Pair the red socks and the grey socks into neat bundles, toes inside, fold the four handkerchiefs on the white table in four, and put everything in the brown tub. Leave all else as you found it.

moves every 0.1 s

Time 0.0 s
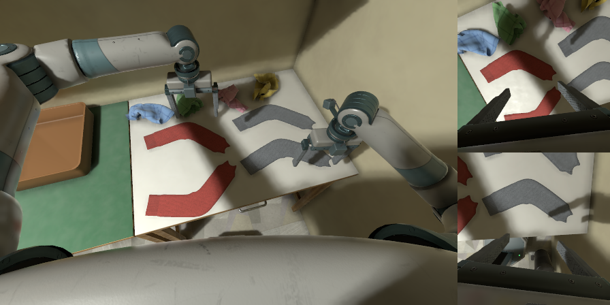C562 R574660324500600500600500505128e635617271 L471647367500600500600500505128e396570329 E497561

R499499499 L499499499
E510498
E535494
E568488
E594484
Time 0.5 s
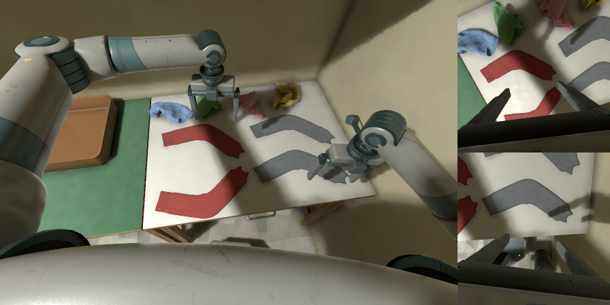C560 R589660309500600500599500487128e639618246 L495648370500600500599500487128e415570345 E507559

E605482
E594484
E565488
hold
hold
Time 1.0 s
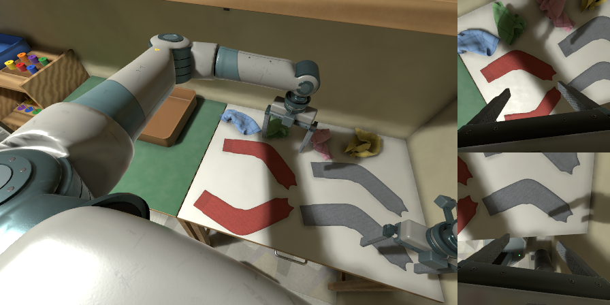C556 R612662268500600500587500450128e634619189 L549649360500600500587500450128e465572367 E529555

hold
hold
hold
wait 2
B499506500
B496520500
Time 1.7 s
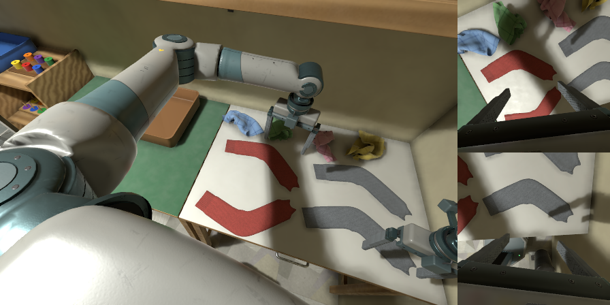C556 R612662267499600500586501449128e633619189 L550649359499600500586501449128e466572368 E530555

B493534500
B491542500
B492540500
B494528500
B498511500
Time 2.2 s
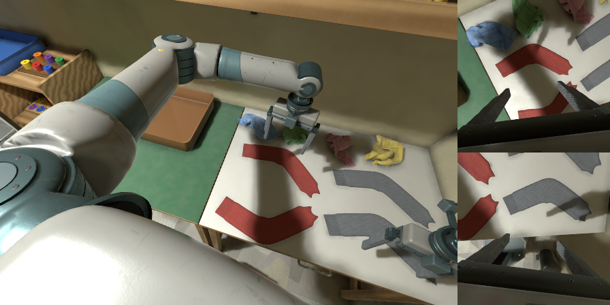C556 R614661266501600499586499449128e639620187 L552649359501600499586499449128e471572366 E530555

hold
hold
hold
hold
hold
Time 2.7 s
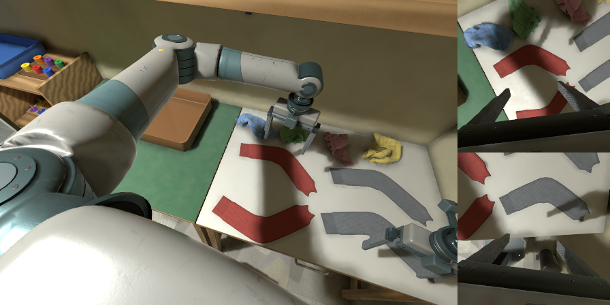C556 R612662267500600500586500449128e633620189 L550649359499600500586500449128e465572368 E530555

hold
hold
hold
hold
hold
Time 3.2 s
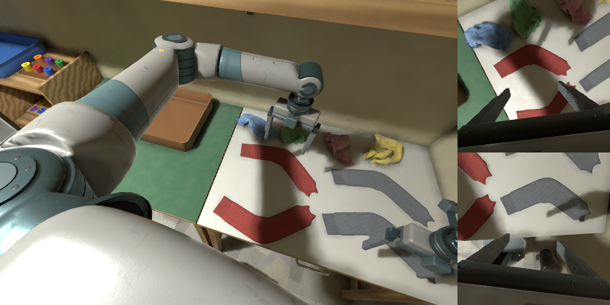C556 R612662267500600500586500449128e633620188 L550649359500600500586500449128e466572368 E530555

hold
hold
E497501
E479503
E448507
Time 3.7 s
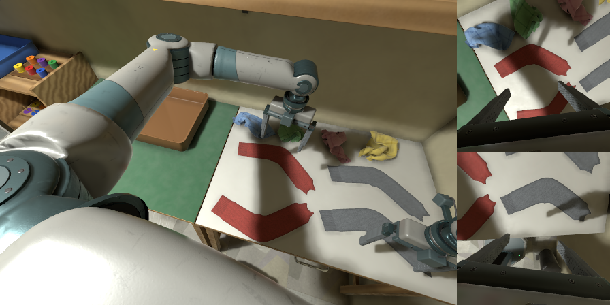C556 R611662272500600500588500453128e636619195 L544649361500600500589500453128e460572366 E527555

E417510
E398512
E399512
E420510
hold
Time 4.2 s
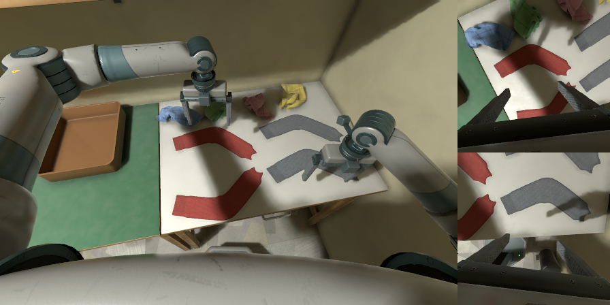C560 R578660320500600500600500500128e636618263 L478648368500600500600500500128e401570333 E500559

hold
hold
hold
hold
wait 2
R493502501500492500493e502492510 L497504492500505500493
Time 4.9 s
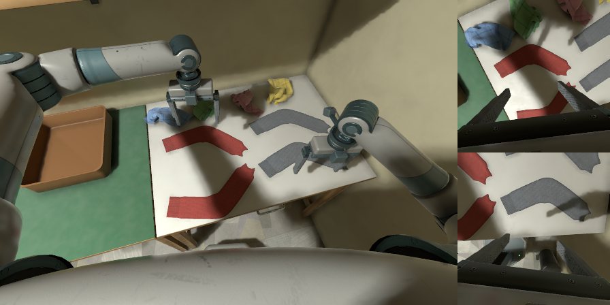C560 R574660323500600500600500505128e635618269 L472648367500600500600500504128e397570329 E497559

R486505503500484500487e505484519 L494508486500509500487
R480508505500479500500e505479527 L490513480500513500500
R477510505500477500493e502481529 L489515478500514500493
R475511505500476500500e494490526 L488517475500514500500
R474511506500476500494 L488517474500514500494
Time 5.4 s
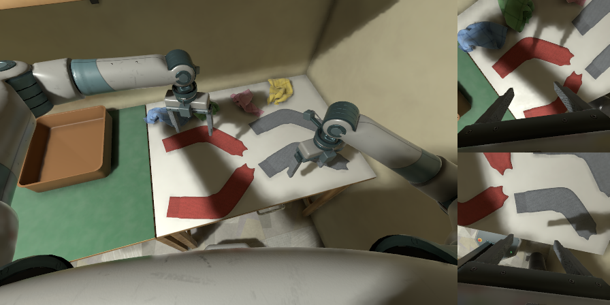C560 R566664326500600499594500535102e636612279 L468654359500600500599500486102e392573326 E497559

R472512506500476500500 L487518473500515500500
R471512507501476501493 L487519471500515500493
R470513507501476501500 L487519470500515499500
R470513508501476500494 L486520470500514499494
R469514508500476500500 L486520470500514500500
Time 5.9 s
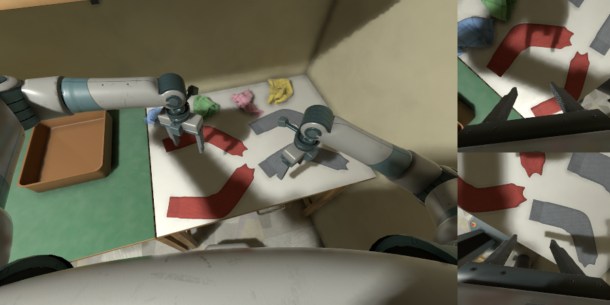C560 R554670330500600500576500565089e628615287 L463662348500600500594500465089e385577321 E497559

R469514508500476500493 L486521469499514500493
R468514508500476500500 L486521469500514500500
R468514508500476500494 L486521469500514500494
R468514508500477500500 L486521468500514500500
R469514508501477501493 L486520469500515500493e487507488
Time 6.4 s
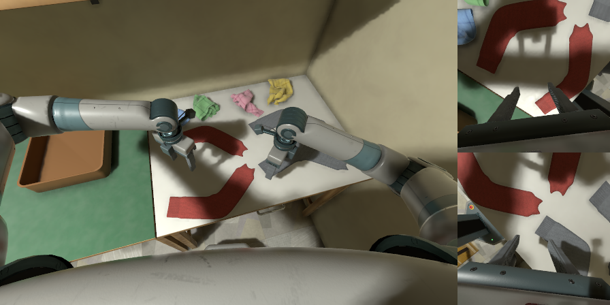C560 R541677334500600499549500587069e617619295 L457671335500600500585500447069e378582315 E497559

R469514508501476501500 L487520469500515500500e487506488
R470514508501476501493 L487520469500514500493
R470514508500476500500 L487520470499514500500
R471514507500476500494 L487520471500514500494
R472512507500476500500 L487519472500514500500
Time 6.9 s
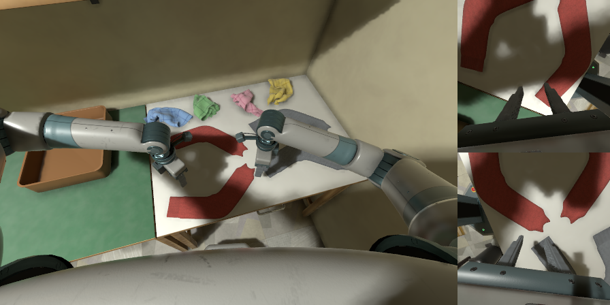C560 R529683337500600499516501599056e607620302 L451680323500600500572500430056e373585309 E497559

R473512507501476500493 L489518473500515500493
R475511506501476501500 L490516474500515500500
R476511506501476501494 L490516475500514500494
R478510506500477501500 L490515477500514500500
R479509505500477500493 L491514479500514500493
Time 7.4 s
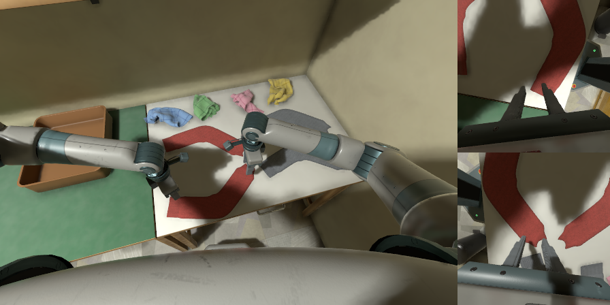C560 R518688340500600500482500598036e598620308 L447687313500600500555500417036e369588304 E497559

R482508504500476500500 L492512481500514500500
R484507504501477500500 L494510484500514500500
R490504503501484500500 L496506488500510500500
hold
hold
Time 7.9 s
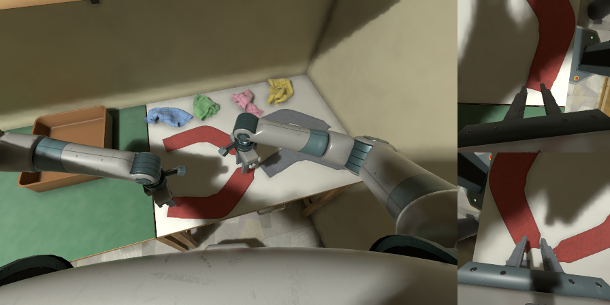C560 R513690342500600500458500591036e593619312 L445690308500600500542500409036e367589302 E497559

hold
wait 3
R501499498
L501499499
hold
R501499499
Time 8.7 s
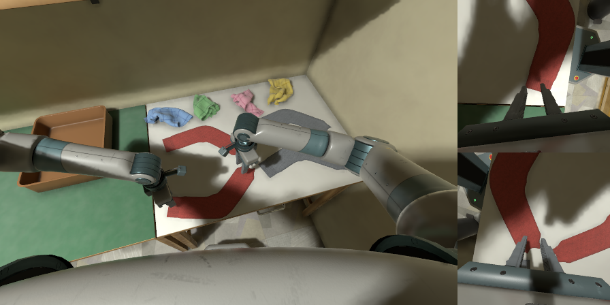C560 R514690342500600500458500591036e593619312 L445690308500600500542500409036e367589302 E497559

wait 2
R502506499 L503506499e506502505
R502513500 L506513500
R503519500 L508518500
R502519500 L508519500
R502515499 L505516500
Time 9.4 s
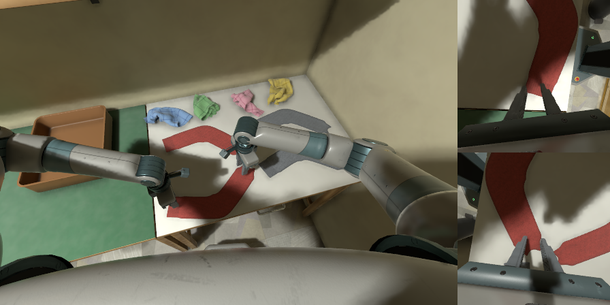C560 R514695342500600500458500591036e593620311 L446695308500600500542500409036e370592303 E497559

R501511499 L503512499
R501508499 L501508499
R501506499 L500506499
R501505499 L500504499
R500503499 L500503499
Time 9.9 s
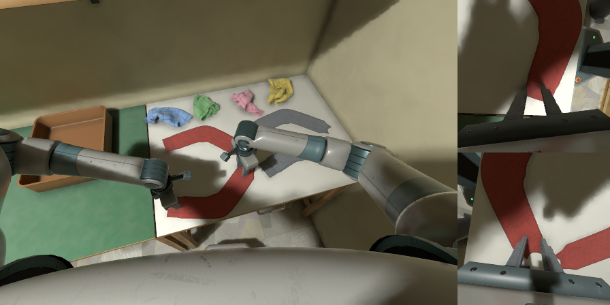C560 R514699342500600500458500591036e593622310 L447700308500600500542500409036e372594303 E497559

R500502499
hold
hold
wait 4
R500501499500500501494 L500502499500500500494
R500502499500500501490 L500502499500500500490
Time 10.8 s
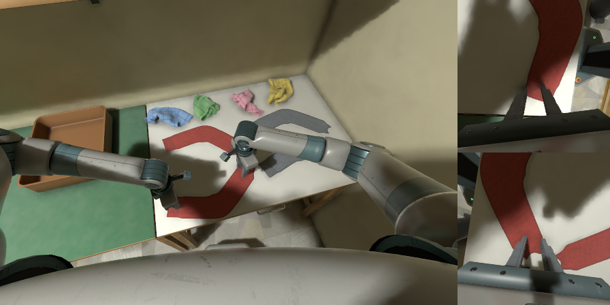C560 R514700342500600500458500591031e592622310 L447700308500600500542500409030e372594303 E497559

R501502499500500500490 L500503499500500500491
R501502499500500500497
R501502500500500500503
hold
R501502499500500500492 L500502499500500500495
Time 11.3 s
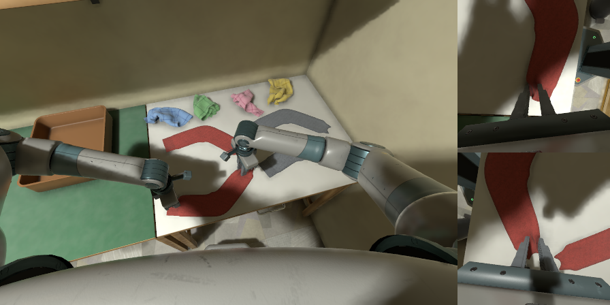C560 R514700342500600500458500591024e592622310 L447700309500600500542500409022e372594303 E497559

hold
hold
hold
R501502499501500500495 L500502499500500500493
hold
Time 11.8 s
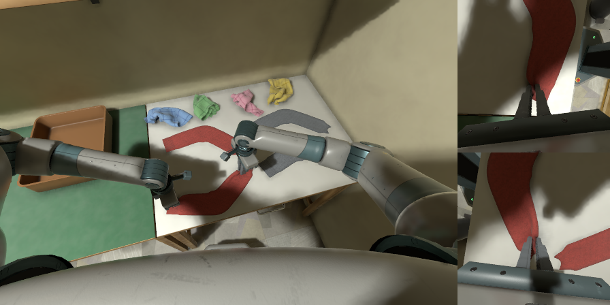C560 R514700342500600500458500591012e592622310 L447700309500600500542500409010e372594303 E497559

hold
hold
R500502499500500500496 L500502500500500500497
hold
R500502500500500500495 L500503500500500500495
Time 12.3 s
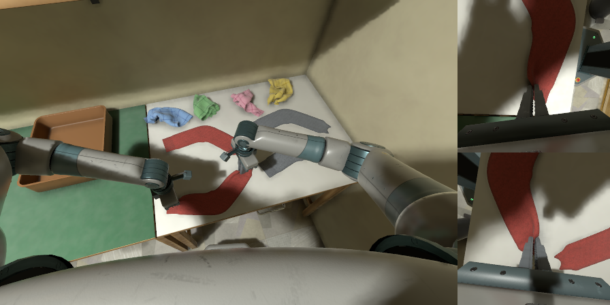C560 R514700342500600500458500591003e592622310 L447700309500600500542500409003e372594303 E497559

hold
hold
R501502499
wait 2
R500495500 L500496500
R500489500 L499489501
R500481501 L499482502
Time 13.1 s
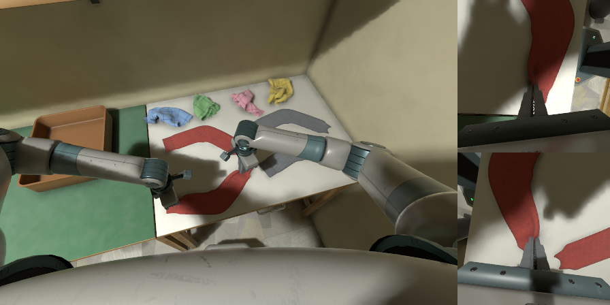C560 R514699342500600500458500591003e592621310 L447699309500600500542500409003e371594303 E497559

R500476501 L499476503
R500474501 L499474503
R500473501 L499473505
R500472503 L498472507e496480506
R499471506 L497471511e496477507
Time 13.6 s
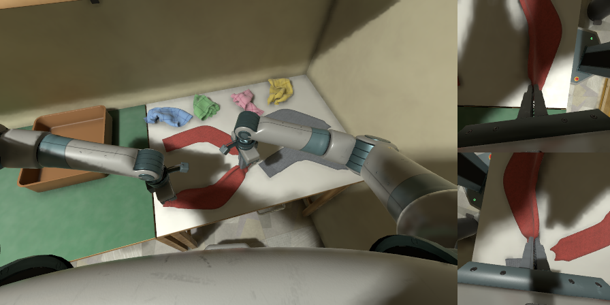C560 R514688343500600500458500591003e594618313 L446688311501600500542500409003e369588304 E497559

R499469509 L496469516
R498467512 L496467521
R498466516 L495466526
R498467518 L494466529
R499469520 L493469532
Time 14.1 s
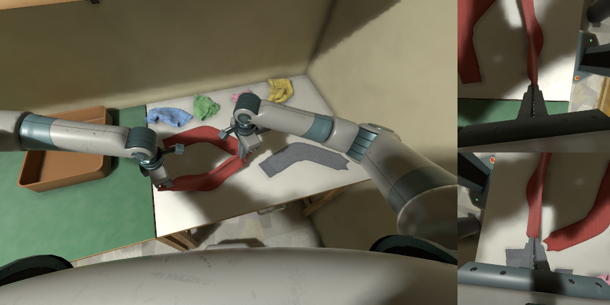C560 R513675349500600500458500591003e593612318 L444675320501600500542500409003e367577306 E497559

R498472521 L492472534
R499477521 L493477535
R498483521 L493483535
R499488522500502500500 L494488536500503501500
R498493522500505500500 L494493537501506501500e507489510
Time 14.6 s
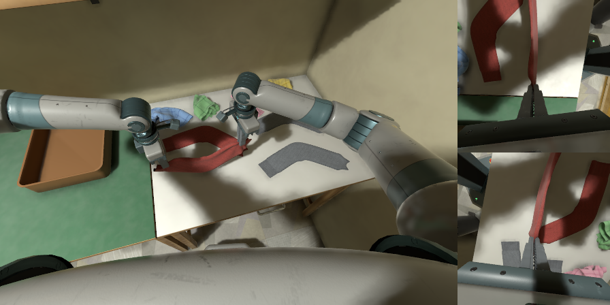C560 R513667358500600500459500591003e590606323 L441667335500600499541499409003e366570308 E497559

R499495523501508500500 L495495539501508500500e509490511
R499497524501509500500 L495496541501508500500e511492512
R500497525501509500500 L495496543501509500500e513493513
R499497526500509500500 L495497546501509500500
R499496528501509500500 L496497548501509500500
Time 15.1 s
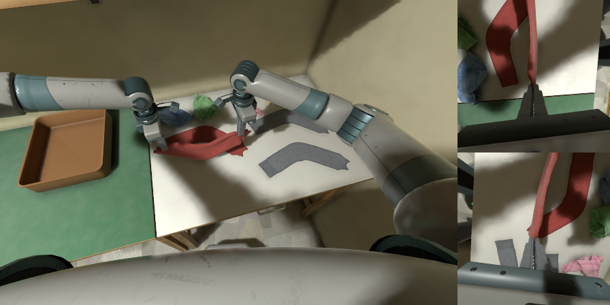C560 R512665367500600500469500595003e586603326 L439665350500600500531500405003e371566313 E497559

R499497529501509500500 L496497549501509500500
R499497529501509500500 L497497550501509500500
R500498529500509500500 L497497550501509501500
R500498529501509500500 L497498550501509501500
R500497528501509501500 L497498549501509501500e530501520
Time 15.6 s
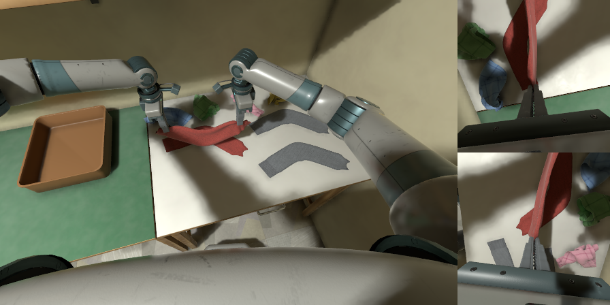C560 R512664381500600500483501598003e579600329 L438665374500600500517500402003e380566319 E497559

R500498527501509501500 L498497548501509500500
R500498527501509500500 L498497547501509500500
R500498526501509500500 L498497545501509500500
R500497525501509500500 L498498542501509500500
R500498522500509500500 L498498539501509500500
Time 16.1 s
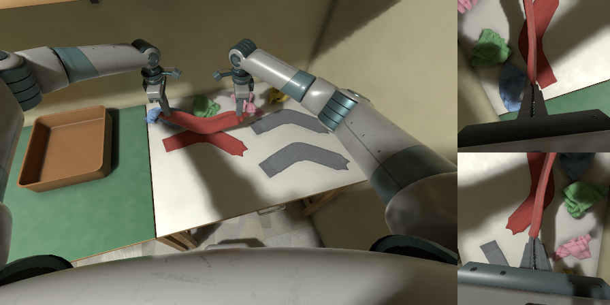C560 R511664392500600500495500600003e572597332 L436664393500600500504500400003e392568326 E497559

R500498521500509500500 L499498537501509501500
R500498518501509500500 L498497532501509501500
R500498515501509500500 L499497527501509501500
R501498509 L499498517
hold
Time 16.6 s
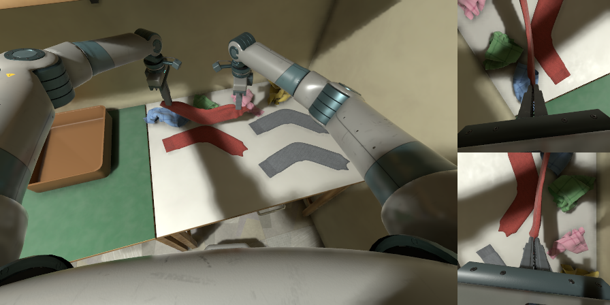C560 R511664400500600500508500600003e566594334 L436664407500600500492500400003e405570331 E497559

L500499501501501500500
R500499499500501500500
hold
L500499499500501500500
R501499499
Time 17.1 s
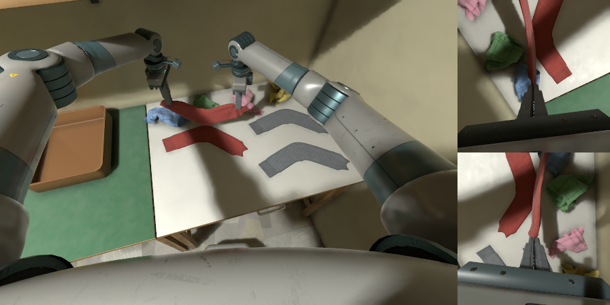C560 R511664401500600500509500600003e566594334 L436664408500600501491501400003e405570331 E497559

L501498498
L501498498
hold
hold
hold
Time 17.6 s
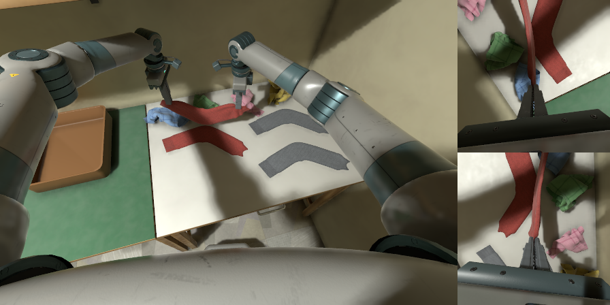C560 R511664401500600500509500600003e566594334 L436664408500600500491500400003e405570331 E497559

hold
hold
hold
R501503497502501500500 L500503497502500500500
R500508495504501499500 L500508495504500500500e496503499
R501513493505501499500 L500512493505500500500
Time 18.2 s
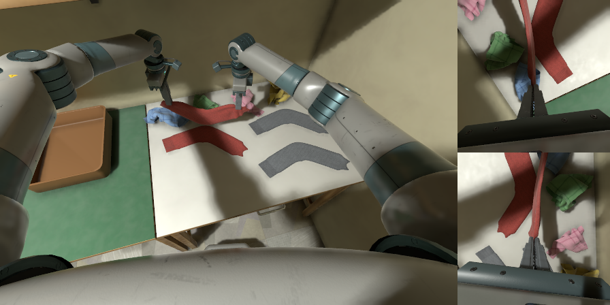C560 R511665400500600502509498600003e567595333 L436665407500600502491502400003e404571330 E497559

R500514491506500499500 L500513491505500499500
R500514489507500500500 L501513489507501499500
R499514487509500500500 L500514486508501499500
R500514483509500499500 L500514483510500499500
R499514480510500499500e517516489 L499513480510500499500
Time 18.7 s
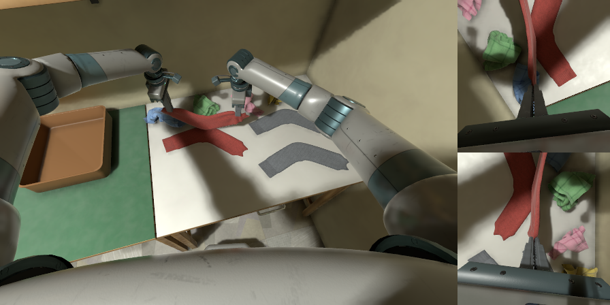C560 R511671396501599513509487599003e573602329 L435671403501599512490512401003e394572326 E497559

R499514479510500499500 L499513479510500499500
R498514479510500500500 L499513478509500499500
R499514480509500500500 L499514480509500498500
R499513482508500500500 L500514481509500498500
R499513483508500500500 L499514482509500499500
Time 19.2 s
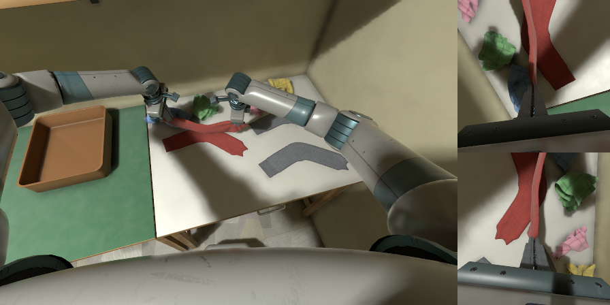C560 R510677388503596526509474596003e580609324 L435677395502597526491526404003e383574320 E497559

R499513483508500499500 L500513483508500499500e487509488
R499514483508500499500 L500513483508501499500e489508490
R499513484509500499500 L500512484508501499500e489510489
R500513485509500500500 L500512484509500499500
R500513485509500500500 L500512485509500499500
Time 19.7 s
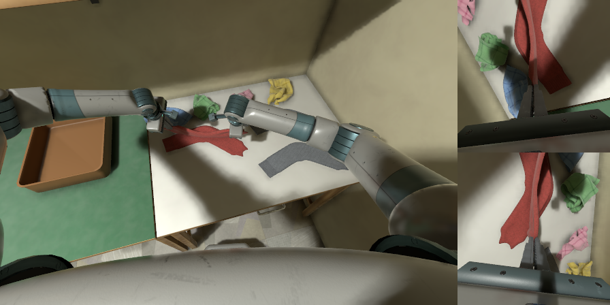C560 R509683382504593538509462592003e583615319 L434683389504593537491537408003e377578314 E497559

R500513486508500500500 L500513486509500499500
R499513486508500499500 L500513486508500500500
R499513486508500499500 L499513487508500500500
R499512487508500499500 L500512487508500500500
R500513487508500500500 L500512487508500499500
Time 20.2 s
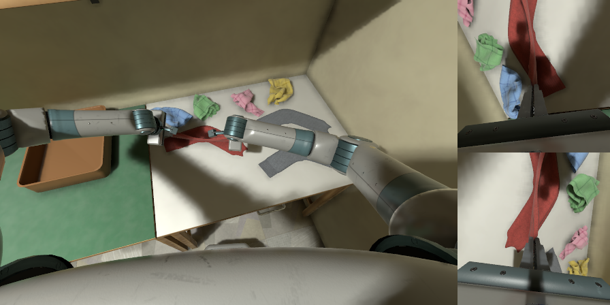C560 R509689376505588548508452587003e585621313 L434689384504588548491548413003e372585308 E497559

R500513487508500500500 L500513486509500499500
R500515486508500500500 L499515485508500499500
R499515486507500499500 L500515485507500499500
R500511489 L500510490
L500505494
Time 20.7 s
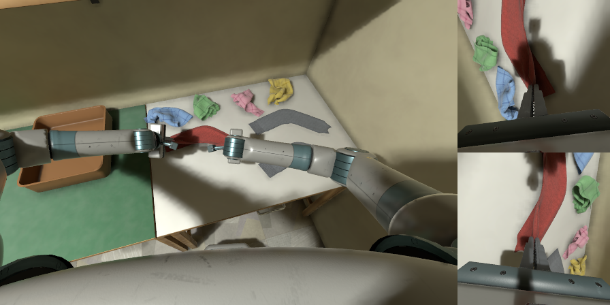C560 R508695372505582556508443582003e585626308 L433695379506583556492557418003e370594301 E497559

R501501497501500500500
hold
hold
hold
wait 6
R500499500500500500510 L501498499501500501510
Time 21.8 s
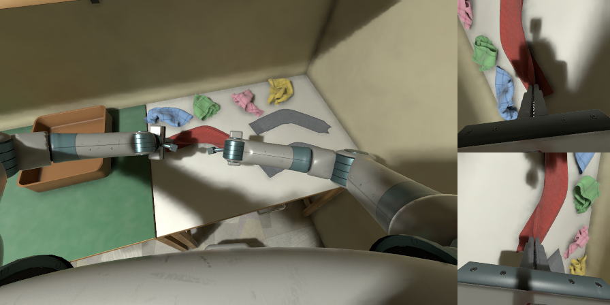C560 R509696371505582557508443582003e585627307 L433696378506582557492557418003e369594301 E497559

R500498500500500500521 L501498500500500501521
L501497499
R501497498 L500497499500500500500
R500496495 L501496495
R500496491 L501496491
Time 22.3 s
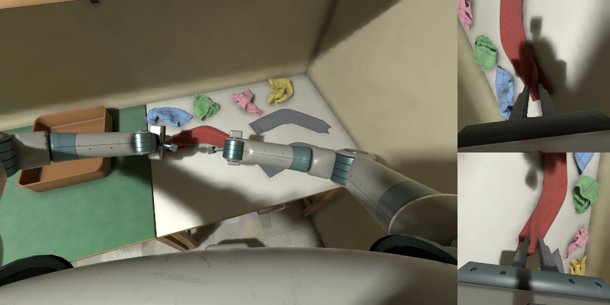C560 R508695371505582557508443582024e585627307 L433695378505582557492557418024e369594300 E497559

R499495485 L501495485
R499495481 L500495481
R499494479 L499494479
R501493481499500500505 L497493481499499500505
R505491485494500501500e506494504 L494491484494496499500e495486502
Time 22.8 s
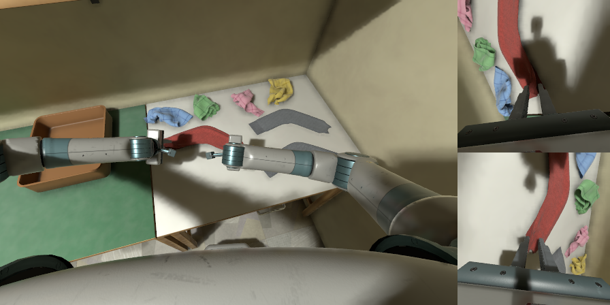C560 R508693364505582557508443582029e586628306 L433693371505582557492557418029e366594297 E497559

R509489490487500501505 L492488488487493499505e498477512
R516484494482500502500 L487483490482490499500
R520480496480500502505 L485479490479489499505
R525476497479500502500 L482476489479489499500
R527473499479500502506 L480473489479489498506
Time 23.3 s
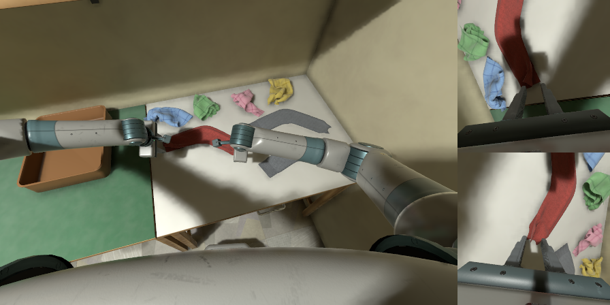C560 R514687361503593536509463593039e592621310 L427687367500593537504537407039e364583301 E497559

R528473499479500502500 L480473489479489498500
R528474500479500502505 L481474490479489498505
R526477501479500502500 L484477491478489498500
R522481500480500502500 L487480492479489498500
R514487500486500501500 L493485495485492499500
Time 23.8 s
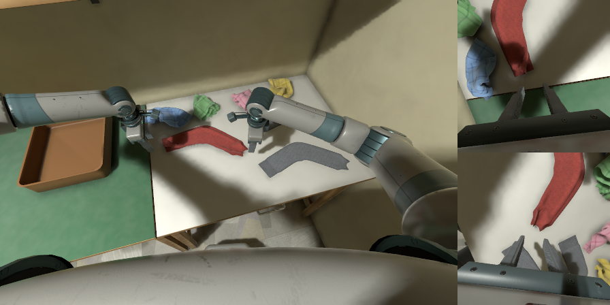C560 R525677361500600507509493599050e599612315 L419677363499600507521507402050e364573305 E497559

L497492496
R502496499497500500500
R501498498
hold
hold
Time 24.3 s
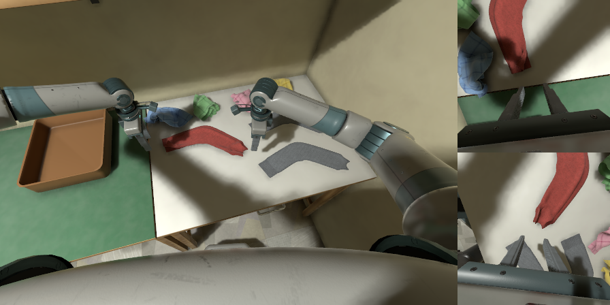C560 R526675361500600500509500600050e599610316 L418675362499600500524500403050e365572306 E497559

hold
R498503501501493500500
R495506502501485500500
R493509504501479501500
R492511505501477501497
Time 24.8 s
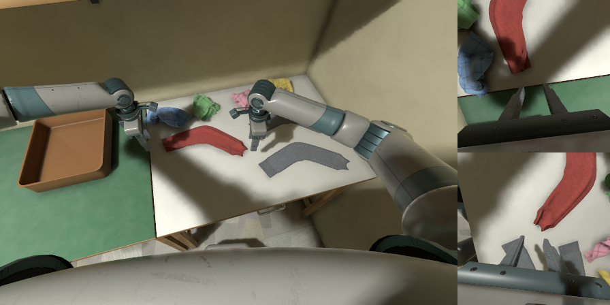C560 R525678362500600501493499600050e598610317 L418675362499600500524500403050e365572306 E497559

R491512506502476501500
R489513506502476501500
R489513506502476501500
R489513506502477501500
R490514506502477501500
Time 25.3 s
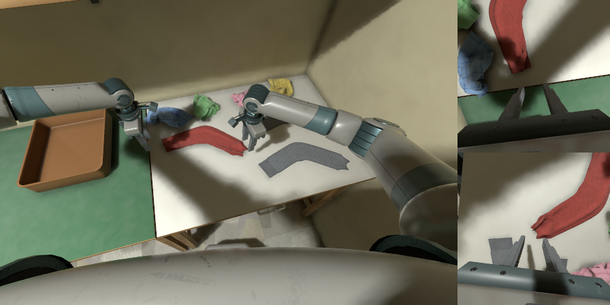C560 R520683365498600502459497591047e595609319 L418675362499600500524500403050e365572306 E497559

R490514506502477501500
R490515505502476501500
R491514505502476501500
R492514504502476501500
R493513504502477501497
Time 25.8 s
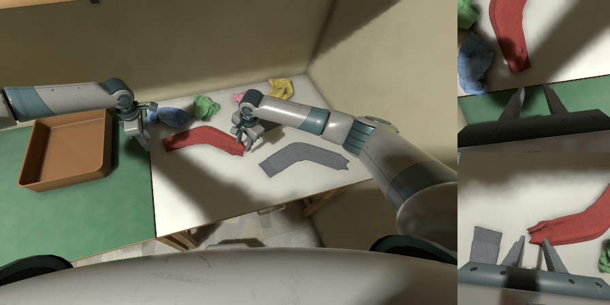C560 R516690368496600504431495572047e591609321 L418675362499600500524500403050e365572306 E497559

R495513502502477501500
R497513501501478501500
R499513500501484501500
R500514500
R501514499
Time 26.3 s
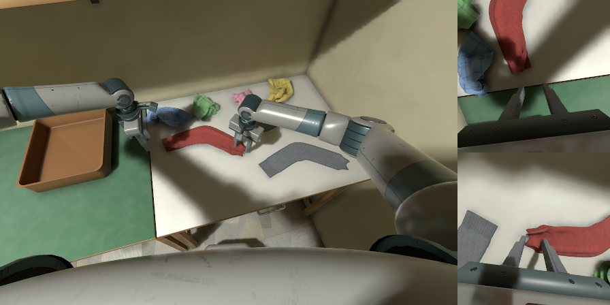C560 R515695369494600504416493554044e589610321 L418675362499600500524500403050e365572306 E497559

R501513499
R501511499
R500508499500500500496
R500505500
R499502500500500500490
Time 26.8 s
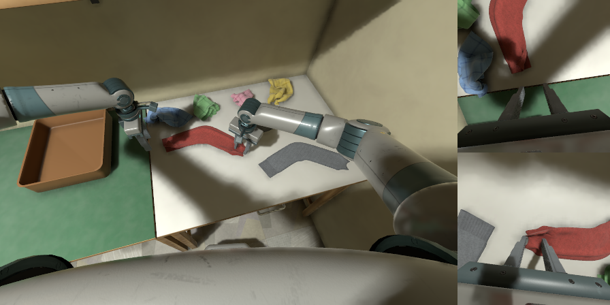C560 R514700369494600504415493553035e588611320 L418675362499600500524500403050e365572306 E497559

R498501501501500500500
R498502501501500501492
R497502501501500502500
R497502501501500502495
R496501501501500502500
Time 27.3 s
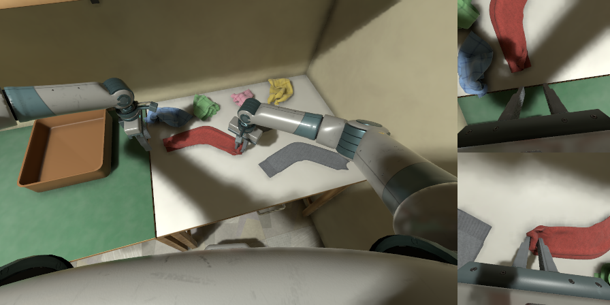C560 R513700370492600505415490553021e587612320 L418675362499600500524500403050e365572306 E497559

R496501501501500502495
R496501501501500502500
R496501501501500502494
R496501501501500502500
R497502501501501502496
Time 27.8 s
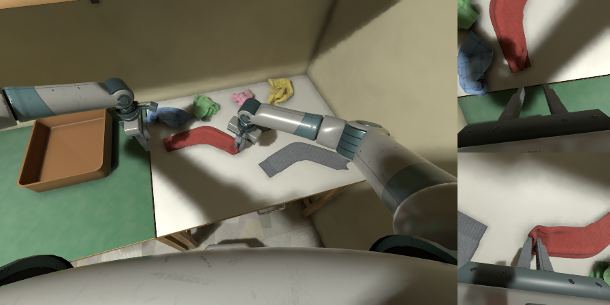C560 R511699371489599507416487552007e587612320 L418675362499600500524500403050e365572306 E497559

R498502500501501502500
R499502500501500502500
R500502499501500502500
hold
hold
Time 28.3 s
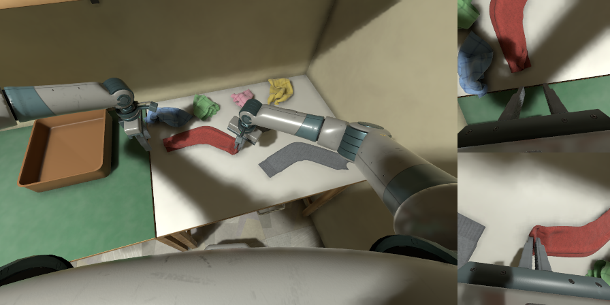C560 R511700372486599508416484552007e588613319 L418675363499600500524500403050e365572306 E497559

hold
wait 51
R498494500499500498500
R495486502499500497500
R492479504498500496500
R491475504498500496500
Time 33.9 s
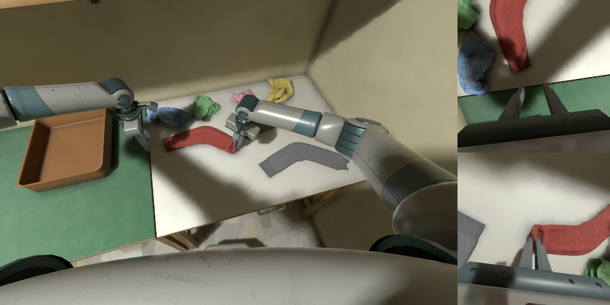C560 R509695372490599507416488553007e586611321 L418675362499600500524500403050e365572306 E497559

R489475504497500496500
R488475506497500495500
R485477508497500495500
R484478510497500495500
R483482510497500495500
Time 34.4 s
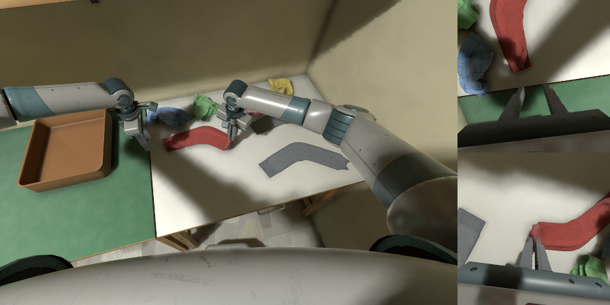C560 R503686376496600502415496553006e577605327 L418675362499600500524500403050e365572306 E497559

R483486510497500495500
R483492509497500495500
R483496510498500495500
R483501509498500495500
R483503510498500496500
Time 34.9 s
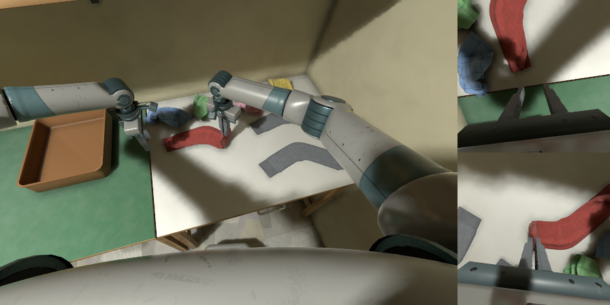C560 R497684380503600498415503553006e563601331 L418675362499600500524500403050e365572306 E497559

R484504509498500496500
R485505508498500496500
R487509507498500496500
R489513506
R490518506499500497500
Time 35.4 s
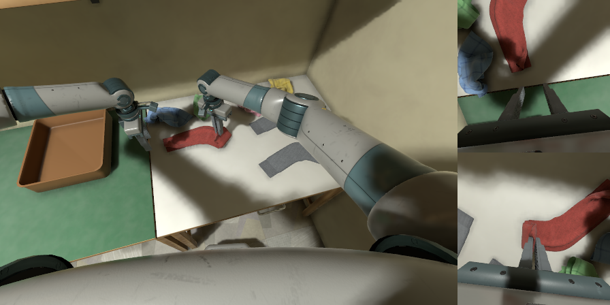C560 R490688384509599494416510553006e546599331 L418675362499600500524500403050e365572306 E497559

R492521505
R493521504499500497500
R495518502
R497511500
R500505499500499499500
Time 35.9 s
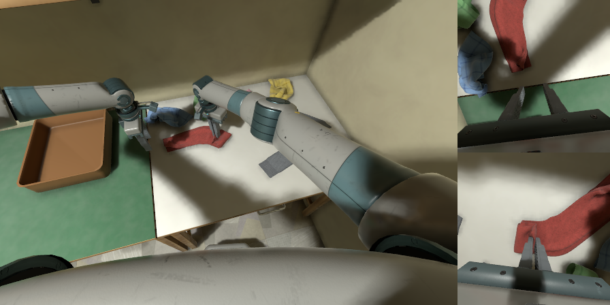C560 R487696386512599493416514553006e529599327 L418675362499600500524500403050e366572306 E497559

hold
hold
hold
hold
R501497497502501502507
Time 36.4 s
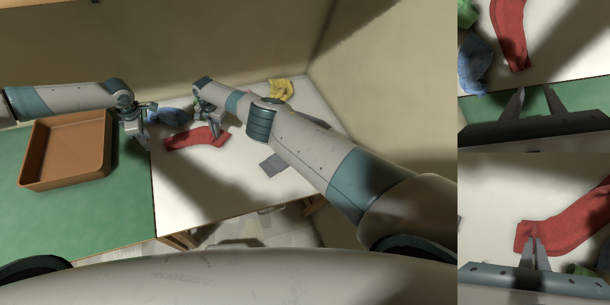C560 R487696387512599493416514552006e525598326 L418675362499600500524500403050e365572306 E497559

R501496497503501503520
R501496497503500505500
R499495498503500506500
R496496500503500506500
R492496503504500507500
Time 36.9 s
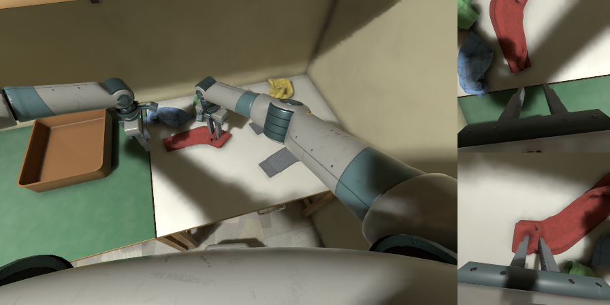C560 R485695387505600497415506553026e537601328 L418675362499600500524500403050e365572306 E497559

R489497505504500507500
R486498507504500507500
R488498507504500507500
R490497506504500507500e502499501
R496490503
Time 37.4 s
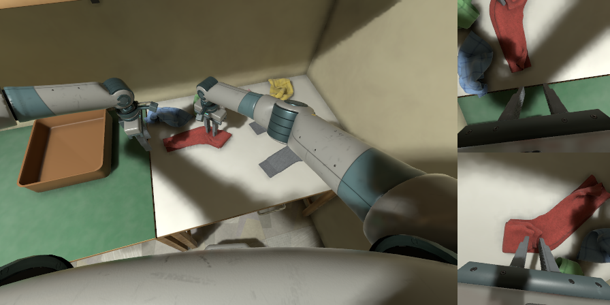C560 R481695390497600502415496553026e540602328 L418675362499600500524500403050e365572306 E497559

R501482499
R505473496
R509469494500500501507
R513471491
R518477488500500500507
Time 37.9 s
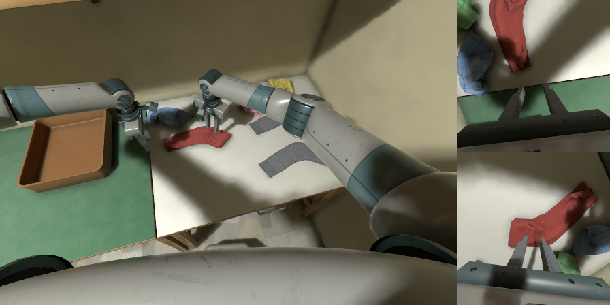C560 R483685388494600504415493553041e550600331 L418676362499600500524500403050e365572306 E497559

R525483484
R530485481500500500507
R534488478
R535489478499500500508
R533490479e539498497
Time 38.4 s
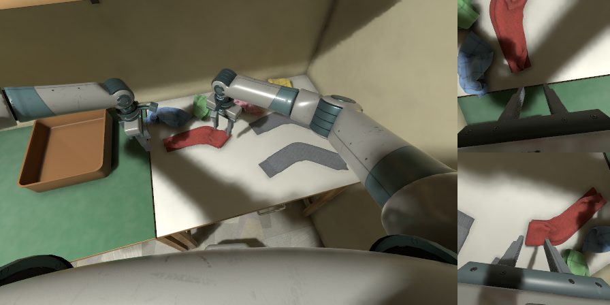C560 R494680381494600505415493553055e568601331 L418676362499600500524500403050e365572306 E497559

R528491483
R519494488
hold
hold
hold
hold
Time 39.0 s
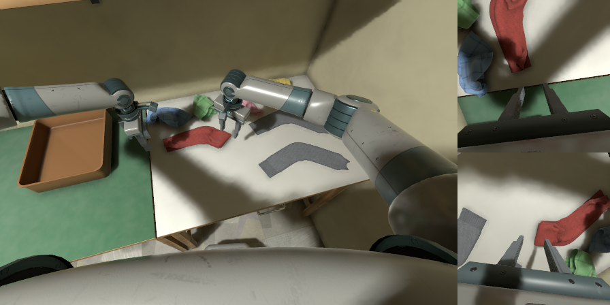C560 R501678377494600504415493553055e577600330 L418676362499600500524500403050e365572306 E497559

L501498499
R501498499
Re499502501 Le501500503
Re500504502 L501498499e500502502
Re500507503 Le499505501
R501498499e501508503 Le499507501
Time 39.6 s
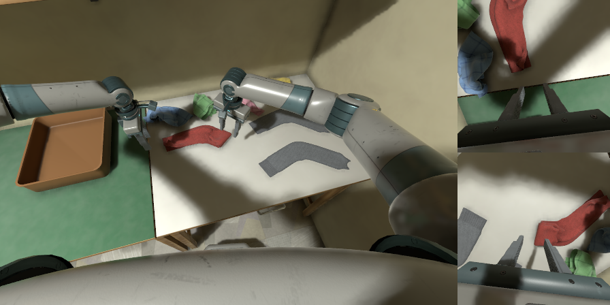C560 R501675377494600504415493553055e578599330 L418673362499600500524500403050e365570306 E497559

Re501510504 Le498509500
Re501512505 Le498511500
Re501513505 Le497513500
Re501514505 Le497513500
Re501514505 L501498499e497514500
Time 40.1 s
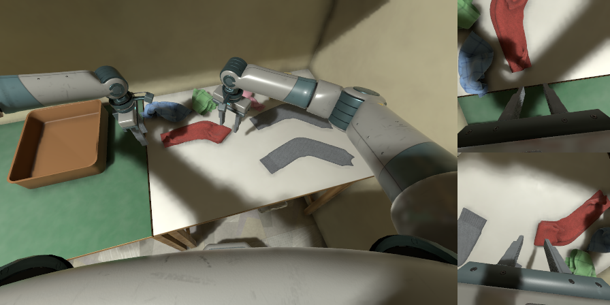C560 R501668377494600504415493553055e579596332 L418665362500600500524500403050e363567305 E497559

Re501514505 Le497514500
Re501513506 Le498514500
Re500514506 Le498515500
Re500515505 Le498515500
Re500514505 Le499515500
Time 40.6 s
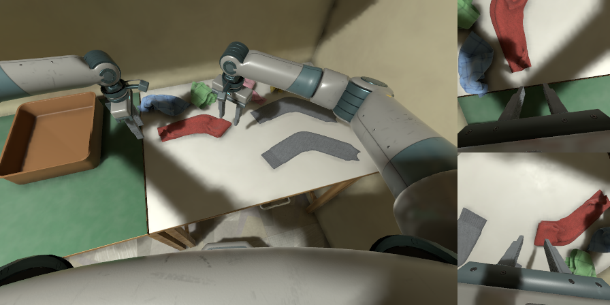C560 R501655377494600504415493553055e580590334 L418653362499600500524500403050e361560304 E497559

Re499512504 L501499499e499513500
Re499511504 Le500512501
R501500500e499509503 Le500510501
Re499508503 Le501509501
hold
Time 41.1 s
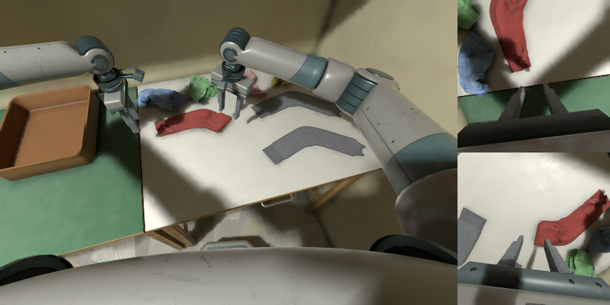C560 R501647377494600504415493553055e581585336 L418644362499600500524500403050e360556304 E497559

L501500499
hold
hold
R496510502501501501497
R490520506501501502496
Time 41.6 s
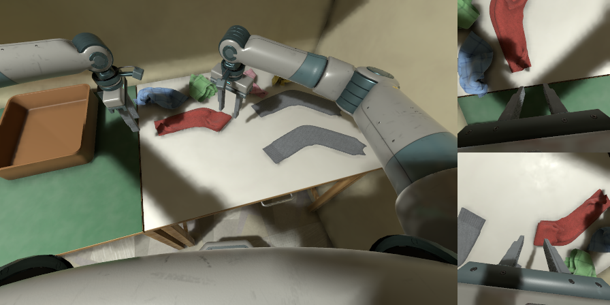C560 R500647378494600504416493553051e580585336 L418643362499600500524500403050e360555304 E497559

R485530509501502502500
R484533510502502502500
R486533509502502503500
R489529507
R494525504502501502497
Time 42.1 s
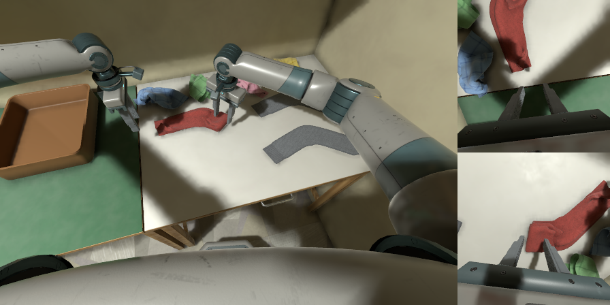C560 R495659381491599506417490555051e574592335 L418643362499600500524500403050e360555304 E497559

R497520502
R500517500
R500514499
R501511499
R501507499500500501495
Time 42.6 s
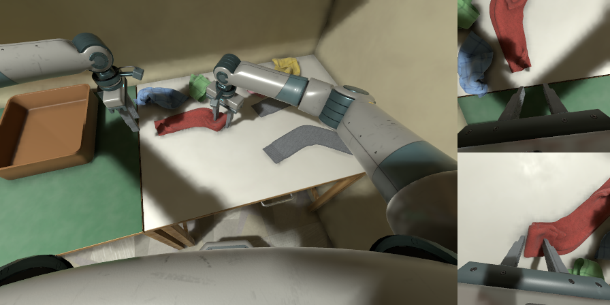C560 R493667382490599507418488555044e573595333 L418643362499600500524500403050e360555304 E497559

R500504499
R500502499501500502491
R499502500502500502500
R499502501502500503496
R498502501502500503500
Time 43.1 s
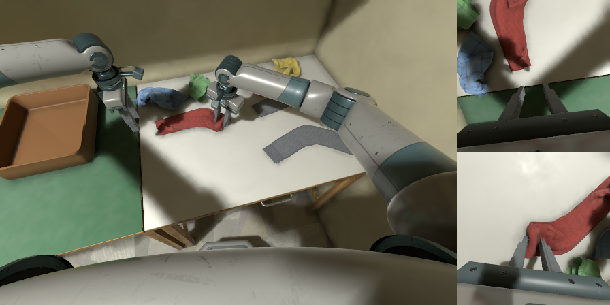C560 R493667383487599509418484555031e574596333 L418643363499600500524500403050e360555304 E497559

R497502502502500503493
R496502502502500503500
R496502502501500503494
R496502502501500503500
R497502502502500503494
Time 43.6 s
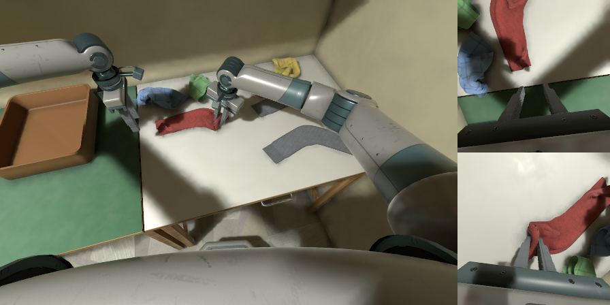C560 R490667384482598512419479554014e575598332 L418643363499600500524500403050e360555304 E497559

R498502501502500503500
R499503501
R500503500501500502493
R500503500501500501493
R502503499
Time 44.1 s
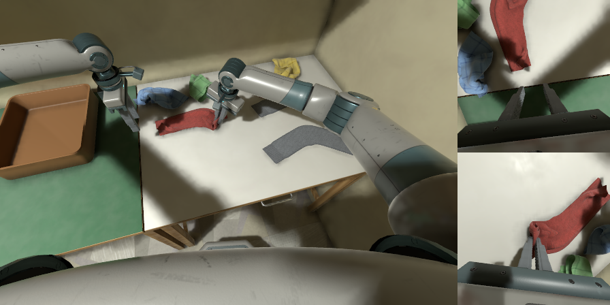C560 R490667385479597514419475554008e576598331 L418643363499600500524500403050e360555304 E497559

hold
hold
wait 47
R499497500499498498500
R497491500498496497500
R495485501497495496500
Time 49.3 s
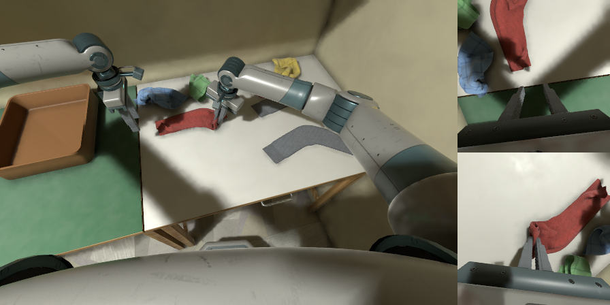C560 R489666385480597513418476553008e575598332 L418643363499600500524500403050e360555304 E497559

R493481502497495496500
R492478502498494496500
R490478501498493496500 L500498498
R489479502499490496500 L497497497
R486480501499487496500 L492497496
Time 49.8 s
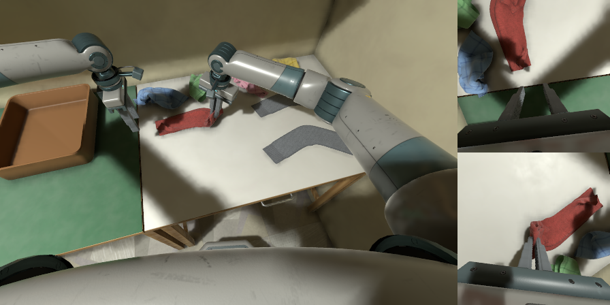C560 R485658386485599508412483545008e568591336 L417643362499600500524500403050e360555304 E497559

R484480502499485496500 L484496495
R480481501499483496500 L478495493
R478481501499483496500 L473494492
R477484501499483497500 L472494491
R477486500499483497500 L477494492
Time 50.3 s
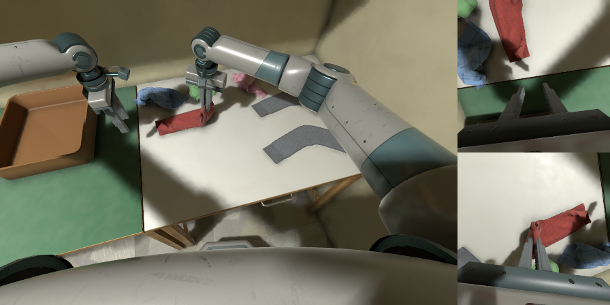C560 R477651387489599503403489524008e556584339 L408642360500600500524500403050e354554297 E497559

R478491500499483497500 L483495494
R479494500500483496500 L490497497
R480499500501483496500 L496498498
R480502499501483496500
R480504499501482497500
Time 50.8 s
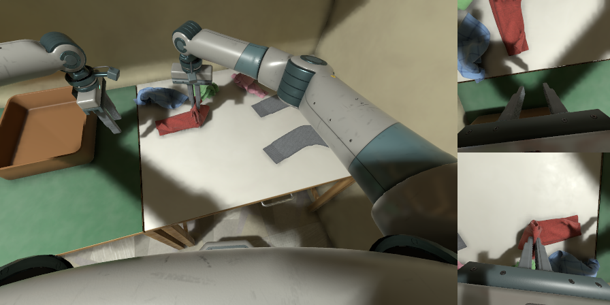C560 R468649388494600500400494499008e542579339 L404641359500600500524500403050e352554294 E497559

R480505498501482497500
R482507498501483496500
R483508498501483496500 L501499499
R485509498501483496500
R487512498501486498500
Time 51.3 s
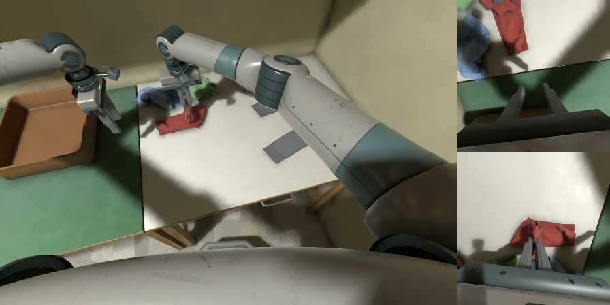C560 R460652388499600500403499477008e528577336 L404641359499600500524500403050e352554294 E497559

R489515497501490499500
R491518497500493500500
R492520497500494500500
R493519497500494500500
R494517497501494500500
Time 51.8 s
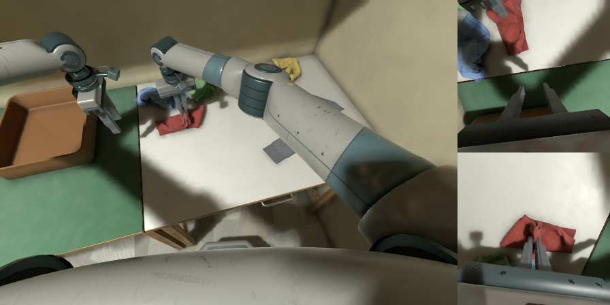C560 R455661387501600500407501463008e519580332 L404641359499600500524500403050e352554294 E497559

R497511497
R499505498
hold
hold
hold
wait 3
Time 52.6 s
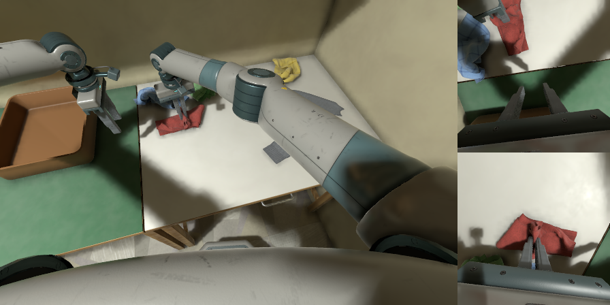C560 R454664387501600501408501460008e516581330 L404641359499600500524500403050e352554294 E497559

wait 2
R502499498
R502498497499499501507
R501497497499499502500
R500496497498499504514
R499496496498500505500
R497496496498500505500
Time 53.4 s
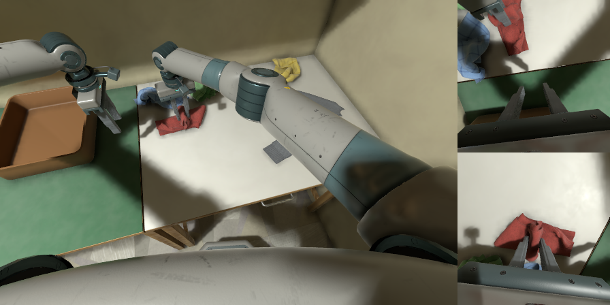C560 R454663387498600499409498459029e519581331 L404641359499600500524500403050e352554294 E497559

R494497494498500505500
R491498493498500505500
R487499492498500505500
R485499492498500505500
R486499492498500505500
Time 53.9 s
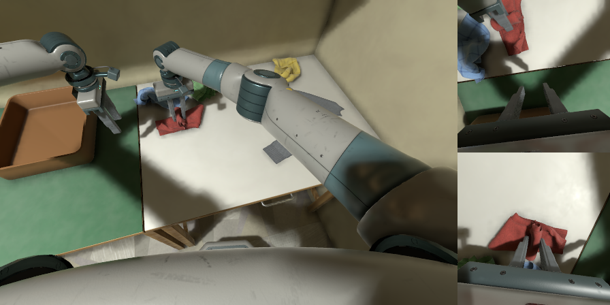C560 R449663385491599496409490459029e519582331 L404641359499600500524500403050e352554294 E497559

R490497492498500504500
R497493493498503502500
R503487494499506500500
R509480494500509499500e516493511
R513474495500510498500e520490512
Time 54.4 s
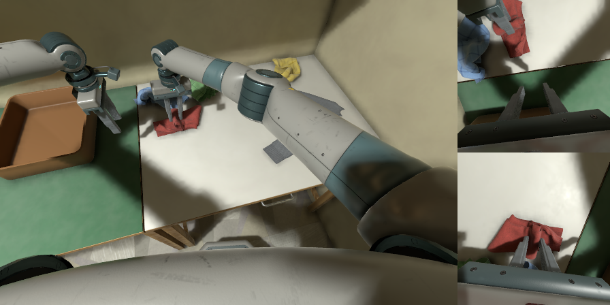C560 R447660382488599495407487464029e521582332 L404641359499600500524500403050e352554294 E497559

R517472494500510498500
R520473494499511498500 L501498499500498500500
R524477493499513498500 L501499500500492500500
R530481492500516497500 L502499501500485500500
R538484491500519497500 L504500502500480500500
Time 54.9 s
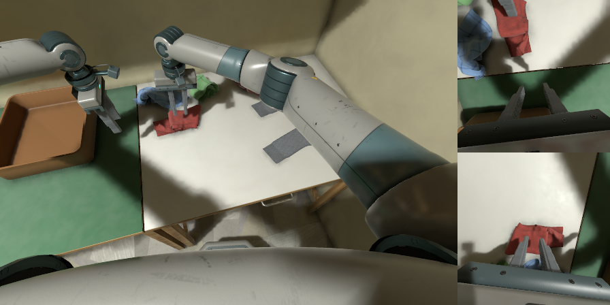C560 R455649380491599496402490481029e535579337 L404640359500600500532500405050e352554294 E497559

R547486490500520497500 L505500503500478500500e505501507
R555487489500520497500 L506501505500478500500e505500507
R560487489499520497500 L507501506500478500500e506500508
R564488488499520497500 L508501507500478500500
R565489488499520497500 L508502507501478500500
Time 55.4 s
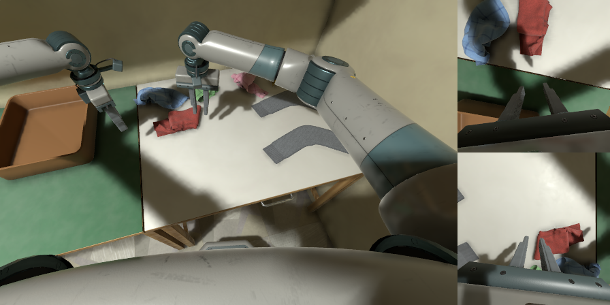C560 R474645377494600499400494508029e558581340 L406642361500600500557500418050e354555297 E497559

R565491488499519497500 L509502507501478500500
R564492489499519496500 L509502507500477500500
R559493490499520496500 L509502507500477500500
R554494491500520497500 L508502507500477500500
R548495493500519498500 L508503507500478500500
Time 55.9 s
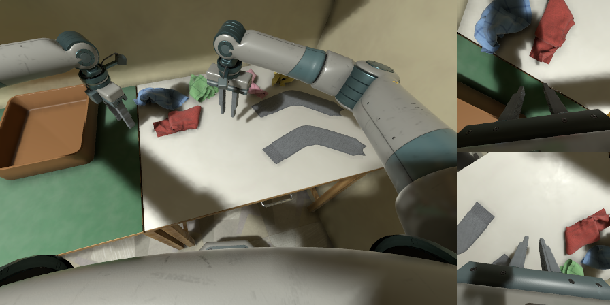C560 R502642372498600500408498538029e581582337 L409644365500600500583500444050e357557300 E497559

R544496493500518499500 L508503506500478500500e509501511
R541496494499517499500e533499492 L508504506500477500500
R540496495499517499500 L509505506501477500497
R539496496499517500500 L509505507501477500500
R538497496500517500500 L509506506500477500500
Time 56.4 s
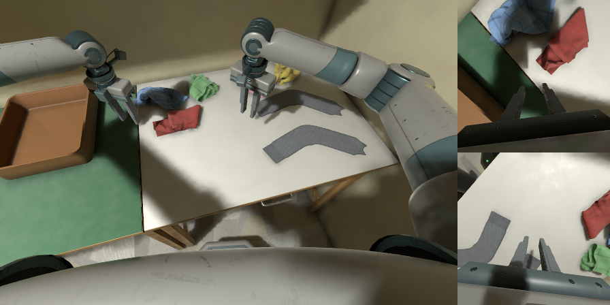C560 R519639370499600500421499561029e596581333 L412645368500600500597500474047e360557303 E497559

R536497496500517500500 L509506506500477500500
R535497496500517500500 L509506506500477500500
R533497496500517500500 L509507506500477500500
R531497496500517500500 L508507505500477500500
R529498497499517499500 L508506505500476500500
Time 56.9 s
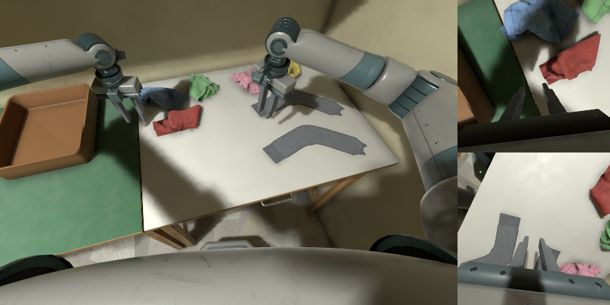C560 R533638369499600501438499578029e608581327 L415648371500600500600500507047e363560307 E497559

R527498497499517499500 L507505504500477500500e510503510
R523498497500516500500 L507504504500477500500
R520498497500515500500 L505504503500479500500
R513498498500511500500 L504501502501485500500
hold
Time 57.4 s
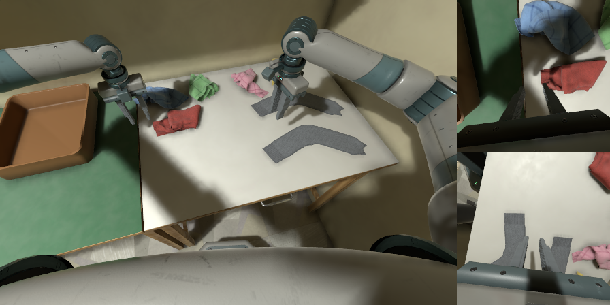C560 R543638368500600500457500590029e614581323 L418650372500600500593500538047e365560309 E497559

hold
L500500499
hold
L500499499
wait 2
R499499499 L500498499
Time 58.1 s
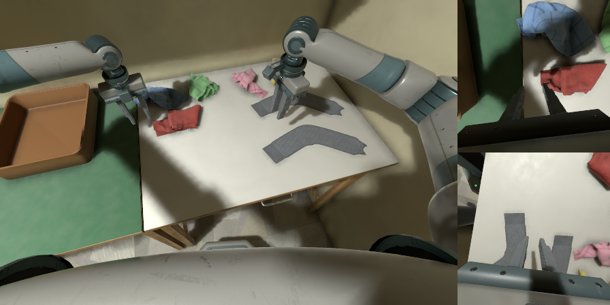C560 R543638368500600500459500591029e615581323 L418650373500600500592500540047e365561309 E497559

hold
hold
hold
L512510503501500498495
L522521507502501496491
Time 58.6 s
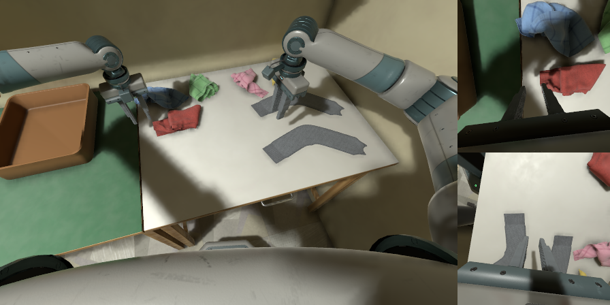C560 R543638368500600500459500591029e615581323 L420652373501600501592498540038e365561309 E497559

L528530509502502495500
L526531509502502495500
L518527506502501496500
R500499499 L509522502
L503517500
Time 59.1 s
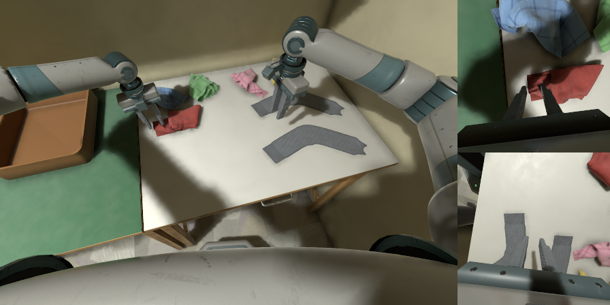C560 R543638368500600500459500591029e614581323 L427663376507600503592493538038e370569312 E497559

L501514499
L501510499
L500507500500500500494
L501504500501500499500e502501501
L501502499501500498490
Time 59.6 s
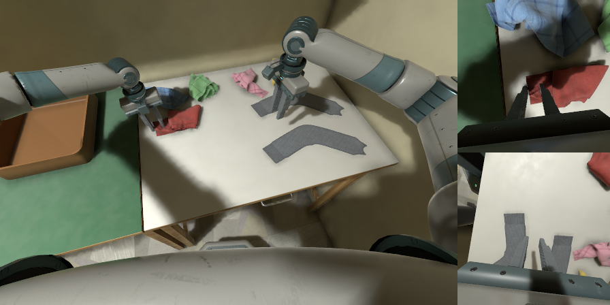C560 R543638368500600500459500591029e614582323 L428667377508600503592491538023e371572312 E497559

L502501500501500497500
L503502500501500497496
L505502500501500497500
L505502500502500497493
L506501501
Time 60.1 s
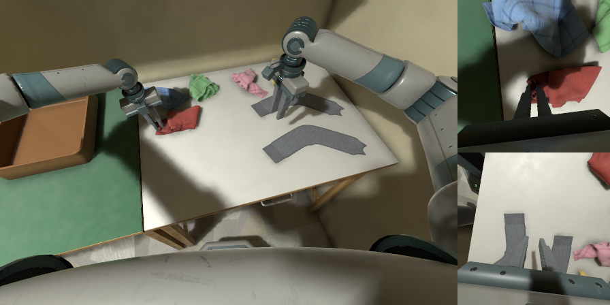C560 R543638368500600500459500591029e614582323 L429667377513599505592486538013e370572312 E497559

L506502501501500497495
L505502500501501497500
L504502500501500497500
L502502499501500498500
hold
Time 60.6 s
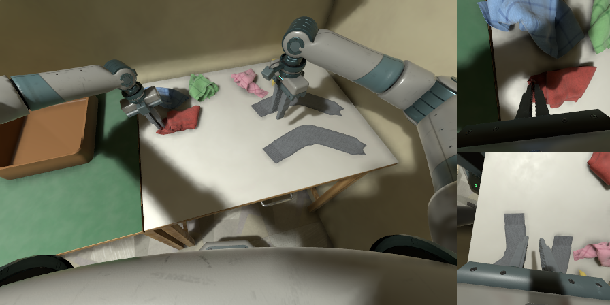C560 R543638368500600500459500591029e614582323 L431667378516598507591483538007e370573311 E497559

hold
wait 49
L502497499
L503491500500501501500
L505486501499501502500
L505482502
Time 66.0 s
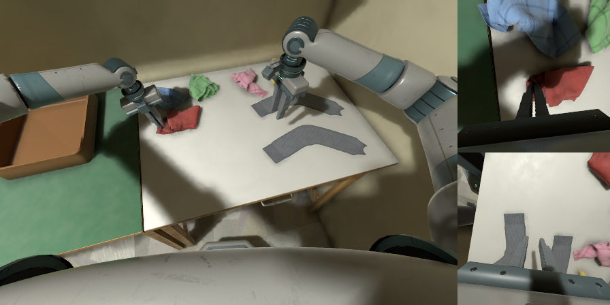C560 R543638368500600500459500591029e614582323 L432665378516599506591483537007e370572311 E497559

L506480501499500503495
L507480502
L510480503499501504500
L513481505498502506500
L516482506497502507500
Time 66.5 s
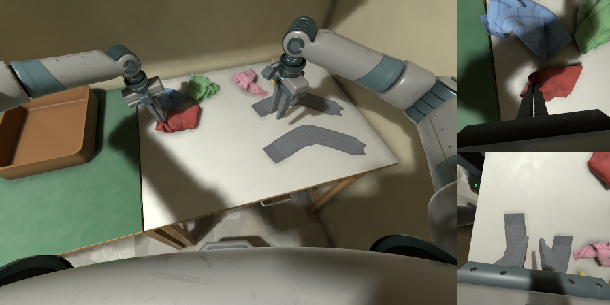C560 R543638368500600500459500591029e615582323 L435657380511599505592488536004e373568315 E497559

L519482507497502508500e529486524
L521485507497502508500
L522488508497502508500
L522493507497502508500
L521498507498503508500
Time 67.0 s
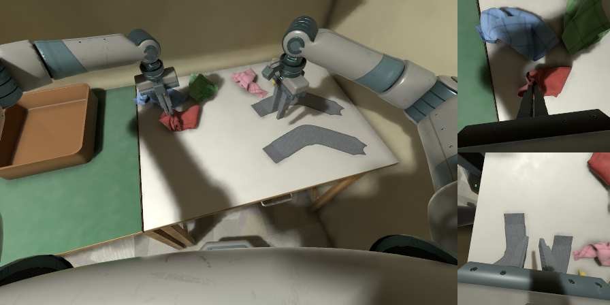C560 R543638368500600500459500591029e614581323 L443652383500600500594500534004e385563324 E497559

L520501507498503508500
L520503506498503508500
L519504506498503508500
L517506505498503507500
L514508504498502506500
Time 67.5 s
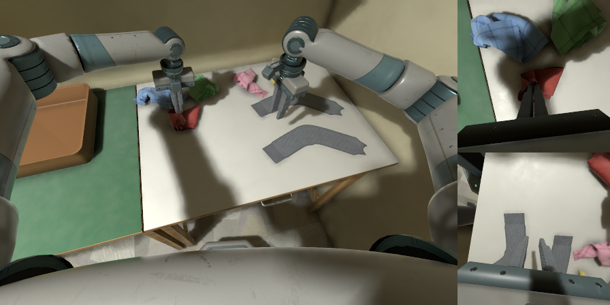C560 R543638368500600500459500591029e614581323 L451653386489599497595512530004e400563331 E497559

L512510503498502505500
L510512503499501504500
L509514502499501504500
L508514502499501504500
L506512502499501504500
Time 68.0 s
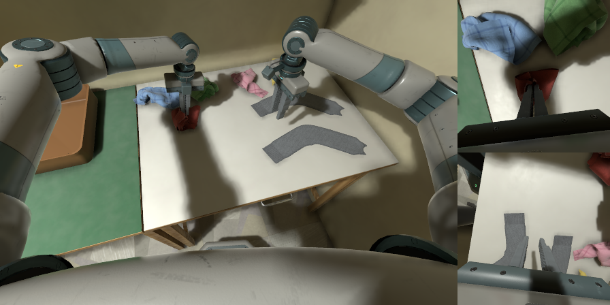C560 R543638368500600500459500591029e614581323 L456659388482598494594519528004e410567334 E497559

L504508501
hold
hold
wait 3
L499500498
hold
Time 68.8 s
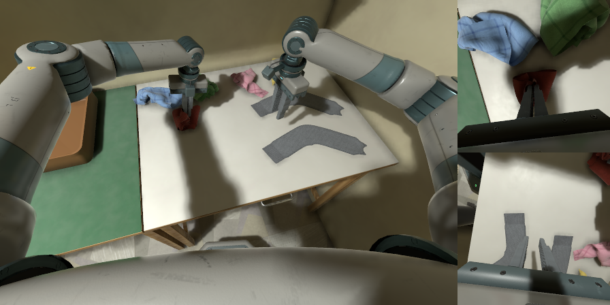C560 R543638368500600500459500591029e614581323 L457661388480598494594521527004e413568334 E497559

hold
L499500499
hold
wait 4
L499498499501500499510
L500498499501500498514
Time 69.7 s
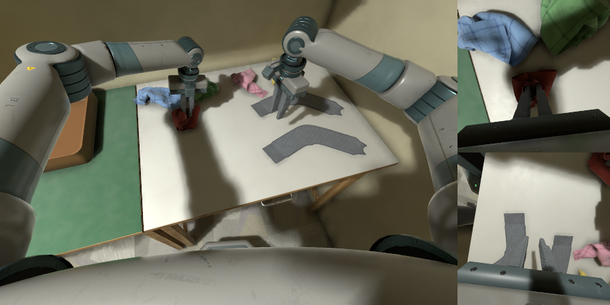C560 R543638368500600500459500591029e614581323 L457661388481598494594520527018e413569334 E497559

L500497499501500498500
L501497499501501497500e498497500
L503497500501501496500
L507497501502500495500
L512498502502500495500
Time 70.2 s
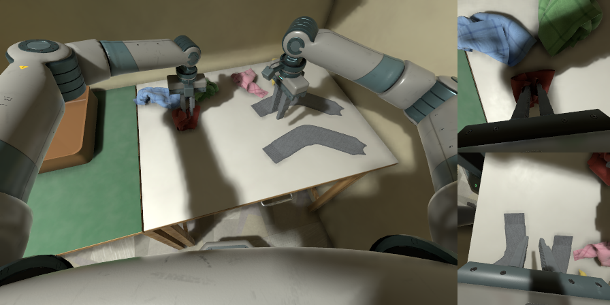C560 R543638368500600500459500591029e614582323 L458660388486599496595515527018e410567334 E497559

L515498503502500494500
L516497503502500494500
L515495503502500494500
L512488500502503494500
L509481497501507494500
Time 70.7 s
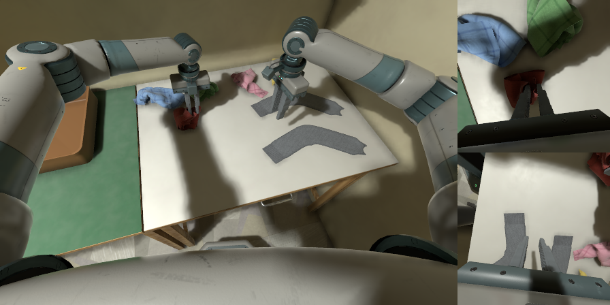C560 R543638368500600500459500591029e614582323 L464658390494600499596506526018e410568333 E497559

L506474493501509494500
L505473491501511494504
L503478490501514496500
L502484491501519498505
L501488492500521499500e497493500
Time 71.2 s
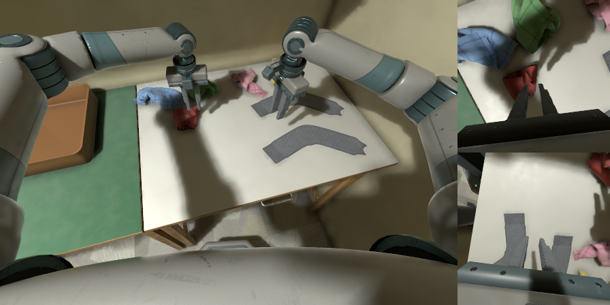C560 R543638368500600500459500591029e614582323 L466650387500600501600500506027e403564332 E497559

L499491492500523500505e497493500
L498492491500523500500e497494500
L496493490500523500505e495496499
L495493491500523500500
L494494491500523500504
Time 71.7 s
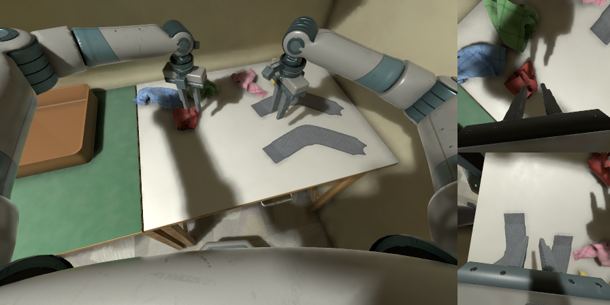C560 R543638368500600500459500591029e614582323 L466647384500600501597500476037e400561331 E497559

L494495491500523500500
L494495491500523500505
L494495491500523500500
L493495491499523500505
L493496491499523500500
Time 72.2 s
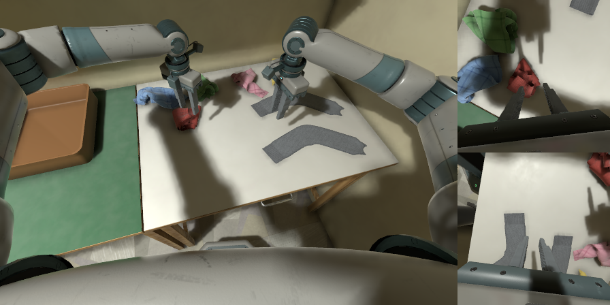C560 R543638368500600500459500591029e614581323 L463645380500600501583500445051e396560330 E497559

L493496492500523500505e496496499
L493496492500523500500
L493496492500523500504
L493496492500523500500
L494497492500523500505
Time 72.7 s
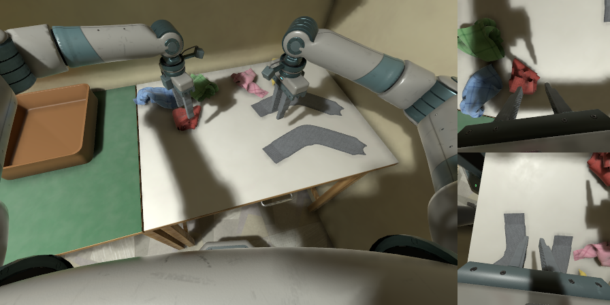C560 R543638368500600500459500591029e614582323 L460644377500600500558500418065e393558328 E497559

L495497493500523500500
L495497494500523500505
L496497494500523500500
L496497495500521500500
L497498496500515500500
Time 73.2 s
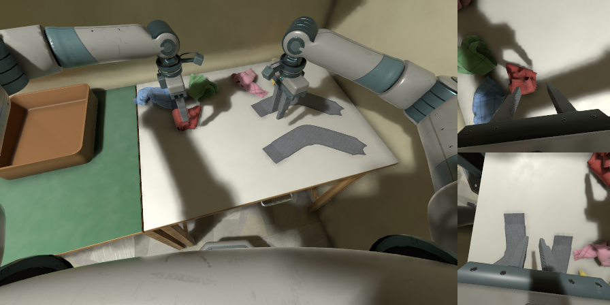C560 R543638368500600500459500591029e614582323 L458643375500600500528500404070e390558327 E497559

hold
hold
hold
L500499499
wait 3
L501498499
hold
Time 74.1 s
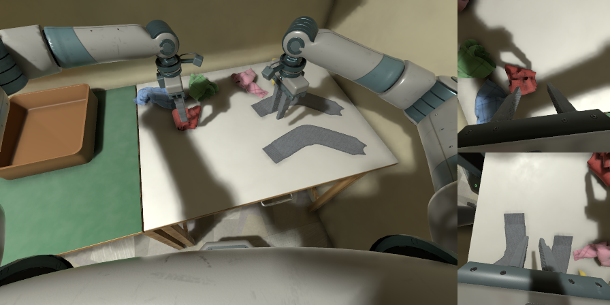C560 R543638368500600500459500591029e614582323 L458643375500600500524500403070e390558327 E497559

hold
hold
L498512502506500502494e499503499
L495525505512500503488e498510498
L494535506516500505500e499515498
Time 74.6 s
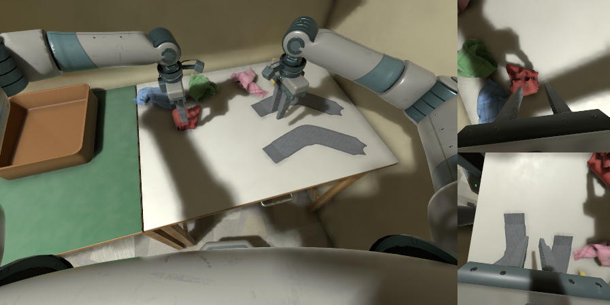C560 R543638368500600500459500591029e614582323 L457648376498600508524508403058e389558327 E497559

L495537506517500504500e500519498
L497534504513501503500
L498531501
R500499499 L499526500
L500523499
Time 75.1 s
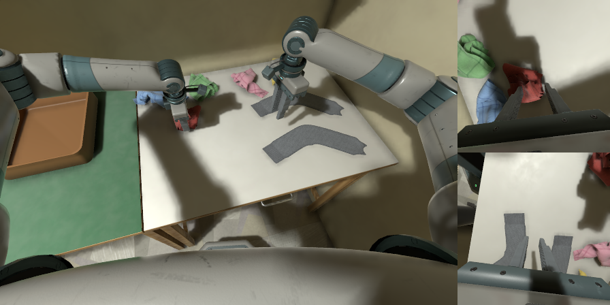C560 R543638368500600500459500591029e614581323 L456661378495598521523522405058e389566326 E497559

L500518499
L500513499500500500495
L499508499501500500500
L499504500502500501492
L499504500503500501500
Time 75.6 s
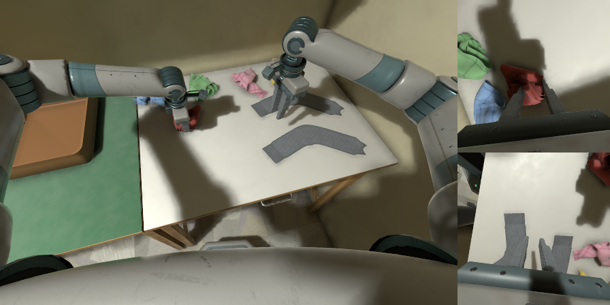C560 R543638368500600500459500591029e614582323 L456665379494597524523524406049e390569326 E497559

L499504500502500501495
L499503501502500501500
L499503501502500500494
L499503501502500500500
L498504501503500500495
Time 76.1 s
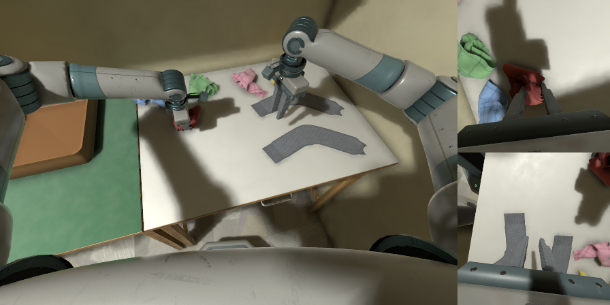C560 R543638368500600500459500591029e614582323 L456665380493596529523530407035e390569326 E497559

L498504502504500501500
L498504502505500502494
L498503502506500502500
L499504502507500502494
L498503502507500502500
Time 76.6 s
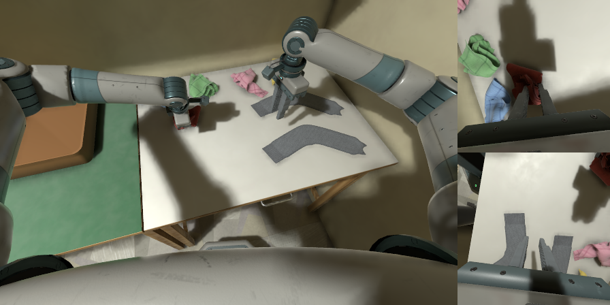C560 R543638368500600500459500591029e614582323 L455664382491592538522539411026e389570325 E497559

L498504502507500502494
L498504502507500502500e502505500
L499504501507500502478e503506500
L499504501505500501500e502504500
L499505499
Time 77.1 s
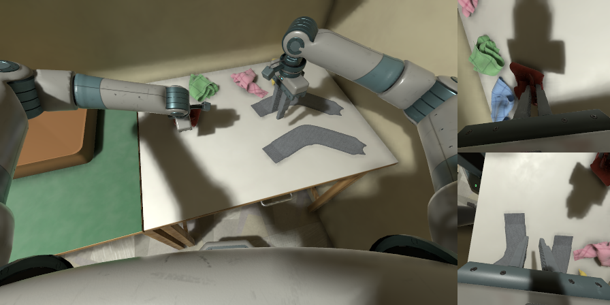C560 R543638368500600500459500591029e614582324 L455664383488587547521548415013e390572325 E497559

hold
L499505499500500500500
hold
L499505499
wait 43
L499504499
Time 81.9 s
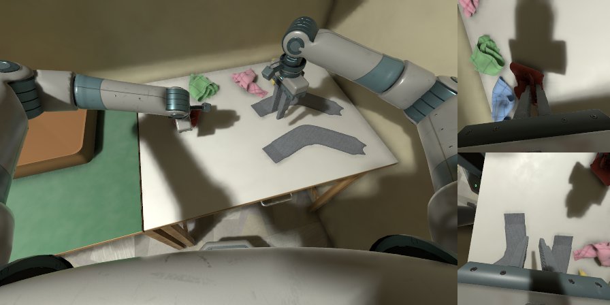C560 R543638368500600500459500591029e614582324 L455664383488587548521549415013e390572325 E497559

L499500498
L499494496
L500486495
L500477494
L498470494
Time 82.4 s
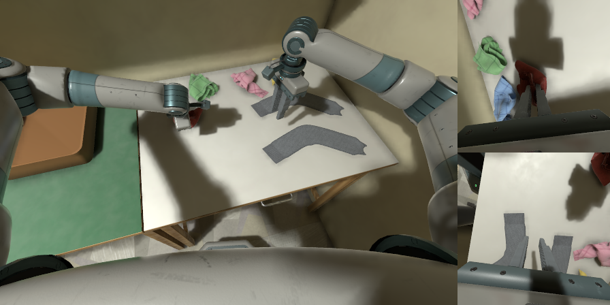C560 R543638368500600500459500591029e614582323 L455659381488587547521548415012e389569325 E497559

L494465495
L490462496e488475497
L486461495
L485463495
L487468495
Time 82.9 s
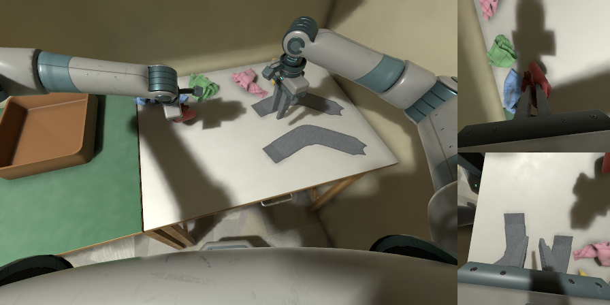C560 R543638368500600500459500591029e614582323 L451644380488588547521548415012e383560323 E497559

L491479497
hold
L498496499
L500498499
hold
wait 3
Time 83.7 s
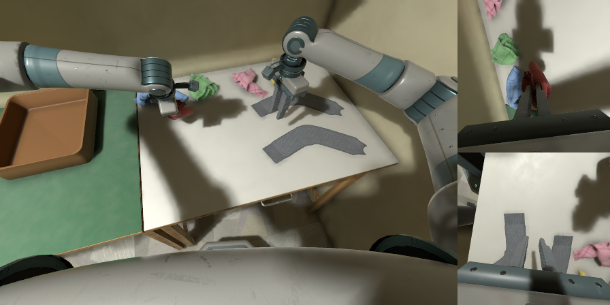C560 R543638368500600500459500591029e614582323 L449640379488588547521548415012e380556322 E497559

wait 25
L487491499
L475484500
L463476500
L457473499e468481476
L453472500
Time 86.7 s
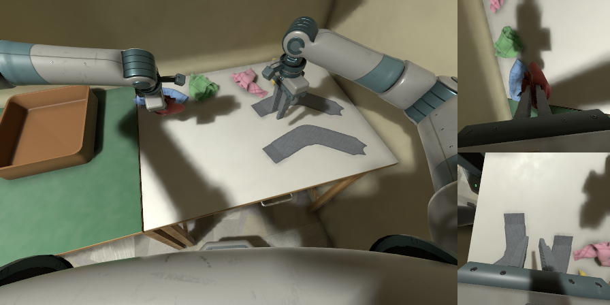C560 R543638368500600500459500591029e614582323 L439634380488588547521548415012e372552316 E497559

L451473500
L450477501
L449481501
L447487503
L445491504e475495469
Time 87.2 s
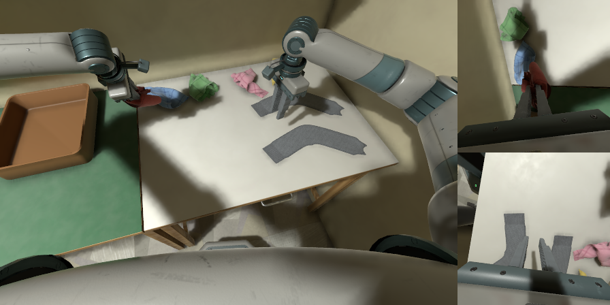C560 R543638368500600500459500591029e615582323 L418625381489588547521548415012e358547302 E497559

L443494505e476496469
L440494507
L437495508
L435497508502499500500
L434496510
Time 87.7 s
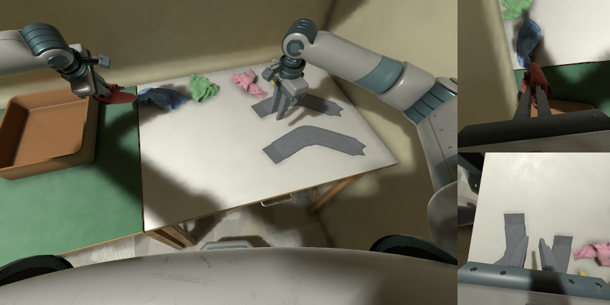C560 R543639368500600500459500591029e615582323 L393625384489588547521548415012e348547288 E497559

L435496510
L437496510501500501500e491499482
L439496510
L442496510
L446496509502499501500
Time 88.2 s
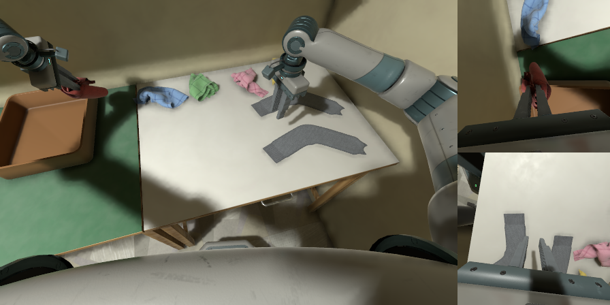C560 R543637368500600500459500591029e615581323 L367622389488587547521549415012e343546280 E497559

L452497508
L457499506
L463502506502500501500
L467507505
L470515505503500501500e501506503
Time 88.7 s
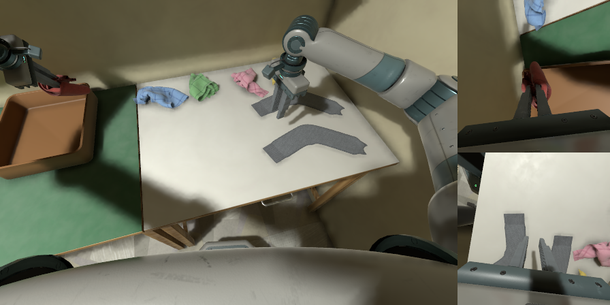C560 R543637368500600500459500591029e615581323 L348623393488586549521550416012e342548277 E497559

L472523504
L475530503503500501500
L478534503503500501500
L484535502503500501500
L489534501503500501500
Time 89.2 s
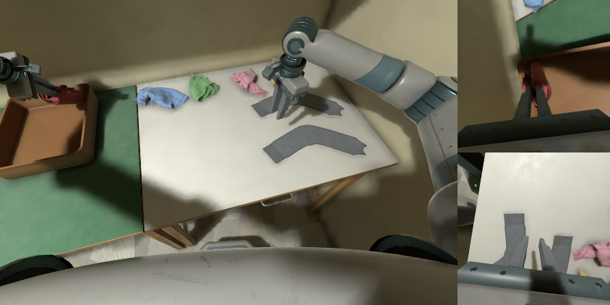C560 R543638368500600500459500591029e615582323 L338637395487585551521553418012e343553278 E497559

L494532500505500501500
L497531499506499502500
L500529498508500502500
L502527497508500502500
L502524495507500502500e501511500
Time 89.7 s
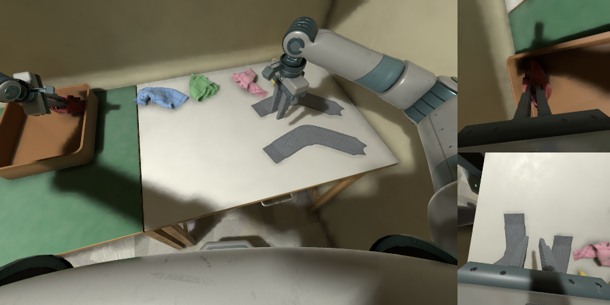C560 R543638368500600500459500591029e615582323 L336651395485580558520560422012e343560278 E497559

L503520494506500501500e501509501
L503518493505500501500e500511497
L504515493504500501500e500513496
L503514492504500501500e500512496
L502510493504500501500e500511497
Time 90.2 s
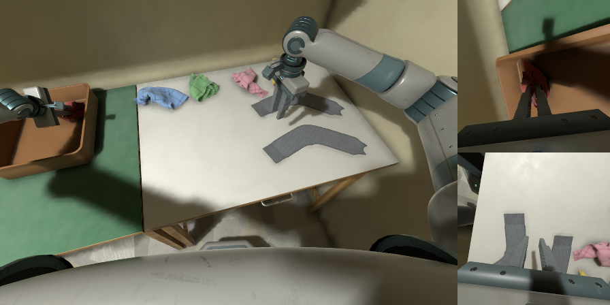C560 R543638368500600500459500591029e615582323 L337659392484576563519565426012e342564276 E497559

L502507495503500501500
hold
L502499499
hold
hold
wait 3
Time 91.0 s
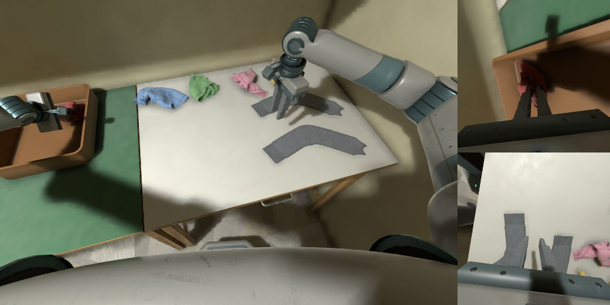C560 R543638368500600500459500591029e615582323 L337661391484575565518567428012e342566275 E497559

L502499499
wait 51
L501498501501500500510
L500497502501500500518
L500496503
hold
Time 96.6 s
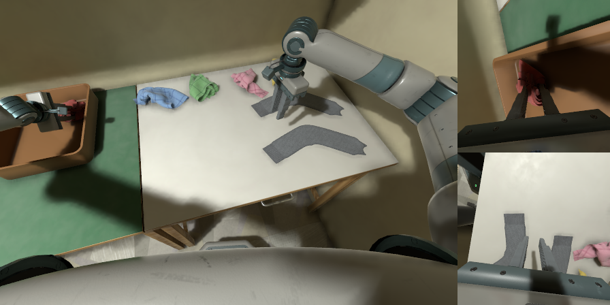C560 R543638368500600500459500591029e615582323 L337661392484574565518567428030e342566275 E497559

L502496499
L502495494
L503494489
L505494485
L505494481
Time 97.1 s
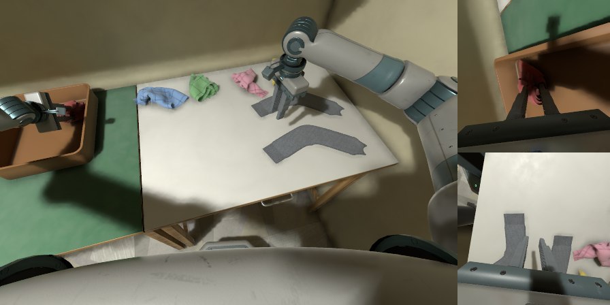C560 R543638368500600500459500591029e615582323 L338659389484574565518567428030e341565272 E497559

L506493480
L506492480
L506491481
L507486484497500499500
L508480486494500499500
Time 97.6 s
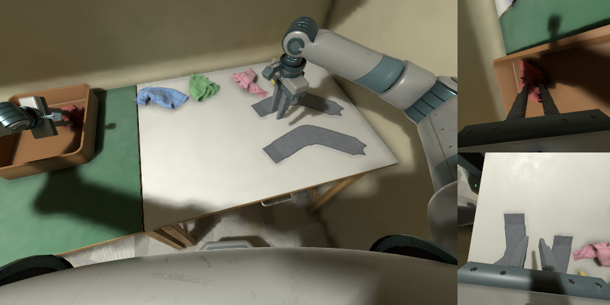C560 R543638368500600500459500591029e615582323 L340656382484575565519567428030e338563265 E497559

L511472489492501498500
L513466489491501498500
L516461491491500498500
L519460492492500498500
L521464493492500498500
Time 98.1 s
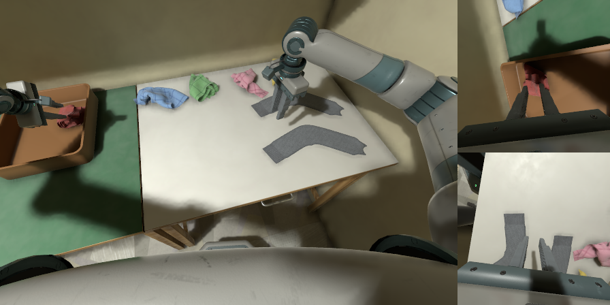C560 R543638368500600500459500591029e615582323 L345643378486582556520557421030e337557263 E497559

L522470493491500497500
L526477495491500497500e504490515
L530483496492500498500e505491517
L539488498493500498500e507493522
L546490500493500498503e510494529
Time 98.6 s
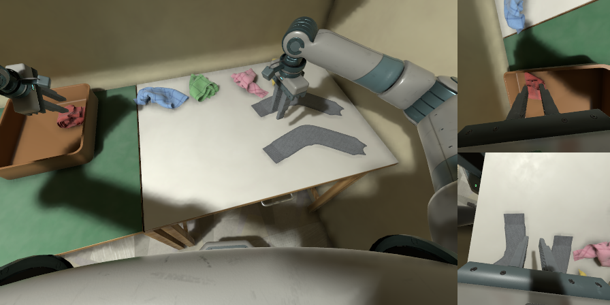C560 R543638368500600500459500591029e615582323 L356634376489588546522547414030e338552267 E497559

L554491502493500498500
L560491504492501498500
L566492505492501498500
L569492506493500498500
Re499499501 L572493506493500498500e527494550
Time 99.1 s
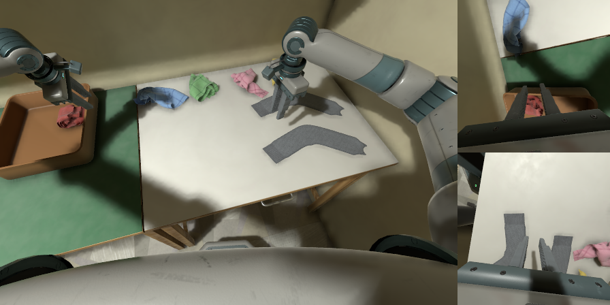C560 R543638368500600500459500591029e615582323 L378631378491593537522538410033e344550282 E497559

L572494507493500498500e530493550
L571494507493500498500e534492551
L568495507493500499503
L564495506492500498500
L560495506492500498500
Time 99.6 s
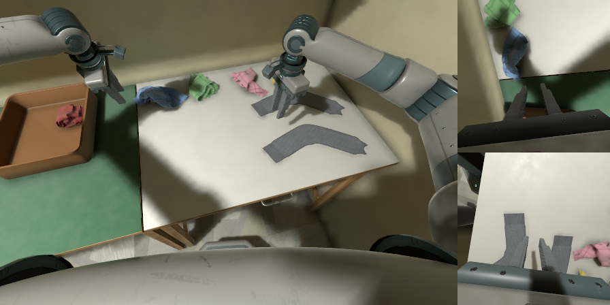C560 R543637368500600500459500591029e615581323 L409628381493596526523527407036e357547301 E497559

L553495505493500498500
L544496504493500498500
L528497501
L515498500
hold
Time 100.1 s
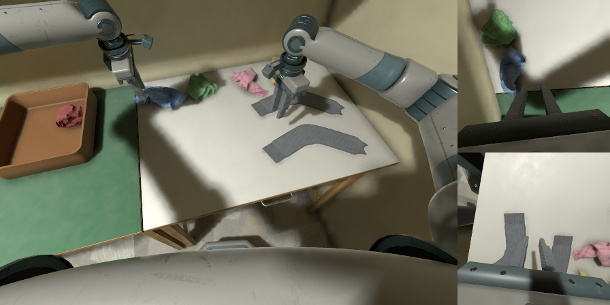C560 R543637368500600500459500591029e614581323 L425627382495598518524518405036e368546312 E497559

hold
hold
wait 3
L499499499
hold
L499499499
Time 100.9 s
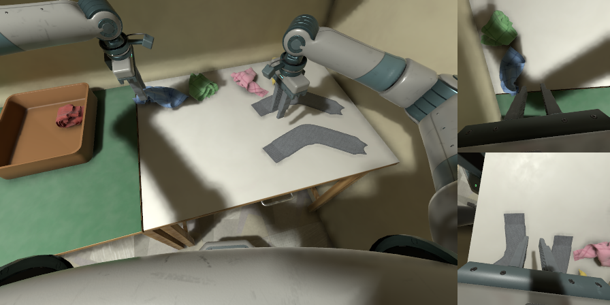C560 R543637368500600500459500591029e615581323 L426627383496598518524518405036e368546312 E497559

hold
hold
R509501503501502499500 L514503494499499500500
R518502508501503497500 L529507490498497499500
R527503512501505496500 L543510485497496499500
R531503514501505496503 L549511484496496499500
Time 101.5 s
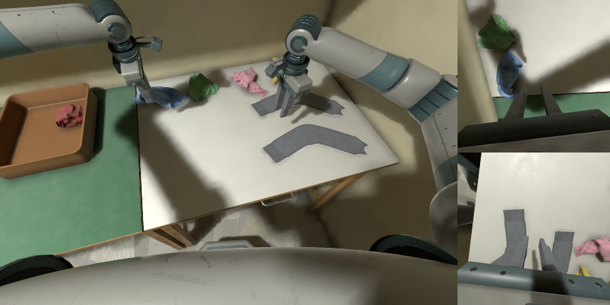C560 R546637370502600501461500592029e616580323 L431628381496599516526517405036e372548315 E497559

R534504515502505496500 L554512482496496499500e533507525
R535504516502505496500 L556513481496496498500e534507524
R536504517502505495500 L558514480497495498500
R537504517502506495500 L559515480497495498500
R537504518502506495500 L561515479496496499500
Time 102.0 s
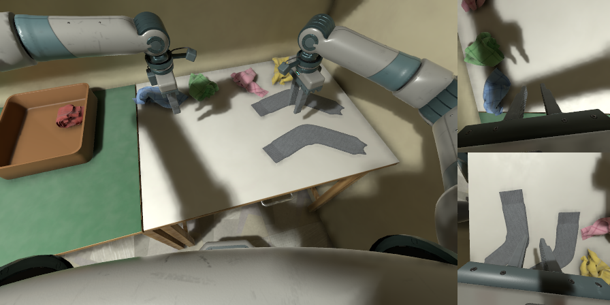C560 R562640377509600502469500595032e620579320 L456635373497599510533511406036e385551325 E497559

R538504518502505496503 L561515479496496499500
R538505518501505496500 L562515479496496498500e546514521
R538505517502505495500 L562515479497495498500e547514519
R536505516502505495500 L561515479497495498500e548515517
R534505516502505495500 L560515479496496498500e549516515
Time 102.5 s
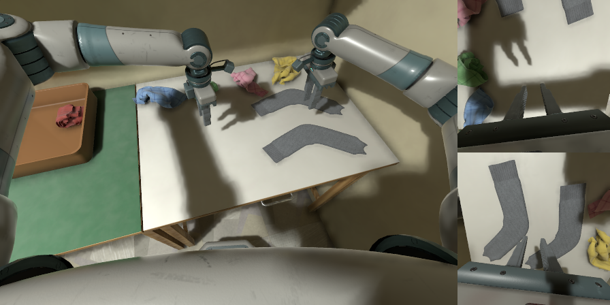C560 R577642385515599503476500597035e623577318 L481642364498600505539505408036e404556333 E497559

R532505515502505495500 L558515480496496498500e550516513
R530506514502505496500 L556515481497496498500
R529506513501505496500 L555515481498496499500
R528507513501505497500 L555515481499496499500
R527509512501504497500 L556515481500496499500
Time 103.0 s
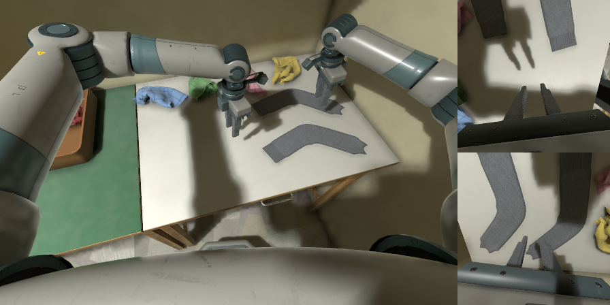C560 R590645391521598503483500599035e624577317 L505648356499600500545500411036e425563337 E497559

R527511511501503498500 L556515482500496499500
R526512511501503498500 L556516482e555514500
R525512511501504498500 L555516482500497500500
R523512510501504498500 L552515483501496500500
R521512509501504498500 L548514484501496500500
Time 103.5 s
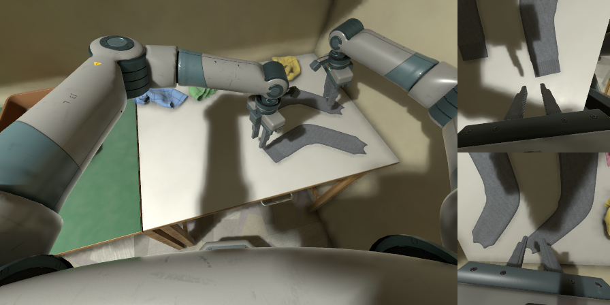C560 R601651396523597503489500599035e623578317 L529655349499600500549500413036e447569337 E497559

R519510508500503498500 L542511486501496499500
R515508506500503498500 L536509488500497499500
R509504504 L523506491500498499500
hold
R501499500
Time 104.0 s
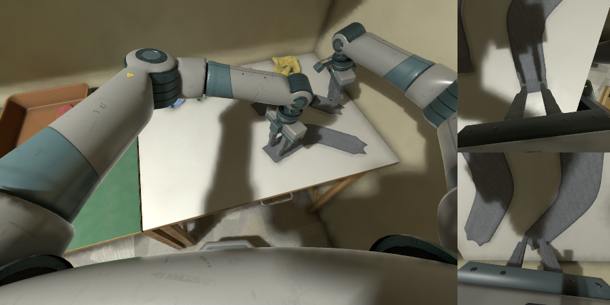C560 R607654399525597502492500600035e621579318 L542659345500600500553500415036e460573334 E497559

L500499499
hold
hold
hold
hold
R498498498 L498499499
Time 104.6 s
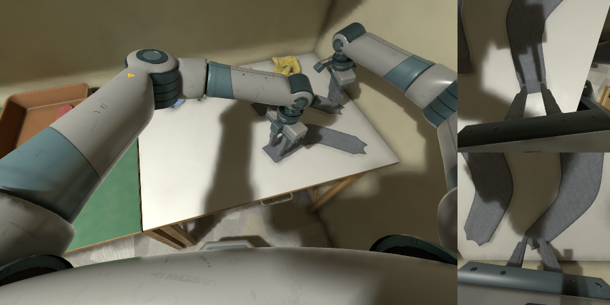C560 R608654399525597502492500600035e621579318 L542659345500600500553500415036e460573334 E497559

hold
hold
hold
hold
L499507498
L499514498
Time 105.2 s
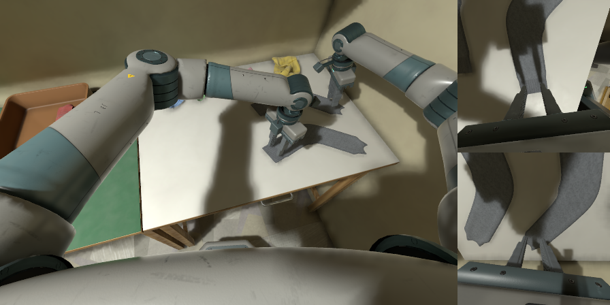C560 R607654399525597502492500600035e621579318 L542660345500600500553500415036e460573334 E497559

L499518498
L499515499501499500500
L499511499
L499507499
hold
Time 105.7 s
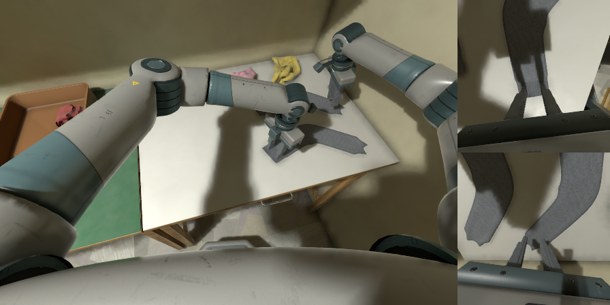C560 R607654399525597502492500600035e621579318 L542666345500600501554501416036e460577333 E497559

L499501499
L499501499500500500490
L499501499500500500490
hold
L499500499500500500503
L499500499500500500497
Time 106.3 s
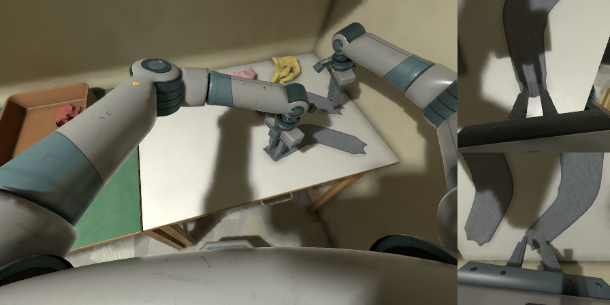C560 R607654399525597502492500600035e621579318 L542666345500600501554501416028e461577333 E497559

hold
hold
hold
L499501498500500500492
hold
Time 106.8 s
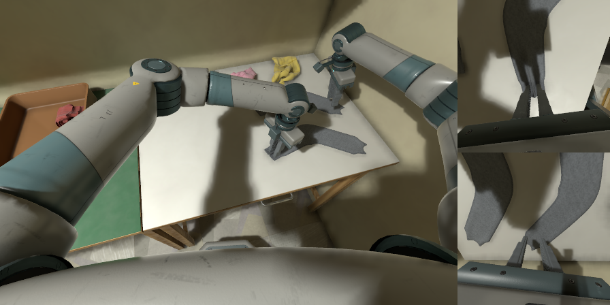C560 R607654399525597502492500600035e621579318 L542666345500600500554501416016e461577333 E497559

L499500498500500500495
hold
L499500499500500500496
hold
L499501499500500500495
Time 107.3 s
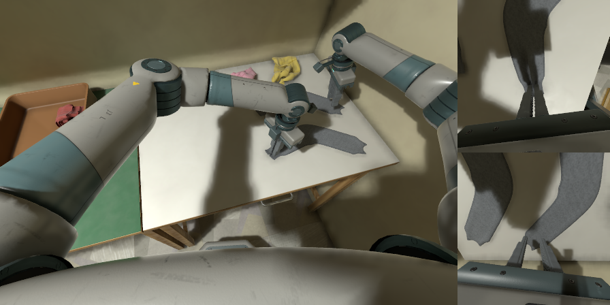C560 R607654399525597502492500600035e621579318 L542666345500600500554500416005e461577333 E497559

Le503497500
hold
hold
hold
hold
L493498498
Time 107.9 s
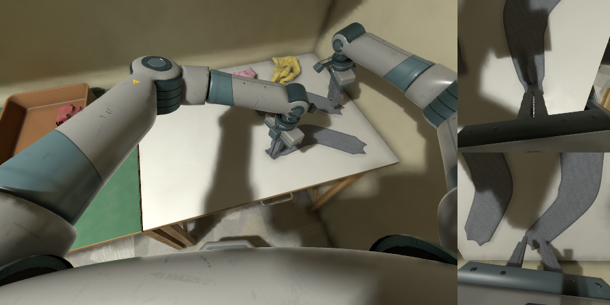C560 R607654399525597502492500600035e621579318 L542666345500600500554500416004e461576333 E497559

L486496497
L479495497
L475494497
L473495496500502500500
L470497496500503500500
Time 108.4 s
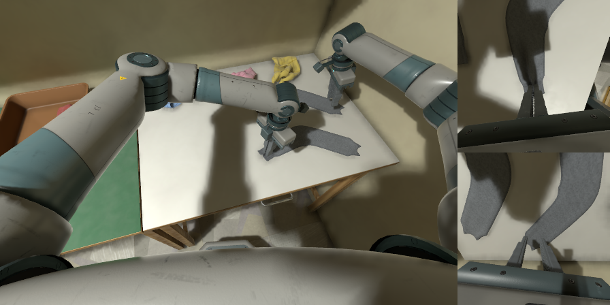C560 R607654399525597502492500600035e621579318 L536665344500600501554501416004e453575335 E497559

L466498495500504500500
L462499495499504500500
L458499495499504500500
L456499495500504500500
L454499495500504500500e458493500
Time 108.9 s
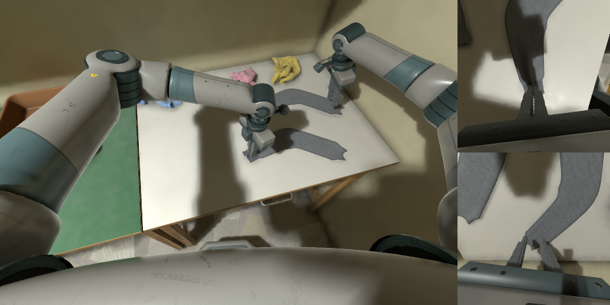C560 R608654399525597502492500600035e621579318 L519664342500600500548500413004e437574336 E497559

L453499495500504500500
L452499495499504500500
L452499495499504500500
L453499495
L455499496500504501500
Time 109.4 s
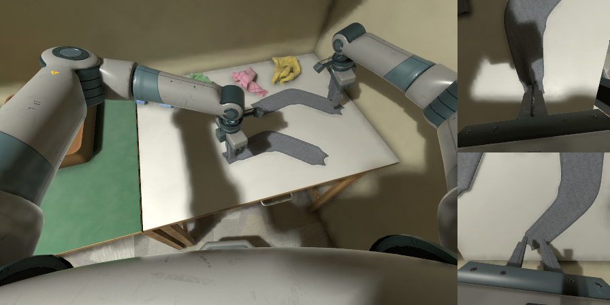C560 R608654399525597502492500600035e622579318 L500664341501600500544499410004e418572335 E497559

L458500496500504501500
L462500496500504500500
L466499496500504500500
L470499497500504500500e476494493
L474500497
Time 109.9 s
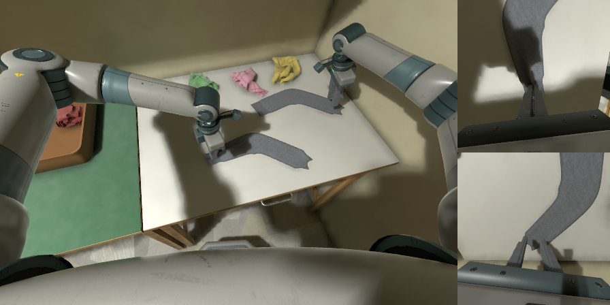C560 R608654399525597502492500600035e622579318 L484664340501600500538500408004e404570331 E497559

L477501497
L480502497500501500500
L482503498500501500500
L485504498500501500500
L488504498
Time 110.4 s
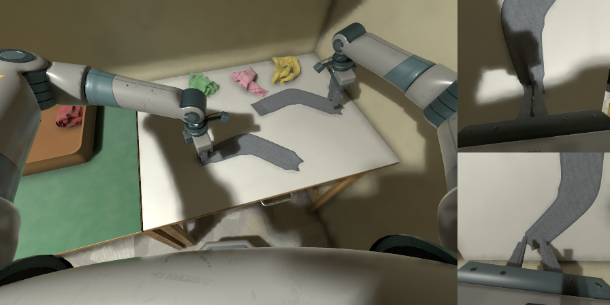C560 R608654399525597502492500600035e622579318 L476666339501600500537499407004e397569329 E497559

L492502498500501500500
L495501499
hold
L498501499
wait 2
L499501499500500500510
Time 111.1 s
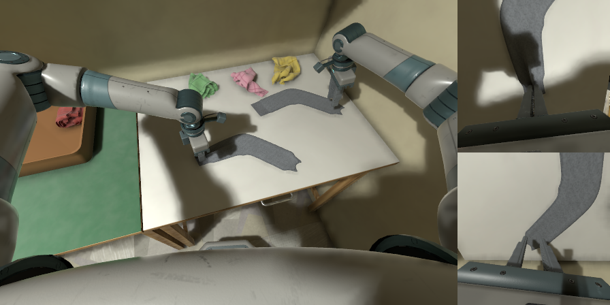C560 R608654399525597502492500600035e622579318 L474666339501600499536499407004e395569328 E497559

L499501499500500500505
L499501499500500500511
hold
L499501498500500501508
hold
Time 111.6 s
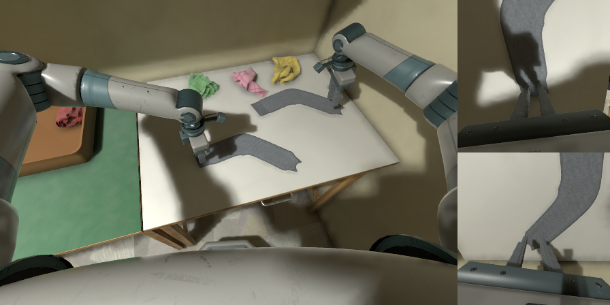C560 R608654399525597502492500600035e622579318 L474666339501600500536499407021e395569328 E497559

hold
L499501499500500500500
L499501499500500500508
hold
hold
hold
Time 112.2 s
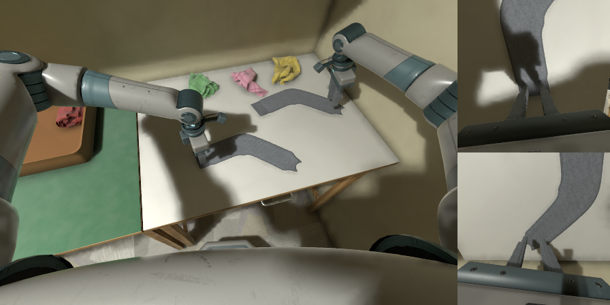C560 R608654399525597502492500600035e622579318 L474666340500600500536500407029e395569328 E497559

L499501498500500500507
hold
hold
hold
L499497499
L499490500
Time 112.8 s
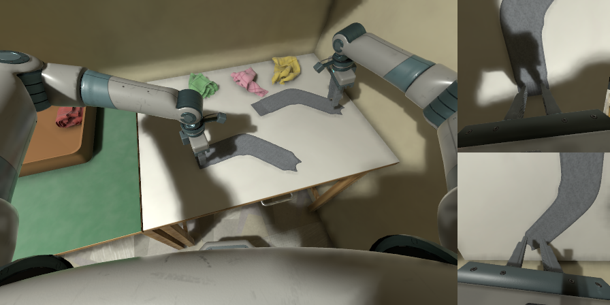C560 R608654399525597502492500600035e622579318 L474666339500600500536500407036e395569328 E497559

L499482501
L499473503
L500469507
L502469513e503480504
L507472523e510480507
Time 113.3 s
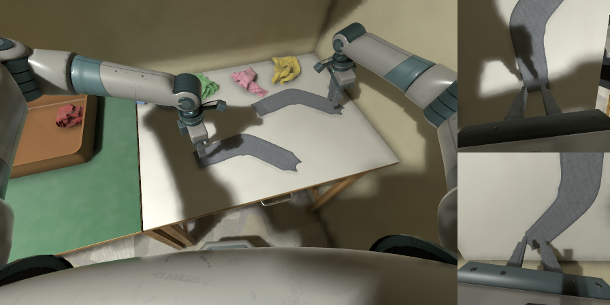C560 R608654399525597502492500600035e622579318 L475655343500600500536500407036e394563329 E497559

L513473533
L518474541
L521475546
L521477545
L519480541
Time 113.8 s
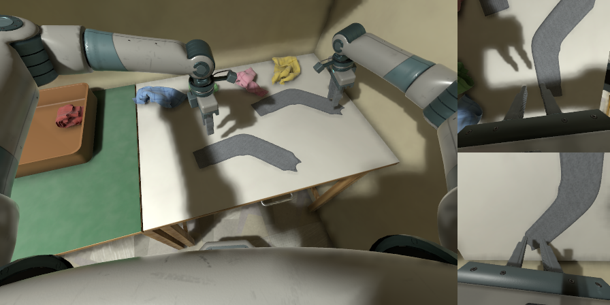C560 R608654399525597502492500600035e622579318 L483645360500600499536499407036e404557333 E497559

L514485530
L507490518
hold
hold
hold
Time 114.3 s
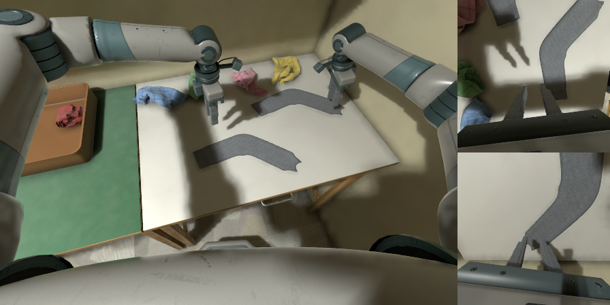C560 R608654399525597502492500600035e622579318 L485642367500600499536499407036e409555335 E497559

hold
L512502507502499497500e508503502
L525505516503499494500e516507504
L537508524504498491500
L544509528505498490500
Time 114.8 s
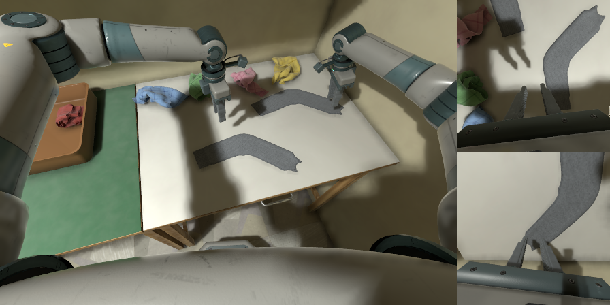C560 R608654399525597502492500600035e622579318 L494644372507600502537500407036e413557336 E497559

L548509530505498490500
L549510531505498490500
L549510532505498490500
L548511532505498490500e540519503
L544512530505498491500
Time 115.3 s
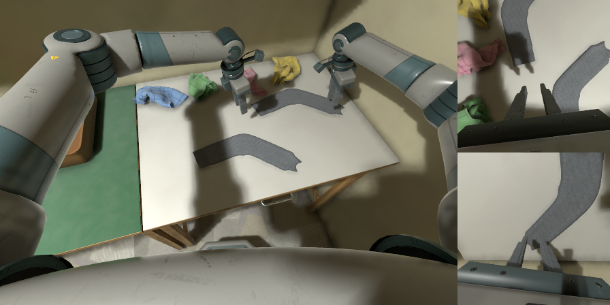C560 R608654399525597502492500600035e622579318 L515649385520598508540500408036e427565337 E497559

R499499499501501499500 L540513528505498491500
R501502500501503499500 L536515526505499492500
R504506502500505499500 L532518524504499494500
R508511504500507500500 L529521523503500496500
R510516506500508500500 L526523521502500497500
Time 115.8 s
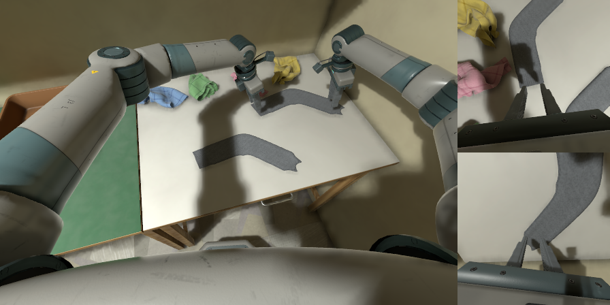C560 R610657400526597500498500600035e620580319 L529656396529595513541500409036e442573336 E497559

R510518506500508500500 L521522517502500497500
R507517505501508499500 L515520512502499497500
R504514502 L508516507
R501512500 L503513502
R500509499500501500500 L501509500
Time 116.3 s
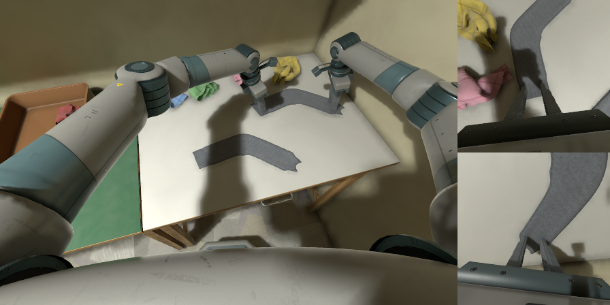C560 R612664402527596499507499600035e616583321 L535664401531594514541500409036e453579334 E497559

R500507499 L500507499
hold
hold
hold
R499500499500500500494 L499501498500500500492
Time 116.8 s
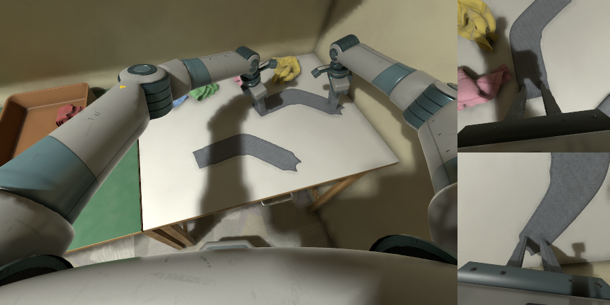C560 R612665402526596498507500600031e615584321 L535665401531594515541500409036e454581334 E497559

hold
hold
L498501499
R499500499500500500494 L498501499500500500495
hold
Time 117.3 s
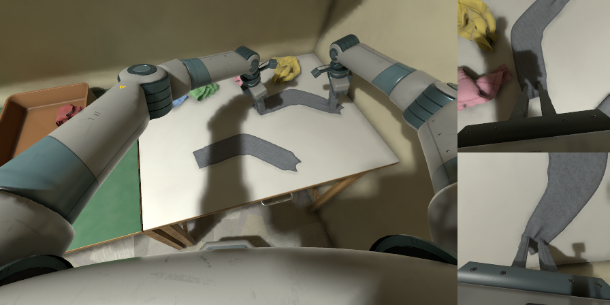C560 R612665402526596498507500600023e615584321 L535665401532594515541500409023e454581334 E497559

hold
R499500498500500500494 L498501498500500500493
hold
hold
hold
R500500499500500500493 L498501499500500500494
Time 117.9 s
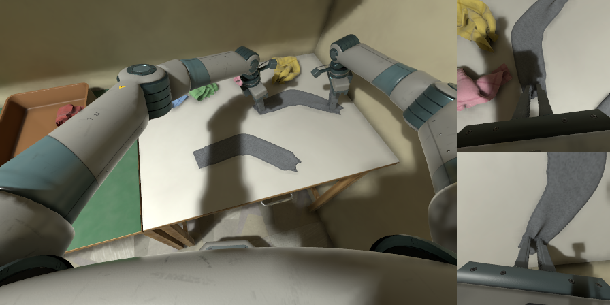C560 R612665402526597499507500600017e615584321 L535665401532594515541500409016e454581334 E497559

hold
R500500499500500500497 L498501498500500500497
hold
R499500498500500500495 L499501498500500501495
hold
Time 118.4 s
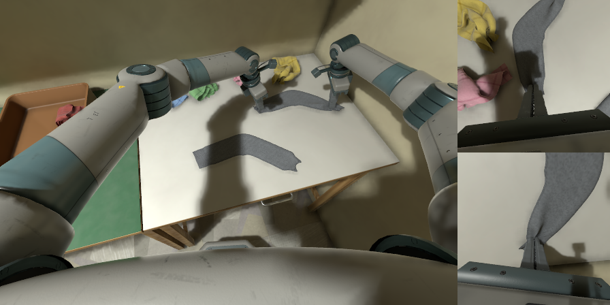C560 R612665402526597499507499600002e615584321 L535665401532594515541501409003e454581334 E497559

hold
hold
hold
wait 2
R499494498e498495503 L498495498
R499488498 L497489498
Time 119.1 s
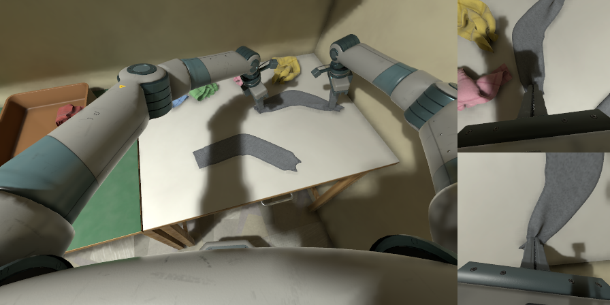C560 R612665402526597499507500600002e615584321 L535665401531594515541501409003e454580334 E497559

R498481498 L496482498
R497476498 L496477497e494486504
R496475497 L496475497e495485505
R496474498 L496474497
R495474497 L494474497499500500500
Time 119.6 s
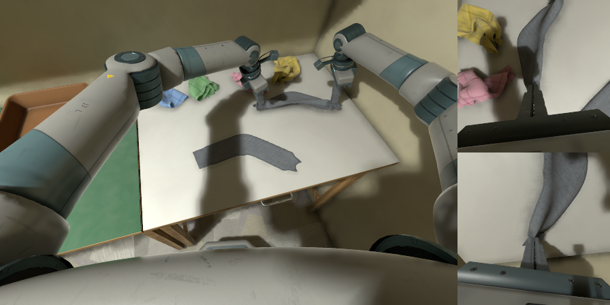C560 R611656401526597499507499600002e618580321 L534656401531594515541501409003e450575335 E497559

R493472496 L492473496498501501500
R491471493 L490471494498501502500
R488469492 L488469492498501503500
R485469490 L485468491
R483469489499501500500 L483469489498501503500
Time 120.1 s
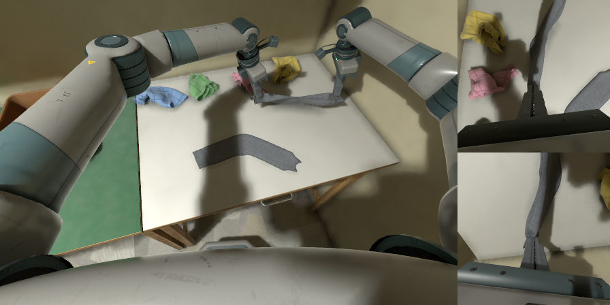C560 R607644399526597499507499600002e621575320 L529644398528595513540500408003e444567337 E497559

R481471488 L481472488498501503500e485480503
R480474487 L479475487498501503500
R478480486 L478480487498501503500
R477485485 L477485486
R475490484500501501500 L476490485498501502500
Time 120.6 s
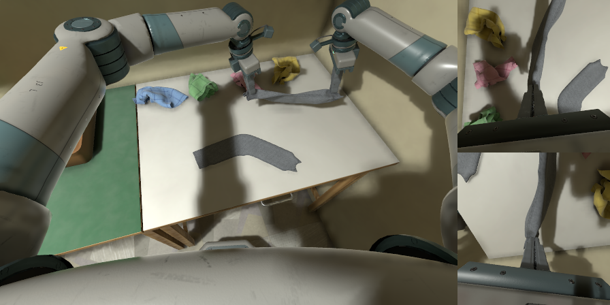C560 R598636394526597498508500600002e622573320 L521636394525596510539500408003e435560338 E497559

R473494483500501502500 L473494484498500502500
R469496479500501503500 L469496481498501502500
R465497476e498502501 L465497479499501502500e466494496
R460497473500501503500e499496502 L460497476499501502500
R458497472500501503500e498492504 L457497475499501502500
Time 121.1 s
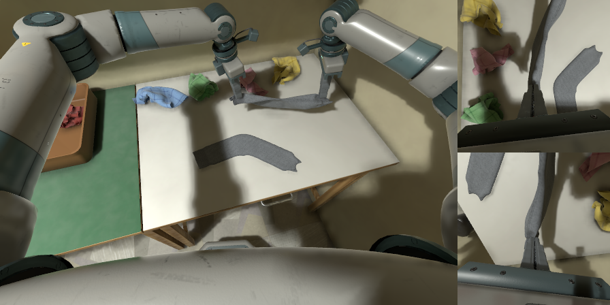C560 R584634385523597499509499600002e622573319 L507634386522597509538500408003e421557337 E497559

R456497470499501504500e497489505 L455498473498501502500
R455498469499501504500e495491506 L455499472498501502500
R455498468 L455499473498501502500
R456499469500501503500 L456499473499501502500
R459498471500501503500e492495507 L458498475499501503500
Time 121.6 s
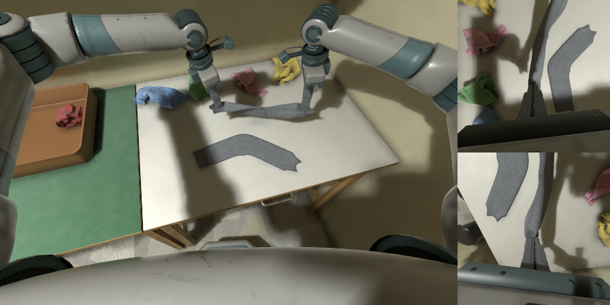C560 R566634373519598498510500599002e621571321 L489634375519598507537500407003e402555333 E497559

R462498473500501504500e491493508 L461498476
R467498476e492494507 L466498479498501502500
R472499479499501503500 L471499482498501502500
R481499487 L481499488
R490499493
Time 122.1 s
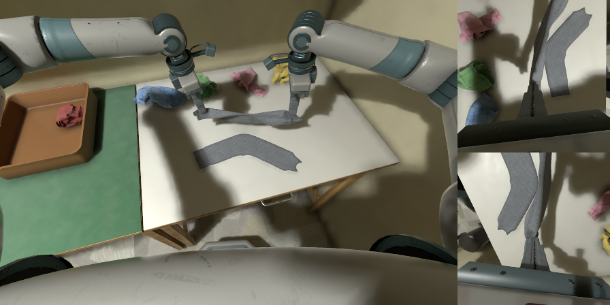C560 R555633365515599498512500599002e619569324 L477633369517598506536499407003e391554328 E497559

R497499497500500501500
hold
hold
hold
hold
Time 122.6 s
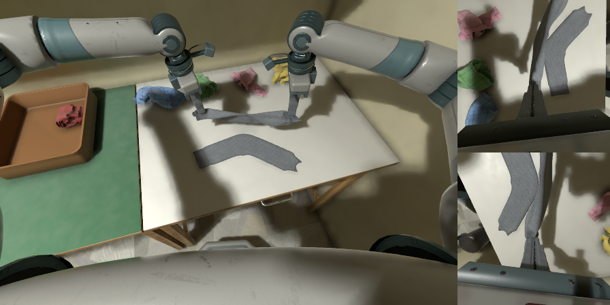C560 R554633365514599498511500599002e618569324 L476633368517598505536499407003e390554327 E497559

hold
hold
R500506495 L500506495501500500500
R499512490 L500513490
R499519486 L499520486
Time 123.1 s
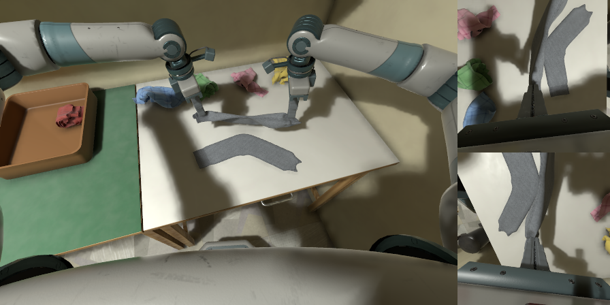C560 R554636363514599498511500599002e619570323 L476636367517598506536500407003e389555327 E497559

R499522484500501499500 L499522485501500499500
R499522484 L499522484
R499522483 L500522483501500499500
R499519484 L499519483501500499500e495511496
R499517484 L500517483e494508496
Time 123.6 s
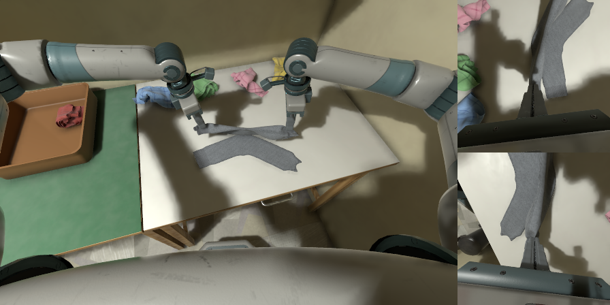C560 R554645358515599498512500599002e620575321 L476645361518598507536500407003e387561325 E497559

R499514484500500499500 L500514484501500498500
R499513484 L499513484
R500512485 L499513485
R500512484500500499500 L499512485500500499500
R500513484500500499500 L499513484500500498500
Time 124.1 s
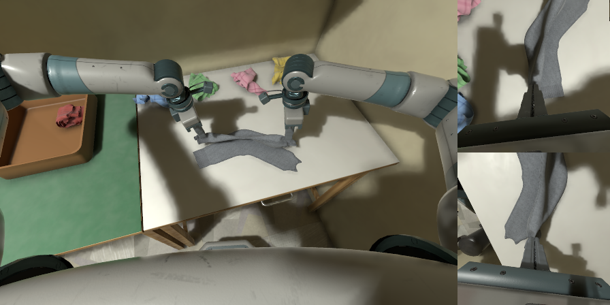C560 R554651351516599498512500599002e621579319 L476651354520598508536500407003e385564324 E497559

R499514484 L499513483
R499516482500500499500 L499516482501500498500
R499517480 L500518480
R499518481500500499500 L499519481501500499500
R499518482500500499500 L499518482501500499500
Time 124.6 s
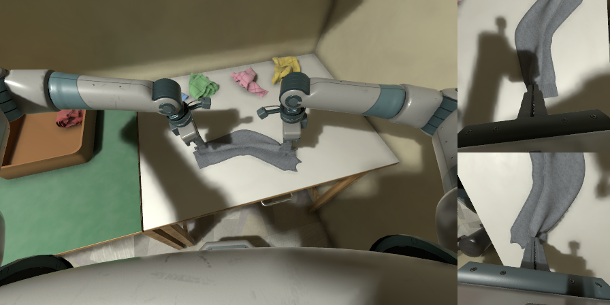C560 R553658344518598498512500599002e621584317 L476659347522597509536501407003e382570321 E497559

R499517487 L499517486
R499515490500500499500 L500514490500500498500
R500512493 L500512493
R500509495500500499500 L500509496501500498500
R500505497500500499500 L500506497
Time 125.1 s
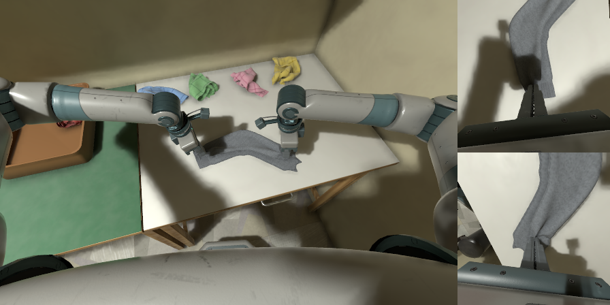C560 R553664340519598498512500599002e621587316 L476664344524597510536500407003e381575319 E497559

hold
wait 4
R500500500
hold
hold
hold
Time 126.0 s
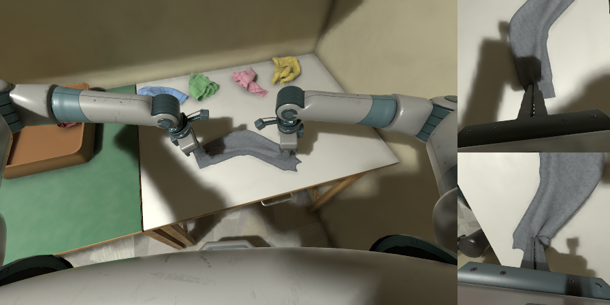C560 R553665341519598498512500599002e620588316 L476665344524596510536501407003e380576318 E497559

R500498493 L499499494499501500500
R500497488500501499500 L499498489
R500499488 L499500489
R500502492500500500510 L500502492500500500510
R500503496500500500507 L500503495500500500506
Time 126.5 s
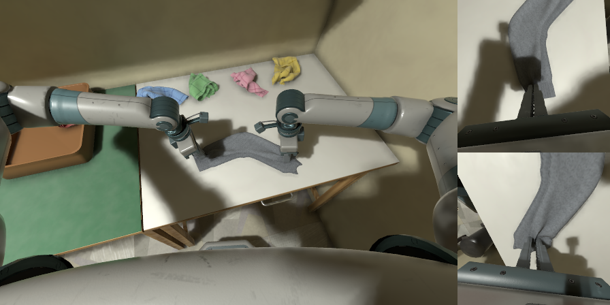C560 R553665338520598498512500599010e621588316 L475665341524597509536500407013e380576318 E497559

R500502497 L500502496499500500511
R500500497500500500507
R500500497500500500514 L500501497500500501512
R500500497 L500501496
R500500497500500500507 L500501496500500500507
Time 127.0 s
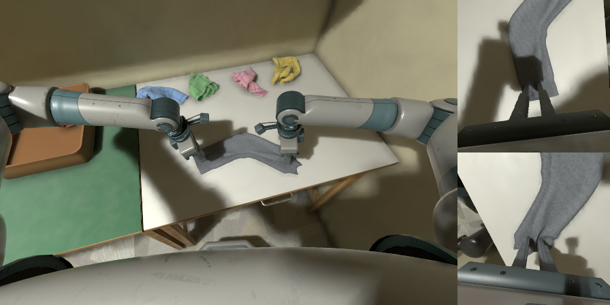C560 R553665337520598498512500599029e621589315 L476665340524597509536500407029e380576318 E497559

hold
R500499497500500500507 L499501497500500500508
hold
R500500498 L500501497
R500500498
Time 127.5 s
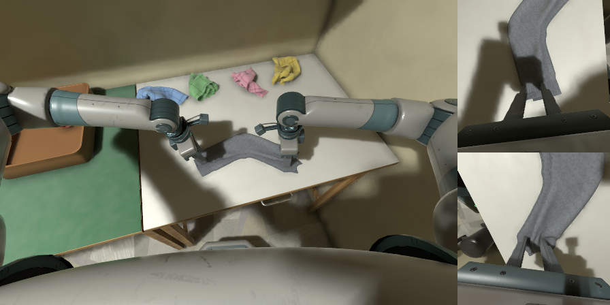C560 R553665336520598498512500599036e621589315 L475665340524597509536500407036e379576318 E497559

hold
hold
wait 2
R500492499 L499494498e500494502
R500485499 L499488498
R499479499499500500500 L499482498
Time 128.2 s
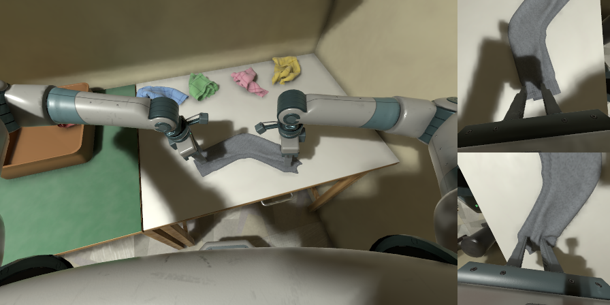C560 R553662336520598498512500599036e621588315 L475663339524597509536500407036e379575318 E497559

R500479499499498500500 L500480498500499500500
R501482498499492501500e504486503 L498481498498494501500
R503486498499485503503 L495483499497488503500
R505490497498480504500 L491485499496484504500
R508491496498477505504 L487486498496482505500
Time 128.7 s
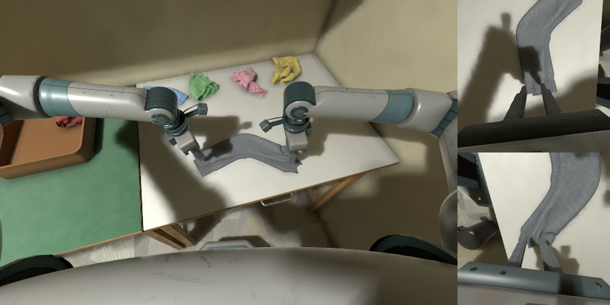C560 R554656335517599499495502600036e624583315 L473656339520598509548498412036e379571319 E497559

R511492496498476505500 L482487498496482505500
R513493495498476505506 L478488497496482505503
R514494494498476505500 L476489498495482505500
R516494494498476504500 L474489497495482505500
R516494493498476504500 L473490497495481505500
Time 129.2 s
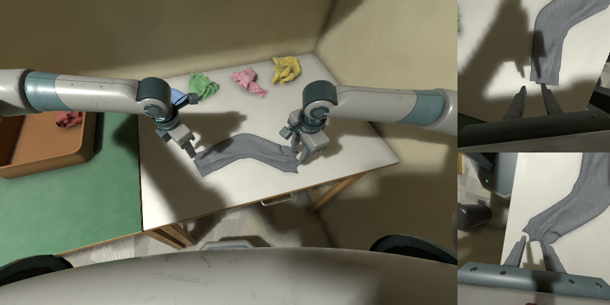C560 R560654333510599501461503592042e633578309 L464651338511599506570497428039e376567317 E497559

R516494493498476505500 L473491497496482505500e491489495
R515495493498477505500 L474491497496482505500
R514496494498477505503 L476492498495482505500
R512496495499477505500 L479493497495482505500
R510497496499477504500 L483494498496483505500
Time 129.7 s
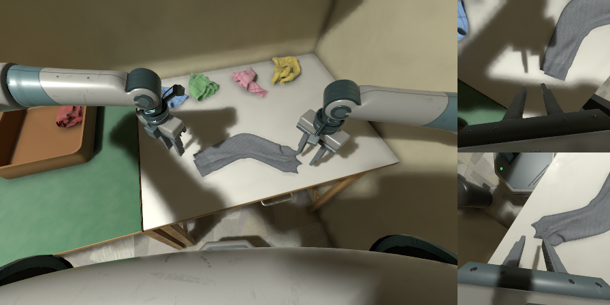C560 R566652331503600501432501573045e642573301 L454648338503600502586499449039e372564315 E497559

R507497497499484503500 L489495499497488504500
L494497499498493502500
hold
R500499499500499500500
hold
hold
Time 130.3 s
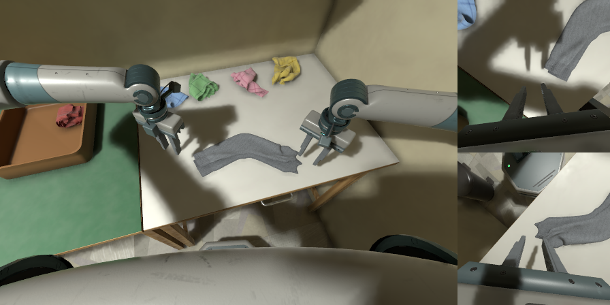C560 R567652331501600500424500565045e644572298 L452647338500600499590500457039e372563315 E497559

hold
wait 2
Re499512497
Re498521494
Re497527492
Re497528491
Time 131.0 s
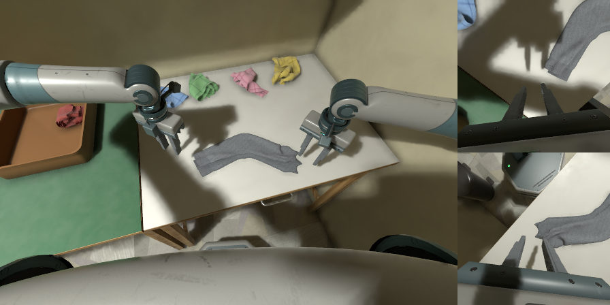C560 R567652331501600500424501565045e644577296 L452647338500600499590500457039e372563315 E497559

Re496528491
Re495529491
Re494529491
Re493530491
Re491531491
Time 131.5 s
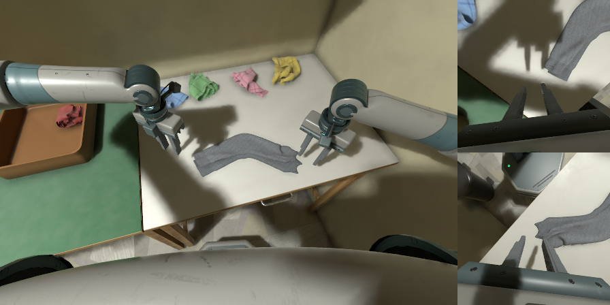C560 R567652331500600500424500565045e642589292 L452647338500600499590500457039e372563315 E497559

Re490531491
Re488532491
Re488529492
hold
hold
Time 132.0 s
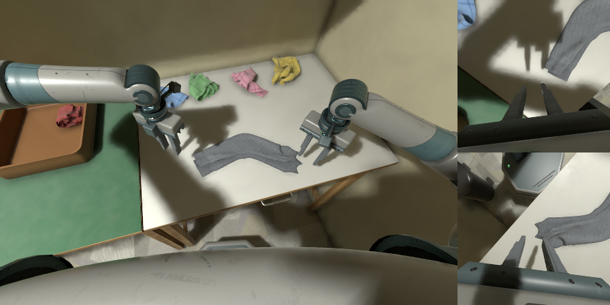C560 R567652331500600500424500565045e638600288 L452647338500600499590500457039e372563315 E497559

hold
hold
R498501500500499500504
R493507505501497502500e497500504
R487515511502494503504e497499507
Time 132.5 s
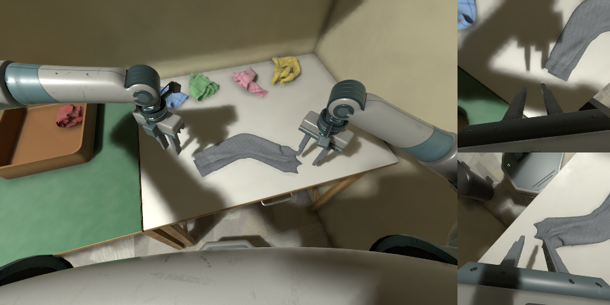C560 R567653331500600500424500565049e638601288 L452647338500600499590500457039e372563315 E497559

R484521514503491504500e496501506
R485523514504490504500
R490521509503493503500
R494519504502496502500
R498516500
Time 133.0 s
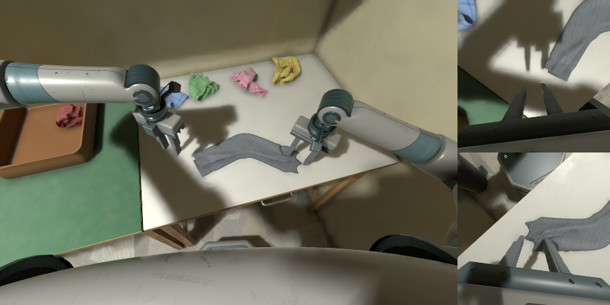C560 R562662336495600503417494556053e636602289 L452647338500600499590500457039e372563315 E497559

R499514500
R500511500
R499508499500500500494
R499504499
R499501499501500501489
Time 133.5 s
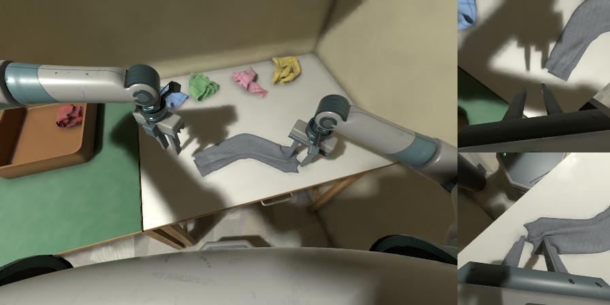C560 R561666337495600504417494555042e636604288 L452647338500600499590500457039e372563315 E497559

R498501500
R497501501501500502490
R495501502501500502490
R495501502501500501497
R495501502501500501500
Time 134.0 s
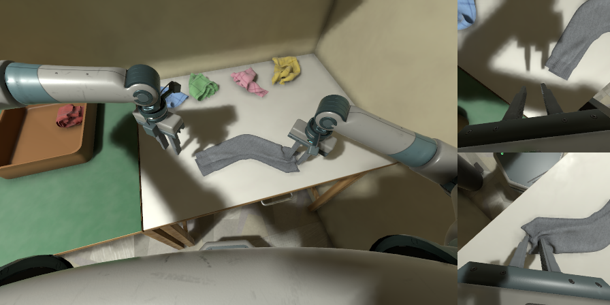C560 R560666338493600505417491555029e636604288 L452647338500600499590500457039e372563315 E497559

R495501502501500501492
R495501502501500502500
R495501502502500503495
R495501502502500504500
R495501502502500504494
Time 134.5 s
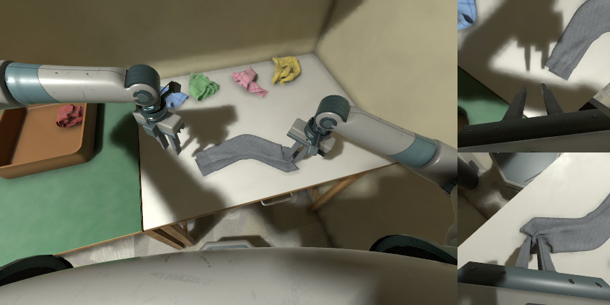C560 R558666339489599507418487555011e636605288 L452647338500600499590500457039e372563315 E497559

R495501503502500504500
R495501502503500503496
R496501502503500503500
R497501501502500503503
hold
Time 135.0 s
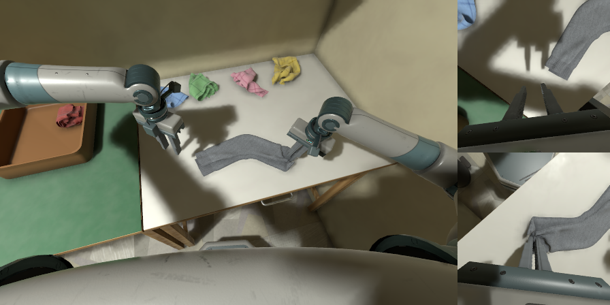C560 R557666340485598510418482555007e637605286 L452647338500600499590500457039e372563316 E497559

R499501499501500501497
hold
hold
hold
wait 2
R497494500499500499490
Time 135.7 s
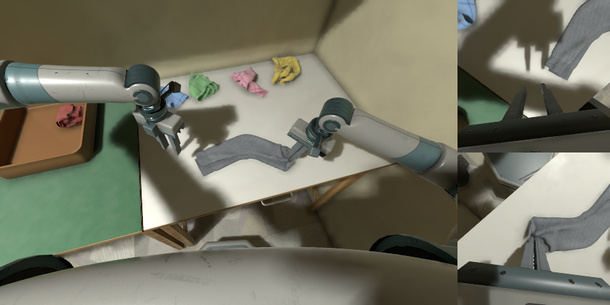C560 R557666340484598511418481554003e638605285 L452647338500600499590500457039e372563315 E497559

R494487501497499497500
R491480503497498496500
R489476503496497495500
R487476504497497494500
R484477504497496494500
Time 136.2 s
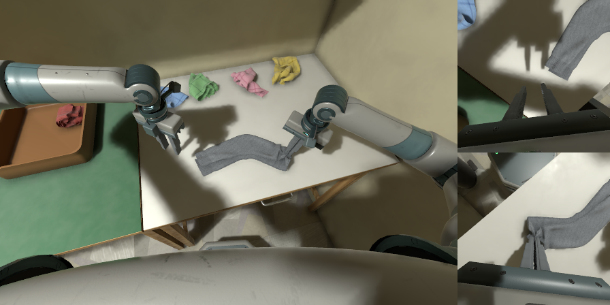C560 R553659341489599506416487553003e632604293 L452647338500600499590500457039e372563315 E497559

R481478506497496494500
R479480506496496494500e471493536
R480482506496496493500e473486537
R482484505496496494500e477481535
R488489503e485484524
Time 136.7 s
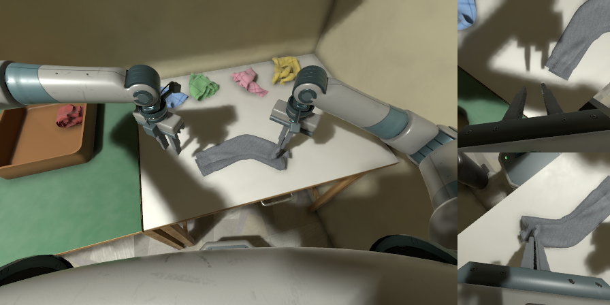C560 R545651344498600501412498548003e622600307 L452647338500600499590500457039e372563315 E497559

R494494501499498498500
hold
hold
hold
hold
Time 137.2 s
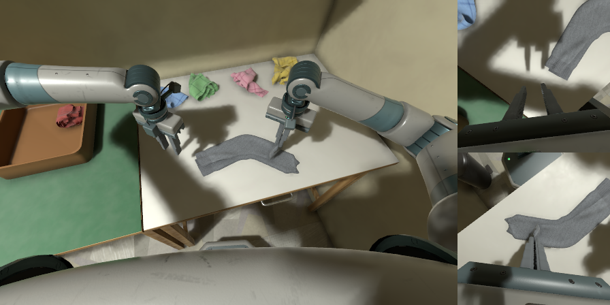C560 R544650344500600500412500547003e620598311 L452647338500600499590500457039e372563315 E497559

R494501502499500498500e492495510
R489502504498499496500e484489519
R484504507497498494500e477484527
R482505508497498493500e474482528
R481506507497498494500e473482527
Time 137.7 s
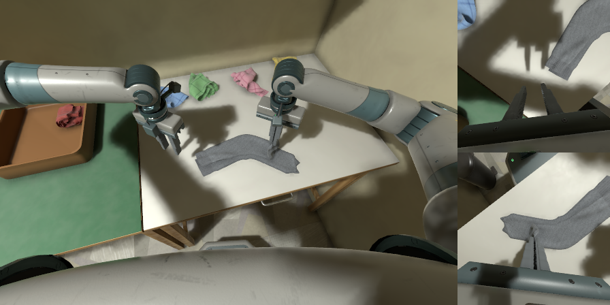C560 R539652347506600496411507545003e614594318 L452647338500600499590500457039e372563315 E497559

R483506506498498494500e474482525
R486509505498499494500e475490519
R488513504498499495500e476498514
R490518503498499495500
R491520503498500496500
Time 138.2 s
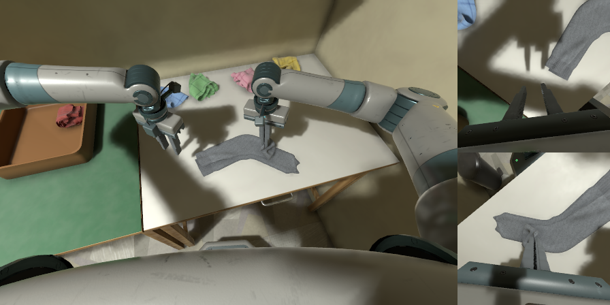C560 R533657349514599493411516543003e605590325 L452647338500600499590500457039e372563315 E497559

R492520502498500496500
R494518501498500496500
R496512500
R498506499500500498500
hold
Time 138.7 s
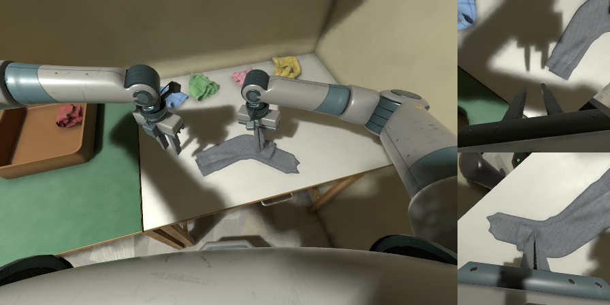C560 R531663350519598491412521543003e598593327 L452647337500600499590500457039e372563315 E497559

hold
hold
R500499500501500502510
R499499500501500504521
R498498501502499505500
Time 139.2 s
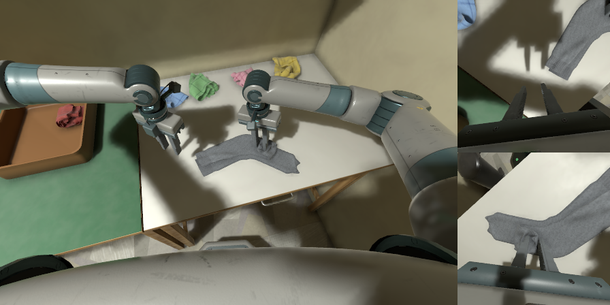C560 R531663350517598492412519543024e599593326 L452647337500600499590500457039e372563315 E497559

R497498501502499505500
R494498502503500506500
R491499503503500507500
R487499505504500507500
R485499507504500507500
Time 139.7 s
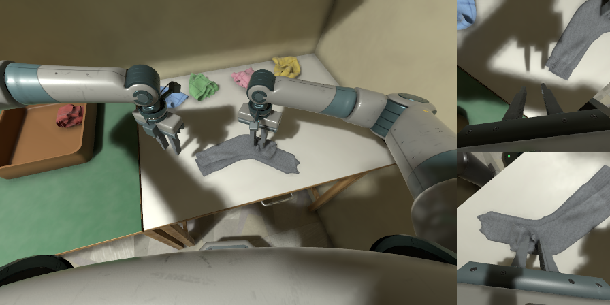C560 R527663352508600496410508543024e602594325 L452647338500600499590500457039e372563315 E497559

R486499507504500507500
R488498505503500507500
R494490502502500505500
R499481499
R504473497
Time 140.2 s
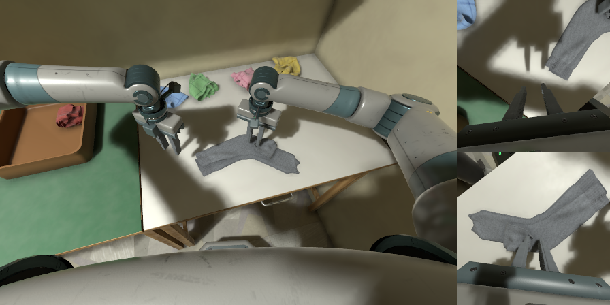C560 R524659353500600500410500543024e603594324 L452647337500600499590500457039e372563315 E497559

R508472495500500501504
R514480492
R521490488500501501505
R530497482
R538500478501501501504
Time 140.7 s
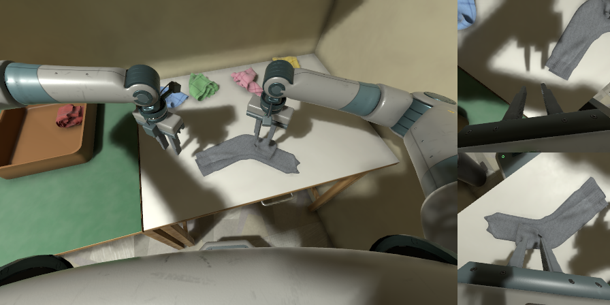C560 R532653349499600500410499544037e611590322 L452647337500600499590500457039e372563315 E497559

R545500473501501501500
R549501470501501501504
R550501469500501501500
R549501470500501501504
R544501474500502501500
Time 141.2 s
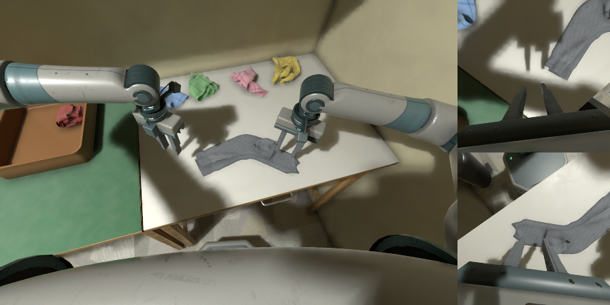C560 R551654337497600501411497546045e630588307 L452647338500600499590500457039e372563315 E497559

R536501478
R523500485
hold
R504499497
R501499499
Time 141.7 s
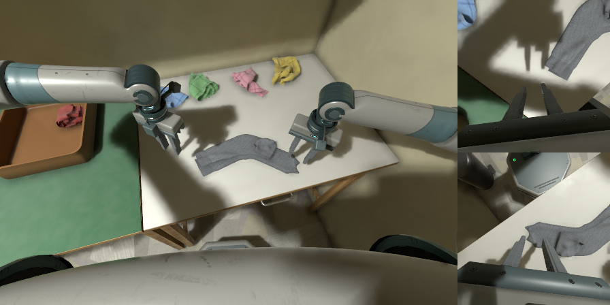C560 R559654333497600501412496547045e639585298 L452647338500600499590500457039e372563315 E497559

hold
hold
R496508500500501499495
R492518502500502498489
R490525503499503497500
R491525502499503497500
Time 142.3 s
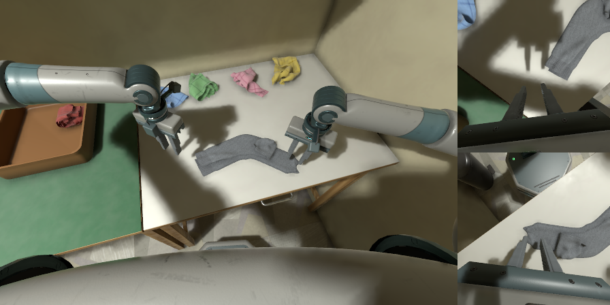C560 R557659334499600501412498548034e637588300 L452647338500600499590500457039e372563315 E497559

R494521501
R497516500
R499511499
R500508499500500500495
hold
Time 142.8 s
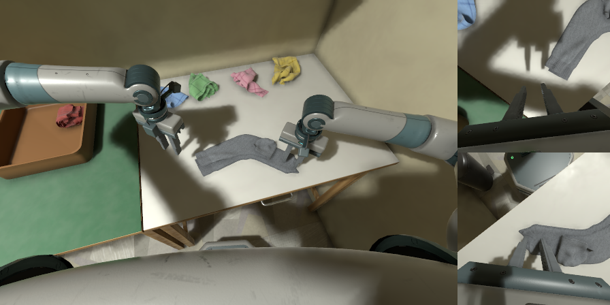C560 R556666334500600500413500550029e634592301 L452647338500600499590500457039e372563315 E497559

R499502500500500500492
R498501501
R497501501500500500495
R496501501
R495501501500500500494
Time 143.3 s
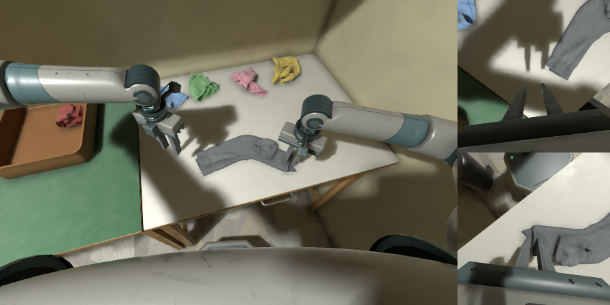C560 R555666335500600500413500550016e633592302 L452647338500600499590500457039e372563315 E497559

R494501502
R494501502500500500497
R495501501
R496501501500500500495
R497501501
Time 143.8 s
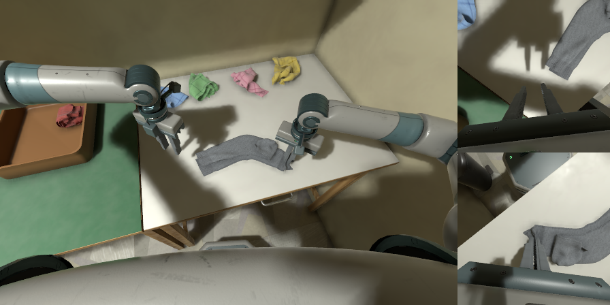C560 R553666336500600500413500550003e631593303 L452647338500600499590500457039e372563315 E497559

hold
R498501500
hold
hold
hold
R498493500
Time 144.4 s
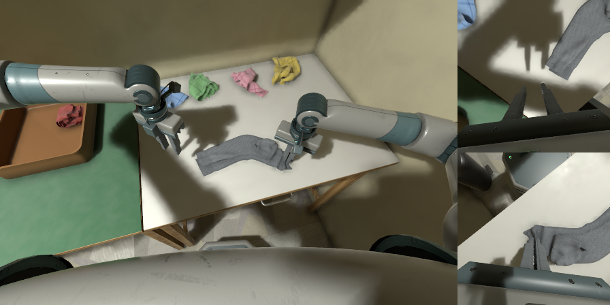C560 R553666336500600500413500550003e631593304 L452647338500600499590500457039e372563315 E497559

R496486501
R494478502
R492475503
R490475504
R488476505499500498500
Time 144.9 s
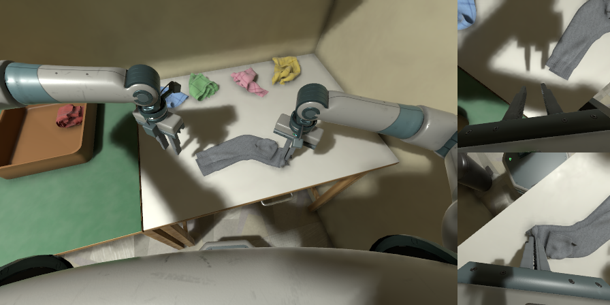C560 R550659337500600500413500550003e629591307 L452647338500600499590500457039e372563315 E497559

R486477507498500497500
R484479508498500496500
R483483509498500496500
R482488508498499496500
R483493509498500496500
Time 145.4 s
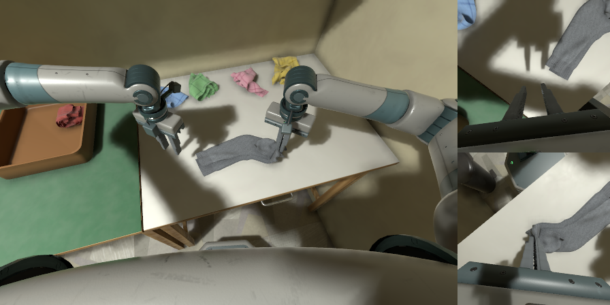C560 R544651341505600497413506550003e621589315 L452647338500600499590500457039e372563315 E497559

R482498508498500496500
R482501509498500496500
R482504509498500496500e473494520
R483505508498500496500e475491519
R485506507498500496500e476490518
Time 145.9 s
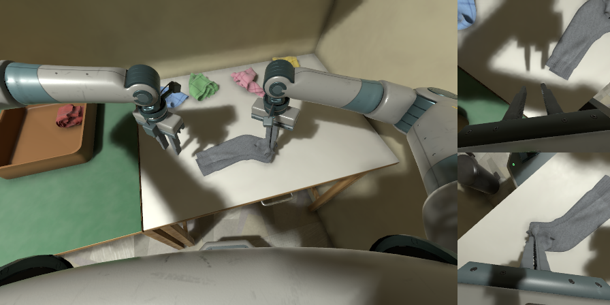C560 R537651344510599494414512549003e610587323 L452647338500600499590500457039e372563315 E497559

R488509506498500496500e478497513
R491512505498500496500e480501510
R493516504498500496500
R493518503
R495518502499500497500
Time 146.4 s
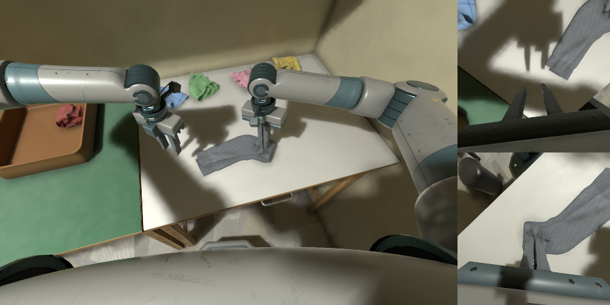C560 R533657347516598490415519549003e602588327 L452647337500600499590500457039e372563315 E497559

R496516501499500497500
R497510500
R499505500
R500501500500499499500
hold
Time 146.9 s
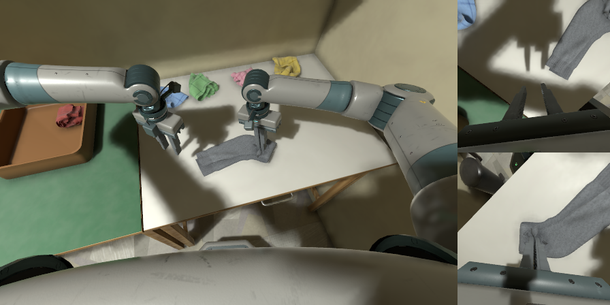C560 R531662348519598489415522549003e599590328 L452647337500600499590500457039e372563315 E497559

hold
R500499499
R500499499500500501510
R499498500501501503509
R499498500502501504515
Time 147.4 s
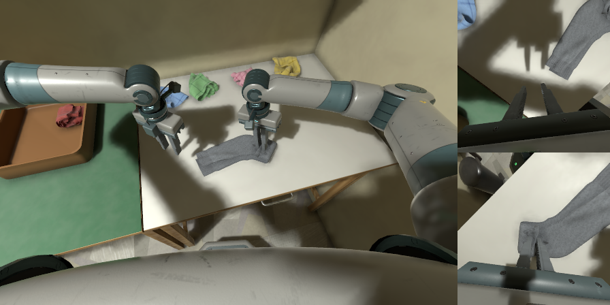C560 R531662348518598490415521549015e599590328 L452647337500600499590500457039e372563315 E497559

R498498501502500505500
R496498502503500505500
R492498504504500506500
R488499506504500507500
R483499508504500508500
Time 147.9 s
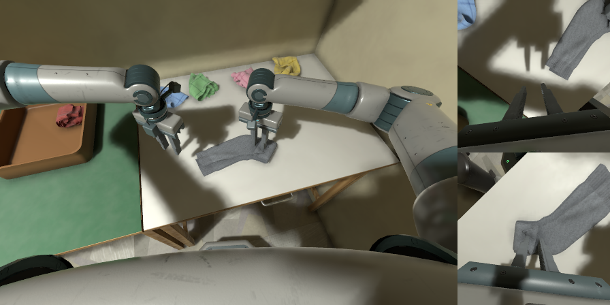C560 R528661350510599494414511550024e602590327 L452647337500600499590500457039e372563315 E497559

R482499509504500508500
R484499508505500508500
R490494505504500507500
R496486502
R502478499
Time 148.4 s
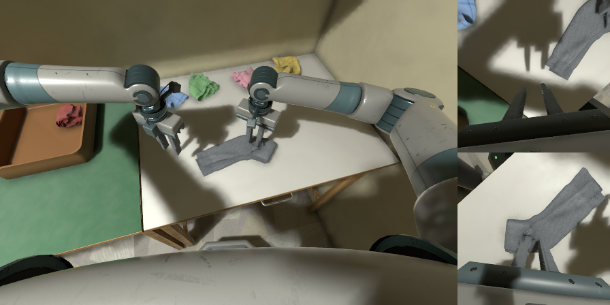C560 R523659353500600499413501550024e603591326 L452647337500600499590500457039e372563315 E497559

R507473496
R513475492500500501509
R520482488501500502500
R527490483502500503516
R535495479502500503500
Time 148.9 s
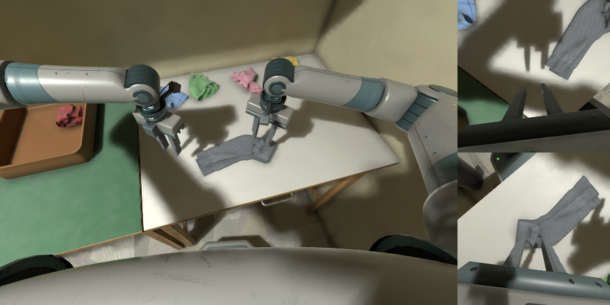C560 R530651349498600501413497550042e611587323 L452647337500600499590500457039e372563315 E497559

R539497477501500503508
R538497478501500503500
R529498483501500503500
R517498490
hold
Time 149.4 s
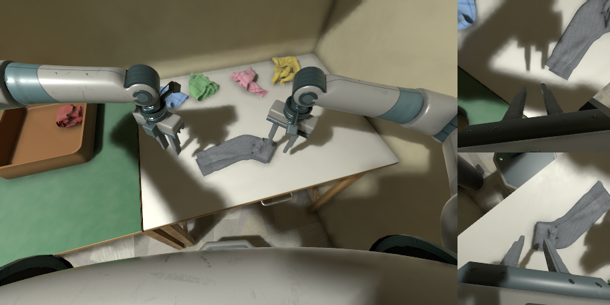C560 R542650342494600503414493550050e626585312 L452647338500600499590500457039e372563315 E497559

hold
hold
hold
R494509503501501501500
R489518508502503502497
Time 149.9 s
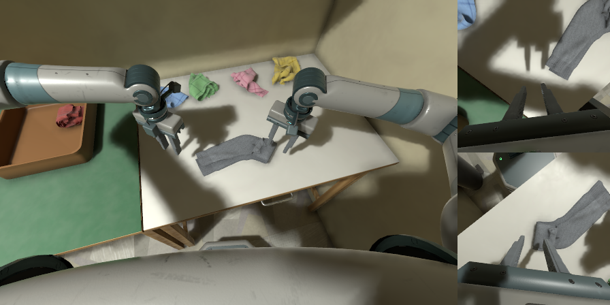C560 R542652342493600503414492550048e627585312 L452647338500600499590500457039e372563315 E497559

R485525510503504503500
R486525511503504504500
R490523506503503503500
R495520503502502502500
R499517500
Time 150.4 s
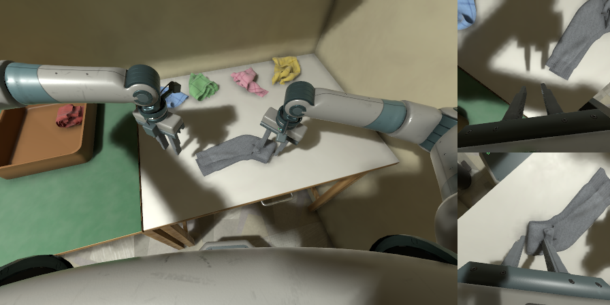C560 R538662346490599507417488554047e624592311 L452647338500600499590500457039e372563315 E497559

R500514500
R500511500
R500508499500500500495
R499505499500500501500
R499503499501500501494
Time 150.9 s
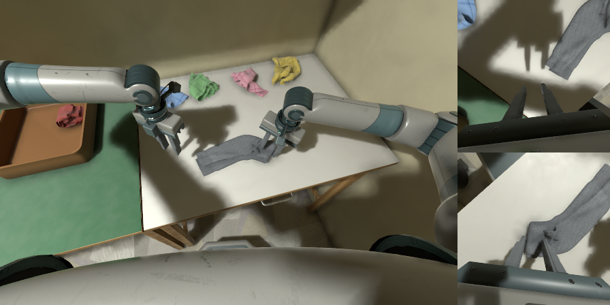C560 R537665346488599508417486554037e624594310 L452647338500600499590500457039e372563315 E497559

R499503500501500502500
R498503500501500502492
R497502501501500502500
R497502501501500502494
R496502502501500502500
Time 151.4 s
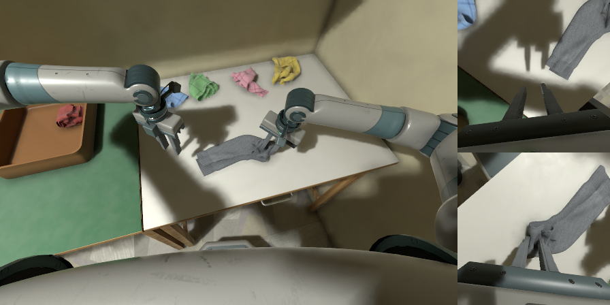C560 R536665347485598510417482553024e625594309 L452647338500600499590500457039e372563315 E497559

R496503502501500502493
R495503502502500503500
R496503501502500503493
R496503501502500503500
R497503501501500502494
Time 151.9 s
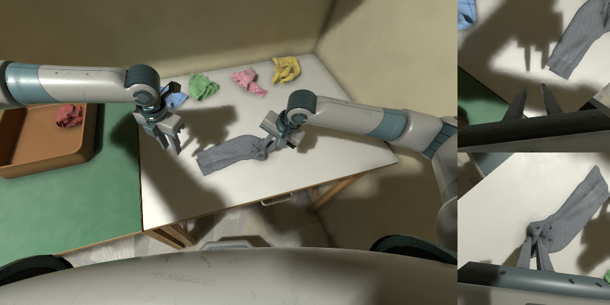C560 R534665348481597513418477553008e626595308 L452647338500600499590500457039e372563316 E497559

R498503500501500502494
hold
hold
hold
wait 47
R498498500498498498500
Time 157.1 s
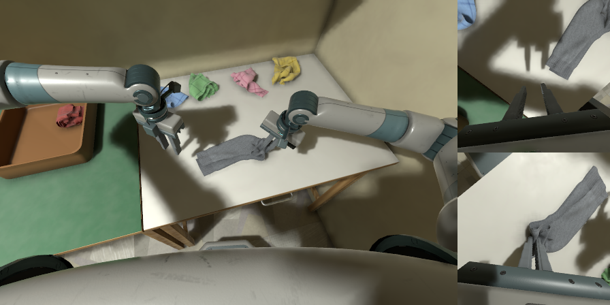C560 R534665349479597514419475553008e626595307 L452647338500600499590500457039e372563316 E497559

R496493500497496496500
R494487501497494494500
R493483500497494494500
R493481501497494494500
R492481500497493495500 L499499498501499500500
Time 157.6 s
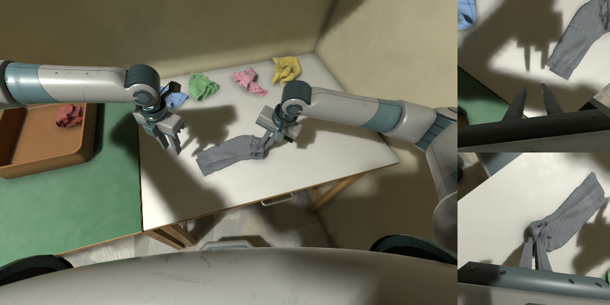C560 R532661349485599508414483548007e622592313 L452647338500600499590500457039e372563315 E497559

R490482501497491495500 L495499497501494500500
R488483500498488495500 L489499495500488500500
R486483500498485495500 L480499491500484500500
R484484500499484495500 L473499488500482500500
R482485500499483495500 L469499486500482500500
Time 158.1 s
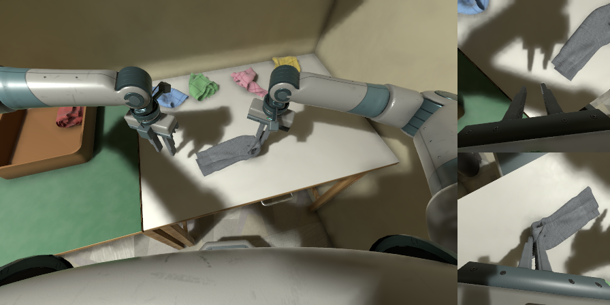C560 R527654349491600503406491532007e614588321 L446647335500600500596500471039e367563311 E497559

R480486499499483495500 L469499486500481500500
R480489499499484496500 L473499488500481500500
R480492499499484496500 L479499490500482500500
R480497498499482495500 L488499494500488500500
R480500498500479495500
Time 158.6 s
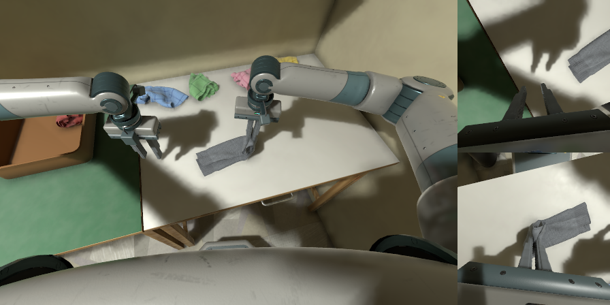C560 R519650349498600500400498508007e603585329 L436647331500600500600500497039e358563302 E497559

R479503497501478494500
R479506497501477494500 L500499499
R480508497501477494500
R482509497501478495500
R486511496501482495500
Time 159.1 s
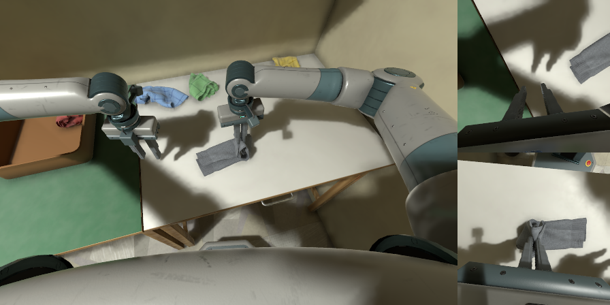C560 R510652349506600501403506476007e590584334 L436647331500600500600500498039e358563301 E497559

R489513496501488496500
R490516496502492496500
R492518497502494496500
R493518497502494496500
R494515497501494497500
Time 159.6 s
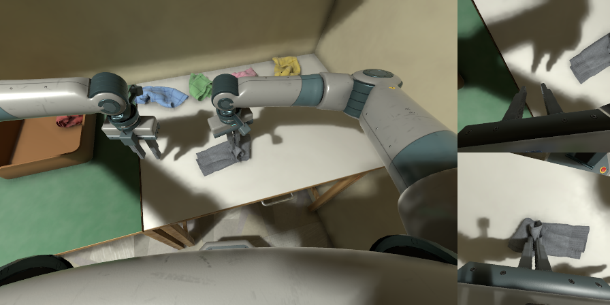C560 R506659348512599505408513463007e582586335 L436647331500600500600500498039e358563301 E497559

R497510498501496498500
hold
hold
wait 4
R501500499 L502499499
L503499499
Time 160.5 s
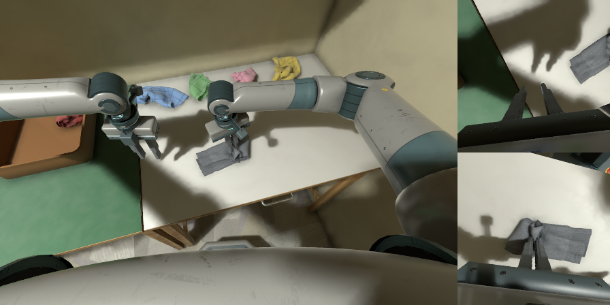C560 R505662347514599506410515460007e580587336 L436647331500600500600500498039e358563301 E497559

hold
hold
hold
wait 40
R500498499499499502507
R500497498499499504521
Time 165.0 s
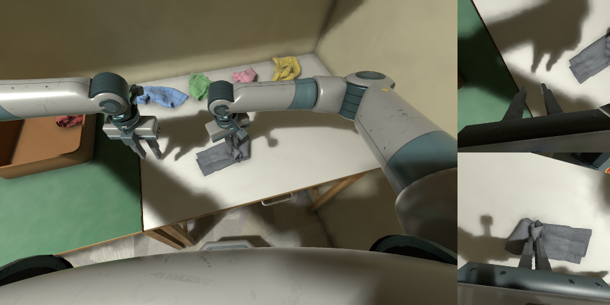C560 R505662347513599505410514460012e580587336 L436647331500600500600500498039e359564301 E497559

R499496498498499506500
R498497497498500507500
R495497496497500507500
R492498495497500506500
R489499493497500506500
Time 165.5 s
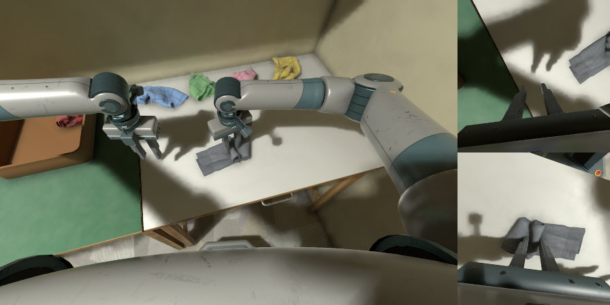C560 R503661346504600502409505459028e584588334 L436647331500600500600500498039e358563301 E497559

R487500493497500506500
R488499493497500507500
R490497495497501507500
R497489498498505505500
R503480502499509502500
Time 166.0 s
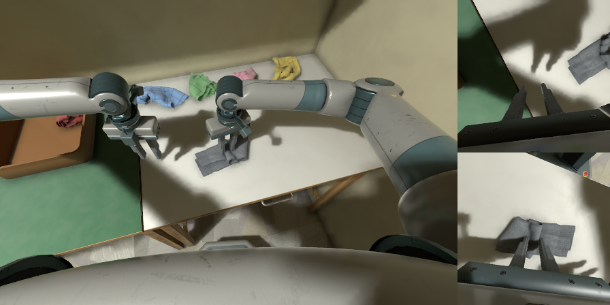C560 R498660344496600498408495460028e585590333 L436647331500600500600500498039e358563301 E497559

R509470507500513501500
R513465510500515500500 L501499499500499500500
R516468514499517499500 L502499499500497500500e502497503
R519475517499519499500 L503499499500495501500
R523481521500521499500 L506499498500493501500
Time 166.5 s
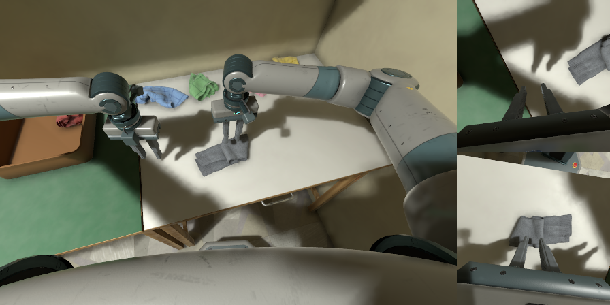C560 R503648349495600498402495481028e590584334 L437647331500600500600500501039e359563302 E497559

R526485525500522498500 L509499497500493500500
R530487529500523498500 L512499497500492500500
R531488532500523498500 L513499496501492500500
R533489534500522498500 L515499496501492500500
R533489535501522498500 L517499496500493500500
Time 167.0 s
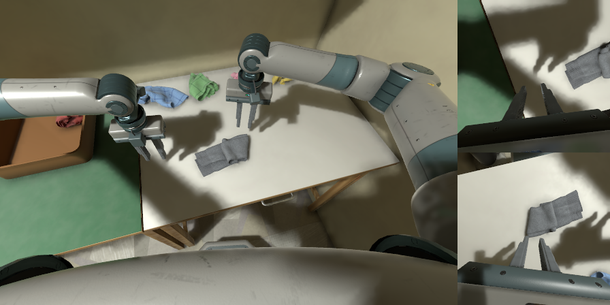C560 R515643361497600499401498514028e597580333 L441647330500600500599500512039e362564305 E497559

R533491534501522499500 L518499497500493500500
R532492533501523499500 L518499497500493500500
R530493531500523499500 L518499498500492500500
R527493529501522498503e505491500 L517499498500492500500
R524494526502522500500 L517499499500493500500
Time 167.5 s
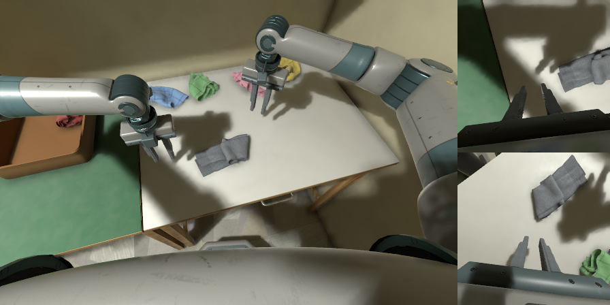C560 R528640375499600500411499545031e601577332 L448647329500600500597500523039e367566310 E497559

R521495525505522501500 L517500499500494500503
R520496523506522503500 L518502500500495500500
R520496523507522503503 L519503500500495500500
R519496522507522503500 L520504501500495500500
R517496521508522503500 L520505502500494500500
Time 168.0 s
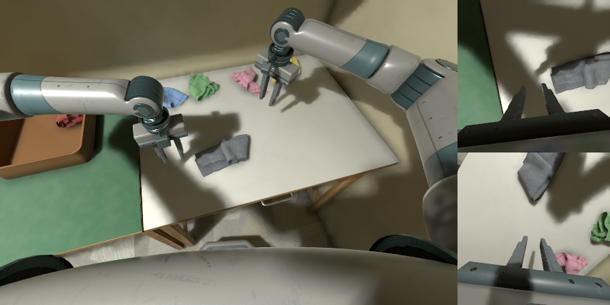C560 R536638386497600508430492571034e607576329 L455648330500600500595500531042e373569315 E497559

R517497520508522503500 L520506502500494500500
R516497519507522504504 L519506502500494500500
R514497517507522504500 L519506501500495500500
R514497516507523504500 L518505501501495500500e518505511
R512497514507523503500 L516504501501495500500
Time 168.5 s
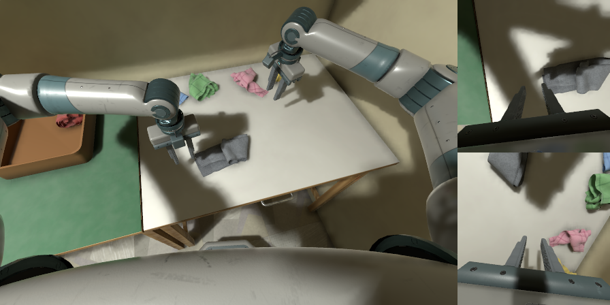C560 R543638394497598519457481588038e611578326 L463651330499600500592501538042e381572319 E497559

R510497512507521503500 L513503501501495500500
R506498508505515502500 L508502500
R503498504503508501503 L504501499500498500500
L501500499
hold
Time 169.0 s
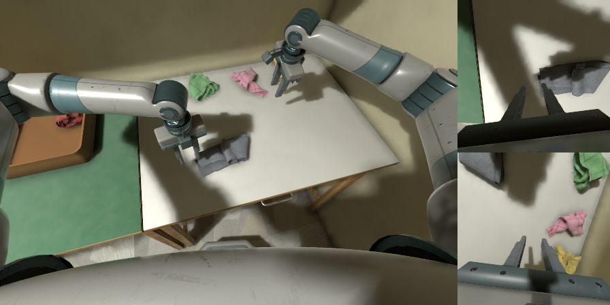C560 R546637397498597526476475594041e612579325 L467652331499600500590501543042e384573321 E497559

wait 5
R499499498 L499499499
hold
L499499499
L499499499
hold
hold
L508506502500500499500
L517513506500500499497
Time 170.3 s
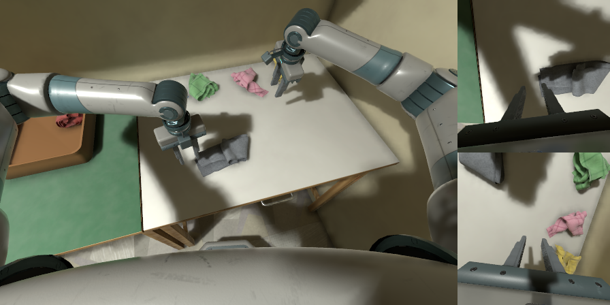C560 R545637397498597526476474594041e612579325 L466652331499600500590501543042e384573321 E497559

L526519509
L529522510
L526522509
R500498499 L520520507
L512517504
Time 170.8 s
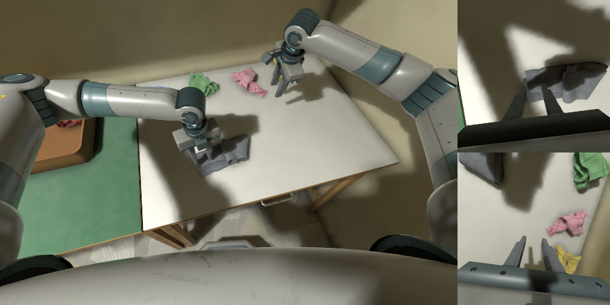C560 R545637397498597526476474594041e612579325 L477661335500600500590501543039e394580325 E497559

L505515501501500499497
L501512500
L500509499500500499490
Le502500501
L501502500500500500496
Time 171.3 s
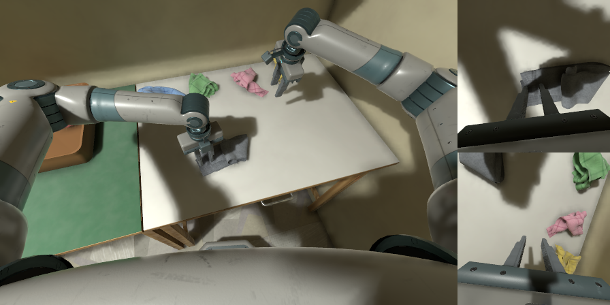C560 R546637397498597526476474594041e612579326 L479666336501600500590500543030e396583325 E497559

L502502500
L503502500500500500494
L504502501
L504502501500500500494
L504502501
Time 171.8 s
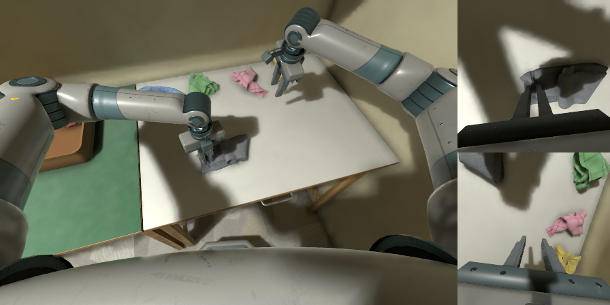C560 R546637397498597526476474594041e612579326 L480665337500600500590500543015e397582326 E497559

L504502501500500500495
L504502501
L504502501500500500496
hold
L503502500
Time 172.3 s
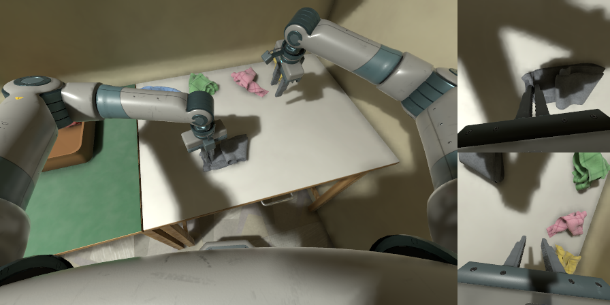C560 R545637397498597526476474594041e612579326 L482665337500600500590500543007e399582327 E497559

hold
hold
hold
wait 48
L502494500501500498500
L504486501501500497500
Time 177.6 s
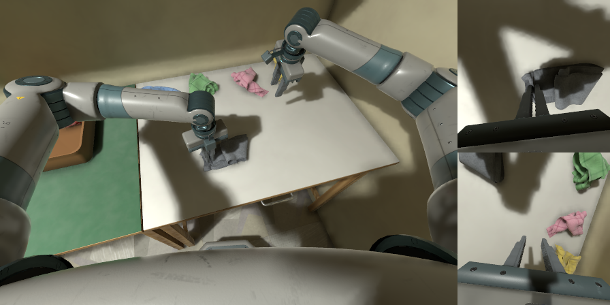C560 R545636397498597526476474594041e612579326 L482665338500600500590499543007e399582327 E497559

L506478503502500496500
L508474503
L510474505501501499500
L512477506499502501500
L514479507498502503500
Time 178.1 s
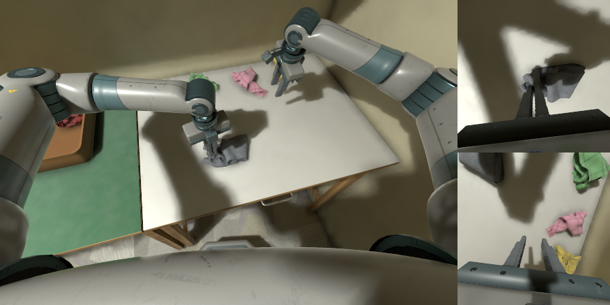C560 R546636397498597526476474594041e612578325 L486656339503600501591496542007e400577328 E497559

L516481508498502504500
L517485508498502505500
L518489508498502505500
L518494508498502505500e533492511
L518497508498503506500e534493510
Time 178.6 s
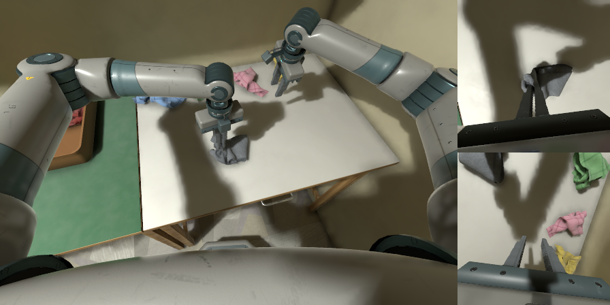C560 R545637397498597526476474594041e612578325 L493650343497600498592504539007e412573333 E497559

L518501508498503506500e535495509
L518504508498503506500
L517505508498503506500
L515506506498503506500
L512507505498502506500
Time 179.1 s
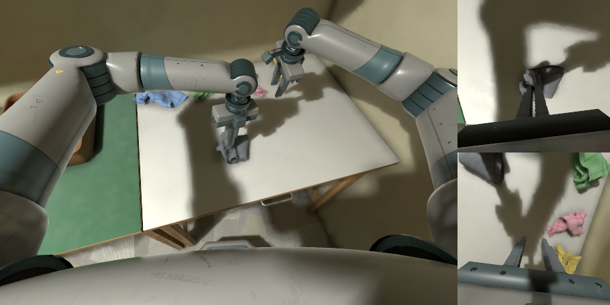C560 R545637397498597526476474594041e612579325 L501652347487599495593514535006e426572336 E497559

L510510503498502505500
L508512503499501505500
L507514502499501505500
L506514502499501504500
L505513501499501504500
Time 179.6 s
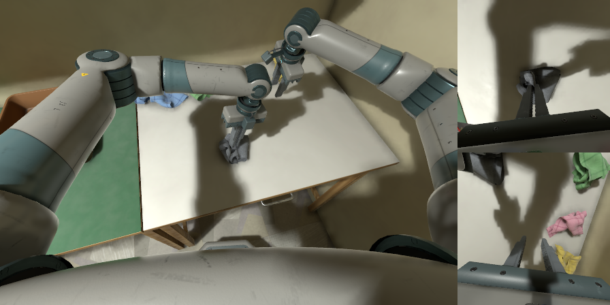C560 R545637397498597526476474594041e612579325 L504657348480598492592522533007e437574336 E497559

hold
hold
hold
L499500499
hold
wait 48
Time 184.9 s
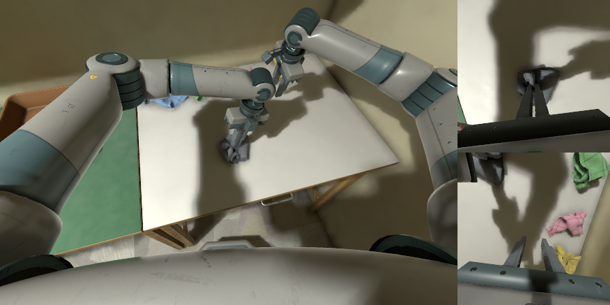C560 R545637397498597526476474594041e612579325 L505659348477597492592524532007e439576336 E497559

L500499500500500499504
L500499500500500498515
L501498500501500498500
L501498500501500497500
L503498500501500497500
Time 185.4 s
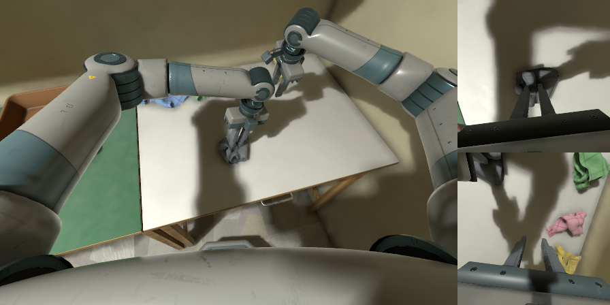C560 R545637397498597526476474594041e612579325 L506659349479598493592522532022e438576336 E497559

L505499501501500497500
L509499502501500497500
L511500503501500497500
L514500504501500497500
L515500504501500497500
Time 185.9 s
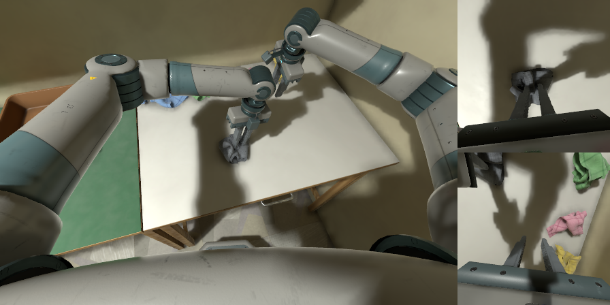C560 R545637397498597526476474594041e612579325 L510659350483598494593518532022e439576336 E497559

L516499505502500497500
L516499505502500497500
L515499505502500497500
L515499504501500496500
L515499504501500496500e508501499
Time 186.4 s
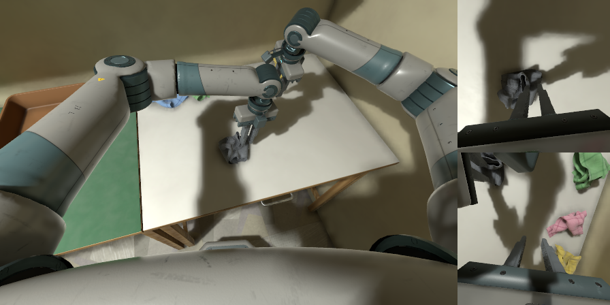C560 R545637397498597526476474594041e612579325 L516659352488599496594513533022e444577335 E497559

L515499504501500496500e509498500
L513499504502500496500e507500500
L511498503502501496500e504500500
L509491501502505495500
L507482499502510494500
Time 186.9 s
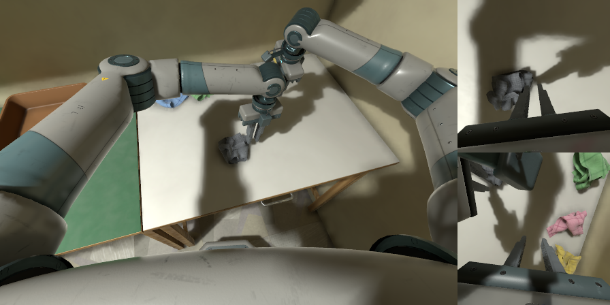C560 R545637397498597526476474594041e611579325 L522659354493600497595507531022e445576335 E497559

L505474497502513494500
L503471495501515494505
L501475494501517496500
L499483493500520498509
L497488493500522499500
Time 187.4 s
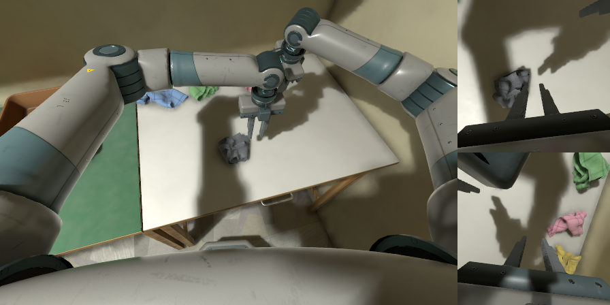C560 R545637397498597526475474594041e612579325 L524649353500600500600500509031e441571337 E497559

L494491492500522500505
L491492491500522500500
L489493490500522500504
L488494489500523500500e489492501
L487494489500523500504
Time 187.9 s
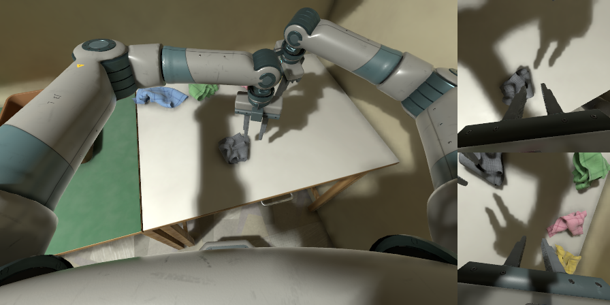C560 R545637397498597526476474594041e612579325 L521646349500600500597500477040e437569337 E497559

L485494489500522500500
L483495489500522500505
L483495488500522500500
L482495488500522501504
L482496488500523501500
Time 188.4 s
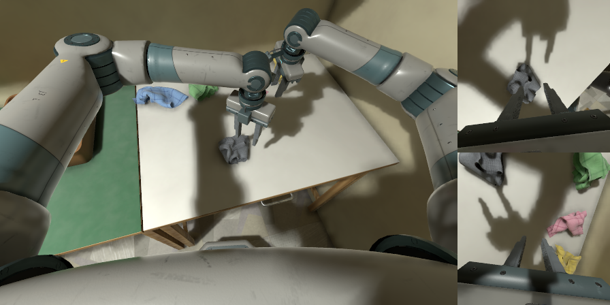C560 R545637397498597526476474594041e612579325 L514644345500600500585500447053e430566337 E497559

L482496488500523500504
L482496488499523500500
L482496488499522500505
L482497489500522500500
L484497490500522500504
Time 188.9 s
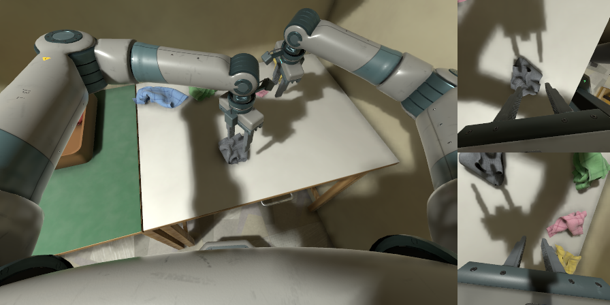C560 R545637397498597526476474594041e612579325 L507643341500600500563500422062e423565337 E497559

L485497491500522500500
L486497491500522500504e490492499
L488497492500522500500e491493499
L490497493500521500500
L493498495500515500500
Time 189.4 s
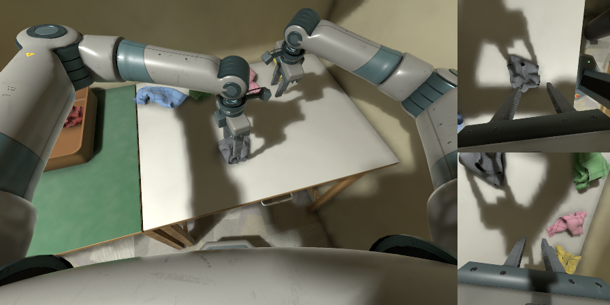C560 R545637397498597526476474594041e612579325 L502642338500600500535500406070e418562336 E497559

hold
L498499498
L499499498500501500500
hold
hold
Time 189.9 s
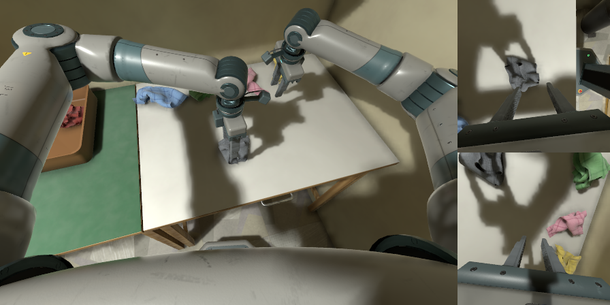C560 R545637397498597526476474594041e612579325 L501642337500600500528500404070e417562336 E497559

L489504498501499497482
L478510496502497494464
L467515495503496492500
L464518493503496491482
L467520494503496491500
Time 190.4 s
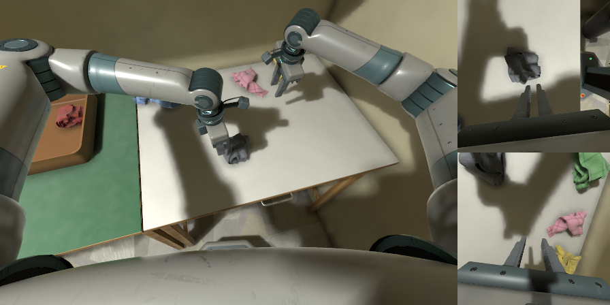C560 R545637397498597526475474594041e612579325 L491647336509600503532500405016e404566332 E497559

L475521496503497491500
L485523498
L494525499501499496500
L499524501
L502521501
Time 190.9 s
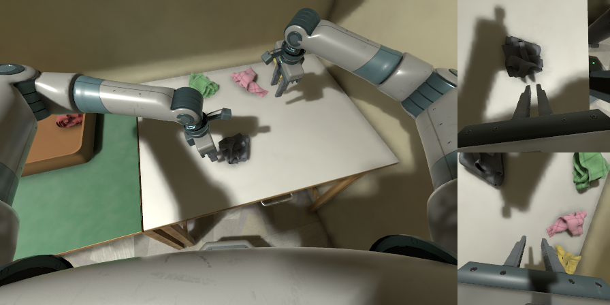C560 R546637397498597526476474594041e612579325 L486657336516599505534500406016e392574326 E497559

L504513502
L506505502e509501504
L509498503
L512495504
L514494504
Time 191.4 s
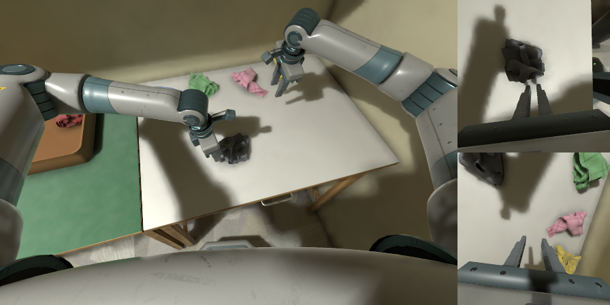C560 R545637397498597526476474594041e612579325 L490659337516599505534500406016e396575327 E497559

L514495504
L514496504
L513497504
L514497505
L514497505
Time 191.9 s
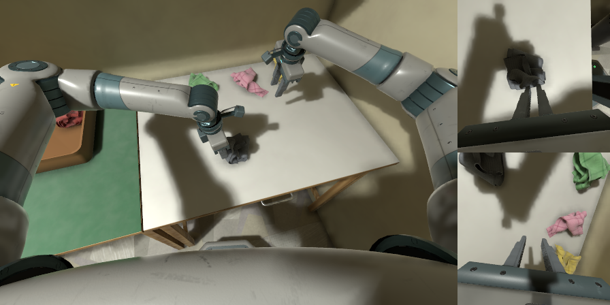C560 R545637397498597526476474594041e612579325 L496658339516599505534500406016e401575329 E497559

L514497505
L514498504
L513498505
L513498504
L514499505
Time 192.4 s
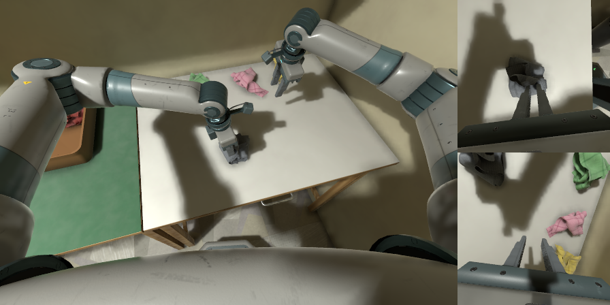C560 R545637397498597526476474594041e612579325 L502657342516599505534500406016e407575331 E497559

L514500505
L514500505
L513500504
L513501504
L513501504
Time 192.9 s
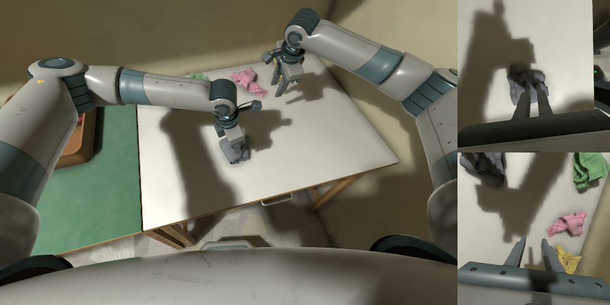C560 R545637397498597526476474594041e612579325 L507658344516599505534500406016e413576333 E497559

L513501504
L513501504
L514501504
L514500504
L515499504
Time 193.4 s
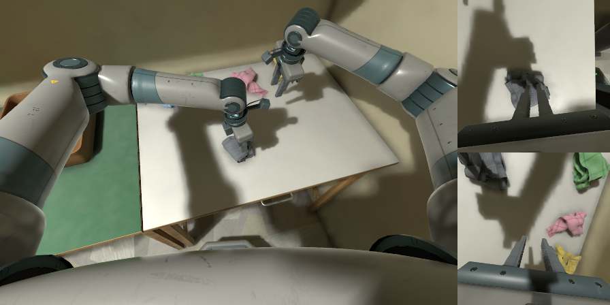C560 R545637397498597526476474594041e612579325 L513658346516599505534500406016e419577334 E497559

L516497503
L514495503e516495504
L511492502e514493504
L505485498
L498478494
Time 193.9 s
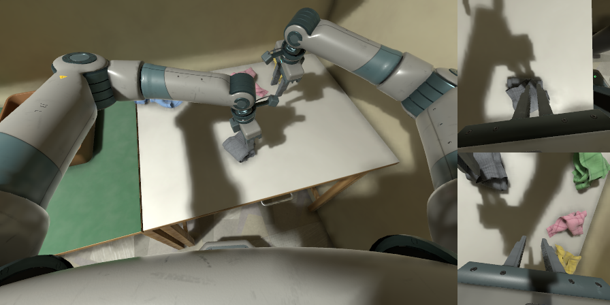C560 R545637397498597526476474594041e612579325 L518655347516599505534500406016e424575335 E497559

L491472489
L485471484501500501517
L480476477503501504500
L475484470505502508531
L470490462507502511500
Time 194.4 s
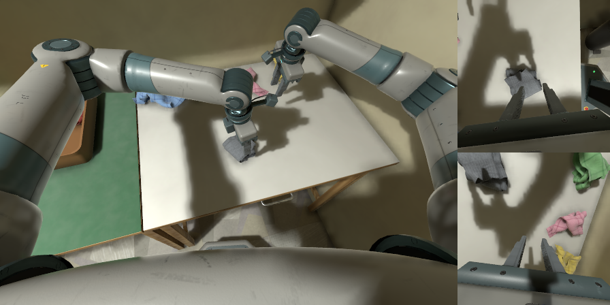C560 R545637397498597526475474594041e612579325 L511646338511599509533505406048e420568336 E497559

L466493458508503513517
L466495457508503513500
L470496462507503513500
L479497474505502509500
R499499499
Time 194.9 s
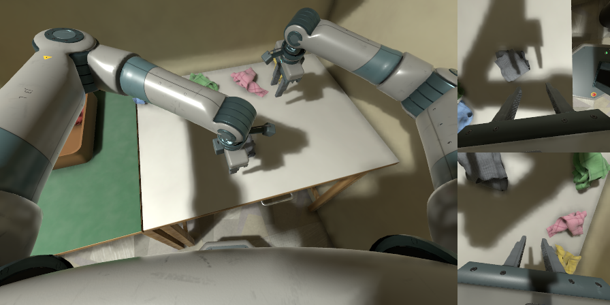C560 R545637397498597526476474594041e612579325 L500644324496598520527520406065e423564337 E497559

hold
L498499498500500501500
hold
L499499499
L503501503500498500500
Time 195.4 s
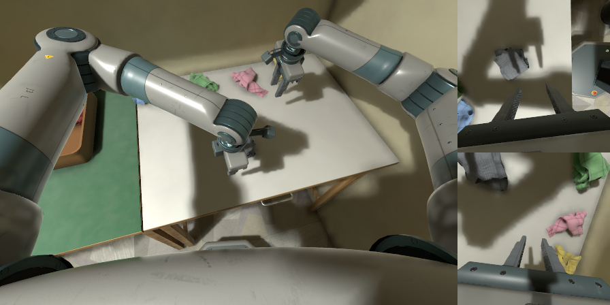C560 R545637397498597526476474594041e612579325 L499644324495598520527521406065e424564337 E497559

L509503511499495500500
L515505519499493500500
L520507525499492500500e516501502
L522508528499491500500e518502502
L523508529499491500500e521505501
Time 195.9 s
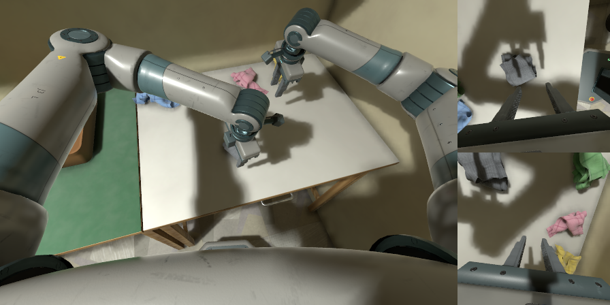C560 R545637397498597526476474594041e612579325 L506647333492598517537519409065e429565338 E497559

L522507527499491499500e520508500
L519506524499491499500e517507500
L514504518499493499500
hold
L503500504
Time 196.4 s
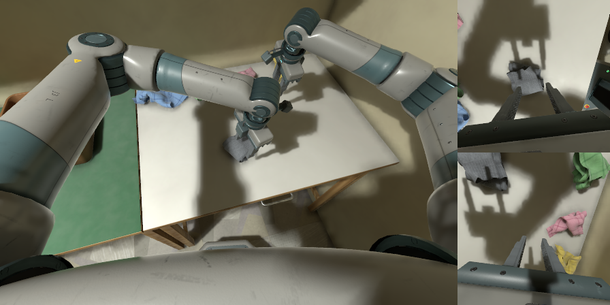C560 R545637397498597526476474594041e612579325 L513649341491599515546517413065e436567338 E497559

L500499501501499500500
hold
hold
L500510498502496500495
L500521497504493501500
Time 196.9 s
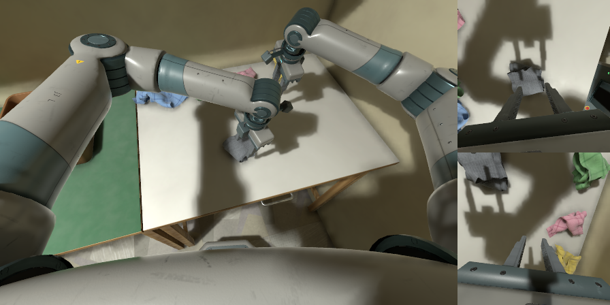C560 R545637397498597526476474594041e612579325 L513651341491598516548519414060e437567338 E497559

L500528497504493501500
L500528498
L499525499
L499523498
L499518499
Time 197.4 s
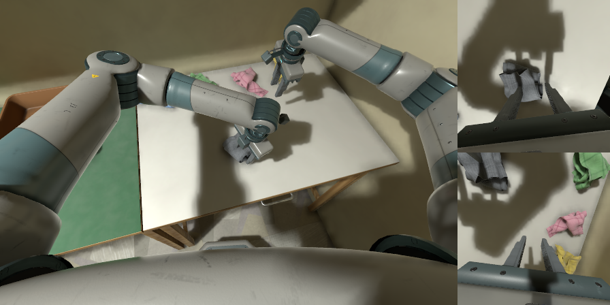C560 R545637397498597526476474594041e612579325 L513662341489598518552522418060e439575336 E497559

L499513499500500500495
L499507500501500500500
L499504500502500501494
L498502500502500501500
L498502500502501501493
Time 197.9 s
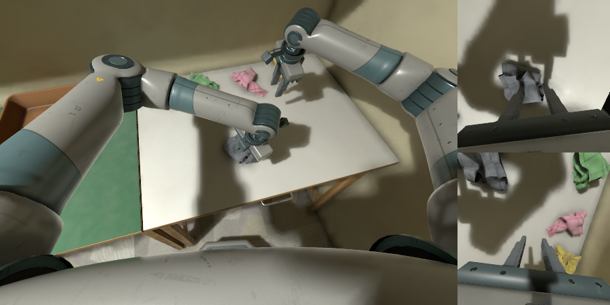C560 R545637397498597526476474594041e612579326 L513664342487597521552525418044e440577336 E497559

L497502501502500501500
L497502502502500502495
L496502502502500502500
L497502502503500502494
L496502503504500502500
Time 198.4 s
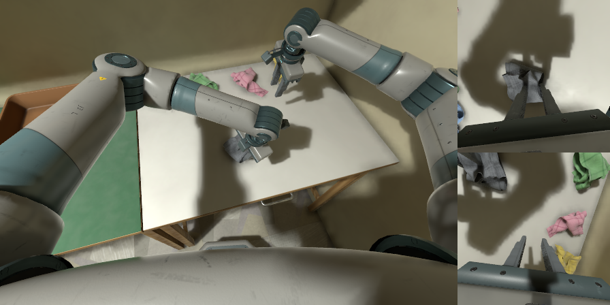C560 R545637397498597526476474594041e612579326 L512664343484595526551530419034e442576336 E497559

L497502502505500503494
L496502503506500504500
L496502503507500504494
L496502503507500505500
L496502503507500505494
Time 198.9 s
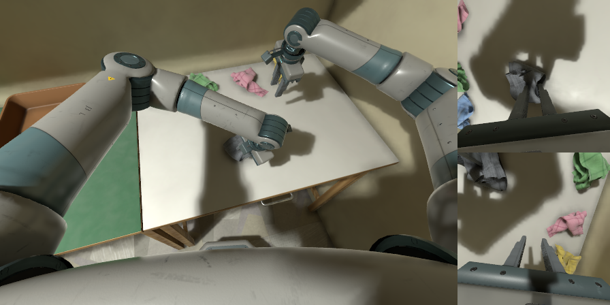C560 R545637397498597526476474594041e611579326 L511664345479591535549541423021e446576336 E497559

L496502503507500505500e514498499
L496502503507500504490
L497502502505500503490
L498503500503500502493
L498503500501500501493
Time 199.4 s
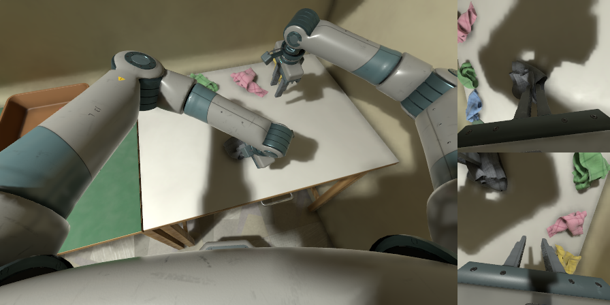C560 R545637397498597526476474594041e611579326 L511664346474587542547549426012e451575336 E497559

L498503499500500500494
L498498499499500500494
L498492498499500500494
L498484498
L498476497
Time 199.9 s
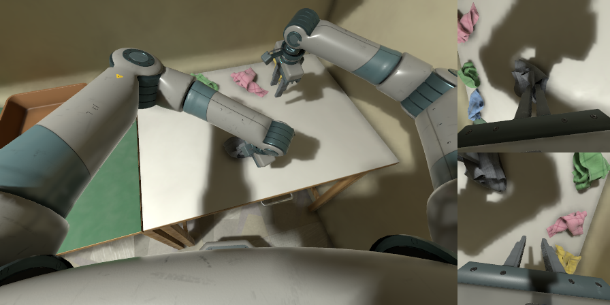C560 R545637397498597526476474594041e611579325 L511661345474587541547549426010e451574336 E497559

L496472498
L492470499
L486470501
L481469502
L478470502e476476505
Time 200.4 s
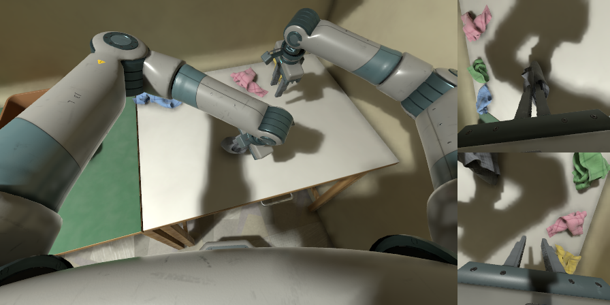C560 R545637397498597526476474594041e611579325 L506649345474588541547548426010e446567338 E497559

L476471503
L477474502
L480478502
L487485501
hold
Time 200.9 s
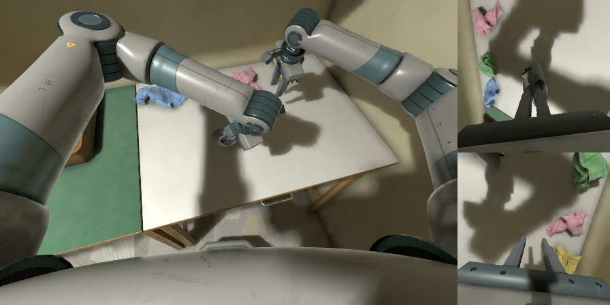C560 R545637397498597526476474594041e612579325 L499639347474588541547548426010e437558339 E497559

hold
hold
L499499499501500500500
hold
hold
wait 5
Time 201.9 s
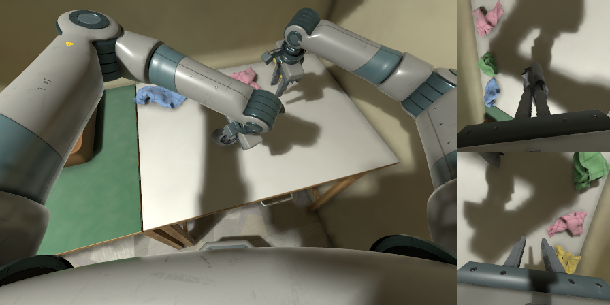C560 R545637397498597526476474594041e612579325 L498639347474587541547549426010e437558339 E497559

L484495501501501500500
L469490504501503500500
L455486508501504500500
L449483509500504500500
Re498501501 L445481509500504501500e440478490
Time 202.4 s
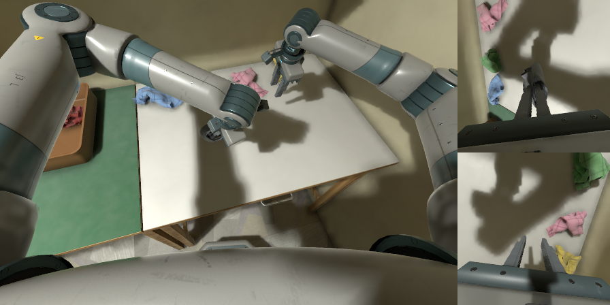C560 R545637397498597526476474594041e612579325 L486636349476587543544549425010e423554338 E497559

L442480509500504501500e438475486
L440479510501504501500
L438480510501504501500
L437481510501504501500
L436482511501504501500
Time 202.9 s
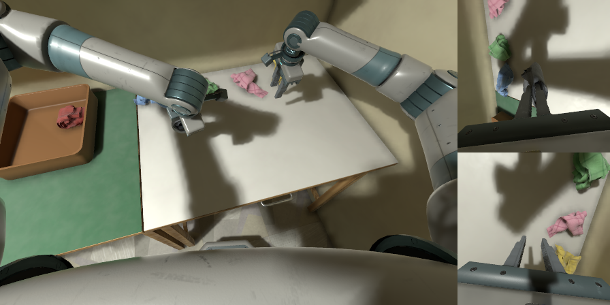C560 R545638397498597526476474594041e612579325 L462629354478587544539549422010e396546330 E497559

L436483512501504501500
L436486511501504501500
L437489511501505501500
L439492510501505500500e443493452
L440495510501504500500
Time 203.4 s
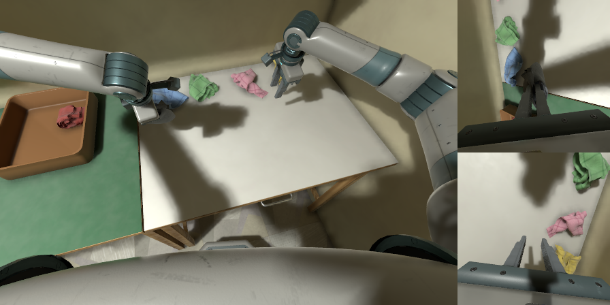C560 R546638397498597526475474594041e612579325 L436624359481587546534550420010e369541313 E497559

L440497510501503500500
L439497511
L438498511501502501500
L437498511501502501500e467501454
L436499511500503501500
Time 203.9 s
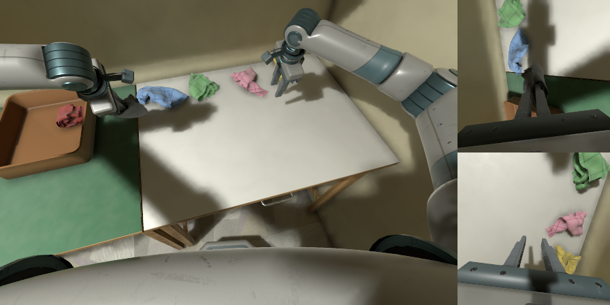C560 R546637397498597526475474594041e612579325 L413622364483586547531550419010e351541292 E497559

L435499511
L435498512501502500500
L435499511501502500500
L435498511501503501500
L435498511e487503470
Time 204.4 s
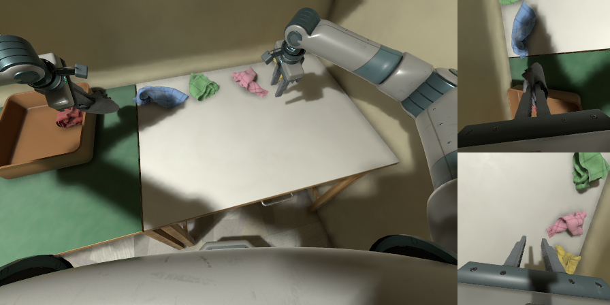C560 R546637397498597526475474594041e612579326 L383622370485587547528550418010e341543274 E497559

L436498511501502501500
L438498511501502501500
L439498512501502501500
L441498511501503501500
L443498511
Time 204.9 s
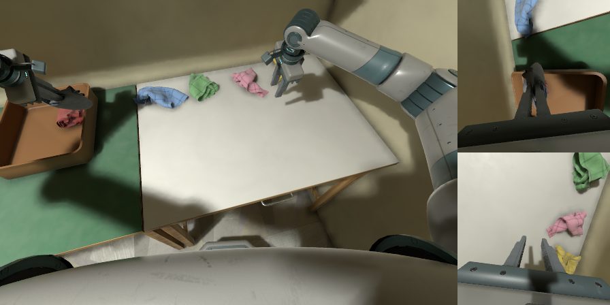C560 R546637397499597526475474594041e612579326 L359623375486586548526550418010e337545265 E497559

L445498510501502501500
L448498510500502501500e501499502
L451498510500502501500e502498505
L454497509501502501500
L458497509501502501500
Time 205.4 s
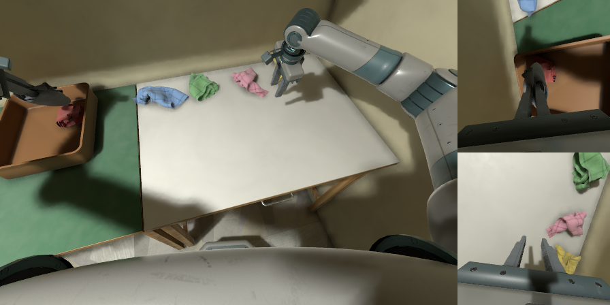C560 R546637397499597526475474594041e612579326 L335622380487587548523550417010e337545264 E497559

L461498508501503501500
L464502508501502501500
L466508508502501501500
L467515508
L469523508503500501500
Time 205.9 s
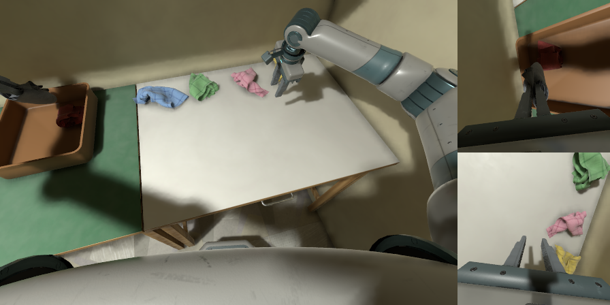C560 R546637397499597526475474594041e613579326 L319625384488586550521551417010e338547268 E497559

L471530507
L474534506503500502500e507516522
Re498498502 L481535505503500502500
L487534503503500502500
L493531501504500502500
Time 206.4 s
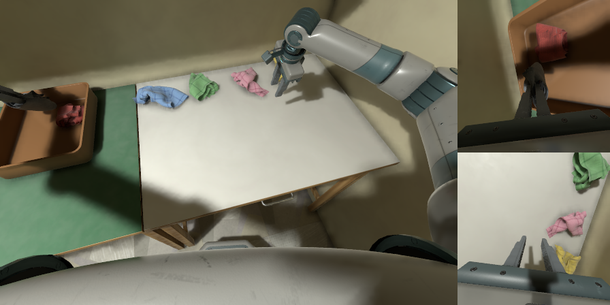C560 R546636397499597526475474594041e613578326 L309639387487584553521554418010e341553275 E497559

L497531498506500502500
L500529497507500502500
L501527497508500502500
L502523496507500502500
L503520495506501502500
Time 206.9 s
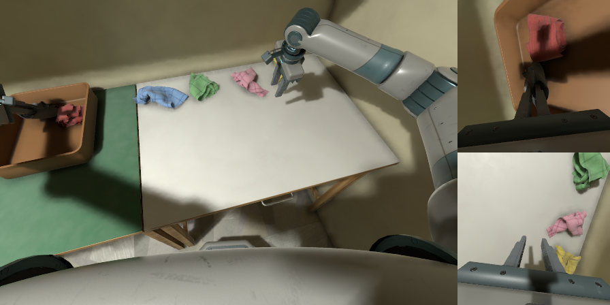C560 R546637397499597526475474594041e613578326 L308652387485579560520561424010e341559274 E497559

L503517494505501502500
L503515493504501501500
L503513493504500501500
L503511494504500501500
hold
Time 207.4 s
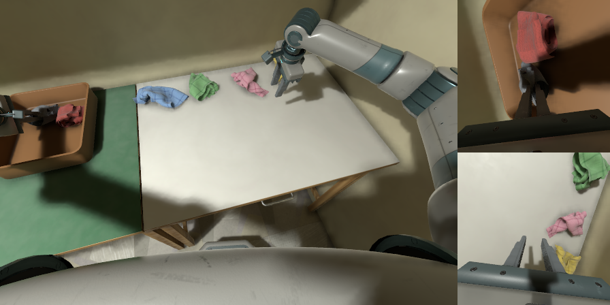C560 R546637397499597526475474594041e613578326 L308659385485575564519566427010e341563272 E497559

hold
L502500498
hold
hold
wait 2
L502498499
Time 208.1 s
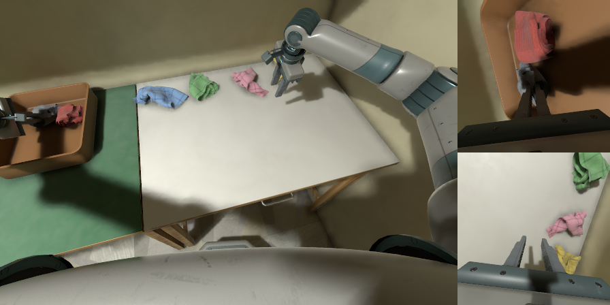C560 R546637397499597526475474594041e613578326 L308660385484574565518567428010e341563272 E497559

L504498499
hold
hold
hold
hold
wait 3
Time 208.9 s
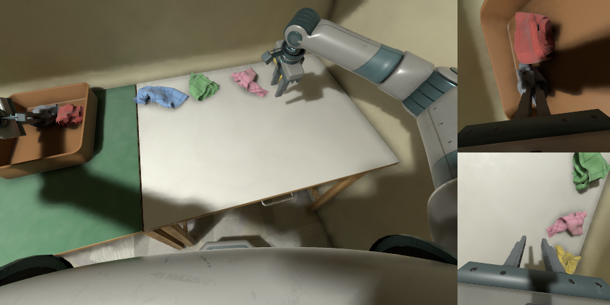C560 R546637397499597526475474594041e613578326 L309660384484574565518567428010e341563272 E497559

L502497501500500500510
L502496502500500500520
L502496503
L502496501
L503495498
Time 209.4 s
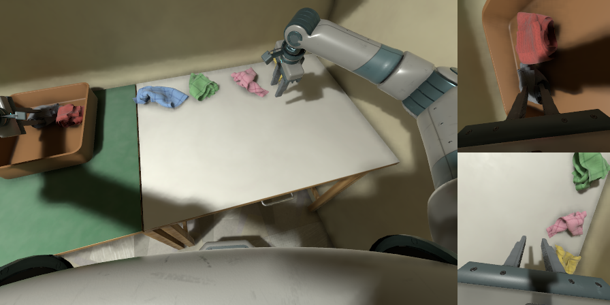C560 R546637397499597526475474594041e613578326 L309659385484574565518567428030e341563273 E497559

L504494494e499494500
L505494489
L506493484
L506493480e493496480
L506492479
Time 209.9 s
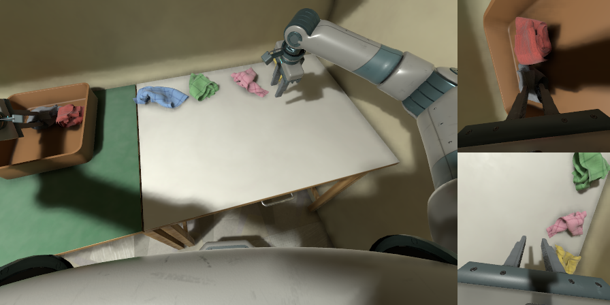C560 R546637397499597526475475594041e613578326 L310658381484574565518567428030e339560268 E497559

L506492480
L507490482
L507485484498500500500
L509479487496500499500
L512471489494500498500
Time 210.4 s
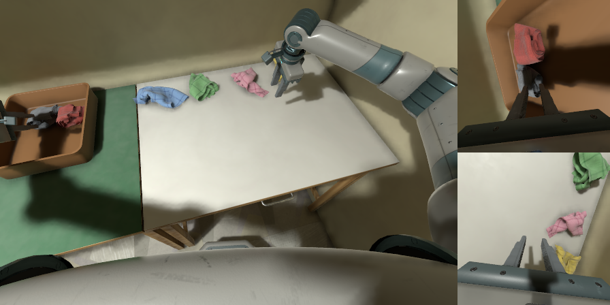C560 R546637397499597526475474594041e613578326 L313652374484576563519565426030e336558259 E497559

L516465491493500498500
L518460493492500498500
L520459495492500498500
L521464497492500498500
L523471500493500499509
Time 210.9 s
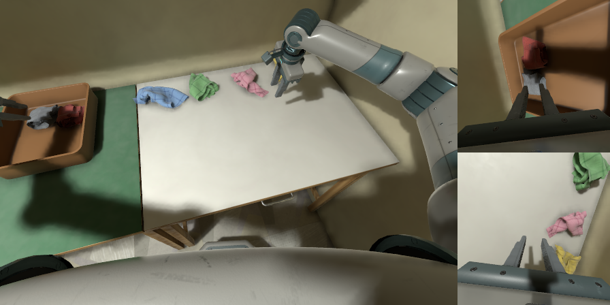C560 R546637397499597526475474594041e613578326 L320637372486583554521556420030e334553255 E497559

L526479504493500499500
L529485507494500499517
Re498501501 L533489511494500498500e506492525
L538491513494500498509
L544492517494500498500
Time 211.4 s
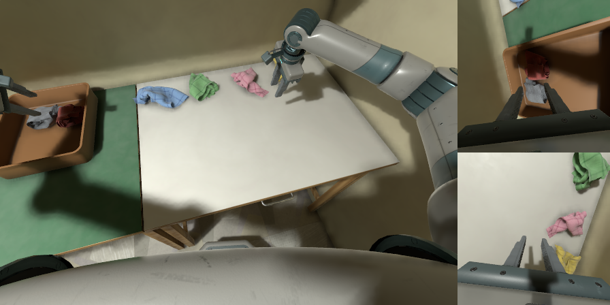C560 R546637397499597526475474594041e613578326 L333632376488588547522548415056e336550261 E497559

L549493519494500499508
L553493522494500499500
L556493524494500499509e518493545
L558494525494500498500e521490547
L559495525494500498509
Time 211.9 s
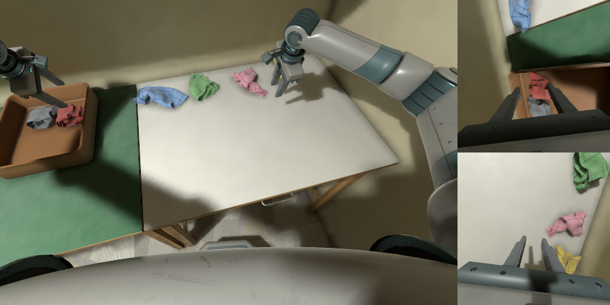C560 R546637397499597526475475594041e613578326 L355630386490592539523540411082e342547277 E497559

L559496525494500498500
L558496525495500499508
L556497524495500499500
L555498523495500499504e533497547
L554499522495500498500e534496544
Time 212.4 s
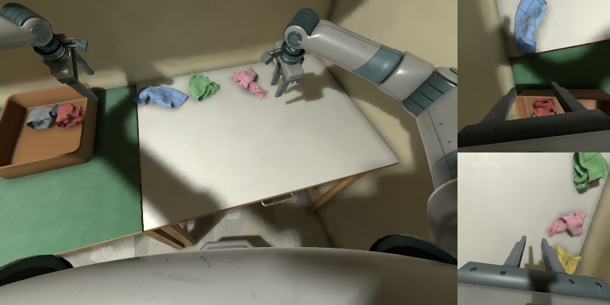C560 R546637397499597526475474594041e612578325 L379629396492595531523532408094e353545296 E497559

L553500523497500499504
L553503523497501499500
L554506523498501499504
L554508523498500499500
L553510523498500500504e543506537
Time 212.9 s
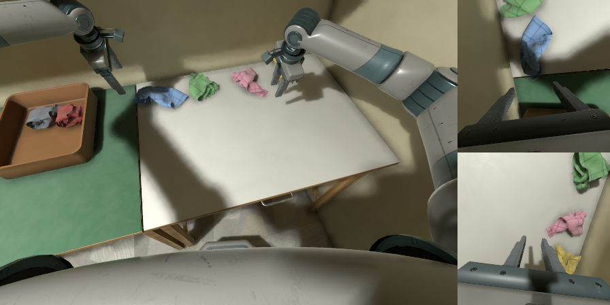C560 R546637397499597526475474594041e612578325 L401632406493596527524528407106e367545311 E497559

L551511521498500500500
L548510520498500500504
L542509517498500499500
L535507514
L523504509
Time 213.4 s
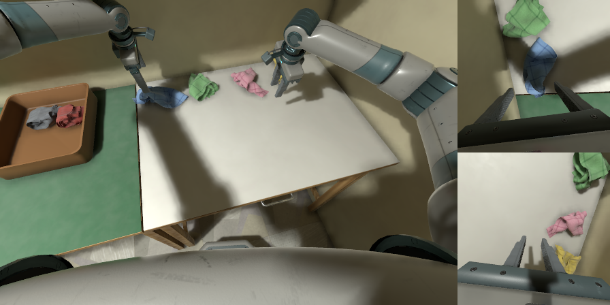C560 R545637397499597526475474594041e612578325 L418636413494597524524524406110e383548323 E497559

hold
L504500501500500500500
hold
hold
hold
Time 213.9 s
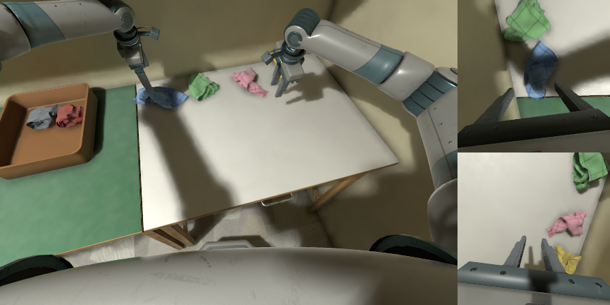C560 R546637397498597526475474594041e612578325 L420637415494597523524524406110e386549325 E497559

L502502500500493497493
L504505501500486494485
L506508503499481491500e510509505
L508510504499479490493
L509510505500478490500
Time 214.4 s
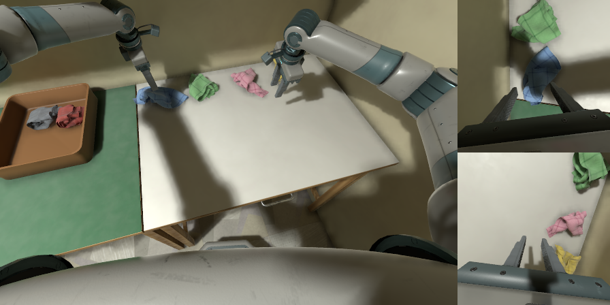C560 R546637397498597526475474594041e612578325 L423640416499598522546520413088e388551326 E497559

L509511504500478491492
L509511504500478491500
L510511505499479490493
L510513505499479490500
L510513505500479490492
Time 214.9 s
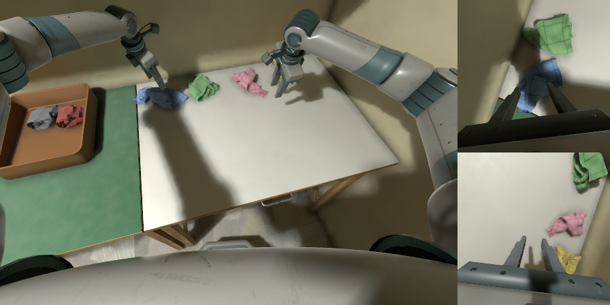C560 R545637397498597526475474594041e612578325 L426645418505598521570511430073e391557327 E497559

L509513504500479491500
L508514504500478491493
L507514504500478491500e508513502
L507514503499479490492e508512502
L505515501499479490500
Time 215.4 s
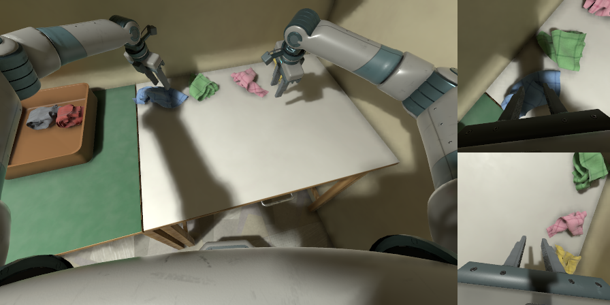C560 R545637397498597526475474594041e612578325 L430651420512597523591499458050e393561328 E497559

L503514500499480491500
L502516499500485494500
L501518499
L501520499
L501520499
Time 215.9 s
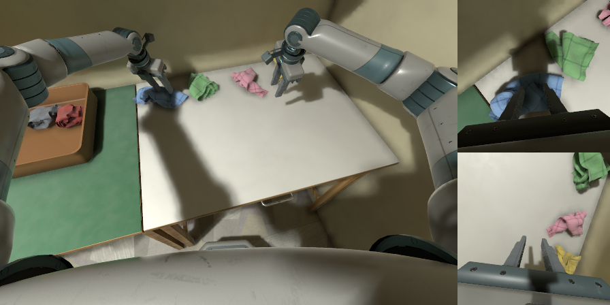C560 R546637397498597526475474594041e612578325 L431659421515596524596492473050e393566328 E497559

L500519499
L500517498
hold
L500505498
hold
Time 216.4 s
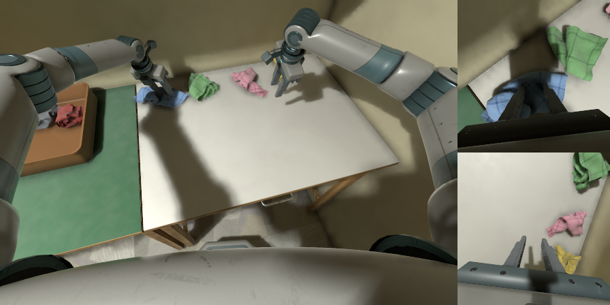C560 R545637397498597526475474594041e612578325 L431665421515596525596492473050e395570328 E497559

hold
hold
L499500499500500499493
L497500499500500498490
L496500499499500497491
L496500499499500497491
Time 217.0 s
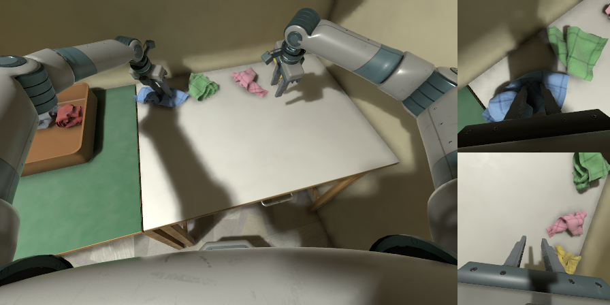C560 R545637397498597526475474594041e612578325 L430665421516596524596490473031e395571327 E497559

L496500499
L496500499499500498496
L495500499499500498500
L495500499499500498494
L495501499500500498500
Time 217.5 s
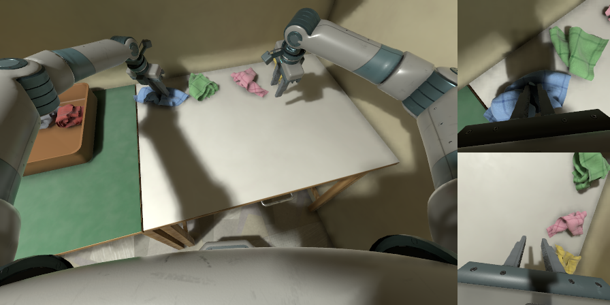C560 R545637397498597526475474594041e612578325 L428665422519595523595487473021e395572327 E497559

L495501500500500498495
L494501500500500498500
L495501499499500498495
L495501499499500498500
L495501499499500498497
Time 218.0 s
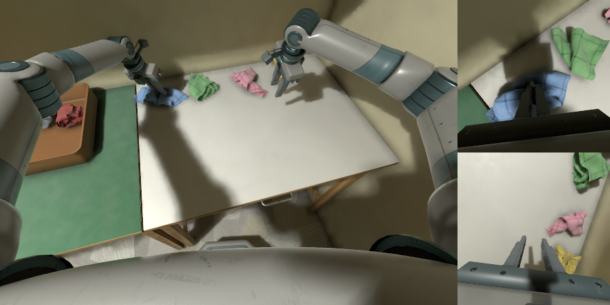C560 R545637397498597526476474594041e612578325 L426665422522595522595484473005e395574327 E497559

L496501499
L497501499500500498500
hold
hold
hold
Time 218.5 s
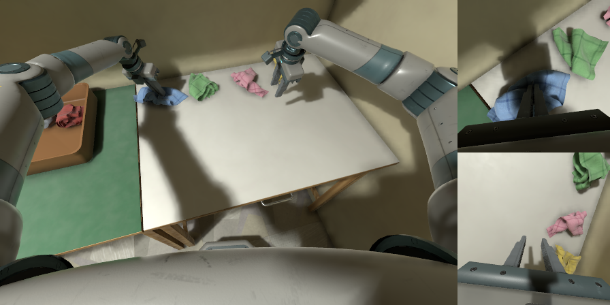C560 R545637397498597526476474594041e612578325 L425665422524594522595482473005e395575327 E497559

L499501498500500500495
hold
hold
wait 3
L500494497
L500488496
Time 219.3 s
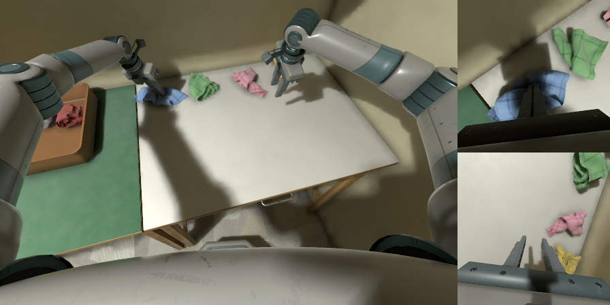C560 R545637397498597526475474594041e612578325 L425665422524594522595482473002e395574327 E497559

L500480496
L501475495e493484500
L502471492
L503470490
L503467487
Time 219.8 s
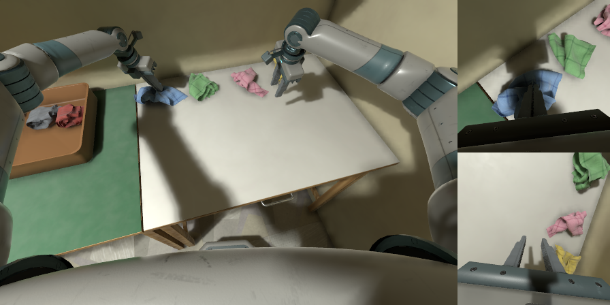C560 R545637397498597526475474594041e612578325 L426655420524594523595482473002e389567325 E497559

L504466485
L503466484
L504466484
L504470485e489481495
L504474487
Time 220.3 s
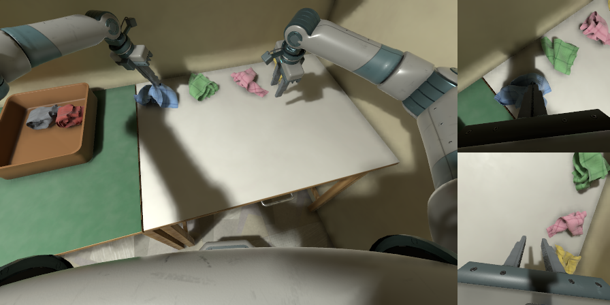C560 R546637397498597526475474594041e612578325 L427642415524594523595483473002e381559321 E497559

L503483490
hold
hold
L500498499
hold
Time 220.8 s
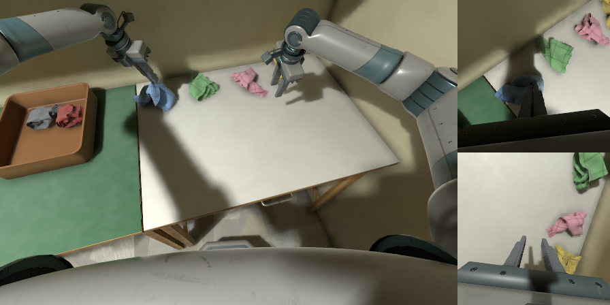C560 R546637397498597526475474594041e612578325 L428638412524595522595482473002e379555320 E497559

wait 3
L500499499
hold
hold
L502485493501502501500
L505471487503503502500
L508457481504504502500
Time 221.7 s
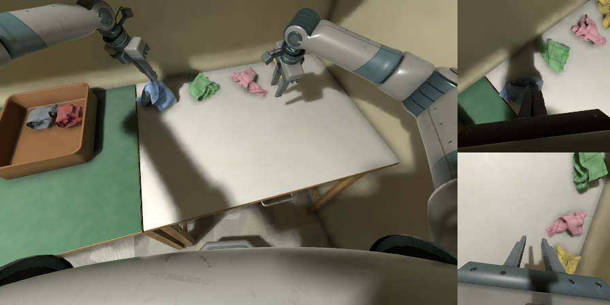C560 R546637397498597526475475594041e612578325 L428633410523594524594484471002e377553319 E497559

L509452477504504502500
L510449476504504502500e485472487
L511449475504504502500e486470486
L512452474504504502500
R500499499500500501503 L514455474505505502500
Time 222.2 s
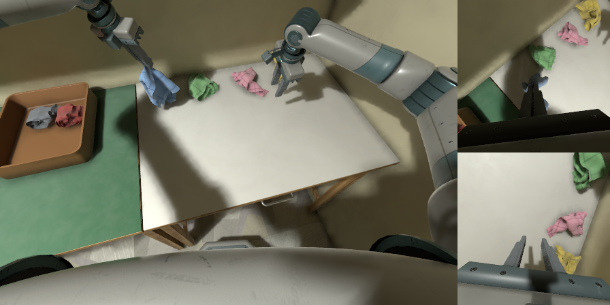C560 R546636397498597526476474594041e612578325 L433612401522593529593489465002e369541313 E497559

R502498496499499504500 L517461473505505501500
R505498493497499507503 L521465473505505501500
R509498488496499510500 L528469472504504501500
R513497483496499511504 L534470472504504501500
R517497478496498511500 L540473472505504501500e506482502
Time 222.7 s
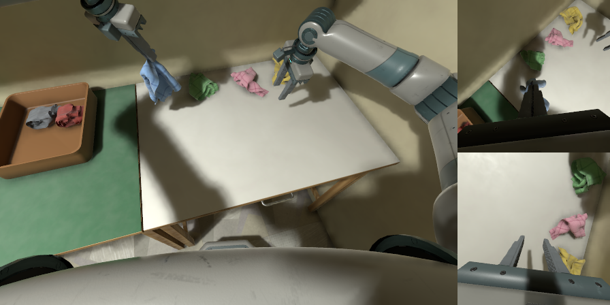C560 R549636393487597522477476594051e618579321 L443598390522591534591493459002e366533308 E497559

R519496474496498512503 L544474472505505500500
R520496471496498512500 L546475472505505500500
R521495471496499512503 L546477472504505500500
R521496471496499511500 L544479474505504500500
R520496473496499511504 L542481477505504500500
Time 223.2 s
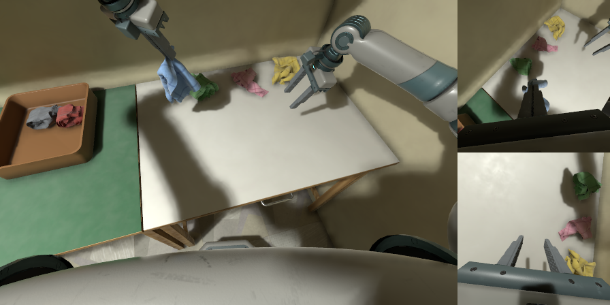C560 R557635382471594516479477595061e632580309 L461589379524589540588497453002e370526311 E497559

R517496476496498512500 L536483479505505500500e518486510
R514497479496498511500 L530485482504505501500
R509497487497499508500 L519489488503503500500
L510494493
hold
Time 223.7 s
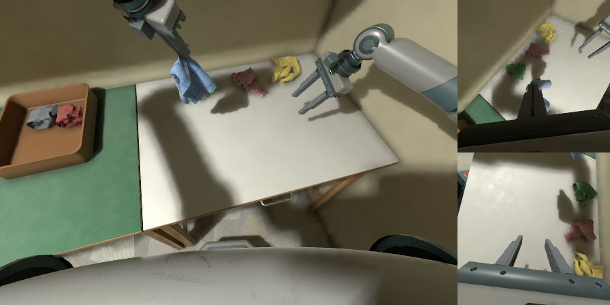C560 R561634376459591512480479596061e640580300 L471584374525587543586500449002e375522314 E497559

hold
hold
R499499498
hold
hold
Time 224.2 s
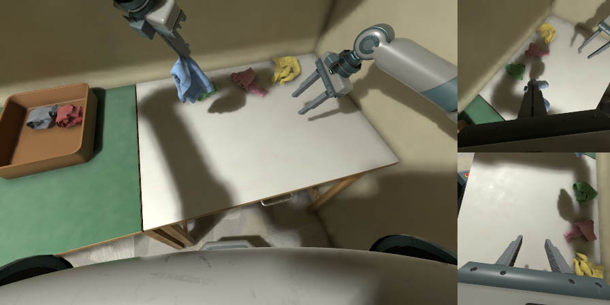C560 R561634376459591512480479596061e640580300 L471584374526587543586500449002e375522314 E497559

L498500498
hold
hold
hold
hold
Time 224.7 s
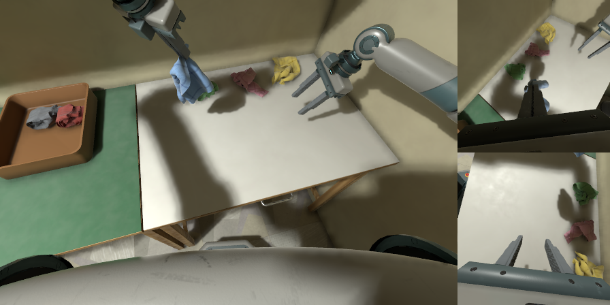C560 R561634376459591512480479596061e640580300 L471584373526587543586500449002e375522313 E497559

hold
hold
hold
hold
hold
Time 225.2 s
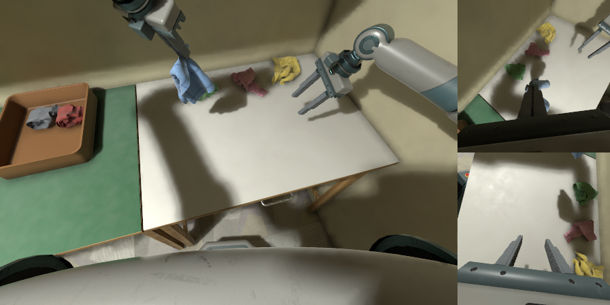C560 R561634376459591512480479596061e640580300 L471584373526587543586500449002e375522313 E497559

R489497496499502506500 L497498498
R478496493497504511497 L495497498
R468495490496505515500 L492496497
R462493489495506517500 L491495496
R458493488495506518500e496513498 L490495496
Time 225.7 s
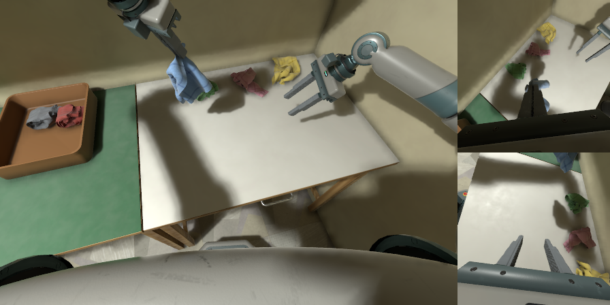C560 R551633373445583511489481598058e640583299 L469583373526587543586500449002e373522312 E497559

R455492488495506518500 L490495496
R453493487496506517500 L489495496
R452492487496506517496 L489495496
R452492486496506517500 L488494496
R453492486495506518500 L489494496
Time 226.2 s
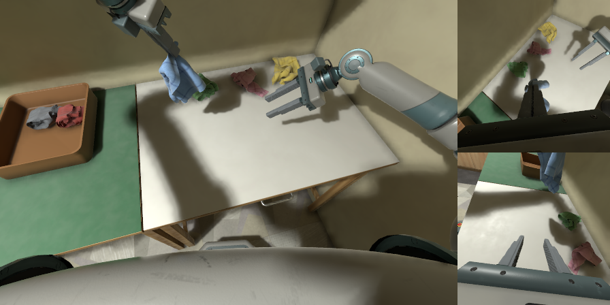C560 R531630368427568511502486599054e638590297 L464582372526587543586500449002e370522309 E497559

R455492487495506518500 L489495497
R456493487495506518500 L490495497
R459493488496507517500 L491495497
R462494489496507517497 L492495497
R467494490496506517500 L492496497
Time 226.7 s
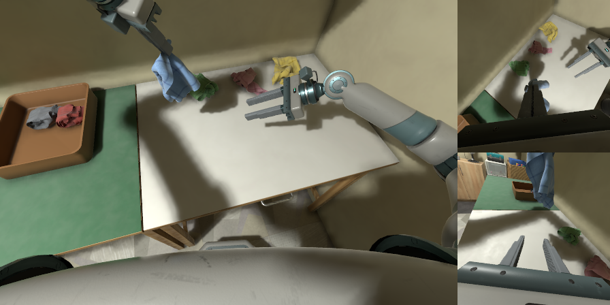C560 R514628364414549515514495599051e634600295 L461580371526587543586500449002e367522306 E497559

R472494492496506517500e490524491 L493497497
R481496494497504512500
L498498498
hold
hold
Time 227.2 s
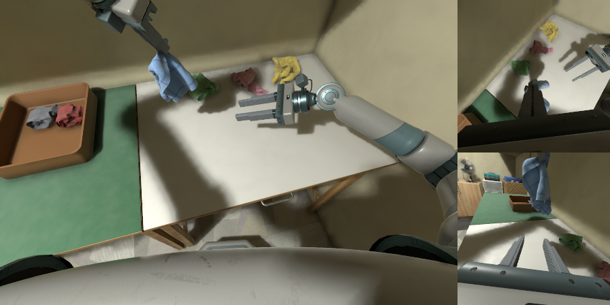C560 R508627362409538517519500598051e631606292 L459579371526587543586500449002e365522305 E497559

hold
hold
hold
hold
hold
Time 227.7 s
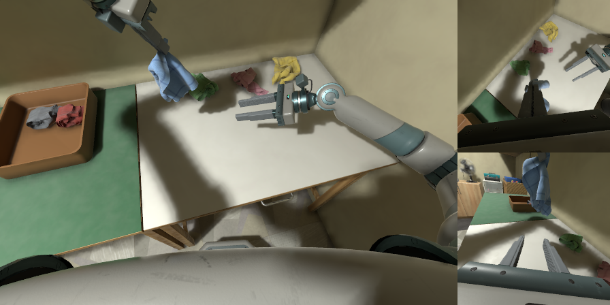C560 R508627362409538517519500598051e631606292 L459579371526587543586500449002e365522305 E497559

hold
hold
hold
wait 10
R500499499
R499499499500501500503
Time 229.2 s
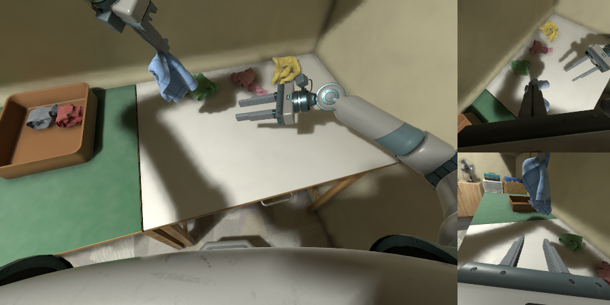C560 R508627362409538517519500598051e631606292 L459579371526587543586500449002e365522305 E497559

R496499498500502500500 L500499499501495500500
R492500497500504501500 L500499499501490500500e508493505
R489500496501506501500 L500499498500486501500
R487500495501506501504 L500499498500485501500
R486499495501506500500 L500499499500485500500
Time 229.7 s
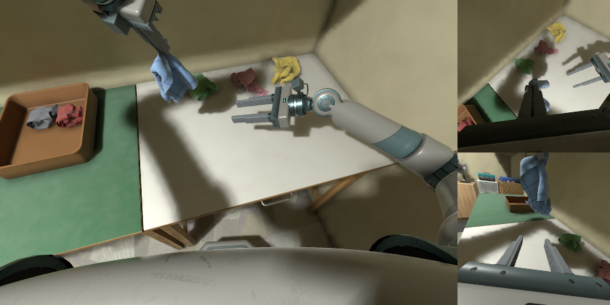C560 R505627361410537523524500597058e631607292 L459579371519587546592500461002e368519307 E497559

R485499495500506500503 L500499499500485500500
R484499495500506500500 L500499499500484500500
R484499495500506501500 L499499499500484500500
R483499494500506501500 L500499498500484500500
R483500494500506501505 L500499498500485500500
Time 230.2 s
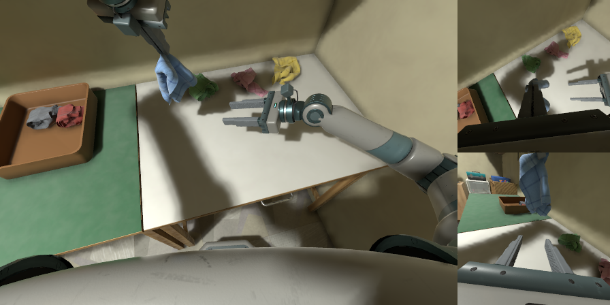C560 R498627360412537530533500595061e628611292 L459579371509587549598500482002e373516310 E497559

R483499494501507501500 L500499498500485501500e517491510
R482500494501507501500 L500499499500485500500
R483500494501507501500 L500499499500484500500
R483500494500506500505 L500499499500484500500
R483500495500506500500 L500499499501484500500
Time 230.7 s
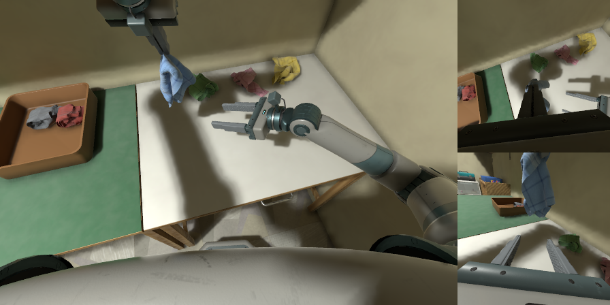C560 R491628358415535539541500591071e620621289 L459579371498587549600500505002e380513314 E497559

R483499495500506500500 L500499499501484501500
R483500495500506501500 L500499499500485500500
R484499495501507501505 L500499498500485500500e518492508
R485500495501507501500 L500499498500484500500
R486499495501507501500 L500499498500484500500
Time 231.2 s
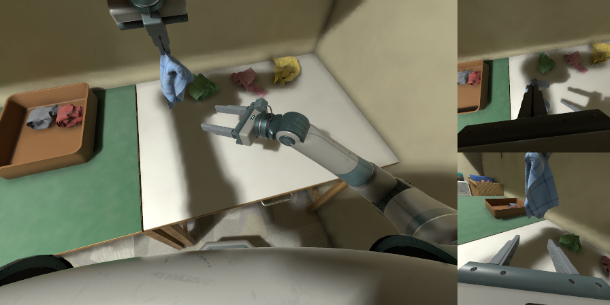C560 R484628356418535546549500587076e609632285 L459579370487587548596500527002e387510317 E497559

R488499496500506500500 L500499499500484500500
R489500496500506500505 L500499499500485500500
R489499497500506500500 L500499499500485500500
R491500497500506501500 L500499499500486500500
R494499497 L500499499500490500500
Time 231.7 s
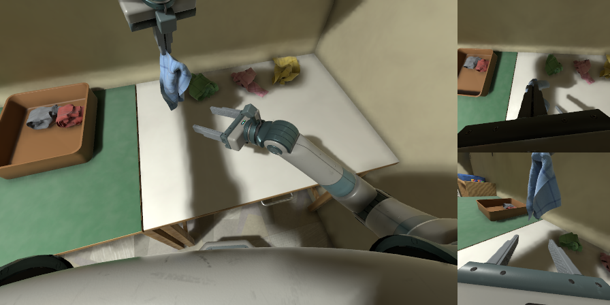C560 R480628355422534553556500583081e599639281 L459579371477587544589500546002e394508320 E497559

L500499498
hold
R500499499500501500500
hold
hold
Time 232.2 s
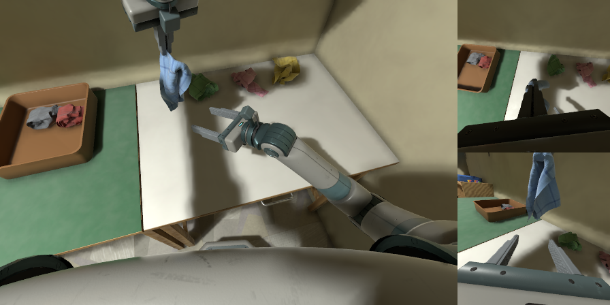C560 R479628355424534555559501581081e597641280 L459579370474587542586500552002e396508321 E497559

hold
hold
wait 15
R492497502501493501487
R485495505502487503474
R479493509503482505500
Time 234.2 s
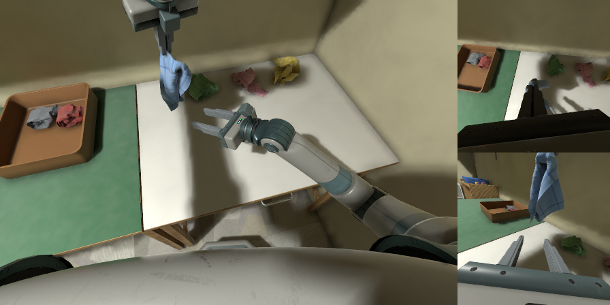C560 R476627356419532549552500586055e599638284 L459579371474587542586500551002e396508321 E497559

R477492511502481506488
R476490511502480506500
R476490511502480505488e513444559
R480491509502483505500e512440558
R487494508502486504500
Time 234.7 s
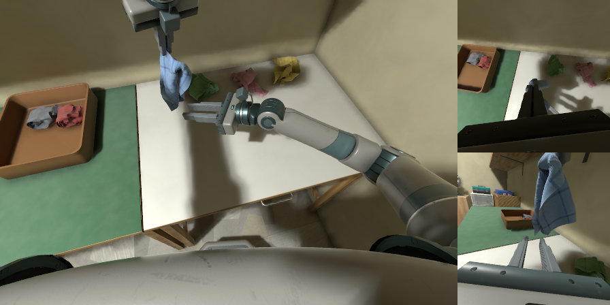C560 R465624360406523525526500597031e605620304 L459579370474587542586500551002e396508321 E497559

R491496507502489503500
R495496506501492502500
R496496503501495501500e496485513
Re497494506
hold
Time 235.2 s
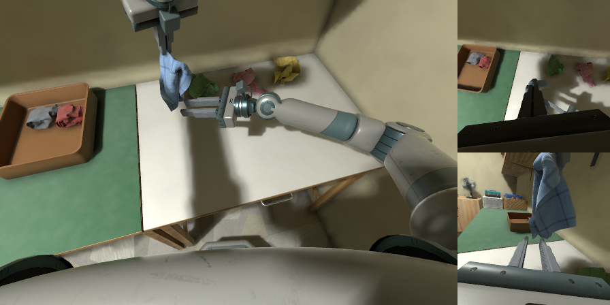C560 R464623362404521517517499599031e606607314 L459579370474587542586500551002e395508320 E497559

hold
hold
R496499501
R493499504 L500499499
R490499506
R488499507
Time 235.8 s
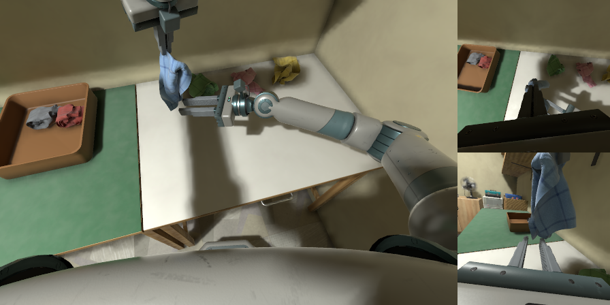C560 R462623363404521517517499599031e604608316 L459579370474587542586500551002e395508321 E497559

R486499506
R483500505
R480502504
R477503503
R477504502e477502508
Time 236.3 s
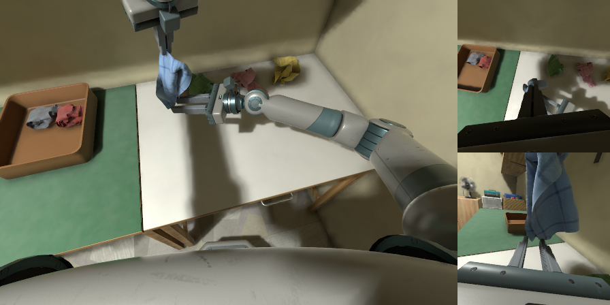C560 R455624366404521517517499599031e596609318 L459579370474587542586500551002e395508320 E497559

R478504501e479502507
R482504500e482502505
R487502500e486503504
R493501500e491502502
Re495501501
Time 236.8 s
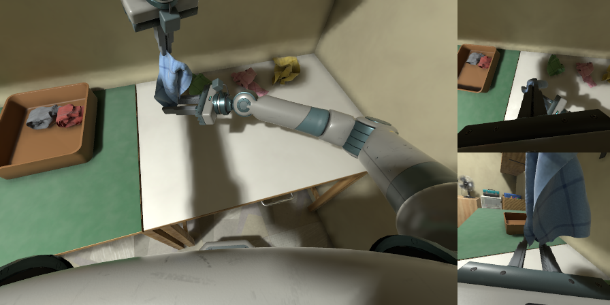C560 R448626367404521517517499599031e590609321 L459579370474587542586500551002e396508320 E497559

hold
R499498498500500500490
hold
hold
hold
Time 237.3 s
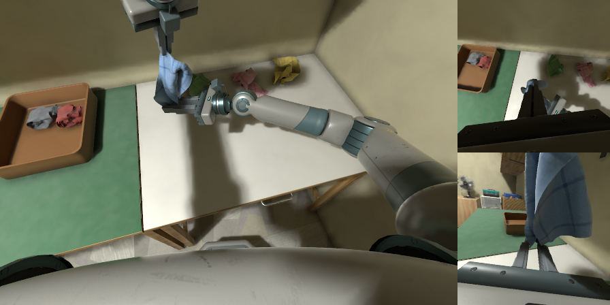C560 R447626367404521517517499599021e590609321 L459579370474587542586500551002e396508321 E497559

hold
hold
hold
hold
hold
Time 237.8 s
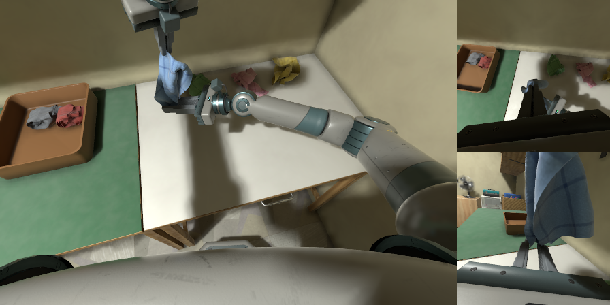C560 R447626367404521517517499599021e590609321 L459579370474587542586500551002e396508321 E497559

hold
hold
hold
hold
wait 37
R500499498500500500490
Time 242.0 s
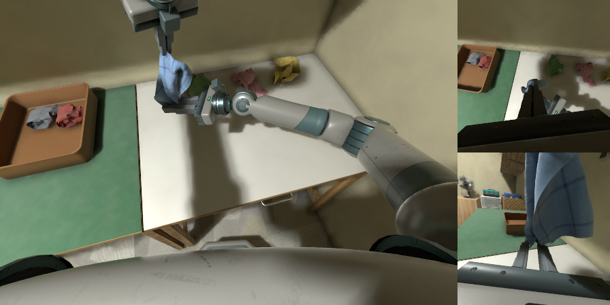C560 R447626367404521517517500599021e590609321 L459579370474587542586500551002e396508321 E497559

hold
R500499499500500500497
hold
hold
hold
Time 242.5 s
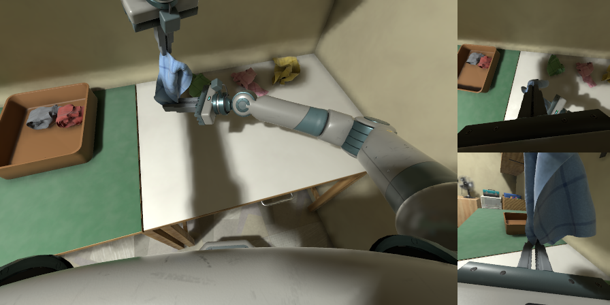C560 R447626367404521517517500599009e590609321 L459579370474587542586500551002e396508320 E497559

R500498498500500500495
hold
hold
hold
hold
hold
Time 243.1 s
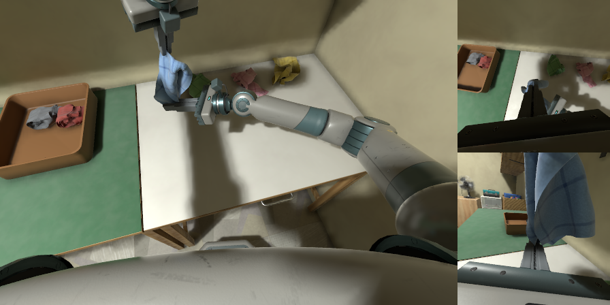C560 R447626367404521516517500599002e590609321 L459579370474587542586500551002e396508320 E497559

hold
hold
hold
hold
hold
hold
hold
hold
R500499498
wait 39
R509492499500500498500 L496502499
R518486499500500495500 L492505499
R527479500499500493500 L488508499
R532476499499500492500 L486509498
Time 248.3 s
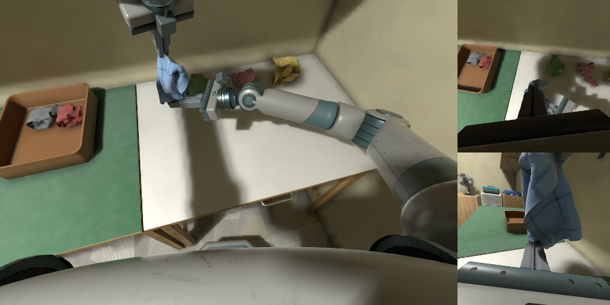C560 R453622367405526516517499599002e594604322 L457581370475587542586500552002e394509320 E497559

R534473500499500492500 L485510498
R535473500499500492500 L485510498
R533475500498500492500 L485510499
R530478499498500493500e523470503 L487509499
R523482499499500493500 L489507499
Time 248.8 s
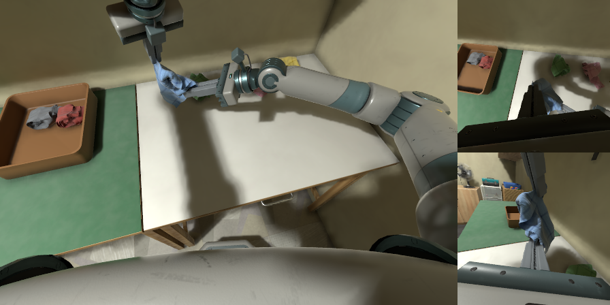C560 R467612368408537516517500598002e606592324 L451586370475587542586500551002e388513319 E497559

R517487499499500493500 L492505499500500500518
R510492499
R504496499499500497500
R501498499
L500499498501500500520
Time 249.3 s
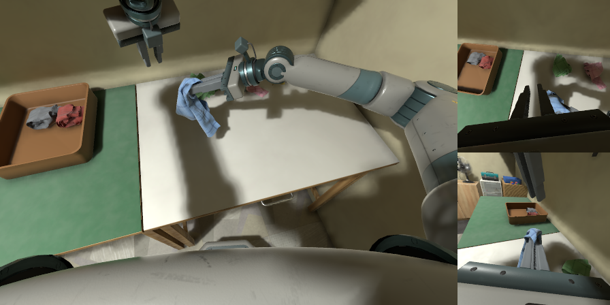C560 R470609368411542516517500598002e609585325 L449587370475587542586500551020e386514318 E497559

hold
hold
hold
hold
hold
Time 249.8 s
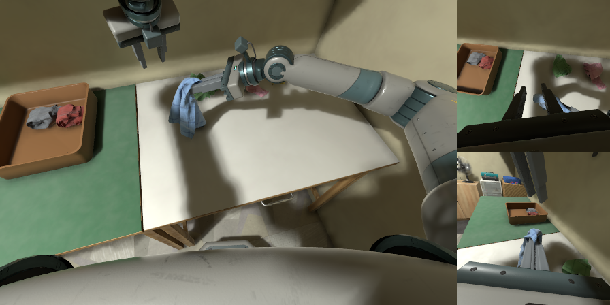C560 R470609368411542516517500598002e609585325 L449587370475587543586500551040e386514318 E497559

hold
R504492498500500497500 L492500498500506500500e489500493
R508485498499500493500 L483500497500513500500
R512477499499500491500 L473501495500518500500
R514475499499500490500 L468501493500521500500
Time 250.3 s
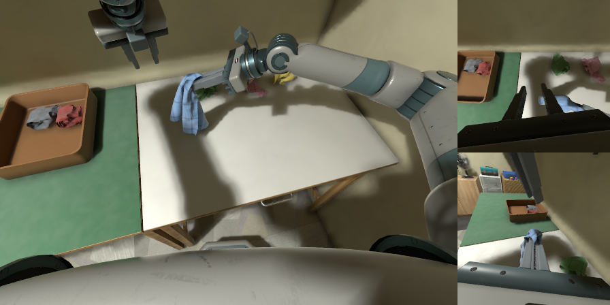C560 R473605368414548515518500598002e610580326 L443587370481587546592500539040e379514313 E497559

R515473499499499490500 L465502493500521500500
R516471500499499490500 L466502494500521501500
R517470500498500490500 L468502495500521501500
R517470500498500489500 L472502495500521501500
R516470499498500489500 L477502495500521500500
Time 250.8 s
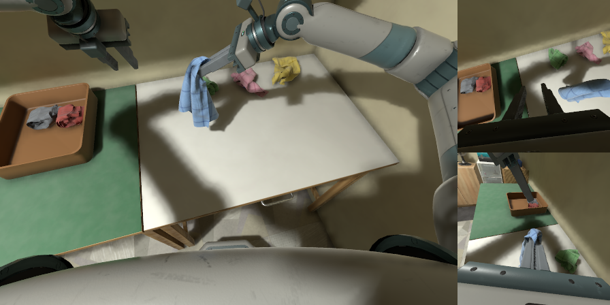C560 R480593368422561514517500599002e611567329 L430589368495587550600501509040e359522298 E497559

R514470499498500490500 L484503496500520500505
R513470498498500490500 L491506498503520499500e477516473
R512469499498500489500e491463507 L497509499507519497510e478519473
R512467498498499488500e489459507 L500513499511518496500
R511465498498500488500 L501517498512518495505
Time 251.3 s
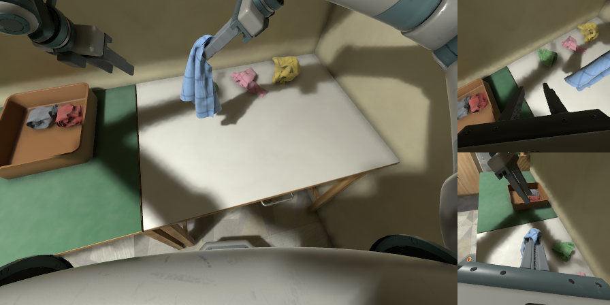C560 R485580368432573512517500599002e609551332 L427592368513582555598498480055e348529285 E497559

R511464498499500489500 L501521499512518495500
R510464498499500489500 L502525499512518495505
R510465498498500489500 L503527500512518495500
R510467498498500488500 L504529499512518495505
R509470498498500488500 L504529499512518495500
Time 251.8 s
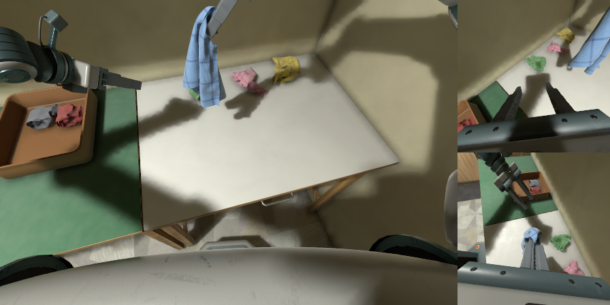C560 R489566368445583510517500599002e604535333 L428604368534571562589497455065e341541274 E497559

R507474498498500488500 L504529499513518495505
R505480498498500489500 L504527499513518495500
R504486499498500490500 L507526499512518495503e498512492
R503492499499500493500 L513524501512517492500e502509502
R503496499 L523522503512517490503
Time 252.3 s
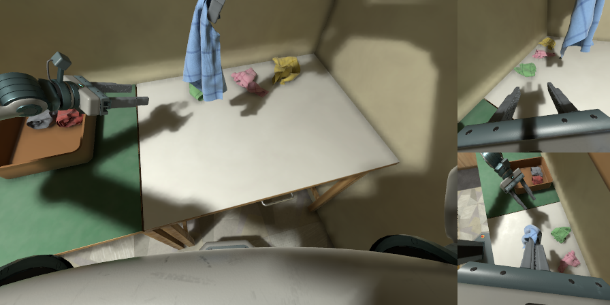C560 R491559368458590507517500599002e596525335 L431615368556556561574499433076e338549268 E497559

R503498499500500498500 L534521504512516488500
L543520505512516487504
L545518505512516487500
L542515504511516488500
L529509501508512491500
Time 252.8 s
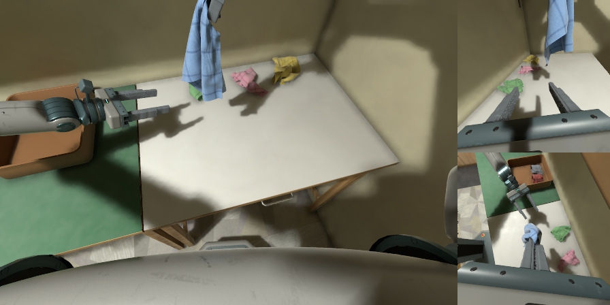C560 R491559368459591507517500599002e595524335 L446623371576536554558500419080e344554282 E497559

hold
R501499498
hold
hold
hold
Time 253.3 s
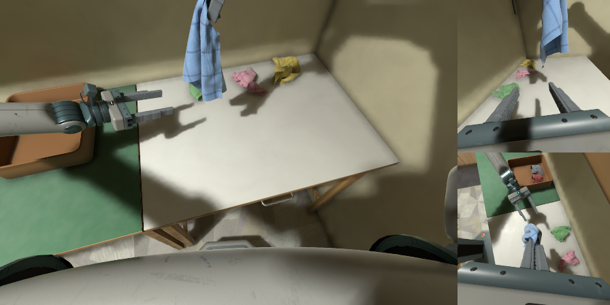C560 R491559368459591507517500599002e595524335 L449624371580531551553500415080e347555286 E497559

hold
hold
R503500499 L503499500
hold
hold
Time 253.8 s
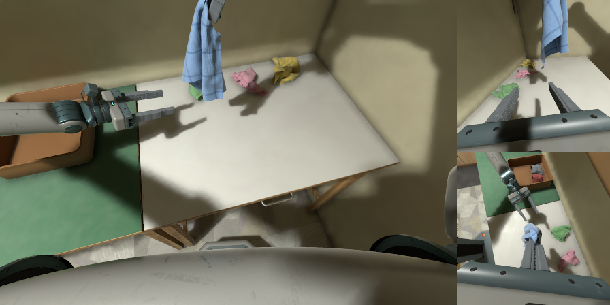C560 R491559368459591507517500599002e595524335 L450624371580531551554500416080e347555286 E497559

hold
hold
hold
hold
hold
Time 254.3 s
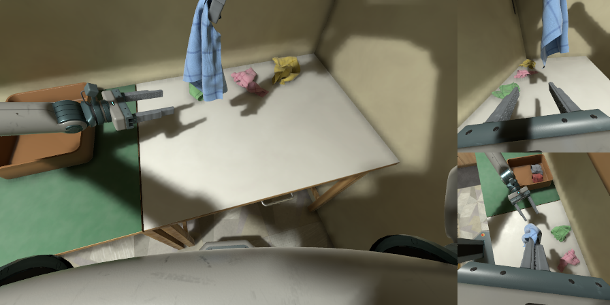C560 R491560368459591507517500599002e595524335 L450624371580531551554500416080e347555286 E497559

hold
hold
hold
hold
hold
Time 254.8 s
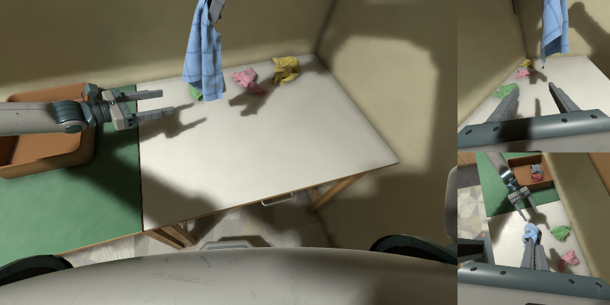C560 R491560368459591507517500599002e595524335 L450624371580531551554500416080e347555286 E497559

hold
hold
hold
hold
hold
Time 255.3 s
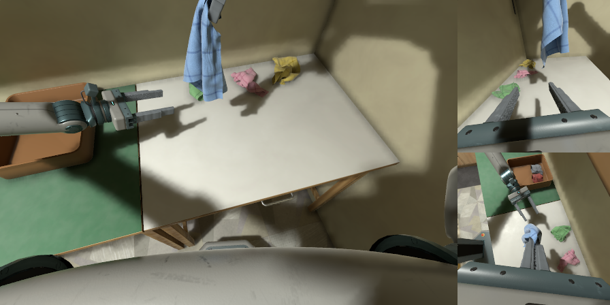C560 R491560368459591507517500599002e595524335 L450624371580531551554500416080e347555286 E497559

hold
hold
hold
hold
hold
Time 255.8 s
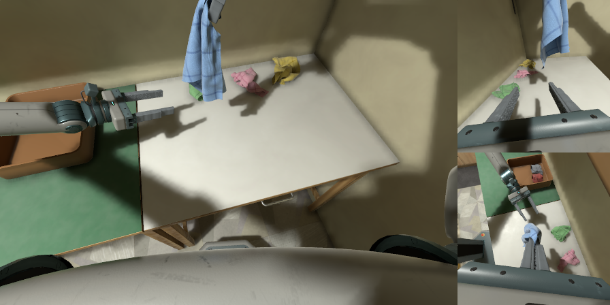C560 R491560368459591507517500599002e595524335 L450624371580531551554500416080e347555286 E497559

hold
hold
hold
hold
hold
hold
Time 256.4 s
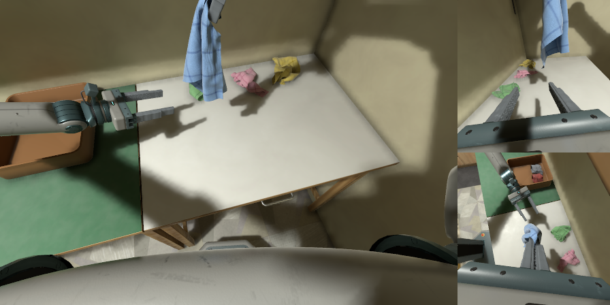C560 R491560368459591507517500599002e595524335 L450624371580531551554500416080e347555286 E497559

hold
hold
hold
R501499500500507500500 L502497498500498500500
R500500501500513500500 L503496496501496500500
R499500502501518500500 L503494495501495499500
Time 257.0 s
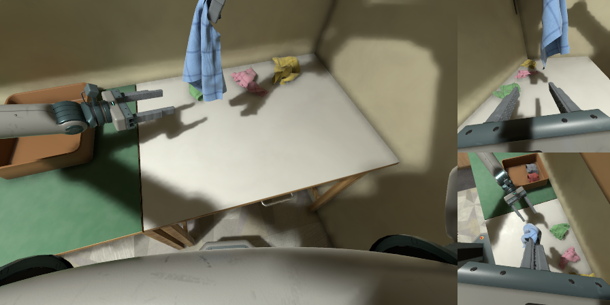C560 R491560368459591509523500597002e595523334 L450624370579531552555500417080e346557284 E497559

R498500502501520501500e499489497 L502494494501495499500
R498500503500521501500 L503493494501495499500
R499500504500520500500 L504494494501496499500
R499501503500517500500 L507494494501497499500
R499500503500514500500 L509495495501497499500
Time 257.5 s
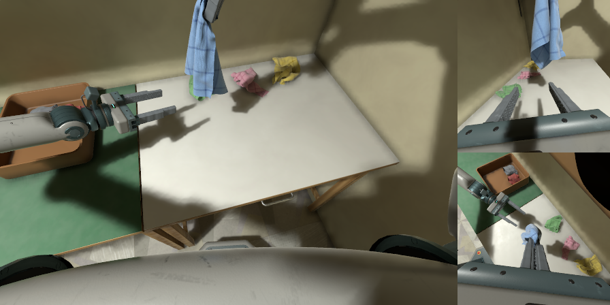C560 R490560370464591522551500586002e594519333 L451621369576529558560500420080e343568276 E497559

R499500502500512500500 L506495496501497499500
R499500502500511500500 L500495495501497499500e502544474
R499501502500513500500 L499493494501497499500e503541474
R499501502501516500500 L500493493502496499500e505539476
R498501503501519500500 L502492493502495499500e507537479
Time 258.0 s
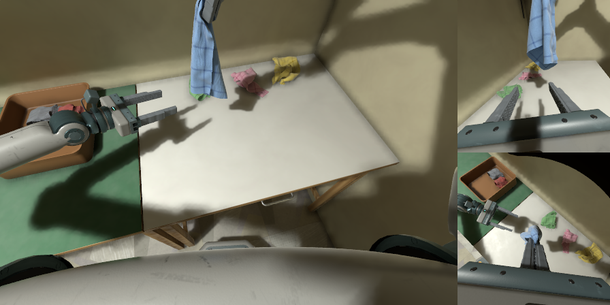C560 R489561372469591528567500575002e592516333 L452620367574527561564501423080e344585266 E497559

R498500504500520500500 L502491494502494499500e508534481
R498501505500520500500 L502491494501494499500
R497501505500520500500 L502491494501494499500
R497501505501521500500 L504491493501494499500
R497501505500521500500 L504491493502494499500
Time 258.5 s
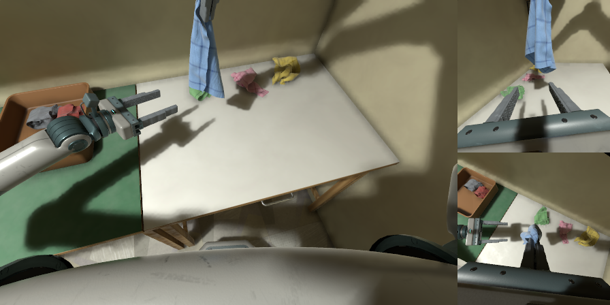C560 R487562374479591536586499552002e586511334 L453617364569526568570501428080e347598258 E497559

R498501505500521500500 L504491493502495499500
R498501505500520501500e480490500 L503492493502495499500
R498501505501520500500 L503492493501495499500
R498501505501521500500 L504492493501495499500
R497501504501521500500 L504492493501495499500
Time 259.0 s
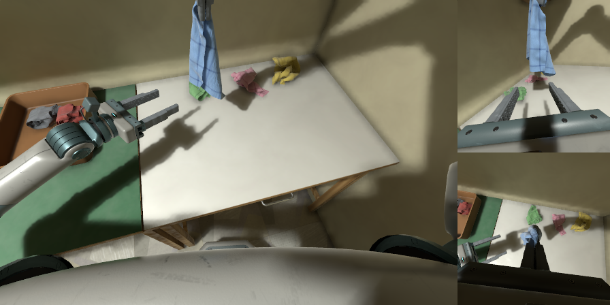C560 R486563377490591541597499524002e577507334 L454614362564523573575501434080e351608253 E497559

R497501504500521500500 L504492493502495499500
R498500504500520500500 L503492493502495499500
R498501504500520500500 L503492493501495499500
R498501504501520500500 L503493494501495499500
R498501503501521500500 L504493494501495499500
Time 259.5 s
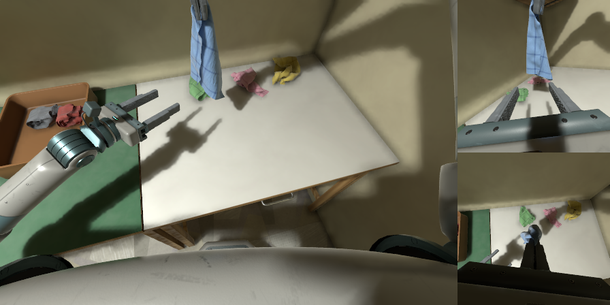C560 R485563379503591542600499494002e567505334 L455611359559521578579501439080e356616249 E497559

R498500503501521500500 L503493494501495499500
R499500503500521500500 L503493494501495499500
R499500502500520500500e475497499 L503494495502494499500
R499500502500520500500 L503495495502495499500
R499500502501520500500 L503495496501495499500
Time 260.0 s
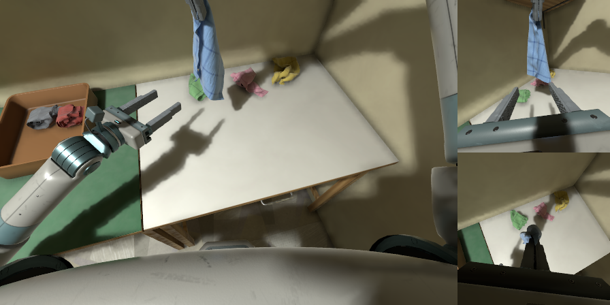C560 R483564381515591540594499465002e556504335 L455609358553519582584501445080e361624247 E497559

R497501505500520500500 L500497498501495499500
R494503506500515500500 L498499500
hold
L492504506
hold
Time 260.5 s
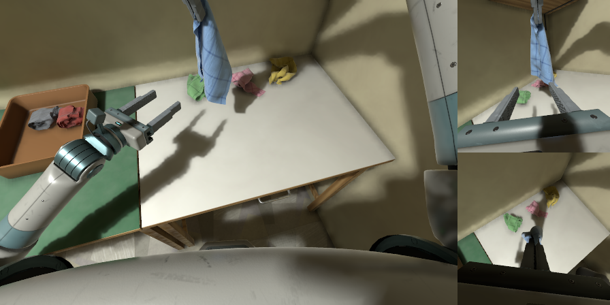C559 R482563383521590537587500451002e546504338 L454607359550518585586502449080e361628249 E497559

R491505509499499499500 B500500500
B500500500
R490505510500500500500 B500500500
hold
hold
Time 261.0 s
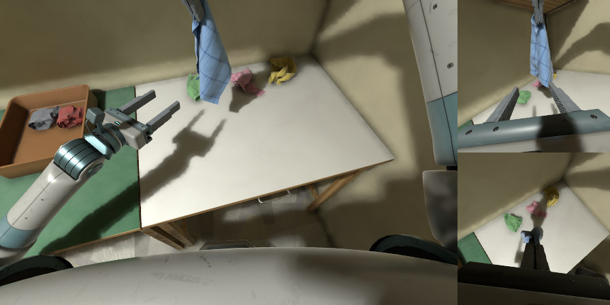C559 R482563383521590537587500452002e545505338 L453607360550518585586501449080e361627249 E497559

R492505508499500499500
R491505508
hold
R493504504
R494504501
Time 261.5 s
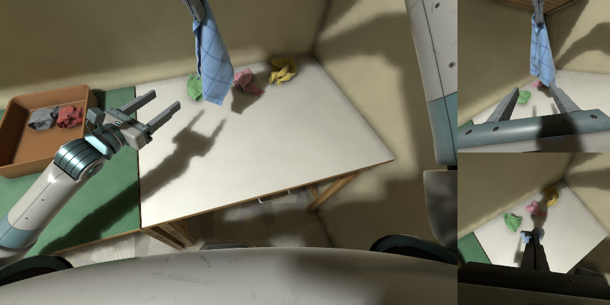C559 R482563382521590537588499452002e546504338 L453607359550518585586501449080e361627248 E497559

R495504498 L494504505
R496504497
hold
R499500503 B500500500
hold
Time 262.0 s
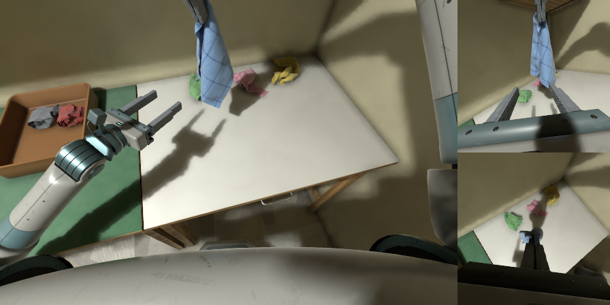C560 R484564379522590537588498452002e551503335 L455608358551518584586501448080e365628246 E497559

hold
hold
hold
hold
hold
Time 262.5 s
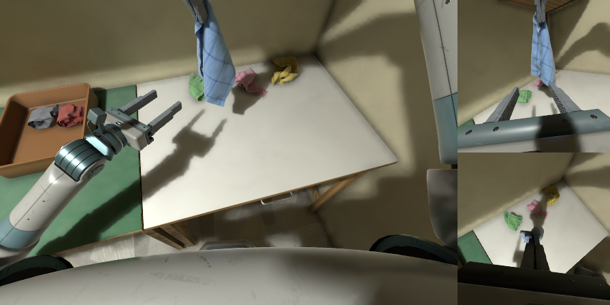C560 R484564379522590536588498452002e551503335 L455608358551518584586501449080e365628246 E497559

hold
hold
hold
hold
hold
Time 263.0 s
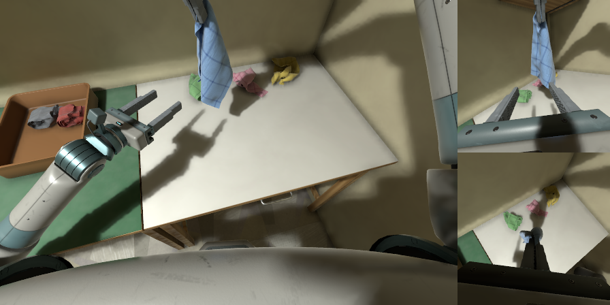C560 R484564379522590536588498452002e551503335 L455608358551518584586501449080e366628246 E497559

hold
hold
hold
hold
hold
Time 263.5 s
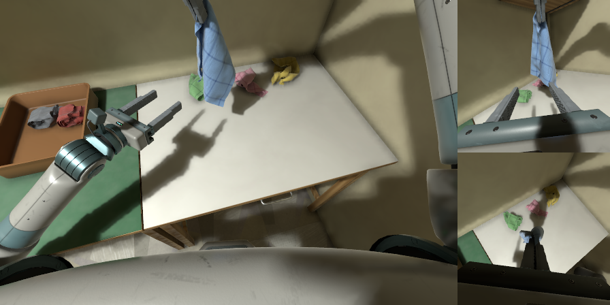C560 R484564379522590537588498452002e551503335 L455608358551518584586501449080e366628246 E497559

hold
hold
hold
hold
hold
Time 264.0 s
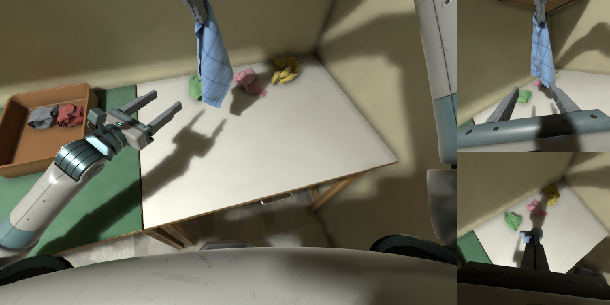C560 R484564379522590537588498452002e551503335 L455608358551518584586501449080e366628246 E497559

hold
hold
hold
hold
hold
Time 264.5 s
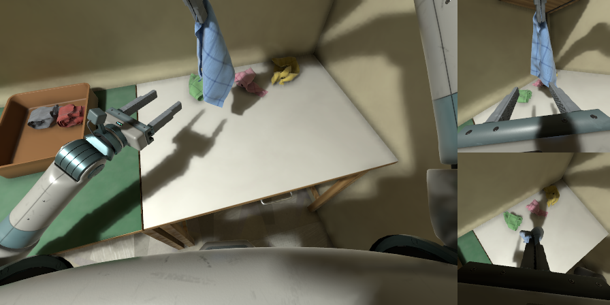C560 R484564379522590537588498452002e551503335 L455608358551518584586501449080e366628246 E497559

hold
hold
hold
hold
hold
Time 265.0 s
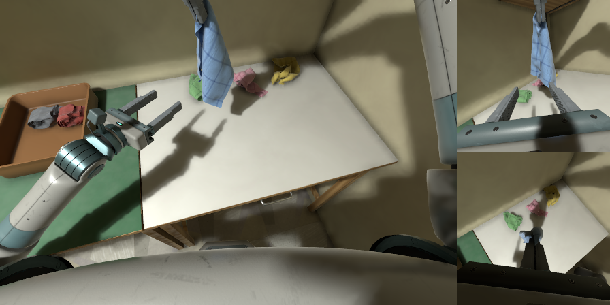C560 R484564379522590537588498452002e551503335 L455608358551518584586501449080e366628246 E497559

hold
hold
hold
hold
hold
hold
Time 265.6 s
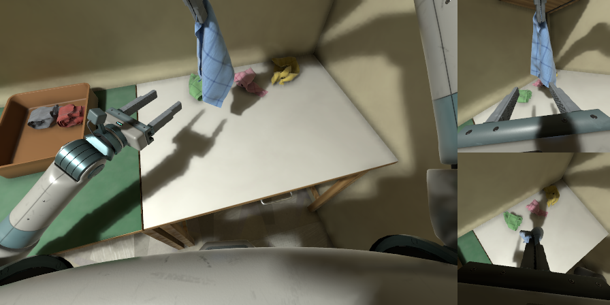C560 R484564379522590537588498452002e551503335 L455608358551518584586501449080e366628246 E497559

hold
hold
R502501498
R504504491
R506507484
R507507477
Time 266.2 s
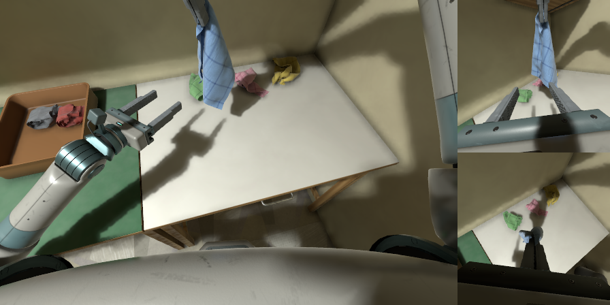C560 R485566376522591536587498452002e554503333 L456609357551518584586500449080e366628244 E497559

R508504475
R507503478
R505503486
hold
hold
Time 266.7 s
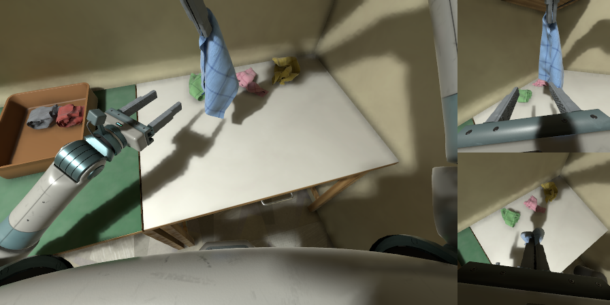C560 R487567369522590537588499452002e557503334 L456608357551518584586500449080e366628244 E497559

hold
hold
hold
hold
hold
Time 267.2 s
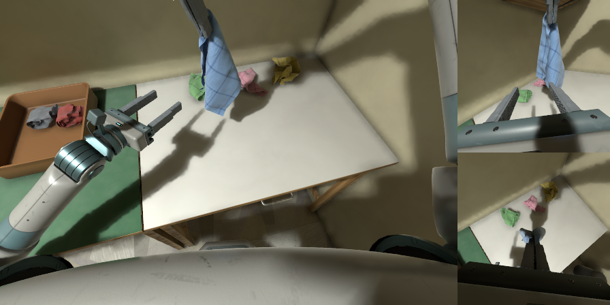C560 R487567369522591536587498452002e557503334 L456608357551518584586500449080e366628244 E497559

R500498499
hold
hold
hold
hold
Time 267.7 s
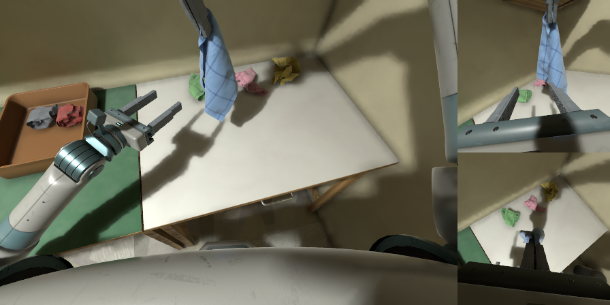C560 R487567369522591536588498452002e557503333 L456608357551518584586500449080e366628244 E497559

hold
E501496
E507476
E516445
E526413
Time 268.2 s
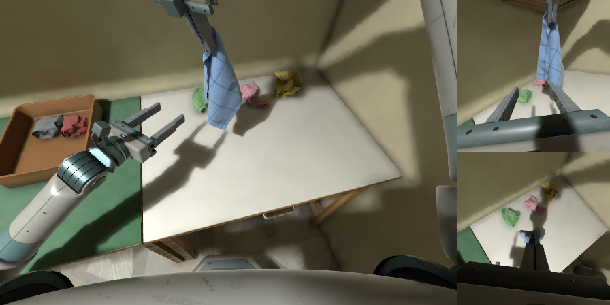C555 R490569368523591536586498449002e559504331 L459610357553518583584500446080e367630246 E498554

E532393
E533390
E528408
E518440
R501499498
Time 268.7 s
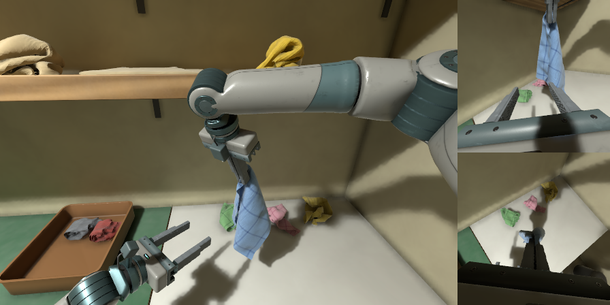C525 R512581364528591532577498437002e574516316 L479621358565518574575500434080e371641263 E507524

hold
hold
hold
hold
hold
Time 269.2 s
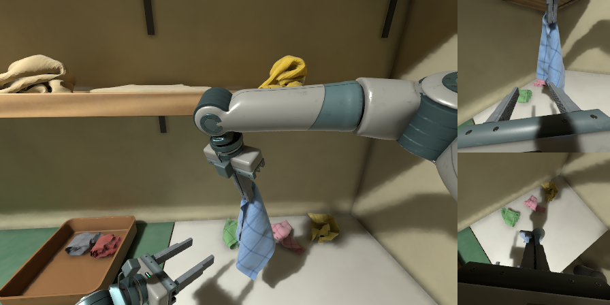C523 R514582363529591532577498436002e575517315 L481622358566518573574500433080e371642265 E508522

hold
E499502
E494517
E484545
E473576
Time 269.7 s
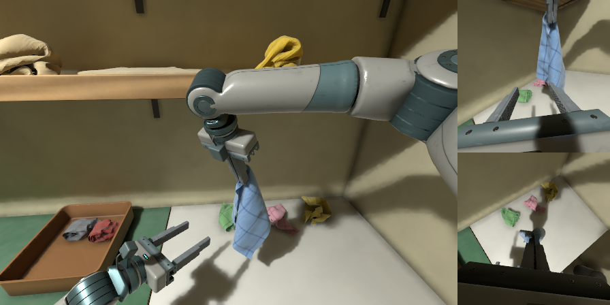C527 R510580364528591532578498438002e573515317 L478621357564518575576500435080e370641262 E507526

E465597
E465598
E472578
hold
hold
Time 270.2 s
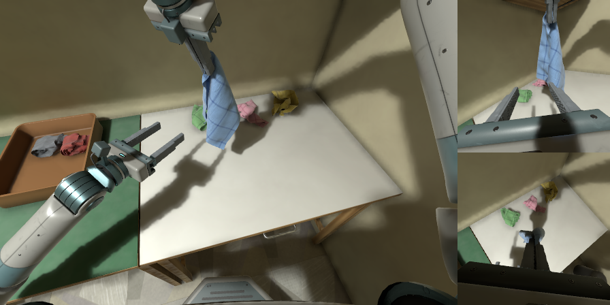C553 R488570367522591536587498451002e557505331 L457611355551518584585500448080e366630244 E497552

hold
hold
hold
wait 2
L508501503500507500489
L514503508501513500478
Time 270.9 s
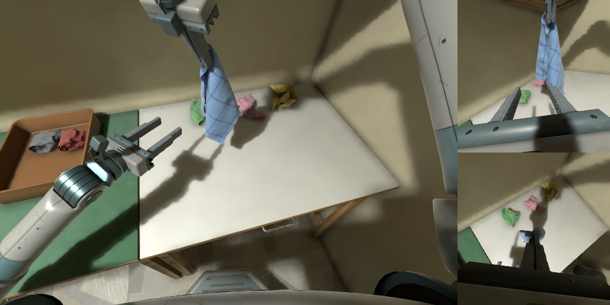C554 R487569367522591536588498452002e556505332 L457610356554518582584500445059e365629244 E497553

L519505513501518499500
L522507515501519499489
L523507515501520499500
L523507515501519499489
L518505512500516499500e482451544
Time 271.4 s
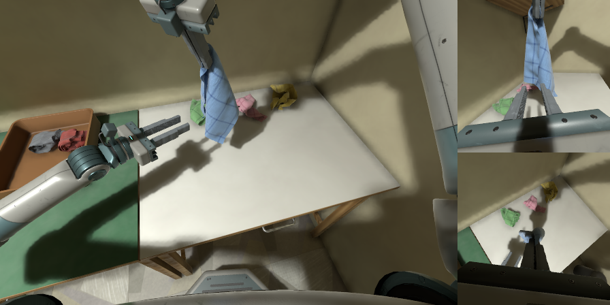C554 R487569367522590536588498452002e557505332 L467614362574515565566500425036e355612259 E497553

L512503509500511499500e487458536
L509501506500508500500e490462530
L511501503500508500500e492458534
L512501503500508500500e493451537
L508502505500506500490e494445539
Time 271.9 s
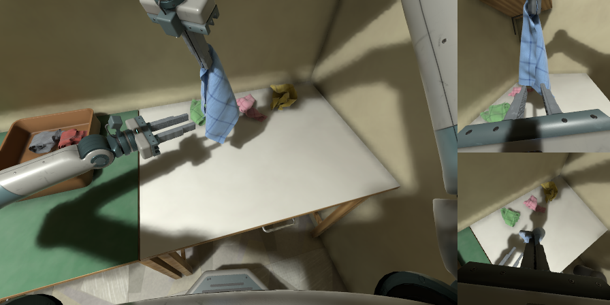C554 R487569367522590536588498452002e557505332 L471615365583514555555500417036e351596273 E497553

L507501506500506500500e497442540
L505501504500506500500e501441540
L504501502500507500500e504444537
L504502502500507501500e507454532
L505502502500507501500e509463528
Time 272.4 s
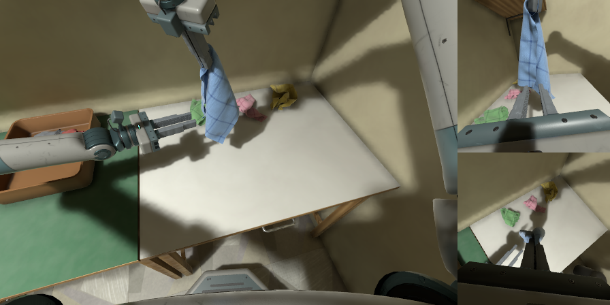C554 R487569367522591536588498452002e557505332 L472616367587513548548500412026e351574287 E497553

L505502500500506501500e509477521
hold
hold
hold
hold
hold
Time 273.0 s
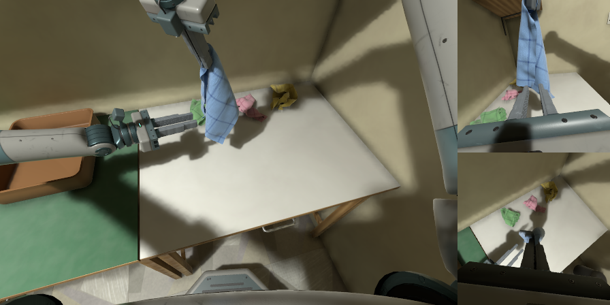C554 R487569367522591536588498452002e557504332 L473616367589514544544500410026e353568292 E497553

hold
hold
L502499499
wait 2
L502499499
L506499501501499500500
L510501503501497499500
L514502505501496499500
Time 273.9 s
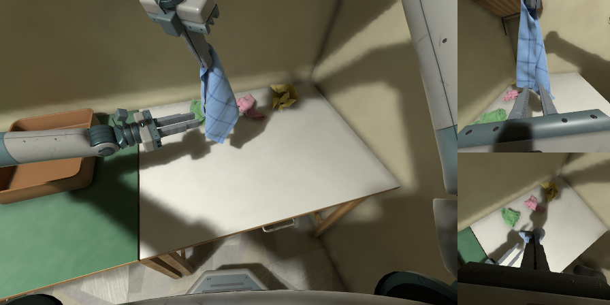C554 R487569367522591536588498452002e557504332 L474616368588513545545500411026e353571292 E497553

L516503507500496499500
L517502508501496499500
L516502508501496499497
L514502506501495498500
L509501504501495498500
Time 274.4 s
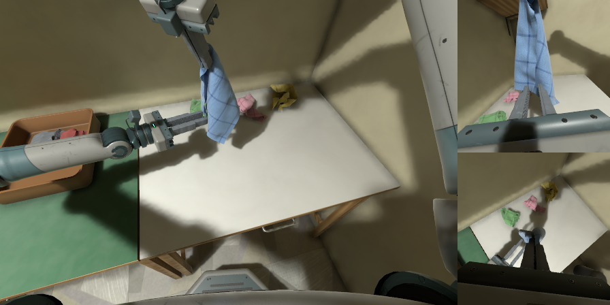C554 R487569367522591536588498452002e557504332 L481618372585511551551500414023e357585290 E497553

hold
hold
L502499499500499500500
hold
hold
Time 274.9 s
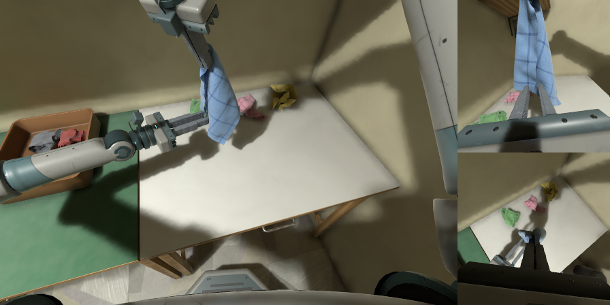C554 R487569367522591536588498452002e557504332 L481618372584511553553500415023e358595286 E497553

hold
hold
hold
hold
hold
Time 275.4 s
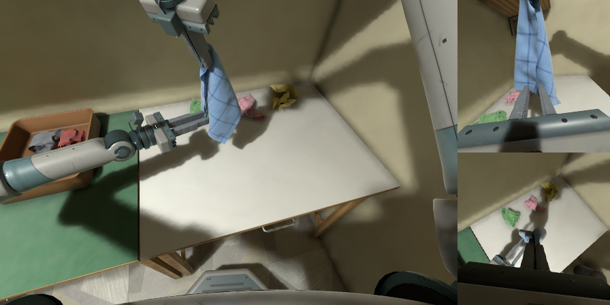C554 R487569367522591536588498452002e557504332 L481618372584510553553500415023e358595286 E497553

hold
hold
hold
hold
hold
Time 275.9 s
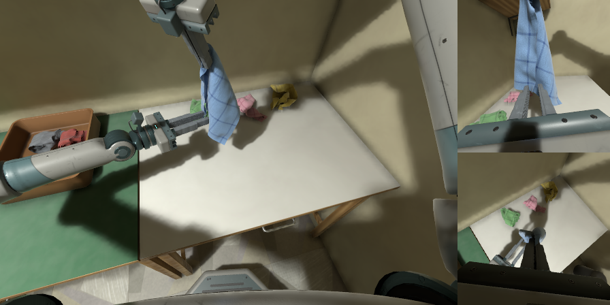C554 R487569367522591536588498452002e557504332 L481618372584510553553500415023e358595286 E497553

hold
hold
hold
L502498498500500500493
L502498499500500500495
hold
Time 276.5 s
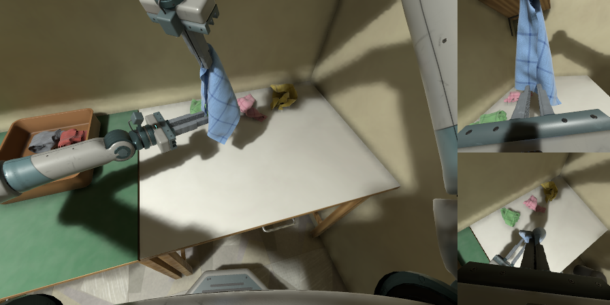C554 R487569367522591536588498452002e557504332 L481618372584510553553500415018e358595286 E497553

L502499499
hold
hold
L502499498500500500491
L502499498500500500491
L502499499
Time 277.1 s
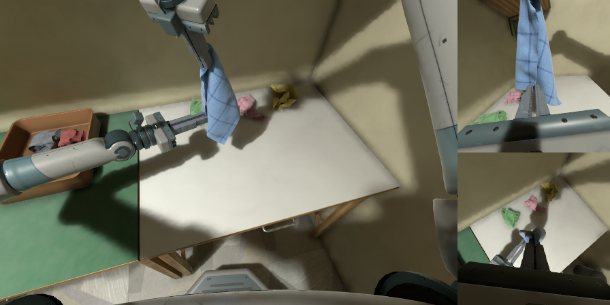C554 R487569367522591536588498452002e557504332 L481618372584510553553500415009e358594287 E497553

L502498499500500500503
hold
hold
hold
L502499498500500501495
L502499499
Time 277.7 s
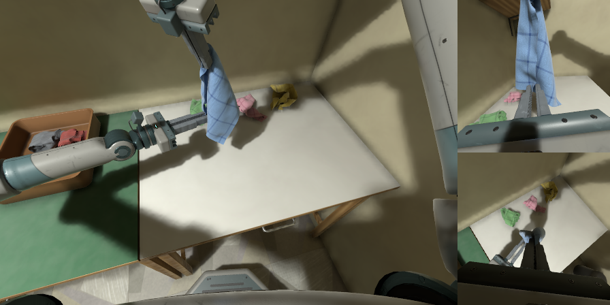C554 R487569367522591536588498452002e557504332 L481618372584510552553500415004e358594287 E497553

L502499499500500500504
hold
hold
hold
hold
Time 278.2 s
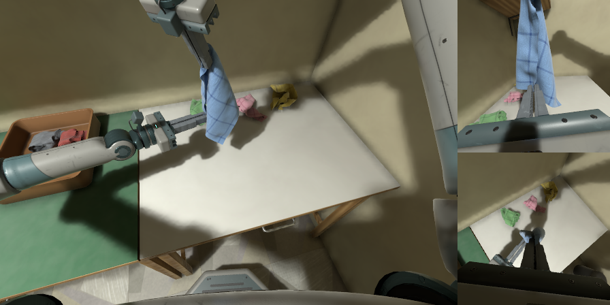C554 R487569367522591536588498452002e557504332 L481618373585510552553500415005e358593287 E497553

L502499498501500500495
hold
hold
L502498499
hold
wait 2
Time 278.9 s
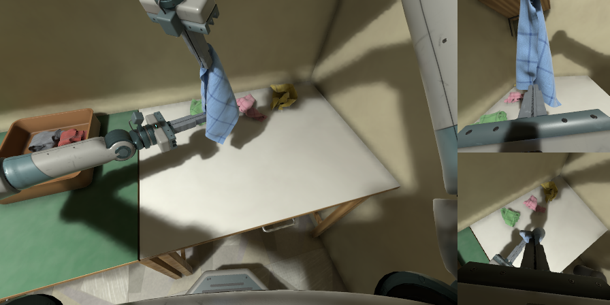C554 R487569367522591536588498452002e557504332 L481618373585510552553500415002e358593288 E497553

hold
hold
hold
L502498498
hold
hold
hold
L502499498
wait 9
R504502496499493500500 L500499496498500503500
R506506494499486501500 L497500493497501505500
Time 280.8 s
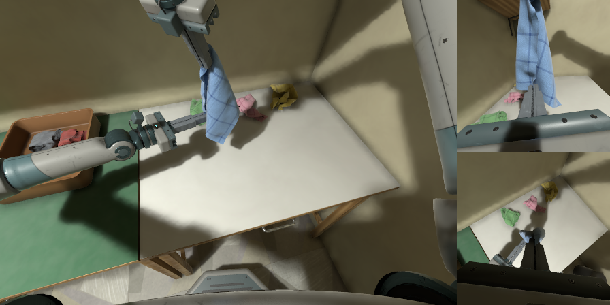C554 R487569367521591537588498453002e557505332 L482618372585511552553500415002e358594287 E497553

R509509491498481501500 L495501491496501507500
R510510489498479501500e529508503 L494501491496502507500
R511511488497479501500 L494501490496502507500
R511512488497479501500 L493501490496502507500e492482500
R511513488497479501500 L492502489496502507500e493486498
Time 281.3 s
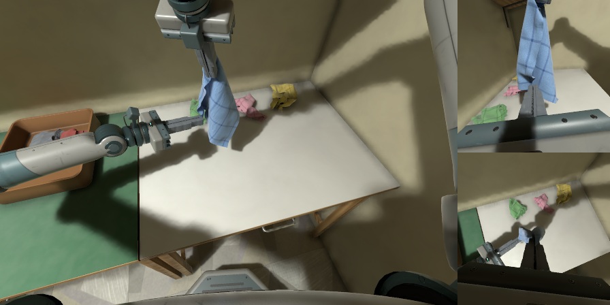C554 R490574363509592538598498481002e569508333 L478619369584522550551500414002e355589286 E497553

R511514489497479501500 L493501489496502507500e494486499
R511514490497479501500 L493500489496502507500
R511514491497479501500 L493500489496502507500
R510514493497478501500 L493501490496502508500
R510513496498478501500 L493500490496502508500
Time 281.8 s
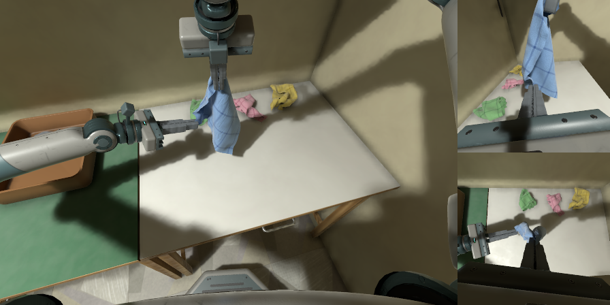C554 R494580359498593536600499508002e582515334 L474620366583532546549500413002e352583284 E497553

R510514498498478499500 L493499491495502509500
R511514500498479497500 L493498492495503510500
R511515501497478496500 L493498493494504511500
R512516503498478495500 L493497493494504512500
R512516504498478495500e514514500 L493496493494504512500
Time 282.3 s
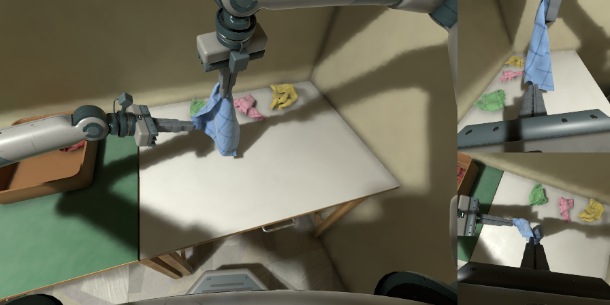C554 R498587360489595529591497542002e590522334 L470620363579548539545500411002e350577285 E497553

R512517504498478495500e513513500 L493495493495504512500
R513516504498479495500 L493495493495504512500
R512516504498479496500 L493494493495503512500
R511516505498478496500 L494494494494503512500
R511515505498478495500 L494494495494503512500
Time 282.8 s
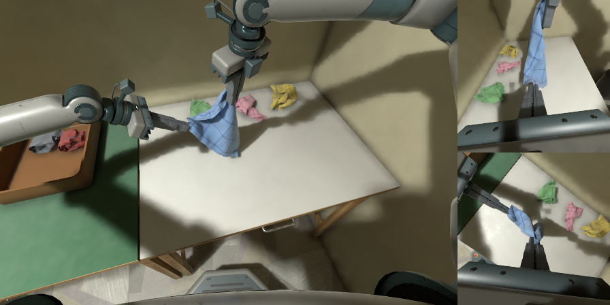C554 R503594362488597523573493568002e595528334 L467618361571563532540501408002e351570289 E497553

R510515505498478495500 L495494496494504512500
R508513505498478495500 L495494497495504512500
R506512507498478495500 L495494498495504513500
R504512508498478495500 L495493500495503513500
R503512511497478495500 L494492504495503513500
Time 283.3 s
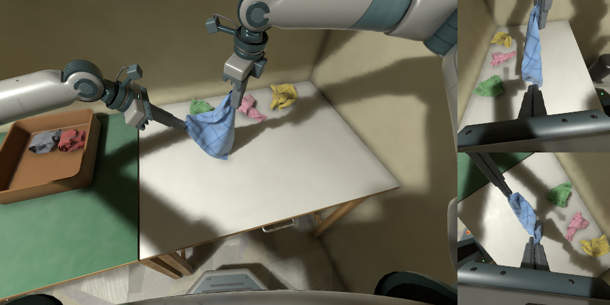C554 R506600364488598516549492587002e596533334 L464616360561576524536500407002e354563296 E497553

R501511515497478495500 L494491507496504513500
R500511518497478495500 L493491510496504513500
R499510521497478495500e482508507 L493490512496504513500
R499510522497477495500e480507507 L493490513496503513500
R498509523497477495500 L493490513496503513500e523479525
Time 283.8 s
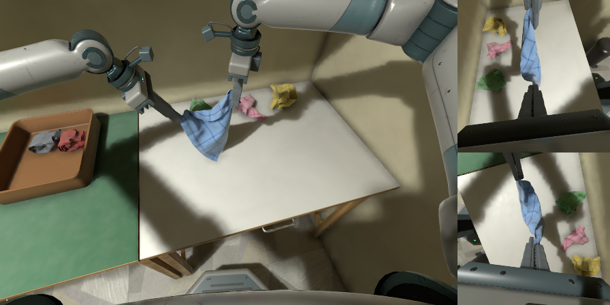C554 R505605373492599507515494599002e590536337 L461613364546588515530500405002e362556304 E497553

R498508521497477495500 L494490513496503513500
R498507520498478495500 L494491513496504513500
R498507518498478495500 L495492511496504514500
R499506515498479495500 L495493509496503513500
R499503509498485497500 L497494505498502509500
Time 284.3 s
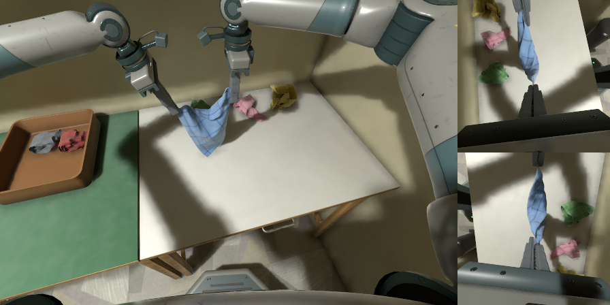C554 R504609381498600501483499599002e580539340 L458610370529595507525500403002e371548313 E497553

R500501504499492498500 L499496502499501505500
hold
hold
hold
hold
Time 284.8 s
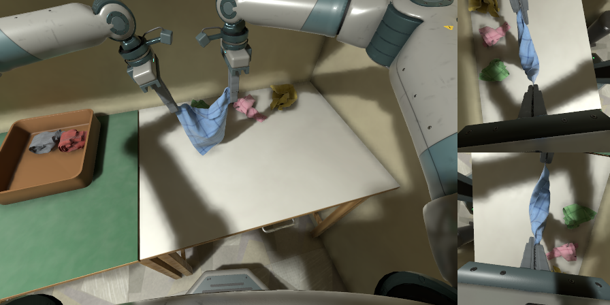C554 R504610383500600500476501597002e578540340 L458609371525597506525500403002e374546315 E497553

hold
L501500499
L500501499
hold
hold
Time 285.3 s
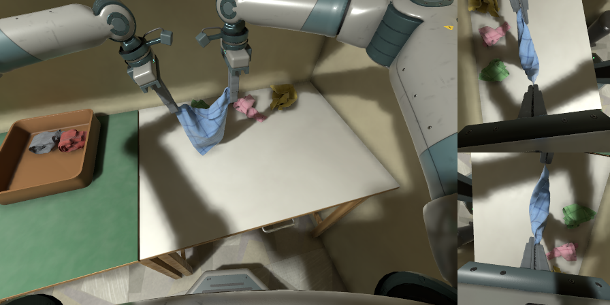C554 R504610383500600500476500597002e578540340 L458610371525597506525500403002e373547315 E497553

hold
hold
hold
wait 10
R501499507502499495500 L498497507501500498500
R501499515503499490500 L495495514501500495500
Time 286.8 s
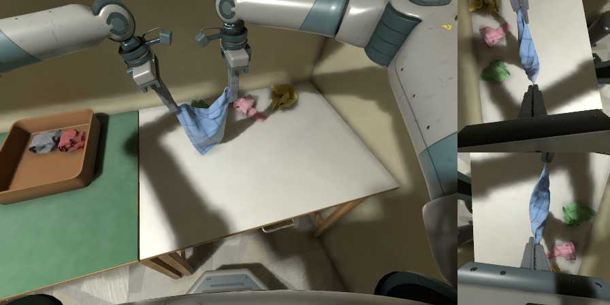C554 R504610384503600501476500597002e577539340 L457609372526596507525500403002e373547315 E497553

R500499523504499486500 L492494522502500493500
R499499527504500484500 L490493526502500492500
R499499529505500484500 L489493527503500493500
R500498529505500484500 L490492526502500493500
R501498526505500484500 L492492524503500493500
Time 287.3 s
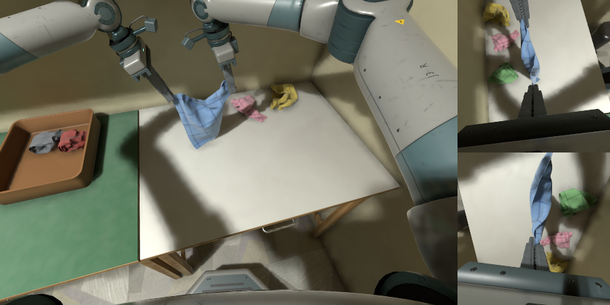C554 R504610396525597505475501597002e559538341 L453607383536593509524500403002e372550314 E497553

R501498522505499485500 L493493520503500493500e501505501
R501498514504499489500 L496495513502500495500
hold
hold
hold
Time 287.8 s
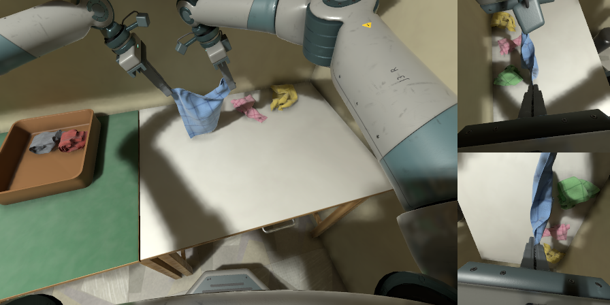C554 R504610401536593509475500597002e547539341 L452606387541591510524500403002e372551313 E497553

L502499499
hold
hold
hold
hold
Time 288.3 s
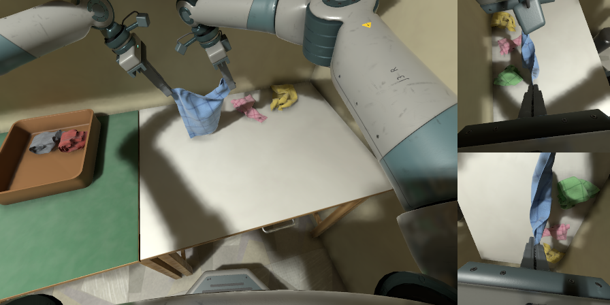C554 R504610401536593509475500597002e547538341 L452606387541591510524500403002e372551313 E497553

hold
hold
hold
hold
hold
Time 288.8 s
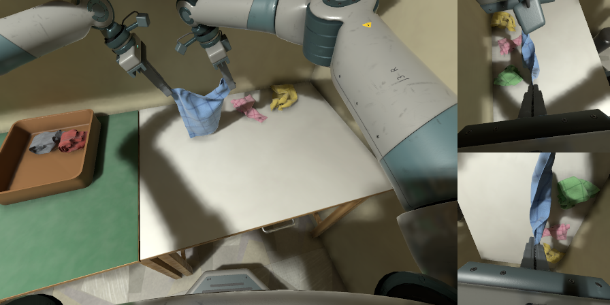C554 R504610401536593509475500597002e547538341 L452606387541591510525500403002e372551313 E497553

hold
hold
hold
hold
hold
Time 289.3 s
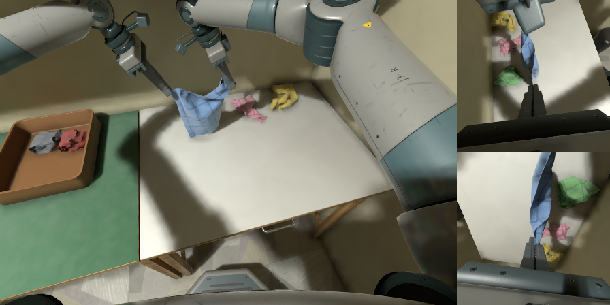C554 R504610401536593509475500597002e547538341 L452606387541591510525500403002e372551313 E497553

hold
hold
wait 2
R501499498500507504500 L501499499500500501500
R501499498500513507500
R501498499499518509500 L501499499500500502500
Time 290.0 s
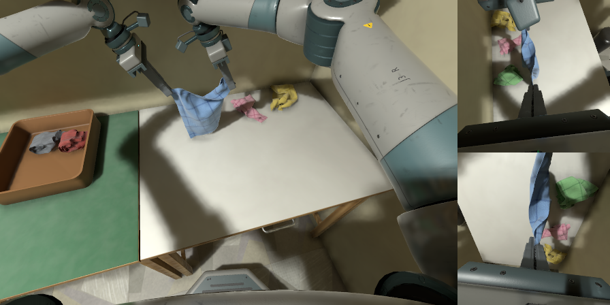C554 R504610400535593508479500598002e548539341 L452606387541591510525500403002e372551314 E497553

R501498499499520510500 L501500499499500503500
R501498498499520511500e505504501
R501499498499520511500 L501500498499500503500
R501498498499520510500
R500497498499521510500 L502499498500501502500e506497505
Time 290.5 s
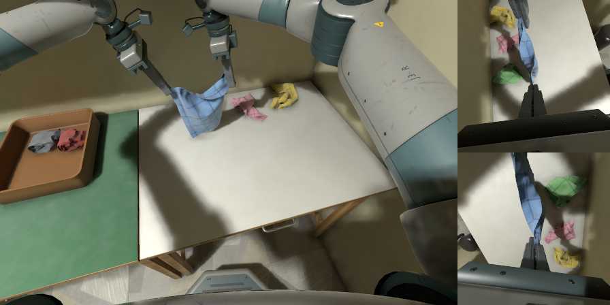C554 R504608400520598498510500600002e551539341 L452605387537592509525500403002e373549315 E497553

R500498498499521510500 L501499499500501502500e507495506
R500499498499520511500 L501500499500500502500
R500499498499520511500 L501501499500500503500
R501498498499520511500
R501498498499520511500 L501499499499500503500
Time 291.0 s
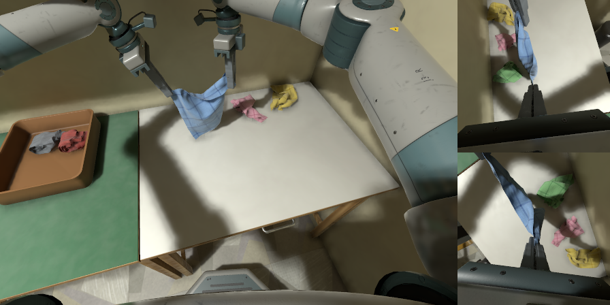C554 R503609400504600493538505592002e559541342 L452607387534593509524500403002e374549315 E497553

R501498498499520511500 L501499498
R501498498499520510500 L501499498499500502500
R500498498499521510500 L501500498500500502500
R501498499499521510500 L501499499500500503500
R501498499499521511500
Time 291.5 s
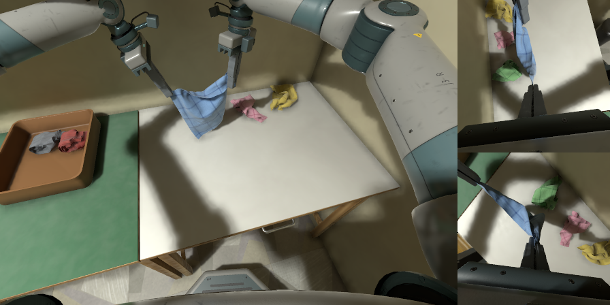C554 R503609400487599493562513577002e570544342 L452607387531595508525500403002e376548316 E497553

R501498499496520509500
R501498498492520508500e505506500
R500498498490520507500
R500498499489521506500
R500497499489521506500
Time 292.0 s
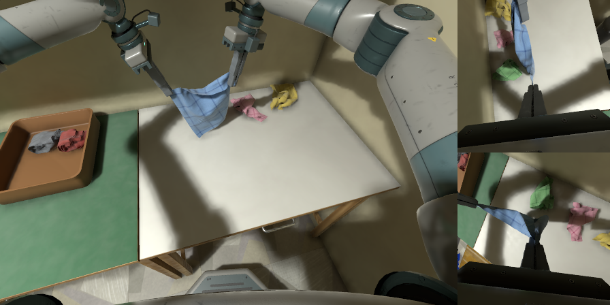C554 R503607400473596490580528553002e576545341 L452606387530595508525500403002e376547317 E497553

R501498498488520506500 L501499498
R502499498488520507500
R501498498489520507500
R501498499489521506500
R501498499489521506500
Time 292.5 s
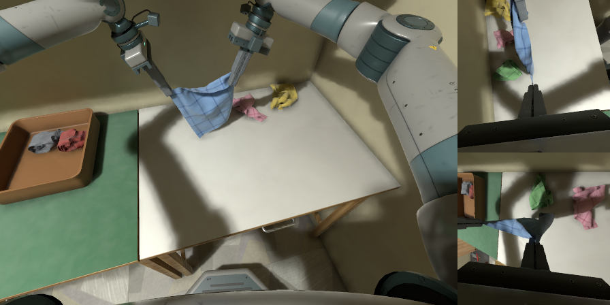C554 R503607400461591484588542522002e579549340 L452606387530595508525500403002e376547317 E497553

R501498498488521506500
R501498498488520506500
R501498498489520506500e510508498 Le503501502
R501498499489520507500
R500498499489520507500
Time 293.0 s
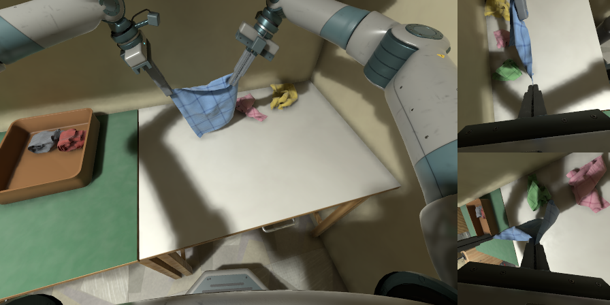C554 R503606400448584483586551488002e585552339 L452606387530595508525500403002e376547317 E497553

R501498499488520506500
R500498498486519505500 L501499499499500501500
R500498498484517504500 L501499499499500502500
R500498499482516504500
R500498499482515504500 L500500499500500502500
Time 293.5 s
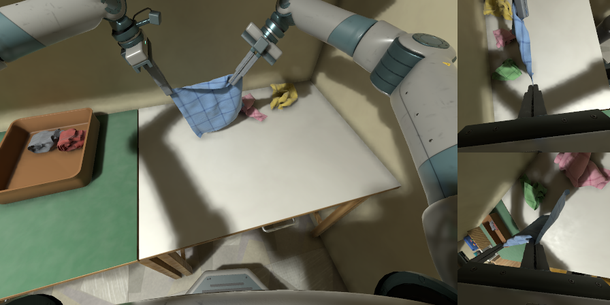C554 R503606400438576482574550456002e588556338 L452606387529595507525500403002e377546317 E497553

R500498498481514504500 L499500499499500502500
R500498498481514504500e491507501 L500500498499501503500
R500498498481514504500
R501498498482515503500 L501500499500500503500
R501498498482515503500
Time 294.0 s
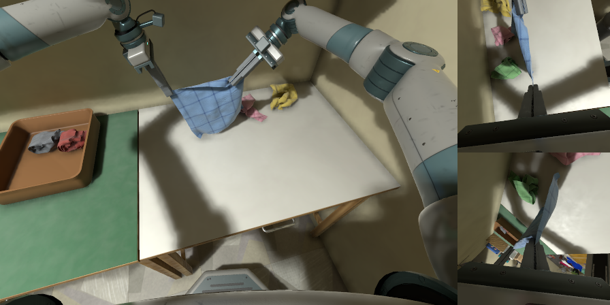C554 R503606400429566476559538429002e587560338 L452607387526596506524500403002e378546318 E497553

R500497498482514503500 L500500499500500502500
R500498498481514504500 L500500499499500502500
R500498498481514504500 L500501499499500502500
R500498499481515504500 L500501499499500503500
R500498498481515504500
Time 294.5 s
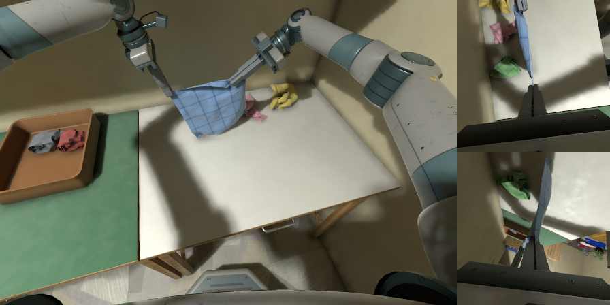C554 R503605400421556475541519411002e589564337 L452607387523597505525500403002e380545319 E497553

R500499498481515503500 L500499498500500502500
R500498498482514503500e505516496 L500499498500500502500
R500498498488510502500
R500499498494505502500
R500498499 L501499499
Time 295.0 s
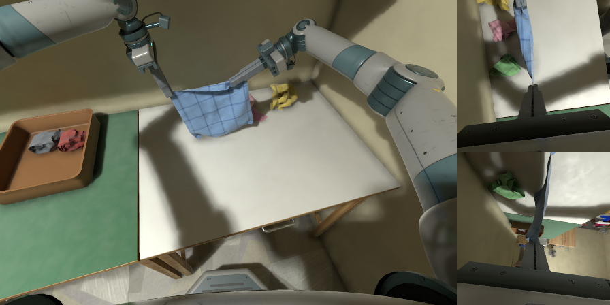C554 R503605400415547478525500403002e593569335 L451608387520598505525500403002e381545320 E497553

hold
hold
hold
hold
R500499498
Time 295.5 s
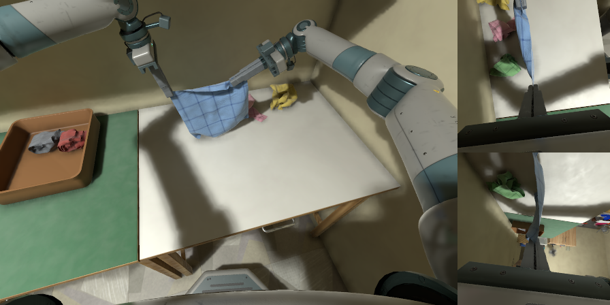C554 R503605400414547478524500403002e593569335 L452608387520598505525500403002e381545320 E497553

R499499498 L500498498
hold
hold
hold
hold
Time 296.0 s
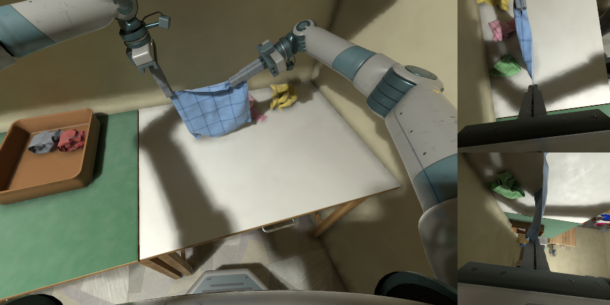C554 R502605400414547478525500403002e593569335 L452607387520598505525500403002e381545320 E497553

hold
hold
hold
hold
hold
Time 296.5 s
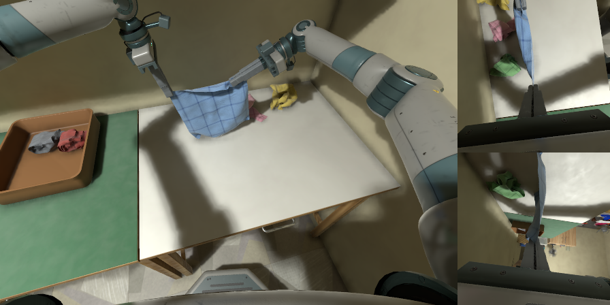C554 R502605400414547478525500403002e593569335 L451607387520598505525500403002e381545320 E497553

hold
hold
hold
R505499489 L501500490
R509500481 L503500480
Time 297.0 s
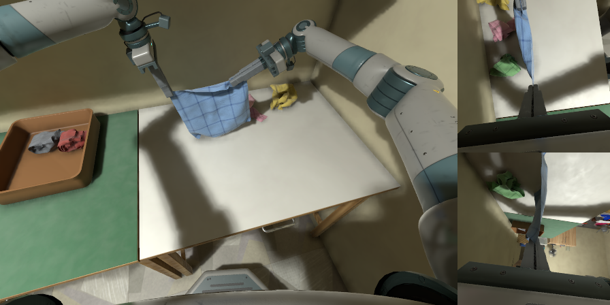C554 R503605399414547478525500403002e594569335 L452608387520598505525500403002e381545320 E497553

R513501473 L504501472
R514501471 L506501470
R512503472 L506504471
R509507474499500500500 L506507474e493502495
R507511476 L506511476
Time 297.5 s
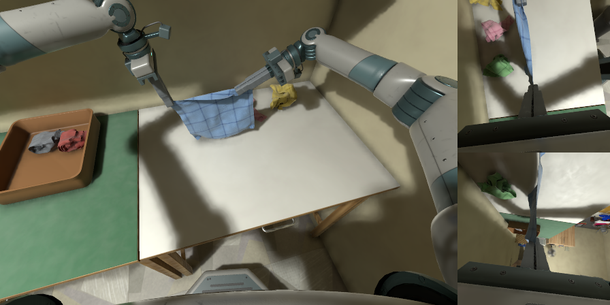C554 R507607389414547479524500403002e607572329 L453609376520598506525501403002e375545316 E497553

R506514478 L505514477
R506516478 L505517478
R506519479 L505519478
R506520479e512509491 L505521479
R506522480 L505522479
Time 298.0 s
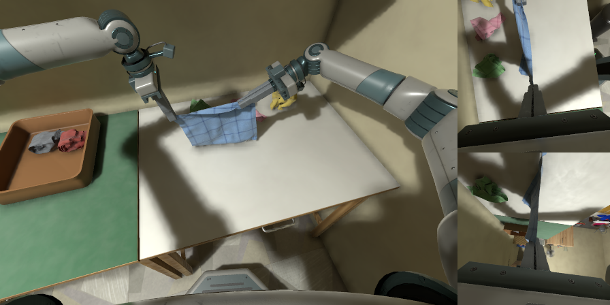C554 R510614380414547478524499403002e615576324 L456616367520598505525500403002e372548314 E497553

R505522480 L505522480
R505521480 L505521480
R505520480 L505520480
R505520479 L505520480e499509499
R506520480 L505521479
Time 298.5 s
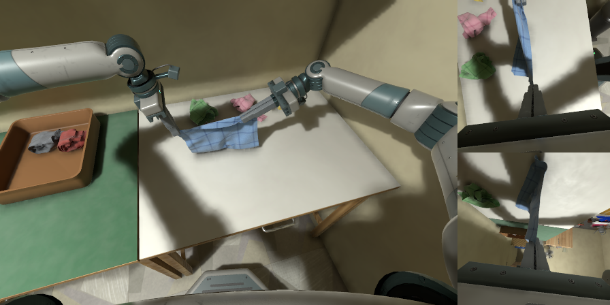C554 R512623373414547478524499403002e620580319 L458625359520598505525500403002e371553313 E497553

R505521479 L505521479
R505521479 L505521479
R505521479 L505521479
R505520480 L505520480
R505519482 L504518482
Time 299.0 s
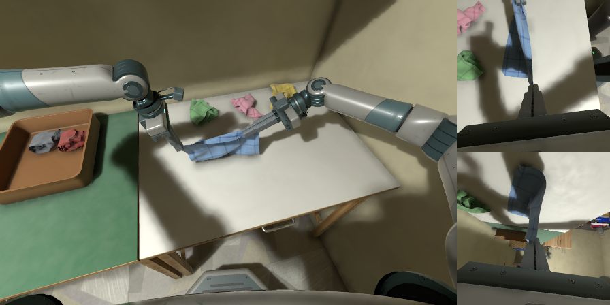C554 R514633364414547478524499403002e624585314 L460635351520598505525500403002e370558312 E497553

R504516484 L504516484
R503513487 L503513487
R502508491 L502508490
hold
L500501497
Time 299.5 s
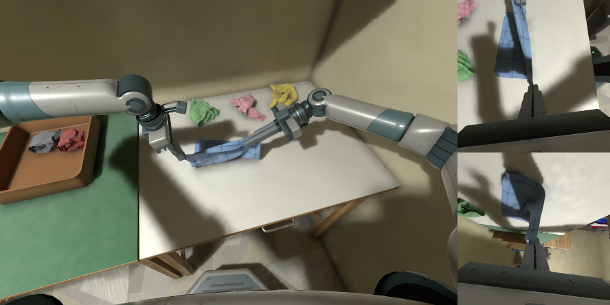C554 R515638360414547478524499403002e626587311 L461640346520598505525500403002e369561312 E497553

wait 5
L499500500
hold
hold
L499499499
hold
hold
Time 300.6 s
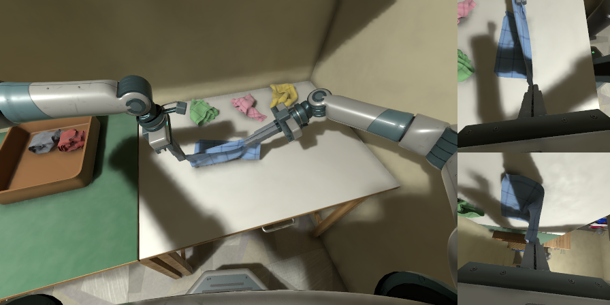C554 R515638360414547478524499403002e626587311 L461640346520598505525500403002e369561312 E497553

R498493506500500502500 L498491505501501498500
R497487512499500504500 L497483511501501496500
R495481517499500506500 L495476517501500495500
R494478520499500507500 L494473519501500495500
R493476521498500508500e483501513 L494471521502500495500e494487495
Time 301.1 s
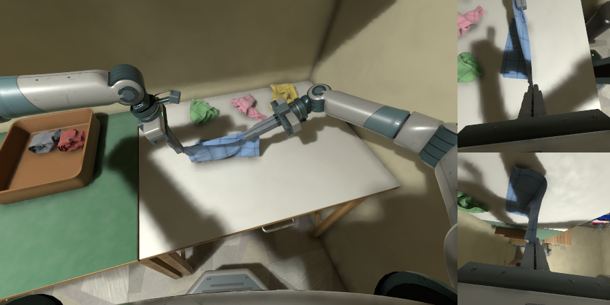C554 R514633365412541477525500403002e623588313 L460634351525597506524500403002e367559310 E497553

R494475523498500508500 L494469522502500494500
R493474524498501508500 L494468523502500494500
R493474524499501507500e479505513 L493468523502500494500
R493475524499501507500e477510512 L493469524502500494500
R493476524499500508500 L493469524502500494500
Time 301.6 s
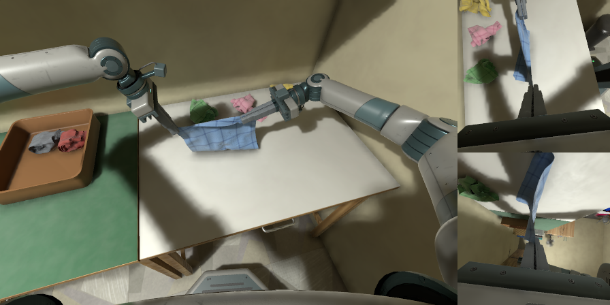C554 R511623375408531477524500403002e616589318 L457621361533594508524500403002e364554308 E497553

R493477524498500508500e471511514 L493471525502500495500
R493477525498500508500e468511514 L493471526502500495500
R493477527498501508500e465511515 L493472527501500495500
R493477527498501509500e461510517 L493471527501500495500
R492477528498501509500e458505519 L492472528501500496500
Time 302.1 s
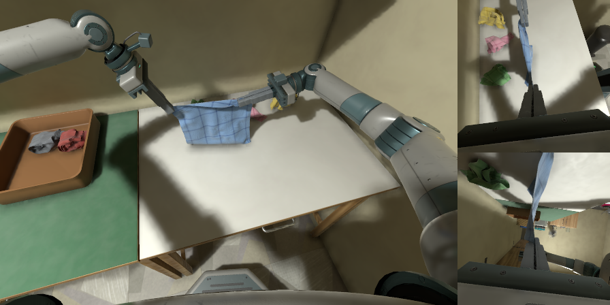C554 R508614385405520476525500403002e604594323 L455611371540591510524500403002e365551308 E497553

R492477528498500509500e454500520 L492472528502500496500
R493478527498500509500e453496520 L493474527502500496500
R493480525497501509500 L493476525502500495500
R494482521497501508500 L494478522502500495500
R495485517498501508500 L495481518502500496500
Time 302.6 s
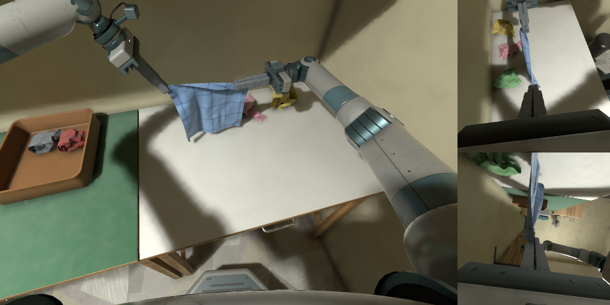C554 R505605398403506476524500403002e588592330 L451599384546588511524500403002e367549310 E497553

R497489511 L497487511501500497500
hold
R500497500500500501500
hold
hold
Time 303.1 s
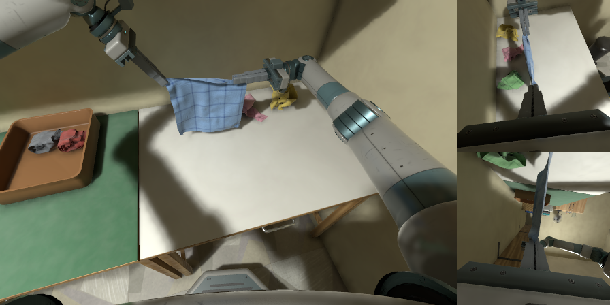C554 R504603401403501476524500403002e581590333 L451596387549587512524500403002e368549310 E497553

hold
L500499499
hold
R501498497
R502498496
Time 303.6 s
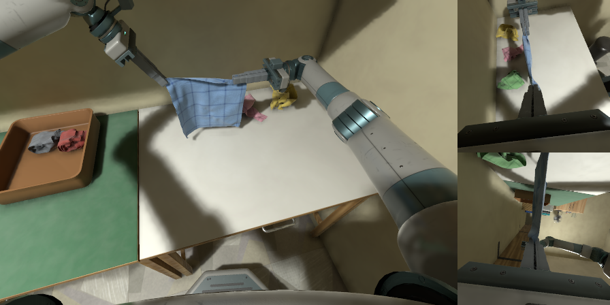C554 R504603401403501476524500403002e581590333 L450596387549587512524500403002e368549310 E497553

hold
hold
hold
hold
hold
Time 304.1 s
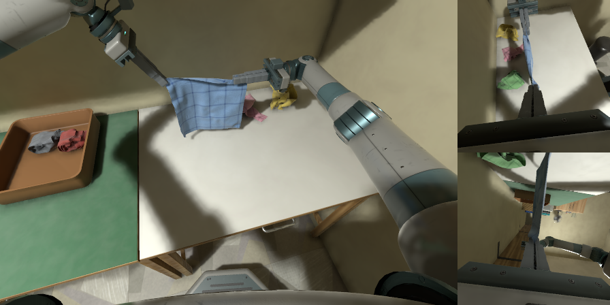C554 R505603401403501476524500403002e582590333 L450596387549587512524500403002e368549310 E497553

hold
hold
hold
hold
hold
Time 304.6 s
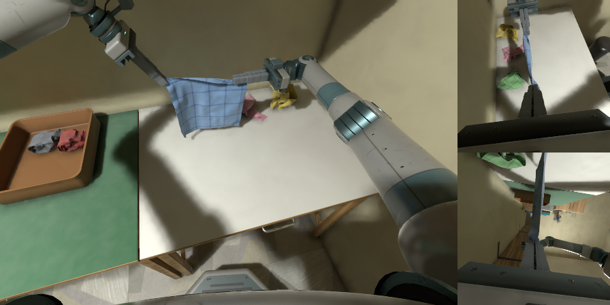C554 R505603401403501476524500403002e582590333 L450596387549587512524500403002e368549310 E497553

hold
hold
hold
hold
hold
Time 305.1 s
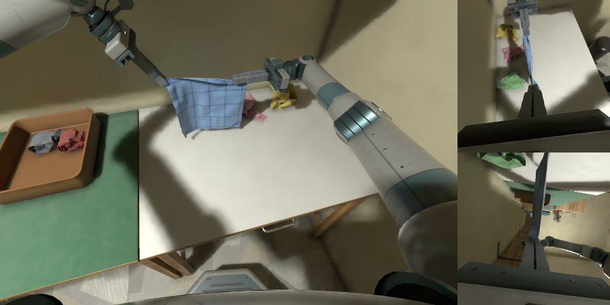C554 R505603401403501476524500403002e582590333 L450596387549587512524500403002e368549310 E497553

hold
hold
hold
hold
hold
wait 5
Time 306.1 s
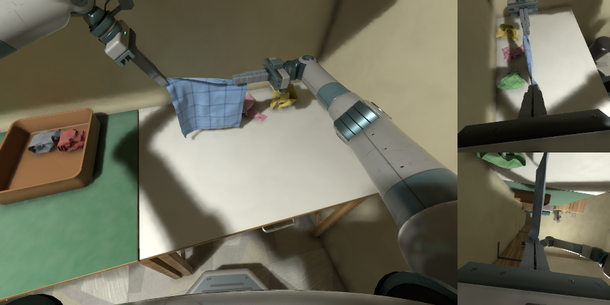C554 R505603401403501476524500403002e582590333 L450596387549587512524500403002e368549310 E497553

R501499487 L501500488
R502499476 L501501476
R503500465 L501501465e484499484
R503499459 L501501460
R503500455 L501502457
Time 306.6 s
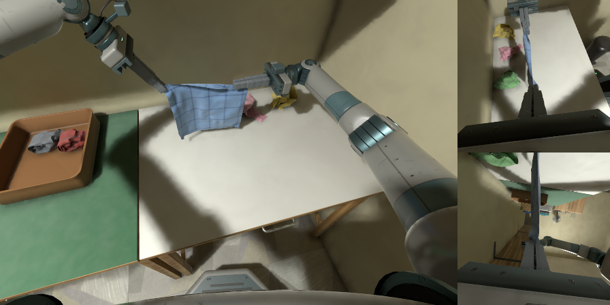C554 R505603392403501476524500403002e594598326 L450597378548587513524501403002e362548305 E497553

R503500454 L501503455
R503500453 L501504454
R503500453 L501503453
R503500453 L501503453e484499479
R503501455 L502502455
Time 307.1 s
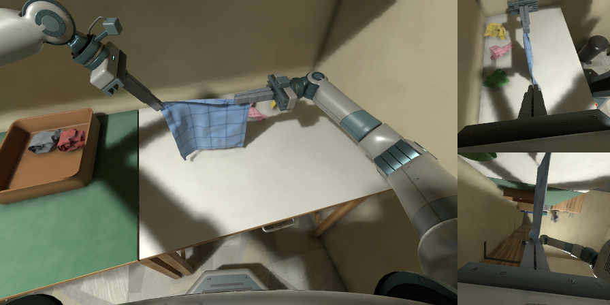C554 R505603373403501476524500403002e610606313 L451599360548587513524501403002e354549296 E497553

R503501457 L501502458
R503501460 L501503460
R503501462 L501503462
R503501463 L502502463
R503501464 L502502464
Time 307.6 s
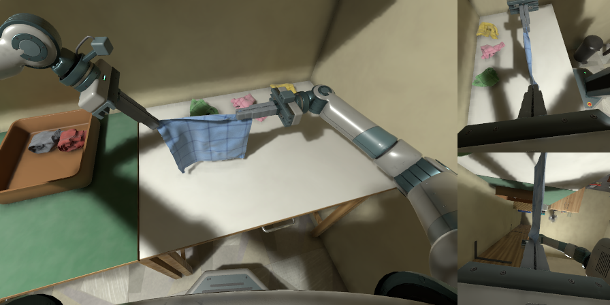C554 R506604357403501476524500403002e620609303 L451600344549587513524500403002e348550288 E497553

R502500464 L502501465
R502500467 L502501467
R502501470 L501501470
R502500477 L501500476
R502500483 L501500483
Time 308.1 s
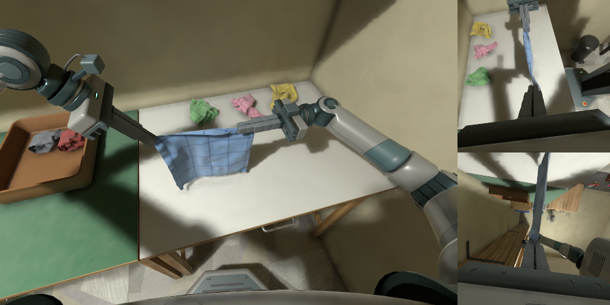C554 R506604345403501476524500403002e626611295 L451601332548587512524500403002e345550282 E497553

R501499490 L501500490
hold
hold
R501500499
R500504501 L499503501e501497501
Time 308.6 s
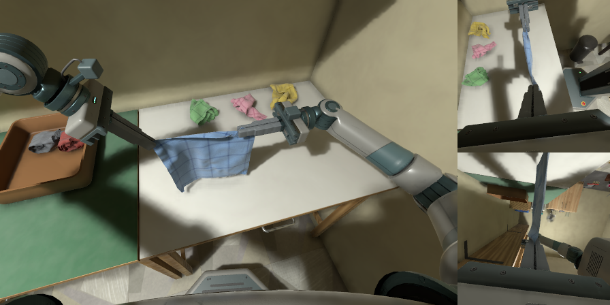C554 R506604342403501476524500403002e627611294 L452601329549587512524500403002e344550281 E497553

R499508504e496501502 L499508504e501501502
R498514508e490506504 L498514508
R498518511e487508506 L497519510
R497519513e485509507 L496520513500500502500
R496518514e485508508 L496519514500500503500
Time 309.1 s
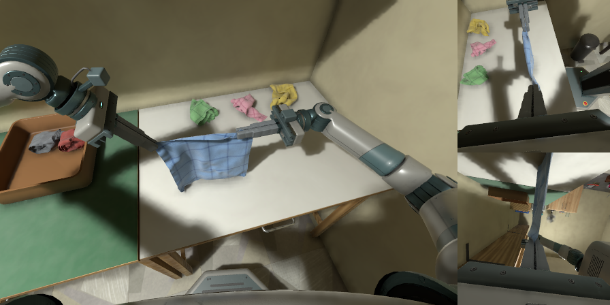C554 R506610346403500476524500403002e624614295 L451608332548587512524500403002e345552282 E497553

R496517515e484507509 L496517515500500504500
R496517517e483506511 L496517517499500504500
R496517518 L495517518499500504500
R495517520 L495517520499500504500
R494517520 L494516520500500504500
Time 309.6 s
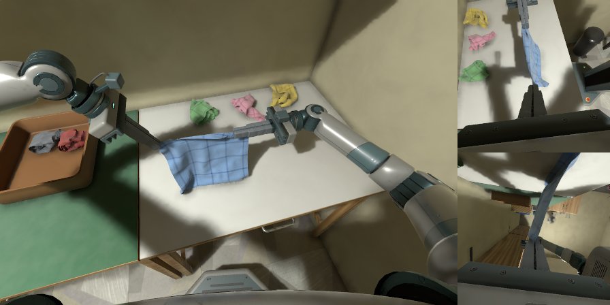C554 R504618353403500476524500403002e617616299 L449615340544589510524500403002e348555287 E497553

R494517521 L494516521500500504500
R495516521 L494516521500500504500
R495516522 L495516521499499504500
R495516521 L495516521499499504500
R494516520 L495516520499500504500
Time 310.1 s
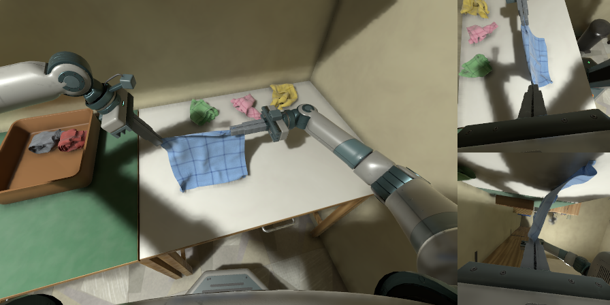C554 R501625363403500475525500403002e608618305 L447622349539592509524500403002e352557293 E497553

R495516520500501499500 L494516520500500504500
R495516520500500498500 L495516520500500504500
R495517520 L494516520500500504500e512503515
R494518520501500498500 L495517521499500504500e513504516
R494518520501500498500 L495517521e513505515
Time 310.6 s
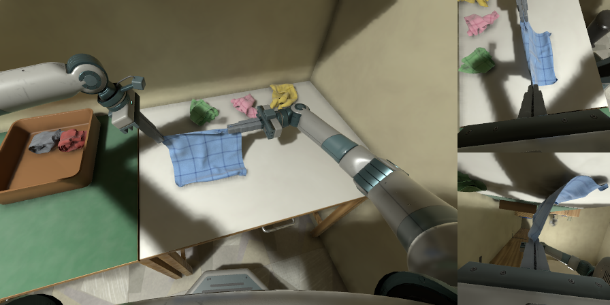C554 R499633371403502475525500403002e598618311 L444630358533594508524500403002e356559298 E497553

R494517521501501498500 L495517521499500503500e513506515
R495517520500501498500 L494517520500500504500
R495516519500500498500 L495516519500500504500
R496515518500500497500 L496515518500500504500
R496513517 L496514517500500504500
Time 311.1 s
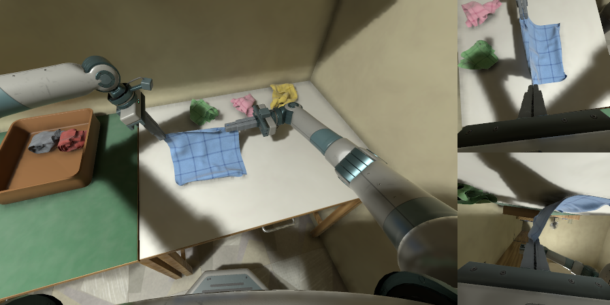C554 R497640380403504475525500403002e587615318 L442637367529595507524500403002e361561304 E497553

R496513515501500497500 L496512515500500504500
R496510513 L496510513
R498506508 L498506508500500502500
L499503503
L500500500500500501500
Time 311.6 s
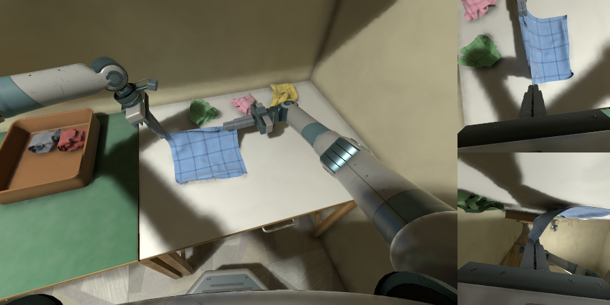C554 R496644385403507475525500403002e578612323 L441641372525596507524500403002e365563307 E497553

R501499498
hold
hold
hold
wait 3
R499500504500506499500 L500500504500500501500
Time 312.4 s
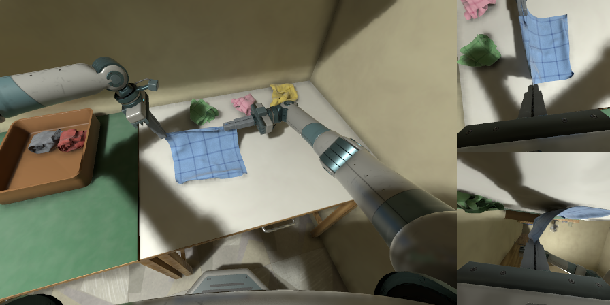C554 R496644386403507475525500403002e578612323 L441641372525597507524500403002e365562307 E497553

R497500509500511498500 L498501510
R497501514500515498500 L497502516499500502500
R496501518500516497500e520509487 L496503518499500502500
R496502519501517497500e518509488 L496503519499500503500
R496501520501517497500e516507488 L495503519
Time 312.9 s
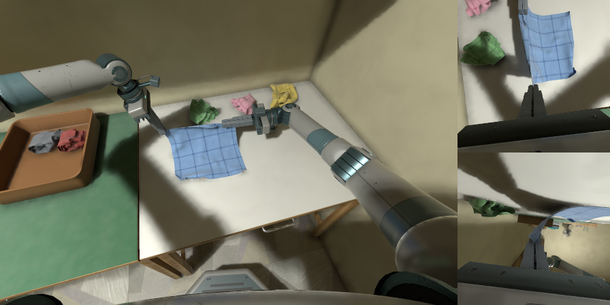C554 R494645392401511494506499400002e586616317 L439643378523597505524499403002e369563311 E497553

R496502517500517497500e515510487 L495503517500500503500
R497501515500516498500e514509487 L496502515
R498500509500512499500 L498501509
hold
hold
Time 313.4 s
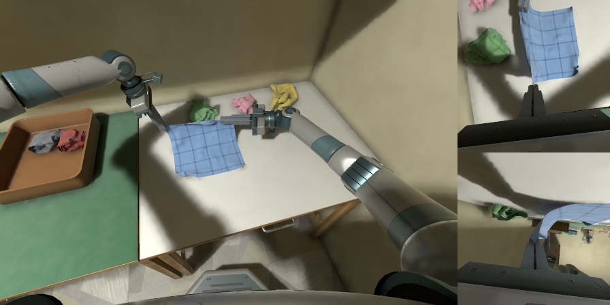C554 R492646398402514513487500401002e592619312 L438644384521598505524500403002e372563314 E497553

hold
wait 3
R501499499
R501499500
hold
hold
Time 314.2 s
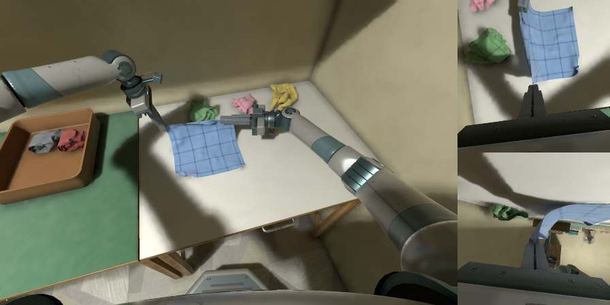C554 R492646398402514514486500401002e592619312 L438644384521598505524500403002e373563314 E497553

hold
R503496494505497498500 L502497494
R505493489510495496500 L504495489
R508491485513493494500 L506493484
R509490482514492493500 L507492482
R509489481515492493500 L507492481e496495497
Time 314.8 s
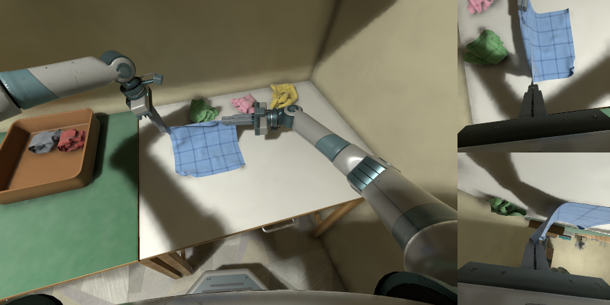C554 R494644394402518509493512401002e596618312 L439642380520598505525500403002e371563312 E497553

R509489481515492494500 L507493481e497495498
R509491481515492494500 L507494481e497495498
R509494481515491494500 L508495481
R509496482516489494500 L508497482
R509499482516488495500 L507500483
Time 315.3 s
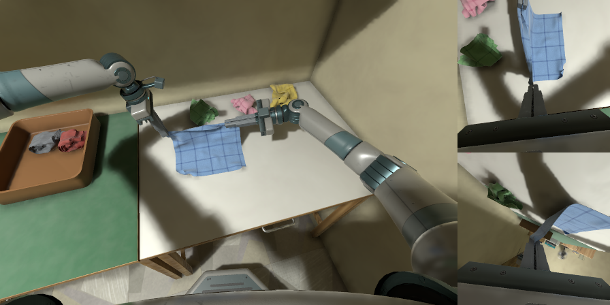C554 R497642386403526501508534406002e603615311 L442641373520598505525500403002e368561310 E497553

R508501483517487496500 L507503483
R508503483517486496500 L507506484
R507504483518486496500 L507508484
R507505483518486496500 L507510485
R507506483517486496500 L507512485
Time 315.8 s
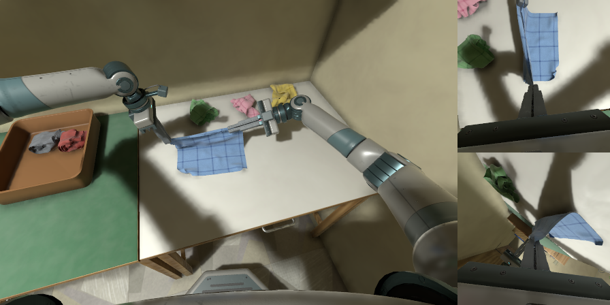C554 R501643380406533490527555421002e604613311 L445643366520598505524500403002e367563309 E497553

R507506484517486496500 L508513486
R506506485517486496500 L508513486
R506507485517486496500 L508512487
R506507485517485497500 L508513488499500501500
R506508486516485498500 L509514489499500502500
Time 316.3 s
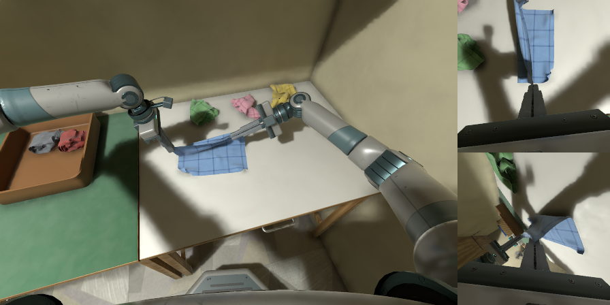C554 R503646374411542481545570444002e605612312 L448649361520598505525500403002e367566309 E497553

R505509487515484499500 L509517490499500503500
R505510487514484499500 L510518491499500504500
R505510488514484499500e493496508 L510520492499500504500e515507510
R505510488514484499500e494495507 L510520492499500504500
R505510488514484499500 L510519492500500504500
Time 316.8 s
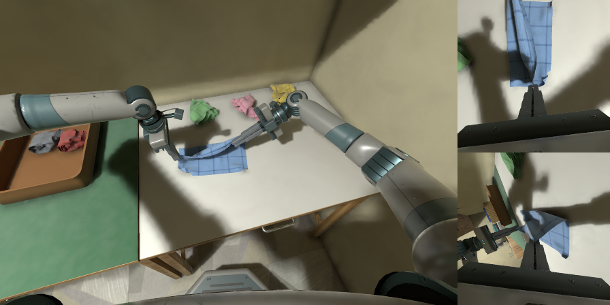C554 R505651369417548471556578471002e603610314 L452657358515599503525499403002e372569312 E497553

R505511488514485499500 L509517492500500504500
R505511488514485499500 L507514491499500503500
R505510489514485499500 L506512490499500503500
R504509489512485500500 L504508489
R504509489510485501500 L502506488
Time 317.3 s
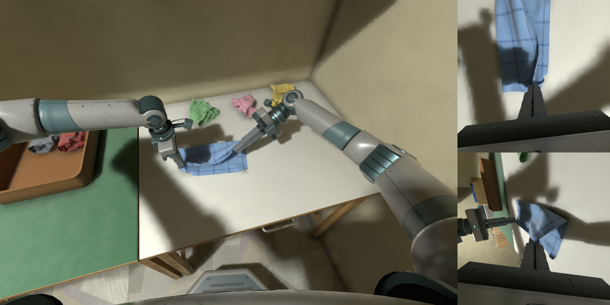C554 R507655365425555464560580497002e601610316 L455663355511599502525500403002e376572315 E497553

R503509488509485502500 L500504487
R503508488509486502500 L498503486
R503507489509486501500 L497503486
R504507489508486501500 L496502486
R504507490508486501500 L496502485
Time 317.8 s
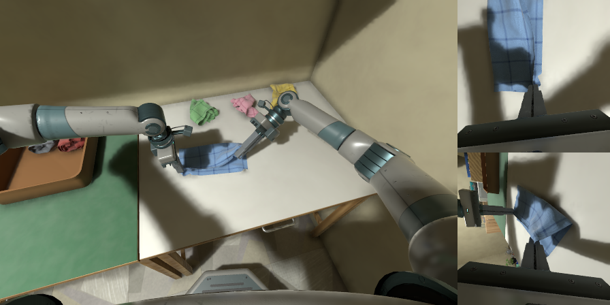C554 R508659360432559456556580522002e598610317 L454665349510599503525500403002e374573313 E497553

R504507489508486502500 L496501485
R503506489507488501500 L497501485
R503505489505490500500 L497501485
R503505489503491500500 L497501484
R503505490503491500500 L497500484
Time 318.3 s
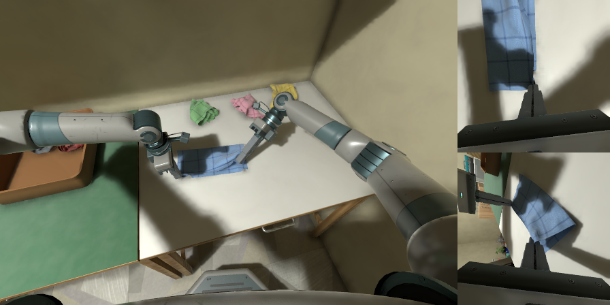C554 R510662356440563451549578538002e597610318 L453666343510599503525500403002e371574310 E497553

R503504491502492500500 L498500485
R503503492502492499500 L498500488
L499500491
hold
R501500498501499500500
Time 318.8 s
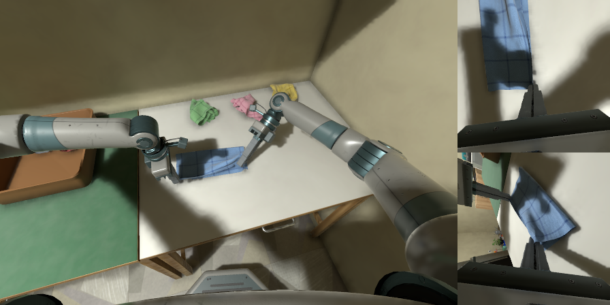C554 R511664353445564447546577544002e595610319 L452666339510599502525500403002e369574309 E497553

hold
L500499499
R500499499
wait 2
R499499499
hold
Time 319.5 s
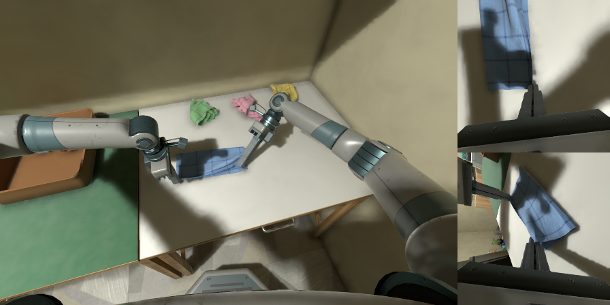C554 R510664353445564447546577545002e595610319 L452666339510599502525500403002e369574309 E497553

hold
hold
R502499497
R504499495500500500507 L500499499500500500510
R504498495 L500499499500500500507
R503498497500500500508 L500499499500500500507
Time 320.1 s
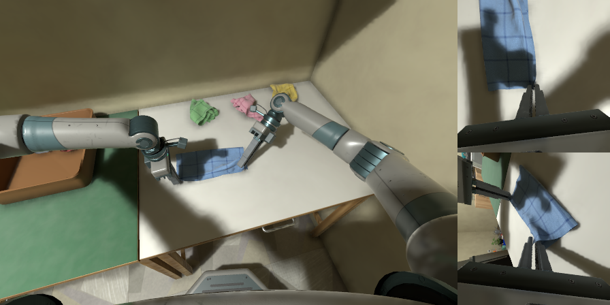C554 R511663352445564447546577545016e596610318 L452666339510599502525500403007e369574309 E497553

R501497498
R501497499
R503497497 L500499497
R506498495 L500499494
R511499492e510497497 L500499491
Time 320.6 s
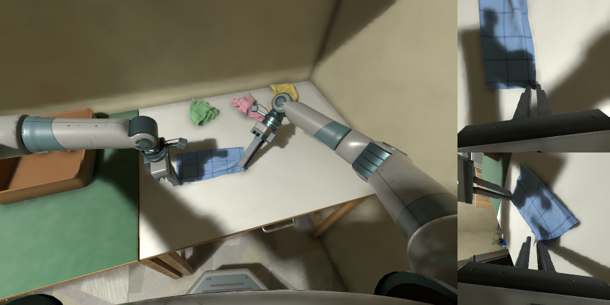C554 R512663351445564447546577545016e597610317 L452666338510599502525500403014e369574308 E497553

R515499490 L499499488
R518499489 L498499486
R520499489 L497499486
R519499491 L496499487
R519499495501500500504 L495499490500499501504e495497497
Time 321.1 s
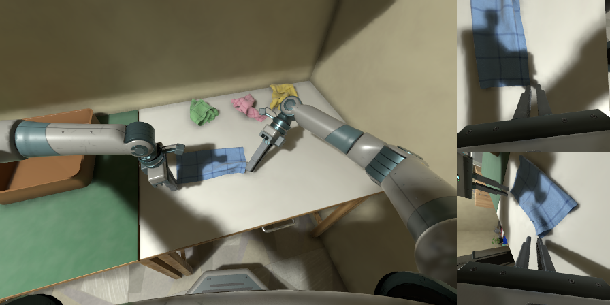C554 R520663348445564447546577545016e605609314 L450666333510599502525500403016e366575306 E497553

R516498498505499499500 L494498493499493501500e497497498
R515496501509498497504 L493495497499486502505
R513493504512498496500 L491490499498481502500
R513491506514498495504 L489486501498479502504
R512488507514498495500 L487482503498478503500
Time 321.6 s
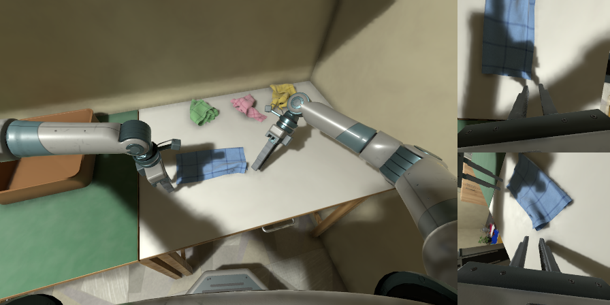C554 R526661349449574456548567556028e611606312 L447663332507600502545499411027e365574305 E497553

R512486509514498495504 L486480504498478503504
R511485509514497495500 L485478505499478503500
R511484510514498495504 L485476506499478503505
R509484510514498496500 L485477506498478503500
R508484510515498496504 L485478507498478502504
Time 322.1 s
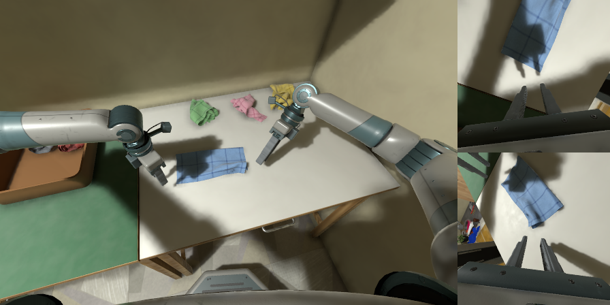C554 R530655353456585471551550570040e618600311 L441654335502600501571499430040e362569304 E497553

R507486509514497496500 L486481507498478502500
R506487509514498495500 L486483507498478502500e497489499
R504489510511502492500 L487486507499478502500
R502490511508507489500 L487489507499478501500
R501491511505510487500 L487491508500479501500
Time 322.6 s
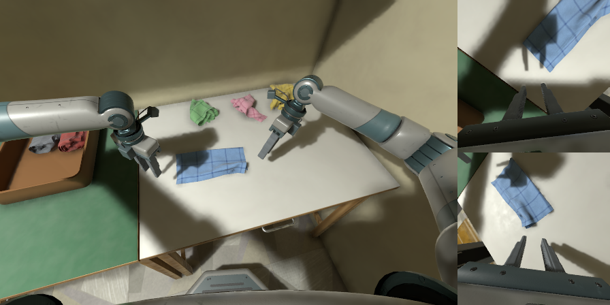C554 R532651357465592485555534576040e620596312 L435649338500600500589500454040e360565302 E497553

R500492512504511486500 L486492509500479500500
R500492513504511485500 L486492510500479500500
R500492513504512485500 L487492510500479500500
R499493513504512485500 L488493509500479500500
R500494512504512485500 L489494508500479500500
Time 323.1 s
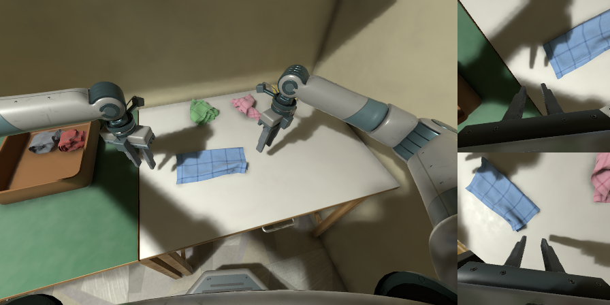C554 R532648363483598495573516567040e614591319 L430646343500600499598500483040e358564300 E497553

R499495511504512485500 L490495507500480500500
R500494509504511486500 L492495506500481500500
R500496505503508490500 L494497504500486501500
hold
R501499500
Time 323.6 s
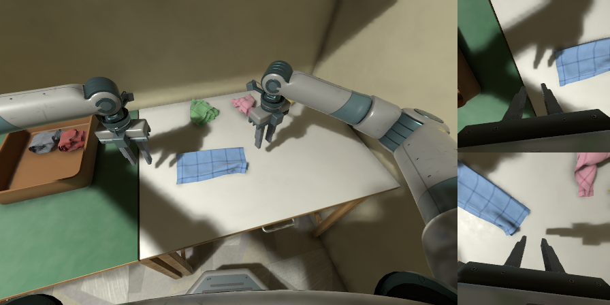C554 R532647367500600500583500556040e606589325 L427644345500600499600500507040e357564299 E497553

hold
hold
hold
R510496511502495500508 L511506503501499500497e509503510
R521493524504490501516 L523513506501498500496e518508519
R533490538506487501500 L535521510501497500500e526511527
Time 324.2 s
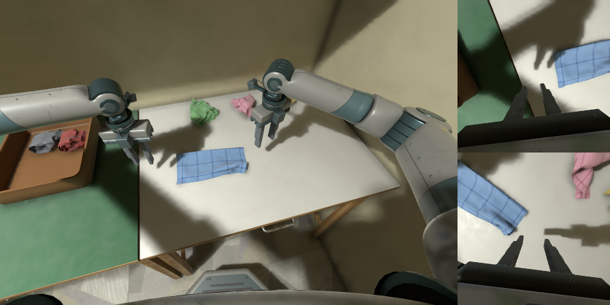C554 R535646370500600502580499560056e607587325 L430646346500600500600500508036e359565301 E497553

R540489545507486501508 L542524512500497500500e533517531
R543489548508485500500 L545526513500497500500e536520531
R543488549508485500508 L545528513500497499496e537521529
R540488547508485500500 L542528512501497499500
R536489542508485500508 L537526511501497500500
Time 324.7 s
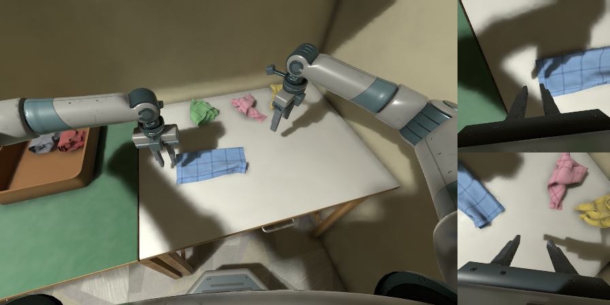C554 R549642387498599510567494574072e614581323 L445656351500600499599500512032e373572313 E497553

R528490533508485500500 L529523508501497500500
R520493523508486500500 L521520506501497500500
R512495513506490500500 L512518503
L505515500501499499497
L501511499501500499497
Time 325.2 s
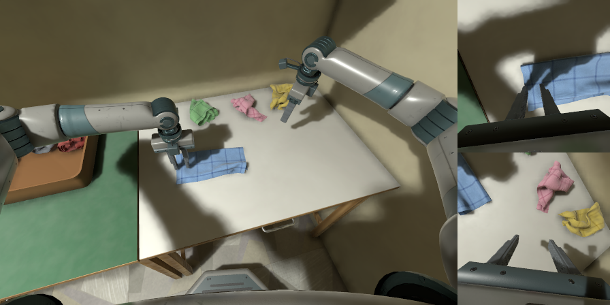C554 R560639399495598520551486585080e618579321 L455666354500600500599500516029e381579317 E497553

L500508499501500500496
hold
L502502500500500500493
L503500500
L504500499500500500496
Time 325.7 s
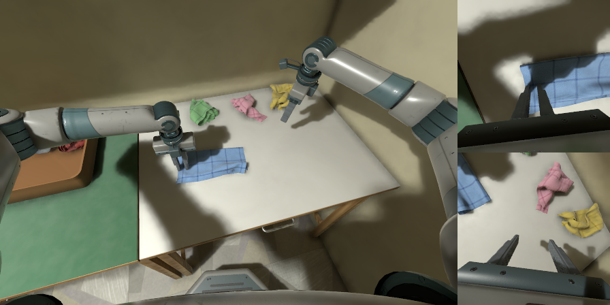C554 R560639399495598520551485585080e618579321 L456669354500600500599500516019e382580317 E497553

L504500499
L504500500500500500495
L504500500
L504500500500500500497
R500499499 L504500499
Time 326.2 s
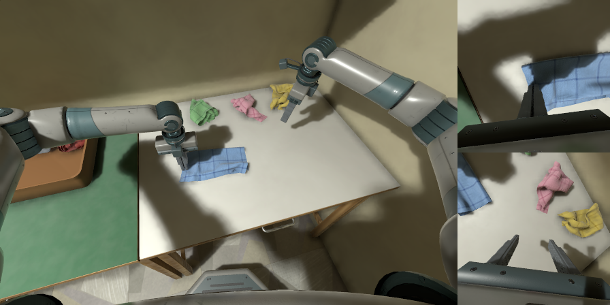C554 R560639399495598520551485585080e618579321 L457669354500600500599500516003e384580318 E497553

L503500499500500499505
hold
hold
hold
L500500499500500500495
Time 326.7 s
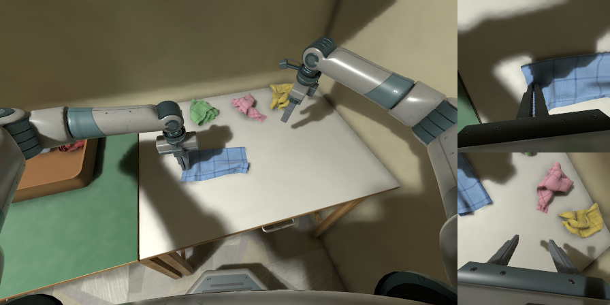C554 R560639399495598520551485585080e618579321 L458669354500600500599500516006e384580318 E497553

hold
hold
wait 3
L502494500500500500515
L504490500500500500540
L509489501
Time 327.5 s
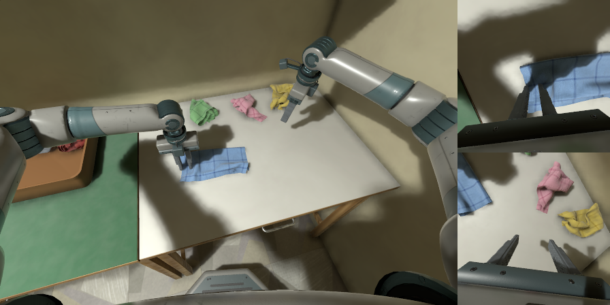C554 R560639399495598520551486585080e618579321 L459667355500600500599500516039e384580318 E497553

L513494501
L511500501
L506506500
L502509500
L500510499
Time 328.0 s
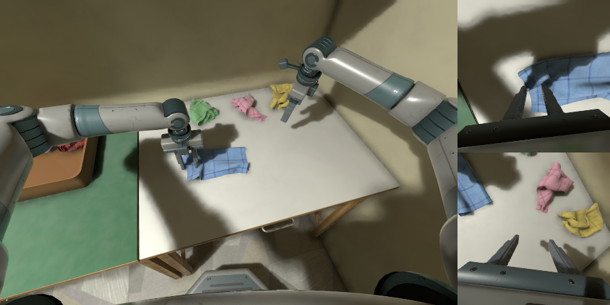C554 R560639399495598520551486585080e618579321 L462668355500600500599500516040e387581320 E497553

hold
hold
L499503499500500500495
L500503499
hold
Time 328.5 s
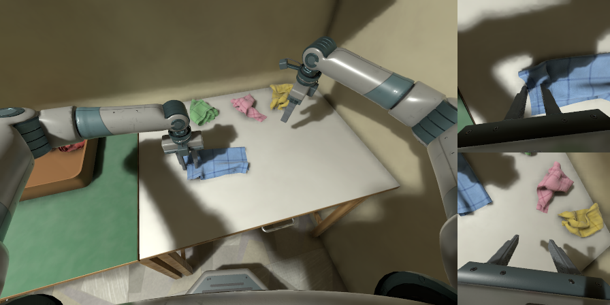C554 R560639400495598520551485585080e618579321 L463669356501600500599499516035e387582320 E497553

L499503498500500501500
L500503499500500501494
L501503499
L501503499500500501495e506499504
Re498498502 L503503499
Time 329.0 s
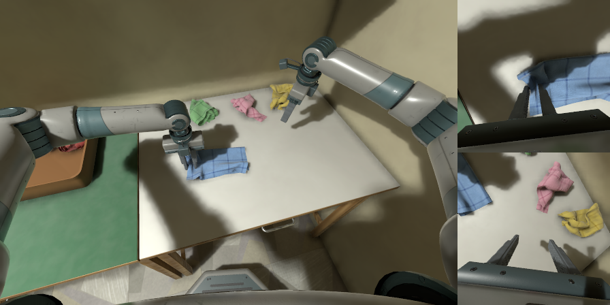C554 R560639400495598520551485585080e618579321 L463669356501600500599499516024e388581320 E497553

L503503499500500501495
L504503499
L504503499500500501496
L505503499
L504503499500500500496
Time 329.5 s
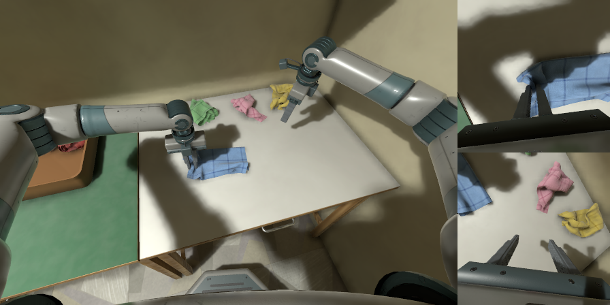C554 R560639400495598520551485585080e618578321 L465669356500600501599500516014e390581322 E497553

L504503499
L503503499500500500497
hold
hold
L501503499
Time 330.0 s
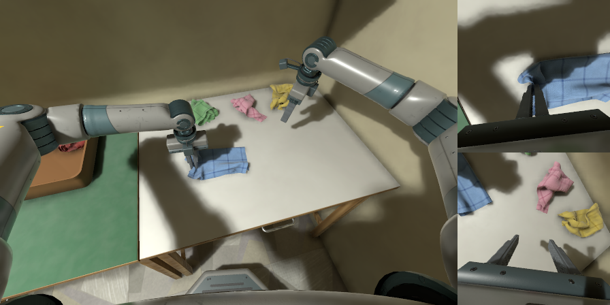C554 R560639400495598520551485585080e618578321 L466669356500600501599499516006e391581322 E497553

hold
hold
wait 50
L500498498
L501492499
L502486499499500501500
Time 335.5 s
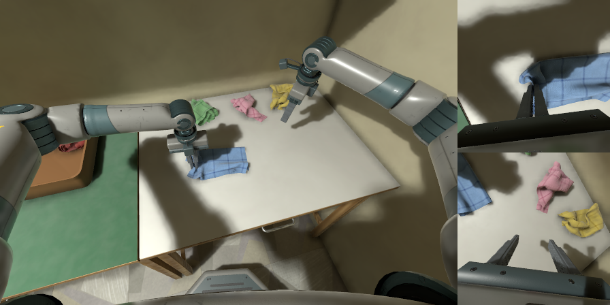C554 R560639400495598520551486585080e618578321 L467668356500600501599500516005e391581322 E497553

L503481500
L503479499499500500495
L504478499
L505478500500500501500
L507477501500500503500
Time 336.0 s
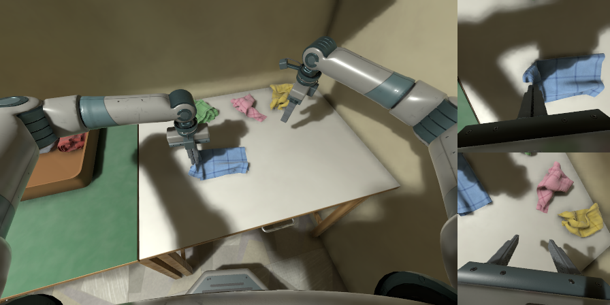C554 R560639399495598520551485585080e618578321 L468660356500600500599500516003e392577324 E497553

L510477501499500504500
L513476501499500505500
L516476502499500505500
L517478502499500505500
L518483502499500505500e527487513
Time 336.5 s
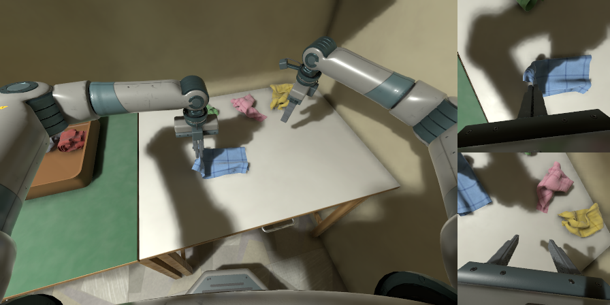C554 R560639399495598520551486585080e618578321 L474651357493600498599507516003e400571328 E497553

L518488502499500505500
L518494502499500505500
L519498502500500506500
L520502502500500507500
L521504502500500507500
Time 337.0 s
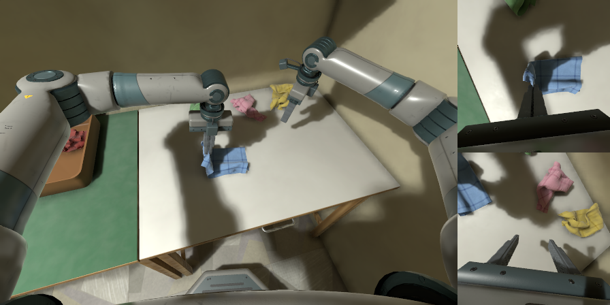C554 R560639399495598520551485585080e618578321 L482648358485599497598515516003e412569333 E497553

L521506503499500507500
L521508503499500507500
L519509502499500507500
L518509502499500507500
L515510502499500507500
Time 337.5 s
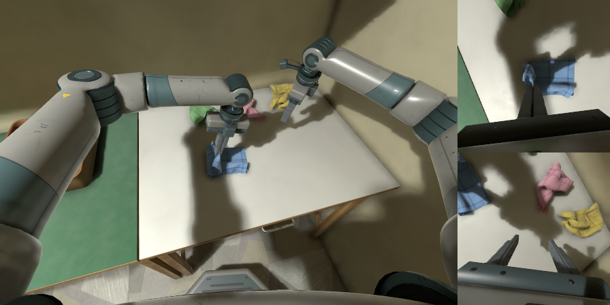C554 R560639399495598520551486585080e618578320 L490652360475597495595526515003e428571335 E497553

L514511502500500506500
L513513501500500505500
L512515501500500505500
L511517501499500505500
L511517501499500505500
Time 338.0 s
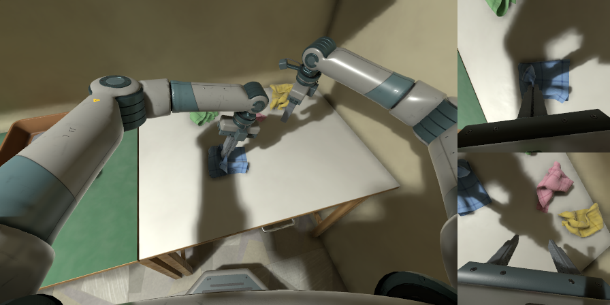C554 R559639399495598520551485585080e618578321 L496658361467594494593534515003e441574335 E497553

L510516501500500505500
L509516500500500505500
L508514500500500506500
L506512500500500505500
L504507500500500504500
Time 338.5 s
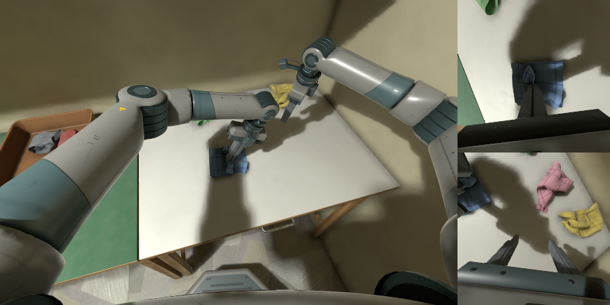C554 R559639399495598520551485585080e618578321 L500664361460591493590541515003e453579333 E497553

hold
hold
hold
hold
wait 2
L498499498e503496501
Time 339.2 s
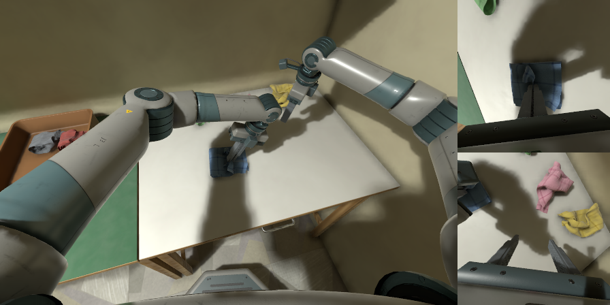C554 R559639399495598520551486585080e618578321 L501666361458590493589543515003e455580333 E497553

Le501498500
hold
hold
hold
L500498499500501497510
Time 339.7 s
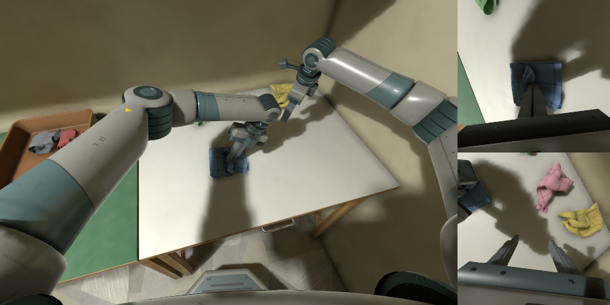C554 R559639399495598520551486585080e618578321 L501666361458590493589543515003e455579333 E497553

L501496500501501495522
L501495501501501493500
L502493501502500492508
L503491500502500491500
L504487500502500491509
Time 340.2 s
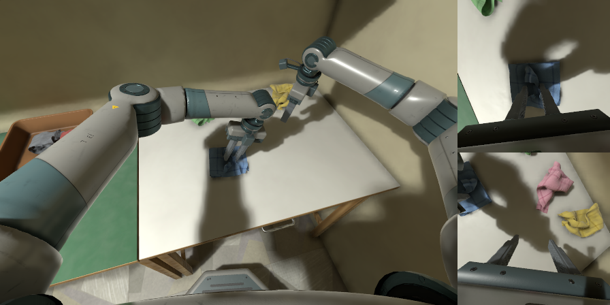C554 R559639399495598520551486585080e618578321 L502664362468595495593533515041e448578334 E497553

L505483500502500490500
L505480500501500490509
L504480500501500490500
L502482499501500490513
L497486498502500490500e474494501
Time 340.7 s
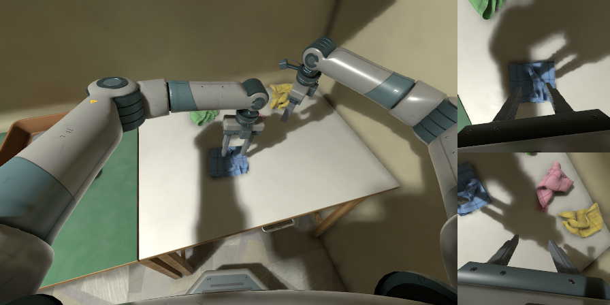C554 R559639399495598520551486585080e618578321 L504656362481598497597519515064e439575335 E497553

L491489497502500490513
L484491496502500490500
L479493495501500490513
L477494495501500490500
L478496495501500491500
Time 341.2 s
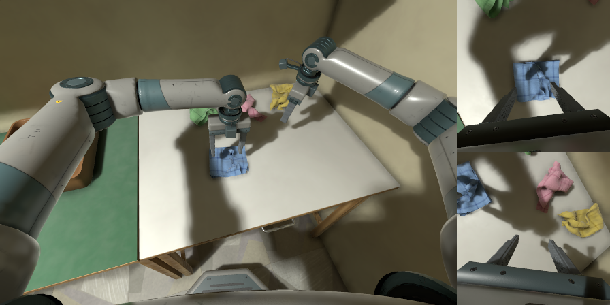C554 R560639399495598520551486585080e618578321 L498653361494600499599506515090e422574334 E497553

L485497497501500493500
hold
hold
hold
hold
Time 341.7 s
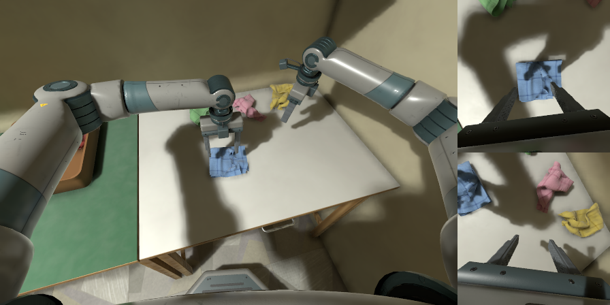C554 R560639399495598520551486585080e618578321 L494653361500600500599500515090e414574332 E497553

hold
L510507502500500499485
L521516506501500497471
L527522508501501495500
L525524509501501495500
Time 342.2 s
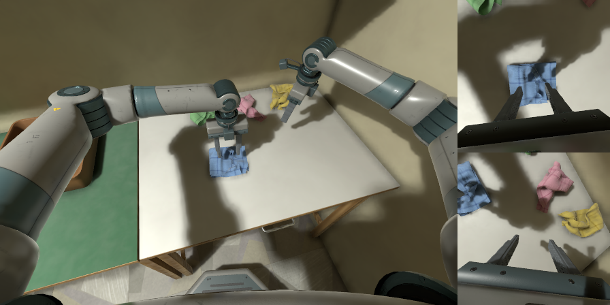C554 R560639399495598520551485585080e618578321 L500657362503600500599497515061e419578333 E497553

L516521506501501496500
L508519502e509511499
L502516500
L500514499
L499511499
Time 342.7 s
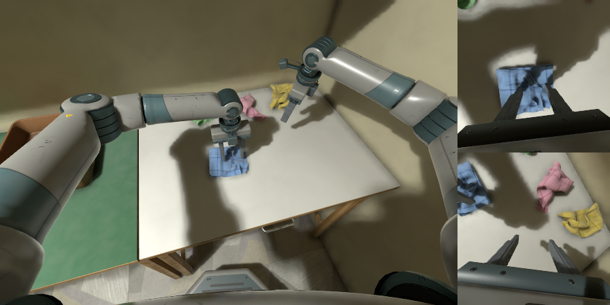C554 R560639399495598520551485585080e618578321 L504666364506600501599494514061e422582332 E497553

L500507499500500499494
L499503499
L498501499500500499489
L497499499501500499500
L496499498501500498494
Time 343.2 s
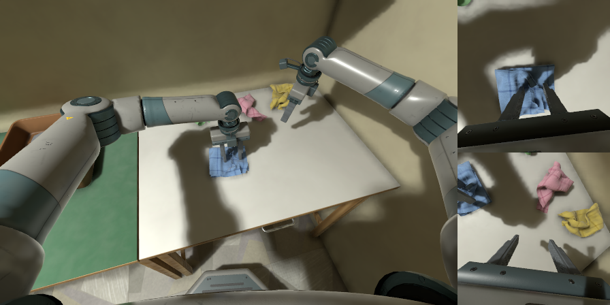C554 R560639399495598520551486585080e618578321 L504667364507600501599493514044e422584331 E497553

L495499498
L495499498500500498493
L494499499
L494499498500500499495
L495499498500500499500
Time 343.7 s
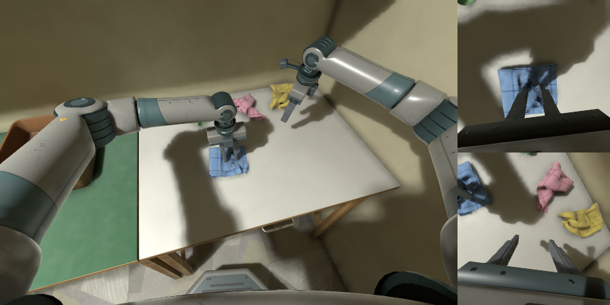C554 R560639399495598520551486585080e618578321 L502667364509600501599491514032e418584331 E497553

L495499498500500498495
L495499498
L494499498501500498494
L494499498
L494500498500500499495
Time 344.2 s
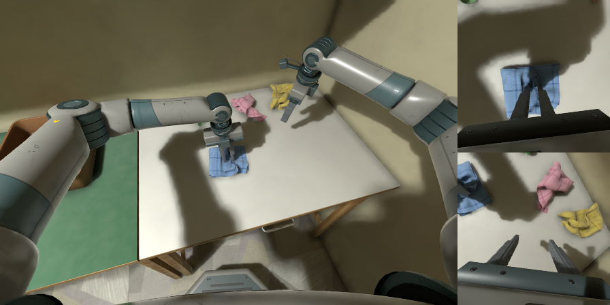C554 R560639399495598520551486585080e618578321 L500667363512599502598488514016e415585330 E497553

L494500498500500499500
L494500498500500498495
L494499498
L495499499500500498497
L497499499
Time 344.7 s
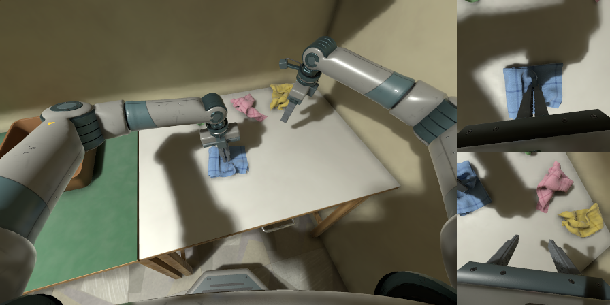C554 R560639399495598520551486585080e618578321 L498668363514599502598486514005e412585329 E497553

L498499499
L498499499501500499500
hold
L499499499500500499495
L499499499
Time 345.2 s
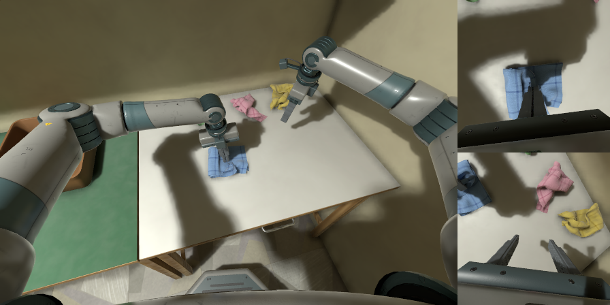C554 R560639399495598520551486585080e618578321 L498668363515599502598485514002e410586328 E497553

L499499499500500500500
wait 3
L500496499
L501493499
L502490499
L503488499
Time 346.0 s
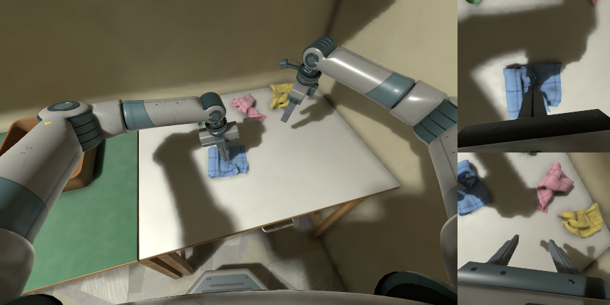C554 R560639399495598520551486585080e618578321 L498666363515599502598485514002e411585329 E497553

L504488500
L505490500
L508493500
L511495501
L514496501
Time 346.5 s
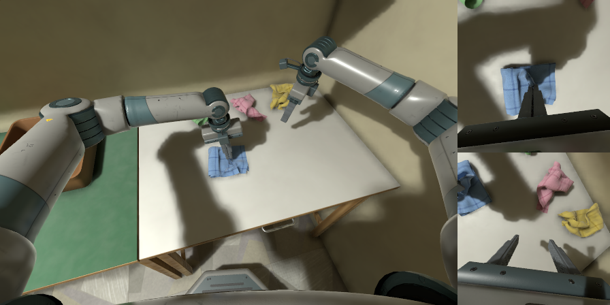C554 R560639399495598520551486585080e618578321 L501663363515599502598485514002e413583330 E497553

L515496501e516497505
L510497501
L505498500
hold
hold
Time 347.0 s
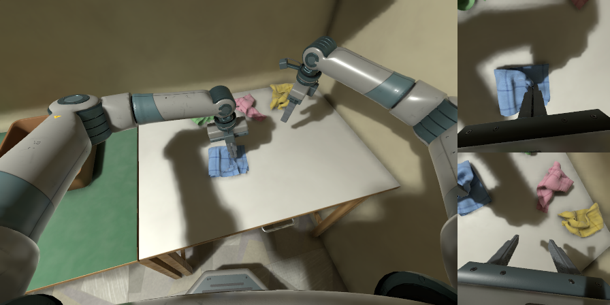C554 R560639399495598520551486585080e618578321 L505662364515599502598485514002e417582331 E497553

R494500490499504506495 L499490499
R489501482499509512490 L499481499
R485502474498512517500 L498474499
R482502471498513518496 L497473498500500500510
R483502471495513517500 L495477497500500502505
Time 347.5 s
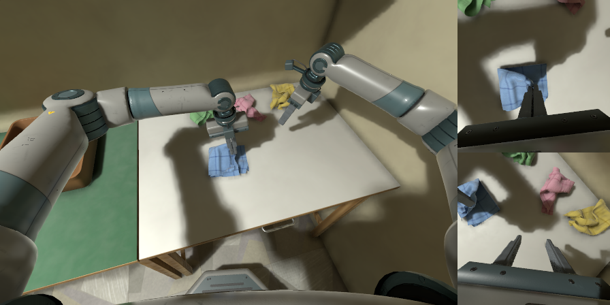C554 R556640393482596520562496578066e623582315 L504655364515599502598485514002e415579332 E497553

R483503471492512516496 L493482496500501503507
R485504473490512515500 L489486495499501504500
R486505473489512515496 L485488494499502505507
R487506473489512514500 L481489492499502505500
R486505473489511514496e510510485 L478491490499502505504
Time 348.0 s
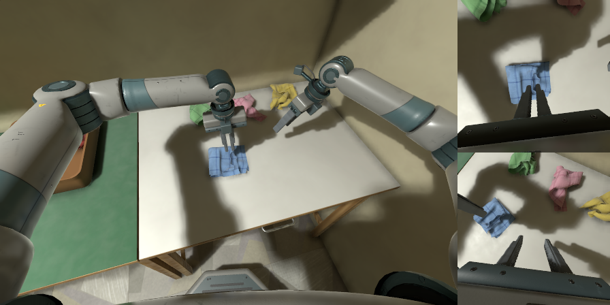C554 R549642382463592513574520565058e629588308 L500649362509600501599490512012e414574332 E497553

R485506473489511514500 L475492490499502505500
R485507473489512515496 L474493490499502506504
R483508474489512515500 L473495491499502506500e487490498
R481508475489511515500 L473496491500502505505e485491497
R476509474487510514500 L471497491500501500500e473495492
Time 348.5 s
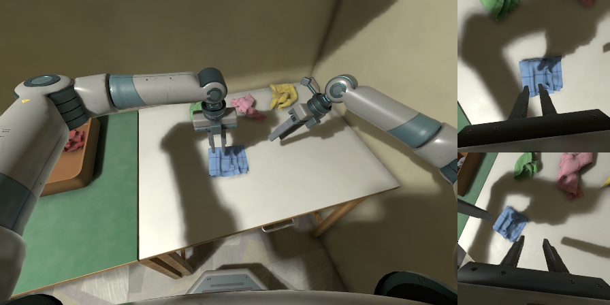C554 R543646371446584506576545547050e633593301 L489647359502600500600498510025e408571332 E497553

R470509473486509515495 L470498490500500495505
R464511471485508515500 L465499490501500491500
R459511470484508515500 L463500489501500489505
R457512470484508515500 L464499489501500489500
R458512472484508515495 L467499490501500489505
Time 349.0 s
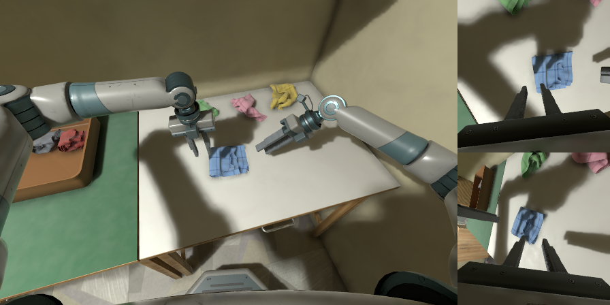C554 R529650360430571497568569525045e631602296 L476647355513599502599487509035e389572323 E497553

R462512477484508516500 L473499492501500489500
R467512482485507515500 L480500494501500489500
R473511488489505511500 L488500496
R479510492 L494499498500500496500
R483510495
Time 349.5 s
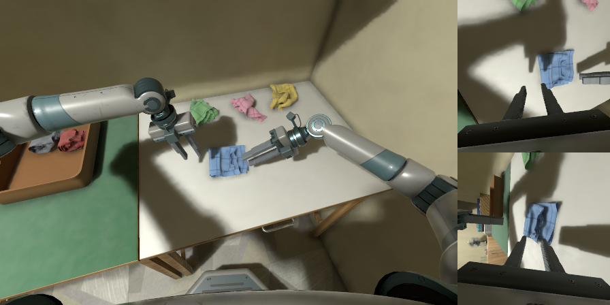C554 R515656353418556492556583505040e626613293 L468647353525597503596474509040e375575314 E497553

R486509497
R489508498
R491507498 L500499499
R494504498
hold
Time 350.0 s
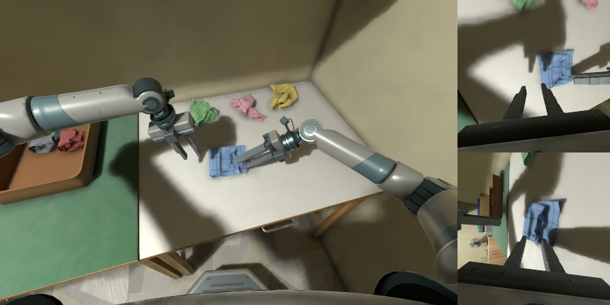C554 R510659352417556492555583505040e623615294 L468646353526597502596474509040e375575314 E497553

hold
hold
R497500499
R494501499
R491502499
R490502498
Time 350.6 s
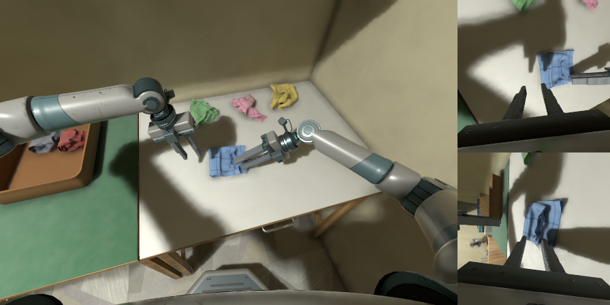C554 R509660352417556492555583505040e622616294 L468646353526597502596474509040e375575314 E497553

R490500498e494501505
R489499498500500501500e494501505
R489497498500500502500
R490496499500500503500
R491493500500500504500
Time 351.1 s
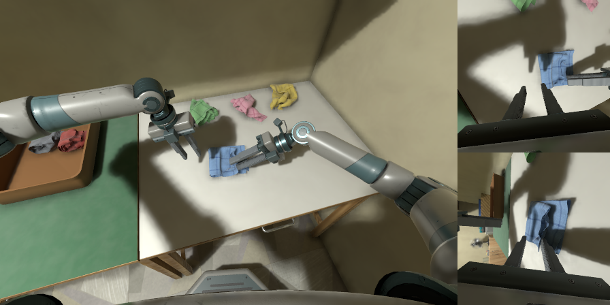C554 R504660352416554492554584505040e619617296 L468646353526597502596474509040e375575314 E497553

R491492501500500505500
R492490502500500506500
R493491501500500506500
R496493501
hold
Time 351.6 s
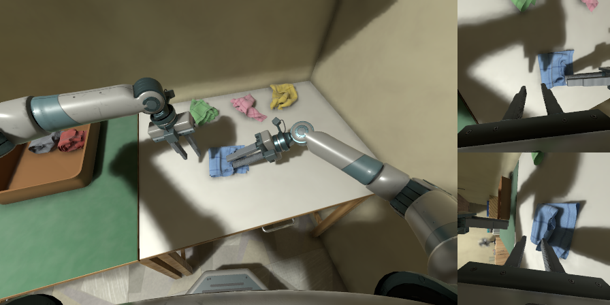C554 R501657353413548492548588505040e618619295 L468646353526597502596474509040e375575314 E497553

hold
hold
hold
R499500501500500498500 L496498498500500498500
R498501502500500496500 L493497497501500497500
R497502504500500494500 L489495496501500496500
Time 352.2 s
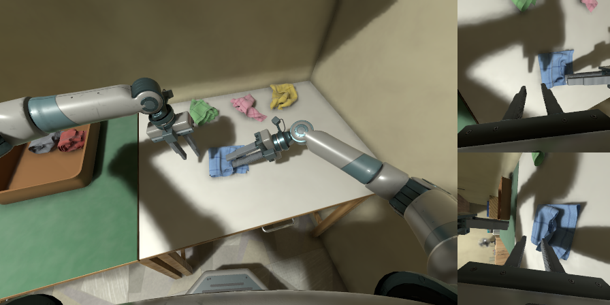C554 R501657354413549492549587505040e617619296 L467646353527596502596473509040e373575313 E497553

R496502504501500493500 L487494496501500496500
R496502505501501492500 L487494496500500496500
R497502506501501492500 L487495496500500497500
R497503507501500492500 L490496496500500497500
R497503507501500492503 L493497497501500497500
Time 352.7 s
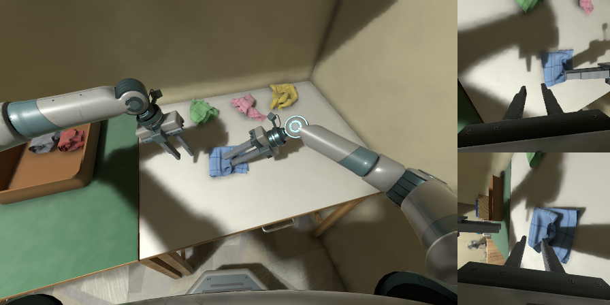C554 R500658356419558493558582505040e615615301 L462644352532595503594468509040e367574307 E497553

R496504508501500490500 L496498497
R495504508501500487500 L498498498500500498500
R495504509501500485500
R495504510502500483500
R496504509502500483500
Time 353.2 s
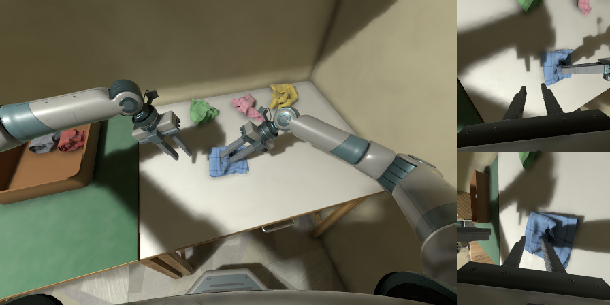C554 R498660360431572494572570506043e610610310 L461644351535594503593465509040e365575305 E497553

R496505508502500482500
R496505505502500481500 L500499499
R497505503502500479500
R497505501503500478500
R497505500503500479500e468481525
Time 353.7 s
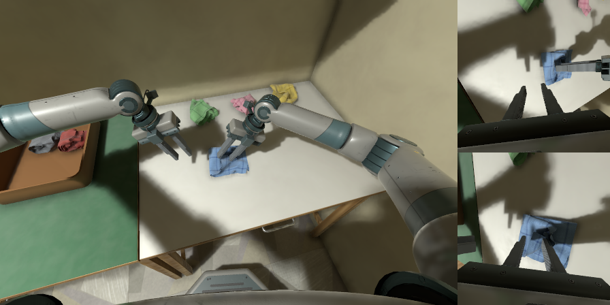C554 R496663362453588495588547508043e600604320 L461644351535594503593465509040e365575305 E497553

R499503500502500485500
R500501500
hold
hold
hold
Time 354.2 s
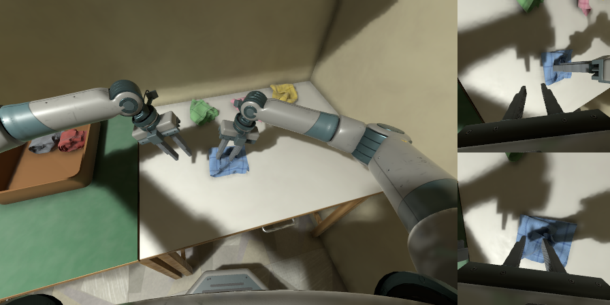C554 R496664363465594497593535508043e594600325 L461644351535594503593465509040e365575305 E497553

hold
hold
hold
L502499499
hold
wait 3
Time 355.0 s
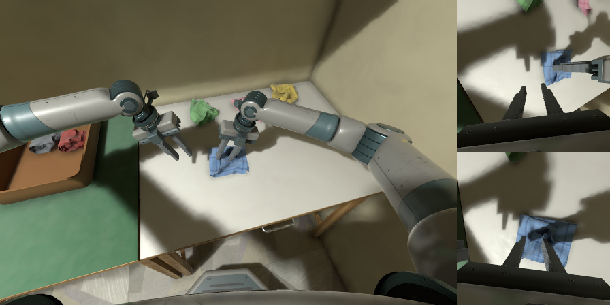C554 R496664363465594497593535508043e594600325 L461644351535594503593465509040e366575305 E497553

R501500499501498495500
R501502498502496490500
R501503497503494486500
R500503497503493485500
R501503497503493485500
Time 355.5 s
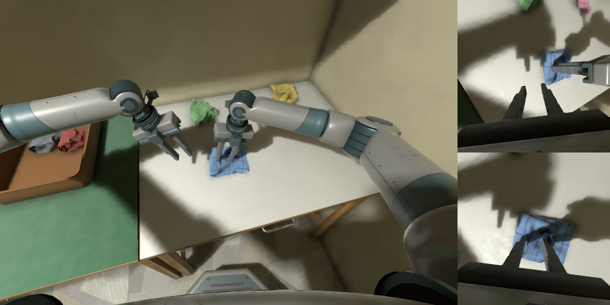C554 R496665362480598498597520516043e588598328 L461644351535594503593465509040e366575305 E497553

R501501498502493486493
R502501498
R503499499501497496492
R504500499500499500500
R505499500500500502495 L501499499
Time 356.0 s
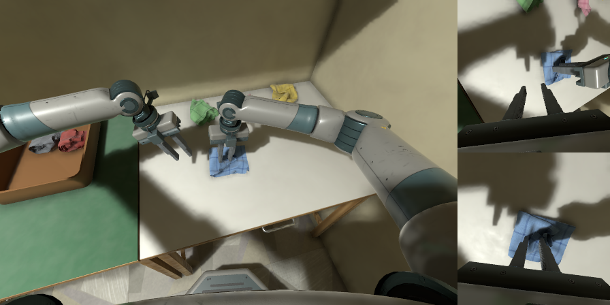C554 R497666362490599498597510521023e582595331 L461644351535594503593465509040e366575305 E497553

R506499500499500503500
R506499500499500503494
R506499500499500503500
R506499500500500502494
R506500501500500502500
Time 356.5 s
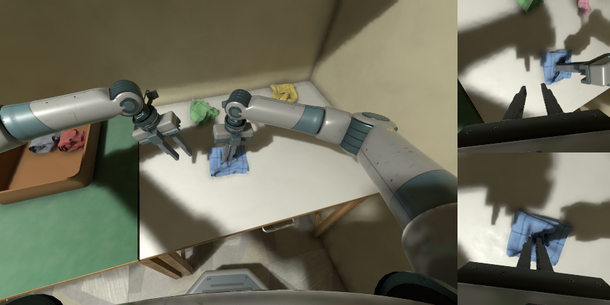C554 R499666362486599497597514521011e586596330 L461644351535594503593465509040e366575305 E497553

R506500501500500502497
R505500500500500502500
R504499500500500502500
hold
hold
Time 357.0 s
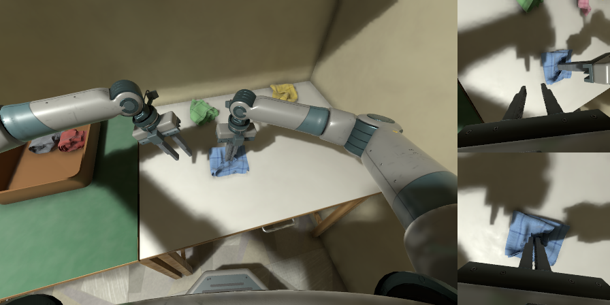C554 R500666363484599497596517521006e588596329 L461644351535594503593465509040e366575305 E497553

hold
R501499499500500500497
hold
R501499499500500500505
hold
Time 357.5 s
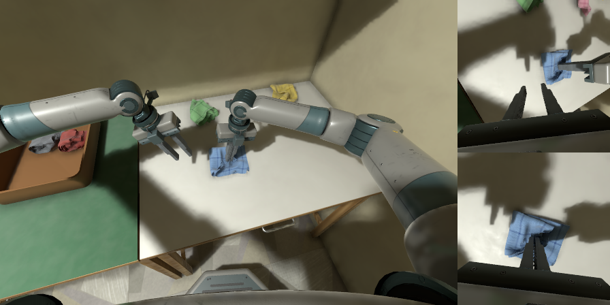C554 R500666363484599497596517521003e589596329 L461644351535594503593465509040e366575305 E497553

R500499499500500500495
hold
hold
hold
R501500499
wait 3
R501499499
R502499499
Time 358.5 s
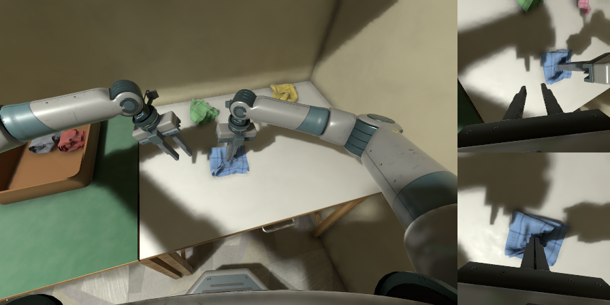C554 R500666363484599497596517521002e589596329 L461644351535594503593465509040e366575305 E497553

hold
hold
hold
R501495498500504501500
R502490496500509501500
R502485495500512501500
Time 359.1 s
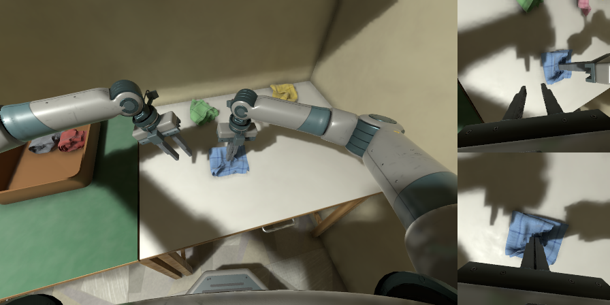C554 R501665362483599498597517517002e590596328 L461644351535594503593465509040e366575305 E497553

R502483494501513501500
R503484494501513500500
R503486494501513501500
R504489494501515502500e509498498
R505492493502517503500
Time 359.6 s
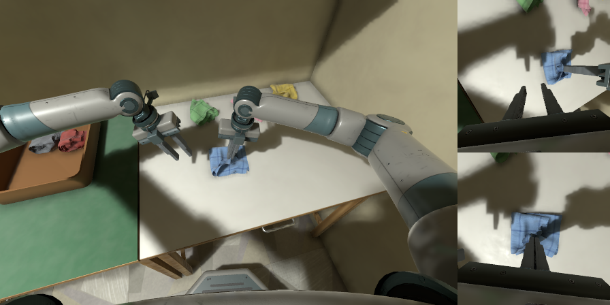C554 R502659360482598502598518498002e593595328 L461644351535594503593465509040e366575305 E497553

R505493492503519503500
R506494492503520504500
R506495491503520504500
R506496491504520504500
R507496492504520504500
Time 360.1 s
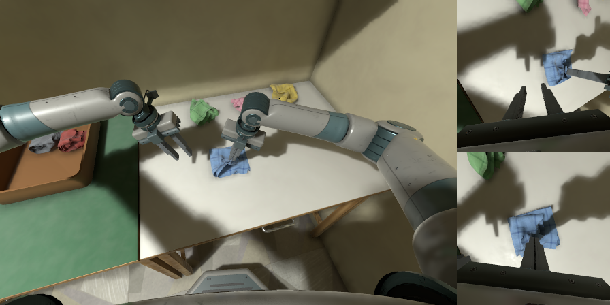C554 R504657357479597512593524472002e599598324 L461644351535594503593465509040e366575305 E497553

R507496492504520504500
R507496492503520504500
R506497492503520504500
R505497493504520504500
R504498494504519503500
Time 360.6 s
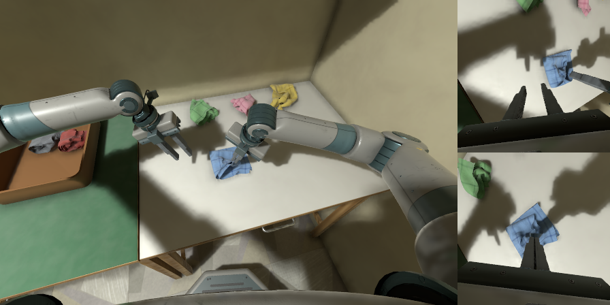C554 R506656354479595524580531448002e603603319 L461644351535594503593465509040e366575305 E497553

R503498495503514502500
hold
hold
hold
hold
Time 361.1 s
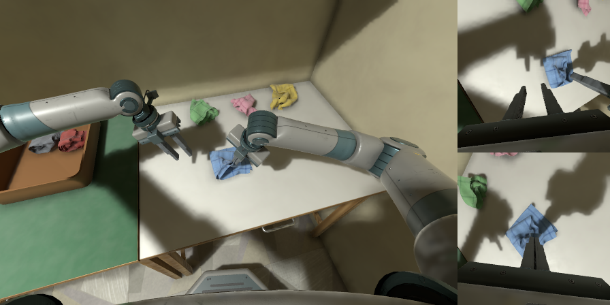C554 R507655353480594529572534440002e602605318 L461644351535594503593465509040e366575305 E497553

R501492499499501501500e502494503 L500497498498494497500
R502485499 L500494496495488493500
R503478500498502502500 L499491495492483491500
R502475499 L498490494491481490500e486501485
R503473499498502502500 L498490494491481489500e486501484
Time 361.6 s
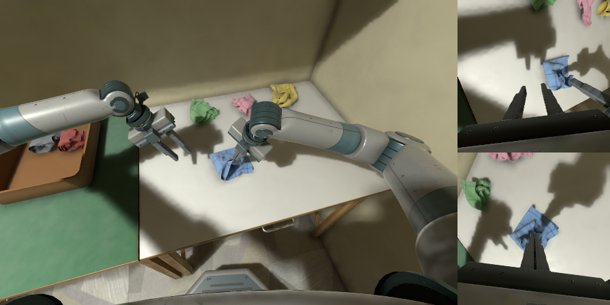C554 R508648354479594527570534438002e603602319 L461641350543590503586458529040e362575302 E497553

R503472499498502502500 L498490493491481489500
R503470499498502502500 L498489493492481489500
R503469499498502502500 L499488493492481489500
R503468499498502502500 L500488493491481489500
R504468499498502502500 L499488493491481489500
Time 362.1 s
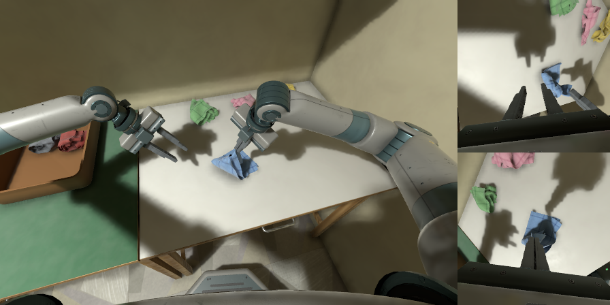C554 R509636353477594525568534435002e604597322 L460637348556583506566451557040e356576294 E497553

R504467499499502502500 L500488493491481489500
R504467499499502502500e503481507 L501488493491481489500
R505466499499502501500 L502488494490483488500
R505464499498501501500 L504488494489485488500
R506462498498500501500 L507488495488487487500
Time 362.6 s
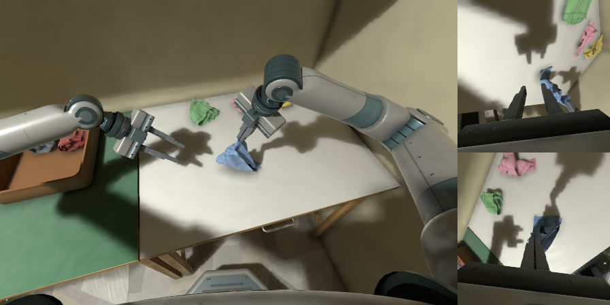C554 R510622354476594524565534432002e605589325 L461633346567574510541453578040e350577286 E497553

R506459498498500501500 L509487496487487486500
R507457497498500501500 L511487496487487486500
R507455496e503472508 L513486496487487486500
R508454496499500501500e508461507 L515486495487488486500
R508453496499499502500e510457505 L516486496487488486500
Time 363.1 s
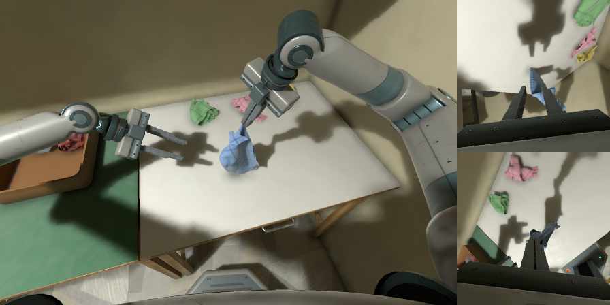C554 R513604353474594522565534432002e607577328 L465627344579561510517463591040e349579282 E497553

R508454496498499502500e508461504 L517486496487488487500
R509455496e505466503 L517487497488487487500
R509456496498500501500e509462501 L517487497488487486500
R508458496498500501500e508461500 L516488497487487486500
R507460496e508465499 L515488497487488486500
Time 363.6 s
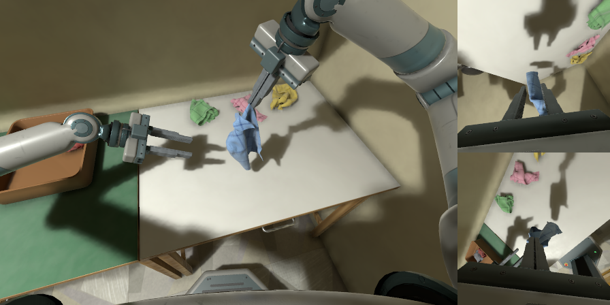C554 R516586351472594519565533432002e610560329 L472622343587547515494480598040e348582279 E497553

R507464496498500501500 L514489498487488486500
R506468497 L513490498488488486500
R505473497498500502500 L511492498488488487500
R503481498 L507494498492491491500
hold
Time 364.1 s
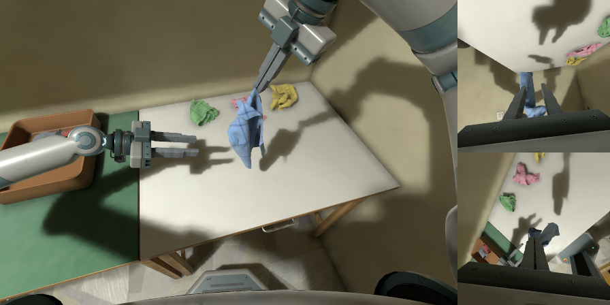C554 R518575351470594517564533431002e612552329 L476620343591535522476499597040e348586277 E497553

hold
R501498499
hold
hold
hold
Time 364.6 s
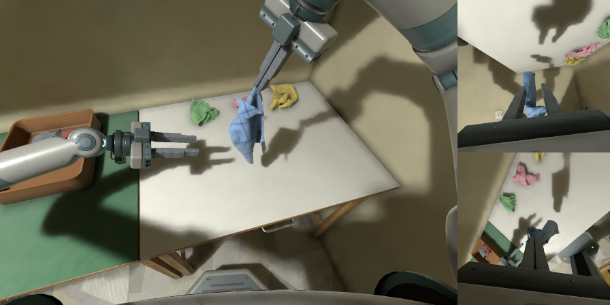C554 R518575351470594517564533431002e612552329 L476620343591534523476500597040e348586276 E497553

hold
hold
hold
hold
hold
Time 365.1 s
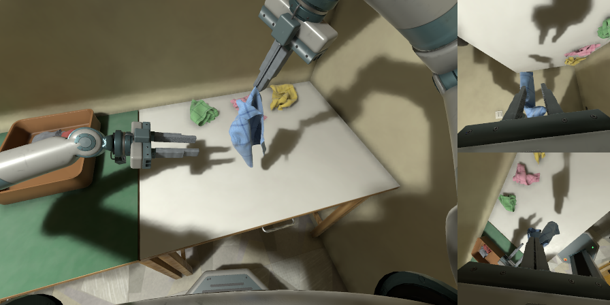C554 R518575351470594517564533431002e612552329 L476620343591534523476499597040e348586276 E497553

hold
hold
hold
hold
hold
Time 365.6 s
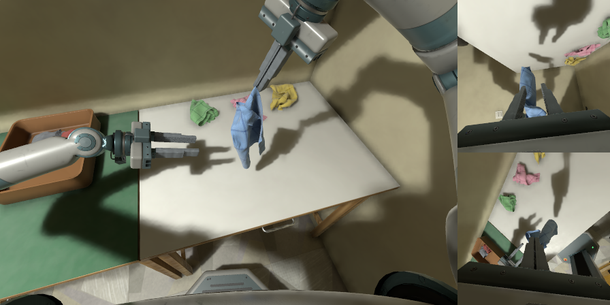C554 R518575351470594517564533431002e612552329 L476620343591534523476499597040e348586276 E497553

hold
hold
hold
hold
hold
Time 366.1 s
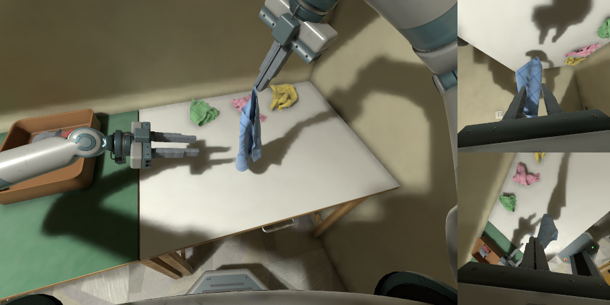C554 R518575351470594517564533431002e612552329 L476620343591534523476499597040e348586276 E497553

hold
hold
hold
hold
hold
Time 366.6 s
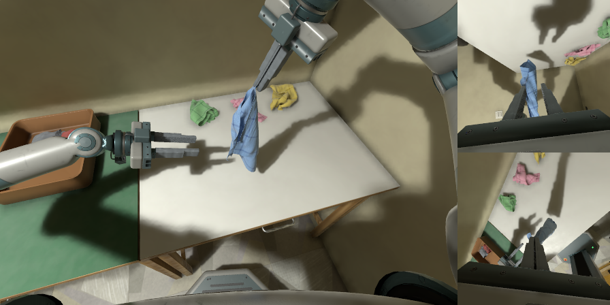C554 R518575351470594517564533431002e612552329 L476620343591534523476499597040e348586276 E497553

hold
hold
hold
hold
hold
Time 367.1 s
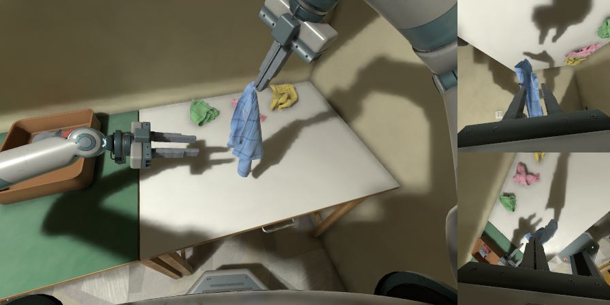C554 R518575351470594517564533431002e612552329 L476620343591534523476499597040e348586276 E497553

hold
hold
hold
hold
hold
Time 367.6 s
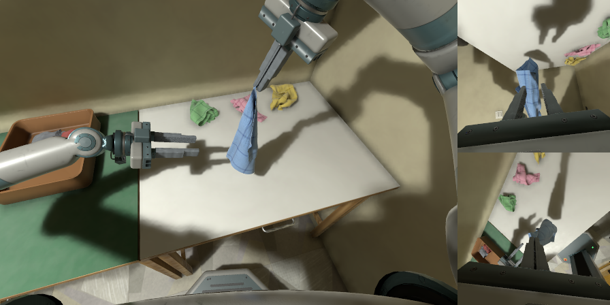C554 R518575351470594517564533431002e612552329 L476620343591534523476499597040e348586276 E497553

hold
hold
hold
hold
hold
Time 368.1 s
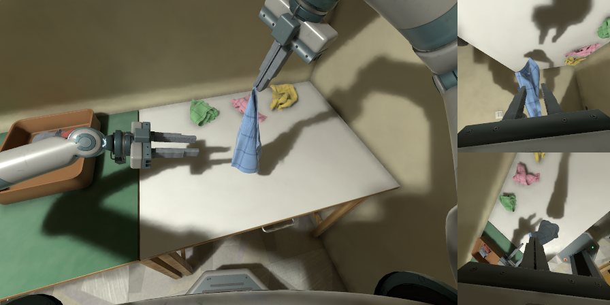C554 R518575351470594517564533431002e612552329 L476620343591534523476499597040e348586276 E497553

hold
hold
hold
hold
hold
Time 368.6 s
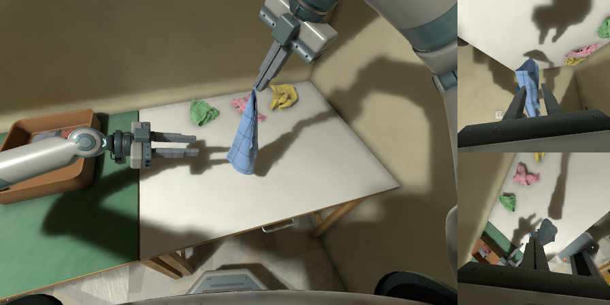C554 R518575351470594517564533431002e612552329 L476620343591534523476499597040e348586276 E497553

hold
hold
hold
hold
hold
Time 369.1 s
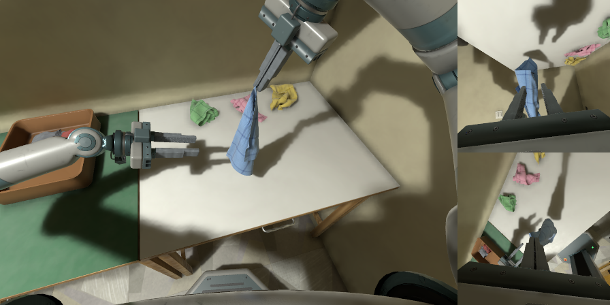C554 R518575351470594517564533431002e612552329 L476620343591534523476499597040e348586276 E497553

hold
hold
hold
hold
hold
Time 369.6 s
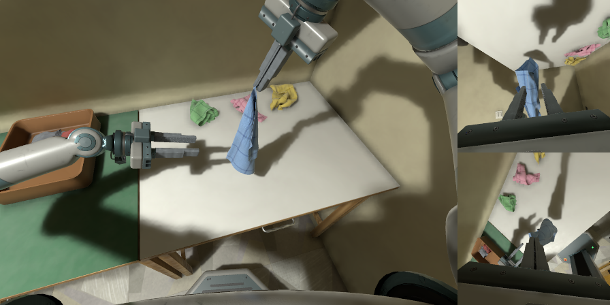C554 R518575351470594517564533431002e612552329 L476620343591534523476499597040e348586276 E497553

hold
hold
hold
hold
hold
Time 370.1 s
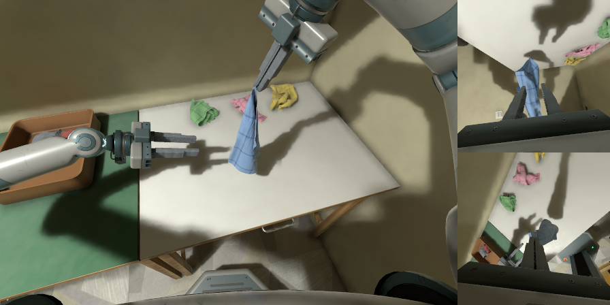C554 R518575351470594517564533431002e612552329 L476620343591534523476499597040e348586276 E497553

hold
hold
hold
hold
hold
hold
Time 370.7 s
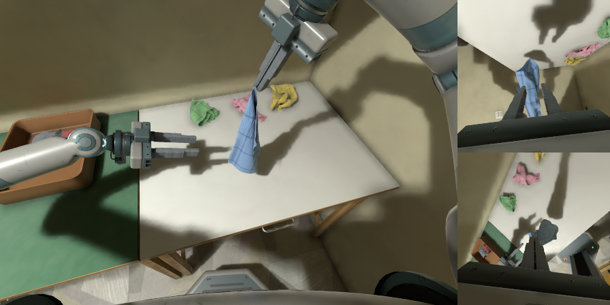C554 R518575351470594517564533431002e612552329 L476620343591534523476499597040e348586276 E497553

hold
hold
hold
hold
hold
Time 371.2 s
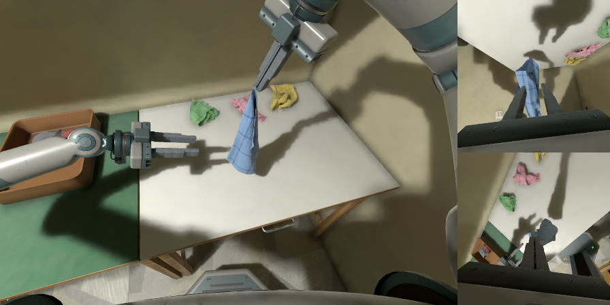C554 R518575351470594517564533431002e612552329 L476620343591534523476499597040e348586276 E497553

hold
hold
hold
hold
hold
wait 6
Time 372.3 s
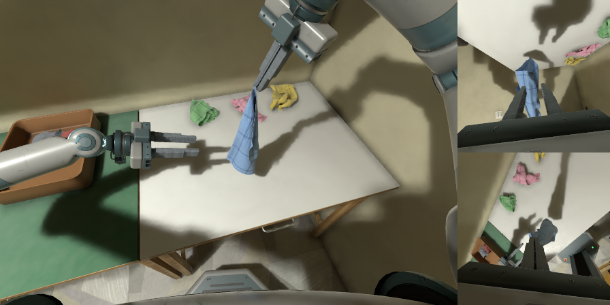C554 R518575351470594517564533431002e612552329 L476620343591534523476499597040e348586276 E497553

hold
hold
hold
hold
hold
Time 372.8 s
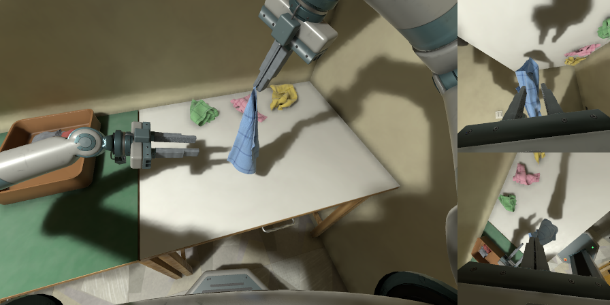C554 R518575351470594517564533431002e612552329 L476620343591534523476499597040e348586276 E497553

hold
hold
hold
hold
hold
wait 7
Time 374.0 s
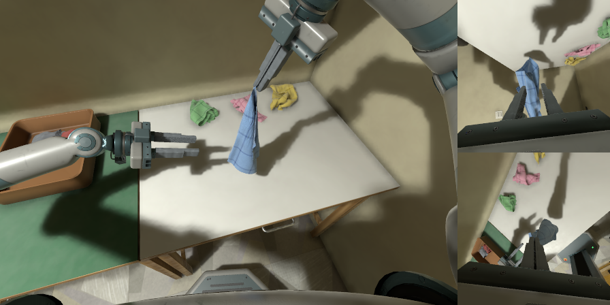C554 R518575351470594517564533431002e612552329 L476620343591534523476499597040e348586276 E497553

hold
hold
hold
hold
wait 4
R501499501501503500500 L503498498500499500500
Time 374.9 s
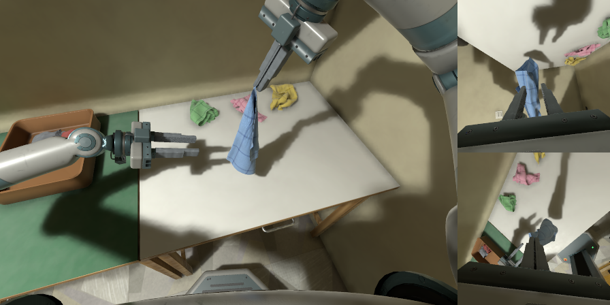C554 R518575351470594517564533431002e612552329 L476620343591534523476499597040e348586276 E497553

R502499503501507501500 L505497498500497499497
R503499506501509501500 L507496497500496499500
R503499507500510501500 L508496497500495499500
R503499508500510501500 L508495497500495500500
R503500508501511501500 L509495497500496500500
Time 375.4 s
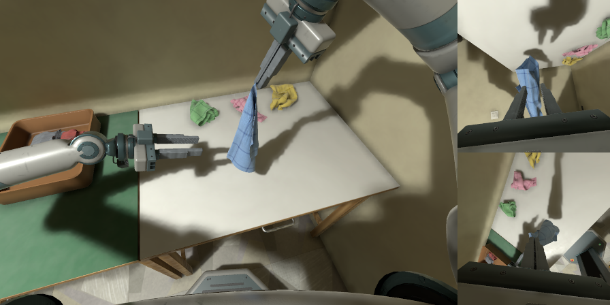C554 R519575354472593522555534423002e612551329 L479618342590534529470500595037e348583278 E497553

R503500508501511501500 L509495497500496500500
R504499508501510502500 L511494495500496499497
R504499508501509502500 L513494494e506521499
R503499508501509501500 L512494494500497499500e509542489
R503499508501509501500 L509495496501496499500e514557481
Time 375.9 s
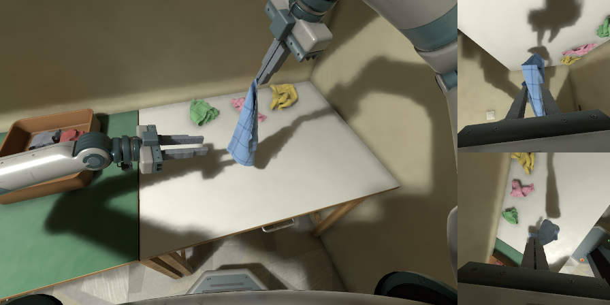C554 R520574358474593527543536417002e612551329 L483616340589533533465500594034e349586278 E497553

R502499508501509501500 L508494497501496499500e520565477
R503499508501509501500 L506495498501495499500e526568476
R503499508500510501500 L507495498500495499500e532568477
R503499509500510501500 L507495498500494499497e535564478
R503499509501511501500 L507495499500494499500e538558481
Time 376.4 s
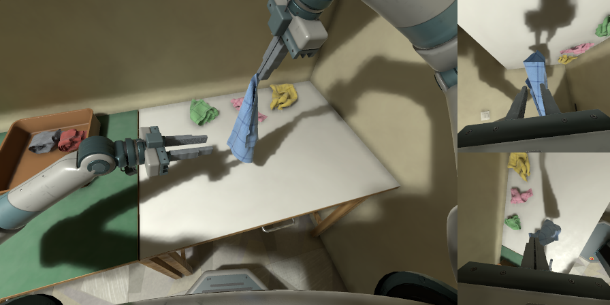C554 R521574362476592530530537412002e612550329 L486614340587532538459500591031e359613268 E497553

R503499508501511501500 L507496498501494499500e539552482
R503499507501511502500 L506496498500495499500e540547485
R502499506501510502500 L506496498500495500500e539542487
R502499506501510502500 L506496498500495500500e538537489
R502499505501509501500 L505497498500496500500e532529490
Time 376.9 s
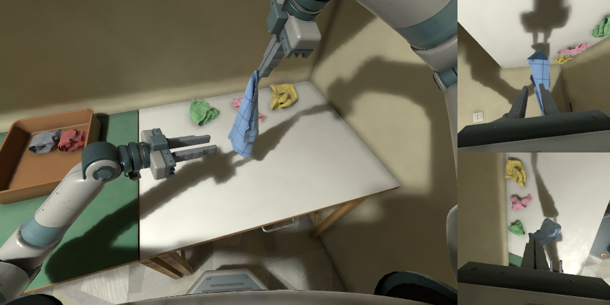C554 R522574365479591534517538409002e611550329 L488613339584531544454500589031e375633262 E497553

Le520518494
hold
L500499499500499500500
hold
hold
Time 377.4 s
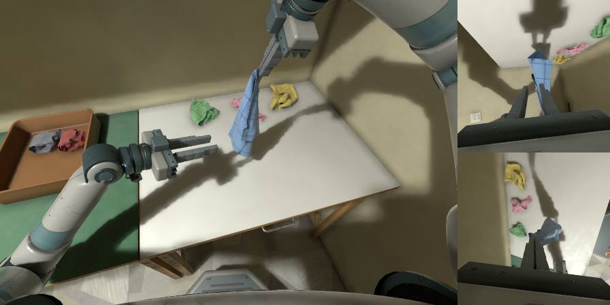C554 R522574366480591536512539409002e611550330 L489613339583531546451501587031e380637260 E497553

hold
hold
hold
hold
hold
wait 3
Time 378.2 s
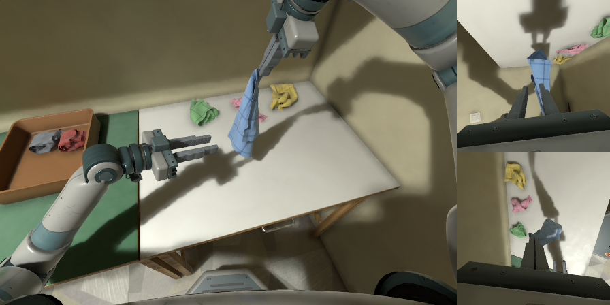C554 R522574366480591536512539409002e610550330 L489613339583531546451501587031e380637260 E497553

hold
hold
hold
hold
hold
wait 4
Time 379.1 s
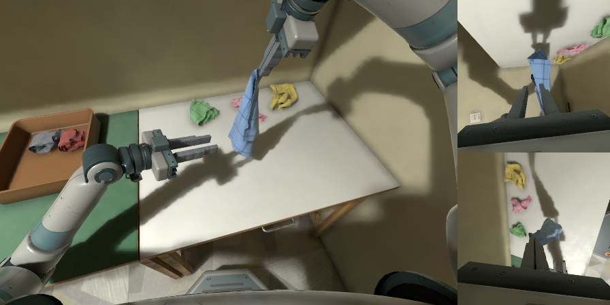C554 R522574366480591536512539409002e610550330 L489613339583531546451501587031e380637260 E497553

hold
hold
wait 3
L512502504501500500497e524515503
L524505509e549528505
L535508513501499500500e571537506
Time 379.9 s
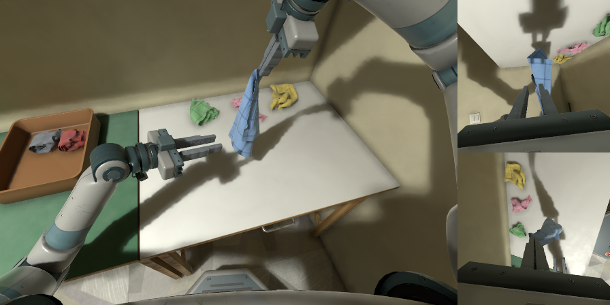C554 R522574366480591536513539409002e611550330 L494614341583530546451500587028e387641261 E497553

L540509514e580535505
L539509514e577529504
L536507513500499500500e571521503
L530506512500499500497e562515502
L525504511e555511501
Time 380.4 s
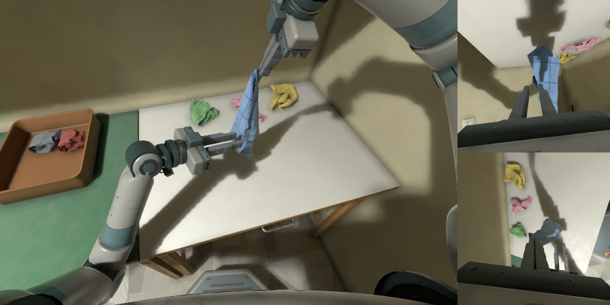C554 R522574366480591536512539409002e610550330 L507617346583530547450500587025e416653261 E497553

L520503510e550508500
L517502509e546506500
L513502508e534503502
L509501506500500500493
L504500505
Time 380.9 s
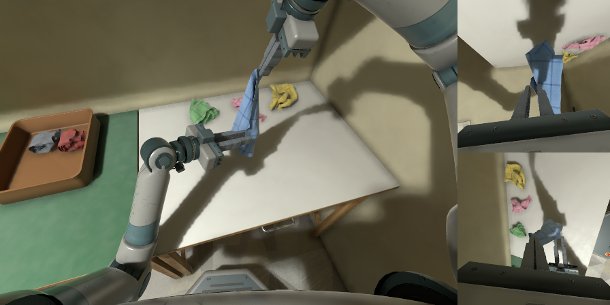C554 R522574366480591536512539409002e610550330 L514618351583530547450500587018e433655261 E497553

L501499503500499500492
L499499502
L499499501500500500497
hold
L499499500500500500506
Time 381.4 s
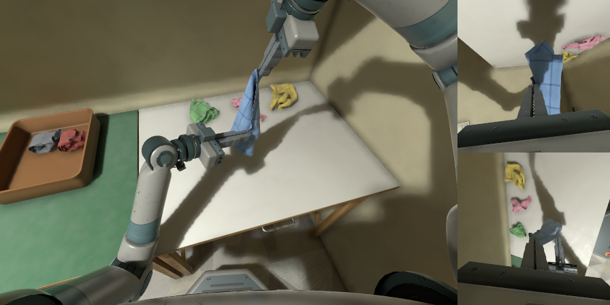C554 R522574366480591536512539409002e610550330 L515618352582531548450500587004e434655262 E497553

hold
L499499499500500500491
L499499499
hold
hold
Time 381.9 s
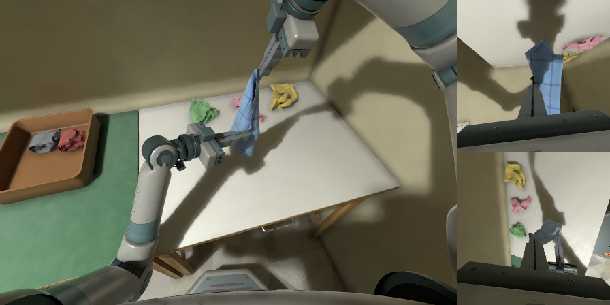C554 R522574366480591536512539409002e610550330 L515618352582531548450500587002e434655262 E497553

hold
L499499499
hold
hold
hold
hold
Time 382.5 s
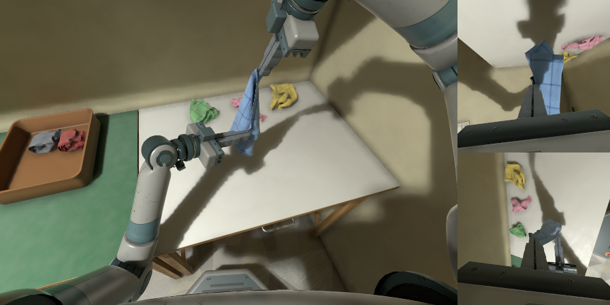C554 R522574366480591536512539409002e610550330 L514618352582531548450500587002e434655262 E497553

L498499499
hold
hold
hold
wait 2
R500501501501499501500 L494494501503500506500
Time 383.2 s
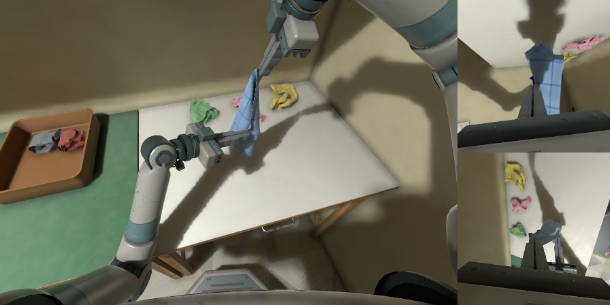C554 R522574366480591536513539409002e610550330 L514618352582531548450500587002e433655262 E497553

R500503504501497503500 L487489503506501512500
R501504507502495504500 L481484506509502517500
R502505509503494504500 L478482507509502518500
R502505510503494504500 L477481508509502519500
R502506510503495504500 L476480507509502519500
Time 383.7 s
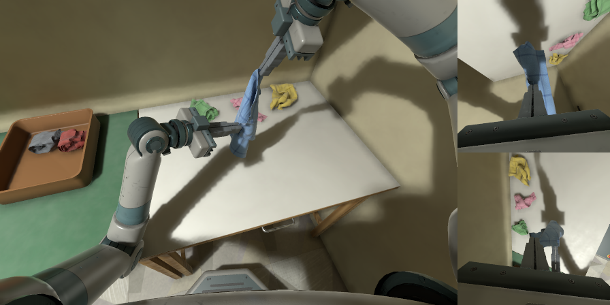C554 R523576369473589537517542411002e614554327 L506612355575544550455478586002e426649275 E497553

R501507510503495505500 L475480508509502519500
R500507511503495505500 L474481509509502518500
R500507511503494505500 L474481510509502518500
R499507511503494504500 L474483510509502518500
R497509511502494504500 L474484511507503518500
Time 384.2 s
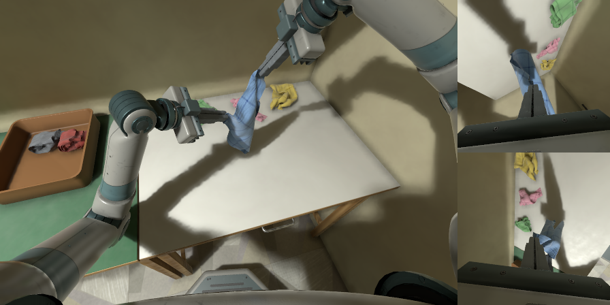C554 R523580374464585538521547414002e618560324 L496605360563555555466456583002e417638291 E497553

R495510512501495503500 L474485512505504517500
R493511512500494503500 L473486514503505516500
R492513513500494503500 L472487516502506516500e475464529
R491514514500494503500 L471487517502506515500e475464526
R490515514500494503500 L470487518502506516500
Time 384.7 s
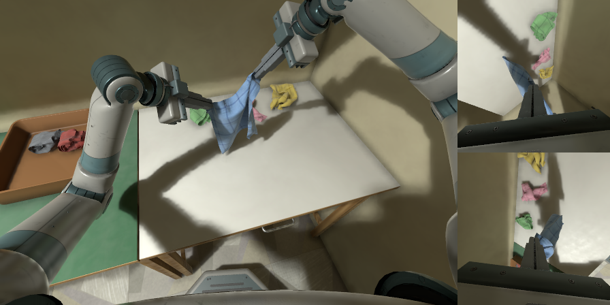C554 R521585380458584535526548416002e618565324 L486600366554565554482447583002e407624303 E497553

R489515513500494503500 L471488518502506515500
R489514513500494503500 L472488518502505515500
R490514512500494503500 L474490517502505516500e477463517
R491513512500494503500 L476490515502505516500e472458516
R492511511500495503500 L478491514502505516500e469455514
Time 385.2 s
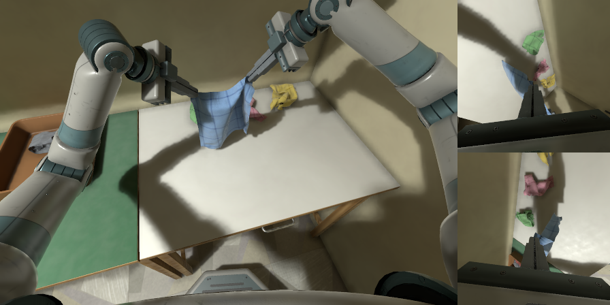C554 R517592386451582530532549419002e616570324 L474596374541575552503442582002e398610312 E497553

R493509508500495503500 L481492511502505514500e472457512
R495505505 L487494507502504510500e481470508
hold
L497498500500501502500
hold
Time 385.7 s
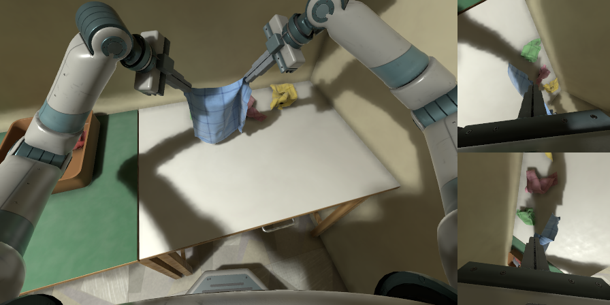C554 R515594388448581528534549420002e614572325 L470594377534579552513442580002e391598315 E497553

L500499499
hold
hold
hold
R499499498500499500500 L501499499
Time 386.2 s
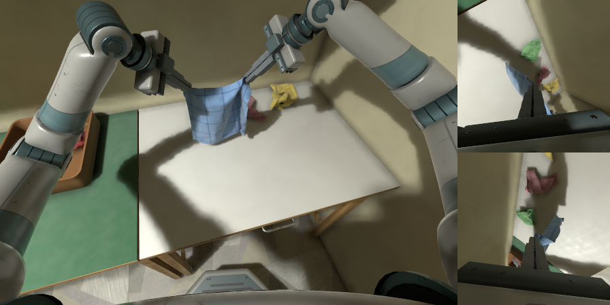C554 R515594388448581528534549420002e614572325 L470594377534579551513442581002e391598315 E497553

hold
hold
R499498499
hold
L500499498
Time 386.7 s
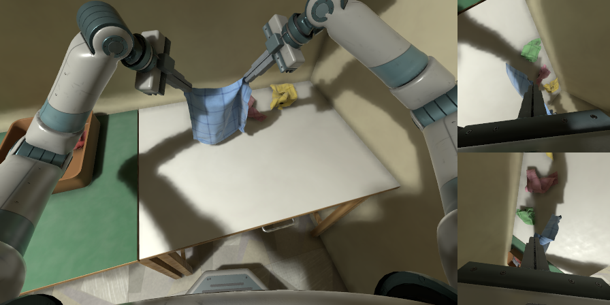C554 R515594388448581527534549420002e614572325 L470594377534579551513442581002e391598315 E497553

hold
hold
hold
hold
hold
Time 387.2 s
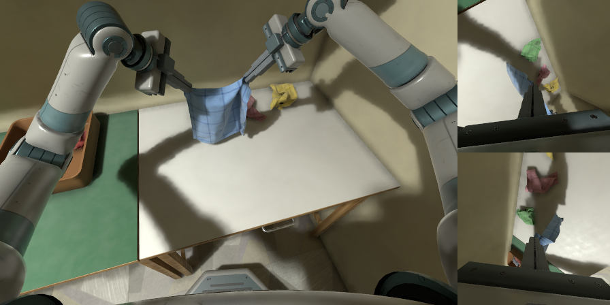C554 R515594388448581527534549420002e614572325 L470594377534579551513442581002e391598315 E497553

hold
hold
hold
hold
hold
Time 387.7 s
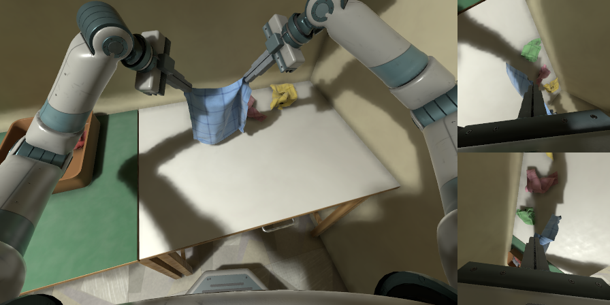C554 R515594388448581527534549420002e614572325 L470594377534579551513442581002e391598315 E497553

hold
hold
hold
hold
hold
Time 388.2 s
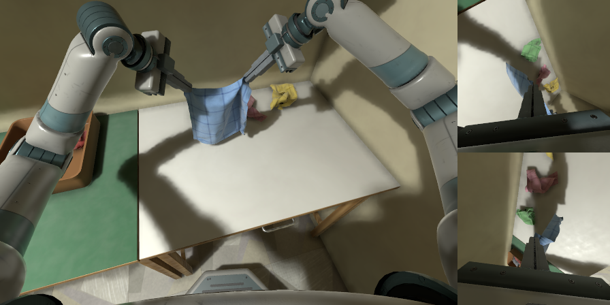C554 R515594388448581527534549420002e614572325 L470594377534579551513442581002e391598315 E497553

hold
hold
hold
R506499490499500499500 L505499490499502500500e496494500
R512499480497499498500 L511499480497503499500e492488501
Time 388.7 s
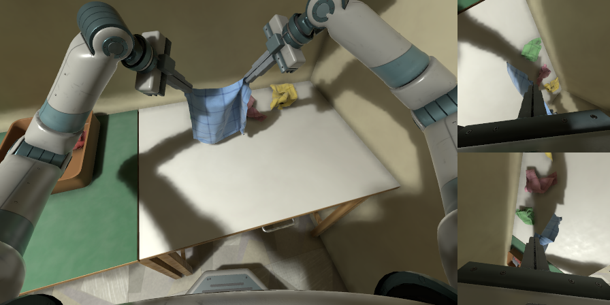C554 R516594387448581527535548420002e615572325 L471594375535579550513443581002e391597315 E497553

R518499471495499497500 L517498471496504499500e497489503
R521499466494499497500 L520498466495504499500e502493505
R524499464494499497500 L522499463495504499500e501489506
R524500463494498497500 L523499462494504499500e501488507
R524500462494498497500 L523499462494504499500e506491508
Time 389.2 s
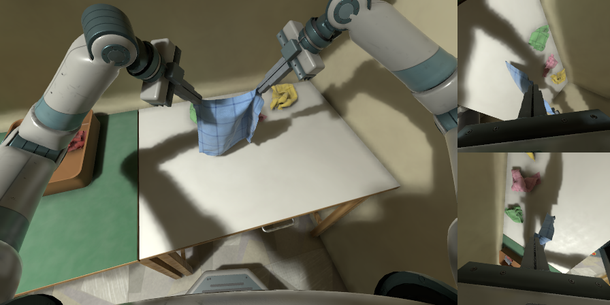C554 R525594373451585519538540417002e622571320 L479594362538582543517448584002e390593317 E497553

R524500462494498497500 L522499462494504499500e510496508
R523500462494498497500 L522499462495504499500e508493508
R522499464494498497500 L521499464495504499500e503489507
R521499465494499496500 L520500465495505499500e505489507
R520500466494499496500 L519500466495506500500
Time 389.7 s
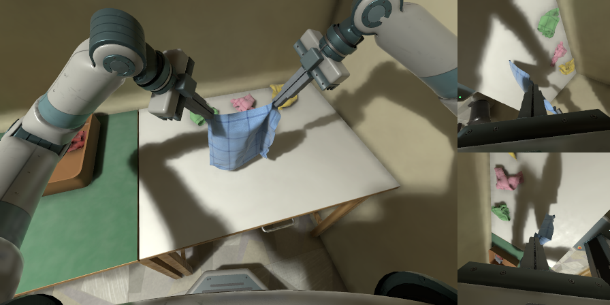C554 R534594358455589511541532415002e631569313 L488594347542584535521454586002e393589321 E497553

R520500466494499496500 L520500465495506500500e512492509
R521500466494498497500 L520500465495506500500e508485509
R520501466494498497500 L520500466495506501500e509485510
R519501466494498497500 L519501467495506501500e513490510
R517502469494498496500 L517502470495506501500
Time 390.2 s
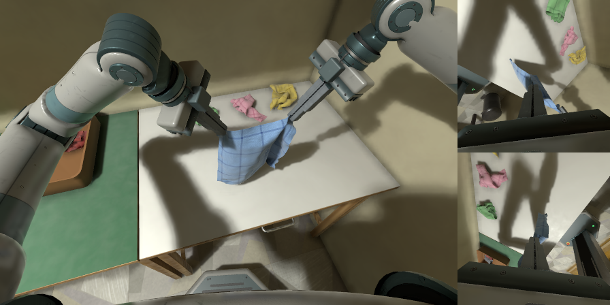C554 R543595344459591503544523413002e638567306 L497594333543586526529460587002e398583325 E497553

R515501473494499496500 L515502473494506500500
R511501479493499496500 L511502478495506500500
R508502484494499496500 L508502483495506500500
R503503489 L504503488
R501503492 L501503492
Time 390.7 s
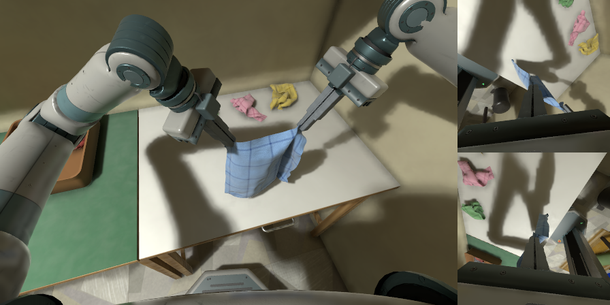C554 R547596337463593496546514412002e640566303 L501596326544588517535466587002e402584327 E497553

R499504494 L499504494499501500500
R497505495499499500500 L497505495
R496506495 L496506496
R495506496 L495506496
R494506496 L494507497
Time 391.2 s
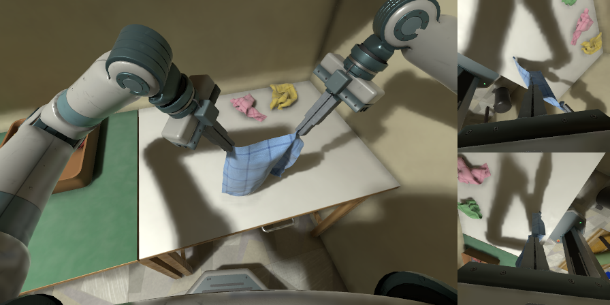C554 R546598336463593495547514413002e640567303 L500598324544588516536466587002e401586326 E497553

R494507497 L494507497
R492508498 L492508498
R490509500500501501500 L490509500501499499500
R487509503 L487510503
R484510505 L484511505501498499500
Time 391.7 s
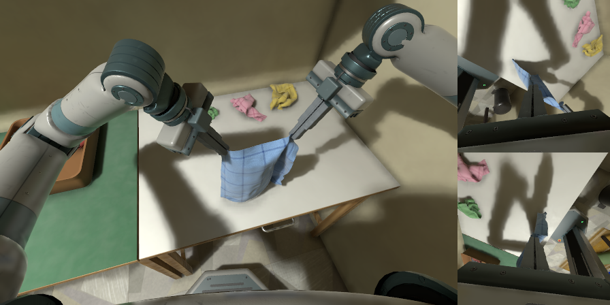C554 R542602336462592495546514412002e639569304 L496602325545588517535465587002e397589323 E497553

R482511508501500501500 L482511508
R481513510501500502500e490508509 L481513510500498499500
R481513511 L481513511500498498500
R482514512501500502500 L482514512
R482515513501501502500 L482516513501498499500
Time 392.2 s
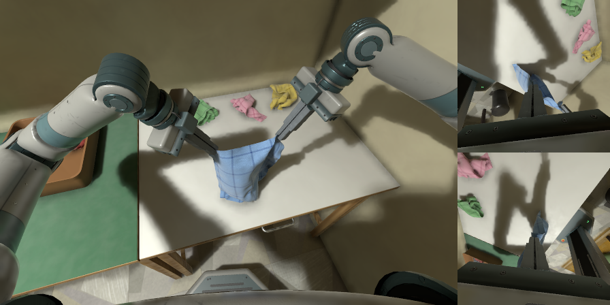C554 R535608341460592496546516412002e635573308 L489608330546587518532465588002e387594315 E497553

R483517515500501503500 L483517515501497499500
R484518518500502503500 L484518518501497499500
R484520520500502504500 L484520520500497499500e486521479
R484521522501502504500 L484521522500497498500e489521479
R484522523501502504500 L483522523500496498500
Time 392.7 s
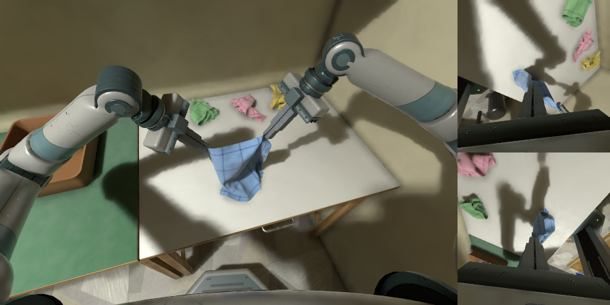C554 R528617349455589497543518411002e630579311 L483617338547586520528464589002e381600307 E497553

R484522524500502503500 L483523524501496499500
R484523525500502503500 L484523525501496499500
R484523525500502503500 L484523526501496499500
R485524525501502504500 L485523525500497499500
R486523525 L485523525500497499500
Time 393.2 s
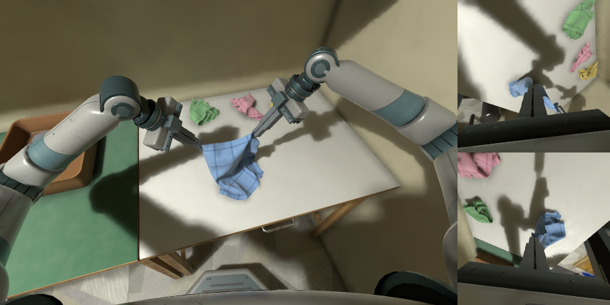C554 R522627360451587498539520410002e624586314 L476626349548585523522463590002e376605300 E497553

R486523525501502503500 L485523525500497498500
R486523525 L485524525500497498500
R486524525500502503500 L486525525
R486524526 L486524526500498499500
R487525526500502503500 L487524526500498499500
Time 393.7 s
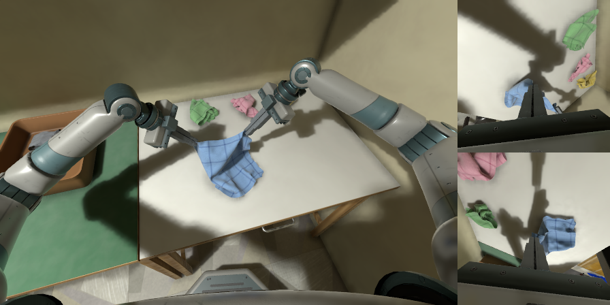C554 R516637371448585498537521409002e616592317 L470637360549584524519463591002e374608295 E497553

R487524526 L487524526500497498500
R487523525501502502500 L487523525500497498500
R488521524501501502500 L487522524
R488520523501501502500 L488520523499498499500
R489519522 L489519522
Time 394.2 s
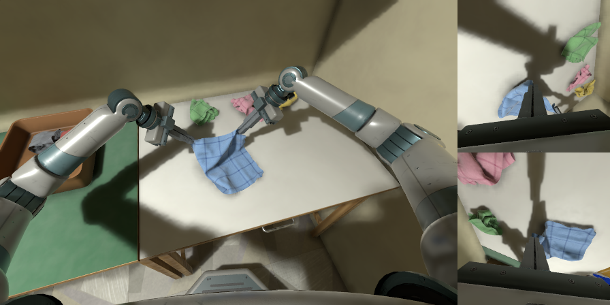C554 R511647382445583499535522409002e607597320 L465647371550583524515464592002e375611294 E497553

R490518521 L490518522
R490517521 L490517521
R490516521 L490516521500500499500
R490515520 L490514519
R491513518 L491513518
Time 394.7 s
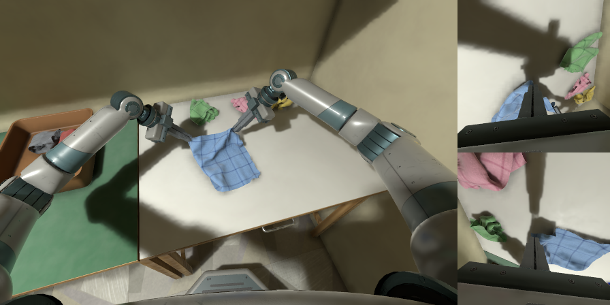C554 R507654391445583499535522409002e598599324 L461654380551583524515465592002e378612295 E497553

R493512516e480498508 L492512516499500500500
R494510513 L494510513
R497506508 L496506508
L498503504
hold
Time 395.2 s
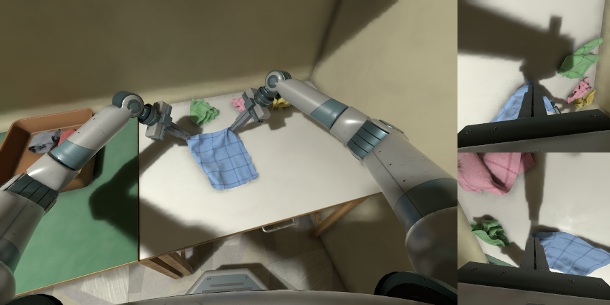C554 R505658396445583500535523409002e592599326 L459658384551583523515465593002e380612297 E497553

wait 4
R501499500
hold
hold
hold
R501490492 L501490492
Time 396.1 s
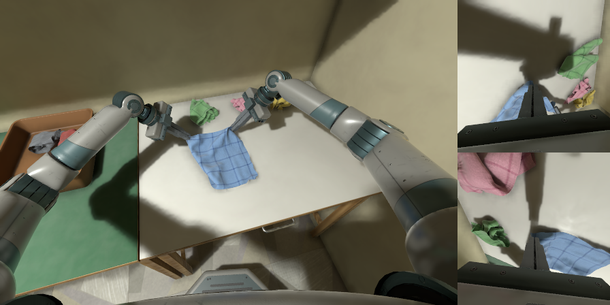C554 R505658396445583500535523409002e592599326 L459658384551583523515465593002e380612297 E497553

R502482484500501500500 L502480484
R503474478 L502471478500501501500
R503470474500500499500 L503466474e486488497
R504467472 L504464472500501501500e486486498
R504467471499500499500 L504463471
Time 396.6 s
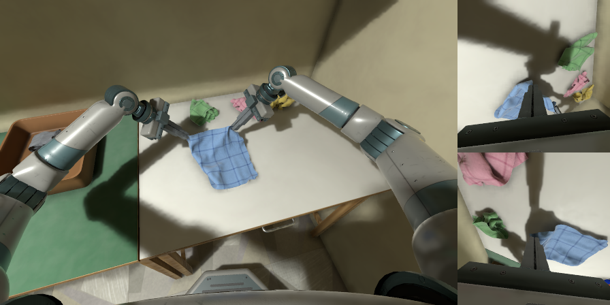C554 R506648388446584501534523409002e600596324 L460647376550583523516465592002e375609295 E497553

R504468471499500499500 L504464471500501501500
R504469471499500499500 L504464471500502501500
R504470471 L504466470501502501500
R504471471500499498500 L504467470501502502500
R504471471500499498500 L505468469502503503500
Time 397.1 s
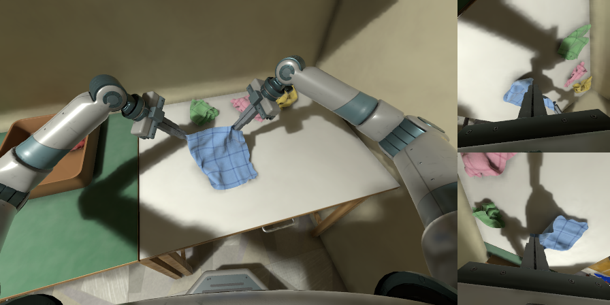C554 R507636376447585501534522409002e608592322 L461633364549584523518464592002e370604294 E497553

R504472470500498497500 L505467469502503503500
R505473470 L505468468502503503500
R505474470499498498500 L505469468502503503500
R505474471499499498500 L505470468502503503500
R504476472499498497500 L506472469502503504500
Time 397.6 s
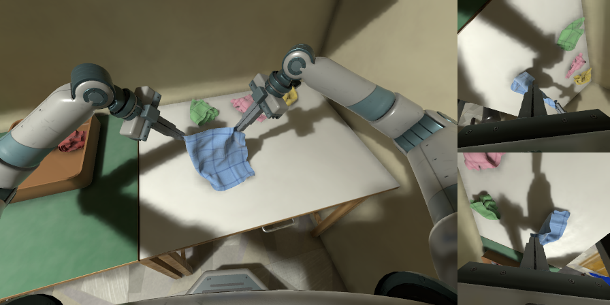C554 R509625365450587500537521409002e613587321 L463620352546585525523462589002e367599295 E497553

R504478474 L505474470502503504500
R503481475500498498500 L505476471502503503500
R503482477500498498500 L505479472501503502500
R502484477500498498500 L505480473500504502500
R502486478500497498500e503489502 L505482474499504501500
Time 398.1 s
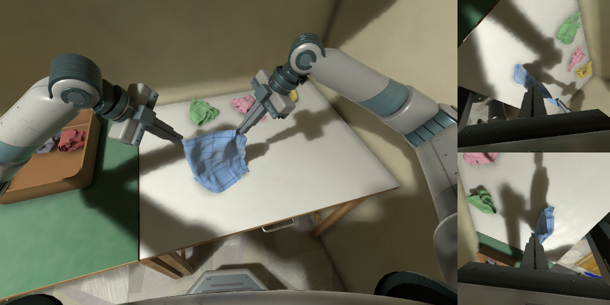C554 R510617355453588499539520410002e615583321 L465610340544586525528460587002e366594298 E497553

R502487479501497498500 L506482475498505501500
R502487480501497498500 L506483475
R502488480501497498500 L505483475499504501500
R502489481501497498500 L505485476499504501500
R502489482501497498500 L505486477499505501500
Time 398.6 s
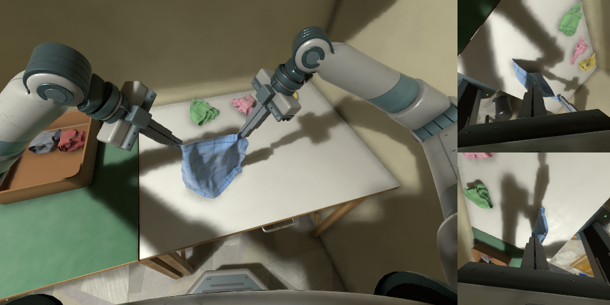C554 R511612347456590498544520412002e617579322 L467603330544587521534462586002e367589302 E497553

R502490483500497498500 L504487479499505501500
R501491485500497498500 L504488480499505500500
R501492486500497498500 L504489482499505500500
R501493488501497498500 L503491485499504500500
R501495492 L502493489499503501500
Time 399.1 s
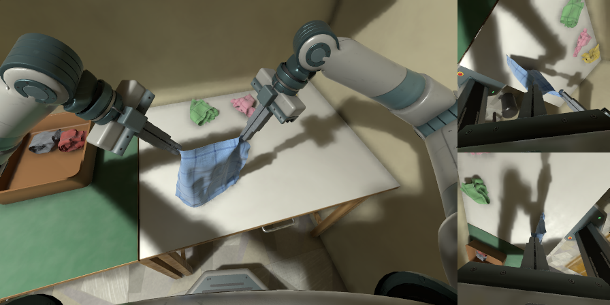C554 R511608341458591497548519414002e617576323 L469599322545588517540463584002e368585304 E497553

hold
hold
hold
hold
hold
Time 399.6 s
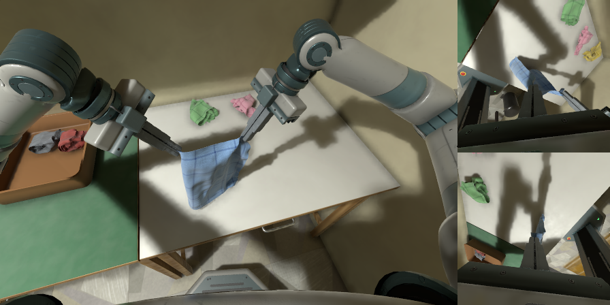C554 R512608340459591497549519415002e617576323 L469598321544588516541464584002e369584305 E497553

R500499498
R499499498
hold
hold
hold
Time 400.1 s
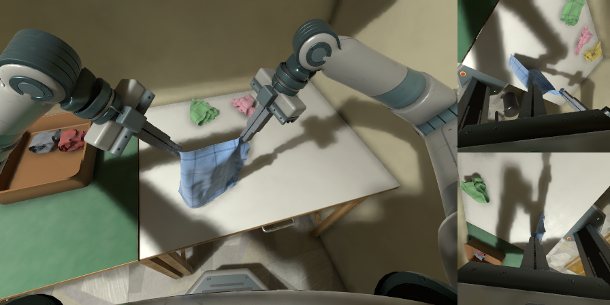C554 R511608340459591497549519415002e616576323 L469598321544588516541464584002e369584305 E497553

hold
hold
hold
hold
hold
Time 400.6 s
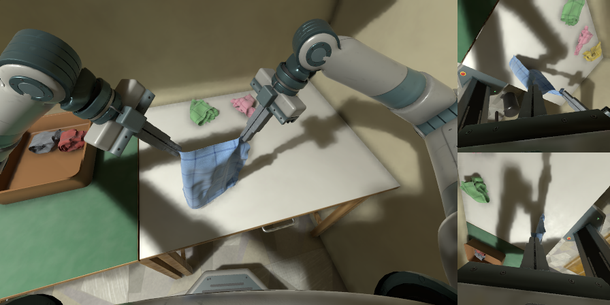C554 R511608340459591497549519415002e616576323 L469598321544588516541464584002e369584305 E497553

hold
hold
hold
hold
hold
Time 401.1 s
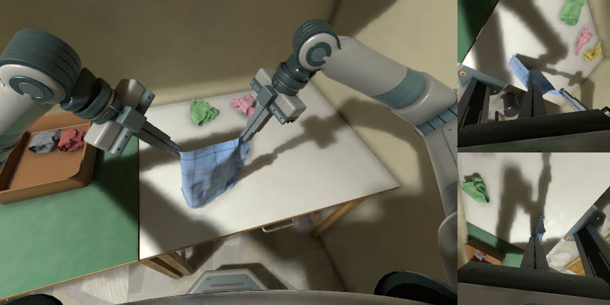C554 R511608340459591497549519415002e616576323 L469598321544588516541464584002e369584305 E497553

hold
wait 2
R499498503 L498502505500499499500
R498496507500501500500 L496506511500498499500
R497495510499501500500 L493509517499497499500
R496495512499502500500 L492510520499496499500
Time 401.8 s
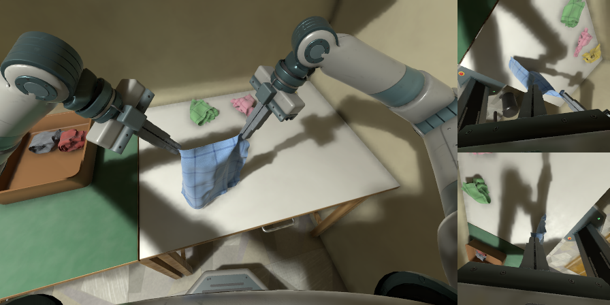C554 R511607342459591497548519414002e615575324 L468599324545588517539464585002e368586303 E497553

R496495514 L491511521500496499500
R496496514499501501500 L491510522500496499500
R496498515500501502500 L491509521500496499500
R496500515500502502500 L492508521500497499500
R495501517500502502500 L492507522500497499500
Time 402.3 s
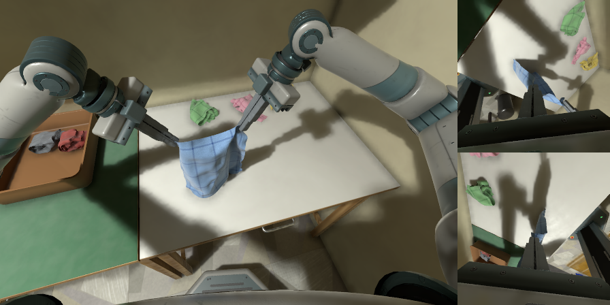C554 R509606348457590497546519413002e613575325 L464604334545587518534464587002e365589299 E497553

R494502517500502502500 L492506522500497499500
R493504518500501502500 L492506522500497499500
R493505518500501502500 L492506522500497499500
R493506518500502502500 L493506522500497499500
R494506518501502502500 L493507522500497499500
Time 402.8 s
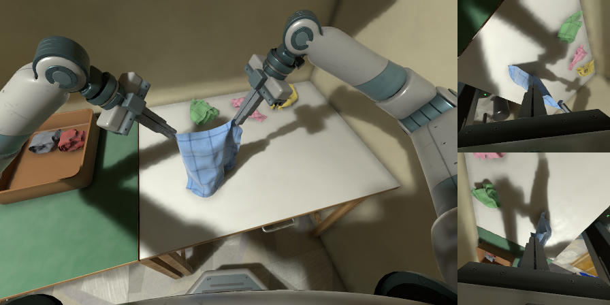C554 R506608356455589497544520412002e610577326 L461607343546587519530464588002e364591297 E497553

R494507518501502502500 L493509521501497499500
R494509518501501502500 L493511521
R493511519501501502500 L492513521501497499500
R493514520501501502500 L492515521
R493516520501502502500 L492517520501497499500
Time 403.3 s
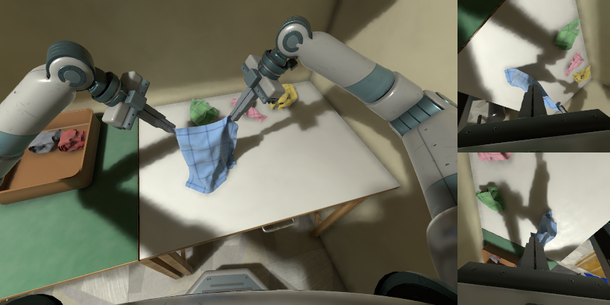C554 R503612364452588499541521412002e607580327 L458612353547586521526464589002e364593296 E497553

R493518520501502502500 L493518520
R493519519501502502500 L493520520501497499500
R494519519501501502500 L494520520
R494520519501502502500 L494520520501497499500
R495520519501502502500 L495520519
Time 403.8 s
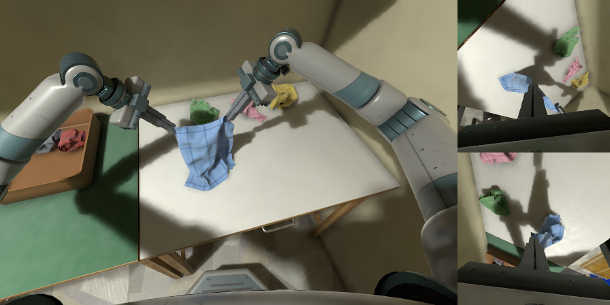C554 R501621373450586501539523411002e603584328 L455620362547585524523462590002e365597294 E497553

R495521519 L495521519501497499500
R495521519501501502500 L495522519
R495523519500502502500 L494523519500498499500
R495524519 L494523519
R495524519501502501500 L495523519500498499500
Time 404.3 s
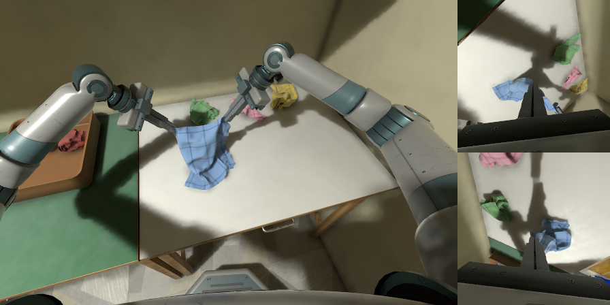C554 R498630381448585502536524410002e599589328 L452630370548584525520462590002e367601293 E497553

R496523518501502501500 L496523518
R497521516501502502500 L496521515
R497517513 L497517513500499499500
R498510508e493502502 L498511508
hold
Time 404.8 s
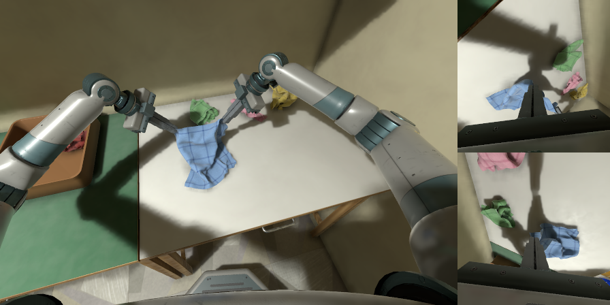C554 R497639388446584503534526409002e595593328 L451639377549584525518462591002e369604293 E497553

hold
hold
hold
hold
hold
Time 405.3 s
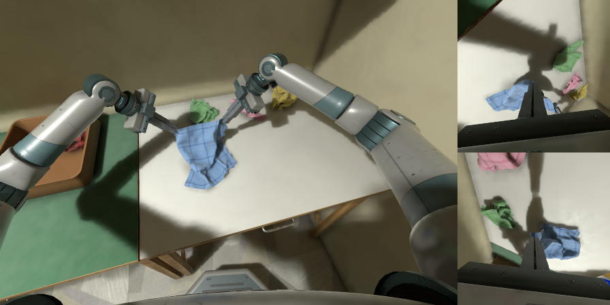C554 R497639388446584504534526409002e595592328 L451639377549584526518462591002e370605293 E497553

R501499500
hold
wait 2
R496504504502499501500 L497504501500498501500
R491510509505497501500 L493509504500496501500
R487515514507496501500 L490515506500495501500
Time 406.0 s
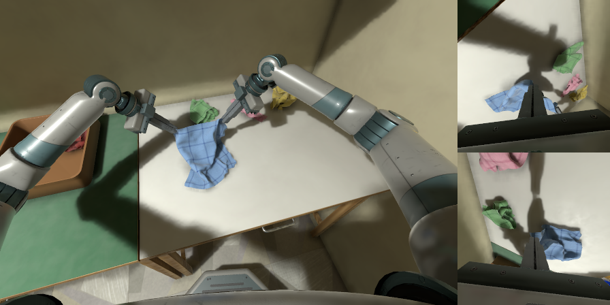C554 R496640390446584504534527410002e594593328 L450640377548584526517462591002e370605293 E497553

R485518517509496501500 L488518507500495501500
R483519519509496501500 L488519508500495501500
R483520518509495501500 L487518507501495502500
R482518517509495501500 L487518505501495502500
R481516515509496501500 L486517502501494502500
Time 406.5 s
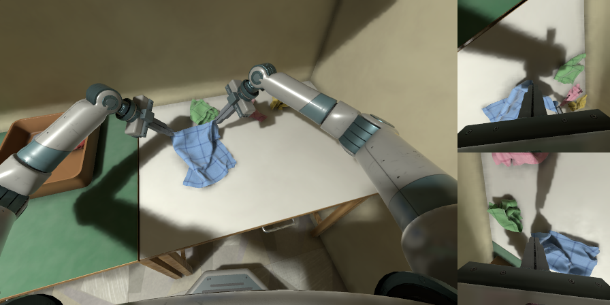C554 R489649398444582511540539417002e586597329 L445648381544585530511462592002e369607291 E497553

R480514511509496502500 L485516498501494501500
R478512508508496502500 L484514495501494501500
R476511506508496502500 L482513493501494502500
R474510504508497502500 L480512492500493502500
R472509503508497502500 L479512491500493502500
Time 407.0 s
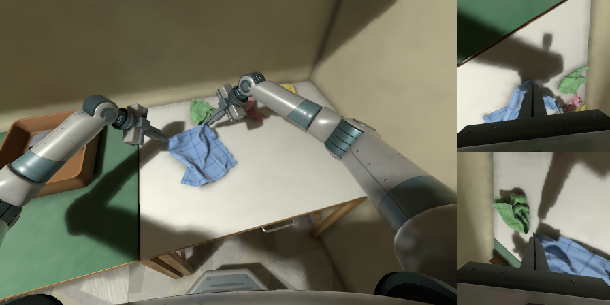C554 R479654402441579517544549425002e578601329 L437655380539585534503461592002e366609285 E497553

R471508502508497502500 L478511491500493502500
R471506502508496502500 L478509491501494502500
R472506501508496502500e478503501 L479508491501494501500e489497486
R472504502507496502500e478502501 L479506492501494501500
R473504502507497502500 L480505493500495501500
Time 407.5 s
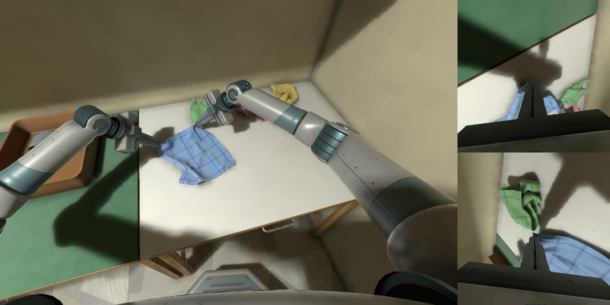C554 R467658404438575522547558433002e570603329 L428659377534586538496461592002e361609278 E497553

R473503502506497502500 L480503494500495502500
R474503502506497502500 L481502494500495502500
R474502502506497502500 L481502494500495502500
R475502502506497502500 L481502494500495501500
R475501502506497502500 L481501494500495501500
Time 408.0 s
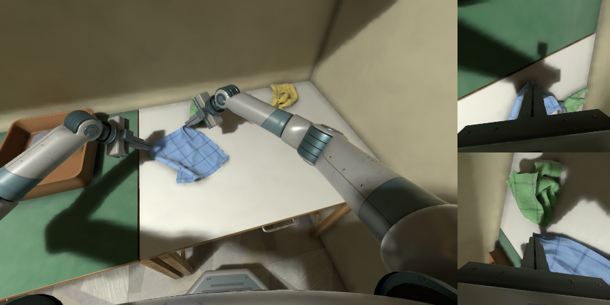C554 R455659405435572525548564440002e561605329 L420661374530586541490460591002e358607273 E497553

R475500502506497502500 L482501494500495501500
R474500503506497501500 L481500495500495502500
R473500503506497501500 L481499496500496501500
R473500505506497500500 L480498498500496501500
R473499505506497500500 L479499499500496501500
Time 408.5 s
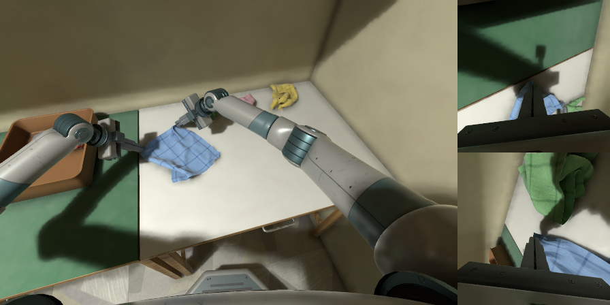C554 R444660407433569527550569448002e550605328 L411661373526587542485460590002e355606269 E497553

R475499504506497500500 L481499499501496501500
R479499504506498500500 L484499500501496500500
R487499502 L490499500
L495498500500498500500
hold
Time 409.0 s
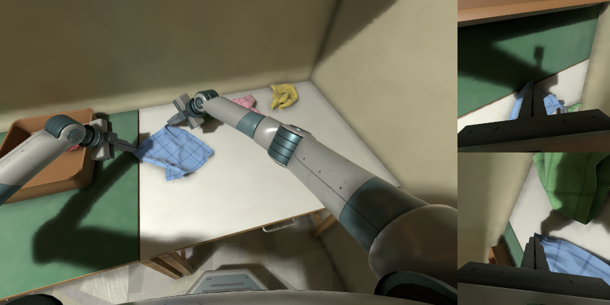C554 R436660409432567530551572454002e541604328 L405662373524587544481460589002e353604267 E497553

hold
hold
hold
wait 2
R502498498
hold
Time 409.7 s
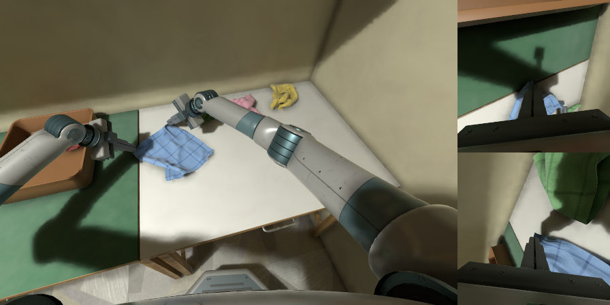C554 R436660409432567530551572454002e541604328 L405661373523587544480460589002e353604267 E497553

L502498499
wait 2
L501499499
hold
R501500498 L500501499
R500504499 L500504500
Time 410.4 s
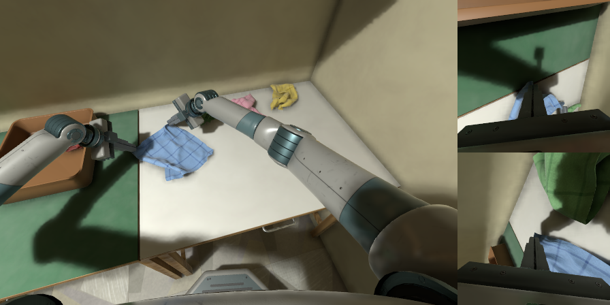C554 R436661409432567530551572454002e541604328 L405661373523587544480460589002e353604267 E497553

R499507499 L499507501
R499507499 L499508501
R499505500500499500510 L499506501500500500510
R500502500500499500508 L499503501500500500508
R499500501500500500505 L499500501500500500513
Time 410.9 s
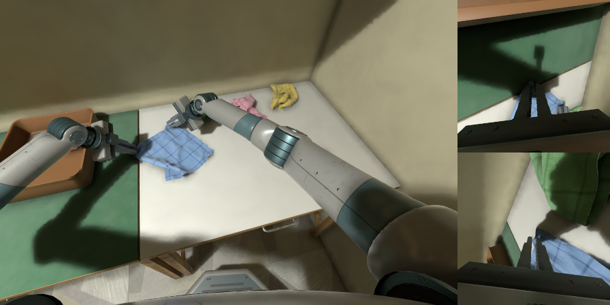C554 R435664409432567529551572454009e539604327 L405664374523587544480460590012e354605267 E497553

L499499501
R499498500501500500509 L498498501501500500508
R499497500 L498498501
R501494499501499499505 L497494501500501502505
R505487497502497497500e505491506 L497489500498503504500
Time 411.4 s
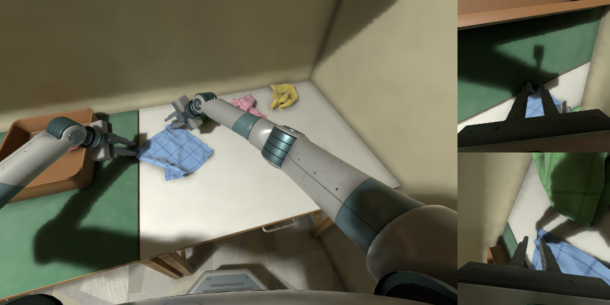C554 R435663410432567530552573455030e537604327 L403664375523587544481460589030e354605267 E497553

R511479494503496496505e516489510 L495480499497505505505
R516469492504495495500 L494471498497507506500
R519464490504494494505 L493466498497507507505
R518463490504494494500 L494467498497507507500
R514471492503495495500 L495474498498506506500
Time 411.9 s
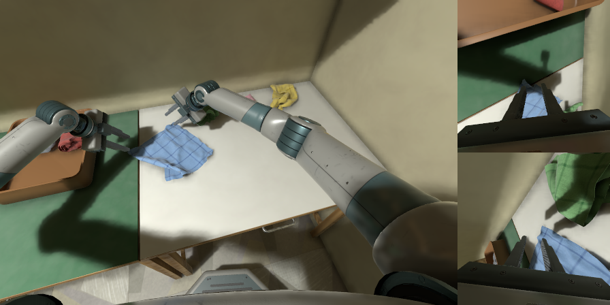C554 R440652407435571529560570462040e548599332 L401654375519590539492462592040e352599271 E497553

L497484499
R504493497
L501497499
hold
hold
hold
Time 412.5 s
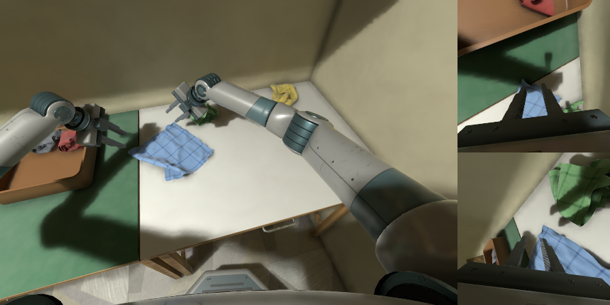C554 R442648406436572528563569465040e551597333 L400650374518591537496463593040e352597273 E497553

R506498492503494496503 L503498500498503503503
R512497485505489491500 L505497500497506506500
R517497479507485488500 L508496501497508508500
R521497476508483486500 L508495501497509509500
R522497473508483486500 L508496501497509509500
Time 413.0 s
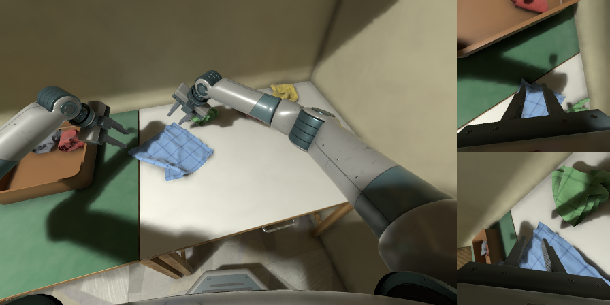C554 R446648401441577524575563480043e555595334 L402650375513593533506466594043e354597277 E497553

R522496471508483486504e517485507 L509495501497509509504
R523496471508483486500 L509496501497509509500
R523497470508483486500 L510496501497509509500
R522498470508483486500 L511496502497509509500
R520498470508483486503 L511496502497509509503e512495522
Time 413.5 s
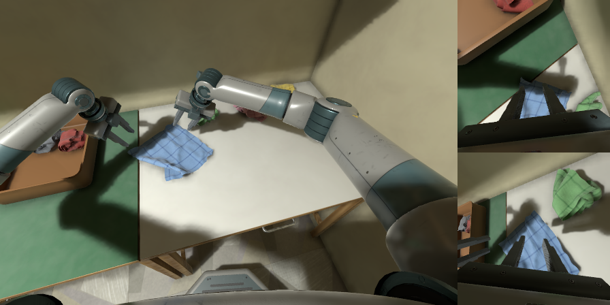C554 R455647389453585522588547507047e563589336 L405649376505596528523472593047e358596285 E497553

R517498470508483485500 L512496502497509509500
R514498471507483485500 L513497502497510509500
R511500470505482486500 L514499504496510507500
R508501471503481487500 L517501507494511505500
R505504470501480488500 L519503511493511504500
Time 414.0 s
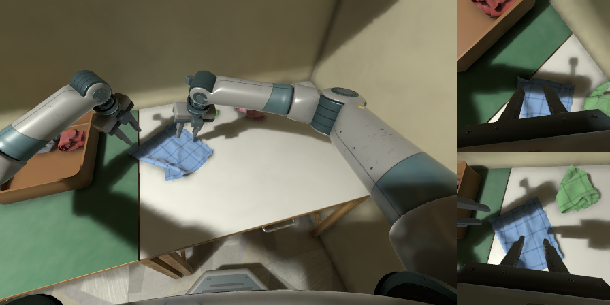C554 R460647378464591520591529531050e565583338 L410648377498597523537479590050e364595294 E497553

R504506469501480488500e487488504 L522505515493512504500
R502509469500480488500 L523507517493512504500
R501510469500480488500 L524507519494512503500
R500510471500480488500 L523508519494511503500
R500510473501480488500 L522507519494511503500
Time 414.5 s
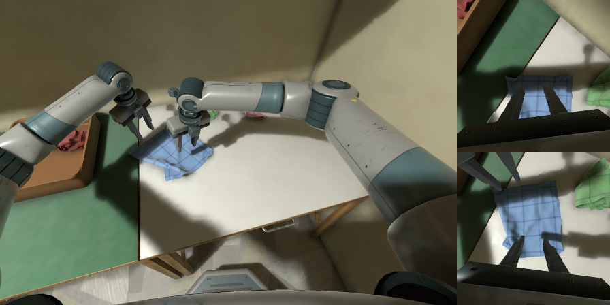C554 R460651365477597512580512559050e559579339 L419651385496599512554492583050e375594306 E497553

R500509476501480488500 L520507517494511504500
R501508479501481488500 L517505515494511504500
R500504486500487491500 L511503509496508503500
R501501493500493495500 L506500504
hold
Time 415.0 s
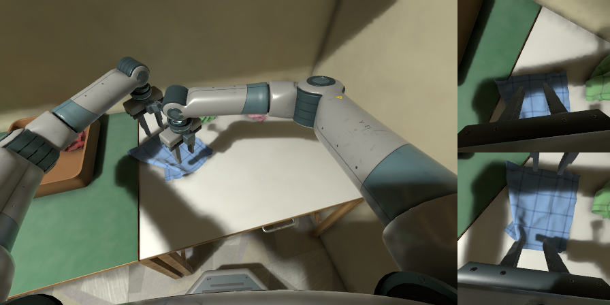C554 R460654357489599509566500576050e551577339 L425654390493600505565500576050e386593314 E497553

hold
hold
R501499499
hold
hold
R500500499
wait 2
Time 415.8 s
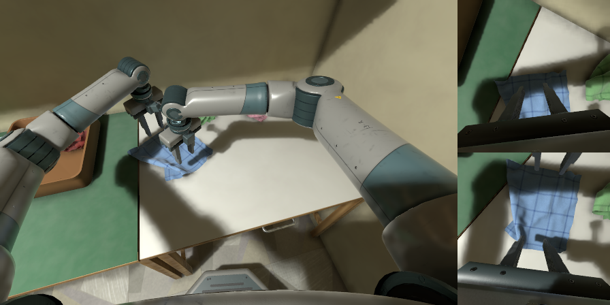C554 R460654357490599508565500576050e551577339 L425654390493600506565500576050e386593314 E497553

hold
R498507498499501498497 L500507497499501499497
R495515497497502496496 L498515494498502497500
R492522495496503495500 L497523492497503496500
R490525495495504495500 L496526491497503496497
R492525495495504495500 L497525492497504496500
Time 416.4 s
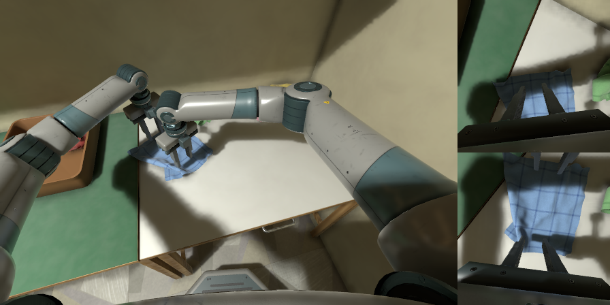C554 R457660356495600504567500574046e544581338 L424661389497600503567500574044e385596312 E497553

R494522496496504495500 L498521493497504497500
R497518497497503496497 L500517495
R499514498e488506495 L501513497499501499500
R501510499e494504497 L501510498
R501507500e496502498 L501507499
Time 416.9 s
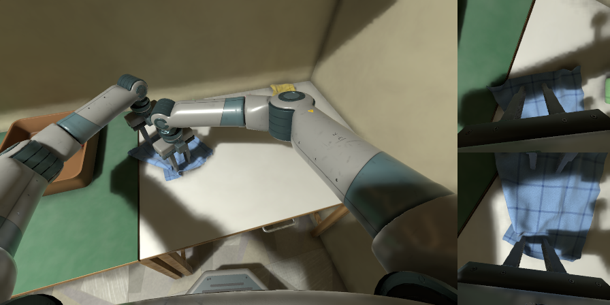C554 R456668356500600500570500571043e537584335 L424668387500600500570500572044e386599311 E497553

R501504499
hold
L501502499
R501502499500500500496 L501502499500500500493
hold
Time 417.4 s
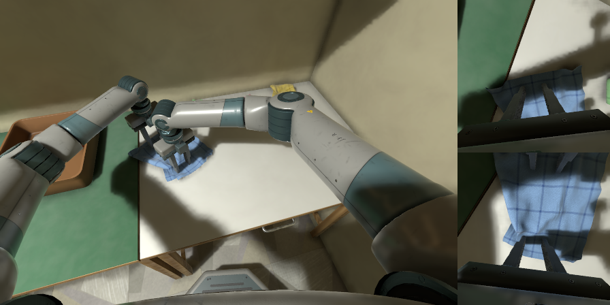C554 R455669356500600500570501571043e537585336 L423669388500600500570500572042e386599311 E497553

R501502499501500500494
R502502500501500499490
R502502500
R502502500501500499504 L501502499500500500494
hold
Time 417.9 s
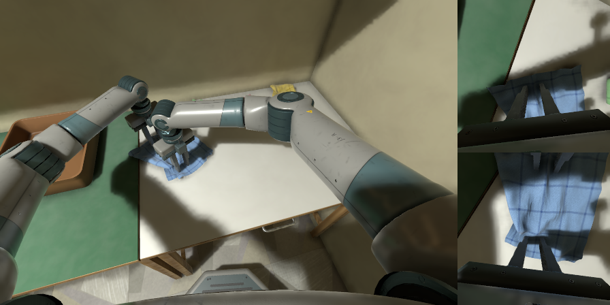C554 R455669356500600500570500571033e537585336 L424669388500600500570500572031e386599311 E497553

R501502500500499500494 L501502499500500500495
hold
hold
R502502500
hold
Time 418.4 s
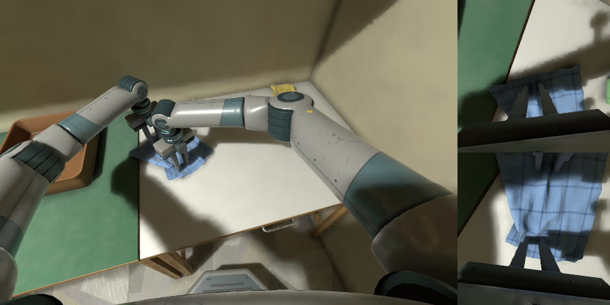C554 R455669356499600499570501572027e536585336 L424669388500600500570500572027e386599311 E497553

R502502500501501499493 L501502499500500500494
hold
hold
R502502500501500500500
R502502500501500500495 L501502499500500500494
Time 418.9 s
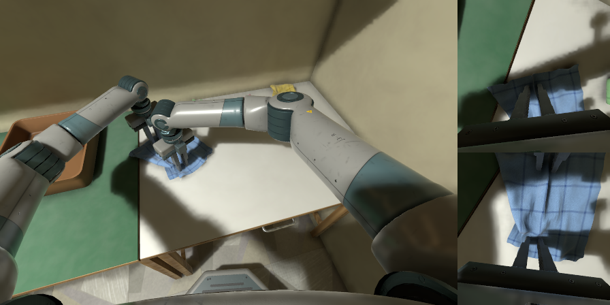C554 R455669356500600500570501571016e536585336 L424669388500600500570500572015e386599311 E497553

R502502500501500500496
hold
hold
R502502500500500499493 L501502498500500500495
hold
hold
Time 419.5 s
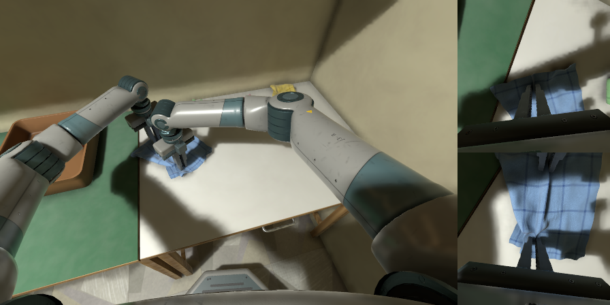C554 R455669356500600499570501571010e536585336 L424669388500600500570500571011e386599311 E497553

R502502500501500500500
R502502500501500500497 L501502499500500500496
hold
R502502500501500500504
hold
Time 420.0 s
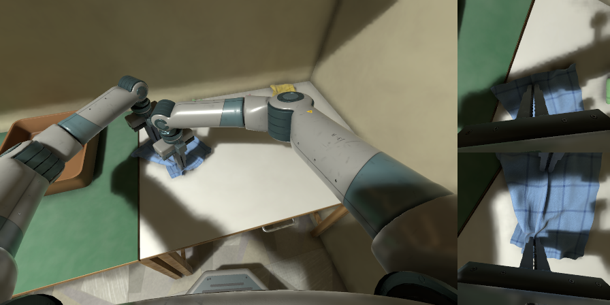C554 R455669356500600500570500571004e537585336 L424669388500600500570500571005e386599311 E497553

R502502500500500500495
hold
hold
hold
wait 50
R502495499
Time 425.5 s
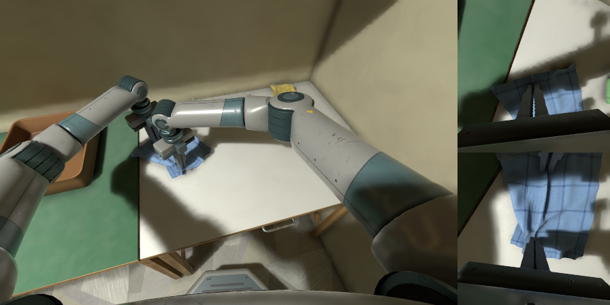C554 R455669356499600499570501571002e537585336 L424669388500600500570500571005e386599311 E497553

R502488499501500499513
R502483500
R503481501500500500525
R504482502
R506484503500500500515
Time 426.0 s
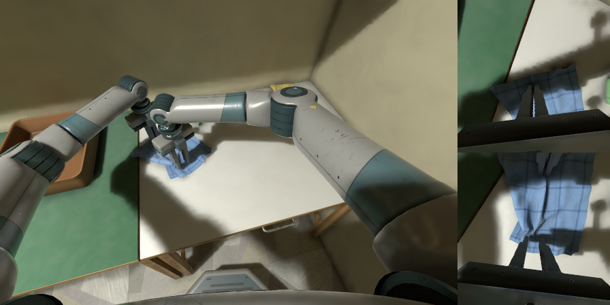C554 R456663356500600500570500571029e538582337 L424669388500600500570500571005e386599311 E497553

R506486504
R505488504
hold
R502496500
hold
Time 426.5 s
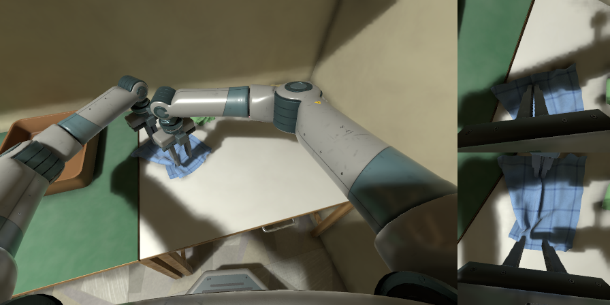C554 R458659358500600500570500571044e539579338 L424669388500600500570500571005e386599311 E497553

hold
hold
R498502497500506500503
R494505493500513500505
R491507490500518500500
R490508489500520500507
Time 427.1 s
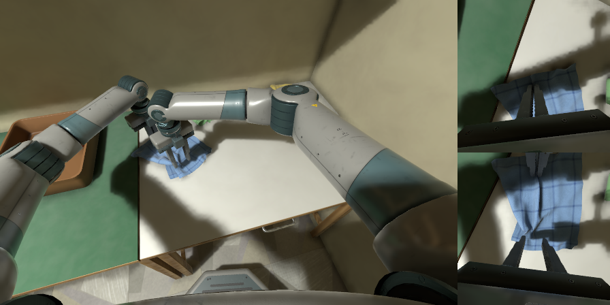C554 R455661356500600500580500561050e538581337 L424669388500600500570500571005e386599311 E497553

R491509490500520501500e491508496
R493511492500519501500
R496514495500514500500
R498516497
R500515499
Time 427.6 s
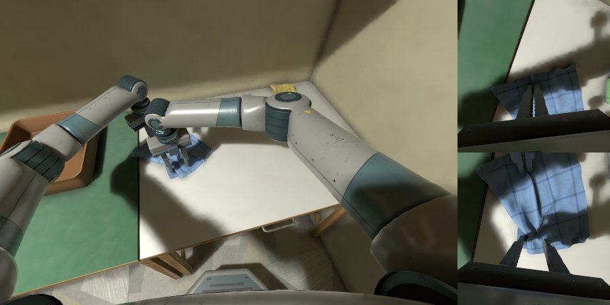C554 R453666353500600500590500543051e535584335 L424669388500600500570500571005e386599311 E497553

R501513499500500501507
R501508498500497501500
R500504498500494500509
R499502497500492500500
R498502496500491500507
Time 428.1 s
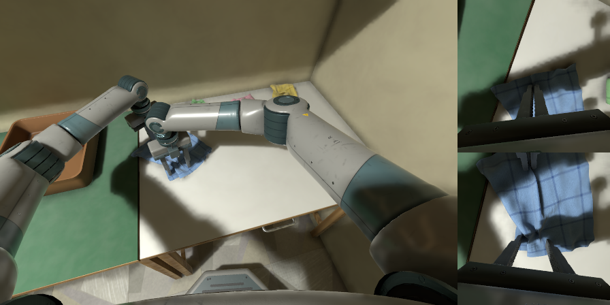C554 R452669353500600500588500548072e534586335 L424669388500600500570500571005e386599311 E497553

R498502494500491500500
R497502493500491500506
R497502492500490500500
R497502492500490500507
R498502492500491500500
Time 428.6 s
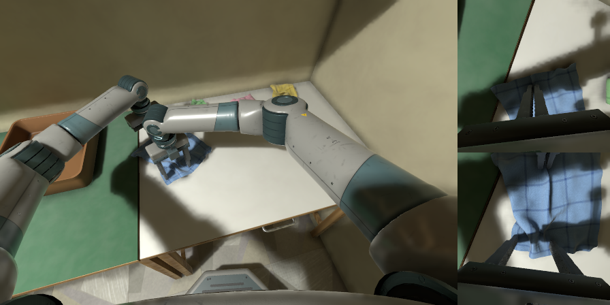C554 R451669351500600500581500559085e533586334 L423669388500600500570500571005e386599311 E497553

R498502492500492500507
R498502492500493500500
R498502492500493500507
R498502492500493500500
R498502492500493500507
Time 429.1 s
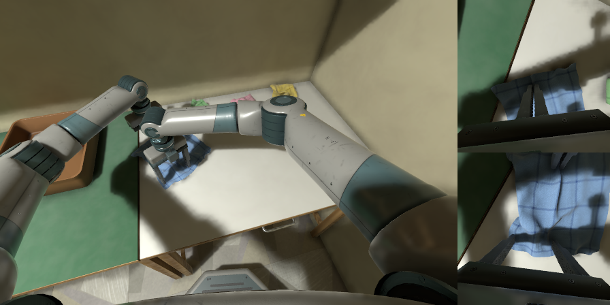C554 R450669348500600500574500567106e533586334 L424669388500600500570500571005e386599311 E497553

R499502493500493500500
R500501494500493500500
R500494496e499493502
R501486498500497500490
R502482501500499500490
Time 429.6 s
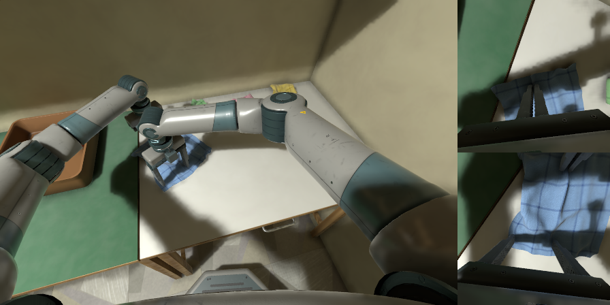C554 R450666347500600500570500572096e533584335 L424669388500600500570500571005e386599311 E497553

R505482504500499500476
R509485508500500500500
R512487511500500500485
R514489514
R515490515500500500485
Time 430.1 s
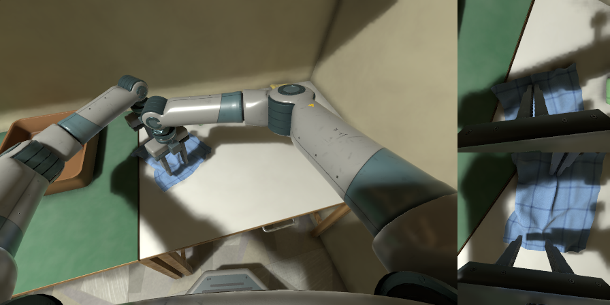C554 R453661351500600500569500572048e536580337 L424669388500600500570500571005e386599311 E497553

R515492514
R513493512
R509495507500501500500
R504497503
hold
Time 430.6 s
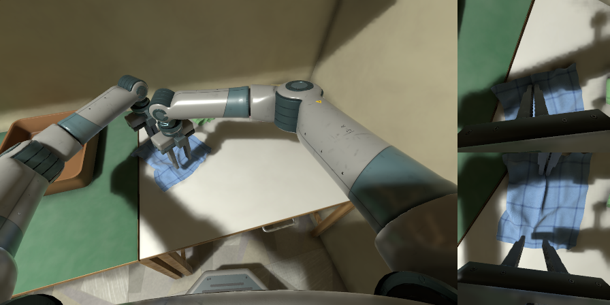C554 R457659355500600500570500571047e540579338 L424669388500600500570500571005e386599311 E497553

hold
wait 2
R504507500500497500500
R506515501500495500500
R508520501500494500500
R507521501500494500500
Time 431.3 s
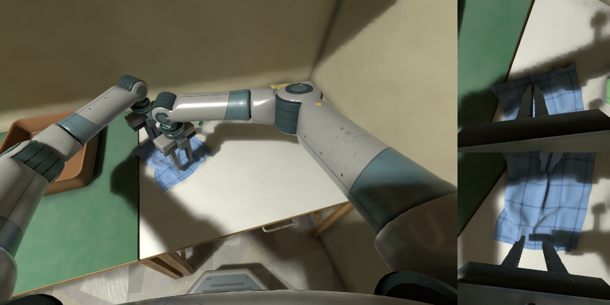C554 R458663355500600500567500574047e540581337 L424669388500600500570500571005e386599311 E497553

R506518500
R503515499
R502510499
R501507500
hold
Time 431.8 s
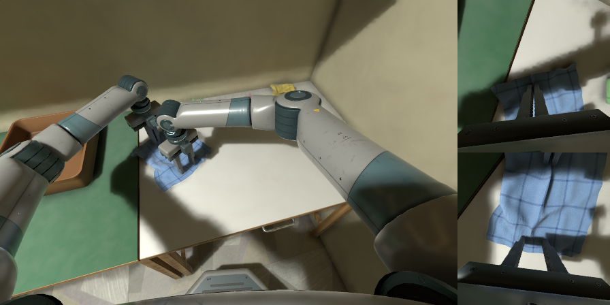C554 R459669355500600500564500577046e541584336 L424669388500600500570500571005e386599311 E497553

R501503500500500500492
hold
hold
hold
R501503499500500501494
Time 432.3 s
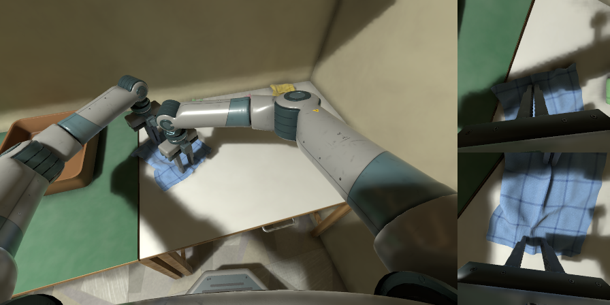C554 R459669356500600500564500577033e540585337 L423669388500600500570500571005e386599311 E497553

hold
R501503499500500500494
hold
R501503499500500500494
hold
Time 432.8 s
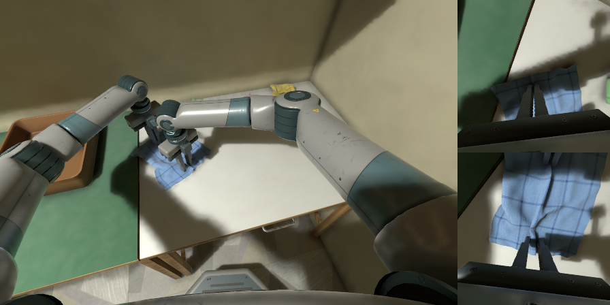C554 R459669355500600500564500577022e541585337 L423669388500600500570500571005e386599311 E497553

R501503499500500500494
hold
R501503499500500500494
hold
R502503499500500500496
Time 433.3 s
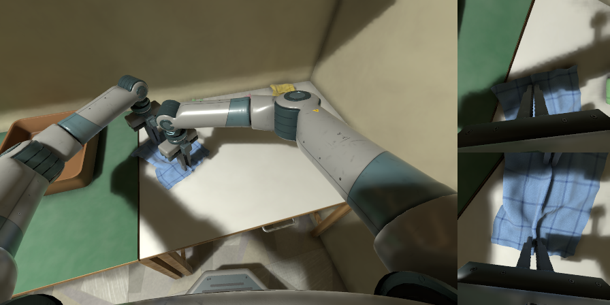C554 R459669355500600500564500577006e540585337 L423669388500600500570500571005e386599311 E497553

hold
hold
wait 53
R503494499 L502494498e500495503
R504486498500501500500 L502485498
R505476498500502500495e506485505 L503476497
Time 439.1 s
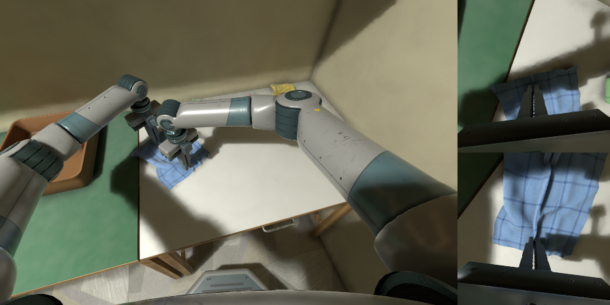C554 R460668355500600500564500577005e541584336 L424667387500600500570500571003e386598311 E497553

R505470497e507482506 L503469497500500500495
R505468496500502500500e507481506 L504467496
R506468495500502500500 L505468496
R508467496499501499500 L507468496500499501500
R511467495499499499500 L508467495501497502500
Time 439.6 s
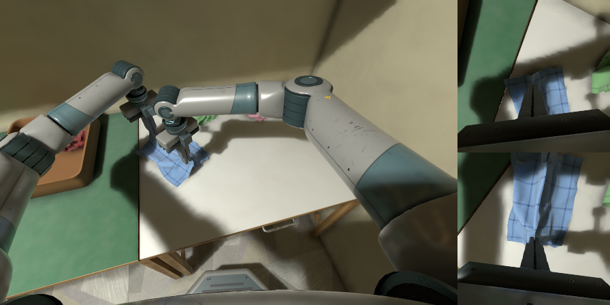C554 R462655354500600500566500575002e545576339 L425655386500600500570500572002e383593312 E497553

R514466494498498498500 L511466492501496502500
R517466493498498498500 L514465490502496502500
R519465492498498497500 L516464489502496502500
R521466492498498497500 L517465488502496502500e501483508
R522467492498497497500 L518467487501496502500e499476509
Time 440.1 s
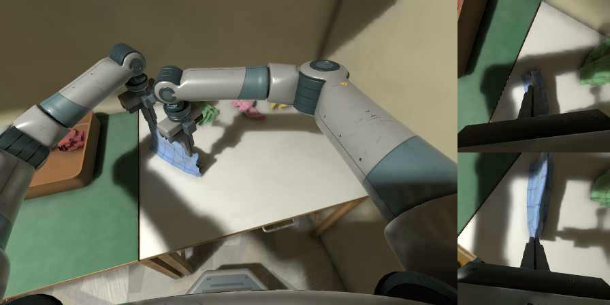C554 R467642352503600498564500577002e550568341 L430642383497600503566500575002e383589314 E497553

R521470492 L517469488501496503500e498470510
R519473493498498498500 L516473489501496503500e498471509
R516477493497498498500 L513477490501496502500e499474508
R510484496498498498500 L509485493e500481506
Le501492503
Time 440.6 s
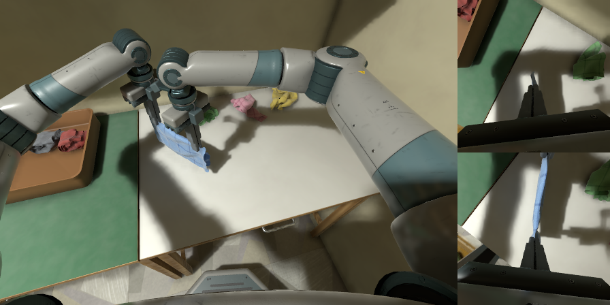C554 R475630349506600495562500579002e555562342 L436630379493600505561500579002e381578317 E497553

R502497498
hold
hold
hold
hold
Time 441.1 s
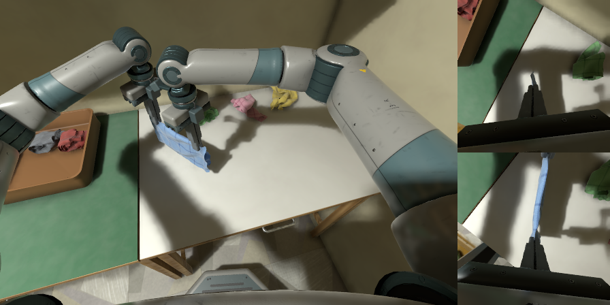C554 R476630349507600495561500579002e555562342 L436630378493600504561500579002e381577317 E497553

hold
hold
hold
hold
hold
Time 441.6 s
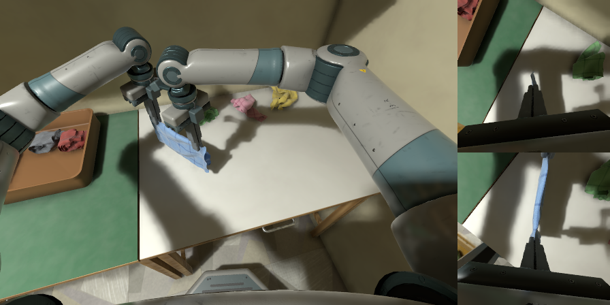C554 R476630349507600495561500579002e555562342 L436630378493600504561500579002e381577317 E497553

hold
R501499498 L501498497501500501500
R503499490 L503498490e496494499
R505500481 L505499481e491491496
R507500471 L507499472e489493494
R507500465 L508499466e488498492
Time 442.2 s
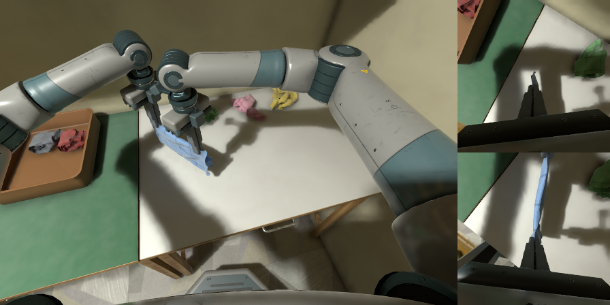C554 R476630344507600495561500579002e557562342 L437630374492600506561500579002e378575315 E497553

R508500462 L509499462e489503491
R508500462 L508500462e489502491
R508500464 L508500464e490497493
R508500468 L507500468e491491495
R507500474 L506500475500500500500e492491496
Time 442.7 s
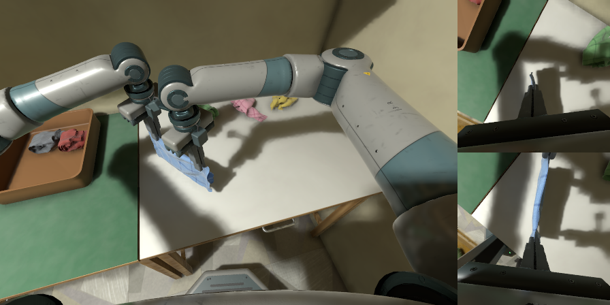C554 R479630329507600495561500579002e559563342 L440630359493600506561500579002e373574312 E497553

R505501482 L505501482e497497498
R504504490499501500500 L505504490e500500500
R504507498 L505506498499500501500e504503503
R506511504498500501500 L506511504498500501500e509506506
R508515508 L508514508
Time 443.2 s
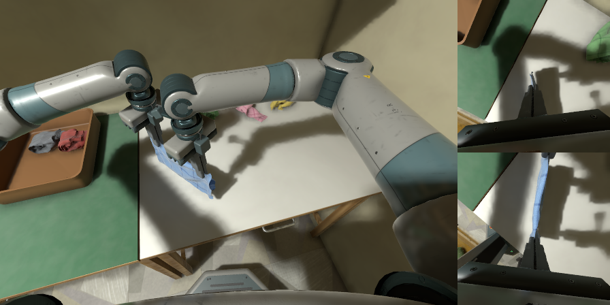C554 R481633326507600494562501579002e560565342 L442632356492600505561501579002e373574312 E497553

R510517510498500502500 L510516510498500502500
R511516512 L511516511
R511514512499500502500 L511514512499500502500
R511512512498500502500 L511512513498500502500
R512511513497500503500 L511510514498500502500
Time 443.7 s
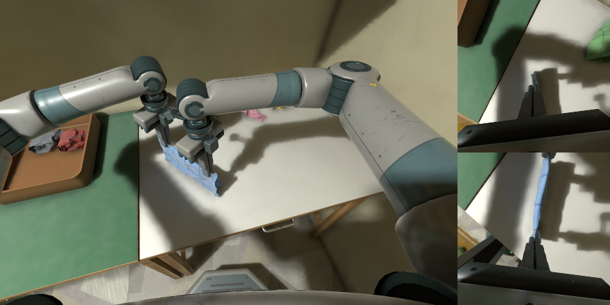C554 R485639330504600491561505579002e566570341 L446639360490599502561505579002e380577316 E497553

R513509515497500503500 L513509514497500502500
R514509516497500503500 L514509515497500503500
R514510516497500503500e517505497 L514510516497500503500
R514513517497500502500 L514513517497500503500
R515516518497500503500 L515515518497500503500
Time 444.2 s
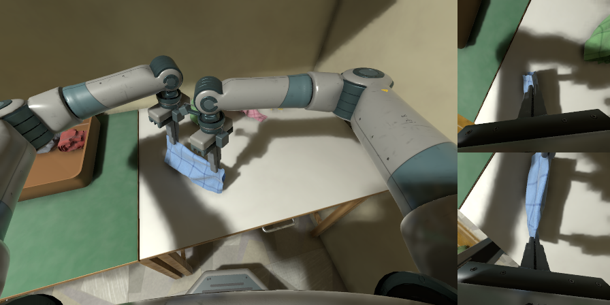C554 R490644337500599486561511579002e574573340 L451644367486599497561511579002e390579322 E497553

R515519518497500503500 L515518518497500503500
R516520519497500503500 L516520519497500503500
R516521519497500503500 L516520519497500503500
R516520519496500503500 L515520518497500503500
R515519518497500503500 L515519517497500503500
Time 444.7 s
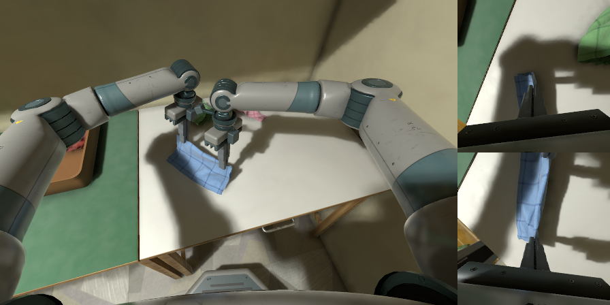C554 R496653345496598481560518578002e581578337 L457652375482598491560518578002e404582327 E497553

R514518517497500503500 L514518516497500503500
R513517516497501503500 L513517516
R512517515497501502500 L512516515498501502500
R512515514497500502500 L512515514498501502500
R511513513498500502500 L511513514498500503500
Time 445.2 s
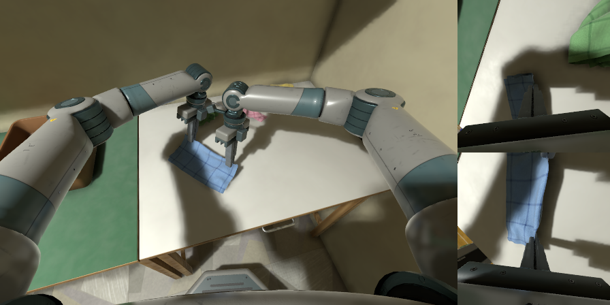C554 R501660352492597476560524576002e584583335 L463660382479597487560523577002e418584331 E497553

R511510513498500502500 L511510513498500502500
R511508513 L511507513
R510506512499500501500 L510505511499500501500
R508504510499500501500 L508504510
R505502506
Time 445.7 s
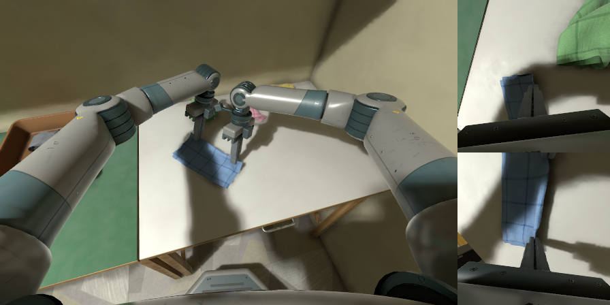C554 R506664358490596473559527576002e585585334 L467664388477596484559527576002e431584332 E497553

L502501502500500501500
hold
L500499499
hold
hold
hold
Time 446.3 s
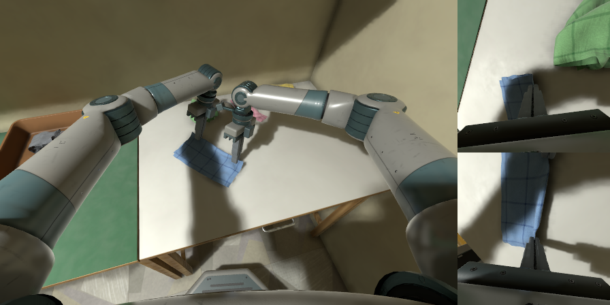C554 R507664359490596473559527576002e585585334 L468664389476596484559527576002e433584332 E497553

hold
R499499499 L498499498
hold
R499499499
R499499499
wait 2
R501499501500500500510 L501499500500500500510
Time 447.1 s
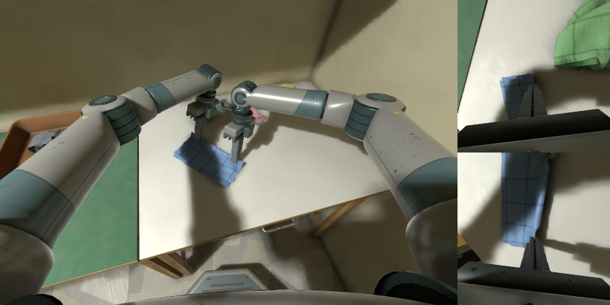C554 R506664359490596473559527576002e585585334 L467664389476596484559527576002e433584332 E497553

R502499502500500500514 L502499502500500500514
R503499504 L504499503
R504499505500500500508 L504498504499500499508
R505499505 L505499505
R505498505500500500503 L505497505500500499503
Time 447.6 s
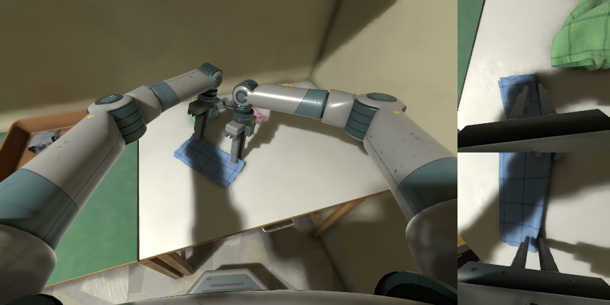C554 R508664361490596473559528576024e585585334 L469664391476596483559528576024e437584333 E497553

R505490505502500498500 L505490505502500498500
R505481506505500496503e500484505 L504481505505500497503
R504472505507500495500e500478506 L503472504507500495500e477486504
R503469504507499495500e500478506 L503468503507500495500
R502476502e500484504 L502475502505500496500
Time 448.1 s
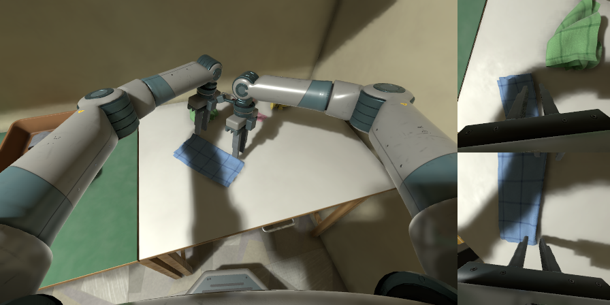C554 R510657363494598479560520577030e587578335 L471657393481598490560520577030e431580334 E497553

R501487501502500498500
hold
hold
hold
hold
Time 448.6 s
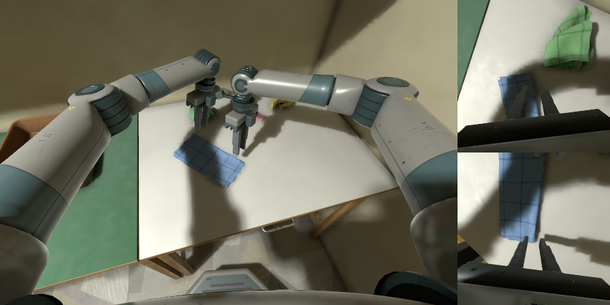C554 R510654364496598480560518578030e586576336 L471654394483598492560517578030e429578334 E497553

R505496502504500501500 L500497494501507498504
R510493506507501501503 L501496491501514497507
R515489510510502502500 L502494488502519496500
R516487511510502502500 L502493487502521495503
R517486512510502503500 L502493486502521495500
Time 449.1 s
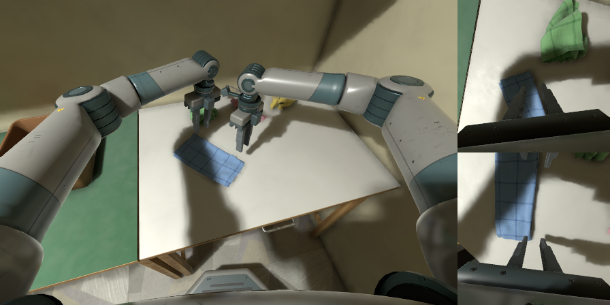C554 R514651367494599490561512578033e593574334 L472652391485599497574513566040e422578333 E497553

R518486513510502502504 L502493486501521495504
R519486514511502502500 L502493485501521495500
R520487514511502502500 L503493485501521495503
R520488515510502503500 L503493484501521495500
R520489516510502503503 L503494484501521495503
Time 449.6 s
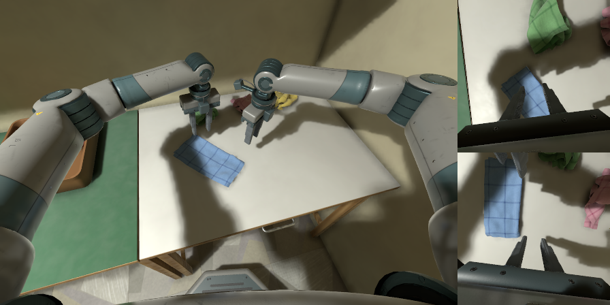C554 R522646373491599505563502577037e604571331 L473650385492600502591506540047e412579331 E497553

R520491516510503502500 L503495484502521495500e482499495
R519493516510503502500 L503497484502521495500
R519496518509504502500 L504498482500521497500
R519498521507505502500 L504500481499521498505
R520499524506507501500e509499495 L506502480498521499500
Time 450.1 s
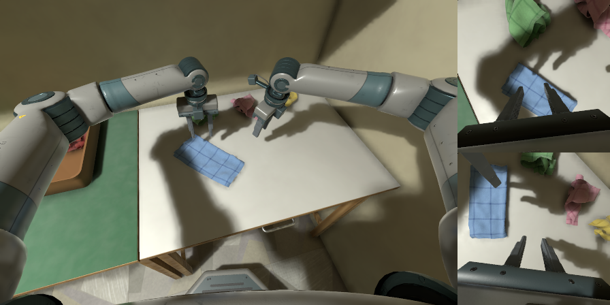C554 R530644381488598519567494574040e612571326 L475649379499600505599500510055e404579328 E497553

R521499528505508501500e507499496 L506504480498521500500
R521499530505508501500e505499497 L507505479498521500500
R521499531505507501500e503501498 L508506478499521500505
R520499531505507501500e503500498 L508508478499520500500
R519499530506508501500 L508509479498520500500
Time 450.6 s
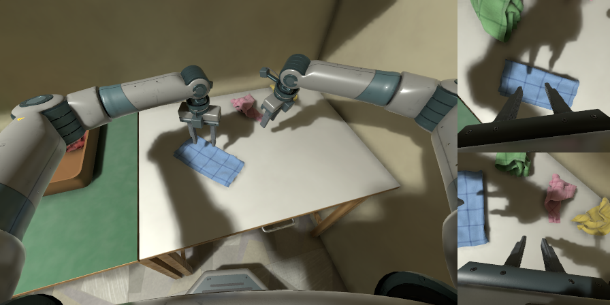C554 R539644393489596526575491566040e615570325 L478652370500600503598500480060e403580328 E497553

R517498527506508501500 L507510482498520500500
R515498523506508501500 L506510484498521500504
R510498518505507502500 L504511488499521501500
R507499512505507502500 L503513491499520501500
R503499506 L501516494499514500500
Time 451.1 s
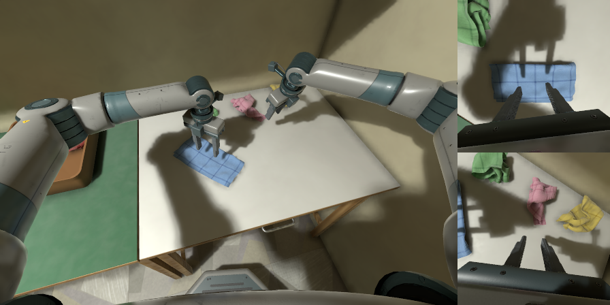C554 R545644403490593535582488556040e616571324 L480656364500600501588500452064e404582327 E497553

R501499502 L500520497
R500498500501501500500 L499523498
L499523499e504510498
R499499499 L499519499
L500515499
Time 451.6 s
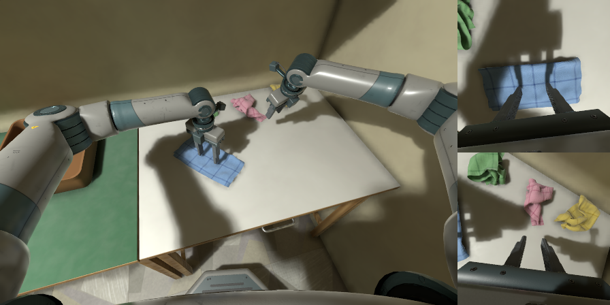C554 R546644403491593536583487554040e616571324 L480666364500600500584500446064e405586326 E497553

L500511499
L500508499
hold
hold
hold
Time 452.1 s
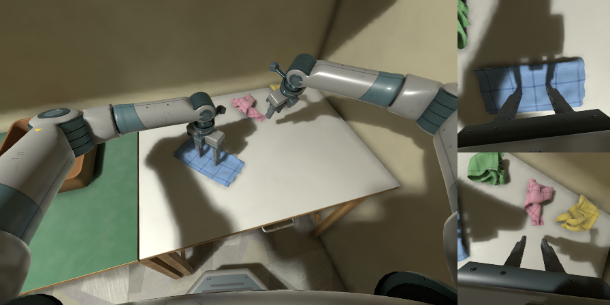C554 R546644404491593537583487554040e616571324 L480669364500600500584500446064e405588326 E497553

L500500499500500500492
hold
hold
hold
L499500499500500500495
hold
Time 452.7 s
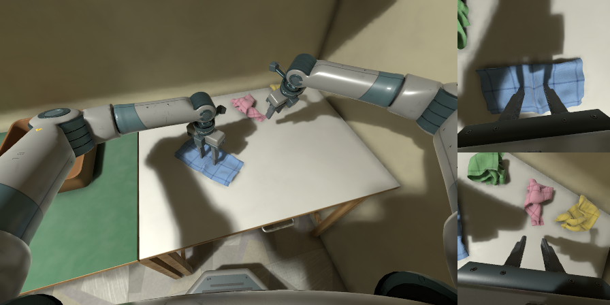C554 R546644404491593536583487554040e616571324 L480669364500600500584500446051e405588326 E497553

hold
hold
L499500499500500500494
hold
hold
hold
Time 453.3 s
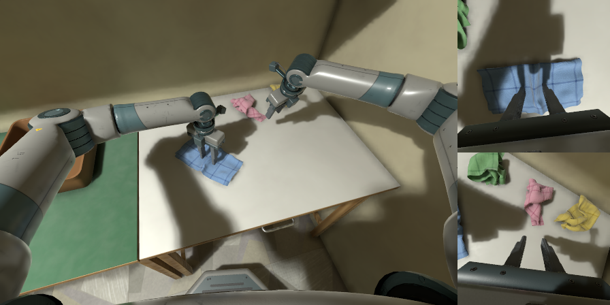C554 R546644404491593537583487554040e616571324 L480669364500600500584500446045e405588326 E497553

L500500499500500500494
hold
hold
hold
L499500499500500500494
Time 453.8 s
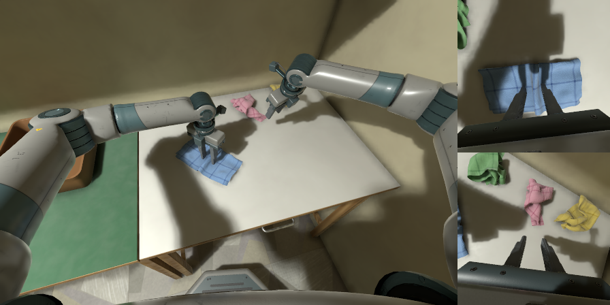C554 R546644404491593537583487554040e616571324 L480669364500600500584500446039e406588326 E497553

hold
hold
hold
L500500499500500500494
hold
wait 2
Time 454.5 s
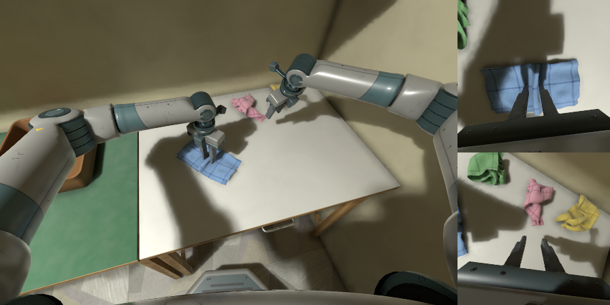C554 R546644404491593537583487554040e616571324 L480669364500600500584500446028e406588326 E497553

L499500499500500500494
hold
hold
hold
L499500498500500500494
hold
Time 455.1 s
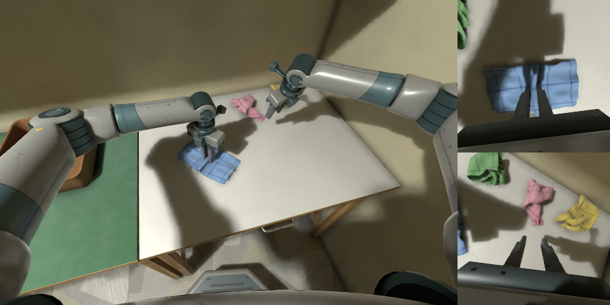C554 R546644404491593537583487554040e616571324 L480669364500600500584500446016e406588326 E497553

hold
hold
L500501499500500500494
hold
hold
L499500499
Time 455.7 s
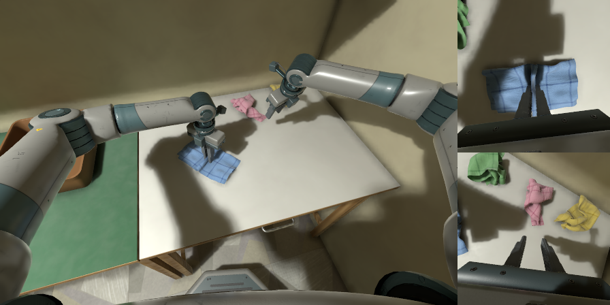C554 R546644404491593537583487554040e616571324 L480669364500600500584500446010e406588326 E497553

L499500499500500500497
hold
hold
hold
L499500499500500500495
hold
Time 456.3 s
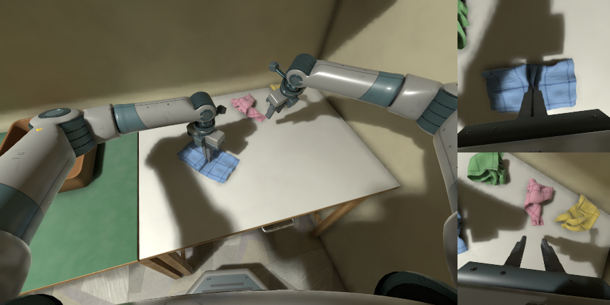C554 R546644404491593536583487554040e616571324 L480669364500600499584500446002e406588326 E497553

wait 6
L499495499
L499489499
L499483499
L499479499
L499477499
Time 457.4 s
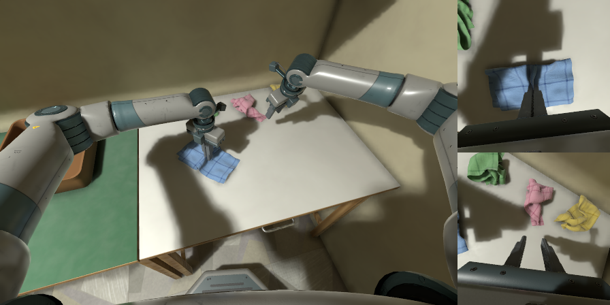C554 R546644403491593536583487554040e616571324 L480664364500600500584500446002e405586326 E497553

L500476499
L500475499
L499474499500499500500
L497473499500497500500
L496471499500494500500
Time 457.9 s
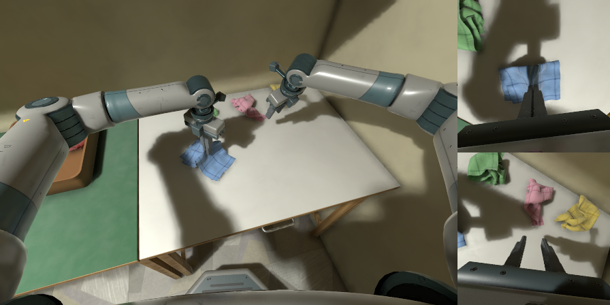C554 R546644403491593536583487554040e616571324 L480654364500600500585500447002e404581328 E497553

L494469500500491500500e494483502
L492467500500490500500
L490466500500490500500
L489465500500490500500
L488466500500490500500
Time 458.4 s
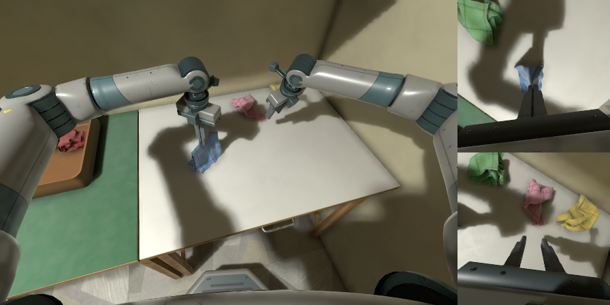C554 R546644403491593536583487554040e616571324 L477641364500600500591500459002e400574328 E497553

L488468500500490500500
L489472499500490500500
L491476499500491500500
L494484499500493500500
L497491499
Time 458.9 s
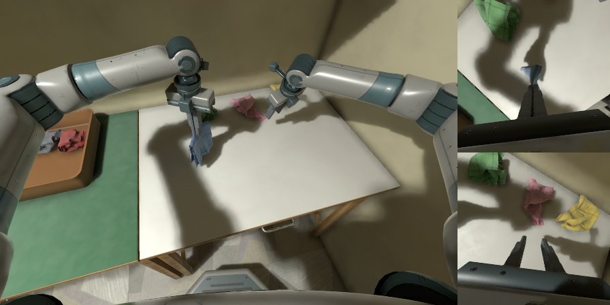C554 R546644403491593536583487554040e616571324 L473631365500600500596500471002e397568328 E497553

hold
hold
hold
hold
hold
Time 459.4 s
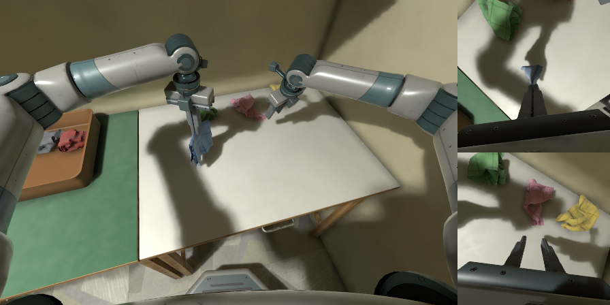C554 R546644403491593536583487554040e616571324 L473629365500600500596500473002e397568328 E497553

hold
hold
hold
hold
hold
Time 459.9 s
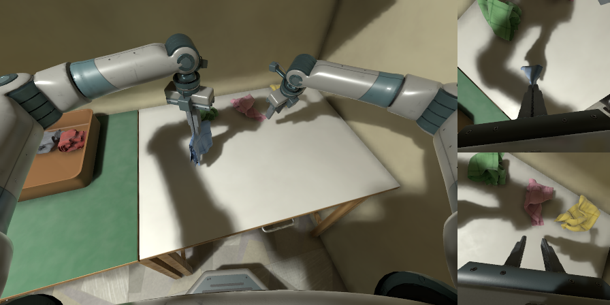C554 R546644403491593536583487554040e616571324 L473630365500600500596500473002e397568328 E497553

hold
L486496498501497500500
L473492497501495500500
L460487497500493499500
L454485496500493499500e464491482
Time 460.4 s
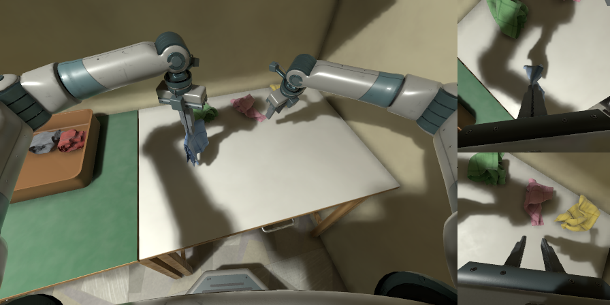C554 R546644403491593536583487554040e616571323 L468628364500600501597500476002e390567325 E497553

L450484496500493500500e463489480
L448483496500492500500e464488479
L446483495499492500500
L445484495499492500500
L445485495500493500500
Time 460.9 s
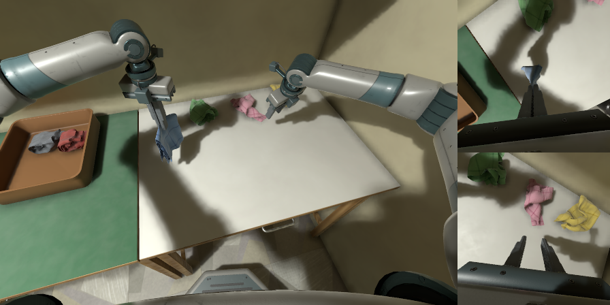C554 R546644403491593536583487554040e616571324 L447621363501600501599499487002e374562315 E497553

L445486495500493501500
L446489495500493501500
L448491495500492501500
L450494495500493500500
L450496495500494500500e476495474
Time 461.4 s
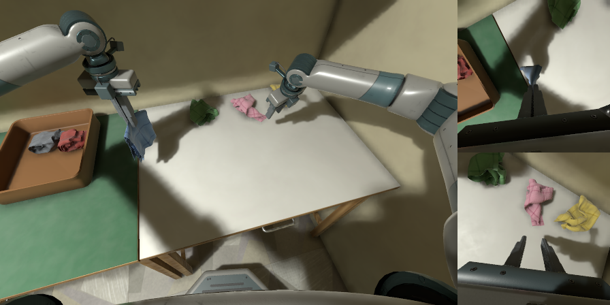C554 R546644404491593537583487554040e617571324 L422617362500600501600500498002e361560304 E497553

L450497495501495500500e476495472
L450497495501495501500
L450497495501495501500
L450498495501495501500
L450498495501495501500
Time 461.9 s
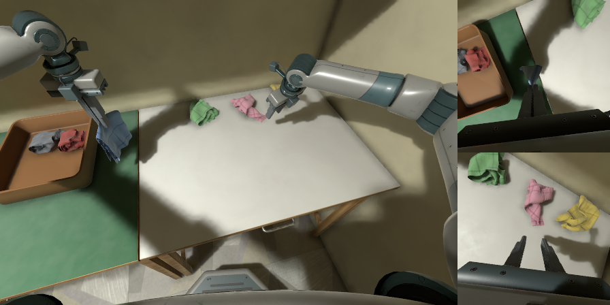C554 R546644404491593537583487554040e617571324 L401616361500600502600500505002e351559292 E497553

L451498495501495500500
L453497495501495500500
L455497494501495501500
L457498494501495501500
L459498494501495501500
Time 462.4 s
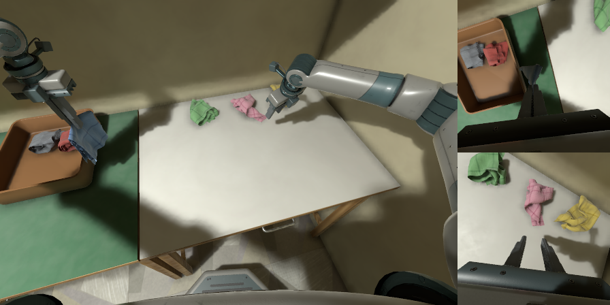C554 R546644404491593537583487554040e617571324 L381616359500600503599500512002e345558281 E497553

L463499495501495500500e492497484
L466499495501496500500e493496486
L469500495501496501500
L470501494501496501500
L472502494
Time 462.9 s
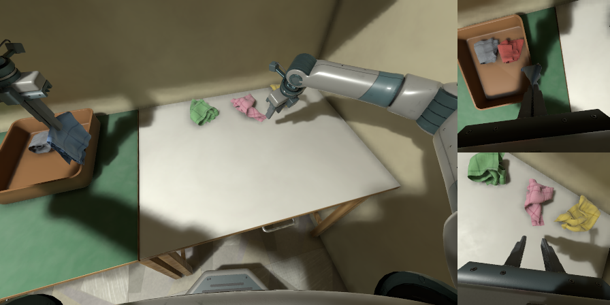C554 R546644404491593537583487554040e617571324 L367616358499600504598500519002e341557274 E497553

L473505494500497500500
L476507495500497500500
L478509495500497500500
L483511496500497501500
L488512496500497501500
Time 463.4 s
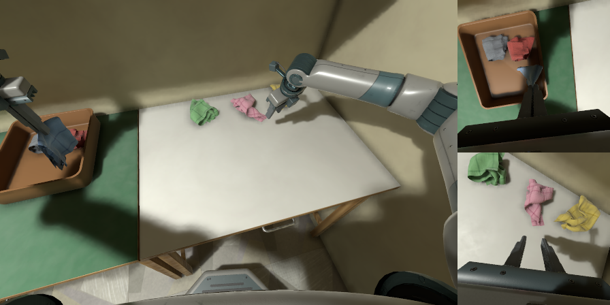C554 R546644404491593537583487554040e617571324 L356619356499600504597500523002e339557270 E497553

L494515498
L498519499
L501525499
R501499499 L502528499
L502528499
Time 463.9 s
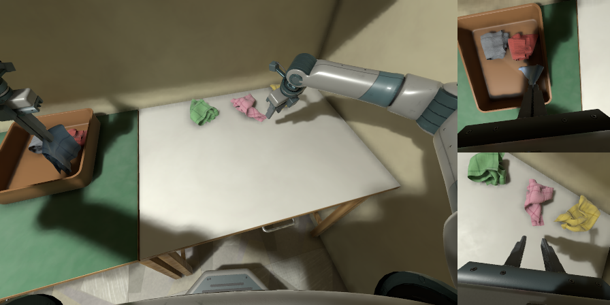C554 R546644404491593536583487554040e617571324 L355628356499600504597500524002e339560269 E497553

L501524499
L501516498
hold
hold
L501499499
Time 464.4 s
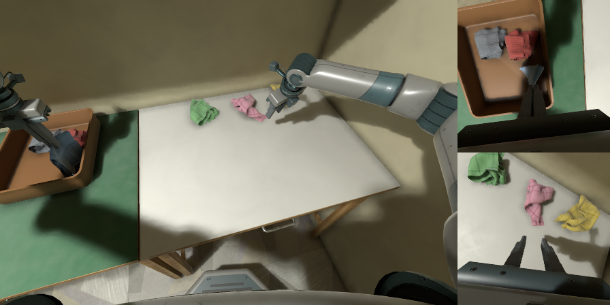C554 R546644404491593536583487554040e617571324 L355635355499600504597500524002e340562269 E497553

hold
hold
hold
hold
L502498499
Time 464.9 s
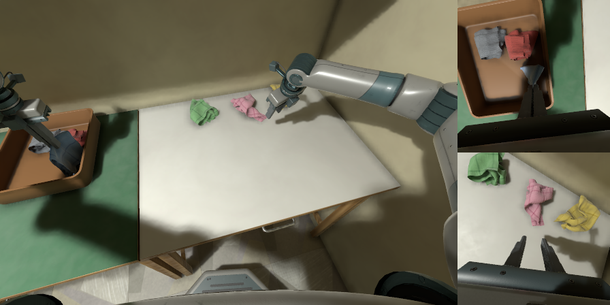C554 R546644404491593536583487554040e617571324 L355635356499600504597500524002e340563269 E497553

hold
hold
hold
hold
hold
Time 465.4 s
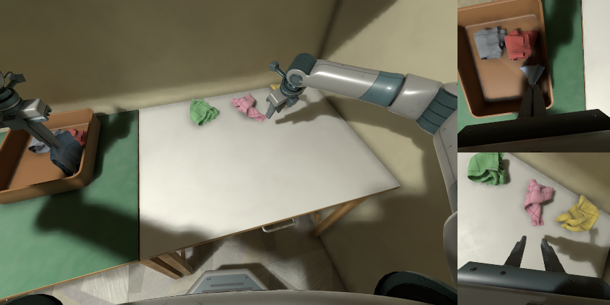C554 R546644404491593536583487554040e617571324 L355635356499600504597500524002e340563269 E497553

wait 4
L504503500500499499500
L506508500
L507513501
L506514500e503503507
L501512499501500499500
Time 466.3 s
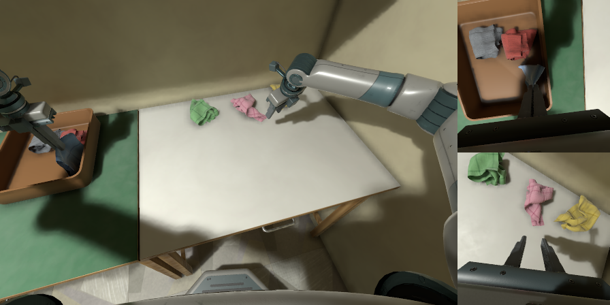C554 R546644404491593536583487554040e617571324 L357639356500600503597500525002e340564270 E497553

L496509498502500498500
L490508496502500497500
L485507495502500496500
L482507494502500496500
L481508494502500496500
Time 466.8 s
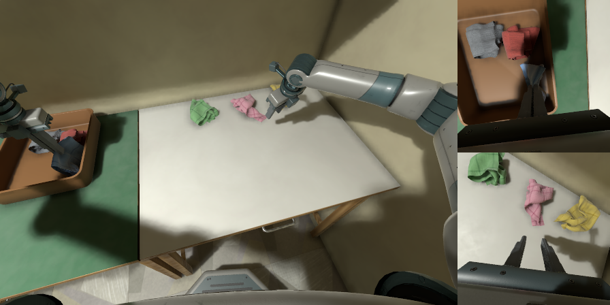C554 R546644404491593537583487554040e617571324 L352644355504600505597495525002e339564267 E497553

L481508494503500496500
L481509494502499495500
L481509494502500494500
L481510494502500494500
L481511494502500494500
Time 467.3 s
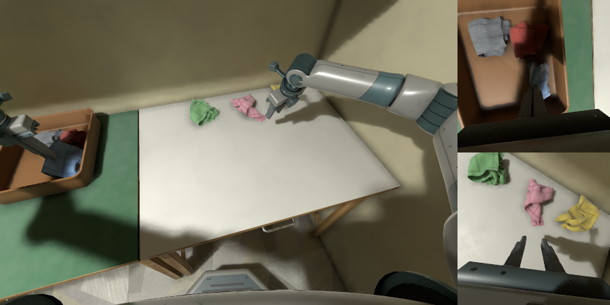C554 R546644404491593537583487554040e617571324 L344648353512599508596486524002e338565263 E497553

L482511494502499494500
L483511494502499493500
L483512494503500493500
L484512494503500493500
L485513495502500493500
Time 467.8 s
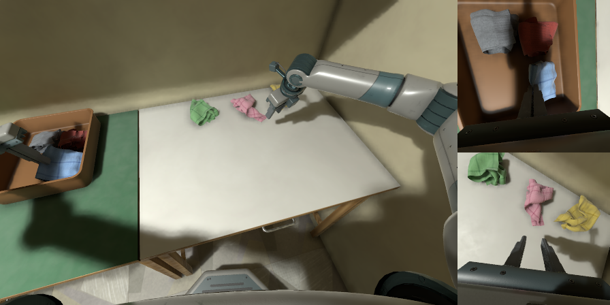C554 R546644404491593537583487554040e617571324 L336653351522597511594476524002e338568262 E497553

L485513495502500493500
L486513495502500492500
L485513495503500492500
L485513495503500492500
L485512495502500492500
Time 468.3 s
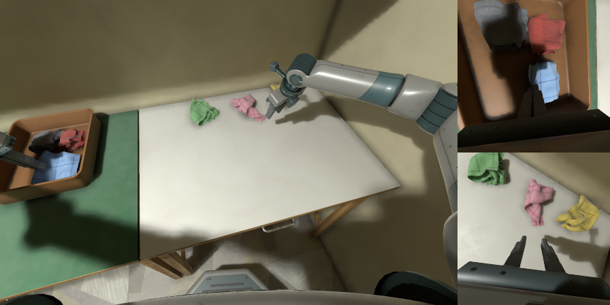C554 R546644404491593537583487554040e617571324 L330660349533593514590464523002e339572264 E497553

L487511495502500493500
L492507496502500495500
L496503497
hold
L501498499500500500500
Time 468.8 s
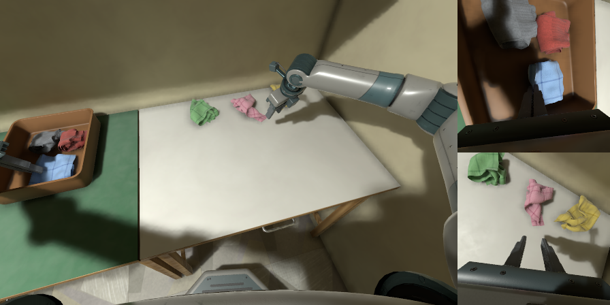C554 R546644404491593537583487554040e617571324 L326663348540590516588458522002e341576267 E497553

hold
hold
L499498499500500500510
L497497498500500500515
L496496498
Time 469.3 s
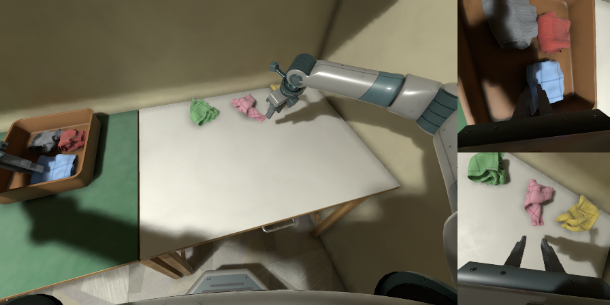C554 R546644404491593536583487554040e617571324 L325663348540590516588457522017e342576268 E497553

L495496497500500500509
L495496497
L494495497
L490494496499500502500
L487493495498500505500
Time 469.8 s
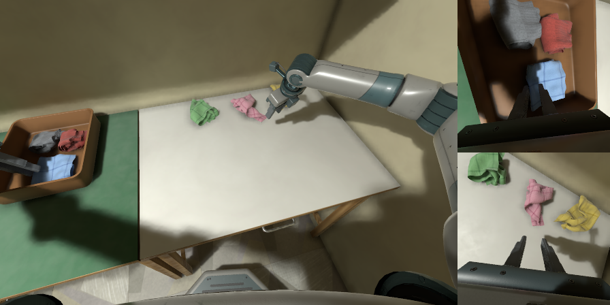C554 R546644404491593537583487554040e617571324 L322661347539591515588458522026e342576269 E497553

L486492495498500507500
L487488495498500508508
L493480497497500511500e493481491
L499471498496500514506
L506463500496500516500
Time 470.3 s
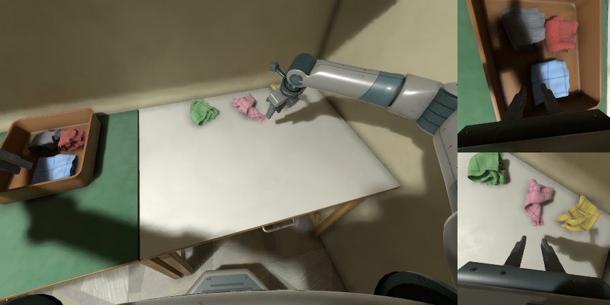C554 R546644404491593536583487554040e617571324 L318656346527596512593471524040e340570266 E497553

L510458501496500516503
L515459503496500514500
L521462505497500511503
L529466507497500509500
L534468507497500507504
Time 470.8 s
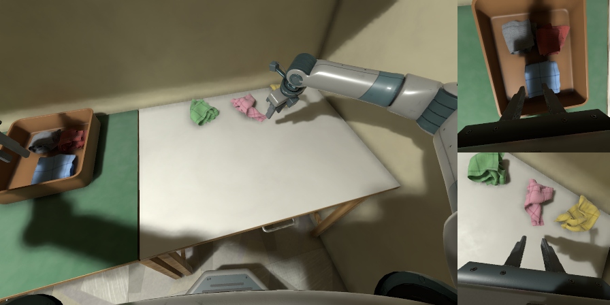C554 R546644404491593536583487554040e617571324 L326639348507600506597492525050e337562260 E497553

L535471508497500507500
L531476507497500507500
L521484504
L511491502
L505496500
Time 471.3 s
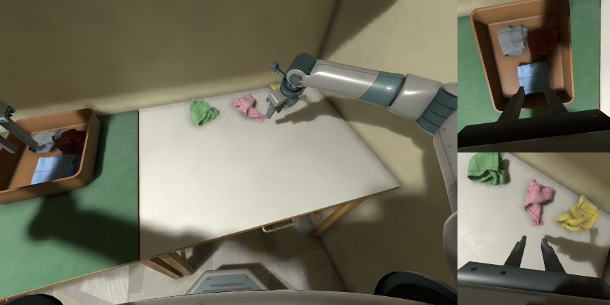C554 R546644404491593536583487554040e617571324 L335631351499600503597500525050e337560263 E497553

hold
hold
hold
hold
R501505512497500503491 L513497501500501500497
R501511525495500506482 L525495503501503501495
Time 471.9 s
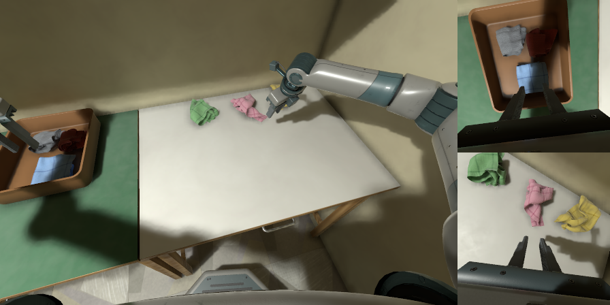C554 R546645406489593535583489554022e616571324 L337631351500600503597500524045e337560263 E497553

R501517539493499508500 L537493506502504501500
R502520545492499508490 L542492507502504501497e502496507
R502520546492499508500 L545491507502504500500e503496509
R501520543493499508495 L545491506502504500500e504498512
R501519536493500508500 L546491506502504500500
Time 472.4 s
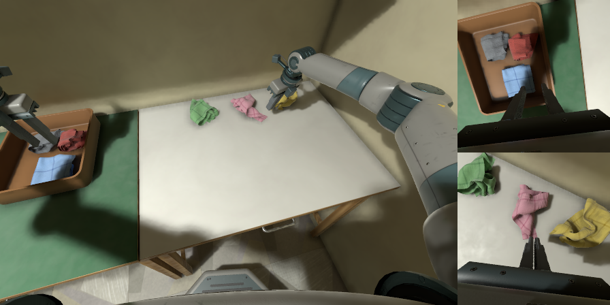C554 R546653424478595523583506556004e601576331 L354628354498600506598500519042e338559265 E497553

R501519527493500508500 L547491506502504500500
R501518516 L548490505503505499500
R501517506 L547490504504506497497
R501516500 L547489502504507496500
R501515498501500499500 L547489500504507495500
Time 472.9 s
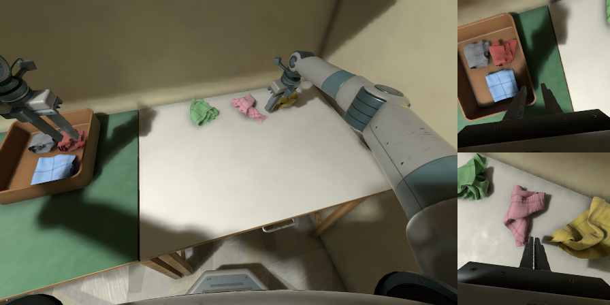C554 R546661430472594518582514555004e585580336 L374625356502599511599497511039e339559269 E497553

R501514498502500499500 L548490499504508495500
R500513498 L547491499504508494500
R500510498501500499500 L547492499504508494500
R499508498501500499500 L547493498504508494500e504500510
R498504496 L548495497504509494500
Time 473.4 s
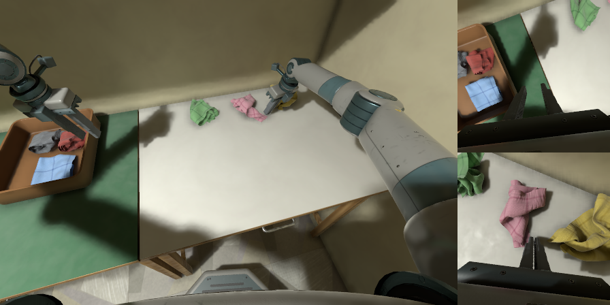C554 R546666430474594519582512556004e584583335 L393622356511598516599489499039e341560272 E497553

R495502494501500499500 L549497497506512492500
R494500493 L549498496507514491500
R493500493 L548499495507515490500
R495500494499500502500 L546498494507515490500
R497501496497500505500 L544499494507515490500
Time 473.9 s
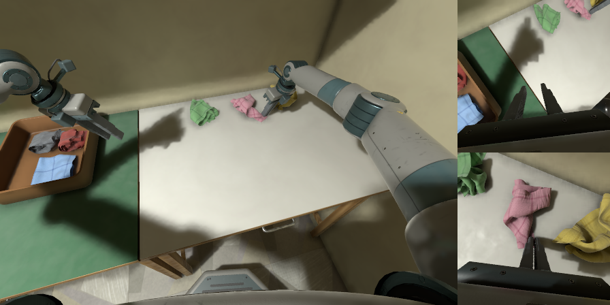C554 R544667428474595520582511556004e585584334 L411622354525594521596479480039e341562273 E497553

R500502498495500507500 L542498495507515490500
R500502498495500507506 L540499495507515490500
R499501497496500505500 L538499496507515491500
R499500496498500503506 L535499497507514492500
R498500495 L534498498508514493500e504506507
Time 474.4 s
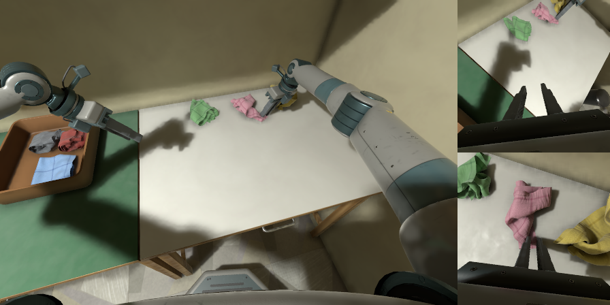C554 R543667428466593514581521555015e579585336 L428622353543587523584470456039e342566274 E497553

R497500495500500500505 L532498499508514493500
R497500494 L532499499509513493500
R497501494501500498506 L532500499510513492500
R496501494502500497500 L532501498510512491500
R497501495502500497506 L533501497511512490500
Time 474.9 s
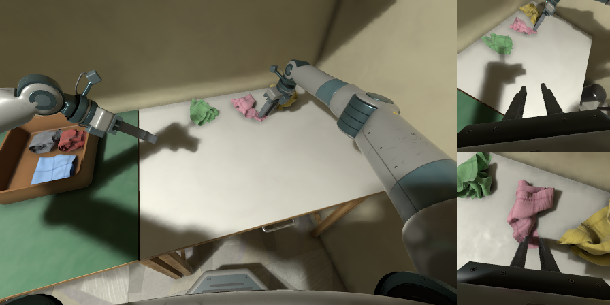C554 R541667427468594516581518555032e582585335 L441622352557578524570468437039e343569275 E497553

R496501494502500497500 L533502497511512490500
R496502494502500497506 L533502497512512491500
R496502494502500497500e504498500 L531503497511512491500
R497502495502500497506 L529503497511512491500
R498502496502500497500 L525503498511511491500
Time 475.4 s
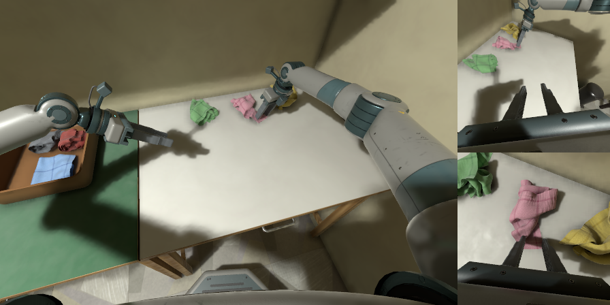C554 R540667426472594519582513555044e586584334 L453623351570567524555470422039e345576276 E497553

R498502496502500497500 L522502498511511491500
L516501498509508493500e504511501
hold
L504499499
hold
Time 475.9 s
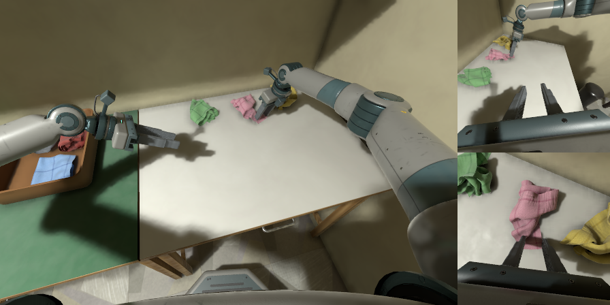C554 R539667425475595520583510556045e588584334 L459624351578558523544475414039e346580276 E497553

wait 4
L501500499500501500500
hold
hold
hold
R501501497499493502497
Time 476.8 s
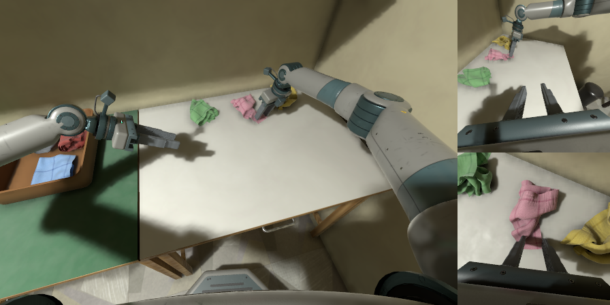C554 R539667425475595520583510556045e588584334 L459624351579558523543475413039e346580276 E497553

R503501496498486503504
R503500495497481503508
R503501495497480503500
R503502496501486499500
R502504497505492496500
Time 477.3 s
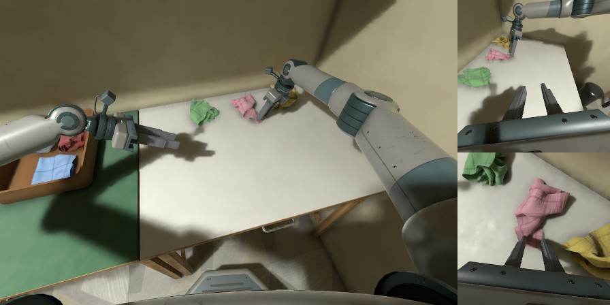C554 R540667424469594512568514572039e582584336 L459624351579558523543475413039e346580276 E497553

R501505497508497493500
R501506497509499492493
hold
R500504497504500497490
R499504495501500499495
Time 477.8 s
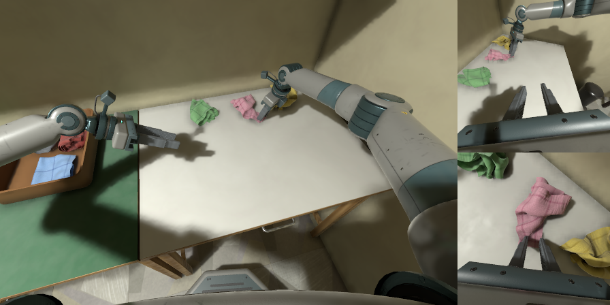C554 R540668424477595521567500574030e589584334 L459624351579558523543475413039e346580276 E497553

R498503494500500500490
R497503494
R497503494499500500496
R496503493
R496503493500499500494
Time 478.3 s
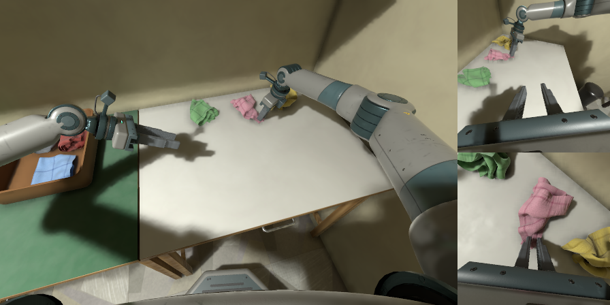C554 R539668423477595521567500574016e590584333 L459624351579558523543475413039e346580276 E497553

R496503493
R497503493500500500497
R497503493
R498503494499500500504
hold
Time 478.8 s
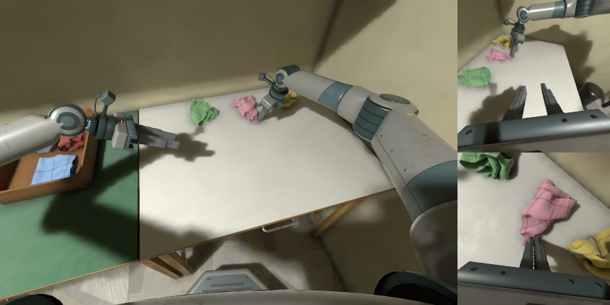C554 R537668421477595521567500574005e591584333 L459624351579558523543475413039e346580276 E497553

hold
hold
R500503497500500500495
hold
hold
R500503497
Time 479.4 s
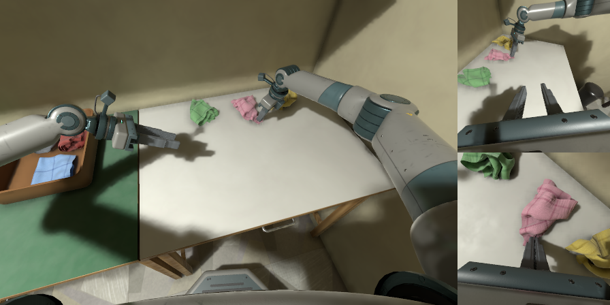C554 R537668421477595521567500575002e591585333 L459624351579558523543475413039e346580276 E497553

hold
hold
R502497494
R504491491
R506483489
R506477489
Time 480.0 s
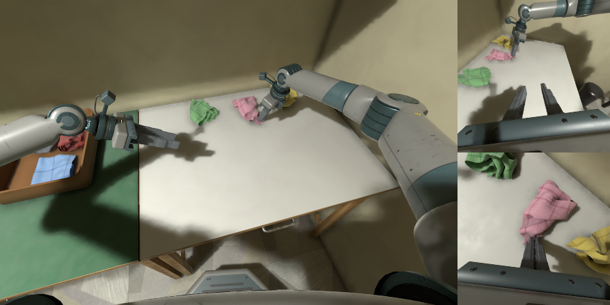C554 R538665418477595521567500574002e595583332 L459624351579558523543475413039e346580275 E497553

R506477489e514487499
R505480490
R504487493
hold
hold
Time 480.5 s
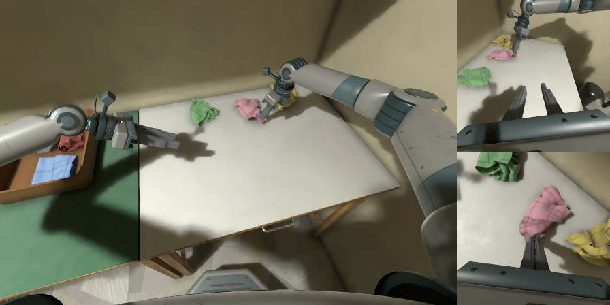C554 R539659416477595520567500575002e600579331 L459624351579558523543475413039e346580276 E497553

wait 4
R501499499
hold
hold
R500484491500502500500 L503499498502501499500
R498469482501504501500 L505499498505502498500
R497455474501506501500 L507499497507503497500
R495449469501507501500 L508499496508503497500
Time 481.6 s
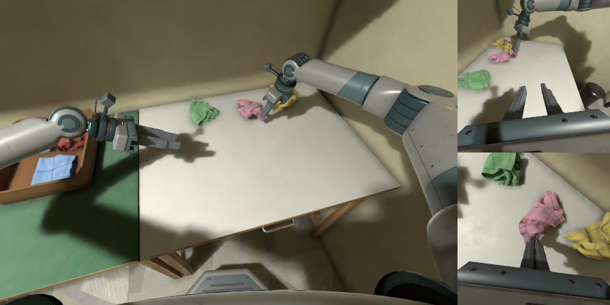C554 R539651411477595522570500572002e606576329 L460624350580555523541478412039e346581275 E497553

R495444468501507501500e524474493 L509499496508504497500
R494443467500506501500e521471494 L509499497508504497500
R494444468500506501500 L509498498508504496500
R493447468500507501500 L509499498507503496500
R493450469500507501500 L509499498506503497500
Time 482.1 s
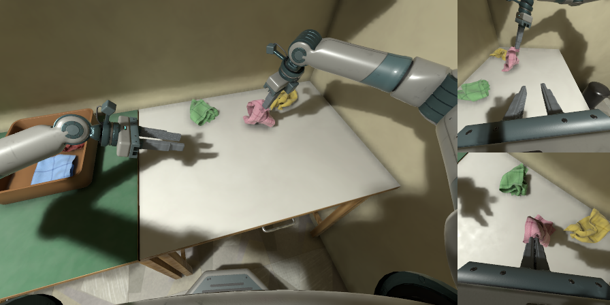C554 R536629399478594526576499565002e616564326 L463624350584548525535486408039e346585274 E497553

R493453469499507502500 L509499498505503497500
R492455470498507502500 L509499498504503497500
R492457470498507502500 L509499498504502497500
R491458471498507501500e502477500 L509499498504502497500
R491459471499507501500 L509499499504502497500
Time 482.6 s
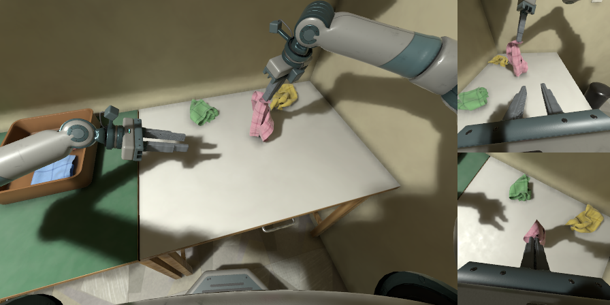C554 R532610387479594528583502556002e619556324 L467624349587543524531490406039e348588274 E497553

R491461471499507501500 L509499499504502497500
R491462472499507502500 L509499499504502497500
R491464474498507502500 L509499498504502497500
R491465475498507501500 L508499498504502497500
R492467477498507501500 L508499498504502497500
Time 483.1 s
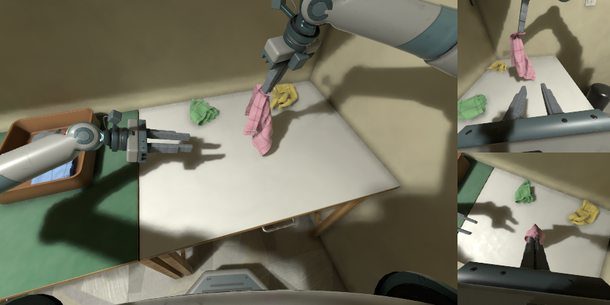C554 R528594376480594528588504548002e619547324 L470624349590538524528494404039e349592274 E497553

R493469478499507501500 L507499499504502497500
R494470480499506501500 L506499498503502497500
R495471482500505501500 L506499498502501498500
R495472483500504500500e494479501 L506499498502501499500
R495473484500504500500 L506499498502500499500
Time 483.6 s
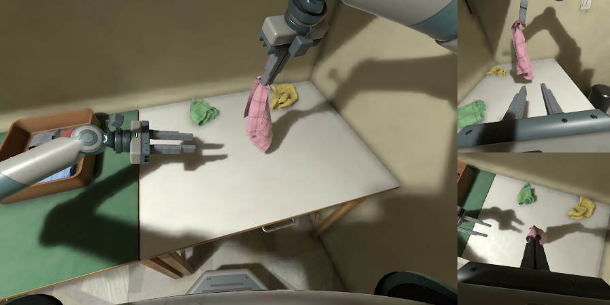C554 R525582368482594529592506540002e617539325 L473624349591533523525497403039e351596274 E497553

R496474485500504500500 L505499498502500499500
R496477486499504500500 L504499498502500499500
R497480488499504500500 L504499498
R497483490 L504499498502501499500
R498488493500502500500
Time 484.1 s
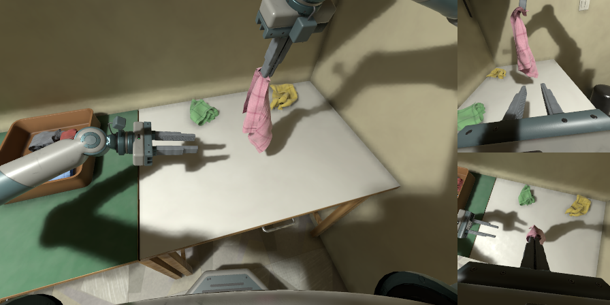C554 R524574363483594529593506535002e615532325 L475624349592532524525499403039e352597274 E497553

hold
hold
hold
hold
hold
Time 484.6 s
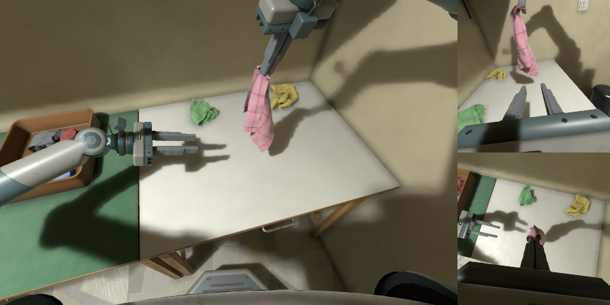C554 R523571362484594530594506534002e614531325 L475624348592531523525500403039e352598273 E497553

hold
hold
hold
hold
hold
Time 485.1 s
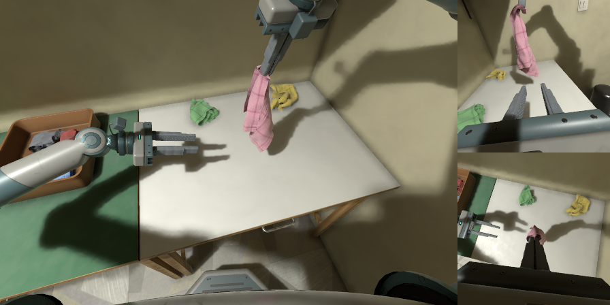C554 R523571362484594530594506534002e614531325 L475624348592531523525500403039e352598273 E497553

hold
hold
hold
hold
hold
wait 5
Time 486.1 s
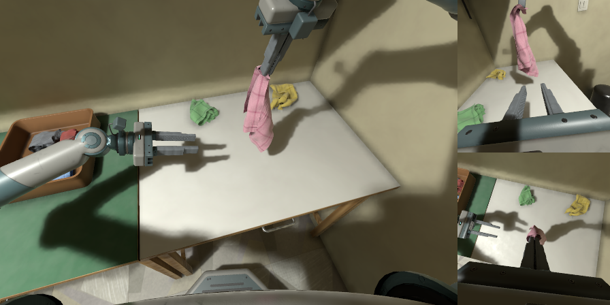C554 R523571362484594530594506534002e614531325 L475624348592531523525500403039e352598273 E497553

R501499498501495500500 L502498500
R501499498502490499500 L504496502500500499500
R501499499502485498500 L505494503
R501499499502484498500 L506493503
R501499499502483498500 L506492503500500499500
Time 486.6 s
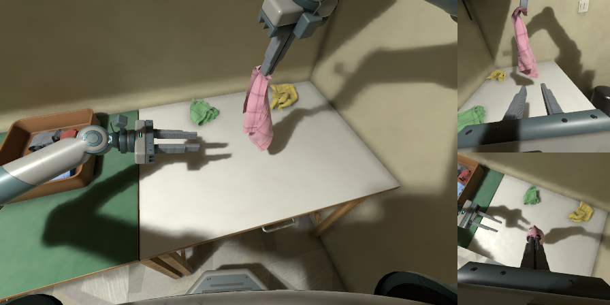C554 R523571362481594529587503549002e615532325 L476622350592530523525500403039e353598275 E497553

R500499499503483498500 L507492503501500498500e504499508
R500499499503483498500 L507491504e504499508
R500499499502483498500 L507491504
R501499498502483498500 L507491504500500499500
R501499498502483498500 L508491504
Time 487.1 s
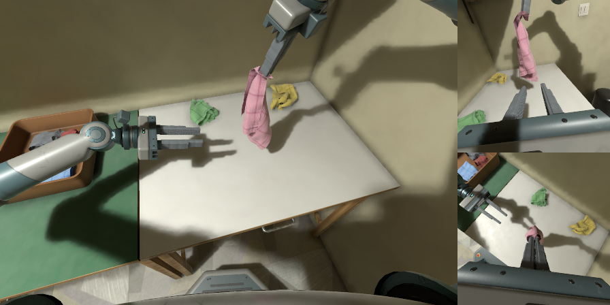C554 R523572362477594526572499569002e617535324 L479619352593528523524500403039e354598278 E497553

R501499498503483498500 L508491504500500498500
R500499499503483497500 L508491504
R500499499502483497500 L507492503
R500499499502483498500 L506492503501500499500
R500500499502483498500 L506493503501500499500
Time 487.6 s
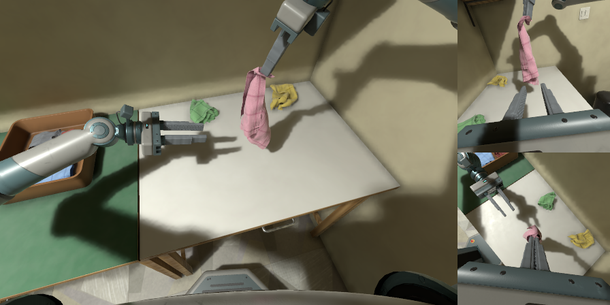C554 R523572362474594524555494583002e617536324 L482617353594526523524499403039e356598280 E497553

R501500498502483498500 L506493503
R501499498503483498500 L505493502501500499500
R501498499503484498500 L504494502
R500499499502489498500 L503496501500500499500
R500499499501494499500 L502498500500500499500
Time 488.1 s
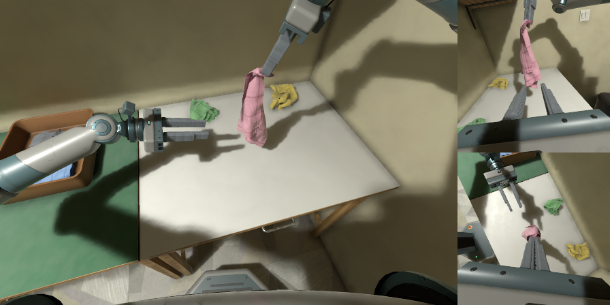C554 R523572362472594520534490594002e618538324 L483614355594525523524500403039e357599282 E497553

L501499499
hold
hold
hold
hold
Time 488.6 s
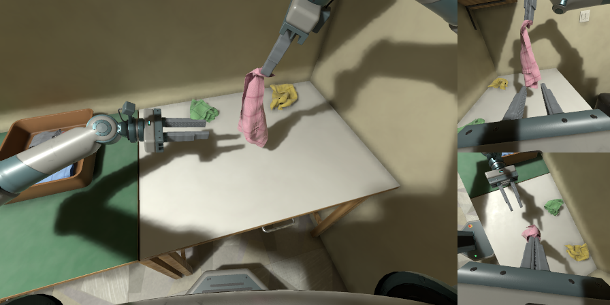C554 R523572362472594520533490594002e618538324 L484614355594524523524500403039e357599282 E497553

hold
hold
hold
hold
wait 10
R501497497 L504505496501500499500
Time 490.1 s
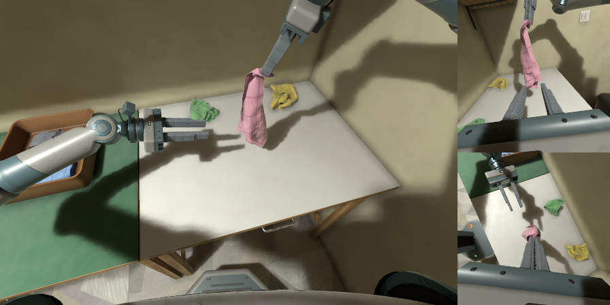C554 R523572362472594520533490594002e618538324 L484614355594524523524500403039e357599282 E497553

R501494495 L508511493501500498500
R502491494 L512517490501500497500
R502490493 L514520488501499497497
R502489493 L515520488501499497500
R502489493 L516520488501500497500
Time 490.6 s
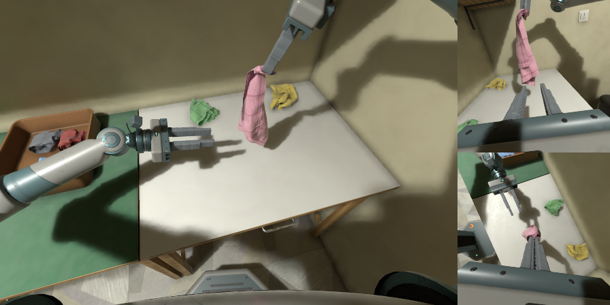C554 R524569360472594520533490594002e618536324 L488621351595521524525500403036e360606279 E497553

R502489493e500492498 L517518490501500497500
R502490493 L517516493
R502490494 L519511496e512512506
R502490494 L521508498e513507511
R501490494 L525506501e515504516
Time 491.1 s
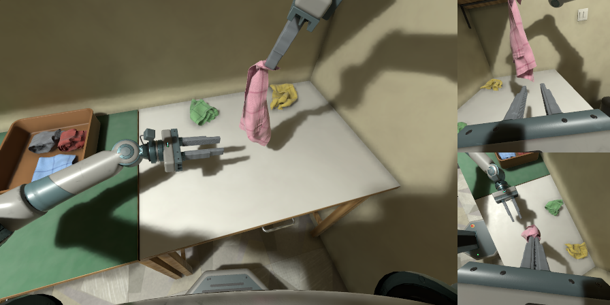C554 R524564358472594520533489594002e619533323 L495627349595518524525500403036e365612279 E497553

R501491494 L528505502500500500500e517503520
R501491494 L530504503e518502522
R502491494 L531503504e519501524
R502491494 L531503504e520501524
R502491494 L529503505e520500523
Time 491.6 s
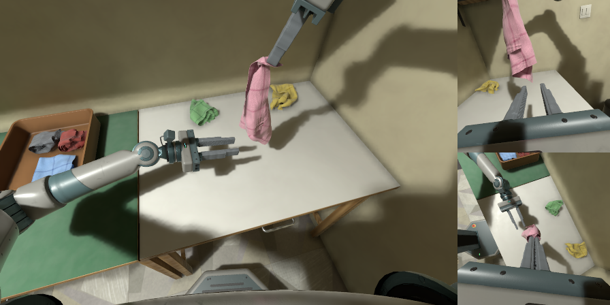C554 R525561356472594520533490594002e619531322 L507630351595517524525500403036e372613288 E497553

R501492495 L526502503e518499521
R500493495 L522502503e515498518
L514501501e511499512
Le506500506
hold
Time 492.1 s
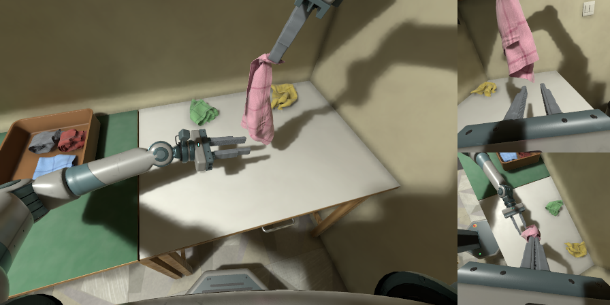C554 R525559355472594520533490594002e619530321 L515631352595517524525500403036e377613294 E497553

hold
hold
hold
hold
hold
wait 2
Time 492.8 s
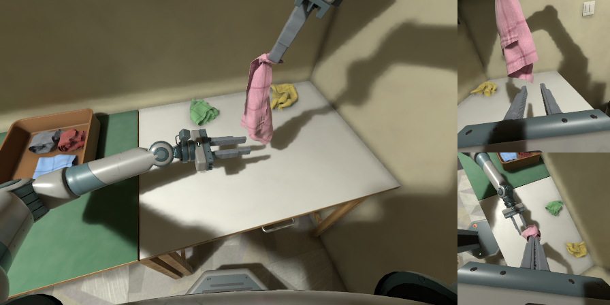C554 R525559355472594520533490594002e619530321 L516631352595518524525500403036e377613294 E497553

hold
hold
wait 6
L506499500
L513500502
L519500504e515499515
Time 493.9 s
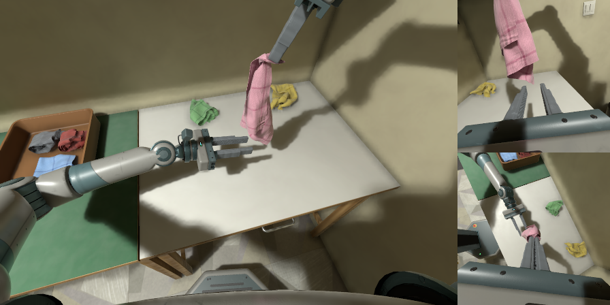C554 R525559355472594520533490594002e619530322 L518631353595517524525500403036e378613296 E497553

L522501505e517498517
L523501505e519498518
L523501505e520499517
L525502505e523506512
L525502505e525513507
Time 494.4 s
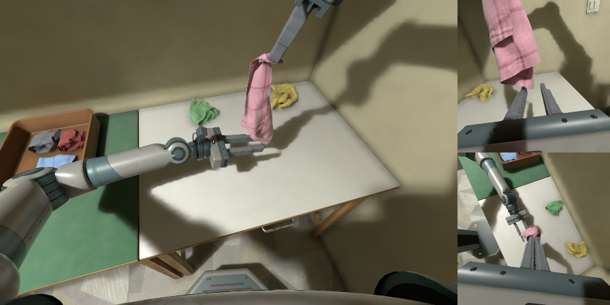C554 R525559355472594520533490594002e619530321 L528632355595517524525500403036e386612302 E497553

L523502504
L519502504
L512501502
hold
hold
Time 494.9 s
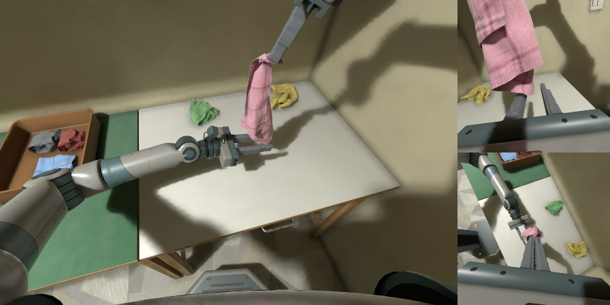C554 R525559355472594520533490594002e619530321 L534633357595518524525500403036e393616304 E497553

L500499498500500500488
hold
hold
hold
L500498499501500500488
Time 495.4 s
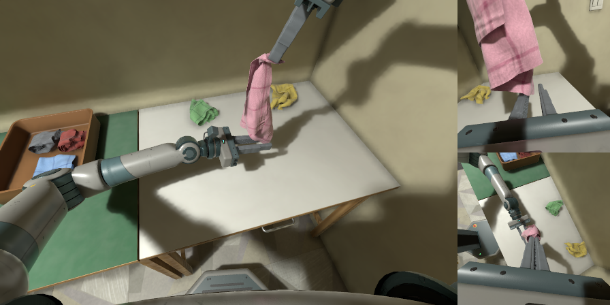C554 R525559355472594520533490594002e619530321 L534633357595518524525500403024e393616304 E497553

hold
hold
L500499498
hold
L500499498500500500488
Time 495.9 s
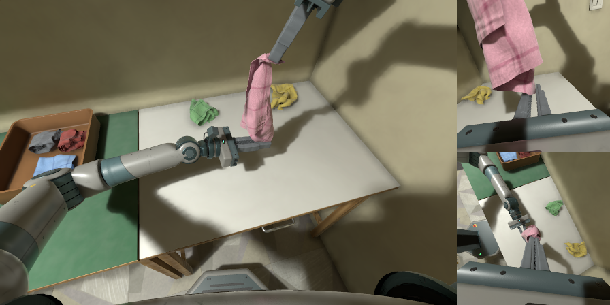C554 R525559355472594520533490594002e619530321 L534633357595517524525501403002e393616304 E497553

hold
hold
hold
hold
hold
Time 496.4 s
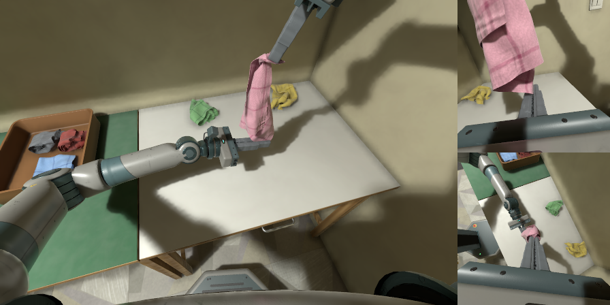C554 R525559355472594520533490594002e619530321 L534633357595517524524501403002e393616304 E497553

hold
hold
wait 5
R502504498500499501500 L489493495499500504500
R505508498500498503500 L478489492498499507500
R508512498501497504500 L466484490498499510500
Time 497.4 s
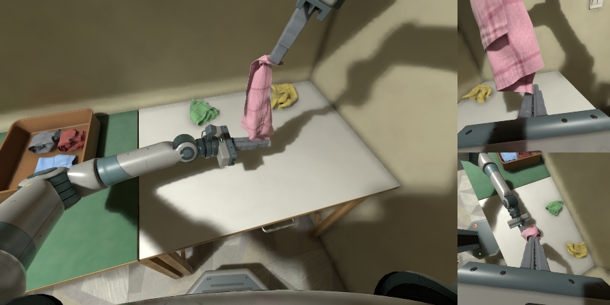C554 R525560354471593520532490594002e620531321 L531632356595521524525501403002e390614303 E497553

R510514498501497505500 L462482488498499511500
R511515498501497505500 L458481488498499512500
R511516498500497505500 L457480487498499512500
R511517498500497505500 L456479488498499512500
R510518498501497505500 L457478487497500512500
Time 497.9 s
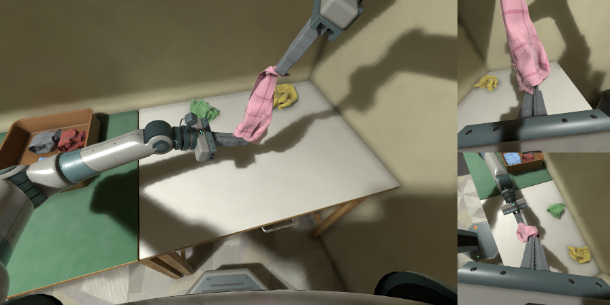C554 R530567354463591519529491595002e628539316 L514624352589537525527502404002e376606300 E497553

R507520498501496505500 L459476488497500512500
R505521498501497505500 L462475488498500512500
R503524498501496508500 L465472490499498514500
R501527499501495510500 L467470490500497517500
R501532499501495513500 L469466490501497520500
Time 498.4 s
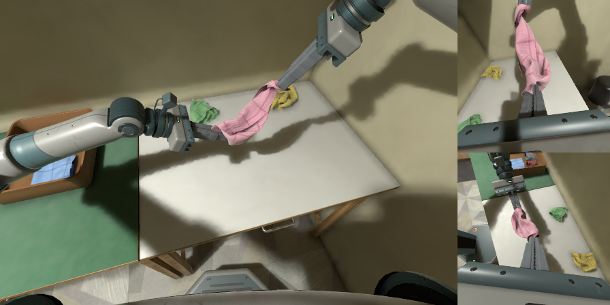C554 R532577354453587518524493597002e636549310 L498614348580554526528505404002e366590300 E497553

R501536499502495514500 L470463491501496521500
R501539499502495514500e523534472 L472460491501496521500
R500539499502495514500 L474459492501496521500
R500538499501495514500 L478460493501496521500
R499537498501495513500 L482461494501496521500
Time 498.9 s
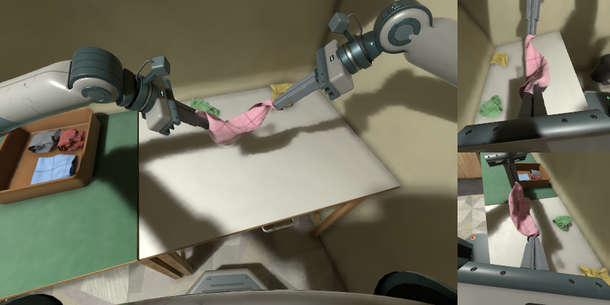C554 R532592354436575516518495598002e644563299 L486597345559574531530515406002e366568308 E497553

R496535498501495513500 L488461496500497520500
R491533496501496513500 L491461497500497518500
R483532494500496512500 L494461497499497517500
R476531492499496512500 L494461497499497517500
R471529492499496512500 L495463498498497517500
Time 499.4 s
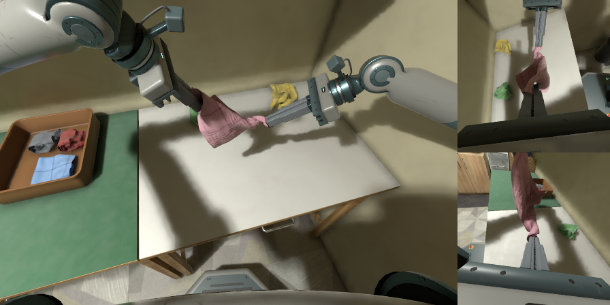C554 R527607353422562511512497599002e646575293 L482582344536587533530523407002e376546318 E497553

R471526492499496512500 L496467498498498517500
R475521493500496512500 L497474498498498517500
R481517494500496512518 L498480498499498516500
R488511495500496511500 L498488498500498511500
R494507497500497510526e495518495 L499493498
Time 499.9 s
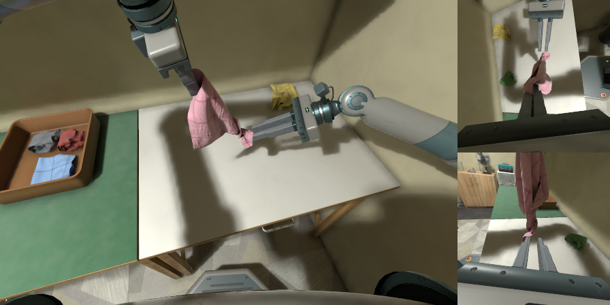C554 R518616351412548506506500600020e642587292 L481571344514594532527527408002e389530323 E497553

R497504498500497509500e496515495
R498503499500497509500 L498499499500500501500
R502503498500497508500
R507503499501498507500
R513504498500498507500
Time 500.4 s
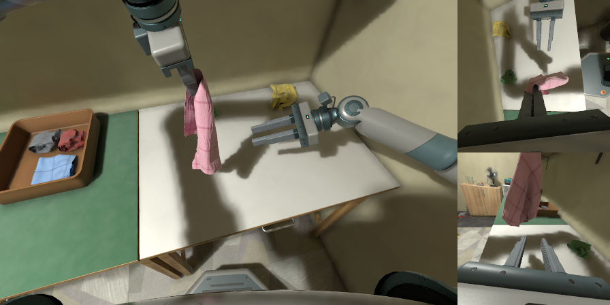C554 R519618350407536502502500600040e642593289 L481571344512594532526528408002e391529324 E497553

R516504498500498506500
R517504497500498506500
R515504498500499506500
R510502498500499504500
hold
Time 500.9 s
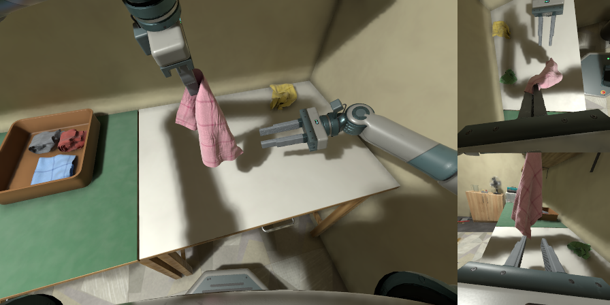C554 R525620350404528500500500600040e643598283 L481571344512594532526528408002e391529324 E497553

hold
hold
hold
hold
hold
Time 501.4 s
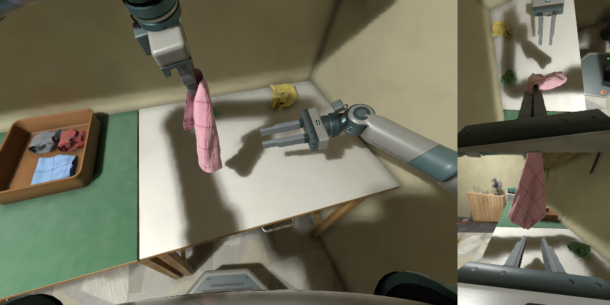C554 R525620350404528499499500600040e643598283 L481571344512594532526528408002e391529324 E497553

hold
R498499499 L498500498
hold
hold
L499499499
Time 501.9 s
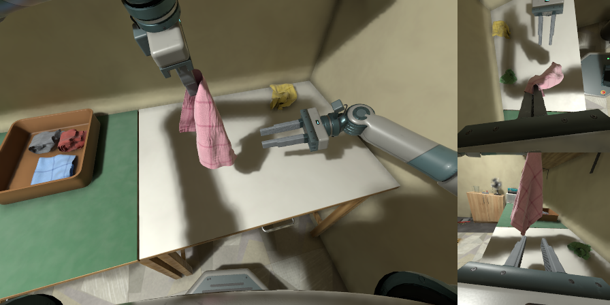C554 R525620350404528499499500600040e643598283 L481572343512594532526528408002e391529324 E497553

hold
hold
hold
hold
hold
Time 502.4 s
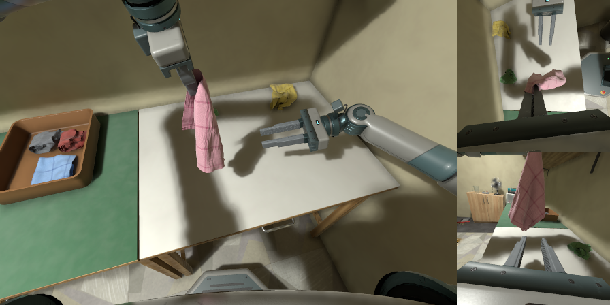C554 R525620350404528499499500600040e643598283 L481572344512594532526528408002e391529324 E497553

hold
hold
hold
hold
hold
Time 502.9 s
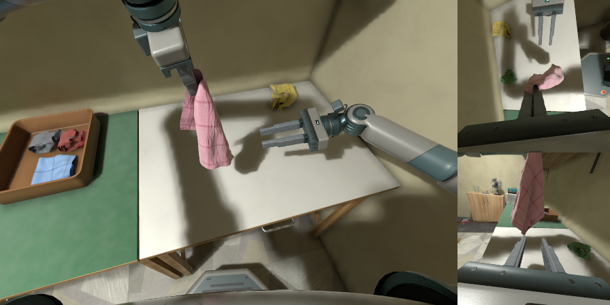C554 R525620350404528499499500600040e643598283 L481571344512594532526528408002e391529324 E497553

hold
hold
hold
hold
hold
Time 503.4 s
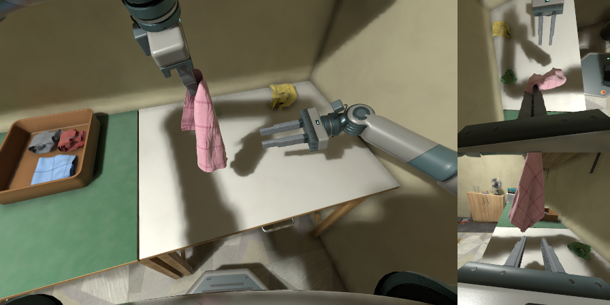C554 R525620350404528499499500600040e643598283 L481571344512594532526528408002e391529324 E497553

hold
hold
hold
hold
hold
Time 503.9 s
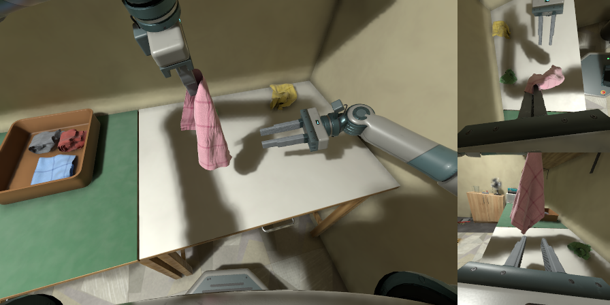C554 R525620350404528499499500600040e643598283 L481571344512594532526528408002e391529324 E497553

hold
hold
hold
hold
hold
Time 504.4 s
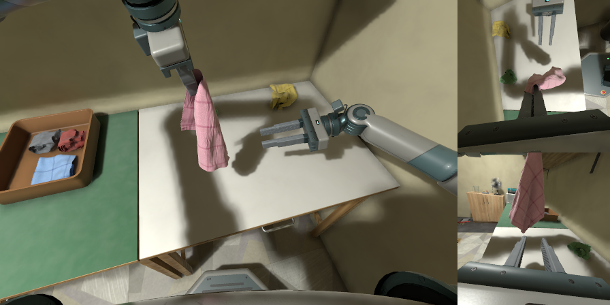C554 R525620350404528499499500600040e643598283 L481571344512594532526528408002e391529324 E497553

hold
hold
hold
hold
hold
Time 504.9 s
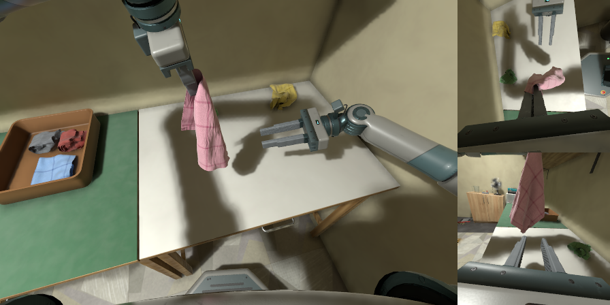C554 R525620350404528499499500600040e643598283 L481571344512594532526528408002e391529324 E497553

hold
hold
hold
hold
hold
hold
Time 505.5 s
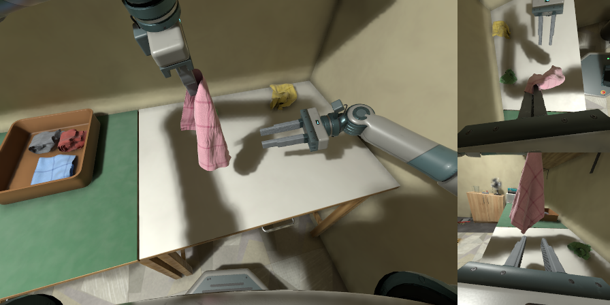C554 R525620350404528499499500600040e643598283 L481571344512594532526528408002e391529324 E497553

hold
hold
hold
hold
hold
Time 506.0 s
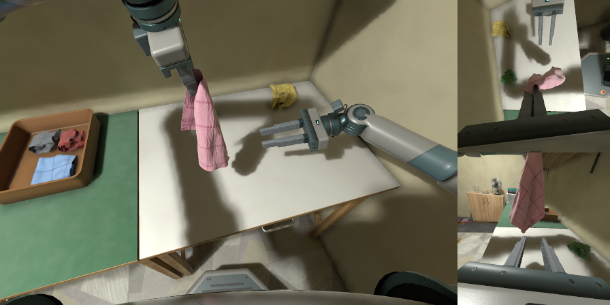C554 R525620350404528499499500600040e643598283 L481571344512594532526528408002e391529324 E497553

L499501498501507502500
L499502498501513505500
R500499499500499500500 L499504498501519507500
L499505498501521508500
L499506498501521508500
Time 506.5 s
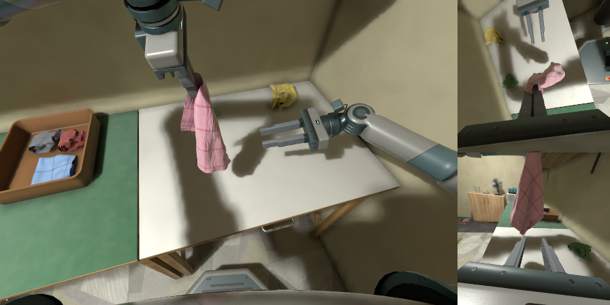C554 R525620350404528499499500600040e643598284 L481573343511595530504530405002e391530324 E497553

R499499499500499500497 L499506498501521508500
R499499499501499500497 L499506498501521508500
L500506497501521508500
L500507497501521508500
L500507497501521508500
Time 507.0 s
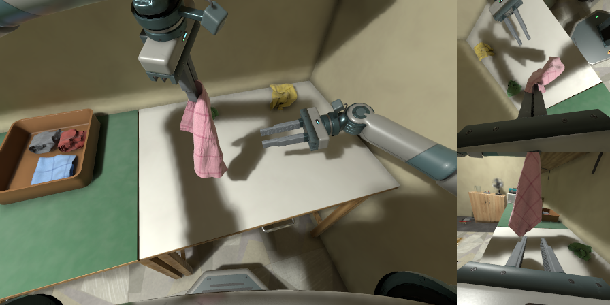C554 R525620350404527498498499600037e642598284 L481576343509595529472530409002e393531325 E497553

R500499499500499500500 L499507498501522508500e502501501
L499506498501522508500e501501501
L499506498501522508500
L499506498501521508500
L499505498501521508500
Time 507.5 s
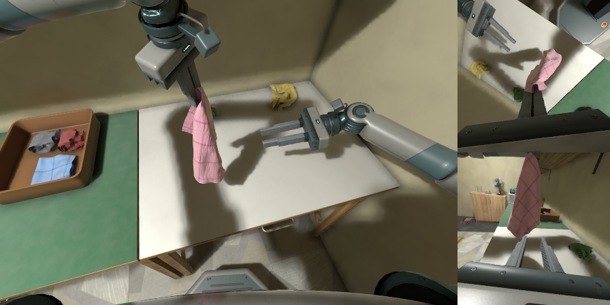C554 R526620350404527497497499600037e642598284 L481579343507596527442526423002e394532326 E497553

R499499499500499500500 L499505498501521507500
L499504498500521507500
R499499499500499500497 L499504499500521507500
R499499499500499500500 L499504499500521508500
R499498498500498500500 L499504499500522508500
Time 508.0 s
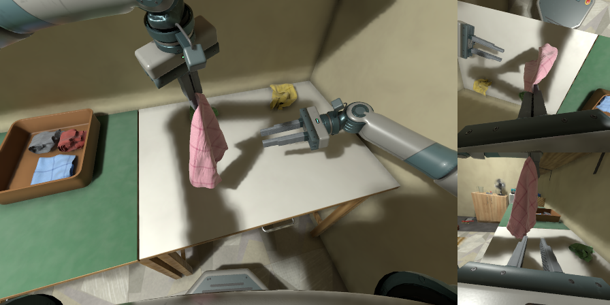C554 R526620350404527496495500600034e642599285 L481581343504596526419518445002e395533327 E497553

L499504498499522508500
R499498499500498500500 L499503498499522507500
L499503498499521507500e502495500
R499498499500498501500 L499503499500521507500e501488498
L499503499500521507500
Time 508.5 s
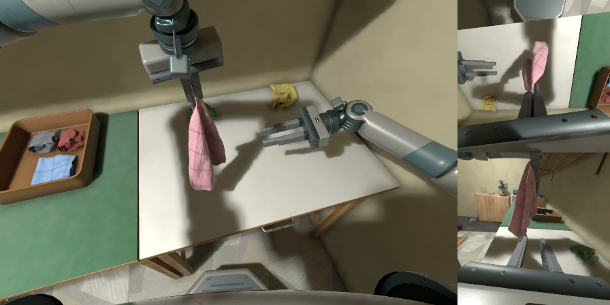C554 R526620350404527493493500600034e641599286 L481583342501597524404508473002e397532327 E497553

R499498499 L499502499500522507500
R499498499500499500500 L499502499499522507500e504498501
R499497499500498500500 L498502499499522507500
L498503499500521507500
L499502498500521507500
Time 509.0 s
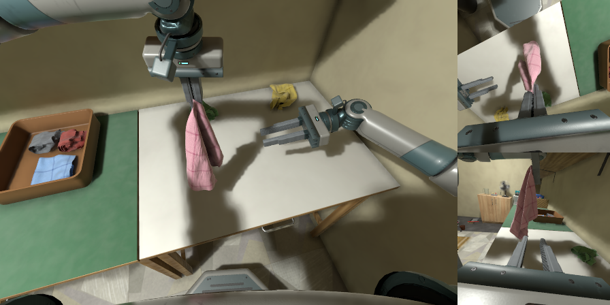C554 R526620350404526491491500600034e640599286 L481585342499597523400498504002e398530327 E497553

R499498499500499500500 L499502498500521508500
R499497499500498500500 L499502498499522508500
R498497499 L499502499499522507500
R498497499 L499502499499522507500
R496497498500499501500 L499502499498522506500
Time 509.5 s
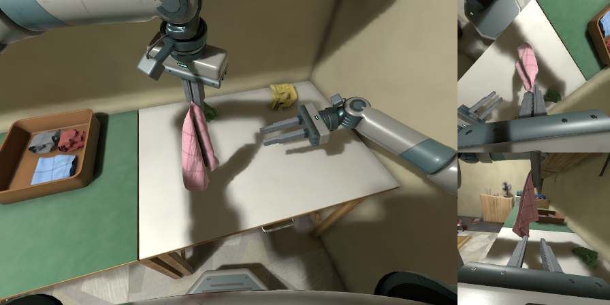C554 R525619350404526489489500599034e639599288 L481586342496597523407488535002e400530328 E497553

R496497498500499501497 L499501498498522506500
R495496498 L499501498498522506500e502493499
R494496499500499500500 L499501499498523507500e501485497
R492496498 L499501499498523507500
R492496498500499500500e495499508 L499501499498522506500
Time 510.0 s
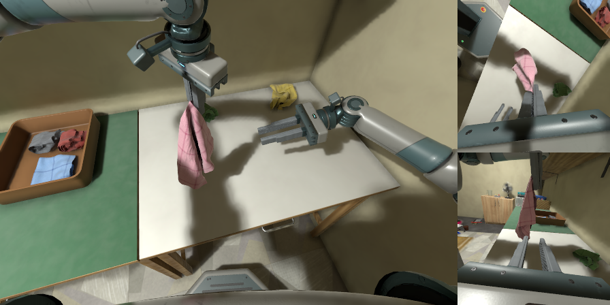C554 R523618350404525488487500599031e638600289 L481586342493597522425481563002e401527328 E497553

R491495498500499500500 L499501499498522506500
R491495499500498500500 L498501499498522506500
R491496498 L499501499498523506500
R492496498 L499501498498523506500
R492496498500499501500 L499501498498522506500e504499501
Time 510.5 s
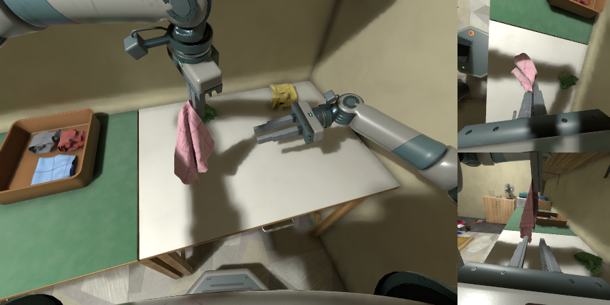C554 R520616349404525486486500599031e637600291 L481587342492597521451478584002e402528328 E497553

R493496498 L499501498498522507500
R493496498 L499500499498522507500
R495497499501499500500 L499500499498521506500
R496498499 L499500499499515504500
hold
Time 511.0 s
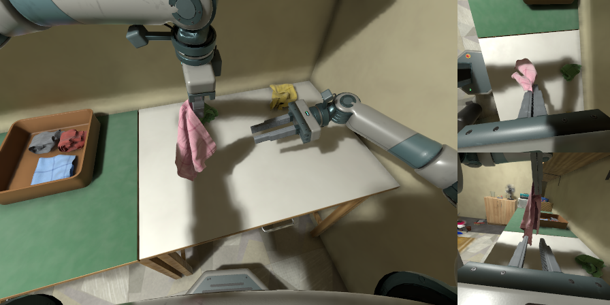C554 R518616349404524485484500599031e635600293 L481588342490597521478477595002e403527329 E497553

hold
R499498499500500500500
hold
hold
R499499499
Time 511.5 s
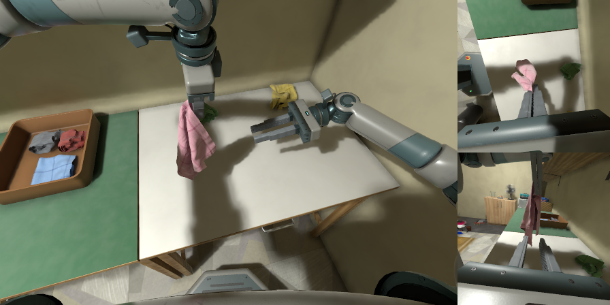C554 R518615349404524485484500599031e635600293 L481588342490597522480477595002e403527329 E497553

hold
hold
hold
L499499499500501500500
hold
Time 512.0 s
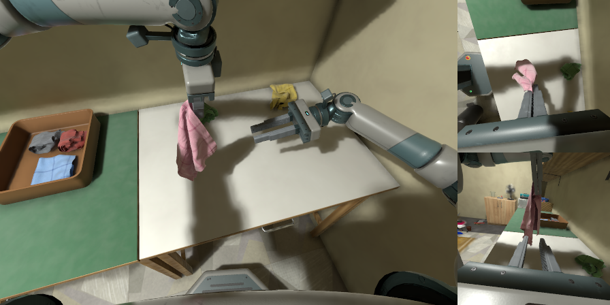C554 R518615349404524485484500599031e635600293 L481588342490597522480477595002e403527329 E497553

hold
hold
L499499498
hold
hold
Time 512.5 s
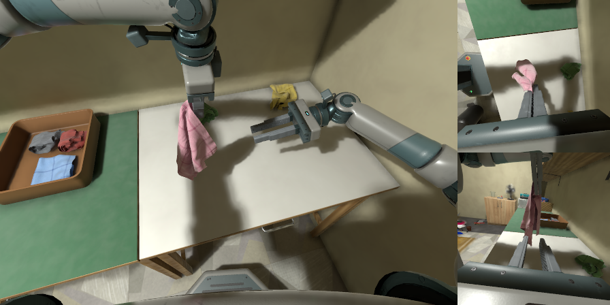C554 R518615349404524485484500599031e635600293 L481588342490597522480477595002e403527329 E497553

hold
hold
hold
hold
hold
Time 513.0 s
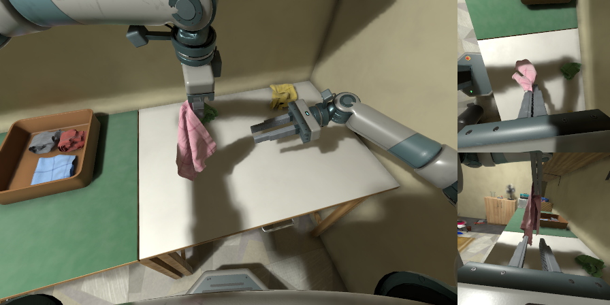C554 R518615349404524485484500599031e635600293 L481588342490597522480477595002e403527329 E497553

hold
hold
hold
hold
hold
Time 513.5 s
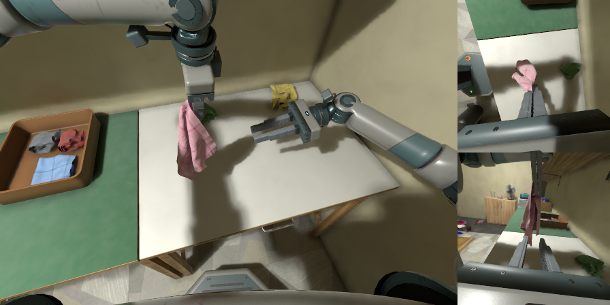C554 R518615349404524485484500599031e635600293 L481588342490597522480477595002e403527329 E497553

hold
hold
hold
hold
hold
R487500494500495500500
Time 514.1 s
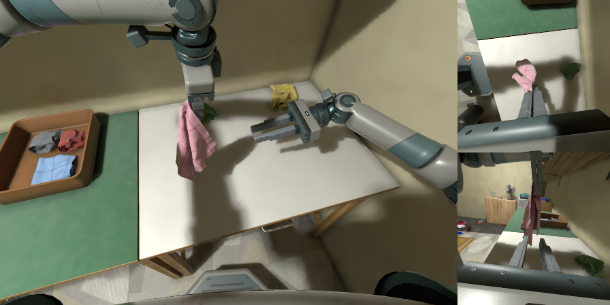C554 R518615349404524485484500599031e635600293 L481588342490597522480477595002e403527329 E497553

R474501490500490500500
R461502486500486500500e467510531
R456503485500485500497e462509534
R457503485500485500500
R461503485500486499500
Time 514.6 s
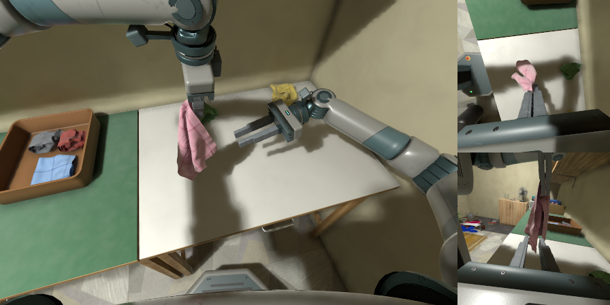C554 R506616345408524470469500595028e623604303 L481588342490597522480477595002e403527329 E497553

R466503486500490499500
R471503487
R475503489
R477503490
R479504490
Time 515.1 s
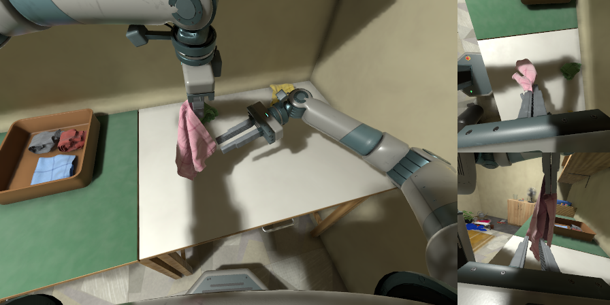C554 R492618340412524460459500591028e614607309 L481588342490597522480477595002e404527329 E497553

R482504491
R486503493
R490501495e495501503
R494500497e497499503
hold
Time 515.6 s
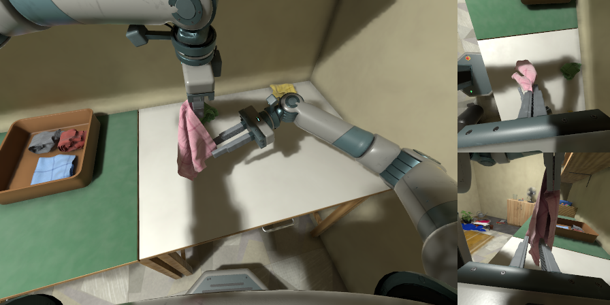C554 R486619338412524460459500591028e611608310 L481588342490597522480477595002e404527329 E497553

hold
R500499499500500500491
hold
hold
hold
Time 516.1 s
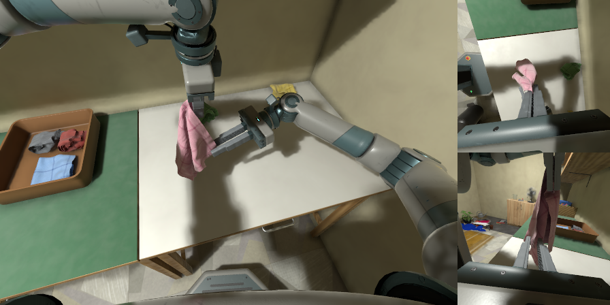C554 R486619338412524460459500591019e611608311 L481588342490597522480477595002e404527329 E497553

R499500499500500500491
hold
R499500499500500500491
hold
hold
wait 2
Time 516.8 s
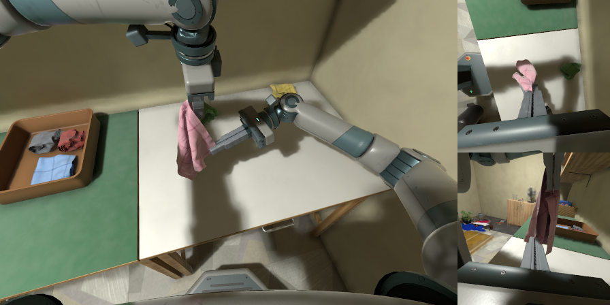C554 R486620338412524460459500591002e611608311 L481588342490597522480477595002e404527329 E497553

hold
hold
hold
hold
R502497499501501498500 L499500498501493498500
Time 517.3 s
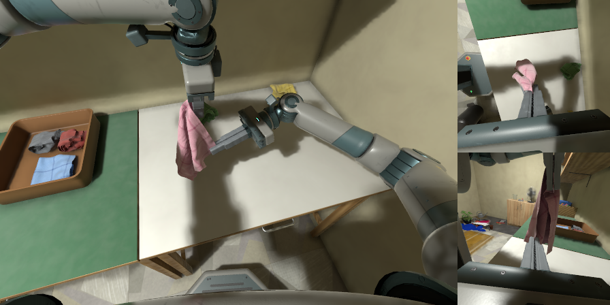C554 R486620338412524460459500591002e611608311 L481588342490597522480477595002e404527329 E497553

R504495499502502497500 L499500498501486495500
R506493500503502495500 L499501497502481493500
R507493500503502495500 L499501497502479493500
R507493501503502495500 L498502497502478493500
R508493501503502495500 L498502497501478493500
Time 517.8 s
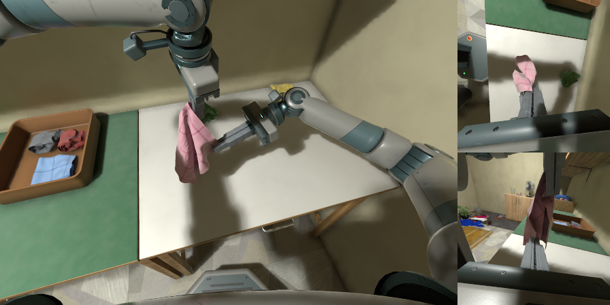C554 R489617339412532464462499592002e615604311 L481589342493597522452478585002e402528328 E497553

R508492501503502495500 L498502497501478493500
R509492501503502495500 L498502497502478493500
R509491501503502494500 L498502496502478493500
R509492500503502494500 L498502496502479493500
R509491500503502494500 L499502496502479492500
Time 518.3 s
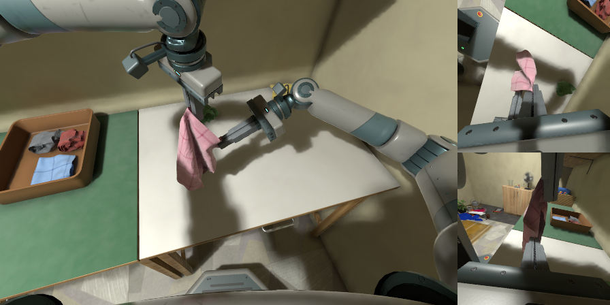C554 R493614339414540468464499593002e619598312 L480590341496598522426482565002e399529327 E497553

R509492501503502495500 L498502497502479492500e492503497
R510491501503501495500 L498502497502478493500
R510491501503501495500 L498502496502478493500
R510492500503502495500 L498502496501478493500
R509492500503502495500 L498502496501478493500
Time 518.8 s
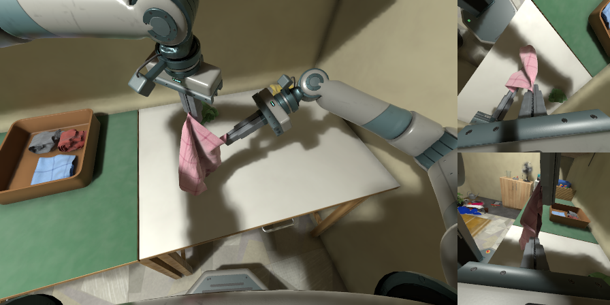C554 R497611340417547472467497594002e623592312 L479591340499597523408490539002e396530326 E497553

R509492500503502494500 L498502496500478493500
R510491501503502494500e507481503 L499502496500479493500
R510491501503502494500 L498502496499479493500
R511492500503502494500 L498502495499479493500
R511492499503501494500 L498502495499478493500
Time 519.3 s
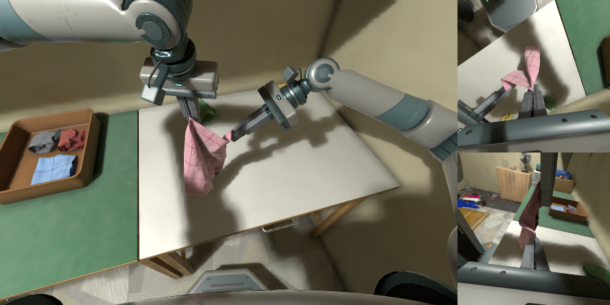C554 R502608340420555476469496595002e626584312 L479592338502597523400500508002e394532326 E497553

R511491499503501493500 L499502494499478493500
R511491499503501493500 L499502495498478492500
R511491499503502493500 L499502495498479492500
R511492499503502494500 L498502495498479493500e493503497
R512492499502502494500 L498502494498478493500e494502497
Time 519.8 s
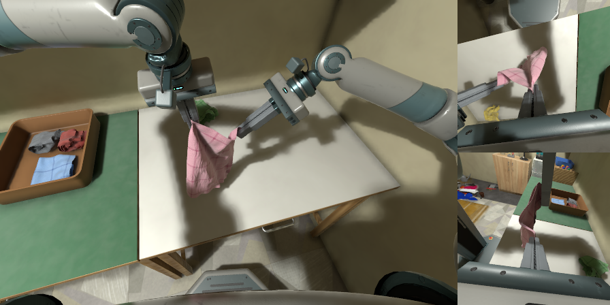C554 R507605341425564480471495595002e629578312 L479593337505598521403510477002e391534325 E497553

R512492498502501494500 L499502494499478493500
R512491498503501494500 L499502494499478493500
R511491499503501493500 L499502494499479493500
R511492499503502493500 L499502494498479493500
R510492499503502494500 L499502494498479492500
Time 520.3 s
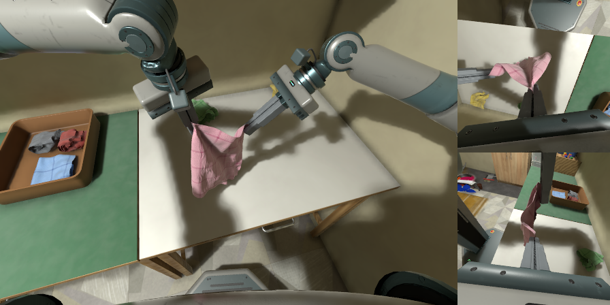C554 R512602340431571484472494596002e631572312 L478595335508597521417519448002e389535324 E497553

R510492498503502494500 L499502494498478493500
R510492498502501493500 L498502494497478493500
R510492499502501492500 L498502494496478494500
R510493499503501492500 L498502494496478494500
R509493499503502492500 L499502494496479494500
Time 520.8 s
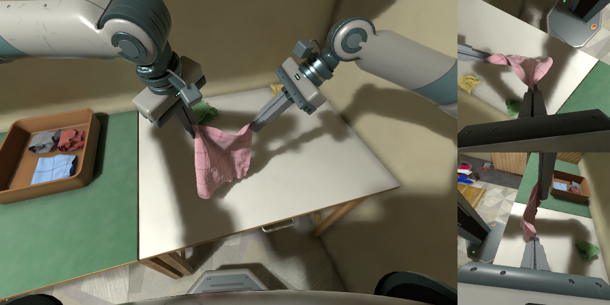C554 R516599340439578488473494596002e632566313 L478596333511597520439522424002e387537323 E497553

R510493498503502492500 L499502493496479494500
R510493498503502492500 L499502493496479494500
R510492498503501492500 L499503493495478494500
R509493498503501492500 L499503493495478494500
R509492498503502492500 L499503493495478494500
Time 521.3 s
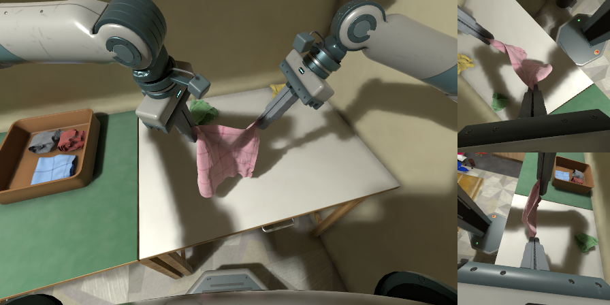C554 R520596340447584492475493596002e631560314 L478597331513598518465521409002e385539322 E497553

R509493498503502492500 L499502493496479494500
R508493498503502492500 L499502493496479495500e495503498
R508494498502501492500 L499502494496478495500e494500497
R507494498502501492500e494485506 L499502494495478494500e494501496
R507495499503502492500 L499501495495478494500e492503496
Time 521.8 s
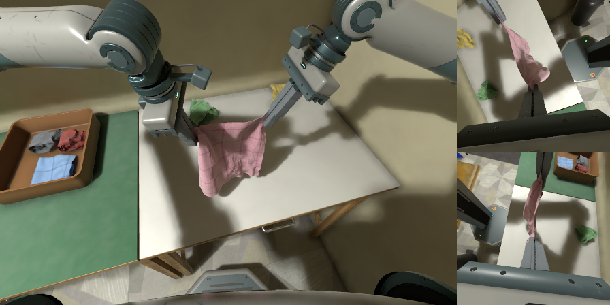C554 R524594340458591497476492597002e630555315 L477598328516597516500516401002e383539321 E497553

R506495499503502492500 L499501495495479494500e494507497
R505495498503502492500 L499501495496480495500e495506498
R503497498502501494500 L499501496497485496500
R502498498
hold
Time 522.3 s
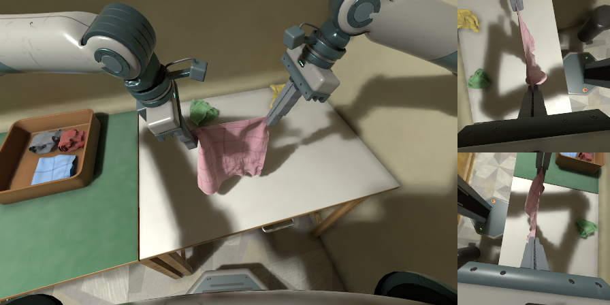C554 R526593339466594500477491597002e628550317 L477599327519597515522511403002e381541320 E497553

hold
R500499499
hold
hold
hold
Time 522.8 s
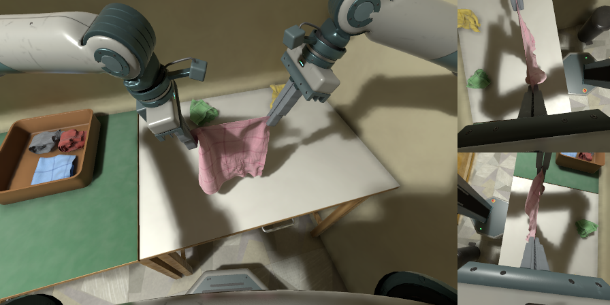C554 R526593339466594500477491597002e628550317 L477599327519597515523510403002e381541320 E497553

hold
hold
hold
hold
hold
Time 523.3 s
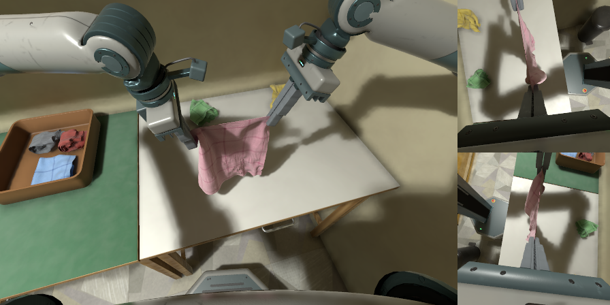C554 R526593339466594500477491597002e628550317 L477599327519597515523510403002e381541320 E497553

hold
hold
hold
hold
R501501492 L501501492499500501500
R503503485499500499500 L501503486498499503500
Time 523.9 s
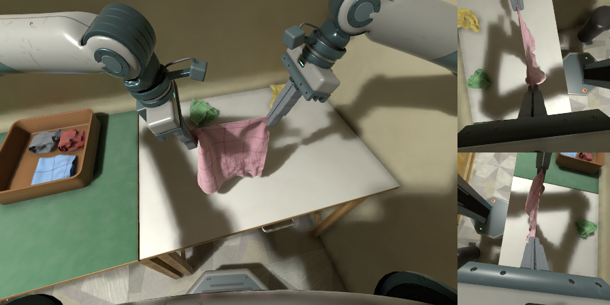C554 R526593339466594500477491597002e628550317 L477599327519597515523510403002e381541320 E497553

R504506479499500498500 L502505480497499504500
R505507477498500498500 L503506477497499505500
R505508479498500498500 L502508479496499505500
R503508483498500498500 L501508483496499505500
R502509490 L500509490497499504500
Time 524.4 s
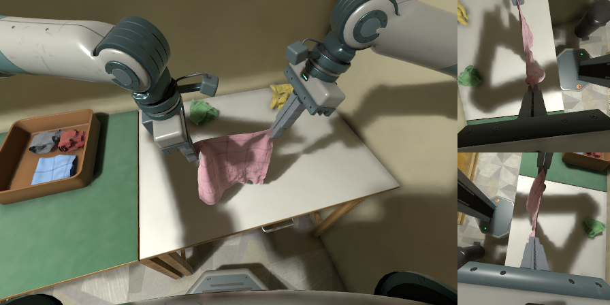C554 R528596331468595498477494597002e630551316 L478602319512599510523507403002e387540324 E497553

R500510496 L499511496498499504500
R500511500 L498513500499499504500
R500512503 L498514503499499504500
R500513505 L498514504499499504500
R500513506 L498515506500499504500
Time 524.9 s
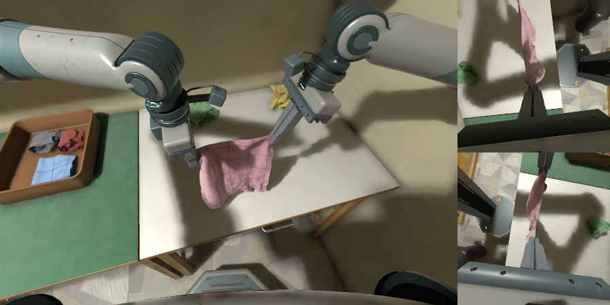C554 R528601331469595497477495597002e630554315 L478607319507599508524507403002e390542326 E497553

R499514509501500500500 L497515508500499505500
R498514512 L496515512501499506500
R498514517502500500500 L495515517501499507500
R497515521 L494515521502500507500
R497516524 L493515524502500507500
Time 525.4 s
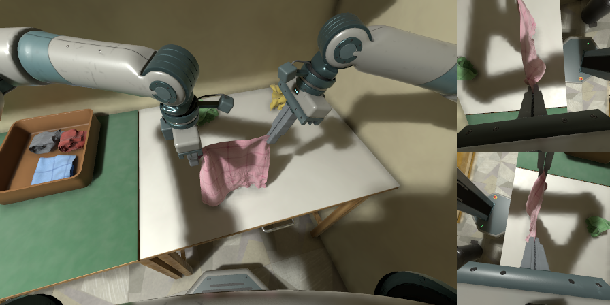C554 R528608337469595498476494597002e629558316 L476615325497600509524509403002e394545328 E497553

R497517525502501500500 L492516526502500508500
R496518526 L493517526502499508500
R495519525502501501500 L493519526501499508500
R495521526502500501500 L492520526501499508500
R495522527503500501500e492511505 L491521527501500508500
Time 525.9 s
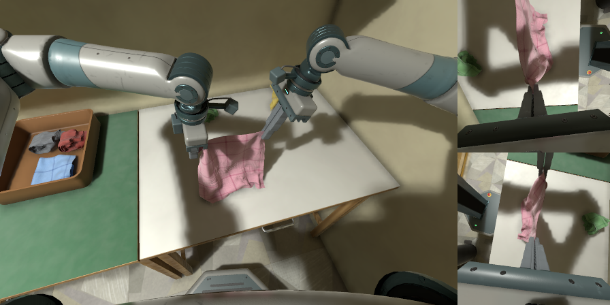C554 R526616348468595500477492597002e626563318 L474622336486598510524513404002e399548330 E497553

R495524527e491510506 L491521527502500507500
R494525528503501501500e493507505 L491521528502500507500e513507505
R494525528e489515506 L491522528502500508500
R494526528502501501500e488517506 L491522528502499508500
R494526528502501501500 L491522527501499508500
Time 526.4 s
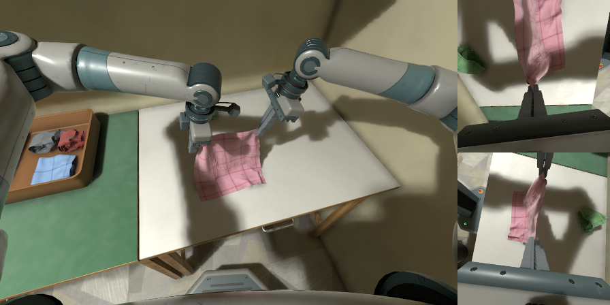C554 R524626360467594502477490597002e622567320 L470632348474596511522517404002e405551332 E497553

R494525527503501501500 L491521527501500507500
R494525526503501501500 L491521526501500507500
R494525525503500501500 L491521524501500506500
R494525524 L492521524500500505500
R494526524502500501500 L493521523500499505500
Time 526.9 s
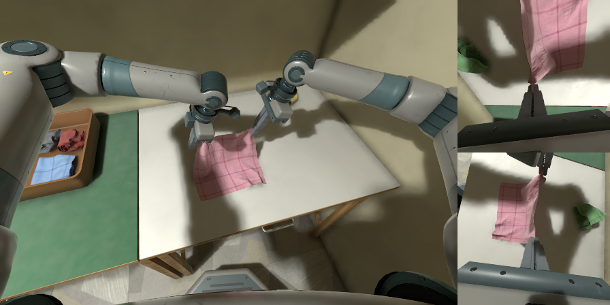C554 R522637372466594505478487597002e617574323 L467641360465593511521520404002e410556334 E497553

R494526524503501501500 L492521523500499505500
R494526524503501501500 L493521523500499505500
R494525524503501501500 L492520523500500505500
R494523523 L492519523499500505500
R494523523503501501500 L492519523499500505500
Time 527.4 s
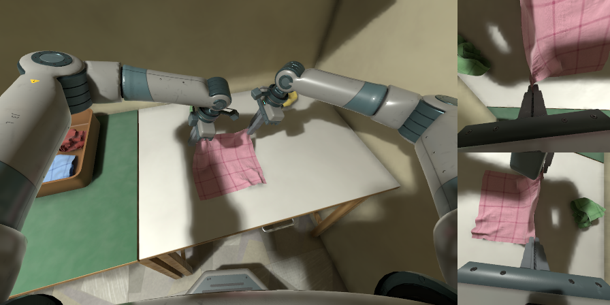C554 R520648382464593508478484596002e611580325 L464650370458590510520520404002e417561335 E497553

R494521524 L492518523500500505500
R494520525503501500500 L493517523500500505500
R494519525503501500500 L492517523500500505500e522511502
R494519525503501500500 L492516524500499504500
R494517526503501500500 L492515525500499504500
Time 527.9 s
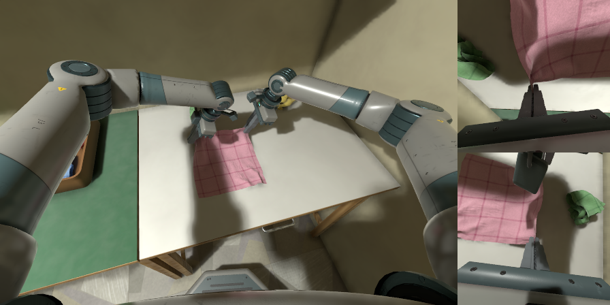C554 R518657392464593511479481596002e603585327 L461657379452587508519520404002e425566336 E497553

R493514526503500500500 L493513526500500504500
R493511527504500500500e476504509 L492510526500500504500
R493508528504501500500 L492507528
R492505529504501500500 L491504529501500502500
R493503529503501501500 L492503528
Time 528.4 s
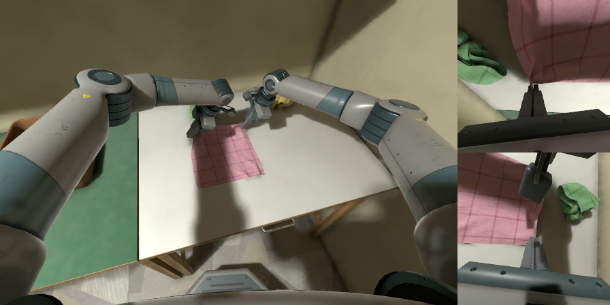C554 R515663405464592515480477595002e594586330 L458662392447585507519520404002e434571336 E497553

R493502526503501501500 L493502525501500502500
R495501517 L495501516
R497500508 L497499508
hold
R499498500501500500500
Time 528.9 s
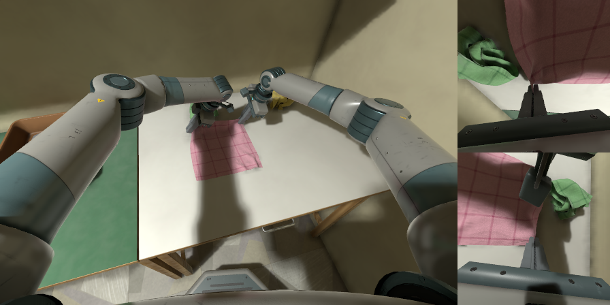C554 R513664412463591517481474595002e588587332 L456663399446584507518520404002e440573335 E497553

L499499499
hold
R501494496500500499500 L500496496500500499500
R502486492499499498500 L501489492501499498500
R504477487499499497500 L502481487501498497500e487485503
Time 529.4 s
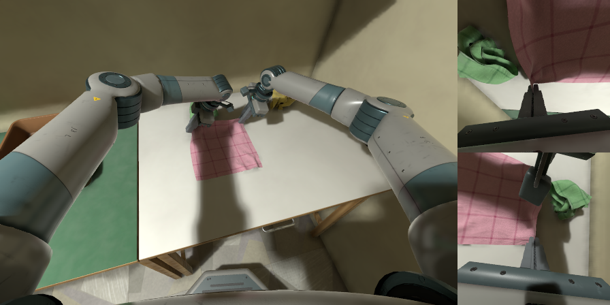C554 R514661411464592517480475595002e589586332 L457662397447584508519521404002e438572335 E497553

R504471484498498496500 L504476483501497497500
R504470481498498496500 L504475480500497497500
R505472481498498496500 L505477480500497497500
R505476480 L504480480501498497500
R505481479500499498500e515488498 L505483479502498498500
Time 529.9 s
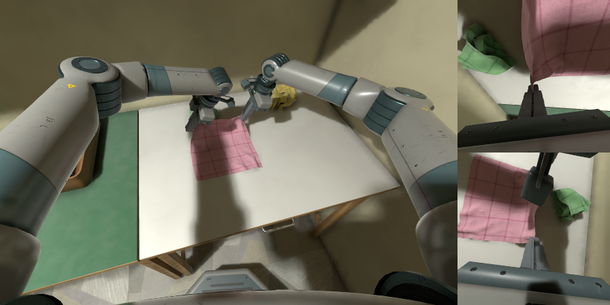C554 R516651404468594514477478595002e595580332 L459653390450586508523522405002e430565336 E497553

R506483478501499499500 L505486477502499499500
R506485476502500499500 L506488477503500499500
R506487476503500500500 L506489477503500499500
R506489475503500500500 L506490476503500499500
R505490475503500500500 L506492476503500499500
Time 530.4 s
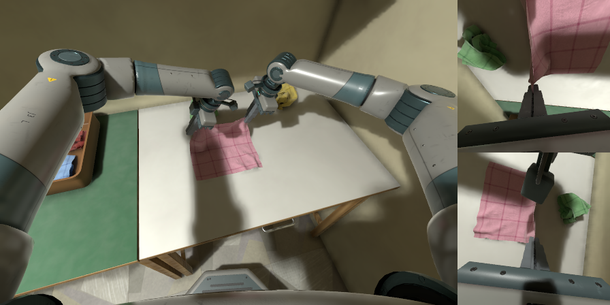C554 R518645394469593518476474594002e604576329 L461648381451587511523525406002e423561336 E497553

R506493475503500499500 L506494476503500500500e494495499
R506496475504500499500 L505496476504500500500e497496500
R506499475506500500500 L505499476505500501500
R506502474508501501500 L505501475507499502500
R506504474508501501500 L506504475508499503500
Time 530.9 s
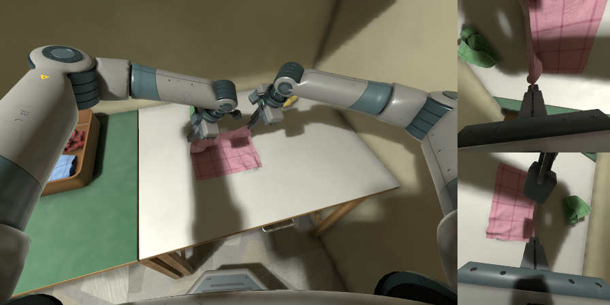C554 R521644384470592526477467591002e613577324 L464647371450585518523533408002e421559336 E497553

R507507474509501501500 L506506475508499503500
R506508474509500501500 L506508475508500503500
R505510475509500501500 L505509476508500503500
R505510476509500501500 L504510477508500503500
R505511478508500501500 L503509479508499503500
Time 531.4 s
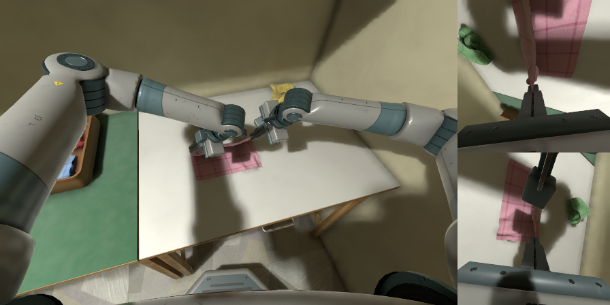C554 R524648374469587537478455587002e622582317 L466651362447580528522544413002e424563336 E497553

R504510480508501501500 L504509481508499503500e515507501
R504512481508501501500 L504510482508499503500e520501502
R504513482509501501500 L503511483508499503500e522500502
R503514483509501501500 L503512484508499503500e522503502
R503514484509501501500e508518485 L502512485507499503500e520510500
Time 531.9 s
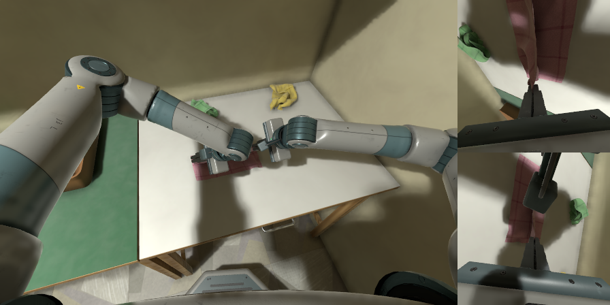C554 R526654367468582548480445581002e627588310 L468656355443574536520555419002e431564337 E497553

R503514485509501501500 L502512486507499504500
R503513486509501501500 L501511487507499503500
R502512487507500501500 L501510487507499503500
R502511487506500501500 L501509488506499503500
R502510488 L502508488504499503500
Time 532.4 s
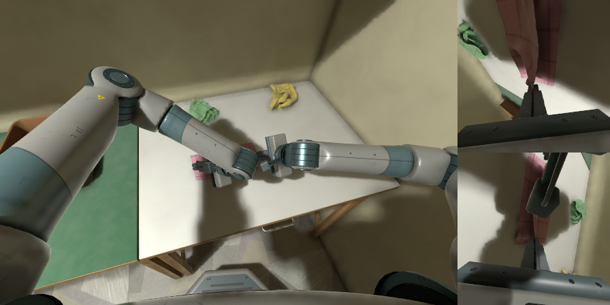C554 R527660362468576556481436575002e629595303 L468661350439567542519563425002e438570336 E497553

R502509489504500501500 L502508488503499502500e514506499
R501507491 L501506490503499502500e518502499
R501507491503500500500 L501506491503499502500e517498500
R501504493503500500500 L500504493502499502500e514498500
R500503495
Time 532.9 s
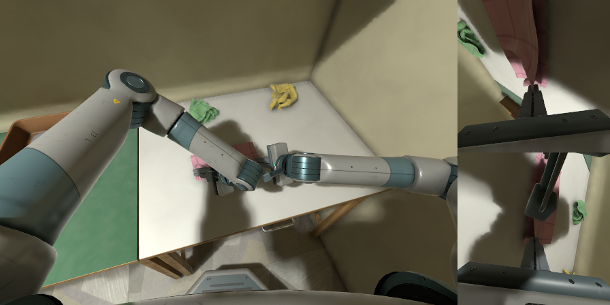C554 R528663358467573559481433572002e631599299 L469663347436564543518567428002e445572336 E497553

hold
hold
hold
hold
R500498500500500500510 L499498500500500500510
R500497501
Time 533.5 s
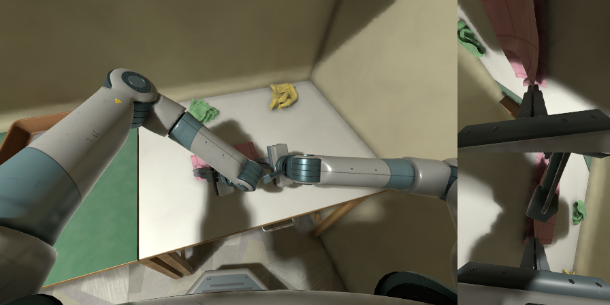C554 R528663358467573560481433572003e631600298 L469663346436564543518567428003e446571336 E497553

R499496502 L498497501
R499496503500500500506 L498496502501500500506
R499496502 L498496502
R499496501 L499496501
R501496497 L500497497
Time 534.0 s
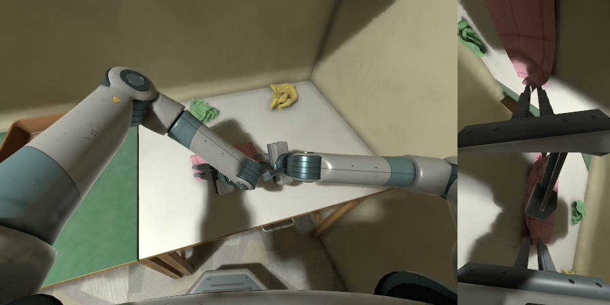C554 R528662359467573560481433572018e631599299 L469662347436563544518567428018e445570336 E497553

R502496493500500500503 L500497493500500500503
R504497487 L500497487
R506498483 L501497482
R507497480 L501497479e509496500
R507496480500500500505 L501496477500500499505e513488501
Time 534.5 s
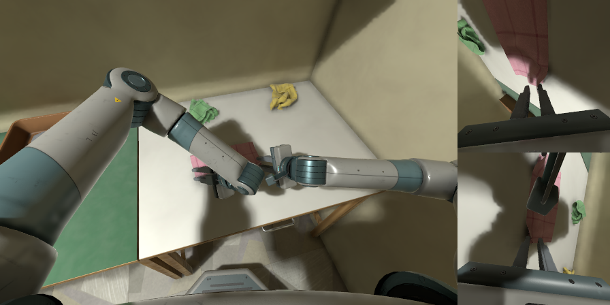C554 R530661355467573560482433572021e634599296 L469661342436563544518567428021e446571336 E497553

R509493481497500499500 L500492475498502496500e504484502
R511489482494500498504 L499488473496505492504e490482503
R512483486492500498500 L498484475495507489500e477479504
R512480489491501498503 L498481479493507488505
R512479497489505499500 L498481487491507487500
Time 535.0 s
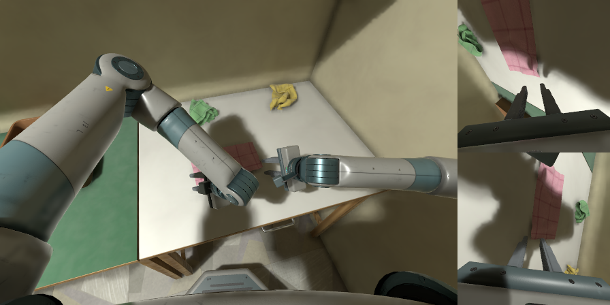C554 R534657348468578554481439577033e638593295 L469657333447572544519561423035e442563337 E497553

R511480504487510501500 L499482496488508487505
R510480511486513502500 L499484504487509486500
R509480516486515502505 L499485509486509486505
R508481519486515502500 L498486512486509486500
R506482520485515502500 L499486513486509486505
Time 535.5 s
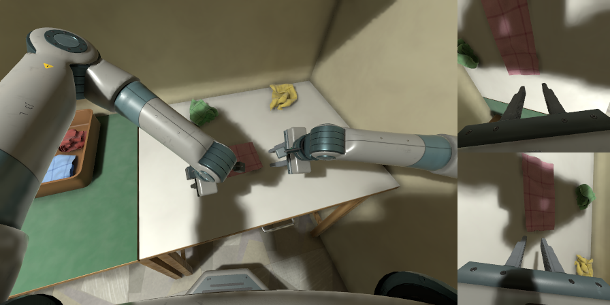C554 R539649353475587543497455589038e637585300 L469650334467588534519542411045e421551336 E497553

R506484519485515502500 L499488512486509486500
R504485516486514502500 L500489510487509486500
R503490510490510501500 L499492506491506490500
R501494505495505500503 L499495503
hold
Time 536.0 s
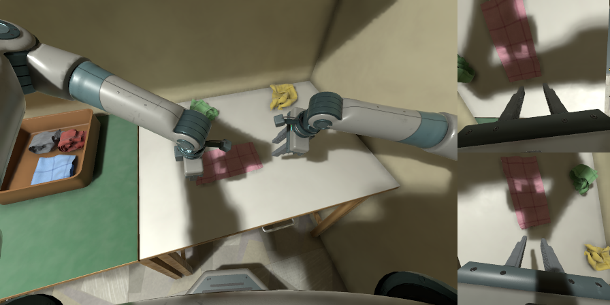C554 R542644359479593531513471595041e635581306 L469647338485596522515524404050e403546332 E497553

hold
hold
hold
hold
hold
R502499506500507502500 L503500502500493498500
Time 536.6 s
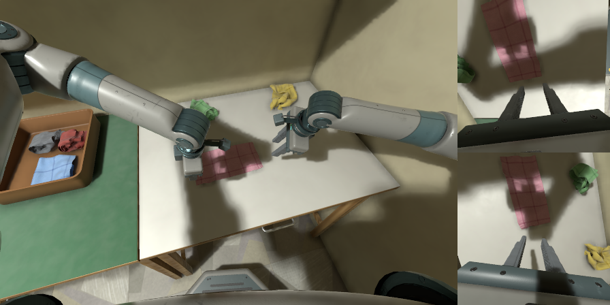C554 R541644359479593531513471595041e634580306 L469647338485597522515524404050e403546331 E497553

R506499514500514504497 L506501505500486496503
R509499521501519506500 L509501507500480494500
R511499524501521506500 L511501509500478493500e503507501
R511499526501521506500e499503500 L512501510500477493500e503508501
R512499528501521506500 L512501510500477493504
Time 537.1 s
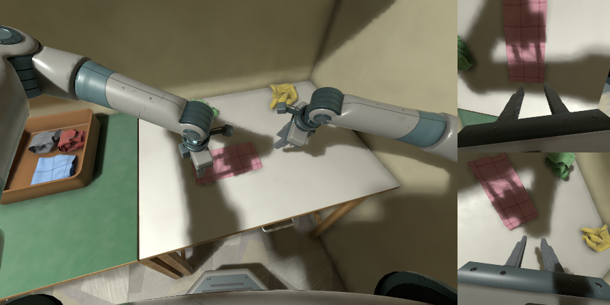C554 R546644369481591537541473587038e634582305 L473647342488598517544521413057e403549332 E497553

R512498529501521506500 L512501510500477493500
R512499530501521506497 L512502511500478493500
R511499530501521506500 L513502511501478494500
R510499529501521506500 L513502511501478494503
R508499528501521506500 L513502511501477494500
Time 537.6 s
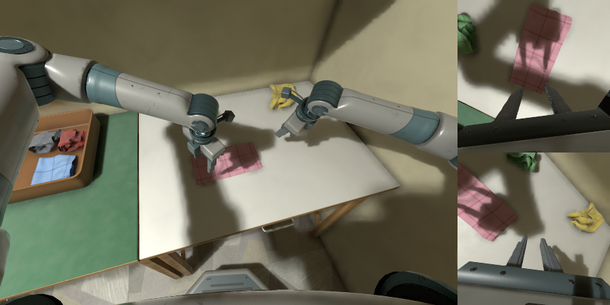C554 R551644381485589543568478570035e633584306 L479648347491599514571516432060e405553332 E497553

R505499528501521506500 L513502511500477493500
R503499528502521506500 L513503510499478494500
R501500528502520505500 L513503511499479495500e511509503
R500502529503519505500 L514504511499479497500e513507504
R499504531503519505500 L515504512498479497503
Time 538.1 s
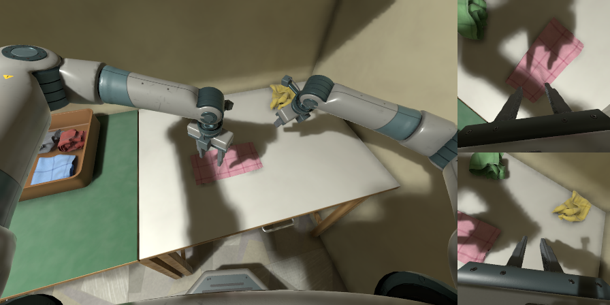C554 R552645394491587548587483547035e627587310 L485650352494599510590510458060e408557333 E497553

R498505532503518506500 L516504512498479497500
R498507533503518506500e477510514 L516504513498479497500
R497507532503518506500e476510514 L516505512498479497500
R496507532503518505500e475510514 L516506512498479497500
R497507530504519505500e474512513 L515507511498479497500
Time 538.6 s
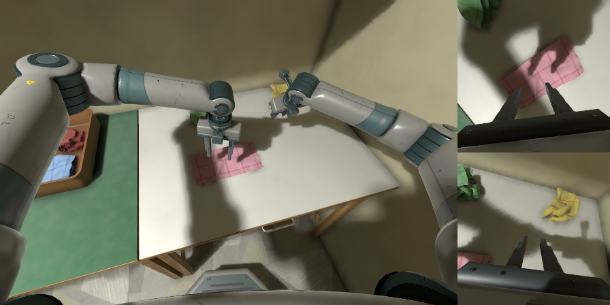C554 R552648408497585553597489522035e618592315 L492652357496600505599505487063e415561335 E497553

R497507527504519506497 L513507510498479497500
R497506523503519506500 L511508509498479497500
R497505520503518506500 L509508507498479497500
R497504515503518505500 L508509505499479497500
R498503510503517505500 L505510503499481498500
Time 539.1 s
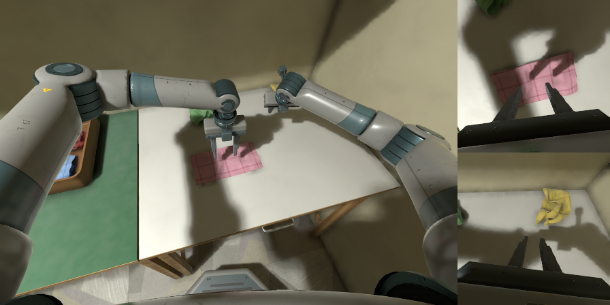C554 R551651417505583556600497495032e609596319 L497656361499600501598501518063e419566335 E497553

R499501504502513503500 L502515501499486498500
R499499501502507502500 L500519500e505513499
L500522500
L500523499
L499520499
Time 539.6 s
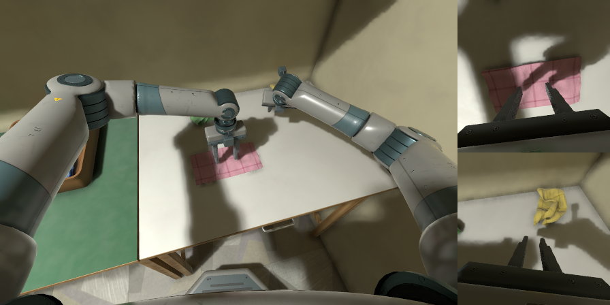C554 R551652418508582557599500486032e606598320 L497665361500600500596500527063e420572334 E497553

L499516499
L499511499
L500507499
L500503499
hold
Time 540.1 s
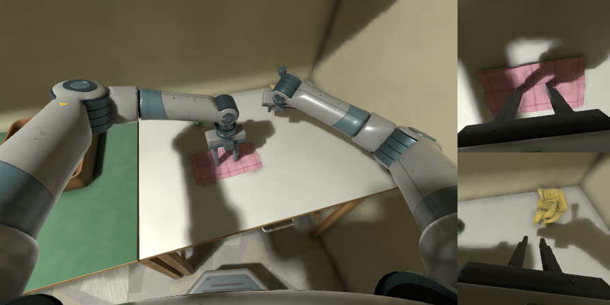C554 R551651418508582557599500486032e606598320 L497669361500600500596500527063e421575334 E497553

hold
L499501499500500500494
hold
hold
hold
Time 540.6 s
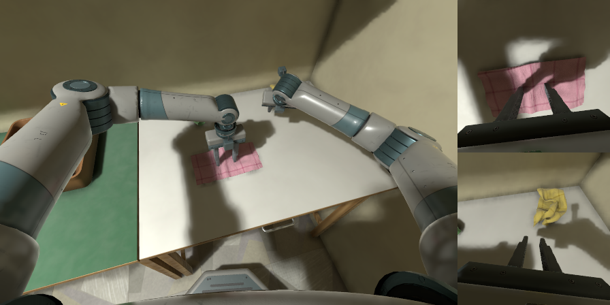C554 R551652418508582557599500486032e606598320 L497669361500600500596500527057e421575334 E497553

L499501499500500500494
hold
hold
hold
L499501499500500500494
hold
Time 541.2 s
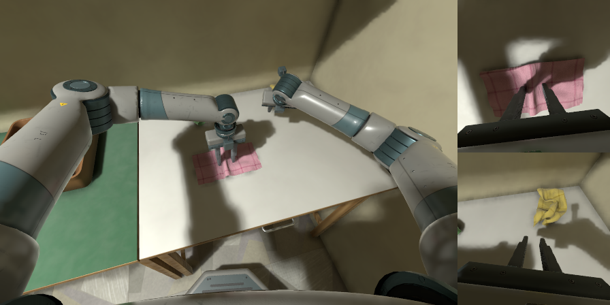C554 R551652418508582557599500486032e606598320 L497669361500600500596500527045e421575334 E497553

hold
hold
L499501499500500500494
hold
hold
hold
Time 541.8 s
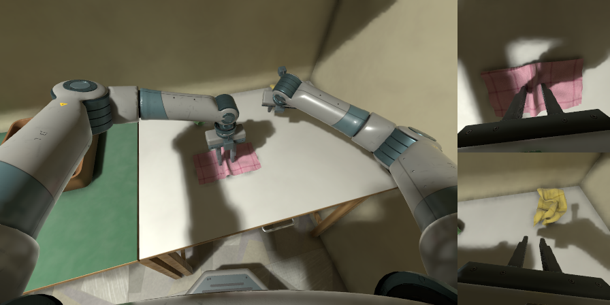C554 R551651418508582557599500486032e606598320 L497669361500600500596500527040e421575334 E497553

L499501499500500500493
hold
hold
hold
L499501498500500500495
hold
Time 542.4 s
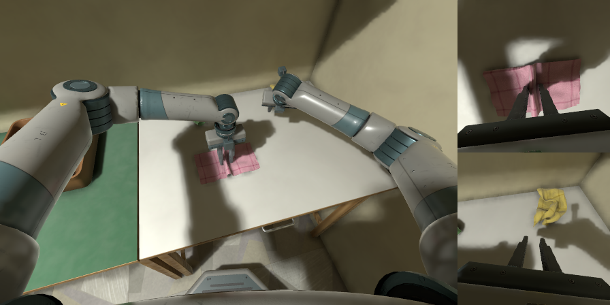C554 R551652418508582557599500486032e606598320 L497669361500600500596500527028e421575334 E497553

hold
hold
L499501499500501500493
hold
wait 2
L499501499500500500495
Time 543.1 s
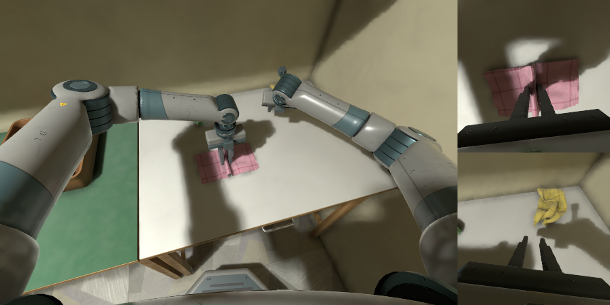C554 R551651418508582557599500486032e606598320 L497669361500600500596500526021e421575334 E497553

hold
L499501498500500500493
hold
L499501498500500500494
hold
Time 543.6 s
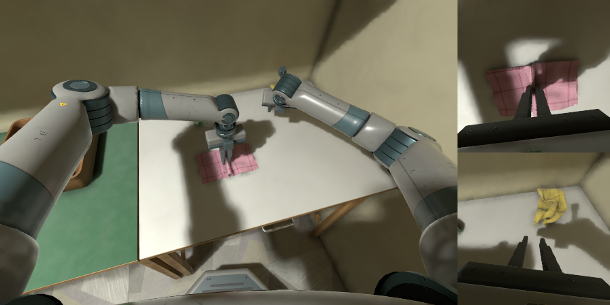C554 R551652418508582557599500486032e606598320 L497669361500600500596500527011e421575334 E497553

L499501499500500500495
L499501499500500500495
L499501499500500500495
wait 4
L499499499
L499498499
L499496499
L499493499
L499489499
L500485499
L500482498
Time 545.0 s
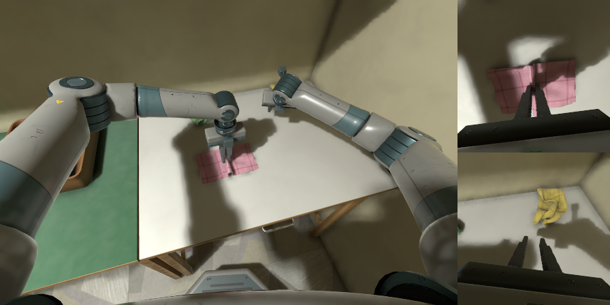C554 R551651418508582557599500486032e606598319 L497665361500600500596500527010e420573334 E497553

L499479498
L499476498e500485503
L499474499
L499474499
L497473499
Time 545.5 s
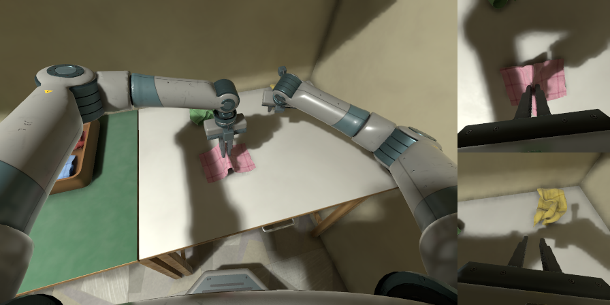C554 R551651418508582557599500486032e606598319 L497655361500600500596500527010e419567335 E497553

L494472501
L489469502
L485467502500501500500
L480466503
L478466504e482477497
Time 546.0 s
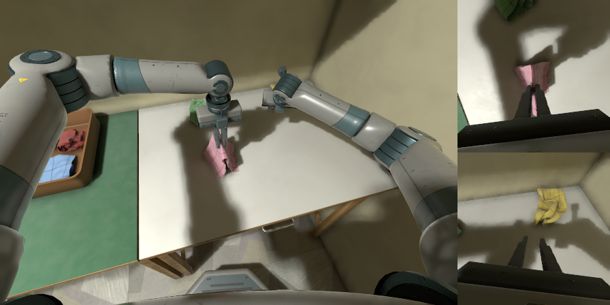C554 R551651418508582557599500486032e606598319 L492642362500600500597500526010e414560334 E497553

L478466504500501500500e482479496
L478468504e483480496
L480472503
L483477503500501500500
L489484502
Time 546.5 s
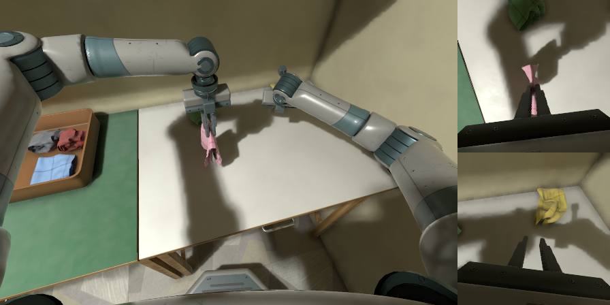C554 R551651418508582557599500486032e606598320 L484630364500600500597500525010e406551333 E497553

hold
R500499499 L498496499
hold
hold
hold
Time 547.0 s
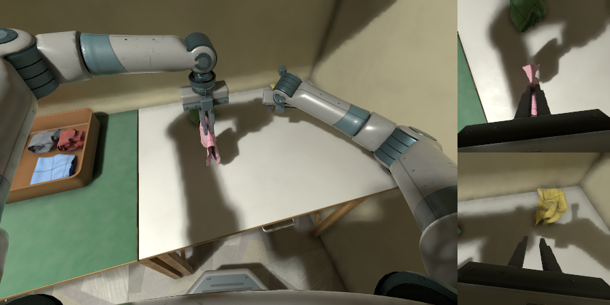C554 R551651418508582557599500486032e606598320 L483629364500600500597500524010e405550332 E497553

hold
hold
hold
hold
hold
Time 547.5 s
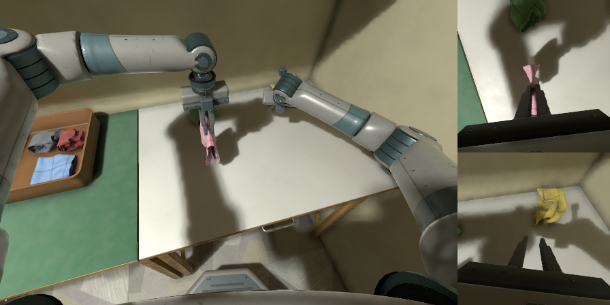C554 R551651418508582557599500486032e606598320 L483629365500600500597500524010e405550332 E497553

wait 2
Re496496501 L497499499
L486495498
L472491497501500500500
L460487496
L453484496
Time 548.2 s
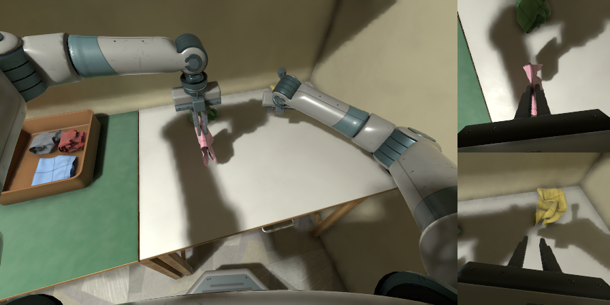C554 R551653418508582557599500486032e606599319 L478629364500600501597500524010e398550330 E497553

L449483496
L447483496501500501500e459489478
L445483495e458488475
L443483495
L442485494
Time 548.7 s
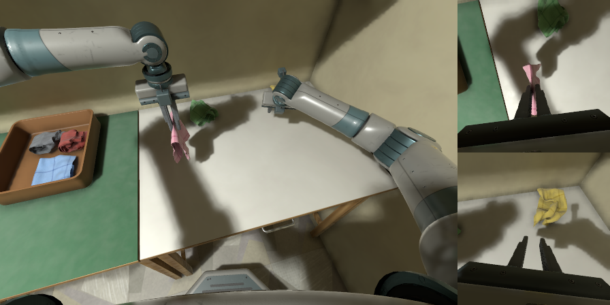C554 R551652418508582557599500486032e606599319 L454622363500600502597500524010e380545320 E497553

L442486495501500501500
L443489494
L444492494
L444495494e467500469
L444497494e470499469
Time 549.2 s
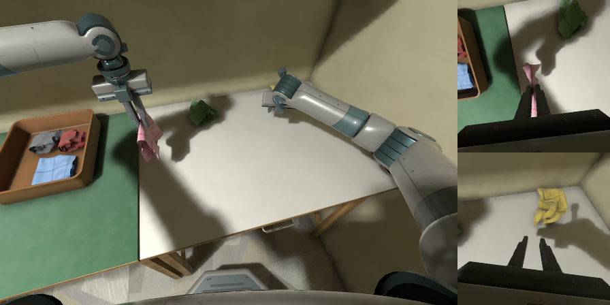C554 R551652418508582557599500486032e607599319 L430618361499600503597500524010e364545307 E497553

L443498493e471500468
L442499492e472504467
L441499492e474503467
L440499492501500501500
L440499492
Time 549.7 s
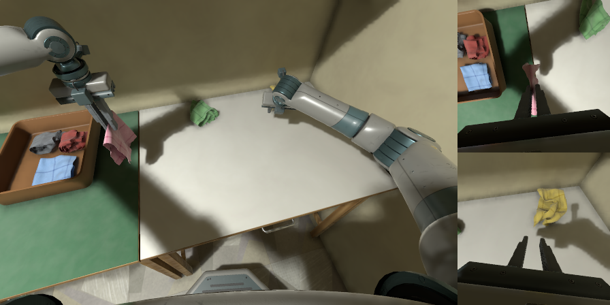C554 R551653418508582557599500486032e607599319 L406618359499600503597500524010e351546292 E497553

L440499492
L440499492
L440499492
L441499492
L442499491e488500474
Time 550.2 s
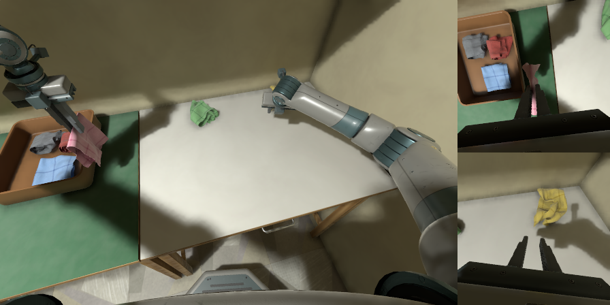C554 R551653418508582557599500486032e607599320 L380618357499600504597500524010e343548278 E497553

L444498491501500500500
L445498491
L447498491
L449499491
L451499491
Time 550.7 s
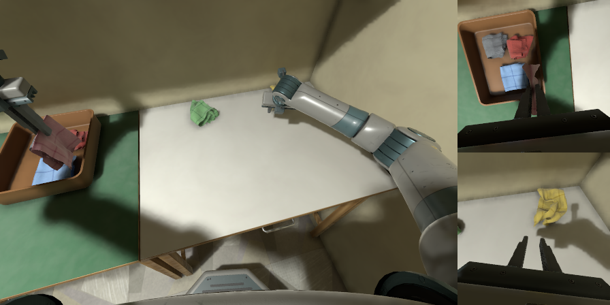C554 R551653418508582557599500486032e607599320 L357618354500600505597499524010e338548267 E497553

L453499491
L455499491
L456499491
L457500491
L457502490
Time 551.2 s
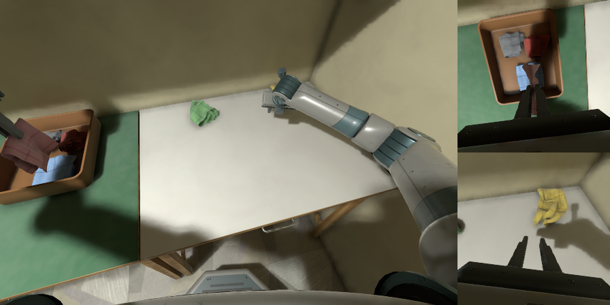C554 R551653418508582557599500486032e607599320 L338618351500600505597499524010e337550262 E497553

Re498500501 L458504490e499499495
L458505490
L461505491
L463506491
L467508492
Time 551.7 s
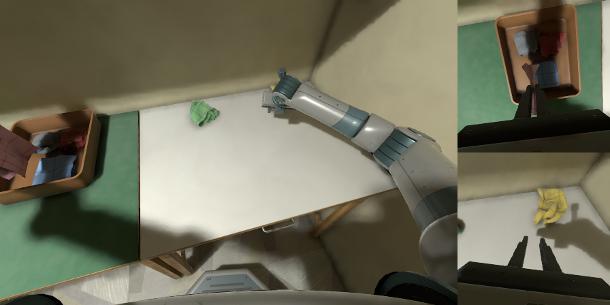C554 R551653418508582557599500486032e607599320 L320621347500600505597499524010e336550260 E497553

L470509492
L476509493
L481509494
L486512496
L489516496
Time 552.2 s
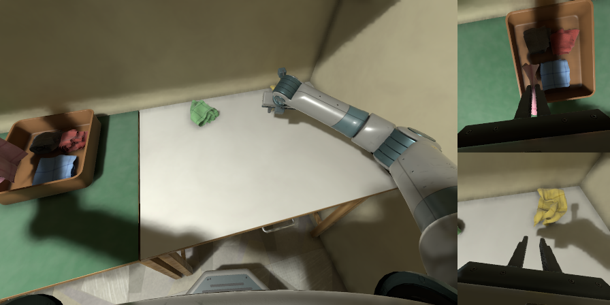C554 R551653418508582557599500486032e607599320 L310626345500600505597499524010e336551260 E497553

L492520497501500501500
L494522497
L495522497
L497519497
L499512498
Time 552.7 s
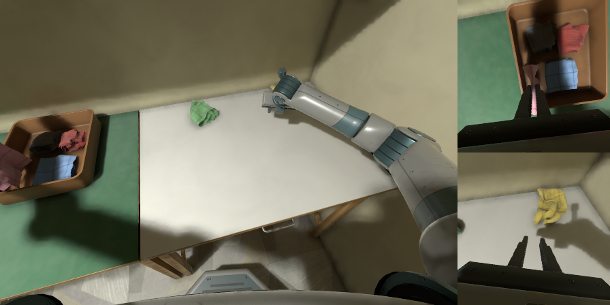C554 R551653418508582557599500486032e607599320 L307635344499600505597500524010e337554261 E497553

L500505499
hold
hold
hold
hold
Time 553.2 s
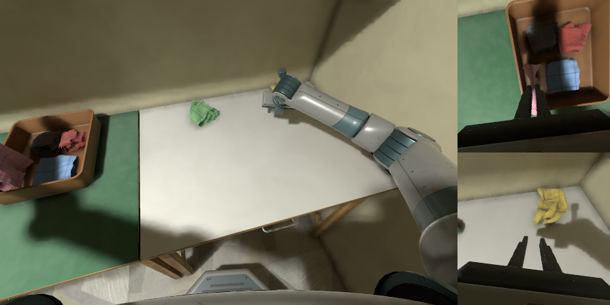C554 R551653418508582557599500486032e607599320 L306637344499600505597500524010e337555261 E497553

hold
L502498499
L503497499
hold
hold
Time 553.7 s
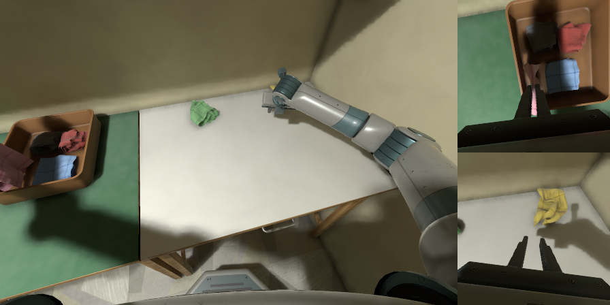C554 R551653418508582557599500486032e607599320 L307636344499600505597500524010e337555261 E497553

L502498499
hold
hold
hold
hold
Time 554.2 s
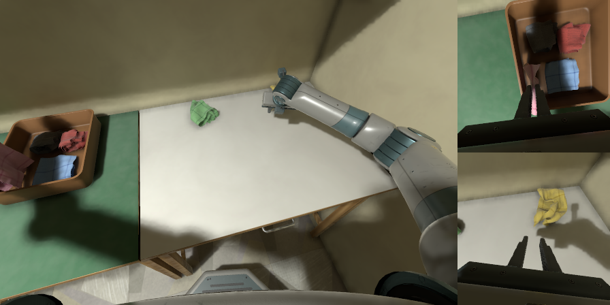C554 R551653418508582557599500486032e607599320 L307636344499600505597500524010e336555261 E497553

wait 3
L501504499
L502510499500499500500
L502515500
L503516500
L505513500500500502500
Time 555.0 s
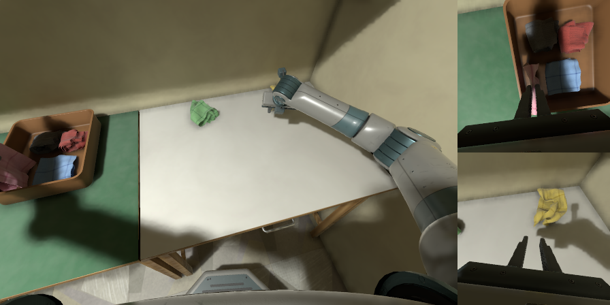C554 R551653418508582557599500486032e607599320 L307641344499600505597500525010e337556262 E497553

L508509501499500503500e502499506
L513507501499500504500
L517505503499500504500
L520505504499500504500
L521505504499500504500
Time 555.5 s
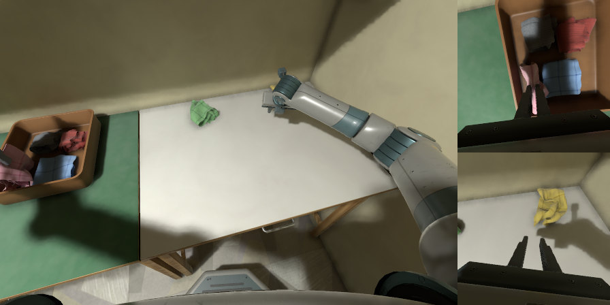C554 R551653418508582557599500486032e607599320 L312645346494600504597505525010e337556263 E497553

L521505504499500504500
L521506504499500505500
L522507504498500506500
L523507505498500507500
L523507505498500507500
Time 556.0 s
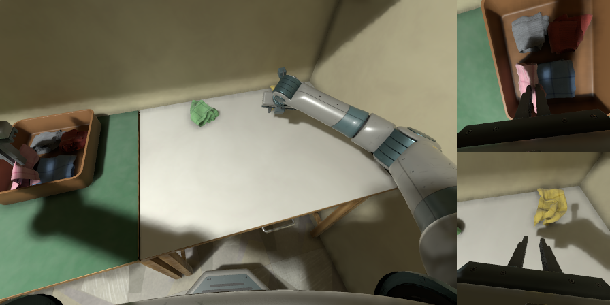C554 R551653418508582557599500486032e607599320 L321648348486599502596513525010e338556265 E497553

L522507505498500507500
L522508504498500507500
L521509504498500507500
L521510504498500507500
L520510504499500507500
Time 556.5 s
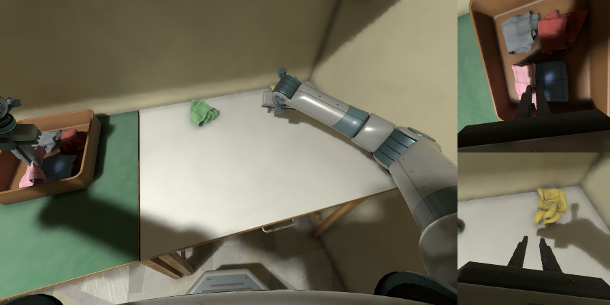C554 R551653418508582557599500486032e607599320 L329652350476597499594524524010e340558270 E497553

L519510504498500508500e509502521
L518510503498500508500
L518509504498500507500
L517507504499500506500
L517507504499500506500
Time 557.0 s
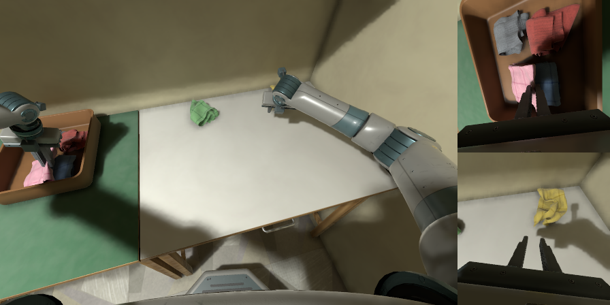C554 R551652418508582557599500486032e607599320 L336656352466594496591534523010e343559277 E497553

L516506503499500506500
L514506502498500506500
L512505501498500505500
L508503501499500504500
hold
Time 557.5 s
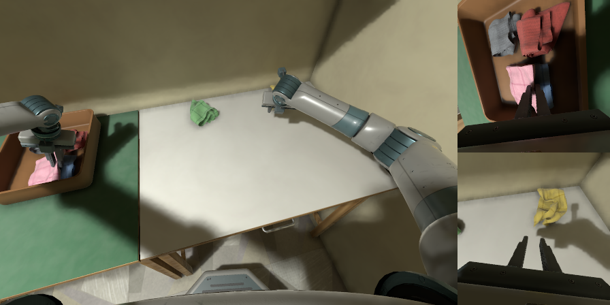C554 R551652418508582557599500486032e607599320 L342659353458591495588542523010e346561283 E497553

hold
hold
L502498499500500500509
L504497500500500500510
L505497500500500500508
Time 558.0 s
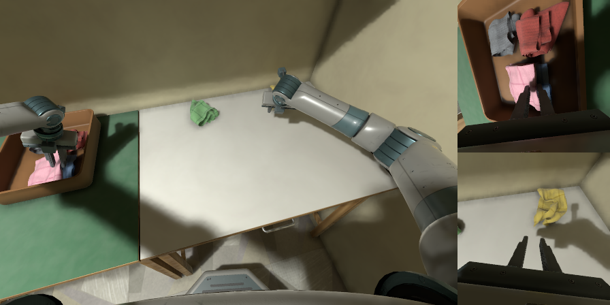C554 R551652418508582557599500486032e607599320 L342659353458590494588542523020e346561284 E497553

L506496500500500500508
L506496500
L507495501
L510495502501500498500
L514493502502501495500
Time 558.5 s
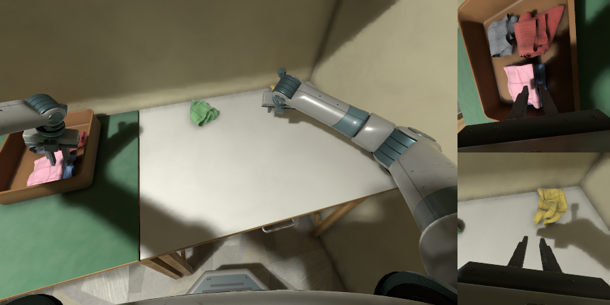C554 R551652418508582557599500486032e607599320 L344658354458590494588542523028e347561284 E497553

L515491502502501493500
L514487502502501492507
L508480501503500490500
L502472499504500486505
L496463498504500484500
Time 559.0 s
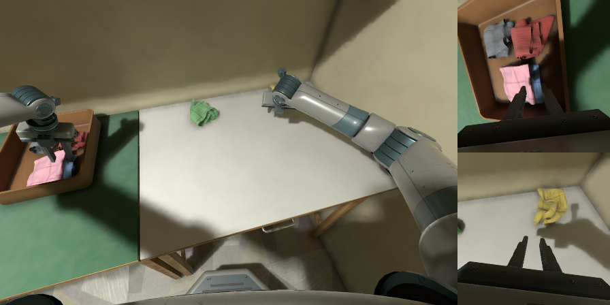C554 R551652418508582557599500486032e607599320 L349652355470595498593529523040e344558279 E497553

L493458497504500483505e487485473
L491459496504500484500e489486476
L489462495503500486505
L489467494502500487500
L490472494501500489500
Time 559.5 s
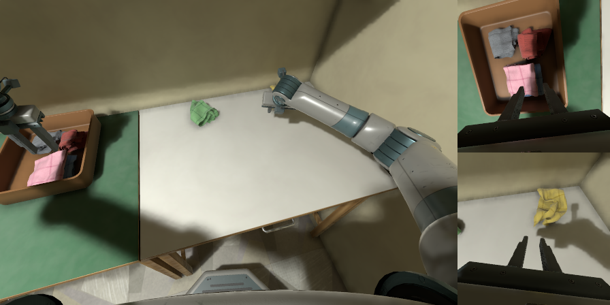C554 R551653418508582557599500486032e607599320 L345638354490599503597509524050e339553268 E497553

L493481495501500492500
hold
hold
hold
hold
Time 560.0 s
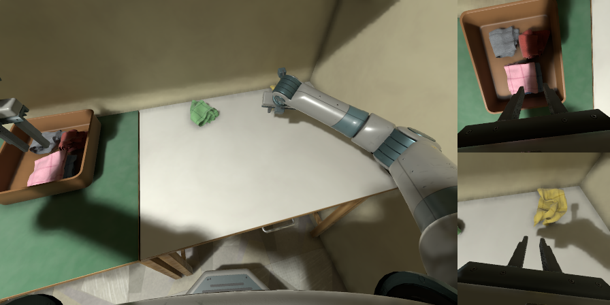C554 R551653418508582557599500486032e607599320 L343632352499600504597500524050e338552265 E497553

R503502507500500499500 L514495501501502501497
R504506515499500498497 L528492504501504501500
R506509523499500497500 L541488507502506501500
R507511527499500497500 L547487509502507500495
R508512528500500497500 L551487509502507500500e506495515
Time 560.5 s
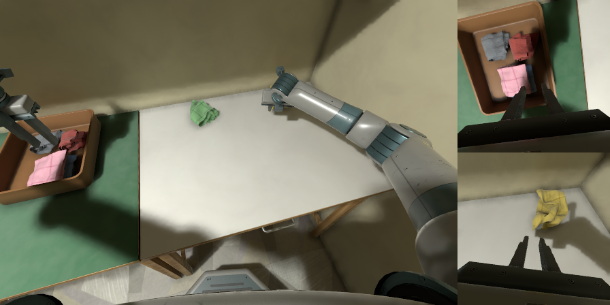C554 R553655425510582556599497486029e602598323 L354630355499600506598500519042e338552267 E497553

R508512527500500497500 L552487508502508500500e507493518
R507512525500500497500 L551487507502507500500
R506511522500500497500 L550488506502508500500
R504511518 L547490505503509498500
R503511515 L544492503504510496497
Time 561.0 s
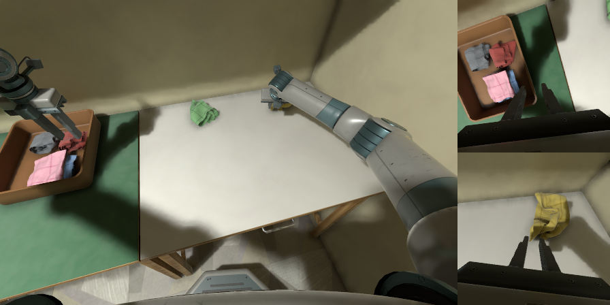C554 R555661435514582555599493486029e593597327 L374625358499600509600500507042e341550273 E497553

R503511512 L542493501505511494500
R503511511 L540494498505511493500
R502510510 L540494497505511492500
R502509509 L539495496505511493500
R502507507 L539496496505512493500e501500502
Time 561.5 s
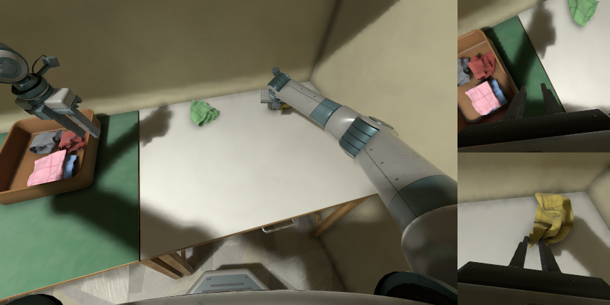C554 R556666441514582555599492486029e587598329 L391623358510598515599491491039e341551274 E497553

R501505505501500500495 L540496496505512493500
R501502503501500499500 L541497496506513492500
R499501501500500498492 L542498495508514491500
R498499500 L542499495509515490500
R497498500500500498494 L543499494509515490500
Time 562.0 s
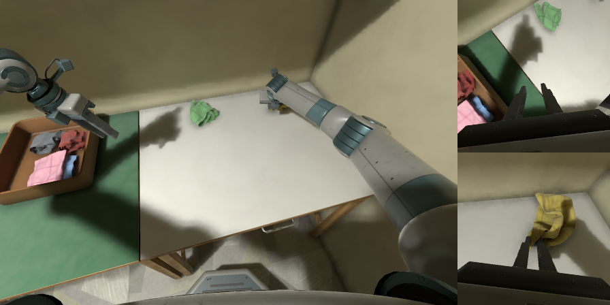C554 R555668442515582555599491486019e583598329 L407623356525595521594482471039e341552273 E497553

R497498499500500498500 L544499494509516490500
R497499499500500498497 L545498494509516490500
R497499499500500498500 L544498494509516490500e502507504
R497499499500500498497 L543499493508516491500e503505507
R497498499500500498500 L541499494509515491500
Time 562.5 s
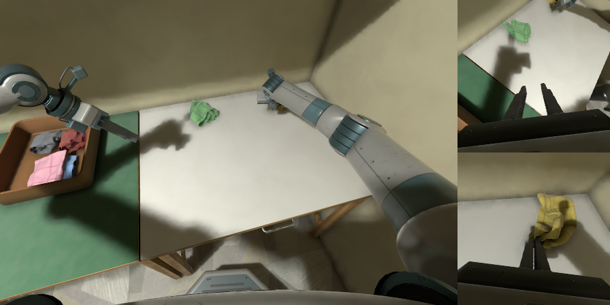C554 R554668443518581555598488486004e581598330 L425623354543587524581475448039e341555273 E497553

R498499499500500498500 L540499494509515490500
L538499495510515490500
R500499498500500499495 L537498496511514490500
L537499496511513490500
R500499498 L536498497511513489500
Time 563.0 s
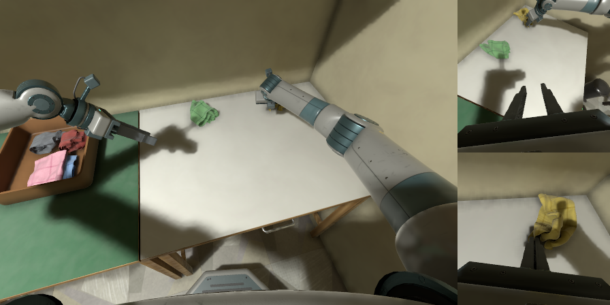C554 R553668443519581555598486487002e579598331 L441623352560576525565473429039e342559275 E497553

L532498498512513489500
L527499498511512490500
L517499498508509493500
L509499498
L504498499502502498500
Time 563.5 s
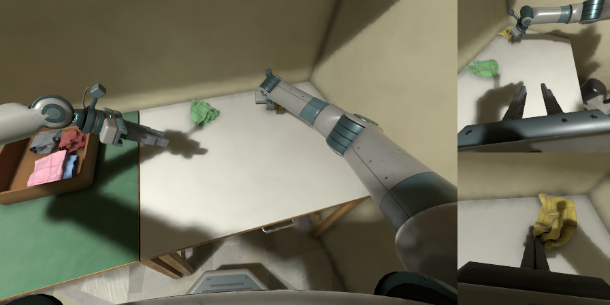C554 R553668443519581555598486487002e579598331 L451623352572565524549476416039e343565276 E497553

hold
hold
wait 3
R502498499 L501500498
R503498499
hold
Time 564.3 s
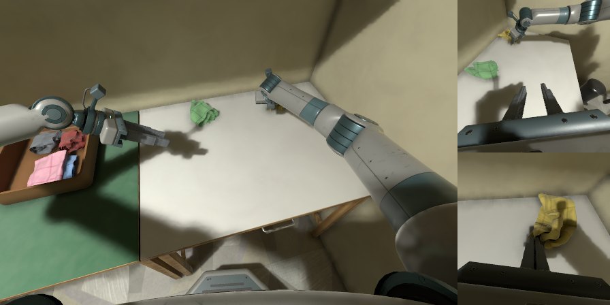C554 R553668443519581555598486487002e579598331 L451623351573564524549476416039e343565276 E497553

hold
hold
R500495495 L507500498503502498500
R500490491 L514501497506505496500
R500486487 L520502497508507494500e505511507
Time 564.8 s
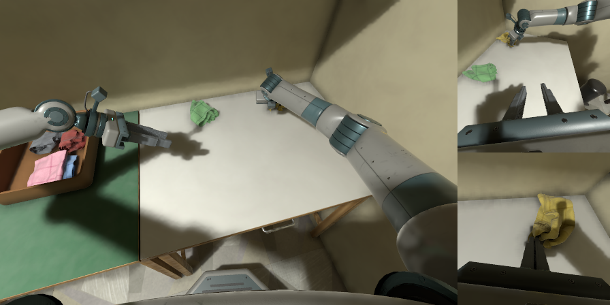C554 R553666441519581555598486486002e581598330 L453623351575561524545478414039e343566276 E497553

R499483486 L523503496508507494500
R500482486 L524503496508507493500
R499482486 L524503496509507493500
R499484487 L521503497509507493500
R499486489e509494500 L518502497508507494500
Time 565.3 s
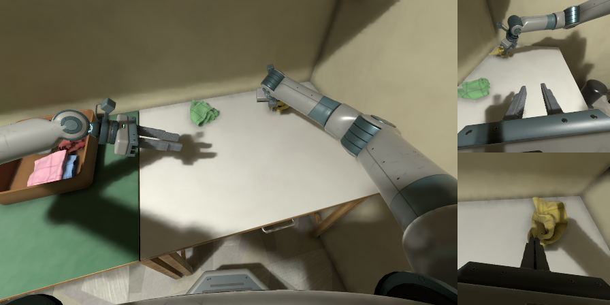C554 R552659436519581555598486487002e588597329 L462625350583551522534485407039e345573278 E497553

R500491492 L513501497506505496500
hold
R501498497 L503500499
hold
hold
hold
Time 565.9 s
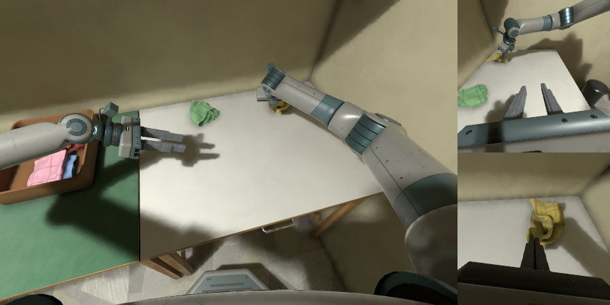C554 R552657434519581555598486487002e590595329 L465625350585547521531488406039e346576278 E497553

R498489490498493500500 L502500498501500499500
R495478481497487500500 L504501498503501498500
R493468472496482500500 L506501497504501497500
R492463467495480500500 L507502497504502497500
R490461464495479500500 L508502498504501497500
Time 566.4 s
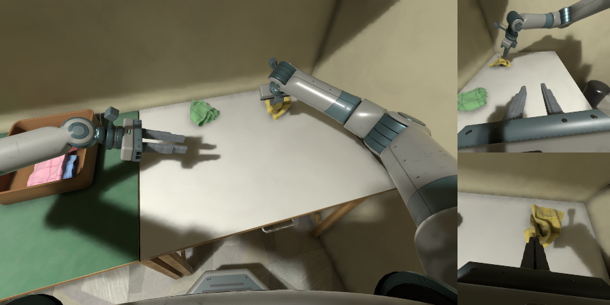C554 R550649427510583555599485504002e600592326 L466626349587544522529490405039e346579277 E497553

R489459463494479500500 L507503498504501497500
R489458462494479500500 L507503498504501497500
R489457461494479500500e526476495 L507503497504502497500
R489457461495479500500e524476495 L508501497504502497500
R489458462495479500500e521476496 L508501497504502498500
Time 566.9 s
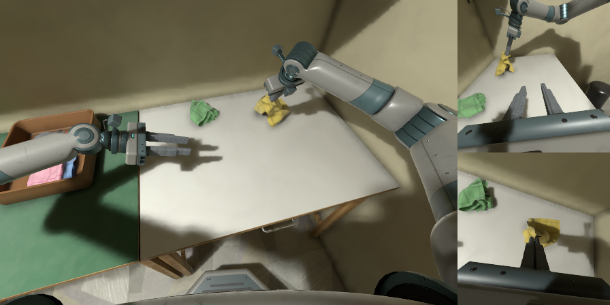C554 R545630410493587549592486537002e612584323 L469627349590539522526495404039e347584277 E497553

R489460463496480499500 L507500498504501498500
R489461463496481498500 L506500498
R488461462497481497500 L506499498502500498500
R488461462497482497500 L506499498
R487461462498482497500 L506499498501500498500
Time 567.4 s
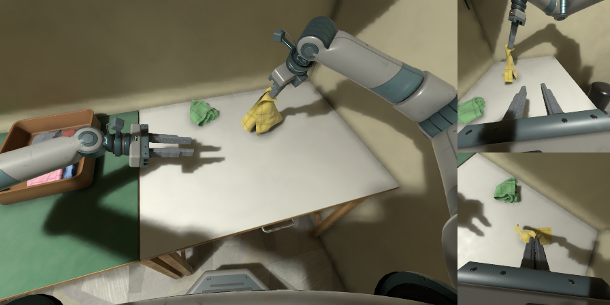C554 R540616397485589543580486559002e619575322 L471627348591536523525497403039e348587277 E497553

R488462462498482496500 L506499498502500498500
R488462462498482496500 L506499498
R488463463498482496500 L506499497502500498500
R488464464498482497500 L506499497
R489466466498482497500 L506499498501501498500
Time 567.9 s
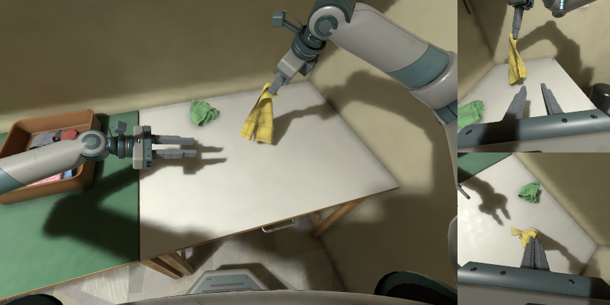C554 R534599380479591535559483579002e621567322 L474627348592533523525499403039e349589276 E497553

R489468468498481496500 L506499498501501498500
R490470470498482496500 L506499498
R490471472499482496500 L506499498502500499500
R491472474499483497500 L507499498
R492473475500483497500 L507499498501500499500
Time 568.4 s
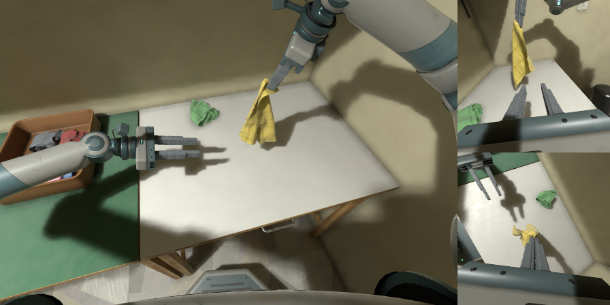C554 R530587369476593528536482591002e619559324 L476627347592530523525500403039e350591277 E497553

R492474476500484497500e496482504 L508499497e504502505
R492476477501484497500 L508499497500500498500e504502505
R493476479501484497500 L508499497e504503504
R493478480501483497500 L507499498e504504504
R493480481500483497500 L507499498501500499500e504505503
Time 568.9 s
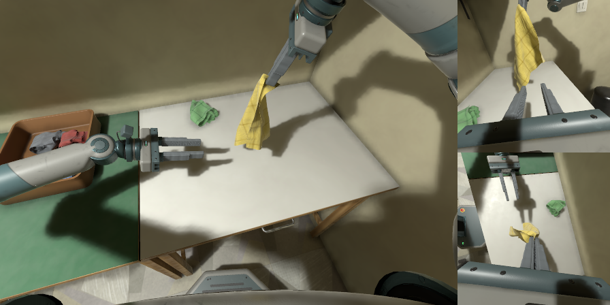C554 R526577360474594523513480597002e618552325 L479628347593529523524500403039e351593278 E497553

R494482483500484497500 L506499498
R495485486501485497500 L506499498
R497490490501489498500 L504499498500500499500
R499494494
hold
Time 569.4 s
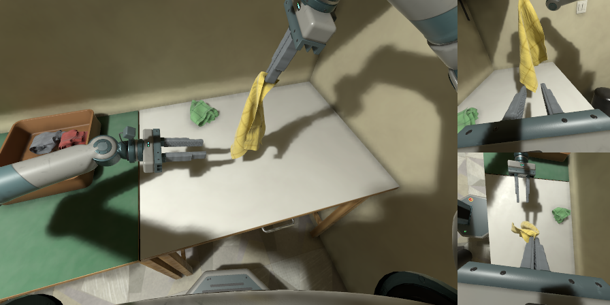C554 R524573356473594519496479598002e616549327 L481628346593527523524500403039e352594278 E497553

hold
hold
hold
hold
hold
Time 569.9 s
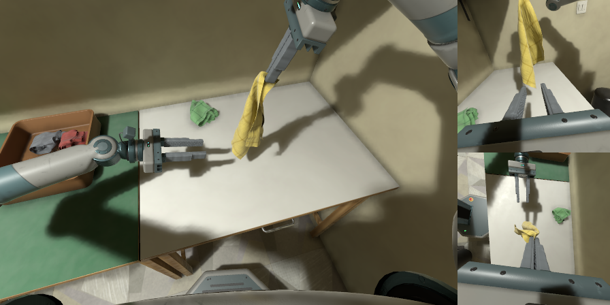C554 R524573356473594519496479598002e615548327 L481628346593527523524500403039e352594278 E497553

hold
hold
hold
hold
hold
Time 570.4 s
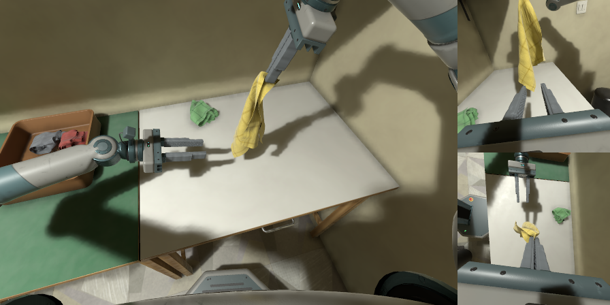C554 R524573356473594519496479598002e615548327 L481628346593527523524500403039e352594278 E497553

hold
hold
hold
hold
hold
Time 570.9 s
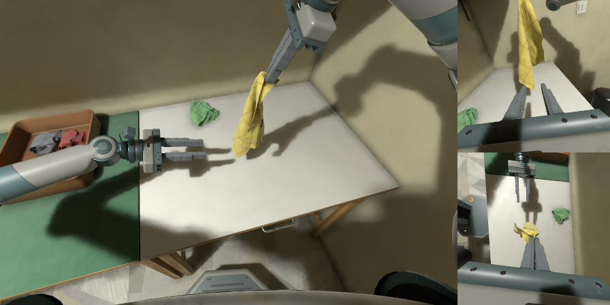C554 R524573356473594519496479598002e615548327 L481628346593527523524500403039e352594278 E497553

hold
hold
hold
hold
hold
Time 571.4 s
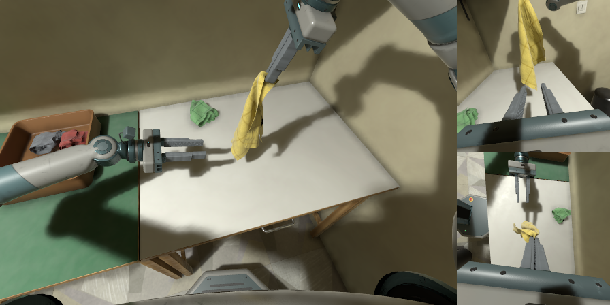C554 R524573356473594519496479598002e615548327 L481628346593527523524500403039e352594278 E497553

hold
hold
hold
hold
hold
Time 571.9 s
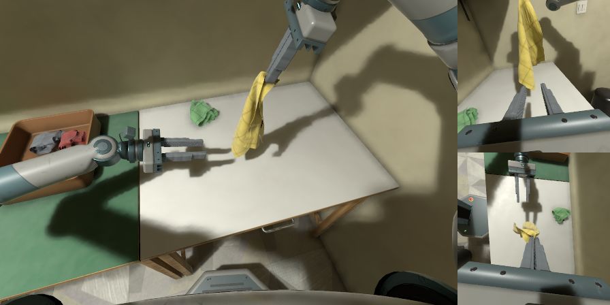C554 R524573356473594519496479598002e615548327 L481628346593527523524500403039e352594278 E497553

hold
hold
hold
hold
hold
hold
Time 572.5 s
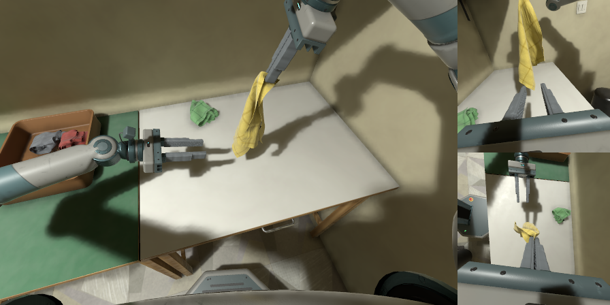C554 R524573356473594519496479598002e615548327 L481628346593527523524500403039e352594278 E497553

hold
hold
hold
hold
hold
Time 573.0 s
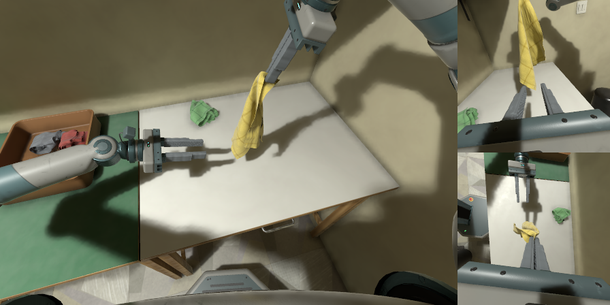C554 R524573356473594519496479598002e615548327 L481628346593527523524500403039e352594278 E497553

hold
hold
L509495496500497500497
L517492492501494500500
R501499499 L521489490501493500497
L520489490501495499500
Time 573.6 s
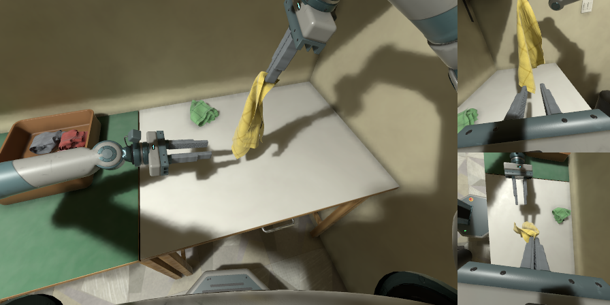C554 R525573356474595519496479598002e616548327 L486626344592527529530500405035e352589282 E497553

L517489491500496499500
L516490491500497499500
L517489491501496499497
L522488488501494499500
L525488487500492500500
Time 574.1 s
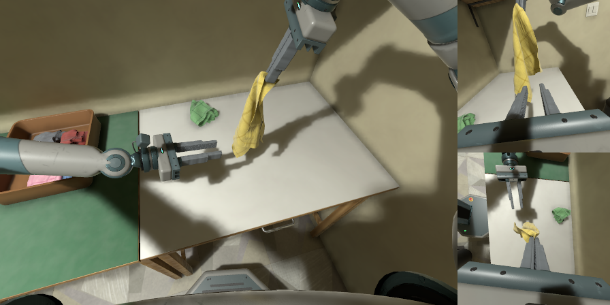C554 R525573356474595519496479598002e616548327 L494621340591524535536500407032e357570297 E497553

L525489488500491500500
L519492490500492501500
L511495494
L504497497500497501497
L501499498500499500500
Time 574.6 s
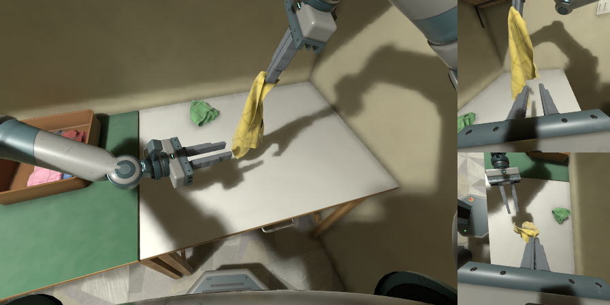C554 R525573356473594519496479598002e615548326 L499618338587525543544500410029e366561309 E497553

hold
hold
hold
hold
hold
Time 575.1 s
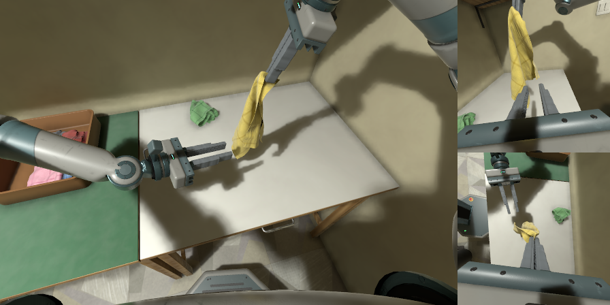C554 R525573356473594519496479598002e615548327 L499618338587524543544500410029e367561309 E497553

hold
L499499499
hold
hold
hold
hold
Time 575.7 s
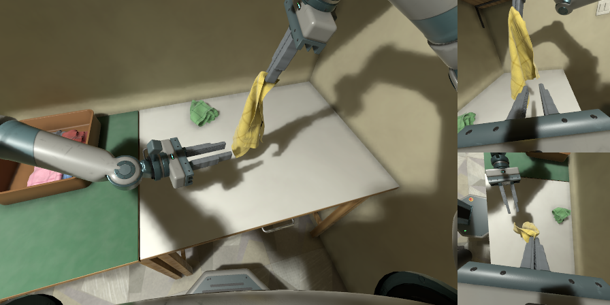C554 R525573356473594519496479598002e615548327 L499618338587524543544500410029e366561309 E497553

L503499502500508500500
L506499505500515499500
L505500507500517500500
L504501506500514500500
L503501505501511501500
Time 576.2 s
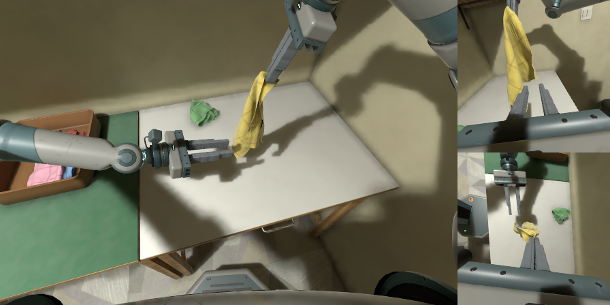C554 R525573356473594519496479598002e615548326 L501618339593524528529500404029e363568304 E497553

L503502505501510501500e494566471
L503502506500510501500e500573470
L504503506500513500500
L507501506500517500500
L512500505500514499500
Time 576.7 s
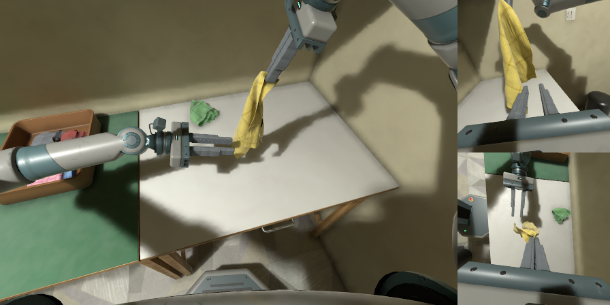C554 R525572356473594519496479598002e616548327 L503620343596525511511500401029e364594295 E497553

L517499503
L521501501
L523502500
L523503500
L521503500
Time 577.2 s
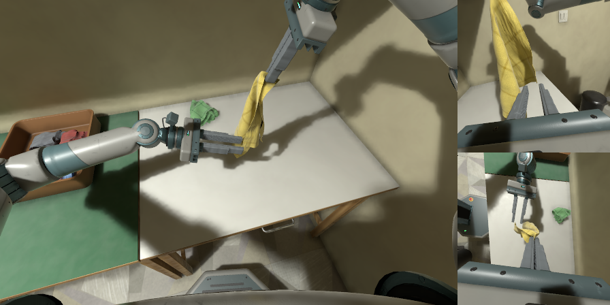C554 R525572356473594519496479598002e615548327 L511621344597524504504500400029e372599300 E497553

L518502500e513501512
L513501499e510500509
L508500499e507500506
Le504501503
hold
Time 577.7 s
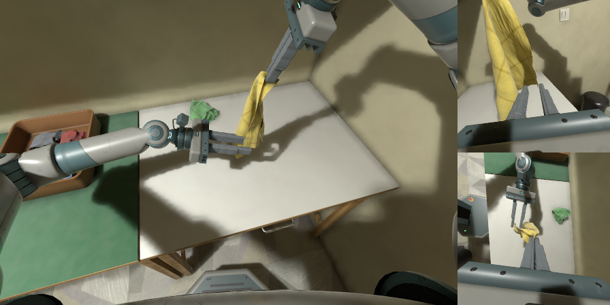C554 R525573356473594519496479598002e615548326 L516622344597524504504500400029e375599303 E497553

L500499499501500500491
hold
hold
hold
L500499499500500500490
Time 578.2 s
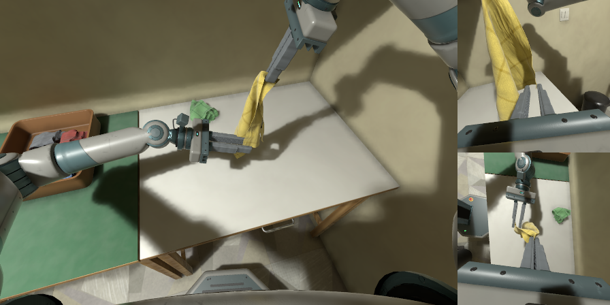C554 R525572356473594519496479598002e615548326 L516622344597524504504501400020e375599303 E497553

L500499500
L500499501500500500490
hold
hold
hold
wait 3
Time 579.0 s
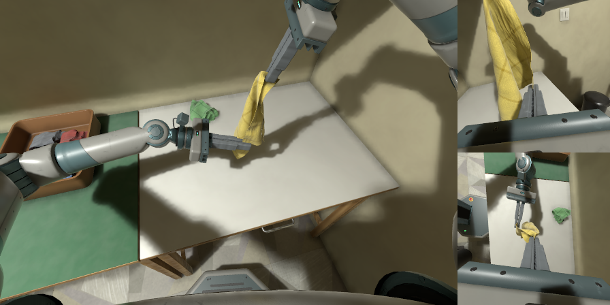C554 R525572356473594519496479598002e615548326 L516622344597524504504500400002e375600303 E497553

L500499499500500500510
L500499498500500500513
hold
L500499497
L500496497
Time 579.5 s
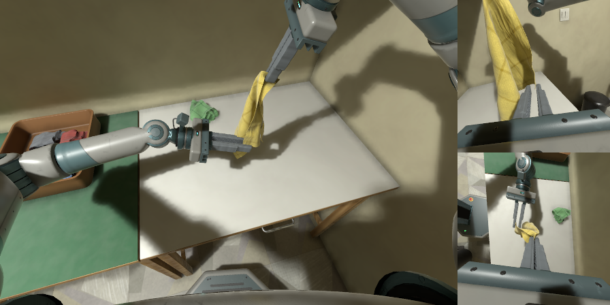C554 R525572356473594519496479598002e615548326 L516622344597524504504500400015e375600303 E497553

L500492498
L500489498
L500489498
L500492498
hold
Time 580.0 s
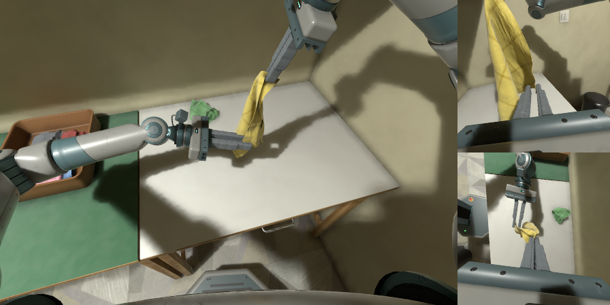C554 R525572356473594519496479598002e615548326 L516618344597524504504500400015e375597304 E497553

hold
L500499499500500500494
hold
hold
hold
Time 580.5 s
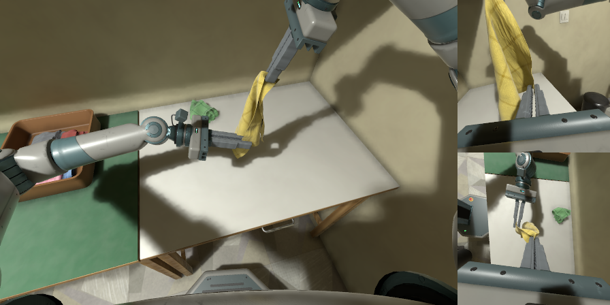C554 R525572356473594519496479598002e615548326 L516618344597524504504500400007e375597304 E497553

L501499499500500500493
hold
hold
hold
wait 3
R501502496499499499500 L492495496500499506500
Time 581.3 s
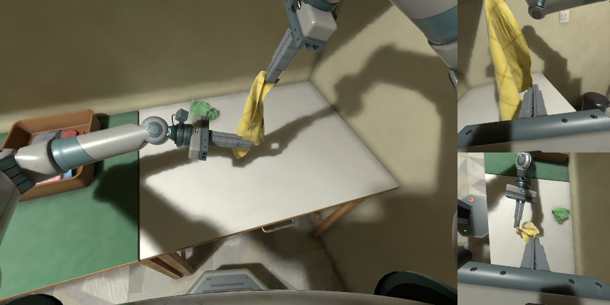C554 R525572356473594519496479598002e615548326 L516618344597525504504500400002e375597304 E497553

R503505493499498499500 L483491493500498513500
R504508490498497499500 L475487490500497518500e480427515
R505509488498496499500 L471486488499496519500e481426510
R506510487498496499500 L469486488499495520500
R506511487498496499500 L468485488499495520500
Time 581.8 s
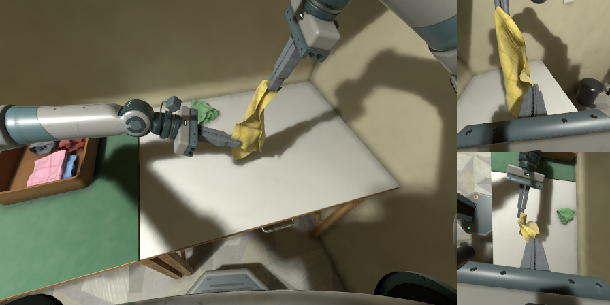C554 R526576352474595516491482598002e617550325 L506613340588547509509502400002e367571308 E497553

R505512487498497500500 L469485488498496520500
R504513487498497500500 L470485487498496520500
R504514486498496499500 L472485486498496521500
R505515485497496499500 L473485485498495522500
R505518483497496499500 L474484484497495523500
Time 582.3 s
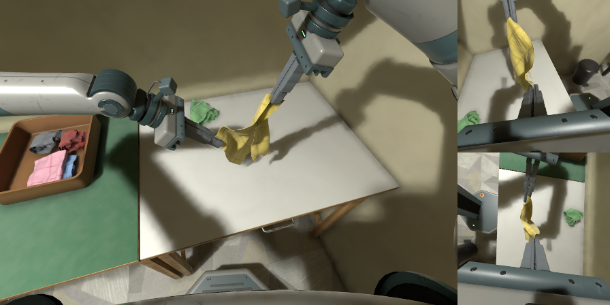C554 R528583347474596511486485598002e620554324 L493607335569571513515503401002e364552308 E497553

R505519482497496499500 L475484482497495523500
R505521482497496499500 L476483480497496523500
R505522482497496499500 L477484479497496524500
R505521483497496499500 L478484479497496524500e525449511
R505520483498496499500 L480485479497496524500
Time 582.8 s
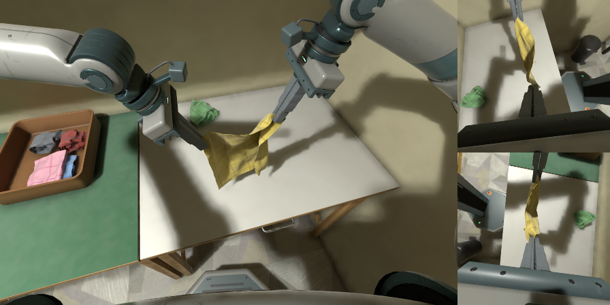C554 R530592340475597506481489598002e623559321 L483601327541590513520505402002e371532311 E497553

R504517485498496499500 L482487481497496524500
R503514487498496499500 L485489484497496522500
R502509491498497499500 L490492490497497516500
L494495495
hold
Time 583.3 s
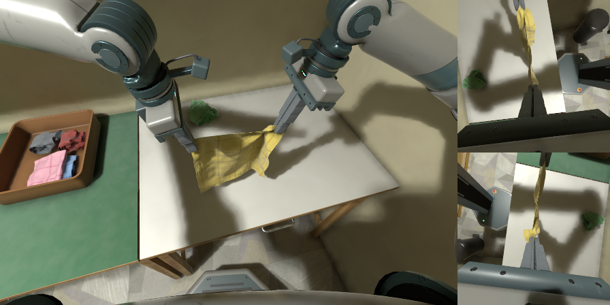C554 R531596336476597502476492597002e624563320 L478597323518598511523507403002e382517315 E497553

L498499498500499501500
hold
hold
hold
hold
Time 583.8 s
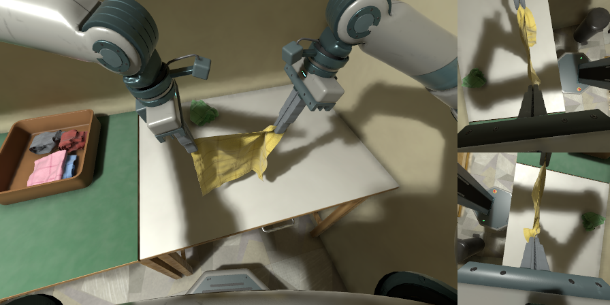C554 R531596336476597502476492597002e624563320 L478597323517598511523507403002e383517315 E497553

hold
R498500499
hold
hold
R499499499
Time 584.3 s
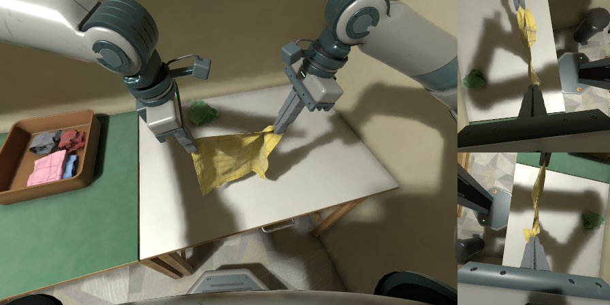C554 R531597336476597502476492597002e624563320 L478597323517598511523507403002e383517315 E497553

hold
hold
hold
hold
hold
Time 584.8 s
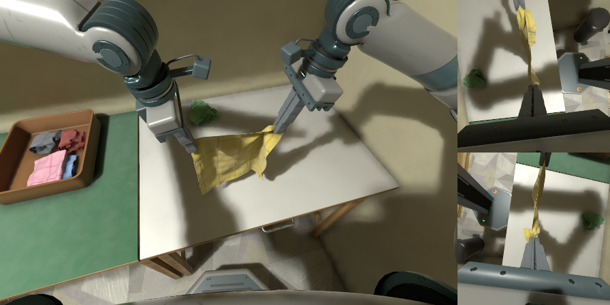C554 R531597336476597502476492597002e624563320 L478597323517598511523507403002e383517315 E497553

hold
hold
hold
hold
hold
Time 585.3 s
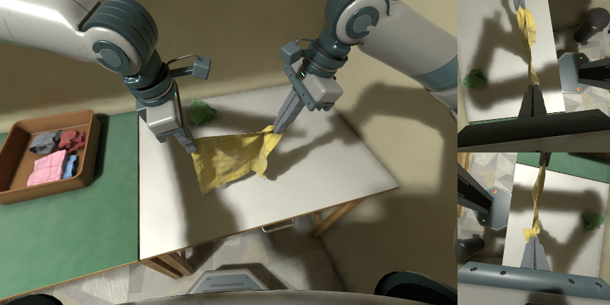C554 R531597336476597502476492597002e624563320 L478597323517598511523507403002e383517315 E497553

hold
hold
hold
hold
Le497510503
Le497523507
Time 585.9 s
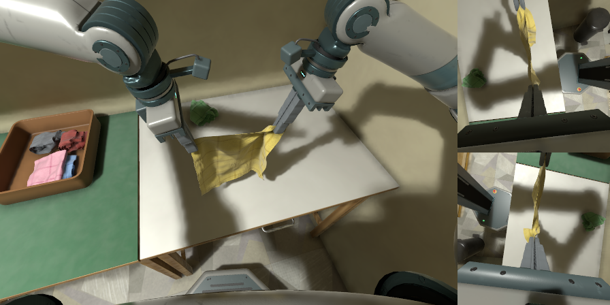C554 R531597336476597502476492597002e624563320 L478597323517598511523507403002e383517315 E497553

Le496534510
Le497540511
Le498543511
Le500541510
Le502543510
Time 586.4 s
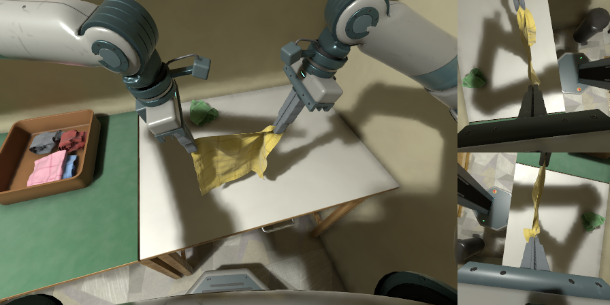C554 R531597336476597502476492597002e624563320 L478597323517598511523507403002e382532319 E497553

Le503541509
Le503534507
hold
hold
hold
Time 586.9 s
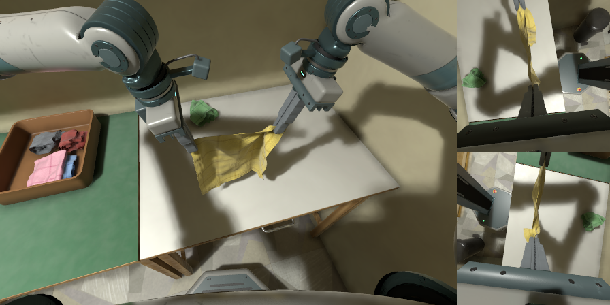C554 R531597336476597502476492597002e624563320 L478597323517598511523507403002e383544322 E497553

hold
R504501496500500497500 L502501496
R508503493500500494500 L505503492499500500500
R511504490500500491500e496490504 L507505489498500501500
R512505489500500490500e496486504 L508506488498499501500
R512505490499500490500e496484504 L507508489498499501500
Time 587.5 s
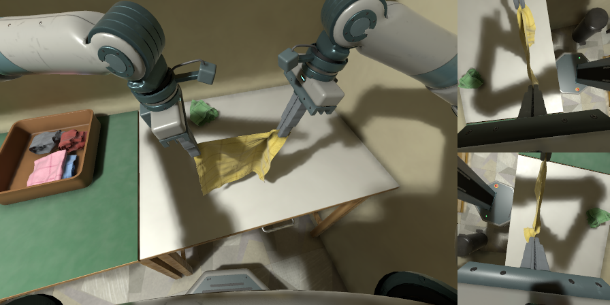C554 R534598334484599502476494597002e623560321 L480599320517598510524506403002e386544324 E497553

R510507493499500490500e495485505 L506509492498499501500
R507510497500500491500e492489506 L503512496
R503513501502500491500 L500515500
R501516504502500491500e488487509 L498517504499500501500
R499518507502500491500e488483509 L496519506
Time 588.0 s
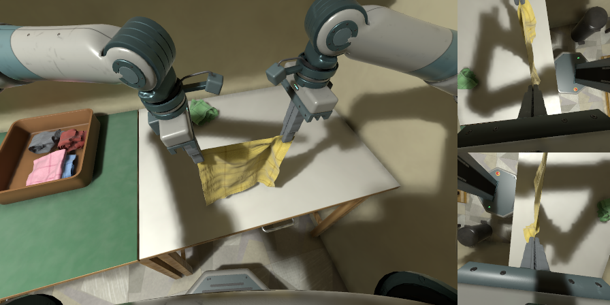C554 R536602333497600503475497597002e620554323 L481603319515599508524504403002e388547325 E497553

R498518510503500492500e489481508 L495518510500500502500
R496517513503500494500 L493517512
R494515516503500495500 L492516516501499502500
R492514519502500496500 L490515519501499502500
R491514522502500495500 L489515521501500502500
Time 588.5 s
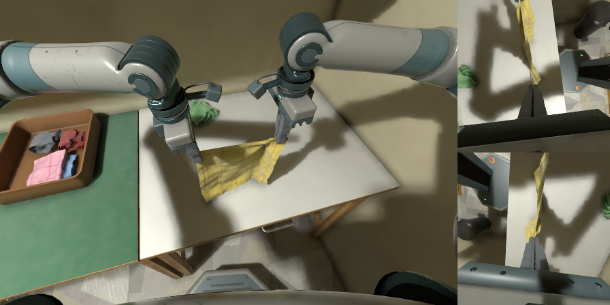C554 R535610339507600506475496597002e614551327 L479611325513599507524504403002e387552324 E497553

R491516523503500495500 L488516523501500502500
R491517523503500496500 L489517523502500502500
R491518524504500497500 L489519524502500503500
R491520525504500498500 L489520524502500503500
R491521525504500498500 L489522525502499503500
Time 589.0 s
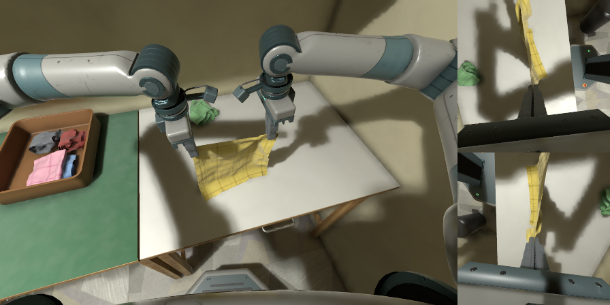C554 R531617349512599509475494597002e607554331 L475619335509599509524506403002e385557323 E497553

R491523526503500498500 L489523526503499502500
R491524527504500498500 L489524527503499502500
R491524528504500498500 L489524527503500502500
R491524528504500498500 L490525527502500502500
R492524527504500497500 L490525527502500503500
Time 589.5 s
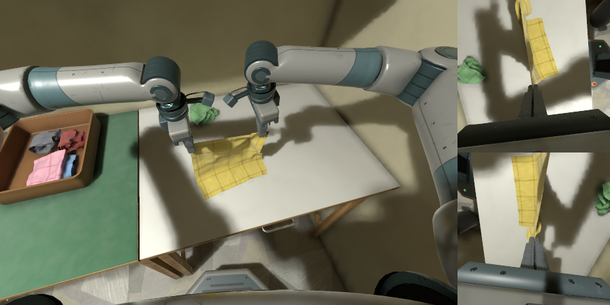C554 R527627361515598513475491596002e600560334 L470629347506599511524510403002e384562322 E497553

R492524527 L491524527503500503500
R492525526504500498500e483510505 L491524526
R493525525 L491524525503500501500
R493524524504500499500 L492525524503499501500
R494525524 L492526523503499501500
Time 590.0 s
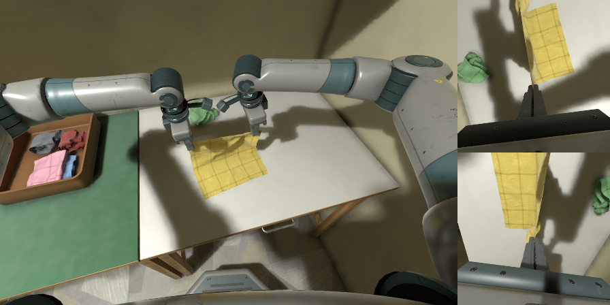C554 R524639372518597517475488596002e593565336 L467641358503599514524513404002e384568321 E497553

R493525524504500500500 L493525524503500501500
R494525524 L493525524503500501500
R494524524504500500500e485520501 L493524524503500501500
R494524523e483520501 L492523524503500502500
R493523523504500499500e484519500 L492522524503500502500
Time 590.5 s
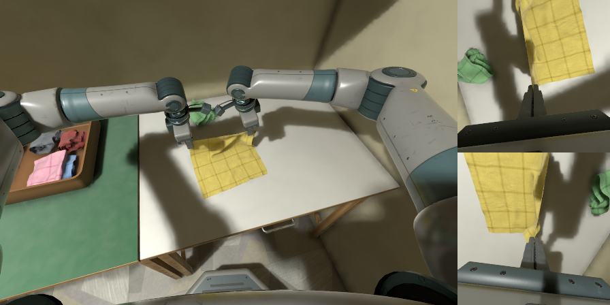C554 R521649382519596521476484596002e587572337 L464652368502598517524516404002e386573321 E497553

R493521524 L493520524503500501500
R494519525503500500500 L493519524503500501500
R494518525503500500500 L493518525
R494517525503500501500 L493517525503500501500
R493516526503500501500 L493515526503499500500e510506504
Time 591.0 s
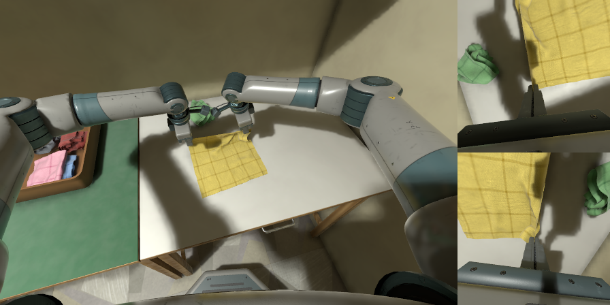C554 R518658393519595524476481595002e579577338 L461660379500598520523520405002e389577322 E497553

R493513526503500501500 L493512526503499500500
R493510527 L492510527503500500500
R493507528503500500500 L493506528
R493504530 L492504530503500501500
R493503529503500501500 L493502530
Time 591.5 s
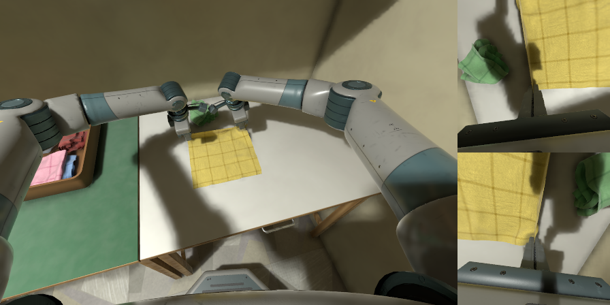C554 R515663405519595527476478595002e570580338 L458665391500597523523522405002e393579323 E497553

R494501527 L494501526
R497500518 L496499518
hold
hold
L501498500501500500500
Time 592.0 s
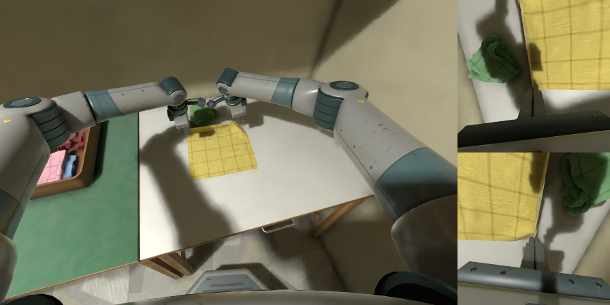C554 R513663412518594528476476594002e565580339 L456666398499597524523524406002e396579325 E497553

R501499499
hold
hold
R501491495 L501491494
R502483490499500500500 L501482490499500500500
R504476486e511486503 L502474486
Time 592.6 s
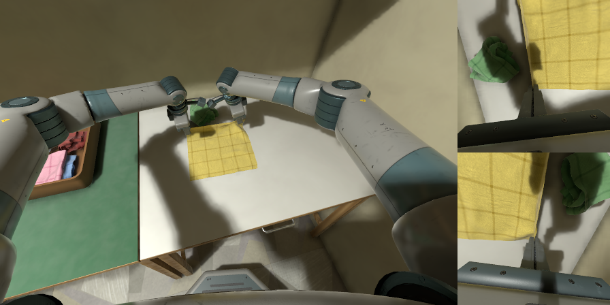C554 R513661411518594528476476594002e566579339 L456664397499597525523524406002e395578324 E497553

R504473483498500500500 L503471485498499499500
R505474482498500500500 L503472483
R505476481498500501500 L503475483498500499500e493485500
R504480480 L503479482499500500500e493487499
R505483480500499502500 L503482481501500500500
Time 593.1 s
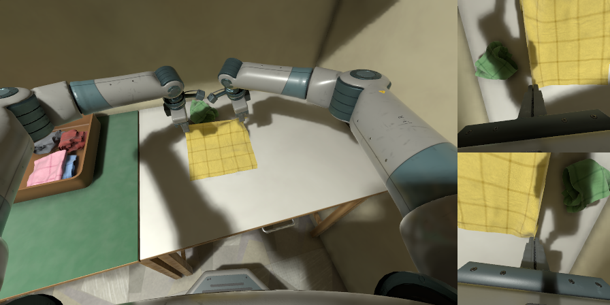C554 R515652404517595526476478595002e574573339 L457653390500597523524522405002e391572324 E497553

R505485478501499502500 L504485479502500501500
R506487477502500502500 L504486479503500501500
R505488476502500502500 L504487478503500501500
R505490476503500502500 L504489477
R505492474 L504492476502500501500
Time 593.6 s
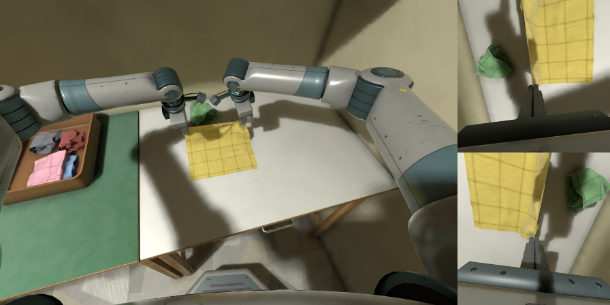C554 R516647395514595529476474594002e583572338 L459648382499596526524526406002e386570322 E497553

R506495473503499502500 L505495475503500501500
R506499472505499502500 L504499474506500502500
R506503470508499503500 L505502472508500503500
R506507468510500504500 L505506470510500503500
R506510467511500504500 L506509468511499504500
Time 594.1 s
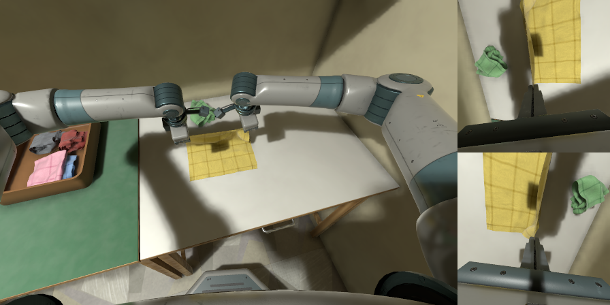C554 R518646385510593536476467591002e593574335 L460648372497594533523533408002e384572320 E497553

R506513468511500504500e520516489 L505512469511499504500e502516498
R506515469511500504500e518517489 L505514470511499504500e507516500
R505516471511500504500 L504514473511500504500e508518500
R505517474511499503500 L504515475511499504500
R504518476510499503500 L503517477510499505500
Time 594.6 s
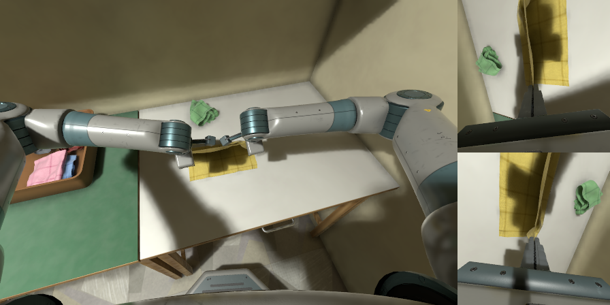C554 R520652372505585552479450584002e600581330 L462653360491587549521550416002e386579320 E497553

R504519478510499503500 L503518480510499505500
R504519480510500504500 L503518481510499505500
R503518482510500504500 L503517483510499504500
R503516483509500503500 L502515484509499503500
R503515485507500502500 L502514485507500502500
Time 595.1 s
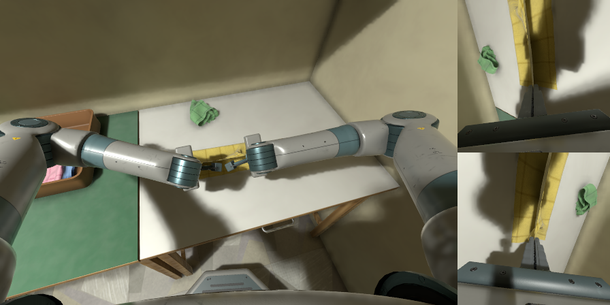C554 R521660364500577563481438576002e604591325 L463661352485578561519562424002e391590319 E497553

R503513487506500501500 L502512487506500502500
R502510489505500501500 L502510489504500501500
R502506492 L502506492503500501500
hold
R500500498
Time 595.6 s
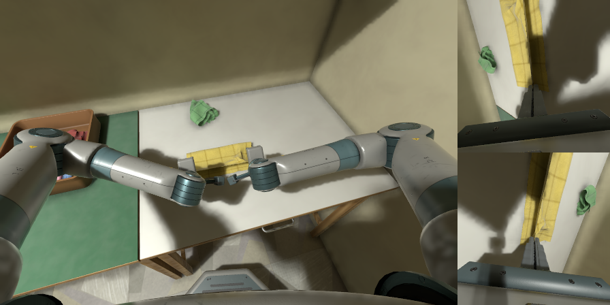C554 R522664360499573568482433572002e605596322 L464665349484574565518567428002e394595318 E497553

hold
hold
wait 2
R500498500500500500510 L499498500500500500510
R500498501 L499497501
R500497502 L499497502
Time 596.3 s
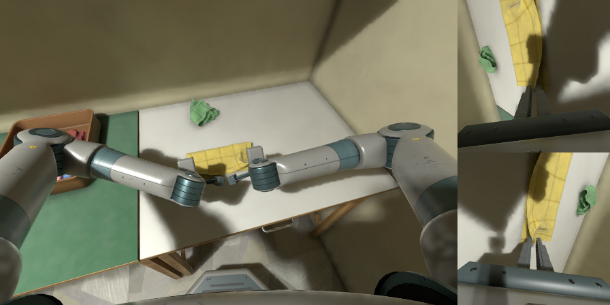C554 R522664360499573568482433572012e605596322 L464665349484574565518567428012e394595318 E497553

R500496502500500500506 L499496502500500500506
R500496501 L499496501
R500496500 L500496500
R501496497 L501497497
R502496494501500500503 L501497493500500500503
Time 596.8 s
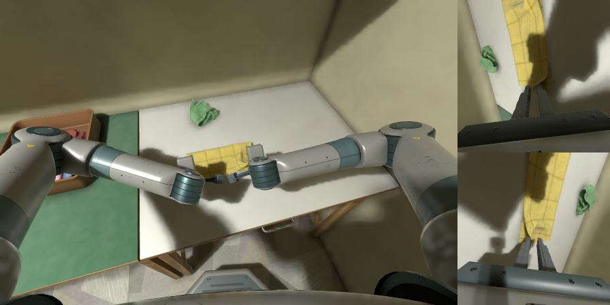C554 R522663361499573568482433572018e605596322 L464664349484574565518567428018e394594318 E497553

R504497488 L501497487
R506497484 L502497483e503503500
R508497481500500500500 L502497480e505504500
R509496481499500500505 L503496478500500500505e505504500
R510494481495498502500 L502493477497500499500
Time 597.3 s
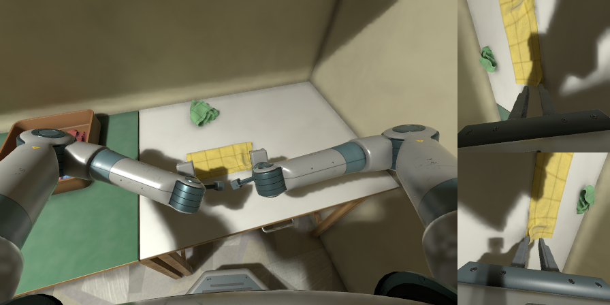C554 R525662355499573568482433572026e608597320 L464663343484574565518567428026e395596318 E497553

R512489483491496503504 L502488477493500498504
R513483486488494504500e532470494 L501484479490499497500
R514480490487494505503e535464493 L501481482488499497505
R514479497486499507500 L501480490487497496500
R514480503486504509500 L502481498487495495505
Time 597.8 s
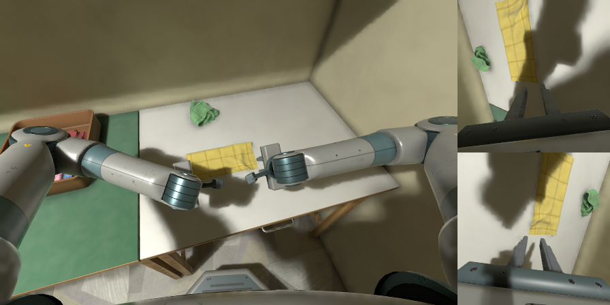C554 R530656350490583556481444580033e620586317 L465657335486583554521556420035e393593319 E497553

R513480511486508509500 L504483504486494494500
R514481516487509510505 L505484508486494493505
R513481520487509510500 L506485510486493493500
R513482521487509510500 L506485510487493493505
R511483520487510510500 L506487510487493493500
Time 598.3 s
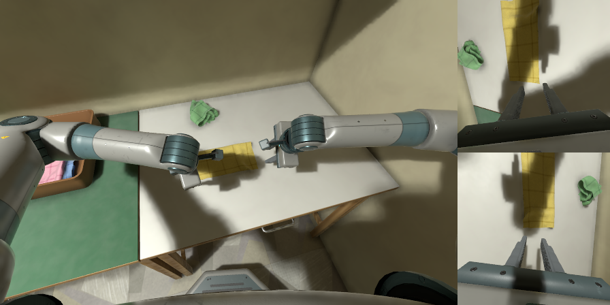C554 R535650355485590542497457590038e629575313 L467651338489592537532538413050e390586320 E497553

R510486517487510509500 L505489508488494493500
R506490510491507507500 L503492505491495495500
R503494505495503504503
L501498500
R499498499500500500500
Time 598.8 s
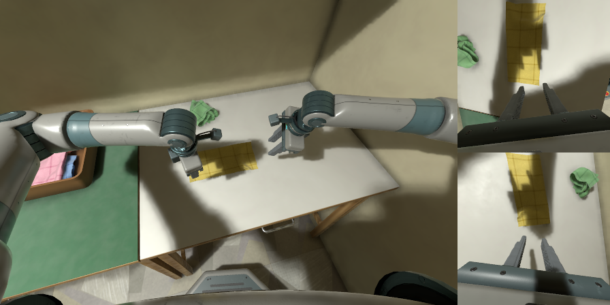C554 R539645361479593531510471595041e632572311 L468648341494597523541524412050e388584320 E497553

R499499499
hold
hold
hold
L505500502499493498504
L511501506498485497507e512504506
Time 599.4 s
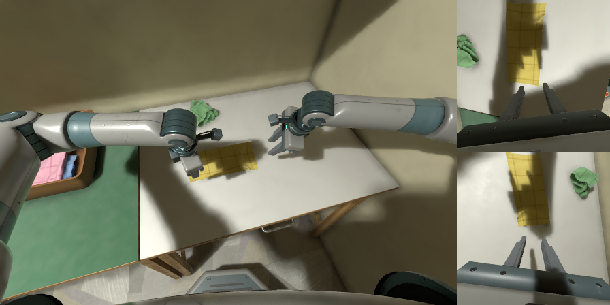C554 R539645361479593531510471595041e632572311 L469648341494597523542523412050e389584320 E497553

L516502509497479496500
L520502511497477496504
L521502512497477495500
L521502513498477495503
L520502513498477495500
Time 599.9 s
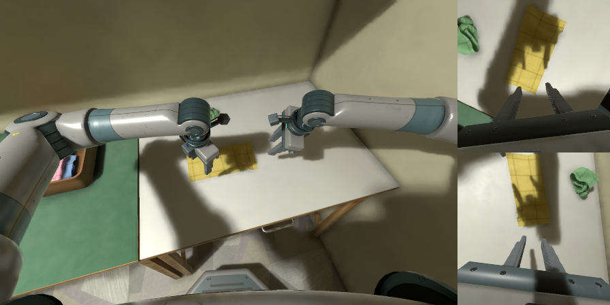C554 R538645361479593531510471595041e632571311 L477649346494598516569516429064e397587323 E497553

L519504512497477495500
L517504512497477496500
L515505513498477497500
L514506514498478497500
L513508514498478497500
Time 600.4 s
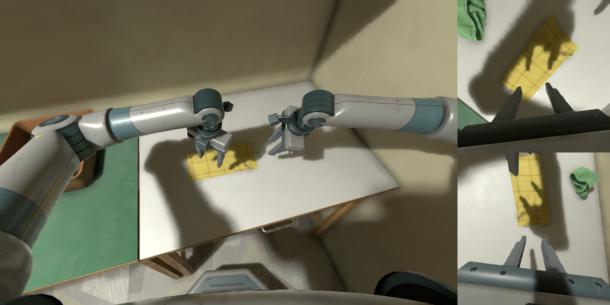C554 R538645361479593531510471595041e632571311 L484651351494599510589510456064e406592325 E497553

L512509514498478496500
L511509515498477497500
L510509515498477497500
L510509514498477497500
L509509513498478497500e513507500
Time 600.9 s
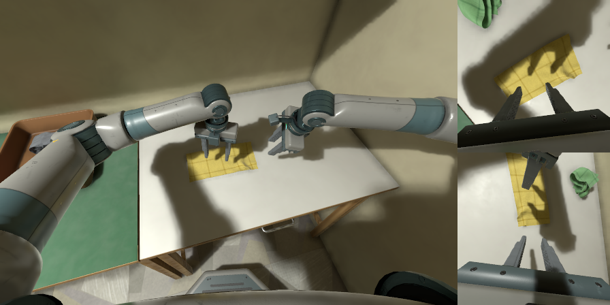C554 R538645361479593531510471595041e632571311 L489655358496600505599505487064e413596325 E497553

L509508512498478496500e512506500
L507507511498478496500
L506506509498479497500
L504504506498485498500
hold
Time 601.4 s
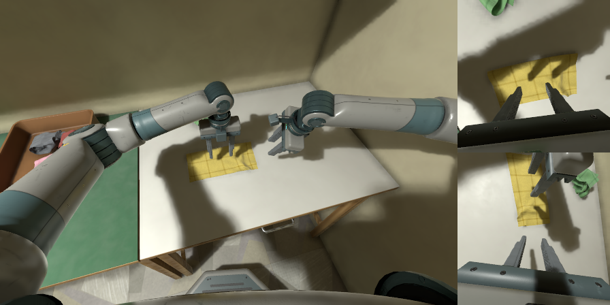C554 R538645361479593531510471595041e632572311 L493659362500600500599500517064e417599325 E497553

hold
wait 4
L498499499
hold
hold
hold
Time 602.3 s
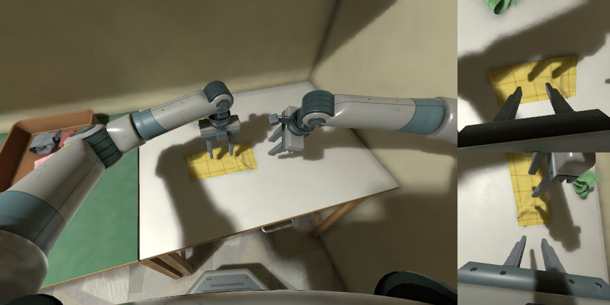C554 R538645361479593531510471595041e632572311 L493659363500600500598500519064e417599324 E497553

L499507500501499500500
L500516501501498500500
L500522501
L501523501500498500500
L500519500
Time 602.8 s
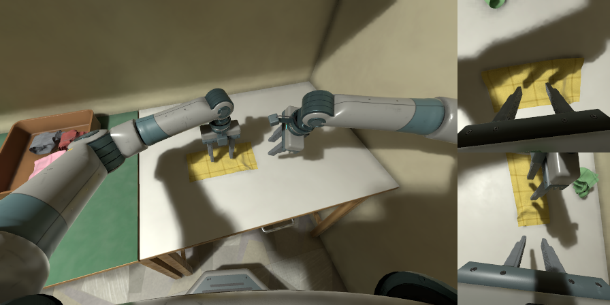C554 R538645361479593531510471595041e632572311 L493666364500600500598500522064e418602323 E497553

L500515500
L499510499
L500507499
hold
hold
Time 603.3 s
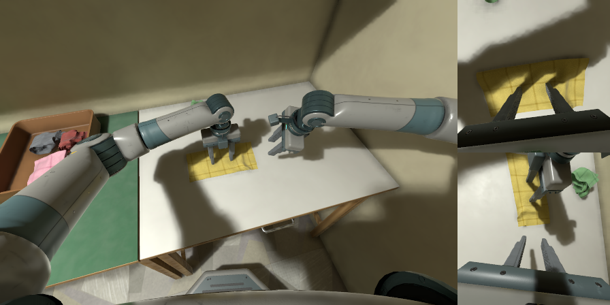C554 R538645361479593531510471595041e632572311 L493670364500600500598500522064e419605322 E497553

L499501499500500499492
hold
hold
hold
L499501499500500500495
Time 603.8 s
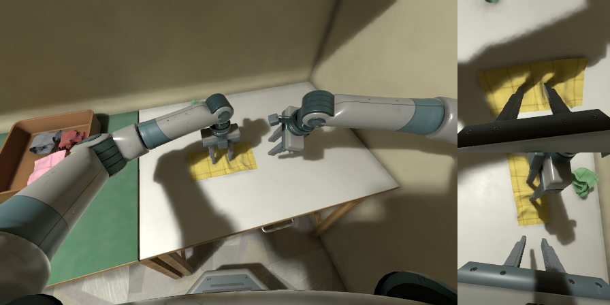C554 R538645361479593531510471595041e632572311 L493670364500600500598500522056e419605322 E497553

hold
L500501499500500500494
hold
L499501499500500500494
hold
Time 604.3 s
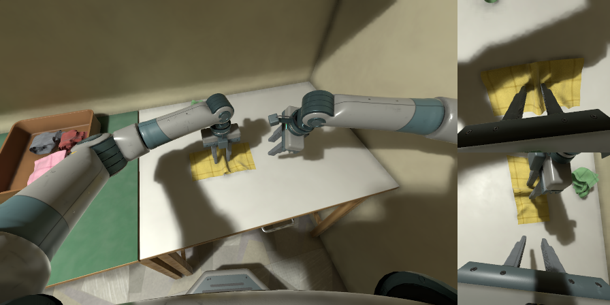C554 R538645361479593531510471595041e632572311 L493670364500600500598500522040e419605322 E497553

L499501498500500500494
hold
L499501498500500500494
hold
L499501499500500500494
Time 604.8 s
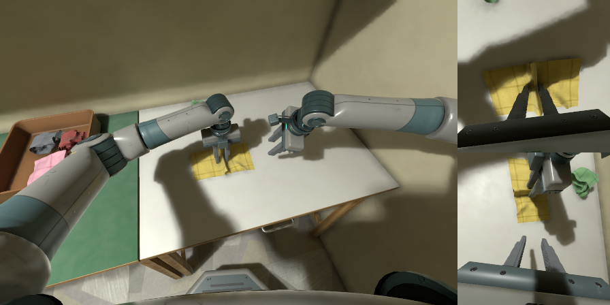C554 R538645361479593531510471595041e632572311 L493670364500600500598500522022e419605322 E497553

hold
L499501499500500500494
hold
L498501499500500500493
hold
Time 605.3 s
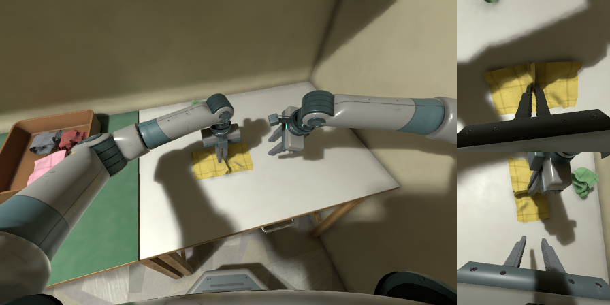C554 R538645361479593531510471595041e632572311 L493670364500600500598500522010e419605322 E497553

L499501499500499500497
hold
L499501499500500500504
hold
L499501499500500500495
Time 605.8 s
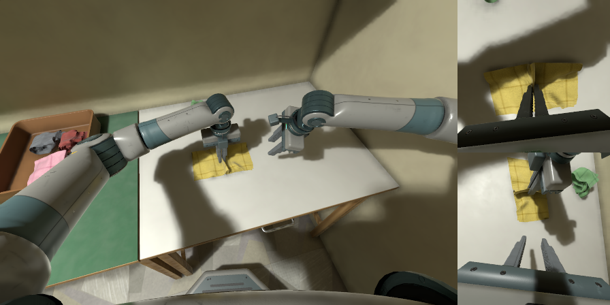C554 R538645361479593531510471595041e632572311 L493670364500600500598500522005e419605322 E497553

hold
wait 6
L498499498
L498495498
L498486498
L499474499
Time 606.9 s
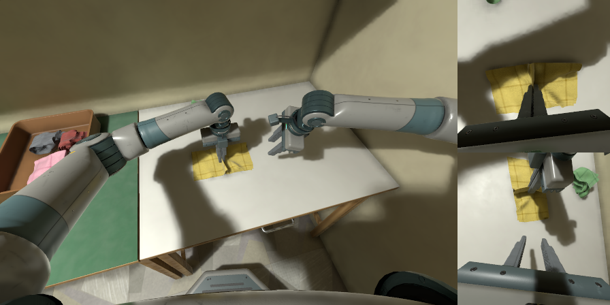C554 R538645361479593531510471595041e632572311 L493668363500600500597500522002e419604322 E497553

L500466499e497482509
L499464499e498482509
L499473499
hold
L499494499
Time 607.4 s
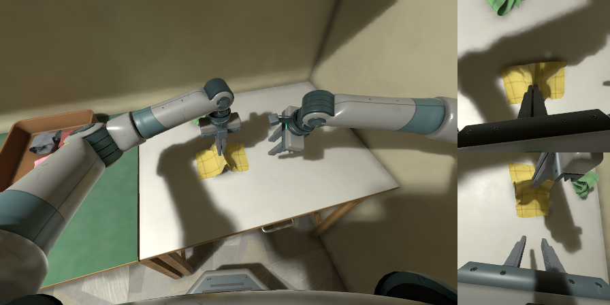C554 R538645361479593531510471595041e632571311 L493657364500600500597500522002e418599325 E497553

hold
hold
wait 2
L500491499
L500483499
L500475499
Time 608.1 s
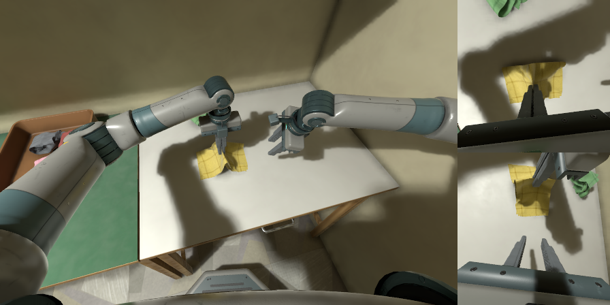C554 R538645361479593531510471595041e632571311 L493654364500600500597500522002e418597325 E497553

L499472499
L499470499e498478509
L499469499e495470511
L497468499e492463512
L495467499e492463511
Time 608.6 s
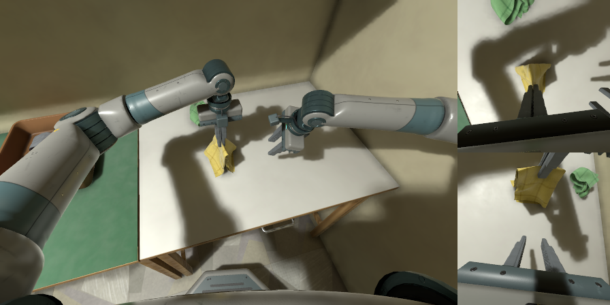C554 R538645361479593531510471595041e632571311 L493643364500600501597500522002e416588329 E497553

L493466499e491468508
L491466499e490473505
L491469499e490474504
L491474500e490471504
L493483499e493478503
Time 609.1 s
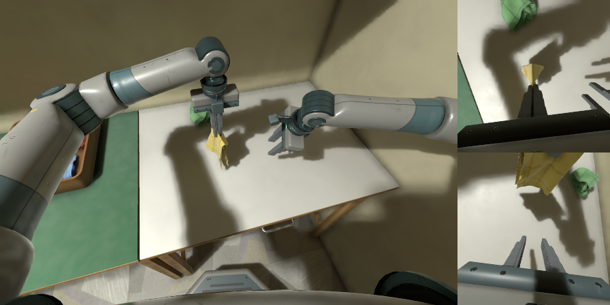C554 R538645361479593531510471595041e632571311 L490630364500600500597500522002e412575332 E497553

L496490499
hold
hold
hold
hold
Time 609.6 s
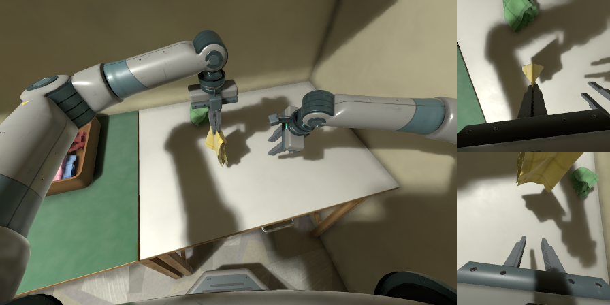C554 R538645361479593531510471595041e632571311 L489627364500600500597500522002e411572332 E497553

hold
hold
hold
hold
hold
hold
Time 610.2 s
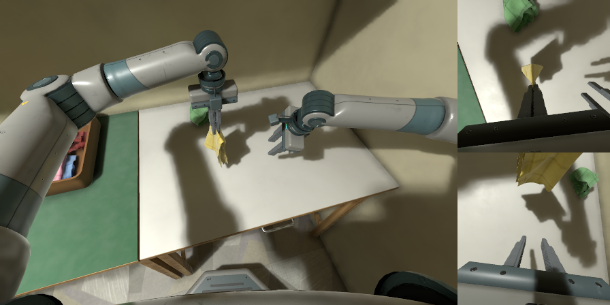C554 R538645361479593531510471595041e632571311 L489627364500600500597500522002e411572332 E497553

hold
hold
hold
R499499499500500500497 L497499499
R499498501501498500497 L484495498
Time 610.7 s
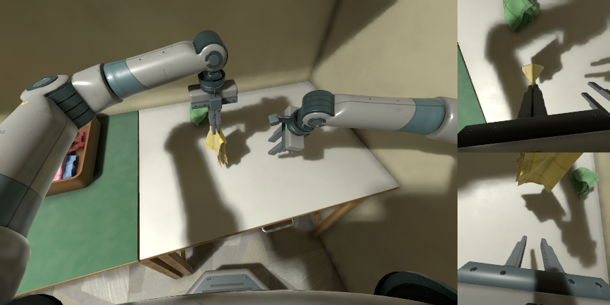C554 R538645361479593531510471595038e632571311 L489627364500600500597500522002e411572332 E497553

R499497503502497501500 L469491497501500500500
R499495505503495501500 L455487496
R499495506504495501500 L448486496
R498494507504494500500 L444485496
R499495508504494500500 L442485496500500500500
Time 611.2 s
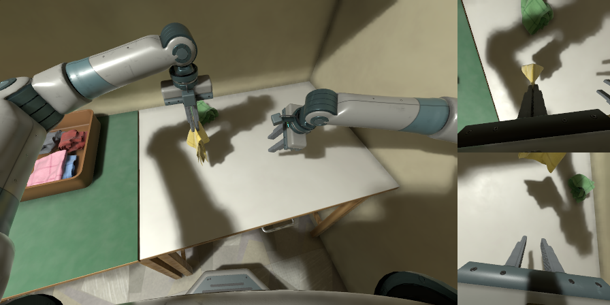C554 R538644364476591533503467594038e633571310 L470622363500600501597500522002e396570327 E497553

R498495510503494501500 L441486496
R498495511504494501497 L442487496501500500500e455489476
R496494513506492502500 L444489496
R495494515509489503500 L445491497
R493493520510487504500e503499497 L446492497500499500500
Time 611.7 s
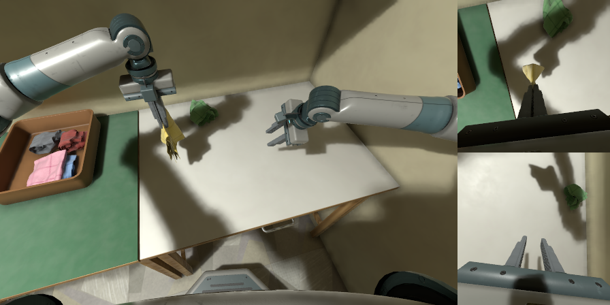C554 R537642368470588536494460592038e634570309 L449618362500600502597499522002e377566317 E497553

R491493524511487504500e501499499 L447493498
R489493528511487504500e498500502 L447494498501499501500
R487494530512486504500e496503503 L447494498
R486494531512486504500e494503505 L448495498
R485494532512486505497e492502507 L448495497
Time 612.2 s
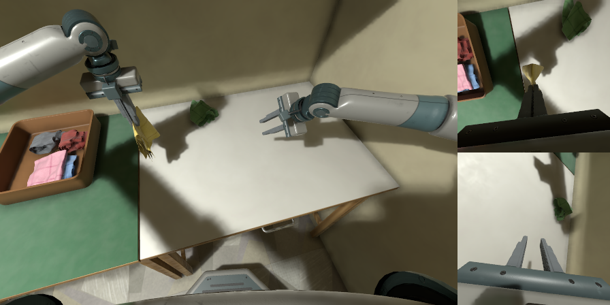C554 R532640382456579543478444580032e634571309 L424616362500600503597499523002e363564306 E497553

R485495532511486505500 L449496497500499501500
R484496531511486505500 L449497497501499501500
R483498531512488504500 L449498496
R482500530512489504500 L448499496
R481502530512490504500 L448499496
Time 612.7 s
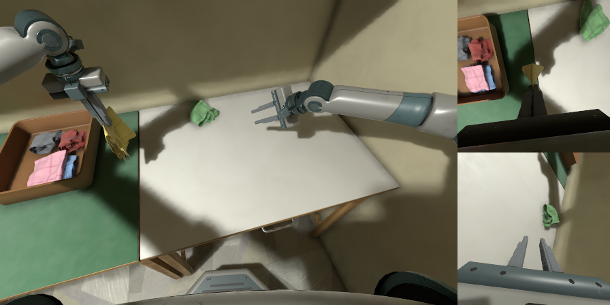C554 R526639394445570545469432567032e630572313 L405615361499600504597500524002e353563294 E497553

R478502530512491504500 L448500496
R476503530512491504500 L448500496
R474504529512491504500 L449500495501500501500
R474505528512491504500 L450501495
R475507526512491503500 L452501494
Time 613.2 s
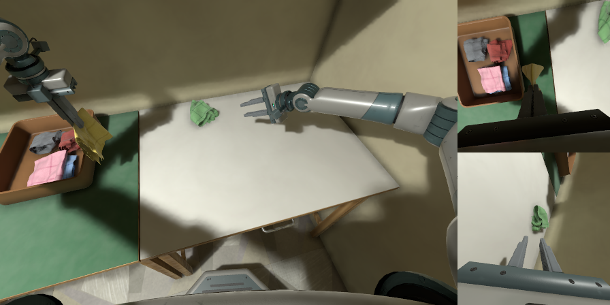C554 R515642408433558547464420548032e621576320 L382616360499600504597500524002e346562282 E497553

R476507524512491503500 L456501494501500500500
R477507521512491503500 L460501494
R479507518510493503500 L463502493e492495484
R481507515508495503500 L466504492501500501500
R481508513506496502500 L468505492
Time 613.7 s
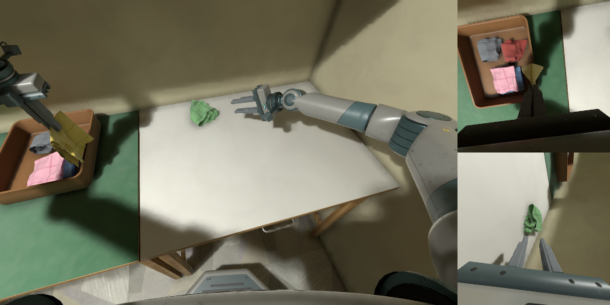C554 R506645417426549547463413532032e611588322 L365617358499600505597499524002e341560274 E497553

R481509511505497502500 L470508492
R482509510505497502500 L472509493
R483509509505497502500 L474510494
R485508508505497502500 L477508494
R488507506505497501500 L481507495
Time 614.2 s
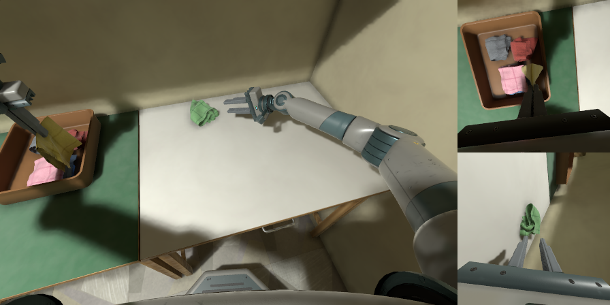C554 R499649421423544546464410525032e600600322 L354621356499600506597500524002e339560268 E497553

R493504504504498501500 L488504496
hold
hold
hold
hold
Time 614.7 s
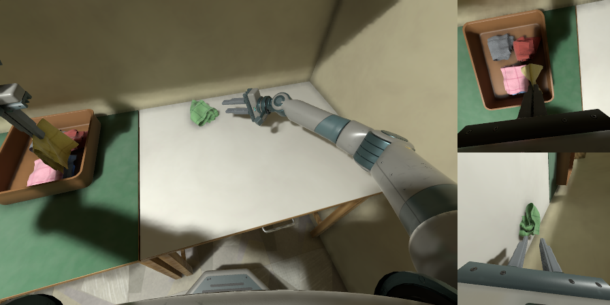C554 R497650422422542546464409521032e597603322 L351623355499600506597500524002e339561267 E497553

hold
hold
L502499499
R501498498 L503498499
hold
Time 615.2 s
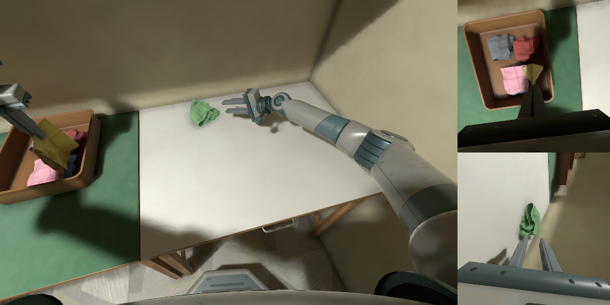C554 R497650422422542546464409522032e597603322 L351623355499600506597500524002e339561267 E497553

R502498499
hold
hold
hold
hold
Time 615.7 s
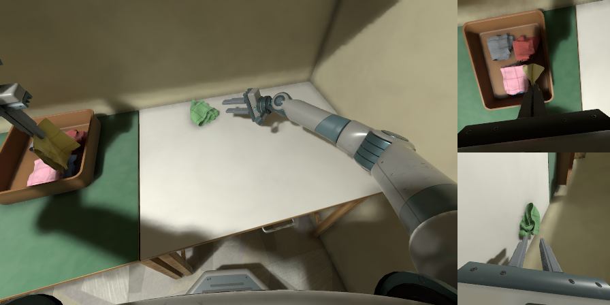C554 R497650422422542546464409521032e597603322 L351622355499600506597500524002e339561267 E497553

hold
hold
hold
hold
hold
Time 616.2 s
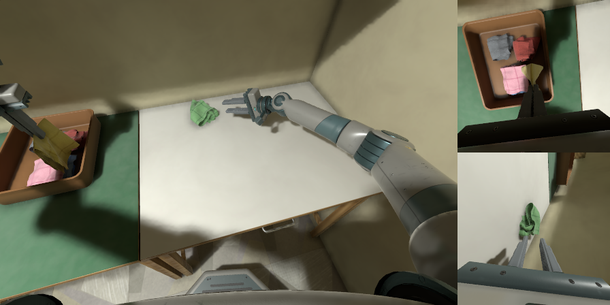C554 R497650422422542546464409522032e597603322 L351622355499600506597500524002e339561267 E497553

hold
hold
hold
hold
L502500499
L503508500
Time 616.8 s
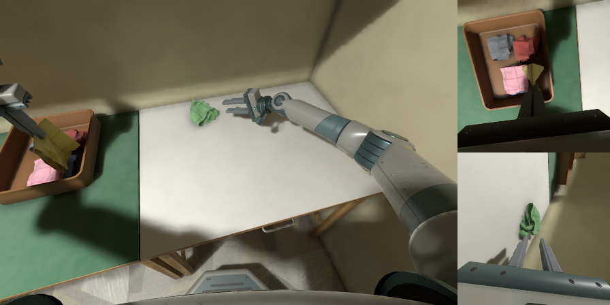C554 R497650422422542546464409522032e597603322 L352623355499600506597500524002e339561267 E497553

L505518501
L506525502499499500500
L505527501
L504525501
L503522500
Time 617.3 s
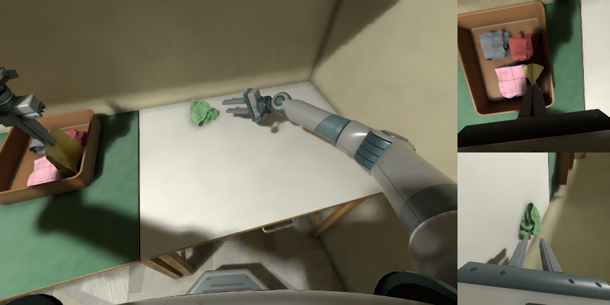C554 R497650422422542546464409522032e597603322 L353633356499600505597500525002e340564268 E497553

L502518499
L501515498
L498511498501500499500
L495508498501500497500
L490506496501500496500
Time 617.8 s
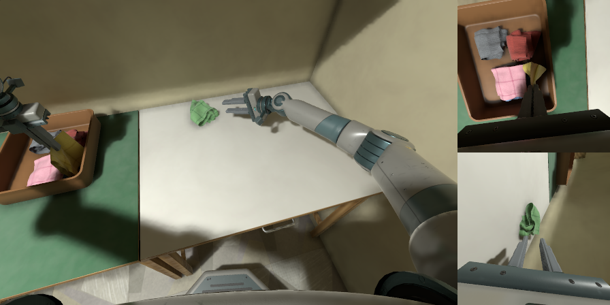C554 R497650422422542546464409522032e597603322 L352639356501600505597498525002e340566268 E497553

L486505495501500496500
L484504494502500496500
L482504494502500496500
L481505494502500496500
L481507494502500495500
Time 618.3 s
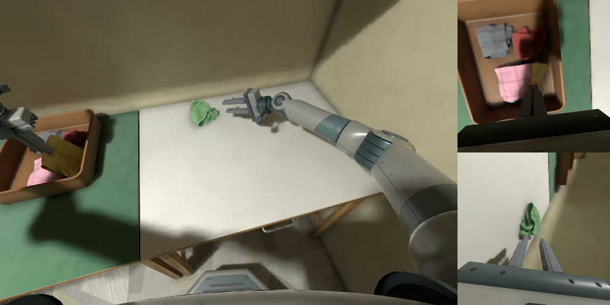C554 R497650422422542546464409521032e597603322 L345642354507599507597491525002e338566264 E497553

L481508494502500494500
L480509493502500494500
L479510493502500494500
L479510493502500494500
L480511493502500493500
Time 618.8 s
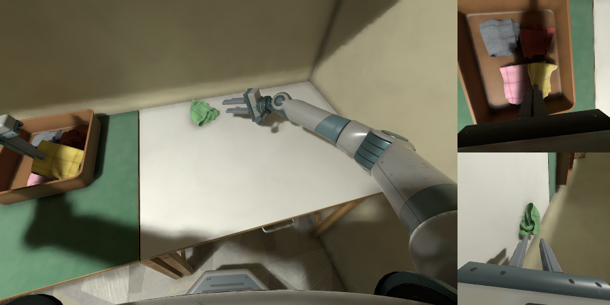C554 R497650422422542546464409522032e597603322 L336647352516598509595482524002e338567262 E497553

L481511494502500493500e502504505
L482511494502500493500
L482512494502500493500
L483511494502500493500
L484511495502500493500
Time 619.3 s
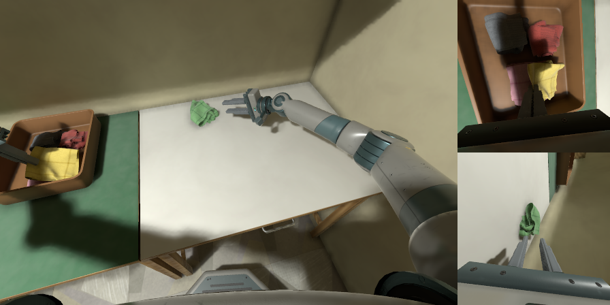C554 R497650422422542546464409522032e597604322 L328652350527595512593471523002e338570263 E497553

L485510495502500493500
L485510495502500494500
L486510495502500494500
L487509495502500495500
L489508495501500495500
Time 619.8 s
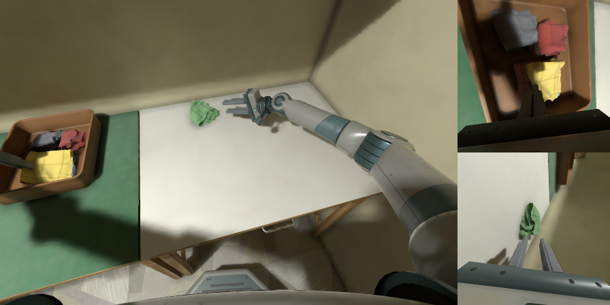C554 R497650422422542546464409522032e597604322 L321657348536592514589461522002e341574267 E497553

L491506496501500495500
L495504497
L498501498
hold
hold
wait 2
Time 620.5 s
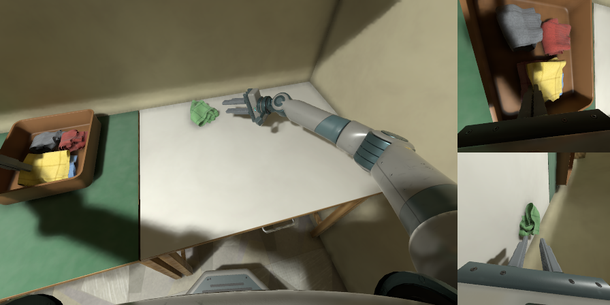C554 R497650422422542546464409521032e597604322 L319659348540591515588458522002e343577272 E497553

L499500498501499499500
L497500498502499498510
L495500497501499498507
L496499497501500499506
L497498497
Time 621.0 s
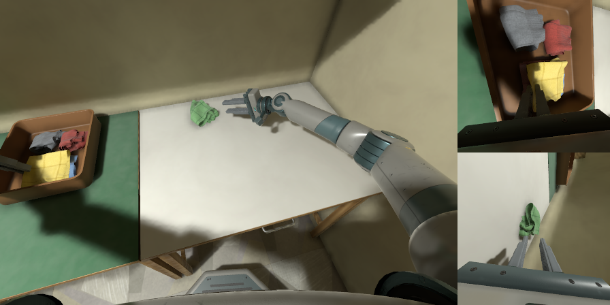C554 R497650422422542546464409522032e597604322 L318659347541590516587456522010e345578274 E497553

L497498497500500500510
L497497497
L496496497
L494494497500500501500
L491492496500500502500
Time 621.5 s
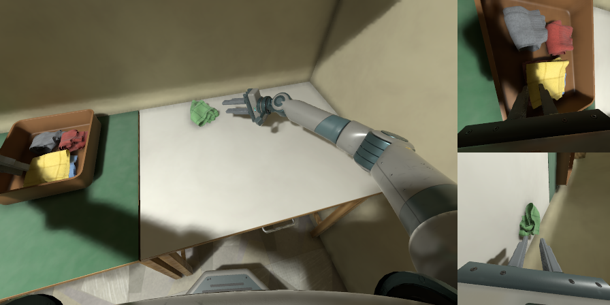C554 R497650422422542546464409522032e597604322 L315658347542589516587456522028e346578277 E497553

L489489495499500503500
L488485494499500504500
L490480495499500505500
L492476494498500507500
L495472493498500508500
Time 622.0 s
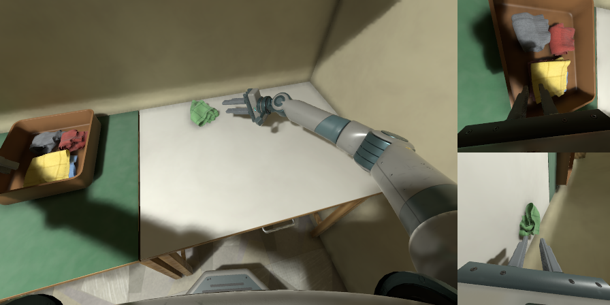C554 R497650422422542546464409522032e597604322 L310653345536592515589461523028e344574274 E497553

L498469493498500509500
L505467493498500510500
L511466494497500512500
L519466495497500513500
L524466496497500513500e491480476
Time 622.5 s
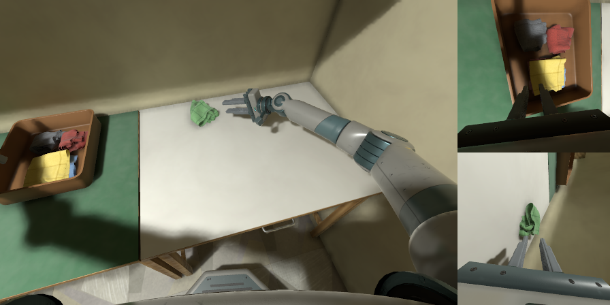C554 R498650422422542546464409521032e597604322 L312640343521597511594477524028e337565260 E497553

L526468498497500513500e494482482
L524473498497500512500
L516481498498500508500
hold
L503496498
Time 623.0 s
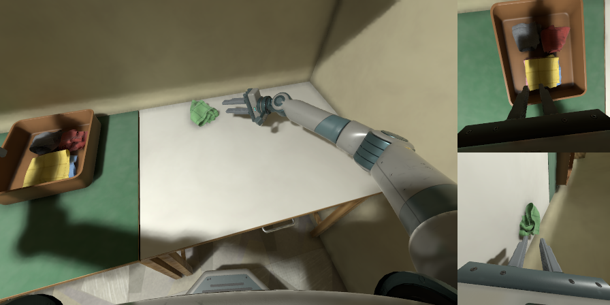C554 R497650422422542546464409522032e597603322 L319630343506600508597492525028e335559254 E497553

hold
hold
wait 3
L502499499
hold
hold
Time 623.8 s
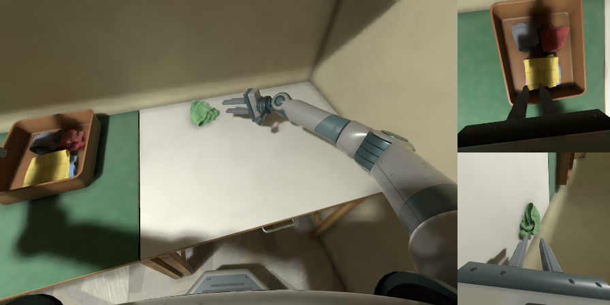C554 R497650422422542546464409522032e597603322 L320630342506600508597492525028e335559254 E497553

hold
L517495499501506498500
L533491498501513496503
L548487498502517494500
L556485497503519493500
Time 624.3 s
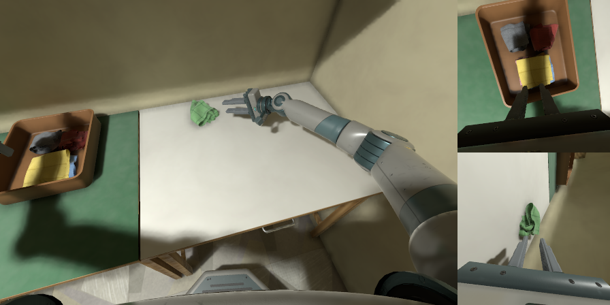C554 R497650422422542546464409522032e597603322 L328628342510599508598489514031e335559252 E497553

L560485497503519492500
L562485497503519492500
L563487497503519492500
L563489498503519492500
R500499499 L562493498506518490500
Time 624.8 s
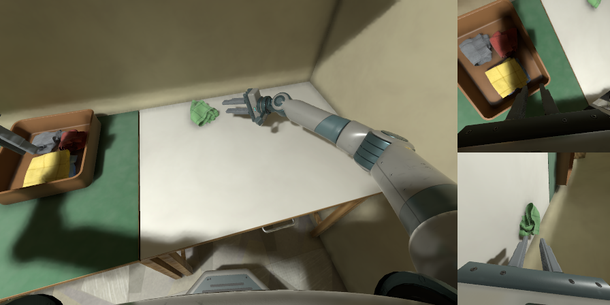C554 R497650422422542546464409522032e597604322 L353623341523597508597478486031e334558251 E497553

R500499499500500500497 L561495499509517489503
R499499499 L560496499512517488500
R498500500 L560496499513516488500
R497501501 L560497499513516488500
R496502501 L560497500513516488500e500502500
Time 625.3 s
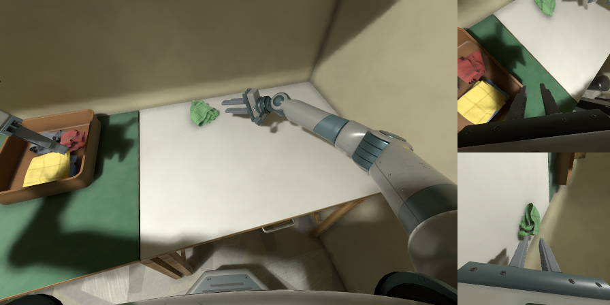C554 R496650423422542546464409522029e596604322 L378622341540590514586468459034e334559248 E497553

R495502502 L560497501513516488500e500502501
R495502502 L560497501513516488500
R495502502 L560497501513516488500
R494502502 L560498501513516488500
R494502502 L560498501513516488500
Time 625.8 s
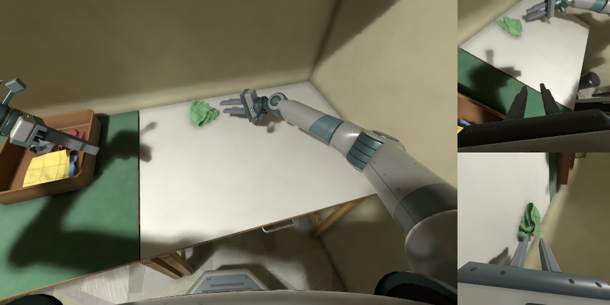C554 R494652424422542546464409522029e592605323 L403621342559579518567465435034e334561250 E497553

R494502502e490498504 L559498501513515488500
R495502502e490498504 L560498501514513488500
R495501502500501500497e490499504 L562500502515510489503
R494502502 L564502502515508489500
R494503503 L567503502515507489500
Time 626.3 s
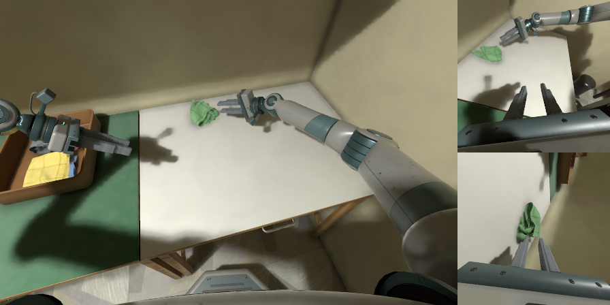C554 R491653425422542546464409522026e589605324 L425622342573566520550470419037e336567256 E497553

R494503503 L567505503515507489500
R493503503 L567506503516507490500e513528526
R492503503 L566506503516507490500
R493503504 L564506503516507490503
R494502503 L561506503515507490500
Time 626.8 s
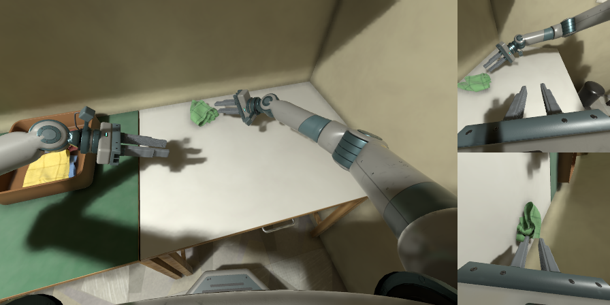C554 R488655427422542547464409522026e584606325 L455625344585547524535484408040e342580266 E497553

R494502503 L556507502515506489500
R495501502 L550506502515506489500
R496501502 L542504501515506490500
L528502501511504493500
hold
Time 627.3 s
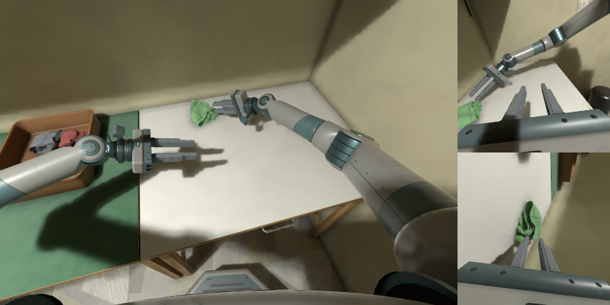C554 R485656429422542547464409522026e580607326 L475627345593529524525499403040e351597271 E497553

hold
hold
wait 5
L501500498
hold
hold
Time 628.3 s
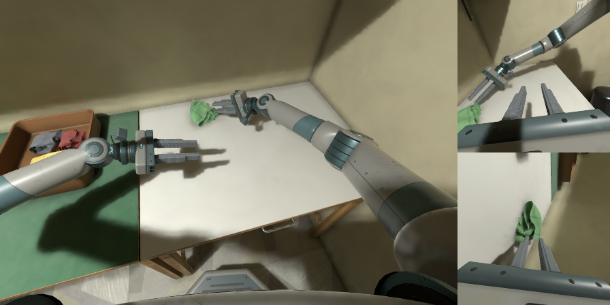C554 R485656429422542547464409522026e580607326 L476628345593528524525500403040e352599271 E497553

L501499499
hold
R500498499
R498498501
R494499503501499499500
R492499504
R490499505
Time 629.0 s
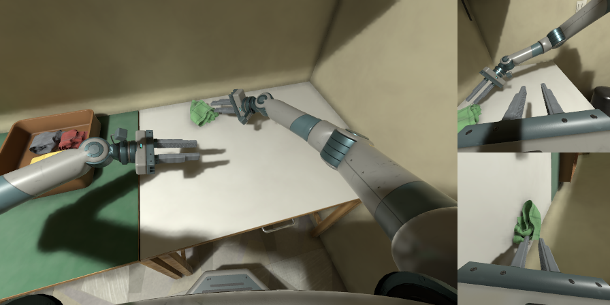C554 R483656430422542546463409521026e577606326 L476628345593528524525500403040e352599271 E497553

R489499506
R489499506
R488499505
R490499504
R493499502
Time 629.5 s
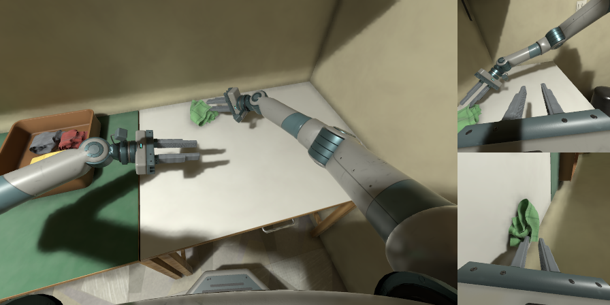C554 R478657433422542546463409521026e569606328 L476628345593528524525500403040e352599271 E497553

hold
hold
hold
hold
R498498500
R496497501
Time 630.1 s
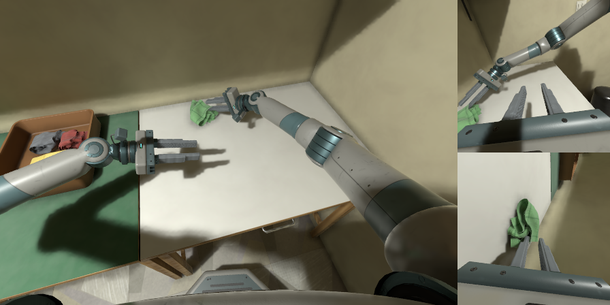C554 R477657434422542546463409521026e567606328 L476628345593528524525500403040e352599271 E497553

R494497502500501501500
R494498502
R496498501
L501499499
R500498499500500500500
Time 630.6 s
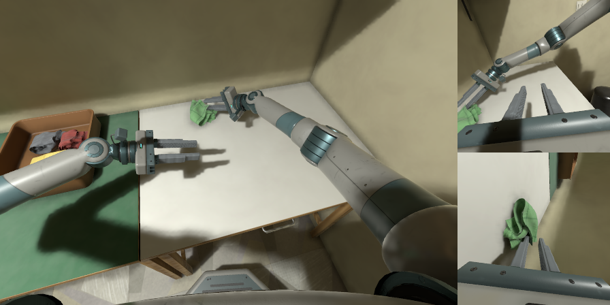C554 R475657435422542547464409522026e564606329 L476628345593528524525500403040e352599271 E497553

hold
hold
hold
R502498498500500500492
R502499498500500500486
hold
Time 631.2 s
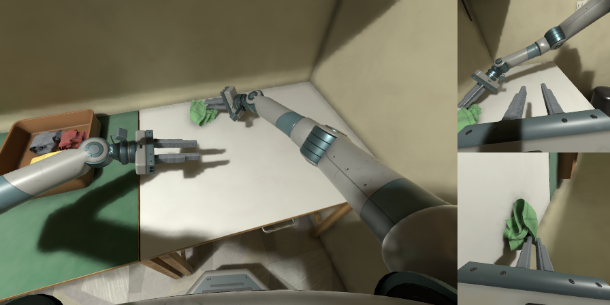C554 R475657435422542547464409522012e564605329 L476628345593528524525500403040e352599271 E497553

R501500498500500500496
R501500498
R501501498500500500495
hold
hold
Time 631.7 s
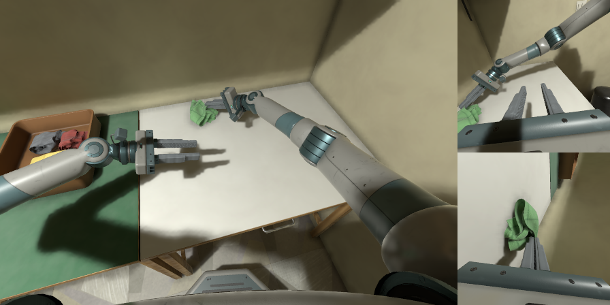C554 R475657435422542547464409522002e563606328 L476628345593528524525500403040e352599271 E497553

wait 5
R502498498
hold
hold
hold
R501492497
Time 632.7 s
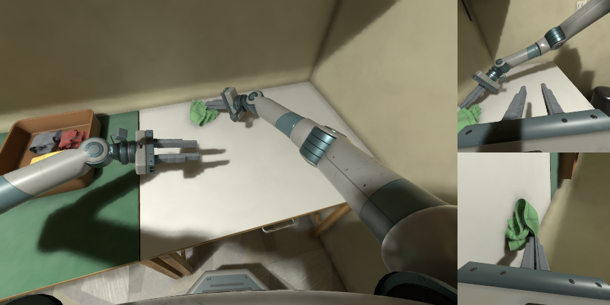C554 R476657435422542547464409522002e563606328 L476628345593528524525500403040e352599271 E497553

R501485496500499500500
R502478495
R502475494e518486506
R503470492499501500500
R504466490497502499500
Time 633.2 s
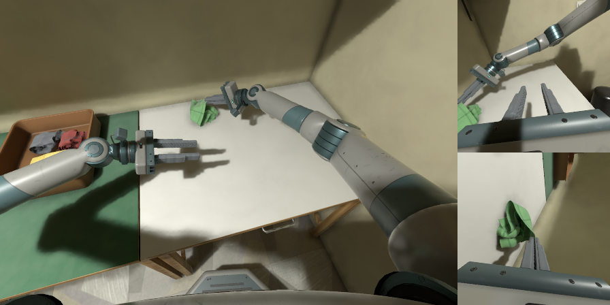C554 R476650433422543546464409522002e571602330 L476628345593528524525500403040e352599271 E497553

R506462488496503498500
R507461486495503498500
R507463486495503498500
R507468488495502499500e519459510
R505478491e511472506
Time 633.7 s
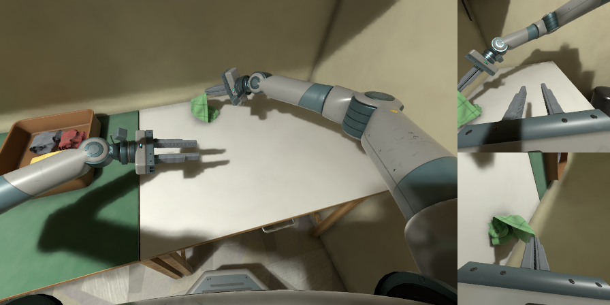C554 R478634429426547547463412529002e584584335 L476627345593528524525500403040e351599271 E497553

R503488494498501499500e504486503
Re500497501
R501498498
hold
hold
hold
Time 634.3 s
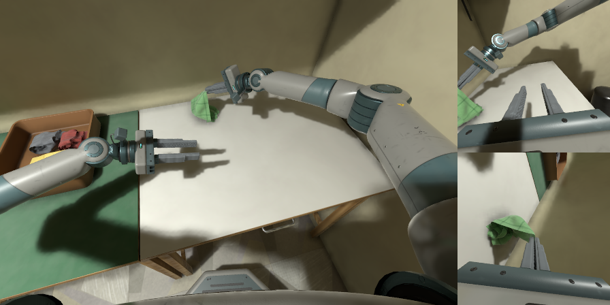C554 R479632428426549547462413531002e586580336 L476627345593528524525500403040e351599271 E497553

R505489493497502500500
R509479487494503499500
R514469481492505499500e518452505
R517466477491505498500e521448502
R518464475491505498500e522450499
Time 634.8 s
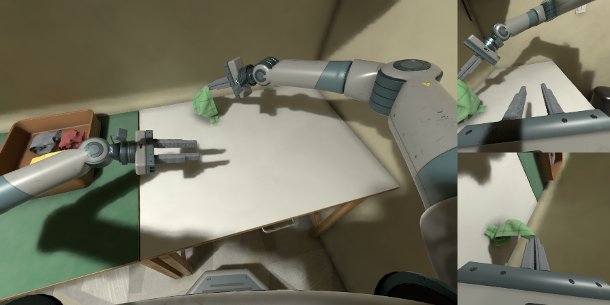C554 R482625423429552547463415539002e592566337 L476628345593528524525500403040e351599271 E497553

R519464475490505499500e522456496
R518465473490505499500
R519465473490505499500
R520469471490506498500
R521470470490508498500
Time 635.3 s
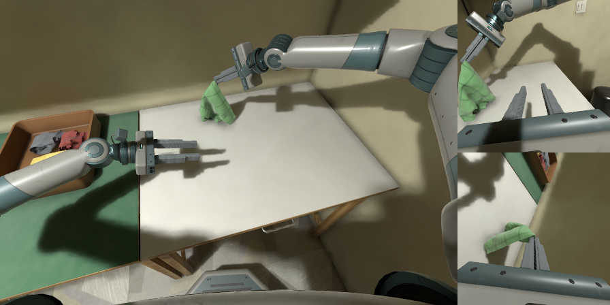C554 R491610412434561545466423554002e602549334 L476628345593528524525500403040e352599271 E497553

R522472468490509498500
R522474466489509498500
R523475465489508497500
R523476464489508497500e518472486
R524476463489509497500e518472485
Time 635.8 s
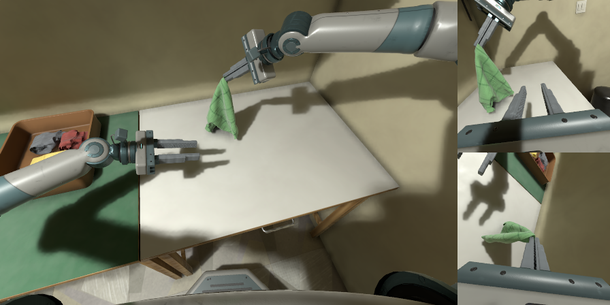C554 R500599398442569543471433569002e611537328 L476628345593528524525500403040e351599271 E497553

R524477463489509497500e518474484
R524477462489509498500e518475483
R524477462489509498500e517477483
R525477460489509497500
R525477459488510495500
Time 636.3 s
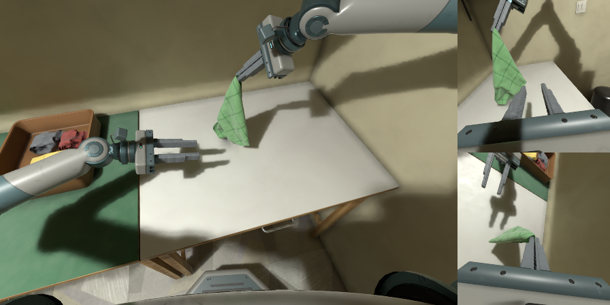C554 R510589382450577539480445581002e619526321 L476627345593528524525500403040e351599271 E497553

R525477457487510495500
R524476457486510494500
R524477458486510494500e507474484
R522477460486510494500e505474485
R520478464488509494500e502476487
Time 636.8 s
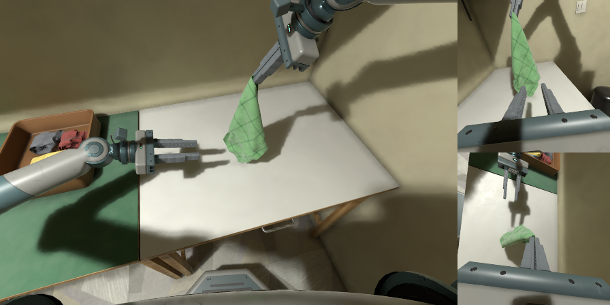C554 R519580366462587530489463592002e623516313 L476628345593528524525500403040e351599271 E497553

R517478468489508494500e500478489
R515480473490508494500
R512482478491507494500
R508488485493505495500
hold
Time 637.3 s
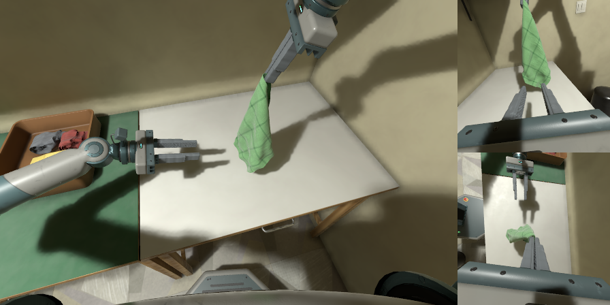C554 R524573356471593522496475597002e623508309 L476628345593528524525500403040e351599271 E497553

R502497496
R501498498500500500500
hold
R501499499
hold
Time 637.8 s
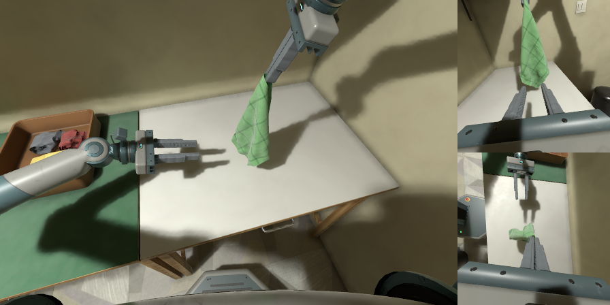C554 R525572356472593522496476597002e623507309 L476628345593528524525500403040e351599271 E497553

hold
hold
hold
hold
hold
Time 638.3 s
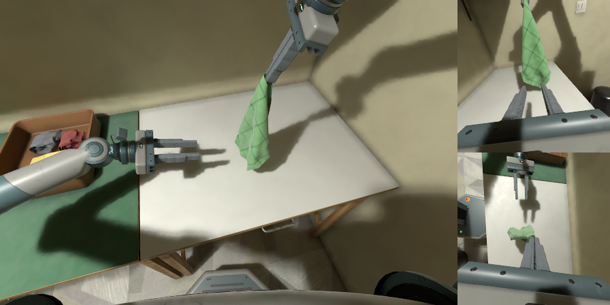C554 R525572356472593522496476597002e623507309 L476628345593528524525500403040e351599271 E497553

hold
hold
hold
hold
hold
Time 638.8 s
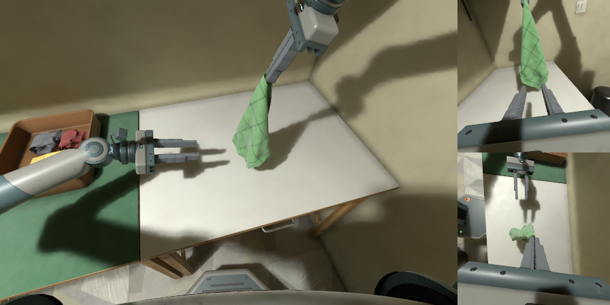C554 R525572356472593522496476597002e623507309 L476628345593528524525500403040e351599271 E497553

hold
hold
hold
hold
hold
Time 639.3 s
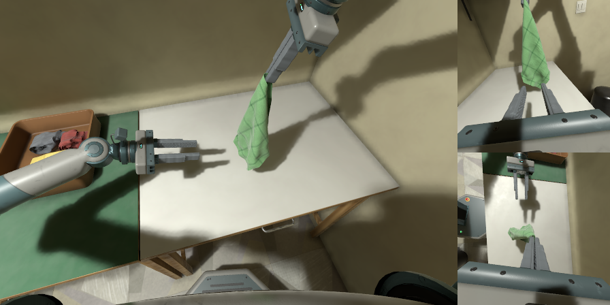C554 R525572356472593522496476597002e623507309 L476628345593528524525500403040e351599271 E497553

hold
hold
hold
hold
hold
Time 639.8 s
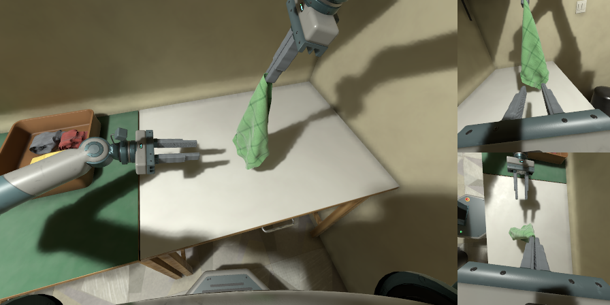C554 R525572356472593522496476597002e623507309 L476628345593528524525500403040e351599271 E497553

hold
hold
hold
hold
R500499498498506501500
R500499497496511503500
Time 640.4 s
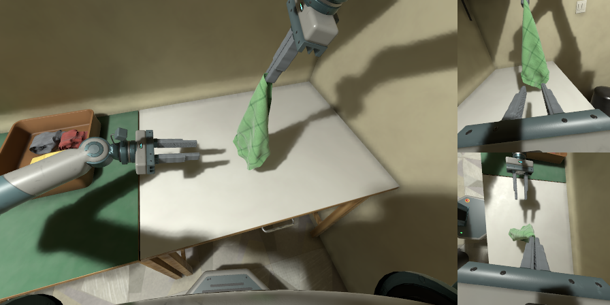C554 R525572356472593522498476597002e623507309 L476628345593528524525500403040e351599271 E497553

R500499497495515504500
R501499497494517504500
R501500496494518504500
R501500496494517503500e497494499
R500500496494517503500
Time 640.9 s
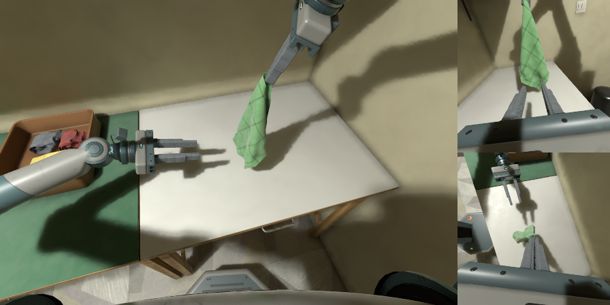C554 R525573355472594521524486596002e622506308 L476628345593528524525500403040e351599271 E497553

R500499496494517503500
R500499496494517504500
R500499496494517504500
R501499496494518504500
R501499496494518504500
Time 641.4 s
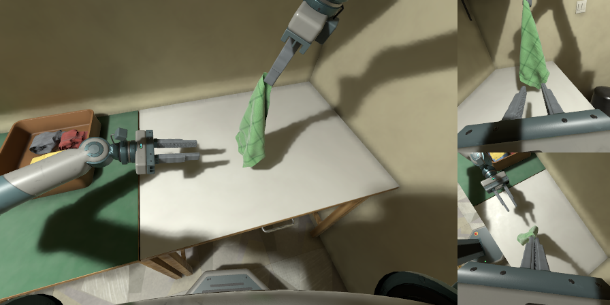C554 R524573354472594520548496588002e622504308 L476628345593528524525500403040e351599271 E497553

R500499495494517504500
R500499495494517504500e498495498
R500499496493518503500
R500499496493520503500
R500500496492521503500
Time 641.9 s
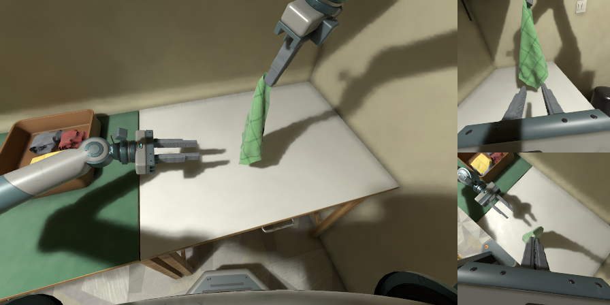C554 R524573353472594518569506572002e621502307 L476628345593528524525500403040e351599271 E497553

R500500496492521503500
R500499496492521503500
R501499496492521503500e495492499
R501499496492522503500
R500499496492522503500
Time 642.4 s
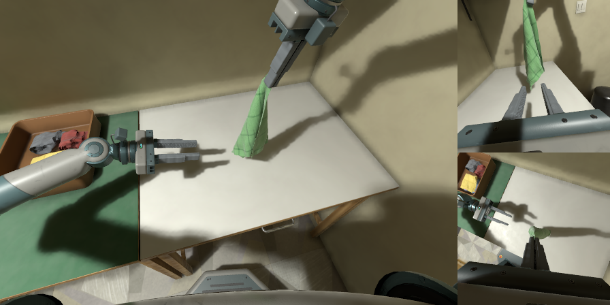C554 R524573351474595516587517546002e620499306 L476628345593528524525500403040e351599271 E497553

R500499497492522503500
R500499497492521503500
R500499497492521503500
R500499497493521503500
R500499497493520503500
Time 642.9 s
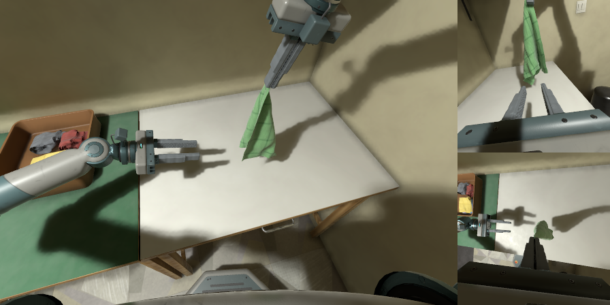C554 R524573351474596513596524515002e618497306 L476628345593528524525500403040e351599271 E497553

R500499497494518502500e496494498
R500499497494516502500
R500499498495516502500
R500499498495516502500
R501499498495516502500
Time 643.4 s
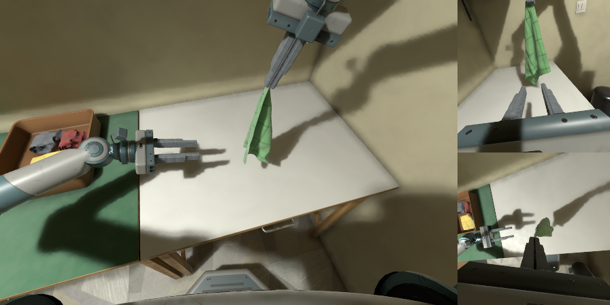C554 R524572350474596511596527489002e617494305 L476627345593528524525500403040e351599271 E497553

R501499498495516502500
R500499498495516502500
R500499498495516502500e495493499
R500499498495516502500
R500499498495516502500
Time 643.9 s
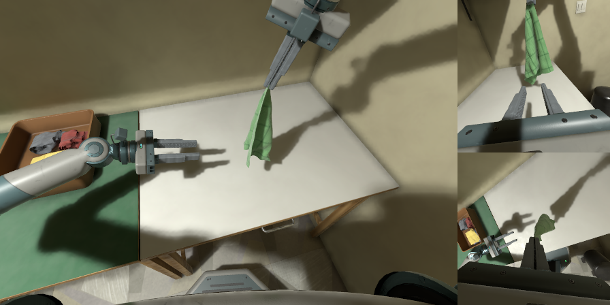C554 R524573350474596510589528465002e616492304 L476628345593528524525500403040e351599271 E497553

R500499498495516502500
R500499498495516502500
R501499498495516502500
R501499498495516502500
R501499498495516502500
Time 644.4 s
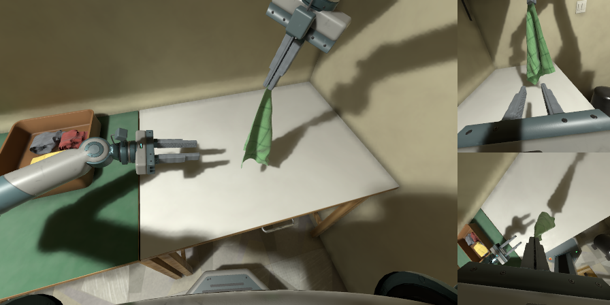C554 R524573349473596509578527444002e615490303 L476628345593528524525500403040e351599271 E497553

R501499498496511501500
hold
hold
hold
hold
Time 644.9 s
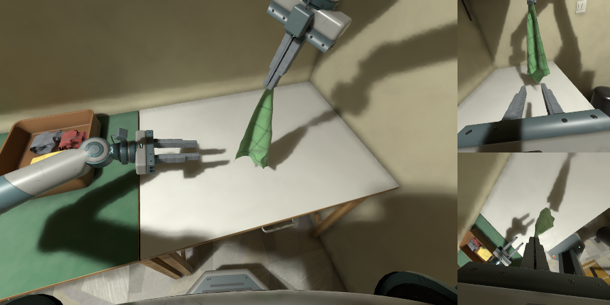C554 R524573349473596509573526437002e615490303 L476628345593528524525500403040e351599271 E497553

hold
R500500499
R500501499
hold
hold
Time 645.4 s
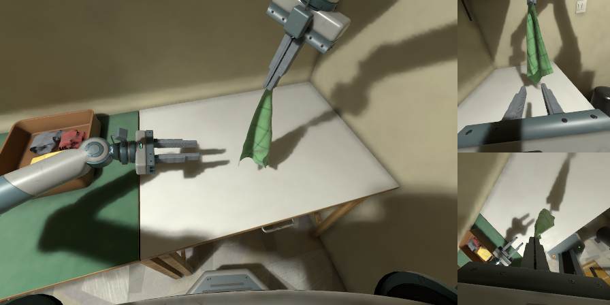C554 R523573349473596509574526437002e614490303 L476628345593528524525500403040e351599271 E497553

hold
hold
hold
hold
hold
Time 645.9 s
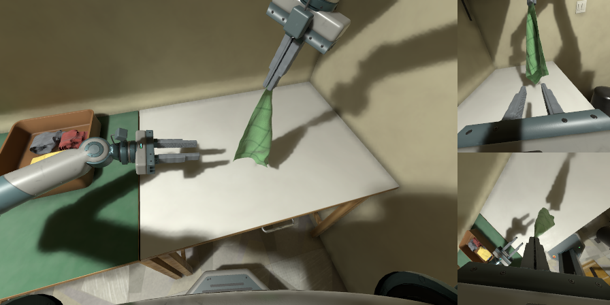C554 R523573349473596509574526437002e614490303 L476628345593528524525500403040e351599271 E497553

hold
hold
hold
hold
hold
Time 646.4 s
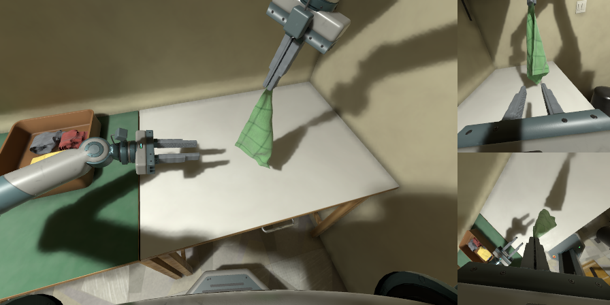C554 R523573349473596509574526437002e614490303 L476628345593528524525500403040e351599271 E497553

hold
hold
hold
hold
hold
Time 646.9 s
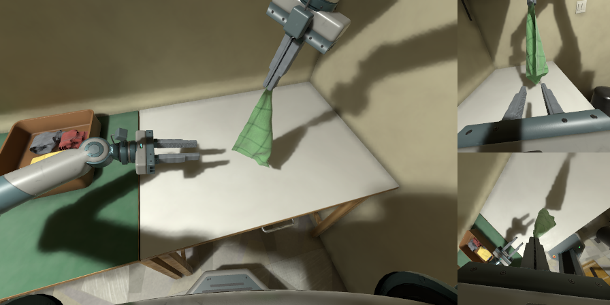C554 R523573349473596509574526437002e614490303 L476628345593528524525500403040e351599271 E497553

hold
hold
hold
hold
hold
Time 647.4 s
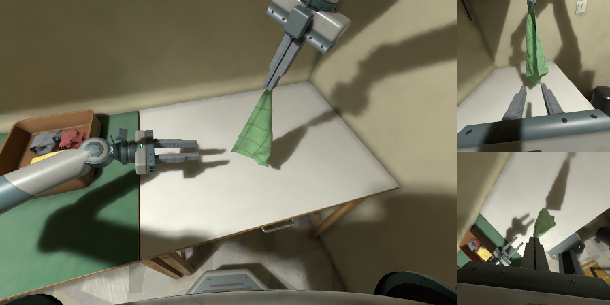C554 R523573349473596509574526437002e614490303 L476628345593528524525500403040e351599271 E497553

hold
hold
hold
hold
hold
hold
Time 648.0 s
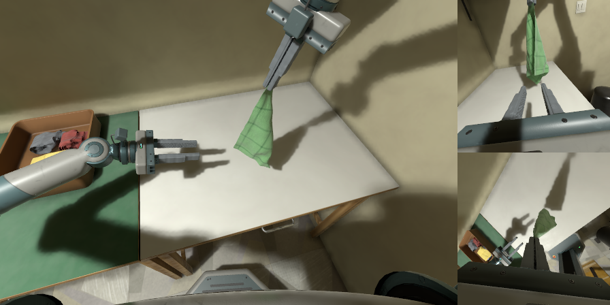C554 R523573349473596509574526437002e614490303 L476628345593528524525500403040e351599271 E497553

hold
hold
hold
hold
hold
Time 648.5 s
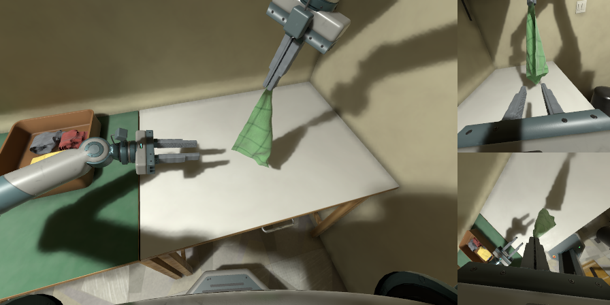C554 R523573349473596509574526437002e614490303 L476628345593528524525500403040e351599271 E497553

hold
hold
L511499502500505500497e509505514
Re498498500 L521499504500511499494e519513525
L531498507501515498500e529518535
L535497508501516498500
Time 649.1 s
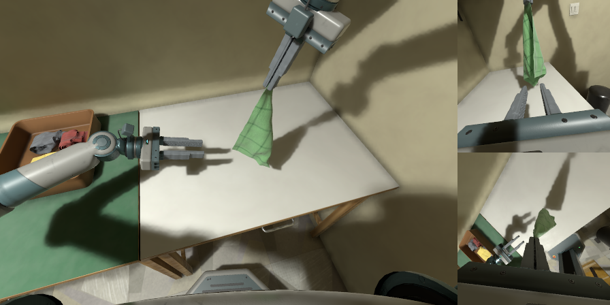C554 R524573349473596509574526437002e614489303 L481628347595527515516500401034e356602277 E497553

L536498508501516498500
L535498507500515498500
L533499505500511499500
L530500504500506499497
L528503501
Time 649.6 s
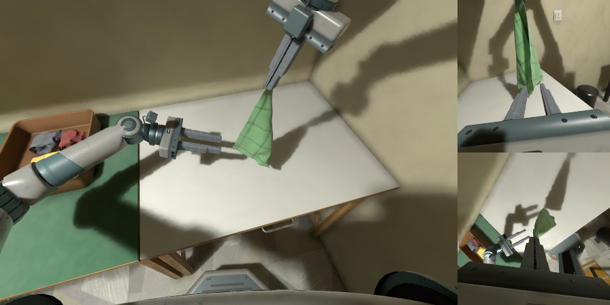C554 R523573349473596509574526437002e614489302 L495627349597524497497500400033e370609291 E497553

L527505499
L526506498e515504512
L524506497e514503511
R500499499 L521506497
L518505497
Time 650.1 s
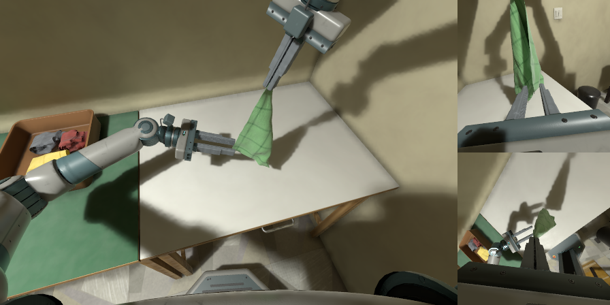C554 R523573349473596509574526437002e614489302 L505630349597524496496500400031e376611295 E497553

L512503498
hold
hold
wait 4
L499498499
hold
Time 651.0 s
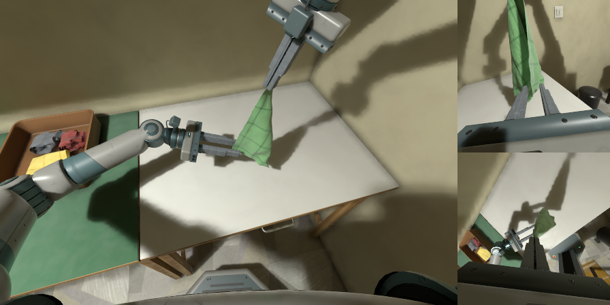C554 R523573349473596509574526437002e614489302 L508631349597524497496500400031e378612296 E497553

hold
hold
hold
L500500499500500500493
hold
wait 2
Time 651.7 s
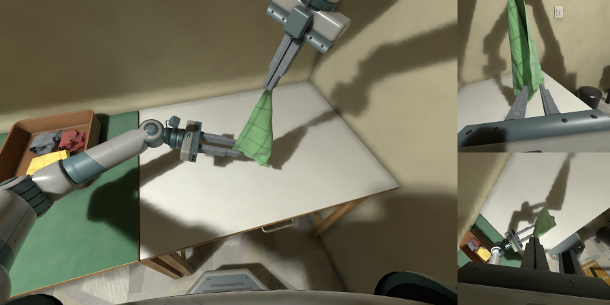C554 R523573349473596509574526437002e614489302 L508631349597524497496500400031e378612296 E497553

hold
hold
L500499498500500500492
hold
L500499499500500500493
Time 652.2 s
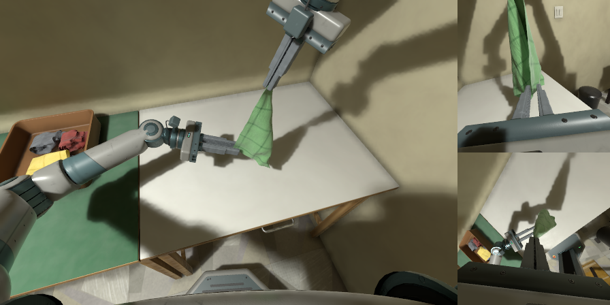C554 R523573349473596509574526437002e614489302 L508631349597524496496500400009e378612296 E497553

hold
L500499499500500500491
hold
hold
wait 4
R500500497499502502500 L495495496501498505500
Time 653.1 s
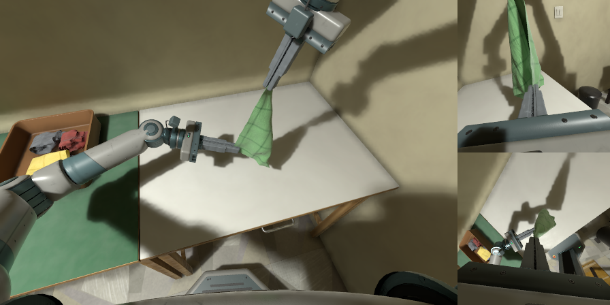C554 R523573349473596509574526437002e614489302 L508631349597524496496500400002e378612296 E497553

R500501495498504503500 L489492493501497509500
R501501494497505504500 L483489490500496512500
R501502493496505504500 L481488488500497513500
R501502493496505504500 L479487487500497513500
R501503493496505504500 L479486487500497514500
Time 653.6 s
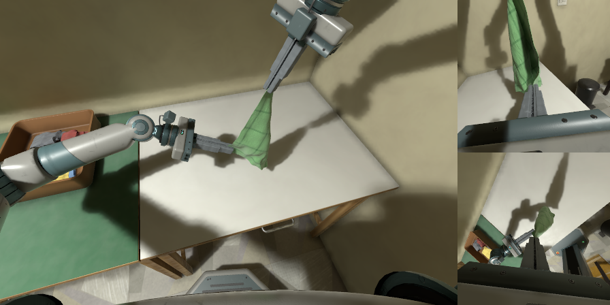C554 R524574348469595506568527432002e617491302 L502628345592539501501500400002e369598298 E497553

R501502493496505504500 L478486486500496514500
R501502492496505505500 L477485485500496514500e481458502
R502503492496504505500 L477485485500496513500e482460500
R502503492496504504500 L476485485500497513500
R501504492496505504500 L477484485499497513500
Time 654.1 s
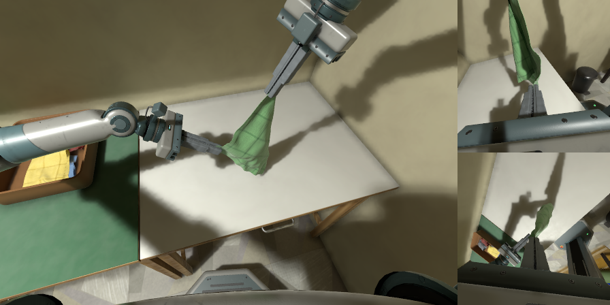C554 R524575345463593503562527426002e621494301 L492622340583556507507501400002e360581298 E497553

R501504492496505504500 L478484485499496514500
R501504492497505504500 L478484485500496514500
R501505492497505504500e511514501 L479484485500496514500
R501506492496505504500e512518503 L480484485499496514500
R501509492495505504500e511520505 L481483485498496515500
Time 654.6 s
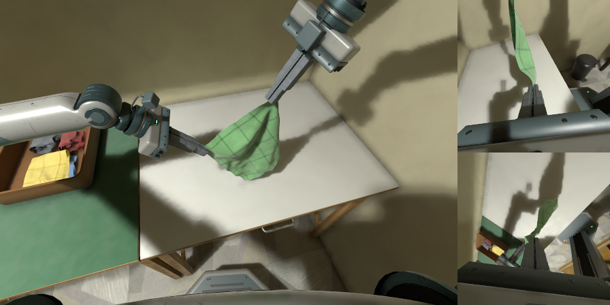C554 R524577342458591501555526421002e625498300 L483615334570571511512503401002e357568298 E497553

R501512491494505504500 L481482484498496516500
R500515491494505504500 L481481483498496517500
R500517490495505504500 L481480483498496517500
R500518490495505504500 L481480483498496517500
R500519490495505504500 L481480483498496517500
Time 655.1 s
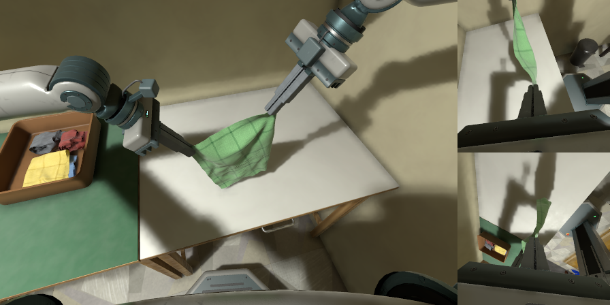C554 R524583339454589498548523416002e629505301 L476608328553584512517504402002e358555301 E497553

R500520491495505504500 L482480483498496517500
R500520492495505504500 L483481484498496517500
R500519492494505504500 L485483485498495517500
R499516492494505504500 L486485486498495517500
R499513493495504503500 L488487488498496516500
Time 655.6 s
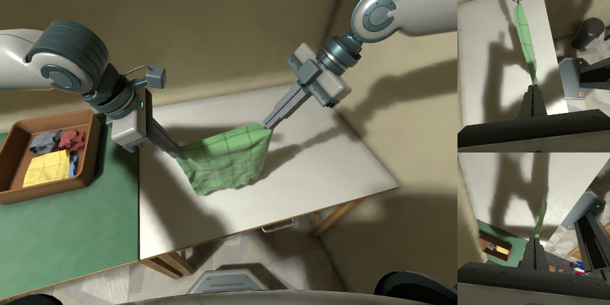C554 R524592336448585494540518410002e632511302 L468600321528595513523506403002e365542308 E497553

R499508495497503502500 L492491492499497511500
hold
R500500498
hold
hold
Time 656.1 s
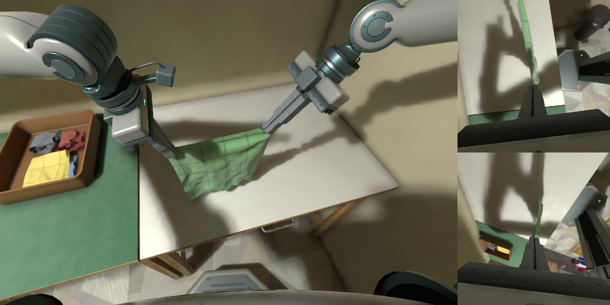C554 R524595335446584493537516409002e633513302 L466598320518598512524508403002e369537311 E497553

L499499499
hold
hold
hold
hold
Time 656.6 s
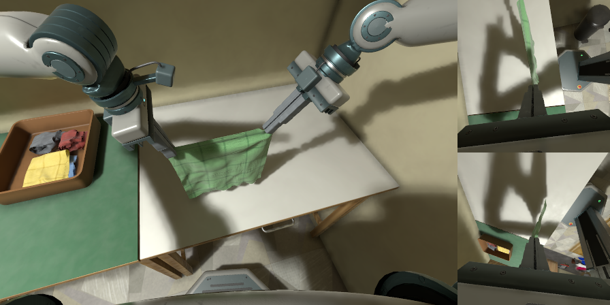C554 R524594335446584493538516409002e633513302 L466598320518597512524508403002e369537311 E497553

hold
hold
hold
hold
hold
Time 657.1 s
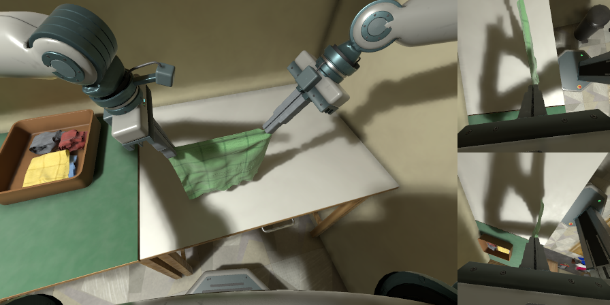C554 R524594335446584493538516409002e633513302 L466598320519597512524508403002e369537311 E497553

hold
hold
hold
hold
hold
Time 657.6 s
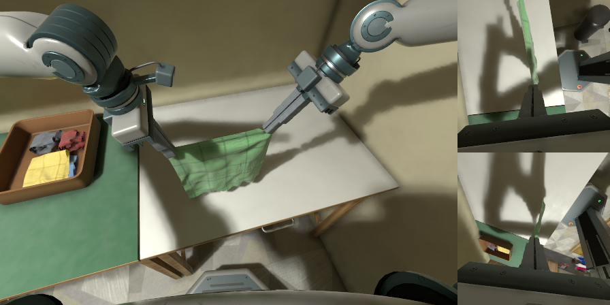C554 R524594335446584493538516409002e633513302 L466598320519597512524508403002e369537311 E497553

hold
hold
hold
hold
hold
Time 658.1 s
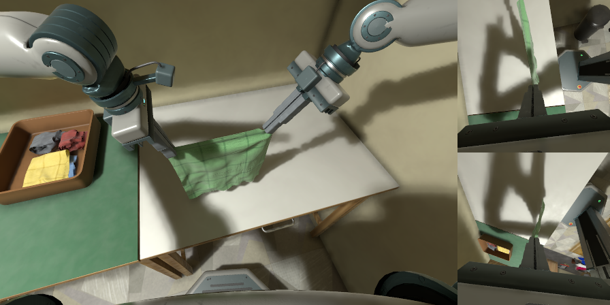C554 R524594335446584493538516409002e633513302 L466598320519597512524508403002e369537311 E497553

hold
hold
hold
R500507499498502501500 L499506499499500501500
R500514499496503502500 L499513499498500501500e503507503
R500520500494504503500 L499519499497500501500e502510503
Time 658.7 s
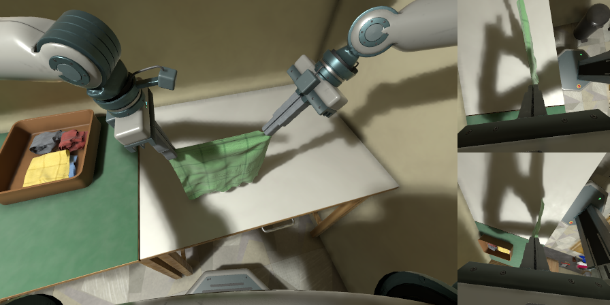C554 R524597335444583492535515408002e633515303 L466601320518598511524506403002e369538311 E497553

R499522501494504503500 L499521500498500501500
R499521503496503503500 L498521503498500502500
R498519506 L497518506
R496517511499501502500 L496517511500500502500
R495516516 L495516515500499502500
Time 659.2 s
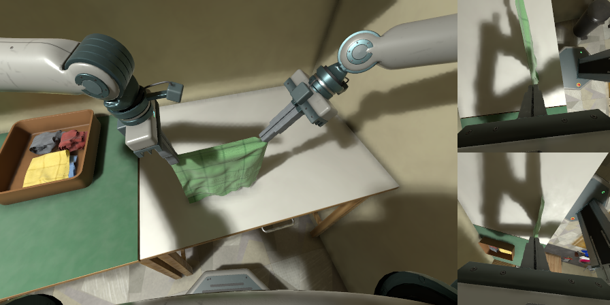C554 R523606338441580489532511406002e633522306 L465609323516598509524505403002e370543312 E497553

R494516520500500502500 L494516519500499502500
R494516521 L493516521500500502500
R494518522501500502500 L493517522500500502500
R494519522 L493519522501500503500
R494521523502500502500 L493521523502499503500
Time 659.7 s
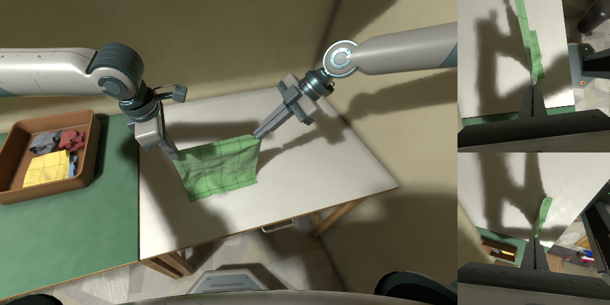C554 R520614347439578489532512406002e630529312 L462617332512599508524505403002e370547313 E497553

R493522524 L492522524503499503500
R493524525503501502500 L492523525503499503500
R493524526 L492524526502500503500
R493525526503500502500 L492524526502500503500
R493525526503500502500 L491525526502500503500
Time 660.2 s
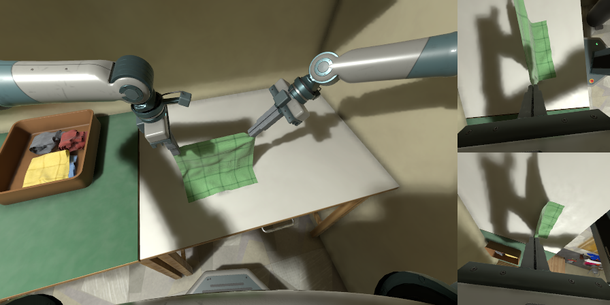C554 R518624358437577491532516407002e625538318 L459627343508599511524508403002e372553314 E497553

R493525526e484522515 L491525526503499503500e505510504
R493524526503501501500 L492524526503499503500
R493524525 L492524525502500503500
R493525524503501501500 L493524524502500503500
R494525524503500501500 L492525524502500502500
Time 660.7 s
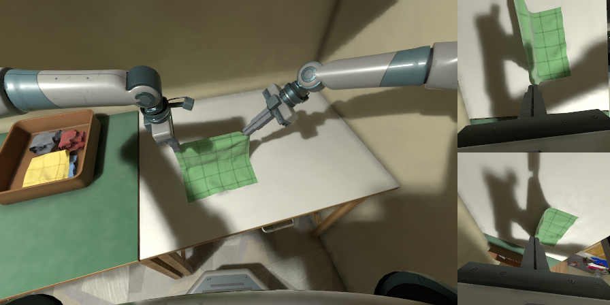C554 R515635369435576494532519407002e619547324 L456638354504599513524512404002e374557316 E497553

R494525524503500501500 L492525524503499502500
R494526523 L493525523503499502500
R494525523503501500500 L493525523503500502500
R494525523503501500500 L493525523503500502500
R494523524503501500500e481522509 L493524524503500502500
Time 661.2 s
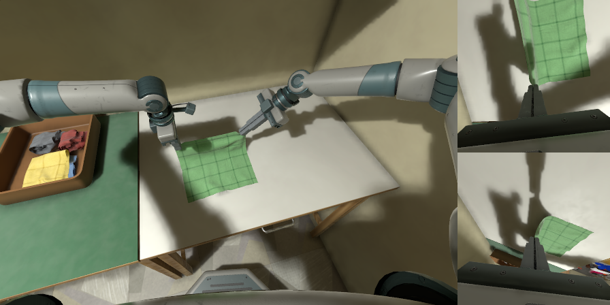C554 R512646379434575496532523408002e613557328 L454649364502599517524516404002e377563317 E497553

R494522524503501501500e480522509 L493522524
R494521524 L493520524503500502500
R494519525503500500500 L493519525
R493518525504500500500 L493517526503500502500
R493517526504500500500 L492516526504499501500
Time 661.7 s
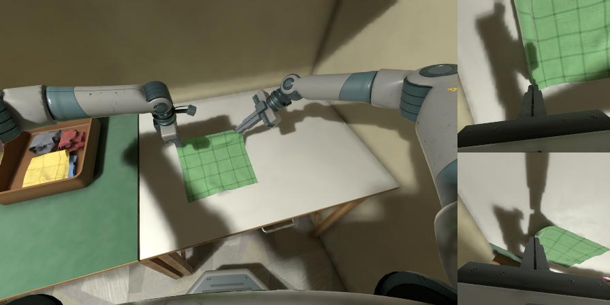C554 R509654390434575498532526409002e605566331 L451657375500598519523519405002e381568319 E497553

R493516526504501501500 L492515526504499501500e510507505
R494513526 L493513526504500501500
R494510524503501501500 L493510526504500501500
R494507524503501500500 L493507524
R494505522503500500500 L493504523503500501500
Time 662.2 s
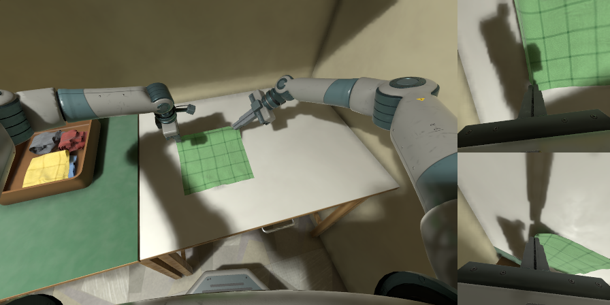C554 R507660400433574502531530410002e596574333 L448663386499597524524523406002e384571320 E497553

R494503522503500500500 L494503521
R495502520503500500500 L494502520503500501500
R496502518503501500500 L495501518
R497501515 L496500515
R498500509 L497500510502500500500
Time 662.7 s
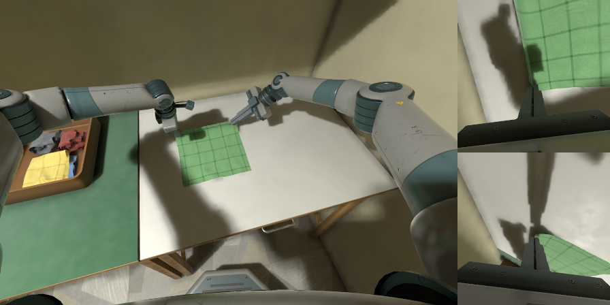C554 R505661409433574504531533411002e587578335 L446664394498596526523526406002e387572322 E497553

R499499504501500500500
hold
hold
hold
R501493496e500493501 L501491496
R502486493501500499500e506487503 L502484492499499500500
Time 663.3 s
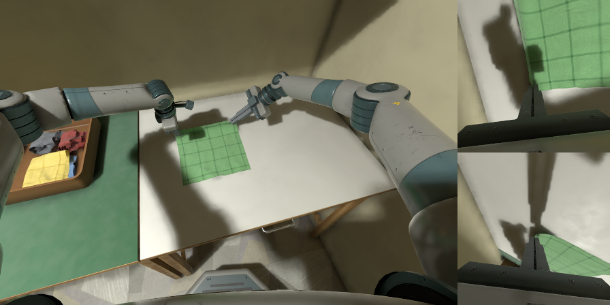C554 R504661409432574504531533411002e586579335 L446664395498596527523527407002e387572322 E497553

R503479490 L502476489
R504476487500499498500 L503473487498499500500
R504477486 L503474486498500500500
R504479485500499498500 L504475485498500500500e496485500
R504482484501499499500 L504479483499500500500
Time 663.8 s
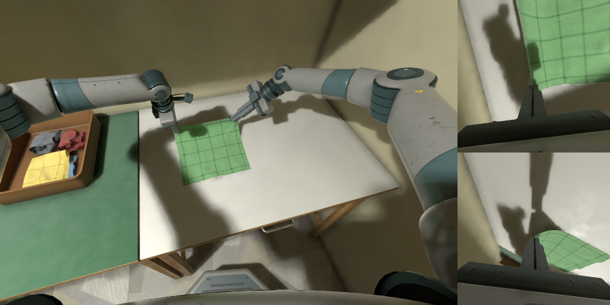C554 R506653405434575504532533411002e593570335 L447654390499597526524525406002e384567321 E497553

R504483482 L504482481
R505484480502500500500 L504484479501500501500
R506486477502500500500 L505485478502500501500
R506487476503500500500 L506486476503500501500
R507488475e519484493 L506488476
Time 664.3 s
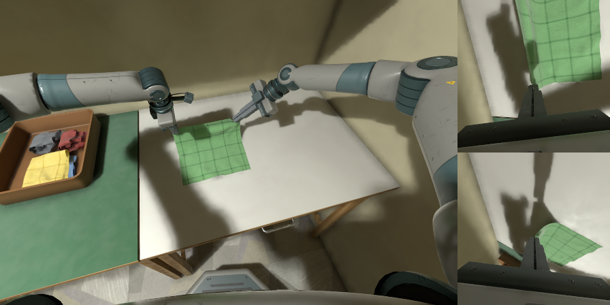C554 R507647397434575506533535412002e603562332 L449647382498596527524527407002e380563319 E497553

R506491474502500500500 L506491475502500501500
R507493475502500500500 L505494475502500501500
R506498475504500500500 L506498475504500501500
R507500476506500500500 L506501475506500501500
R506503475507500500500 L506504475507500502500
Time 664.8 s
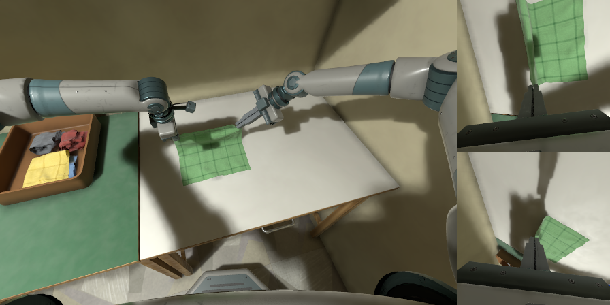C554 R510645387434575510532540414002e611557329 L451646372497595532523532408002e377563318 E497553

R507505475508501500500 L506506474508500502500
R506508474507501500500 L506508474508500502500e502509500
R506509475508501500500 L506509475508500502500
R505510476507500500500 L506510477508500502500
R505510478508500500500 L505511478507500503500
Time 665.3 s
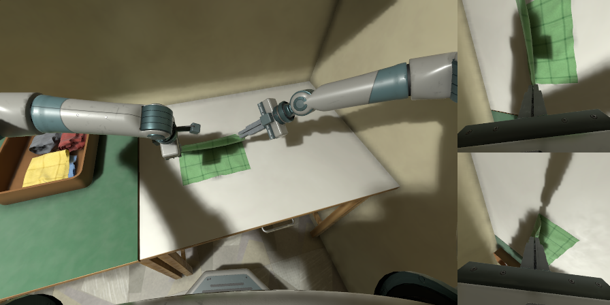C554 R512648377434573519531549419002e615550327 L454649362495590543522543412002e377567317 E497553

R504511479507500500500 L504512479507500502500
R504511480507500500500e471468513 L504512481507499502500
R504511483506500500500e480482509 L503512483507499502500
R504511486506500500500e492498504 L503512485507500502500
R505512487506500499500e503511500 L504512486507500502500
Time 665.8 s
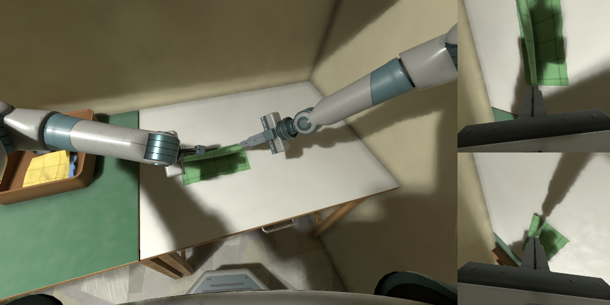C554 R514653370434570525531557424002e608540330 L456654355492585552521552417002e380574317 E497553

R505513487507500499500e505518499 L504513486507500502500
R505514486507500499500e507520498 L504513486507500502500
R504514486508500500500e507520498 L503514486507500502500
R503512487507500500500e506519498 L502513487507500502500
R504511487506500500500e505518498 L502512486506500502500
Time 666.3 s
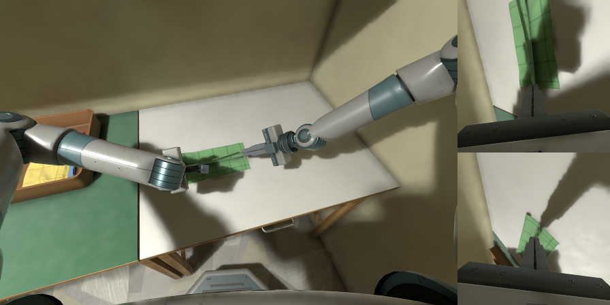C554 R515659364434568532532564430002e610546329 L457660349490580560520561423002e383583317 E497553

R504510487e505515498 L503510487505500502500
R504509487503501500500e504515498 L503510487504500501500
R503508489503501500500e505514498 L503509488504500501500
R502508490504501499500e504514498 L502509489504500501500
R502505492e503511498 L501505492
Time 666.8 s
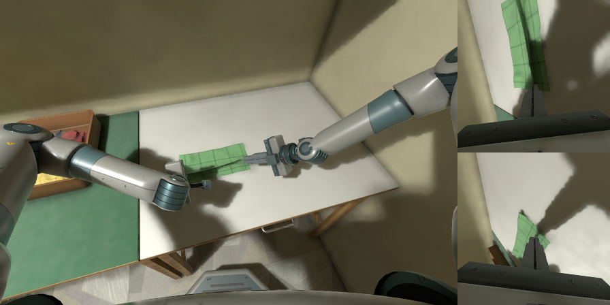C554 R516664360434566536531567433002e612552328 L458665345489575565519566427002e386590316 E497553

Re502505499
R501500497501500500500 L500500497
L500500498
hold
hold
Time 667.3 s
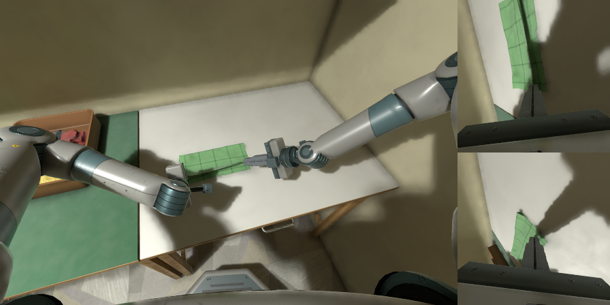C554 R517664359435566537531568434002e613553328 L458665344489574566518567428002e387591316 E497553

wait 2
R500498500500500500510 L499498500501499500510
R500498500500500500511
R499497500 L499497501
R499497500500500500506 L499496501500500500506
R499496500 L499496501
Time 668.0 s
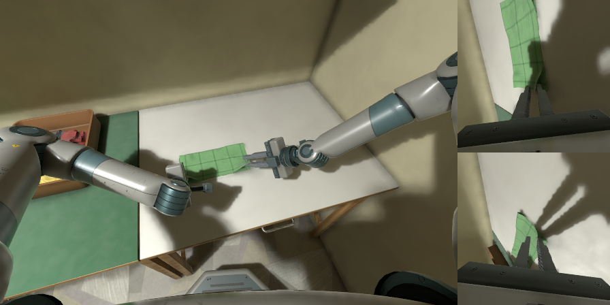C554 R517664359434566537531568434019e613553328 L458665344488574566519567428018e387591316 E497553

L500496500
R502496497 L500497497
R505497494 L501497493
R510497491 L501497487
R513497488 L502497483
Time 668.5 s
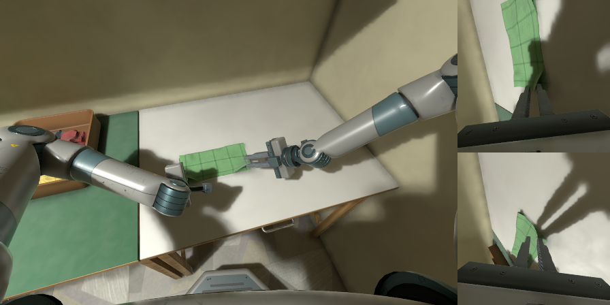C554 R518663358435566537531568434019e615552327 L458664343488574566519567428018e387591316 E497553

R516497487e520503487 L502497480
R517496487501500500503e522505485 L502496479500500500503
R518493487502501499500e523503484 L501492477498500500500
R518490488504502499503e524501483 L500488477497500500503
R517486490506502498500e523500483 L499483479495500499500
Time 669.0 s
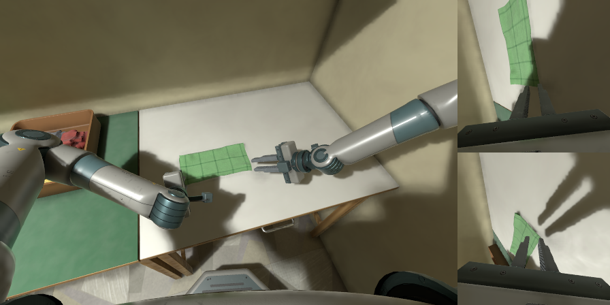C554 R525661353435566539531569435024e624552321 L459661334489575565519566427022e388594316 E497553

R516483493507502498504e522498483 L500481483494500498507
R513482497506502498500e517496486 L501481491491497497500e496489501
R511482500505503498504e513494489 L503482500487494496507e495479506
R508483504505503498500 L507483508485492494500e495475508
R507483506505503499504 L510483514484491494507
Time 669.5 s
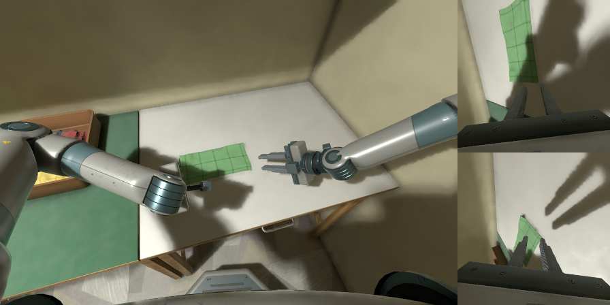C554 R530655352438564546531573439032e631550315 L459655331489583555524556421036e386587318 E497553

R505484508505502499500 L512484517483491493500
R505485508505503499504e505494496 L513485518483491493507
R504486507505503498500e503497497 L513486517483491493500
R503487506505503498500e502498498 L511488515484491493500
R501491503504501499500e499499500 L508492510489494495500
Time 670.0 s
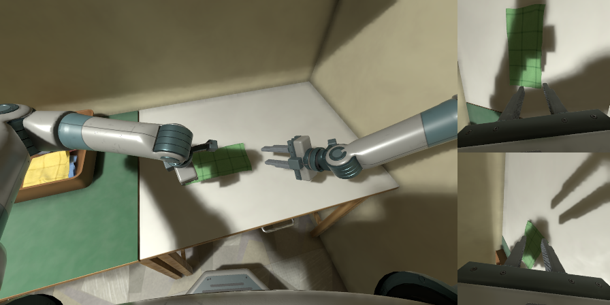C554 R533649355442562554530577444040e633548313 L465649339492595529540530414050e386579320 E497553

Re498500501 L504496504494497497500
R500498500501500500500
hold
hold
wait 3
R498499499
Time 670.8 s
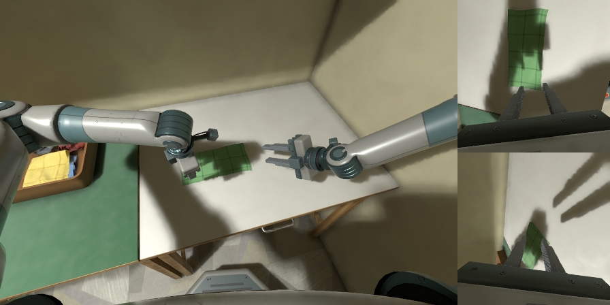C554 R533648356443561555530578445040e633547313 L466648340494597524543524413050e386578321 E497553

L499500499
R498499499
hold
L499499499
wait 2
L504500503499492498504
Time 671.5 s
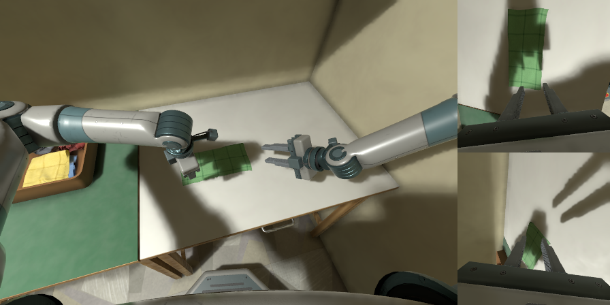C554 R533648356443561555530578445040e632548313 L466648340494597524544524413050e386578321 E497553

L509501507498485497507
L514502510497479496500
L516503512497477496503
L516503513497476495500
L517503514497476495504
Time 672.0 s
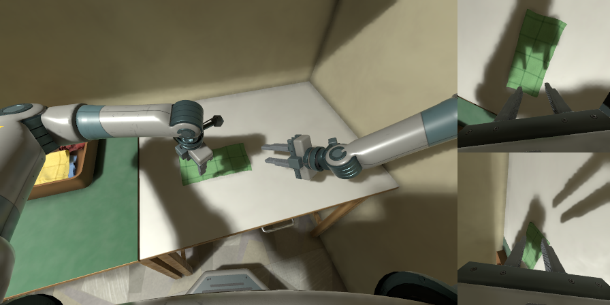C554 R533648356443561555530578445040e632548313 L472649345493598517569517430064e392581323 E497553

L516503514497476495500
L515504513497477495500
L514504513497477496500
L513505513498478496500
L512505513498478496500e515507504
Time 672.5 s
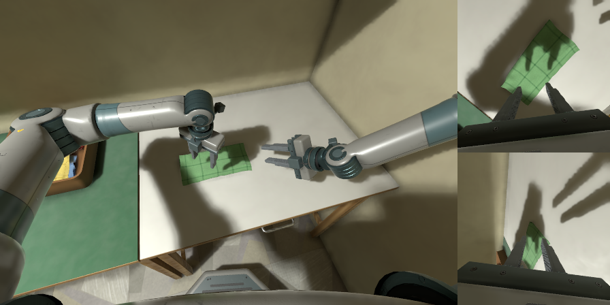C554 R533648356443561555530578445040e632547313 L478651351494599510589510456064e399586324 E497553

L512506514498478497500
L511506514498478497500
L511507515498477497500
L510507514498477497500
L509508513498478497500
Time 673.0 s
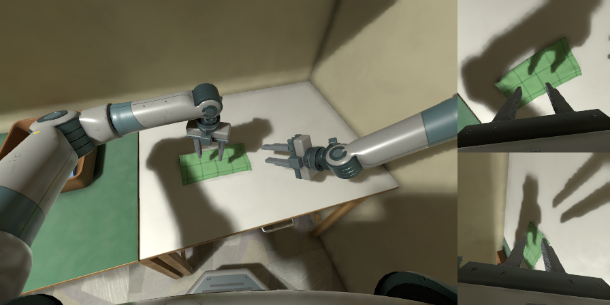C554 R533648356443561555530578445040e632547313 L483654357496600505599505488064e405589326 E497553

L508509511498478497500
L507509509498478496500
L505510507497478496500
L503512504498479497500
L502515502499485498500
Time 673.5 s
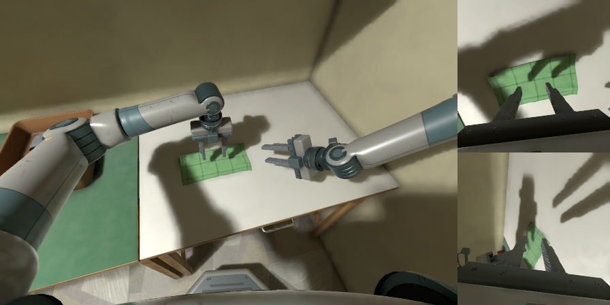C554 R533648356443561555530578445040e632547313 L486659361499600500598501519064e409594325 E497553

L500518500
L500520500500497499500
L499521500e502507497
L499519499
L499515499
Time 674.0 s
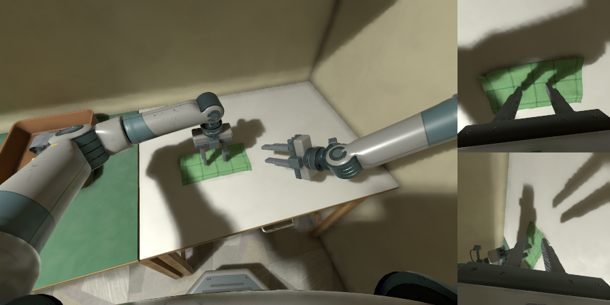C554 R533648356443561555530578445040e632547313 L486668361500600500597500523064e410598323 E497553

L499510499
L499506499
L499503499
hold
L499501499500500500492
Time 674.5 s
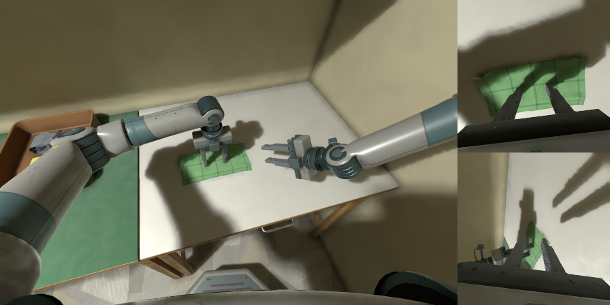C554 R533648356443561555530578445040e632548313 L486670361500600500597500523064e410599323 E497553

hold
hold
hold
L499501499500500500495
hold
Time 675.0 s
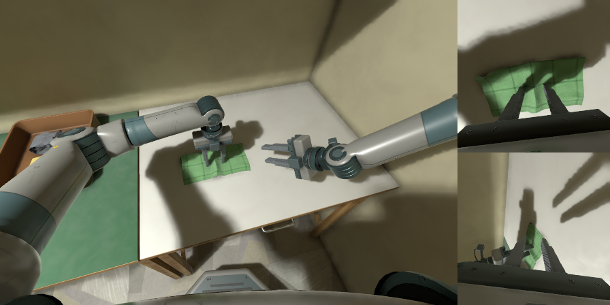C554 R533648356443561555530578445040e632548313 L486670361500600500597500523051e410599323 E497553

L499501499500500500493
hold
L499501499500500500495
hold
L499501499500500500493
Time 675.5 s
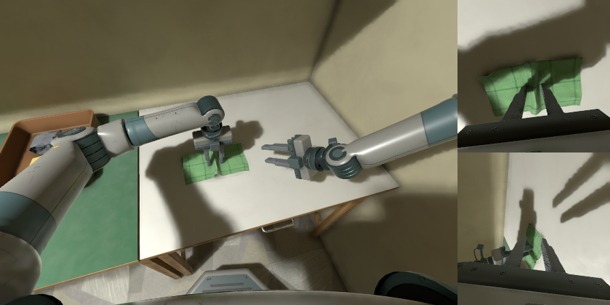C554 R533648356443561555530578445040e632548313 L486670361500600500597500523033e410599323 E497553

hold
L499501499500500500494
hold
L499501498500500500494
hold
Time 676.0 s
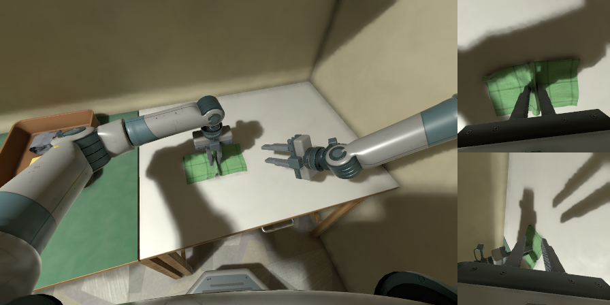C554 R533648356442561555530578445040e632548313 L486670361500600500597500523022e411599323 E497553

L499501498500500500494
hold
L499501499500500500494
hold
L499501499500500500497
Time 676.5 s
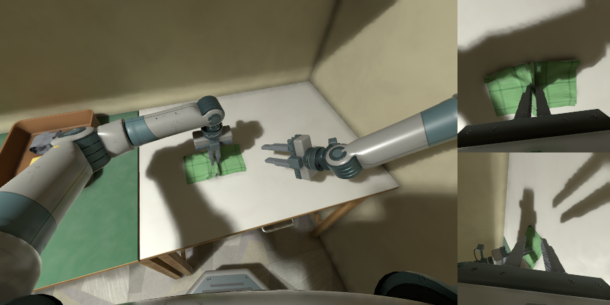C554 R533648356442561555530578445040e632548313 L486670361500600500597500523006e411599323 E497553

hold
L499501499500500500495
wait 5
L499499498
L499495498
L499486498
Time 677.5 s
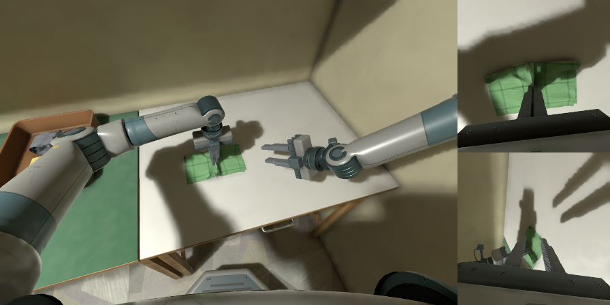C554 R533648356443561555530578445040e632548313 L486670361500600500597500523002e410599323 E497553

L499475499
L499466499
L499464499
L499473498
hold
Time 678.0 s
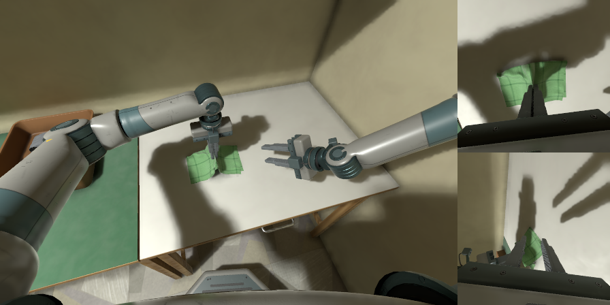C554 R533648356442561555530578445040e632547313 L486658361500600500597500523002e409594325 E497553

hold
hold
hold
L499491499
L500482500
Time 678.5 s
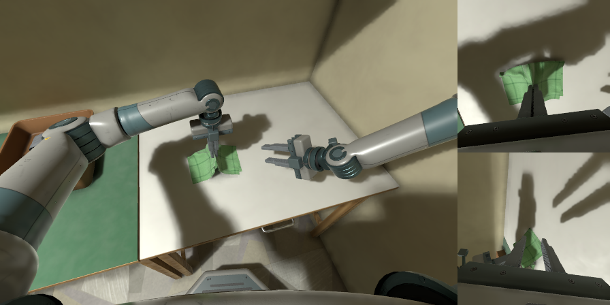C554 R533648356443561555530578445040e632547313 L486656361500600500597500523002e409594325 E497553

L500475500
L499471499
L499470499
L499469499
L497468500e500481507
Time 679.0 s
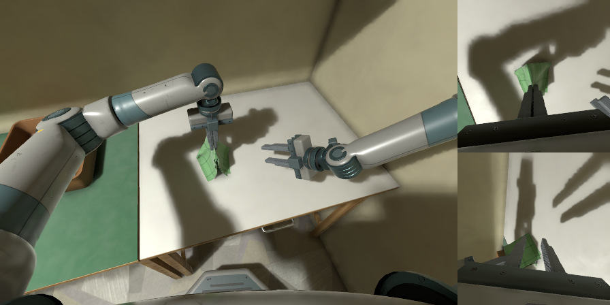C554 R533648356442561555530578445040e632547313 L486644361500600500597500523002e409588327 E497553

L496467499e497479506
L493466499e493474506
L491466499e490468506
L490469500e490470505
L490474500
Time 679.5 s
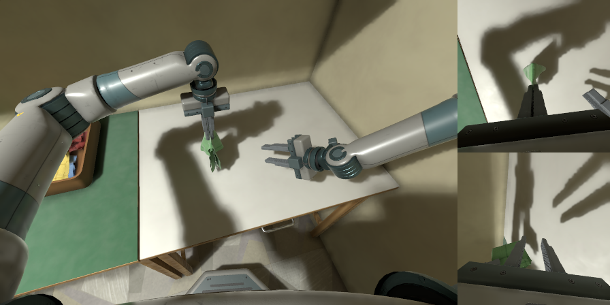C554 R533648356442561555530578445040e632547313 L483631361500600500597500523002e406577330 E497553

L493483499
hold
hold
L499498499
hold
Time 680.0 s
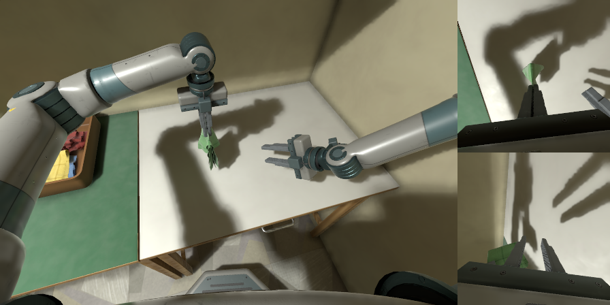C554 R533648356442561555530578445040e632547313 L482627361500600500597500523002e405574330 E497553

hold
hold
hold
hold
hold
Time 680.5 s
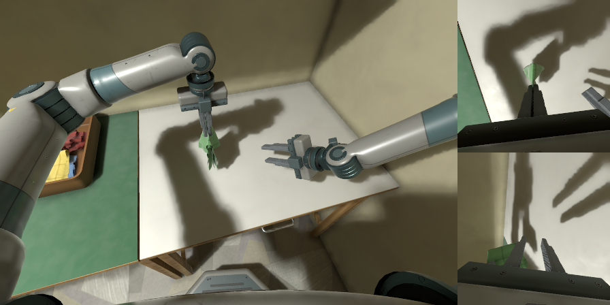C554 R533648356443561555530578445040e632547313 L482627361500600500597500523002e405574330 E497553

hold
hold
hold
hold
hold
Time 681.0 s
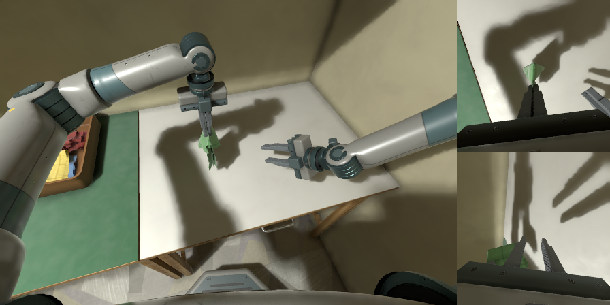C554 R533648356443561555530578445040e632547313 L482627361500600500597500523002e405574330 E497553

hold
hold
hold
hold
L486495498e488493497
L472491498e473482493
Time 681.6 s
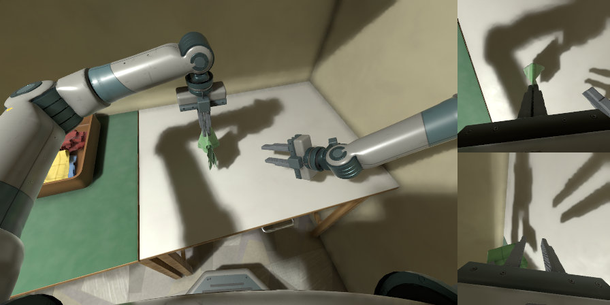C554 R533648356442561555530578445040e632547313 L480627361500600500597500523002e404573330 E497553

L458487498e462480488
L451485497501501500500e458483484
L447485497e457486481
L445485497
L445486497
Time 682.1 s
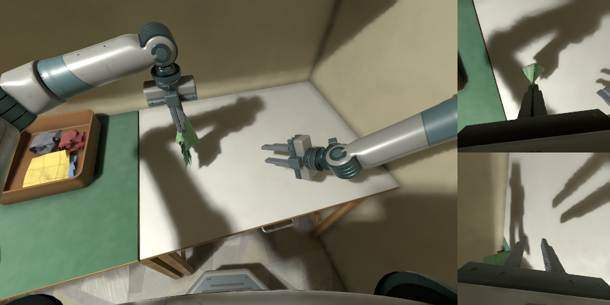C554 R533648356442561555530578445040e632548313 L460621361500600501597500522002e387566323 E497553

L445487497500500500500
L445489497
L445491497501499500500
L445492497
L444493498
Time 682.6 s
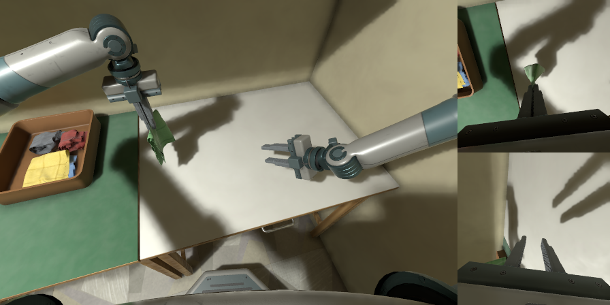C554 R533648356442561555530578445040e633548313 L437617360500600502597499523002e370564312 E497553

L444493499
L444494499501499501500
L444495498
L444496497e474494470
L445496496e476493471
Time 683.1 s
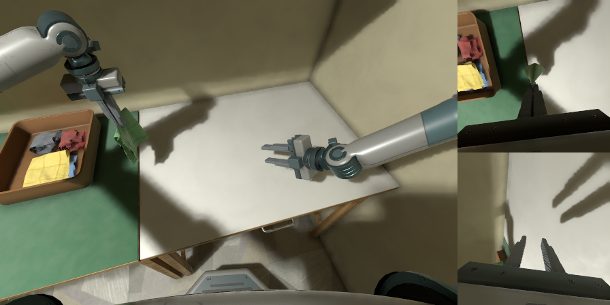C554 R533648356443561555530578445040e633548313 L414616360500600503597499524002e357562299 E497553

L446497496e478494472
L446498495501499501500e479495471
L446498494
L445499493
L445499493
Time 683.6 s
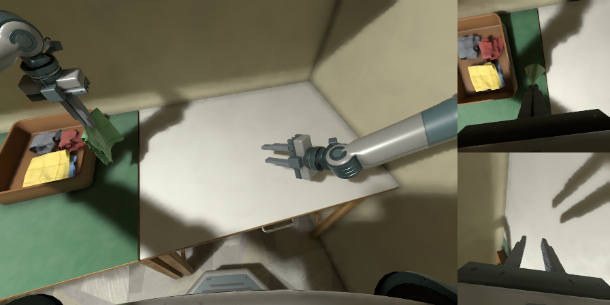C554 R533647356443561555530578445040e633547313 L391615359500600504597500524002e347559286 E497553

L445499493
L446499493501500501500
L447499492
L447499492
L448500491
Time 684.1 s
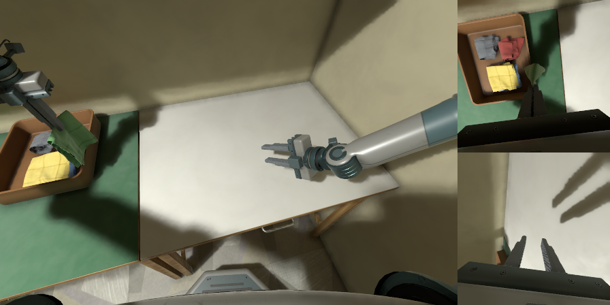C554 R533647356443561555530578445040e633547313 L368615356499600504597500524002e341559275 E497553

L450500491
L452500491501500501500
L453499491
L455500491e495496487
L456500490e496496489
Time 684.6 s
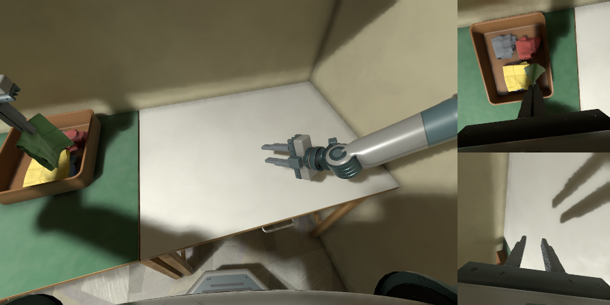C554 R533648356443561555530578445040e633548313 L348616353499600505597500524002e338558267 E497553

L457501490e496495489
L457502490e497499490
L458504490e498503493
L460504490
L462505490
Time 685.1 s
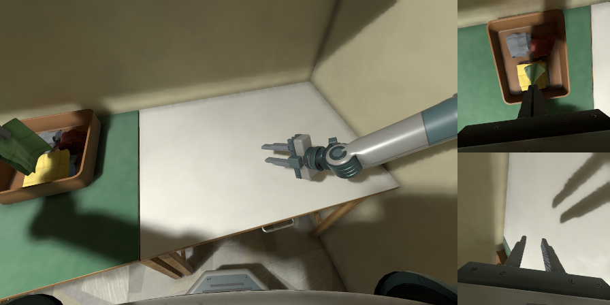C554 R533647356443561555530578445040e633547313 L330617350499600505597500524002e337557262 E497553

L465505491
L468505492
L471505492
L475506492
L478507493
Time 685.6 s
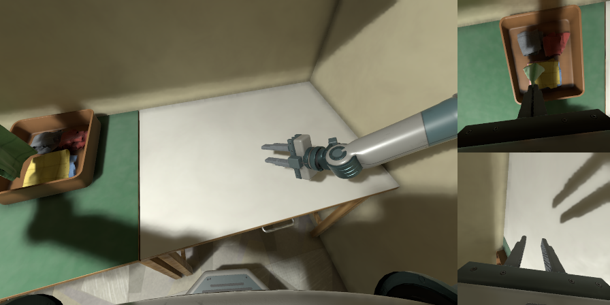C554 R533647356443561555530578445040e633547313 L317620347499600505597500524002e336558260 E497553

L480508493
L481508494
L483509495
L485508495
L487508495
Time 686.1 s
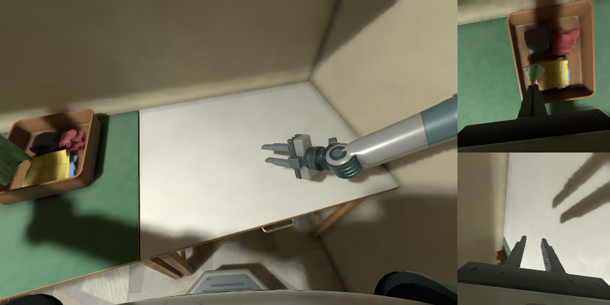C554 R533647356443561555530578445040e633547313 L309625345499600505597500524002e336559260 E497553

L489506495
hold
L497501498
L500499499
hold
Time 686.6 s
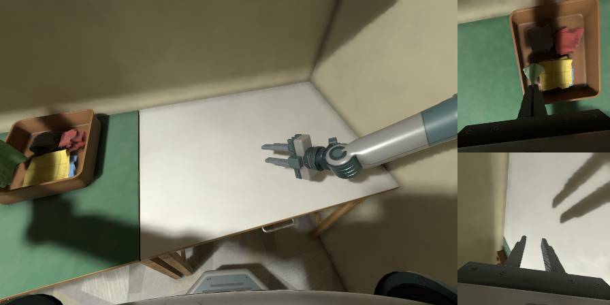C554 R533647356443561555530578445040e633547313 L307626344499600505597500524002e336560261 E497553

hold
hold
hold
L502497499
hold
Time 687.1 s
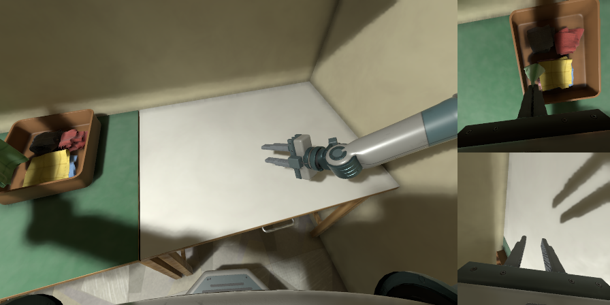C554 R533647356443561555530578445040e633547313 L307626344499600505597500524002e336559260 E497553

hold
L502498499
hold
hold
hold
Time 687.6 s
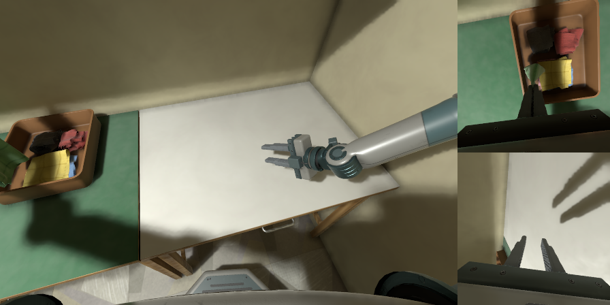C554 R533647356443561555530578445040e633547313 L307626344499600505597500524002e336559260 E497553

hold
hold
L499504499
L498509498
L497514498
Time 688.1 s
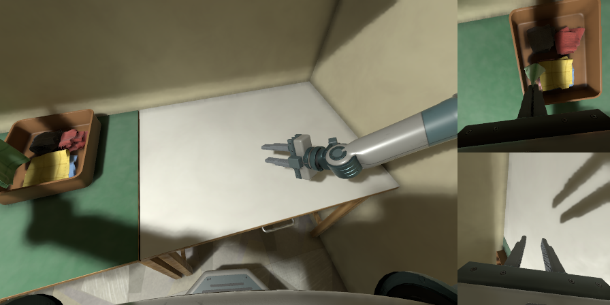C554 R533647356443561555530578445040e633547313 L306628344499600505597500524002e336560261 E497553

L497516497
L499517498
L500517498
L501516499
L502514499
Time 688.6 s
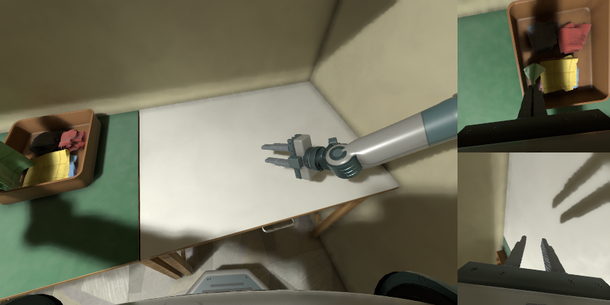C554 R533647356443561555530578445040e633547313 L306635344499600505597500524002e337562261 E497553

L505511500500500501500
L508508501500500502500
L512506502499500503500
L516505503499500504500
L520504504499500504500e501500502
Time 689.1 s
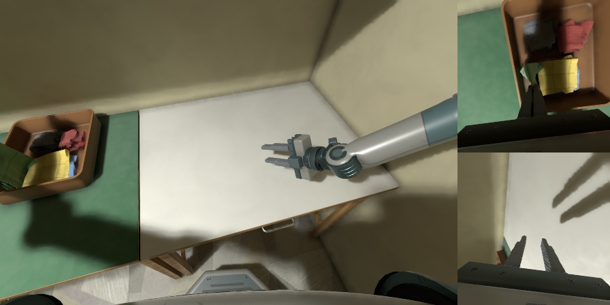C554 R533647356443561555530578445040e633547313 L310640345495600504597504524002e337563261 E497553

L521504504499500504500e501499503
L522505504499500505500
L522506504499500505500
L522507505498500506500
L522508505498500506500
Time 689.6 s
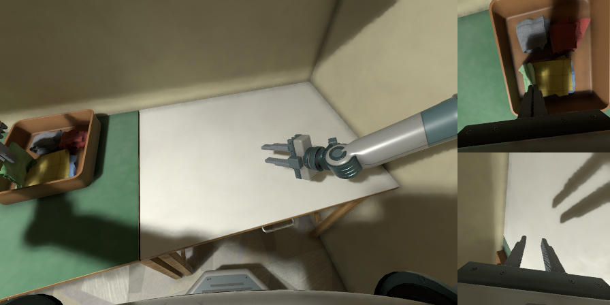C554 R533648356443561555530578445040e633548313 L318643347488599502596511524002e337564261 E497553

L523508505498500507500
L523509505498500507500
L522509504498500507500
L520509504498500507500
L520510504498500508500
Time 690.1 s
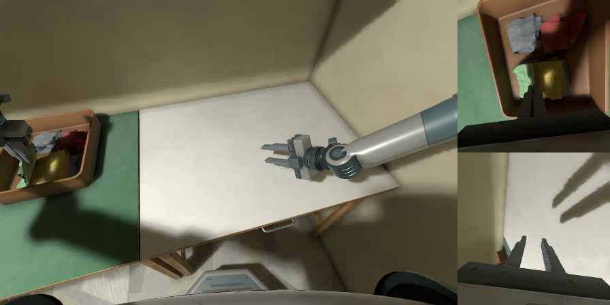C554 R533648356443561555530578445040e633548313 L327647349478597499595522524002e338566265 E497553

L520510504498501508500
L519510504498500508500
L518509503498500508500
L517509503499500507500
L516508503499500506500
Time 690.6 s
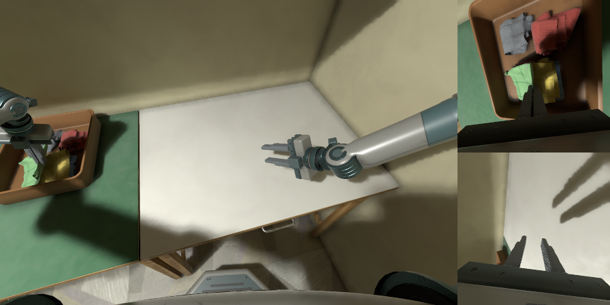C554 R533648356443561555530578445040e633547313 L334652351467594497592533523002e341569271 E497553

L515508503499500506500
L514507503498500506500
L513506502498500506500
L511504502498500506500
L507502501
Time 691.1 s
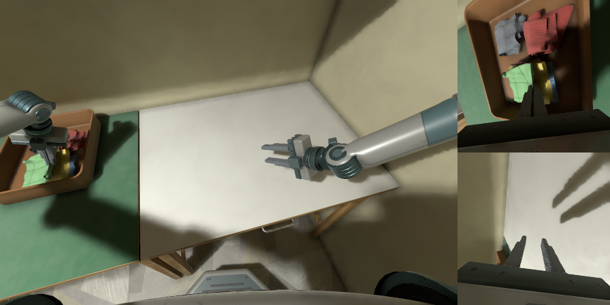C554 R533648356443561555530578445040e633547313 L339655352459591495589541522002e344573276 E497553

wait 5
L501499499
hold
hold
L502500499500500501500
L503502500500500503500
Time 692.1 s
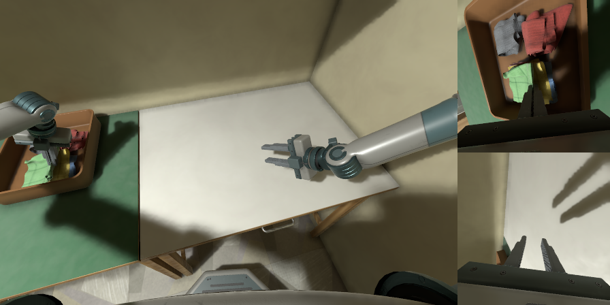C554 R533648356443561555530578445040e633548313 L340655352458590494588542522002e344573277 E497553

L504503500
L505502500500500503510
L505500500500500502507
L505499500500500502507e503499506
L505498500
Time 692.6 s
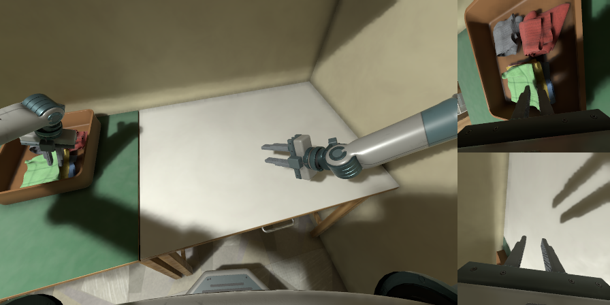C554 R533648356443561555530578445040e633548313 L342656353455589494586546522019e346574278 E497553

L505498500500500500509
L505497500
L506497500
L509494501
L512492502501500499500
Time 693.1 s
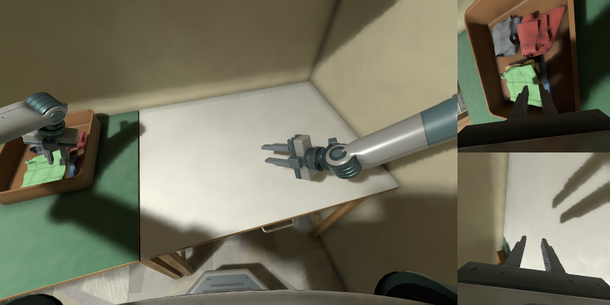C554 R533648356443561555530578445040e633548313 L344655353455589494586545522028e346574280 E497553

L514489503501500498500
L514486503501500497500
L513481502501500494500
L510477500502500492500
L508473498503500491500
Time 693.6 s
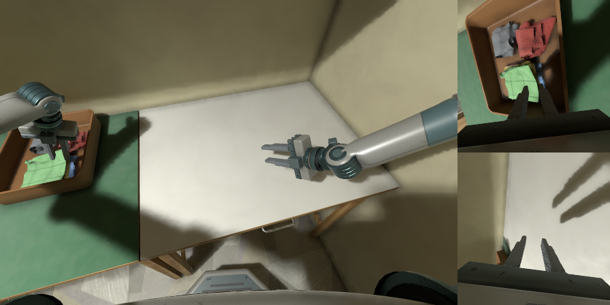C554 R533648356443561555530578445040e633548313 L349649354461592496590538523028e345572279 E497553

L506471496503500490504
L505469494503500489500
L503468493503500487504
L502467492503500486500
L501466491503500486504
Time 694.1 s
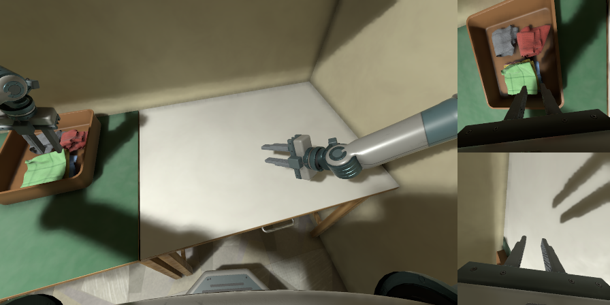C554 R533648356443561555530578445040e633548313 L351636352478598500595521524040e341566272 E497553

L501469491503500487500
L501473492504500487500
L502481495
hold
L501496499500500498500
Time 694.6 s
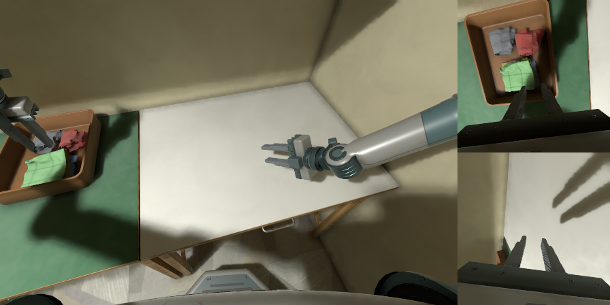C554 R533648356443561555530578445040e633548314 L351628350491600504597507524040e338562265 E497553

L501498499
hold
hold
L506494490502500500507
L511490481504500499514
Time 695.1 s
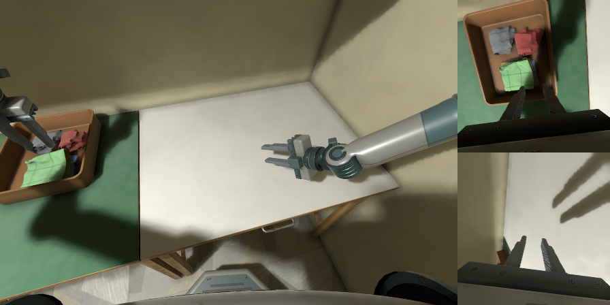C554 R533648356443561555530578445040e633548313 L352627349492600505597507524054e337562264 E497553

L515485472505500498500
L518483467506500497506
L520483465506500497500
L522485463506500497508
L524486461505500498500
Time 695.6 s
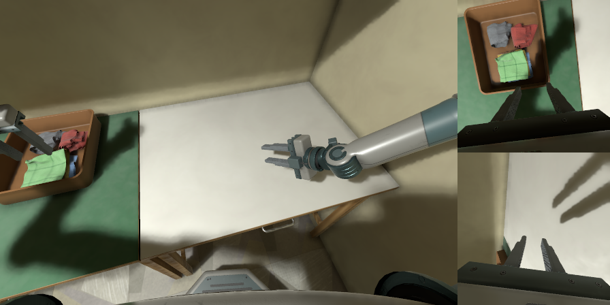C554 R533648356443561555530578445040e633548314 L359621335495599513597501525068e333557248 E497553

L526488458505500499507
L529489455505500500500
L531490452505500501508
L531491451505501501500
L530492452505501501507
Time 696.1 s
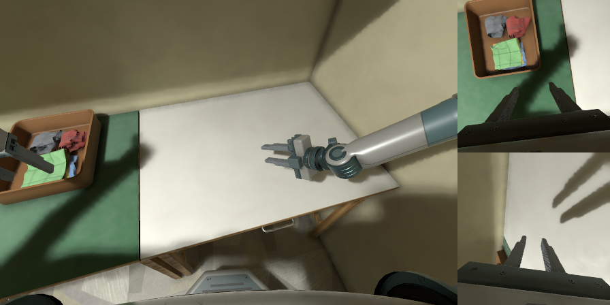C554 R533648356443561555530578445040e633548314 L371617317494598521597501525090e332551231 E497553

L527493456505500501500e501489463
L524494463505500501500e503491470
L516495476504500500500e502495478
L509498487e501499489
L503499495
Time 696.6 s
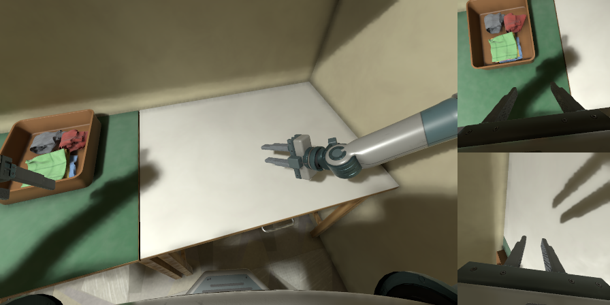C554 R533648356443561555530578445040e633548314 L377615305493596527597500525090e332547219 E497553

hold
hold
hold
hold
hold
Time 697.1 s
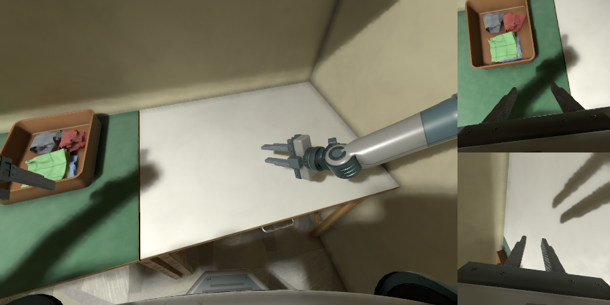C554 R533648356443561555530578445040e633548314 L378615305493596527597500525090e333547218 E497553

hold
hold
hold
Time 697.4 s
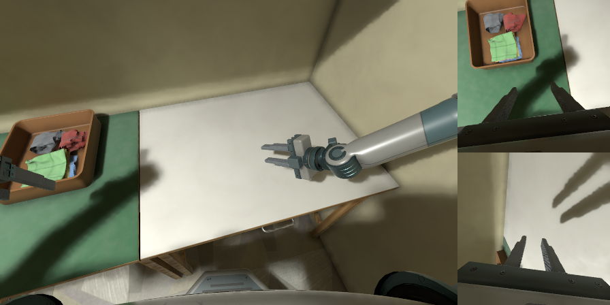C554 R533648356443561555530578445040e633548314 L378615305493596527597500525090e333547218 E497553

hold
hold
hold
hold
hold
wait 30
done
